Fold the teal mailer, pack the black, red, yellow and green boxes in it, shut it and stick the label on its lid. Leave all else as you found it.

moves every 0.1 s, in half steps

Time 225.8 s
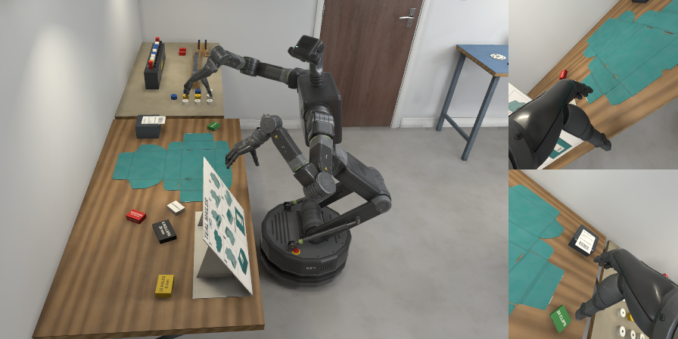C535 R442727731500600500400500501096t515488623i521606624m504606625r487607622l472604602e506713791 L497745609500600500600500500096t515512623i521394624m504394625r487393622l472396602e569740564

R501498503 L501498503
B495500502
B482501507
B466501513
B454502518
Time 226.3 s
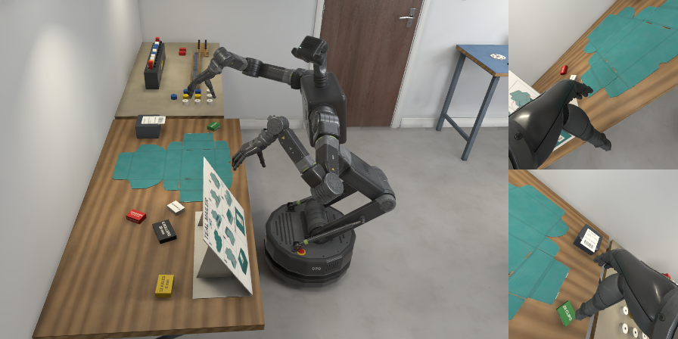C535 R449728727501600500400501498096t515488623i521606624m504606625r487607622l472604602e511713789 L507746606501600500600499502096t515512623i521394624m504394625r487393622l472396602e578741564

R515490501 L513494500 B450502519
B456502517
B470501512
B487500505
hold
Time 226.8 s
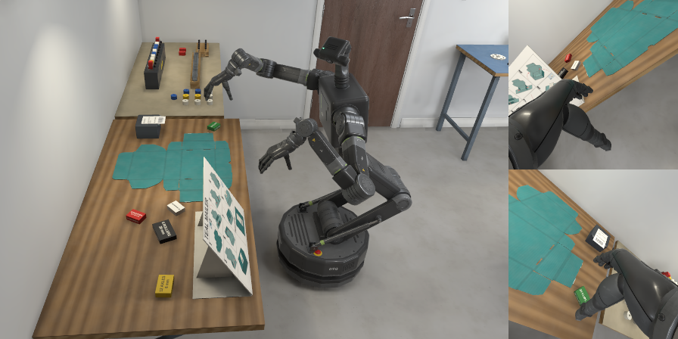C535 R467726720499600500400499494096t515488623i521606624m504606625r487607622l472604602e525713784 L530745602499600500600500506096t515512623i521394624m504394625r487393622l472396602e604740562

hold
hold
hold
L510494502
hold
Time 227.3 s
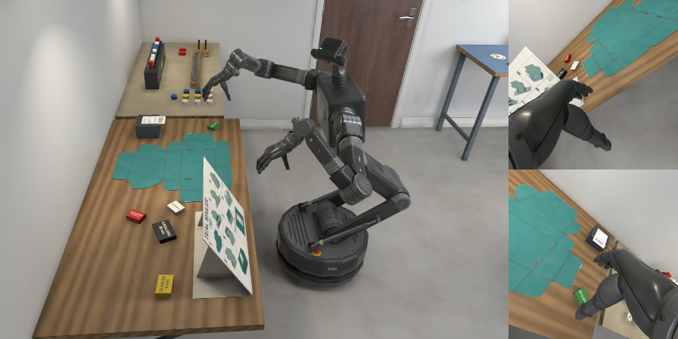C535 R465727720500600500400500494096t515488623i521606624m504606625r487607622l472604602e525713784 L528745602500600500600500506096t515512623i521394624m504394625r487393622l472396602e603740562

hold
hold
hold
R502500505500502500500
R498520516499514502500t500506501i500494501m500494500r500494500l500496502
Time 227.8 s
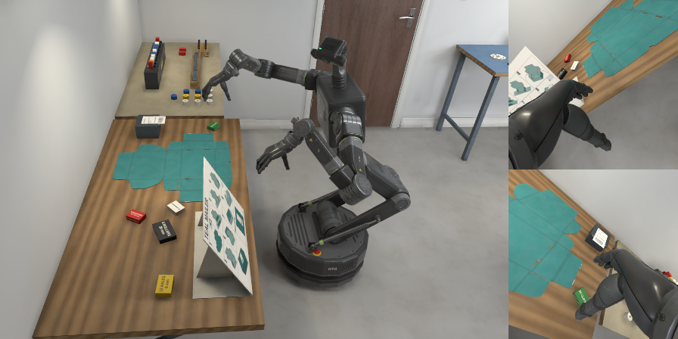C535 R465728721500600500400500495096t515488623i521605624m504606625r487606622l472604602e525713784 L528745602500600500600500506096t515512623i521394624m504394625r487393622l472396602e603740562

R493544529501526503500t500511501i500489501m500488500r500488500l500491504
R490558537501534503500t500511501i500488501m500488500r500488500
R490558537500534504500t500512500i500488500m500488500r500488500l500496502
R491558535500534504500t500504500i500498500m500499500r500494500l501495503
R490556537501534503500t501518500i500492500m500496500r500495500l501493503
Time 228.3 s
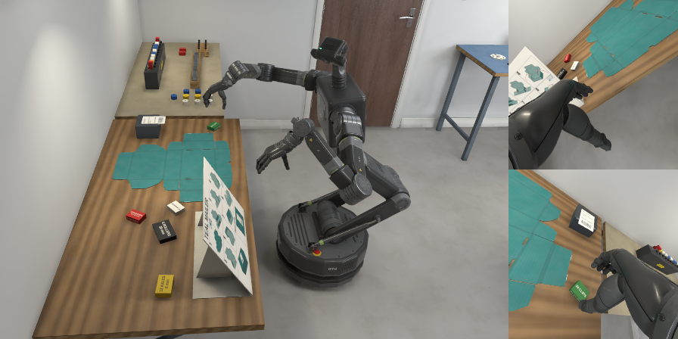C535 R462743729497600501403497524072t515504624i521590626m504592625r488589622l472593608e527720787 L528745602500600500600500506096t515512623i521394624m504394625r487393622l472396602e603740562

R489556536499534502500t500504500i500497500m500496500r500497500
R489556536499534502500t500511500i500495500
R490558537501534503500t499496500i500500499m500497500
R491554535501532503500i500501500e502510501
R496534522501522503500i500501500e501500503
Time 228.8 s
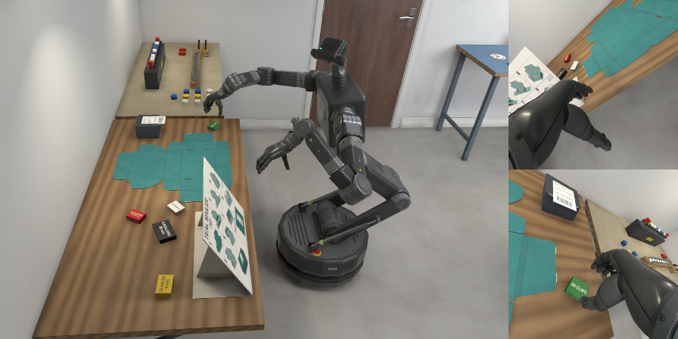C535 R459757738496600502414495551062t515509625i521586625m504586625r488587622l473589609e527725788 L528745602500600500600500506096t515512623i521394624m504394625r487393622l472396602e603740562

hold
hold
hold
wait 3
R501496503
hold
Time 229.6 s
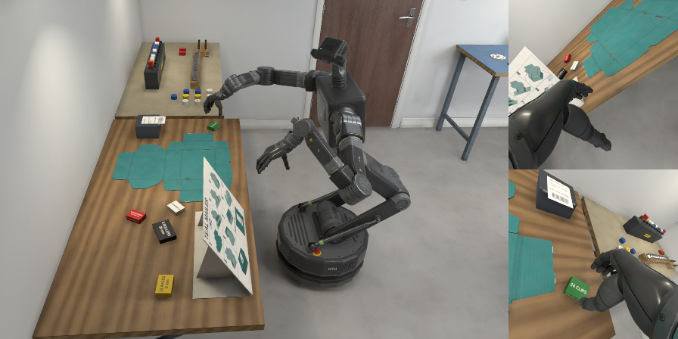C535 R459758738496600503415495552063t515508625i521586625m504586625r488587622l473589609e527725788 L528745602500600500600500506096t515512623i521394624m504394625r487393622l472396602e603740562

hold
hold
R503536503
R504572501
R504586501
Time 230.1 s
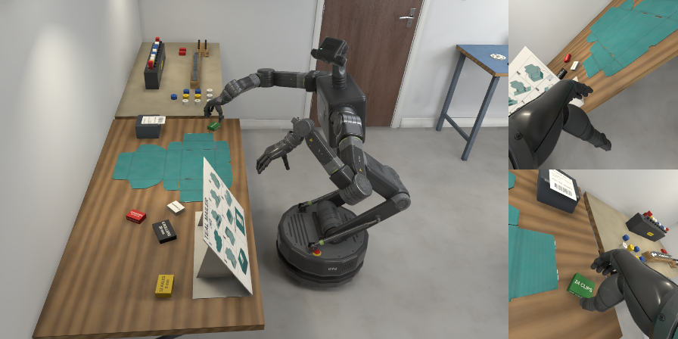C535 R459767738496600503415495552063t515508625i521586625m504586625r488587622l473589609e528728789 L528745602500600500600500506096t515512623i521394624m504394625r487393622l472396602e603740562

R500564500
R501536503
hold
R502498501499500502500
Rt500501500i500497500m500497500r500497500l500498500
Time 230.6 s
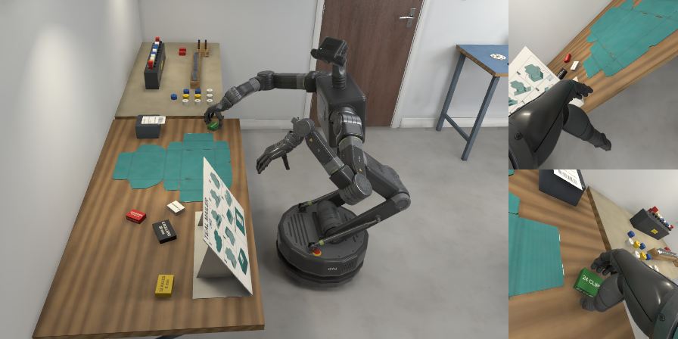C535 R459773738495600503415495552063t515508625i521586625m504586625r488587622l473589609e529732789 L528745602500600500600500506096t515512623i521394624m504394625r487393622l472396602e603740562

Rt500503500i500495500m500495500r500495500l500495500
R501498503i500495500m500495500r500495500
Rt500504500i500495500m500495500r500495500l500496500
Rt500503500i500495500m500495500r500495500l500496500
Rt500504500i500495500m500495500r500495500l500495500
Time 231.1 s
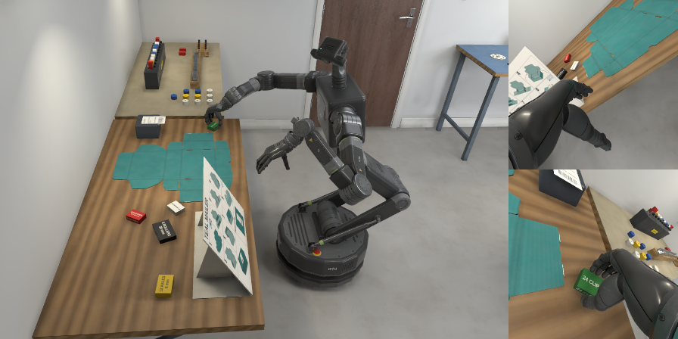C535 R459773738495600503415495552050t515513625i521578625m504578625r488578622l473581609e529732789 L528745602500600500600500506096t515512623i521394624m504394625r487393622l472396602e603740562

Rt500504500i500495500m500495500r500495500l500496500
Rt500504500i500495500m500495500r500495500l500496500
Rt500504500i500495500m500495500r500495500l500496500
Rt500500499i500498500m500498500r500495500l500496500
Rt500505499r500495500l500494500
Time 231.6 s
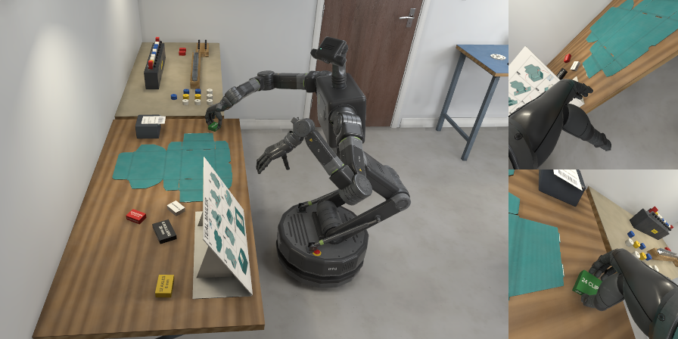C535 R459773738495600503415495552043t515515624i521573626m504573626r488571622l473574609e529732789 L528745602500600500600500506096t515512623i521394624m504394625r487393622l472396602e603740562

Rt501510498i500497499m500499499
Rt501514498i500495499m500498499r500498499
Rr500498499
Rt500512499i500493499m500496499l500498500
Rr500499500
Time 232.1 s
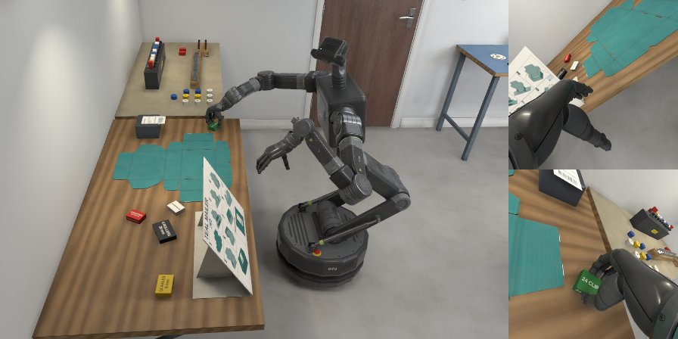C535 R459773738495600503415495552040t516518624i521573625m504573625r488570621l473569609e529732789 L528745602500600500600500506096t515512623i521394624m504394625r487393622l472396602e603740562

hold
Rt499512498
R501480509500498500500
R500444523500494500500
R497432552500488500500
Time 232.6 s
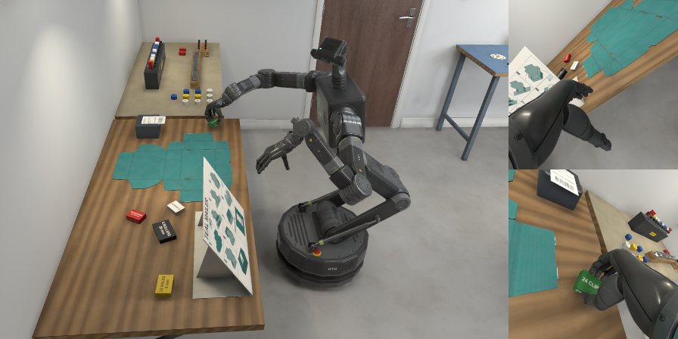C535 R459767741495600503413494550040t515518624i521573626m504573625r488569621l473569609e529730790 L528745602500600500600500506096t515512623i521394624m504394625r487393622l472396602e603740562

R494456583498480499500
R492486606498474499500
R491498614500472500500
R490500612500472500500
R490498612500474500500
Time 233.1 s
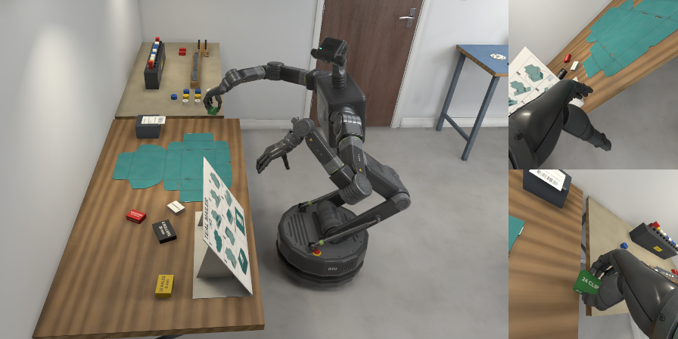C535 R456764767496600502404495529040t515518624i521573626m504573625r488569621l473569609e542726808 L528745602500600500600500506096t515512623i521394624m504394625r487393622l472396602e603740562

R492502608499474502500
R493514600499476502500t501511499i500493499m500495500r500499500l500498500
R495534577500482500500t501506500i500496500m500496500r500499500l500497500
R498548540500490500500t500496502i500501501m500500501r500498500l500498500
R501536509t500499502i500498501m500496501r500495500l500495500
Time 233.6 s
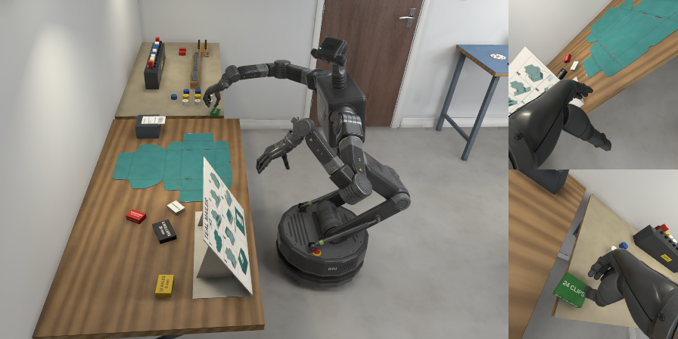C535 R454771786495600500401495514022t515529624i521565625m504567625r488567621l472566609e552727817 L528745602500600500600500506096t515512623i521394624m504394625r487393622l472396602e603740562

Rt500501501i500497500l500495500
Rt500504500i500495500m500494500r500495500l500495500
R500498500500500500500t500505500i500495500m500494499r500495500l500495500
Rt500505500i500496500m500494499r500495500l500495500
Rt500505500i500495500m500495500r500495500l500494500
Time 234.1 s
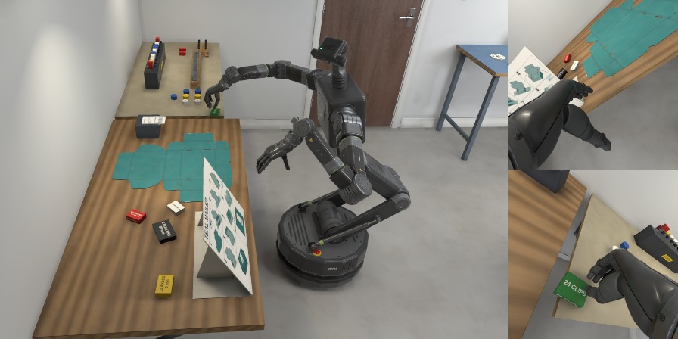C535 R454771786495600500401495514009t515534625i521558625m504558625r488559622l472557609e552727817 L528745602500600500600500506096t515512623i521394624m504394625r487393622l472396602e603740562

Rt500505500i500495500m500496500r500495500l500495500
Rt500505500i500495500m500495500r500495500
Rt500505500i500495500m500495500r500495500
R503486497t500505500m500496500r500496500 L492500504500504500500
R504448489t500504499i500497499m500499500 L463504514501520503500
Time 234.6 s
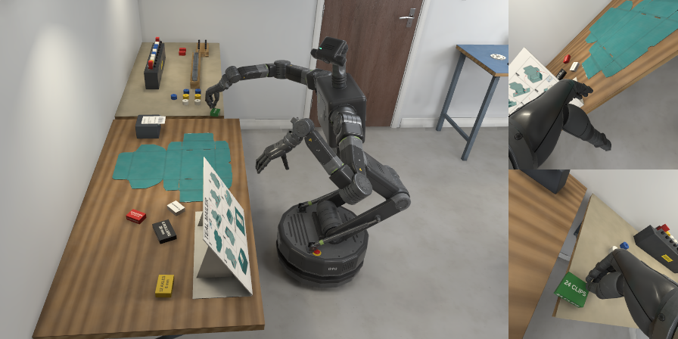C535 R455770785495600500401495514000t515540625i521552626m504551625r487552622l472553609e552727817 L527745603500600500600500504096t515512623i521394624m504394625r487393622l472396602e603740562

R504412474t501509497i500495498m500498499 L435506520501534503500
R503402446t501511496i499493498m500497499 L419510523500540504500e451484501
R507416426t501504499i499497499m500499500 L415510522502540505500
R506422415 L411512526502542505500
R507432424i500497499 L408510528502542505500
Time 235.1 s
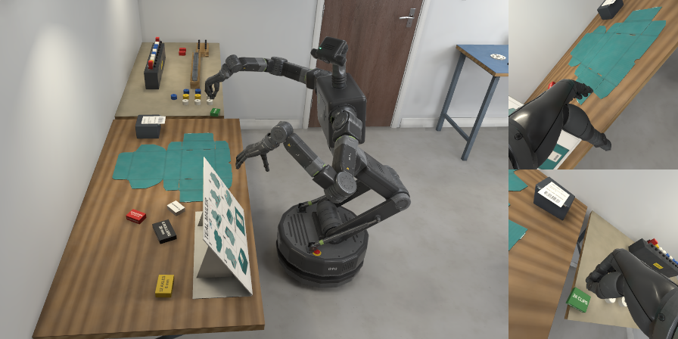C535 R455748769495600500401495514000t514541625i521550625m504550625r488551622l472553609e545721813 L506748609498600502595502469096t515512623i521394624m504394625r487393622l472396602e589740564

R507456453m500499500 L406510529500540504500
Rt501504499i501500500 L405508531500540504500
L404508533500540504500
L400508533502542507500
Rt501503499 L399510530502542507500
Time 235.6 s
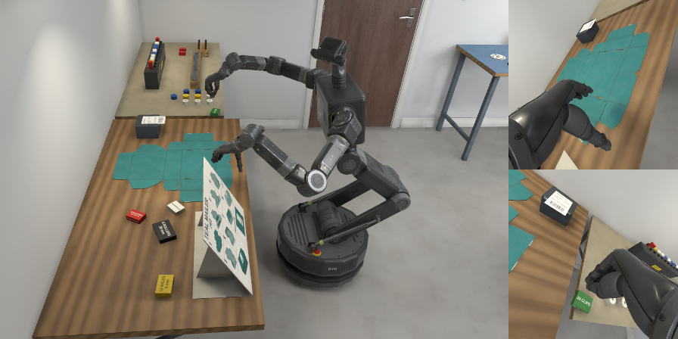C535 R456745766495600500401495514000t514541625i522550625m504550625r488551622l472553609e543719810 L480751616496600504578506438096t515512623i521394624m504394625r487393622l472396602e564745577

Ri500501500 L410510528502536505500
L447504516501520503500
L483500506
L503496499499500502500
R503496499
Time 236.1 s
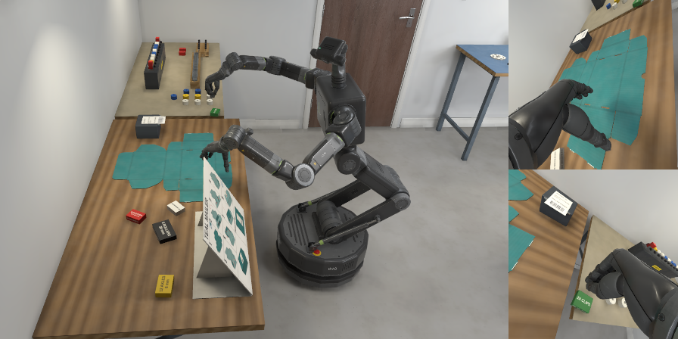C535 R456745766495600500401495514000t514540625i522549625m504550625r488551622l472553609e543719810 L471752619495600505569507428096t515512623i521394624m504394625r487393622l472396602e553744585

hold
hold
Lt501500500i500499500
Lt520488503i501493497m500496500r500499500
Lt550458495i502483492m500486497r499491497l499498499
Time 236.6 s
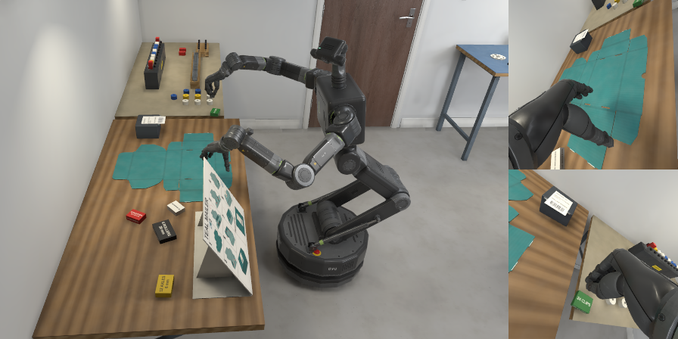C535 R456745766495600500401495514000t514540625i522549625m504550625r488551622l472553609e543719810 L471752619495600505569507428096t529505625i522391623m504391625r487392621l472396602e553744585

Lt557429477i504469479m500466488r498484494l495492495
Rt500503499 Lt531414458i504471478m500467485r496471483l491486489
Lt492425457m500474483l491486487
Lt479455472i502491491m501486488r498486489
Lt482480487i501495494m501492492r499492492l497496495
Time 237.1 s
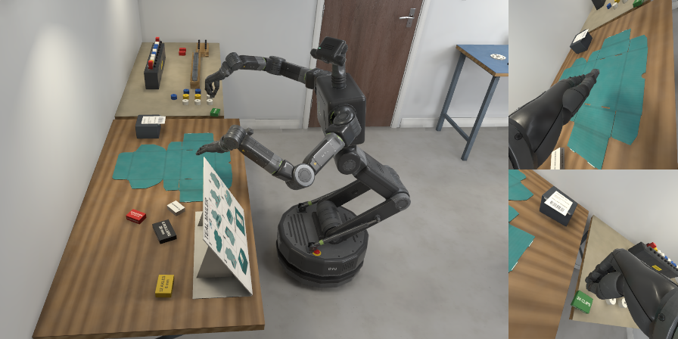C535 R456745766495600500401495514000t514540625i521549625m504550625r488551622l472553609e543719810 L471752619495600505569507428030t562400576i526361603m504349604r483361603l462381590e553744585

Rt501504499 Lt491494497r499494493l498497496
Li501496496
Li500499498
Rt502501500i501506501m500501500 Lt499500501
Rt523513495i503530504m499515505r499506502l500501500 Lt500499500i500499498
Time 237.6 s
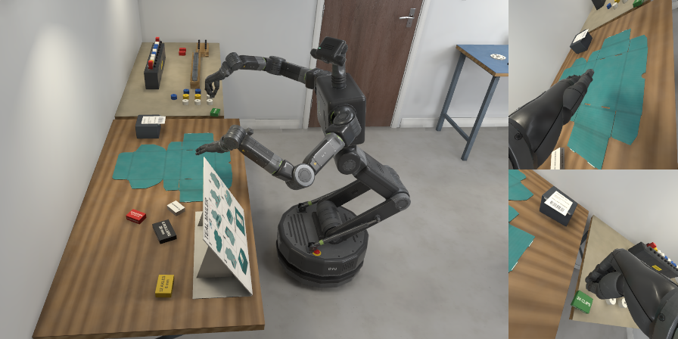C535 R456745766495600500401495514000t514540625i522550625m504550625r488551622l472553609e543719810 L471752619495600505569507428027t556396575i526362603m505347602r483356597l461381590e553744585

Rt541526484i506564495m498553506r496531506l494513502 Li501496495
Rt543539470i505583474m500581491r495565497l487534499 Li501496495
Rt523544461i502564469m502579473r496578477l487554486 Lt496499500
Rt501539464i500534474m502548473r500553475l494551476 Lt494498500i500499498
Rt492524476i500511489m501518485r501524483l500530481 Lt497499500i500496494
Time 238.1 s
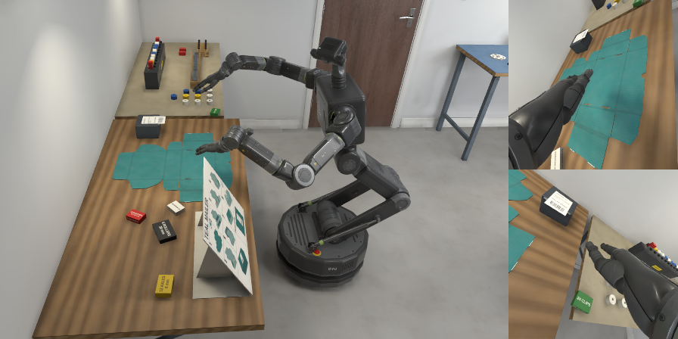C535 R456745766495600500401495514032t562598578i527640601m504649607r483637605l458614594e543719810 L471752619495600505569507428026t553395574i526362603m505347602r483356597l461381589e553744585

Rt495510490i500504496m500507493r500509491l501514488 Lt502500500
Rt496503499i500503496m500503496r499506494l501506494 Lt501500500l499497497
R503498499t497501501i500503497 Lt503501500
R504500495498498499500t498500502i500501499r500502498
R505502487494496498500t499500500 Ll500498497
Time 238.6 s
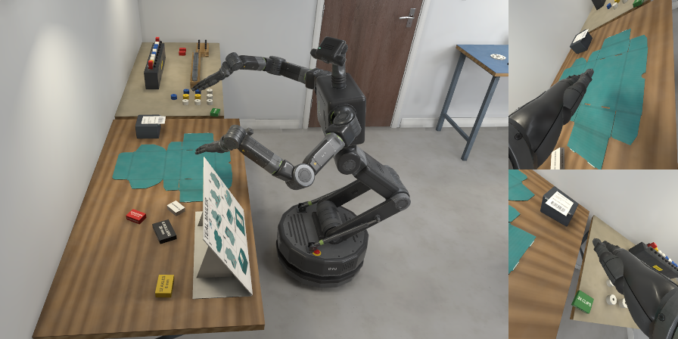C535 R456745765495600499401495513030t556604575i527644597m504653602r482645598l460623585e543719810 L471752619495600505569507428028t555396574i526359601m505347602r483356597l460378587e553744585

R506506479491494496500i500501499 Ll500498497
R506508468486494497500 Ll500497496
R509512459481492495500e497504497 Ll499498497
R513512449477488493500e497504497
R515510442471486491500e497506497
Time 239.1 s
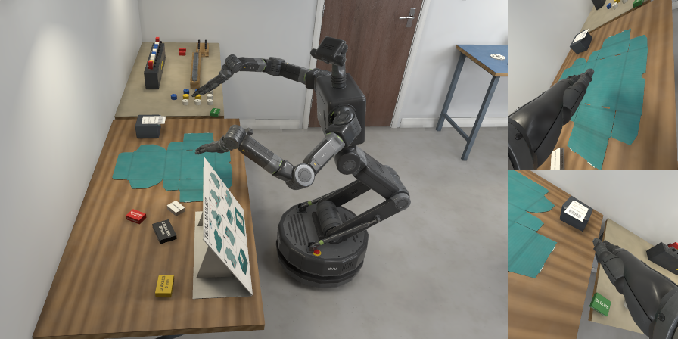C535 R458748754501599484400501505030t555604574i527645595m504653602r482645598l460623585e542720810 L471752619495600505569507428028t556396574i526359601m505347602r483356597l460379587e553744585

R519508432467486490500e494510493 Ll500497497
R522506425462486488500e494512493
R526502420458486486500e496512494
R530496415454486487500e495516492
R531486411450488485500e495518492 Ll500501500
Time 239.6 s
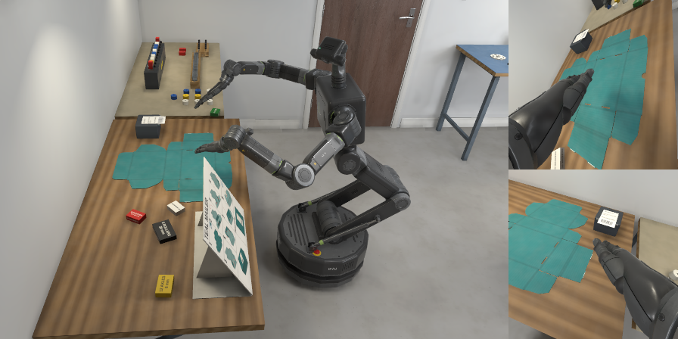C535 R463749735513588455401511492030t555604574i527645595m504653602r482645598l460623585e541723808 L471752619495600505569507428028t556396574i526359601m505347602r483356597l460376584e553744585

R531478411444490483500e493520491
R530468415439492479500e493520491 Ll500501501
R528456419436494478500e495522490
R526446424434498475500e495522490
R518438434433502473500e495524490
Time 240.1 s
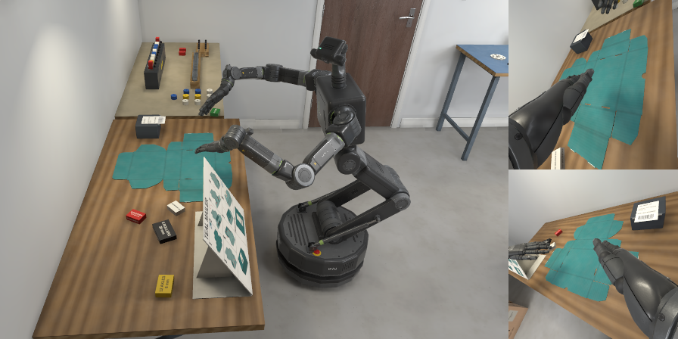C535 R472737711531545416405521477030t555604574i527645595m504653602r482645598l460623585e540728806 L471752619495600505569507428028t556396574i526359601m505347602r483356597l460377585e553744585

R510434446431506468500e495524490
R498430459430508465500e496528488
R486430474429512463500e496528488
R474436488430518459500e498530489 L502498501
R463444503432522453500e500528489
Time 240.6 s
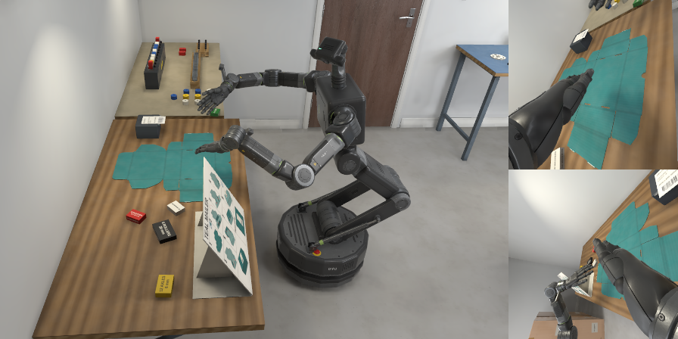C535 R468718702524479405411535470030t555604574i527645595m504653602r482645598l460623585e539734804 L471753619495600505569507428028t556396574i526359601m505347602r483356597l460377585e553744585

R452456514434522448500e500530487
R441472525436524444500e499530485
R432490534437526436500e499530485
R424512542438528426500e499528487
R415534545432530408500e496524483
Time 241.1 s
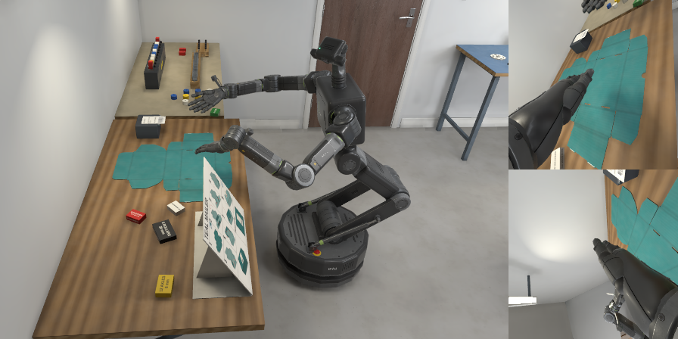C535 R449714711477431432431562461030t555604574i527645595m504653602r482645598l460623585e539741801 L471753619495600505569507428028t556396574i526359601m505347602r483356597l460377585e553744585

R416548543428528396500
R429552535427524398500
R445552526430522408500e484494481
R460552521433522417500e483488483
R471548521437524423500e484484485
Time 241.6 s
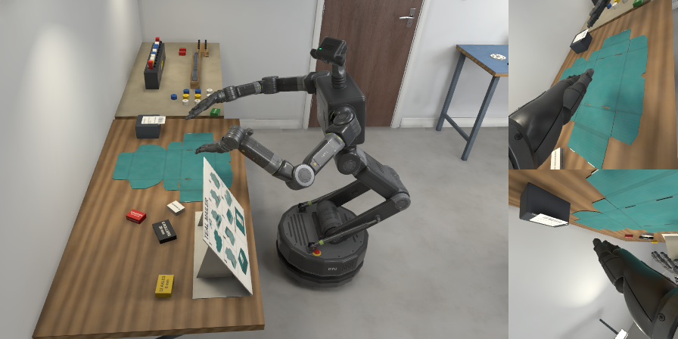C535 R431728721414452483477566429031t555604574i527645595m504653602r482645598l460623585e536741797 L471753619495600505569507428028t556396574i526359601m505347602r483356597l460377585e553744585

R480550518436526425500e485488484
R487550517436530427500e485490482
R496550516432534425500e484490481
R508546514430536425500e485492482
R521546508429538422500e486494480
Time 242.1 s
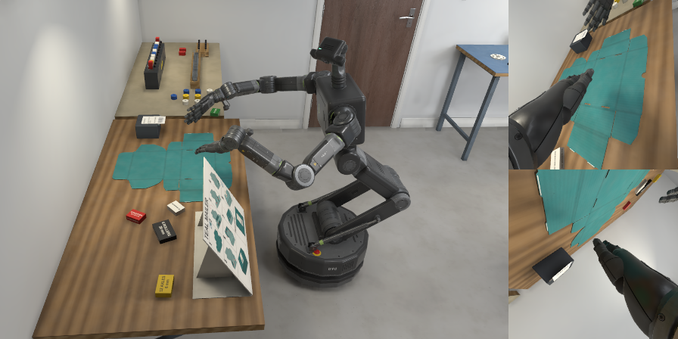C535 R428744726404517521485527405030t555604574i527645595m504653602r482645598l460623585e533739793 L471753619495600505569507428028t556396574i526359601m505347602r483356597l460377585e553744585

R533540497431538421500
R545534489435534422500
R554526482441530424500
R559518475449526430500
R562508472458522435500
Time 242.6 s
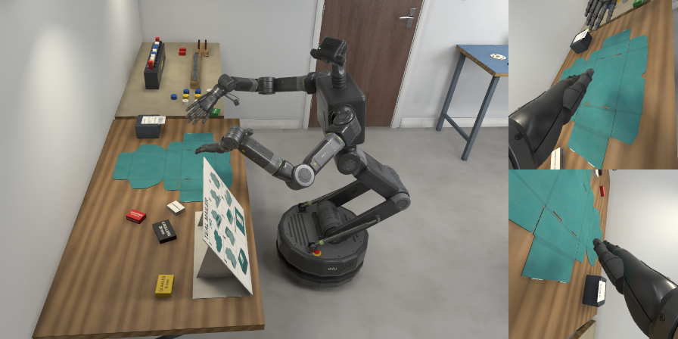C535 R442754721443581517464494407030t555604574i527645595m504653602r482645598l460623585e530739788 L471753619495600505569507428028t556396574i526359601m505347602r483356597l460377585e553744585

R562502472463518439500
R560496476469516446500
R553492477475512452500
R548488480479510460500
R542488484483506466500
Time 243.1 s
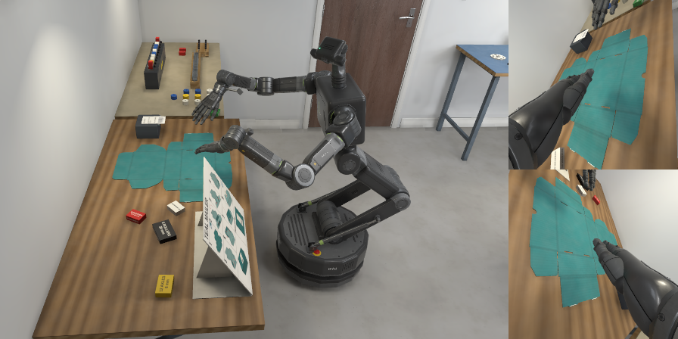C535 R457754715484599499450491414030t555604574i527645595m504653602r482645598l460623585e529738784 L471753619495600505569507428028t556396574i526359601m505347602r483356597l460377585e553744585

R534488489488504474500
R524490492493504480500
R517494496496502488500
R509496499
hold
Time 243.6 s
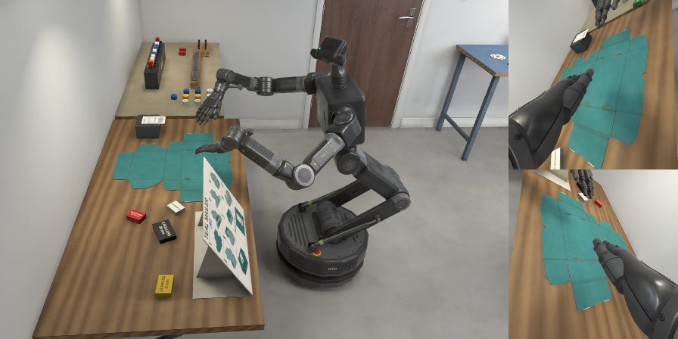C535 R462753713496600494447493415030t555604574i527645595m504653602r482645598l460623585e528738783 L471753619495600505569507428028t556396574i526359601m505347602r483356597l460377585e553744585

hold
R503540503 L502540501
R503582503 L501582503
R503610503 L503610503
R503604503 L501604503
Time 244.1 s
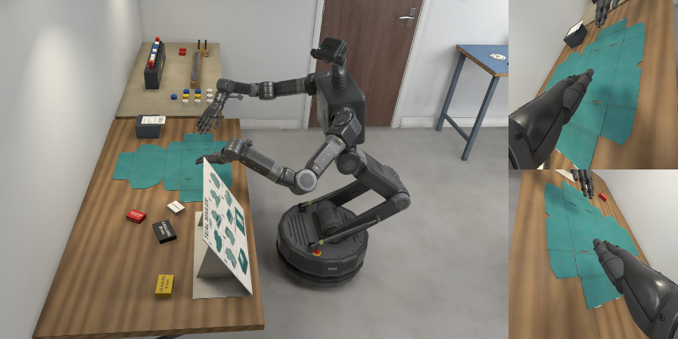C535 R462769713496600494447493415031t555604574i527645595m504653602r482645598l460623585e531745784 L471769619495600505569507428028t556396574i526359601m505347602r482355597l460377585e557750585

R503596503 L504594501
R504582501 L502582501
R502564501 L502564501
R502548501 L502548501
R502526501 L502524501
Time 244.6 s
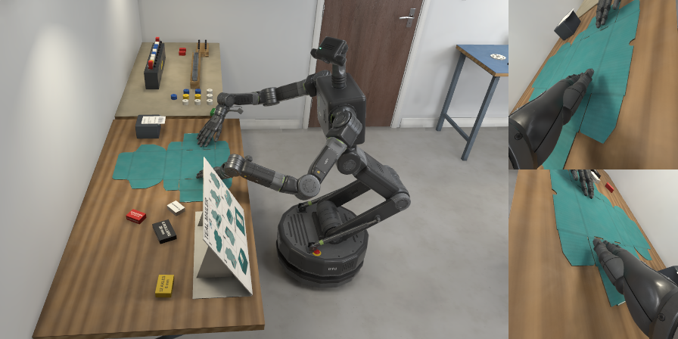C535 R463785713495600493447492415032t555604574i527645595m504656599r482645597l460623585e535754784 L471785619494600506569509428030t556396574i526358599m505345600r482355597l460377585e562758587

Rm500499502 L503516503
Rm501498502 Li501499498m499502503
R500508500501500496500i500499501m501497504r500499501 Li501499498r500501501
Rm501496505 Li501499498m499504505r500501502
Rm500495507 L501508503i501499497
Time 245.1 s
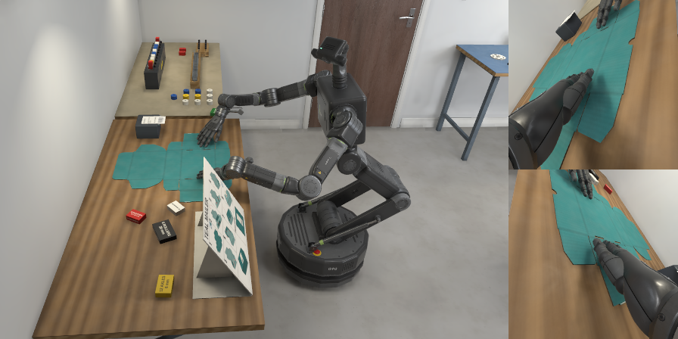C535 R462786713494599491447489416032t555604574i527645595m504657598r482646596l460623585e536755785 L471786619492599507569511428030t556396574i526357598m504344599r482355597l460377585e563759587

R514506503506500496500m500495506r500498502 L513508505i501499497r500501501
R537508505i500498501m500494507 L536508507i501499497
R560510510m501493508r501498502 L560508512i502499497m500505506
R580508515i500497503r501497503e533506549 L578506514i502503501m502506507
R586508522m503492509 L587506518i503502500m503506508r501501502
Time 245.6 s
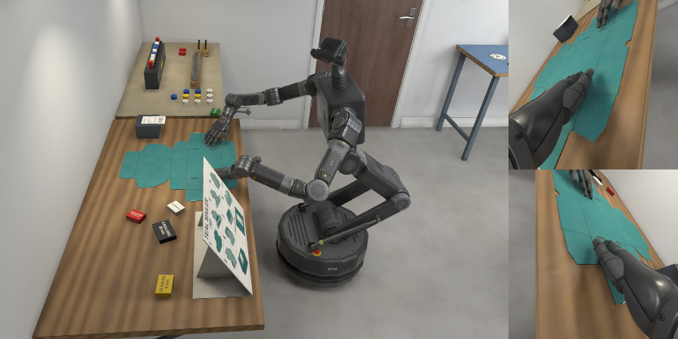C535 R474786715494599491446489416032t555604574i526644595m502657598r482645596l460623585e541757791 L481786621492599507570510429031t556396574i526356596m501344598r482355596l460377585e570761582

R589508525i500496505m504491510r502497503 L588506522i502500496m504507508r501502503
R587510530i500497503m504491510r502497504 L586508528i502499496m504508509
R585510534i500497503m504491510 L584508533i501500499m505509509r501502502
R581512541i500498503m503491510r501497504 L581508539i499500502m505509510
R575510545i501499502m503490511r500498503 L575508545i498501504m505509510
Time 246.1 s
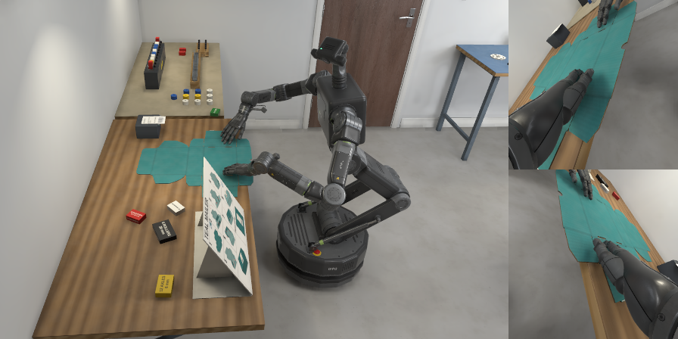C535 R491786721493599491447489416031t555604574i526643596m504656599r483645597l460623585e554757806 L499786628492599507570510429031t556396574i528356594m502344599r482355597l460377585e586761575

R566510551i501498503 L567508549m506509510r501502502
R558512556m502489512 L559506552i499501503
R549512557r500497503 L550508555m506510511
R541512560m501488513 L542508559i500500501m506510511r501501502
R533512561 L531508559m505511511
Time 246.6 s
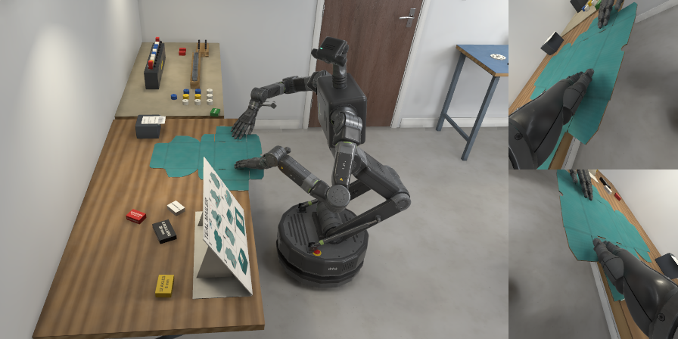C535 R505786735493599491447488416031t555604574i527643597m505655600r483644598l460623585e567751819 L512786642492599507570511429030t556396574i527356597m504345600r482356598l460377585e591762575

R526512561r500498501 L526510557i500502502
R518512556i499498502r499499501 L518510554i500501500m506511511r501500500
R513512552 L512510547i500502502r501500500
R509512540m499488512r499498502 L508510535i500499499
R504512525r499499501 L506510519r499500500
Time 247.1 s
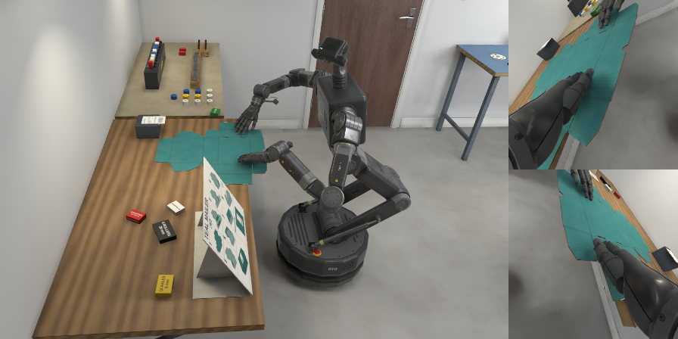C535 R508786745493599491447488416030t555604574i527643597m506655600r483644598l460623585e576742826 L515786652491599508570511429029t556396574i527357597m504346601r484356598l460377585e587767580

Lr499500499
Ri499499501m499486513 L503510503
R502512507m498486514
Rm498485514
R503512510 L509510505m505510511
R503512514i499499501m498485515 L514512509
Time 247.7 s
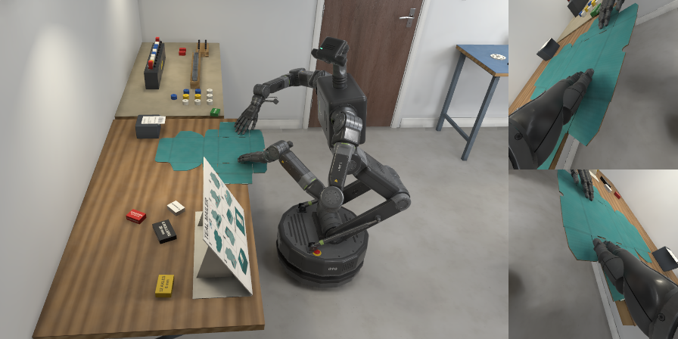C535 R508786745493599491448488416030t555604574i527643597m505654600r482644598l460623585e577741826 L516785653492599508570511429030t556396574i527356597m504346602r483356598l460377585e587768580

R503514516m498485515 L515512510
R503514514 L516510508m506509509
Rm498484515 Lm506510510
hold
Rm498483516r500500501 L506510502
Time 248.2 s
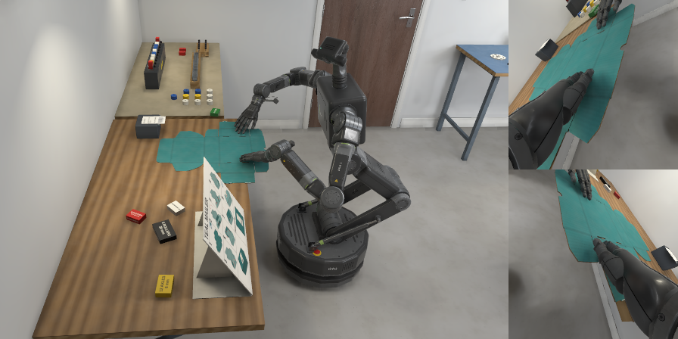C535 R508786747493599490448488416030t555604574i526643597m505654601r482644598l460623585e578740827 L518786654492599507570511429030t556396574i527356597m504345600r483356597l460377585e587768580

Lm506511511
Rr499500500
R500492504m498483516r500501499 L502488505m507512511
R498452499r500499500 L498452510m507513512
R473434505507502494500i500501499m498484514r500502497 L500440500496510494500
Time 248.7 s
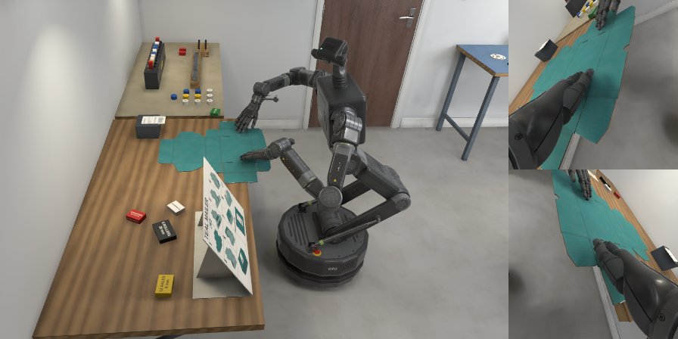C535 R508784747494599491448489416027t555604574i526642598m504650606r482644599l460623585e577740827 L518784654493600507570510429028t556396574i527356597m508350605r483356597l460377585e584767581

R434450518501504498500i501501499r500501498 L510458480497520497500m499501501
R405472531497504501500m501510491r501501499 L520486465497530497500m495493494
R394482537497504503500m502514488 L524496460496534499500m495492492
R392484537497504503500m501512489 L523498462498534499500m496493493
R392488537495504502500m501506494 L520498463500532500500
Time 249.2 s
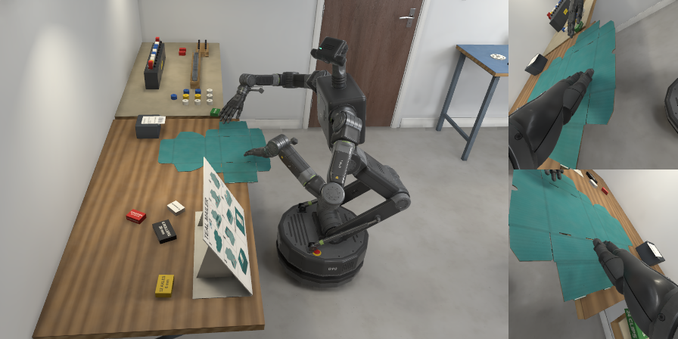C535 R486774754494599490445488417028t555604574i527643597m504651605r483645597l460623585e564744820 L522777648496600505551506414028t556396574i527356597m505349604r483356597l460377585e586759574

R392496532494504504500m500503497e439512458 L522510470501530498500
R390510527493502508500e437512451 L524526477498526499500
R386522519493502508500 L520538486498518499500
R386532513490502509500 L511536493
R397544502490500509500 L503530499501502498500
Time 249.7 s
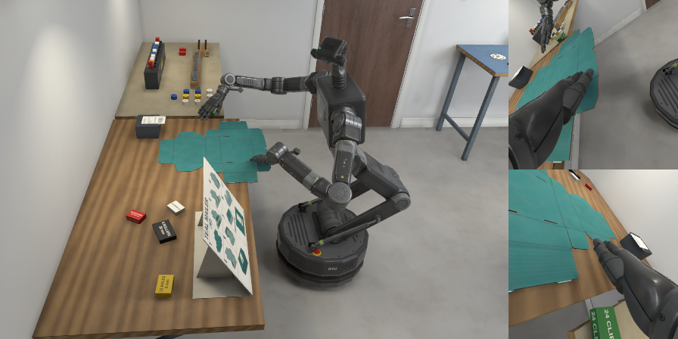C535 R457777760489598483444480419030t555604574i527643597m504654602r483645597l460623585e547748806 L526783642498600505534506406029t556396574i527356597m504347602r483356597l460377585e591757572

R409560492488498510500 L500528500
R434556471490496509500 L500522500
R465534446495496507500 L500512500r500501501
R487510427498496506500
R495504421499494504500 Lr499500501
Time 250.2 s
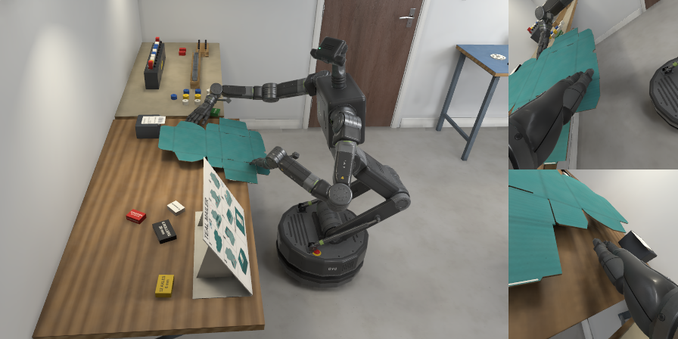C535 R442787750485596475449471419030t555604574i527643597m504654602r483645597l460623585e536751789 L526787642498600506533506406030t556396574i527356597m504346601r483355597l460377585e592759572

R495504421497494503500 Lm500501501
R493502421497494503500 L502502501498500499500
R496502437 L500486500m500501502
R499498468499498502500 L502456501
L493436514500492500500
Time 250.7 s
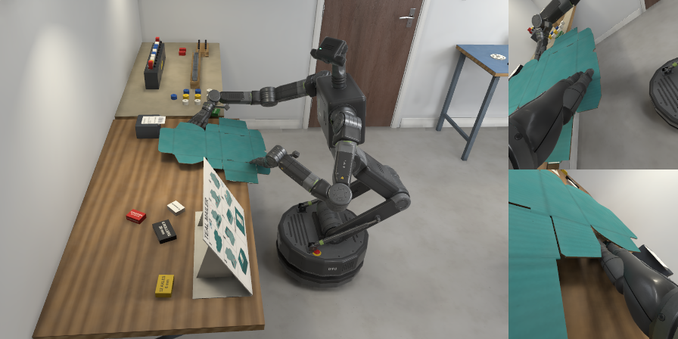C535 R441788733484595473452469418030t555604574i527643597m504654602r483645597l460623585e533753781 L525784642498600506533506406029t556396574i527356597m504347602r482355598l460377585e591758572

L479442539501478503500m500500499
L464464561504466501500
L458482572506462502500
L453494579507462505500
R502498501 L452500582506462507500
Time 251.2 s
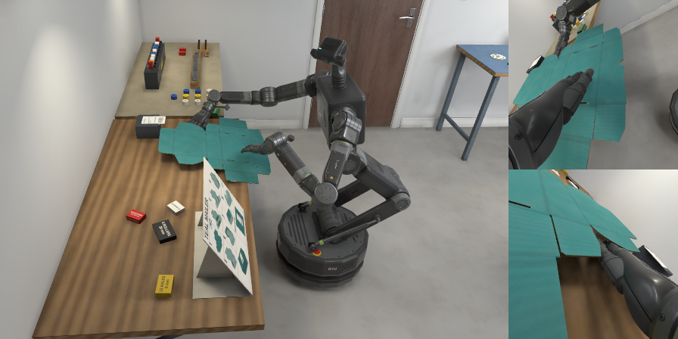C535 R441788733484595473453469418030t555604574i527643597m504654602r483645597l460623585e533753782 L516776657495600508557509418029t556396574i527356597m504347602r482355598l460377585e578764580

L453510581504464506500
L457526574504468506500
Ri499501499 L468540556505476504500
L486550527
L498554506
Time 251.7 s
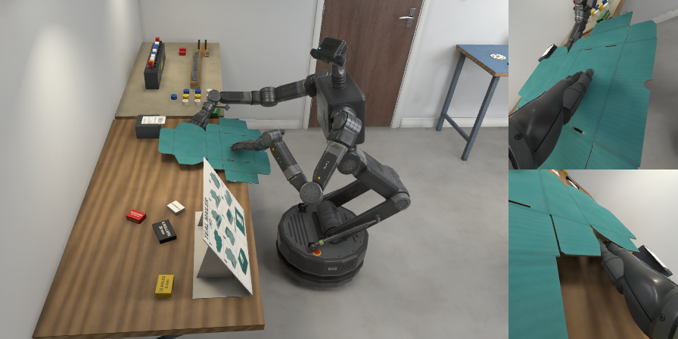C535 R441788733484595473453469418030t555604574i526644596m504654602r483645597l460623585e533753782 L507783672490599510574514434030t556396574i527356597m504346601r482355598l460377585e571774595

L501552496m500501502r501501501
L503542499498500499500m500501502r501501501
L503530499m500502503
Ri501501499 Lm500504505r501503504
Li500504504m500505506r501504505
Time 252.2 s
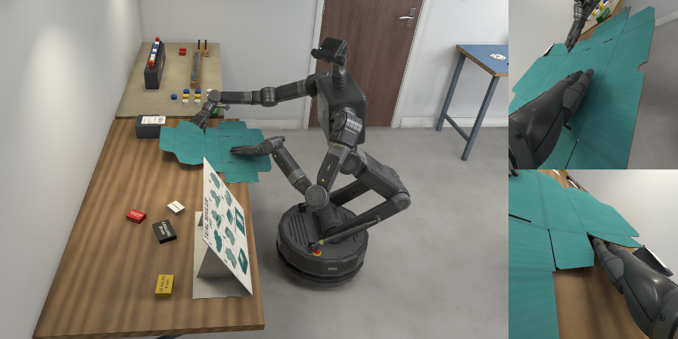C535 R441789733484595473453469418030t555604574i526643597m504654602r483645597l460623585e533753781 L506789672485598512574519435033t556396574i527354593m504342595r482352593l460377585e576776594

Lm500505507r501505506
Rt501500500 Li500505505m500506508r501506506
Ri501501498 Li501503504m500507509
R500494500 Li500505506m500510511r501506506
R501492498 Li500503504m500510512r501504505
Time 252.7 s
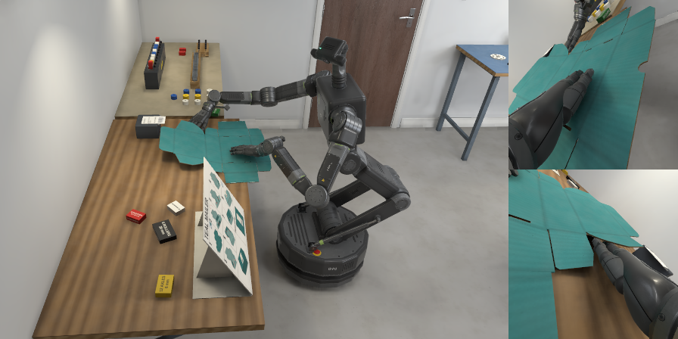C535 R441789733484595473453469418030t556604575i527643597m504654602r483645597l460623585e533753781 L506789672485598512573520435033t556396574i527354594m504342597r482353594l460377585e576776594

Ri500501499 Li500504505r501506507
Ri499501499 Li500505505m500510512r501504505
Rt500501499 Li500505506m501509511r501505506
Lm501510511r501505506
R502492494498500499500 Lr501506506
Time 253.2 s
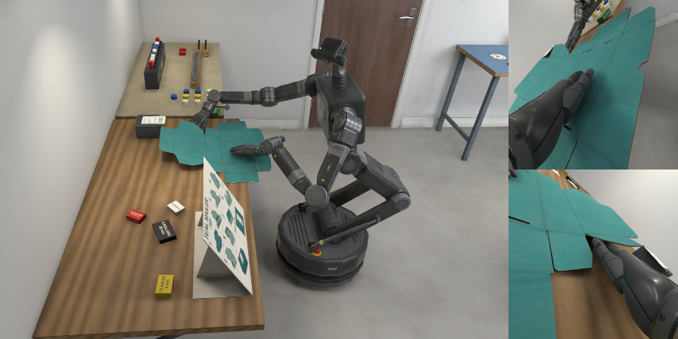C535 R441788733484595473453469418030t556603575i527644596m504654602r483645597l460623585e533752781 L506789672484598512573520435031t556396574i527356595m504344599r482354596l460377585e576776594

R507470464496504499500e498494506 Li500505506r501506506
R513444437495506496500t501501498i500500501 Lm500510511
R524420447489496489500t502501497 Lm501511511r502506507
R536412479483482483500t503501497i500499501 Li501504504m502511511r502504505
R547414505484476475500t506500497i500500499 Lm503512512
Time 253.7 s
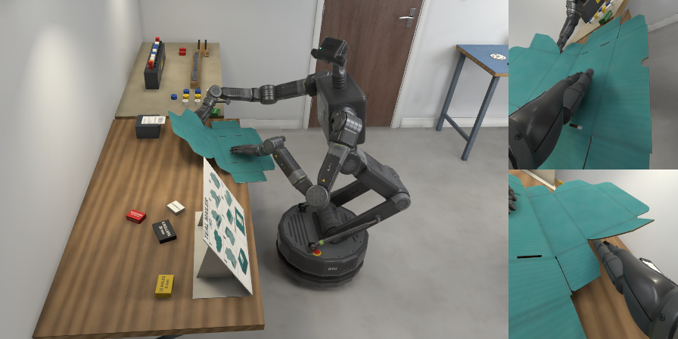C535 R445776725491594467452467419029t551605576i526644597m504654602r483645597l460623585e532749782 L506788672483598513573522436030t556396574i527357598m503345600r482355597l460377585e577776594

R557424513488474470500t504500497i500500499 Lm503513513r501505506
R568438517493474467500t508499496i501500500
R580454519496474466500t509498497i500500501 Lm502513512
R591470519499474468500t507498499
R598486518503476469500t505498500e518504532 Lm503513512
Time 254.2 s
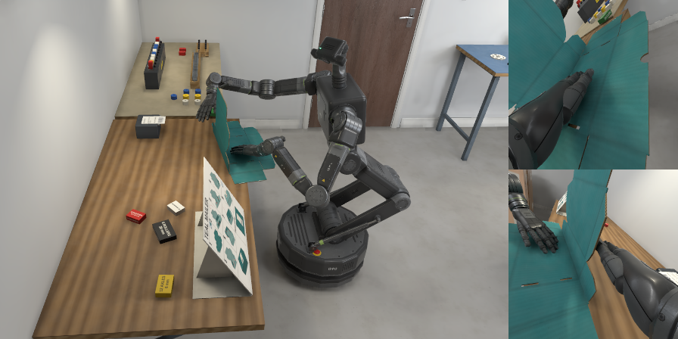C535 R464761729525590463462473411029t556605572i527644596m504654602r483645597l460623585e531744786 L506788672483598513573521435029t556396574i527357598m504346601r483356599l460377585e576776594

R598510511506478472500e525514535 Lm503513513
R593530503510480480500 Lm503514513r500503503
R585552491514484492500t503498501 Li499502502
R574558485518488504500 Lm503513513
R547542488512494507500t500499502 Lm503514513r500502502
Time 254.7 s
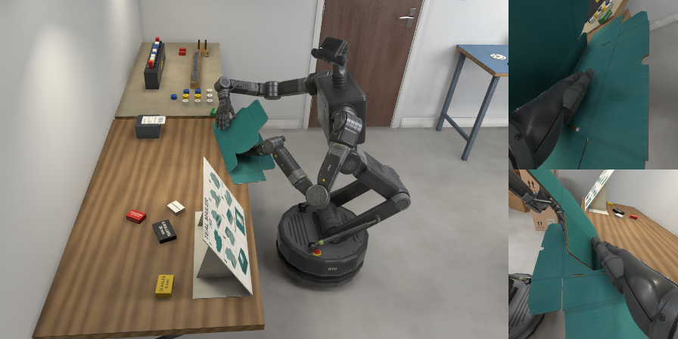C535 R487770730540588476473486405032t561602573i527644597m504654602r483645597l460623585e539750795 L506788672483598513574521436028t556396574i527358598m503347602r482357599l460377585e577776594

Rt498500501 Lm504512512
R502504488t496501501i500497503 Lm504513512r501501501
Rt495502500
Rt492503500i500498501 Li500501501r501501500
Rt491504499i501501498 Lm505513512r501500500
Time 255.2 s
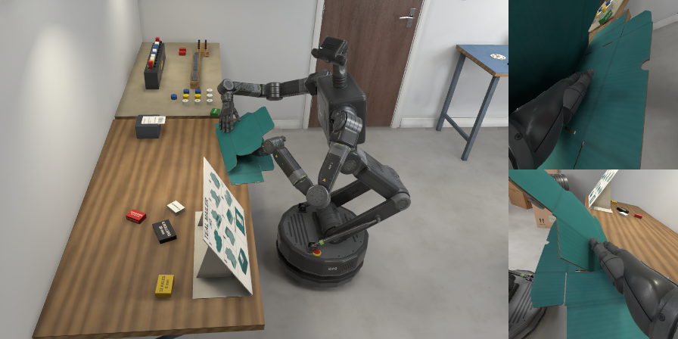C535 R490772730539589476475486404033t562601575i526643597m504654602r483645597l460623585e541751796 L506788672483598513574522436028t556396574i526358598m503348602r482357599l460377585e577776594

Rt491505499
Rt490505499i501500500 Lm505513513
Rt490505500i500499501 Li500500501
R496502492506500500500 Lm506513513r500501500
Rt488504500i500499502 Li501500500r500501500
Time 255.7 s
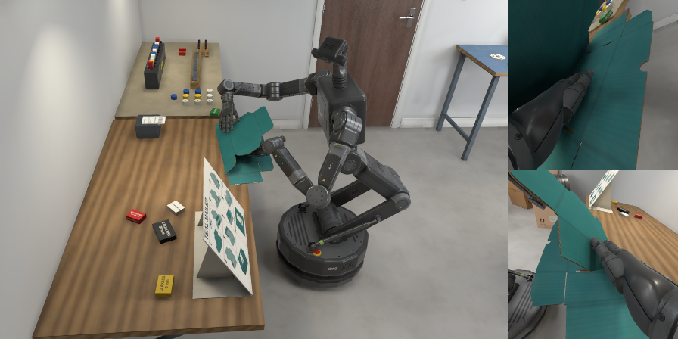C535 R490772730539589477475486404031t561602574i527644596m504654602r483645597l460623585e541751796 L506788672483598513574521436029t556396574i526357598m503346602r483356598l460377585e577776594

Rt488504500 Li501501501
Lr500499500
R496498500t501500501 L506520500i500501501r499499500
R473480505498504499500t505498501i500499502 Lr499500501
R446462507494506500500t505498501i500498502 Li500501500
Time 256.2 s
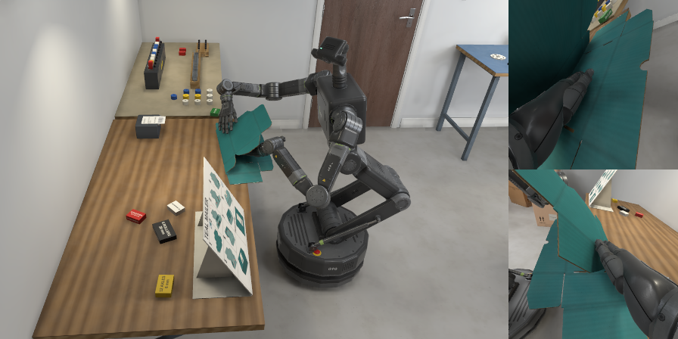C535 R489772729539589478475488404028t551606574i527644596m504654602r483645597l460623585e539750795 L506788672484598513574521436030t556396574i527356597m504346601r482355597l460377585e577776594

R426456509490510503500t504498500 Li499501501
R423468507491512507500t503499500
R419486510493514514500t503499500i500501499 Li499502502
R417502511494516521500t501500500 Li499501502
R419518512495518526500t501500500 Lr500501500
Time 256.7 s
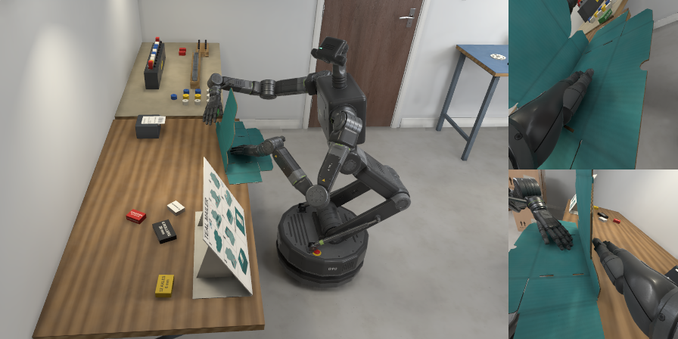C535 R467765731529590467465478409030t556604574i527644597m504654602r483645597l460623585e532744786 L506788672484598513574521436030t556396574i527356596m505345601r482355597l460377585e577776594

R428526522498518527500 L504512500
R464520557504512523500t502499500 L497476507i500501501
R502504592506502517500t501499500e528498555 L495440509492504488500
R526496614508498514500t499500500e539494572 L517444477495512492500i500499499m503513511
R534492615508496514500 L544468433499518497500i500500499m499502501e542468434
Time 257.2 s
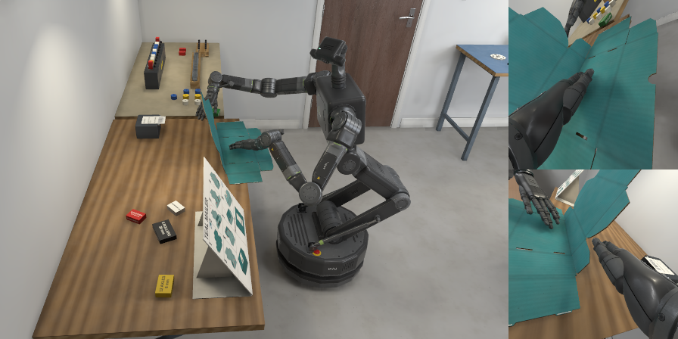C535 R459769748511594467463473411030t557603574i527644597m504654602r483645597l460623585e535744794 L506780672488599511572516433023t556396574i527356597m509359614r482356597l460377585e570773594

R544492604512492513500 L561490401502522501500m496490490e588460407
R556494589514488514500 L564496398504524501500m496488489
R571498561515480512500 L561498401504524501500m498491492
R579500529517474511500 L560498403505524504500m499496496
R575500483518472509500 L559504405505524504500
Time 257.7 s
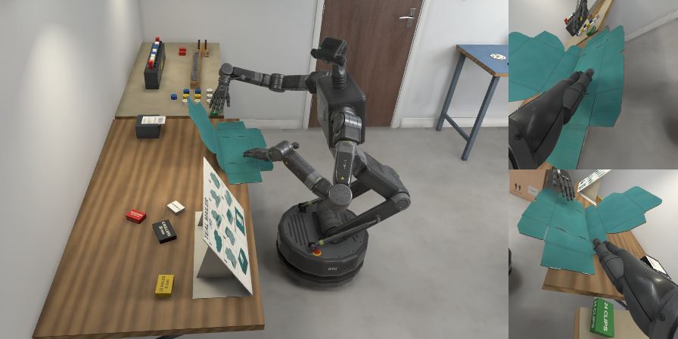C535 R474768767503598480479481404030t556604574i527644597m504654602r483645597l460623585e548743809 L521779647488598516557520420029t556396574i527357597m505347603r482356597l460377585e596757571

R562500448514476507500 L559510407507526503500
R540500421511482506500 L554518413507528503500
R521498410507490505500 L548522422509528504500
R512498400505492504500 L550528425509528504500
R510498395506492502500 L553532422512530502500
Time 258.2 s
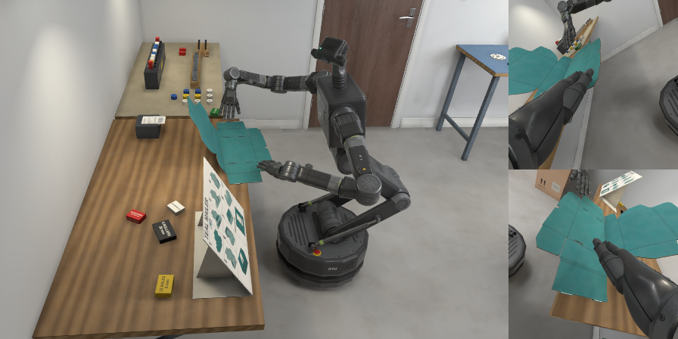C535 R483768752500599489493489401030t556604574i527644597m504654602r483645597l460623585e548746808 L533782629489596525538527412029t556396574i527357597m504347602r482356597l460377585e617742563

R511498386505490504500e461506456 L546552434512530502500
R513498385505490504500 L529580462510528502500
R512498387505490504500 L513604488508522501500
R510498388505492504500 L502610505506518500500
R511498386505492504500 L498584510504514501500
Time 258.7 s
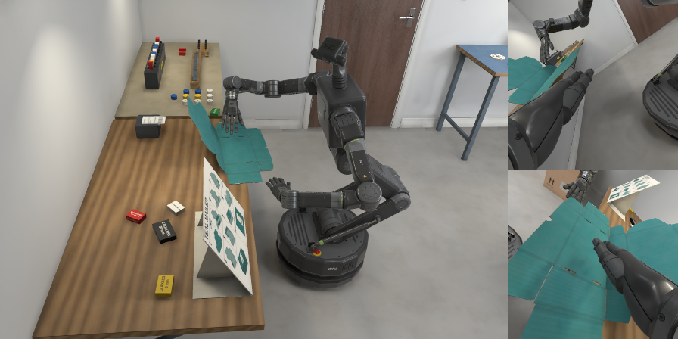C535 R486768720497600495502495400030t556604574i527644597m504654602r483645597l460623585e538748794 L541804618494593536516537408029t556396574i527357597m504347602r482356597l460377585e619755570

R512496389505492504500 L499540508
R510496416505492504500
R507496460
L501496503
hold
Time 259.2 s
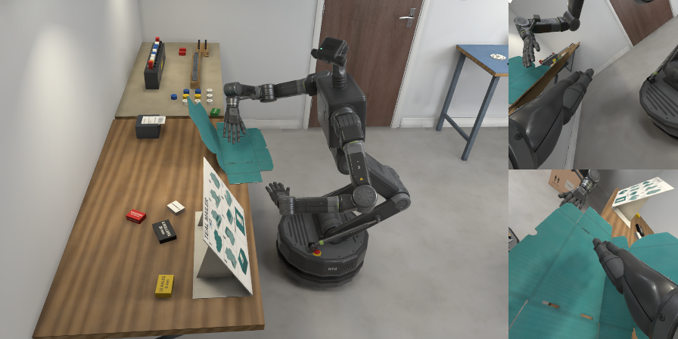C535 R487768703495600498507499400030t556604574i527644597m504654602r483645597l460623585e531748782 L541809619495593537512537408029t556396574i527357597m504347602r482356597l460377585e617759571

hold
hold
hold
R503500503 L502496501
hold
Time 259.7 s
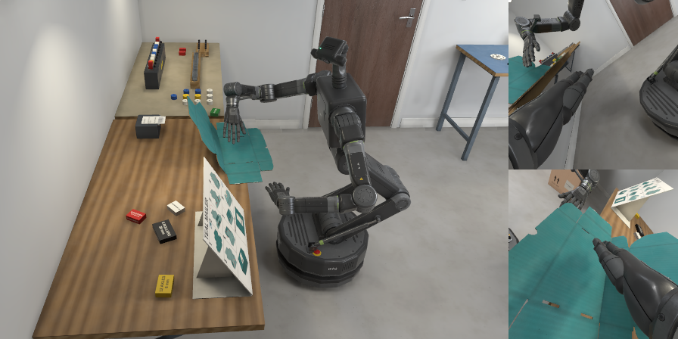C535 R487768703495600498507498400030t556604574i527644597m504654602r483645597l460623585e531748783 L540809619495593537513537408029t556396574i527357597m504347602r482356597l460377585e617759571

hold
R501500503
L502498501
hold
hold
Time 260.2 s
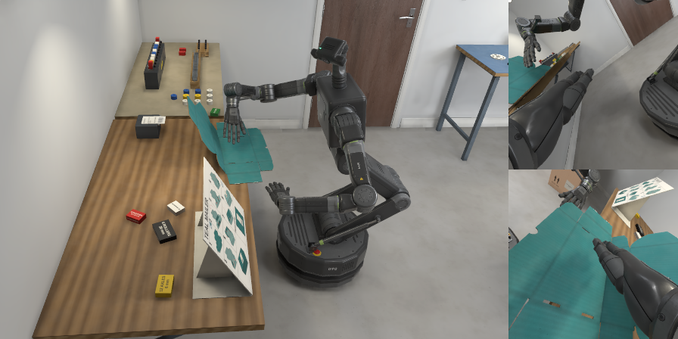C535 R487768704495600498507498400030t556604574i527644597m504654602r483645597l460623585e532748783 L540809619495593537513537408029t556396574i527357597m504347602r482356597l460377585e617759571

Rt512491505i499494506m500497503r500499501
Rt523466522i497483517m500487511r501493507l501499502
Rt512437539i495474522m500472519r502486513l504494508
Rt476415544i496474518m500464517r504472519l508487513
Rt443422529m500472509l509486513
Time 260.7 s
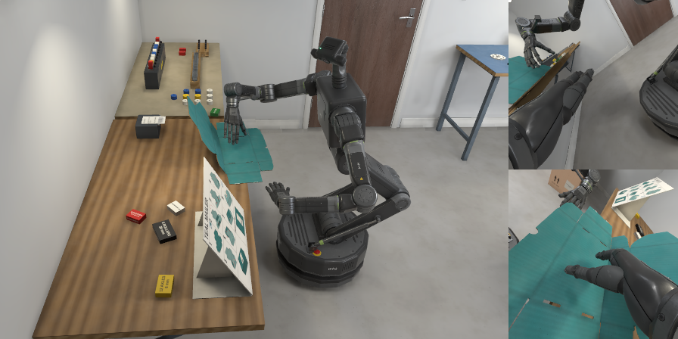C535 R487768704495600498507498400074t559527621i522614621m504619623r486623615l466614595e532748783 L541809619495593537513537408029t556396574i527357597m504347602r482356597l460377585e617759571

Rt451448510i499489505m500482504r502484508l507491507
Rt470474499r501488505l503496503
Rt489488497l502497502
R499504497t494495498 L505496510500498500500
R487526482500494500500 L516496542500494500500
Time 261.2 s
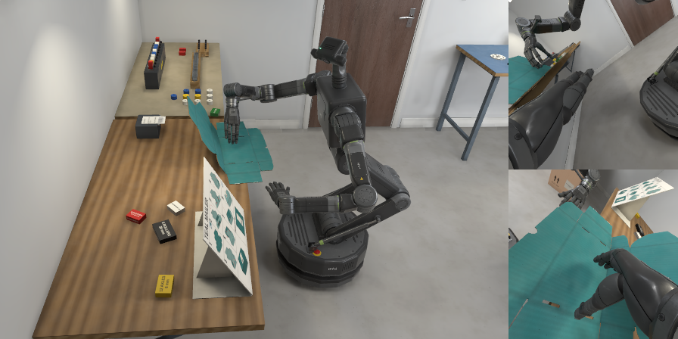C535 R487769703495600498507498400096t516488623i521606624m504607625r487607622l472603603e531748783 L541809620494593537514537408029t556396574i527357597m504347602r482356597l460377585e617758571

R480548473500490500500 L522496579500490500500
R484544479 L510494604
R494526493 L494492613
R499516502 L486492617
R503518503 L484492616
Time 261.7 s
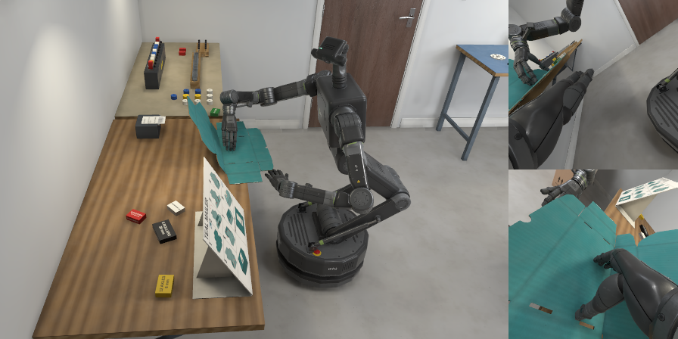C535 R484776699495600497511497401096t515487623i521606624m505607625r487607622l473603603e531751778 L541808646493593536517537409029t556396574i527357597m504347602r482356597l460377585e616765575

L485486614501500503500
Rm499499501 L486474599498502506500
R500516504 L495440560491508512500
Rt500502501 L497410518486512520500
R500516504503500499500 L486396493482514525500
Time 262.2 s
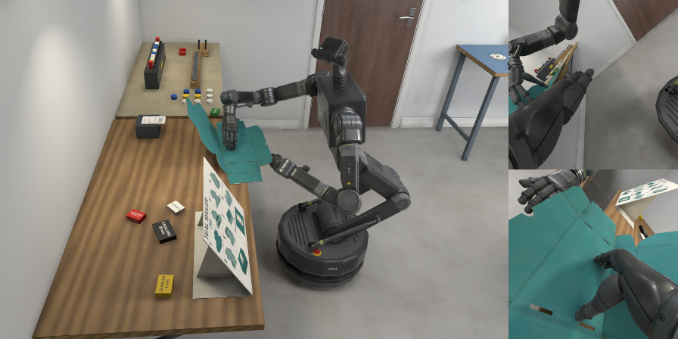C535 R484776699494600496511497401096t515486622i521606624m505605625r487607622l473603603e531751778 L539795662486594530508531405029t556396574i527357597m504347602r482356597l460378586e606770579

R500518504m499500501 L466398487479512528500
Rt501504501 L441406486478506530500
Rt502505501m499502501 L422420486481500529500l499499498
Rt502505501 L405444486481492527500
Rt501503501 L403472485481486523500l497498498
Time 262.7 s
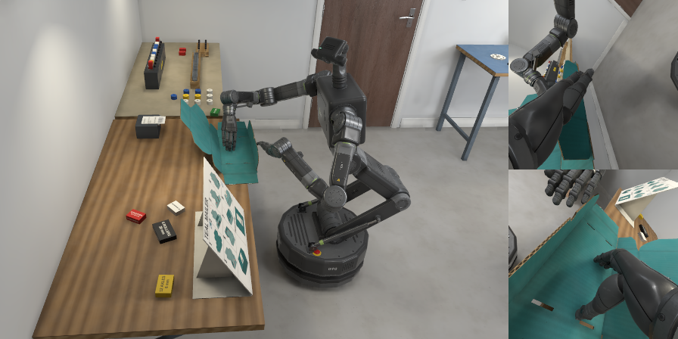C535 R483776699494600497511498401096t515488623i521606624m501608625r487607622l473603603e531751778 L521777657464592513502515401029t556396574i527357597m504347602r482356597l463378586e589765577

Rt501504501 L417496488483480511500l496499499
Rm503498501 L441512493487476500500l496500499
Rt501504501 L467514496491482496500l499501500
Rt501505501m504498501 Lr496504505
Rt501504501m504497501 Ll501500501
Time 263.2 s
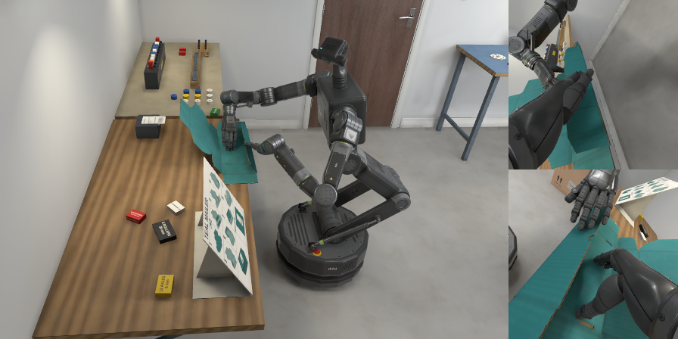C535 R483776699494600497511498401096t515489623i521606624m502608625r487607622l473603603e531751778 L511777655460592502513507401029t556396574i527357597m504347602r485353595l459377584e580766581

Rt501504501 L500504500499498497500r495504505
Rt501504501m504496501 Lr495502503
Lr495502503
Rm503496501 Lr496503504
Rm502495502 Lr495503503
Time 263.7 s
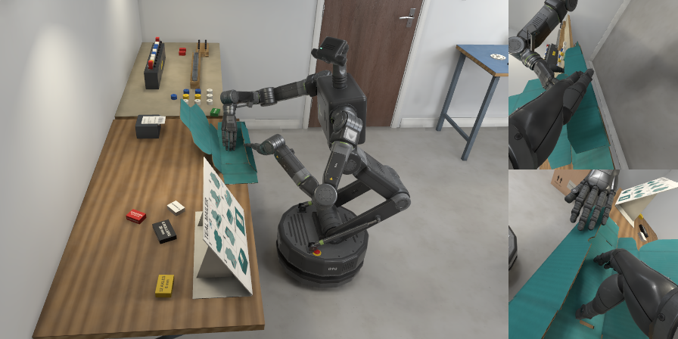C535 R484776699494600497511498401096t515489623i521606624m505608625r487607622l473603603e531751778 L511777655460592502513508401029t556396574i527357597m504347602r483354596l460377586e580766581

Lr495502502
hold
Lr496502503
Rm501495501
hold
Rm501494501 Lr496503502
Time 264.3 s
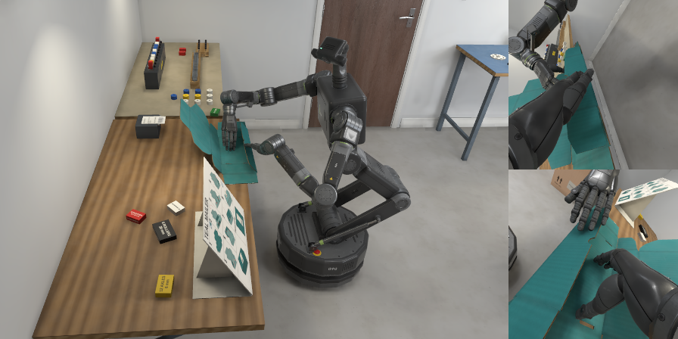C535 R484776699494600497511497401096t515489623i521606624m505608625r487607622l473603603e531751778 L511777655461592502513507401029t556396574i527357597m504347602r482355597l460377586e580766581

Rt502504501 Lr496503503
Rm500494501 L504500500501500498500r497502502
L523494502506510500500
L545488504511518500500r498501500
Rm500493502 L573494506515518493500r498501499
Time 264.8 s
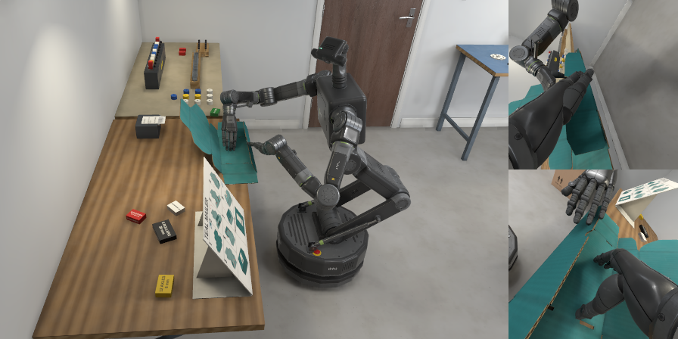C535 R484776699494600497511498401096t515489623i521606624m505607625r487607622l473603603e531751777 L514776656460591507508511401029t556396574i527357597m504347602r480357600l460377586e583765579

L587502503515510482500r499500498
L577498484515494476500r500499497
L559488462512482474500r502496496e570464460
L547482449512474474500r502496495e576452458
Rm500493501 L544482450511472476500r502496496e577444460
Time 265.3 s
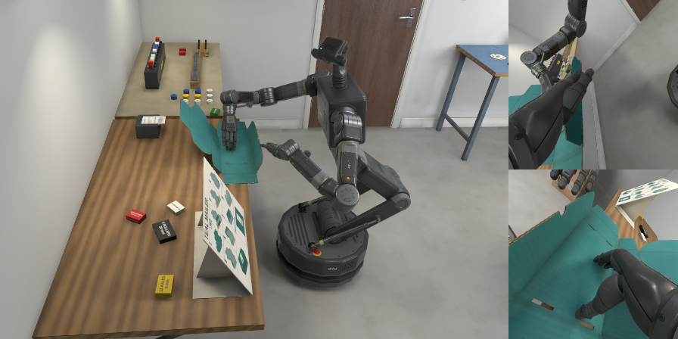C535 R484776699494600497511497401096t515489623i521606624m504607625r487607622l473603603e531751778 L533774651475595519515523404029t556396574i527357597m504347602r481358601l460377586e600757570

L541482460510470478500r501497496e576446469
L541484470510470480500e573458481
Rm500493502 L541486477509468482500r500497496
L537490482508472484500
L521492489504482489500
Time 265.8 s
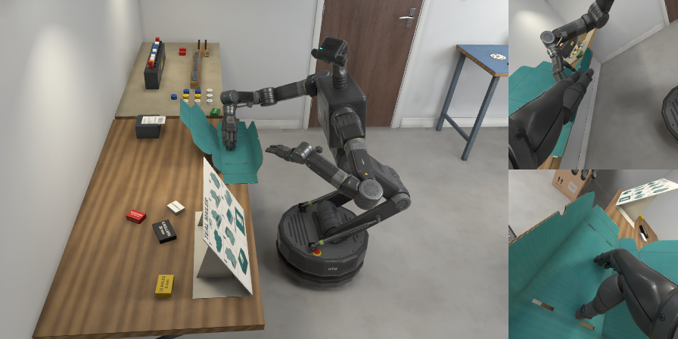C535 R484776699494600497511497401096t515489623i521606624m504607625r487607622l473603603e531751778 L544770643486596523544527414029t556396574i527357597m504347602r483357600l460377586e619750567

hold
Rm501492501
hold
hold
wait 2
Rm501492502 L499500504
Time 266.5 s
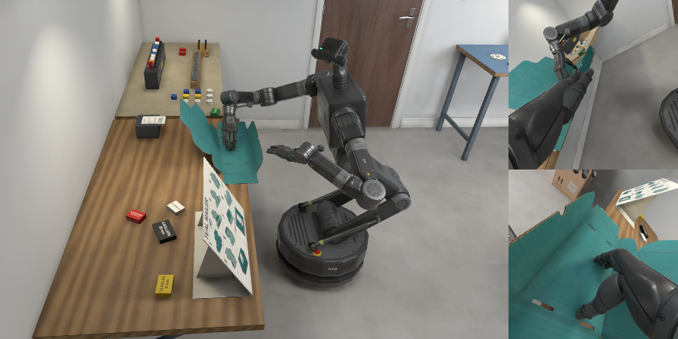C535 R484776699494600497511498401096t515488623i521606624m504607625r487607622l473603603e531751778 L545770642487597523547526415029t556396574i527357597m504347602r483357600l460377586e620750567

hold
Rt503504501
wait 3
Lr500498498
Lt504503501i500502502
Lt519520512i498510511m500507507r500503503
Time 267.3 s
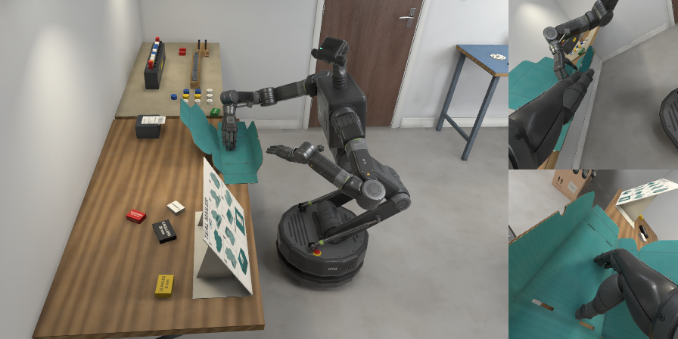C535 R484776699494600497511497401096t515488623i521606624m504607625r487607622l473603603e531751778 L544770642487597523547526415030t558398575i526358598m504347603r483356599l460377586e620750567

Lt520549531i496525522m500517514r502512511l502503504
Lt497576544i495531523m500531518r503522516l505506507
Rm500491502 Lt453588537i497522514m500536515r504522514l508512512
Lt441568518m500524507r503522511l508512511
Lt462535503i499506502m500514503
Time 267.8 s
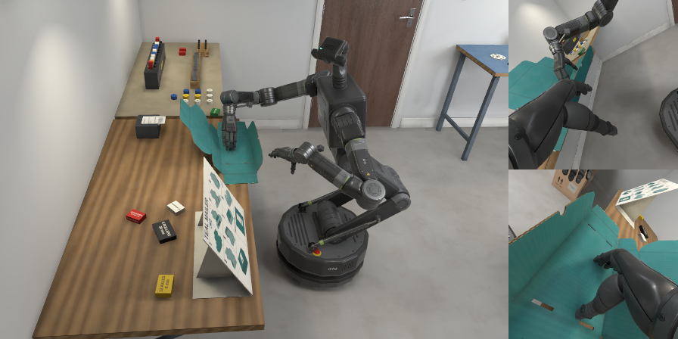C535 R484776699494600497511497401096t515488623i521606624m504607625r487607622l473603603e531751778 L544770642487597523547526415092t534496626i522390622m504388624r487383618l468389597e620750567

Lt485516497r501510503l503504503
Lt494507498i500503501l502502502
Lt494504499i500501501l502503502
hold
hold
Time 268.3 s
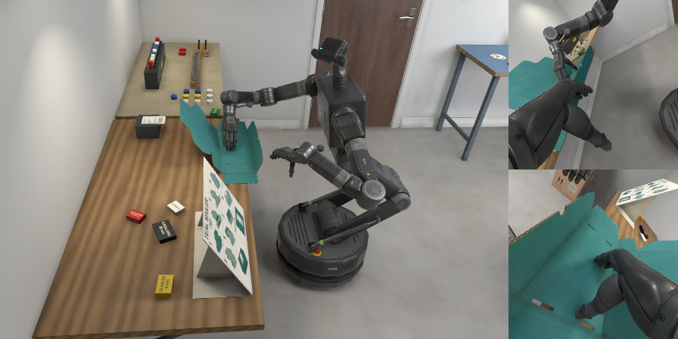C535 R484776699494600497512497401096t515488623i521606624m504607625r487607622l473603603e531751778 L544770642487597523547526415096t515512623i521395624m505393625r488393621l473397603e620750567

hold
hold
Li500499500
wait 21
Rt502504500
hold
Rt502503500m501491502
Rt504503501
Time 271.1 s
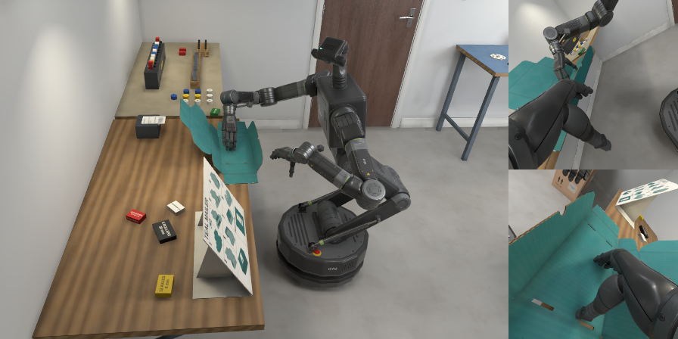C535 R484776699494600497512497401096t515488622i521606624m504607625r487607622l473603603e531751778 L544770642487597523547526415096t515512623i521395625m505393625r488393621l473398603e620750567

Rt503503500
hold
Rt503504501
hold
hold
Rm500491501
hold
hold
hold
hold
hold
hold
hold
hold
hold
hold
hold
hold
hold
hold
Rm501491502
hold
hold
hold
hold
hold
hold
hold
Rm500490502
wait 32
Rm501490501
hold
hold
Rm501491502
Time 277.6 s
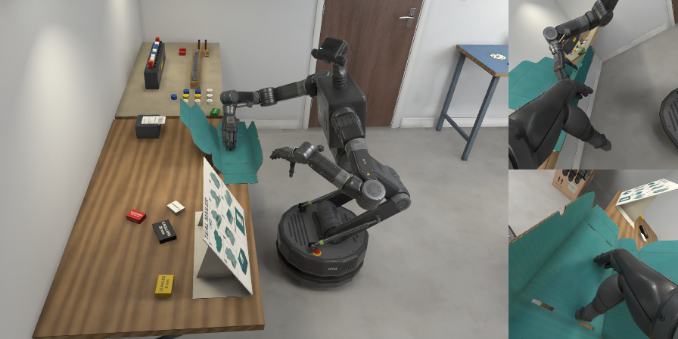C535 R484776699494600497512497401096t515488622i521606624m504605625r487607622l473603603e531751777 L544770642487597523547526415096t515512623i521395625m505393625r488393621l473398603e620750567

hold
hold
Rm500492502
hold
Rm500493502
hold
hold
hold
Rm500494501
hold
hold
hold
Rm500495501
hold
hold
hold
hold
hold
Rm500496501
hold
Rm500496502
hold
hold
Rm500496501
hold
Rm500497501
hold
hold
hold
hold
hold
hold
hold
hold
Rm500498501
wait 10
Rm500499500
hold
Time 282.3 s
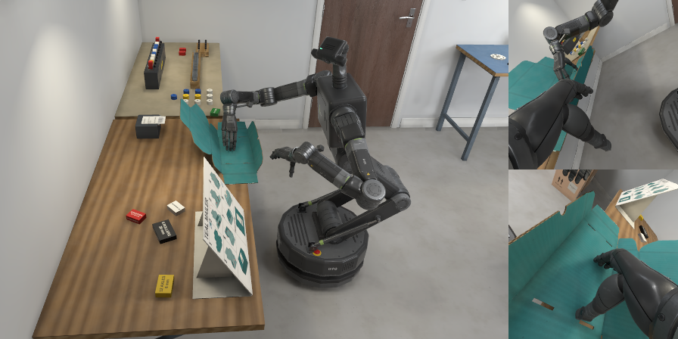C535 R484776699494600497512497401096t515489622i521606624m504606625r487607622l473603603e531751778 L544770642487597523547526415096t515512623i521395625m505393625r488393621l473398603e620750567

hold
hold
Rm499499501
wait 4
Rm500499502
hold
hold
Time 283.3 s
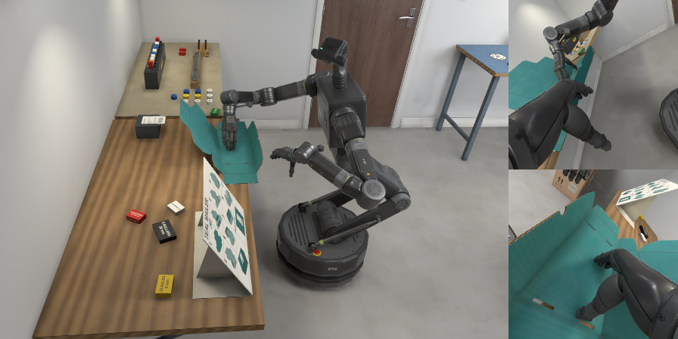C535 R484776699494600497512497401096t515489622i521606624m504606626r487607622l473603603e531751778 L544770642487597522547526415096t515512623i521395625m505393625r488393621l473398603e620750567

hold
L497498501
hold
hold
L499500502
Rm500499500
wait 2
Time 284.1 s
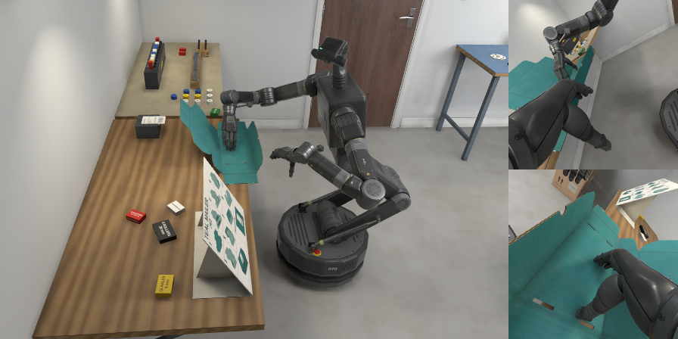C535 R484776699494600497512498401096t515489622i521606624m504606625r487607622l473603603e531751778 L544770642487597523547526415096t515512623i521395625m505393625r488393621l473398603e620750567

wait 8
Rm499499501
hold
hold
hold
hold
hold
Rm500499501
L497500497502500501500t500492502i500504501m499504500r500504500l500503502
L484508481511496506500t500486502i500509501m499509500r500510500l500508504
L473522469516492508500t500485501i500510500m500512500r500513500l500510505
L471544476514492507500t500489500i500508499m500512500r500513500l500509504
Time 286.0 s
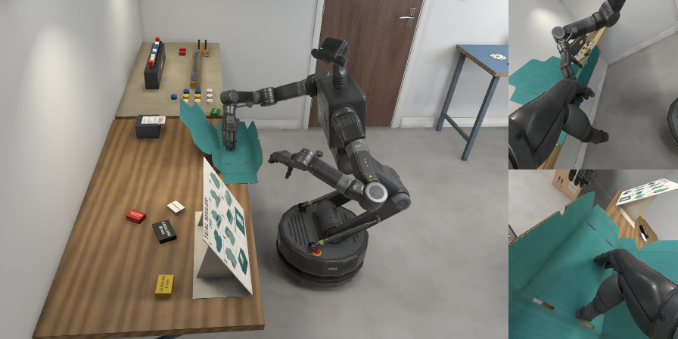C535 R484776699494600497512498401096t515489622i521606624m504606625r487607622l473603603e531751778 L541773638483594529548534419077t515497625i521407626m504404625r488406621l473407608e624755570

L469552493509494505500t500491499i500508499m500512500r500513500l500511502
L454530502t500489500i500511500m500512500r500512500l500512501
L439498503496500499500t500488500i500512500m500512500r500512500l500511500
L428480503493500497500t500489500i500512500m500512500r500512500l500510500
L428478503491500495500t500491500i500512500m500512500r500511500l500504500
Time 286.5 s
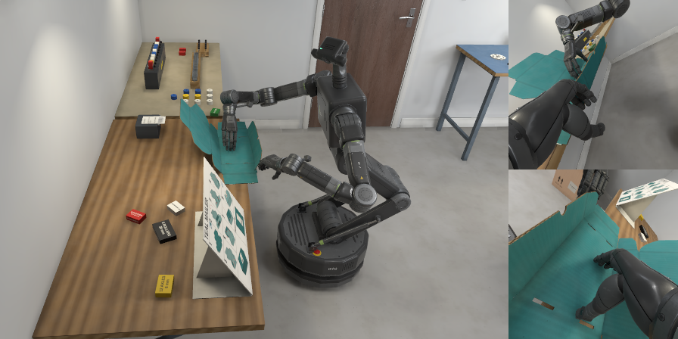C535 R484776699494600497512498401096t515489622i521606624m504606625r487607622l473603603e531751778 L527777638482594529549534420042t515481625i521424625m504424625r488426621l473425609e614757570

L428476509489504494500t500501500i500501500m500501500r500504500l500502500e394516509
L428474516486510493500t501490498i500506499m500503499r499503500l500504500e381538532
L426476526484514492500t502475493i500513497m500507498e370544550
L420484532484520492500t504462486i500521494m500512497e364524556
L418490542486526493500t503470487i500518495m500511498r500501500e365508558
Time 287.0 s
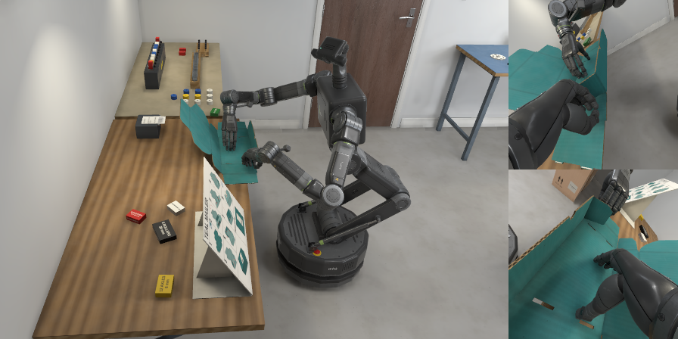C535 R484776699494600497512498401096t515489622i521606624m504606625r487607622l473603603e531751778 L509773643492598518541520411000t518451616i521442622m504436623r487430621l473429609e584763578

L435490555485526490500t498519506i500491503m500497502
L460488566485520488500m500492503
L491488569485512488500m500491503
L515490568489504489500m500495502
Rm499499501 L531498559492492493500m500500501
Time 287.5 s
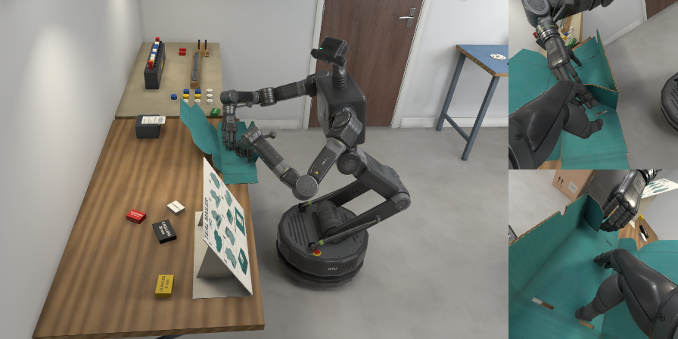C535 R484776699494600497512498401096t516489622i521606624m505606625r487607622l473603603e531751778 L504771658504600507531506405029t515474624i521432625m504429626r487431621l473429610e561761590

L536504548495486496500m500502499
L524504528498488499500
Rm499499501 L510500512
Li501498501
hold
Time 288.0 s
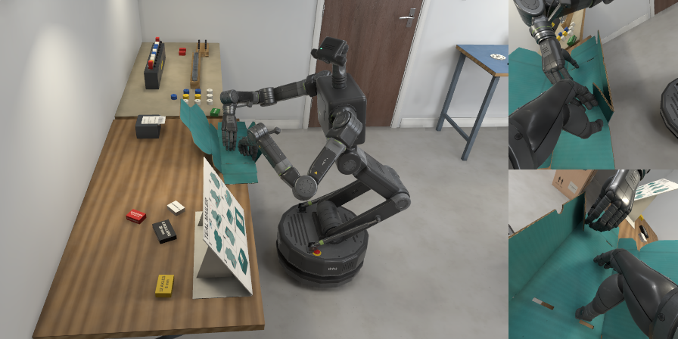C535 R484776699494600497512498401096t516489622i521606624m504606625r487607622l473603603e531751778 L508771663504600506537504407028t515475624i521432626m504431625r487431621l473429610e561763592

hold
hold
Rm498499501 Li500499500
hold
L503500499
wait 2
Rm499499501
Li500501499
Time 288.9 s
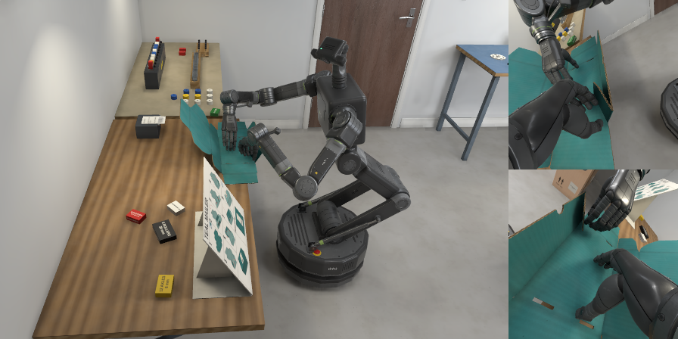C535 R484776699494600497512498401096t516489622i521606624m504606625r487607622l473603603e531751778 L508772663505600506537504407029t515475624i521430626m504431625r487431621l473429610e561763591

hold
hold
L499492497
L484464481
L469432463
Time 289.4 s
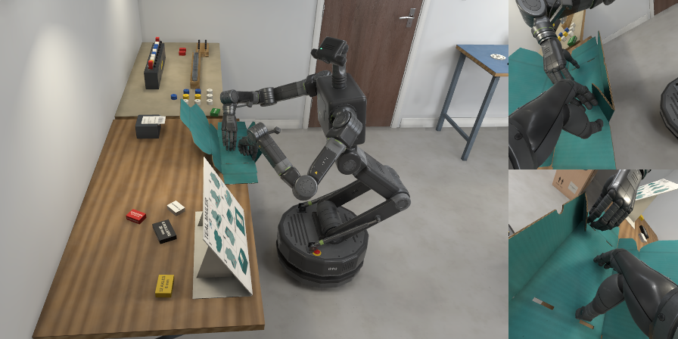C535 R484776699494600497512498401096t516489622i521606624m504606625r487607622l473603603e531751778 L507769662505600506537504407028t515475624i521431625m504431625r487431621l473429610e560761591

L465418446504498501500
L470424438509494505500
L477452431517488513500
L480480433523484517500
L481498435526482521500
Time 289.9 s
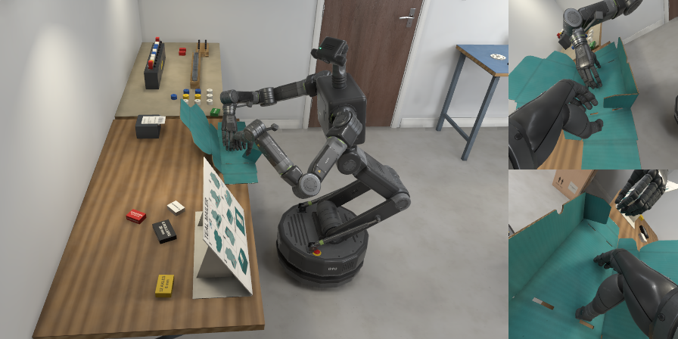C535 R484776699494600497512498401096t516489622i521606624m504606625r487607622l473603603e531751778 L499755647496598517543517411028t515475624i521431625m504431625r487431621l473429610e563756584

L483502438526482521500
Rm499499500 L485504439526482521500
L480508439526482521500
L466516442523484517500
L447526448520488514500
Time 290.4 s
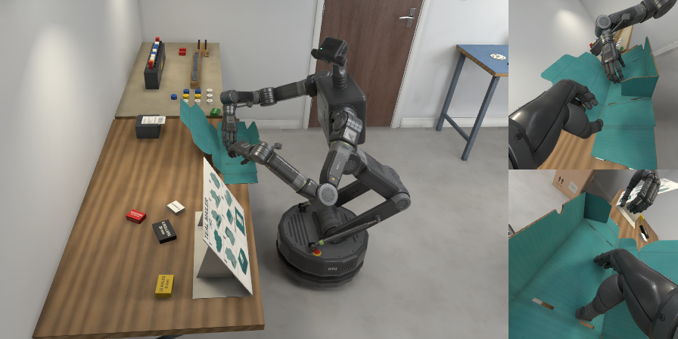C535 R484776699494600497512498401096t515489622i521606624m504606625r487607622l473603603e531751778 L493756631475590537550544426028t515475624i521431625m504431625r487431621l473429610e578763580

Rm499499501 L424538463512492509500
L412546480
L404548494
L405546507
L411542533
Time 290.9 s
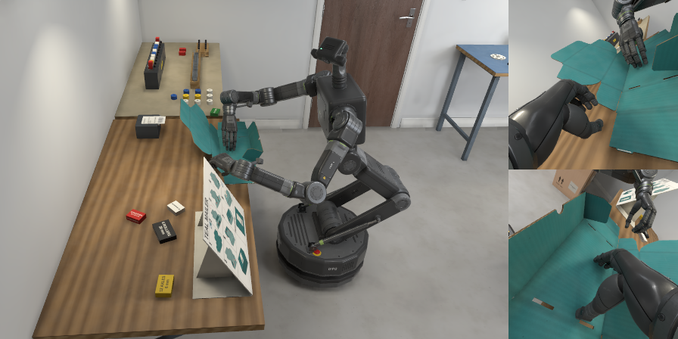C535 R484776699494600497512498401096t516489622i521606624m504606625r487607622l473603603e531751778 L471767626471586541551550430028t515475624i521431625m504431625r487431621l473429610e566765589

L428532554
L482516549
L536500529497498503500
L569494511
L576494514
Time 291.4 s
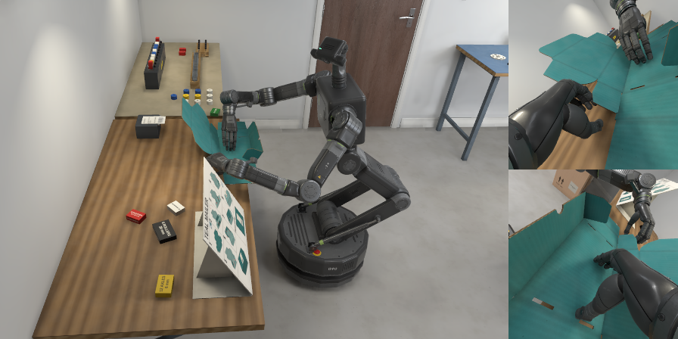C535 R484776699494600497512498401096t516489622i521606624m504606625r487607622l473603603e531751778 L469771634469587539551550430029t515475624i521431625m504431625r487431621l473429610e566768593

Rm499499501 L582496526496498500500i500501501
L583496546489498500500
Rm499499502 L570498565485496501500
L548502576483496500500
L522498577484498498500
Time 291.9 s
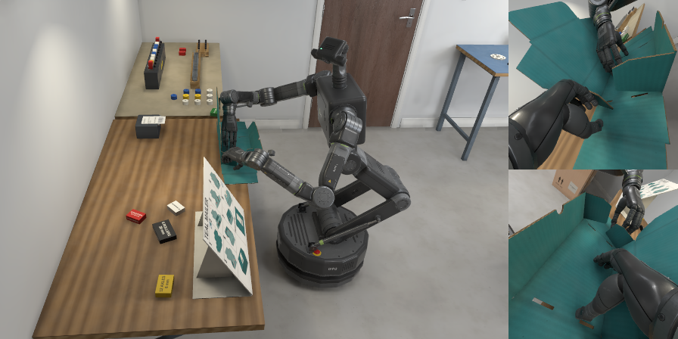C535 R484776699494600497512497401096t516489622i521606624m504606626r487607622l473603603e531751778 L487771646468590530553544427028t515475624i521432626m504431625r487431621l473429610e578772588

L501492577485498494500
L481490574487492495500e443504545
L472496575489484496500
Rm499499500 L469506565492476499500
L471514553494472500500
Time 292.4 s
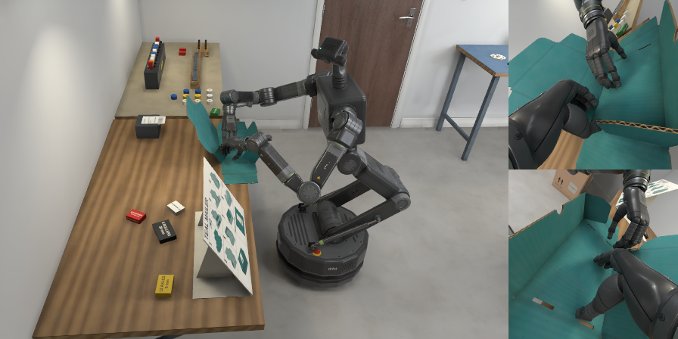C535 R484776699494600496512497401096t516489622i521606624m504606626r487607622l473603603e531751778 L483771664469593517562534429028t515475624i521432626m504432625r487431621l473429610e566773599

L484512532496480500500
hold
Rm499499501
hold
hold
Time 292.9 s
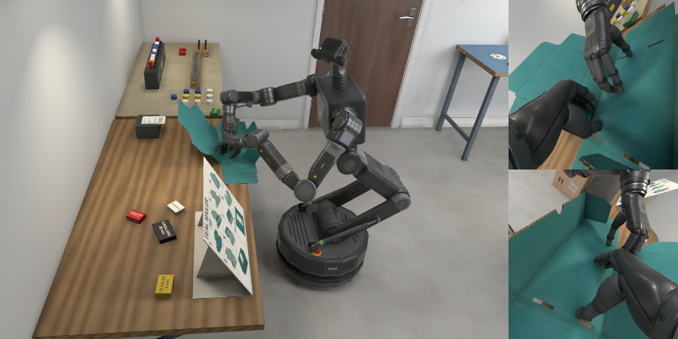C535 R484776699494600497512498401096t516489622i521606624m504607625r487607622l473603603e531751778 L481772667467594513568533434028t515475624i521432626m504432625r487431621l473429610e564775604

L503492497t500503500i500497499m500496500r500497500l500497500
L521460484t500509500i500491499m500490500r500491500l500491500
L538426472t500514500i500486500m500484500r500487500l500488500
L543412471501494496500t500516500i500484500m500480499r500485500l500484499
R505512504t501511504i500497501m500497500r500497500l500497502 L534420483504488491500t500513500i500488500m500487500r500487500l500488499
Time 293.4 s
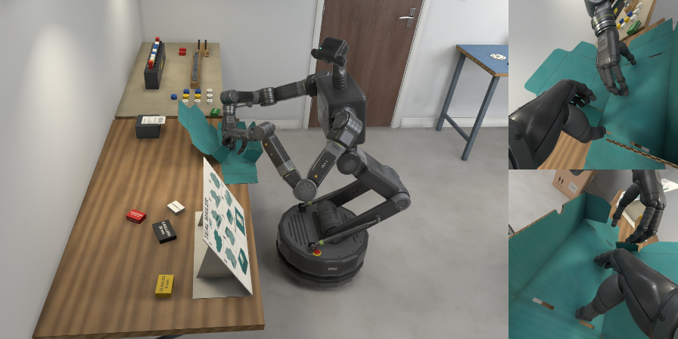C535 R484776699494600497512498401096t516489622i521606624m504606625r487607622l473603603e531751778 L488759663468594513570532436062t515491624i521415625m504412625r487415622l472411609e563771599

R507478515499502497500t500517503i500492501m500491500r500492500l500493504 L518450509506480483500i500493500m500495500
R512440530496506499500t500518502i500489501m500488500r500489500l500490505e501476530 L507480533508472478500r500497500
R522414549489512500500t500511500i500487500m500488500r500489499l500490504e513474556 L503500548507468475500
R537414565485518501500t499507499i500488500m500488500r500489500l500490503 L504500553507468475500
R547428575483522500500t500509499i500488500m500488500r500489500l500489501 L503504550508470478500
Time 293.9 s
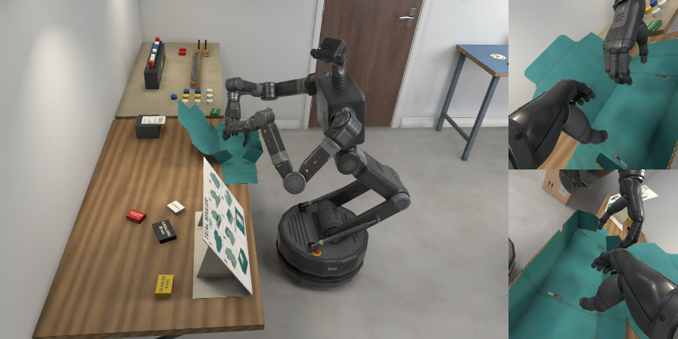C535 R489761710494599490502490400064t515509625i521587625m504589625r488590622l472587609e534747788 L490755671484598513588520458071t515496624i521411625m504410625r487410622l473410609e553768608

R552438579481522499500t500511500i500488500m500488500r500488500l500487500 L501510549509470476500
R557458581482522497500t500511500i500488500m500488500r500488500l500489500 L497528552509468476500
R565476584480524497500t500509500i500488500m500488500r500488500l500495500 L496548556508468478500
R571492584480524497500t500499500i500499500m500499500r500493500l500498500 L496574550507474481500e504518529
R572498582481522499500t500504499i500497499m500499499r500493500l500496500 L498586540506482485500e515520510
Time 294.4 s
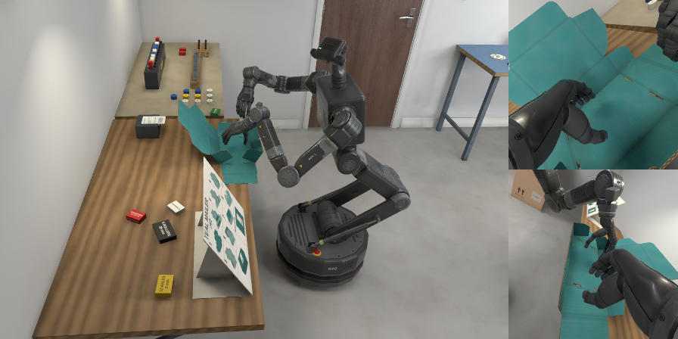C535 R502753728491597476484475405037t515521624i521572626m504574625r488573622l472575609e555748812 L489765684498598518598506481071t515496624i521411625m504410625r487410622l473410609e549770621

R568502575484522498500t500502500i500496500m500495500r500496500 L499574519504490491500
R562502568484520498500t500504500m500495500e636432583 L500550506
R561516555487516500500m500496500e630384574 L501530498
R561538538492510499500t500504500m500499500e606342555
R558562522494506498500t500499500e570334529 Lm500500501
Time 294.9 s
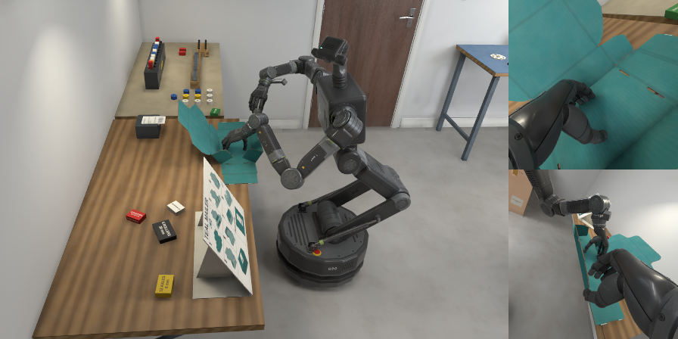C535 R520758744487593465469463412029t515526624i521568626m504570625r488569622l472571609e587725832 L489775687500598520599503485070t515496624i521411625m504410624r487410621l473410609e552773621

R554580510496504499500t499500500m500499500e536380507
R544578502t500499500
R527548497500502500500
Lm499500502
R501500498 Lt500500501
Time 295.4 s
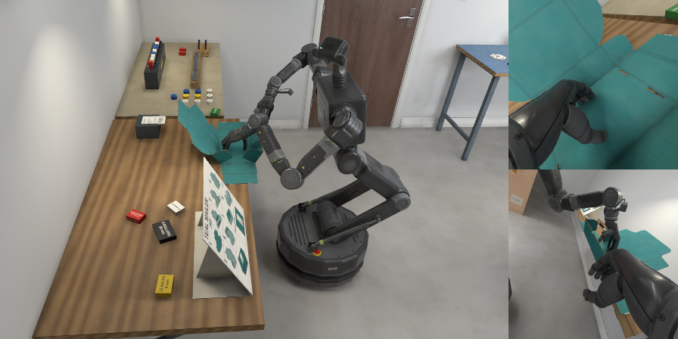C535 R528771745487592464467462413029t515525624i521568626m504569625r488569622l472571609e592709833 L489775687500598519599503485070t515496624i521411625m504411625r487410622l473410609e552773621

hold
L503514497499500497500
Lt500499500
R497498497 Li500501500
R496498494 Lt500495500i500504500m500501500
Lt500490500i500506500m500503499
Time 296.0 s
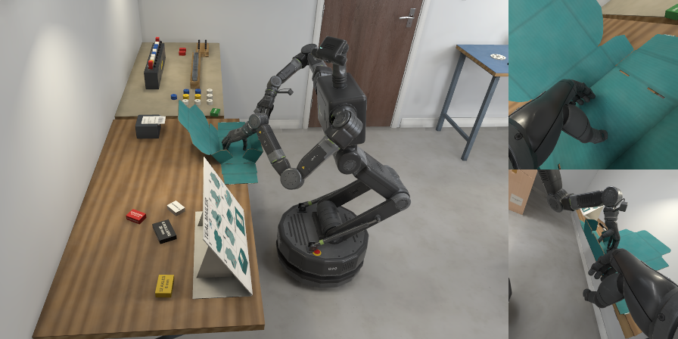C535 R528771745487593465467462413029t515525624i521568626m504569625r488569622l472571609e592710833 L489775687499598519599503486069t515496625i521412625m504411626r487410622l473410609e552773621

Lt500491500i500504500
Lt500493500i500501500m500502500
Lt500495500i500498500
R499500497 Lt500497500i500497500m500501501
R495518485500498500500 Lt500498500i500497500m500500501
R490542469 Lt500499500
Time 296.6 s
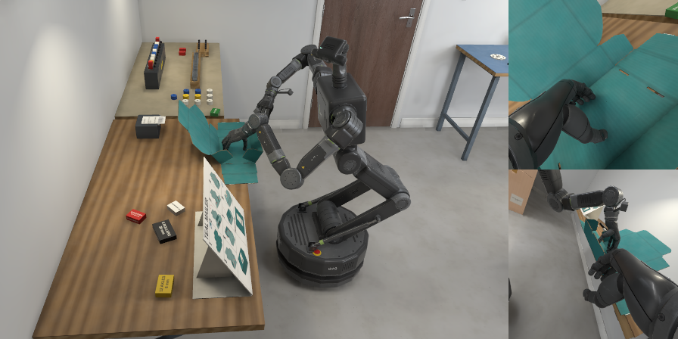C535 R527772744487593465468462413029t515525624i521568626m504569625r488569622l472571609e591713833 L489775687500598519599503486067t515495624i521413625m504411625r487410622l473410609e552773621

R470536465503498499500
R445506475505500498500 Li500499500
R427484483507502498500 Lt500499500
R424478486507500498500
R420478479514494497500
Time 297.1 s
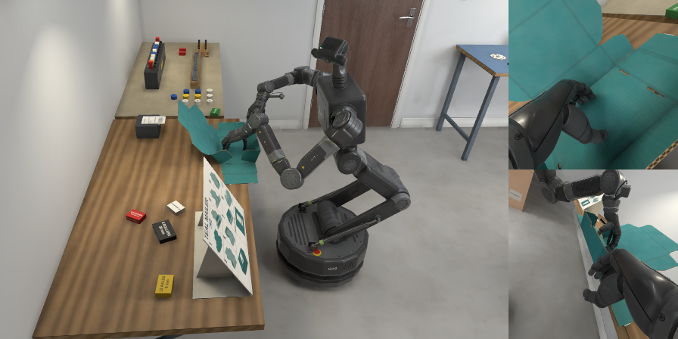C535 R516775738488594467468465412029t515525624i521568626m504569625r488569622l473571609e582741828 L489775687500598519599503486068t515495624i521412625m504411625r487410622l473410609e552773621

R413478470522488493500
R432482470519488494500
R468490484
R495496496504498500500 Lt499499500
Li500499500
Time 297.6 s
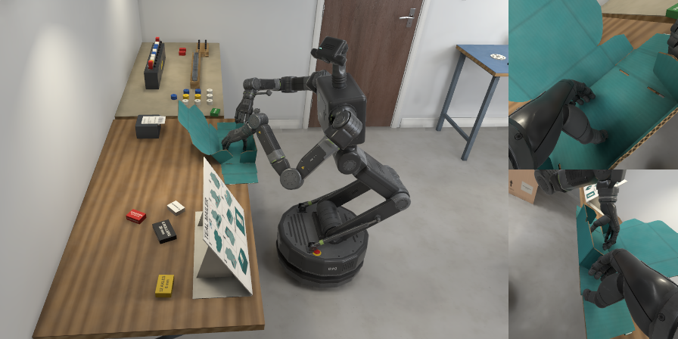C535 R502772734494597478473477407029t515525624i521568626m504568625r488569622l473571609e564750817 L489775687500598519599503486069t516496624i521412625m505412625r487410622l473410609e552773621

hold
hold
R467500473504488500500
R441498446511478498500
R444494428515474493500m500501501
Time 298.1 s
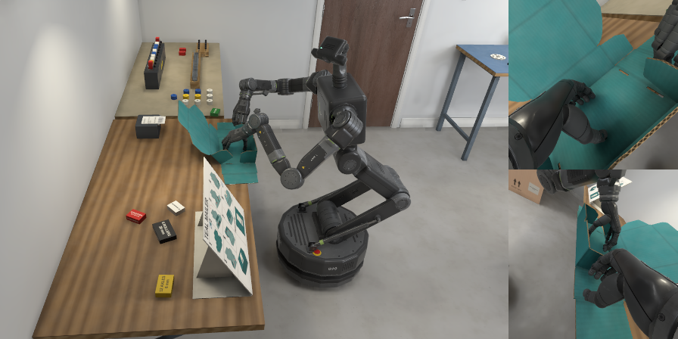C535 R496772729496598481480480404029t515525624i521568626m504568625r488569622l473571609e555752810 L489775687500598519599503486069t515495624i521411625m504411625r487410622l473410609e552773621

R475490429519478490500
R509490435517486489500
R530492443514496490500
R543500454511506493500i500501500m500500499e486494486
R545506466508514496500
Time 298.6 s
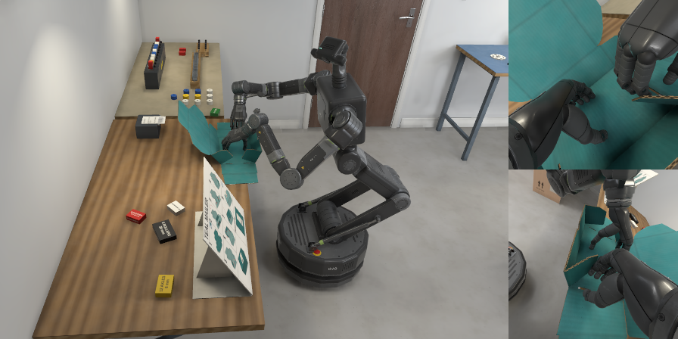C535 R498770715506600494488495401029t515525624i521568625m504569626r488569622l473571609e541750797 L489776687500598519599503486069t516496624i521411625m505412625r487410622l473410609e552773622

R531506480503512499500
R511496493
R481464512i500502500
R461432530
R455418547495502502500
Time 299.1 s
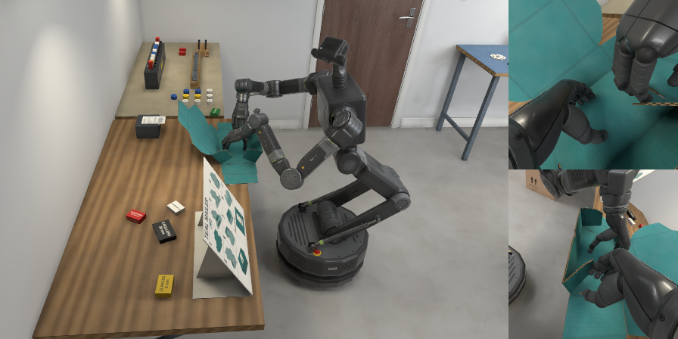C535 R498765715506600495482496402030t515525624i521569625m504569625r488569622l473571609e540747798 L489775687500598519599503486069t516496624i521411625m505412625r487410622l473410609e552773621

R459426559490506505500i500499500
R462456567481512510500i500499500
R466482568474516512500
R471500566472518513500
R472502562469518514500
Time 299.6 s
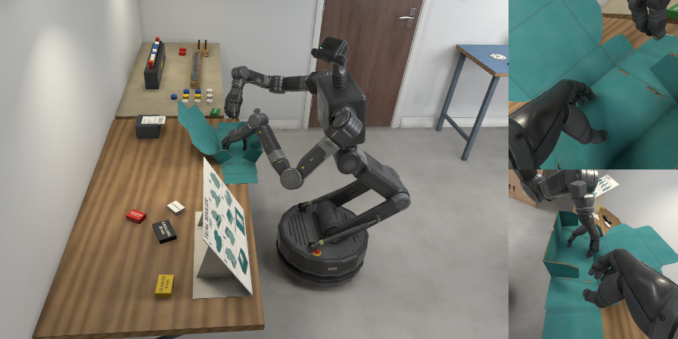C535 R488755731497597477473477406029t515525624i521569625m504569625r488569622l473571609e548746807 L489775687500598519599503486069t516496624i521411625m504412625r487410622l473410609e552773621

R472504562468518516500
R468506563471518515500
R456514556474516512500
R438526545477512511500
R421538524486508508500
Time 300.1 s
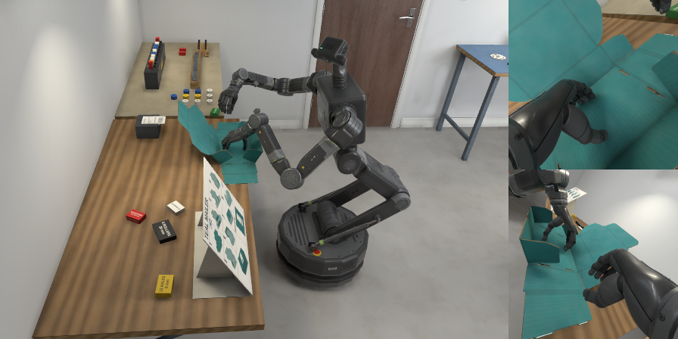C535 R479757744482589457465454418029t515525624i521569625m504569625r488569622l473571609e559753812 L489775687500598519599503486069t515496624i521411625m504412625r487410622l473410609e552773621

R409546502e446516450
R405548486e431506438
R409546474e430500431
R421540449e434500426
R442532431
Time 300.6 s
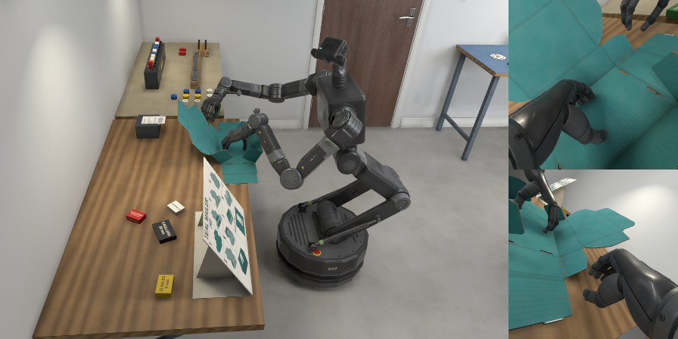C535 R454770741480586454465449421029t515525624i521569625m504569625r488569622l473571609e544755797 L489776687500598519599503486069t515496624i521411625m504412625r487410622l473410609e552773621

R491518450
R541500481
R571494503501502503500
R578492503501502503500
R585496489506502502500
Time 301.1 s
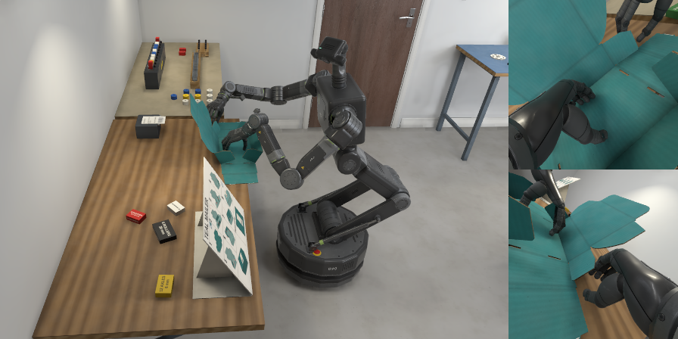C535 R462771736478586455464450421030t515525624i521569625m504569625r488569622l473571609e550759800 L489775687500598519599503486069t515496624i521411625m504412625r487410622l473410609e552774621

R592498470509502504500
R583500450514504503500e538492540
R562502436516504502500
R536496428517502500500
R515492425515502499500i501500500
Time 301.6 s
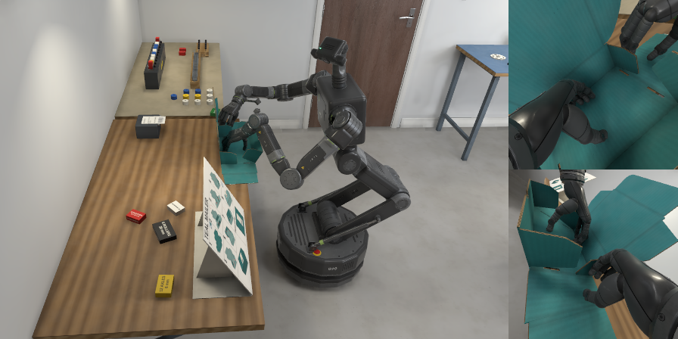C535 R479772724475591466463458417029t515525624i521568625m504569625r488569622l473571609e556758807 L489775687500598519599503486069t515495624i521411625m504412625r487410622l473410609e552774621

R500490421513508499500
R488494423511518498500
R484504428511524500500m500500501
R484514441508528501500i499500500
R490512464504518501500
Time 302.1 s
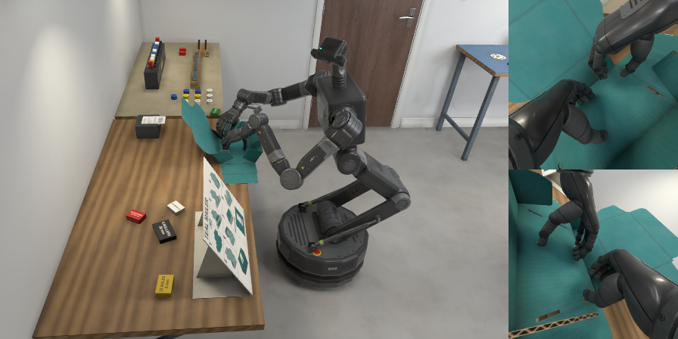C535 R477772707472594479450467420029t515525624i521568625m504568625r488569622l473571609e546760795 L489775687500598519599503486069t516496624i521411625m505412625r487410622l473410609e552774622

R500498489
R515466516
R532432535t500498500i500503500m500504500r500503500l500503500
R536414548t500492500i500509500m500511499r500509500l500508500
R535418554497498501500t500487500i500513500m500515500r500512500l500512500
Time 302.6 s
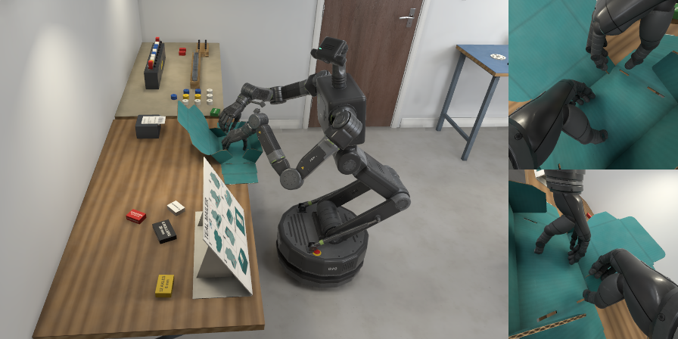C535 R481762711470593480447467422036t515522624i521572625m504573625r488573622l473575609e546757799 L489775687500598519599503486069t516496624i521411625m505412625r487410622l473410609e552774622

R543444567490490503500t500488500i500512500m500512500r500512500l500512500
R555474581482482502500t500492500
R563494590478478502500
R564500590476476502500
R565502588476476502500
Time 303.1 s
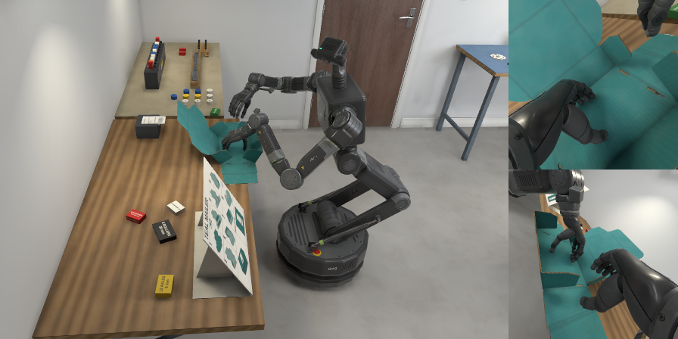C535 R495754730472589463460454421060t515510624i521584625m504584625r487585622l472587609e567749819 L489775687500598519599503486069t515496624i521411625m504412625r487410622l473410609e552774621

R564506586476478502500
R560516578478478502500
R554528572480480503500
R553544565480480503500
R553560563480482503500
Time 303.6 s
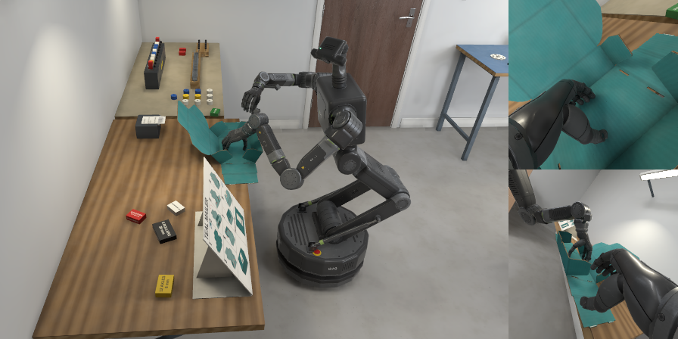C535 R510759749478579443475439425060t515510624i521584625m504584625r487585622l472587609e592747827 L489775687500598519599503486069t515495624i521411625m504411625r487410622l473410609e552774621

R554574561480482501500e566562473
R553576558482482502500e553554473
R538556540487486501500
R519530518
hold
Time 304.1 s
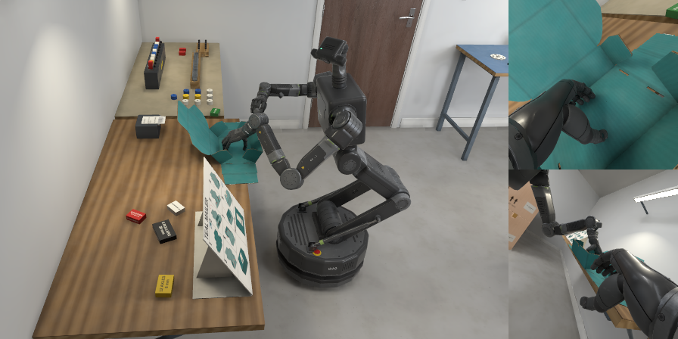C535 R521773760484570430486428432060t515509624i521584625m504584625r487585622l472587609e603759822 L489775687500598519599503486069t515495624i521411625m504411625r487410622l473410609e552774621

hold
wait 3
R500500500
R500502500
hold
hold
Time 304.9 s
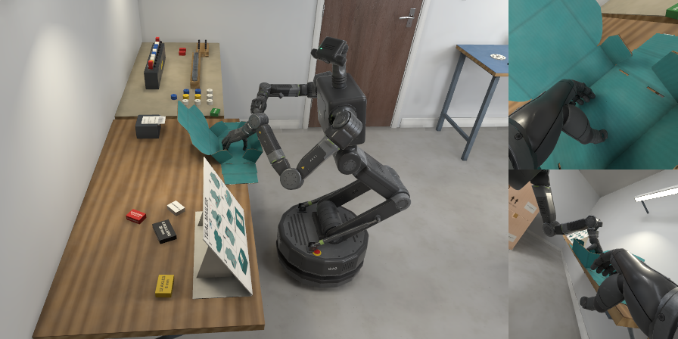C535 R521773760485570431485429431060t515509624i521584625m504584625r487585622l472587609e603759822 L489775687500598519599503486069t515495624i521411625m504411625r487410622l473410609e552774621

hold
R498546499
R497592501e498536476
R493618497e491546467
R480604490
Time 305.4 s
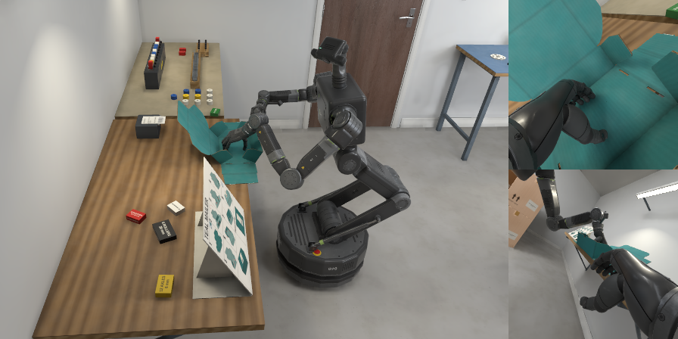C535 R520788760485570430485429431060t515509624i521584625m504584625r487585622l472587609e603765818 L489775687500598519599503486069t515495624i521411625m504411625r487410622l473410609e552774621

R447562471
R419512459
R434454477
R471418502502498501500e473470522
R491406512501490503500e474460529
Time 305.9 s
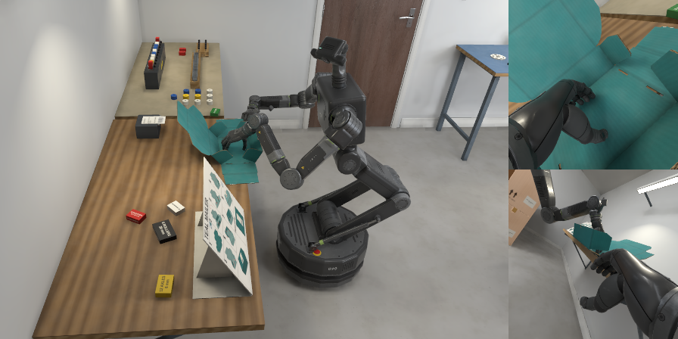C535 R508789756485570430486429431060t515509624i521584625m504584625r488584622l472587609e590769814 L489775686500598519599503486068t516495624i521411625m504411625r487410622l473410609e552773621

R488412504500480504500
R483436494500478504500
R476452489500480506500
R476462485498480506500
R474462484498478506500r498502499
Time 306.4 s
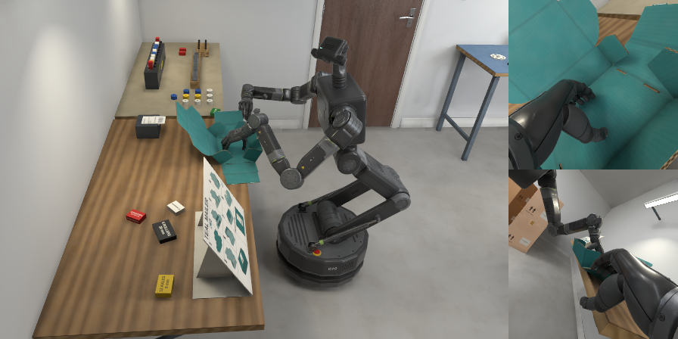C535 R504773755494570429502429430060t515509624i521584625m504584625r488584622l472587609e577765814 L488775687499598519599503486067t517492624i521411625m504409625r487410622l473410609e552773621

R476458478500476506500
R476454472499474508500
R473456469499478508500r499502500
R468462465500484504500
R470464461499496497500r500501500
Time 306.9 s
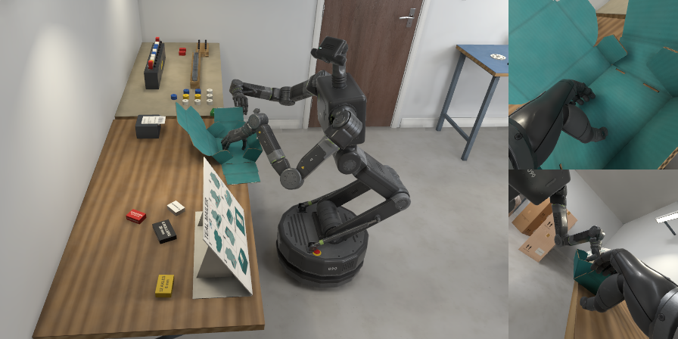C535 R497763748504569428519429433060t515509624i521584625m504584625r486586621l472587609e560763806 L488775687499598519599503486066t517491624i521411625m504409625r487410622l473410609e552773621

R473462453496504492500r501499500
R480460445498510489500
R483458438500510489500e481494489
R487462438504512491500
R491470445504510491500
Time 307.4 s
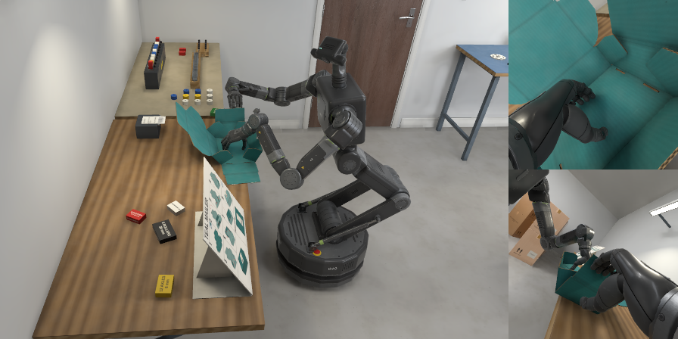C535 R491754735505568427509427432060t515509624i521584625m504584625r487585621l472587609e554761802 L488775687500598519599503486066t517492624i521411625m504409625r487410622l473410609e552773621

R496482464502506494500
hold
R501496496500502500500
R500500504i500502500
R496512533
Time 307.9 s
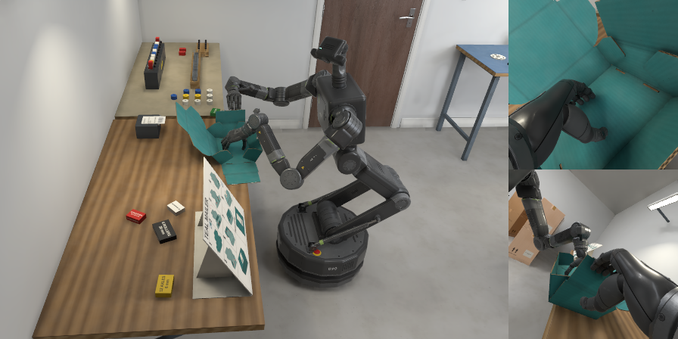C535 R490752731505569428505428431060t515509624i521583625m504584625r487585621l472587609e553761801 L488775687500598519599503486066t517492624i521411625m504409625r487410622l473410609e552773621

R491528563i501502500
R491542576
R493552570 L505506498
R495556558i500499500 L507470494507502498500t498507501i500496501m500498501r500496500l500496498
R495552547 L507430488515500499500t498513501i500490501m500492501r500491500l500492497
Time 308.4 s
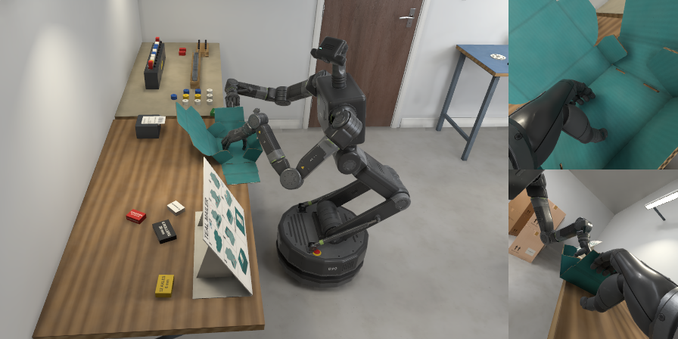C535 R488763747505569427505427432060t515509624i522585625m504584625r487585621l472587609e556762803 L489774686501598520599502486071t516495625i521410626m504409625r487409622l473409609e552773621

R498532527 L505414481528500504500t499515499i500491500m500487500r500490500l500490495
R503512510 L505428474536500507500i500491498r500491500
L505448470538500506500r500493500l499493497
L504450467540500507500
L503456465540500507500
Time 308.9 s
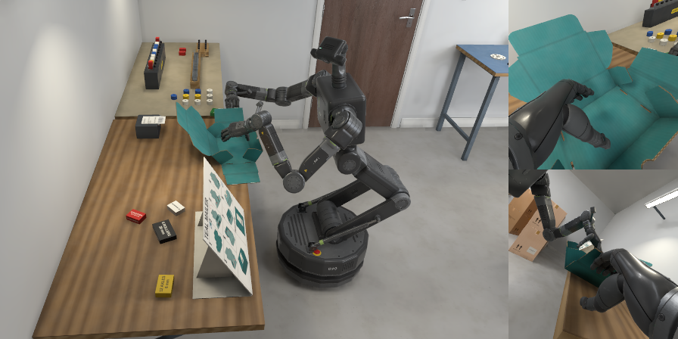C535 R488767751505569428505427431060t515509624i522584625m504584625r487585621l472587609e556762803 L489757682496588548599511488096t515510624i521400626m504396625r487395622l473400604e555775618

L502464460540500507500
L502468456541500505500
L500472453541498505500
L499474451540498507500
L499476451540498507500
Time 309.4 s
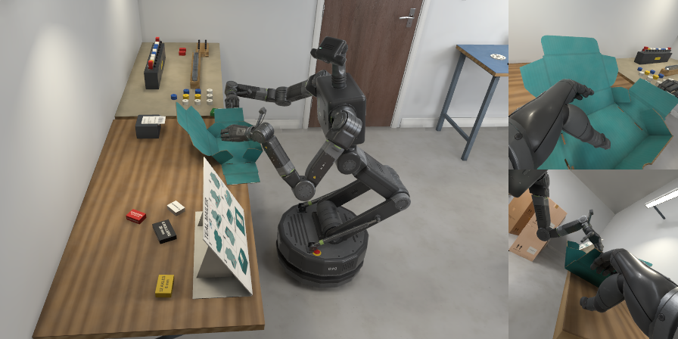C535 R488767751505569428505428431060t515509624i522584625m504584625r487585621l472587609e556762803 L489749673492568573598518494096t515510624i521400626m504396625r487395622l472399604e565781614

L499482451540500507500
L502494449540500507500
L504520444540500507500
L507540443538498506500
L505534459525498503500
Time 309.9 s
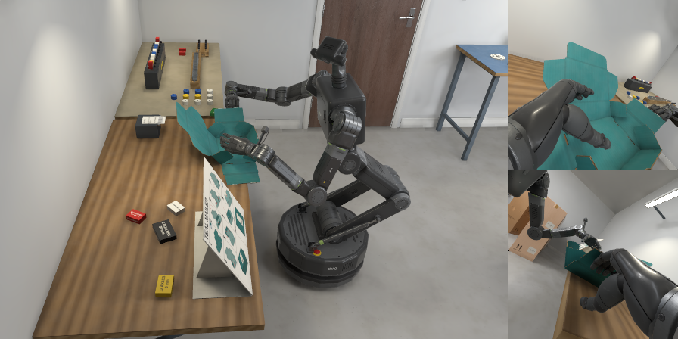C535 R488767751505569428505428431060t515509624i522584625m504584625r487585621l472587609e556762803 L489749659488535593597525503096t515510624i521400626m504396625r487395622l472399604e579789616

L504514482510500502500
hold
L502500501500500500500
hold
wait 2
R503496499 L503496499
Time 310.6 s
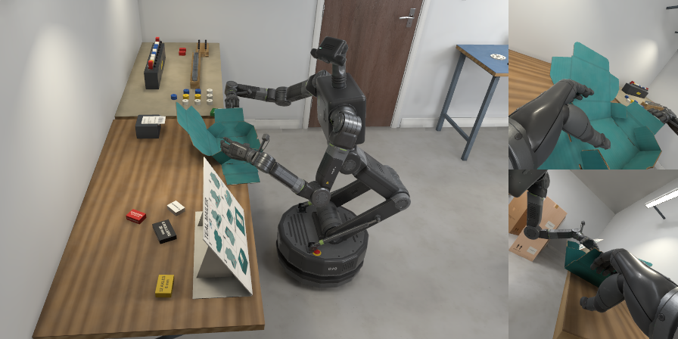C535 R488767751505569428505428431060t515509624i522584625m504584625r487585621l472587609e556762803 L489751657488531594597526504096t515510624i521400626m504396625r487395622l472399604e581790617

hold
R504496500
hold
hold
hold
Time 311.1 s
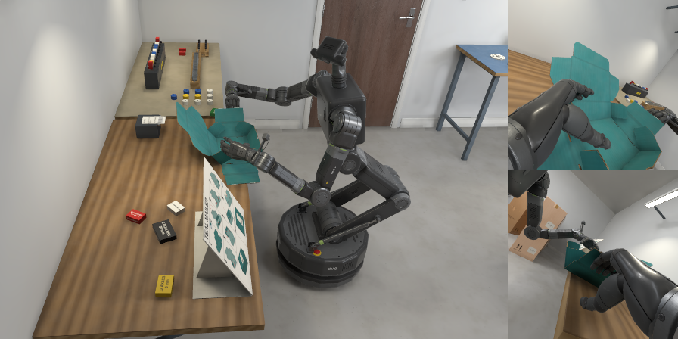C535 R488767751505569428505428431060t515509624i522584625m504584625r487585621l472587609e556762804 L489750657488531594597526504096t515510624i521400626m504396625r487395622l472399604e581790617

L504506500501492492500
L504512500502486484500
L504512500503490482500
L503508499504496484500
R501498498 L506504500502500490500
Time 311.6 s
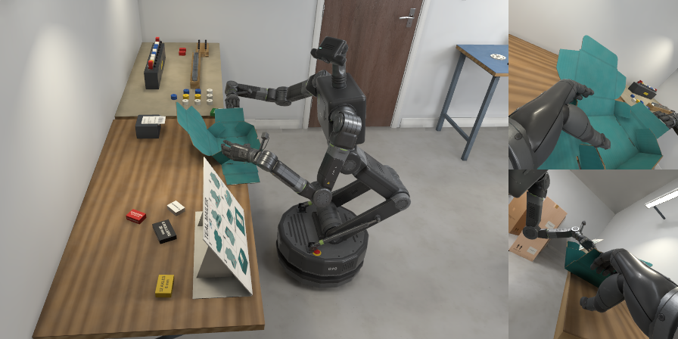C535 R488767751505569428505428431060t515509624i522584625m504584625r487585621l472587609e556762804 L490753657485531594598514511096t515510624i521400626m504396625r488395622l472399604e583791617

L515502501502500494500t501501500l500498499
L518500503501500496500
L518502503r500501500
L513504500499500504500t500499500r499502500
L507506498498500512500
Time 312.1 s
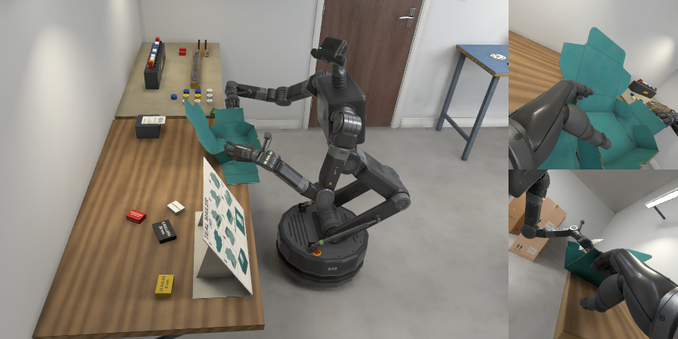C535 R488767751505569428505428431060t515509624i522584625m504584625r487585621l472587609e556762804 L493754658485531594598514511096t515510624i521400626m504396625r488395621l472397603e586791617

L504508500496500516500
L504508500498500516500t500498501i500499500m500503500r499503500l500502501
L504506500t500494502i500498500m500501500
L502504501500502506500t500486502i500502500m500502500r499505500l500503502
Lt500476503i500508502m500505501
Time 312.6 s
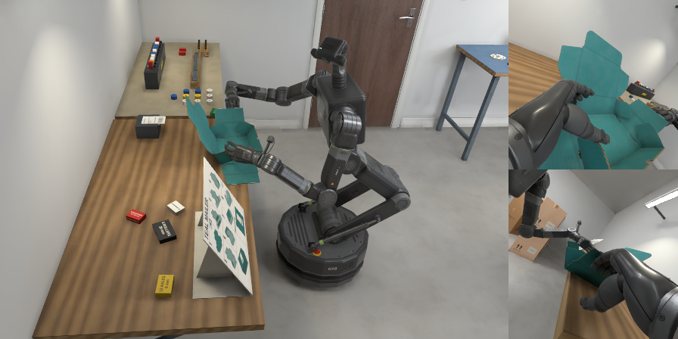C535 R488767751505569428505428431060t515509624i522584625m504584625r487585621l472587609e556762804 L493755658482531593597524511089t516503626i521401626m504398625r488399621l472399604e589793618

L502502501499502502500t500471501i500512503m500507501l500502501
L502502501499502502500t500477499i500509501m500507500r499502501l500502501
L502502501500502504500i500507501m500505500r499503501
Lt499512497i500501497m500512499r499516500l500510503
Lt499521498i500496497m500505499r499513500l500506503
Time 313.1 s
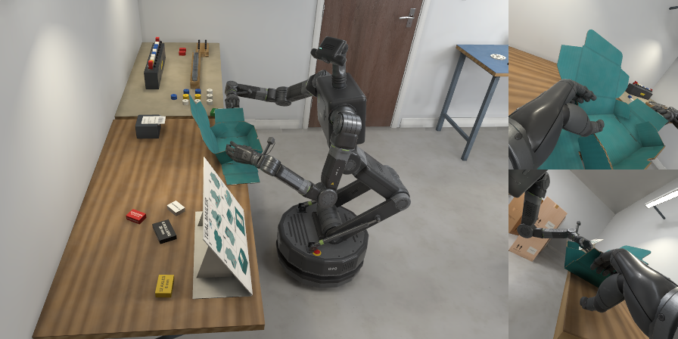C535 R488767751505569428505428431060t515509624i522584625m504584625r487585621l472587609e556762803 L493756658482531594596527509052t516481625i521415627m504412626r488410622l473409609e589793619

L503500499500500500500t499523499i500491497m500498499r499505500l500499500
Lt500515500i500493499m500494500l500497499
Lt500507500r498496500l500496499
Lr498497500l500495498
Lr498497500
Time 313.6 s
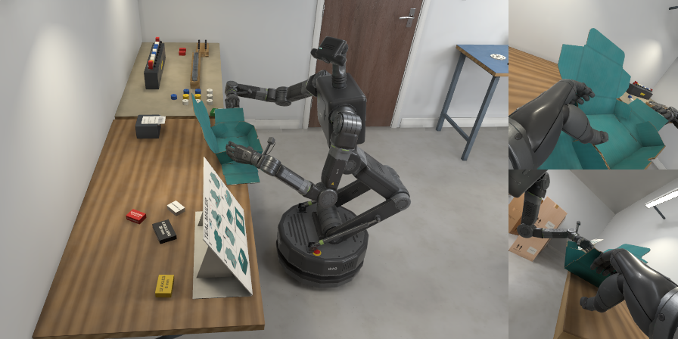C535 R488767751505569428505428431060t515509624i522584625m504584625r487585621l472587609e556762803 L494756658482531593596527509077t515499625i521407626m504407625r488408622l472405607e590793619

L501500498r498498500
L499502497500502500500t500497500i500503500m500503500r499501500l500503501
L498504499499502502500t500492500m500502500r500502500
L500504500499502502500t501480500i500509501m500505500r500504500l500506502
L502504501501502503500t501470497i500515500m500509499
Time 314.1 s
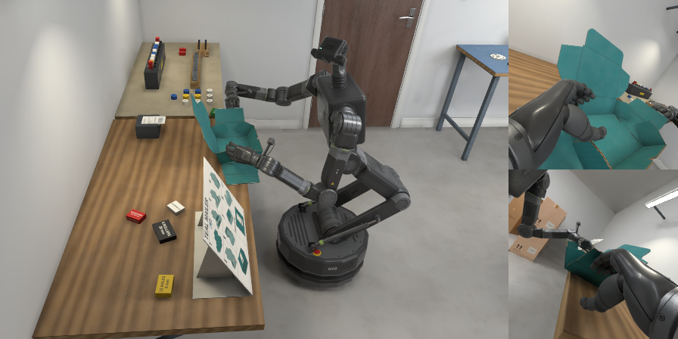C535 R488767751505569428505428431060t515509624i522584625m504584625r487585621l472587609e556762803 L493756658483531593595529508057t516485625i521414626m504411625r489410621l472408608e589793619

L502504501500502504500t501473496i500516499m500511499r499505500l500505501
L502504501500502504500t499509500i500500499m500504500r499506500l500505501
L502504501499502504500i500495500r498507500l499504501
L502504501499502504500i500494500m500499501r498505500l500504501
L502504501499502504500t500504500i500501500m500502500r498507500l500507500
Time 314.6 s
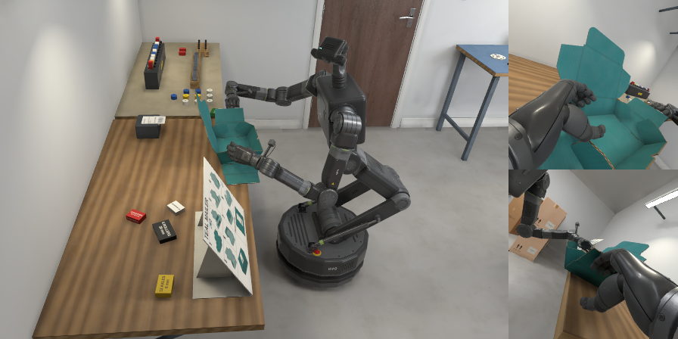C535 R488767751505569428505428431060t515509624i522584625m504584625r487585621l472587609e556762803 L493757659483531593594534506054t515487624i521419625m504418625r489419621l472414609e590793619

L502506501500504504500t500498500i500501500m500501500r498504500l501504500
L500506500500504504500t500490499i500505500m500502500r499503500l501505500
L500506500500502506500t501480497i500509499m500504499
L500506500500502506500t502472494i500515498m500508499r499502500l500505500
L502506501500504506500t502477494i500514498m500509499
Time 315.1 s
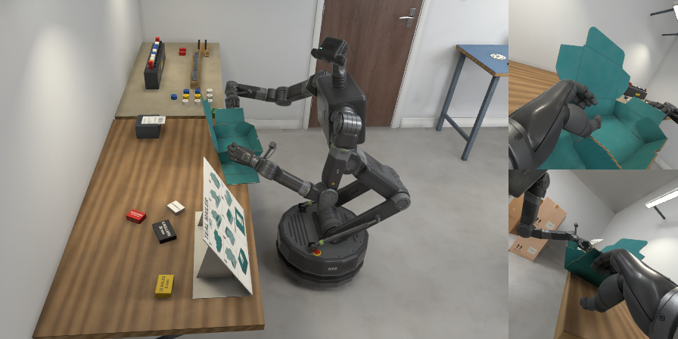C535 R488767751505569428505428431060t515509624i522584625m504584625r487585621l472587609e556762803 L494758659483531594592540504018t517462620i521432624m504425624r489424621l472420609e590794620

L502506501500504506500t501490498i500508499m500507500r498503500l500506500
L502506501498504506500t498520505i500493502m500501501r499503500
L500506500498504506500t498520506i500493502m500501501r499505500l500507500
L500506500499504508500r498504500l501507500
L502508501499506508500t499502501i500502500m500503500
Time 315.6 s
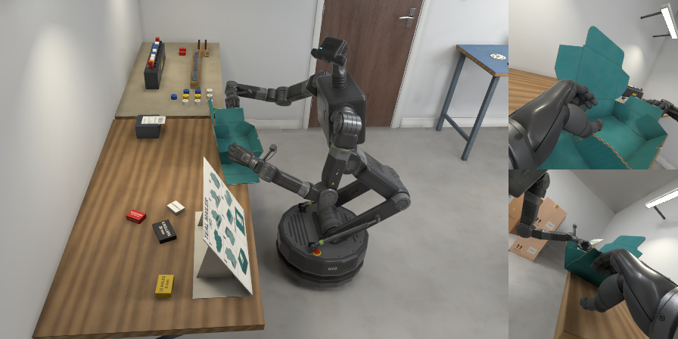C535 R488767751505569428505428431060t515509624i522584625m504584625r487585621l472587609e556762803 L494759659483531594588547501030t515475624i521430625m504430625r489431621l472427609e590794620

L502508501498506510500t500495499i500503499m500501500r499502500l501504500
L502508501498506510500t501486496i500507498m500502499r499503500l501505500
L500508500500504513500t502478493i500511497m500505498
L500508500499506515500t502477492i500512497m500506498r499503500l501505500
L501508498499506515500i500509498m500505499r499503500l501505500
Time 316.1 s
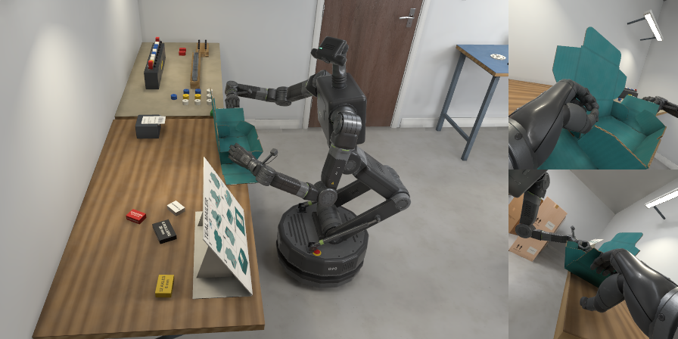C535 R488767751505569428505428431060t515509624i522584625m504584625r487585621l472587609e556762803 L494760660484531594582557495000t517452618i521442623m504436623r489435622l472432609e590794622

L503506499498508516500t500496499i500504499m500503500r499504500l501505500e496498494
L503506499497508520500t501495499i499506499m500503500r499504500l501505500
L503506499497508520500t501492497i499508498m500504500
Lt501491496i499509497m500504499
L502502501500502504500m500503499
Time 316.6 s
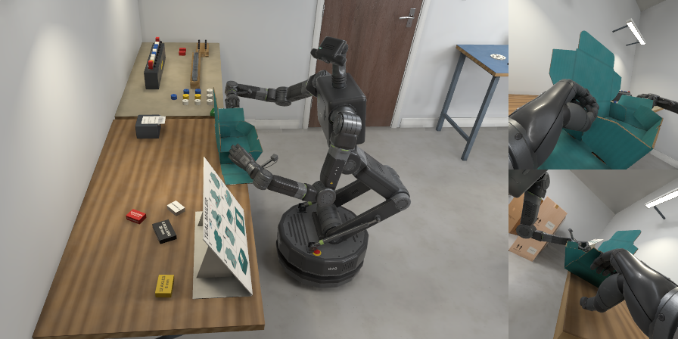C535 R488767751505569428505428431060t515509624i522584625m504584625r487585621l472587609e556762804 L495761659485531594574567490000t516450618i520442624m504441623r488438622l471437609e588794622

Lt501494498i500509498m500502500
Lt501496499i500508498m500501501
L501500498t501498500i500507498
Lt501501501i500505499
Lt500504501i500504499m500499500
L497498497502502490500t500504502i500502500m500499501
L493496495503506475500t500508503i500499500m500498501
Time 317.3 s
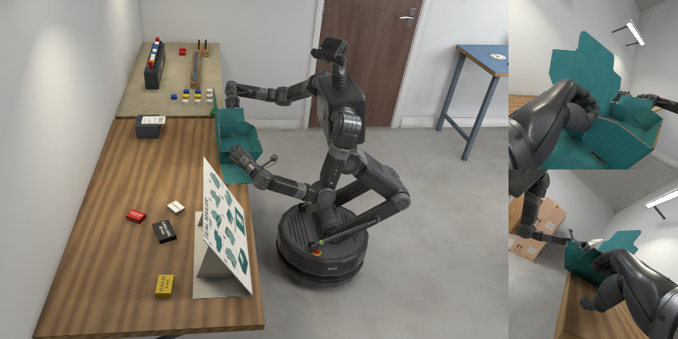C535 R488767751505569428505428431060t515509624i522584625m504584625r487585621l472587609e556762804 L494761660486530594574566490000t515455621i521444625m504442624r488438622l472437609e588793622

L491492495505506463500t500512504i500496501m500497502l501500500
L493492497507504460500m500498501
L493492495508502460500t499508501i500496500m500498500r499500499l501498500
L495494496508500462500t500502500i500499500m499500500r499501499l501500500
L495492496508500462500t500503500i500497500m500497500r499498500l501497500
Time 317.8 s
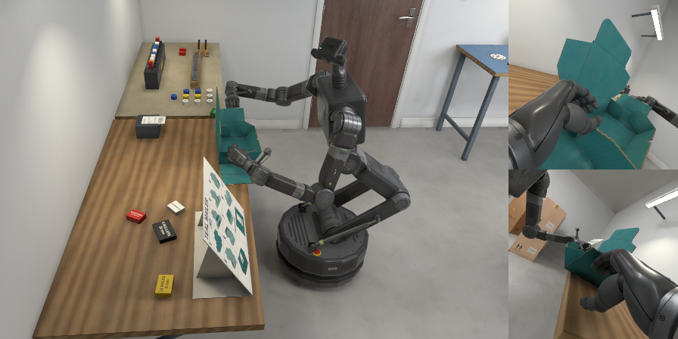C535 R488767751505569428505428431060t515509624i522584625m504584625r487585621l472587609e556762804 L493759659498528596591541490013t515467624i521439625m504439625r488439621l472436609e585790615

L494492498508498462500t500501500i500499500m500499500r499498500
L494494498506498462500t500504500i500497500m500496500r499495500l500496500
L497496497505500463500t500501500i500499500m500499500r499496500l500499500
L497496497507500464500t500505500i500495500m500495500r499492500l500495500
L495496496508500462500t500501500i500499500m500499500r498495501l500498500
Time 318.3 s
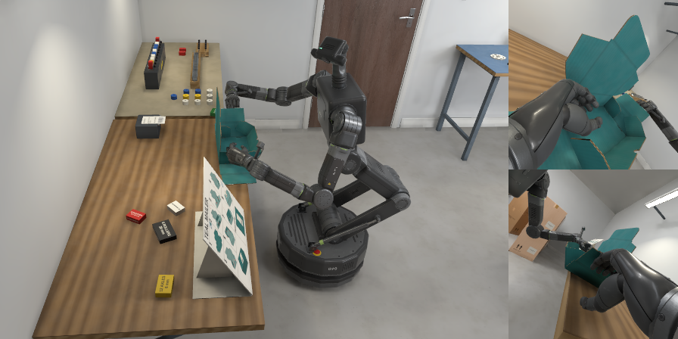C535 R488767751505569428505428431060t515509624i522584625m504584625r487585621l472587609e556762804 L492757659505522597599515492019t515470624i521436625m504436625r488435621l473433609e582787609

L497498497504500467500t500506500i500494500m500495500r498491501l500494500
L501500496502500477500t500501500i500499500m500499500r498495501l500499500
L503502497499500485500t500506500i500494500m500494500r498490500l500495500
L504504500498500489500t500501500i500499500m500499500r497494501l500501500
L504504500497500490500t500506500i500494500m500494500r497489500l500495500
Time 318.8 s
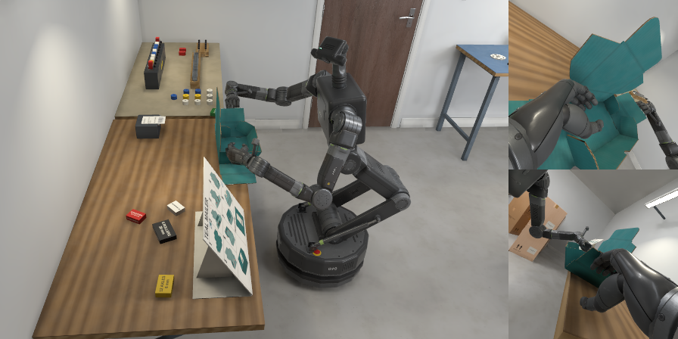C535 R488767751505569428505428431060t515509624i522584625m504584625r487585621l472587609e556762803 L492755658508519598600495492031t515476624i521430625m504430625r488428621l472427609e581785606

L504504500498498493500t500501500i500499500m500499500r497493501l500499500
L504504500498498495500t500506500i500495500m500494500r497489500l500494500
L505504498496498499500t500501500i500499500m500499500r497493500l500499500
L507504498t500506500i500494500m500495500r496489500l500494500
L505504498496498499500t500501500i500499500m500499500r496494500l500499500
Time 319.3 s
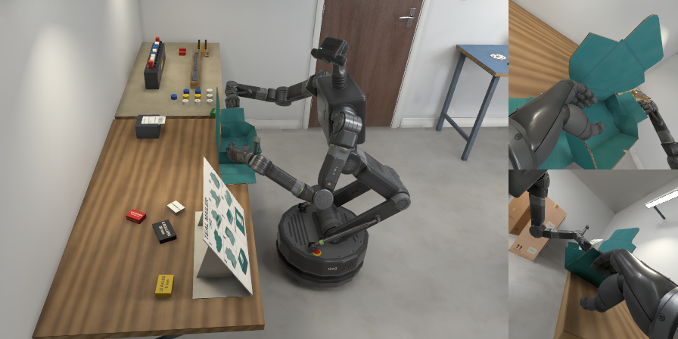C535 R488767751505569428505428431060t515509624i522584625m504584625r487585621l472587609e556762803 L494755659507521598600494494041t515481624i521425625m504425625r488421621l472422609e582785604

L505504498t500506500i500495500m500495500r496489500l500495500
L504504500496498499500t500501500i500499500m500499500r497494500l500499500
L506504500t500506500i500495500m500495500r497489500l500495500
L506506500498498499500t500501500i500499500m500499500r497494500l501498500
L507506498498498499500t500506500i500495500m500495500r497490500l500495500
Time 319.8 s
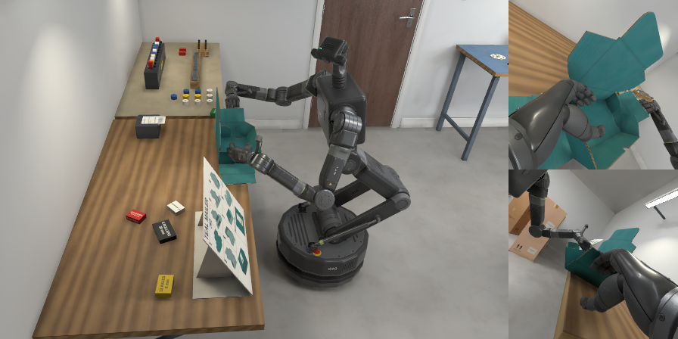C535 R488767751505569428505428431060t515509624i522584625m504584625r487585621l472587609e556762804 L495755659506523597600495495052t514487624i521420625m504419625r487414621l472416609e583785604

L507504498497496501500t501501500i500499500m500499500r497495500l500493499
L506504500t501506500i500494500m500494500r496491499l500495500
L506504500498498499500t500501500i500499500m500499500r497496500l501499500
L506504500498498499500t500506500i500494500m500494500r497492499l501500500
L507504498497498501500t500502500i500499500m500499500r497497500
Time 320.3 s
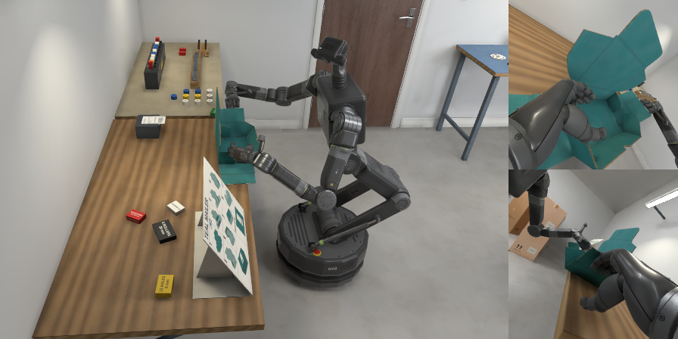C535 R488767751505569428505428431060t515509624i522584625m504584625r487585621l472587609e556762804 L496755659503525597600497498062t515492625i521415625m504415625r487407621l473411609e585786604

L507504498497496501500t500506500i500494500m500494500r497493499l500496499
L507504498t500503500i500498500m500499500r497497500l500499500
L508504501497498501500t500506500i500494500m500494500r497492499l499495498
L508504501497498503500t500504500i500497500m500498500r497497500l500498499
L508506501498496506500t500506500i500494500m500493500r497493499l500495498
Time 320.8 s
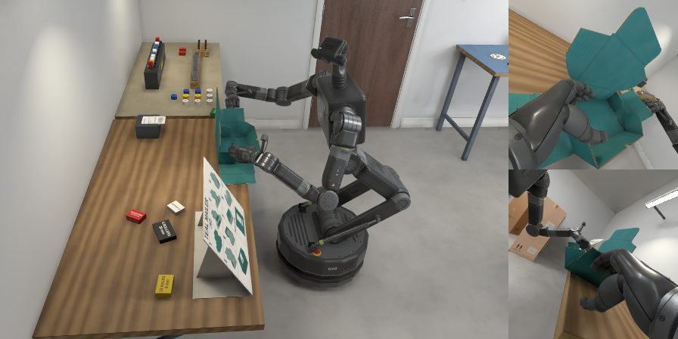C535 R488767751505569428505428431060t515509624i522584625m504584625r487585621l472587609e556762804 L498756659500528596600500500076t515499625i521408626m504408625r487402621l473407608e587787604

L509506499497496507500m500498500r498496500l500497499
L511506500497496507500t500506500i500494500m500493500r498492499l499493497
L508504501498496506500t500507499i499495500m500492500r498491499l499492496
L506502500499498504500i500495500r498491499l499494497
hold
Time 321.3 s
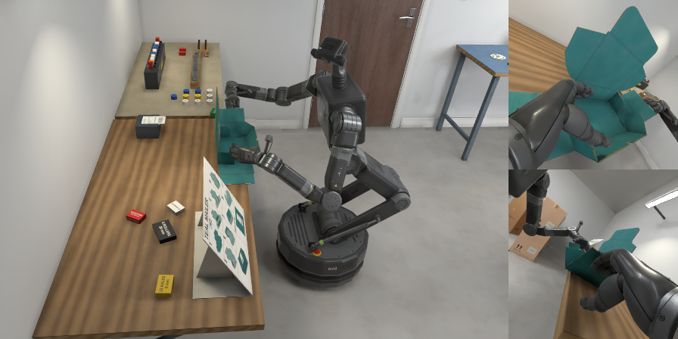C535 R488767751505569428505428431060t515509624i522584625m504584625r487585621l472587609e556762804 L500757660496530595600506503095t515508624i521398625m504398626r487391620l472398604e591788605

Lr498498500
Lr499501501
Lr499502501
L501500498t500498501i500502500m500502500r500507501l500501501
L499502497501504503500r500508501
L497502497500506506500t500496501i500502500m500503500r500504500l500503501
L495502496499506508500t500495501i500501501m501500500r500505500
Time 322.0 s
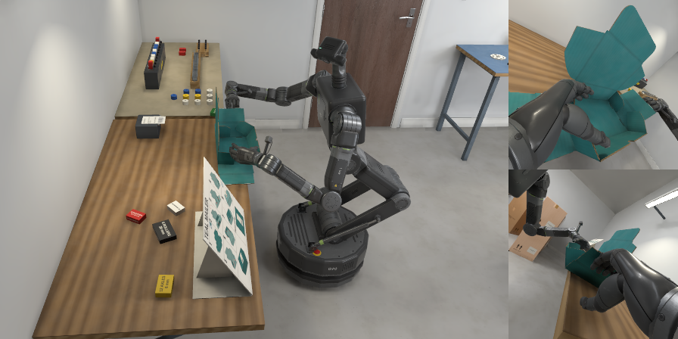C535 R488767751505569428505428431060t515509624i522584625m504584625r487585621l472587609e556762804 L499758659497530595600508500092t515507625i521400625m504399625r487397622l472400604e591788605

L495502496499506508500t500488502i499506501m500502500r500506500l500503502
L497502497500506506500t500479502i499511502m500505500
L496502499500504504500t501481501r500503500l501502501
L496502499501502503500t501477499i500511501m500507500r500503500l501503501
L494500498501502503500t500483498i500510500m500506500r500503500l500503501
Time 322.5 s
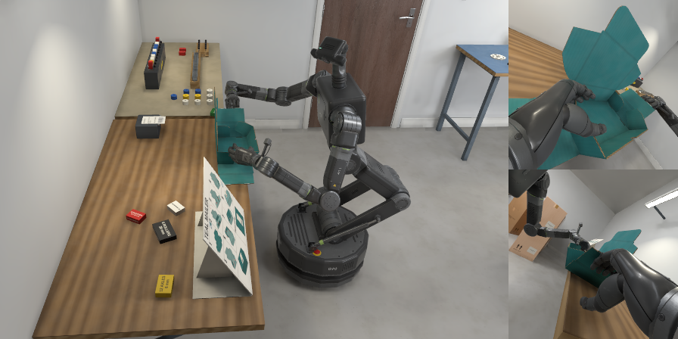C535 R488767751505569428505428431060t515509624i522584625m504584625r487585621l472587609e556762804 L498758659499530595599514496058t516482627i520412628m504406625r488405621l472404606e590788605

L494500498t500488497i500509499m500506500r499503500l500503501
L494498500t500491496i500508498m500509499r499502500l500503502
L494500500t499503498i500501498m500505499r499502500l501504502
L494500500t499510501i501501499m500508500r499509500l500509502
L494500498501500503500t498521502i501493500m500501501r499507500l499503501
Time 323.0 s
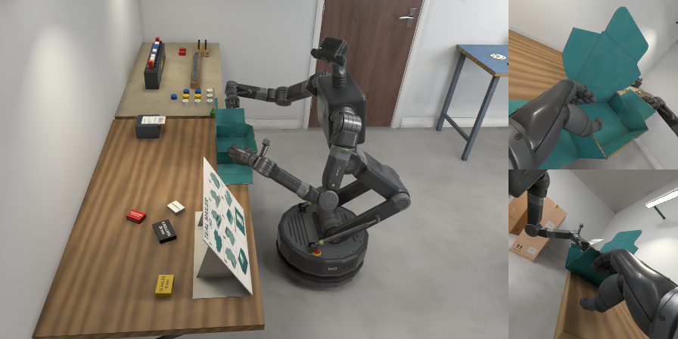C535 R488767751505569428505428431060t515509624i522584625m504584625r487585621l472587609e556762804 L496758659500530596599515496039t516473623i521422626m504416625r489411621l473411609e588788606

L496502499t499515501i500497500m500503501r499508500l499505500
L496502499501500503500t499515500i500495500m500498500r499502500l500500499
L496502500499500504500t499508500i500499500m500500499r498503500l501502500
L496502500500500504500t498505500r498501500
L496502500500500504500t499497499i500503499m500503500r499501500l500504500
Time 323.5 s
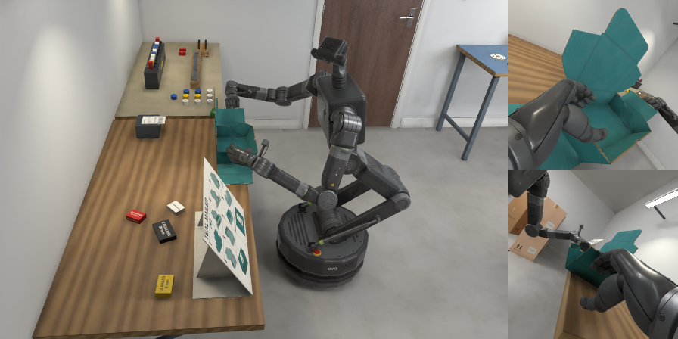C535 R488767751505569428505428431060t515509624i522584625m504584625r487585621l472587609e556762803 L494758659499530595598518496061t516493625i521417626m504418625r488420621l473415609e587788607

L496504500500500504500i500503500l500503500
L494504500500500506500t499495500i500504500m500504501r499501500l500504500
L494504500499500508500t499494500
L496504500500500511500t499492500i500504500m500502500r499502500l500504500
L496506499500500511500t499481498i500510499m500505499
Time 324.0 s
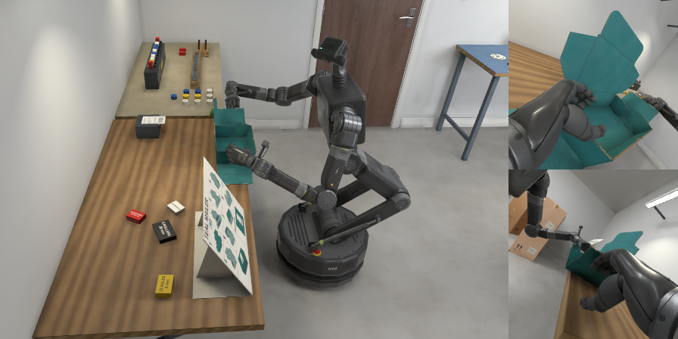C535 R488767751505569428505428431060t515509624i522584625m504584625r487585621l472587609e556762803 L493758659497530595597524496047t517484624i521423626m504422626r488424621l473421609e586788608

L496506499500500511500t500472494i500516497m500509498r499502501l500504500
L498506499500500513500t500475493i500515497m500510498
L497504501499500515500t500483494i499512497m500510498r499503500l500504500
L498504499499500515500t499496500i500503500m500505500
L498502499498500516500t498505503m500503501r499504500l500504500
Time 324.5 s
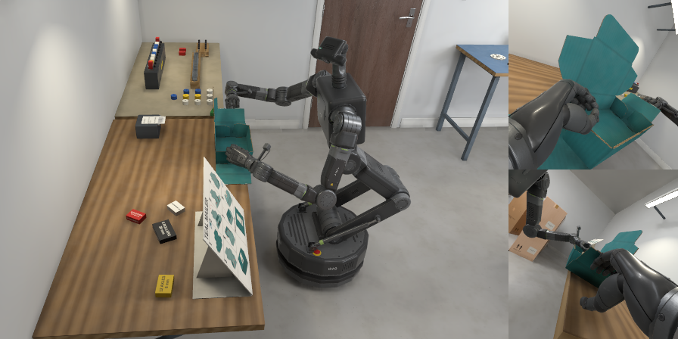C535 R488767751505569428505428431060t515509624i522584625m504584625r487585621l472587609e556762804 L492760659493531595593535495001t518454618i520441622m504435623r488429621l473426609e587790611

L500504500499500519500t498509504i500497502m500500501
L500504500499500519500t498510504i500496502m500499501
L502506501t498511503i500496501m500498500
Lt497511503i500496501m500498501
Lt497510502
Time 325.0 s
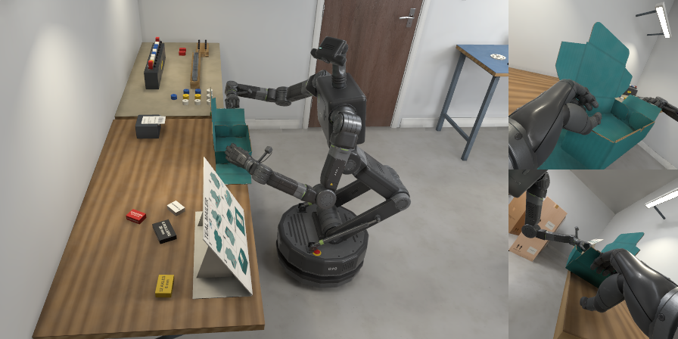C535 R488767751505569428505428431060t515509624i522584625m504584625r487585621l472587609e556762804 L491760659490531595589545495013t518463622i521436625m504434625r487431621l473429609e587790613

Lm500499501
Lt497508501i500498500m500499500
hold
hold
hold
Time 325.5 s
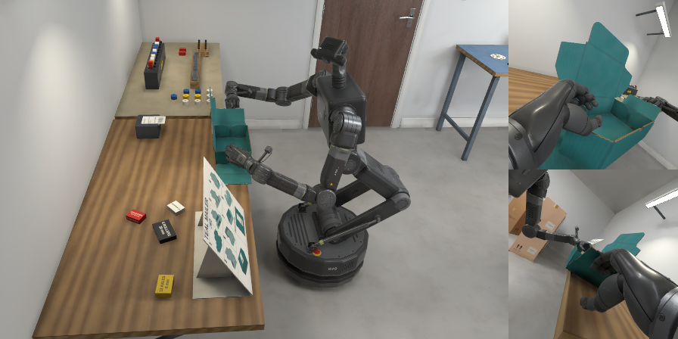C535 R488767751505569428505428431060t515509624i522584625m504584625r487585621l472587609e556762803 L491759659490531594589545494020t518467623i521433625m504433625r487431621l473429609e587790613

R496478482500504500500 Lt497506501
R491456462500508500500
R494444449500508500500
R502444443
R505452440
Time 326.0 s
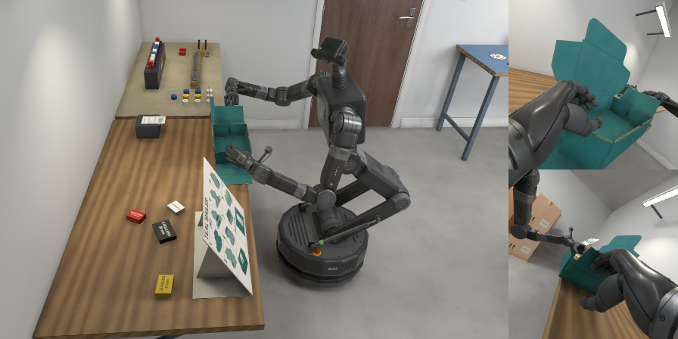C535 R487758742502569428502428431060t515509624i522584625m504584625r487585621l472587609e555762803 L491760659490531594589545494022t517470624i521433625m504432625r487431622l473429609e587790613

R505460440
R505472442
R505478446502500501500
R502484443510500502500e480490490
R499488440519500501500m501501500e472478489
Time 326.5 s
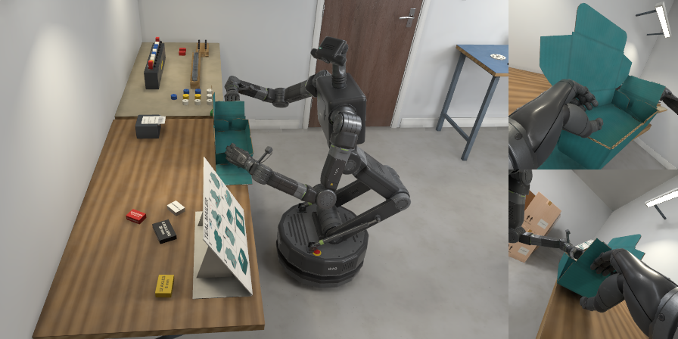C535 R487751728502571429502429429060t515509624i522584625m504583625r487585621l472587609e551762799 L491760659490531594589546495025t515473624i521433625m504432625r488430622l473429609e587791613

R498496442527500502500e467472490 Lr500501500
R503504448533500502500
R504516455538500501500 Lt500501500
R505524459540500500500i499502500m500503500
R504532465542500501500m500503501
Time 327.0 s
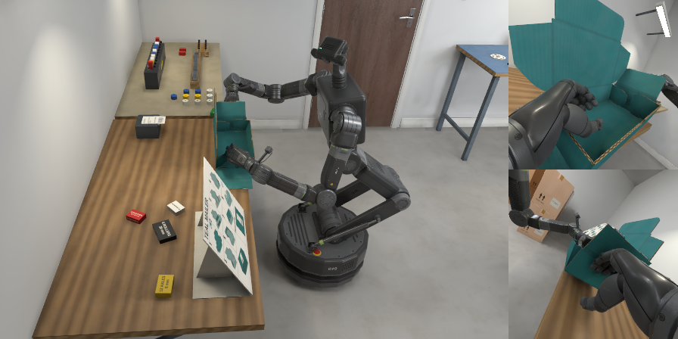C535 R487754717502588452502452412059t515509624i521584625m505583625r487585621l472587609e543755797 L491760659490531594589545494026t515473624i521433625m504432625r488430622l472430609e587791613

R503528475542500503500t500502500i500498500m499500500r500498500l500498500 Lt500501500i500499500m500499500
R504528482540500502500t500505500i500497500m499498500
R504522489532500501500t501513499i500493500m500496499
R502512494t500501500i500500501m500499500
Rt500496500i500502500
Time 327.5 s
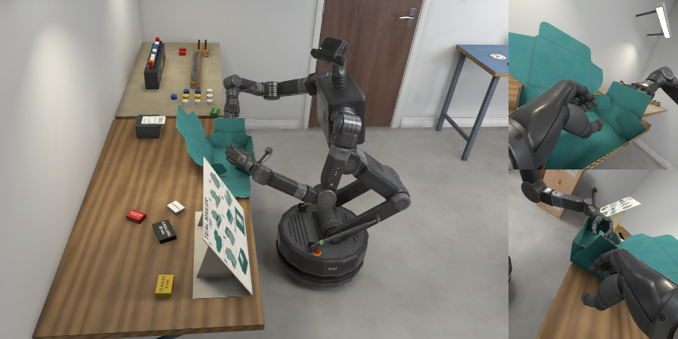C535 R488761714501598478503478402048t515517624i521579625m504581625r487583621l473585609e537749793 L491760659490531595589545495028t515474624i521432625m504432625r488431622l473429609e588791613

R502498501502500501500
R502498501
Rt500499500
hold
R502498507496500500500t500498500i500502500m500503500r500502500l500502500
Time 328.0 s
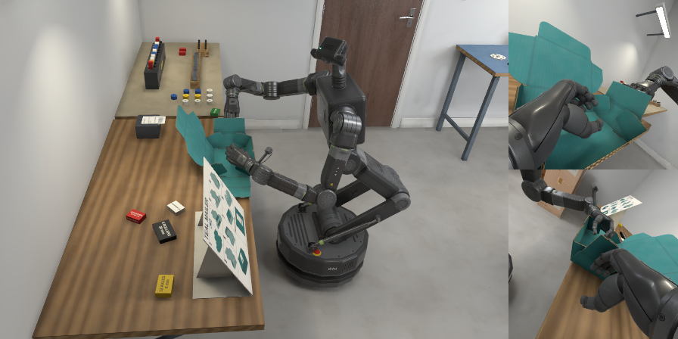C535 R488761714500598479503479402056t515511624i521582625m504582625r487583621l473585609e537749793 L491760659490531595589545495028t515474624i521432625m504432625r488431622l473429609e587791613

R501496526483500500500
R500494545472500500500m500503500 L502488501496500499500t500505500i500495500m500496500r500496500l500496500
R499496555468500499500 L501458503482498496500t500510500i500490500m500490500r500490500l500490500
R498498557467500498500 L497438501469496493500t500515500i500486500m500485500r500485500l500486500
R502500558467500498500 L493452497463494490500t500517500i500484500m500484500r500483500l501487500
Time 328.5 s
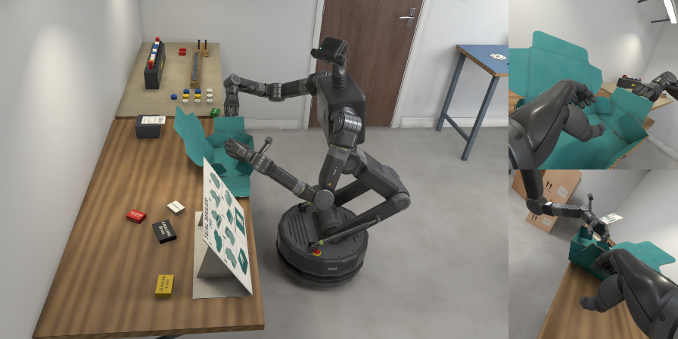C535 R487760725501590456502456410060t515510624i521584625m504585625r487585621l473587609e545754799 L491753659490544589591541490052t515487624i521419625m504419625r488418622l472416610e583787607

R505502562467500498500m500499500 L488482493461494490500m500489500
R509506572466500500500 L486498493461494490500
R514510582466500500500 L483500494461496490500l499497499
R519512591468500499500 L482502496463496490500l499497499
R520512582473498498500e539512521 L484506496461494490500
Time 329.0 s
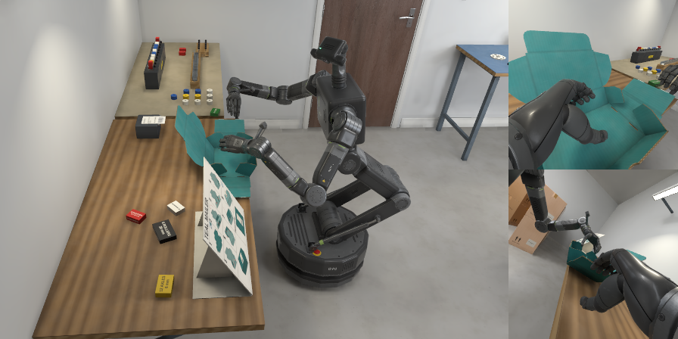C535 R489762741501575434502434425060t515510624i521584625m504584625r487585621l473587609e557761805 L487754657492569571594529483070t515496624i521411625m504411625r488410622l473410609e572776597

R513508550483498500500 L488512498461494490500
L490518498461496490500
L492524499463496490500
R501498496501500498500 L491526501463494490500
L492528504461494490500
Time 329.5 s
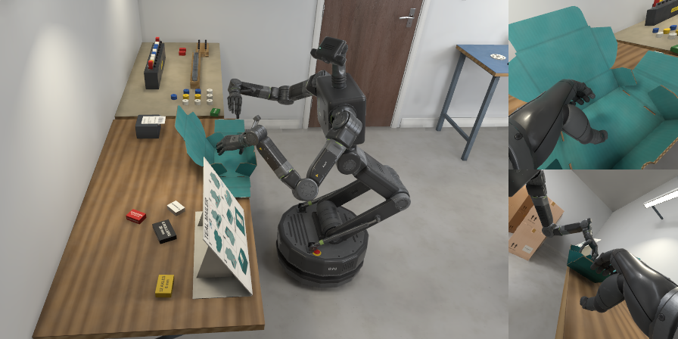C535 R491763747502569428502428431060t515510624i521584625m504584625r487585621l473587609e560762807 L484761656497591541597512481070t515496624i521411625m504411625r488410622l473410609e562767595

L494536504463496490500
L496558505467496492500
L499574504473496492500
L499566502484498496500
L501544503
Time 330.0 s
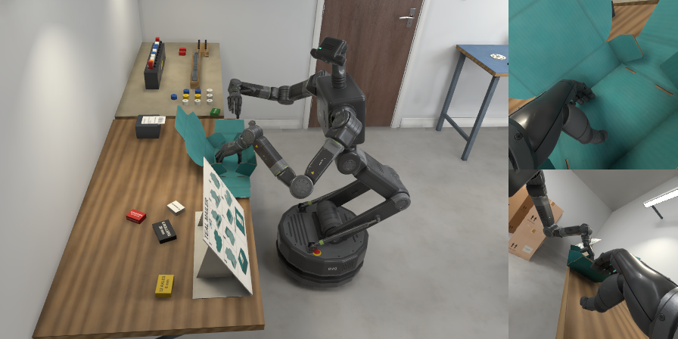C535 R491763748502569428502428431060t515510624i521584625m504584625r487585621l473587609e560762807 L483775656501598520598502482070t515496624i521411625m504411625r488410622l473410609e559766598

L505520508
L509514521
L511514538
L515514557
L520514572t504499501m501499501
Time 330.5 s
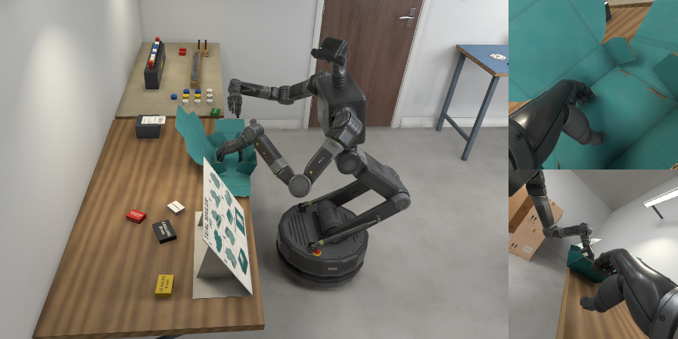C535 R491763747502569428502428431060t515510624i521584625m504584625r487585621l473587609e560762807 L484775663501598519598503482071t511497624i521411625m503411625r488410622l473410609e557768601

L523514581t505499501
L523514581t507498501
L522514577t508497501
L520512567m501499502
L515512551t507496501
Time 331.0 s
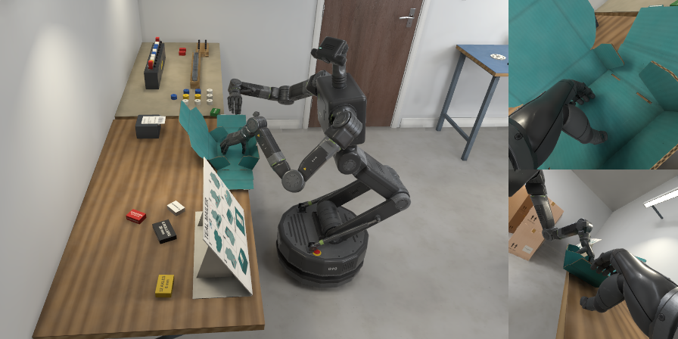C535 R491763747502569428502428431060t515510624i521584625m504584625r487585621l473587609e560762807 L487775679501598519598503482072t514497624i521411625m504410625r488410622l473410609e552770612

Lt506496500
L507514505t504497500m501500501
Lt502498500m501501501
Lt500499500m500501501
Lt498500500
L504512500500500496500t497500500m499502501
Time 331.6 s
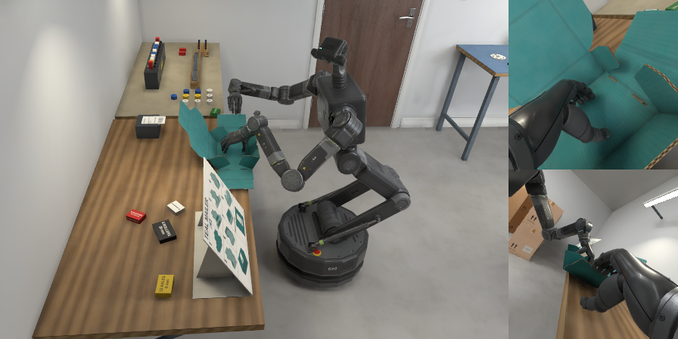C535 R491763748502569428502428431060t515510624i521584625m504584625r487585621l473587609e560762807 L488775682500598520598504482069t520494624i521411625m505409625r488410622l473410609e552771614

Lt496500500
Lt496501500
Lt496501500m499502501
Lt495501500
Lt494501500m499503501
hold
Lt494502500
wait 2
R494520498
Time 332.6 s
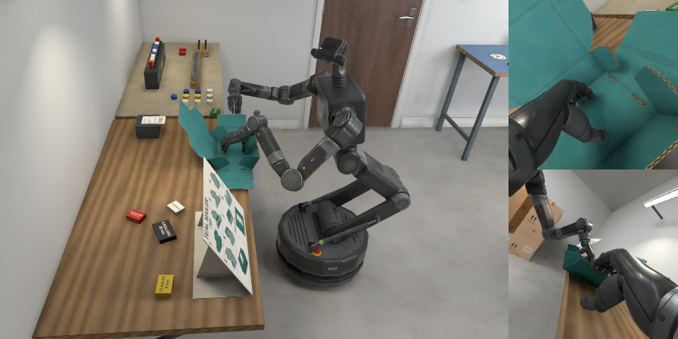C535 R491763748502569428502428431060t515510624i521584625m504584625r487585621l473587609e560762807 L488775683500598519598503482070t515496625i521411625m504410626r488410622l473410609e552770615

R490538492 Lm499503500
R488528463 Lt499499500i500502501m500502500
R491498439 Lt501494500i500504500
R497468435 L506514496t501489500i500506500m500503500
R501454447 Lt501489500m500504500
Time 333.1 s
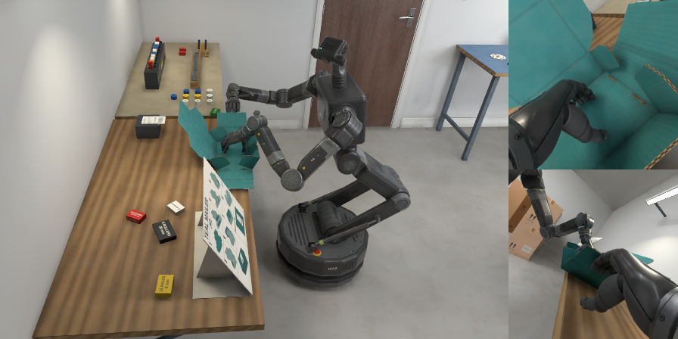C535 R489764737502569428502428431059t515510624i521584625m504584625r487585621l473587609e557765802 L488775682501598519598503482067t515494625i521416625m505409625r488410622l473410609e552770614

R502450454 Lt501491500i500501500
R503452452e484490496 Lt500494500i500498500m499504500
R505456446 Lt500498500i500497500m499503500
R505460442m500501500 Lt500499500i500497500m499502500
R506468438 Lt500501500
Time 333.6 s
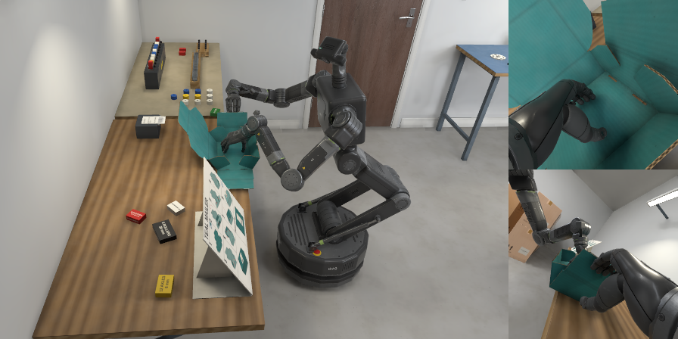C535 R489755726502569428502428431059t515510624i521584625m504584625r487585621l473587609e553763800 L488775682501598519598502482064t515491625i521414625m505410625r488410622l473410609e552770614

R505474436502500501500 Lt500502500i500498500m499501501
R502482437510500502500
R498484437519500501500 Lt500502500
R498496442528500500500 Lt500502500i500499500
R503506448532500501500
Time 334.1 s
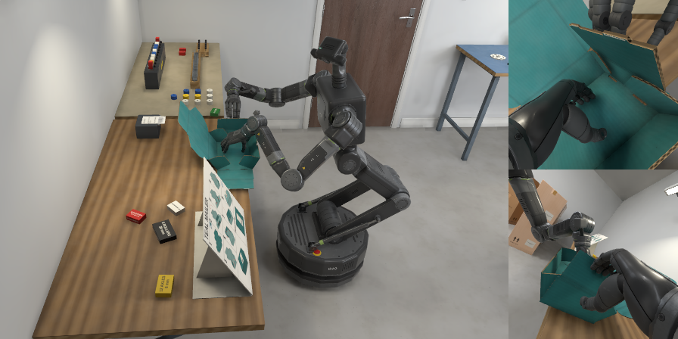C535 R489751710502579439502439421059t515510624i521584625m504584625r487585621l473587609e545760794 L488775682501598519598503482066t515492624i521412626m505411625r488410622l473410609e552770615

R504516455535500503500e467462490 Lt500502500
R505520463538500501500i500501500
R504520474535502503500
R503520482527502502500
R502512490516500502500 Lt500503500
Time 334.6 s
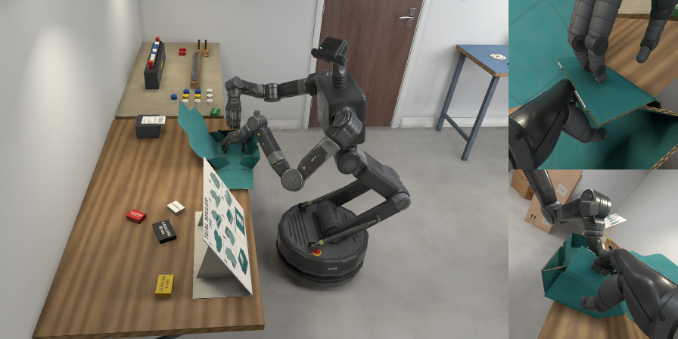C535 R490756704501593462502462407061t515510624i521586625m504584625r487585621l473587609e538751792 L488775682501598519598503482066t515492624i521412626m504411625r488410622l473410609e552770614

hold
hold
Ri500497501
hold
Ri501496500
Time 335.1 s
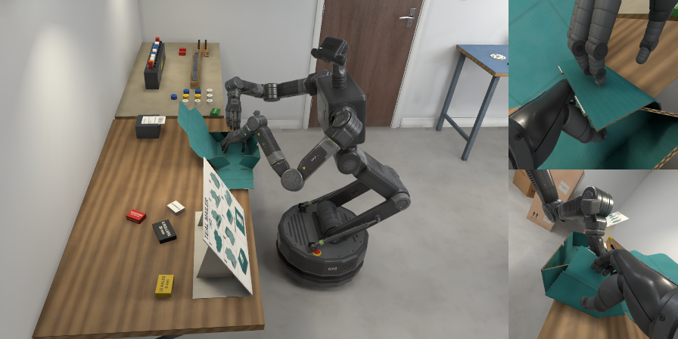C535 R490756703501593464503464407061t515510624i521586626m504584625r487585621l473587609e537751791 L488775682501598519598503482066t515492624i521412626m505411625r488410622l473410609e552770614

hold
R500502504i500496500
R501500513i500497500
R500500522
R500500523
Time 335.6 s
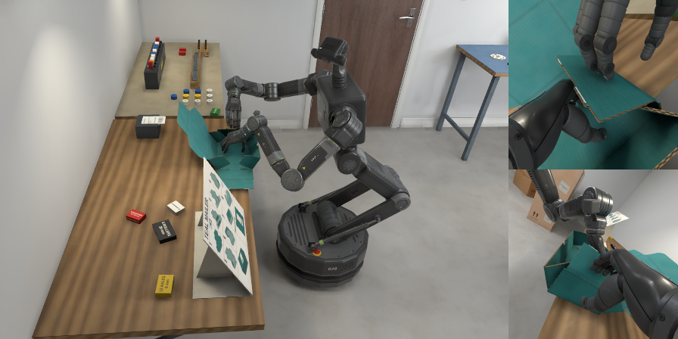C535 R490756706501593464503464407059t515510624i521582625m504584625r487585621l473587609e538750792 L488775682501598519598503482066t515492624i521412626m504411625r488410622l473410609e552770614

R499500519
R500500511
Ri500501500 L505490493505500498500t500504500i500498500m500498500r500499500l500498499
L504452484511500498500t500510501i500493501m499493501r500494500l500493497
Ri499502500 L500422472523500502500t500514500i500490501m500488501r500490500l500490496
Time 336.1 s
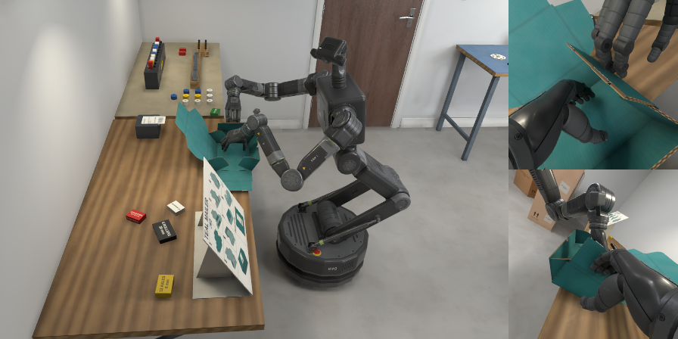C535 R489757708501593464503464407059t515510624i521582625m504584625r487585621l473587609e539751794 L488770681501597524598503482079t515500625i521406626m504406626r487406622l473407608e551770614

Ri499502500 L498426459531500503500t500513499i500491500m500488500r500490500
L497444450537500503500i500492498m500492499r500491500l499493497
Ri500501500 L498454448542500503500l499495497
L497456450542500503500i500497499
L497462450541500505500
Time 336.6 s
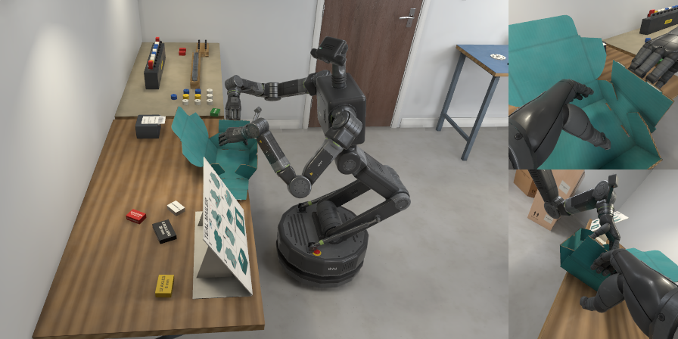C535 R489757708501593464503464407060t515510624i521584625m504584625r487585621l473587609e539750794 L487756670499584554598511484096t515510624i521398625m504395625r487395622l472398603e558771606

L496468454539500504500l500500501
L498472454542498503500
L496474458542498503500l501500500
L496478458541500505500l500499499
L498478459539500504500
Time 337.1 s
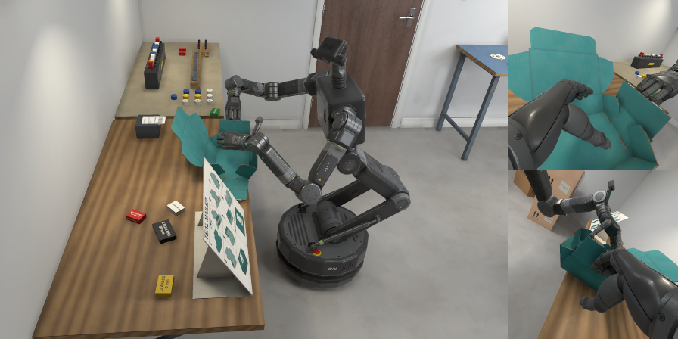C535 R489757708501593464503464407060t515510624i521584625m504584625r487585621l473587609e539750794 L486749661496562578598519490096t515510624i521397625m504395625r487395622l473399604e567777603

L498478459540500502500
L498482459542500503500
L498494459541500505500
L500514453539500504500e530534533
L503536448539500504500
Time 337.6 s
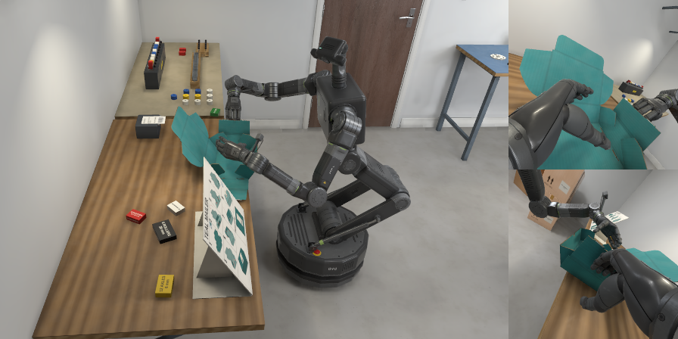C535 R489757708501593464503464407060t515510624i521584625m504584625r487585621l473587609e539751794 L485747649495528596597525498096t515510624i521397625m504395625r487395622l473400605e575783607

L504538456531500503500
L503522475516498502500
hold
hold
hold
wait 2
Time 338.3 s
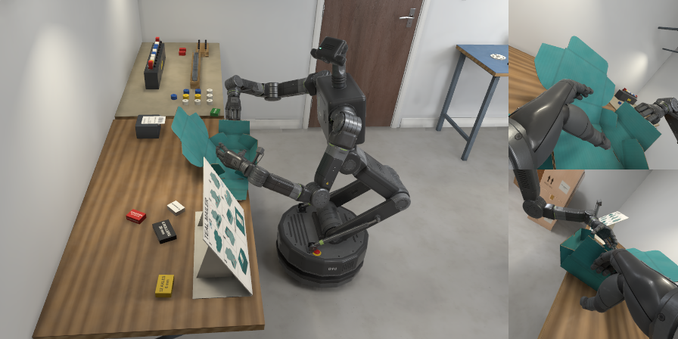C535 R489757708501593464503464407060t515510624i521584625m504584625r487585621l473587609e539751794 L485750644494517598597526502096t515510624i521397625m504395625r487395622l473400605e579787611

R501498503 L501498503500502500500
hold
L501498503
hold
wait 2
L489494462501504498500t500501500l499496498
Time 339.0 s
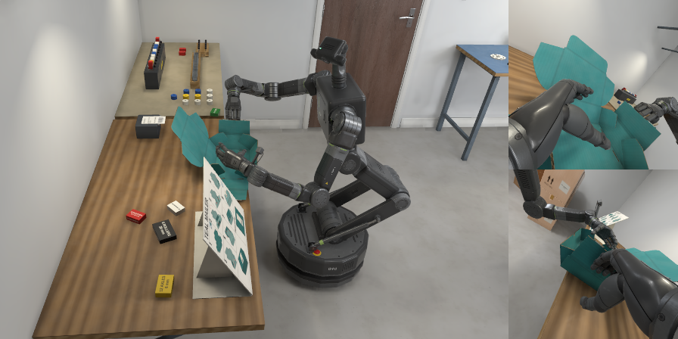C535 R489757709501593464503464407060t515510624i521584625m504584625r487585621l473587609e539751794 L485750645494517598597526501096t515510624i521397625m504395625r487395622l473400605e578787611

L475494424501510496500
L468502413499510491500
L474514433499508485500m500499500
L486514463498504482500
L498508489499502485500
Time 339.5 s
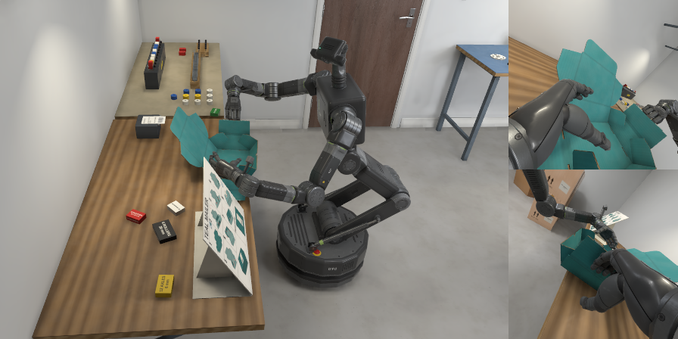C535 R489757708501593464503464407060t515510624i521584625m504584625r487585621l473587609e539751794 L479752629503517599598516494096t515511623i521397625m504395625r487395622l472396603e570778602

L508502501500500489500
L518500503500500494500
L523500500500500496500
L526500499500500496500t500501500i500498499r500499500
L524500498500500496500
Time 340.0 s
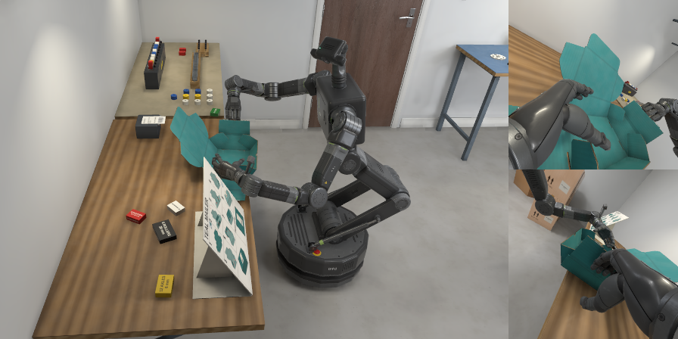C535 R489757708501593464503464407060t515510624i521584625m504584625r487585621l473587609e539751794 L483753629504517598599510494096t515511623i521397625m504395625r487394622l472396603e574779601

L523502500500500494500i500497499m500499500l500499500
L522502500501500492500
L521502501499500491500
L515500501
hold
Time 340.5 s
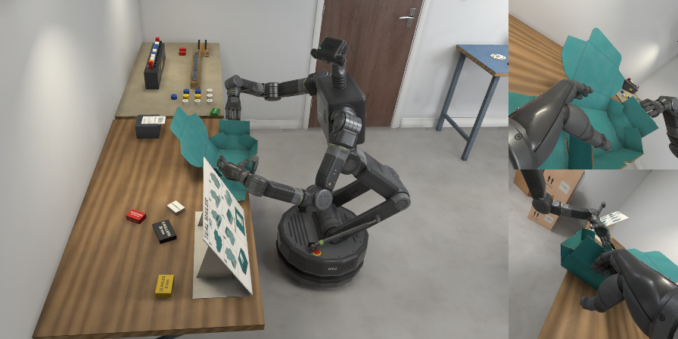C535 R489757708501593464503464407060t515510624i521584625m504584625r487585621l473587609e539751794 L488754629505517598600504494096t515512623i521395624m504394625r487394622l472397603e578780599

hold
hold
L503462499
L501434498501500503500t501499500i500501500m500502500r500501500l500499500
L484442496501500513500
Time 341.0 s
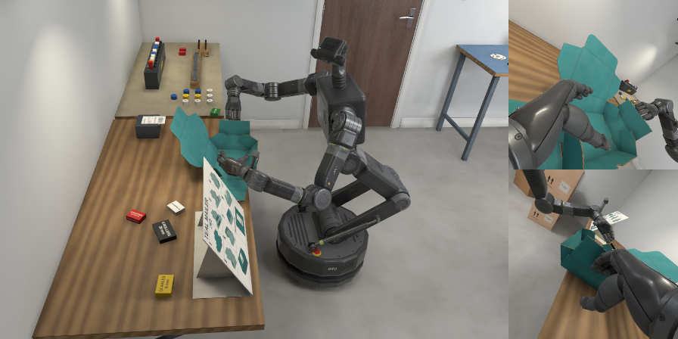C535 R489757708501593464503464407060t515510624i521584625m504584625r487585621l473587609e539751794 L488746628505517598600505494096t515511623i521397625m504395625r487394622l472397603e577779597

L465478496500500523500
L453508495500500528500
L457520495500500528500
L474516496502500518500i500496499
R504498501 L492504499
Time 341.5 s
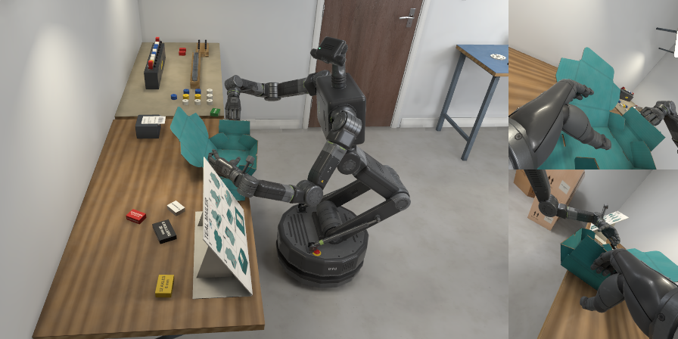C535 R489757708501593464503464407060t515510624i521584625m504584625r487585621l473587609e539751794 L478748627502517599597524494096t516511623i521398625m504396625r487395622l472397603e568777602

hold
L504498501
hold
L501498498498496499500i500499500m500499500
L501500492499488497500
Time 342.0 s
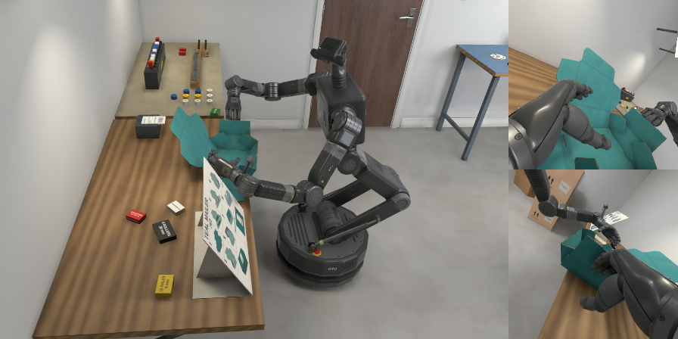C535 R489757709501593464503464407060t515510624i521584625m504584625r487585621l473587609e539751794 L478748626500517598597524496096t516511623i521396625m504395625r487395622l472397603e569777602

L500500487501482498500
L501502485501482496500
L500502487500484494500
L500508489500484489500
L500510494503486486500
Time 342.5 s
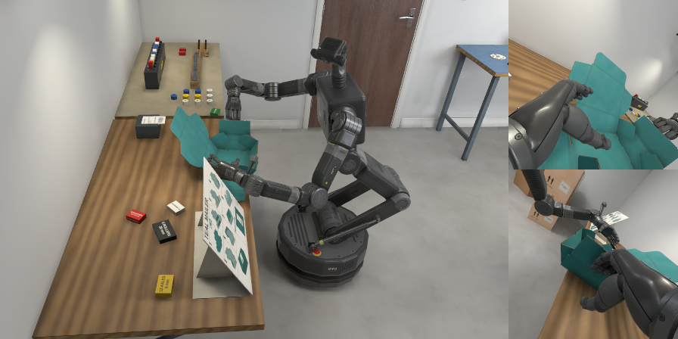C535 R490757709501593464503464407060t515510624i521584625m504584625r487585621l473587609e539751794 L477750623486517598598518511096t516511623i521397625m504395625r487395622l472397603e574780602

L501514496504488482500
L501514498503490480500
L499518504505496476500
L499516515504502478500
L502510529503508486500
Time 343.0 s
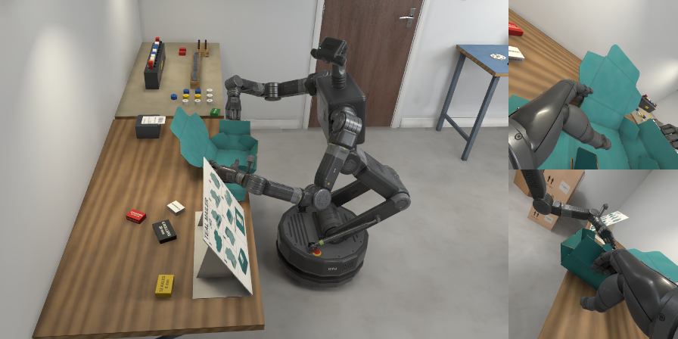C535 R489757708501593464503464407060t515510624i521584625m504584625r487585621l473587609e539751794 L477755624485516598599499515096t516511623i521397625m504395625r487395622l472397603e577780600

L504500536501510496500
L504498542500512500500
L504496534498512506500
L506492517497508514500
L507486503498506523500r500500499
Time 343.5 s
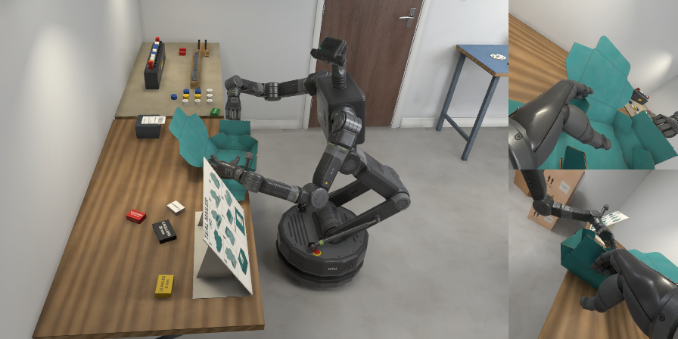C535 R489757709501593464503464407060t515510624i521584625m504584625r487585621l473587609e539751794 L478754631493517598600505507096t516511623i521397625m504395625r487394622l472397603e575781602

L509484499496506526500
L507486498499504521500
hold
Lr500500501
L502498501499500502500
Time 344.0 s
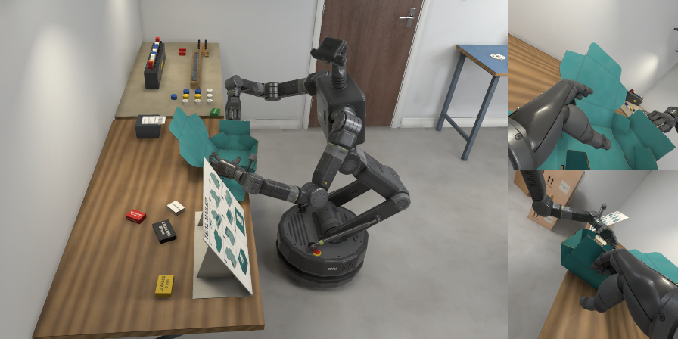C535 R489757709501593464503464407060t515510624i521584625m504584625r487585621l473587609e539751794 L479752631493517598599516504096t516511623i521397625m504395625r487394621l472397603e574782604

hold
hold
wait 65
L499498497500502494500
L498502495502502490500
L504502495501502492500
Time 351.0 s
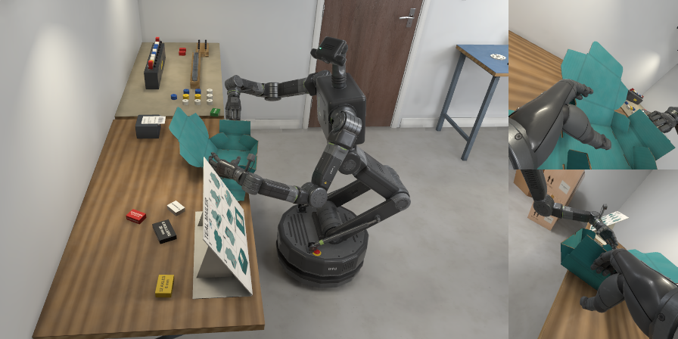C535 R489757709501593464503464407060t515510624i521584625m504584625r487585621l473587609e539751794 L478752630494517598599514503096t516511623i521397625m504395625r487394622l472397603e574781603

L511504500500504494500
L516502502500504494500
L519502501r499500500
L522502500500502494500
L522504500500504494500
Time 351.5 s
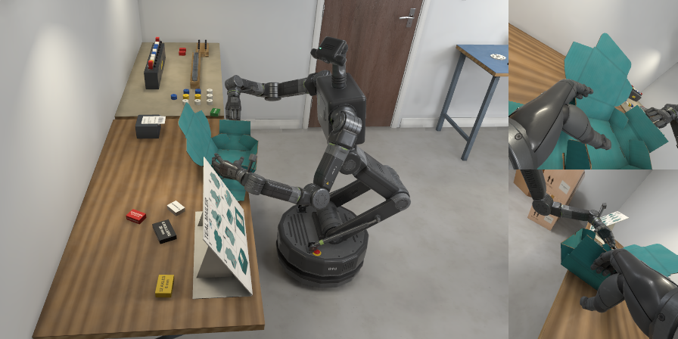C535 R490757709501593464503464407060t515510624i521584625m504584625r487585621l473587609e539751794 L483753630498516599600509501096t516511623i521397625m504395625r489393622l472397603e576781602

L522504500499504491500r498501500
L520506499500504489500r497501500
L520506499500504487500
L520508499500502487500
Lr496500500
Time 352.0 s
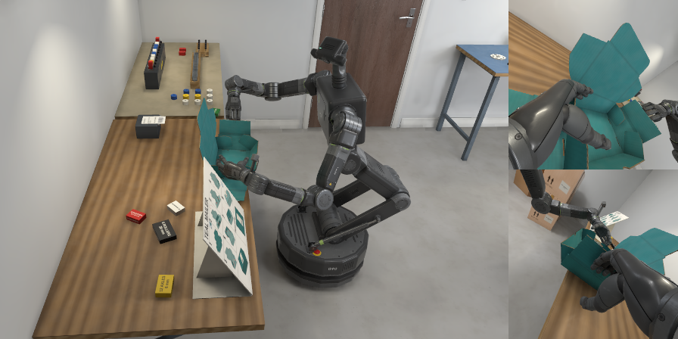C535 R490757709501593464503464407060t515510624i521584625m504584625r487585621l473587609e539751794 L487754630501517599600501498096t516511623i521397625m504395625r489395622l472397603e579781599

L506504500
L502502501501502496500r495499500
hold
Lr495498500
Lr495497499
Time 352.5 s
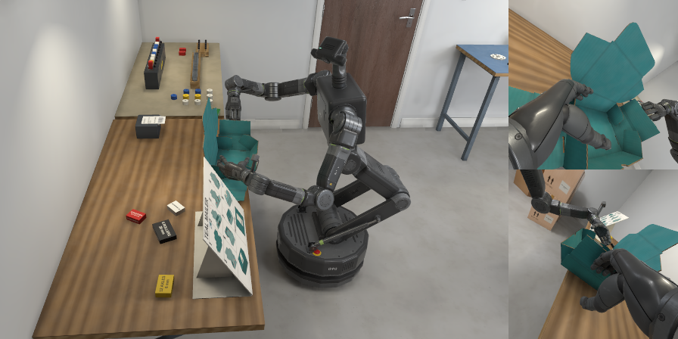C535 R490757709501593464503464407060t515510624i521584625m504584625r487585621l473587609e539751794 L488754629502516599600500498096t516511623i521397625m504395625r488396622l472397603e580781599

hold
Lr495497499
Lr495496499
hold
L499504502
hold
Lr495496499
hold
hold
Lr495496499
hold
hold
hold
hold
hold
Lr496497499
hold
hold
hold
Lr496498499
hold
hold
hold
hold
hold
hold
hold
hold
Lr495497499
hold
hold
hold
Lr496496499
hold
hold
hold
hold
Lr496498499
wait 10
Lr496498500
hold
hold
hold
hold
hold
hold
hold
hold
hold
Lr496498499
hold
hold
hold
hold
hold
hold
Lr496497499
hold
hold
hold
hold
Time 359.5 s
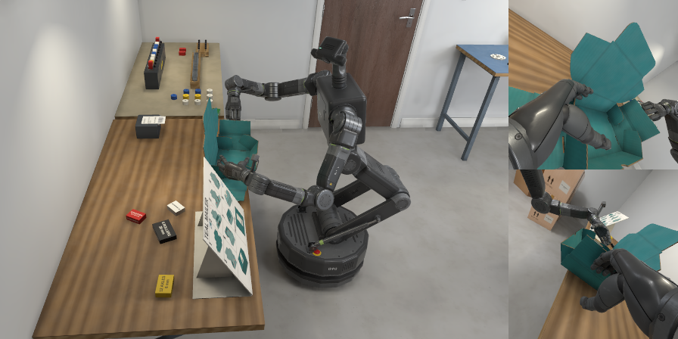C535 R490757709501593464503464407060t515510624i521584625m504584625r487585621l473587609e539751794 L488754630502516599600501498096t516511623i521397625m504395625r487394622l472397603e580781599

hold
hold
hold
hold
hold
hold
Lr496497500
hold
hold
Lr496498499
hold
hold
Lr496498499
hold
hold
hold
hold
hold
hold
hold
hold
Lr496497499
hold
hold
hold
hold
hold
hold
hold
hold
hold
Lr496497500
hold
hold
Lr496498499
hold
Lr496498499
Lr496498499
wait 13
Lr496497499
hold
hold
hold
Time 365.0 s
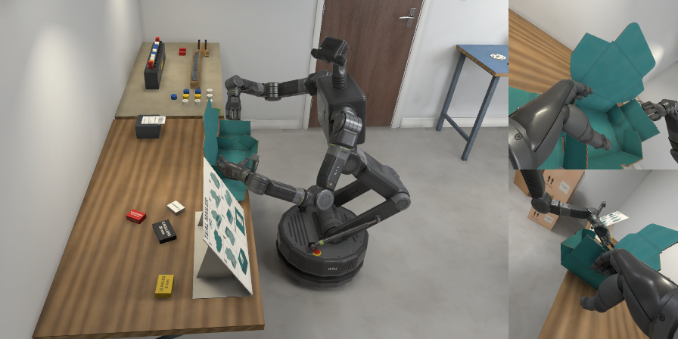C535 R490757709501593464503464407060t515510624i521584625m504584625r487585621l473587609e539751794 L488754630502516599600500498096t516511623i521397625m504395625r487394621l472397603e580781599

L501506498499506504500t499499501i501500500m500502500r496499500
L500508496498512510500i500501500r496500500l500501501
L498510493500516513500m500502500r496501500
L500510494502514511500t500499500
L501510496502510511500
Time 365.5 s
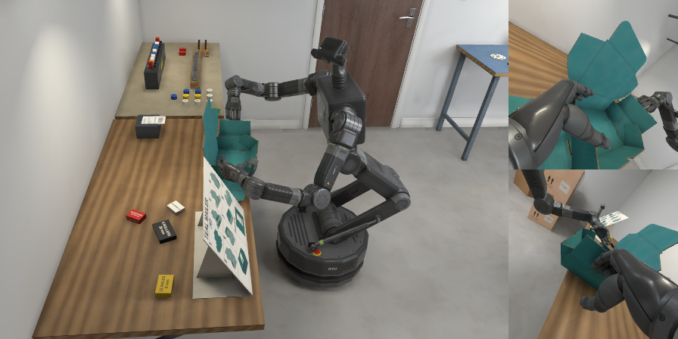C535 R489757709501593464503464407060t515510624i521584625m504584625r487585621l473587609e539751794 L488755628509517598599509489095t515510624i521402626m504397625r487397622l472398604e576780599

L502508501501504509500t500497501i500497499m500503500r498501499l500501501
L499506502500500506500t500494501i500496499m500502500r500502500
Lt500489502i500499499m500502500r500504500l500503501
L497504501497500501500t500480502i500505501m500504500l500502501
L497504503497500503500t500470501i500514503m500509501r499504500l500503502
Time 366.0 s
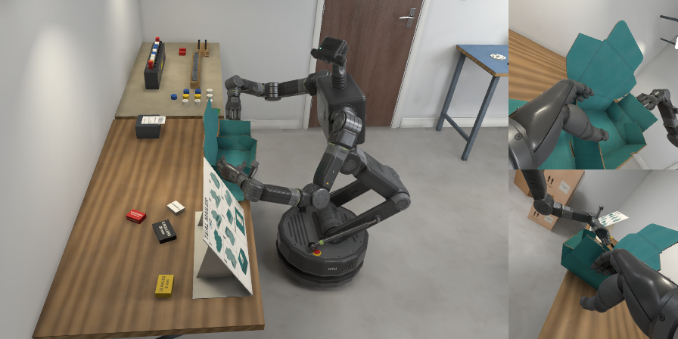C535 R490757709501593464503464407060t515510624i521584625m504584625r487585621l473587609e539751794 L488756628510518598598516487075t516493626i521404627m504402625r489402622l472401605e576780601

L497502503497500503500t500474499i500513502m500509501
L497502503499500504500t500483497i500510500m500507500r498503500l500504502
L497502501497500503500i500510497m500508499
L499504502497500503500t500503499i500503498m500504499r498501500
L499504502498500506500t499510501i500498499m500501500r498501500
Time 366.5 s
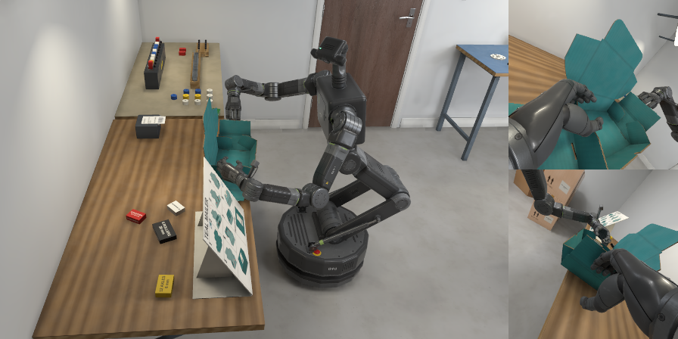C535 R490757709501593464503464407060t515510624i521584625m504584625r487585621l473587609e539751794 L487757628509521597597519487039t517471624i521421626m504413625r489406622l472404607e575780601

L497504503498500506500t498511500i500500499m500505500r499509500l500510502
L497506503498500506500t497517500i500497499m500502500r498508500l499505502
L499506504498500506500t496513500i500500499m500504500r499509500l501510501
L501508503497498507500t494517500i500495500m500498500r499502500l501503501
L501510503497498507500t493513499i500499500m500501500r499503499l501503500
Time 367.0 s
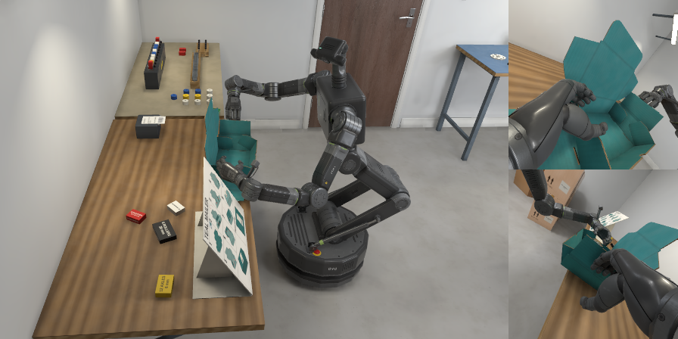C535 R489757709501593464503464407060t515510624i521584625m504584625r487585621l473587609e539751794 L486757628507524597596525487054t521485625i521416625m504416625r488416622l472413609e574780602

L503510503497500507500t491513499l501502500
L503512503498500510500t491505499i500503500m500503500r499503500l501503500
L503514503498500512500t492499500i500501500m499500500
L503516503498500512500t493491499i500505500m500502500r500503500l500504500
L502516505498500512500t494484497i500510499m500506499l500503500
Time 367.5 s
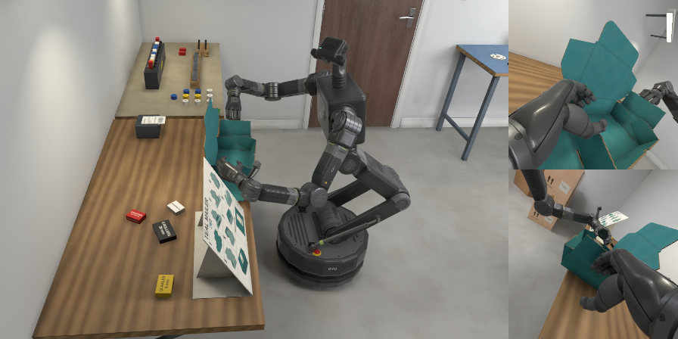C535 R490757709501593464503464407060t515510624i521584625m504584625r487585621l473587609e539751794 L486758629505527596594532486041t522475623i521420625m504418625r488419621l473418609e574780602

L502514505499498515500t495481495i500514498m500509499r500504500l500504500
L500512504499498515500t495491498m500508499
L501510503499500515500t496501501i500505500m500505500r499505500l500504500
L499508502499500515500t497509503i500500501
L499508502499500515500t497512503i500498501
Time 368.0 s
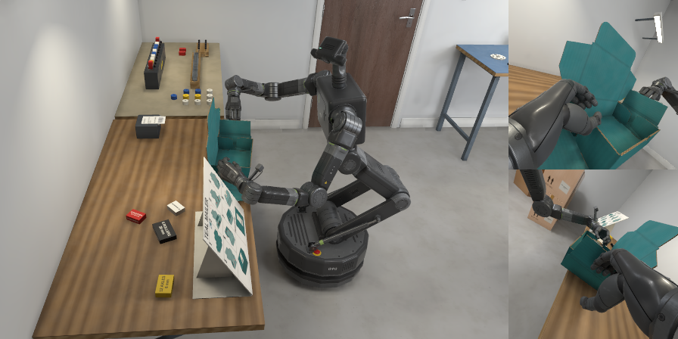C535 R490757709501593464503464407060t515510624i521584625m504584625r487585621l473587609e539751794 L485759629501528596589543486017t519462621i521432624m504428624r489425622l472423609e574782605

L501508503t496513503i500497501m500499501r499501500
Lt496514503i500497501
hold
L503508503500500500500t496514502i500498500
Lt495514502m500499500
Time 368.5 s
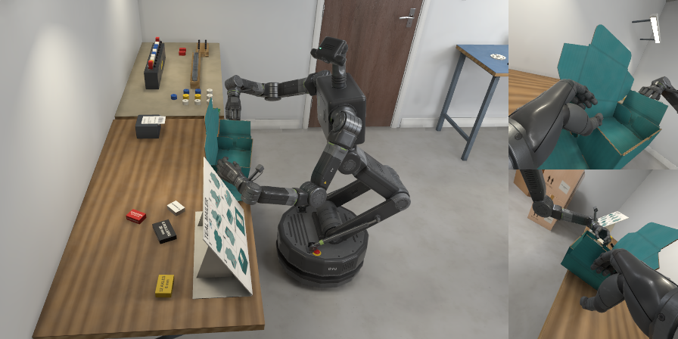C535 R489757709501593464503464407060t515510624i521584625m504584625r487585621l473587609e539751794 L485759629500529596588546486022t520465622i521428625m504427625r488425622l472423609e573782605

Lt495514502
Li500499500
R503496497494502500500 Lt495513502
R508492495483506500500
R514492490474508501500
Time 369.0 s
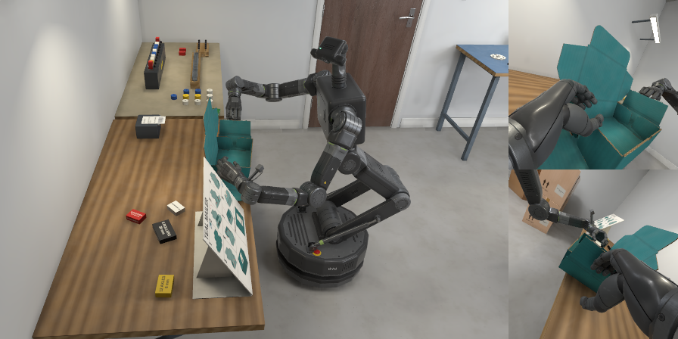C535 R490756708500590457501457410060t515510624i521584625m504584625r487585621l473587609e541752795 L485759629500529596588546486026t520467623i521427625m504426625r489425622l472423609e573782605

R515490489470510501500
R515492489468510501500
R515490489468510501500
R515492489470508501500
R516492487470508501500
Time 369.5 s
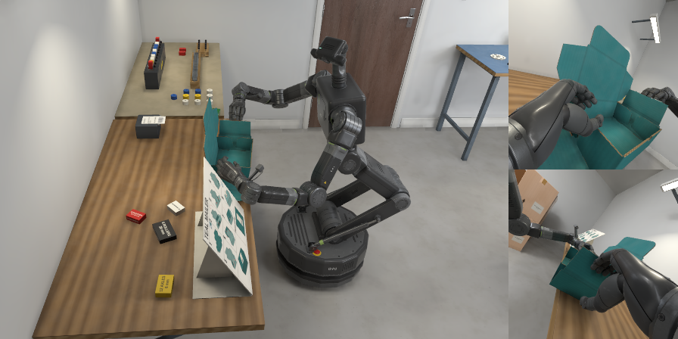C535 R494754704494575435494434425060t515510624i521584625m504584625r487585621l473587609e550763797 L485759629500529596588546486026t520467623i521427625m504426625r488425622l472423609e573782605

R511492481476508502500
R504488472487504501500
R496486458502502501500e475490482
R491486445513500499500e454470481
R491492443524500498500e445458477
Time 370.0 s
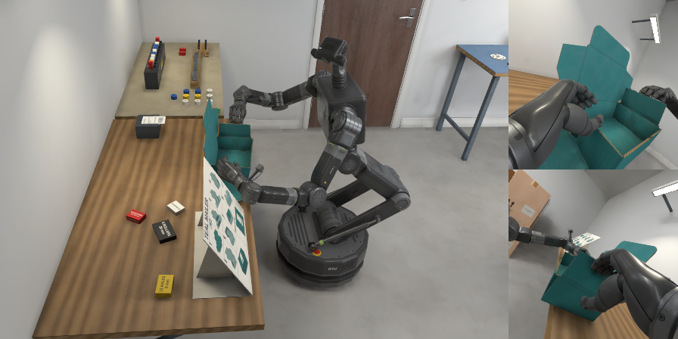C535 R493751694493574433492432427059t515510624i521584625m504584625r487585621l473587609e549764793 L485759629500529596588546486026t520467623i521427625m504426625r489425622l472423609e573782605

R494500447531500497500
R498510454536500496500i501501500
R500518461538500495500
R499526468538500495500
R499530474540500496500
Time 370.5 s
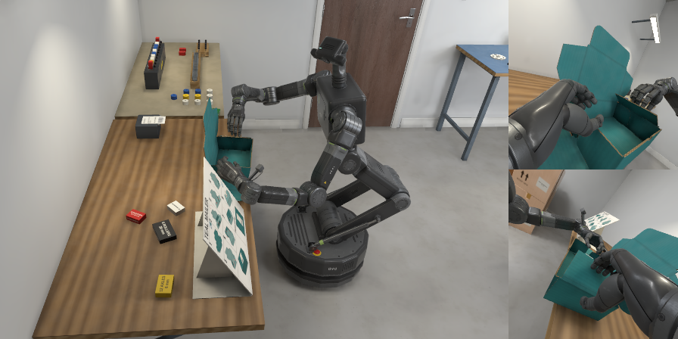C535 R492755686496590456490456411060t515510624i521586625m504584625r487585621l473587609e536753786 L485759629500529596588546486026t520468623i521427625m504426625r489425622l472423609e573781605

R500532478540500496500t500502500i500498500m500499500r500498500l500498500
R500532483539500498500t500509500i499495500m500497500
R500532489537500497500t501518499i499491500m500495500r500495500l500496500
R501532492535500498500t502529494i499484498m500491499
R501532496530500499500t502526493i500484498m500489499r500495500l500495500
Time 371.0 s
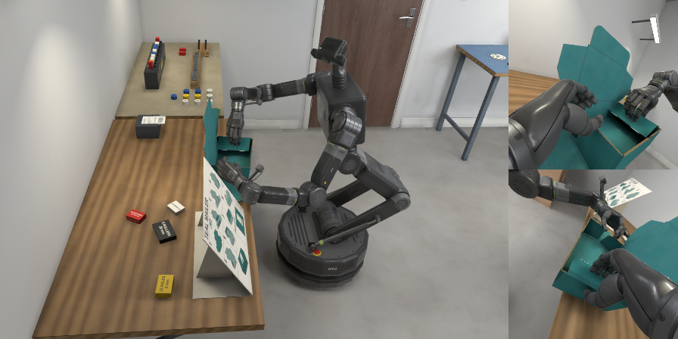C535 R492764683499600490489490401036t516526623i521575625m504578624r487580621l473582610e528745777 L485759629500529596588546486026t519468623i521427625m504426625r489425622l472424609e573781605

R502532501525500496500t499493501i500499500m500496501
R502530501518500496500t500501501i500499501m500501501r500496500
R501526503513500499500t501510498i500496500m500501500r500495500l500496500
R500518504508500501500t501508499i500496500m500501500
R499514502t500507499i500494499m500497500r500495500l500494500
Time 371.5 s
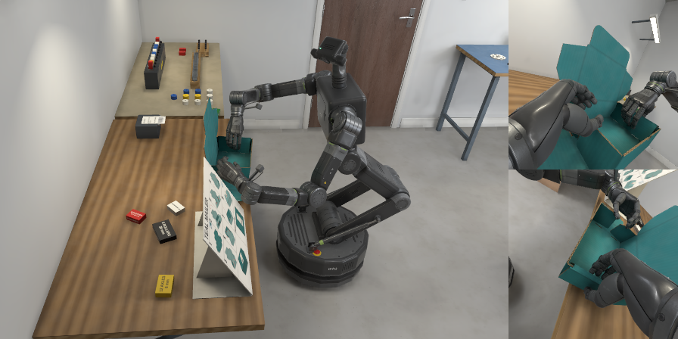C535 R492770684500600503489503401030t516529623i521571625m504576625r487573621l473576610e526743773 L485759629500529596588546486026t519468623i521427625m504426625r489425622l472424609e573782605

R499510497t500506499i500495499m500497500r500495500l500495500
R500506500t500508498i500494499m500496499
R501500503t501511497m500497499l500497500
R500498504t501512497i500495499r500498500
R500494504498500499500t501512497i500495499m500498500
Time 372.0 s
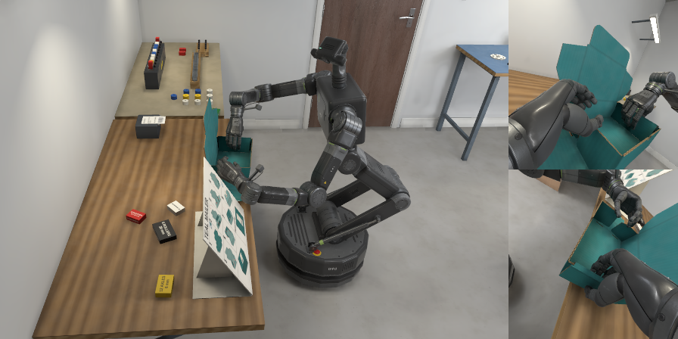C535 R492771685500600504489504401023t516532623i521568625m504571624r487569621l473570610e526743773 L485759629500529596588546486026t519468623i521427625m504426625r489425622l473424609e573782605

R500492504496500499500t501512497i500493499m500498500l500499500
R500492504496500500500t500512497i500492499m500497500r500497499l500499500
R502490505493500502500t500513496i499490498m500497500l500498500
R503490503493500502500t500514495i499489497m500496499r501496499l500497500
R501490503491500501500t501514495i499489497m500496499
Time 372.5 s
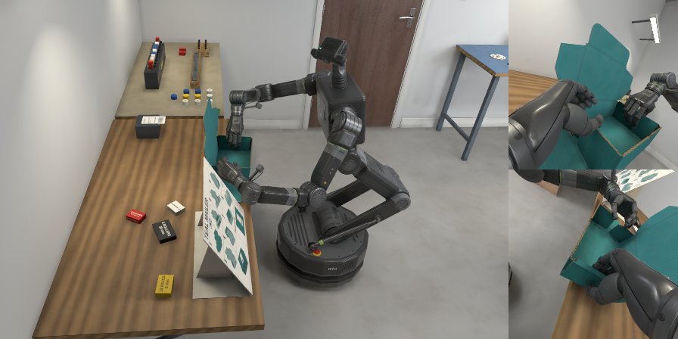C535 R492770685500600499489499401016t515536622i521566625m504568624r488568621l473567610e527744775 L485759629500529596588546486026t519468623i521427625m504426625r489425622l473424609e573782605

R500492504491500501500t501514495i500488497m500496499 L505512504
R502494505489500500500t501515495r500497499l500499500
R502496505491500501500t501515494i500488496m500496499l500499500
R500496504493500502500t501516494i499487496m500495499r500496499l500498500
R501494503t502516494i499486496l500497499
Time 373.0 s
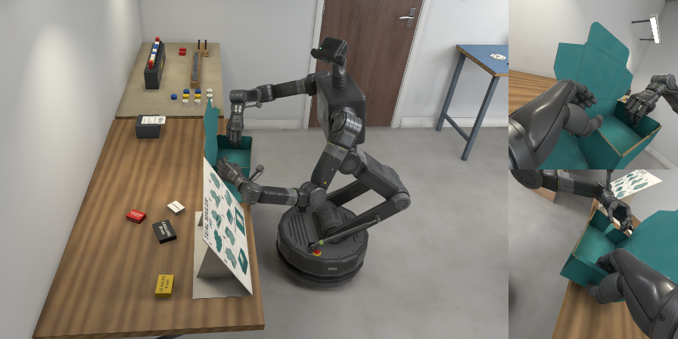C535 R492769686499600492490492401010t516540621i521564625m504566624r488566621l473567610e529746778 L485759629500529596588546486026t518468623i521427625m504426625r489425622l473424609e573782605

R501496503497500501500t501517493i499486495m500495498r500496499
Rt502518493i500485495m501494498r500496499
Rt502519492i500485494r500496499
Rt502520492i499484494m500494498
Rt502521491i499483494m500493498r500495499
Rt502522490
Rt502523489i499482493m500493497l501497500
hold
Ri499481493m500492497r501494498
hold
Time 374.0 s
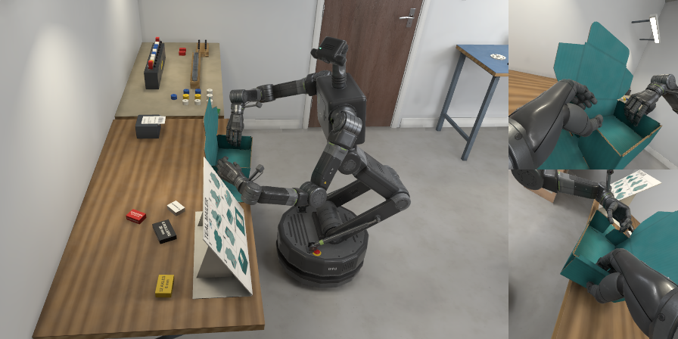C535 R492769686499600492490492401008t515540622i520562625m504564624r488565621l473565609e529746778 L485759629500529596588546486026t518467623i521427625m504426625r489425622l473424609e573782605

R499496502496502500500
R501496503491502501500
R501496503489502502500
hold
R501498503
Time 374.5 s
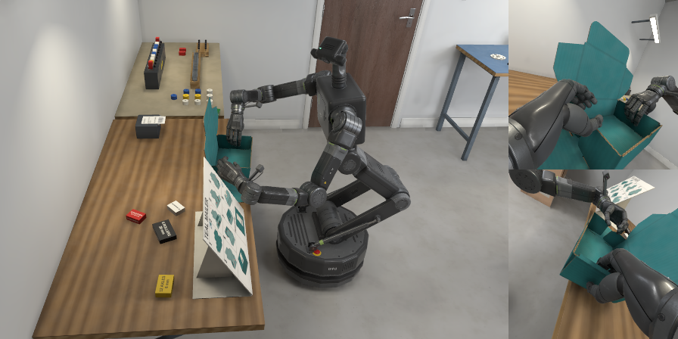C535 R492768686498599487490487401008t515540622i521562625m504564624r488565621l473566610e530748780 L485759629500529596588546486026t518468623i521427625m504426625r489425622l473424609e573782605

hold
hold
hold
R501498498509502499500t501512496i500491497m500496499r500497499l500498500
R500500496518502498500t500499500i500499500m500499500r500499500l500499500
R500500494524502498500i500501500m500501500r500501500l500501500
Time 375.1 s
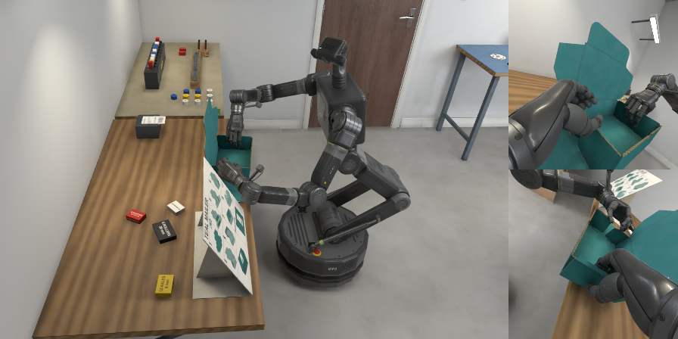C535 R492769686500600495489495401012t515537623i521563626m504564625r488565621l473566610e528746777 L485759629500529596588546486026t519468623i521427625m504426625r489425622l473424609e573782605

R500500496522500498500t500500499i500501500m500502500r500502500l500503500
R501498498515500499500t500501499i500501499l500502500
R500492500
R502462501t500503499m500499499e492474499
R500430504498500499500i499498500
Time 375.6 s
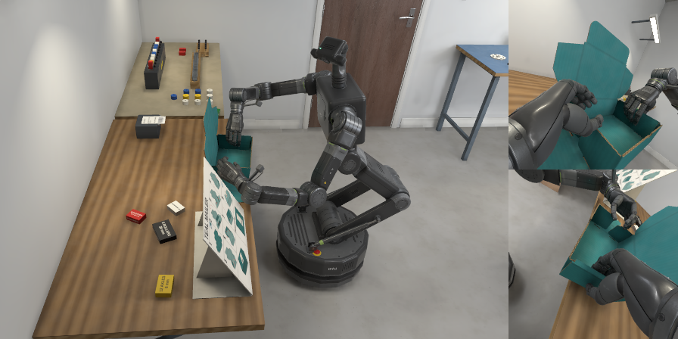C535 R492765686500600504489504401015t515536622i521566625m504567625r488567621l473568610e525741773 L485759629500529596588546486026t519468623i521427625m504426625r489425622l473424609e573782605

R501426513489500500500t500495502i500499500m501499500r500501500l500498500
R500450522480500503500t500498501i500497499r500500501l500496500
R498474527471500504500t501504499i500496499m500497500r500499500l500499500
R496490526471500504500t500495501i500500501m500498501r500497500l500501500
R497504518480500501500t500494501m500499500
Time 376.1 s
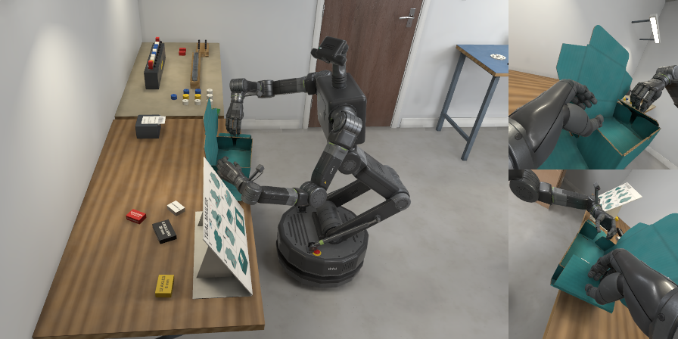C535 R491755690498599484489484402017t515533624i521564625m504565626r488566622l473566610e528741781 L485759629500529596588546486026t519468623i521427625m504426625r489424622l473424609e573781605

R502516505r500499500
R503522499
R503522499
R501518503
Ri501501499
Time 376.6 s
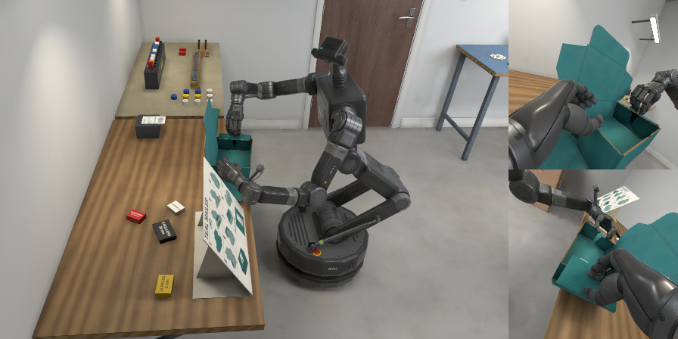C535 R491758690498598482490482402020t515529624i521565626m504565625r488565622l473567610e530744783 L485759629500529596588546486026t519468623i521427625m504426625r489424622l473424609e573781605

hold
hold
Rt499499501
Rt499498501
R504510500i500499501
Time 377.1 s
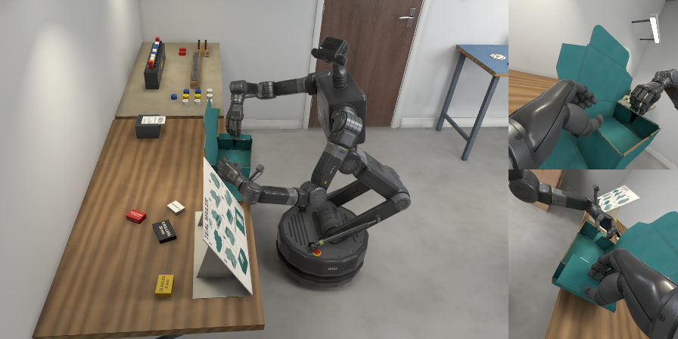C535 R491758691498598482489482402020t516530624i521566625m504565625r488565622l473567610e530744783 L485759629500529596588546486026t519468623i521427625m504426625r489424622l473424609e573781605

R509500504504498500500i500498501
R511492506503496499500t499493501i500502501m500504500r500504500l499504500
R508490507496498500500t500495500i500503500
R504490506491500501500t500496500i500506500m500505500r500505500l500505500
R504494506t500497500i500507500l500504500
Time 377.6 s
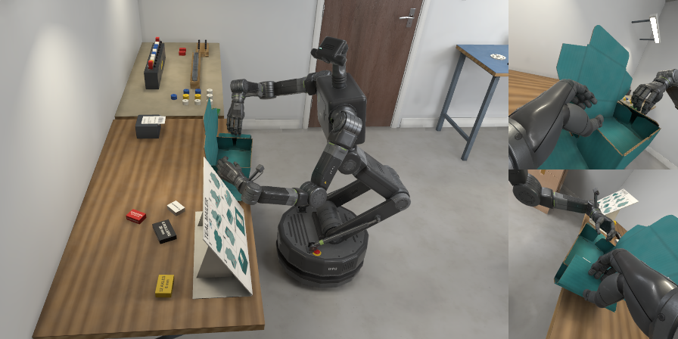C535 R492756692498598480490480403031t515524625i521570626m504570625r488570622l473572610e531744784 L485759629500529596588546486026t519468623i521427625m504426625r489424622l473424609e573782605

R502496505t500497500i500504500m500503500r500503500l500504500
R502498505t500496500i500504500m500504500r500504500l500505500
R502500507496500500500m500504500r500504500
R502500507493500502500t500495500i500504500m500505500r500505500l500504499
R502502507489500502500
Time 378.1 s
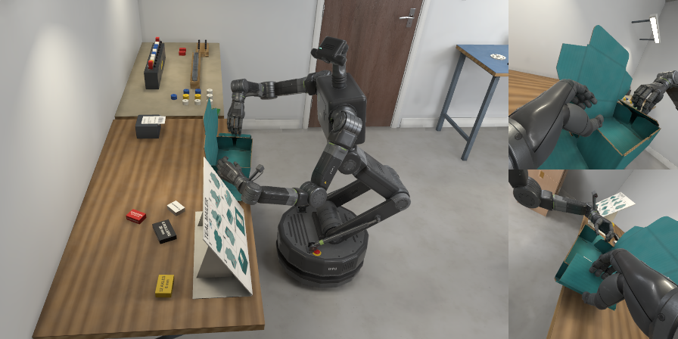C535 R492756693497597477491476403043t514518625i521576626m504576625r488577622l473578609e532746786 L485759629500529596588546486027t519468623i521427625m504426625r489424622l473424609e573781605

R502504507482498502500t501495500i500504500m500504500r500504500l500504500
R502510507476498502500m500503500r500503500
R502512507471500502500t500496500i500504500m500504500r500504500l500504500
R502512505471500502500t500497500i500504500m500503500r500503500l500503500
R501512503473500503500t500497500i500505500m500503500r500503500l500503500
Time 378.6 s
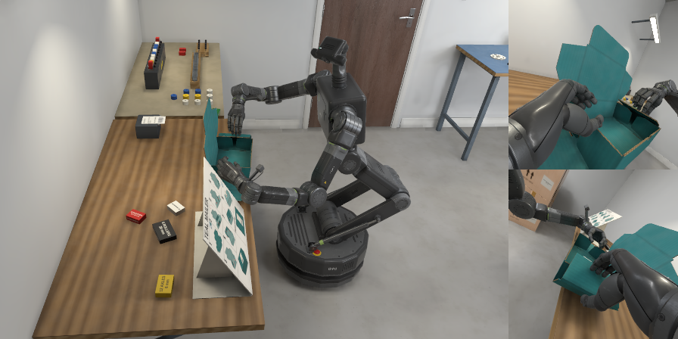C535 R493758694496591458492458410053t515513625i521581626m504581625r488581622l473583609e539754791 L485759629500529596588546486027t519468623i521427625m504426625r489424622l473424609e573781605

R500510494478500502500t500497500m500502500r500502500l500502500
R500508477487500501500i500501500m500502500
R501502464497500501500t500500499i500499500m500500501
R500500461506500500500t500501500e478490479
R499500463513500499500m500499500r500497500l500497500
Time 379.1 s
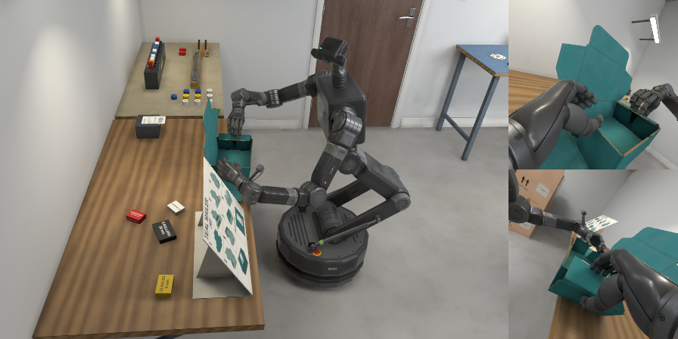C535 R492760687495587451492451413057t515510624i521583626m504582626r488583622l473585609e540758788 L485759629500529596588546486027t519468623i521427625m504426625r489424622l473423609e573782605

R500500466522500498500t500508500i500497500m500498499r500495500l500494500
R499500474522500498500t501515499i500493500m500497499
R500498487t501518497i499492499m500496499
Rt501509499i500497500m500498500
Ri500496500m500495500r500494500l500495500
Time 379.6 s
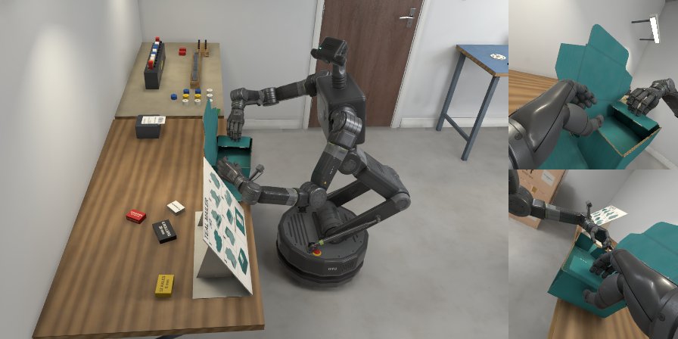C535 R492760683497592462492461408039t515523623i521577625m504578625r488578622l473579609e534753783 L485759629500529596588546486027t519468623i521427625m504426625r489424622l473423609e573782605

Rt500501500r500493500l500494500
R501498498502500501500r500493500l500494500
R500500496513500499500t500501500m500498500r500496500l500496500
R497504490527500497500t500501500
R498506489531500497500t500498501i500502500m500501501r500502500l500502500
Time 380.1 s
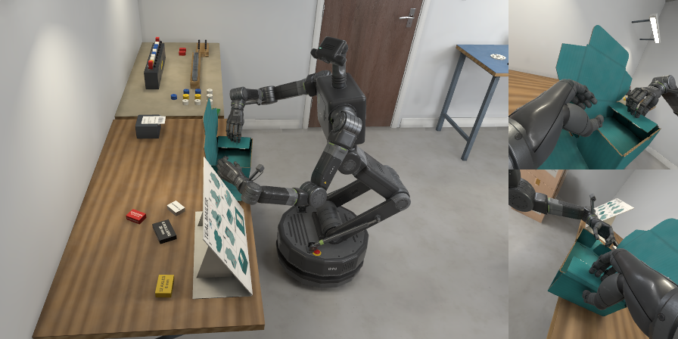C535 R492761683498596472491472404037t516521624i521573625m504574625r488570622l473572609e532750781 L485759629500529596588546486027t519468623i521427625m504426625r489424622l473423609e573782605

R500510489530500499500t500497501r500505500l500505500
R501518492529500498500t499494500i500506500m500505500r500509500l500509500
R500524496526500499500t500498500i500502500m500502500r500505500l500505500
R501528498524500498500t500499500m500501500
R501526503522500498500t500503500i500497500r500497500l500498500
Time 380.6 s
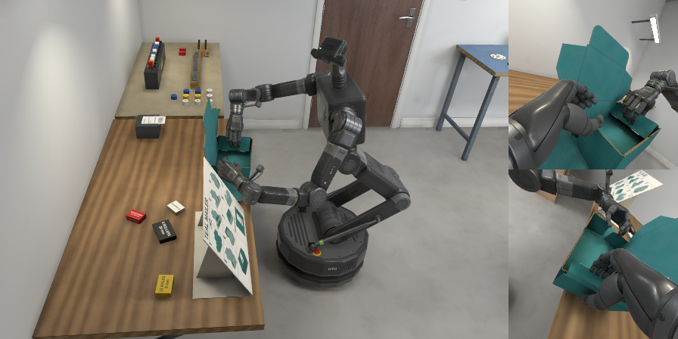C535 R491766682499600493491493401046t515516625i521577625m504578625r488578622l473580609e526744774 L485759629500529596588546486027t520468623i521427625m504426625r489424622l473423609e573782605

R502522505518500498500t500507499m500499500r500495500l500495500
R502520507513500499500t500509499i500497500m500498500
R502518507t500508499i500497500m500498500r500496500l500496500
R502514507504500500500i500497499m500497499r500499500l499497500
R502510507t501505499i500496499m500497499r500499500l499497500
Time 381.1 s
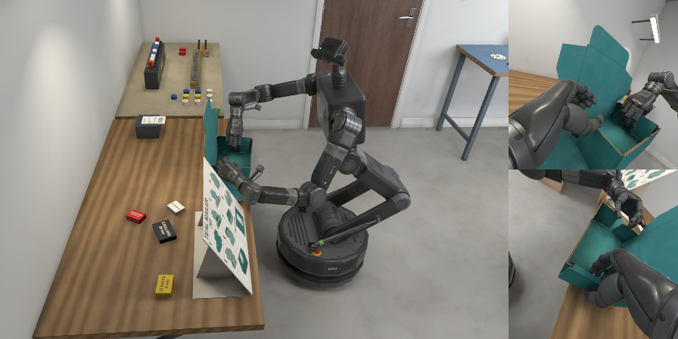C535 R492771684501600504491504400033t515526624i521573625m504574625r488572622l472573609e525743772 L485759629500529596588546486027t519468623i521427625m504426625r489424622l473424609e573782605

R500508506t501505499i500496499r500498500l500497500
Rt500506499i500496500m500498500
R500502504502500501500t500506499i500496500m500497500
R502500505t500507499i500496500m500497500r500498500l500499500
R502500505500500500500t500508498i500495499m500497500l500498500
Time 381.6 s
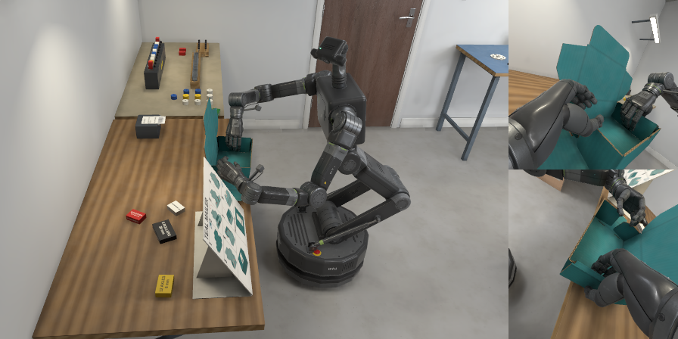C535 R492772685500600505491505401023t515532623i521569625m504570624r488570622l473570609e526743772 L485759629500529596588546486027t519468623i521427625m504426625r489424622l473424609e573782605

R500500504497500501500t500508498i500494499m500496500r500498499l500497500
R501498503496500500500t500508498i500493499r500498499
R501496503494500500500t501509498i499492499m500496500l500498500
R501494503491500501500t501510497i499492498m500496499l500498500
R500492500t501512497i500491498m500495499r500499500l500497500
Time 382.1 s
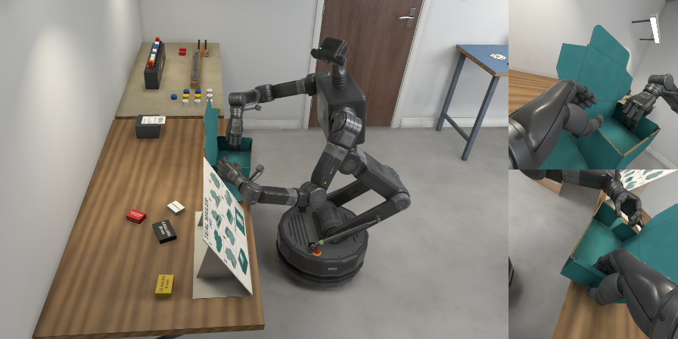C535 R492772685500600500491500400015t516535622i521564625m504566624r488568621l473567609e527744774 L485759629500529596588546486027t519468623i521427625m504426625r489424622l473424609e573782605

R501492498496500500500t501513496
R501494498494500500500t501514496i500491498m500496499l500498500
R502494501491500501500t501516495i499491498m500496499r500499500l500498500
R502494501489500502500t501517494i499491497m500496499
R502492501489500502500t501518493i499489496m500495498r500499500l500498500
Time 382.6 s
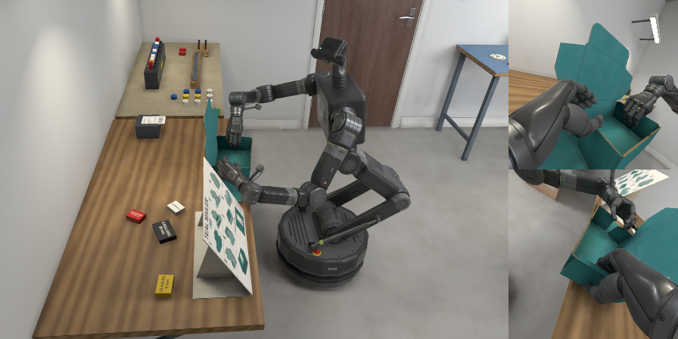C535 R491771686499600494491494401010t515538622i521562625m504563624r488566621l473564609e528746777 L485759629500529596588546486027t519468623i521427625m504426625r489424622l473424609e573782605

Rt501519493i500488496m500494498r500499500
Rr500498500
R501496498498500499500t502519492i500488496l500497499
Rt502520491m500494498r500498500
R501498496t502521491i499487495r500498500
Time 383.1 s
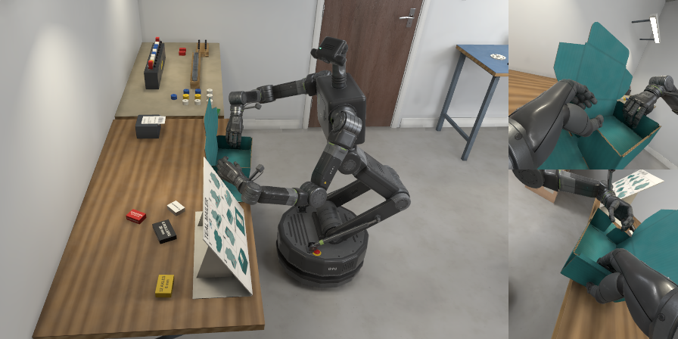C535 R491771686499600492491492401005t515540622i521559624m504561624r488564621l472563609e529747778 L485759629500529596588546486027t519468623i521427625m504426625r489424622l473424609e573782605

Rt502522490r500498500
Rt502523490i499487495m501494498r500498500l501498500
Rt503524489r500498500
Rt503525488i499486494r500497499
R501498496502500501500t503526487i499485494m500493497l500497499
R502502494509500499500
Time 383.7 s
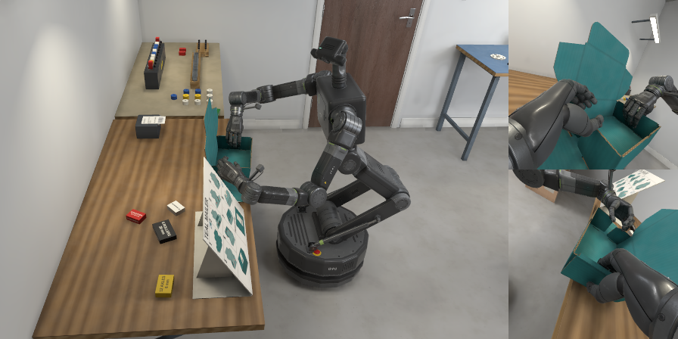C535 R491771686499600493491493401004t515540622i520558624m504560624r488561621l472562609e529747777 L485759629500529596588546486027t519468623i521427625m504426625r489424622l473424609e573782605

R500506494515500499500i500485494
R500506494515500499500t503527487l501498500
R501504496513500500500
R501504496509500499500
hold
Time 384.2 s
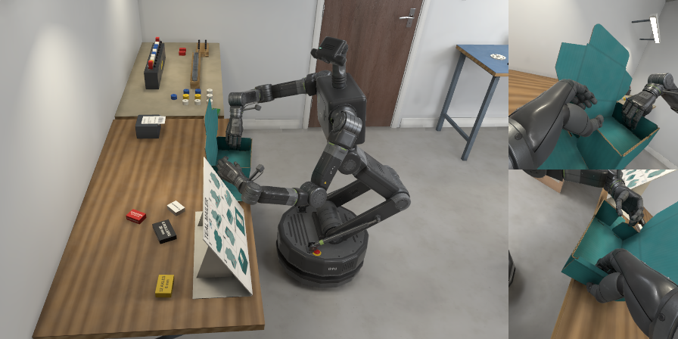C535 R491773686500600503491503400004t515540623i520558624m504559624r488561620l473560609e526744774 L485759629500529596588546486027t519468623i521427625m504426625r489424622l473424609e573782605

R501502496503502499500
hold
R503502497502500501500
hold
hold
R501506496503500499500
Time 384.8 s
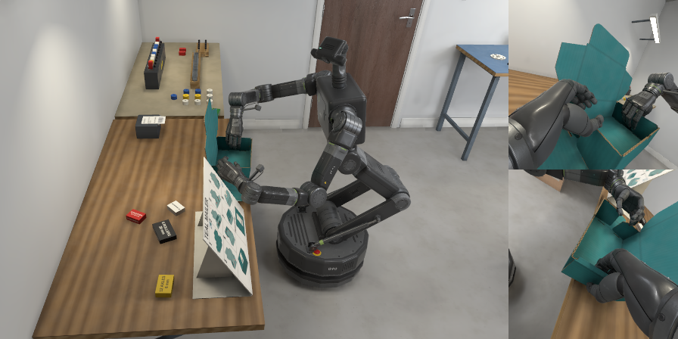C535 R491773686500600504491504400004t515540623i520558624m504559624r488561620l473560609e526744773 L485759629500529596588546486027t519468623i521427625m504426625r489424622l473425609e573782605

R501510498507500498500
R503512499
R503514499507500498500
hold
Rr500499500l499499500
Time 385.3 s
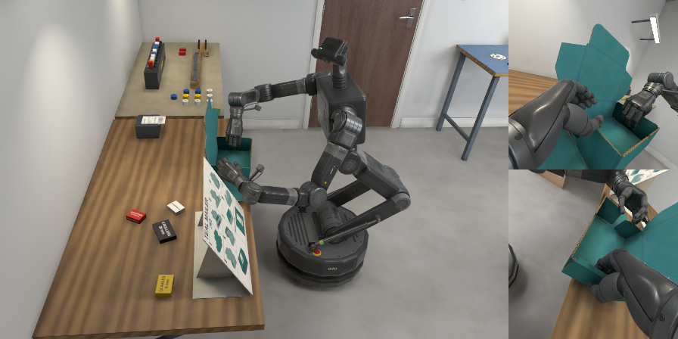C535 R491773686500600508491508401004t515540623i520558624m504559623r488560620l473560609e525743772 L485759629500529596588546486027t519468623i521427625m504426625r489424622l473424609e573782605

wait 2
Rt501515494i500493497m500497499
Rt500501500i500499500m500499500r500500499l501500500
Rt500499500i500501500m500501500r500501500l500501500
Rt500499500i500502500m500502500r500502500l500502500
R501504503t500499499i500502500m500503500r500503500l500503500
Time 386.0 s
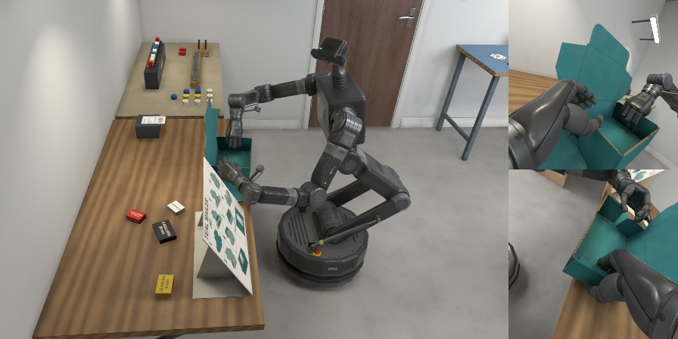C535 R491774686501600508491509401009t514536623i520560624m504561624r487562620l473561609e526743772 L485759629500529596588546486027t520468623i521427625m504426625r489424622l473425609e573782605

Rt500498499i500503500m500503500r500504500l500504500
Rr500501500
Rm500502500r500499500
Rm500501500
hold
Rm500499500
R500498504m500498500r500498500
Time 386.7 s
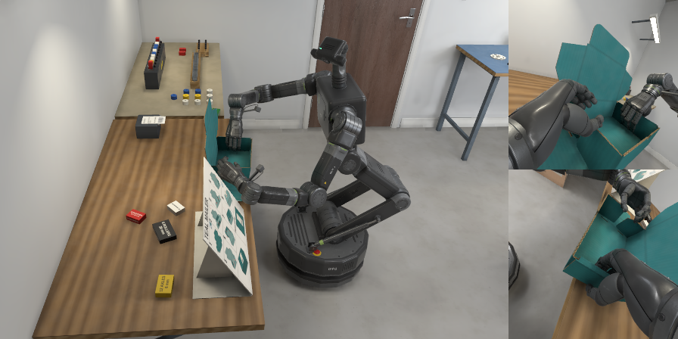C535 R491774686501600509491509401014t514535622i520563624m504564624r487563620l473565609e526743772 L485759629500529596588546486027t519468623i521427625m504426625r489424622l473425609e573782605

Re500494506
hold
hold
hold
R500486500495500502500
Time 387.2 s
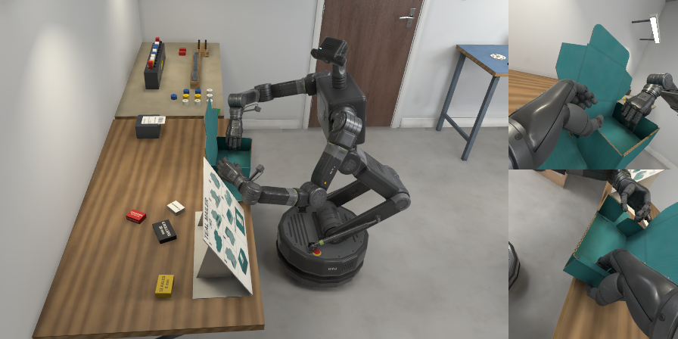C535 R491774686501600509491509401013t514535622i520563624m504563624r487563620l473565609e525742772 L485759629500529596588546486027t520468623i521427625m504426625r489424622l473425609e573782605

R501474498489500502500m500498499r500498500
R502476501
hold
R502498501
Rr501498499
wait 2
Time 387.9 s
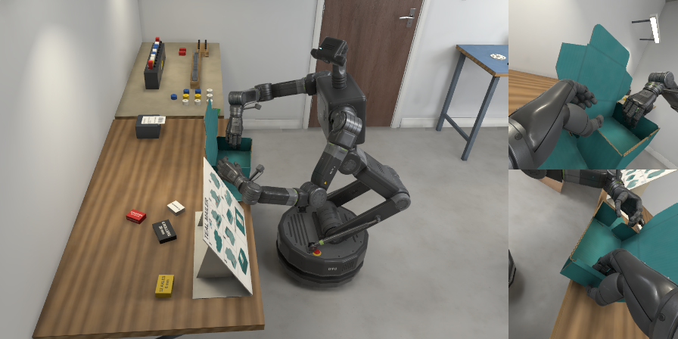C535 R491771685500600504491504400013t514535622i520563624m504562623r488562621l473565609e526742774 L485759629500529596588546486027t520468623i521427625m504426625r489424622l473425609e573782605

R500498504497500501500t501495502i501504501m500503502r500502501l500499500 L503512503501500503500
R500500506496500500500t501499501i501501500m500502501l500498500 L503516503500500504500t496510501i500501500m500501500r499502500l499500500
R500500506496500500500t501505499i500498500m501500500r499500500 L504518506500502506500t495509501i500502500m500503500r499504500l500501500
R499500504496500500500m500499500r500499500 L504520506499502508500t495508502i500503500r499503500l500502500
Rt501507498i500496499m500498499 L505520504501502509500t495507502i500501500m500501500r499505500l500503500
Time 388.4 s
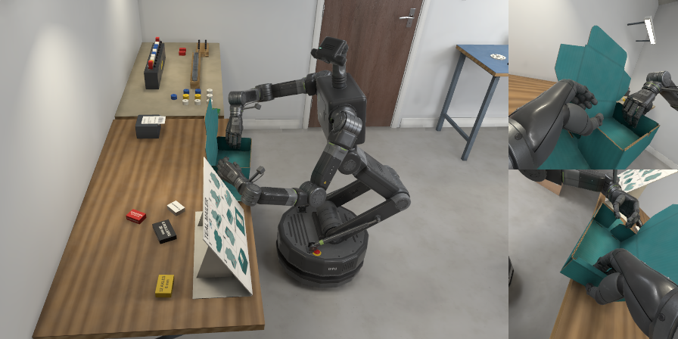C535 R491771686500600500492500400011t516537622i521563625m504564625r488564622l473563609e527743775 L485759629499529596585551485021t521465622i521429625m504429625r489426622l473426609e573782606

Rr500499500 L505522504502502507500t495503501i500503500m500501500r499502499
R501498503t500505499i500496499m500497500r500498499l500498500 Lt495503500i500505499m500502499r499502499
Rm500498500l500499500 L504518506500500500500t495507501i500504499
Rm500498500r500499500l500499500 Lt495511503i500501500m500502500r499501500
Rt500504499i500496500m500498500 Lt495513503
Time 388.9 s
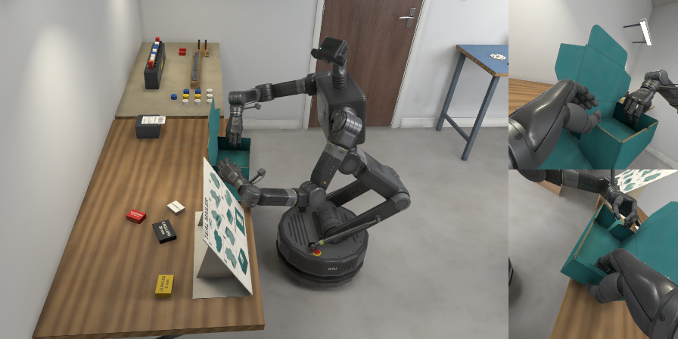C535 R491771686500600500491500400007t516540622i521561624m504562625r488563621l473562609e527744775 L485760629499529596583554485012t520459621i521433625m504431625r489426622l474428609e573782607

L503514503t495514503
Rt500505499i500496499m500497500r500499500
Rt500506498i499496498m500497499 Lt495514503i500499500
R502502501i499495499m500497499l500499500 Lt495515503
R500506500504500500500r500499500
R500510500509500499500
R500516500511500498500t501507498
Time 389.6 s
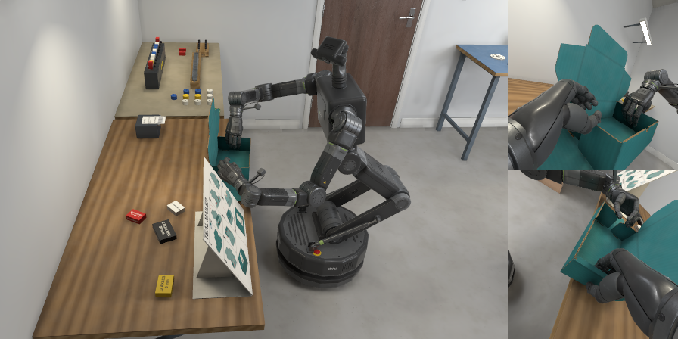C535 R491772686500600504492504400006t515540622i520559625m504561625r488562621l473562609e526743774 L485760629499529596583554484013t519460621i521432625m504431625r489426622l474428609e573782607

R500516500509500499500r500499500
hold
hold
R504510501504500500500
R504512500t500506499i500497499
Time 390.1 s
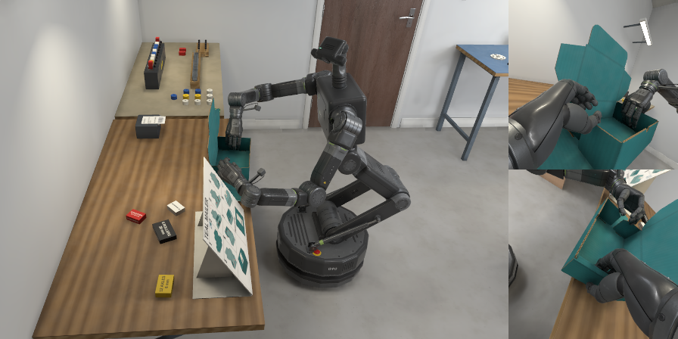C535 R491773686500600507492507401006t515539622i520559625m504561625r488561622l473561609e526742773 L485760629499529596583554484013t519460621i521432625m504431625r489426622l474428609e573782607

Rt500502500i500499500m500499500
R503508499t501500500i500501500m500501500r500501500l500501500
R503504497t501499499i500502500m500502500r500502500l500502500
R503500497498500499500t500498499i500502500m500502500r500503500l500503500
Rt500498500i500502500m500503500r500503500l500503500
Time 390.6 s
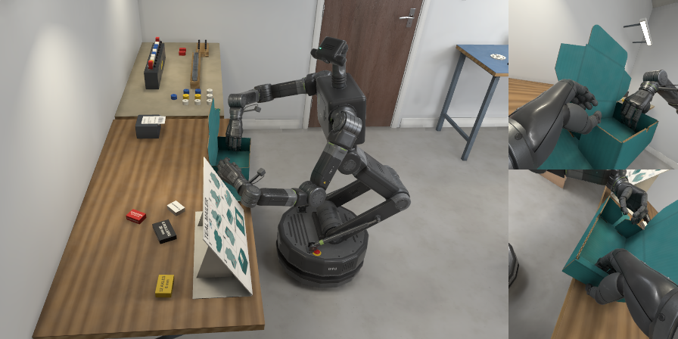C535 R491774685500600507492507401012t515535623i520562625m504563625r487564622l473564609e526743772 L485760629499529596583554484013t519460621i521432625m504431625r489426622l474428609e573782607

Rt500496500i500505500m500505500r500504500l500506500
Rt500493501i500505500m500505500
Rt500493501i500504500m500504500
R500500500i501502500
Ri501500500m500500501
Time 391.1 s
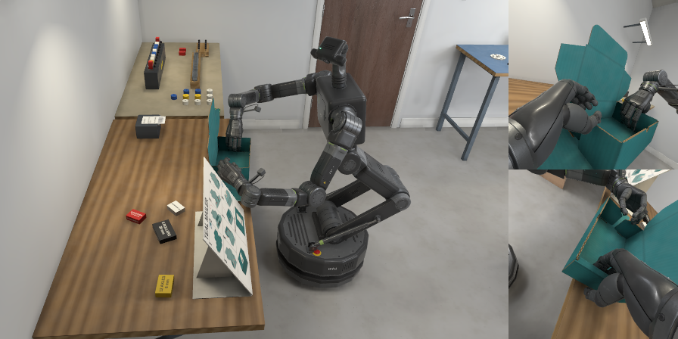C535 R491774685501600507492507401026t515528624i521568625m504569625r487568622l473569609e526743772 L485760629499529596583554484013t519460621i521432625m504431625r489426622l474428609e573782607

Ri500499500
Rm500499500
R501498503499500502500i500499500
R497494503501500515500i500499500
R490492503502500529500
R489490502501500537500i500498500
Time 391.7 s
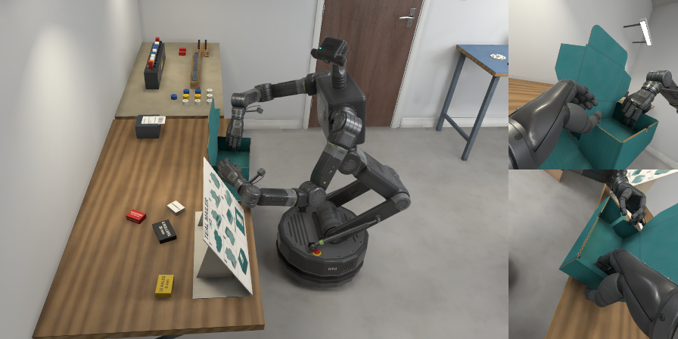C535 R490773685488599508491507401026t515528624i521568626m504568625r487568622l473569609e526743774 L485760629499529596583554484013t519460621i521432625m504431625r489426622l474428609e573782607

R489490502501500537500t500499500
R489490502501500537500
R487490501501500537500
R489492502501500537500m500499500
R488494504503500537500t500502500i500497499m500497500r500498500l499498500
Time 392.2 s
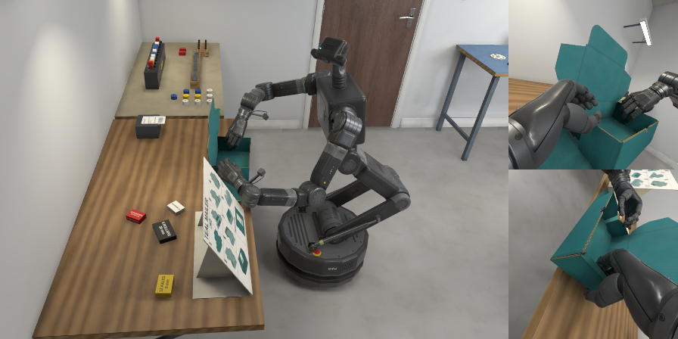C535 R485771686457590509489505401026t515527624i521568626m504568625r487567622l473569609e527743777 L485760629499529596583554484013t519460621i521432625m504431625r489426622l474428609e573782607

R488494504503500537500t501502500m500499500r500494500l499494500
R489494502501500537500t501506499i500495499l500495500
R487496501500500539500t501509498i499493499m500499499
R488500504502500535500
R492500504502500524500t500506498i500494498m500497499r500498499l500498500e505506508
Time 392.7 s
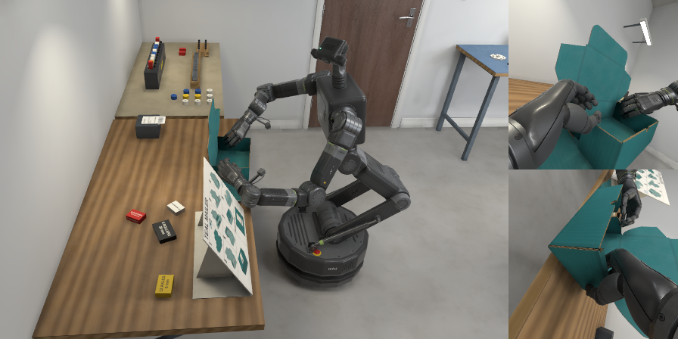C535 R481770686431572510488503401013t516536622i521563625m504566624r487562622l473564609e530746780 L485760629499529596583554484013t519460621i521432625m504431625r489426622l474428609e573782607

Rt500504499i500495499
Rl500498500
Rm500499500
Rt500503499i500496499m500498500l500499500
Rt500504499l500499500
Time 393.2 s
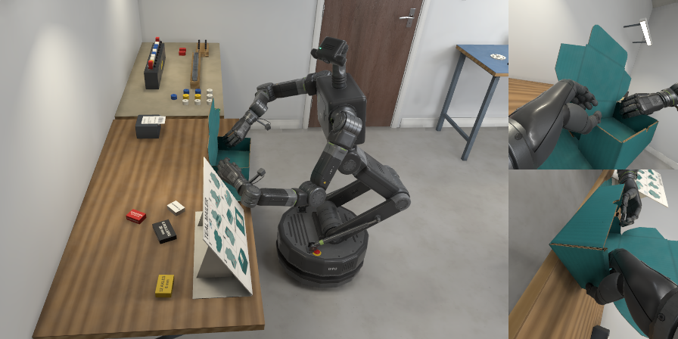C535 R481770686430571510488502401009t516537622i521560625m504563624r487561621l473561609e530746781 L485760629499529596583554484013t519460621i521432625m504431625r489426622l474428609e573782607

Rl500499500
R501498503i499496499l500499500
Rm500499500l500499500
Rt500504499
Ri500496499l500499500
hold
Rm500499500l500498500
Rl500499500
Rt500504499i500495499
Rl500499500
hold
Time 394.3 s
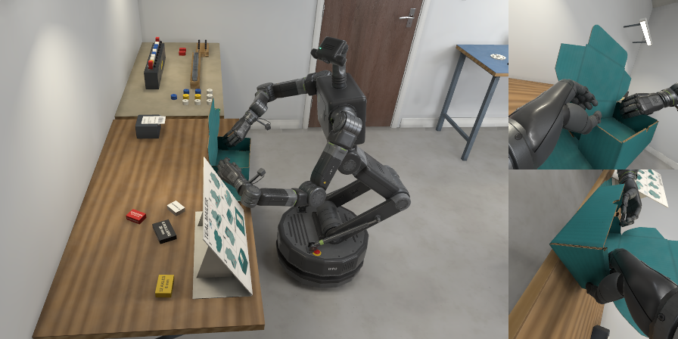C535 R481770686430571510488502401007t516538622i521559625m504561624r487561621l473560610e530746781 L485760629499529596583554484013t519460621i521432625m504431625r489426622l474428609e573782607

Rt500505499m500499500
Rl501498499
R499500502
R499504502t500504499m500498500
R499510502l500499500
R501514503l500500499
R501516503l501500500
R501518503
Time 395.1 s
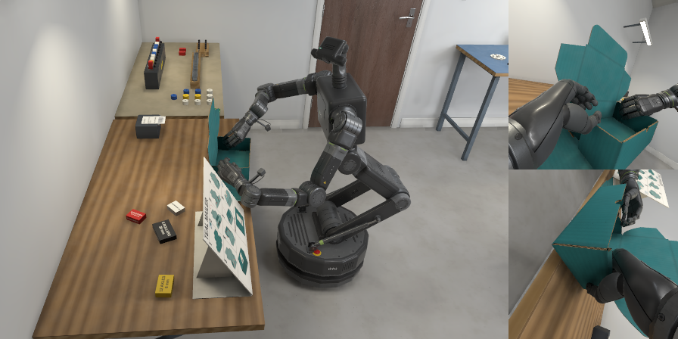C535 R481771686429570510488502401006t515538623i521558625m504560625r487561621l473560609e530747781 L485760629499529596583554484013t519460621i521432625m504431625r489426622l474428609e573782607

R501518503l500501500
R501516503
R501516503t502505499
R501518503
R501518503
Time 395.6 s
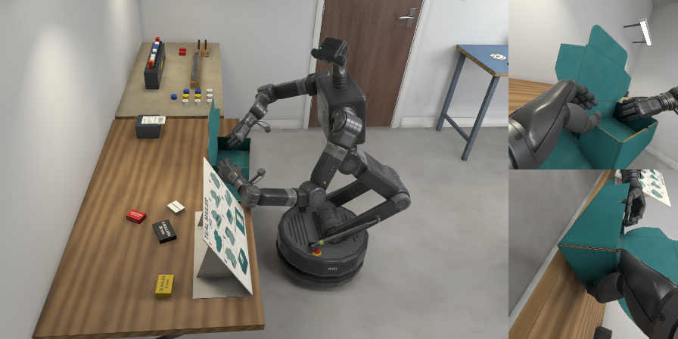C535 R481773686430570510488502401006t514538623i521558625m504560625r487561621l473560609e531748781 L485760629499529596583554484013t519460621i521432625m504431625r489426622l474428609e573782607

hold
L502514505
Rt503506498r500501500l500501500
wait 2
R501518503
R501522503
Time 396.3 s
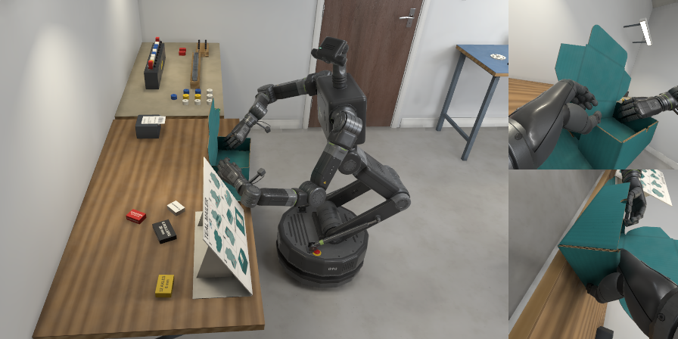C535 R481774686430571510487502401006t514538623i521558625m504560625r487562621l473561609e531748781 L485760629499529596583554484013t519460621i521432625m504431625r489426622l474428609e572782607

R500524504
R500526504t501505499i500496499
hold
hold
hold
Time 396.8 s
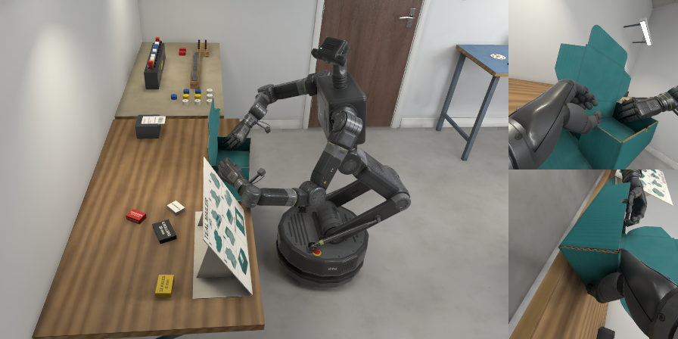C535 R481774686431572510487502401007t514537624i521557625m504559625r487562621l473561609e531749780 L485760629499529596583554484013t519460621i521432625m504431625r489426622l474428609e572782607

R500510504t503510497i499493498m500497499 L505496504
R501498503t503514495i499492497r500499500 L507476505
R501496503i499491497m501496499 L507458503
R502496507i500490497 L507450503
R504498523500496504500 L506464502t500503500i500499500r499503500
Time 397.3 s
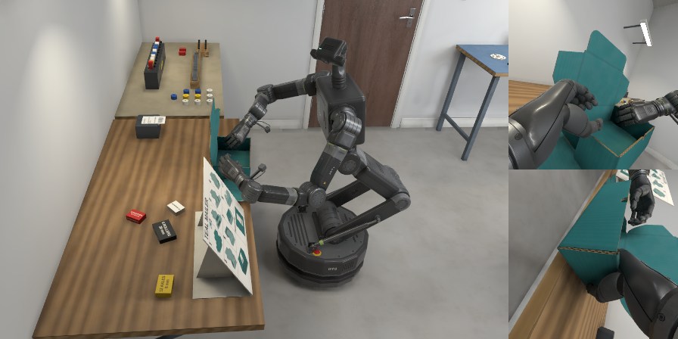C535 R481774686431572511488503401005t514538623i521558625m504559625r487561621l473561609e531748781 L486755629499529596583553484027t515473624i521432625m504431625r488427622l473428609e573782605

R504498540m500496498 L507484503499500502500
R502500535499496502500
L506498502499500502500
hold
hold
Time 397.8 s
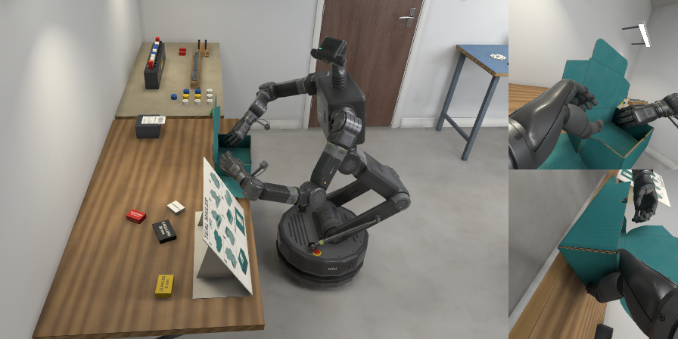C535 R481774692430571509490503401005t515538623i522557625m504559625r487561621l473561609e533748787 L487752629499529596583554484029t515476624i521431625m504431625r487430622l473428609e573782605

R501498520500498500500 L526488504491502512500
R502498539500496500500 L553482507481506523500t500504500i500496500m500496500r500496500l500496500
R503498555499496502500 L567486510476508529500t500509500i500491500m500490500r500491500l500491500
R504500553499494502500 L565496514476508529500t500514500i500486500m500485500r501487500l500489500
R501500554500494500500 L565504514476506529500r500490500
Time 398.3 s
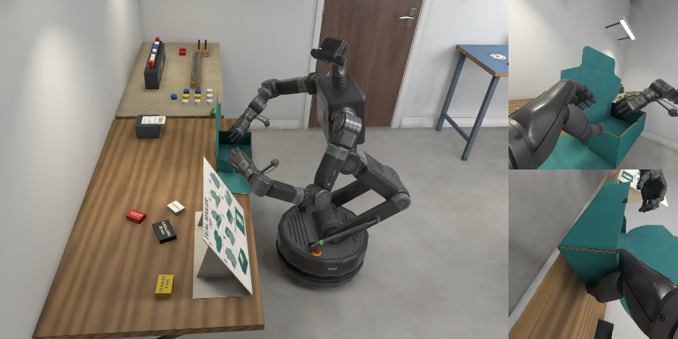C535 R481774700429571507493502400005t515538623i522557625m504559625r487561621l473561609e537746795 L499750630496542590571565472047t515484624i521422625m504421625r487421622l473420609e579783604

R501500554500494500500 L563510513476506529500
R500500556500494500500 L564514511476508529500l500497500
R501500554500494500500 L565516509476508529500l500497500
R501500554500494500500 L566524501476508529500
R503500550t501511496i499493497m500498499 L567534491476508529500
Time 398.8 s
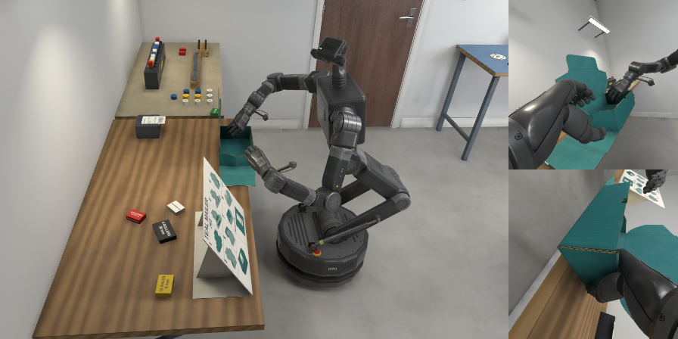C535 R481774714430571503498503400005t515538623i522557625m504559625r487561621l473561609e545741807 L514755632488559580551573454060t515490624i521416625m504416625r487416622l473414609e590787603

R503500533499498502500t500504499i500498499m500499500 L566548478476508529500
Rt500499500i500501500m500501500r500501500 L568562468476508529500
Rt500499500i500501500m500501500r500502500l500502500 L569570459476508529500
R500496500501500498500t500498500i500502500m500502500r500503500l500503500 L564568460477508528500
R504476501499498491500t500498500i500502500m500503500r500503500l500503500 L542544473485504518500e547498494
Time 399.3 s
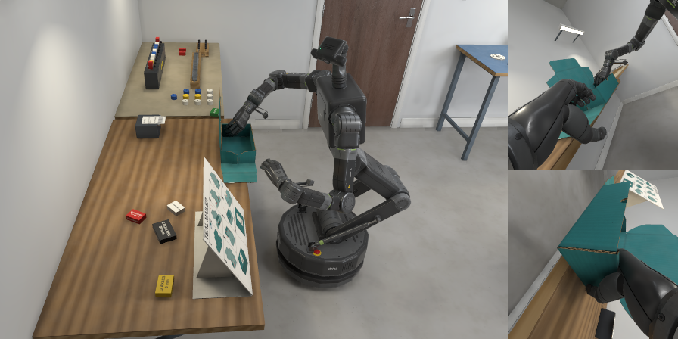C535 R481774718430571503499503400010t514535624i522559626m504560625r487563621l473563609e547739810 L531771623475569568528572437060t515490624i521416625m504416625r487416622l473413609e607790604

R508454501497498484500t500494500i500507500m500506500r500506500l500506500 L516516491493502506500
R510446502498500478500t501488500i500512500m500511500r500511500l500511500
R513454500500500472500t501484500i500515500m500515500r500515501l500513500
R515458501500498470500t501482501i499516500m500517501r500517501l500516500
R515458501498498471500t500482501i499517500m500517501r500516501l501514500
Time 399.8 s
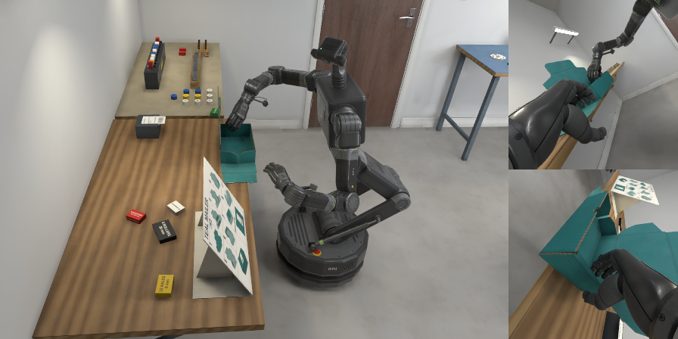C535 R484764718445584501500502400044t515518624i521577626m504578625r487580622l472580609e544731809 L533773622474571566526571434060t515490624i521416625m504416625r487416622l473413609e609789603

R514458503498498471500t500485500i500514500m500513500r500513500l500513499e486468493
R513460500498500471500r500506499
R511462493499500470500
R510468480499498470500i500501500
R503476458500498472500
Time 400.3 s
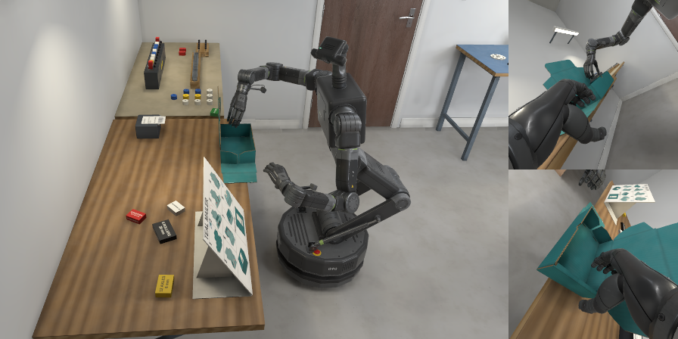C535 R488755716469595499502500400072t515503624i521590626m504591625r487592621l472593608e539725805 L533773622474571566526571434060t515490624i521416625m504416625r487416622l473413609e609789603

R500488438500498472500
R497512433500500472500
R498534444500500472500
R497558463498500476500
R500574478499500480500
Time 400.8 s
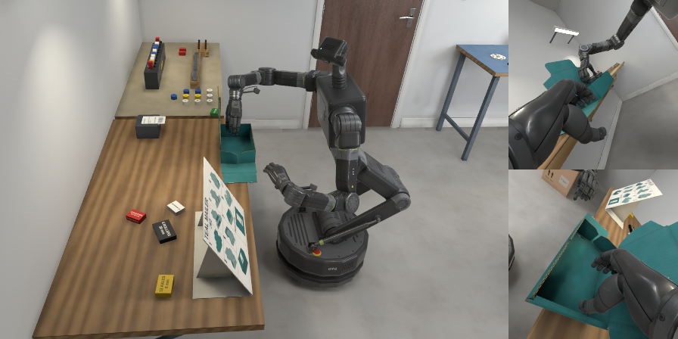C535 R488760702492600499503499400073t515503624i521591626m504591625r487592621l472593608e529728790 L532773622474571566526571434060t515490624i521416625m504416625r487416622l473413609e609789603

R501582492499500487500e499538485
R501578498499500491500e503534493
R499554502e503524497
R502532501499500497500e503516499
R502514501
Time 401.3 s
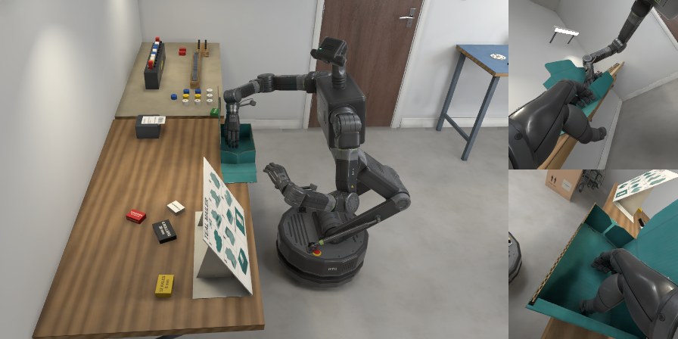C535 R488776701500600498503498400073t515503624i521591626m504591625r487592621l472593608e529735788 L532773622474571566526571434060t515490624i521416625m504416625r487416622l473413609e609789603

R501516503
R501516503
hold
Rt500502501
hold
Rt500503501
hold
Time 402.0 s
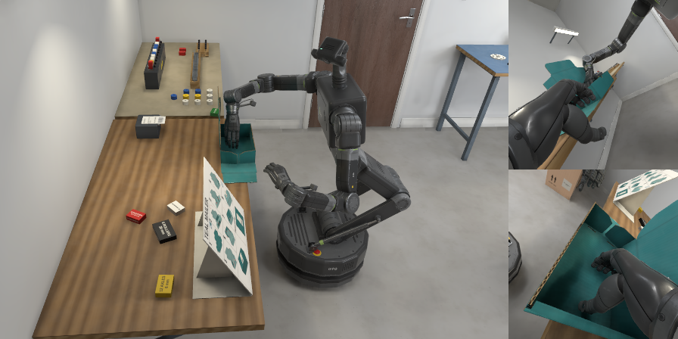C535 R488776700500600499502499400074t515502625i521591626m504590625r487592621l472593608e529735788 L533773622474571566526571434060t515490624i521416625m504416625r487416622l473413609e609789603

hold
Rt500506500i500498500m500499500 L497498501
Rt500510500i500496500m500497500
Rt500512500i500495500
Rt500510500
Rt500508500i500499500m500499500 L499498502
Rt500506500
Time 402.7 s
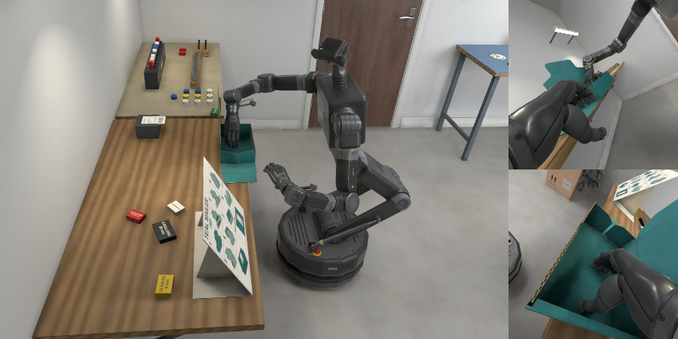C535 R488776701500600499502499400071t515503624i521588625m504589625r487592621l472593608e529735788 L532773622474571566526571434060t515490624i521416625m504416625r487416622l473413609e609789603

Rt500504501i500501500m500501501 L499518502
Rt500503501 L502554501
Ri500502500 L506582500
Rt500502500 L506590500500498500500
L494582504
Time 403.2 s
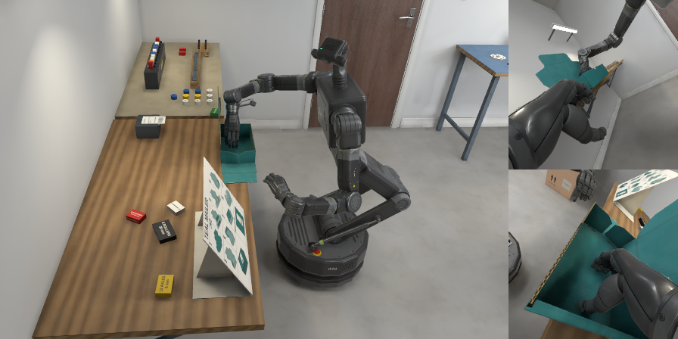C535 R488776701500600499502499400072t515502624i521589626m504588625r487592621l472593608e529735788 L533789622473570566526571435060t515491624i521416625m504416625r487416622l473413609e613791608

L471566510
L442540517
L423512522
L432474515
L465432497
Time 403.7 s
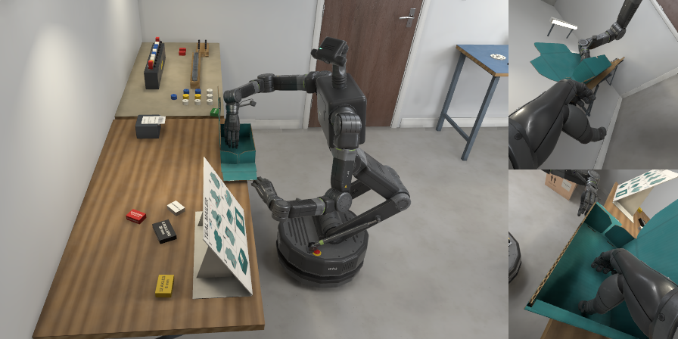C535 R488776701500600499502499400072t515502624i521589625m505588625r487592621l472593608e529735788 L519793625474570566526571435060t515490624i521416625m504416625r487416622l473413609e603792609

L488408487497504501500
L493406491498514506500
L487424500500522506500e454468453
Rm500502500 L483444506500524506500r501499499e456466458
L480460507500522504500e456472471
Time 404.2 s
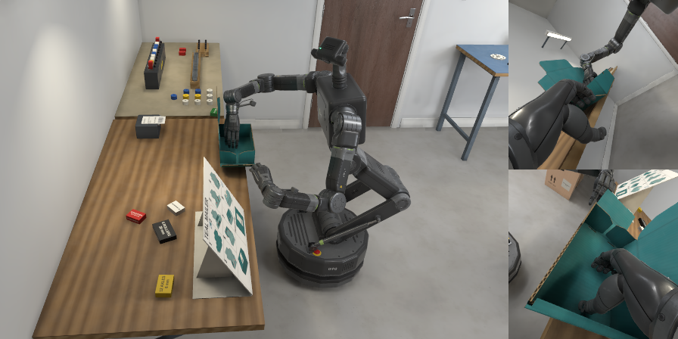C535 R488776700500600499502499400072t515502624i521589625m504589625r487592621l472593608e529735788 L517775624480570568514571431059t515491624i521416625m504416625r488416621l473413609e593786599

L481464510502520505500e454476481
L479462516502522507500r500499500e454472474
L475456521498526510500e449462470
L469456525499524508500m499499501e442456472
L462460526500518506500e444462485
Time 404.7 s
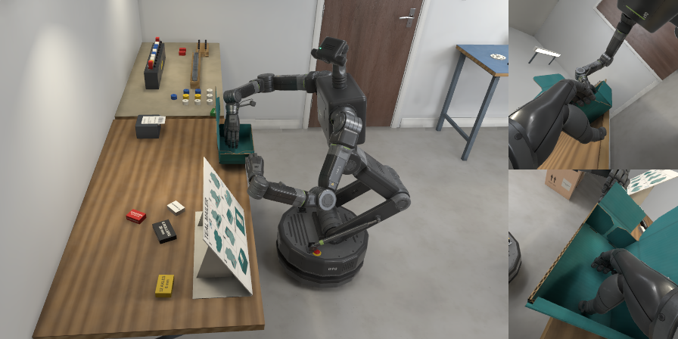C535 R488776700500600499502499400073t515502624i521590625m504590625r487592621l472593608e529735788 L511765629490569571495571430059t515491624i521416625m504417625r488415621l473413609e580777593

L463464531500510500500
L464462538501500496500m500498500
L467460548504492491500
L471458555504488491500
L476460559502488490500m500498500
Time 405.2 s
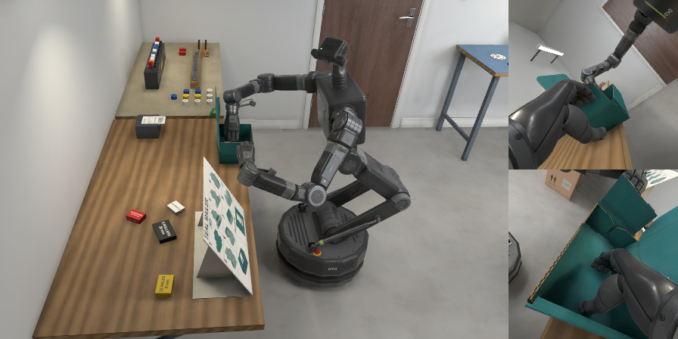C535 R488776700500600499502499400073t515502624i521590625m504590625r487592621l472593608e529735788 L502755639492568573500573431059t515491624i521416625m504416626r488415621l473413609e570773595

L478466558500488489500
L486474544499492491500
L493486523
L500496506498498499500m500501500
L501500503
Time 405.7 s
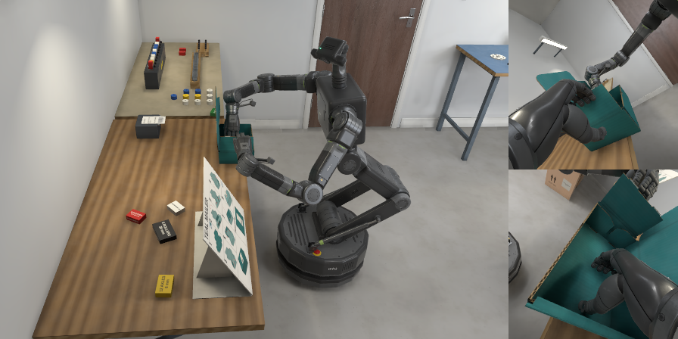C535 R488776700500600499502499400073t515502624i521590625m504590625r487592621l472593608e529735788 L499752646492569572507572431060t515490624i521416625m504415626r488415621l473413609e567773598

hold
Li501499501
hold
hold
L503500503i500499500
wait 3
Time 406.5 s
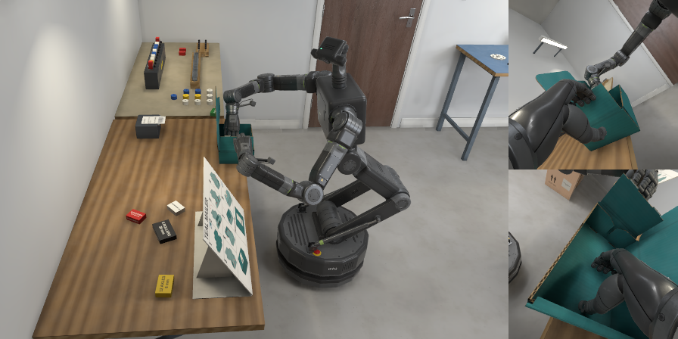C535 R488776700500600499502499400073t515502624i521590625m504590625r487592621l472593608e529735788 L499752646492569571507572431060t515491624i521416626m504416626r488415621l473413609e568774598

L482494525490504498500i500499499
L465490549479508499500
L467492560471506498500
L480504554467502498500
L489516545464500499500
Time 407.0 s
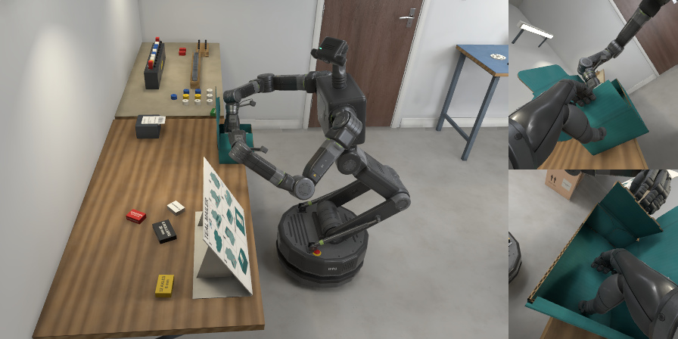C535 R488776700500600499502499400073t515502624i521590625m504590625r487592621l472593608e529735788 L494752656496581558506558419059t515491624i521416625m504416626r488415621l473413609e558767600

L490522539462498499500
L491528531460498498500
L491530524460500498500t500498501i500501501r500502500l500502500
L490532520460500498500t500494501i500503501m500501500
L490530515461498496500t501488500i500507500m500503500r500505500l500504500
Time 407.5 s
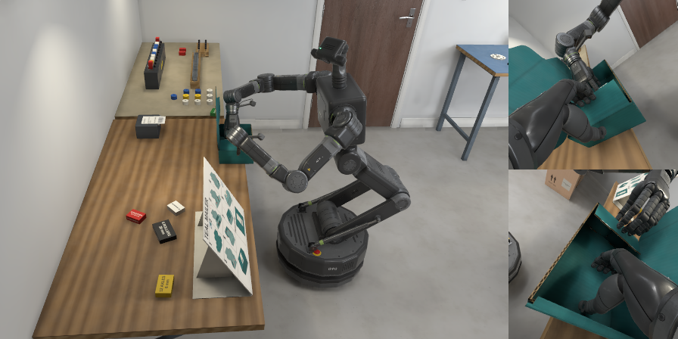C535 R488776700500600499502499400073t515502624i521590625m504590625r487592621l472593608e529735788 L491759662498596528506528404057t515488625i521416626m504416625r488416621l473415609e551761602

L489532511465498497500t501478497i499512499m500506499
L489532507468500499500t501476495i499514498m500509499r500506500l500505500
L490532503473500498500t501479495m500508499r500505500l500505500
L490532503479500499500t501481495i500509498
L490530503485500499500i500506499
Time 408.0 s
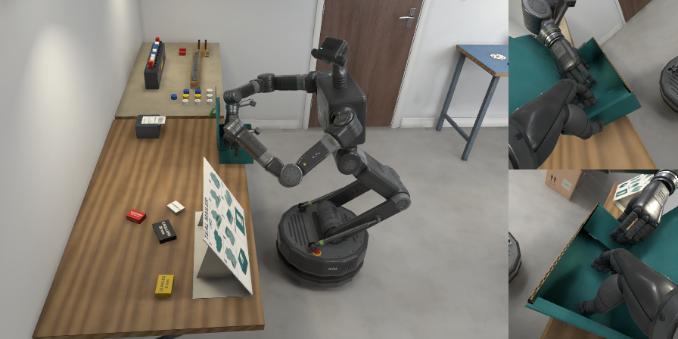C535 R488776700500600499502499400073t515502624i521590625m504590625r487592621l472593608e529735788 L489767661500600502508502400031t517474623i521429624m504426624r488424621l473422609e546756604

L491526501489500500500t500483496
L493520502494500500500m500501500
L497516503t500477492i500512498m500508499r500504500l500503500
L499514504500502500500t500475490i500514497m500509498r500507500l500507500
L500514504t501474490i499513497m500509498r500508500l500508500
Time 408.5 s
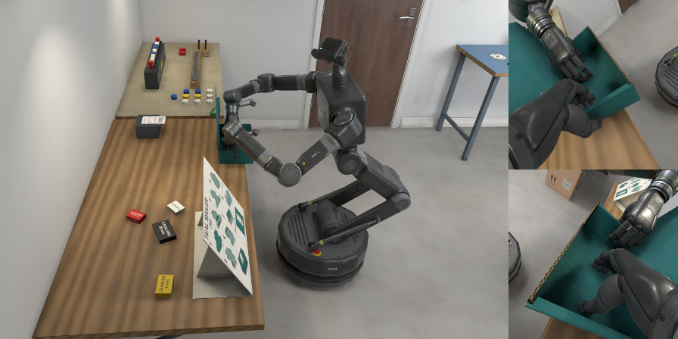C535 R488776700500600499502499400073t515502624i521590625m504590625r487592621l472593608e529735788 L488771659500600496508496400020t517468622i521434624m504432623r488428621l473426609e545756604

L500514504498500499500t501473490i499514497r500506500l500506500
L499514504i499514496m500506499
L499514502t502473489r500504499
L500514500503500499500r500505499
hold
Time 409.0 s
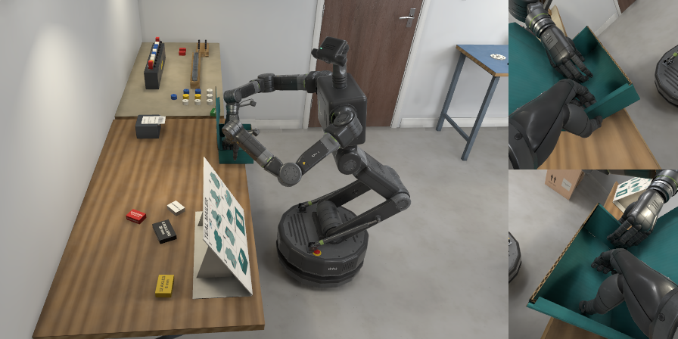C535 R488776701500600499502499400073t514502624i521590625m504590625r487592621l472593608e529735788 L488771659500600495507495400019t517468622i520434624m504433624r488433621l473432609e545755604

L498514499503500499500
L498512499504500500500
L499512497508500501500
L498510499508500501500
L499508502506500500500
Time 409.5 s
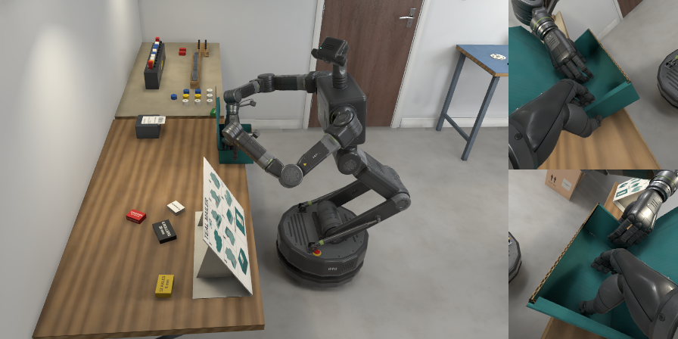C535 R488776701500600499502499400073t515502624i521590625m504590625r487592621l472593608e529735788 L488771659499600500507500400018t517466622i520434624m504433624r488433622l473432609e546757603

L499506502507498498500
L498504499509498499500
L499504497511500500500
L498502499512500502500t501476490m500507498r500505498
hold
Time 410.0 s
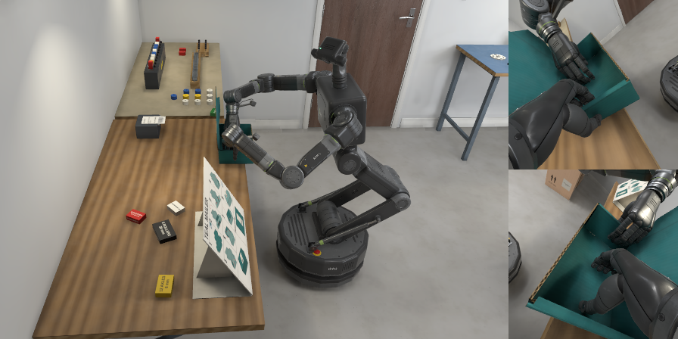C535 R488776701500600499502499400073t515502624i521590625m504590625r487592621l472593608e529735788 L488771658499600506507506400016t518465621i520434624m504433624r488433622l473432609e548758603

L499502502
Li500514495m500506497
Lt501475490i500517495m500510497l500502500
Ll500504500
Ll500504500
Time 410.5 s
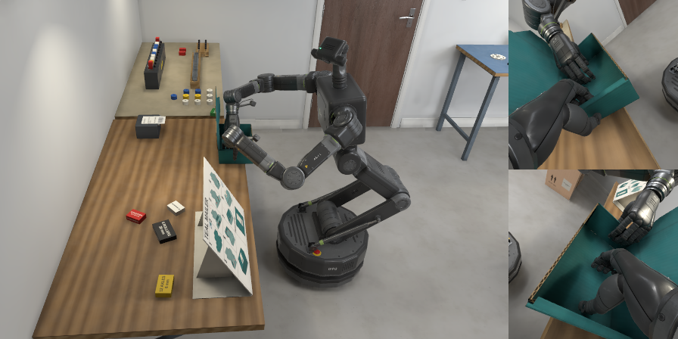C535 R488776700500600499502499400073t515502624i521590625m504590625r487592621l472593608e529735788 L487771658499600507507507401010t517462621i521438624m504437624r488436620l473433609e548758602

Lm501506498
Lt501476490i499514495m501507498r500501500l500504500
hold
R505512504 L502500507503500499500t501477489
R505508504 L500500504t501476488r500501500l501502499
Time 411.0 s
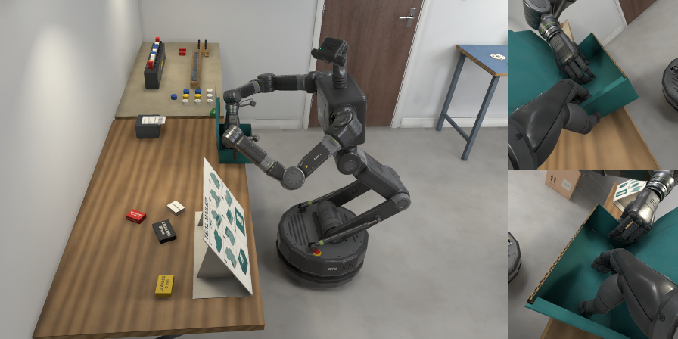C535 R488776700500600499502499400073t515501624i521589625m504589625r487592621l472593608e529735788 L487771658499600508507508401004t517460622i520441624m505440624r488438620l472438609e548758602

R492506504 L490498505
R471506502498498499500 L473498503
R453506500 L459498502502498501500
R444506496 L453498500
R444506496499498502500 L451498499
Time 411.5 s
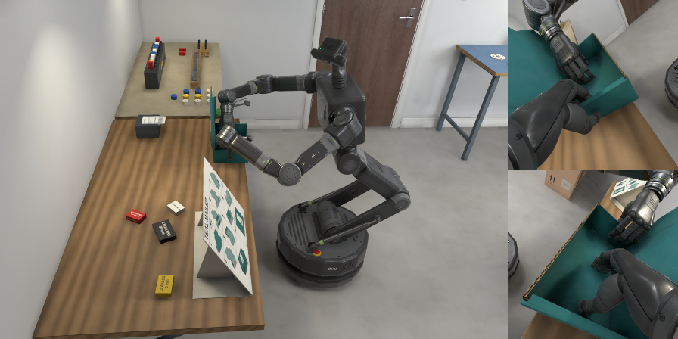C535 R480776701501600499503499400074t518501624i521590625m505590625r487592621l472593608e527735783 L480771658500600508507508401004t517459621i520441624m505440624r488438620l473437609e544755605

R443506498 L452498497502496501500
R443506498499496502500 L454498498t502477489m500507496r500502500l500501500
R443506498 L454498498
R456506498 L464498499499498502500
L481498499t502476489i500517493m500510496r501503499l500502500
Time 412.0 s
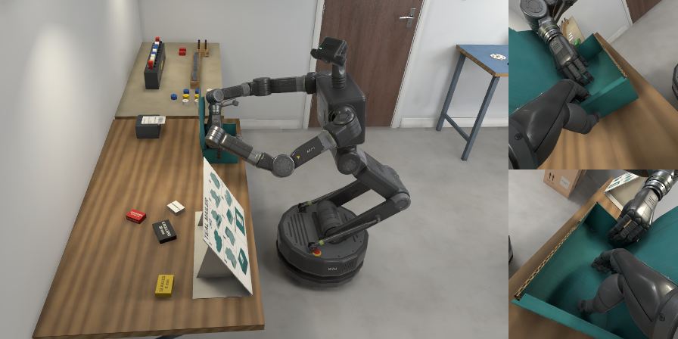C535 R467776699500600499505499400073t518502624i521590625m505590625r487592621l472593608e522733771 L469771657500600509509509401004t517459621i520441624m504439624r487438621l472437609e538749611

R495506502
hold
R501506503498500499500 Lr500503499l501503499
Rt498501500
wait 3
L501498498
hold
hold
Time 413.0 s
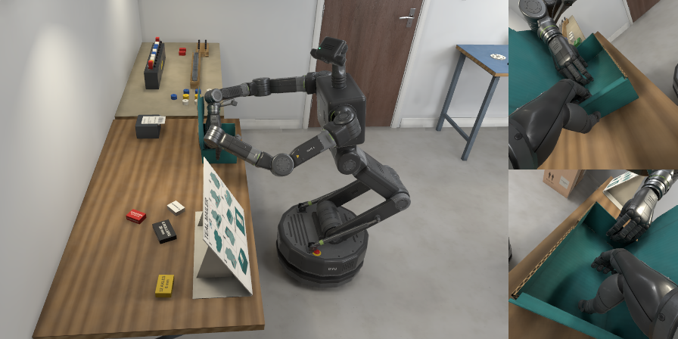C535 R466776699500600499505499400072t516503624i521590625m504590625r487592621l472593608e522733770 L468770657499600508509508401003t517459622i521441624m504440624r488438621l473437609e538748612

L502498501494500515500t501483493i499513495m501508497l500502500
L503500503491500529500t500488495i499510496m501506497r500502499
L507500503490500537500t499491497i499508497m500506498
L507500503490498537500t499493498i499507498m500505498r500501500
L506502502490498537500t499495499
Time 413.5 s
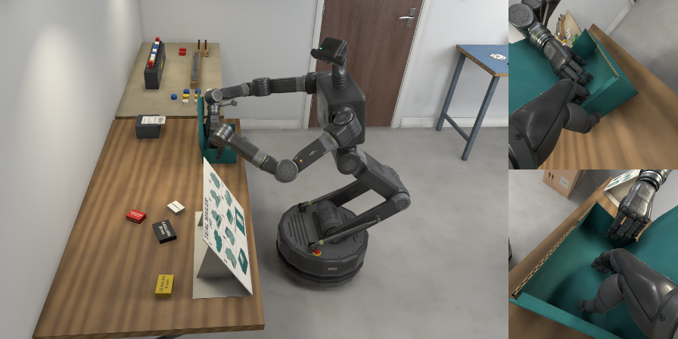C535 R466776699500600499505499400072t516503624i521590625m504590625r487592621l472593608e522733770 L468770657477597502507504400005t517460623i521441624m504440625r488438621l472438609e543754606

L504504501492498538500i500506498m500504498r500500501
L504504500492498538500t500495499i500504499m500503499
R501506503 L506504500492496538500t500496499
L506504500493496536500i500503499m500502499r500501500
L504506501493496536500t500495498i500505498m500504498
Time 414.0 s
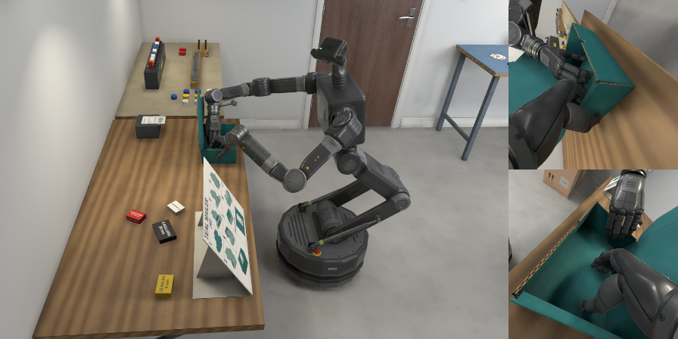C535 R466776699500600499505499400072t516503624i521590625m504590625r487592621l472593608e522733770 L468771657448585495509499400006t516462623i521441625m504440625r488438622l473439609e552761600

L504506501493496536500i500505499
L504506501493496536500
L503510499496498522500t501495499i500504499r500501500
R503498503498502499500t499504501i500497500m500496500r500491500l500493501 L503514499498500510500
R512464507491512501500t499509501i500495500m500495500l500492501e507492537 L501516498t502495499
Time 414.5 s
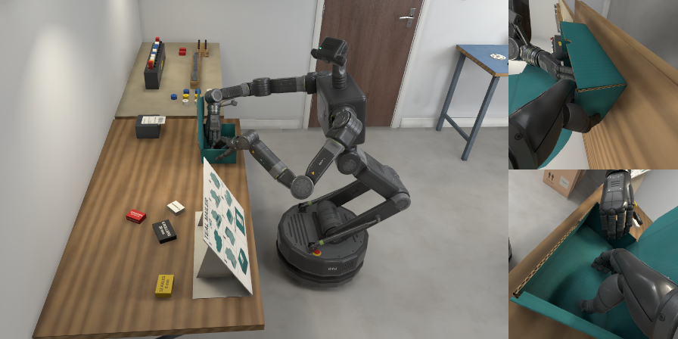C535 R466776699500600499504499400070t515504624i521589625m504589625r487589621l472590609e522733770 L468771657429570490512498401006t516462623i521442625m504440624r488439622l473439609e559767597

R521422512482522502500t500512500i500494500m500495500e515482568 L501520498m500503499
R529390526480524501500i500495500m500496500r500497500l500498500e521472581 L503518499
R529408530487518500500t500498500i500499500m500499500r500499500 L503516499
R516450519494508500500t500499500i500497500m500496500r500498500l500498500 Lt503494498r500501500
R505486504498502499500t500503500m500499500
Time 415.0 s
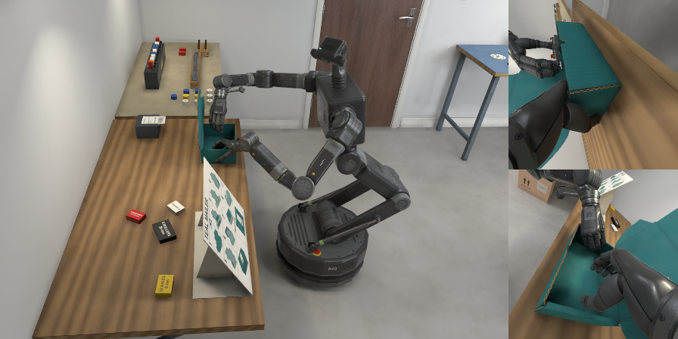C535 R471758704498599488489488401056t515513625i521583625m504584625r487582621l472584609e526728785 L468773657429570490512498401006t515462624i521442624m504441624r488439622l473439609e560768597

Rt500499500i500499500r500499500
Rt500499500i500499500m500499500l500501500 L503512499
Rt500499500m500498500l500501500 L501498498500500500500
hold
hold
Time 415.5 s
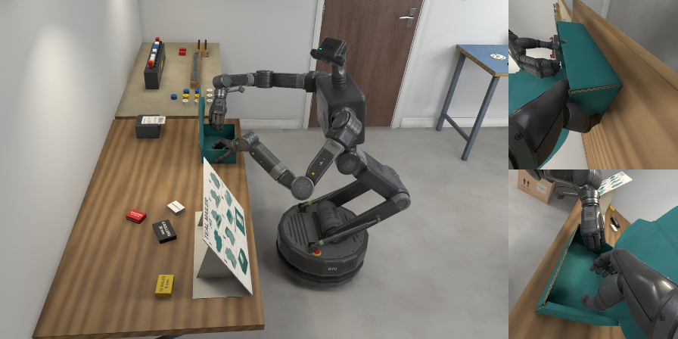C535 R470757704499599488489487401053t515513625i521580625m504581625r487581621l472583609e526728785 L468773657430570490512498401006t516463624i521442624m504441624r488440622l473439609e560768597

L502500501t503493498i499503499
hold
R504494501 L502502501
R507488505497502501500 L504510501
R511474517497504501500 L504518501
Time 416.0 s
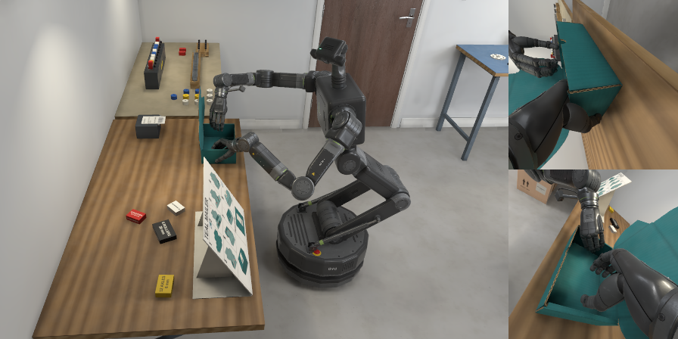C535 R471756704498599487489487401052t515513625i521580625m504581625r487581621l472583609e527728786 L468774657429570490512498401006t516463624i520442624m504441624r488440622l473439609e560768597

R516452549 L504524501499500497500
R517442568 L504526501
R511460551 L504526501t500492497m500501500r500501499
hold
Lr500501500
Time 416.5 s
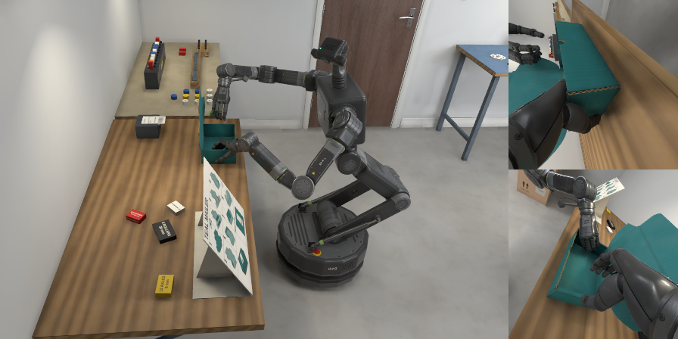C535 R474747714498599486488486402052t515513625i521580625m504581625r487581621l472583609e530725793 L468775657431572490512498401006t514463623i520442624m504441624r488441621l473439609e560768598

Lt502492498
R501498498500502500500
hold
R503492503t500496500i500504500m500504500r500504500l500504500 L502516501t501495499i500502500
R503470514t500490500i500510500m500509500r500510500l500508499 L502506501t500499500i500501500m500501500
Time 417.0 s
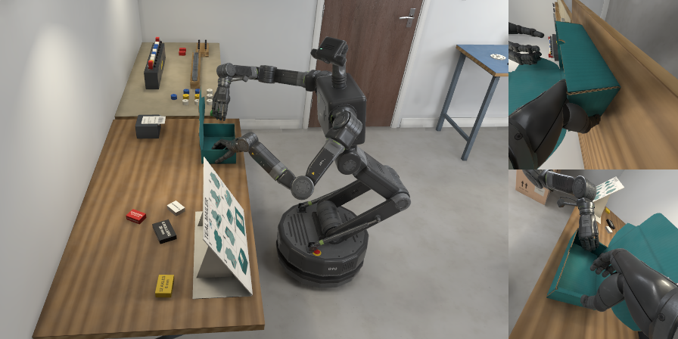C535 R474747714498599486487486402054t515512625i521581626m504582625r487582621l472585609e530725794 L468775657432572490512498401006t514463624i520442624m504441624r488441622l473439609e560768598

R506446524502502501500t500485500i500515500m500514500r500514500l501510498 L502500501t500501500i500499500m500499500r500499500l500499500
R508434529503504499500t500483500i500516500m500516500r500516500l501511496 L502498501t500501500i500498500m500498500r500498500l500498500
R510434529503504499500t500484498i500512499m500516500r500513500l500512494e506462513 L504490500503498503500t500502500i500497500m500497500r500497500l500497500
R508438529503504499500i500508499e507462511 L504468500510494495500t500502500i500497500m500497500r500497500l500497500
R508438529i500505499r500506500 L504446500518490487500t500508500i500493500m500493500r500492500l500492500
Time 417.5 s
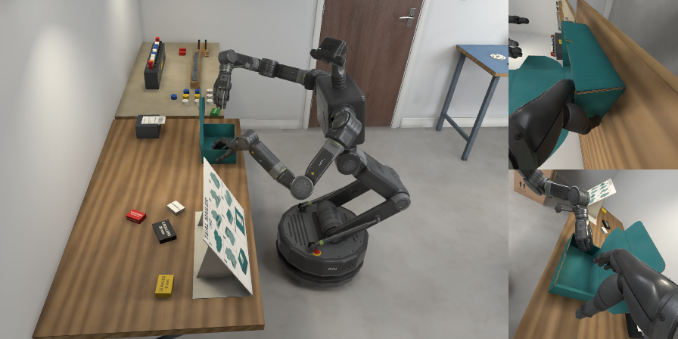C535 R475733721498599488484488402096t515489623i521603625m504605626r487603622l473600605e532717797 L469773657433573490514500401012t513466624i520439625m504438624r488438622l473436609e559767598

R508438529502502501500m500502500 L504440500524486481500t501513500i500487501m500488501r500490500l500489500
R508438529503504499500l499504498 L506450500526484478500t501517500i500483501m500484501r500489500l500487500
R508438529503504499500 L507454498526484476500t501519500i501481500m500483500r500487500l500484500
R508436529503504499500 L505452498526484476500t501516500i501485500m500486500r500486500l500485500
R508438529504504500500 L507454494526484476500i500492500r500487500
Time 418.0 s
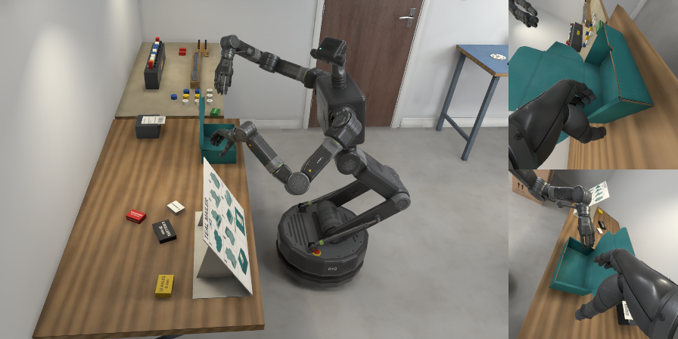C535 R477716730498599490481490402096t515488623i521606624m504606626r487607622l472604602e533710798 L470759657451587501530519406062t515492624i521414625m504414625r488417622l473412609e554763599

R508438529 L512452492526484478500i500497500
R508438529502504501500 L522450481526484476500r500497500l500499500
R508438529502504501500e503462497 L532446467526484476500
R508436529503504499500e506458496 L547444449524484477500
R509436527504504500500 L562448436522486481500
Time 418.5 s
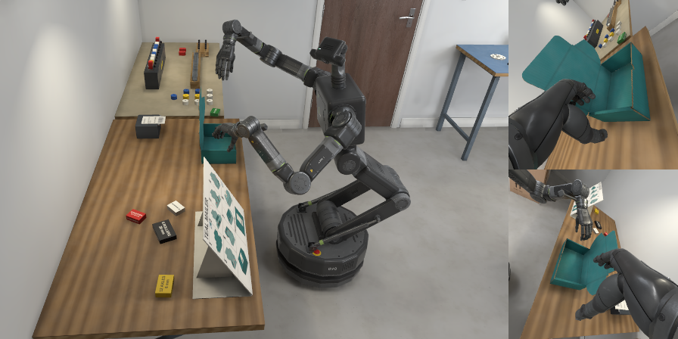C535 R478702736498600492478492403096t515488623i521606624m504606626r487607622l472604602e534701798 L477748652467593514546529416067t515494624i521412625m504413625r487412622l473410609e553760596

R509438527 L574462427516490485500
R509438527503502499500 L579476425511494489500
R508438529503504499500 L582484424507496492500
R508446524 L582486424507496494500e571504454
R507466515502502501500 L583488422505498493500e574504457
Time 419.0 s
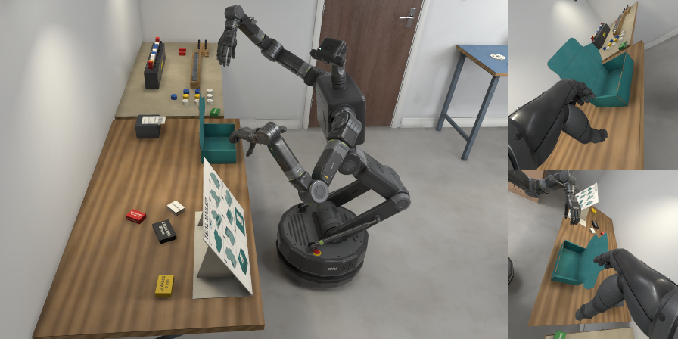C535 R480687743498600494475494403096t515488623i521606624m504606626r487607622l472604602e535691795 L497741633474594523554534423067t515494624i521412625m504413625r487412622l473410609e569760583

L584488423504498495500e577500460
L584490423504498495500e578500463
L584488425505498493500e575502470
L584488425505498493500e568504478
R501498503 L572488433504498495500e554504488
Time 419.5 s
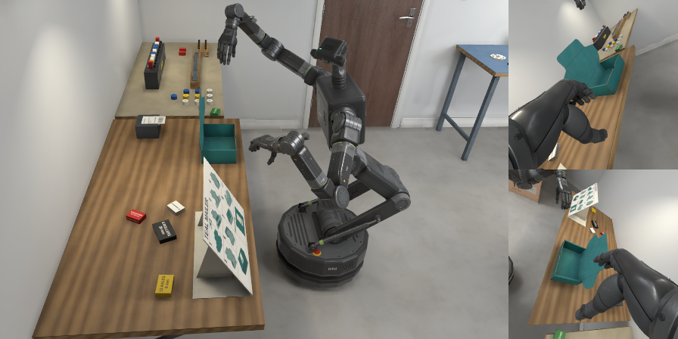C535 R480686744498600495475495403096t515488623i521606624m504606626r487607622l472604602e535690794 L518738614477594526558535426067t515494624i521412625m504413625r487412622l473410609e588761575

L545494459
hold
hold
hold
hold
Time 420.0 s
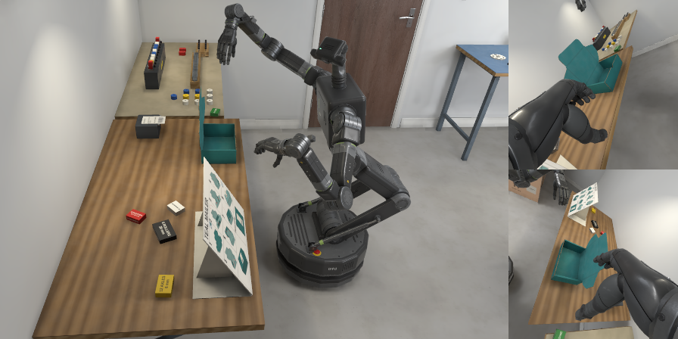C535 R480686744498600495475495403096t515488623i521606624m504606626r487607622l472604602e535690794 L523737609478594527558535427067t515494624i521412625m504413625r487412622l473410609e592761574

hold
hold
hold
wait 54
B502502502
B505508506
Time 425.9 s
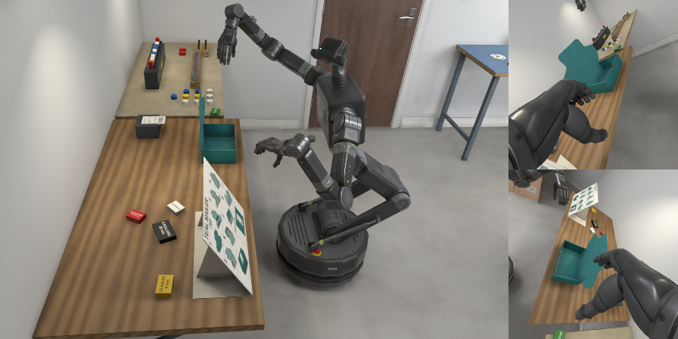C535 R480686744498600495475495403096t515488623i521606624m504606626r487607622l472604602e535690794 L523737609478594527558535427067t515494624i521412625m504413625r487412622l473410609e592761574

B509515511
B514523516
B518529522
B522536526
B525542531
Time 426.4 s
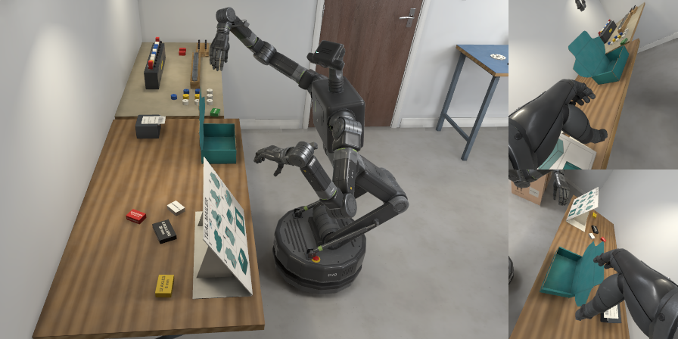C535 R471686722499600495481494402096t515488623i521606624m504606626r487607622l472604602e522690776 L523737590477594525563534430067t515494624i521412625m504413625r487412622l473410609e593761559

B528546534
B531551538
B533555540
B535560543
B536562545
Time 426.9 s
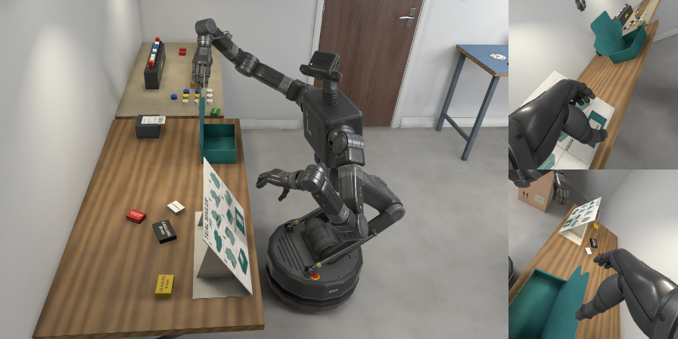C535 R455686674500600494495494400096t515488623i521606624m504606626r487607622l472604602e499690734 L524737550474594522572534440067t515494624i521412625m504413625r487412622l473410609e599761529

B537564547
B538564547
B538565548
B538564547
B536563546
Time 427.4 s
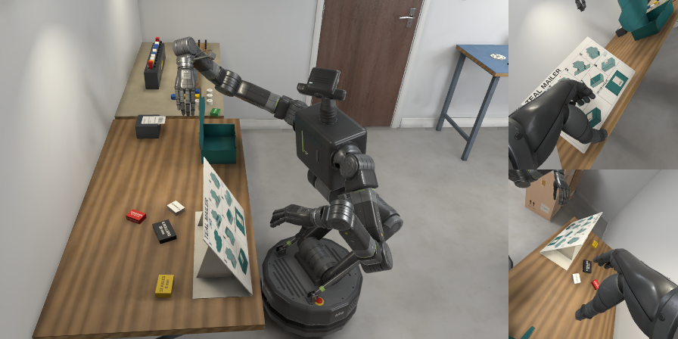C535 R446686617500600495510495401096t515488623i521606624m504606626r487607622l472604602e478690678 L534737505470594518580535451067t515494624i521412625m504413625r487412622l473410609e612761493

B535560543
B533557542
B532553539
B529548536
B527544532
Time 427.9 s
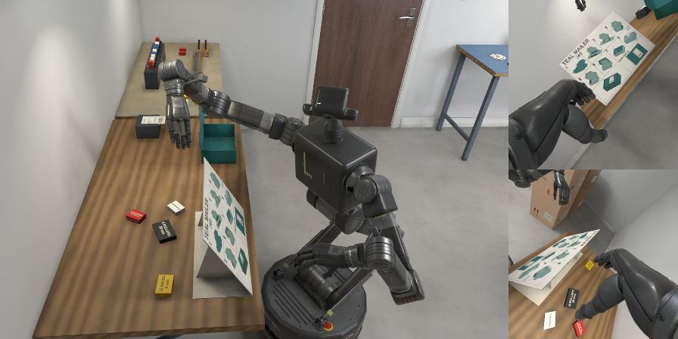C535 R446686556501600495526495404096t515488623i521606624m504606626r487607622l472604602e469690627 L551737460468594513587535465067t515494624i521412625m504413625r487412622l473410609e628761464

B523537528
B519531523
B515525519
B511518513
B507511508
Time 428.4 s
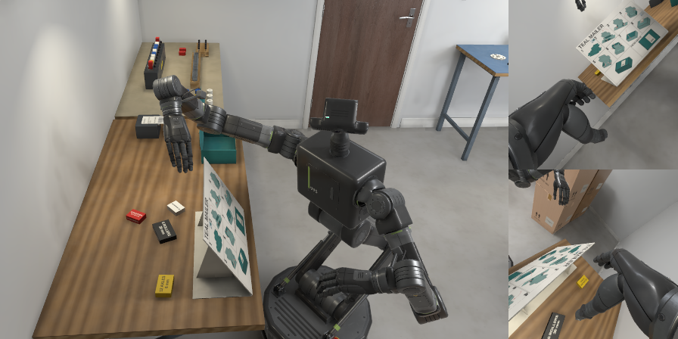C535 R450686526501600495534495406096t515488623i521606624m504606626r487607622l472604602e466690600 L562738439467594510590535472067t515494624i521412625m504413625r487412622l473410609e638761449

hold
hold
hold
hold
hold
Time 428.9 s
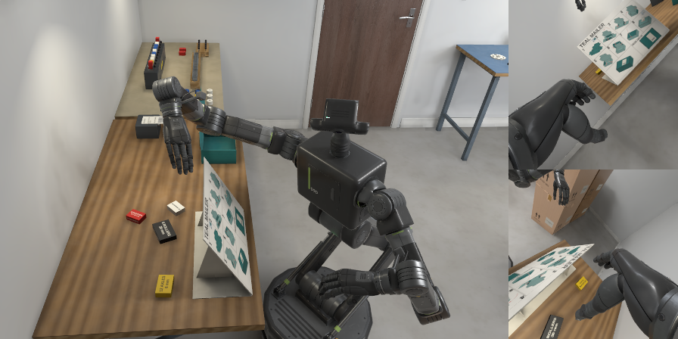C535 R450686525502600495534494406096t515488623i521606624m504606626r487607622l472604602e466690598 L562737439467594510590535473067t515494624i521412625m504413625r487412622l473410609e639761448

hold
hold
hold
hold
hold
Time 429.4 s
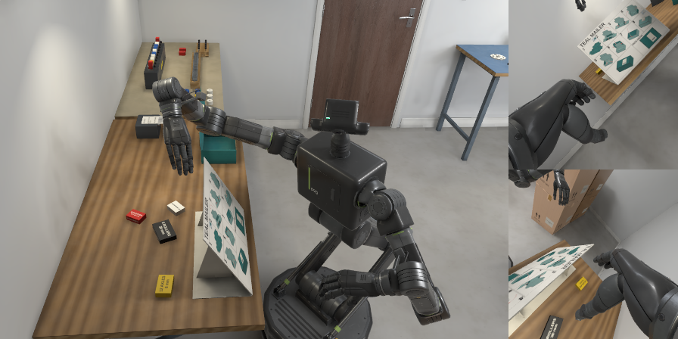C535 R450686525502600495534495406096t515488623i521606624m504606626r487607622l472604602e466690597 L563737438467594510590535473067t515494624i521412625m504413625r487412622l473410609e639761448

hold
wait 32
R496502505
R474522524500498500500
R448544547500496500500
R432560562500496500500
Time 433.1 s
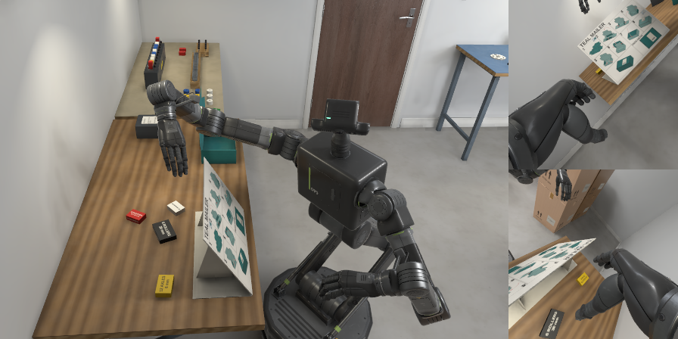C535 R443692530502600495536495407096t515488623i521606624m504606626r487607622l472604602e466693600 L563738438467594510590535473067t515494624i521412625m504413625r487412622l473410609e639761448

R432562562500496500500
R438566556500496500500
R448574549500496500500
R459586536500496500500e494540532
R470596523500496500500
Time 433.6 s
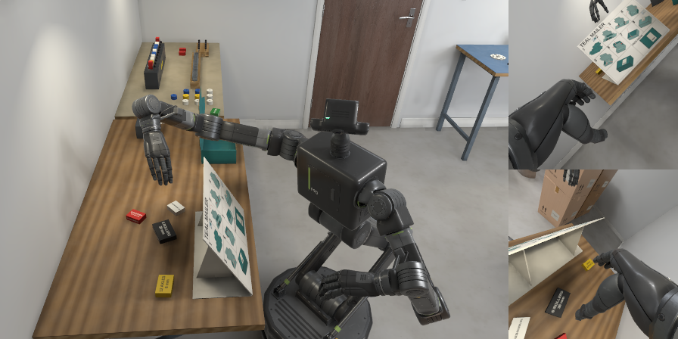C535 R430709541502600495539494408096t515488623i521606624m504606626r487607622l472604602e464703608 L562737438467594510590535473067t515494624i521412625m504413625r487412622l473410609e639761448

R483604511500496500500
R492606504
R496604500500498500500
R495604502500498500500e502546522
R493606502500496500500e506542519
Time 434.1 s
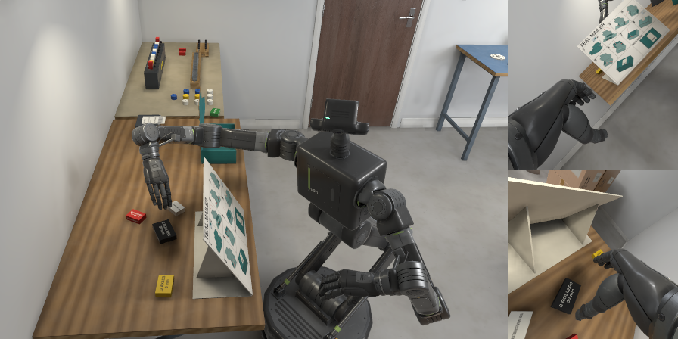C535 R427739543502600495541495409096t515488623i521606624m504606626r487607622l472604602e464717615 L562737438467594510590535473067t515494624i521412625m504413625r487412622l473410609e639761448

R494606500e505542515
R496606500500498500500e504544508
R496598500500498500500e504540506
R497562501
R499524502
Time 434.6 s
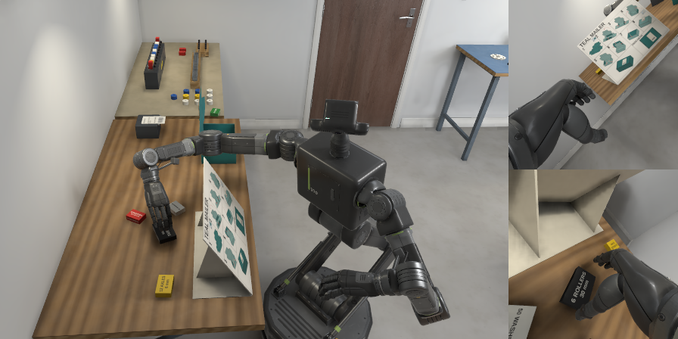C535 R425761542503600495543495410096t515488623i521606624m504606626r487607622l472604602e465726617 L562738438467594510590535473067t515494624i521412625m504413625r487412622l473410609e639762448

hold
hold
hold
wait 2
R503496499
hold
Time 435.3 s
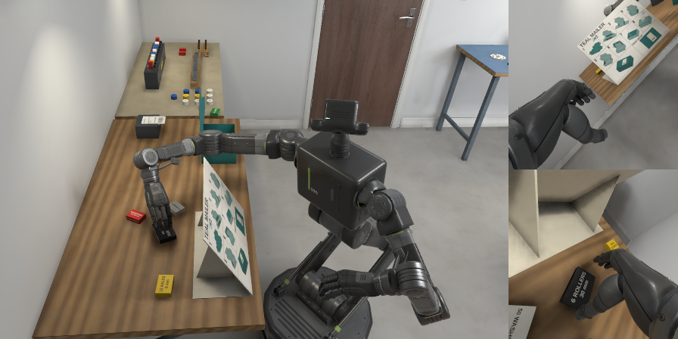C535 R425761542503600495543495410096t515488623i521606624m504606626r487607622l472604602e465726617 L562737438467594510590535473067t515494624i521412625m504413625r487412622l473410609e639761448

hold
hold
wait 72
R503534499
R503566497
R503578497
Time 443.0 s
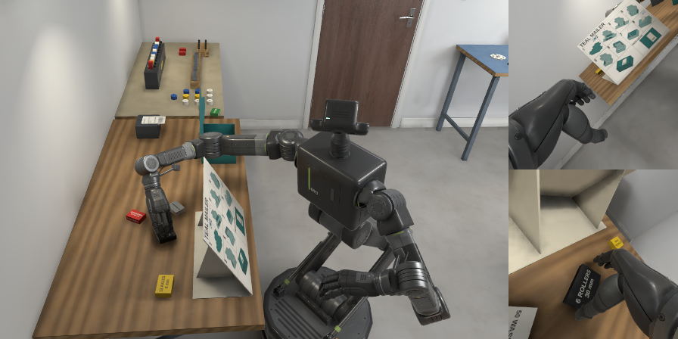C535 R426769542503600496543495410096t515488623i521606624m504606626r487607622l472604602e465729617 L563737438467594510590535473067t515494624i521412625m504413625r487412622l473410609e639761448

R501560498
R502532501
R501510503
hold
Rt500508502i500498501m500497500r500497500l500498501
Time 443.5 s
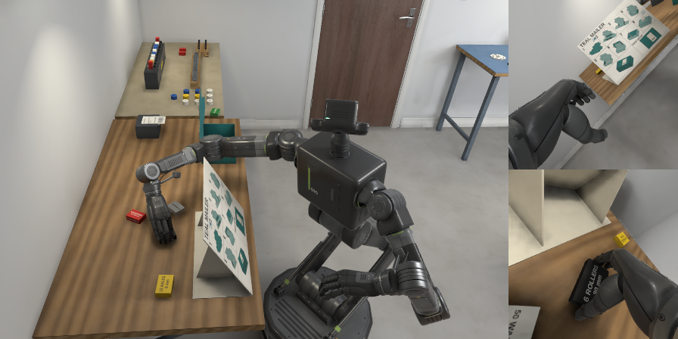C535 R426776542503600495543495410096t515488623i521605624m504606626r487607622l472604602e466732617 L563737438467594510590535473067t515494624i521412625m504413625r487412622l473410609e639761448

Rt500510502i500495501m500495500r500495500l500497502
Rt500509501r500495500
Rt500501501i500499501m500496500r500495500
Rt500504501i500497501m499500500r500499500l500496502
Rt500511502i500494502m500499500r500499500
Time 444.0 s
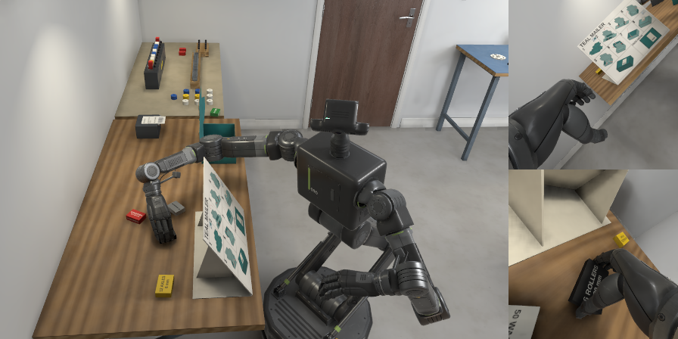C535 R426775542502600496543495410096t515490624i521603625m504602625r487602621l472599605e466732617 L562737438467594510590535473067t515494624i521412625m504413625r487412622l473410609e639761448

R502498501t500520502i499492502
Rt501521503i499491502m500497500
Rr500497501
Rt500514501i500489502m500495500r500496501
Rm500495501
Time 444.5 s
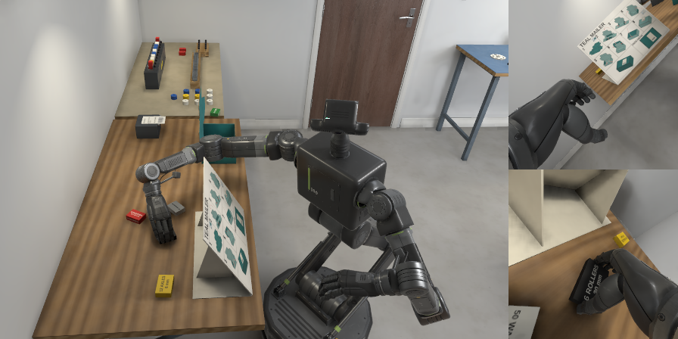C535 R426776542503600495543495410091t516496625i521602625m504602625r487602621l472598606e466732617 L562737438467594510590535473067t515494624i521412625m504413625r487412622l473410609e639761448

hold
hold
R502468501
R502438501500502500500
R502404501499504502500t499516502m501497500e496460505
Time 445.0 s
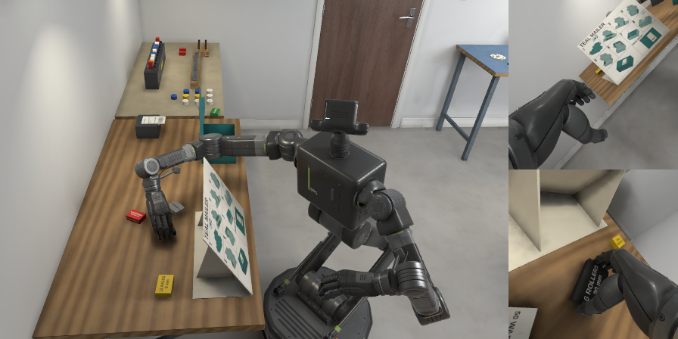C535 R426768542503600495542495410091t515495624i521602625m504601626r487602622l472598606e465731617 L562737438467594510590535473067t515494624i521412625m504413625r487412622l473410609e639761448

R506392502500504500500e495452502
R507382503500506500500
R508386501500506500500
R508386501500506500500
R511384504500506500500
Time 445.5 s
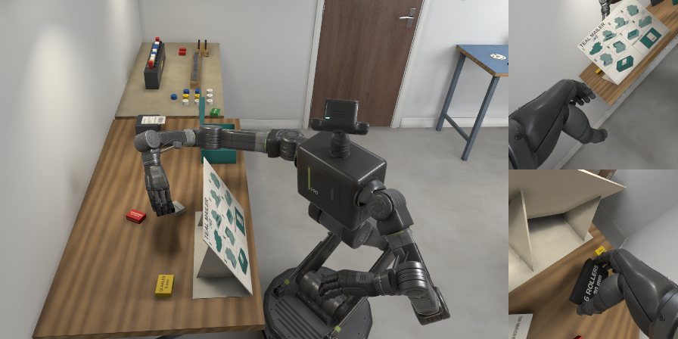C535 R427740542502600495538495408092t515495624i521602625m504602625r487602622l472598606e464719617 L562737438467594510590535473067t515494624i521412625m504413625r487412622l473410609e639761448

R515386512500508500500
R518386520500508500500e503450503
R524390526500508500500
R530392535500508500500
R535398543500508500500
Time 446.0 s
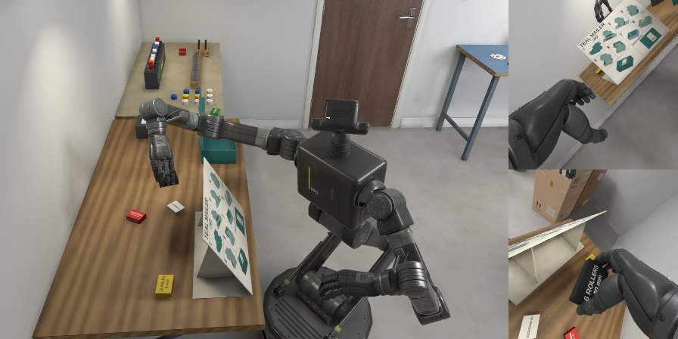C535 R432714547501600495532495405092t515495624i521602625m504602625r487602622l472598606e465708618 L563737438467594510590535473067t515494624i521412625m504413625r487412622l473410609e639761448

R539402549500508500500
R544404555500508500500
R542414552500508500500
R528444534
R512478513501502498500
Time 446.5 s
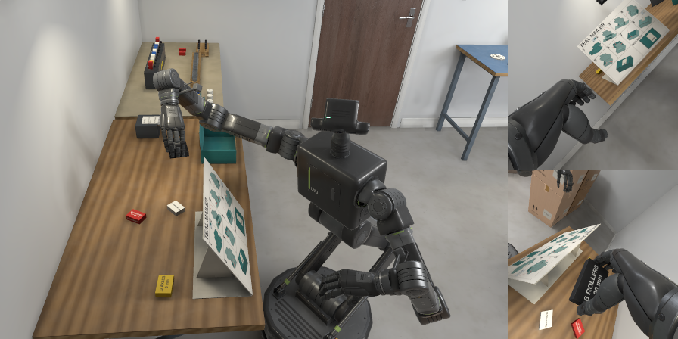C535 R441693559501600495525495403092t515495624i521601625m504602625r487602622l472598606e467701623 L563737438467594510590535473067t515494624i521412625m504413625r487412622l473410609e639761448

hold
hold
hold
B499499497
B497497488
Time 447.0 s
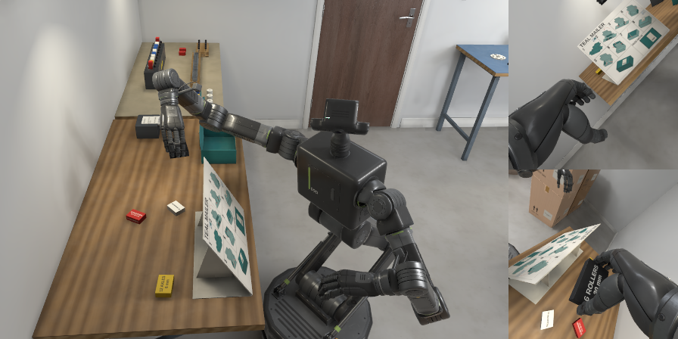C535 R441693559502600495525495403091t515495624i521601625m504602625r487602622l472598606e467700623 L562738438467594510590535472067t515494624i521412625m504413625r487412622l473410609e638761448

B493495474
B489493460
B485490447
B482488438
B480487430
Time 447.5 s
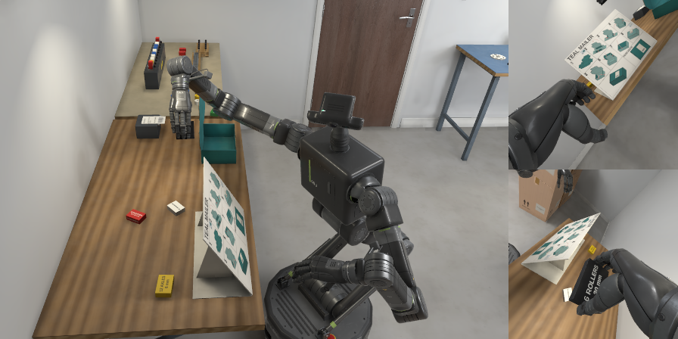C535 R445693593501600495508495400091t515495624i521601625m504602625r487602622l472598606e480700648 L544737453469594516584535457067t515494624i521412625m504413625r487412622l473410609e623761449

B479486425
B478486421
B478486422
B479486424
B481487431
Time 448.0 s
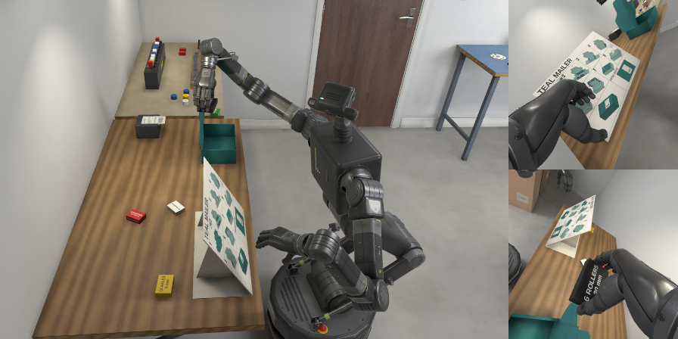C535 R464693644499600495480495402092t515495624i521601625m504602625r487602622l472598606e512701687 L520737482475594523569534436067t515494624i521412625m504413625r487412622l473410609e595761457

B483489438
B485491449
R501496496i500492502m499497500r501497501 B489493461
B493495475
B497497488
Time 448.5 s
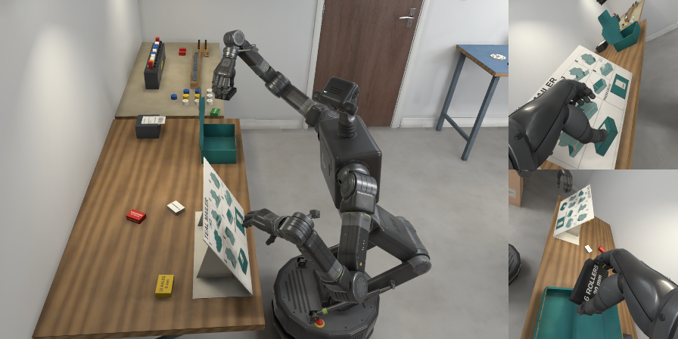C535 R480693669498600495466494406092t515495625i521602625m504602625r488602622l472598606e536700706 L511737501478594527558534426067t515494624i521412625m504413625r487412622l473410609e580761465

hold
hold
hold
hold
hold
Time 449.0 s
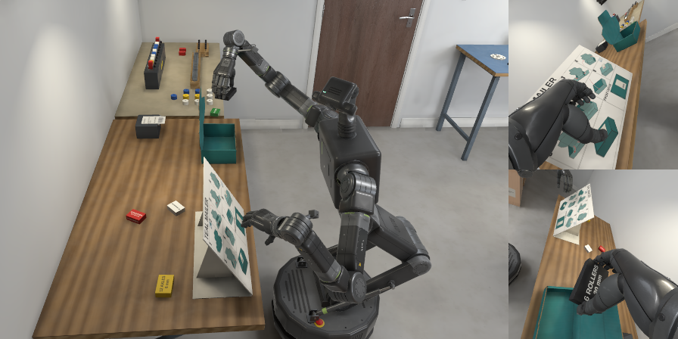C535 R479693668499600495466495406092t515495625i521602625m504602625r488602622l472598606e537700706 L511737500478594527558535427067t515494624i521412625m504413625r487412622l473410609e579761466

hold
hold
R496538511500490500500
R490580522500478500500
R484608530500474500500
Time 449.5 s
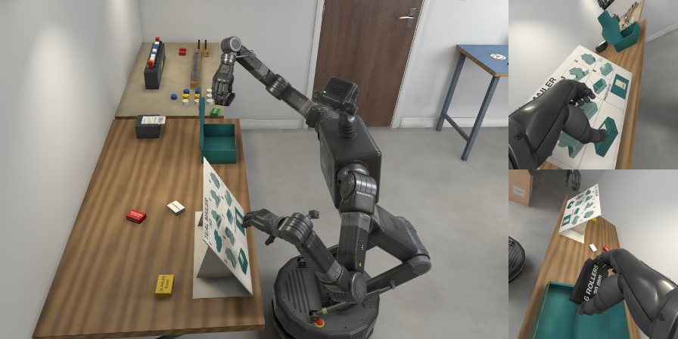C535 R478704671499600495475495403092t515495625i521602625m504602625r488602622l472598606e538705708 L511738500478594527558535427067t515494624i521412625m504413625r487412622l473410609e579761466

R482602530499474502500
R484602530500472500500
R485602529500472500500t499515502m500496501r500498500e503534503
R486602525500476500500e503532503
R487602523499478502500e499530502
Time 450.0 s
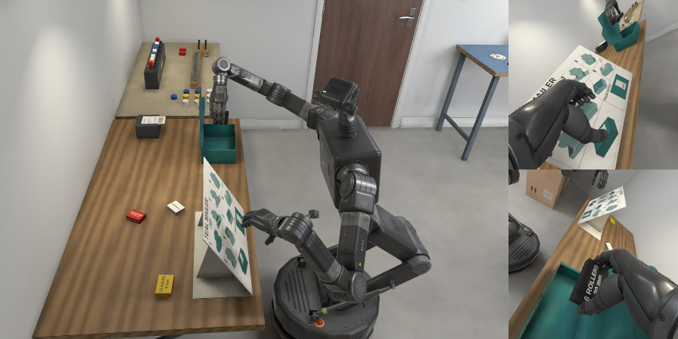C535 R473731678500600494497494400092t515495625i521602625m504602626r487602621l472598606e539715710 L511737500478594527558535427067t515494624i521412625m504413625r487412622l473410609e579761466

R491606518500484500500
R494606511502490501500
R496606505
R497604501
R498606499
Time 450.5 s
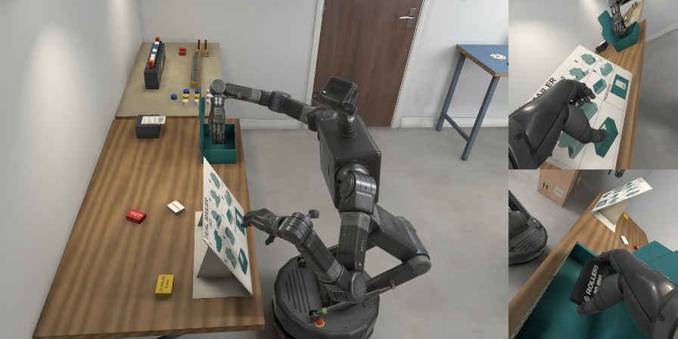C535 R471758680501600495504495400092t514495625i521602625m504602626r487602621l472598606e541725710 L511737500478594527558535427067t515494624i521412625m504413625r487412622l473410609e579761466

R498602499
R500584500i500491502r500496501e504524500
R501560498t500511501i500493502m500497500r500497501
R503528499t500504501i500498501m500499500r500499500
R503508499t500499500i500501500m500501500r500501500
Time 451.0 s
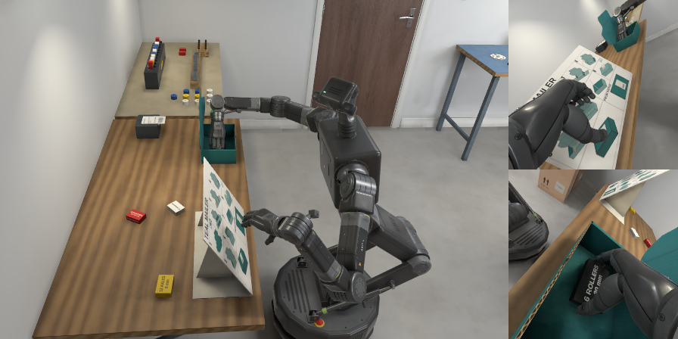C535 R471775680500600495504495400094t514494624i521603625m504602626r487602622l472598606e542731710 L511737500478594527558535427067t515494624i521412625m504413625r487412622l473410609e579761466

R502498501t500499500i500501500m500502500r500502500l500501499
Rt500499500i500501500m500502500r500503500l500502499
Rt500499500i500501500m500502500r500503500l500503499
Rt500497499i500502499r500503500l500503498
Ri500503499
hold
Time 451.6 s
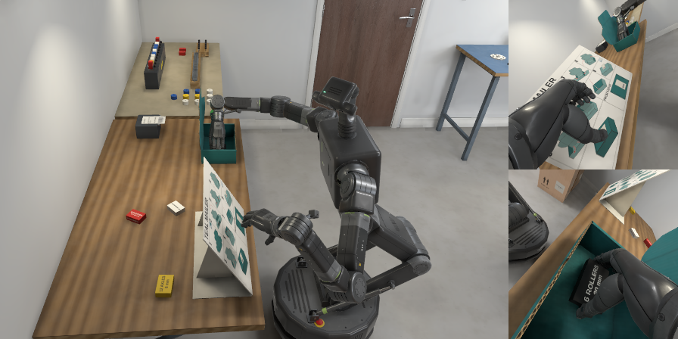C535 R471775680500600495504495400096t514490623i521607624m504605626r487607622l473599605e542731710 L511737500478594527558535427067t515494624i521412625m504413625r487412622l473410609e579761466

Ri500503499
Rt500499500i500499500l499505498
Rt501499500m500501500l499505497
Rt501499500l500504498
Rl500502499
hold
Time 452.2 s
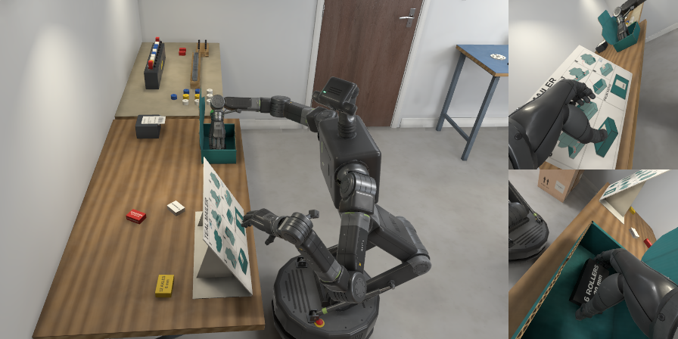C535 R471775680500600495504495400096t515488623i521606624m504606626r487608622l472604602e542731710 L511737500478594527558535427067t515494624i521412625m504413625r487412622l473410609e579761466

hold
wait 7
R503452499
R504408500
R504380500r500499500
R509384499t500507502i500492502m500498500r500497500l500498501
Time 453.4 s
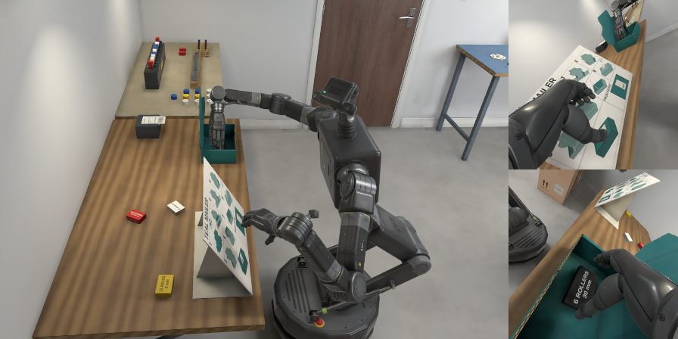C535 R471761680500600495504495400096t515488623i521606624m504606626r487607622l472604602e541727711 L511737500478594527558535427067t515494624i521412625m504413625r487412622l473410609e579761466

R511384498498506499500t500513502i500486502m500492500r500491500l500494503e495458502
R517386496498512499500t500515501i500484501m500489500r500488500l500492504
R524388492497522501500i500488500m500489500r500488500
R532390489497528501500t500507499i500496500m500489500r500488500l501495502
R537392488496532500500i500497500m500496500r500495500l501492503
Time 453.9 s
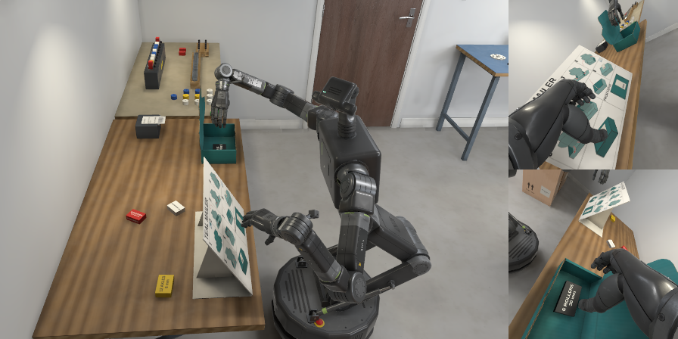C535 R476732679499600494490494401069t515505625i521587625m504591626r487590622l472595607e544718713 L511737500478594527558535427067t515494624i521412625m504413625r487412622l473410609e579761466

R535392485496534500500m500495500r500496500
R535392485496534500500t500504500m500500499e521464512
R535390485496534500500t500509500i500496500m500498499
R537390486496534500500t500501500i500499500m500499500
R535398485497532501500t500497500i500501500m500498500
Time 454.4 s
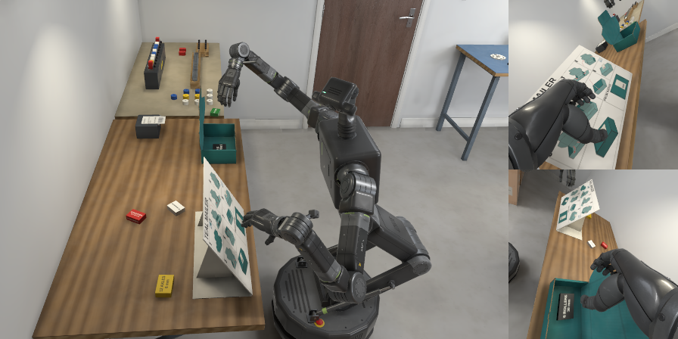C535 R484705675496600491462490408058t515512624i521584625m504588625r487587622l473588609e549710716 L511737500478594527558535427067t515494624i521412625m504413625r487412622l473410609e579761465

R523434489498522499500
R510472495m500499500
hold
hold
hold
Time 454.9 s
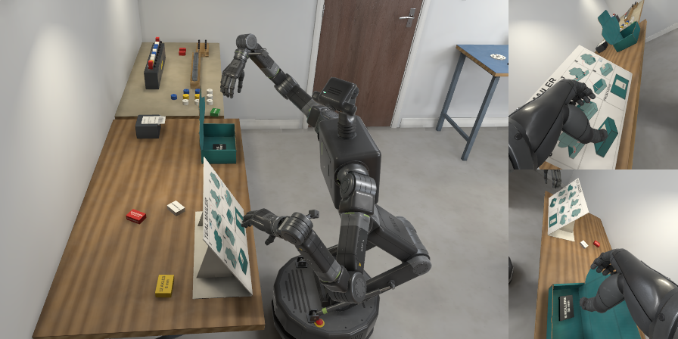C535 R487697674495599491453489412063t515508624i521586625m504586625r487587622l473588609e548707715 L511737500478594527558535427067t515494624i521412625m504413625r487412622l473410609e579761465

hold
B500500501
B503503507
B508508520
B513514535
B518520549
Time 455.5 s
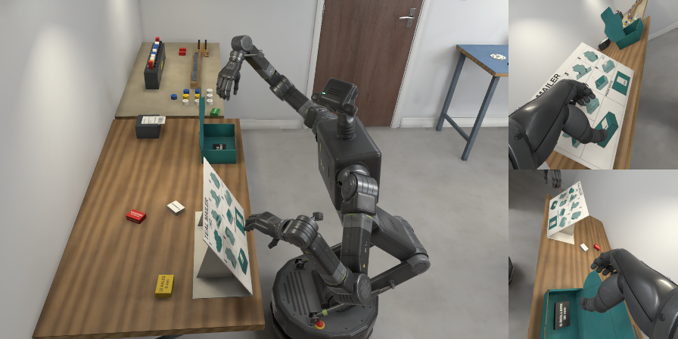C535 R481697666496599490457489410063t515508624i521586625m504586625r487587622l473588609e539707709 L514737493477594525562534430067t515494624i521412625m504413625r487412622l473410609e583761461

B522525560
B526528570
B527530575
B528532577
B528532577
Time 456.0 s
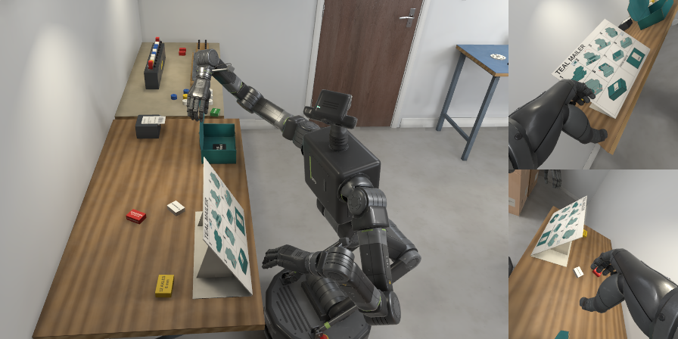C535 R454697616499599490481489402063t515508624i521586625m504586625r487587622l473588609e501707673 L528737457472594519577534447067t515494624i521412625m504413625r487412622l473410609e604761444

B527530574
B524527567
B520523556
B516518545
B512512532
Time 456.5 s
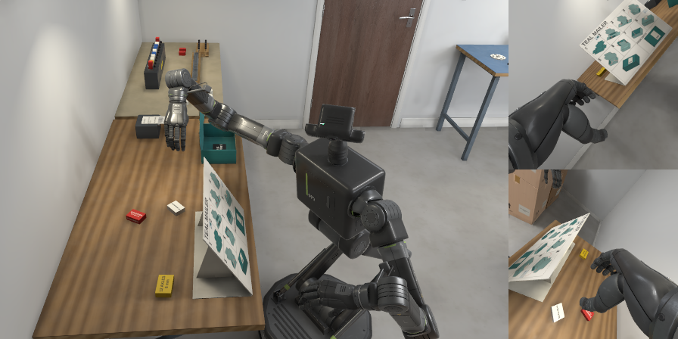C535 R442697566501599490503490401063t515508624i521586625m504586625r487587622l473588609e475707633 L550738428468594513587535466067t515494624i521412625m504413625r487412622l473410609e626761433

B506506517
hold
hold
hold
hold
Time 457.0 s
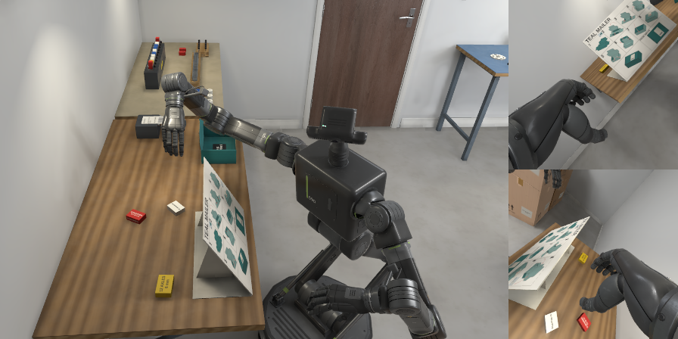C535 R442697561501599489506489401063t515508624i521586625m504586625r487587622l473588609e472707628 L553737426467594511588535468067t515494624i521412625m504413625r487412622l473410609e629761432

hold
hold
hold
hold
R457512501502516501500
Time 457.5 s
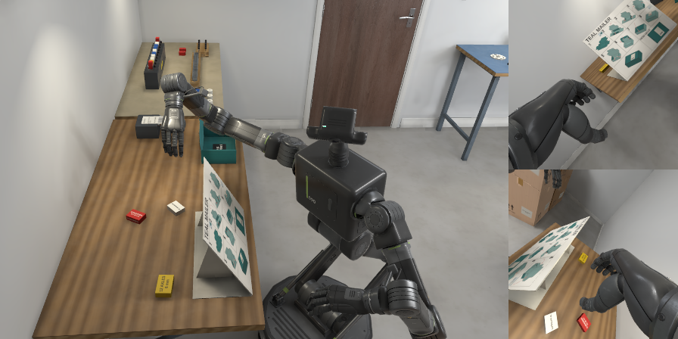C535 R441697560501599490506490401063t515508624i521586625m504586625r487587622l473588609e472707628 L553737426467594512588535468067t515494624i521412625m504413625r487412622l473410609e629761432

R412528501503530499500
R391544500504538500500
R393552500504538500500
R404564500504534501500
R414576502502530501500
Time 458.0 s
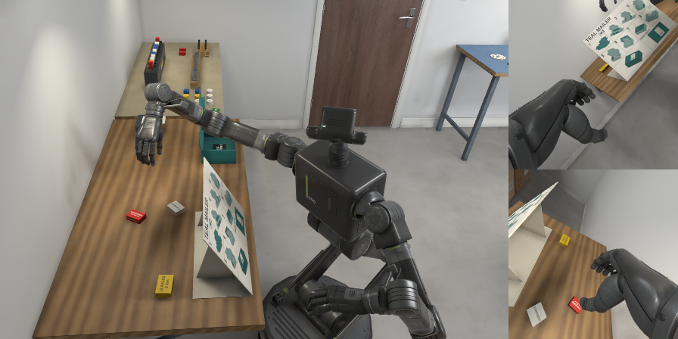C535 R417708560500600493477493403063t515508624i521586625m504586625r487587622l473588609e469709623 L553737426467594512588535468067t515494624i521412625m504413625r487412622l473410609e629761432

R426590502501524503500
R437598502501520503500e500528506
R448604502502516501500e505528510
R457608501502514501500
R463610501501512503500
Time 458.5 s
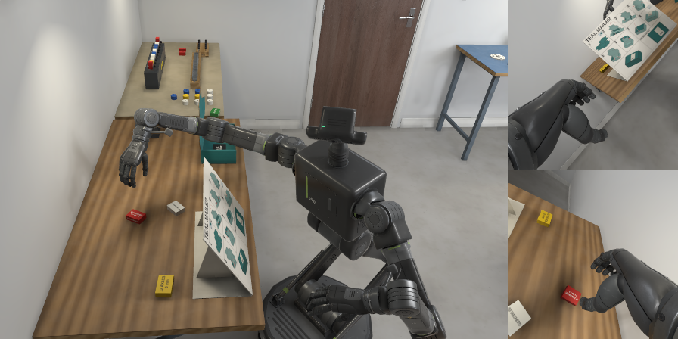C535 R401734561499600495461495408063t515508624i521586625m504586625r487587622l473588609e469716624 L553737426467594512588535468067t515494624i521412625m504413625r487412622l473410609e629761432

R468612501501510503500
R476612502
R489606500500504500500
R497568501
R502526501
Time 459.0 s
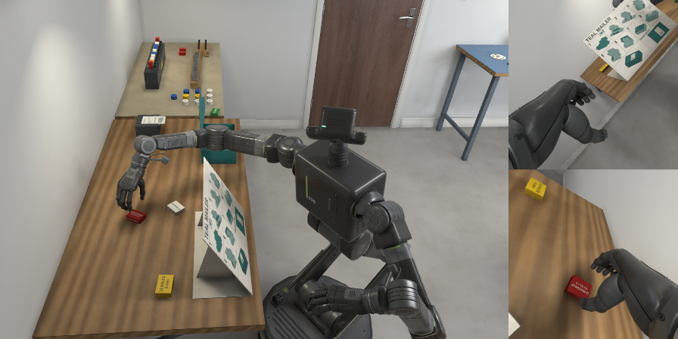C535 R396761561498600495456495410063t515508624i521586625m504586625r487587622l473588609e470725625 L553737426467594512588535468067t515494624i521412625m504413625r487412622l473410609e629761432

hold
hold
hold
R503532499
R504566500500498500500e505516504
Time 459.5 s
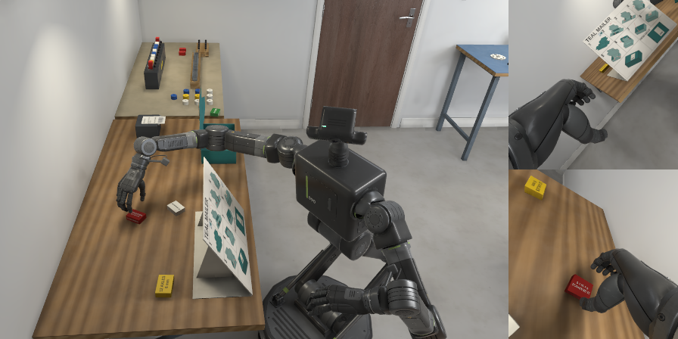C535 R396763560498600495456495410063t515508624i521586625m504586625r487587622l473588609e470726625 L553737426467594512588535468067t515494624i521412625m504413625r487412622l473410609e629761432

R504578500e505518504
R502558501
R502532501
R502510501
hold
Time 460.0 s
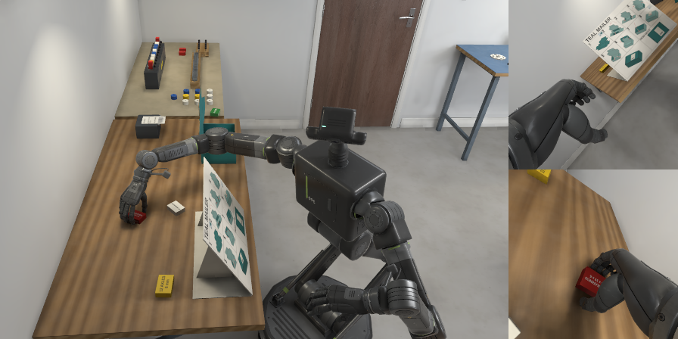C535 R396776560498600495457495410063t515508624i521586625m504586625r487587622l473588609e471729626 L553737426467594512588535468067t515494624i521412625m504413625r487412622l473410609e629761432

Rt500503500i500497500m500497500r500497500l500498500
Rt500505500i500495500m500495500r500495500l500496500
Rt500505500i500495500m500495500r500495500l500496500
Rt500505500i500495500m500495500r500495500l500497500
R502496501t500504500i500495500m500495500r500495500l500497500
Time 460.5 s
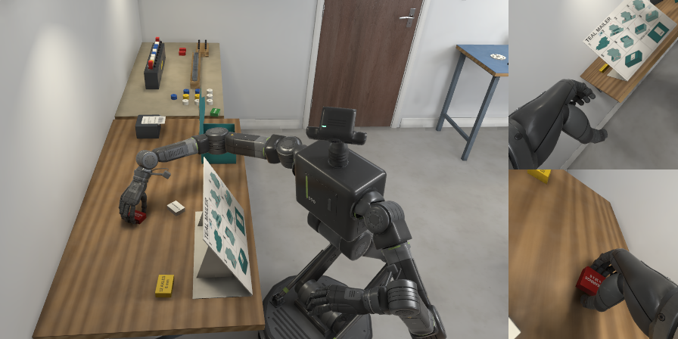C535 R396776560498600495457495410052t515513624i521580625m504580625r487581622l473583610e471729626 L553737426467594512588534468067t515494624i521412625m504413625r487412622l473410609e629761432

Rt500504500i500495500m500495500r500495500l500497500
Rt500504500i500495500m500495500r500495500l500497500
Rt500504500i500495500m500495500r500495500l500497500
Rt500504500i500495500m500495500r500495500l500497500
Rt500502500i500499500m500500499r500494500l500495500
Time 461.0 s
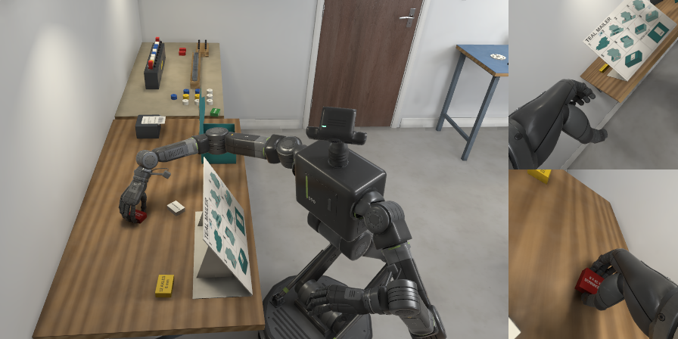C535 R396776560498600495457495410041t515517625i521573626m504573625r487573622l473578610e471729626 L553737426467594512588535468067t515494624i521412625m504413625r487412622l473410609e629761432

Rt500508499i500497499m500500499r500499500l500493500
Rt500514498i500495499m500499500r500499499
Rt500516497i500493499m500497500r501498499
Ri500492498m500495499l500498500
Ri499491498r500498500l500498500
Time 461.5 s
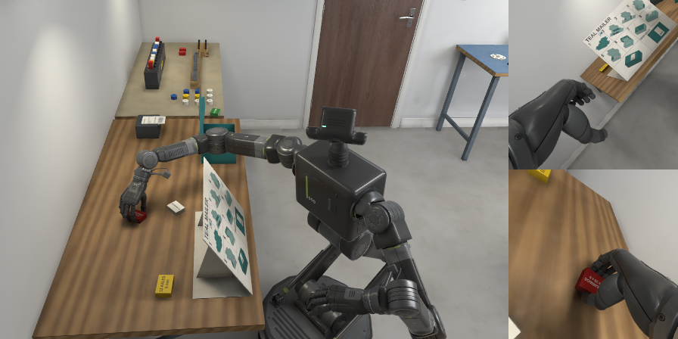C535 R396776560498600495457495410039t516519624i521573625m504573625r488573622l473571610e471729626 L553737426467594512588535468067t515494624i521412625m504413625r487412622l473410609e629761432

hold
hold
R502468501 L489502483498506495500t500501500i500499500m500498500r500498500l500499500
R502436501 L477506464495512490500
R500406500 L473508453493514489500t500501500i500499500r500499500
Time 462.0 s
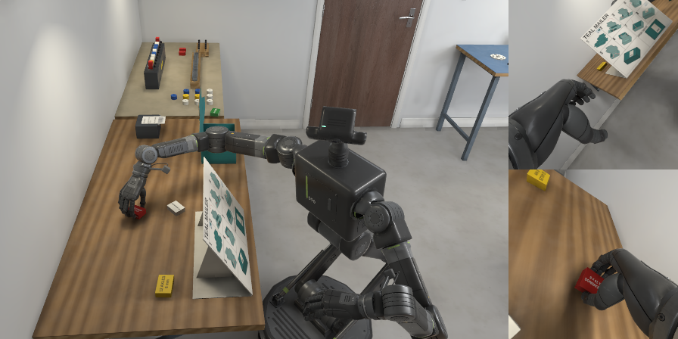C535 R396768560498600495457495410039t516519624i520573625m504573625r487573622l473570610e471727626 L550738421473595511588530463069t515495624i521411625m504411625r487410622l473410609e628758429

R503394499 L473510453492512488500
R510382497 L472510455492512488500
R520382493500498500500 L472508455492514488500
R539390482500496500500e498464499 L471508457493514489500e460462476
R555400472500492500500 L470508455493514489500e462458477
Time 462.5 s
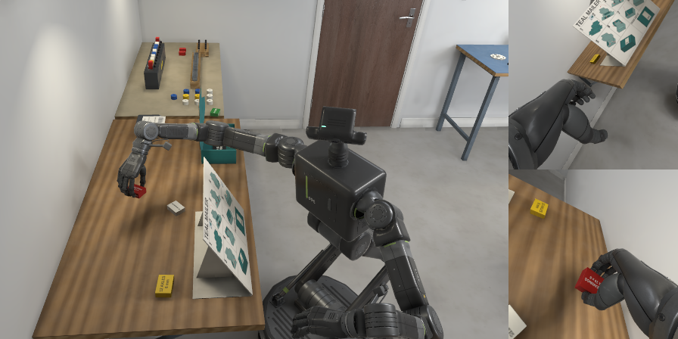C535 R401740558498600495459495409039t516519624i520573625m504573625r487573622l473570610e469719625 L543741409484598508585518451069t515495624i521411625m504411625r487410622l473410609e619749422

R573412465500492500500t499515497i500491499r501497499 L472510455492514488500e463454478
R581420462500490500500 L472510455492514488500e460456481
R583422461500490500500 L472508455493514489500e455458483
R579428461500490500500 L473508458493512489500e452460486
R552454475 L482504474e469476493
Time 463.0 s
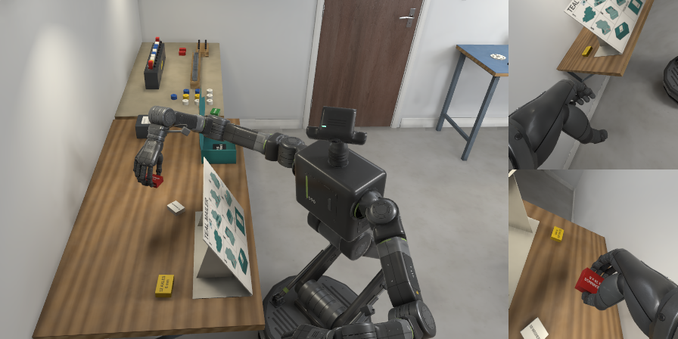C535 R420722548497600495466495406039t516519624i521573626m504573625r488573622l473570610e470714626 L536744398496600504580506441069t515495624i521411625m504411625r487410622l473410609e609738418

L493500491497502497500e488488498
Le498498499
R501498503t499515497r500498500
hold
R502498501
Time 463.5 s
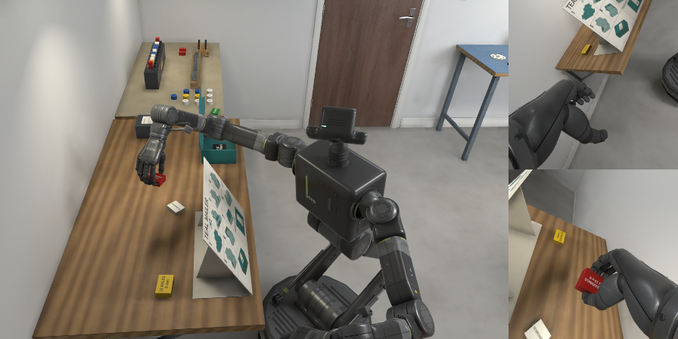C535 R421721548498600495466495406039t515519624i521573626m504573625r487573622l473570610e470713625 L535745397496600503580505440069t515495624i521411625m504411625r487410622l473410609e607736417

hold
B500502495
B500505486
B500509474
B500512464
B500516453
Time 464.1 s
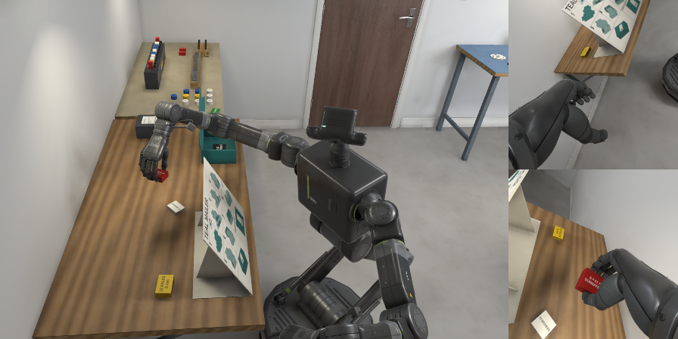C535 R423721556498600495460495408039t515519624i521573626m504573625r487573622l473570610e477713630 L527744398496600503576505435069t515495624i521411625m504411625r487410622l473410609e600736414

B500519445
B500521437
B500523430
B501526424
B501527421
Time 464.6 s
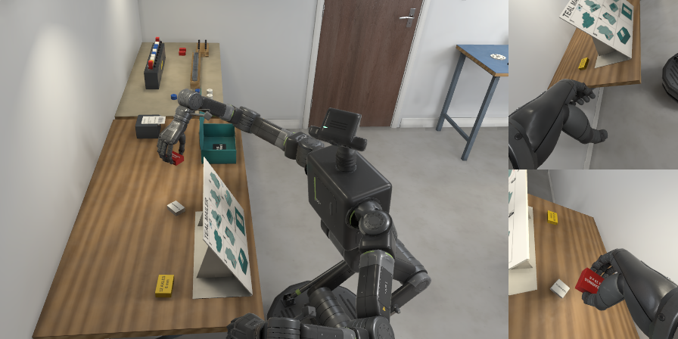C535 R435721584497600496440495420039t515519624i521573626m504573625r487573622l473570610e504713644 L500744407497600504559505420069t515495624i521411625m504411625r487410622l473410609e574736404

B501528418
B501528416
B501529416
B501528418
B501527421
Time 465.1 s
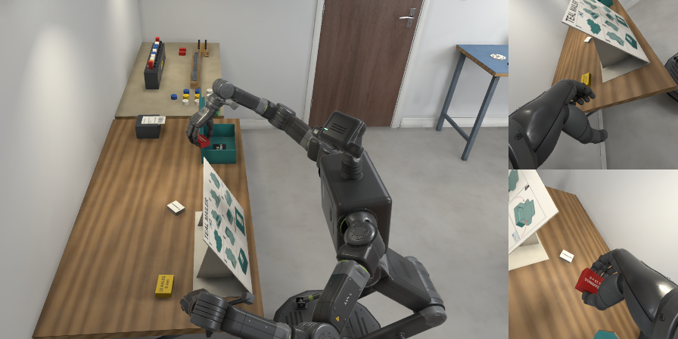C535 R458721614496600497419495441039t515519624i521573626m504573625r487573622l473570610e542713651 L468745426499600505533505406069t515495624i521411625m504411625r487410622l473410609e539736402

B501525425
B501523432
B500521438
B500518446
B500515456
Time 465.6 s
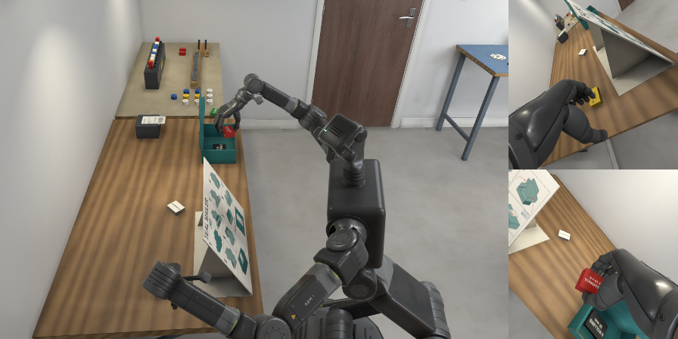C535 R483721633495600498408495462039t515519624i521573626m504573625r487573622l473570610e573713649 L448745447500600505510505401069t515495624i521411625m504411625r487410622l473410609e511736407

B500512466
B500508476
B500505487
hold
hold
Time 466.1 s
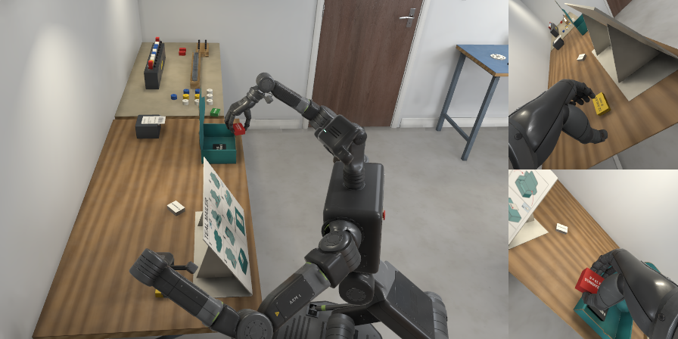C535 R492721637495600499405495469039t515519624i521573626m504573625r487573622l473570610e583713646 L442745455500600505502505400069t515495624i521411625m504411625r487410622l473410609e502736410

hold
hold
hold
L490518520t500503500i500497500m500498500r500498500l499497499
L481538540t500508500i500492500m500492500r500492500l499492497
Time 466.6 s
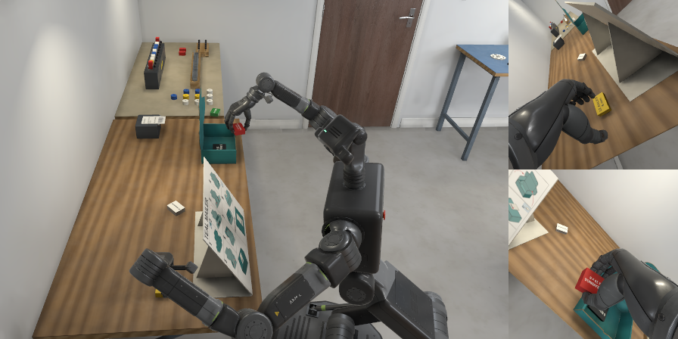C535 R492721637495600499405495469039t515519624i521573626m504573625r487573622l473570610e583713646 L441747457500600505502505400073t515497624i521409625m504409625r487409622l472408608e502737411

L478548554500502500500t500511500i500490500m500489500r500489500l500492497
L479544556i500492500l500493497
L482542559
Rt501515498m500495499 L488538562500502500500
L493536564
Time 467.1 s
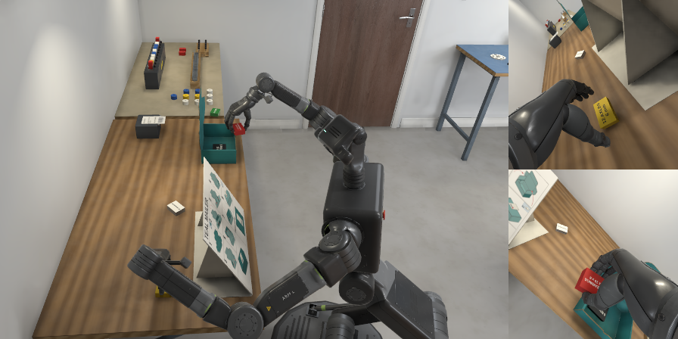C535 R492721637495600499405495469039t515519624i521573626m504573625r487573622l473570610e583713646 L436758472501600505500505400092t515507624i521399625m504400625r487399622l472400605e498742420

L498532561
L500518540501500503500
hold
hold
hold
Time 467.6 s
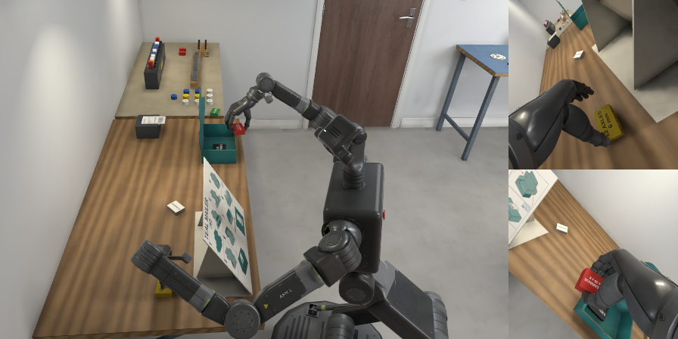C535 R492721637495600499405495469039t516519625i521573626m504573625r487573622l473570610e583713646 L436762479500600505500505400092t515507624i521399625m504400625r487399622l472400604e497745424

hold
hold
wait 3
L505530498500502500500
L506560500
L504572500
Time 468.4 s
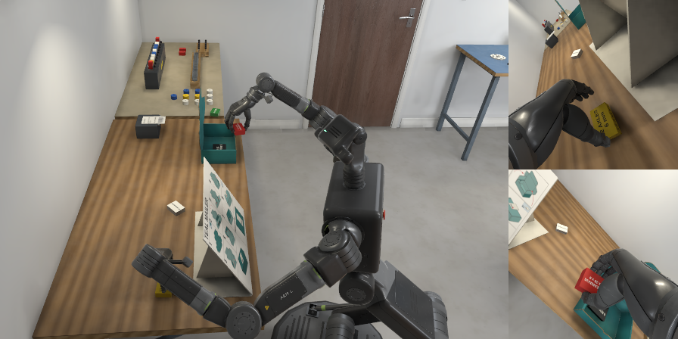C535 R492721637495600499405495469039t516519625i521573626m504573625r487573622l473570610e583713646 L436768479500600505500505400092t515507624i521399625m504400625r487399622l472400604e498747424

L503554499
L501530498
hold
hold
Rt499515497i501492499r500498499 Lt500497500i500503500m500503500r500502500l500502501
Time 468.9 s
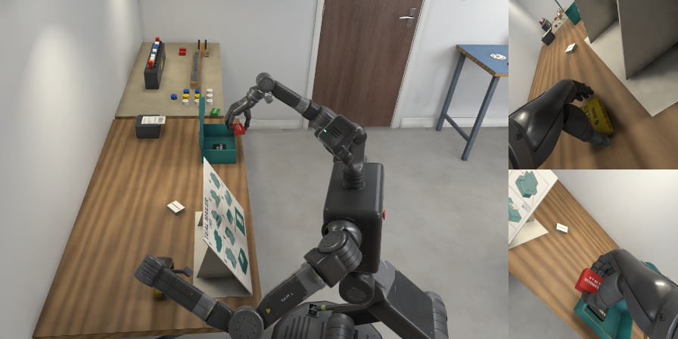C535 R492721637495600499405495469039t516519625i521573626m504573625r487573622l473570610e583713646 L436776479500600505500505400093t515507624i521399625m504400625r487399622l472400604e500751423

Lt500494500i500505500m500505500r500505500l500504502
L503498499
Lt500495500i500504500m500505500r500505500l500503502
Lt500494500i500504500m500505500r500505500l500504502
Rt500515497r500499500 Lt500494500i500504500m500505500r500505500
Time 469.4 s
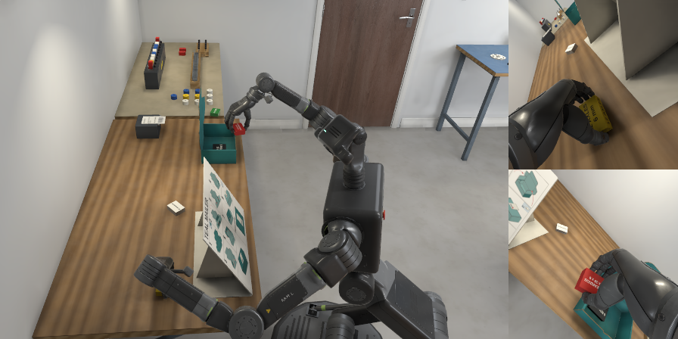C535 R492721637495600499405495469039t515518625i522573626m504573625r487573621l473570610e583713646 L436776479500600505499505400077t515499624i521407626m504407625r487406622l472405607e500751423

Lt500494500i500504500m500505500r500505500
Lt500494500i500504500m500505500r500505500l500503501
Lt500497500i500501500m500501500r500504500l500505501
Lt500491501i500503501m500501500r500501500l500504501
Lt500485500i500505500m500502499r500501500
Lt500483500i500507500m500503500
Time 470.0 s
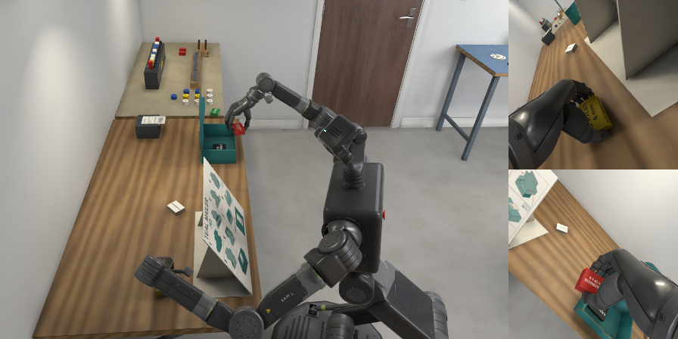C535 R492721637495600499405495469039t515519625i522573626m504573625r487574622l473570610e583713646 L436776479500600505499505400070t516495625i521409625m504409625r487410622l472412609e500751423

Lm500505500
Li500508501l500501500
hold
Lt499486499
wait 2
L501468498
L499434497
L489402494
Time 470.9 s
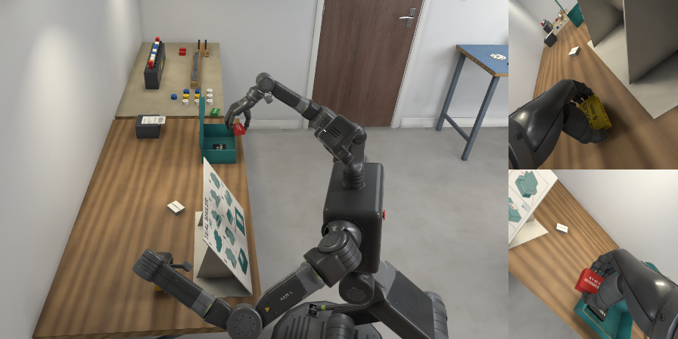C535 R492721637495600499405495469039t515519625i522573626m504573625r487574622l473570610e583713646 L436768479500600505499505400070t515495624i521409626m504410625r487410622l473413609e499748424

L485390490
L485382490500498500500
L491380495502496501500
L500382500503494499500
L507380503503494499500e481436512
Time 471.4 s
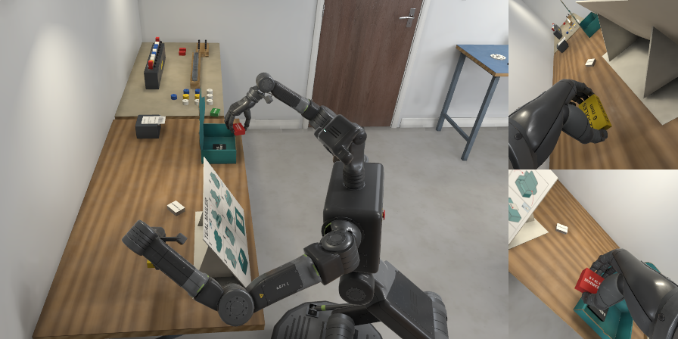C535 R492721637495600499405495469039t515519625i522573626m504573625r487574622l473570610e583713646 L433739478500600506503506400070t515495624i521409626m504410625r487410622l473413609e492734428

L514380507502494501500e483434511
L519382511502492501500e490428505
Rt501515497i499492498m501495498 L524382522504492501500e492430510
L529388526504492501500e491430512
L536392535504494501500e495436513
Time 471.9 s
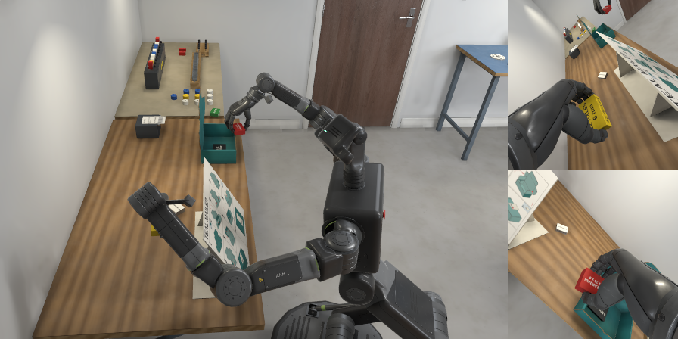C535 R492721637495600499405495469039t515519625i521573626m504573625r487574622l473570610e583713646 L438710483499600509509509401070t515495624i521409626m504410625r487410622l473413609e489717430

L540396541503494499500e497436518
L544400547503494499500e499432519
L543408544e502438522
L530440528502498501500
L514474509
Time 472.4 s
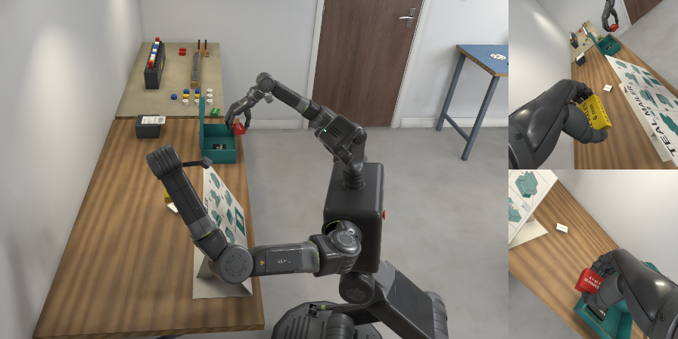C535 R492721638495600499405495469039t516519624i521573626m504573625r487574622l473570610e583713646 L447689493499600510512510401070t515495624i521409626m504410625r487410622l473413609e489701434

hold
hold
hold
L503496499
hold
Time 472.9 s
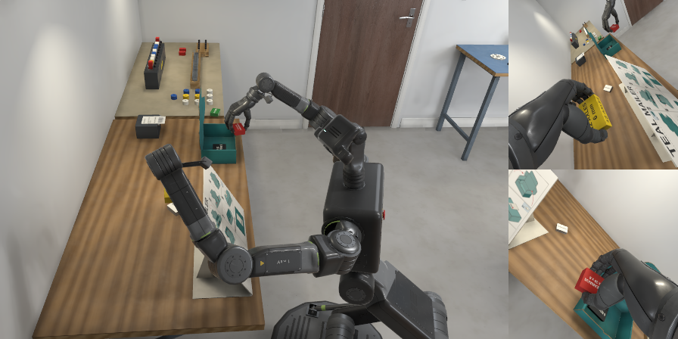C535 R492721637495600499405495469039t516519624i521573626m504573625r487574622l473570610e583713646 L447689493499599510512510401070t515495624i521409626m504410625r487410622l473413609e489701434

B500497501
B500492502
B500486503
B500481505
B500475506
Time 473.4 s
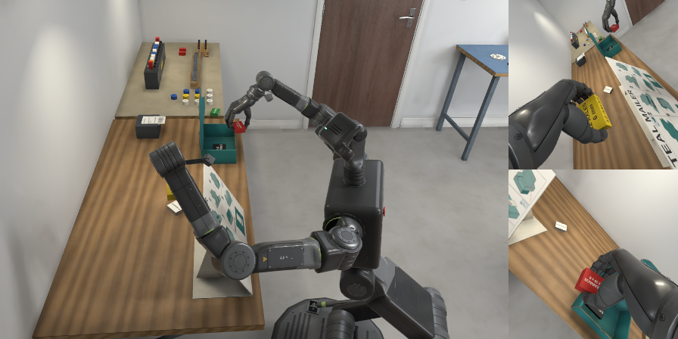C535 R492721642495600499405495468039t516519624i521573626m504573625r487574622l473570610e583713651 L449689497499599510514510401070t515495624i521409626m504410625r487410622l473413609e491701438

B499469508
B499464509
B500460510
B500455511
B500451512
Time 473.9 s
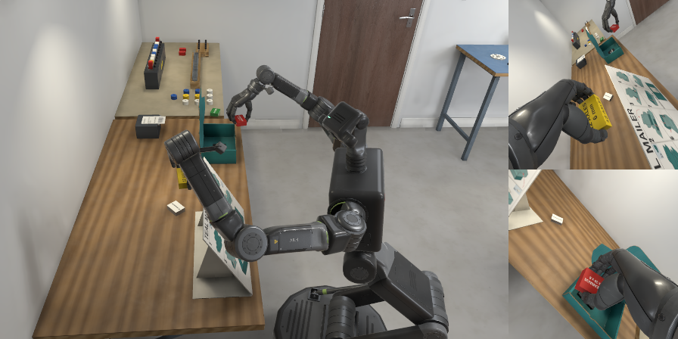C535 R493721658495600499407495465039t516519624i521573626m504573625r487574622l473570610e584713669 L455690511498599510517511402070t515495624i521409626m504410625r487410622l473413609e498701453

B500446514
B500443514
B499438516
B499436516
B500434517
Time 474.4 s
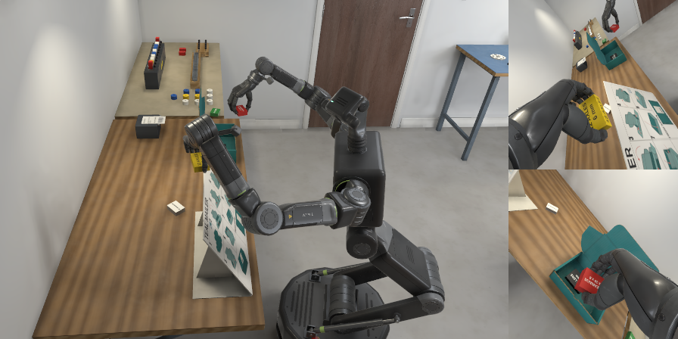C535 R494721682495600498409495460039t516519624i521573626m504573625r487574622l473570610e584713697 L465689534498599510522510403070t515495624i521409626m504410625r487410622l473413609e510701477

B500432517
B500429518
B500428518
B500427518
B500426519
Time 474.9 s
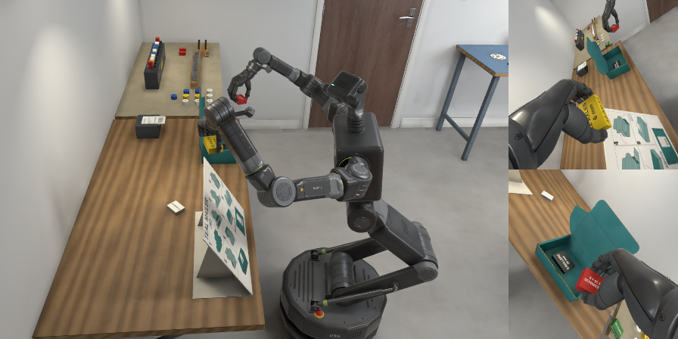C535 R493721711495600498411495454039t516519624i521573626m504573625r487574622l473570610e582713731 L473689561497599510529510405070t515495624i521409626m504410625r487410622l473413609e522701507

B500427518
B500427518
B500429518
B500430518
B500432517
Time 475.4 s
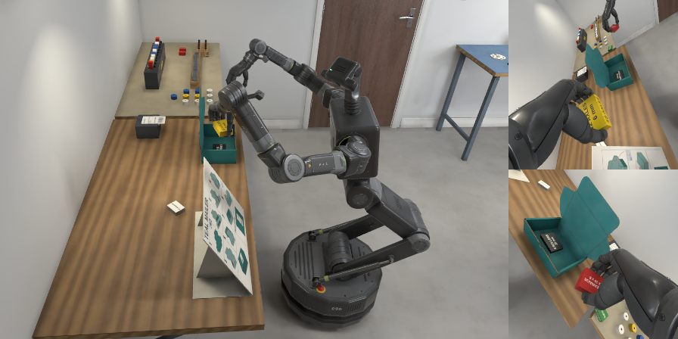C535 R490721739495600497415495448039t516519624i521573626m504573625r487574622l473570610e577713766 L480689589497599510535510407070t515495624i521409626m504410625r487410622l473413609e533701538

B500434517
B500437516
B500440515
B500443514
L503498497 B500448513
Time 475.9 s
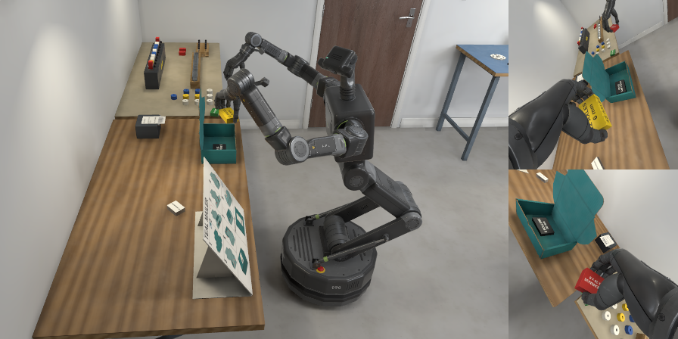C535 R486721764496600497418495444039t516519624i521573626m504573625r487574622l473570610e572713795 L485689613496599509540510409070t515495624i521409626m504410625r487410622l473413609e540701565

B499452512
B499457511
B500461510
B500466509
B500472507
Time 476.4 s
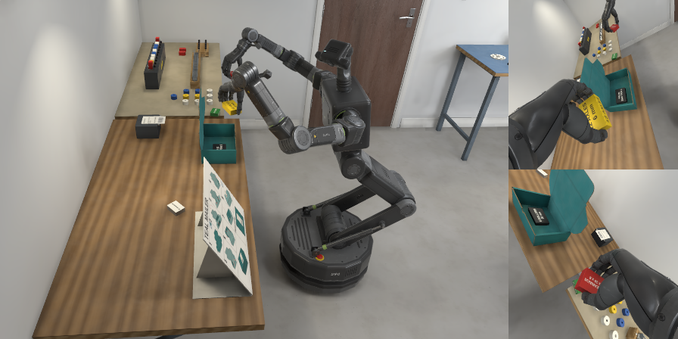C535 R483721779496600497420495441039t516519624i521573626m504573625r487574622l473570610e567713815 L487689628496599509543510410070t515495624i521409626m504410625r487410622l473413609e544701584

B500478506
B500483504
B499489503
B500494501
hold
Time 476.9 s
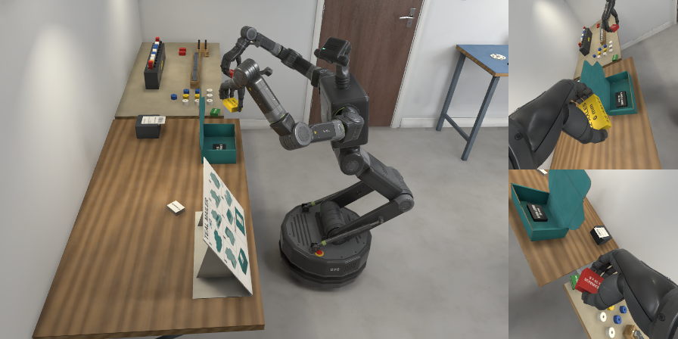C535 R482721784496600497420495440039t516519624i521573626m504573625r487574622l473570610e565713822 L488689633495599509544510411070t515495624i521409626m504410625r487410622l473413609e546701591

hold
hold
hold
hold
R497506456500510500500 L500514504500504500500
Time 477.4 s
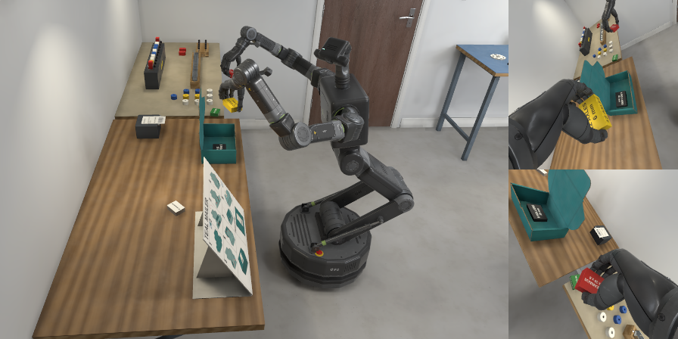C535 R482721784496600497420495440039t515519624i521573626m504573625r487574622l473570610e565713822 L487689633496599509544510411070t515495624i521409626m504410625r487410622l473413609e546701591

R491514411500518500500 L495530509500508500500
R486520384500522500500 L489540511498510499500
R484518383500522500500 L491538512498512499500
R486516388500524500500 L493538514500512500500
R488516391499524502500e447492459 L494536515500510500500
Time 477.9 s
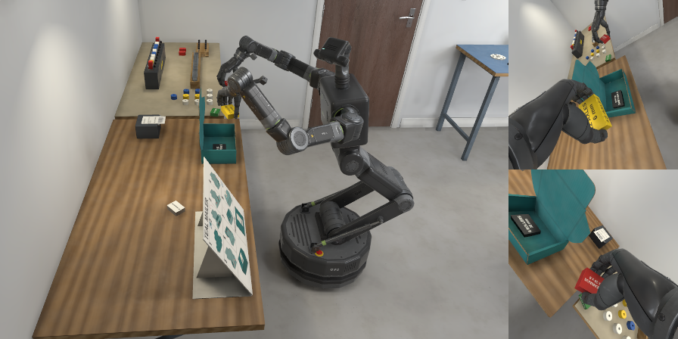C535 R478726756496600498410495457039t516519624i521573625m504573625r487574622l473570610e555714816 L485700636497600509535509407070t515495624i521409626m504410625r487410622l473413609e544707592

R488516389499524502500e444490451 L495538513499510502500
R488518389500522500500e439492441 L493538512497510501500
R488518389500522500500e436494431 L493538512498512499500
R488518391500524500500e438494426 L493536514500512500500
R488520391499524502500e439492417 L493538514500510500500
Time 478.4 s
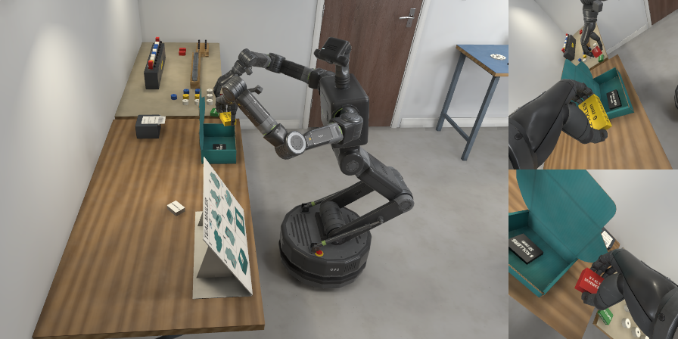C535 R474732728495600499403495476039t516519624i521573625m504573625r487574622l473570610e540711801 L482710640498600508526508404070t515495624i521409626m504410625r487410622l473413609e542712593

R486518390499524502500 L493536514500510500500
R488520391500524500500 L494536515498510499500
R487528397500522500500 L494536515497510501500
R490552417500518500500 L492538516497510501500
R491580443499512502500 L492538516500512500500
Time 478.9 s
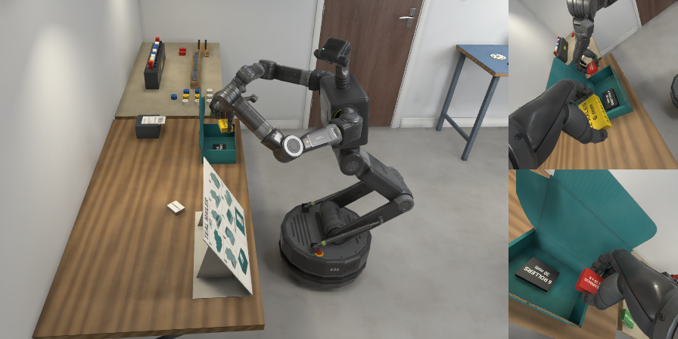C535 R471741703495600500400495494039t516519624i521573625m504573625r487574622l473570610e528712778 L480720643498600507517507402070t515495624i521409626m504410625r487410622l473413609e541717596

R495598473499506502500e491546478 L493538519498512499500
R496608492e500550496 L493536519498510499500
R499608502e504554506 L494536517497510501500
R499606504e506556502 L494536515499510502500
R502586501e504546500 L493536514500512500500
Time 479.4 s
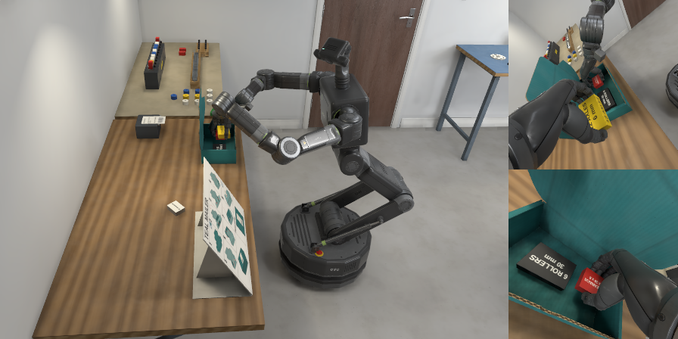C535 R469769701495600500400495496039t516519624i521573625m504573625r487574622l473570610e528725776 L478730647499600506508506400070t515495624i521409626m504410625r487410622l473413609e539722599

R502562501t501511498i500494499m500496499r500499500 L493534514498510499500
R502532501t500504500i500498500m500499500 L496522511498506499500
Rt500499500i500501500m500501500r500501500l500501500
Rt500499500i500501500m500501500r500502500l500502500
Rt500499500i500502500m500502500r500503500l500503500
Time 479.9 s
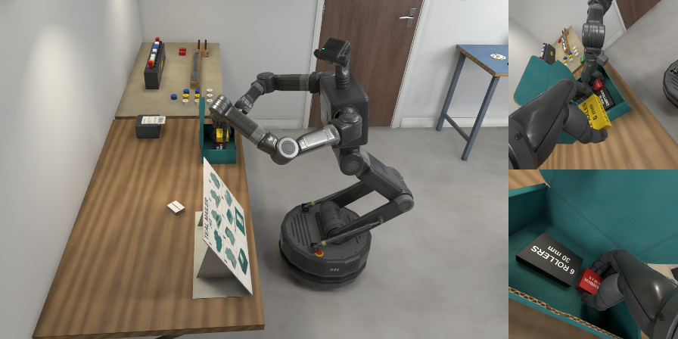C535 R469775701494600500400494496043t516516625i521574626m504574625r487575622l473571610e528729776 L477734649500600505504505400070t515495624i521409626m504410625r487410622l473413609e538723601

Rt500498500i500502500m500503500r500503500l500503500
Rt500495500i500506500m500506500r500506500l500507500
Rt499494500i500507500m500506500r500507500l500512500 Lt500485500i499507500m501505500r501503500
Rt499496500r500505500
Rt500499500
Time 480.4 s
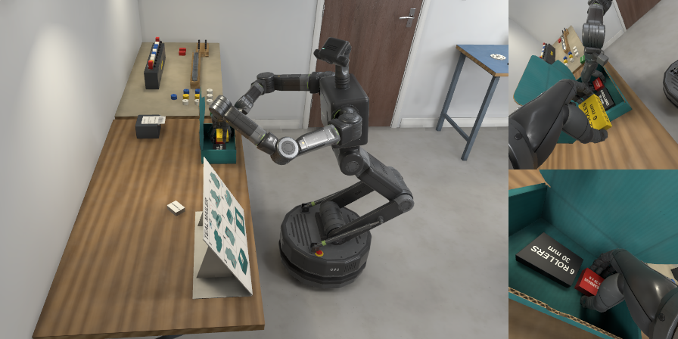C535 R469775701494600500400494496056t515511625i521582626m504581625r487583622l473584610e528729776 L476734649500600505504505400070t515495624i521410626m504410626r488410622l473413609e538723601

hold
L504498501
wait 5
L503496503
hold
hold
hold
R504452501
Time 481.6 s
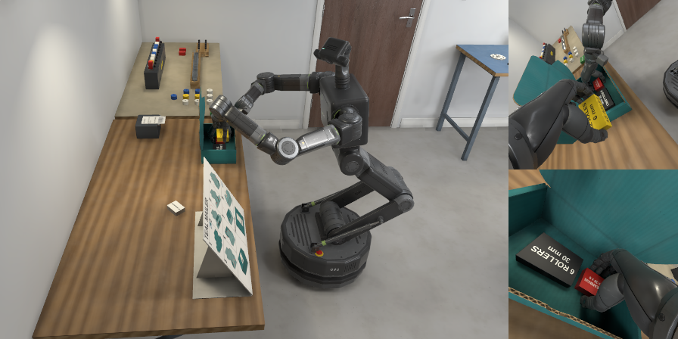C535 R469775701494600500400494496056t515511625i521582626m504581625r487583622l473584610e528729776 L477734649500600505504505400070t515495625i521410626m504410626r488410622l473413609e538724601

R506408502
R506380507500502500500e494440500
R504390517t500498500i500503500m500503501r500503500l500503500e498442506 L502500507
R497414548500506500500e507456526 L497512537
R493448583500508500500m500503500e519478552 L493528570
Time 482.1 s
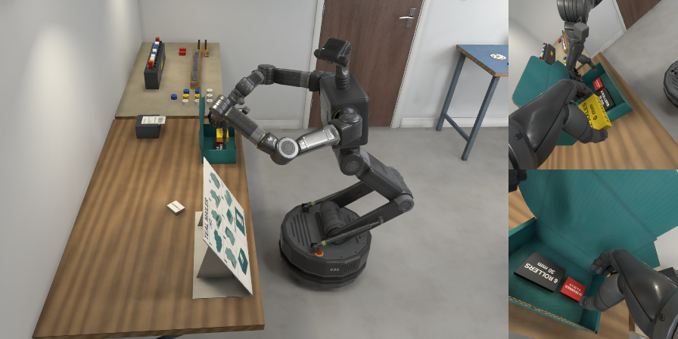C535 R470751704494600500400494498059t515510625i521584626m504584626r487585622l472587610e528717778 L476735651500600505504505400070t515495625i521410626m504410626r488410622l473413609e538724602

R488476607500510500500e528494568 L489536592
R487490615500512500500e533500570 L488536594
R487496615500512500500e535502566 L490536590
R488498613500512500500e539504566 L492542585
R486498610500512500500e537504556 L492556567
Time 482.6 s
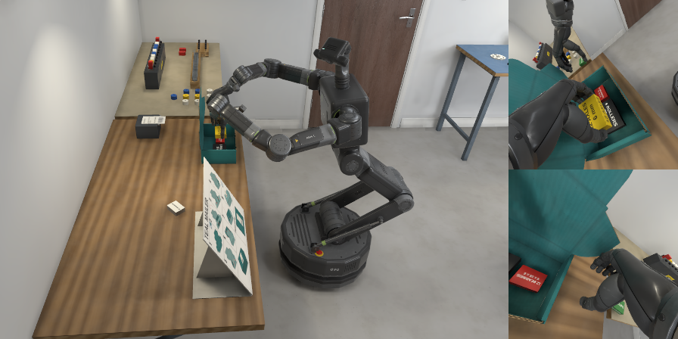C535 R466748730494600500400494506061t515509625i521585626m504585625r487586622l473587610e537716796 L473744672500600505504505400070t515495625i521410626m504410626r488410622l473413609e533729614

R486498612500512500500e541504556 L493572548
R486502612500512500500e537506548 L495586526
R486506610500512500500e539506544 L496584509i500507500r499503500
R486520606500508500500e537510539 L499570497
R487534604500506500500e539514538 L501550496t500489500i500505500m500504500r500502500
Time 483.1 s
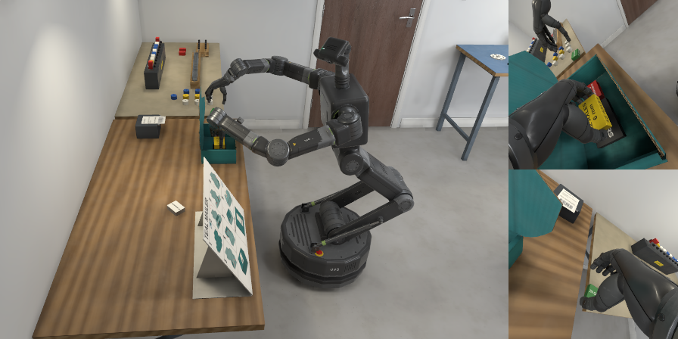C535 R462749758495600500402495517061t515509625i521585626m504585625r487586622l473587610e547718809 L471764681500600505504505400070t515495625i521410625m504410626r487410622l473413609e534738618

R489552596 L501526496t500496500i500502500m500501500r501501500
R491556586 L501506498t500501500i500499500m500499500r501499500
R497538552 Lt500501500i500499500m500498500r500498500l500498500
R501512520 Lt500501500i500498500m500498500r500498500
R503498499 Lt500502500i500497500m500497500r500497500l500497500
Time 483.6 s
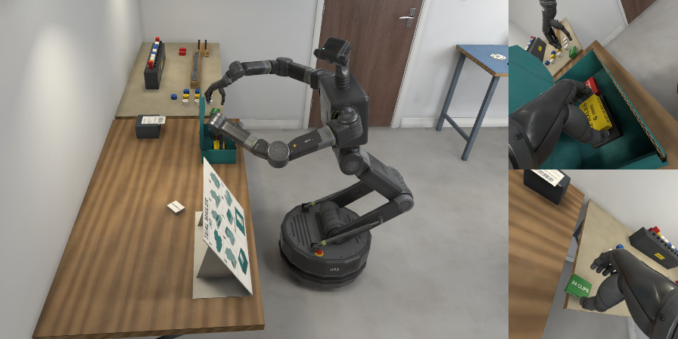C535 R460761779495600500402495518061t515509625i521585626m504585625r487586622l473587610e554722815 L471769681500600505504505400074t515497624i521408625m504408626r488409622l472411609e535740618

R501496496 Lt500506500i500495500m500495500r500495500l500494498
Lm500497500r500495500l500493497
Li500499500m500498500r500497500
hold
R501496496 L503498497
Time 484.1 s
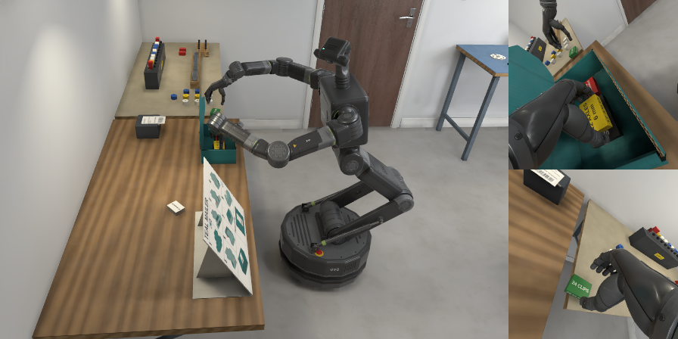C535 R460761778495600500402495518061t515509625i521585626m504585625r487586622l473587610e554722815 L471769681500600505504505400084t515503624i521404625m504404626r488403622l473405607e535740618

hold
hold
hold
R501524498 L501454498
R500550500 L501410496
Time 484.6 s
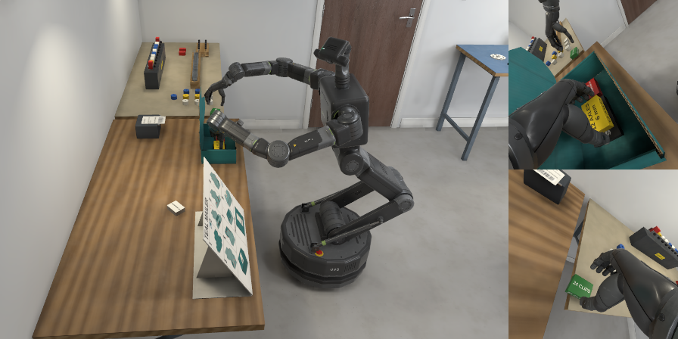C535 R459764778495600501402495518061t515509625i521585626m504585625r487586622l473587610e554722815 L471764680500600505504505400084t515503624i521404625m504404626r488403622l473405607e534739618

R500558500 L502396488505494498500
R501544498 L505420476509486493500e500468478
R501536496 L506454462515478489500
R501532496 L505478457518474487500
R503520499 L505498470512482492500
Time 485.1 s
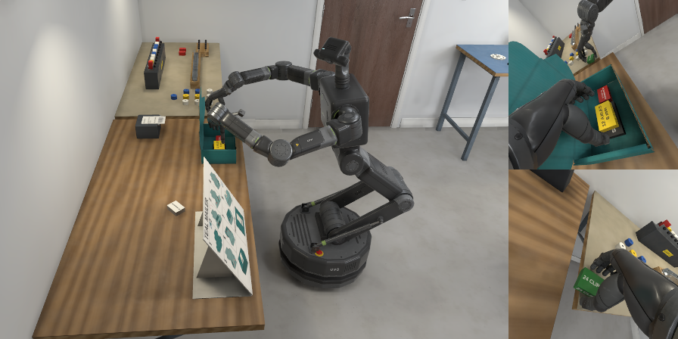C535 R459775778495600501402495518061t515509625i521585626m504585625r487586622l473587610e554727814 L472750674505599516520514403084t515503624i521404625m504404626r488403622l473405607e535734612

L502498488506492496500
hold
Rt500502500i500498500m500497500r500497500l500499500 L502498501500500500500
Rt500504500i500496500m500495500r500495500l500497500
Rm500495500r500495500l500497500
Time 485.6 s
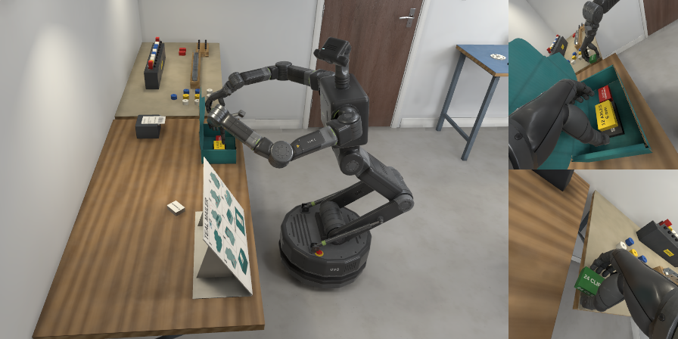C535 R459776778495600500402495518055t515512625i521582626m504582625r487582622l473585610e554728814 L472750673506598517522515404084t515503624i521404625m504404626r488403622l473405607e536735610

Rt500504500i500495500m500495500r500495500l500497499
Rt499504500i500495500m500495500r500495500l500497499
Rt499504500i500495500m500495500r500495500l500496500
Rt500504500i500494500m500495500r500495500l500494500
Rt500504500i500494500m500495500r500495500l500494500
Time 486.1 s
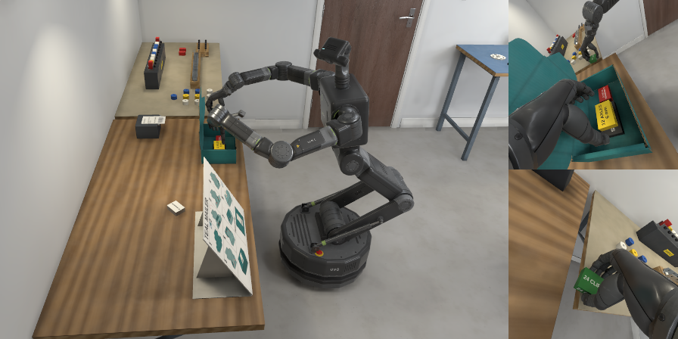C535 R459776778495600501402495518043t515516625i521574626m504574625r487574622l473578609e554728814 L472750673506598517522515404084t515503624i521404625m504404626r488403622l473405607e536735610

Rt500500499i500494500m500498500r500495500l500495500
Rt500505499i500498499r500495500l500494500
Rt501512498i500496499m500499499r500499500
Rt501518498i499495499m500497499r500498499
Ri499494499
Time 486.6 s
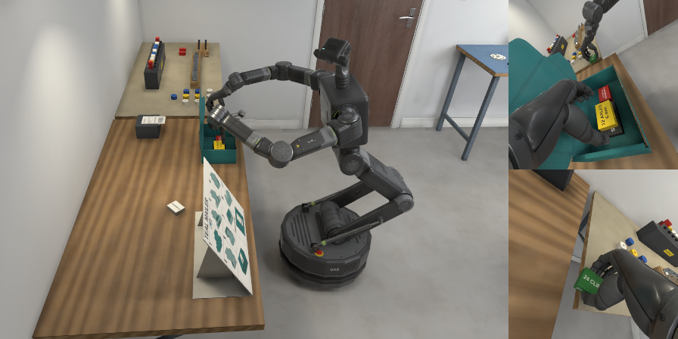C535 R459776778495600501402495518040t516518624i521574626m504573625r487572622l473571609e554728814 L472750673506598517522515404084t515503624i521404625m504404626r488403622l473405607e536735610

Ri500491498m500495499l500498500
Rt500515497
Rr501498500
Rm500496499
hold
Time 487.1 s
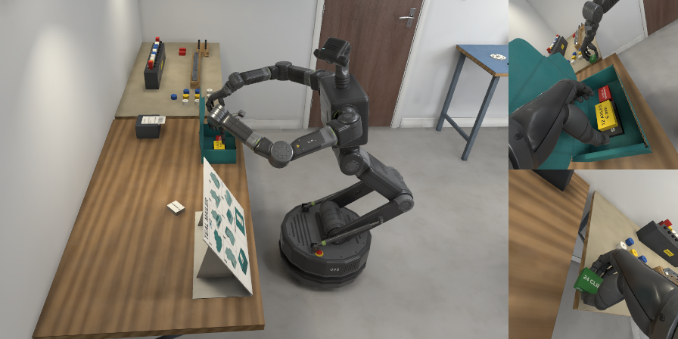C535 R459776778495600501402495518040t516518624i521573625m504573625r488572622l473569609e554728814 L472750673506598517522515404084t515503624i521404625m504404626r488403622l473405607e536735610

hold
hold
hold
hold
hold
hold
hold
Rt499515497
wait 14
R502454490e493480497 L503498480508488495500t500494500i500506500m500505500r500505500l499506502
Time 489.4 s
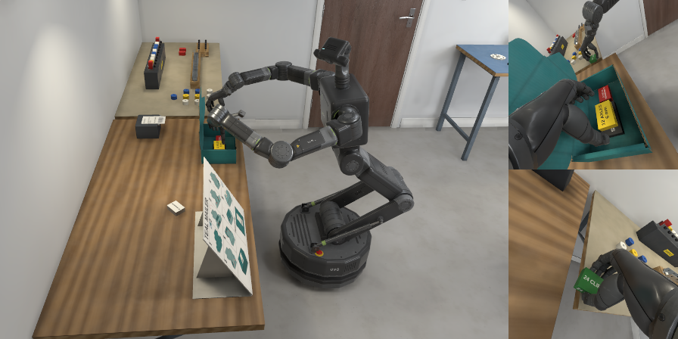C535 R459776778495600501402495518040t515518624i521573625m504573625r488572622l473569609e554728814 L472750673506598517522515404084t515503624i521404625m504404626r488403622l473405607e536735610

R503410482e489464496 L504498461517476489500t500489500i500511500m500511500r500511500l499512502
R504384472e484458492 L507498447520468486500t500488500i500512500m500511500r500512500l500513501
R508392462502498501500 L507496447520468486500t499489500i500512500m500512500r500512500l500510499
R508410443500496500500 L507496452520470486500t499489500i500512500m500512500r500512500l500510500
R511428421500494500500 L505496453521470484500t500490500i500512500m500512500r500512500l500505500
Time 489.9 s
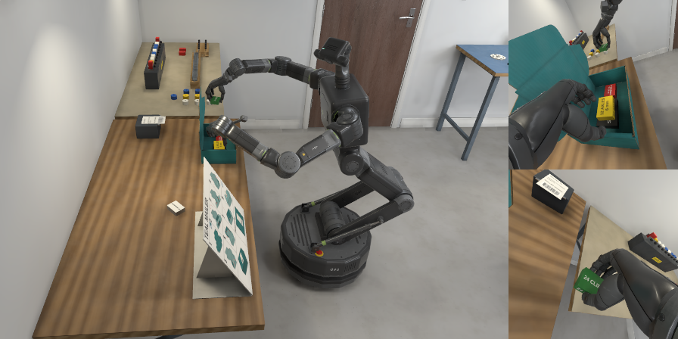C535 R460752770494600501402494517040t515518624i521573625m504573625r488572622l473569609e551719812 L473750663510594534546526415050t515487625i521422625m504421626r488421622l473423609e543741599

R515456403501492498500 L505498453521470484500t500490500i500511500m500512500r500511500l500505500
R518478394500490500500e462488460 L506498451521470484500t500490500i500505500m500506500r500505500l500504500
R520492390500490500500e461492456 L507498452520470486500t500497500i500503500m500504500r500504500
R520496390500490500500e459494450 L509498454520468486500t500496500
R518498389500490500500e456498445 L509498454520468486500t500497499i500504499m500503499
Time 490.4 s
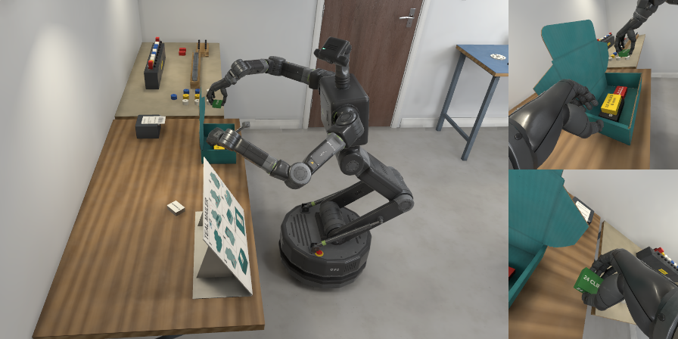C535 R464747744495600500401495509040t515518624i521573625m504573625r488572622l473569609e541716802 L474749652510584553570532436029t515476625i521432625m504432626r488432622l473430609e553747589

R518500389500490500500e458498441 L507500453519470484500t500498500i500501500m500501500
R518498389500490500500e460496436 L507498453518470485500
R519496392500490500500e461496432 L508496456520470486500m500499500
R519498392500490500500e463498428 L507496458520470486500
R518504396500490500500e467500428 L501494462520470486500
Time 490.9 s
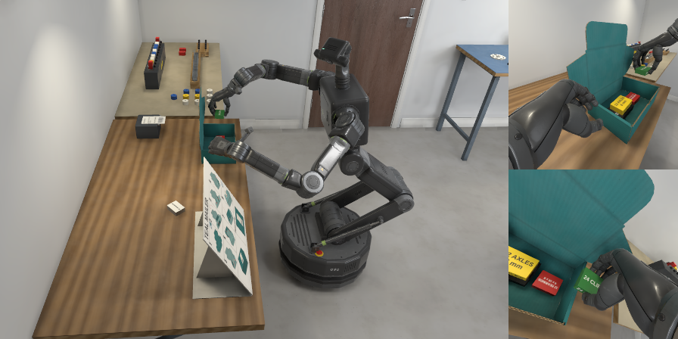C535 R468747716495600500400495501040t515518624i521573625m504573625r488572622l473569609e531715786 L475749641504573569588530463026t515474625i521433625m504433625r488432622l473430609e564751581

R515528409498492499500e474512437 L490488471520470486500
R511558431498494499500e483528453 L482486478520470486500
R503586463 L475484486519470484500
R499588487499498502500i499493499r500497499 L469476493518470485500e500488494
R499574502 L465472497520470486500
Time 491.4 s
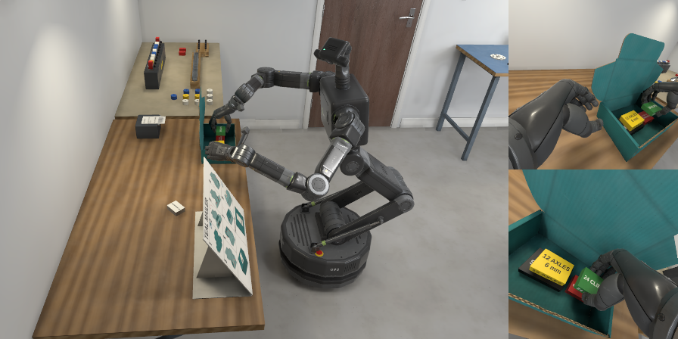C535 R470762701495600500400495496040t515518624i521573625m504573625r487572622l473569609e527723776 L469745635492560580597521493026t515474625i521433625m504432625r488432622l473430609e568750578

R501548503t500512498i500494499m500497499r500498499 L463472501520468486500
R501522503t500504500i500498500m500499500r500499500 L463472501520468486500
Rt500499500i501500500m500501500r500501500l500501500 L461470500520470486500
Rt500499500i500501500m500501500r500502500l500502500 L461472500520470486500
Rt500499500i500502500m500502500r500502500l500503500 L461472500518468485500
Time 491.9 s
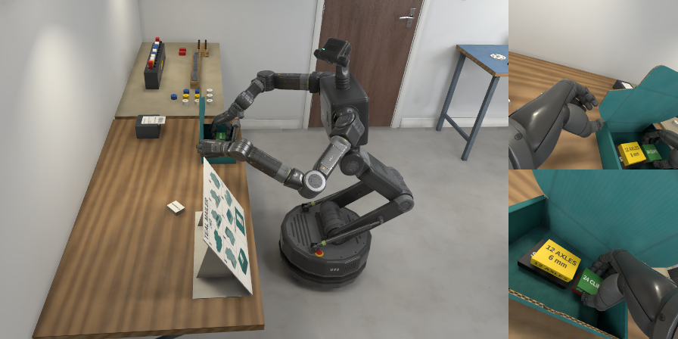C535 R470769701495600500400495496043t515516625i521574626m504574625r487573622l473570609e528726776 L459738635477546585597508522026t515474625i521433625m504432625r488432622l473430609e564747579

Rt500498500i500502500m500503500r500503500l500503500 L461472500518468485500
Rt500495500i500506500m500506500r500507500l500507500 L463472501518470485500
Ri500507500m500507500r500508500l501511500 L478482502512480492500
hold
Rt500499500l500506500 L502496501502498501500
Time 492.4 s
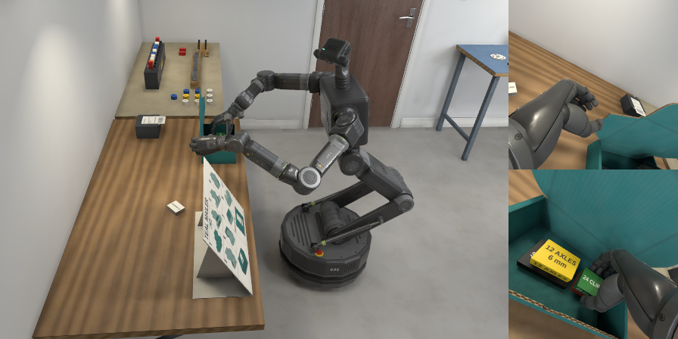C535 R469769701495600500400495496056t515511625i521582626m504582625r487582622l473582609e528726776 L451733635463539584591496541026t515474625i521433625m504432625r488432622l473430609e560745581

Rl499503500
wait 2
Rt500501500
R502498505 L502498505
hold
L502498505
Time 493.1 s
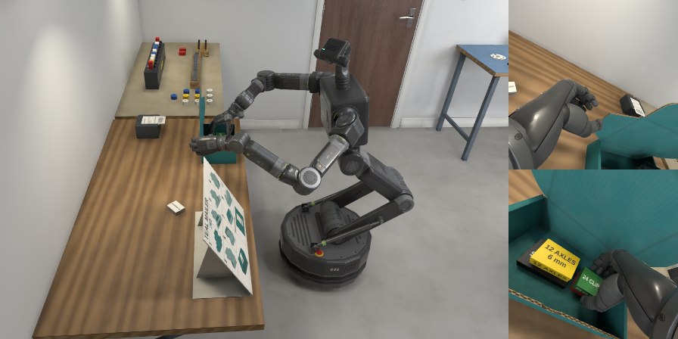C535 R470769701495600500400495496056t515511625i521582626m504582625r487583622l472584609e528726776 L451733635463539585591496542026t515474625i521433625m504432625r488432622l473430609e560746582

hold
hold
R504452501
R505408504498502499500t500502500i500498500m500497500r500497500l500497500e496452500
R506390517490504503500t500508500i500492500m500492500r500492500l500492500e504450518
R505414532480506503500t500512500i500488500m500488500r500488500l500488500e513472539
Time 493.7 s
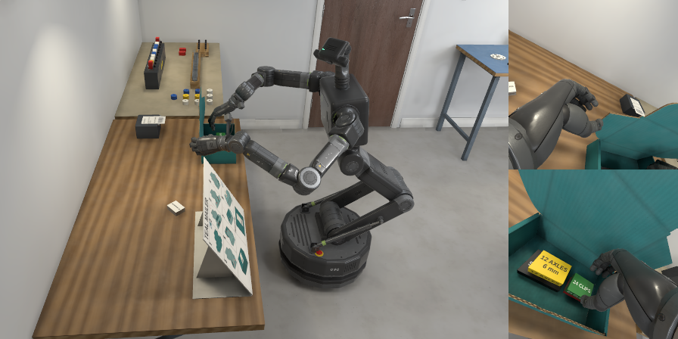C535 R470755702494600498400494497050t515514625i521579626m504579625r487579622l472581609e528720777 L451733635463539585591495541026t515474625i521433625m504432625r488432622l473430609e560746582

R501446549471510504500t500511500i500488500m500489500r500489500l500489500
R498476557464512504500t500504500i500494500m500495500r500495500l500495500
R498492561463514503500t500504500i500497500m500497500r500497500l500498500
R499494559461512502500t500502499i500497499
R497492559462512505500t501508498i500495499m500497499
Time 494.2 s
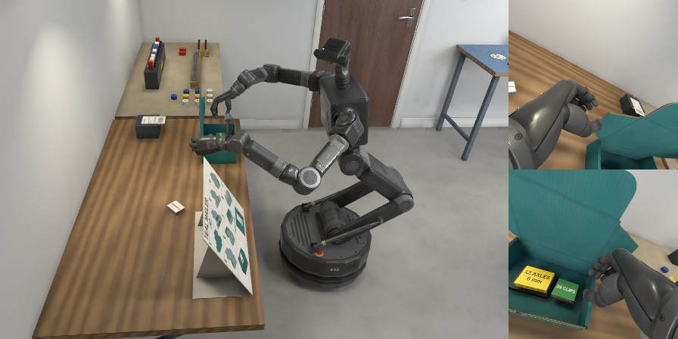C535 R470748713490596472401492508029t515524625i521568626m504568625r487569622l472571609e536724795 L451733635463539585591495541026t515474625i521433625m504432625r488432622l473430609e560746582

R497494559462512505500t500501500i499500500m500499500
R496492556462514505500i500502500
R492490555460514504500e551520553
R485486552460512504500
R480482548462512505500
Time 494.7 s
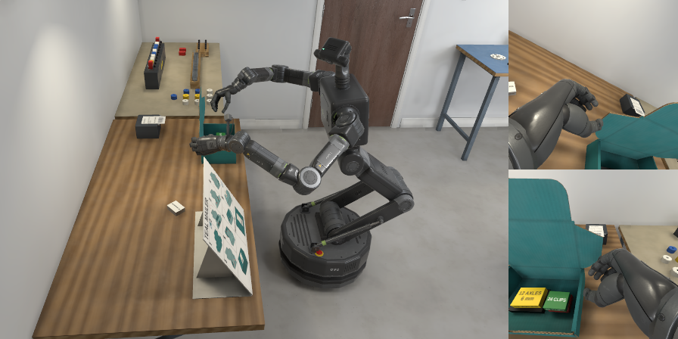C535 R467745727481578441403494523026t515526624i521567625m504567625r487568622l472570609e549730809 L451733635463539585591496541026t515474625i521433625m504432625r488432622l473430609e560746582

R473478543462512505500
R468474539462514505500
R461470535462514505500 L502498501
R458466531462514505500
R456466531462512505500
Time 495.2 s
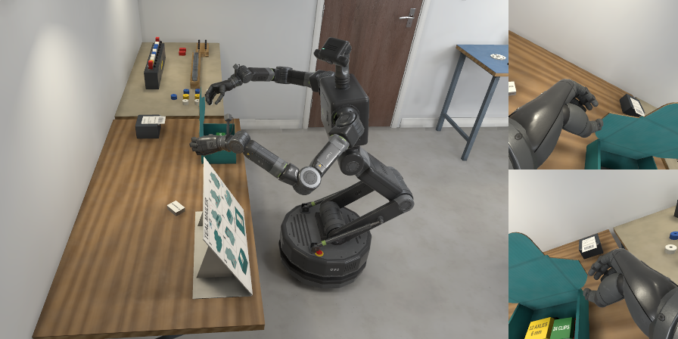C535 R457738736470554421406500535026t515526624i521568625m504567625r487568622l472570609e555734813 L451733635463539585591496542026t515474625i521433625m504432625r488432622l473430609e560746582

R461468530464512504500
R476480519476508502500
hold
hold
hold
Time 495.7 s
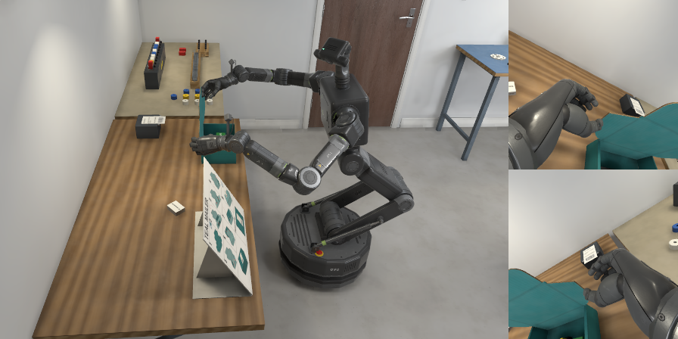C535 R452733740465539415408505540026t515526624i521568625m504567625r487568622l472570609e555736813 L451733635463539585591496541026t515474625i521433625m504432625r488432622l473430609e560746582

R502498501
R501498498t500503500i500499500m500498500r500497500l500497500 L503498503t500497500i500502500m500503500r500502500l500503500
R500498483t500503499i499500500m500499499 L502498518t500494499i500503500m500501500
R498498465t501510497i500496499m500497499e481500482 L500498534t500498500i500502500m500502500r500502500l500502500
R496496454t499500500i500500501m500501500 L501496543
R496496454t500505499i500498500m500499500 L501496543
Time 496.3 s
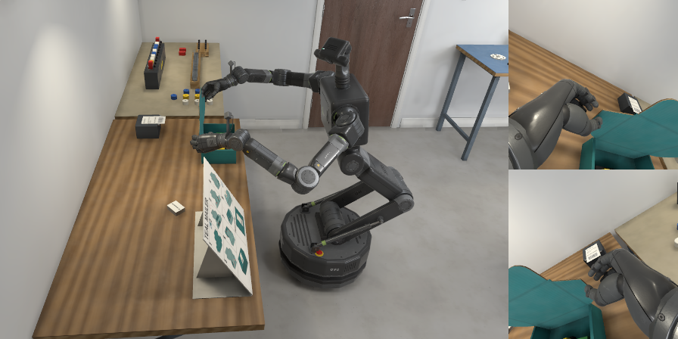C535 R451733734465539415408505540018t515532623i521565625m504565625r487565622l472568609e552736810 L451733641463539585591496541020t515471624i521435625m504435625r488435622l473432609e558746584

R495498456t501512497i500494498m500497499 L503498544
R496498460t500497501i500499500m500499500 L502498541
R497496473t500499500i500499500 L501496526
Rt499491502i500503501
hold
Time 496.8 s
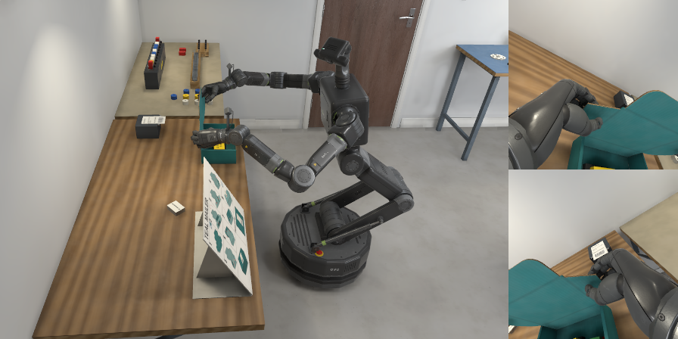C535 R449733726465539415408505540016t515533623i521563625m504564625r487565622l472568609e547738805 L450733648463539585591496542021t515471625i521435625m504435625r488435622l473432609e556747587

Rt500499502i500499501m500498501r500497500l500497500 Lt500497500i500503500m500503500r500503500l500503500
Rt500503501i500497501m500496501r500495500l500494500 Lt500495500i500505500m500505500r500505500l500505500
Rt500505500i500495500m500495500r500495500 Lt500495500i500506500m500505500r500505500l500505500
Rt500506500i500494500m500494500r500494500l501494500 Lt500495500i500506500m500505500r500506500l500505500
Rt500505500i500494500m500494500r500494500l501494500 L504498501t500495500i500506500m500505500r500506500l500505500
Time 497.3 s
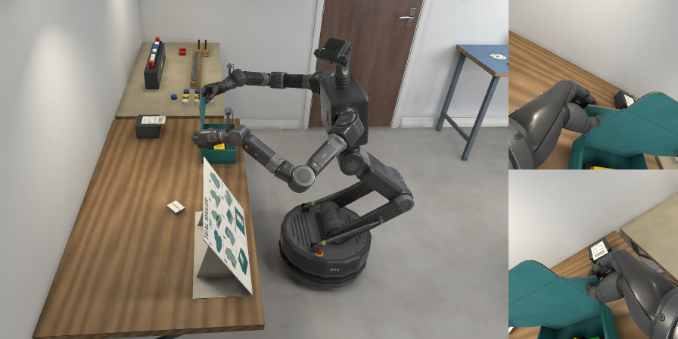C535 R449733726465539415408505540010t515535625i521560626m504559625r487559622l472561609e547738805 L450733648463539585591496542009t515466625i521442626m504441625r488440622l473438609e556747587

Rt500505500i500494500m500495500r500494500l500494500 Lt500495500i500506500m500505500r500506500l499500500
Rt500502500i500493500m500494500r500499500l500494500 Lt500500499i500506500m500505500r500500499l500499500
R503498499t500505498i500497499m500499499r501498499l500495500 Lm500505500
Rt501514495i499494497m500498498r501496499 Lt501490497i500504498m500502499r500503499l500501500
Rt502522491i499491495m500496497r501496498 Lt502481494i499507496m500502497r500502499
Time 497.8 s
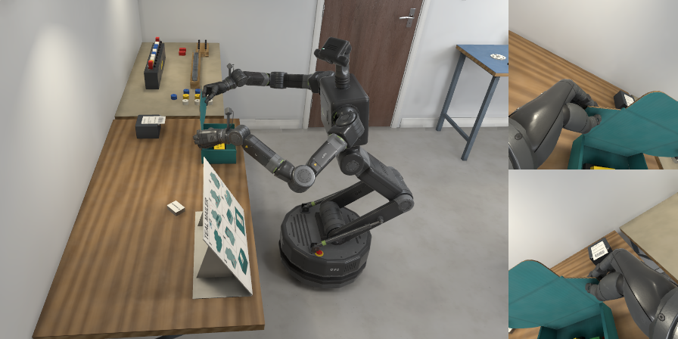C535 R449733726465539415408505540000t515538624i521552626m504554625r487556622l472552610e547738805 L451733648463539585591496541001t515464624i521449626m504447626r488442622l473439609e556748587

R504498500500502500500t503523490i499491494m500494497r500496498 L504498500500498500500t503475491i499510495m500504497r500503499
R513498500500508500500t503522491i500490495m501493497r500496498l500498500 L521498501498484499500i499511495m501506497r501504499l500502499
R522498500500518500500 L538498506498468499500t502479492r501504499l501503499
R529498496501530503500 L541498509497460501500t502480492
R529498492501538503500 L534498511499458502500r500505498l501501500
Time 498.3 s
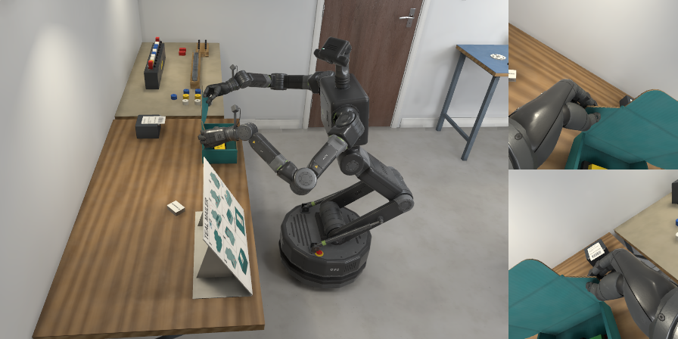C535 R453733725455540420413503550000t515540624i522552625m505554625r487556622l472550610e548741804 L456733649449540576582497557000t515460624i520448625m505445625r488442622l472440609e558751587

R526498488502540501500e482522470 L527498514499458502500e486524531
R525498484500542500500e474518460 L523498517500458500500
R525498479500542500500e468516449 L521498523500458500500
R524498475499542502500e463516439 L522498527500458500500
R523498472501540503500 L520498531499460502500
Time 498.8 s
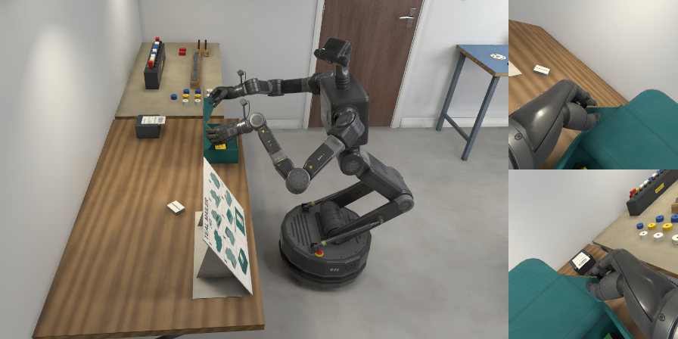C535 R457733723429540442437502578000t515541624i522552625m505554625r487556622l472550609e542746794 L460733652424540552556498583000t515460624i520448625m505445625r487443622l473440609e553757597

R522498470502536501500 L520498533499464502500
R519496467500530500500 L516498536498470499500
R517498466500524500500 L512498537498476499500t502481492i500514494
R512498468499514502500 L509498533500486500500
R510500474t501520492i498487495m500493497 L508500529
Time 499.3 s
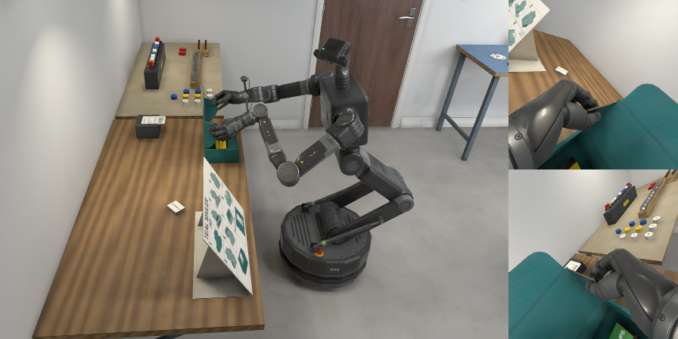C535 R461734718416539462459501591000t516541624i522554625m505553625r487552620l472550609e535748779 L463733658413539531533499594000t517459624i523446626m505446625r488447620l473441609e546759611

R518504481 L516504521499502502500
R530510488 L529510515t499481492i497513495e508508496
R540518489502496501500 L538518512e514512490
R544526491 L543524512e517516489
R544532491 L543534512
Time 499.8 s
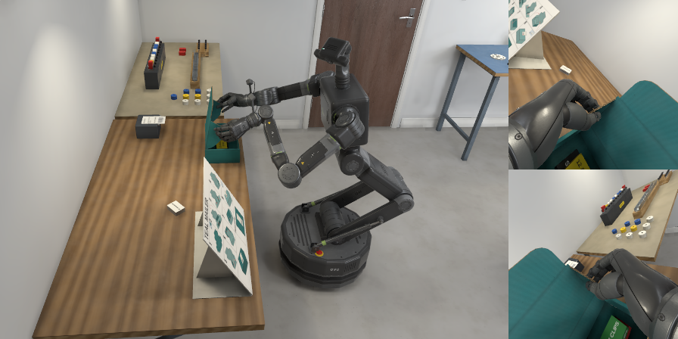C535 R468736717415537463461500592000t516541624i523556626m504554626r488552620l472550609e537751779 L470736659412537530532499595000t516459624i522445626m505446625r488447620l473441609e548761610

R541538492e515520512 L541540511t500482492i498516493
R540542491t501518492i497486494m500492496 L537546510499504497500
R535544492501494498500e523534507 L533548508
R529546490e529548498 L529550509499504497500i500514494
R522542491501496498500i499484493e530550494 L521546508t501486495i500511496m500504498
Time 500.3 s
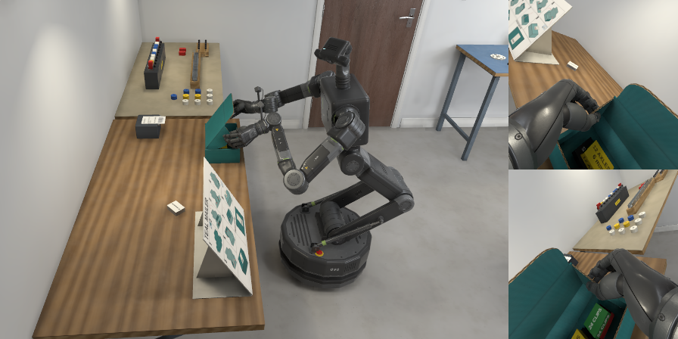C535 R476745717415536463460500592000t515541624i520556626m504554626r488552620l472550609e542758781 L479744660412536530532500595000t515460624i520446626m505446625r488447620l473441609e555768608

R514528490e521532495 L512532507t500495499i499504499m500501500
R505514491e510514497 L502518505t499500500i499500500m500499500r500499500l500499500
Lt500501500i499499500m500498500r500498500l500498500
Li499499500m500498500r500497500l500497500
Lt500502499i499499499m500497500r500497500l500497500
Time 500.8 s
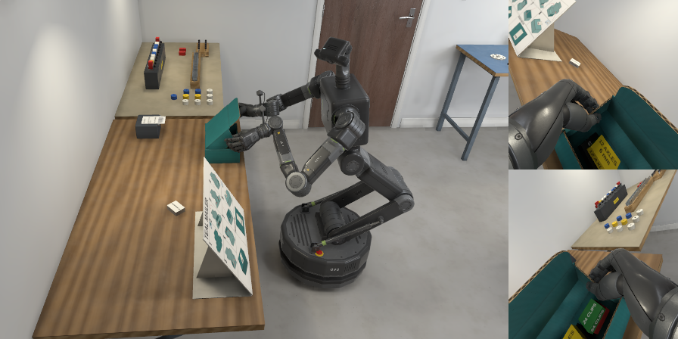C535 R479749717414536463460500592000t515541624i519555625m504554625r488552620l472550609e544763781 L481749661412537531533499594004t515462624i520442627m505444625r488445620l473439609e557770607

Lt500505500i500494499m500494500r500494501l500495500
Lt500508500i500491498m500491499r500491501l500493500
L502498501t500507501i501492499m500494500l500495500
Ll500499500
Li501501500m499500500
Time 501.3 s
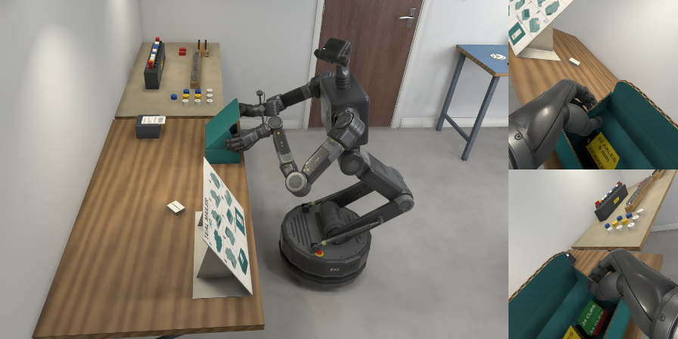C535 R479749716415536463460500592000t515541624i519555625m504554625r488552620l472550609e544763780 L481750661413538532534500594022t515470625i521432625m505435625r488436621l473432609e557770607

Lt500501500r500499501
L508496496
L539486487498500499500
L570476473496502499500e517496466
L564472438493506495500e533480429
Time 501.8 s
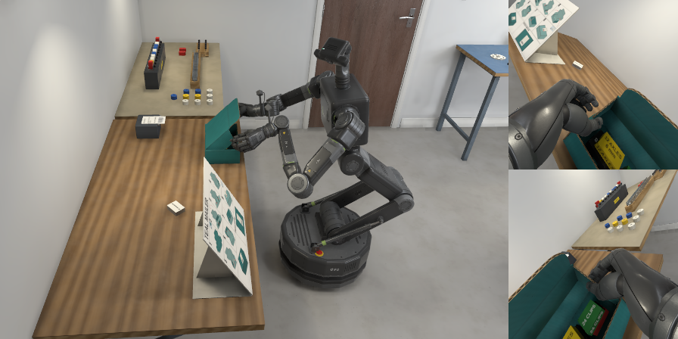C535 R479749717415536462460500592000t515541624i519555625m504554625r488552620l472550609e544763780 L490747658414539532535501594021t515471625i521435625m504435625r488435622l473433609e559770604

L536472409486512491500t500503500i500497501m500497501r500497500l500497500e546462400
Rt501519492i501486495m501492496 L515462416479516488500t500509500i500492501m500491501r500491500l500491500e537448407
L506452445476520485500t500514500i500487500m500486500r500486500l500488500e513440432
L500442477474522484500t500514500i500487500m500486500r500486500l500487500
L498438495473524481500l500491500
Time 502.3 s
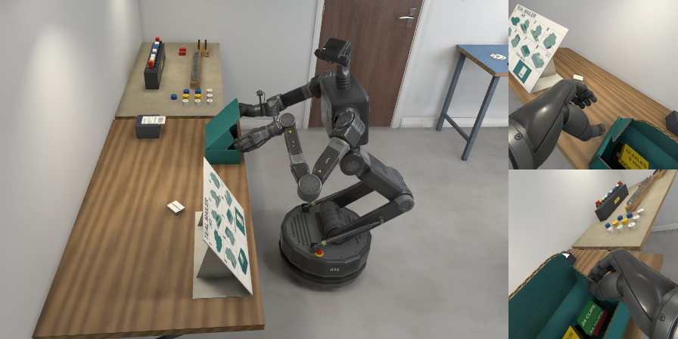C535 R479749716415536462460500591000t515540624i520554626m505554625r488552620l472550609e545762781 L493737643425555536550513586051t515486625i521420626m504420626r488419622l473418609e564757585

L497436503473524481500
L494436504473524481500
L495438502472524483500
L494438504472524483500e463434501
L492440510472522483500e461432507
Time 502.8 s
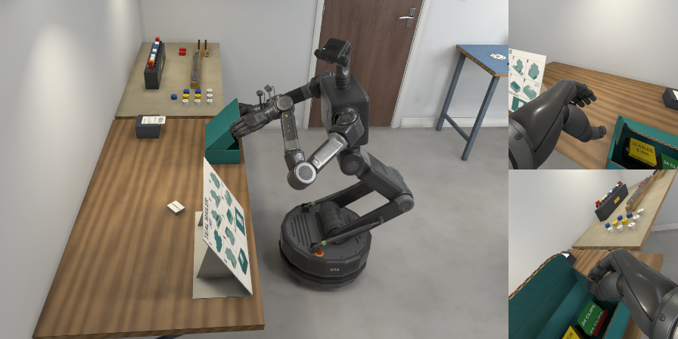C535 R479749716415536462460500591000t515540624i520554626m505554625r488552620l472550609e544763780 L492722644443575534569522569055t515488625i521418626m504418626r488417622l473415609e555742585

L489446519473524481500e462426511
L480456537473524481500e461418518
L471468555472524483500e460414528
L462478573472522483500e451428550
L458486585472522483500e445444571
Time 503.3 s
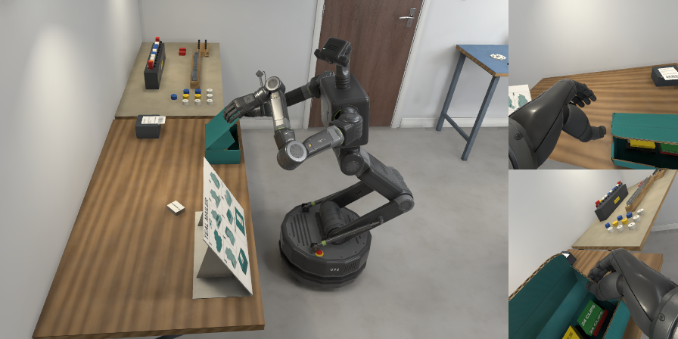C535 R479749716415537462460500591000t515540624i520554626m505554625r488552620l472550609e544763780 L485714656462590524585523547055t515488625i521418626m504418626r488417622l473415609e544722591

L455490592473524481500
L452490593473524481500
L454492594474524484500
L459498593473522486500
L470518598476522485500e474466591
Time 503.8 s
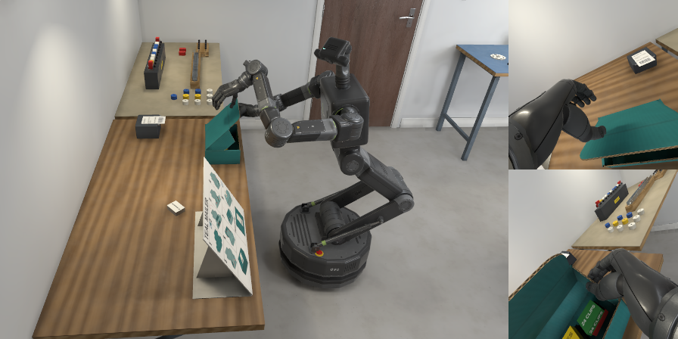C535 R479749716415537462460500591000t515540624i520554625m505553625r488552620l472550609e544762780 L474714679481598506596517523055t515488625i521418626m504418626r488417622l473415609e532711614

L481534596478520485500e483464579
L494530562486514493500e491476546
hold
L503500499
hold
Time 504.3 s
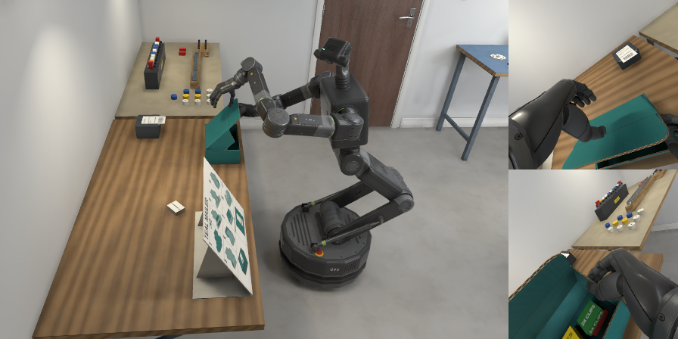C535 R479749716415537462460500591000t515540624i520554625m505553625r488552620l472550609e544763780 L473719689486599499598514514055t515488625i521418626m504418626r488417622l473415609e530706625

hold
hold
hold
L501498496
hold
L501498496
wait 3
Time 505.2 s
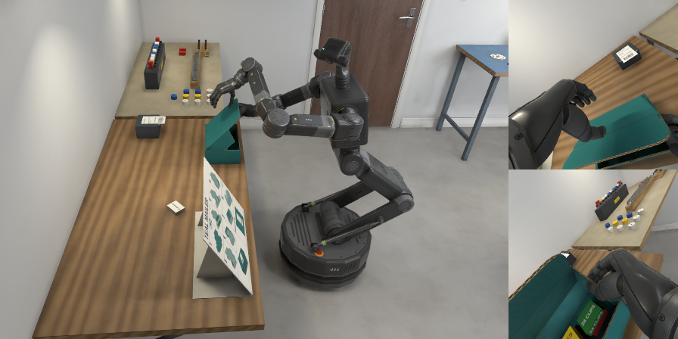C535 R479749716415537462460500591000t515540624i520554625m505553625r488552620l472550609e544763780 L473719689486599499598514514055t515488625i521418626m504418626r488417622l473415609e530706625

R501500498 L527508497499500497500e506488485
R501498498 L549518495e507488475
R501496498 L544518495499500497500e506496479
R501494498 L525514496497502497500
R501490498 L513512499498504495500t499502500
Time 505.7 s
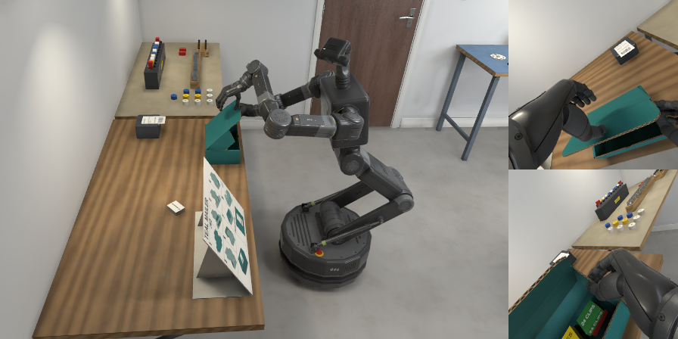C535 R479749716415537462459500591000t514540624i520554625m505553625r488552620l472550609e544762780 L480722688488599498598512514053t516486625i521418626m504418626r488417622l473415609e531705621

R501488498 L513514500t499504500
Ri500488495m500492495 L511516498499504497500t498505500
L510518497499504497500
R502492501 L509522499500504496500t498505500
Ri499490496m500494497 L506524500500504496500t498505500
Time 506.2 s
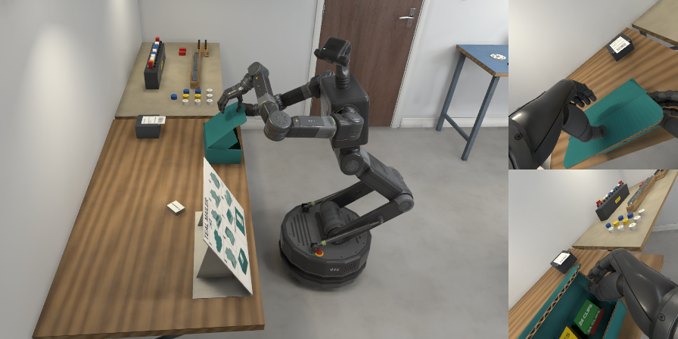C535 R479748716416537462459500591000t514539624i521553625m505552624r488552620l472550609e544762780 L482725688491600498599509511054t516488624i521418626m504418626r488417622l473415609e531707620

L504524500t498505500
L503526497499502497500
Rt504522491 L503528497500502496500t498502500
L501528498
L498528499499502497500t498499500
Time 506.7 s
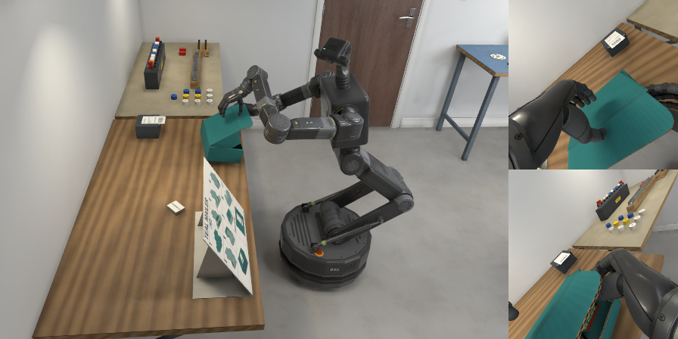C535 R479748716416537462459500591000t513539624i521552625m504552624r488552620l472550609e544762780 L483729688495600499600505509059t514492624i521418626m504418626r488417622l473415609e531710619

L496528499499502497500
Rt506522491 L493528497500500496500t500496501
L490528498500500496500
Rt508522491i499492497l497501500 L492524499499500497500t501493501
L498518499t502490501
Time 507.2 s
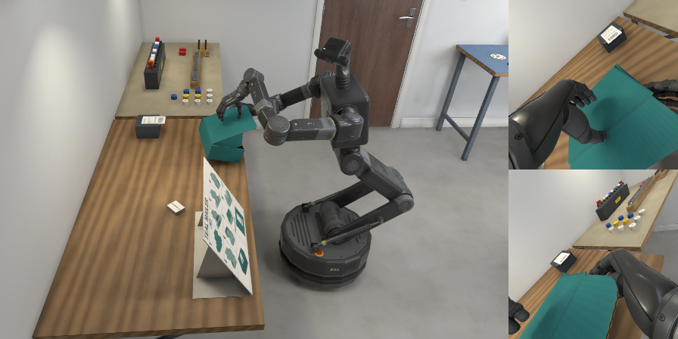C535 R478748716416538462459500591000t511539624i521552625m504552624r487552620l474550609e544762780 L481734688501600499600499508063t513496624i521418626m504418626r488417622l473415609e531712620

Rt509522491l495501500 L501512498499500502500t502489500
Lt503489500
Lt503491500
Lt503492500
hold
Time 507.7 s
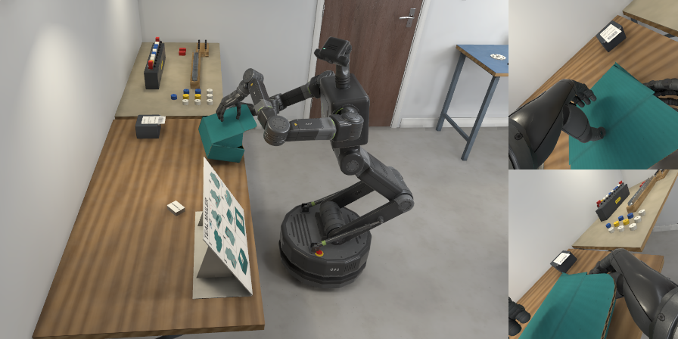C535 R478748716416538462459500591000t512539624i521552625m504552625r487553621l473550609e544762780 L481734688501600499600499508056t513489624i521418626m504418626r488417622l473415609e531712620

Rt509522491m500495497r501498499l496501501 Lt504492500
hold
Rt507517494i500494497m500496498l497501500
R504500500t502506498i500498499m500498499r500499500l499500500 Lt505494500
R504506500t499499500i499500500m501500500r499501500l500501500
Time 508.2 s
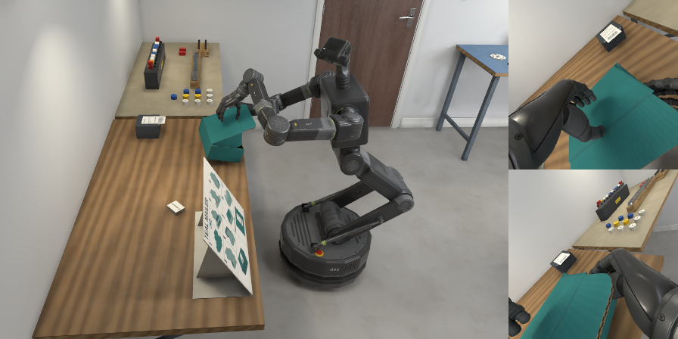C535 R478748716416538462459500591000t513539624i521553625m503553625r488553621l472550609e544762780 L481734687501600499600499508052t514486624i521418626m504418626r488417622l473415609e531712619

R503508499t499498500i500501500m501501500r499502500l501501500
R509508499t499497500i500501500m500501500r500503500l501502500e511520498 Lt503501500
R541502511503496499500t500498500m500502500r500503500l500503500e524528509 Lt502504500
R568494530503492497500t501495500i500505500m500506500r500506500l501504499 Lt502506500
R555486557507480494500t502493500i500511499m500510500r500509501l499514500 Lt501507500
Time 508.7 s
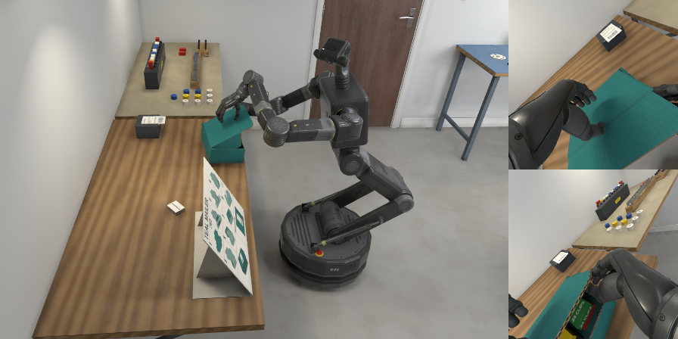C535 R485748718417538460456499590007t513535624i521556626m504557625r487557620l473554609e548766783 L481736687501600499600500508049t517482624i521418626m504418626r488417622l473415609e531713619

R518488573509470493500t502502500i500501500m499500500r500500501l499506500 Lt500508501
R477494566514466492500i500497500m500496500e552446618 Lt499508501
R448500542514464492500l500497500e535440588 Lt499506500
R419504517512464492500e511450549 Lt498504500
R397510500512464490500e491462518
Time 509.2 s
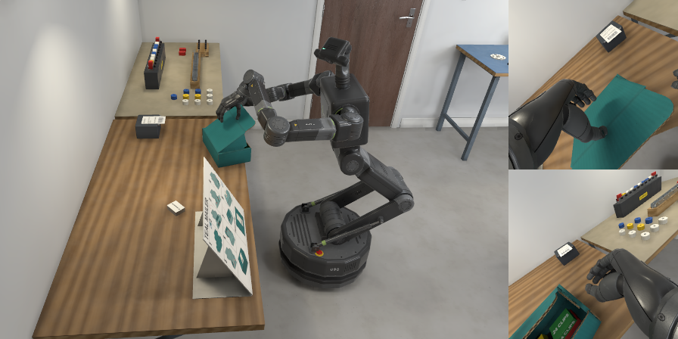C535 R479748731434548442432495573006t515537624i521557625m504557625r487557621l472560609e558755806 L481736688500600499600500508056t517490624i521418626m504418626r488417622l473415609e531713619

R388512492512466492500e472466496 Lt498502500
R386512489512466492500e461466485
R386514489512466492500e452466475 Lt498501500
R387514488512464492500e445462464
R396514482512464492500
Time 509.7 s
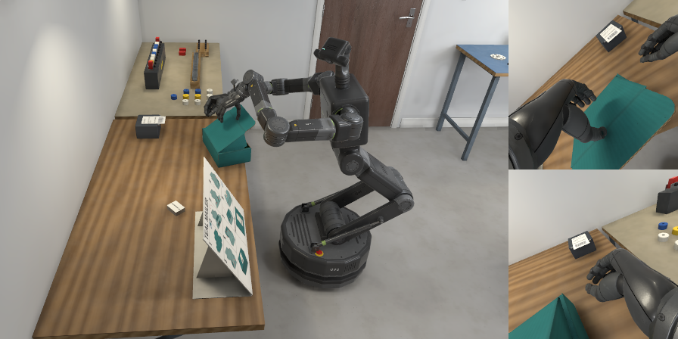C535 R451753728458559431413496549005t515537624i521557625m504557625r487557621l472559609e548746802 L481736688500600499600500508057t515490625i521418626m504418626r488417622l473415609e531713619

R408516472512466492500 Lt498500500
R438526449514466492500
R467536423514464492500
R490542407513466494500 Lt500499500
R499540399511470493500
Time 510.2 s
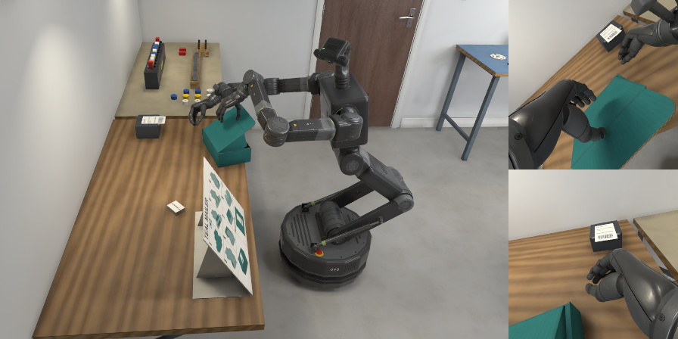C535 R438760715484568428402498520005t515537624i521557625m504557625r487557621l472559609e536740787 L481736688500600499600500508057t514490624i521418626m504418626r488417622l473415609e531713619

R511536395508482496500e470502431
R519524398503492499500e479504443 Lt501499500
R516514434
R510506474
Lt501499500
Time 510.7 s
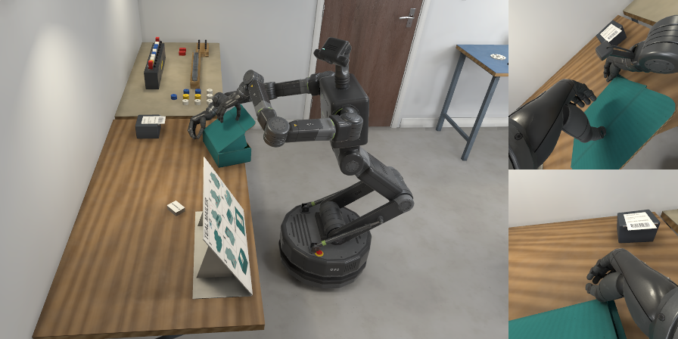C535 R440767696492570429401500511005t515537624i521557625m504557625r487557621l472559609e531741775 L481736687500600499600500508056t514489624i521418626m504418626r488417622l473415609e531713619

R502498501
Rt500499500 Lt501500500
hold
R500496494502496501500 L507494505501496498500
R498490482502488501500 L517484513502490494500
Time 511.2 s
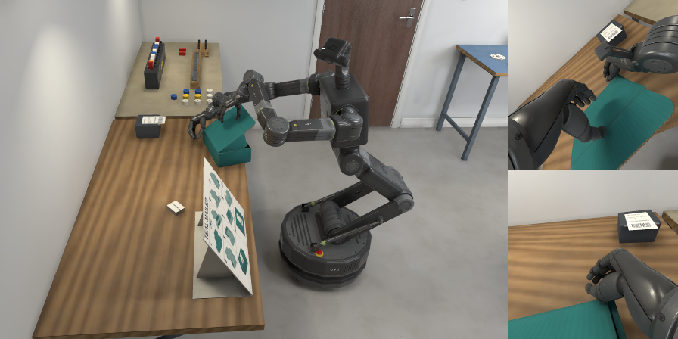C535 R440767695493571430400500509005t515537624i521557625m504557625r487557621l472559609e531741775 L482735688501600499600499510055t515488624i521418626m504418626r488417622l473415609e531713620

R500488472500482500500 L524476522503484493500e496472526
R507490471500478500500 L528472523503482493500e498456529
R512492473502476501500 L529474524503482493500e500456523
R513494471502474501500 L533474527504484491500e502456524
R513494471502474501500 L534478530504484491500e503458527
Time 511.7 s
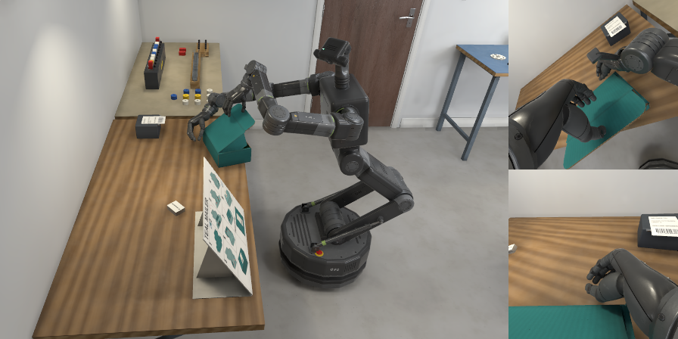C535 R442765688508572431401500489005t515536624i521557625m504557625r487557621l472559609e529739768 L489729695509600503597491524055t515488624i521418626m504418626r488417622l473415609e530703626

R518494468500476500500 L537480533504486491500t500501500e505458527
R521496472500480500500 L542488537504490491500e505462526
R521496478500488500500 L544492538503496493500e507460528
R521498484 L543498540502498494500e507464526
R520496486 L545500540502500494500e507468526
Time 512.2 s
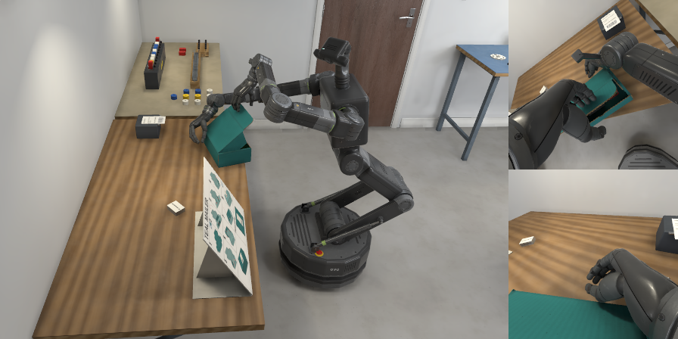C535 R447765682516572432403500477005t515536624i521557625m504557625r487557621l472559609e528739764 L499727704514599506594484530056t515489624i521418626m504416626r488417622l473415609e532693633

R516500491 L536502530m501502499e506478519
L520498516e503490510
Le501496503
Lm500502500
hold
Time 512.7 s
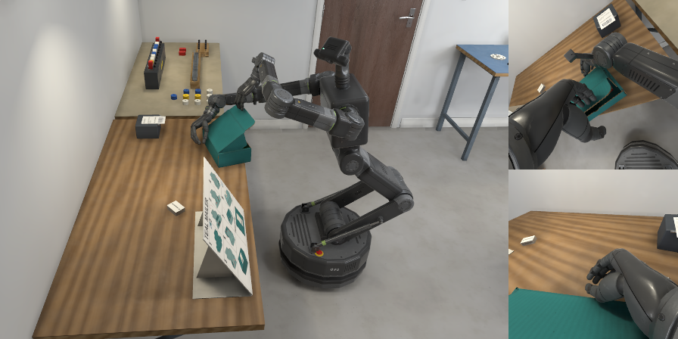C535 R448765681516572432403500477005t515536624i521557625m504557625r487557621l472559609e528739765 L502727707516599506594483530056t515489624i521418626m504418625r488417622l473415609e533689635

hold
hold
R503496499
R503496497
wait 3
L515488506501500496500e503488503
L528482511503500493500m499500500e511472506
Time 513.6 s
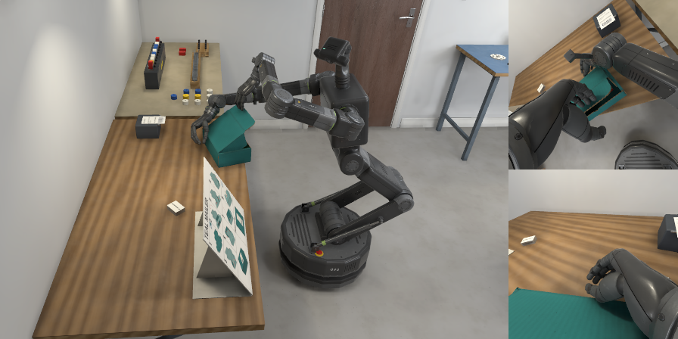C535 R448765681516572432403500477005t515536624i521557625m504557625r487557621l472559609e528739765 L503727708517598506594482529056t515489624i521418626m504418625r488417622l473415609e533688635

L533488515504500491500e511472504
L528502511504500491500e506486502
L518514504e503494499
L507520498e502496494
L505528498m501499501
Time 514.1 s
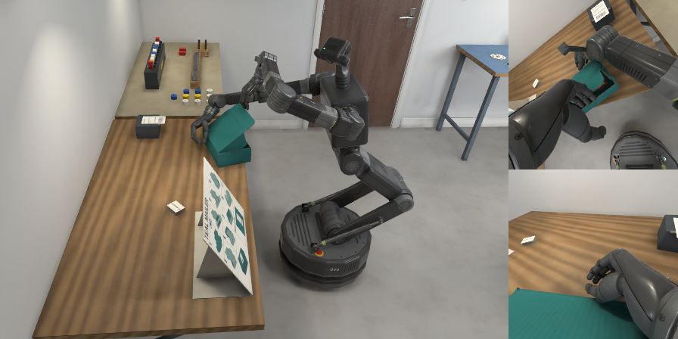C535 R448764681516572432403500477005t515536624i521557625m504557625r487557621l472559609e528739765 L508728710522597508593476529054t515489624i521418626m504420625r488417622l473415609e535684636

L504528500
L506528500m500495501
L504530500m500494501
L503530499m500492501
L499526497499500502500m500491501r500498499
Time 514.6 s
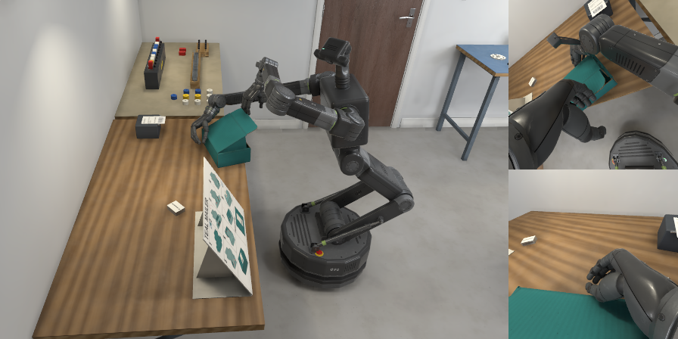C535 R448764681516572432403500477003t516539624i521557625m504557625r487557621l472559609e528740765 L510735711522597508593476529053t515489624i521418626m504423625r488419622l473415609e534687636

Rt499497501 L497516497m500490501
L497506497m499489501
Rt499496501 Li500497500
Lm499489501r500500501
Rt499496501
Rt498495501 L494494493i500497500m500488501
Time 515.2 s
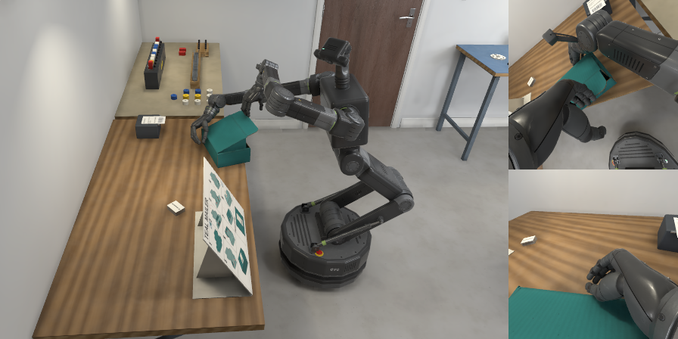C535 R448764681516572432403500477004t516538624i521557625m504557625r487557621l472559609e528740765 L510737711522597508593477529054t515489624i521419626m504420625r488417622l473415609e533688636

L487486489503500497500
L477490476505506493500i500496500m500487501
L469508458507512492500
Rt498492501 L462532441508516496500i500495499m499485501
R505504498502498501500t497488502 L455556426506518502500m499482501r499496500
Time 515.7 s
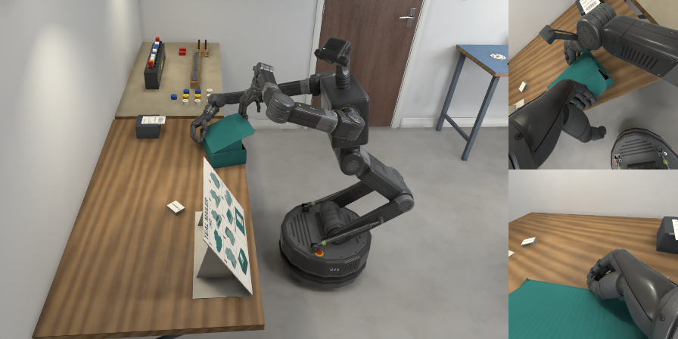C535 R448763681516571432403500477000t517547622i521558626m504557625r487557621l472559609e528739764 L507738706527596510594471520048t515489624i521424625m504426624r488423621l473415609e533691628

Rt496482504 L452562429500506506500i499489500m499478502r499493500e502536437
Rt494478505 L454552446494488511500i500487501m499476502r499491501
Rt492480505 L471534474491476512500i500498501m500486500r500498500
R511514500500500500500t491480504 L480528486489470513500i500504500m500493499r500501500
Rt490481503 L486530491487474517500i500505500m500497500
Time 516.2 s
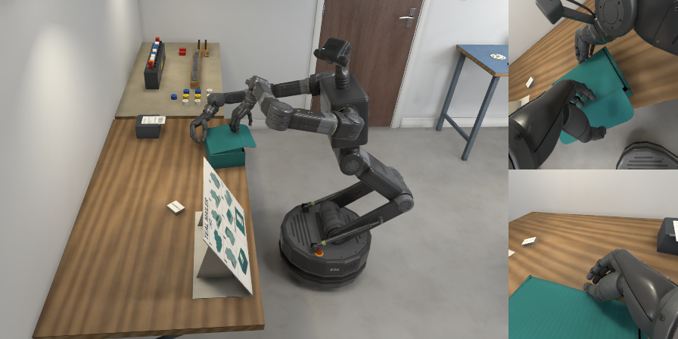C535 R447763681516572432403500477006t519536625i521557625m504557625r487557621l472559609e528739764 L497750694519598508593480531064t515489624i521415625m504405625r487416621l473415609e533696621

Rt490485501 L496536494487486523500m500503500
Rt490489501 L504536500488498526500m500505500
Rt490490501 L506528500492502521500m500506500
Rt489492500 L508520501493500519500m500506500
Rt490495500 L509514504492500522500m500506501
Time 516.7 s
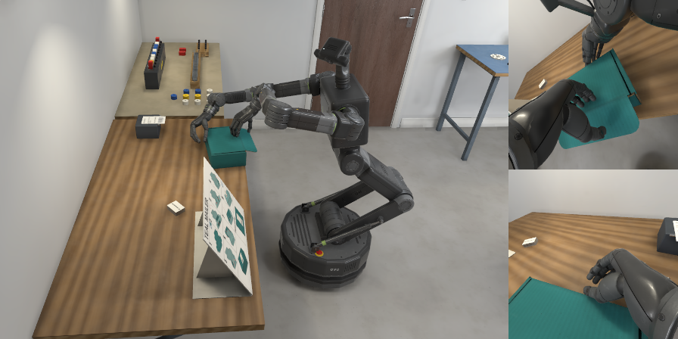C535 R448762681516572432403500477011t516531626i521557625m504557625r487557621l472559609e528738764 L496757693497600499593503537059t515489624i521418625m504411625r487417621l473415609e532697625

Rt490496499 L511514504489500528500m500507501e498492529
Rt491497499 L509514504487500529500m500508500
Rt491498499 L509512504487498529500m500509500
Rt491498499 L507512503487496529500m500509500
Rt491499499 L505510504487496529500m500508500
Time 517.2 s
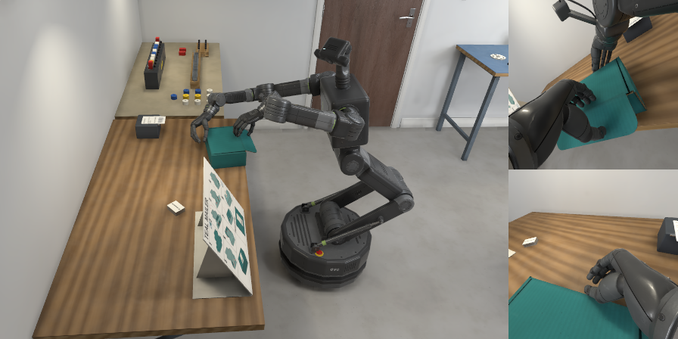C535 R448762681516572432403500477009t515533625i521557625m504557625r487557621l472559609e528738764 L497759694470595488587532537057t515489624i521418625m504417626r487417621l473415609e531695634

L503510503486496531500
Rt491499500 L501508503486494531500m501505499
L501506503487494529500e495528543
Rt496496501 L499504502488494526500t501499500e493542531
Rt498495501 L498504499490492522500m500498500
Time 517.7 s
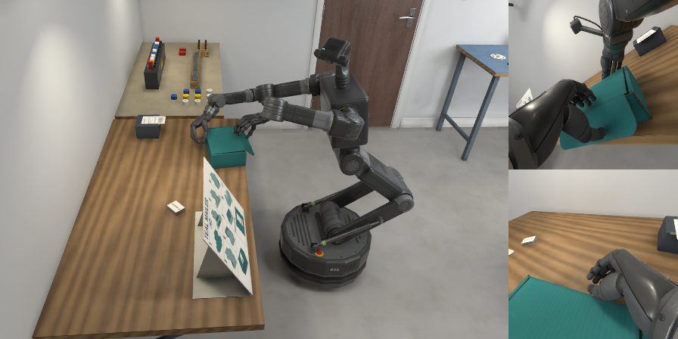C535 R448764681516572432403500477004t510538624i521557625m504557625r487557621l472559609e528739764 L496761694450583476575556536055t513490624i521418625m505422625r487417621l473415609e530700644

Rt499495501 L494502498489492519500t502498500m499496500e504502542
Rt500494501 L492498499489492519500t502497500e511476551
Rt501495501 L490494498490492515500t503496500e512472547
Rt502494501 L489492496494494511500e510480531
L489490494495496507500t504492500
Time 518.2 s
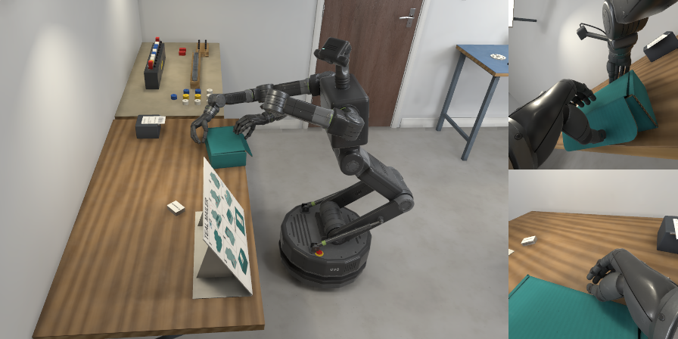C535 R448764681516572432403500477004t512538624i521557625m504557625r487557621l472559609e528739765 L494760694442575468567566535061t513494624i521418625m504418625r487417621l473415609e531697654

Rt501493501 L491492495t505490501
Rt501493501 Lt505489501
Rt502492502 Lt505488500
Lt505488500
Rt502492502 Lt506490500i500498500m500497500r500498500l500498500
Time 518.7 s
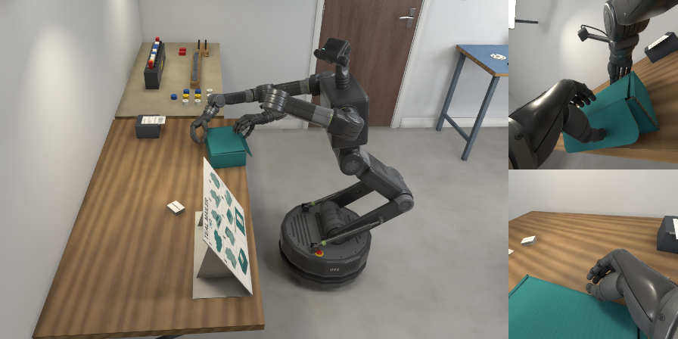C535 R448764682516572432403500477004t514538624i521557625m504557625r487557621l472559609e528739765 L494759694442574467566567534059t514492624i521418625m504418625r487417621l473415609e532696654

L492498493506504502500e496508483
Rt502492501 L488498491511510504500t506490500l500498500e491510460
L485498488516514504500t506492500i500497500m500497500r500497500l500497500e490512447
Rt501491502 L483498487518516504500t506493500e491514443
L483498489518516504500e493516444
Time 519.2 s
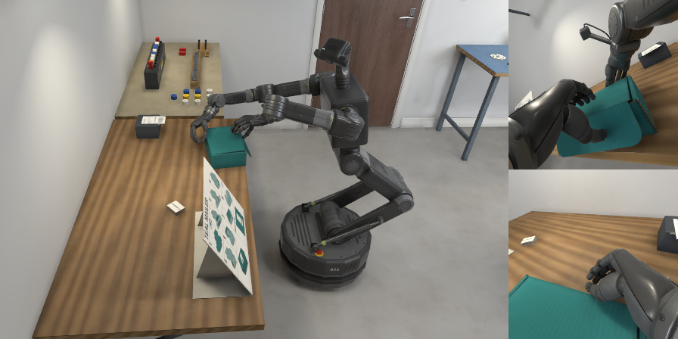C535 R448764681516572432403500477003t516539624i521557625m504557625r487557621l472559609e528739764 L492759693439577482569563534066t514495624i521414625m504414625r487413622l472410609e530698645

Rt500489502 L483498489517514506500t506493501i500497500m500497500r500497500l500498499e494518447
R508502496 L483498489515514506500t506492501
Rt499489502 L482498491515514506500
Rt499487502 L480498490515514506500t505492501i500497500m500497500r500497500l500495498
Rt499486503 L480500490517514506500e502512454
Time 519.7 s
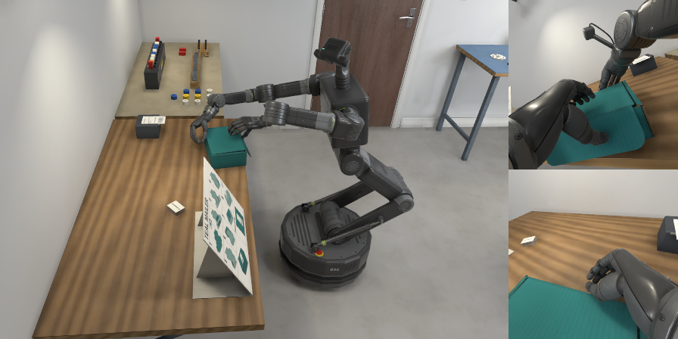C535 R447764681516572432403500477002t516540623i521557625m504557625r487557621l472559609e528739764 L489758692437577501573560533076t515501624i521410625m504410625r487409622l473411609e530699633

R503498499t498486503 L504498501494494500500e499500515
Rt498485503 L509500504t505486501
Ll499497499
hold
Lt501490500
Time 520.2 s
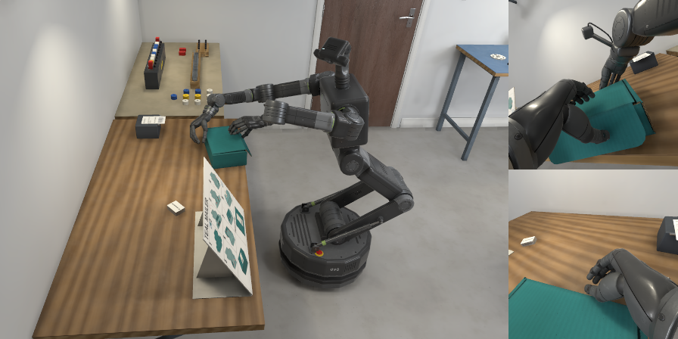C535 R447764681516572432403500477008t515534625i521557625m504557625r487557621l472559609e528739764 L491759693438578496573560533074t519498625i521409625m503409625r487408622l473409608e530699635

Rt499491501 Lt500490500
Rt499492501 L494498498501498503500t499493501i500497500m501497500r501497500l499496498
L493500495503500499500t498494501
Rt499492501 L492502493503500497500t498496501i500496500m500496500r500496500l499495498
Rt499493501 L492504493504500495500t498498501i500496500m500496500r500496500l499494498
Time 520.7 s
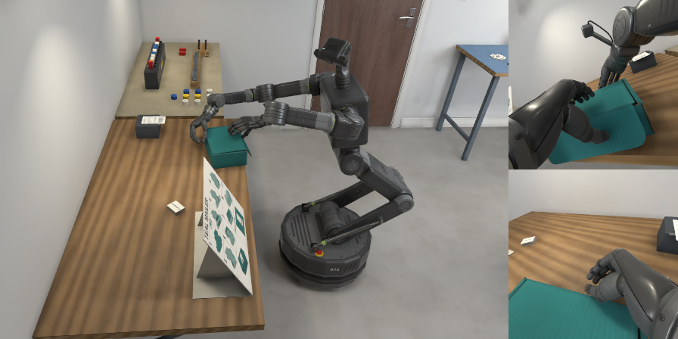C535 R447764681516572432403500477007t515535625i521557625m504557625r487557621l472559609e528739764 L490759692440580498575557534079t517499625i521405625m504405625r488404622l472406607e530699633

L492506493504498495500t498500501i500496500m500496500r500496500l500494497
L492508493504498495500t497503501i500496500m500496500r500496500l500495498
L492512493503500497500t497504500i500497500m500496500r500496500l500496498
Rt499494500 L492514493501500496500t497507499i500496500m500495501r500495500l500496498
L492512493502500494500t497506498i500496499m500495500r500495500l500497498
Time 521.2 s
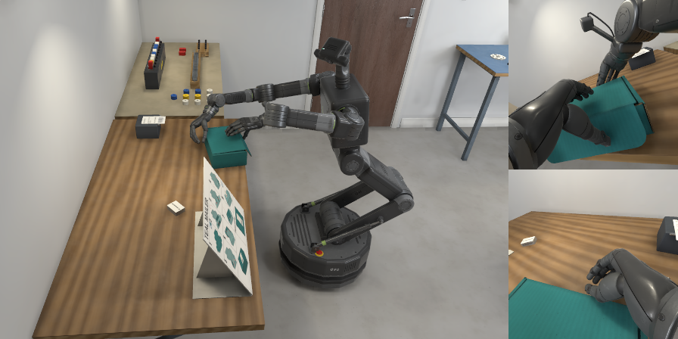C535 R447764681516572432403500477006t515536625i521557625m504557625r487557621l472559609e528739764 L489760692443582502577553536093t516506625i521398625m504398625r488398622l472399604e530700630

L492510493504500495500t497506498i500496499m500495500r500495500l500497498
L498510495501500503500t498503498
L505512498497500514500t498501499r500499500
Rt498494502 L509514499494500521500
L510514502493500525500
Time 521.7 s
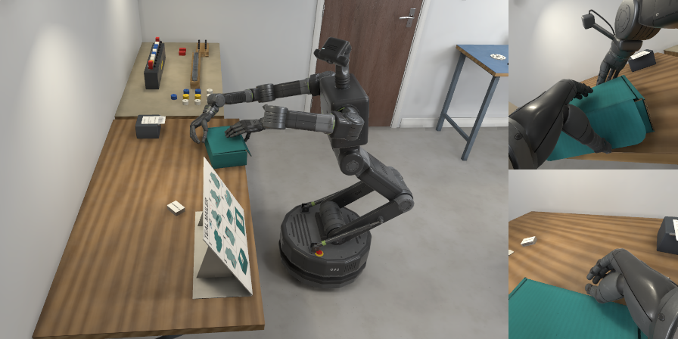C535 R447764681516572432403500477006t515536624i521557625m504557625r487557621l472559609e528739764 L489763691438579502574557536096t515515622i521394624m504394625r487393622l472396602e530703630

L506508500493498519500t498497501e493526519
R504502500 L497500497497498507500t498497501e496522499
L486488493499498497500t499496501e501508481
Rt499494501 L481480493501498492500t499494501e504492478
L483478494500498494500t499492502
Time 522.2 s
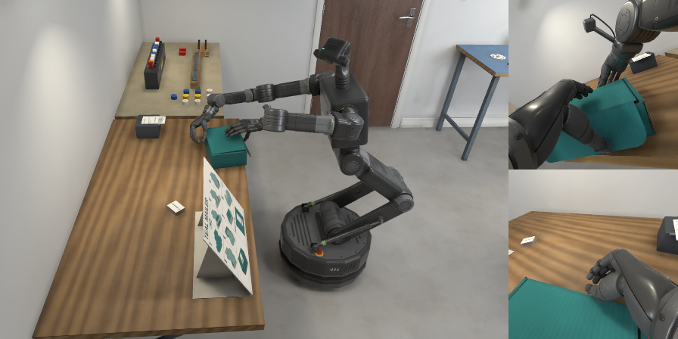C535 R447764681516572432403500477006t514536625i521557625m504557625r487557621l472559609e528739764 L488761691438579502574557536096t514514622i521394624m504394625r487393622l472396602e529705629

Lt500492502
Rt500495501
hold
Lt501493501
hold
Lt501494501
hold
hold
hold
hold
Rt500494501
hold
Lt501495501
hold
hold
hold
Rt499493501
hold
Lt502495501
hold
hold
hold
hold
hold
hold
hold
hold
hold
Rt499492501
hold
Rt499492502
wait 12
Rt500494500
hold
hold
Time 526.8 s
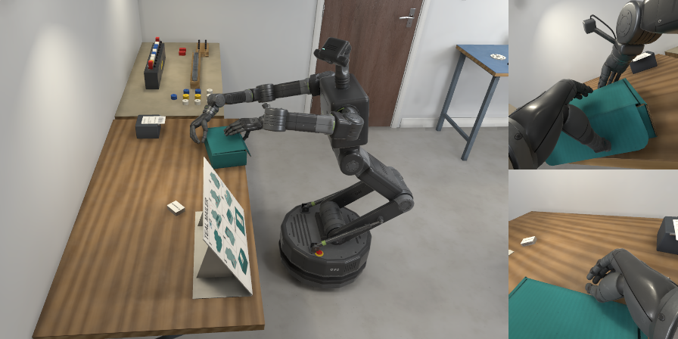C535 R447764681516572432403500477006t515536624i521557625m504557625r487557621l472559609e528739764 L488760691439579502575557535096t515513622i521394624m504394625r487393622l472396602e530704628

hold
Rt499492502
hold
Rt499492502
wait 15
Rt499493502
hold
hold
hold
hold
hold
Rt499494500
hold
hold
hold
hold
hold
hold
hold
hold
Rt499492502
hold
hold
hold
hold
hold
hold
hold
hold
L501508498500500500500
L504520500499500502500
L506524500497498514500
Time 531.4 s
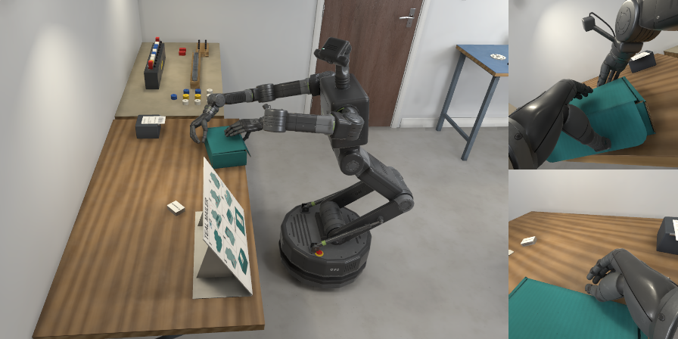C535 R447763681516572432403500477006t515536625i521557625m504557625r487557621l472559609e528739764 L489762691439579502575557535096t517510622i521394624m504394625r487393622l472396602e530705628

Rt500494501 L506524500493498523500t500498501
L503520499493498525500
L499518497494498521500
Lt498497501
Rt498493501
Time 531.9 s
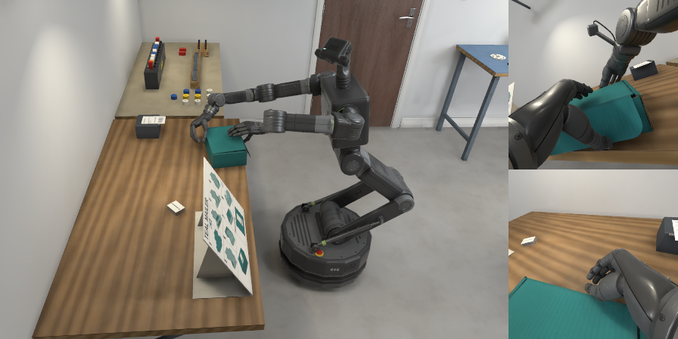C535 R447763682516572432403500477005t516537625i521557625m504557625r487557621l472559609e528739764 L491763692429570501566567534096t517509623i521394624m504394625r487393622l472396602e529709633

L489514496496498505500t497498501
hold
Lt497498500
Lt497498500
hold
Rt498492501 Lt496499500
Rt497492501
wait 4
Lt496499501
hold
L490510492495496502500t495498501
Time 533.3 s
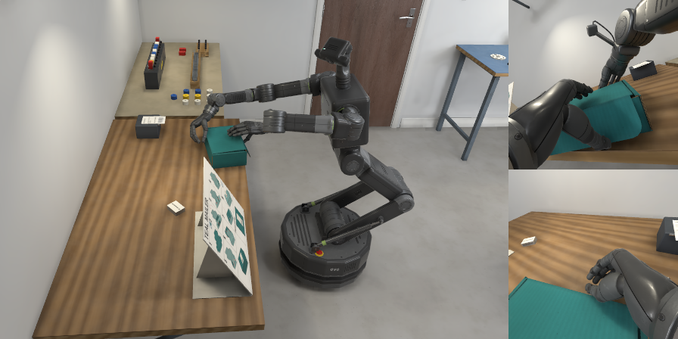C535 R447763681516572432403500477005t515537624i521557625m504557625r487557621l472559609e528739764 L491763692429570502567567534096t516509623i521394624m504394625r487393622l472396602e529709633

L492510493496496499500t495498500
L494510493496498499500
L496508494498498499500
hold
hold
hold
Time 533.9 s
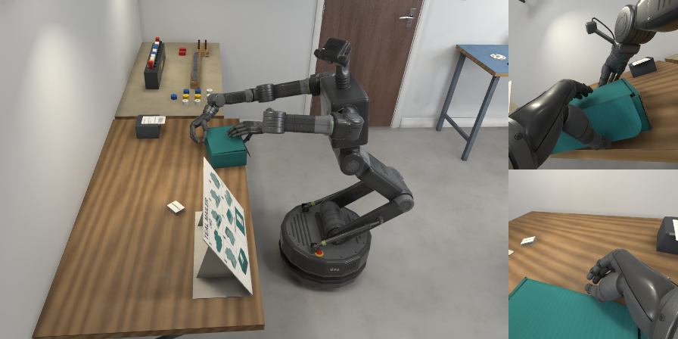C535 R447763681516572432403500477006t515536624i521557625m504557625r487557621l472559609e528739764 L491763692432573502569564535096t516508623i521394624m504394625r487393622l472396602e529709632

hold
hold
Lt494499500
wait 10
Rt499493501
hold
hold
Rt498493502
hold
hold
Rt499494501
hold
hold
Rt499495500 Lt495498500
hold
hold
Rt498493501
hold
hold
hold
hold
hold
Rt498493502
hold
hold
hold
hold
hold
hold
hold
Rt499494500
hold
hold
hold
hold
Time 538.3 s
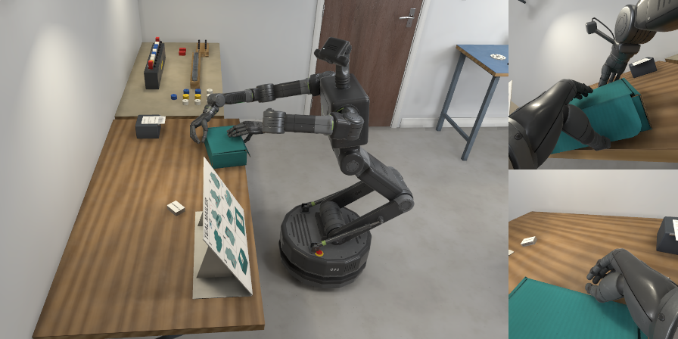C535 R447764681516572432403500477006t515536625i521557625m504557625r487557621l472559609e528739764 L491764692431573502569564535096t516509623i521394624m504394625r487393622l472396602e529709632

Rt498492502
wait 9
Rt498494501
hold
hold
hold
hold
hold
hold
Lt496498500
hold
hold
L501504496t496499500
L506504496
L507506498496498505500
L505504498495500507500
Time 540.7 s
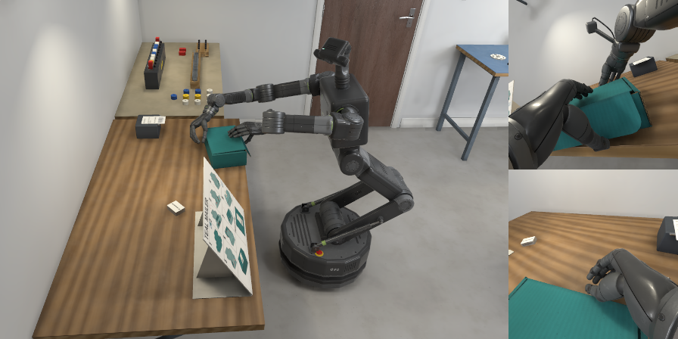C535 R447764681516572432403500477006t514536625i521557625m504557625r487557621l472559609e528739764 L492764692431572501568565534096t514509622i521394624m504394625r487393622l472396602e529710633

hold
Rt499495500 Lt501499501
L494496498500498500500t502499500
Rt500496500 L487494495501498498500t502498501
Rt500496501 L485486494501500496500t503497501
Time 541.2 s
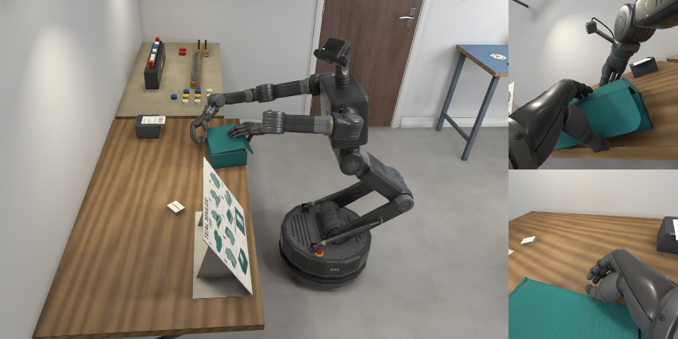C535 R447764681516572432403500477007t514535624i521557625m504557625r487557621l472559609e528739764 L491765692430572500567566534096t513511622i521394624m504394625r488393622l472396602e529710633

Rt500497501 L485478494501500496500
L484472496502500494500
L484472496502498490500t502497501
Rt500497501 L489480496
hold
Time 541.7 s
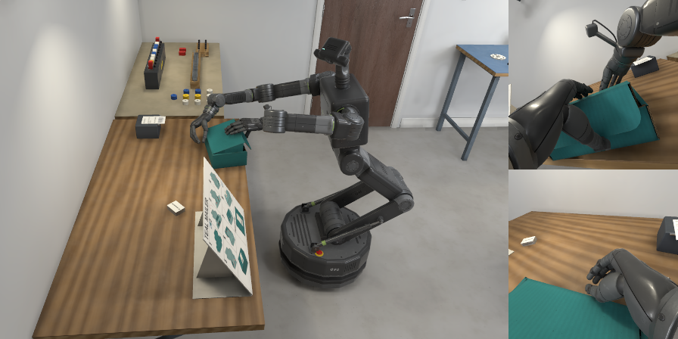C535 R447764681516572432403500477006t514536625i521557625m504557625r487557621l472559609e528739764 L488760691435576500571561534096t515511622i521394624m504394625r488393622l472396602e529706629

Lt502497500
L498496499
Rt501498500
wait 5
Rt500497501
hold
hold
hold
Lt501499501
hold
hold
Rt500498500
hold
hold
hold
Lt500498500
hold
hold
Rt499497501
hold
hold
Lt500499501
hold
hold
hold
Rt500497501
hold
hold
hold
Lt501497501
hold
hold
hold
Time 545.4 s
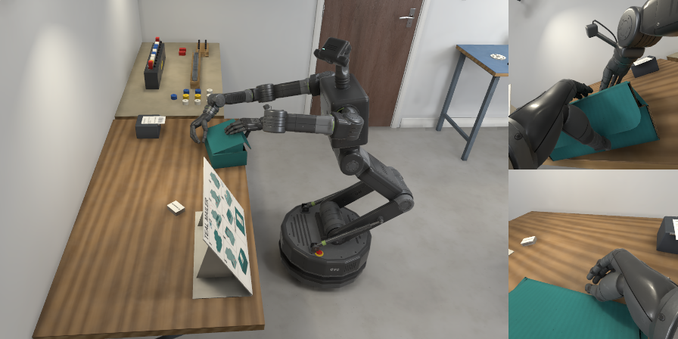C535 R447764682516572432403500477006t515536625i521557625m504557625r487557621l472559609e528739764 L488759691434576500571561534096t515509622i521394624m504394625r488393622l472396602e529706629

Lt500497500
hold
Rt500497500 Lt500497501
Lt500499500
hold
hold
hold
hold
Rt499496501
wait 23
Lt501499501
hold
Lt501498501
hold
hold
hold
hold
hold
Lt500497500
hold
hold
Rt499496500 Lr500501500
hold
Rt499495501
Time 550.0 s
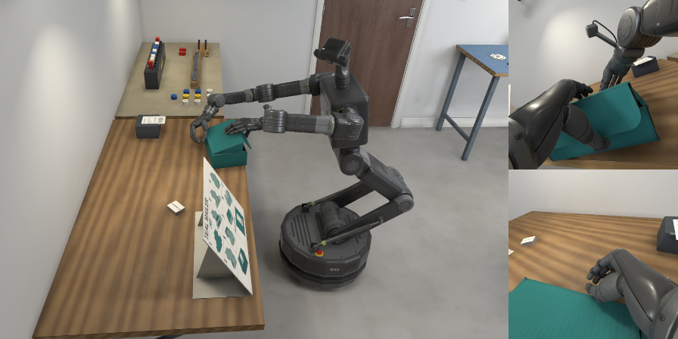C535 R447764681516572432403500477005t515537624i521557625m504557625r487557621l472559609e528739764 L488759691434576500571561534096t516509622i521394624m504394625r488393622l472396602e529706629

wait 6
Lt499499501
Rt500496501
hold
Lt500497501
hold
hold
hold
hold
Lt501497501
hold
hold
hold
hold
Lr500501501
hold
hold
Lt500497500
hold
hold
Rt499496501
hold
hold
hold
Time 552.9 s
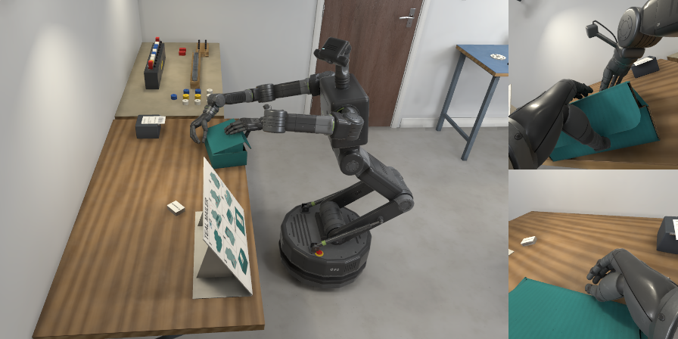C535 R447764681516572432403500477006t515536625i521557625m504557625r487557621l472559609e528739764 L488759691434575500571562534096t515509622i521394624m504393625r488393622l472396602e529706629

L497478497505500498500r499502500
L491460495509500493500e507476475
L486452493512500485500r500501500e511470466
L482458491513500482500r501499500e512474462
Rt500497500 L476464491513500482500
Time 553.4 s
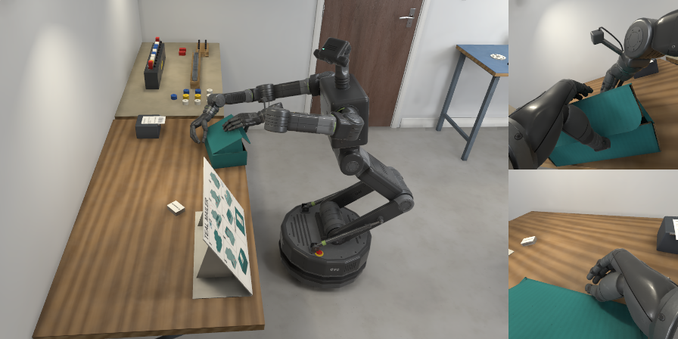C535 R447764681516572432403500477006t515536625i521557625m504557625r487557621l472559609e528739764 L487753691440580505575554538096t515509622i521394624m504393625r487395622l472396602e531701623

L472470489513498483500
L470484489511498487500
L468496488512498492500l500498499
L468506488512498492500
Rt499495501 L468510488512498492500l499499500
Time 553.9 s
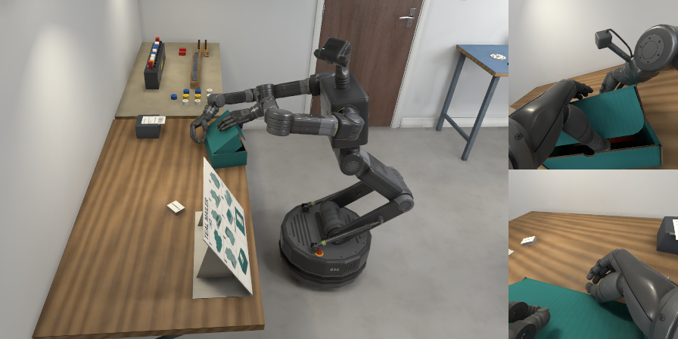C535 R447764681516572432403500477003t515539624i521557625m504557625r487557621l472559609e528739764 L480749689450586513581540543096t515511622i521394624m504393625r488394622l472393601e533701617

L468512488514498490500t501497501l499501501
Rt499493501 L472510489514498490500l500503502e504508484
Rt499491502 L479510492515498484500
L485510494514500480500t504496501l501502501
Rt500487503 L485510494514500475500t505496501
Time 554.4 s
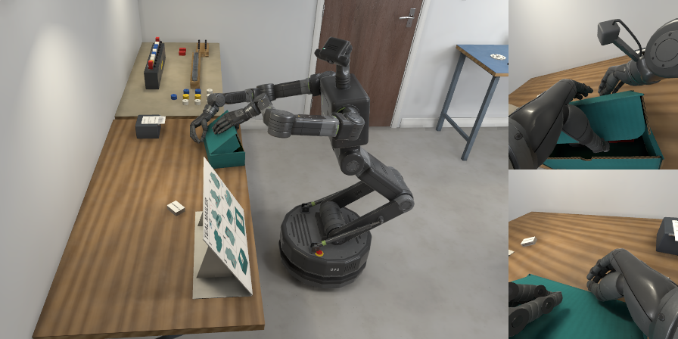C535 R447763682516572432403500477000t515543622i521557625m504557625r487557621l472559609e528739764 L476750687460590517584528547096t512512622i521394624m504393625r488394622l471397603e533701615

Rt499485504 L485510494514502473500t506496501l501500500
Rt499485503 L491502495514502473500l500499499
Rt498486503 L500494494514500475500t506497501l500499499
L502490494511500476500r499502500l501500500
L502492494510500478500l500500501
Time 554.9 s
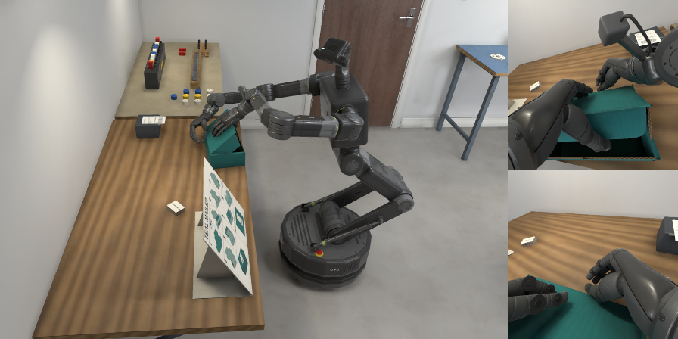C535 R447763682516572432403500477006t515536625i521557625m504557625r487557621l472559609e528739764 L475751686480595523588507548096t515511622i521394624m504393625r489390621l472396602e534702613

L502494494510500480500r497504501
L502494494510498480500r497505502l499500500
L504496495m499502500r497506502l499500500
Rt498494500 L504500495505498491500r496507502
Rt498495500 Lr496507503e501498498
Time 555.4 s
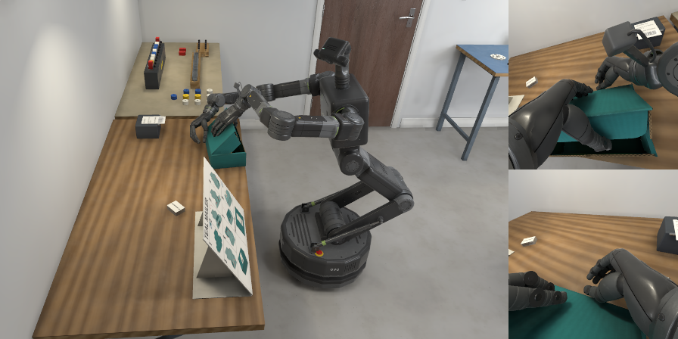C535 R447764681516572432403500477010t516532626i521557625m504557625r487557621l472559609e528739764 L475749686490596527588496547096t517511622i521394624m504393625r489390620l473396602e534701612

Rt498497500 L503504497t502497501r496508503
Rt497497500 Lm499502501l498499500
Rt497498500 Lt501497501r496509503
Rt497498500 Lt501496501
Rt497499500 Lr496510503
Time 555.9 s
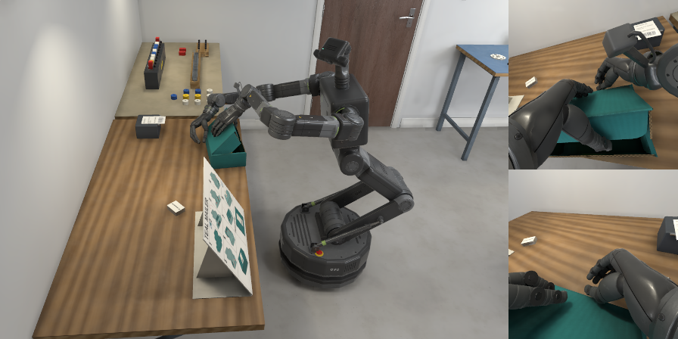C535 R447764681516572432403500477009t515533625i521557625m504557625r487557621l472559609e528739764 L475749686490596527588496547096t516512622i521394624m504393625r489391621l471395602e535700612

hold
Rt498500500 Lt501496501m500502500r495511503l501500500
Lt500496501
Rt499500500
Rt499500501 Lr496512503
hold
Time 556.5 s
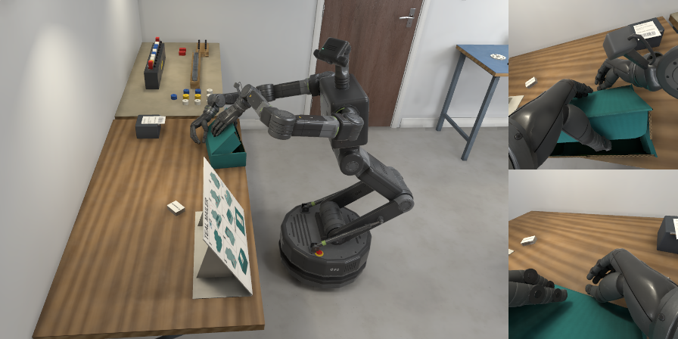C535 R448764681516572432403500477007t514535625i521557625m504557625r487557621l472559609e528739765 L475749686490596527588496547096t516512622i521394624m504394625r488391621l472395602e535700612

Lt500496501r496513503
Rt501501499
Rt502502499
Lr496513503
hold
Lr496514503
hold
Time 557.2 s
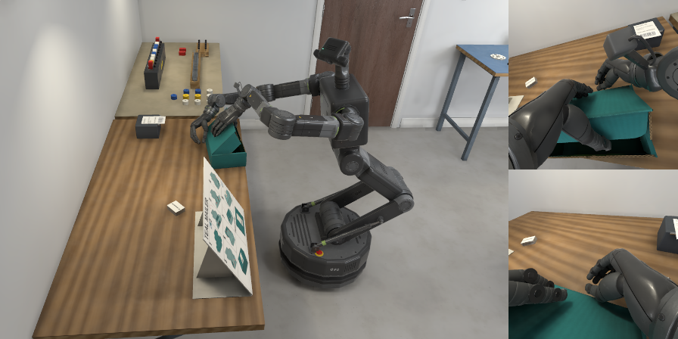C535 R448764681516572432403500477006t515536624i521557625m504557625r487557621l472559609e528739765 L475748686490596527588496547096t515511623i521394624m504394625r487392621l472395602e535700611

Lr496514504
Lm500499500
hold
Lr497514503
hold
hold
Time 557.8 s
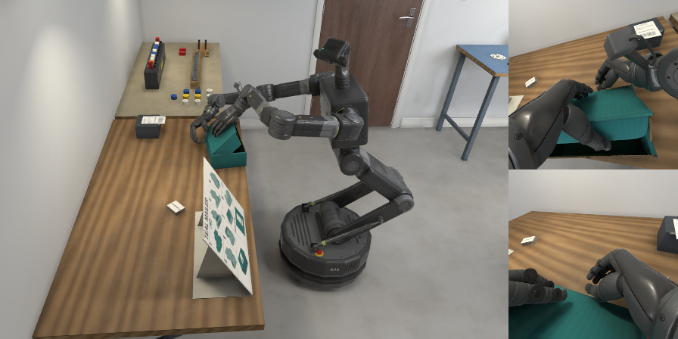C535 R448764681516572432403500477006t515536624i521557625m504557625r487557621l472559609e528739765 L475749686490596527588496547096t515511623i521394624m504394625r487393622l472395602e535700611

hold
hold
hold
hold
Lr498513502
hold
hold
hold
hold
hold
Lr498512503
hold
hold
hold
hold
hold
hold
Lr498513504
hold
hold
L504506500
Lr498513503
hold
hold
Lr498513502
hold
hold
hold
hold
Lr497512503
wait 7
Lt501497501
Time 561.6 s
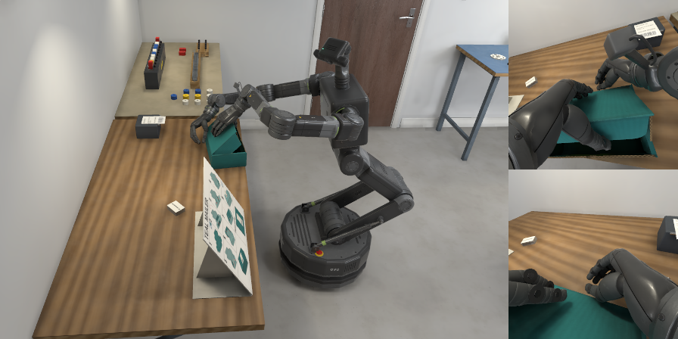C535 R448764681516572432403500477006t515536624i521557625m504557625r487557621l472559609e528739765 L475749686490596527588496547096t515511623i521394624m504394625r487393622l472395602e535700611

hold
hold
hold
hold
Lr498512503
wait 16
Lt502497501
hold
hold
hold
hold
Lt501496501
hold
hold
hold
hold
hold
hold
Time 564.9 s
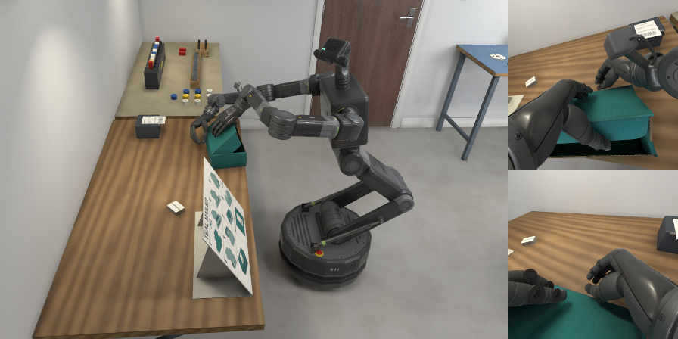C535 R448764681516572432403500477006t515536624i521557625m504557625r487557621l472559609e528739765 L475749686490596527588496547096t515511623i521394624m504394625r488393622l472395602e535700611

hold
Lr497513502
hold
hold
hold
hold
Lr498512503
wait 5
Lr498512504
L504504500501498496500
L510494502499502504500
L516486504495508513500
L521476508495514519500r498511502
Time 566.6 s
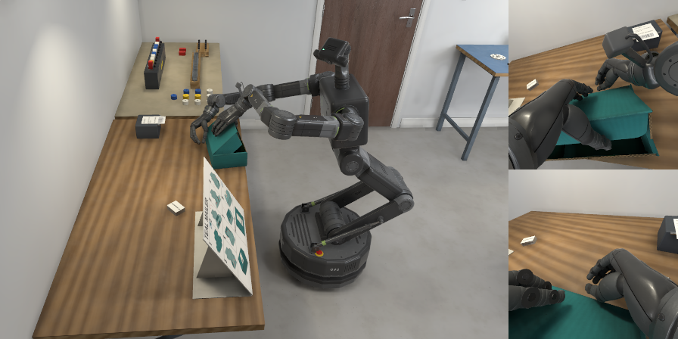C535 R447764681516572432403500477006t515536624i521557625m504557625r487557621l472559609e528740765 L476748686486596526590501544096t516511623i521394624m504394625r486397624l472395602e535700611

L522472508495514519500
L523466507r500503500
L522464504501502498500t499497500r500498499
L516464502503500486500r501492498
L510468502505500476500t499493503i500502501m500503500r502496498l500502501
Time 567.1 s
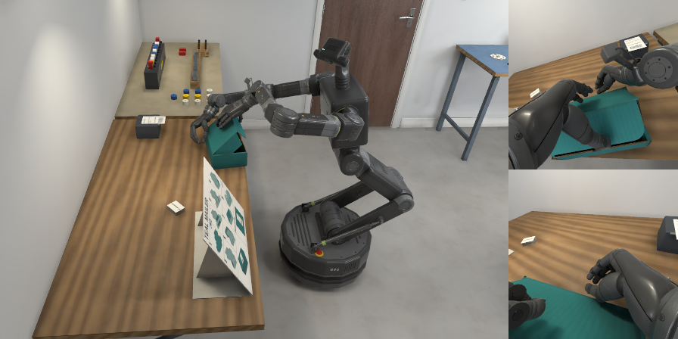C535 R448764681516572432403500477006t515536624i521557625m504557625r487557621l472559609e528739765 L481741687482595525592508538096t516509623i521394624m504394625r486402624l472395602e537696609

L504468501504500472500t499496502i500508501m500508500r502503498l500506503
L501472503505500474500t500497501i500511501m500512500r501509499l500508504e499484515
L504478501t500501500i500512500m500512500r500511500
L507484503500500500500i500511500m500512500r500512500l501504502
L509488504497502507500i500511500m500512500r500510500l501507503
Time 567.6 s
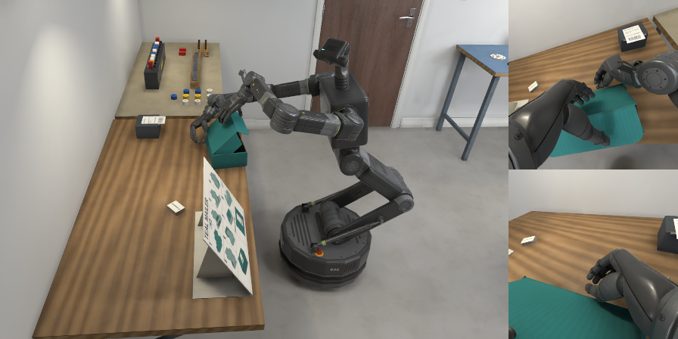C535 R447764681516572432403500477006t515536624i521557625m504557625r487557621l472559609e528740765 L482734688498596528592491539081t515506625i521410625m504409625r488412622l472404606e537692611

L507492503498500510500t500493501i500501500m500499500r500501500l500507503
L507492503498500510500t500500499i500501500m500501500r500501500l500498499
L507492503498500510500t500496499i500503500m500503500r500502500l500501500
L507490503498500510500t500493499l500505501
L507490503498500510500t500489500l500505501
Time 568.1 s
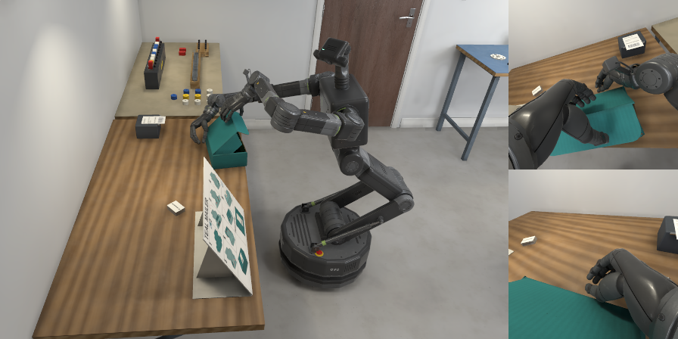C535 R447764681516572432403500477006t515536624i521557625m504557625r487557621l472559609e528740765 L483732689490596526592499538068t515500624i521417626m504416625r488417622l473413610e538691610

L508490501498500510500t500492500l499502499
L508492501498500510500t500492500i500505499m500503499
L507494503498500510500t500499500i500500499m500501500l499495499
L507494503498500510500t500498500i500500501l500499499
Lt500498500i500497501
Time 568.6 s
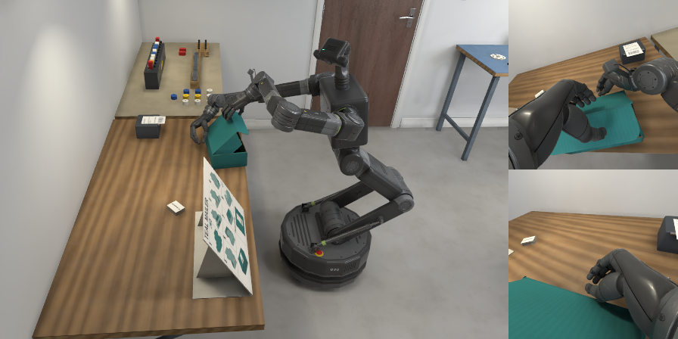C535 R448764681516572432403500477006t515536624i521557625m504557625r487557621l472559609e528740765 L485731689481595525592508538057t515491624i521419625m504418625r488417622l472413610e538690610

Lt500498500i500499500l500500499
Ll500499500
Ll500501500
hold
L506506502498498506500l500501500
L509522504496496518500
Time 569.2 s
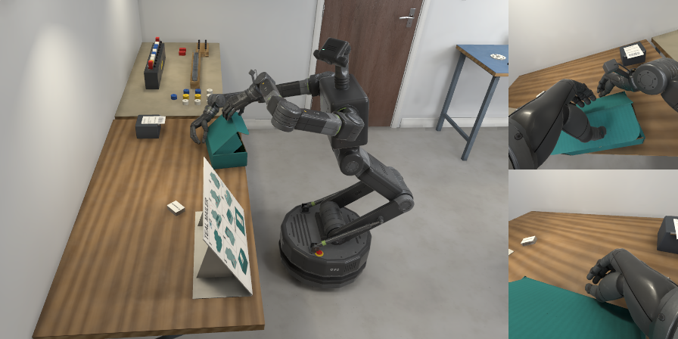C535 R448764681516572432403500477006t515536624i521557625m504557625r487557621l472559609e528740765 L485732689478595524591512539056t515489624i521418625m504418625r488417622l472416609e538690610

L509532504492498527500
L506530502493500529500
L500522500495500526500
L498522499496500522500e495508509
L496526499496500518500
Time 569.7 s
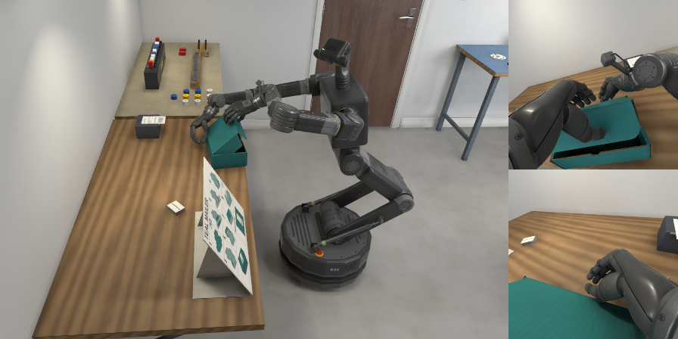C535 R448764681516572432403500477006t515536624i521557625m504557625r487557621l472559609e528739765 L484738689457588519586533538057t515490624i521418625m504418625r488417622l472415609e537693612

L496526499
L494528498t500498500
L490522498501500498500
L490520498502500494500t500497500
L491520496502498490500
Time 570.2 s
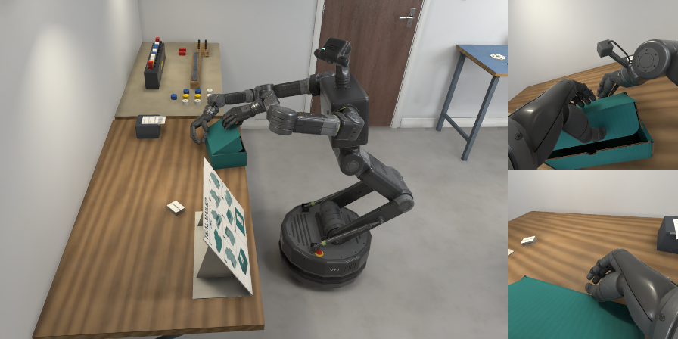C535 R447764681516572432403500477005t515537624i521557625m504557625r487557621l472559609e528739764 L483745689458589519586533538058t515491624i521418625m504418625r488417622l472415609e535696612

L493518497501498492500t500496500
L494516498501500496500
L498516499t500495500
Rt499498500 L501516498499500504500
L503512499498500506500t500494500
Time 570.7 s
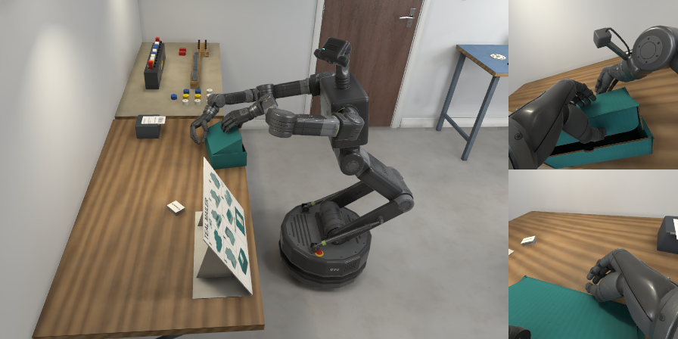C535 R448764681516572432403500477004t515538624i521557625m504557625r487557621l472559609e528739764 L482749689459589519587531538058t515491624i521418625m504418625r488417622l472415609e535699612

Le499500504
Rt499497501 Lt500493500
Rt499496501
Lt500492500
hold
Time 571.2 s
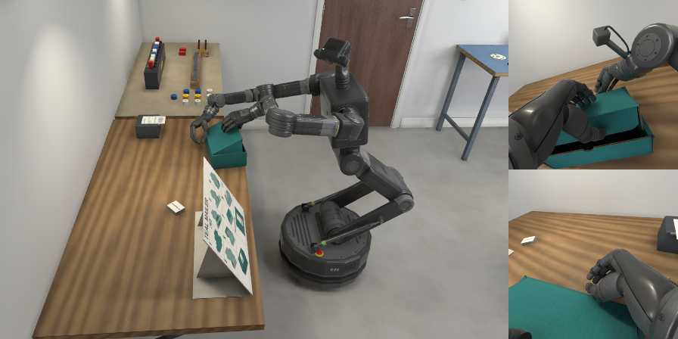C535 R447764681516572432403500477004t515538624i521557625m504557625r487557621l472559609e528739764 L482750689459589519587532538057t515490624i521418625m504418625r488417622l472415609e535699613

Rt499496501
hold
L501502498501498503500i500499500m500499500r499500500l500499500
L503506499500496506500
Rt500496501 L506510500497496507500t500494500i500498500m500498500r499499500l500498500
L508514501495498507500i500499500
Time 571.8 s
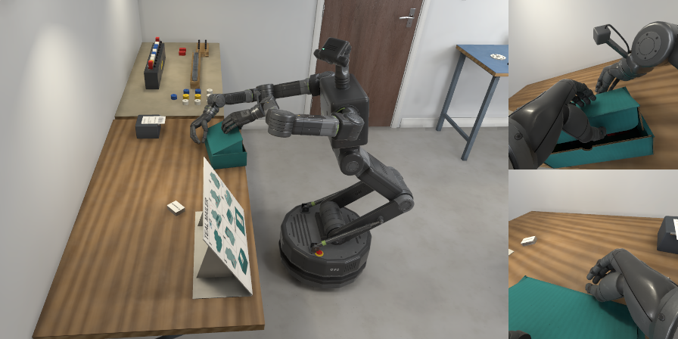C535 R447764681516572432403500477005t515537624i521557625m504557625r487557621l472559609e528739764 L482750689456588519585534539057t515490625i521417625m504417625r487416622l472414609e534700614

L508514501495498502500t500496500i500498500m500498500r500498500
L508514501498496495500l500499500
L506512500499496487500t501500500i500496500m500496500r500497500l501499501
L507510498498496476500t501501500
R496488511t499491500i500504500m500505500r500505500l500505500 L507508498501498468500t501501500i500496500m500496500r499497500l500497499e502492501
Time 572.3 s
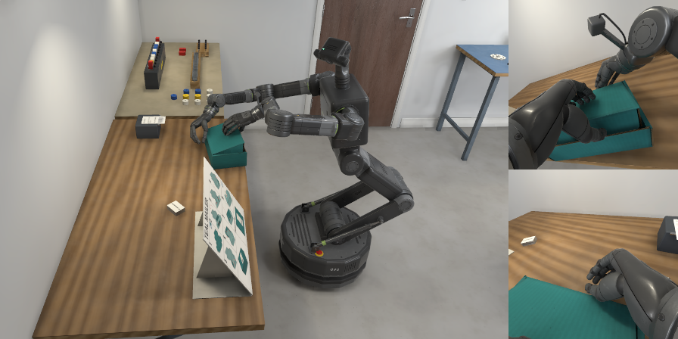C535 R447764681516572432403500477005t515537625i521557625m504557625r487557621l472559609e528739764 L484754689461591514587531540066t515493624i521413625m504411625r488410621l473412609e533701616

R480464531t499484499i500510500m500511500r500510500l500509500 L507506498502498467500t501502500i500497500m499496500r499497500l500496499
R471446555t499482499i500510500m500511500r500510500l500509500 L506506500501498468500t501503500i500496500m499495500r499496500l500494498
R473442571t500492499i500507500r500507500l500507500 L506506502498498471500t500505500l500497499
R482450581t501501500 L506506502498498476500t500505500i500497500m499497500r500497500l500497499
R488454583t501505500 L506508500498498478500t500504500r500499500
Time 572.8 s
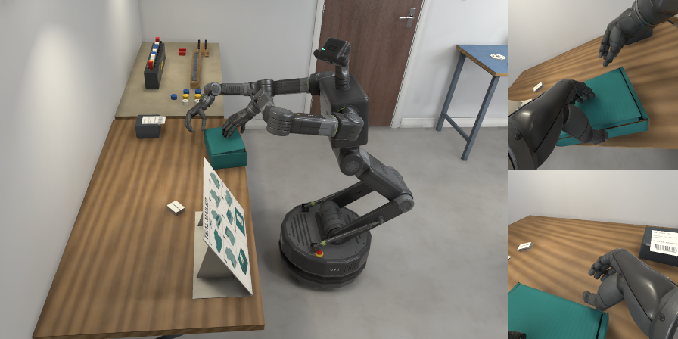C535 R442753695516572432403500477032t515521624i521568625m504569625r487569621l472571609e527734768 L486756689484598513591509541077t515498625i521408625m504404625r487405621l472406607e533699617

R490458584t500504501 L506508500497498480500t500503500i500498500m499499501l500498499
R492458585 L504510500496500482500
R493464570 L504510500497500486500m499502501
R499482538 L503510499495500490500
R501492509 L503510499495500492500m499504501
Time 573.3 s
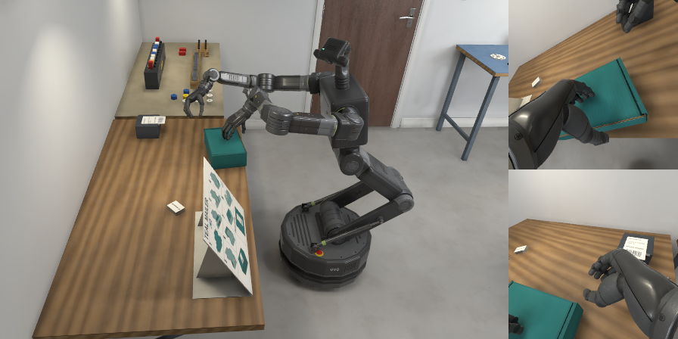C535 R439745713516572432403500477029t515525625i521569625m504569625r487569621l472571609e528729775 L487757690497599510591498541082t515501625i521406625m504401625r487405621l473406607e532700619

Lm499505501
Lm499505501
Lm499506501
hold
Lm499506501
Lm498507501
L507506498t500498500i500502500m499506501r500503500l499500500
L508498495499506504500m499503501
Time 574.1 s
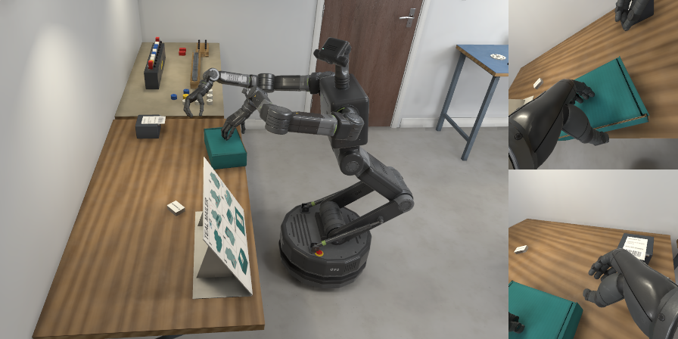C535 R439745713516572432403500477029t515525625i521569625m504569625r487569621l472571609e528729775 L487758690498600508591499541082t515501625i521406625m504403625r487405621l473406607e532700620

L511488489495514513500t500491501i500505501m500504501l500499500
L510488480492520521500t500482500i499509500m500506500e512482474
L509496476490520522500t500482500i499510501m500505500
L509506476490520522500t500507499i500496500m500501500
R503500499 L509512476490520522500
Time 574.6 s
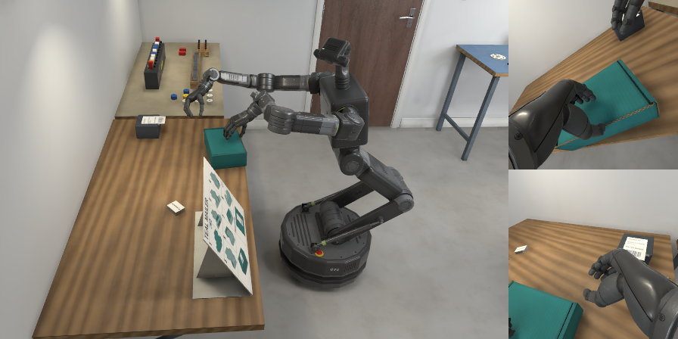C535 R439745713516572432403500477029t515525625i521569625m504569625r487569621l472571609e528729775 L488757685483599502595516526058t516485625i520415626m504409625r487407621l473406607e534697614

L507512475490520522500t499515499m500498500
L509514476490520522500t500506500
L504516482494514515500t500502500
L497518490
L483512494500502500500t500499500
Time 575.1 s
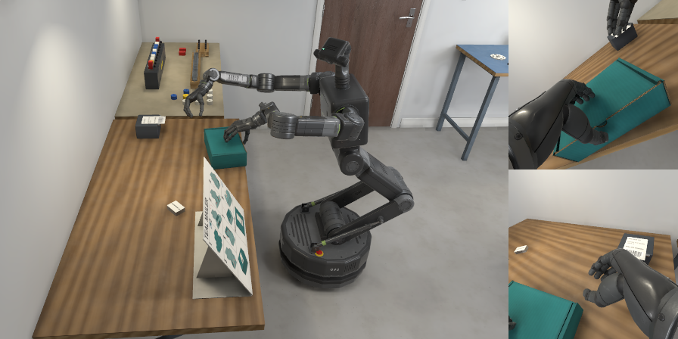C535 R439745713516572432403500477029t515525625i521569625m504569625r487569621l472571609e528729775 L488761680469595499594531512076t515499624i521408626m504408625r487407621l473406607e536700608

L472504494500502500500
L464502489500504500500
L458502486501508498500e505502487
Re500494500 L449502483501510498500i500498499r500501500e507500488
L443502481500510500500t500492501i500501500m500502500r500505500l500504502e505504487
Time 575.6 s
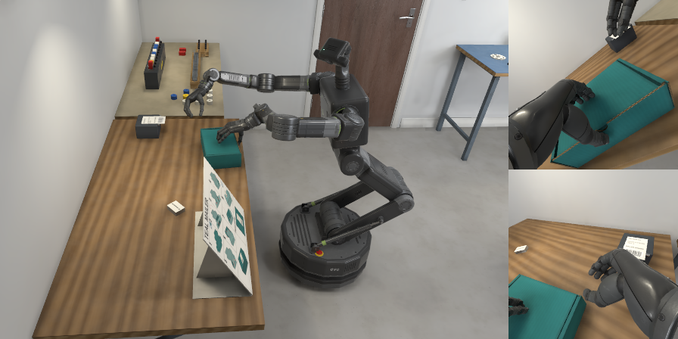C535 R439746713516572432403500477029t515525625i521569625m504569625r487569621l472571609e528729775 L479762678470595500595530507080t515503624i521408626m504407625r487408621l473406607e537700606

L442502483500510500500t500487501i500503500m500504500e504506491
L444502483500510500500t500485501i500504501
L451500484500508500500t500486501l500501500
L463500486500506500500t500491500r500501500
L476500491t500495500i500500499
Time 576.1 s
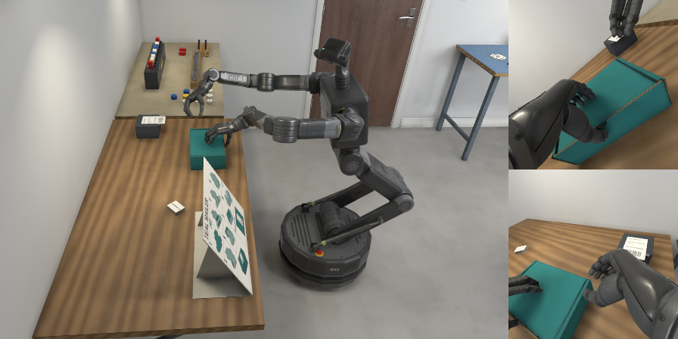C535 R439745713516572432403500477029t515525625i521569625m504569625r487569621l472571609e528729775 L466762675469595502595531499072t516496625i521410626m504408625r487412621l473414610e538701604

L485498494503502499500t499498500l499498499
L501490498i500499500m500502501
L511476498t499499500
L517448496t500498500m500502500r500502500l499498499e512468492
L515428489500502500500t500498500i500501500m500502500l499496499e518458487
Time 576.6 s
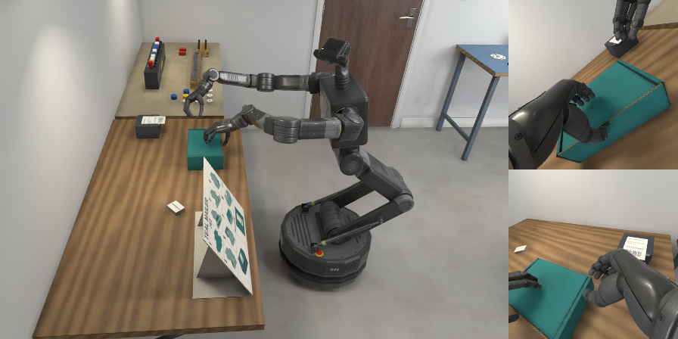C535 R439745713516572432403500477029t515525625i521569625m504569625r487569621l472571609e528729775 L466757674470595503595530498071t515495625i521409626m504410625r487413621l473415610e539699602

L514440486495512496500t500496500i500503500m500505500l499498499e523460479
L510468485493526491500t500496500m500505500
L509488486492534486500i500503500
L507490486492536486500i500503500
L509490488492534488500
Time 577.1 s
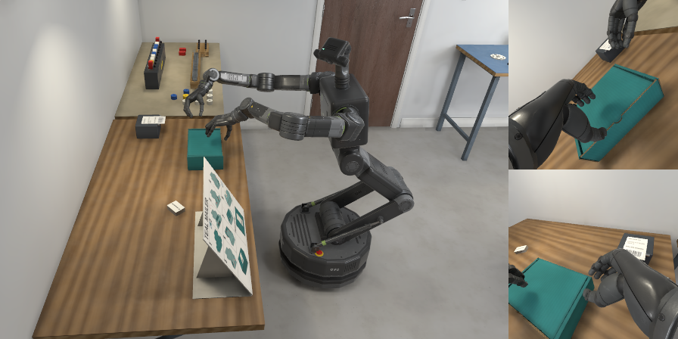C535 R439745713516572432403500477029t515525625i521569625m504569625r487569621l472571609e528729775 L469749670478597503595522477062t515491624i521413626m504415625r487415621l473417611e544693596

L509490488490534488500i500498500l499492498
L509490488490536488500t500495500i500500499m500502500l499493498
L509490488492536488500t500499500m500501500l500496499
L509490488492536488500i500499500l500502500
L509490488492536488500t500502500i500502500m500499500e499504497
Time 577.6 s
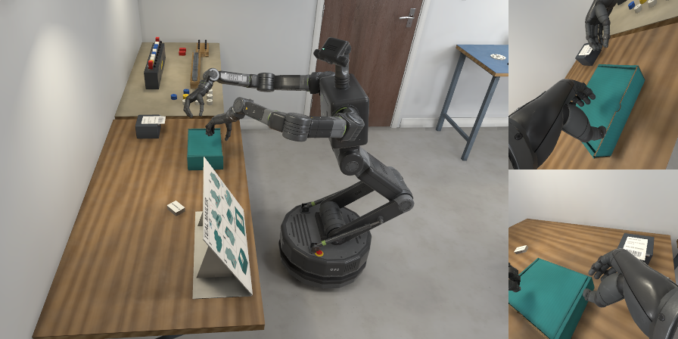C535 R439745713516572432403500477029t515525625i521569625m504569625r487569621l472571609e528729775 L471747667489599501585510448059t515489624i521413625m504417625r487415621l473412609e547692593

L508492490490536488500
L510490491490536488500i500503500
L510492491490534486500
L511490489492534488500
L511492489492536488500
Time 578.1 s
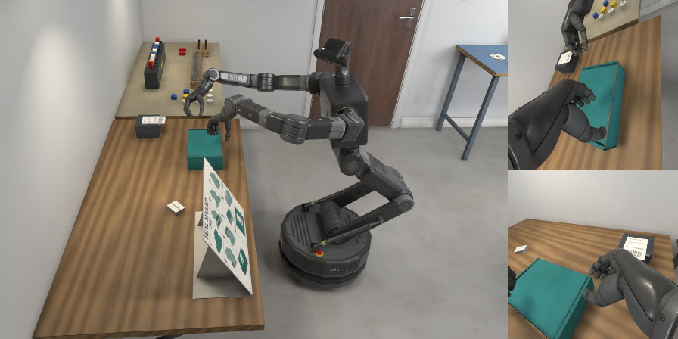C535 R439745713516572432403500477029t515525625i521569625m504569625r487569621l472571609e528729775 L473745664500600494565496424059t515490625i521416625m504416625r487415621l472413609e545695595

L510492491492536488500
L507494494495524492500
hold
hold
hold
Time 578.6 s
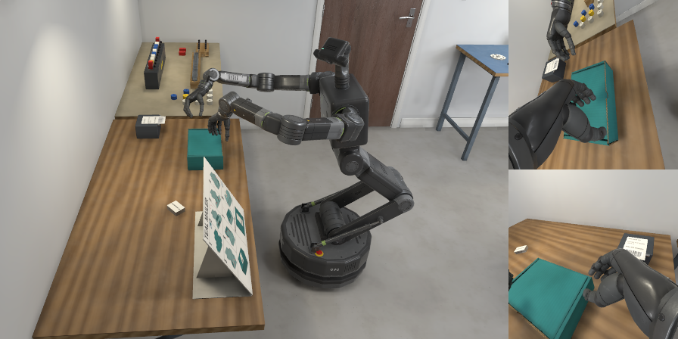C535 R439745713516572432403500477029t515525625i521569625m504569625r487569621l472571609e528729775 L474744663504599490551490415059t515490625i521416625m504416625r487415621l472413609e543697597

B503501500
B512506502
B526512504
B538517505
B543519505
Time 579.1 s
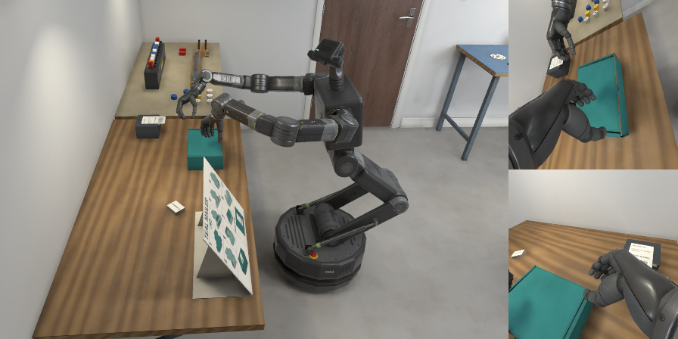C535 R428745705517572432403500476029t515525625i521569625m504569625r487569621l472571609e518728769 L464744656504599490552490415059t515490625i521416625m504416625r487415621l472413609e535697592

L497502497 B541518505
B531514505
B517507503
hold
hold
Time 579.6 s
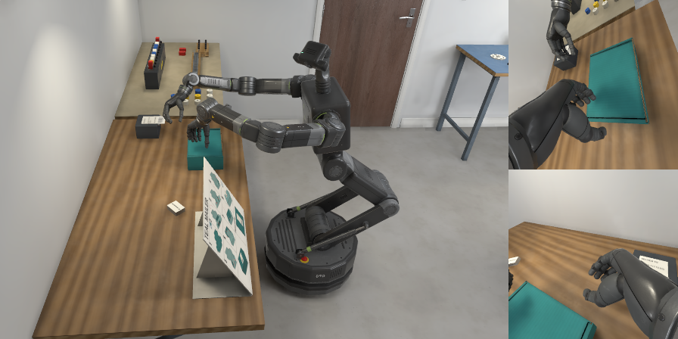C535 R417745698518572433403500474029t515525625i521569625m504569625r487569621l472571609e504729763 L453744648504599491553490416059t515490625i521416625m504416625r487415621l472413609e523697583

hold
hold
hold
hold
hold
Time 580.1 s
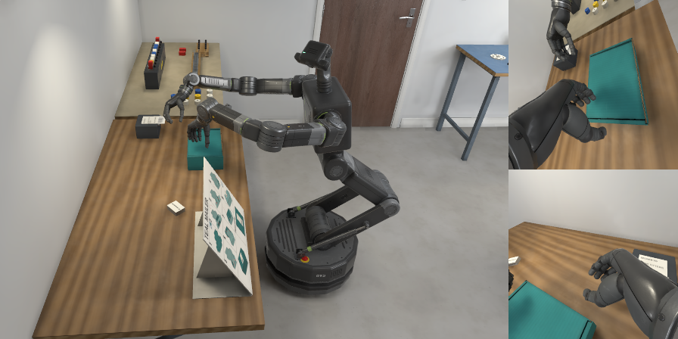C535 R417746698518572433403500474029t515525625i521569625m504569625r487569621l472571609e504729762 L453745648504599490553490416059t515490625i521416625m504416625r487415621l472413609e523697584

hold
hold
hold
R500500513503506514500
R496500526507512528500
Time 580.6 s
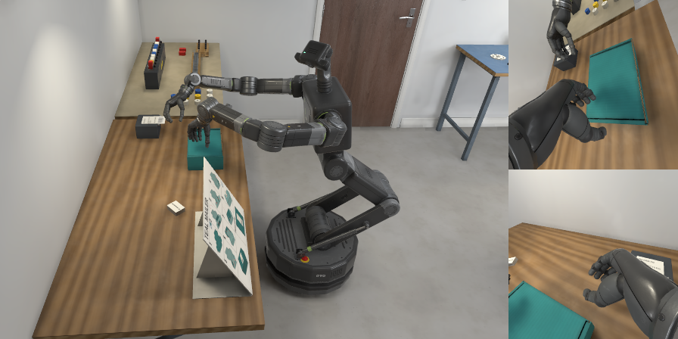C535 R416746699512574434403494477029t515525625i521569625m504569625r487569621l472571609e505729764 L453745648504599490553490416059t515490625i521416625m504416625r487415621l472413609e523697584

R497500537510514536500
R497500535509514538500
R496502535507514537500
R494506532508514535500
R494504532510514536500
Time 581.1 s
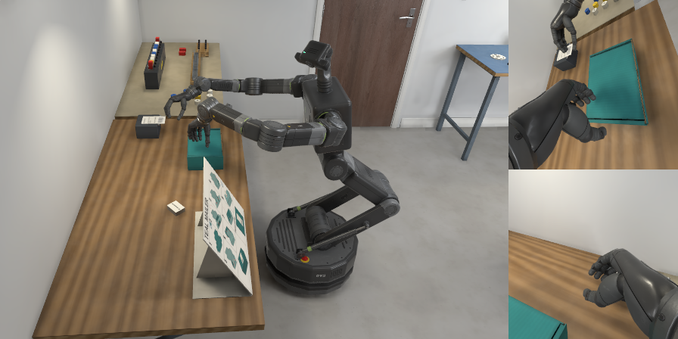C535 R413747709479578440407465487029t515525625i521569625m504569625r487569621l472571609e512736777 L453744649504599490553490416059t515490625i521416625m504416625r487415621l472413609e523697584

R494504532510514536500
R496502533508514535500
R496506533508514535500
R494506532509512538500
R494510532509512538500
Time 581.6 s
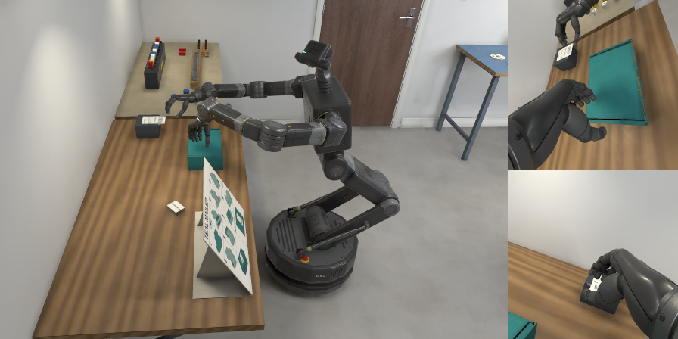C535 R410748717449570451422438493029t515525625i521569625m504569625r487569621l472571609e519743784 L453745649504599490553490416059t515490625i521416625m504416625r487415621l472413609e523697584

R494520532510514536500
R493534531508516535500
R493550529507514537500
R493562529508514535500
R497548520507510522500
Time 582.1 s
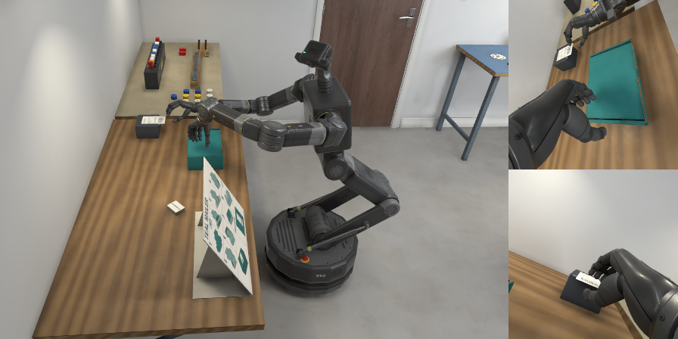C535 R407759726425554463443418496029t515525625i521569625m504569625r487569621l472571609e527764777 L453745649504599490553490416059t515490625i521416625m504416625r487415621l472413609e523697584

R499520508
hold
hold
hold
R485498499t500503499i500499500r500498500l500498500
R469496497t501508499i500497500m500499500
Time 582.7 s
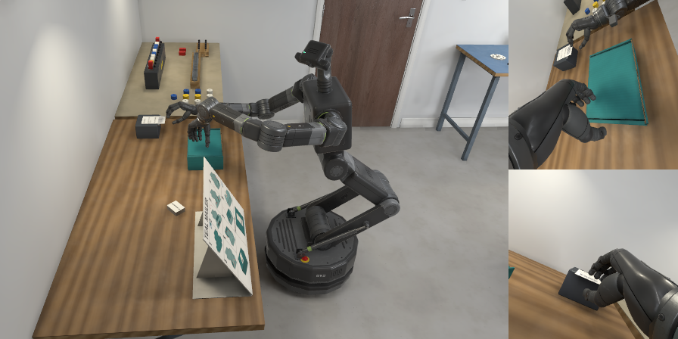C535 R406760726424553464444417496028t515526625i521568625m504569625r487569621l472571609e528767774 L453744649504599490553490416059t515490625i521416625m504416625r487415621l472413609e523697584

R461496496t500502500i500499500m500501500
R463498495t500505499i500497499m500498500
R477498498t500497500i501500500
Ri500500501
Ri500501501
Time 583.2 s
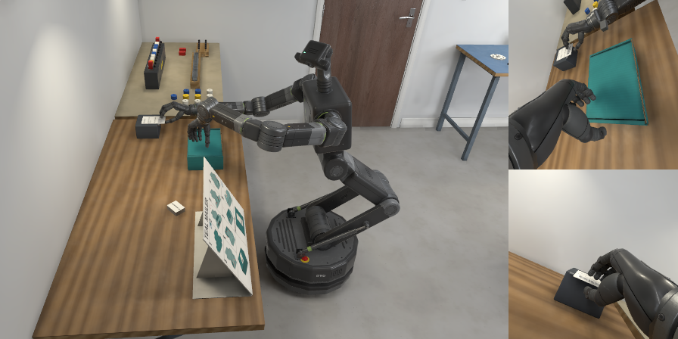C535 R399760726424553464444417496023t515528624i521566625m504567625r487567621l472569609e522762771 L453745649504599490553490416059t515490625i521416625m504416625r487415621l472413609e523697584

Rt500501500i500498500m500498500r500497500l500497500
Rt500504500i500493499m500496500r500495500l500495500
Rm500496500r500495500l500495500
Rt500503500i500495500m500496500r500495500l500495500
R502496501t500503500i500496500m500496500r500495500l500495500
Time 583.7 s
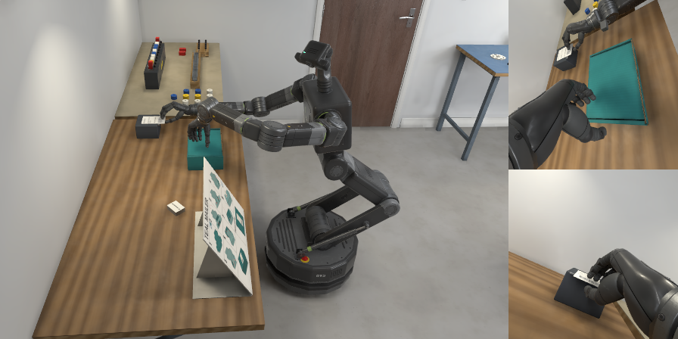C535 R399760726424553464444417496015t515531624i521560625m504563625r487562621l473564609e522763771 L453745649504599490553490416059t515490625i521416625m504416625r487415621l472413609e523697584

Rt500503500i500496500m500496500r500495500l500495500
Rt500503500i500495500m500495500r500495500l500495500
Rt500503500i500496500m500495500r500495500l500495500
Rt500503500i500495500m500495500r501500500l500495500
Rt500504500i500496500m500495500r500500499l500496500
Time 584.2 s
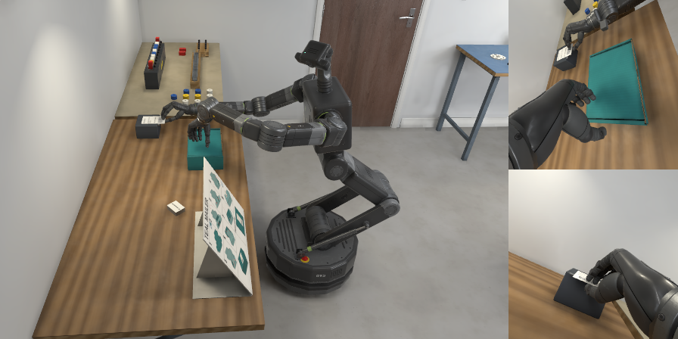C535 R399760726424553464444417496005t515535624i521553625m504555625r487556622l472555609e522762771 L453744649504599490553490416059t515490625i521416625m504416625r487415621l472413609e523697584

Rt500505500m500500499
Rt500503499m500499499l500496500
Rt500508497i499497498m500497498
Rt500508497i499496498
Rt500507498i500498499m500497499
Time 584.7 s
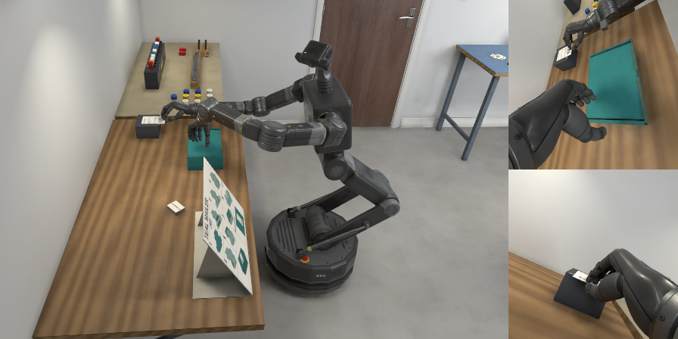C535 R399760726423553464444417496002t515536624i520550625m504556625r487556621l472550609e522762771 L453745649504599490553490416059t515490625i521416625m504416625r487415621l472413609e523697584

Ri500498499
Rt501508498i500497499
Rt501509497i500496499m500496499
Rt501510497
Rt501511496i499495498m500495498r500499500
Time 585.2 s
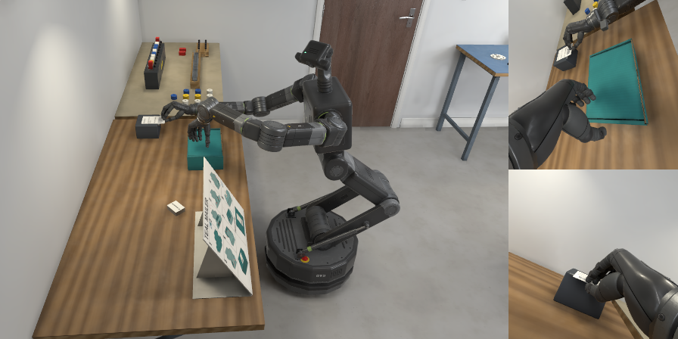C535 R399760726423553464444417496001t515537624i521550625m504556625r487556621l472550609e522762771 L453744649504599490553490416059t515490625i521416625m504416625r487415621l472413609e523697584

R498490499t501512496
R496472499i499494498 L503498499500498500500
R490450498t501513496m501494498r501499500l500499500
R484434498i500492497m501497499 L503498499500498500500
R479424499t501506498i500493497m500499500
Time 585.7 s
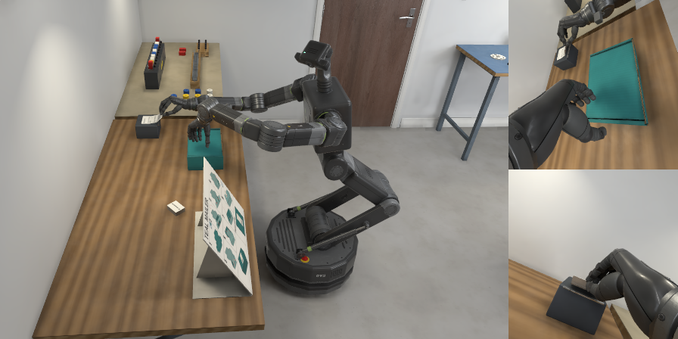C535 R396750725424554464444417496000t516540623i521551626m504552624r488555621l473549609e519757772 L453745648504599490554490417059t515490625i521416625m504416625r487415621l472413609e523697584

R477420500
R473414498t501507498
R473412498t501507498
R493424485500502500500
R534450461497504501500
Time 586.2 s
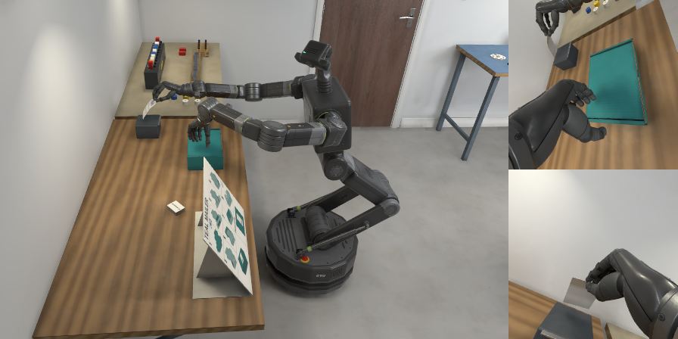C535 R391731723423554464444417497000t515539624i521550625m504553625r488555621l473549609e512742772 L453745648504599490554490417059t515490625i521416625m504416625r487415621l472413609e524697584

R573480437496504500500e522570482
R592492432494506500500e530584477
R596496431494508500500t501509497i499492497e531580469
R597502430492508499500t501510496m500498499
R598504428492506499500t501511496i499491496
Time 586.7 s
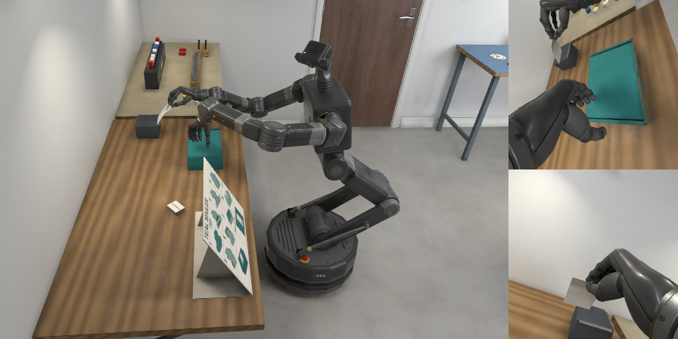C535 R414730706422552466443418505000t515540623i521550625m504552625r488555621l473549609e519761766 L453745648504599490554490417059t515490625i521416625m504416625r487415621l472413609e523697584

R598504428494506500500i499490496m501497499
R598504428494506498500
R598504428494506498500e529548440
R598504426494506500500e528542442
R596504427494506500500e519526460
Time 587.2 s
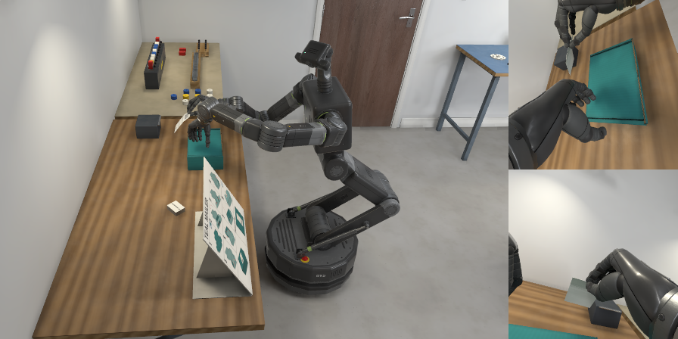C535 R438731688420551467443419513000t515540623i520550625m505552625r488555621l473549609e527775753 L453745648504599491554490417059t515490625i521416625m504416625r487415621l472413609e523697584

R596510427494504498500e504508482
R595516429e496496494
R576518445e498500493
R540510472500500500500e501502492
hold
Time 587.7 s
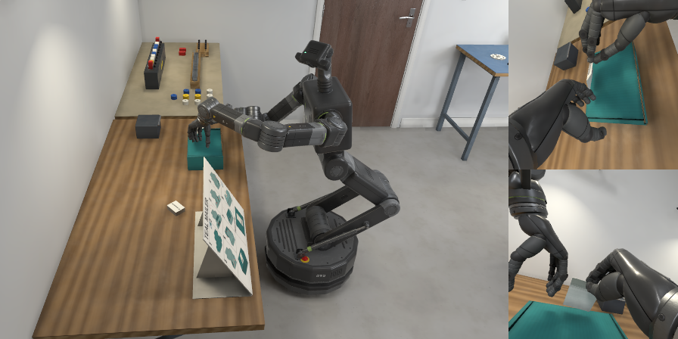C535 R455735676420550468443419516000t515540623i520550625m505552625r488555621l473549609e528777749 L453745648504599491554490417059t515490625i521416625m504416625r487415621l472413609e523697584

Rt501507498i500492497m499499500 L501498503
hold
hold
Rt502507498i500493497
hold
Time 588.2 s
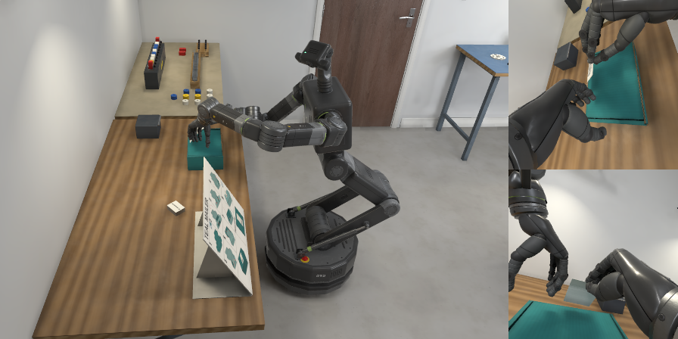C535 R455735676420551468443419515000t515539624i521549625m503553626r488555621l473549609e528777749 L453745648504599491554490417059t515490625i521416625m504416625r487415621l472413609e523697584

hold
L503496503
hold
hold
L502498501
R501502503
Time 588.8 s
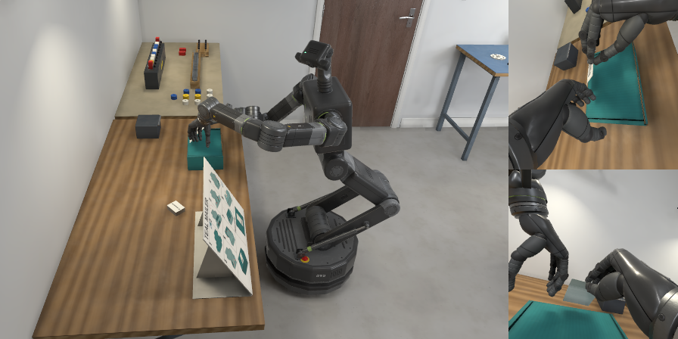C535 R455735676420551468443419515000t516539624i522549625m503553626r488555621l473549609e528777749 L453745649504599490554490417059t515490625i521416625m504416625r487415621l472413609e523697584

R502516501m501498498 L499500504
R504534501 L495502507
R506542500 L494502511
R510540502 L494500511
R516540502 L495500509
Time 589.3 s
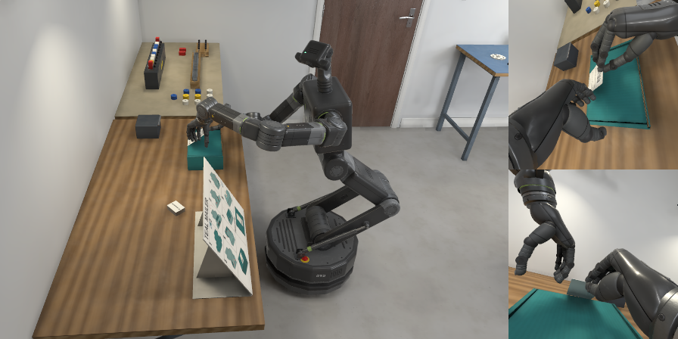C535 R456743676420551468443419515000t516539624i522549625m504553625r488555621l473549609e533781750 L452745650504599491554490417059t515490625i521416625m504416625r487415621l472413609e522697586

R525542503500500496500e526518512 L495502513
R525540503500500494500e522514510 L496508545
R520534503501502492500e517510506 L496514580
R511526504500500487500 L499524587
R507514505499500487500 L502530569
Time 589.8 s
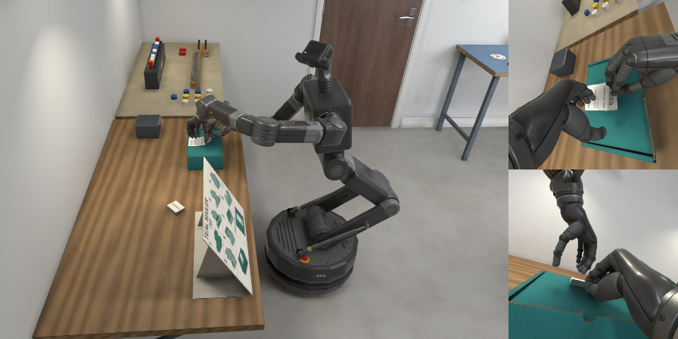C535 R461753676424557468437424515000t516539624i522549625m504553625r488555621l473549609e538784752 L450750664505599490554489417059t515490625i521416625m504416625r487415621l472413609e517698594

R503506503499500491500 L502538541
L501538520
R503498499 L502534507
L503524503e497508503
L502514501
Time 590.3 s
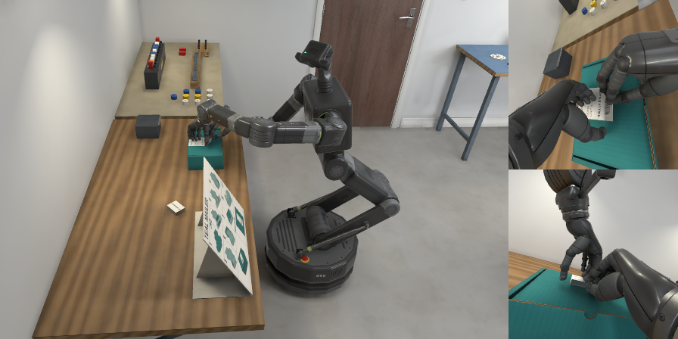C535 R461754676425559468435426516000t515538624i521549625m504553625r488555621l473549609e538784752 L450756669504600491555491417058t515490625i521418625m504417625r487415621l472413609e515701597

R503496499500500500500 L503512499498502499500
R502496501t502510497i498492497 Li500497501
Rt502508497i499494497 Lm500498501
R502494501t501503499i500498499m500499500 L505512498i500496501m500497501
R499492502t500499500i501500500m500501500 Li500495500
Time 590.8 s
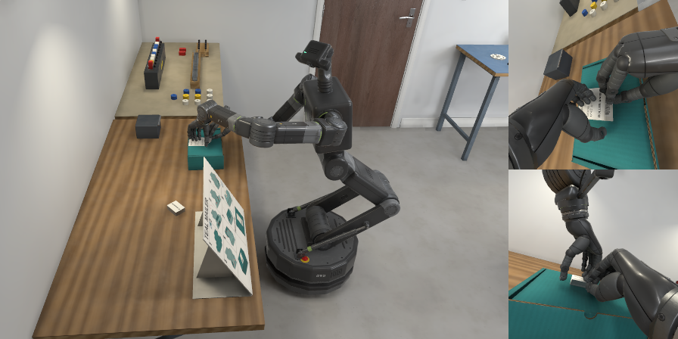C535 R461754676426559468435426516000t515538624i521549625m504553625r488555621l473549609e538784752 L450756669503600492554492416058t515490625i521418626m504417625r487415621l472413609e515701597

R506490502t500499500i500501500r500501500l500501500
R513490505 Li500495500
R529488509t501500500i500501500m500501500r500502500l500502500
R542484518t501498499i501504500m500504500r500505500l500504500 Li500494500
R551478536t501492499i501516501m500510500r500510500l499513500
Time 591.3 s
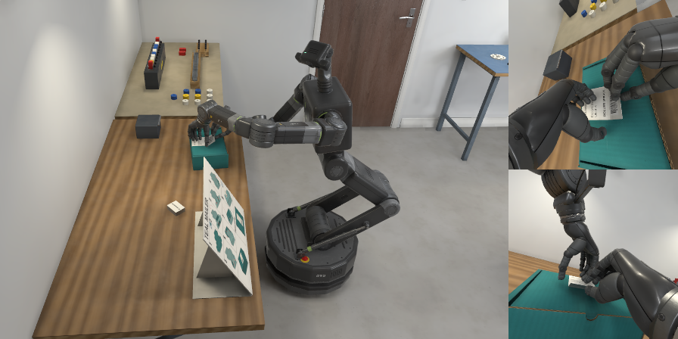C535 R465752679426559468435426516008t513531625i522552625m504556625r488559621l473553609e539785753 L451756669503600492553492416058t515490625i522418625m504416625r487415621l472413609e515701597

R543470557t502500499i500507501m500502501r500502500l499508500e511496549 Li499493500m500497500
R522460577t501498499i499508500m500505500r500504500l500507500e501482566
R496454586t500493500i499508500m500508500r500508500l500510500e491468576 L499510497
R483452590504492500500t500487500i500514500m500515500r499514500l500512501 L496494499m499499500
R481454591509484499500t500484500i500517500m500516500r500515500l500516500 L493478497t500497500i499500500m500502500r500503500l500502500
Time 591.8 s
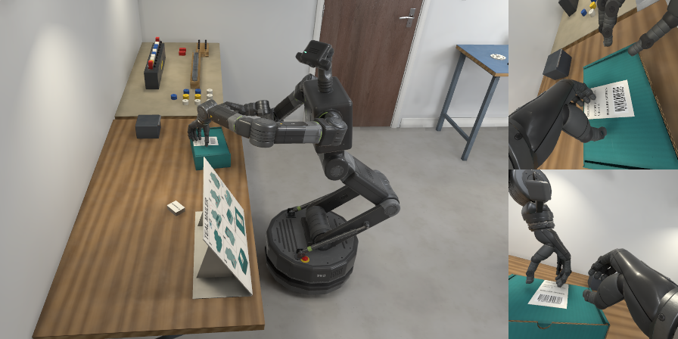C535 R468742698427559467434426512036t515521624i521571626m504571625r488573621l472571610e540779770 L450756668504600491554491416062t515490625i521413625m504414625r487415621l472414609e515701597

R484462582513476499500t500483500i500517500m500517500r500517500l500517500 L490478505499498502500t500492500i499509500m500509500r500509500l500508500
R489468570515472499500t500490500r500511500l501512500 L490484509503500503500t500488500i500512500m500512500r500512500l500511500
R490474560517468500500 L491496512507500505500i500512500m500511500r500506500l500509500
R487478557517468500500l500504499 L488500510507500505500t500496499i500502500m500501500r500504500l500503500
R487478557517468500500 L486500510507500505500t500501500i500501500m500501500
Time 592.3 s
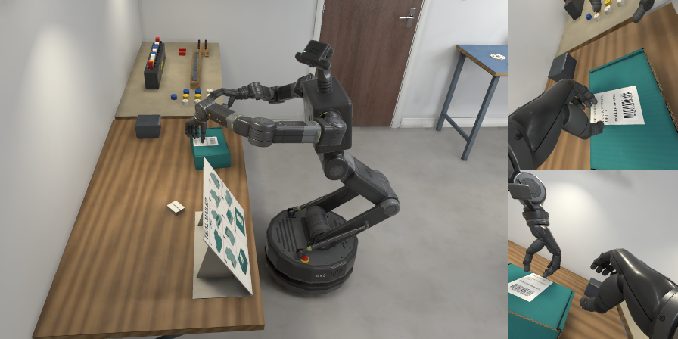C535 R464736715437565458435426484062t515508624i521585626m504585625r488586621l473587609e545758799 L447754671501600495554495416038t515479624i521426625m504425625r487426621l472425610e514702599

R487480557516468497500 L488500510507500505500t500499500i500502500m500501500r500503500l500501500
R487480557516468497500 L488500508509500505500t501490498i500508499m500505499
R489478553515470499500e533382553 L491502507509500505500t500499500i500501500m500501500
R493482536508480501500e522418532 L494500504t500492498i500504499m500503499
R498490516 Lt499504501i500498500m500500501
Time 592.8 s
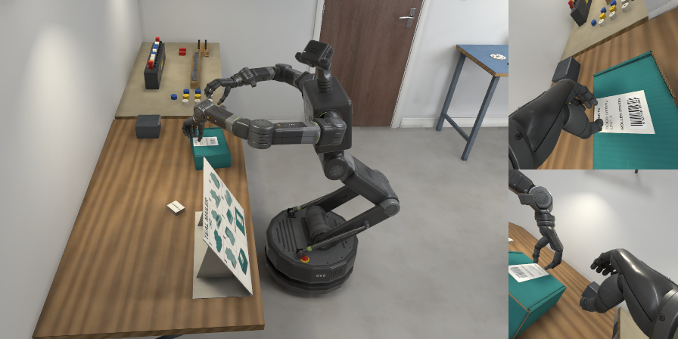C535 R461731727447570453440429462062t515508624i521585626m504585625r488586621l472588609e553731815 L444755674498600501554502416027t515473623i521431625m504429625r487428621l472426610e514705600

hold
hold
hold
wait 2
R502498494 L501500496
R503498493
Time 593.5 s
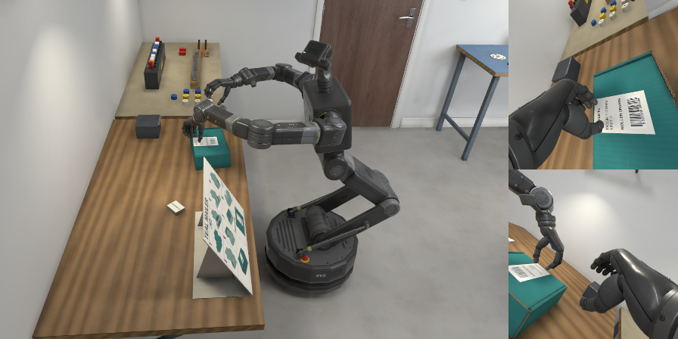C535 R461732727447570452440429462062t515508624i521585626m504585625r488586621l472588609e554730815 L444755674498600500554502416034t515478624i521429625m504428626r487428621l472426610e514705600

L501498496
hold
hold
hold
R503498499 L513502483500496500500
L522504470500492500500e517488466
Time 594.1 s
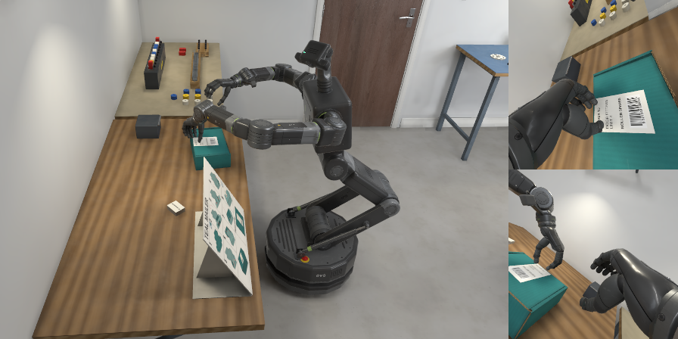C535 R461732727447570452440429462062t515508624i521585626m504585625r488586621l472588609e553731815 L444755673498600500555501416034t515478624i521429625m504428626r487428621l472426610e514705599

L527506461500490500500
L528506466500492500500
L519516477
L508522490500498500500
L503518499
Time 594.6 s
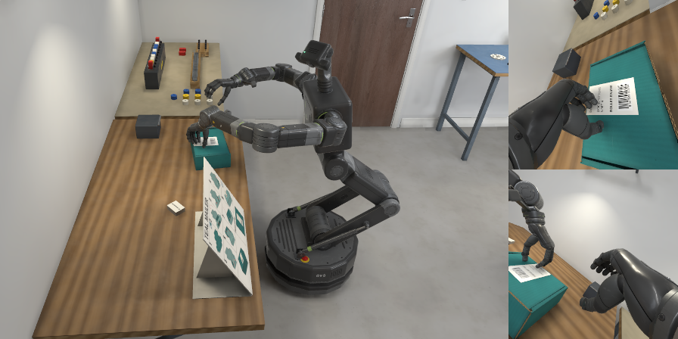C535 R462732727447570452440429462062t515508624i521585626m504585625r488586621l472588609e553731815 L449758666497600501559502420033t515478624i521429625m504429625r487428621l472426610e518703591

L502510501
L498498510m500499500
L495488524
L490488543t501499500
L492494550e481494544
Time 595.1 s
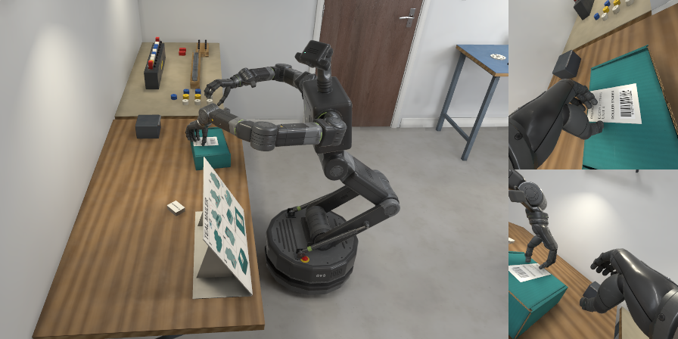C535 R461732726447570452440430462062t515508624i521585626m504585625r488586621l472588609e553731815 L447756671498600500560501420034t515478624i521429625m504429625r487428621l472426610e516703595

L497510535e485500533
L501518513
L501516498
L503512497t500499500
L508500496
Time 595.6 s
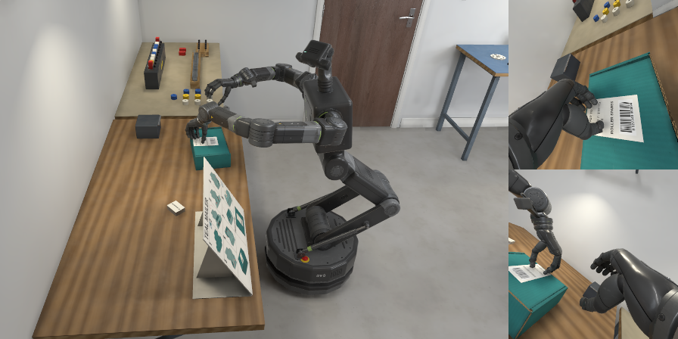C535 R462731727447570452440429462062t515508624i521585626m504585625r488586621l472588609e553731815 L447758676498600500560501420034t515478624i521429625m504428625r487428621l472426610e514703599

L515488499
L528488500
L538494501
L530510500
L513518500
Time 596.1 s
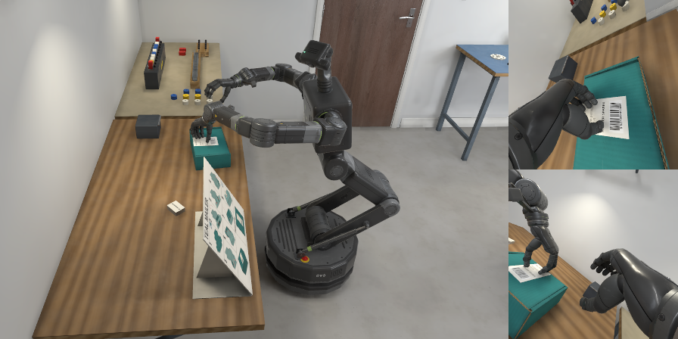C535 R462731727447570452440429462062t515508624i521585626m504585625r488586621l472588609e553731815 L453757676498600500560501420034t515478624i521429625m504428625r487428621l472426610e516701596

L503516499
L503510499
L507498498
L515488501e506484496
L529488502m500501500
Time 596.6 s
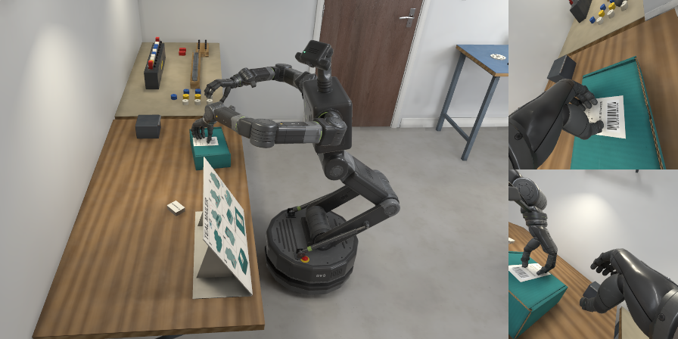C535 R461732727447570452440430462062t515508624i521585626m504585625r488586621l472588609e553731815 L454757676498600500560501420034t515478624i521429625m504428625r487428621l472426610e516700595

L539492504
L530510500
L513518500
L503516499
hold
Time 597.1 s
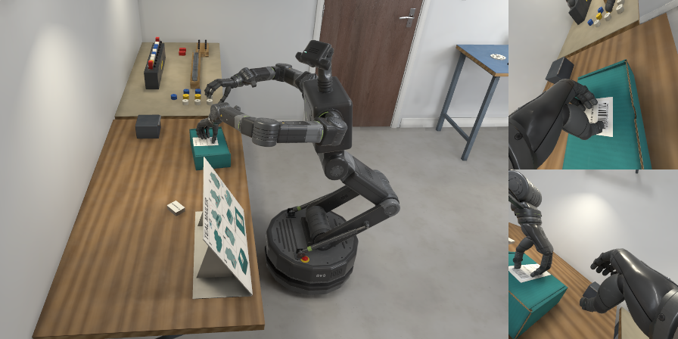C535 R462731727447570452440429462062t515508624i521585626m504585625r488586621l472588609e553731815 L459758677498600500560502420034t514478624i521429625m504429625r487428621l472426610e517699594

L506498500
L515486501
L529486502m500499500
L537492503
L529510502e504494495
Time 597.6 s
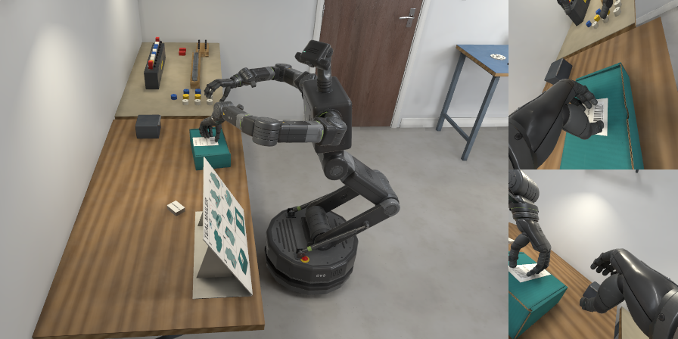C535 R461732727447570452440429462062t515508624i521585626m504585625r488586621l472588609e553731815 L463757678498600500560501420034t515478624i521429625m504429625r487428621l472426610e519697592

L511518500
L503516499
hold
hold
L505476481502498501500t501503500i500496500m500496500r500496500l500497500
L510448461504494501500t501510500i500489500m500490500r500491500l500491500
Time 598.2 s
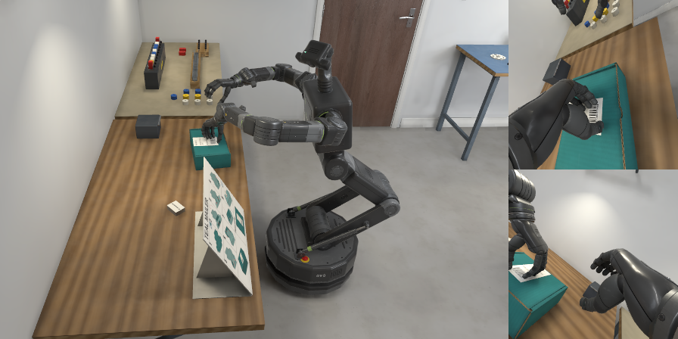C535 R461732727447570452440429462062t515508624i521585626m504585625r488586621l472588609e553731815 L465758677498600500560501420036t515478624i521428625m504427625r487428621l472425610e519696591

L517438432507488505500t500515500i500484500m500485500r500486500l500486500e547472438
L527456412508486507500t500517500i500484500m500484500r500484500l500485498e559482422
L529468400508484507500t500515500i500486500m500485500r500484500l500487496e570494415
L529474400509484505500t500510500m500491500e574506417
L526474401507484505500
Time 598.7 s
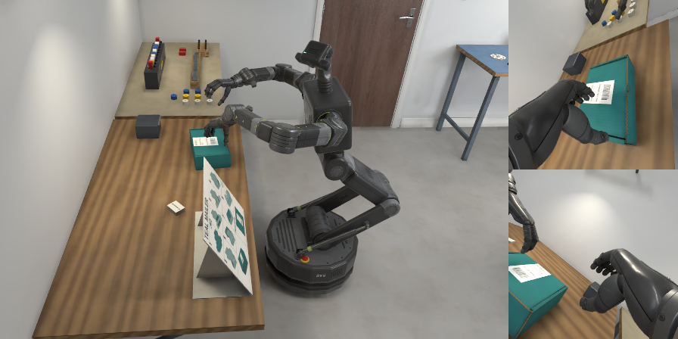C535 R462732726447570452440429462062t515508624i521585626m504585625r488586621l472588609e553731815 L470747659493600505568509427078t515500625i521406625m504406625r487406622l472407608e535693572

L528474402507484505500
L528476402507484505500
L526476407507484505500
L518482441505490504500
L508492478
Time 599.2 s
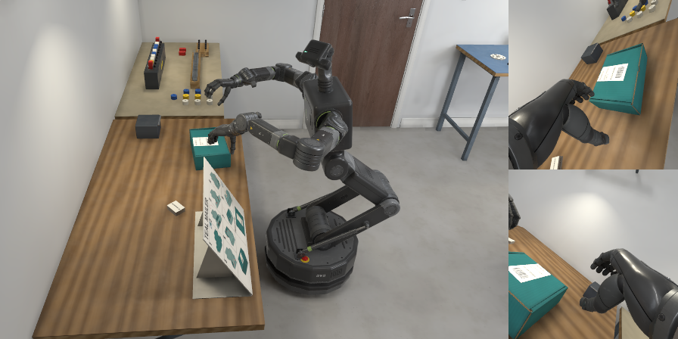C535 R462731726447570452440429462062t515508624i521585626m504585625r488586621l472588609e553730815 L476741634486598511577518439083t515503624i521404625m504404625r487403622l472405607e554699557

hold
hold
hold
hold
hold
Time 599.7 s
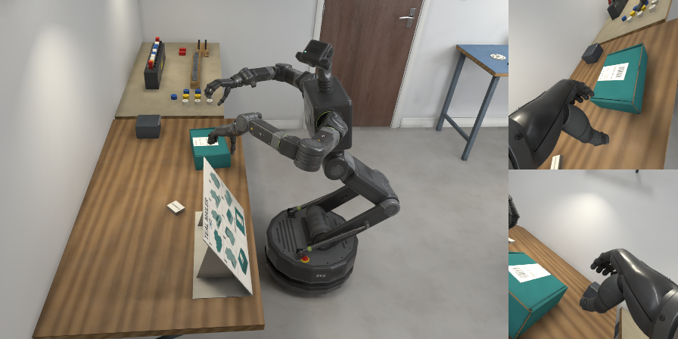C535 R462732726447570452440429462062t515508624i521585626m504585625r488586621l472588609e553730815 L476741634486598511577517438083t515503624i521404625m504404625r487403622l472405607e554699556

hold
hold
hold
hold
hold
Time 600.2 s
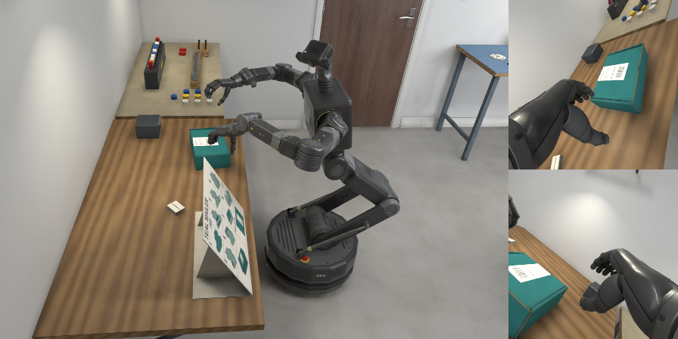C535 R462732726447570452440429462062t515508624i521585626m504585625r488586621l472588609e553730815 L476741634486598511577517438083t515503624i521404625m504404625r487403622l472405607e554699556

done
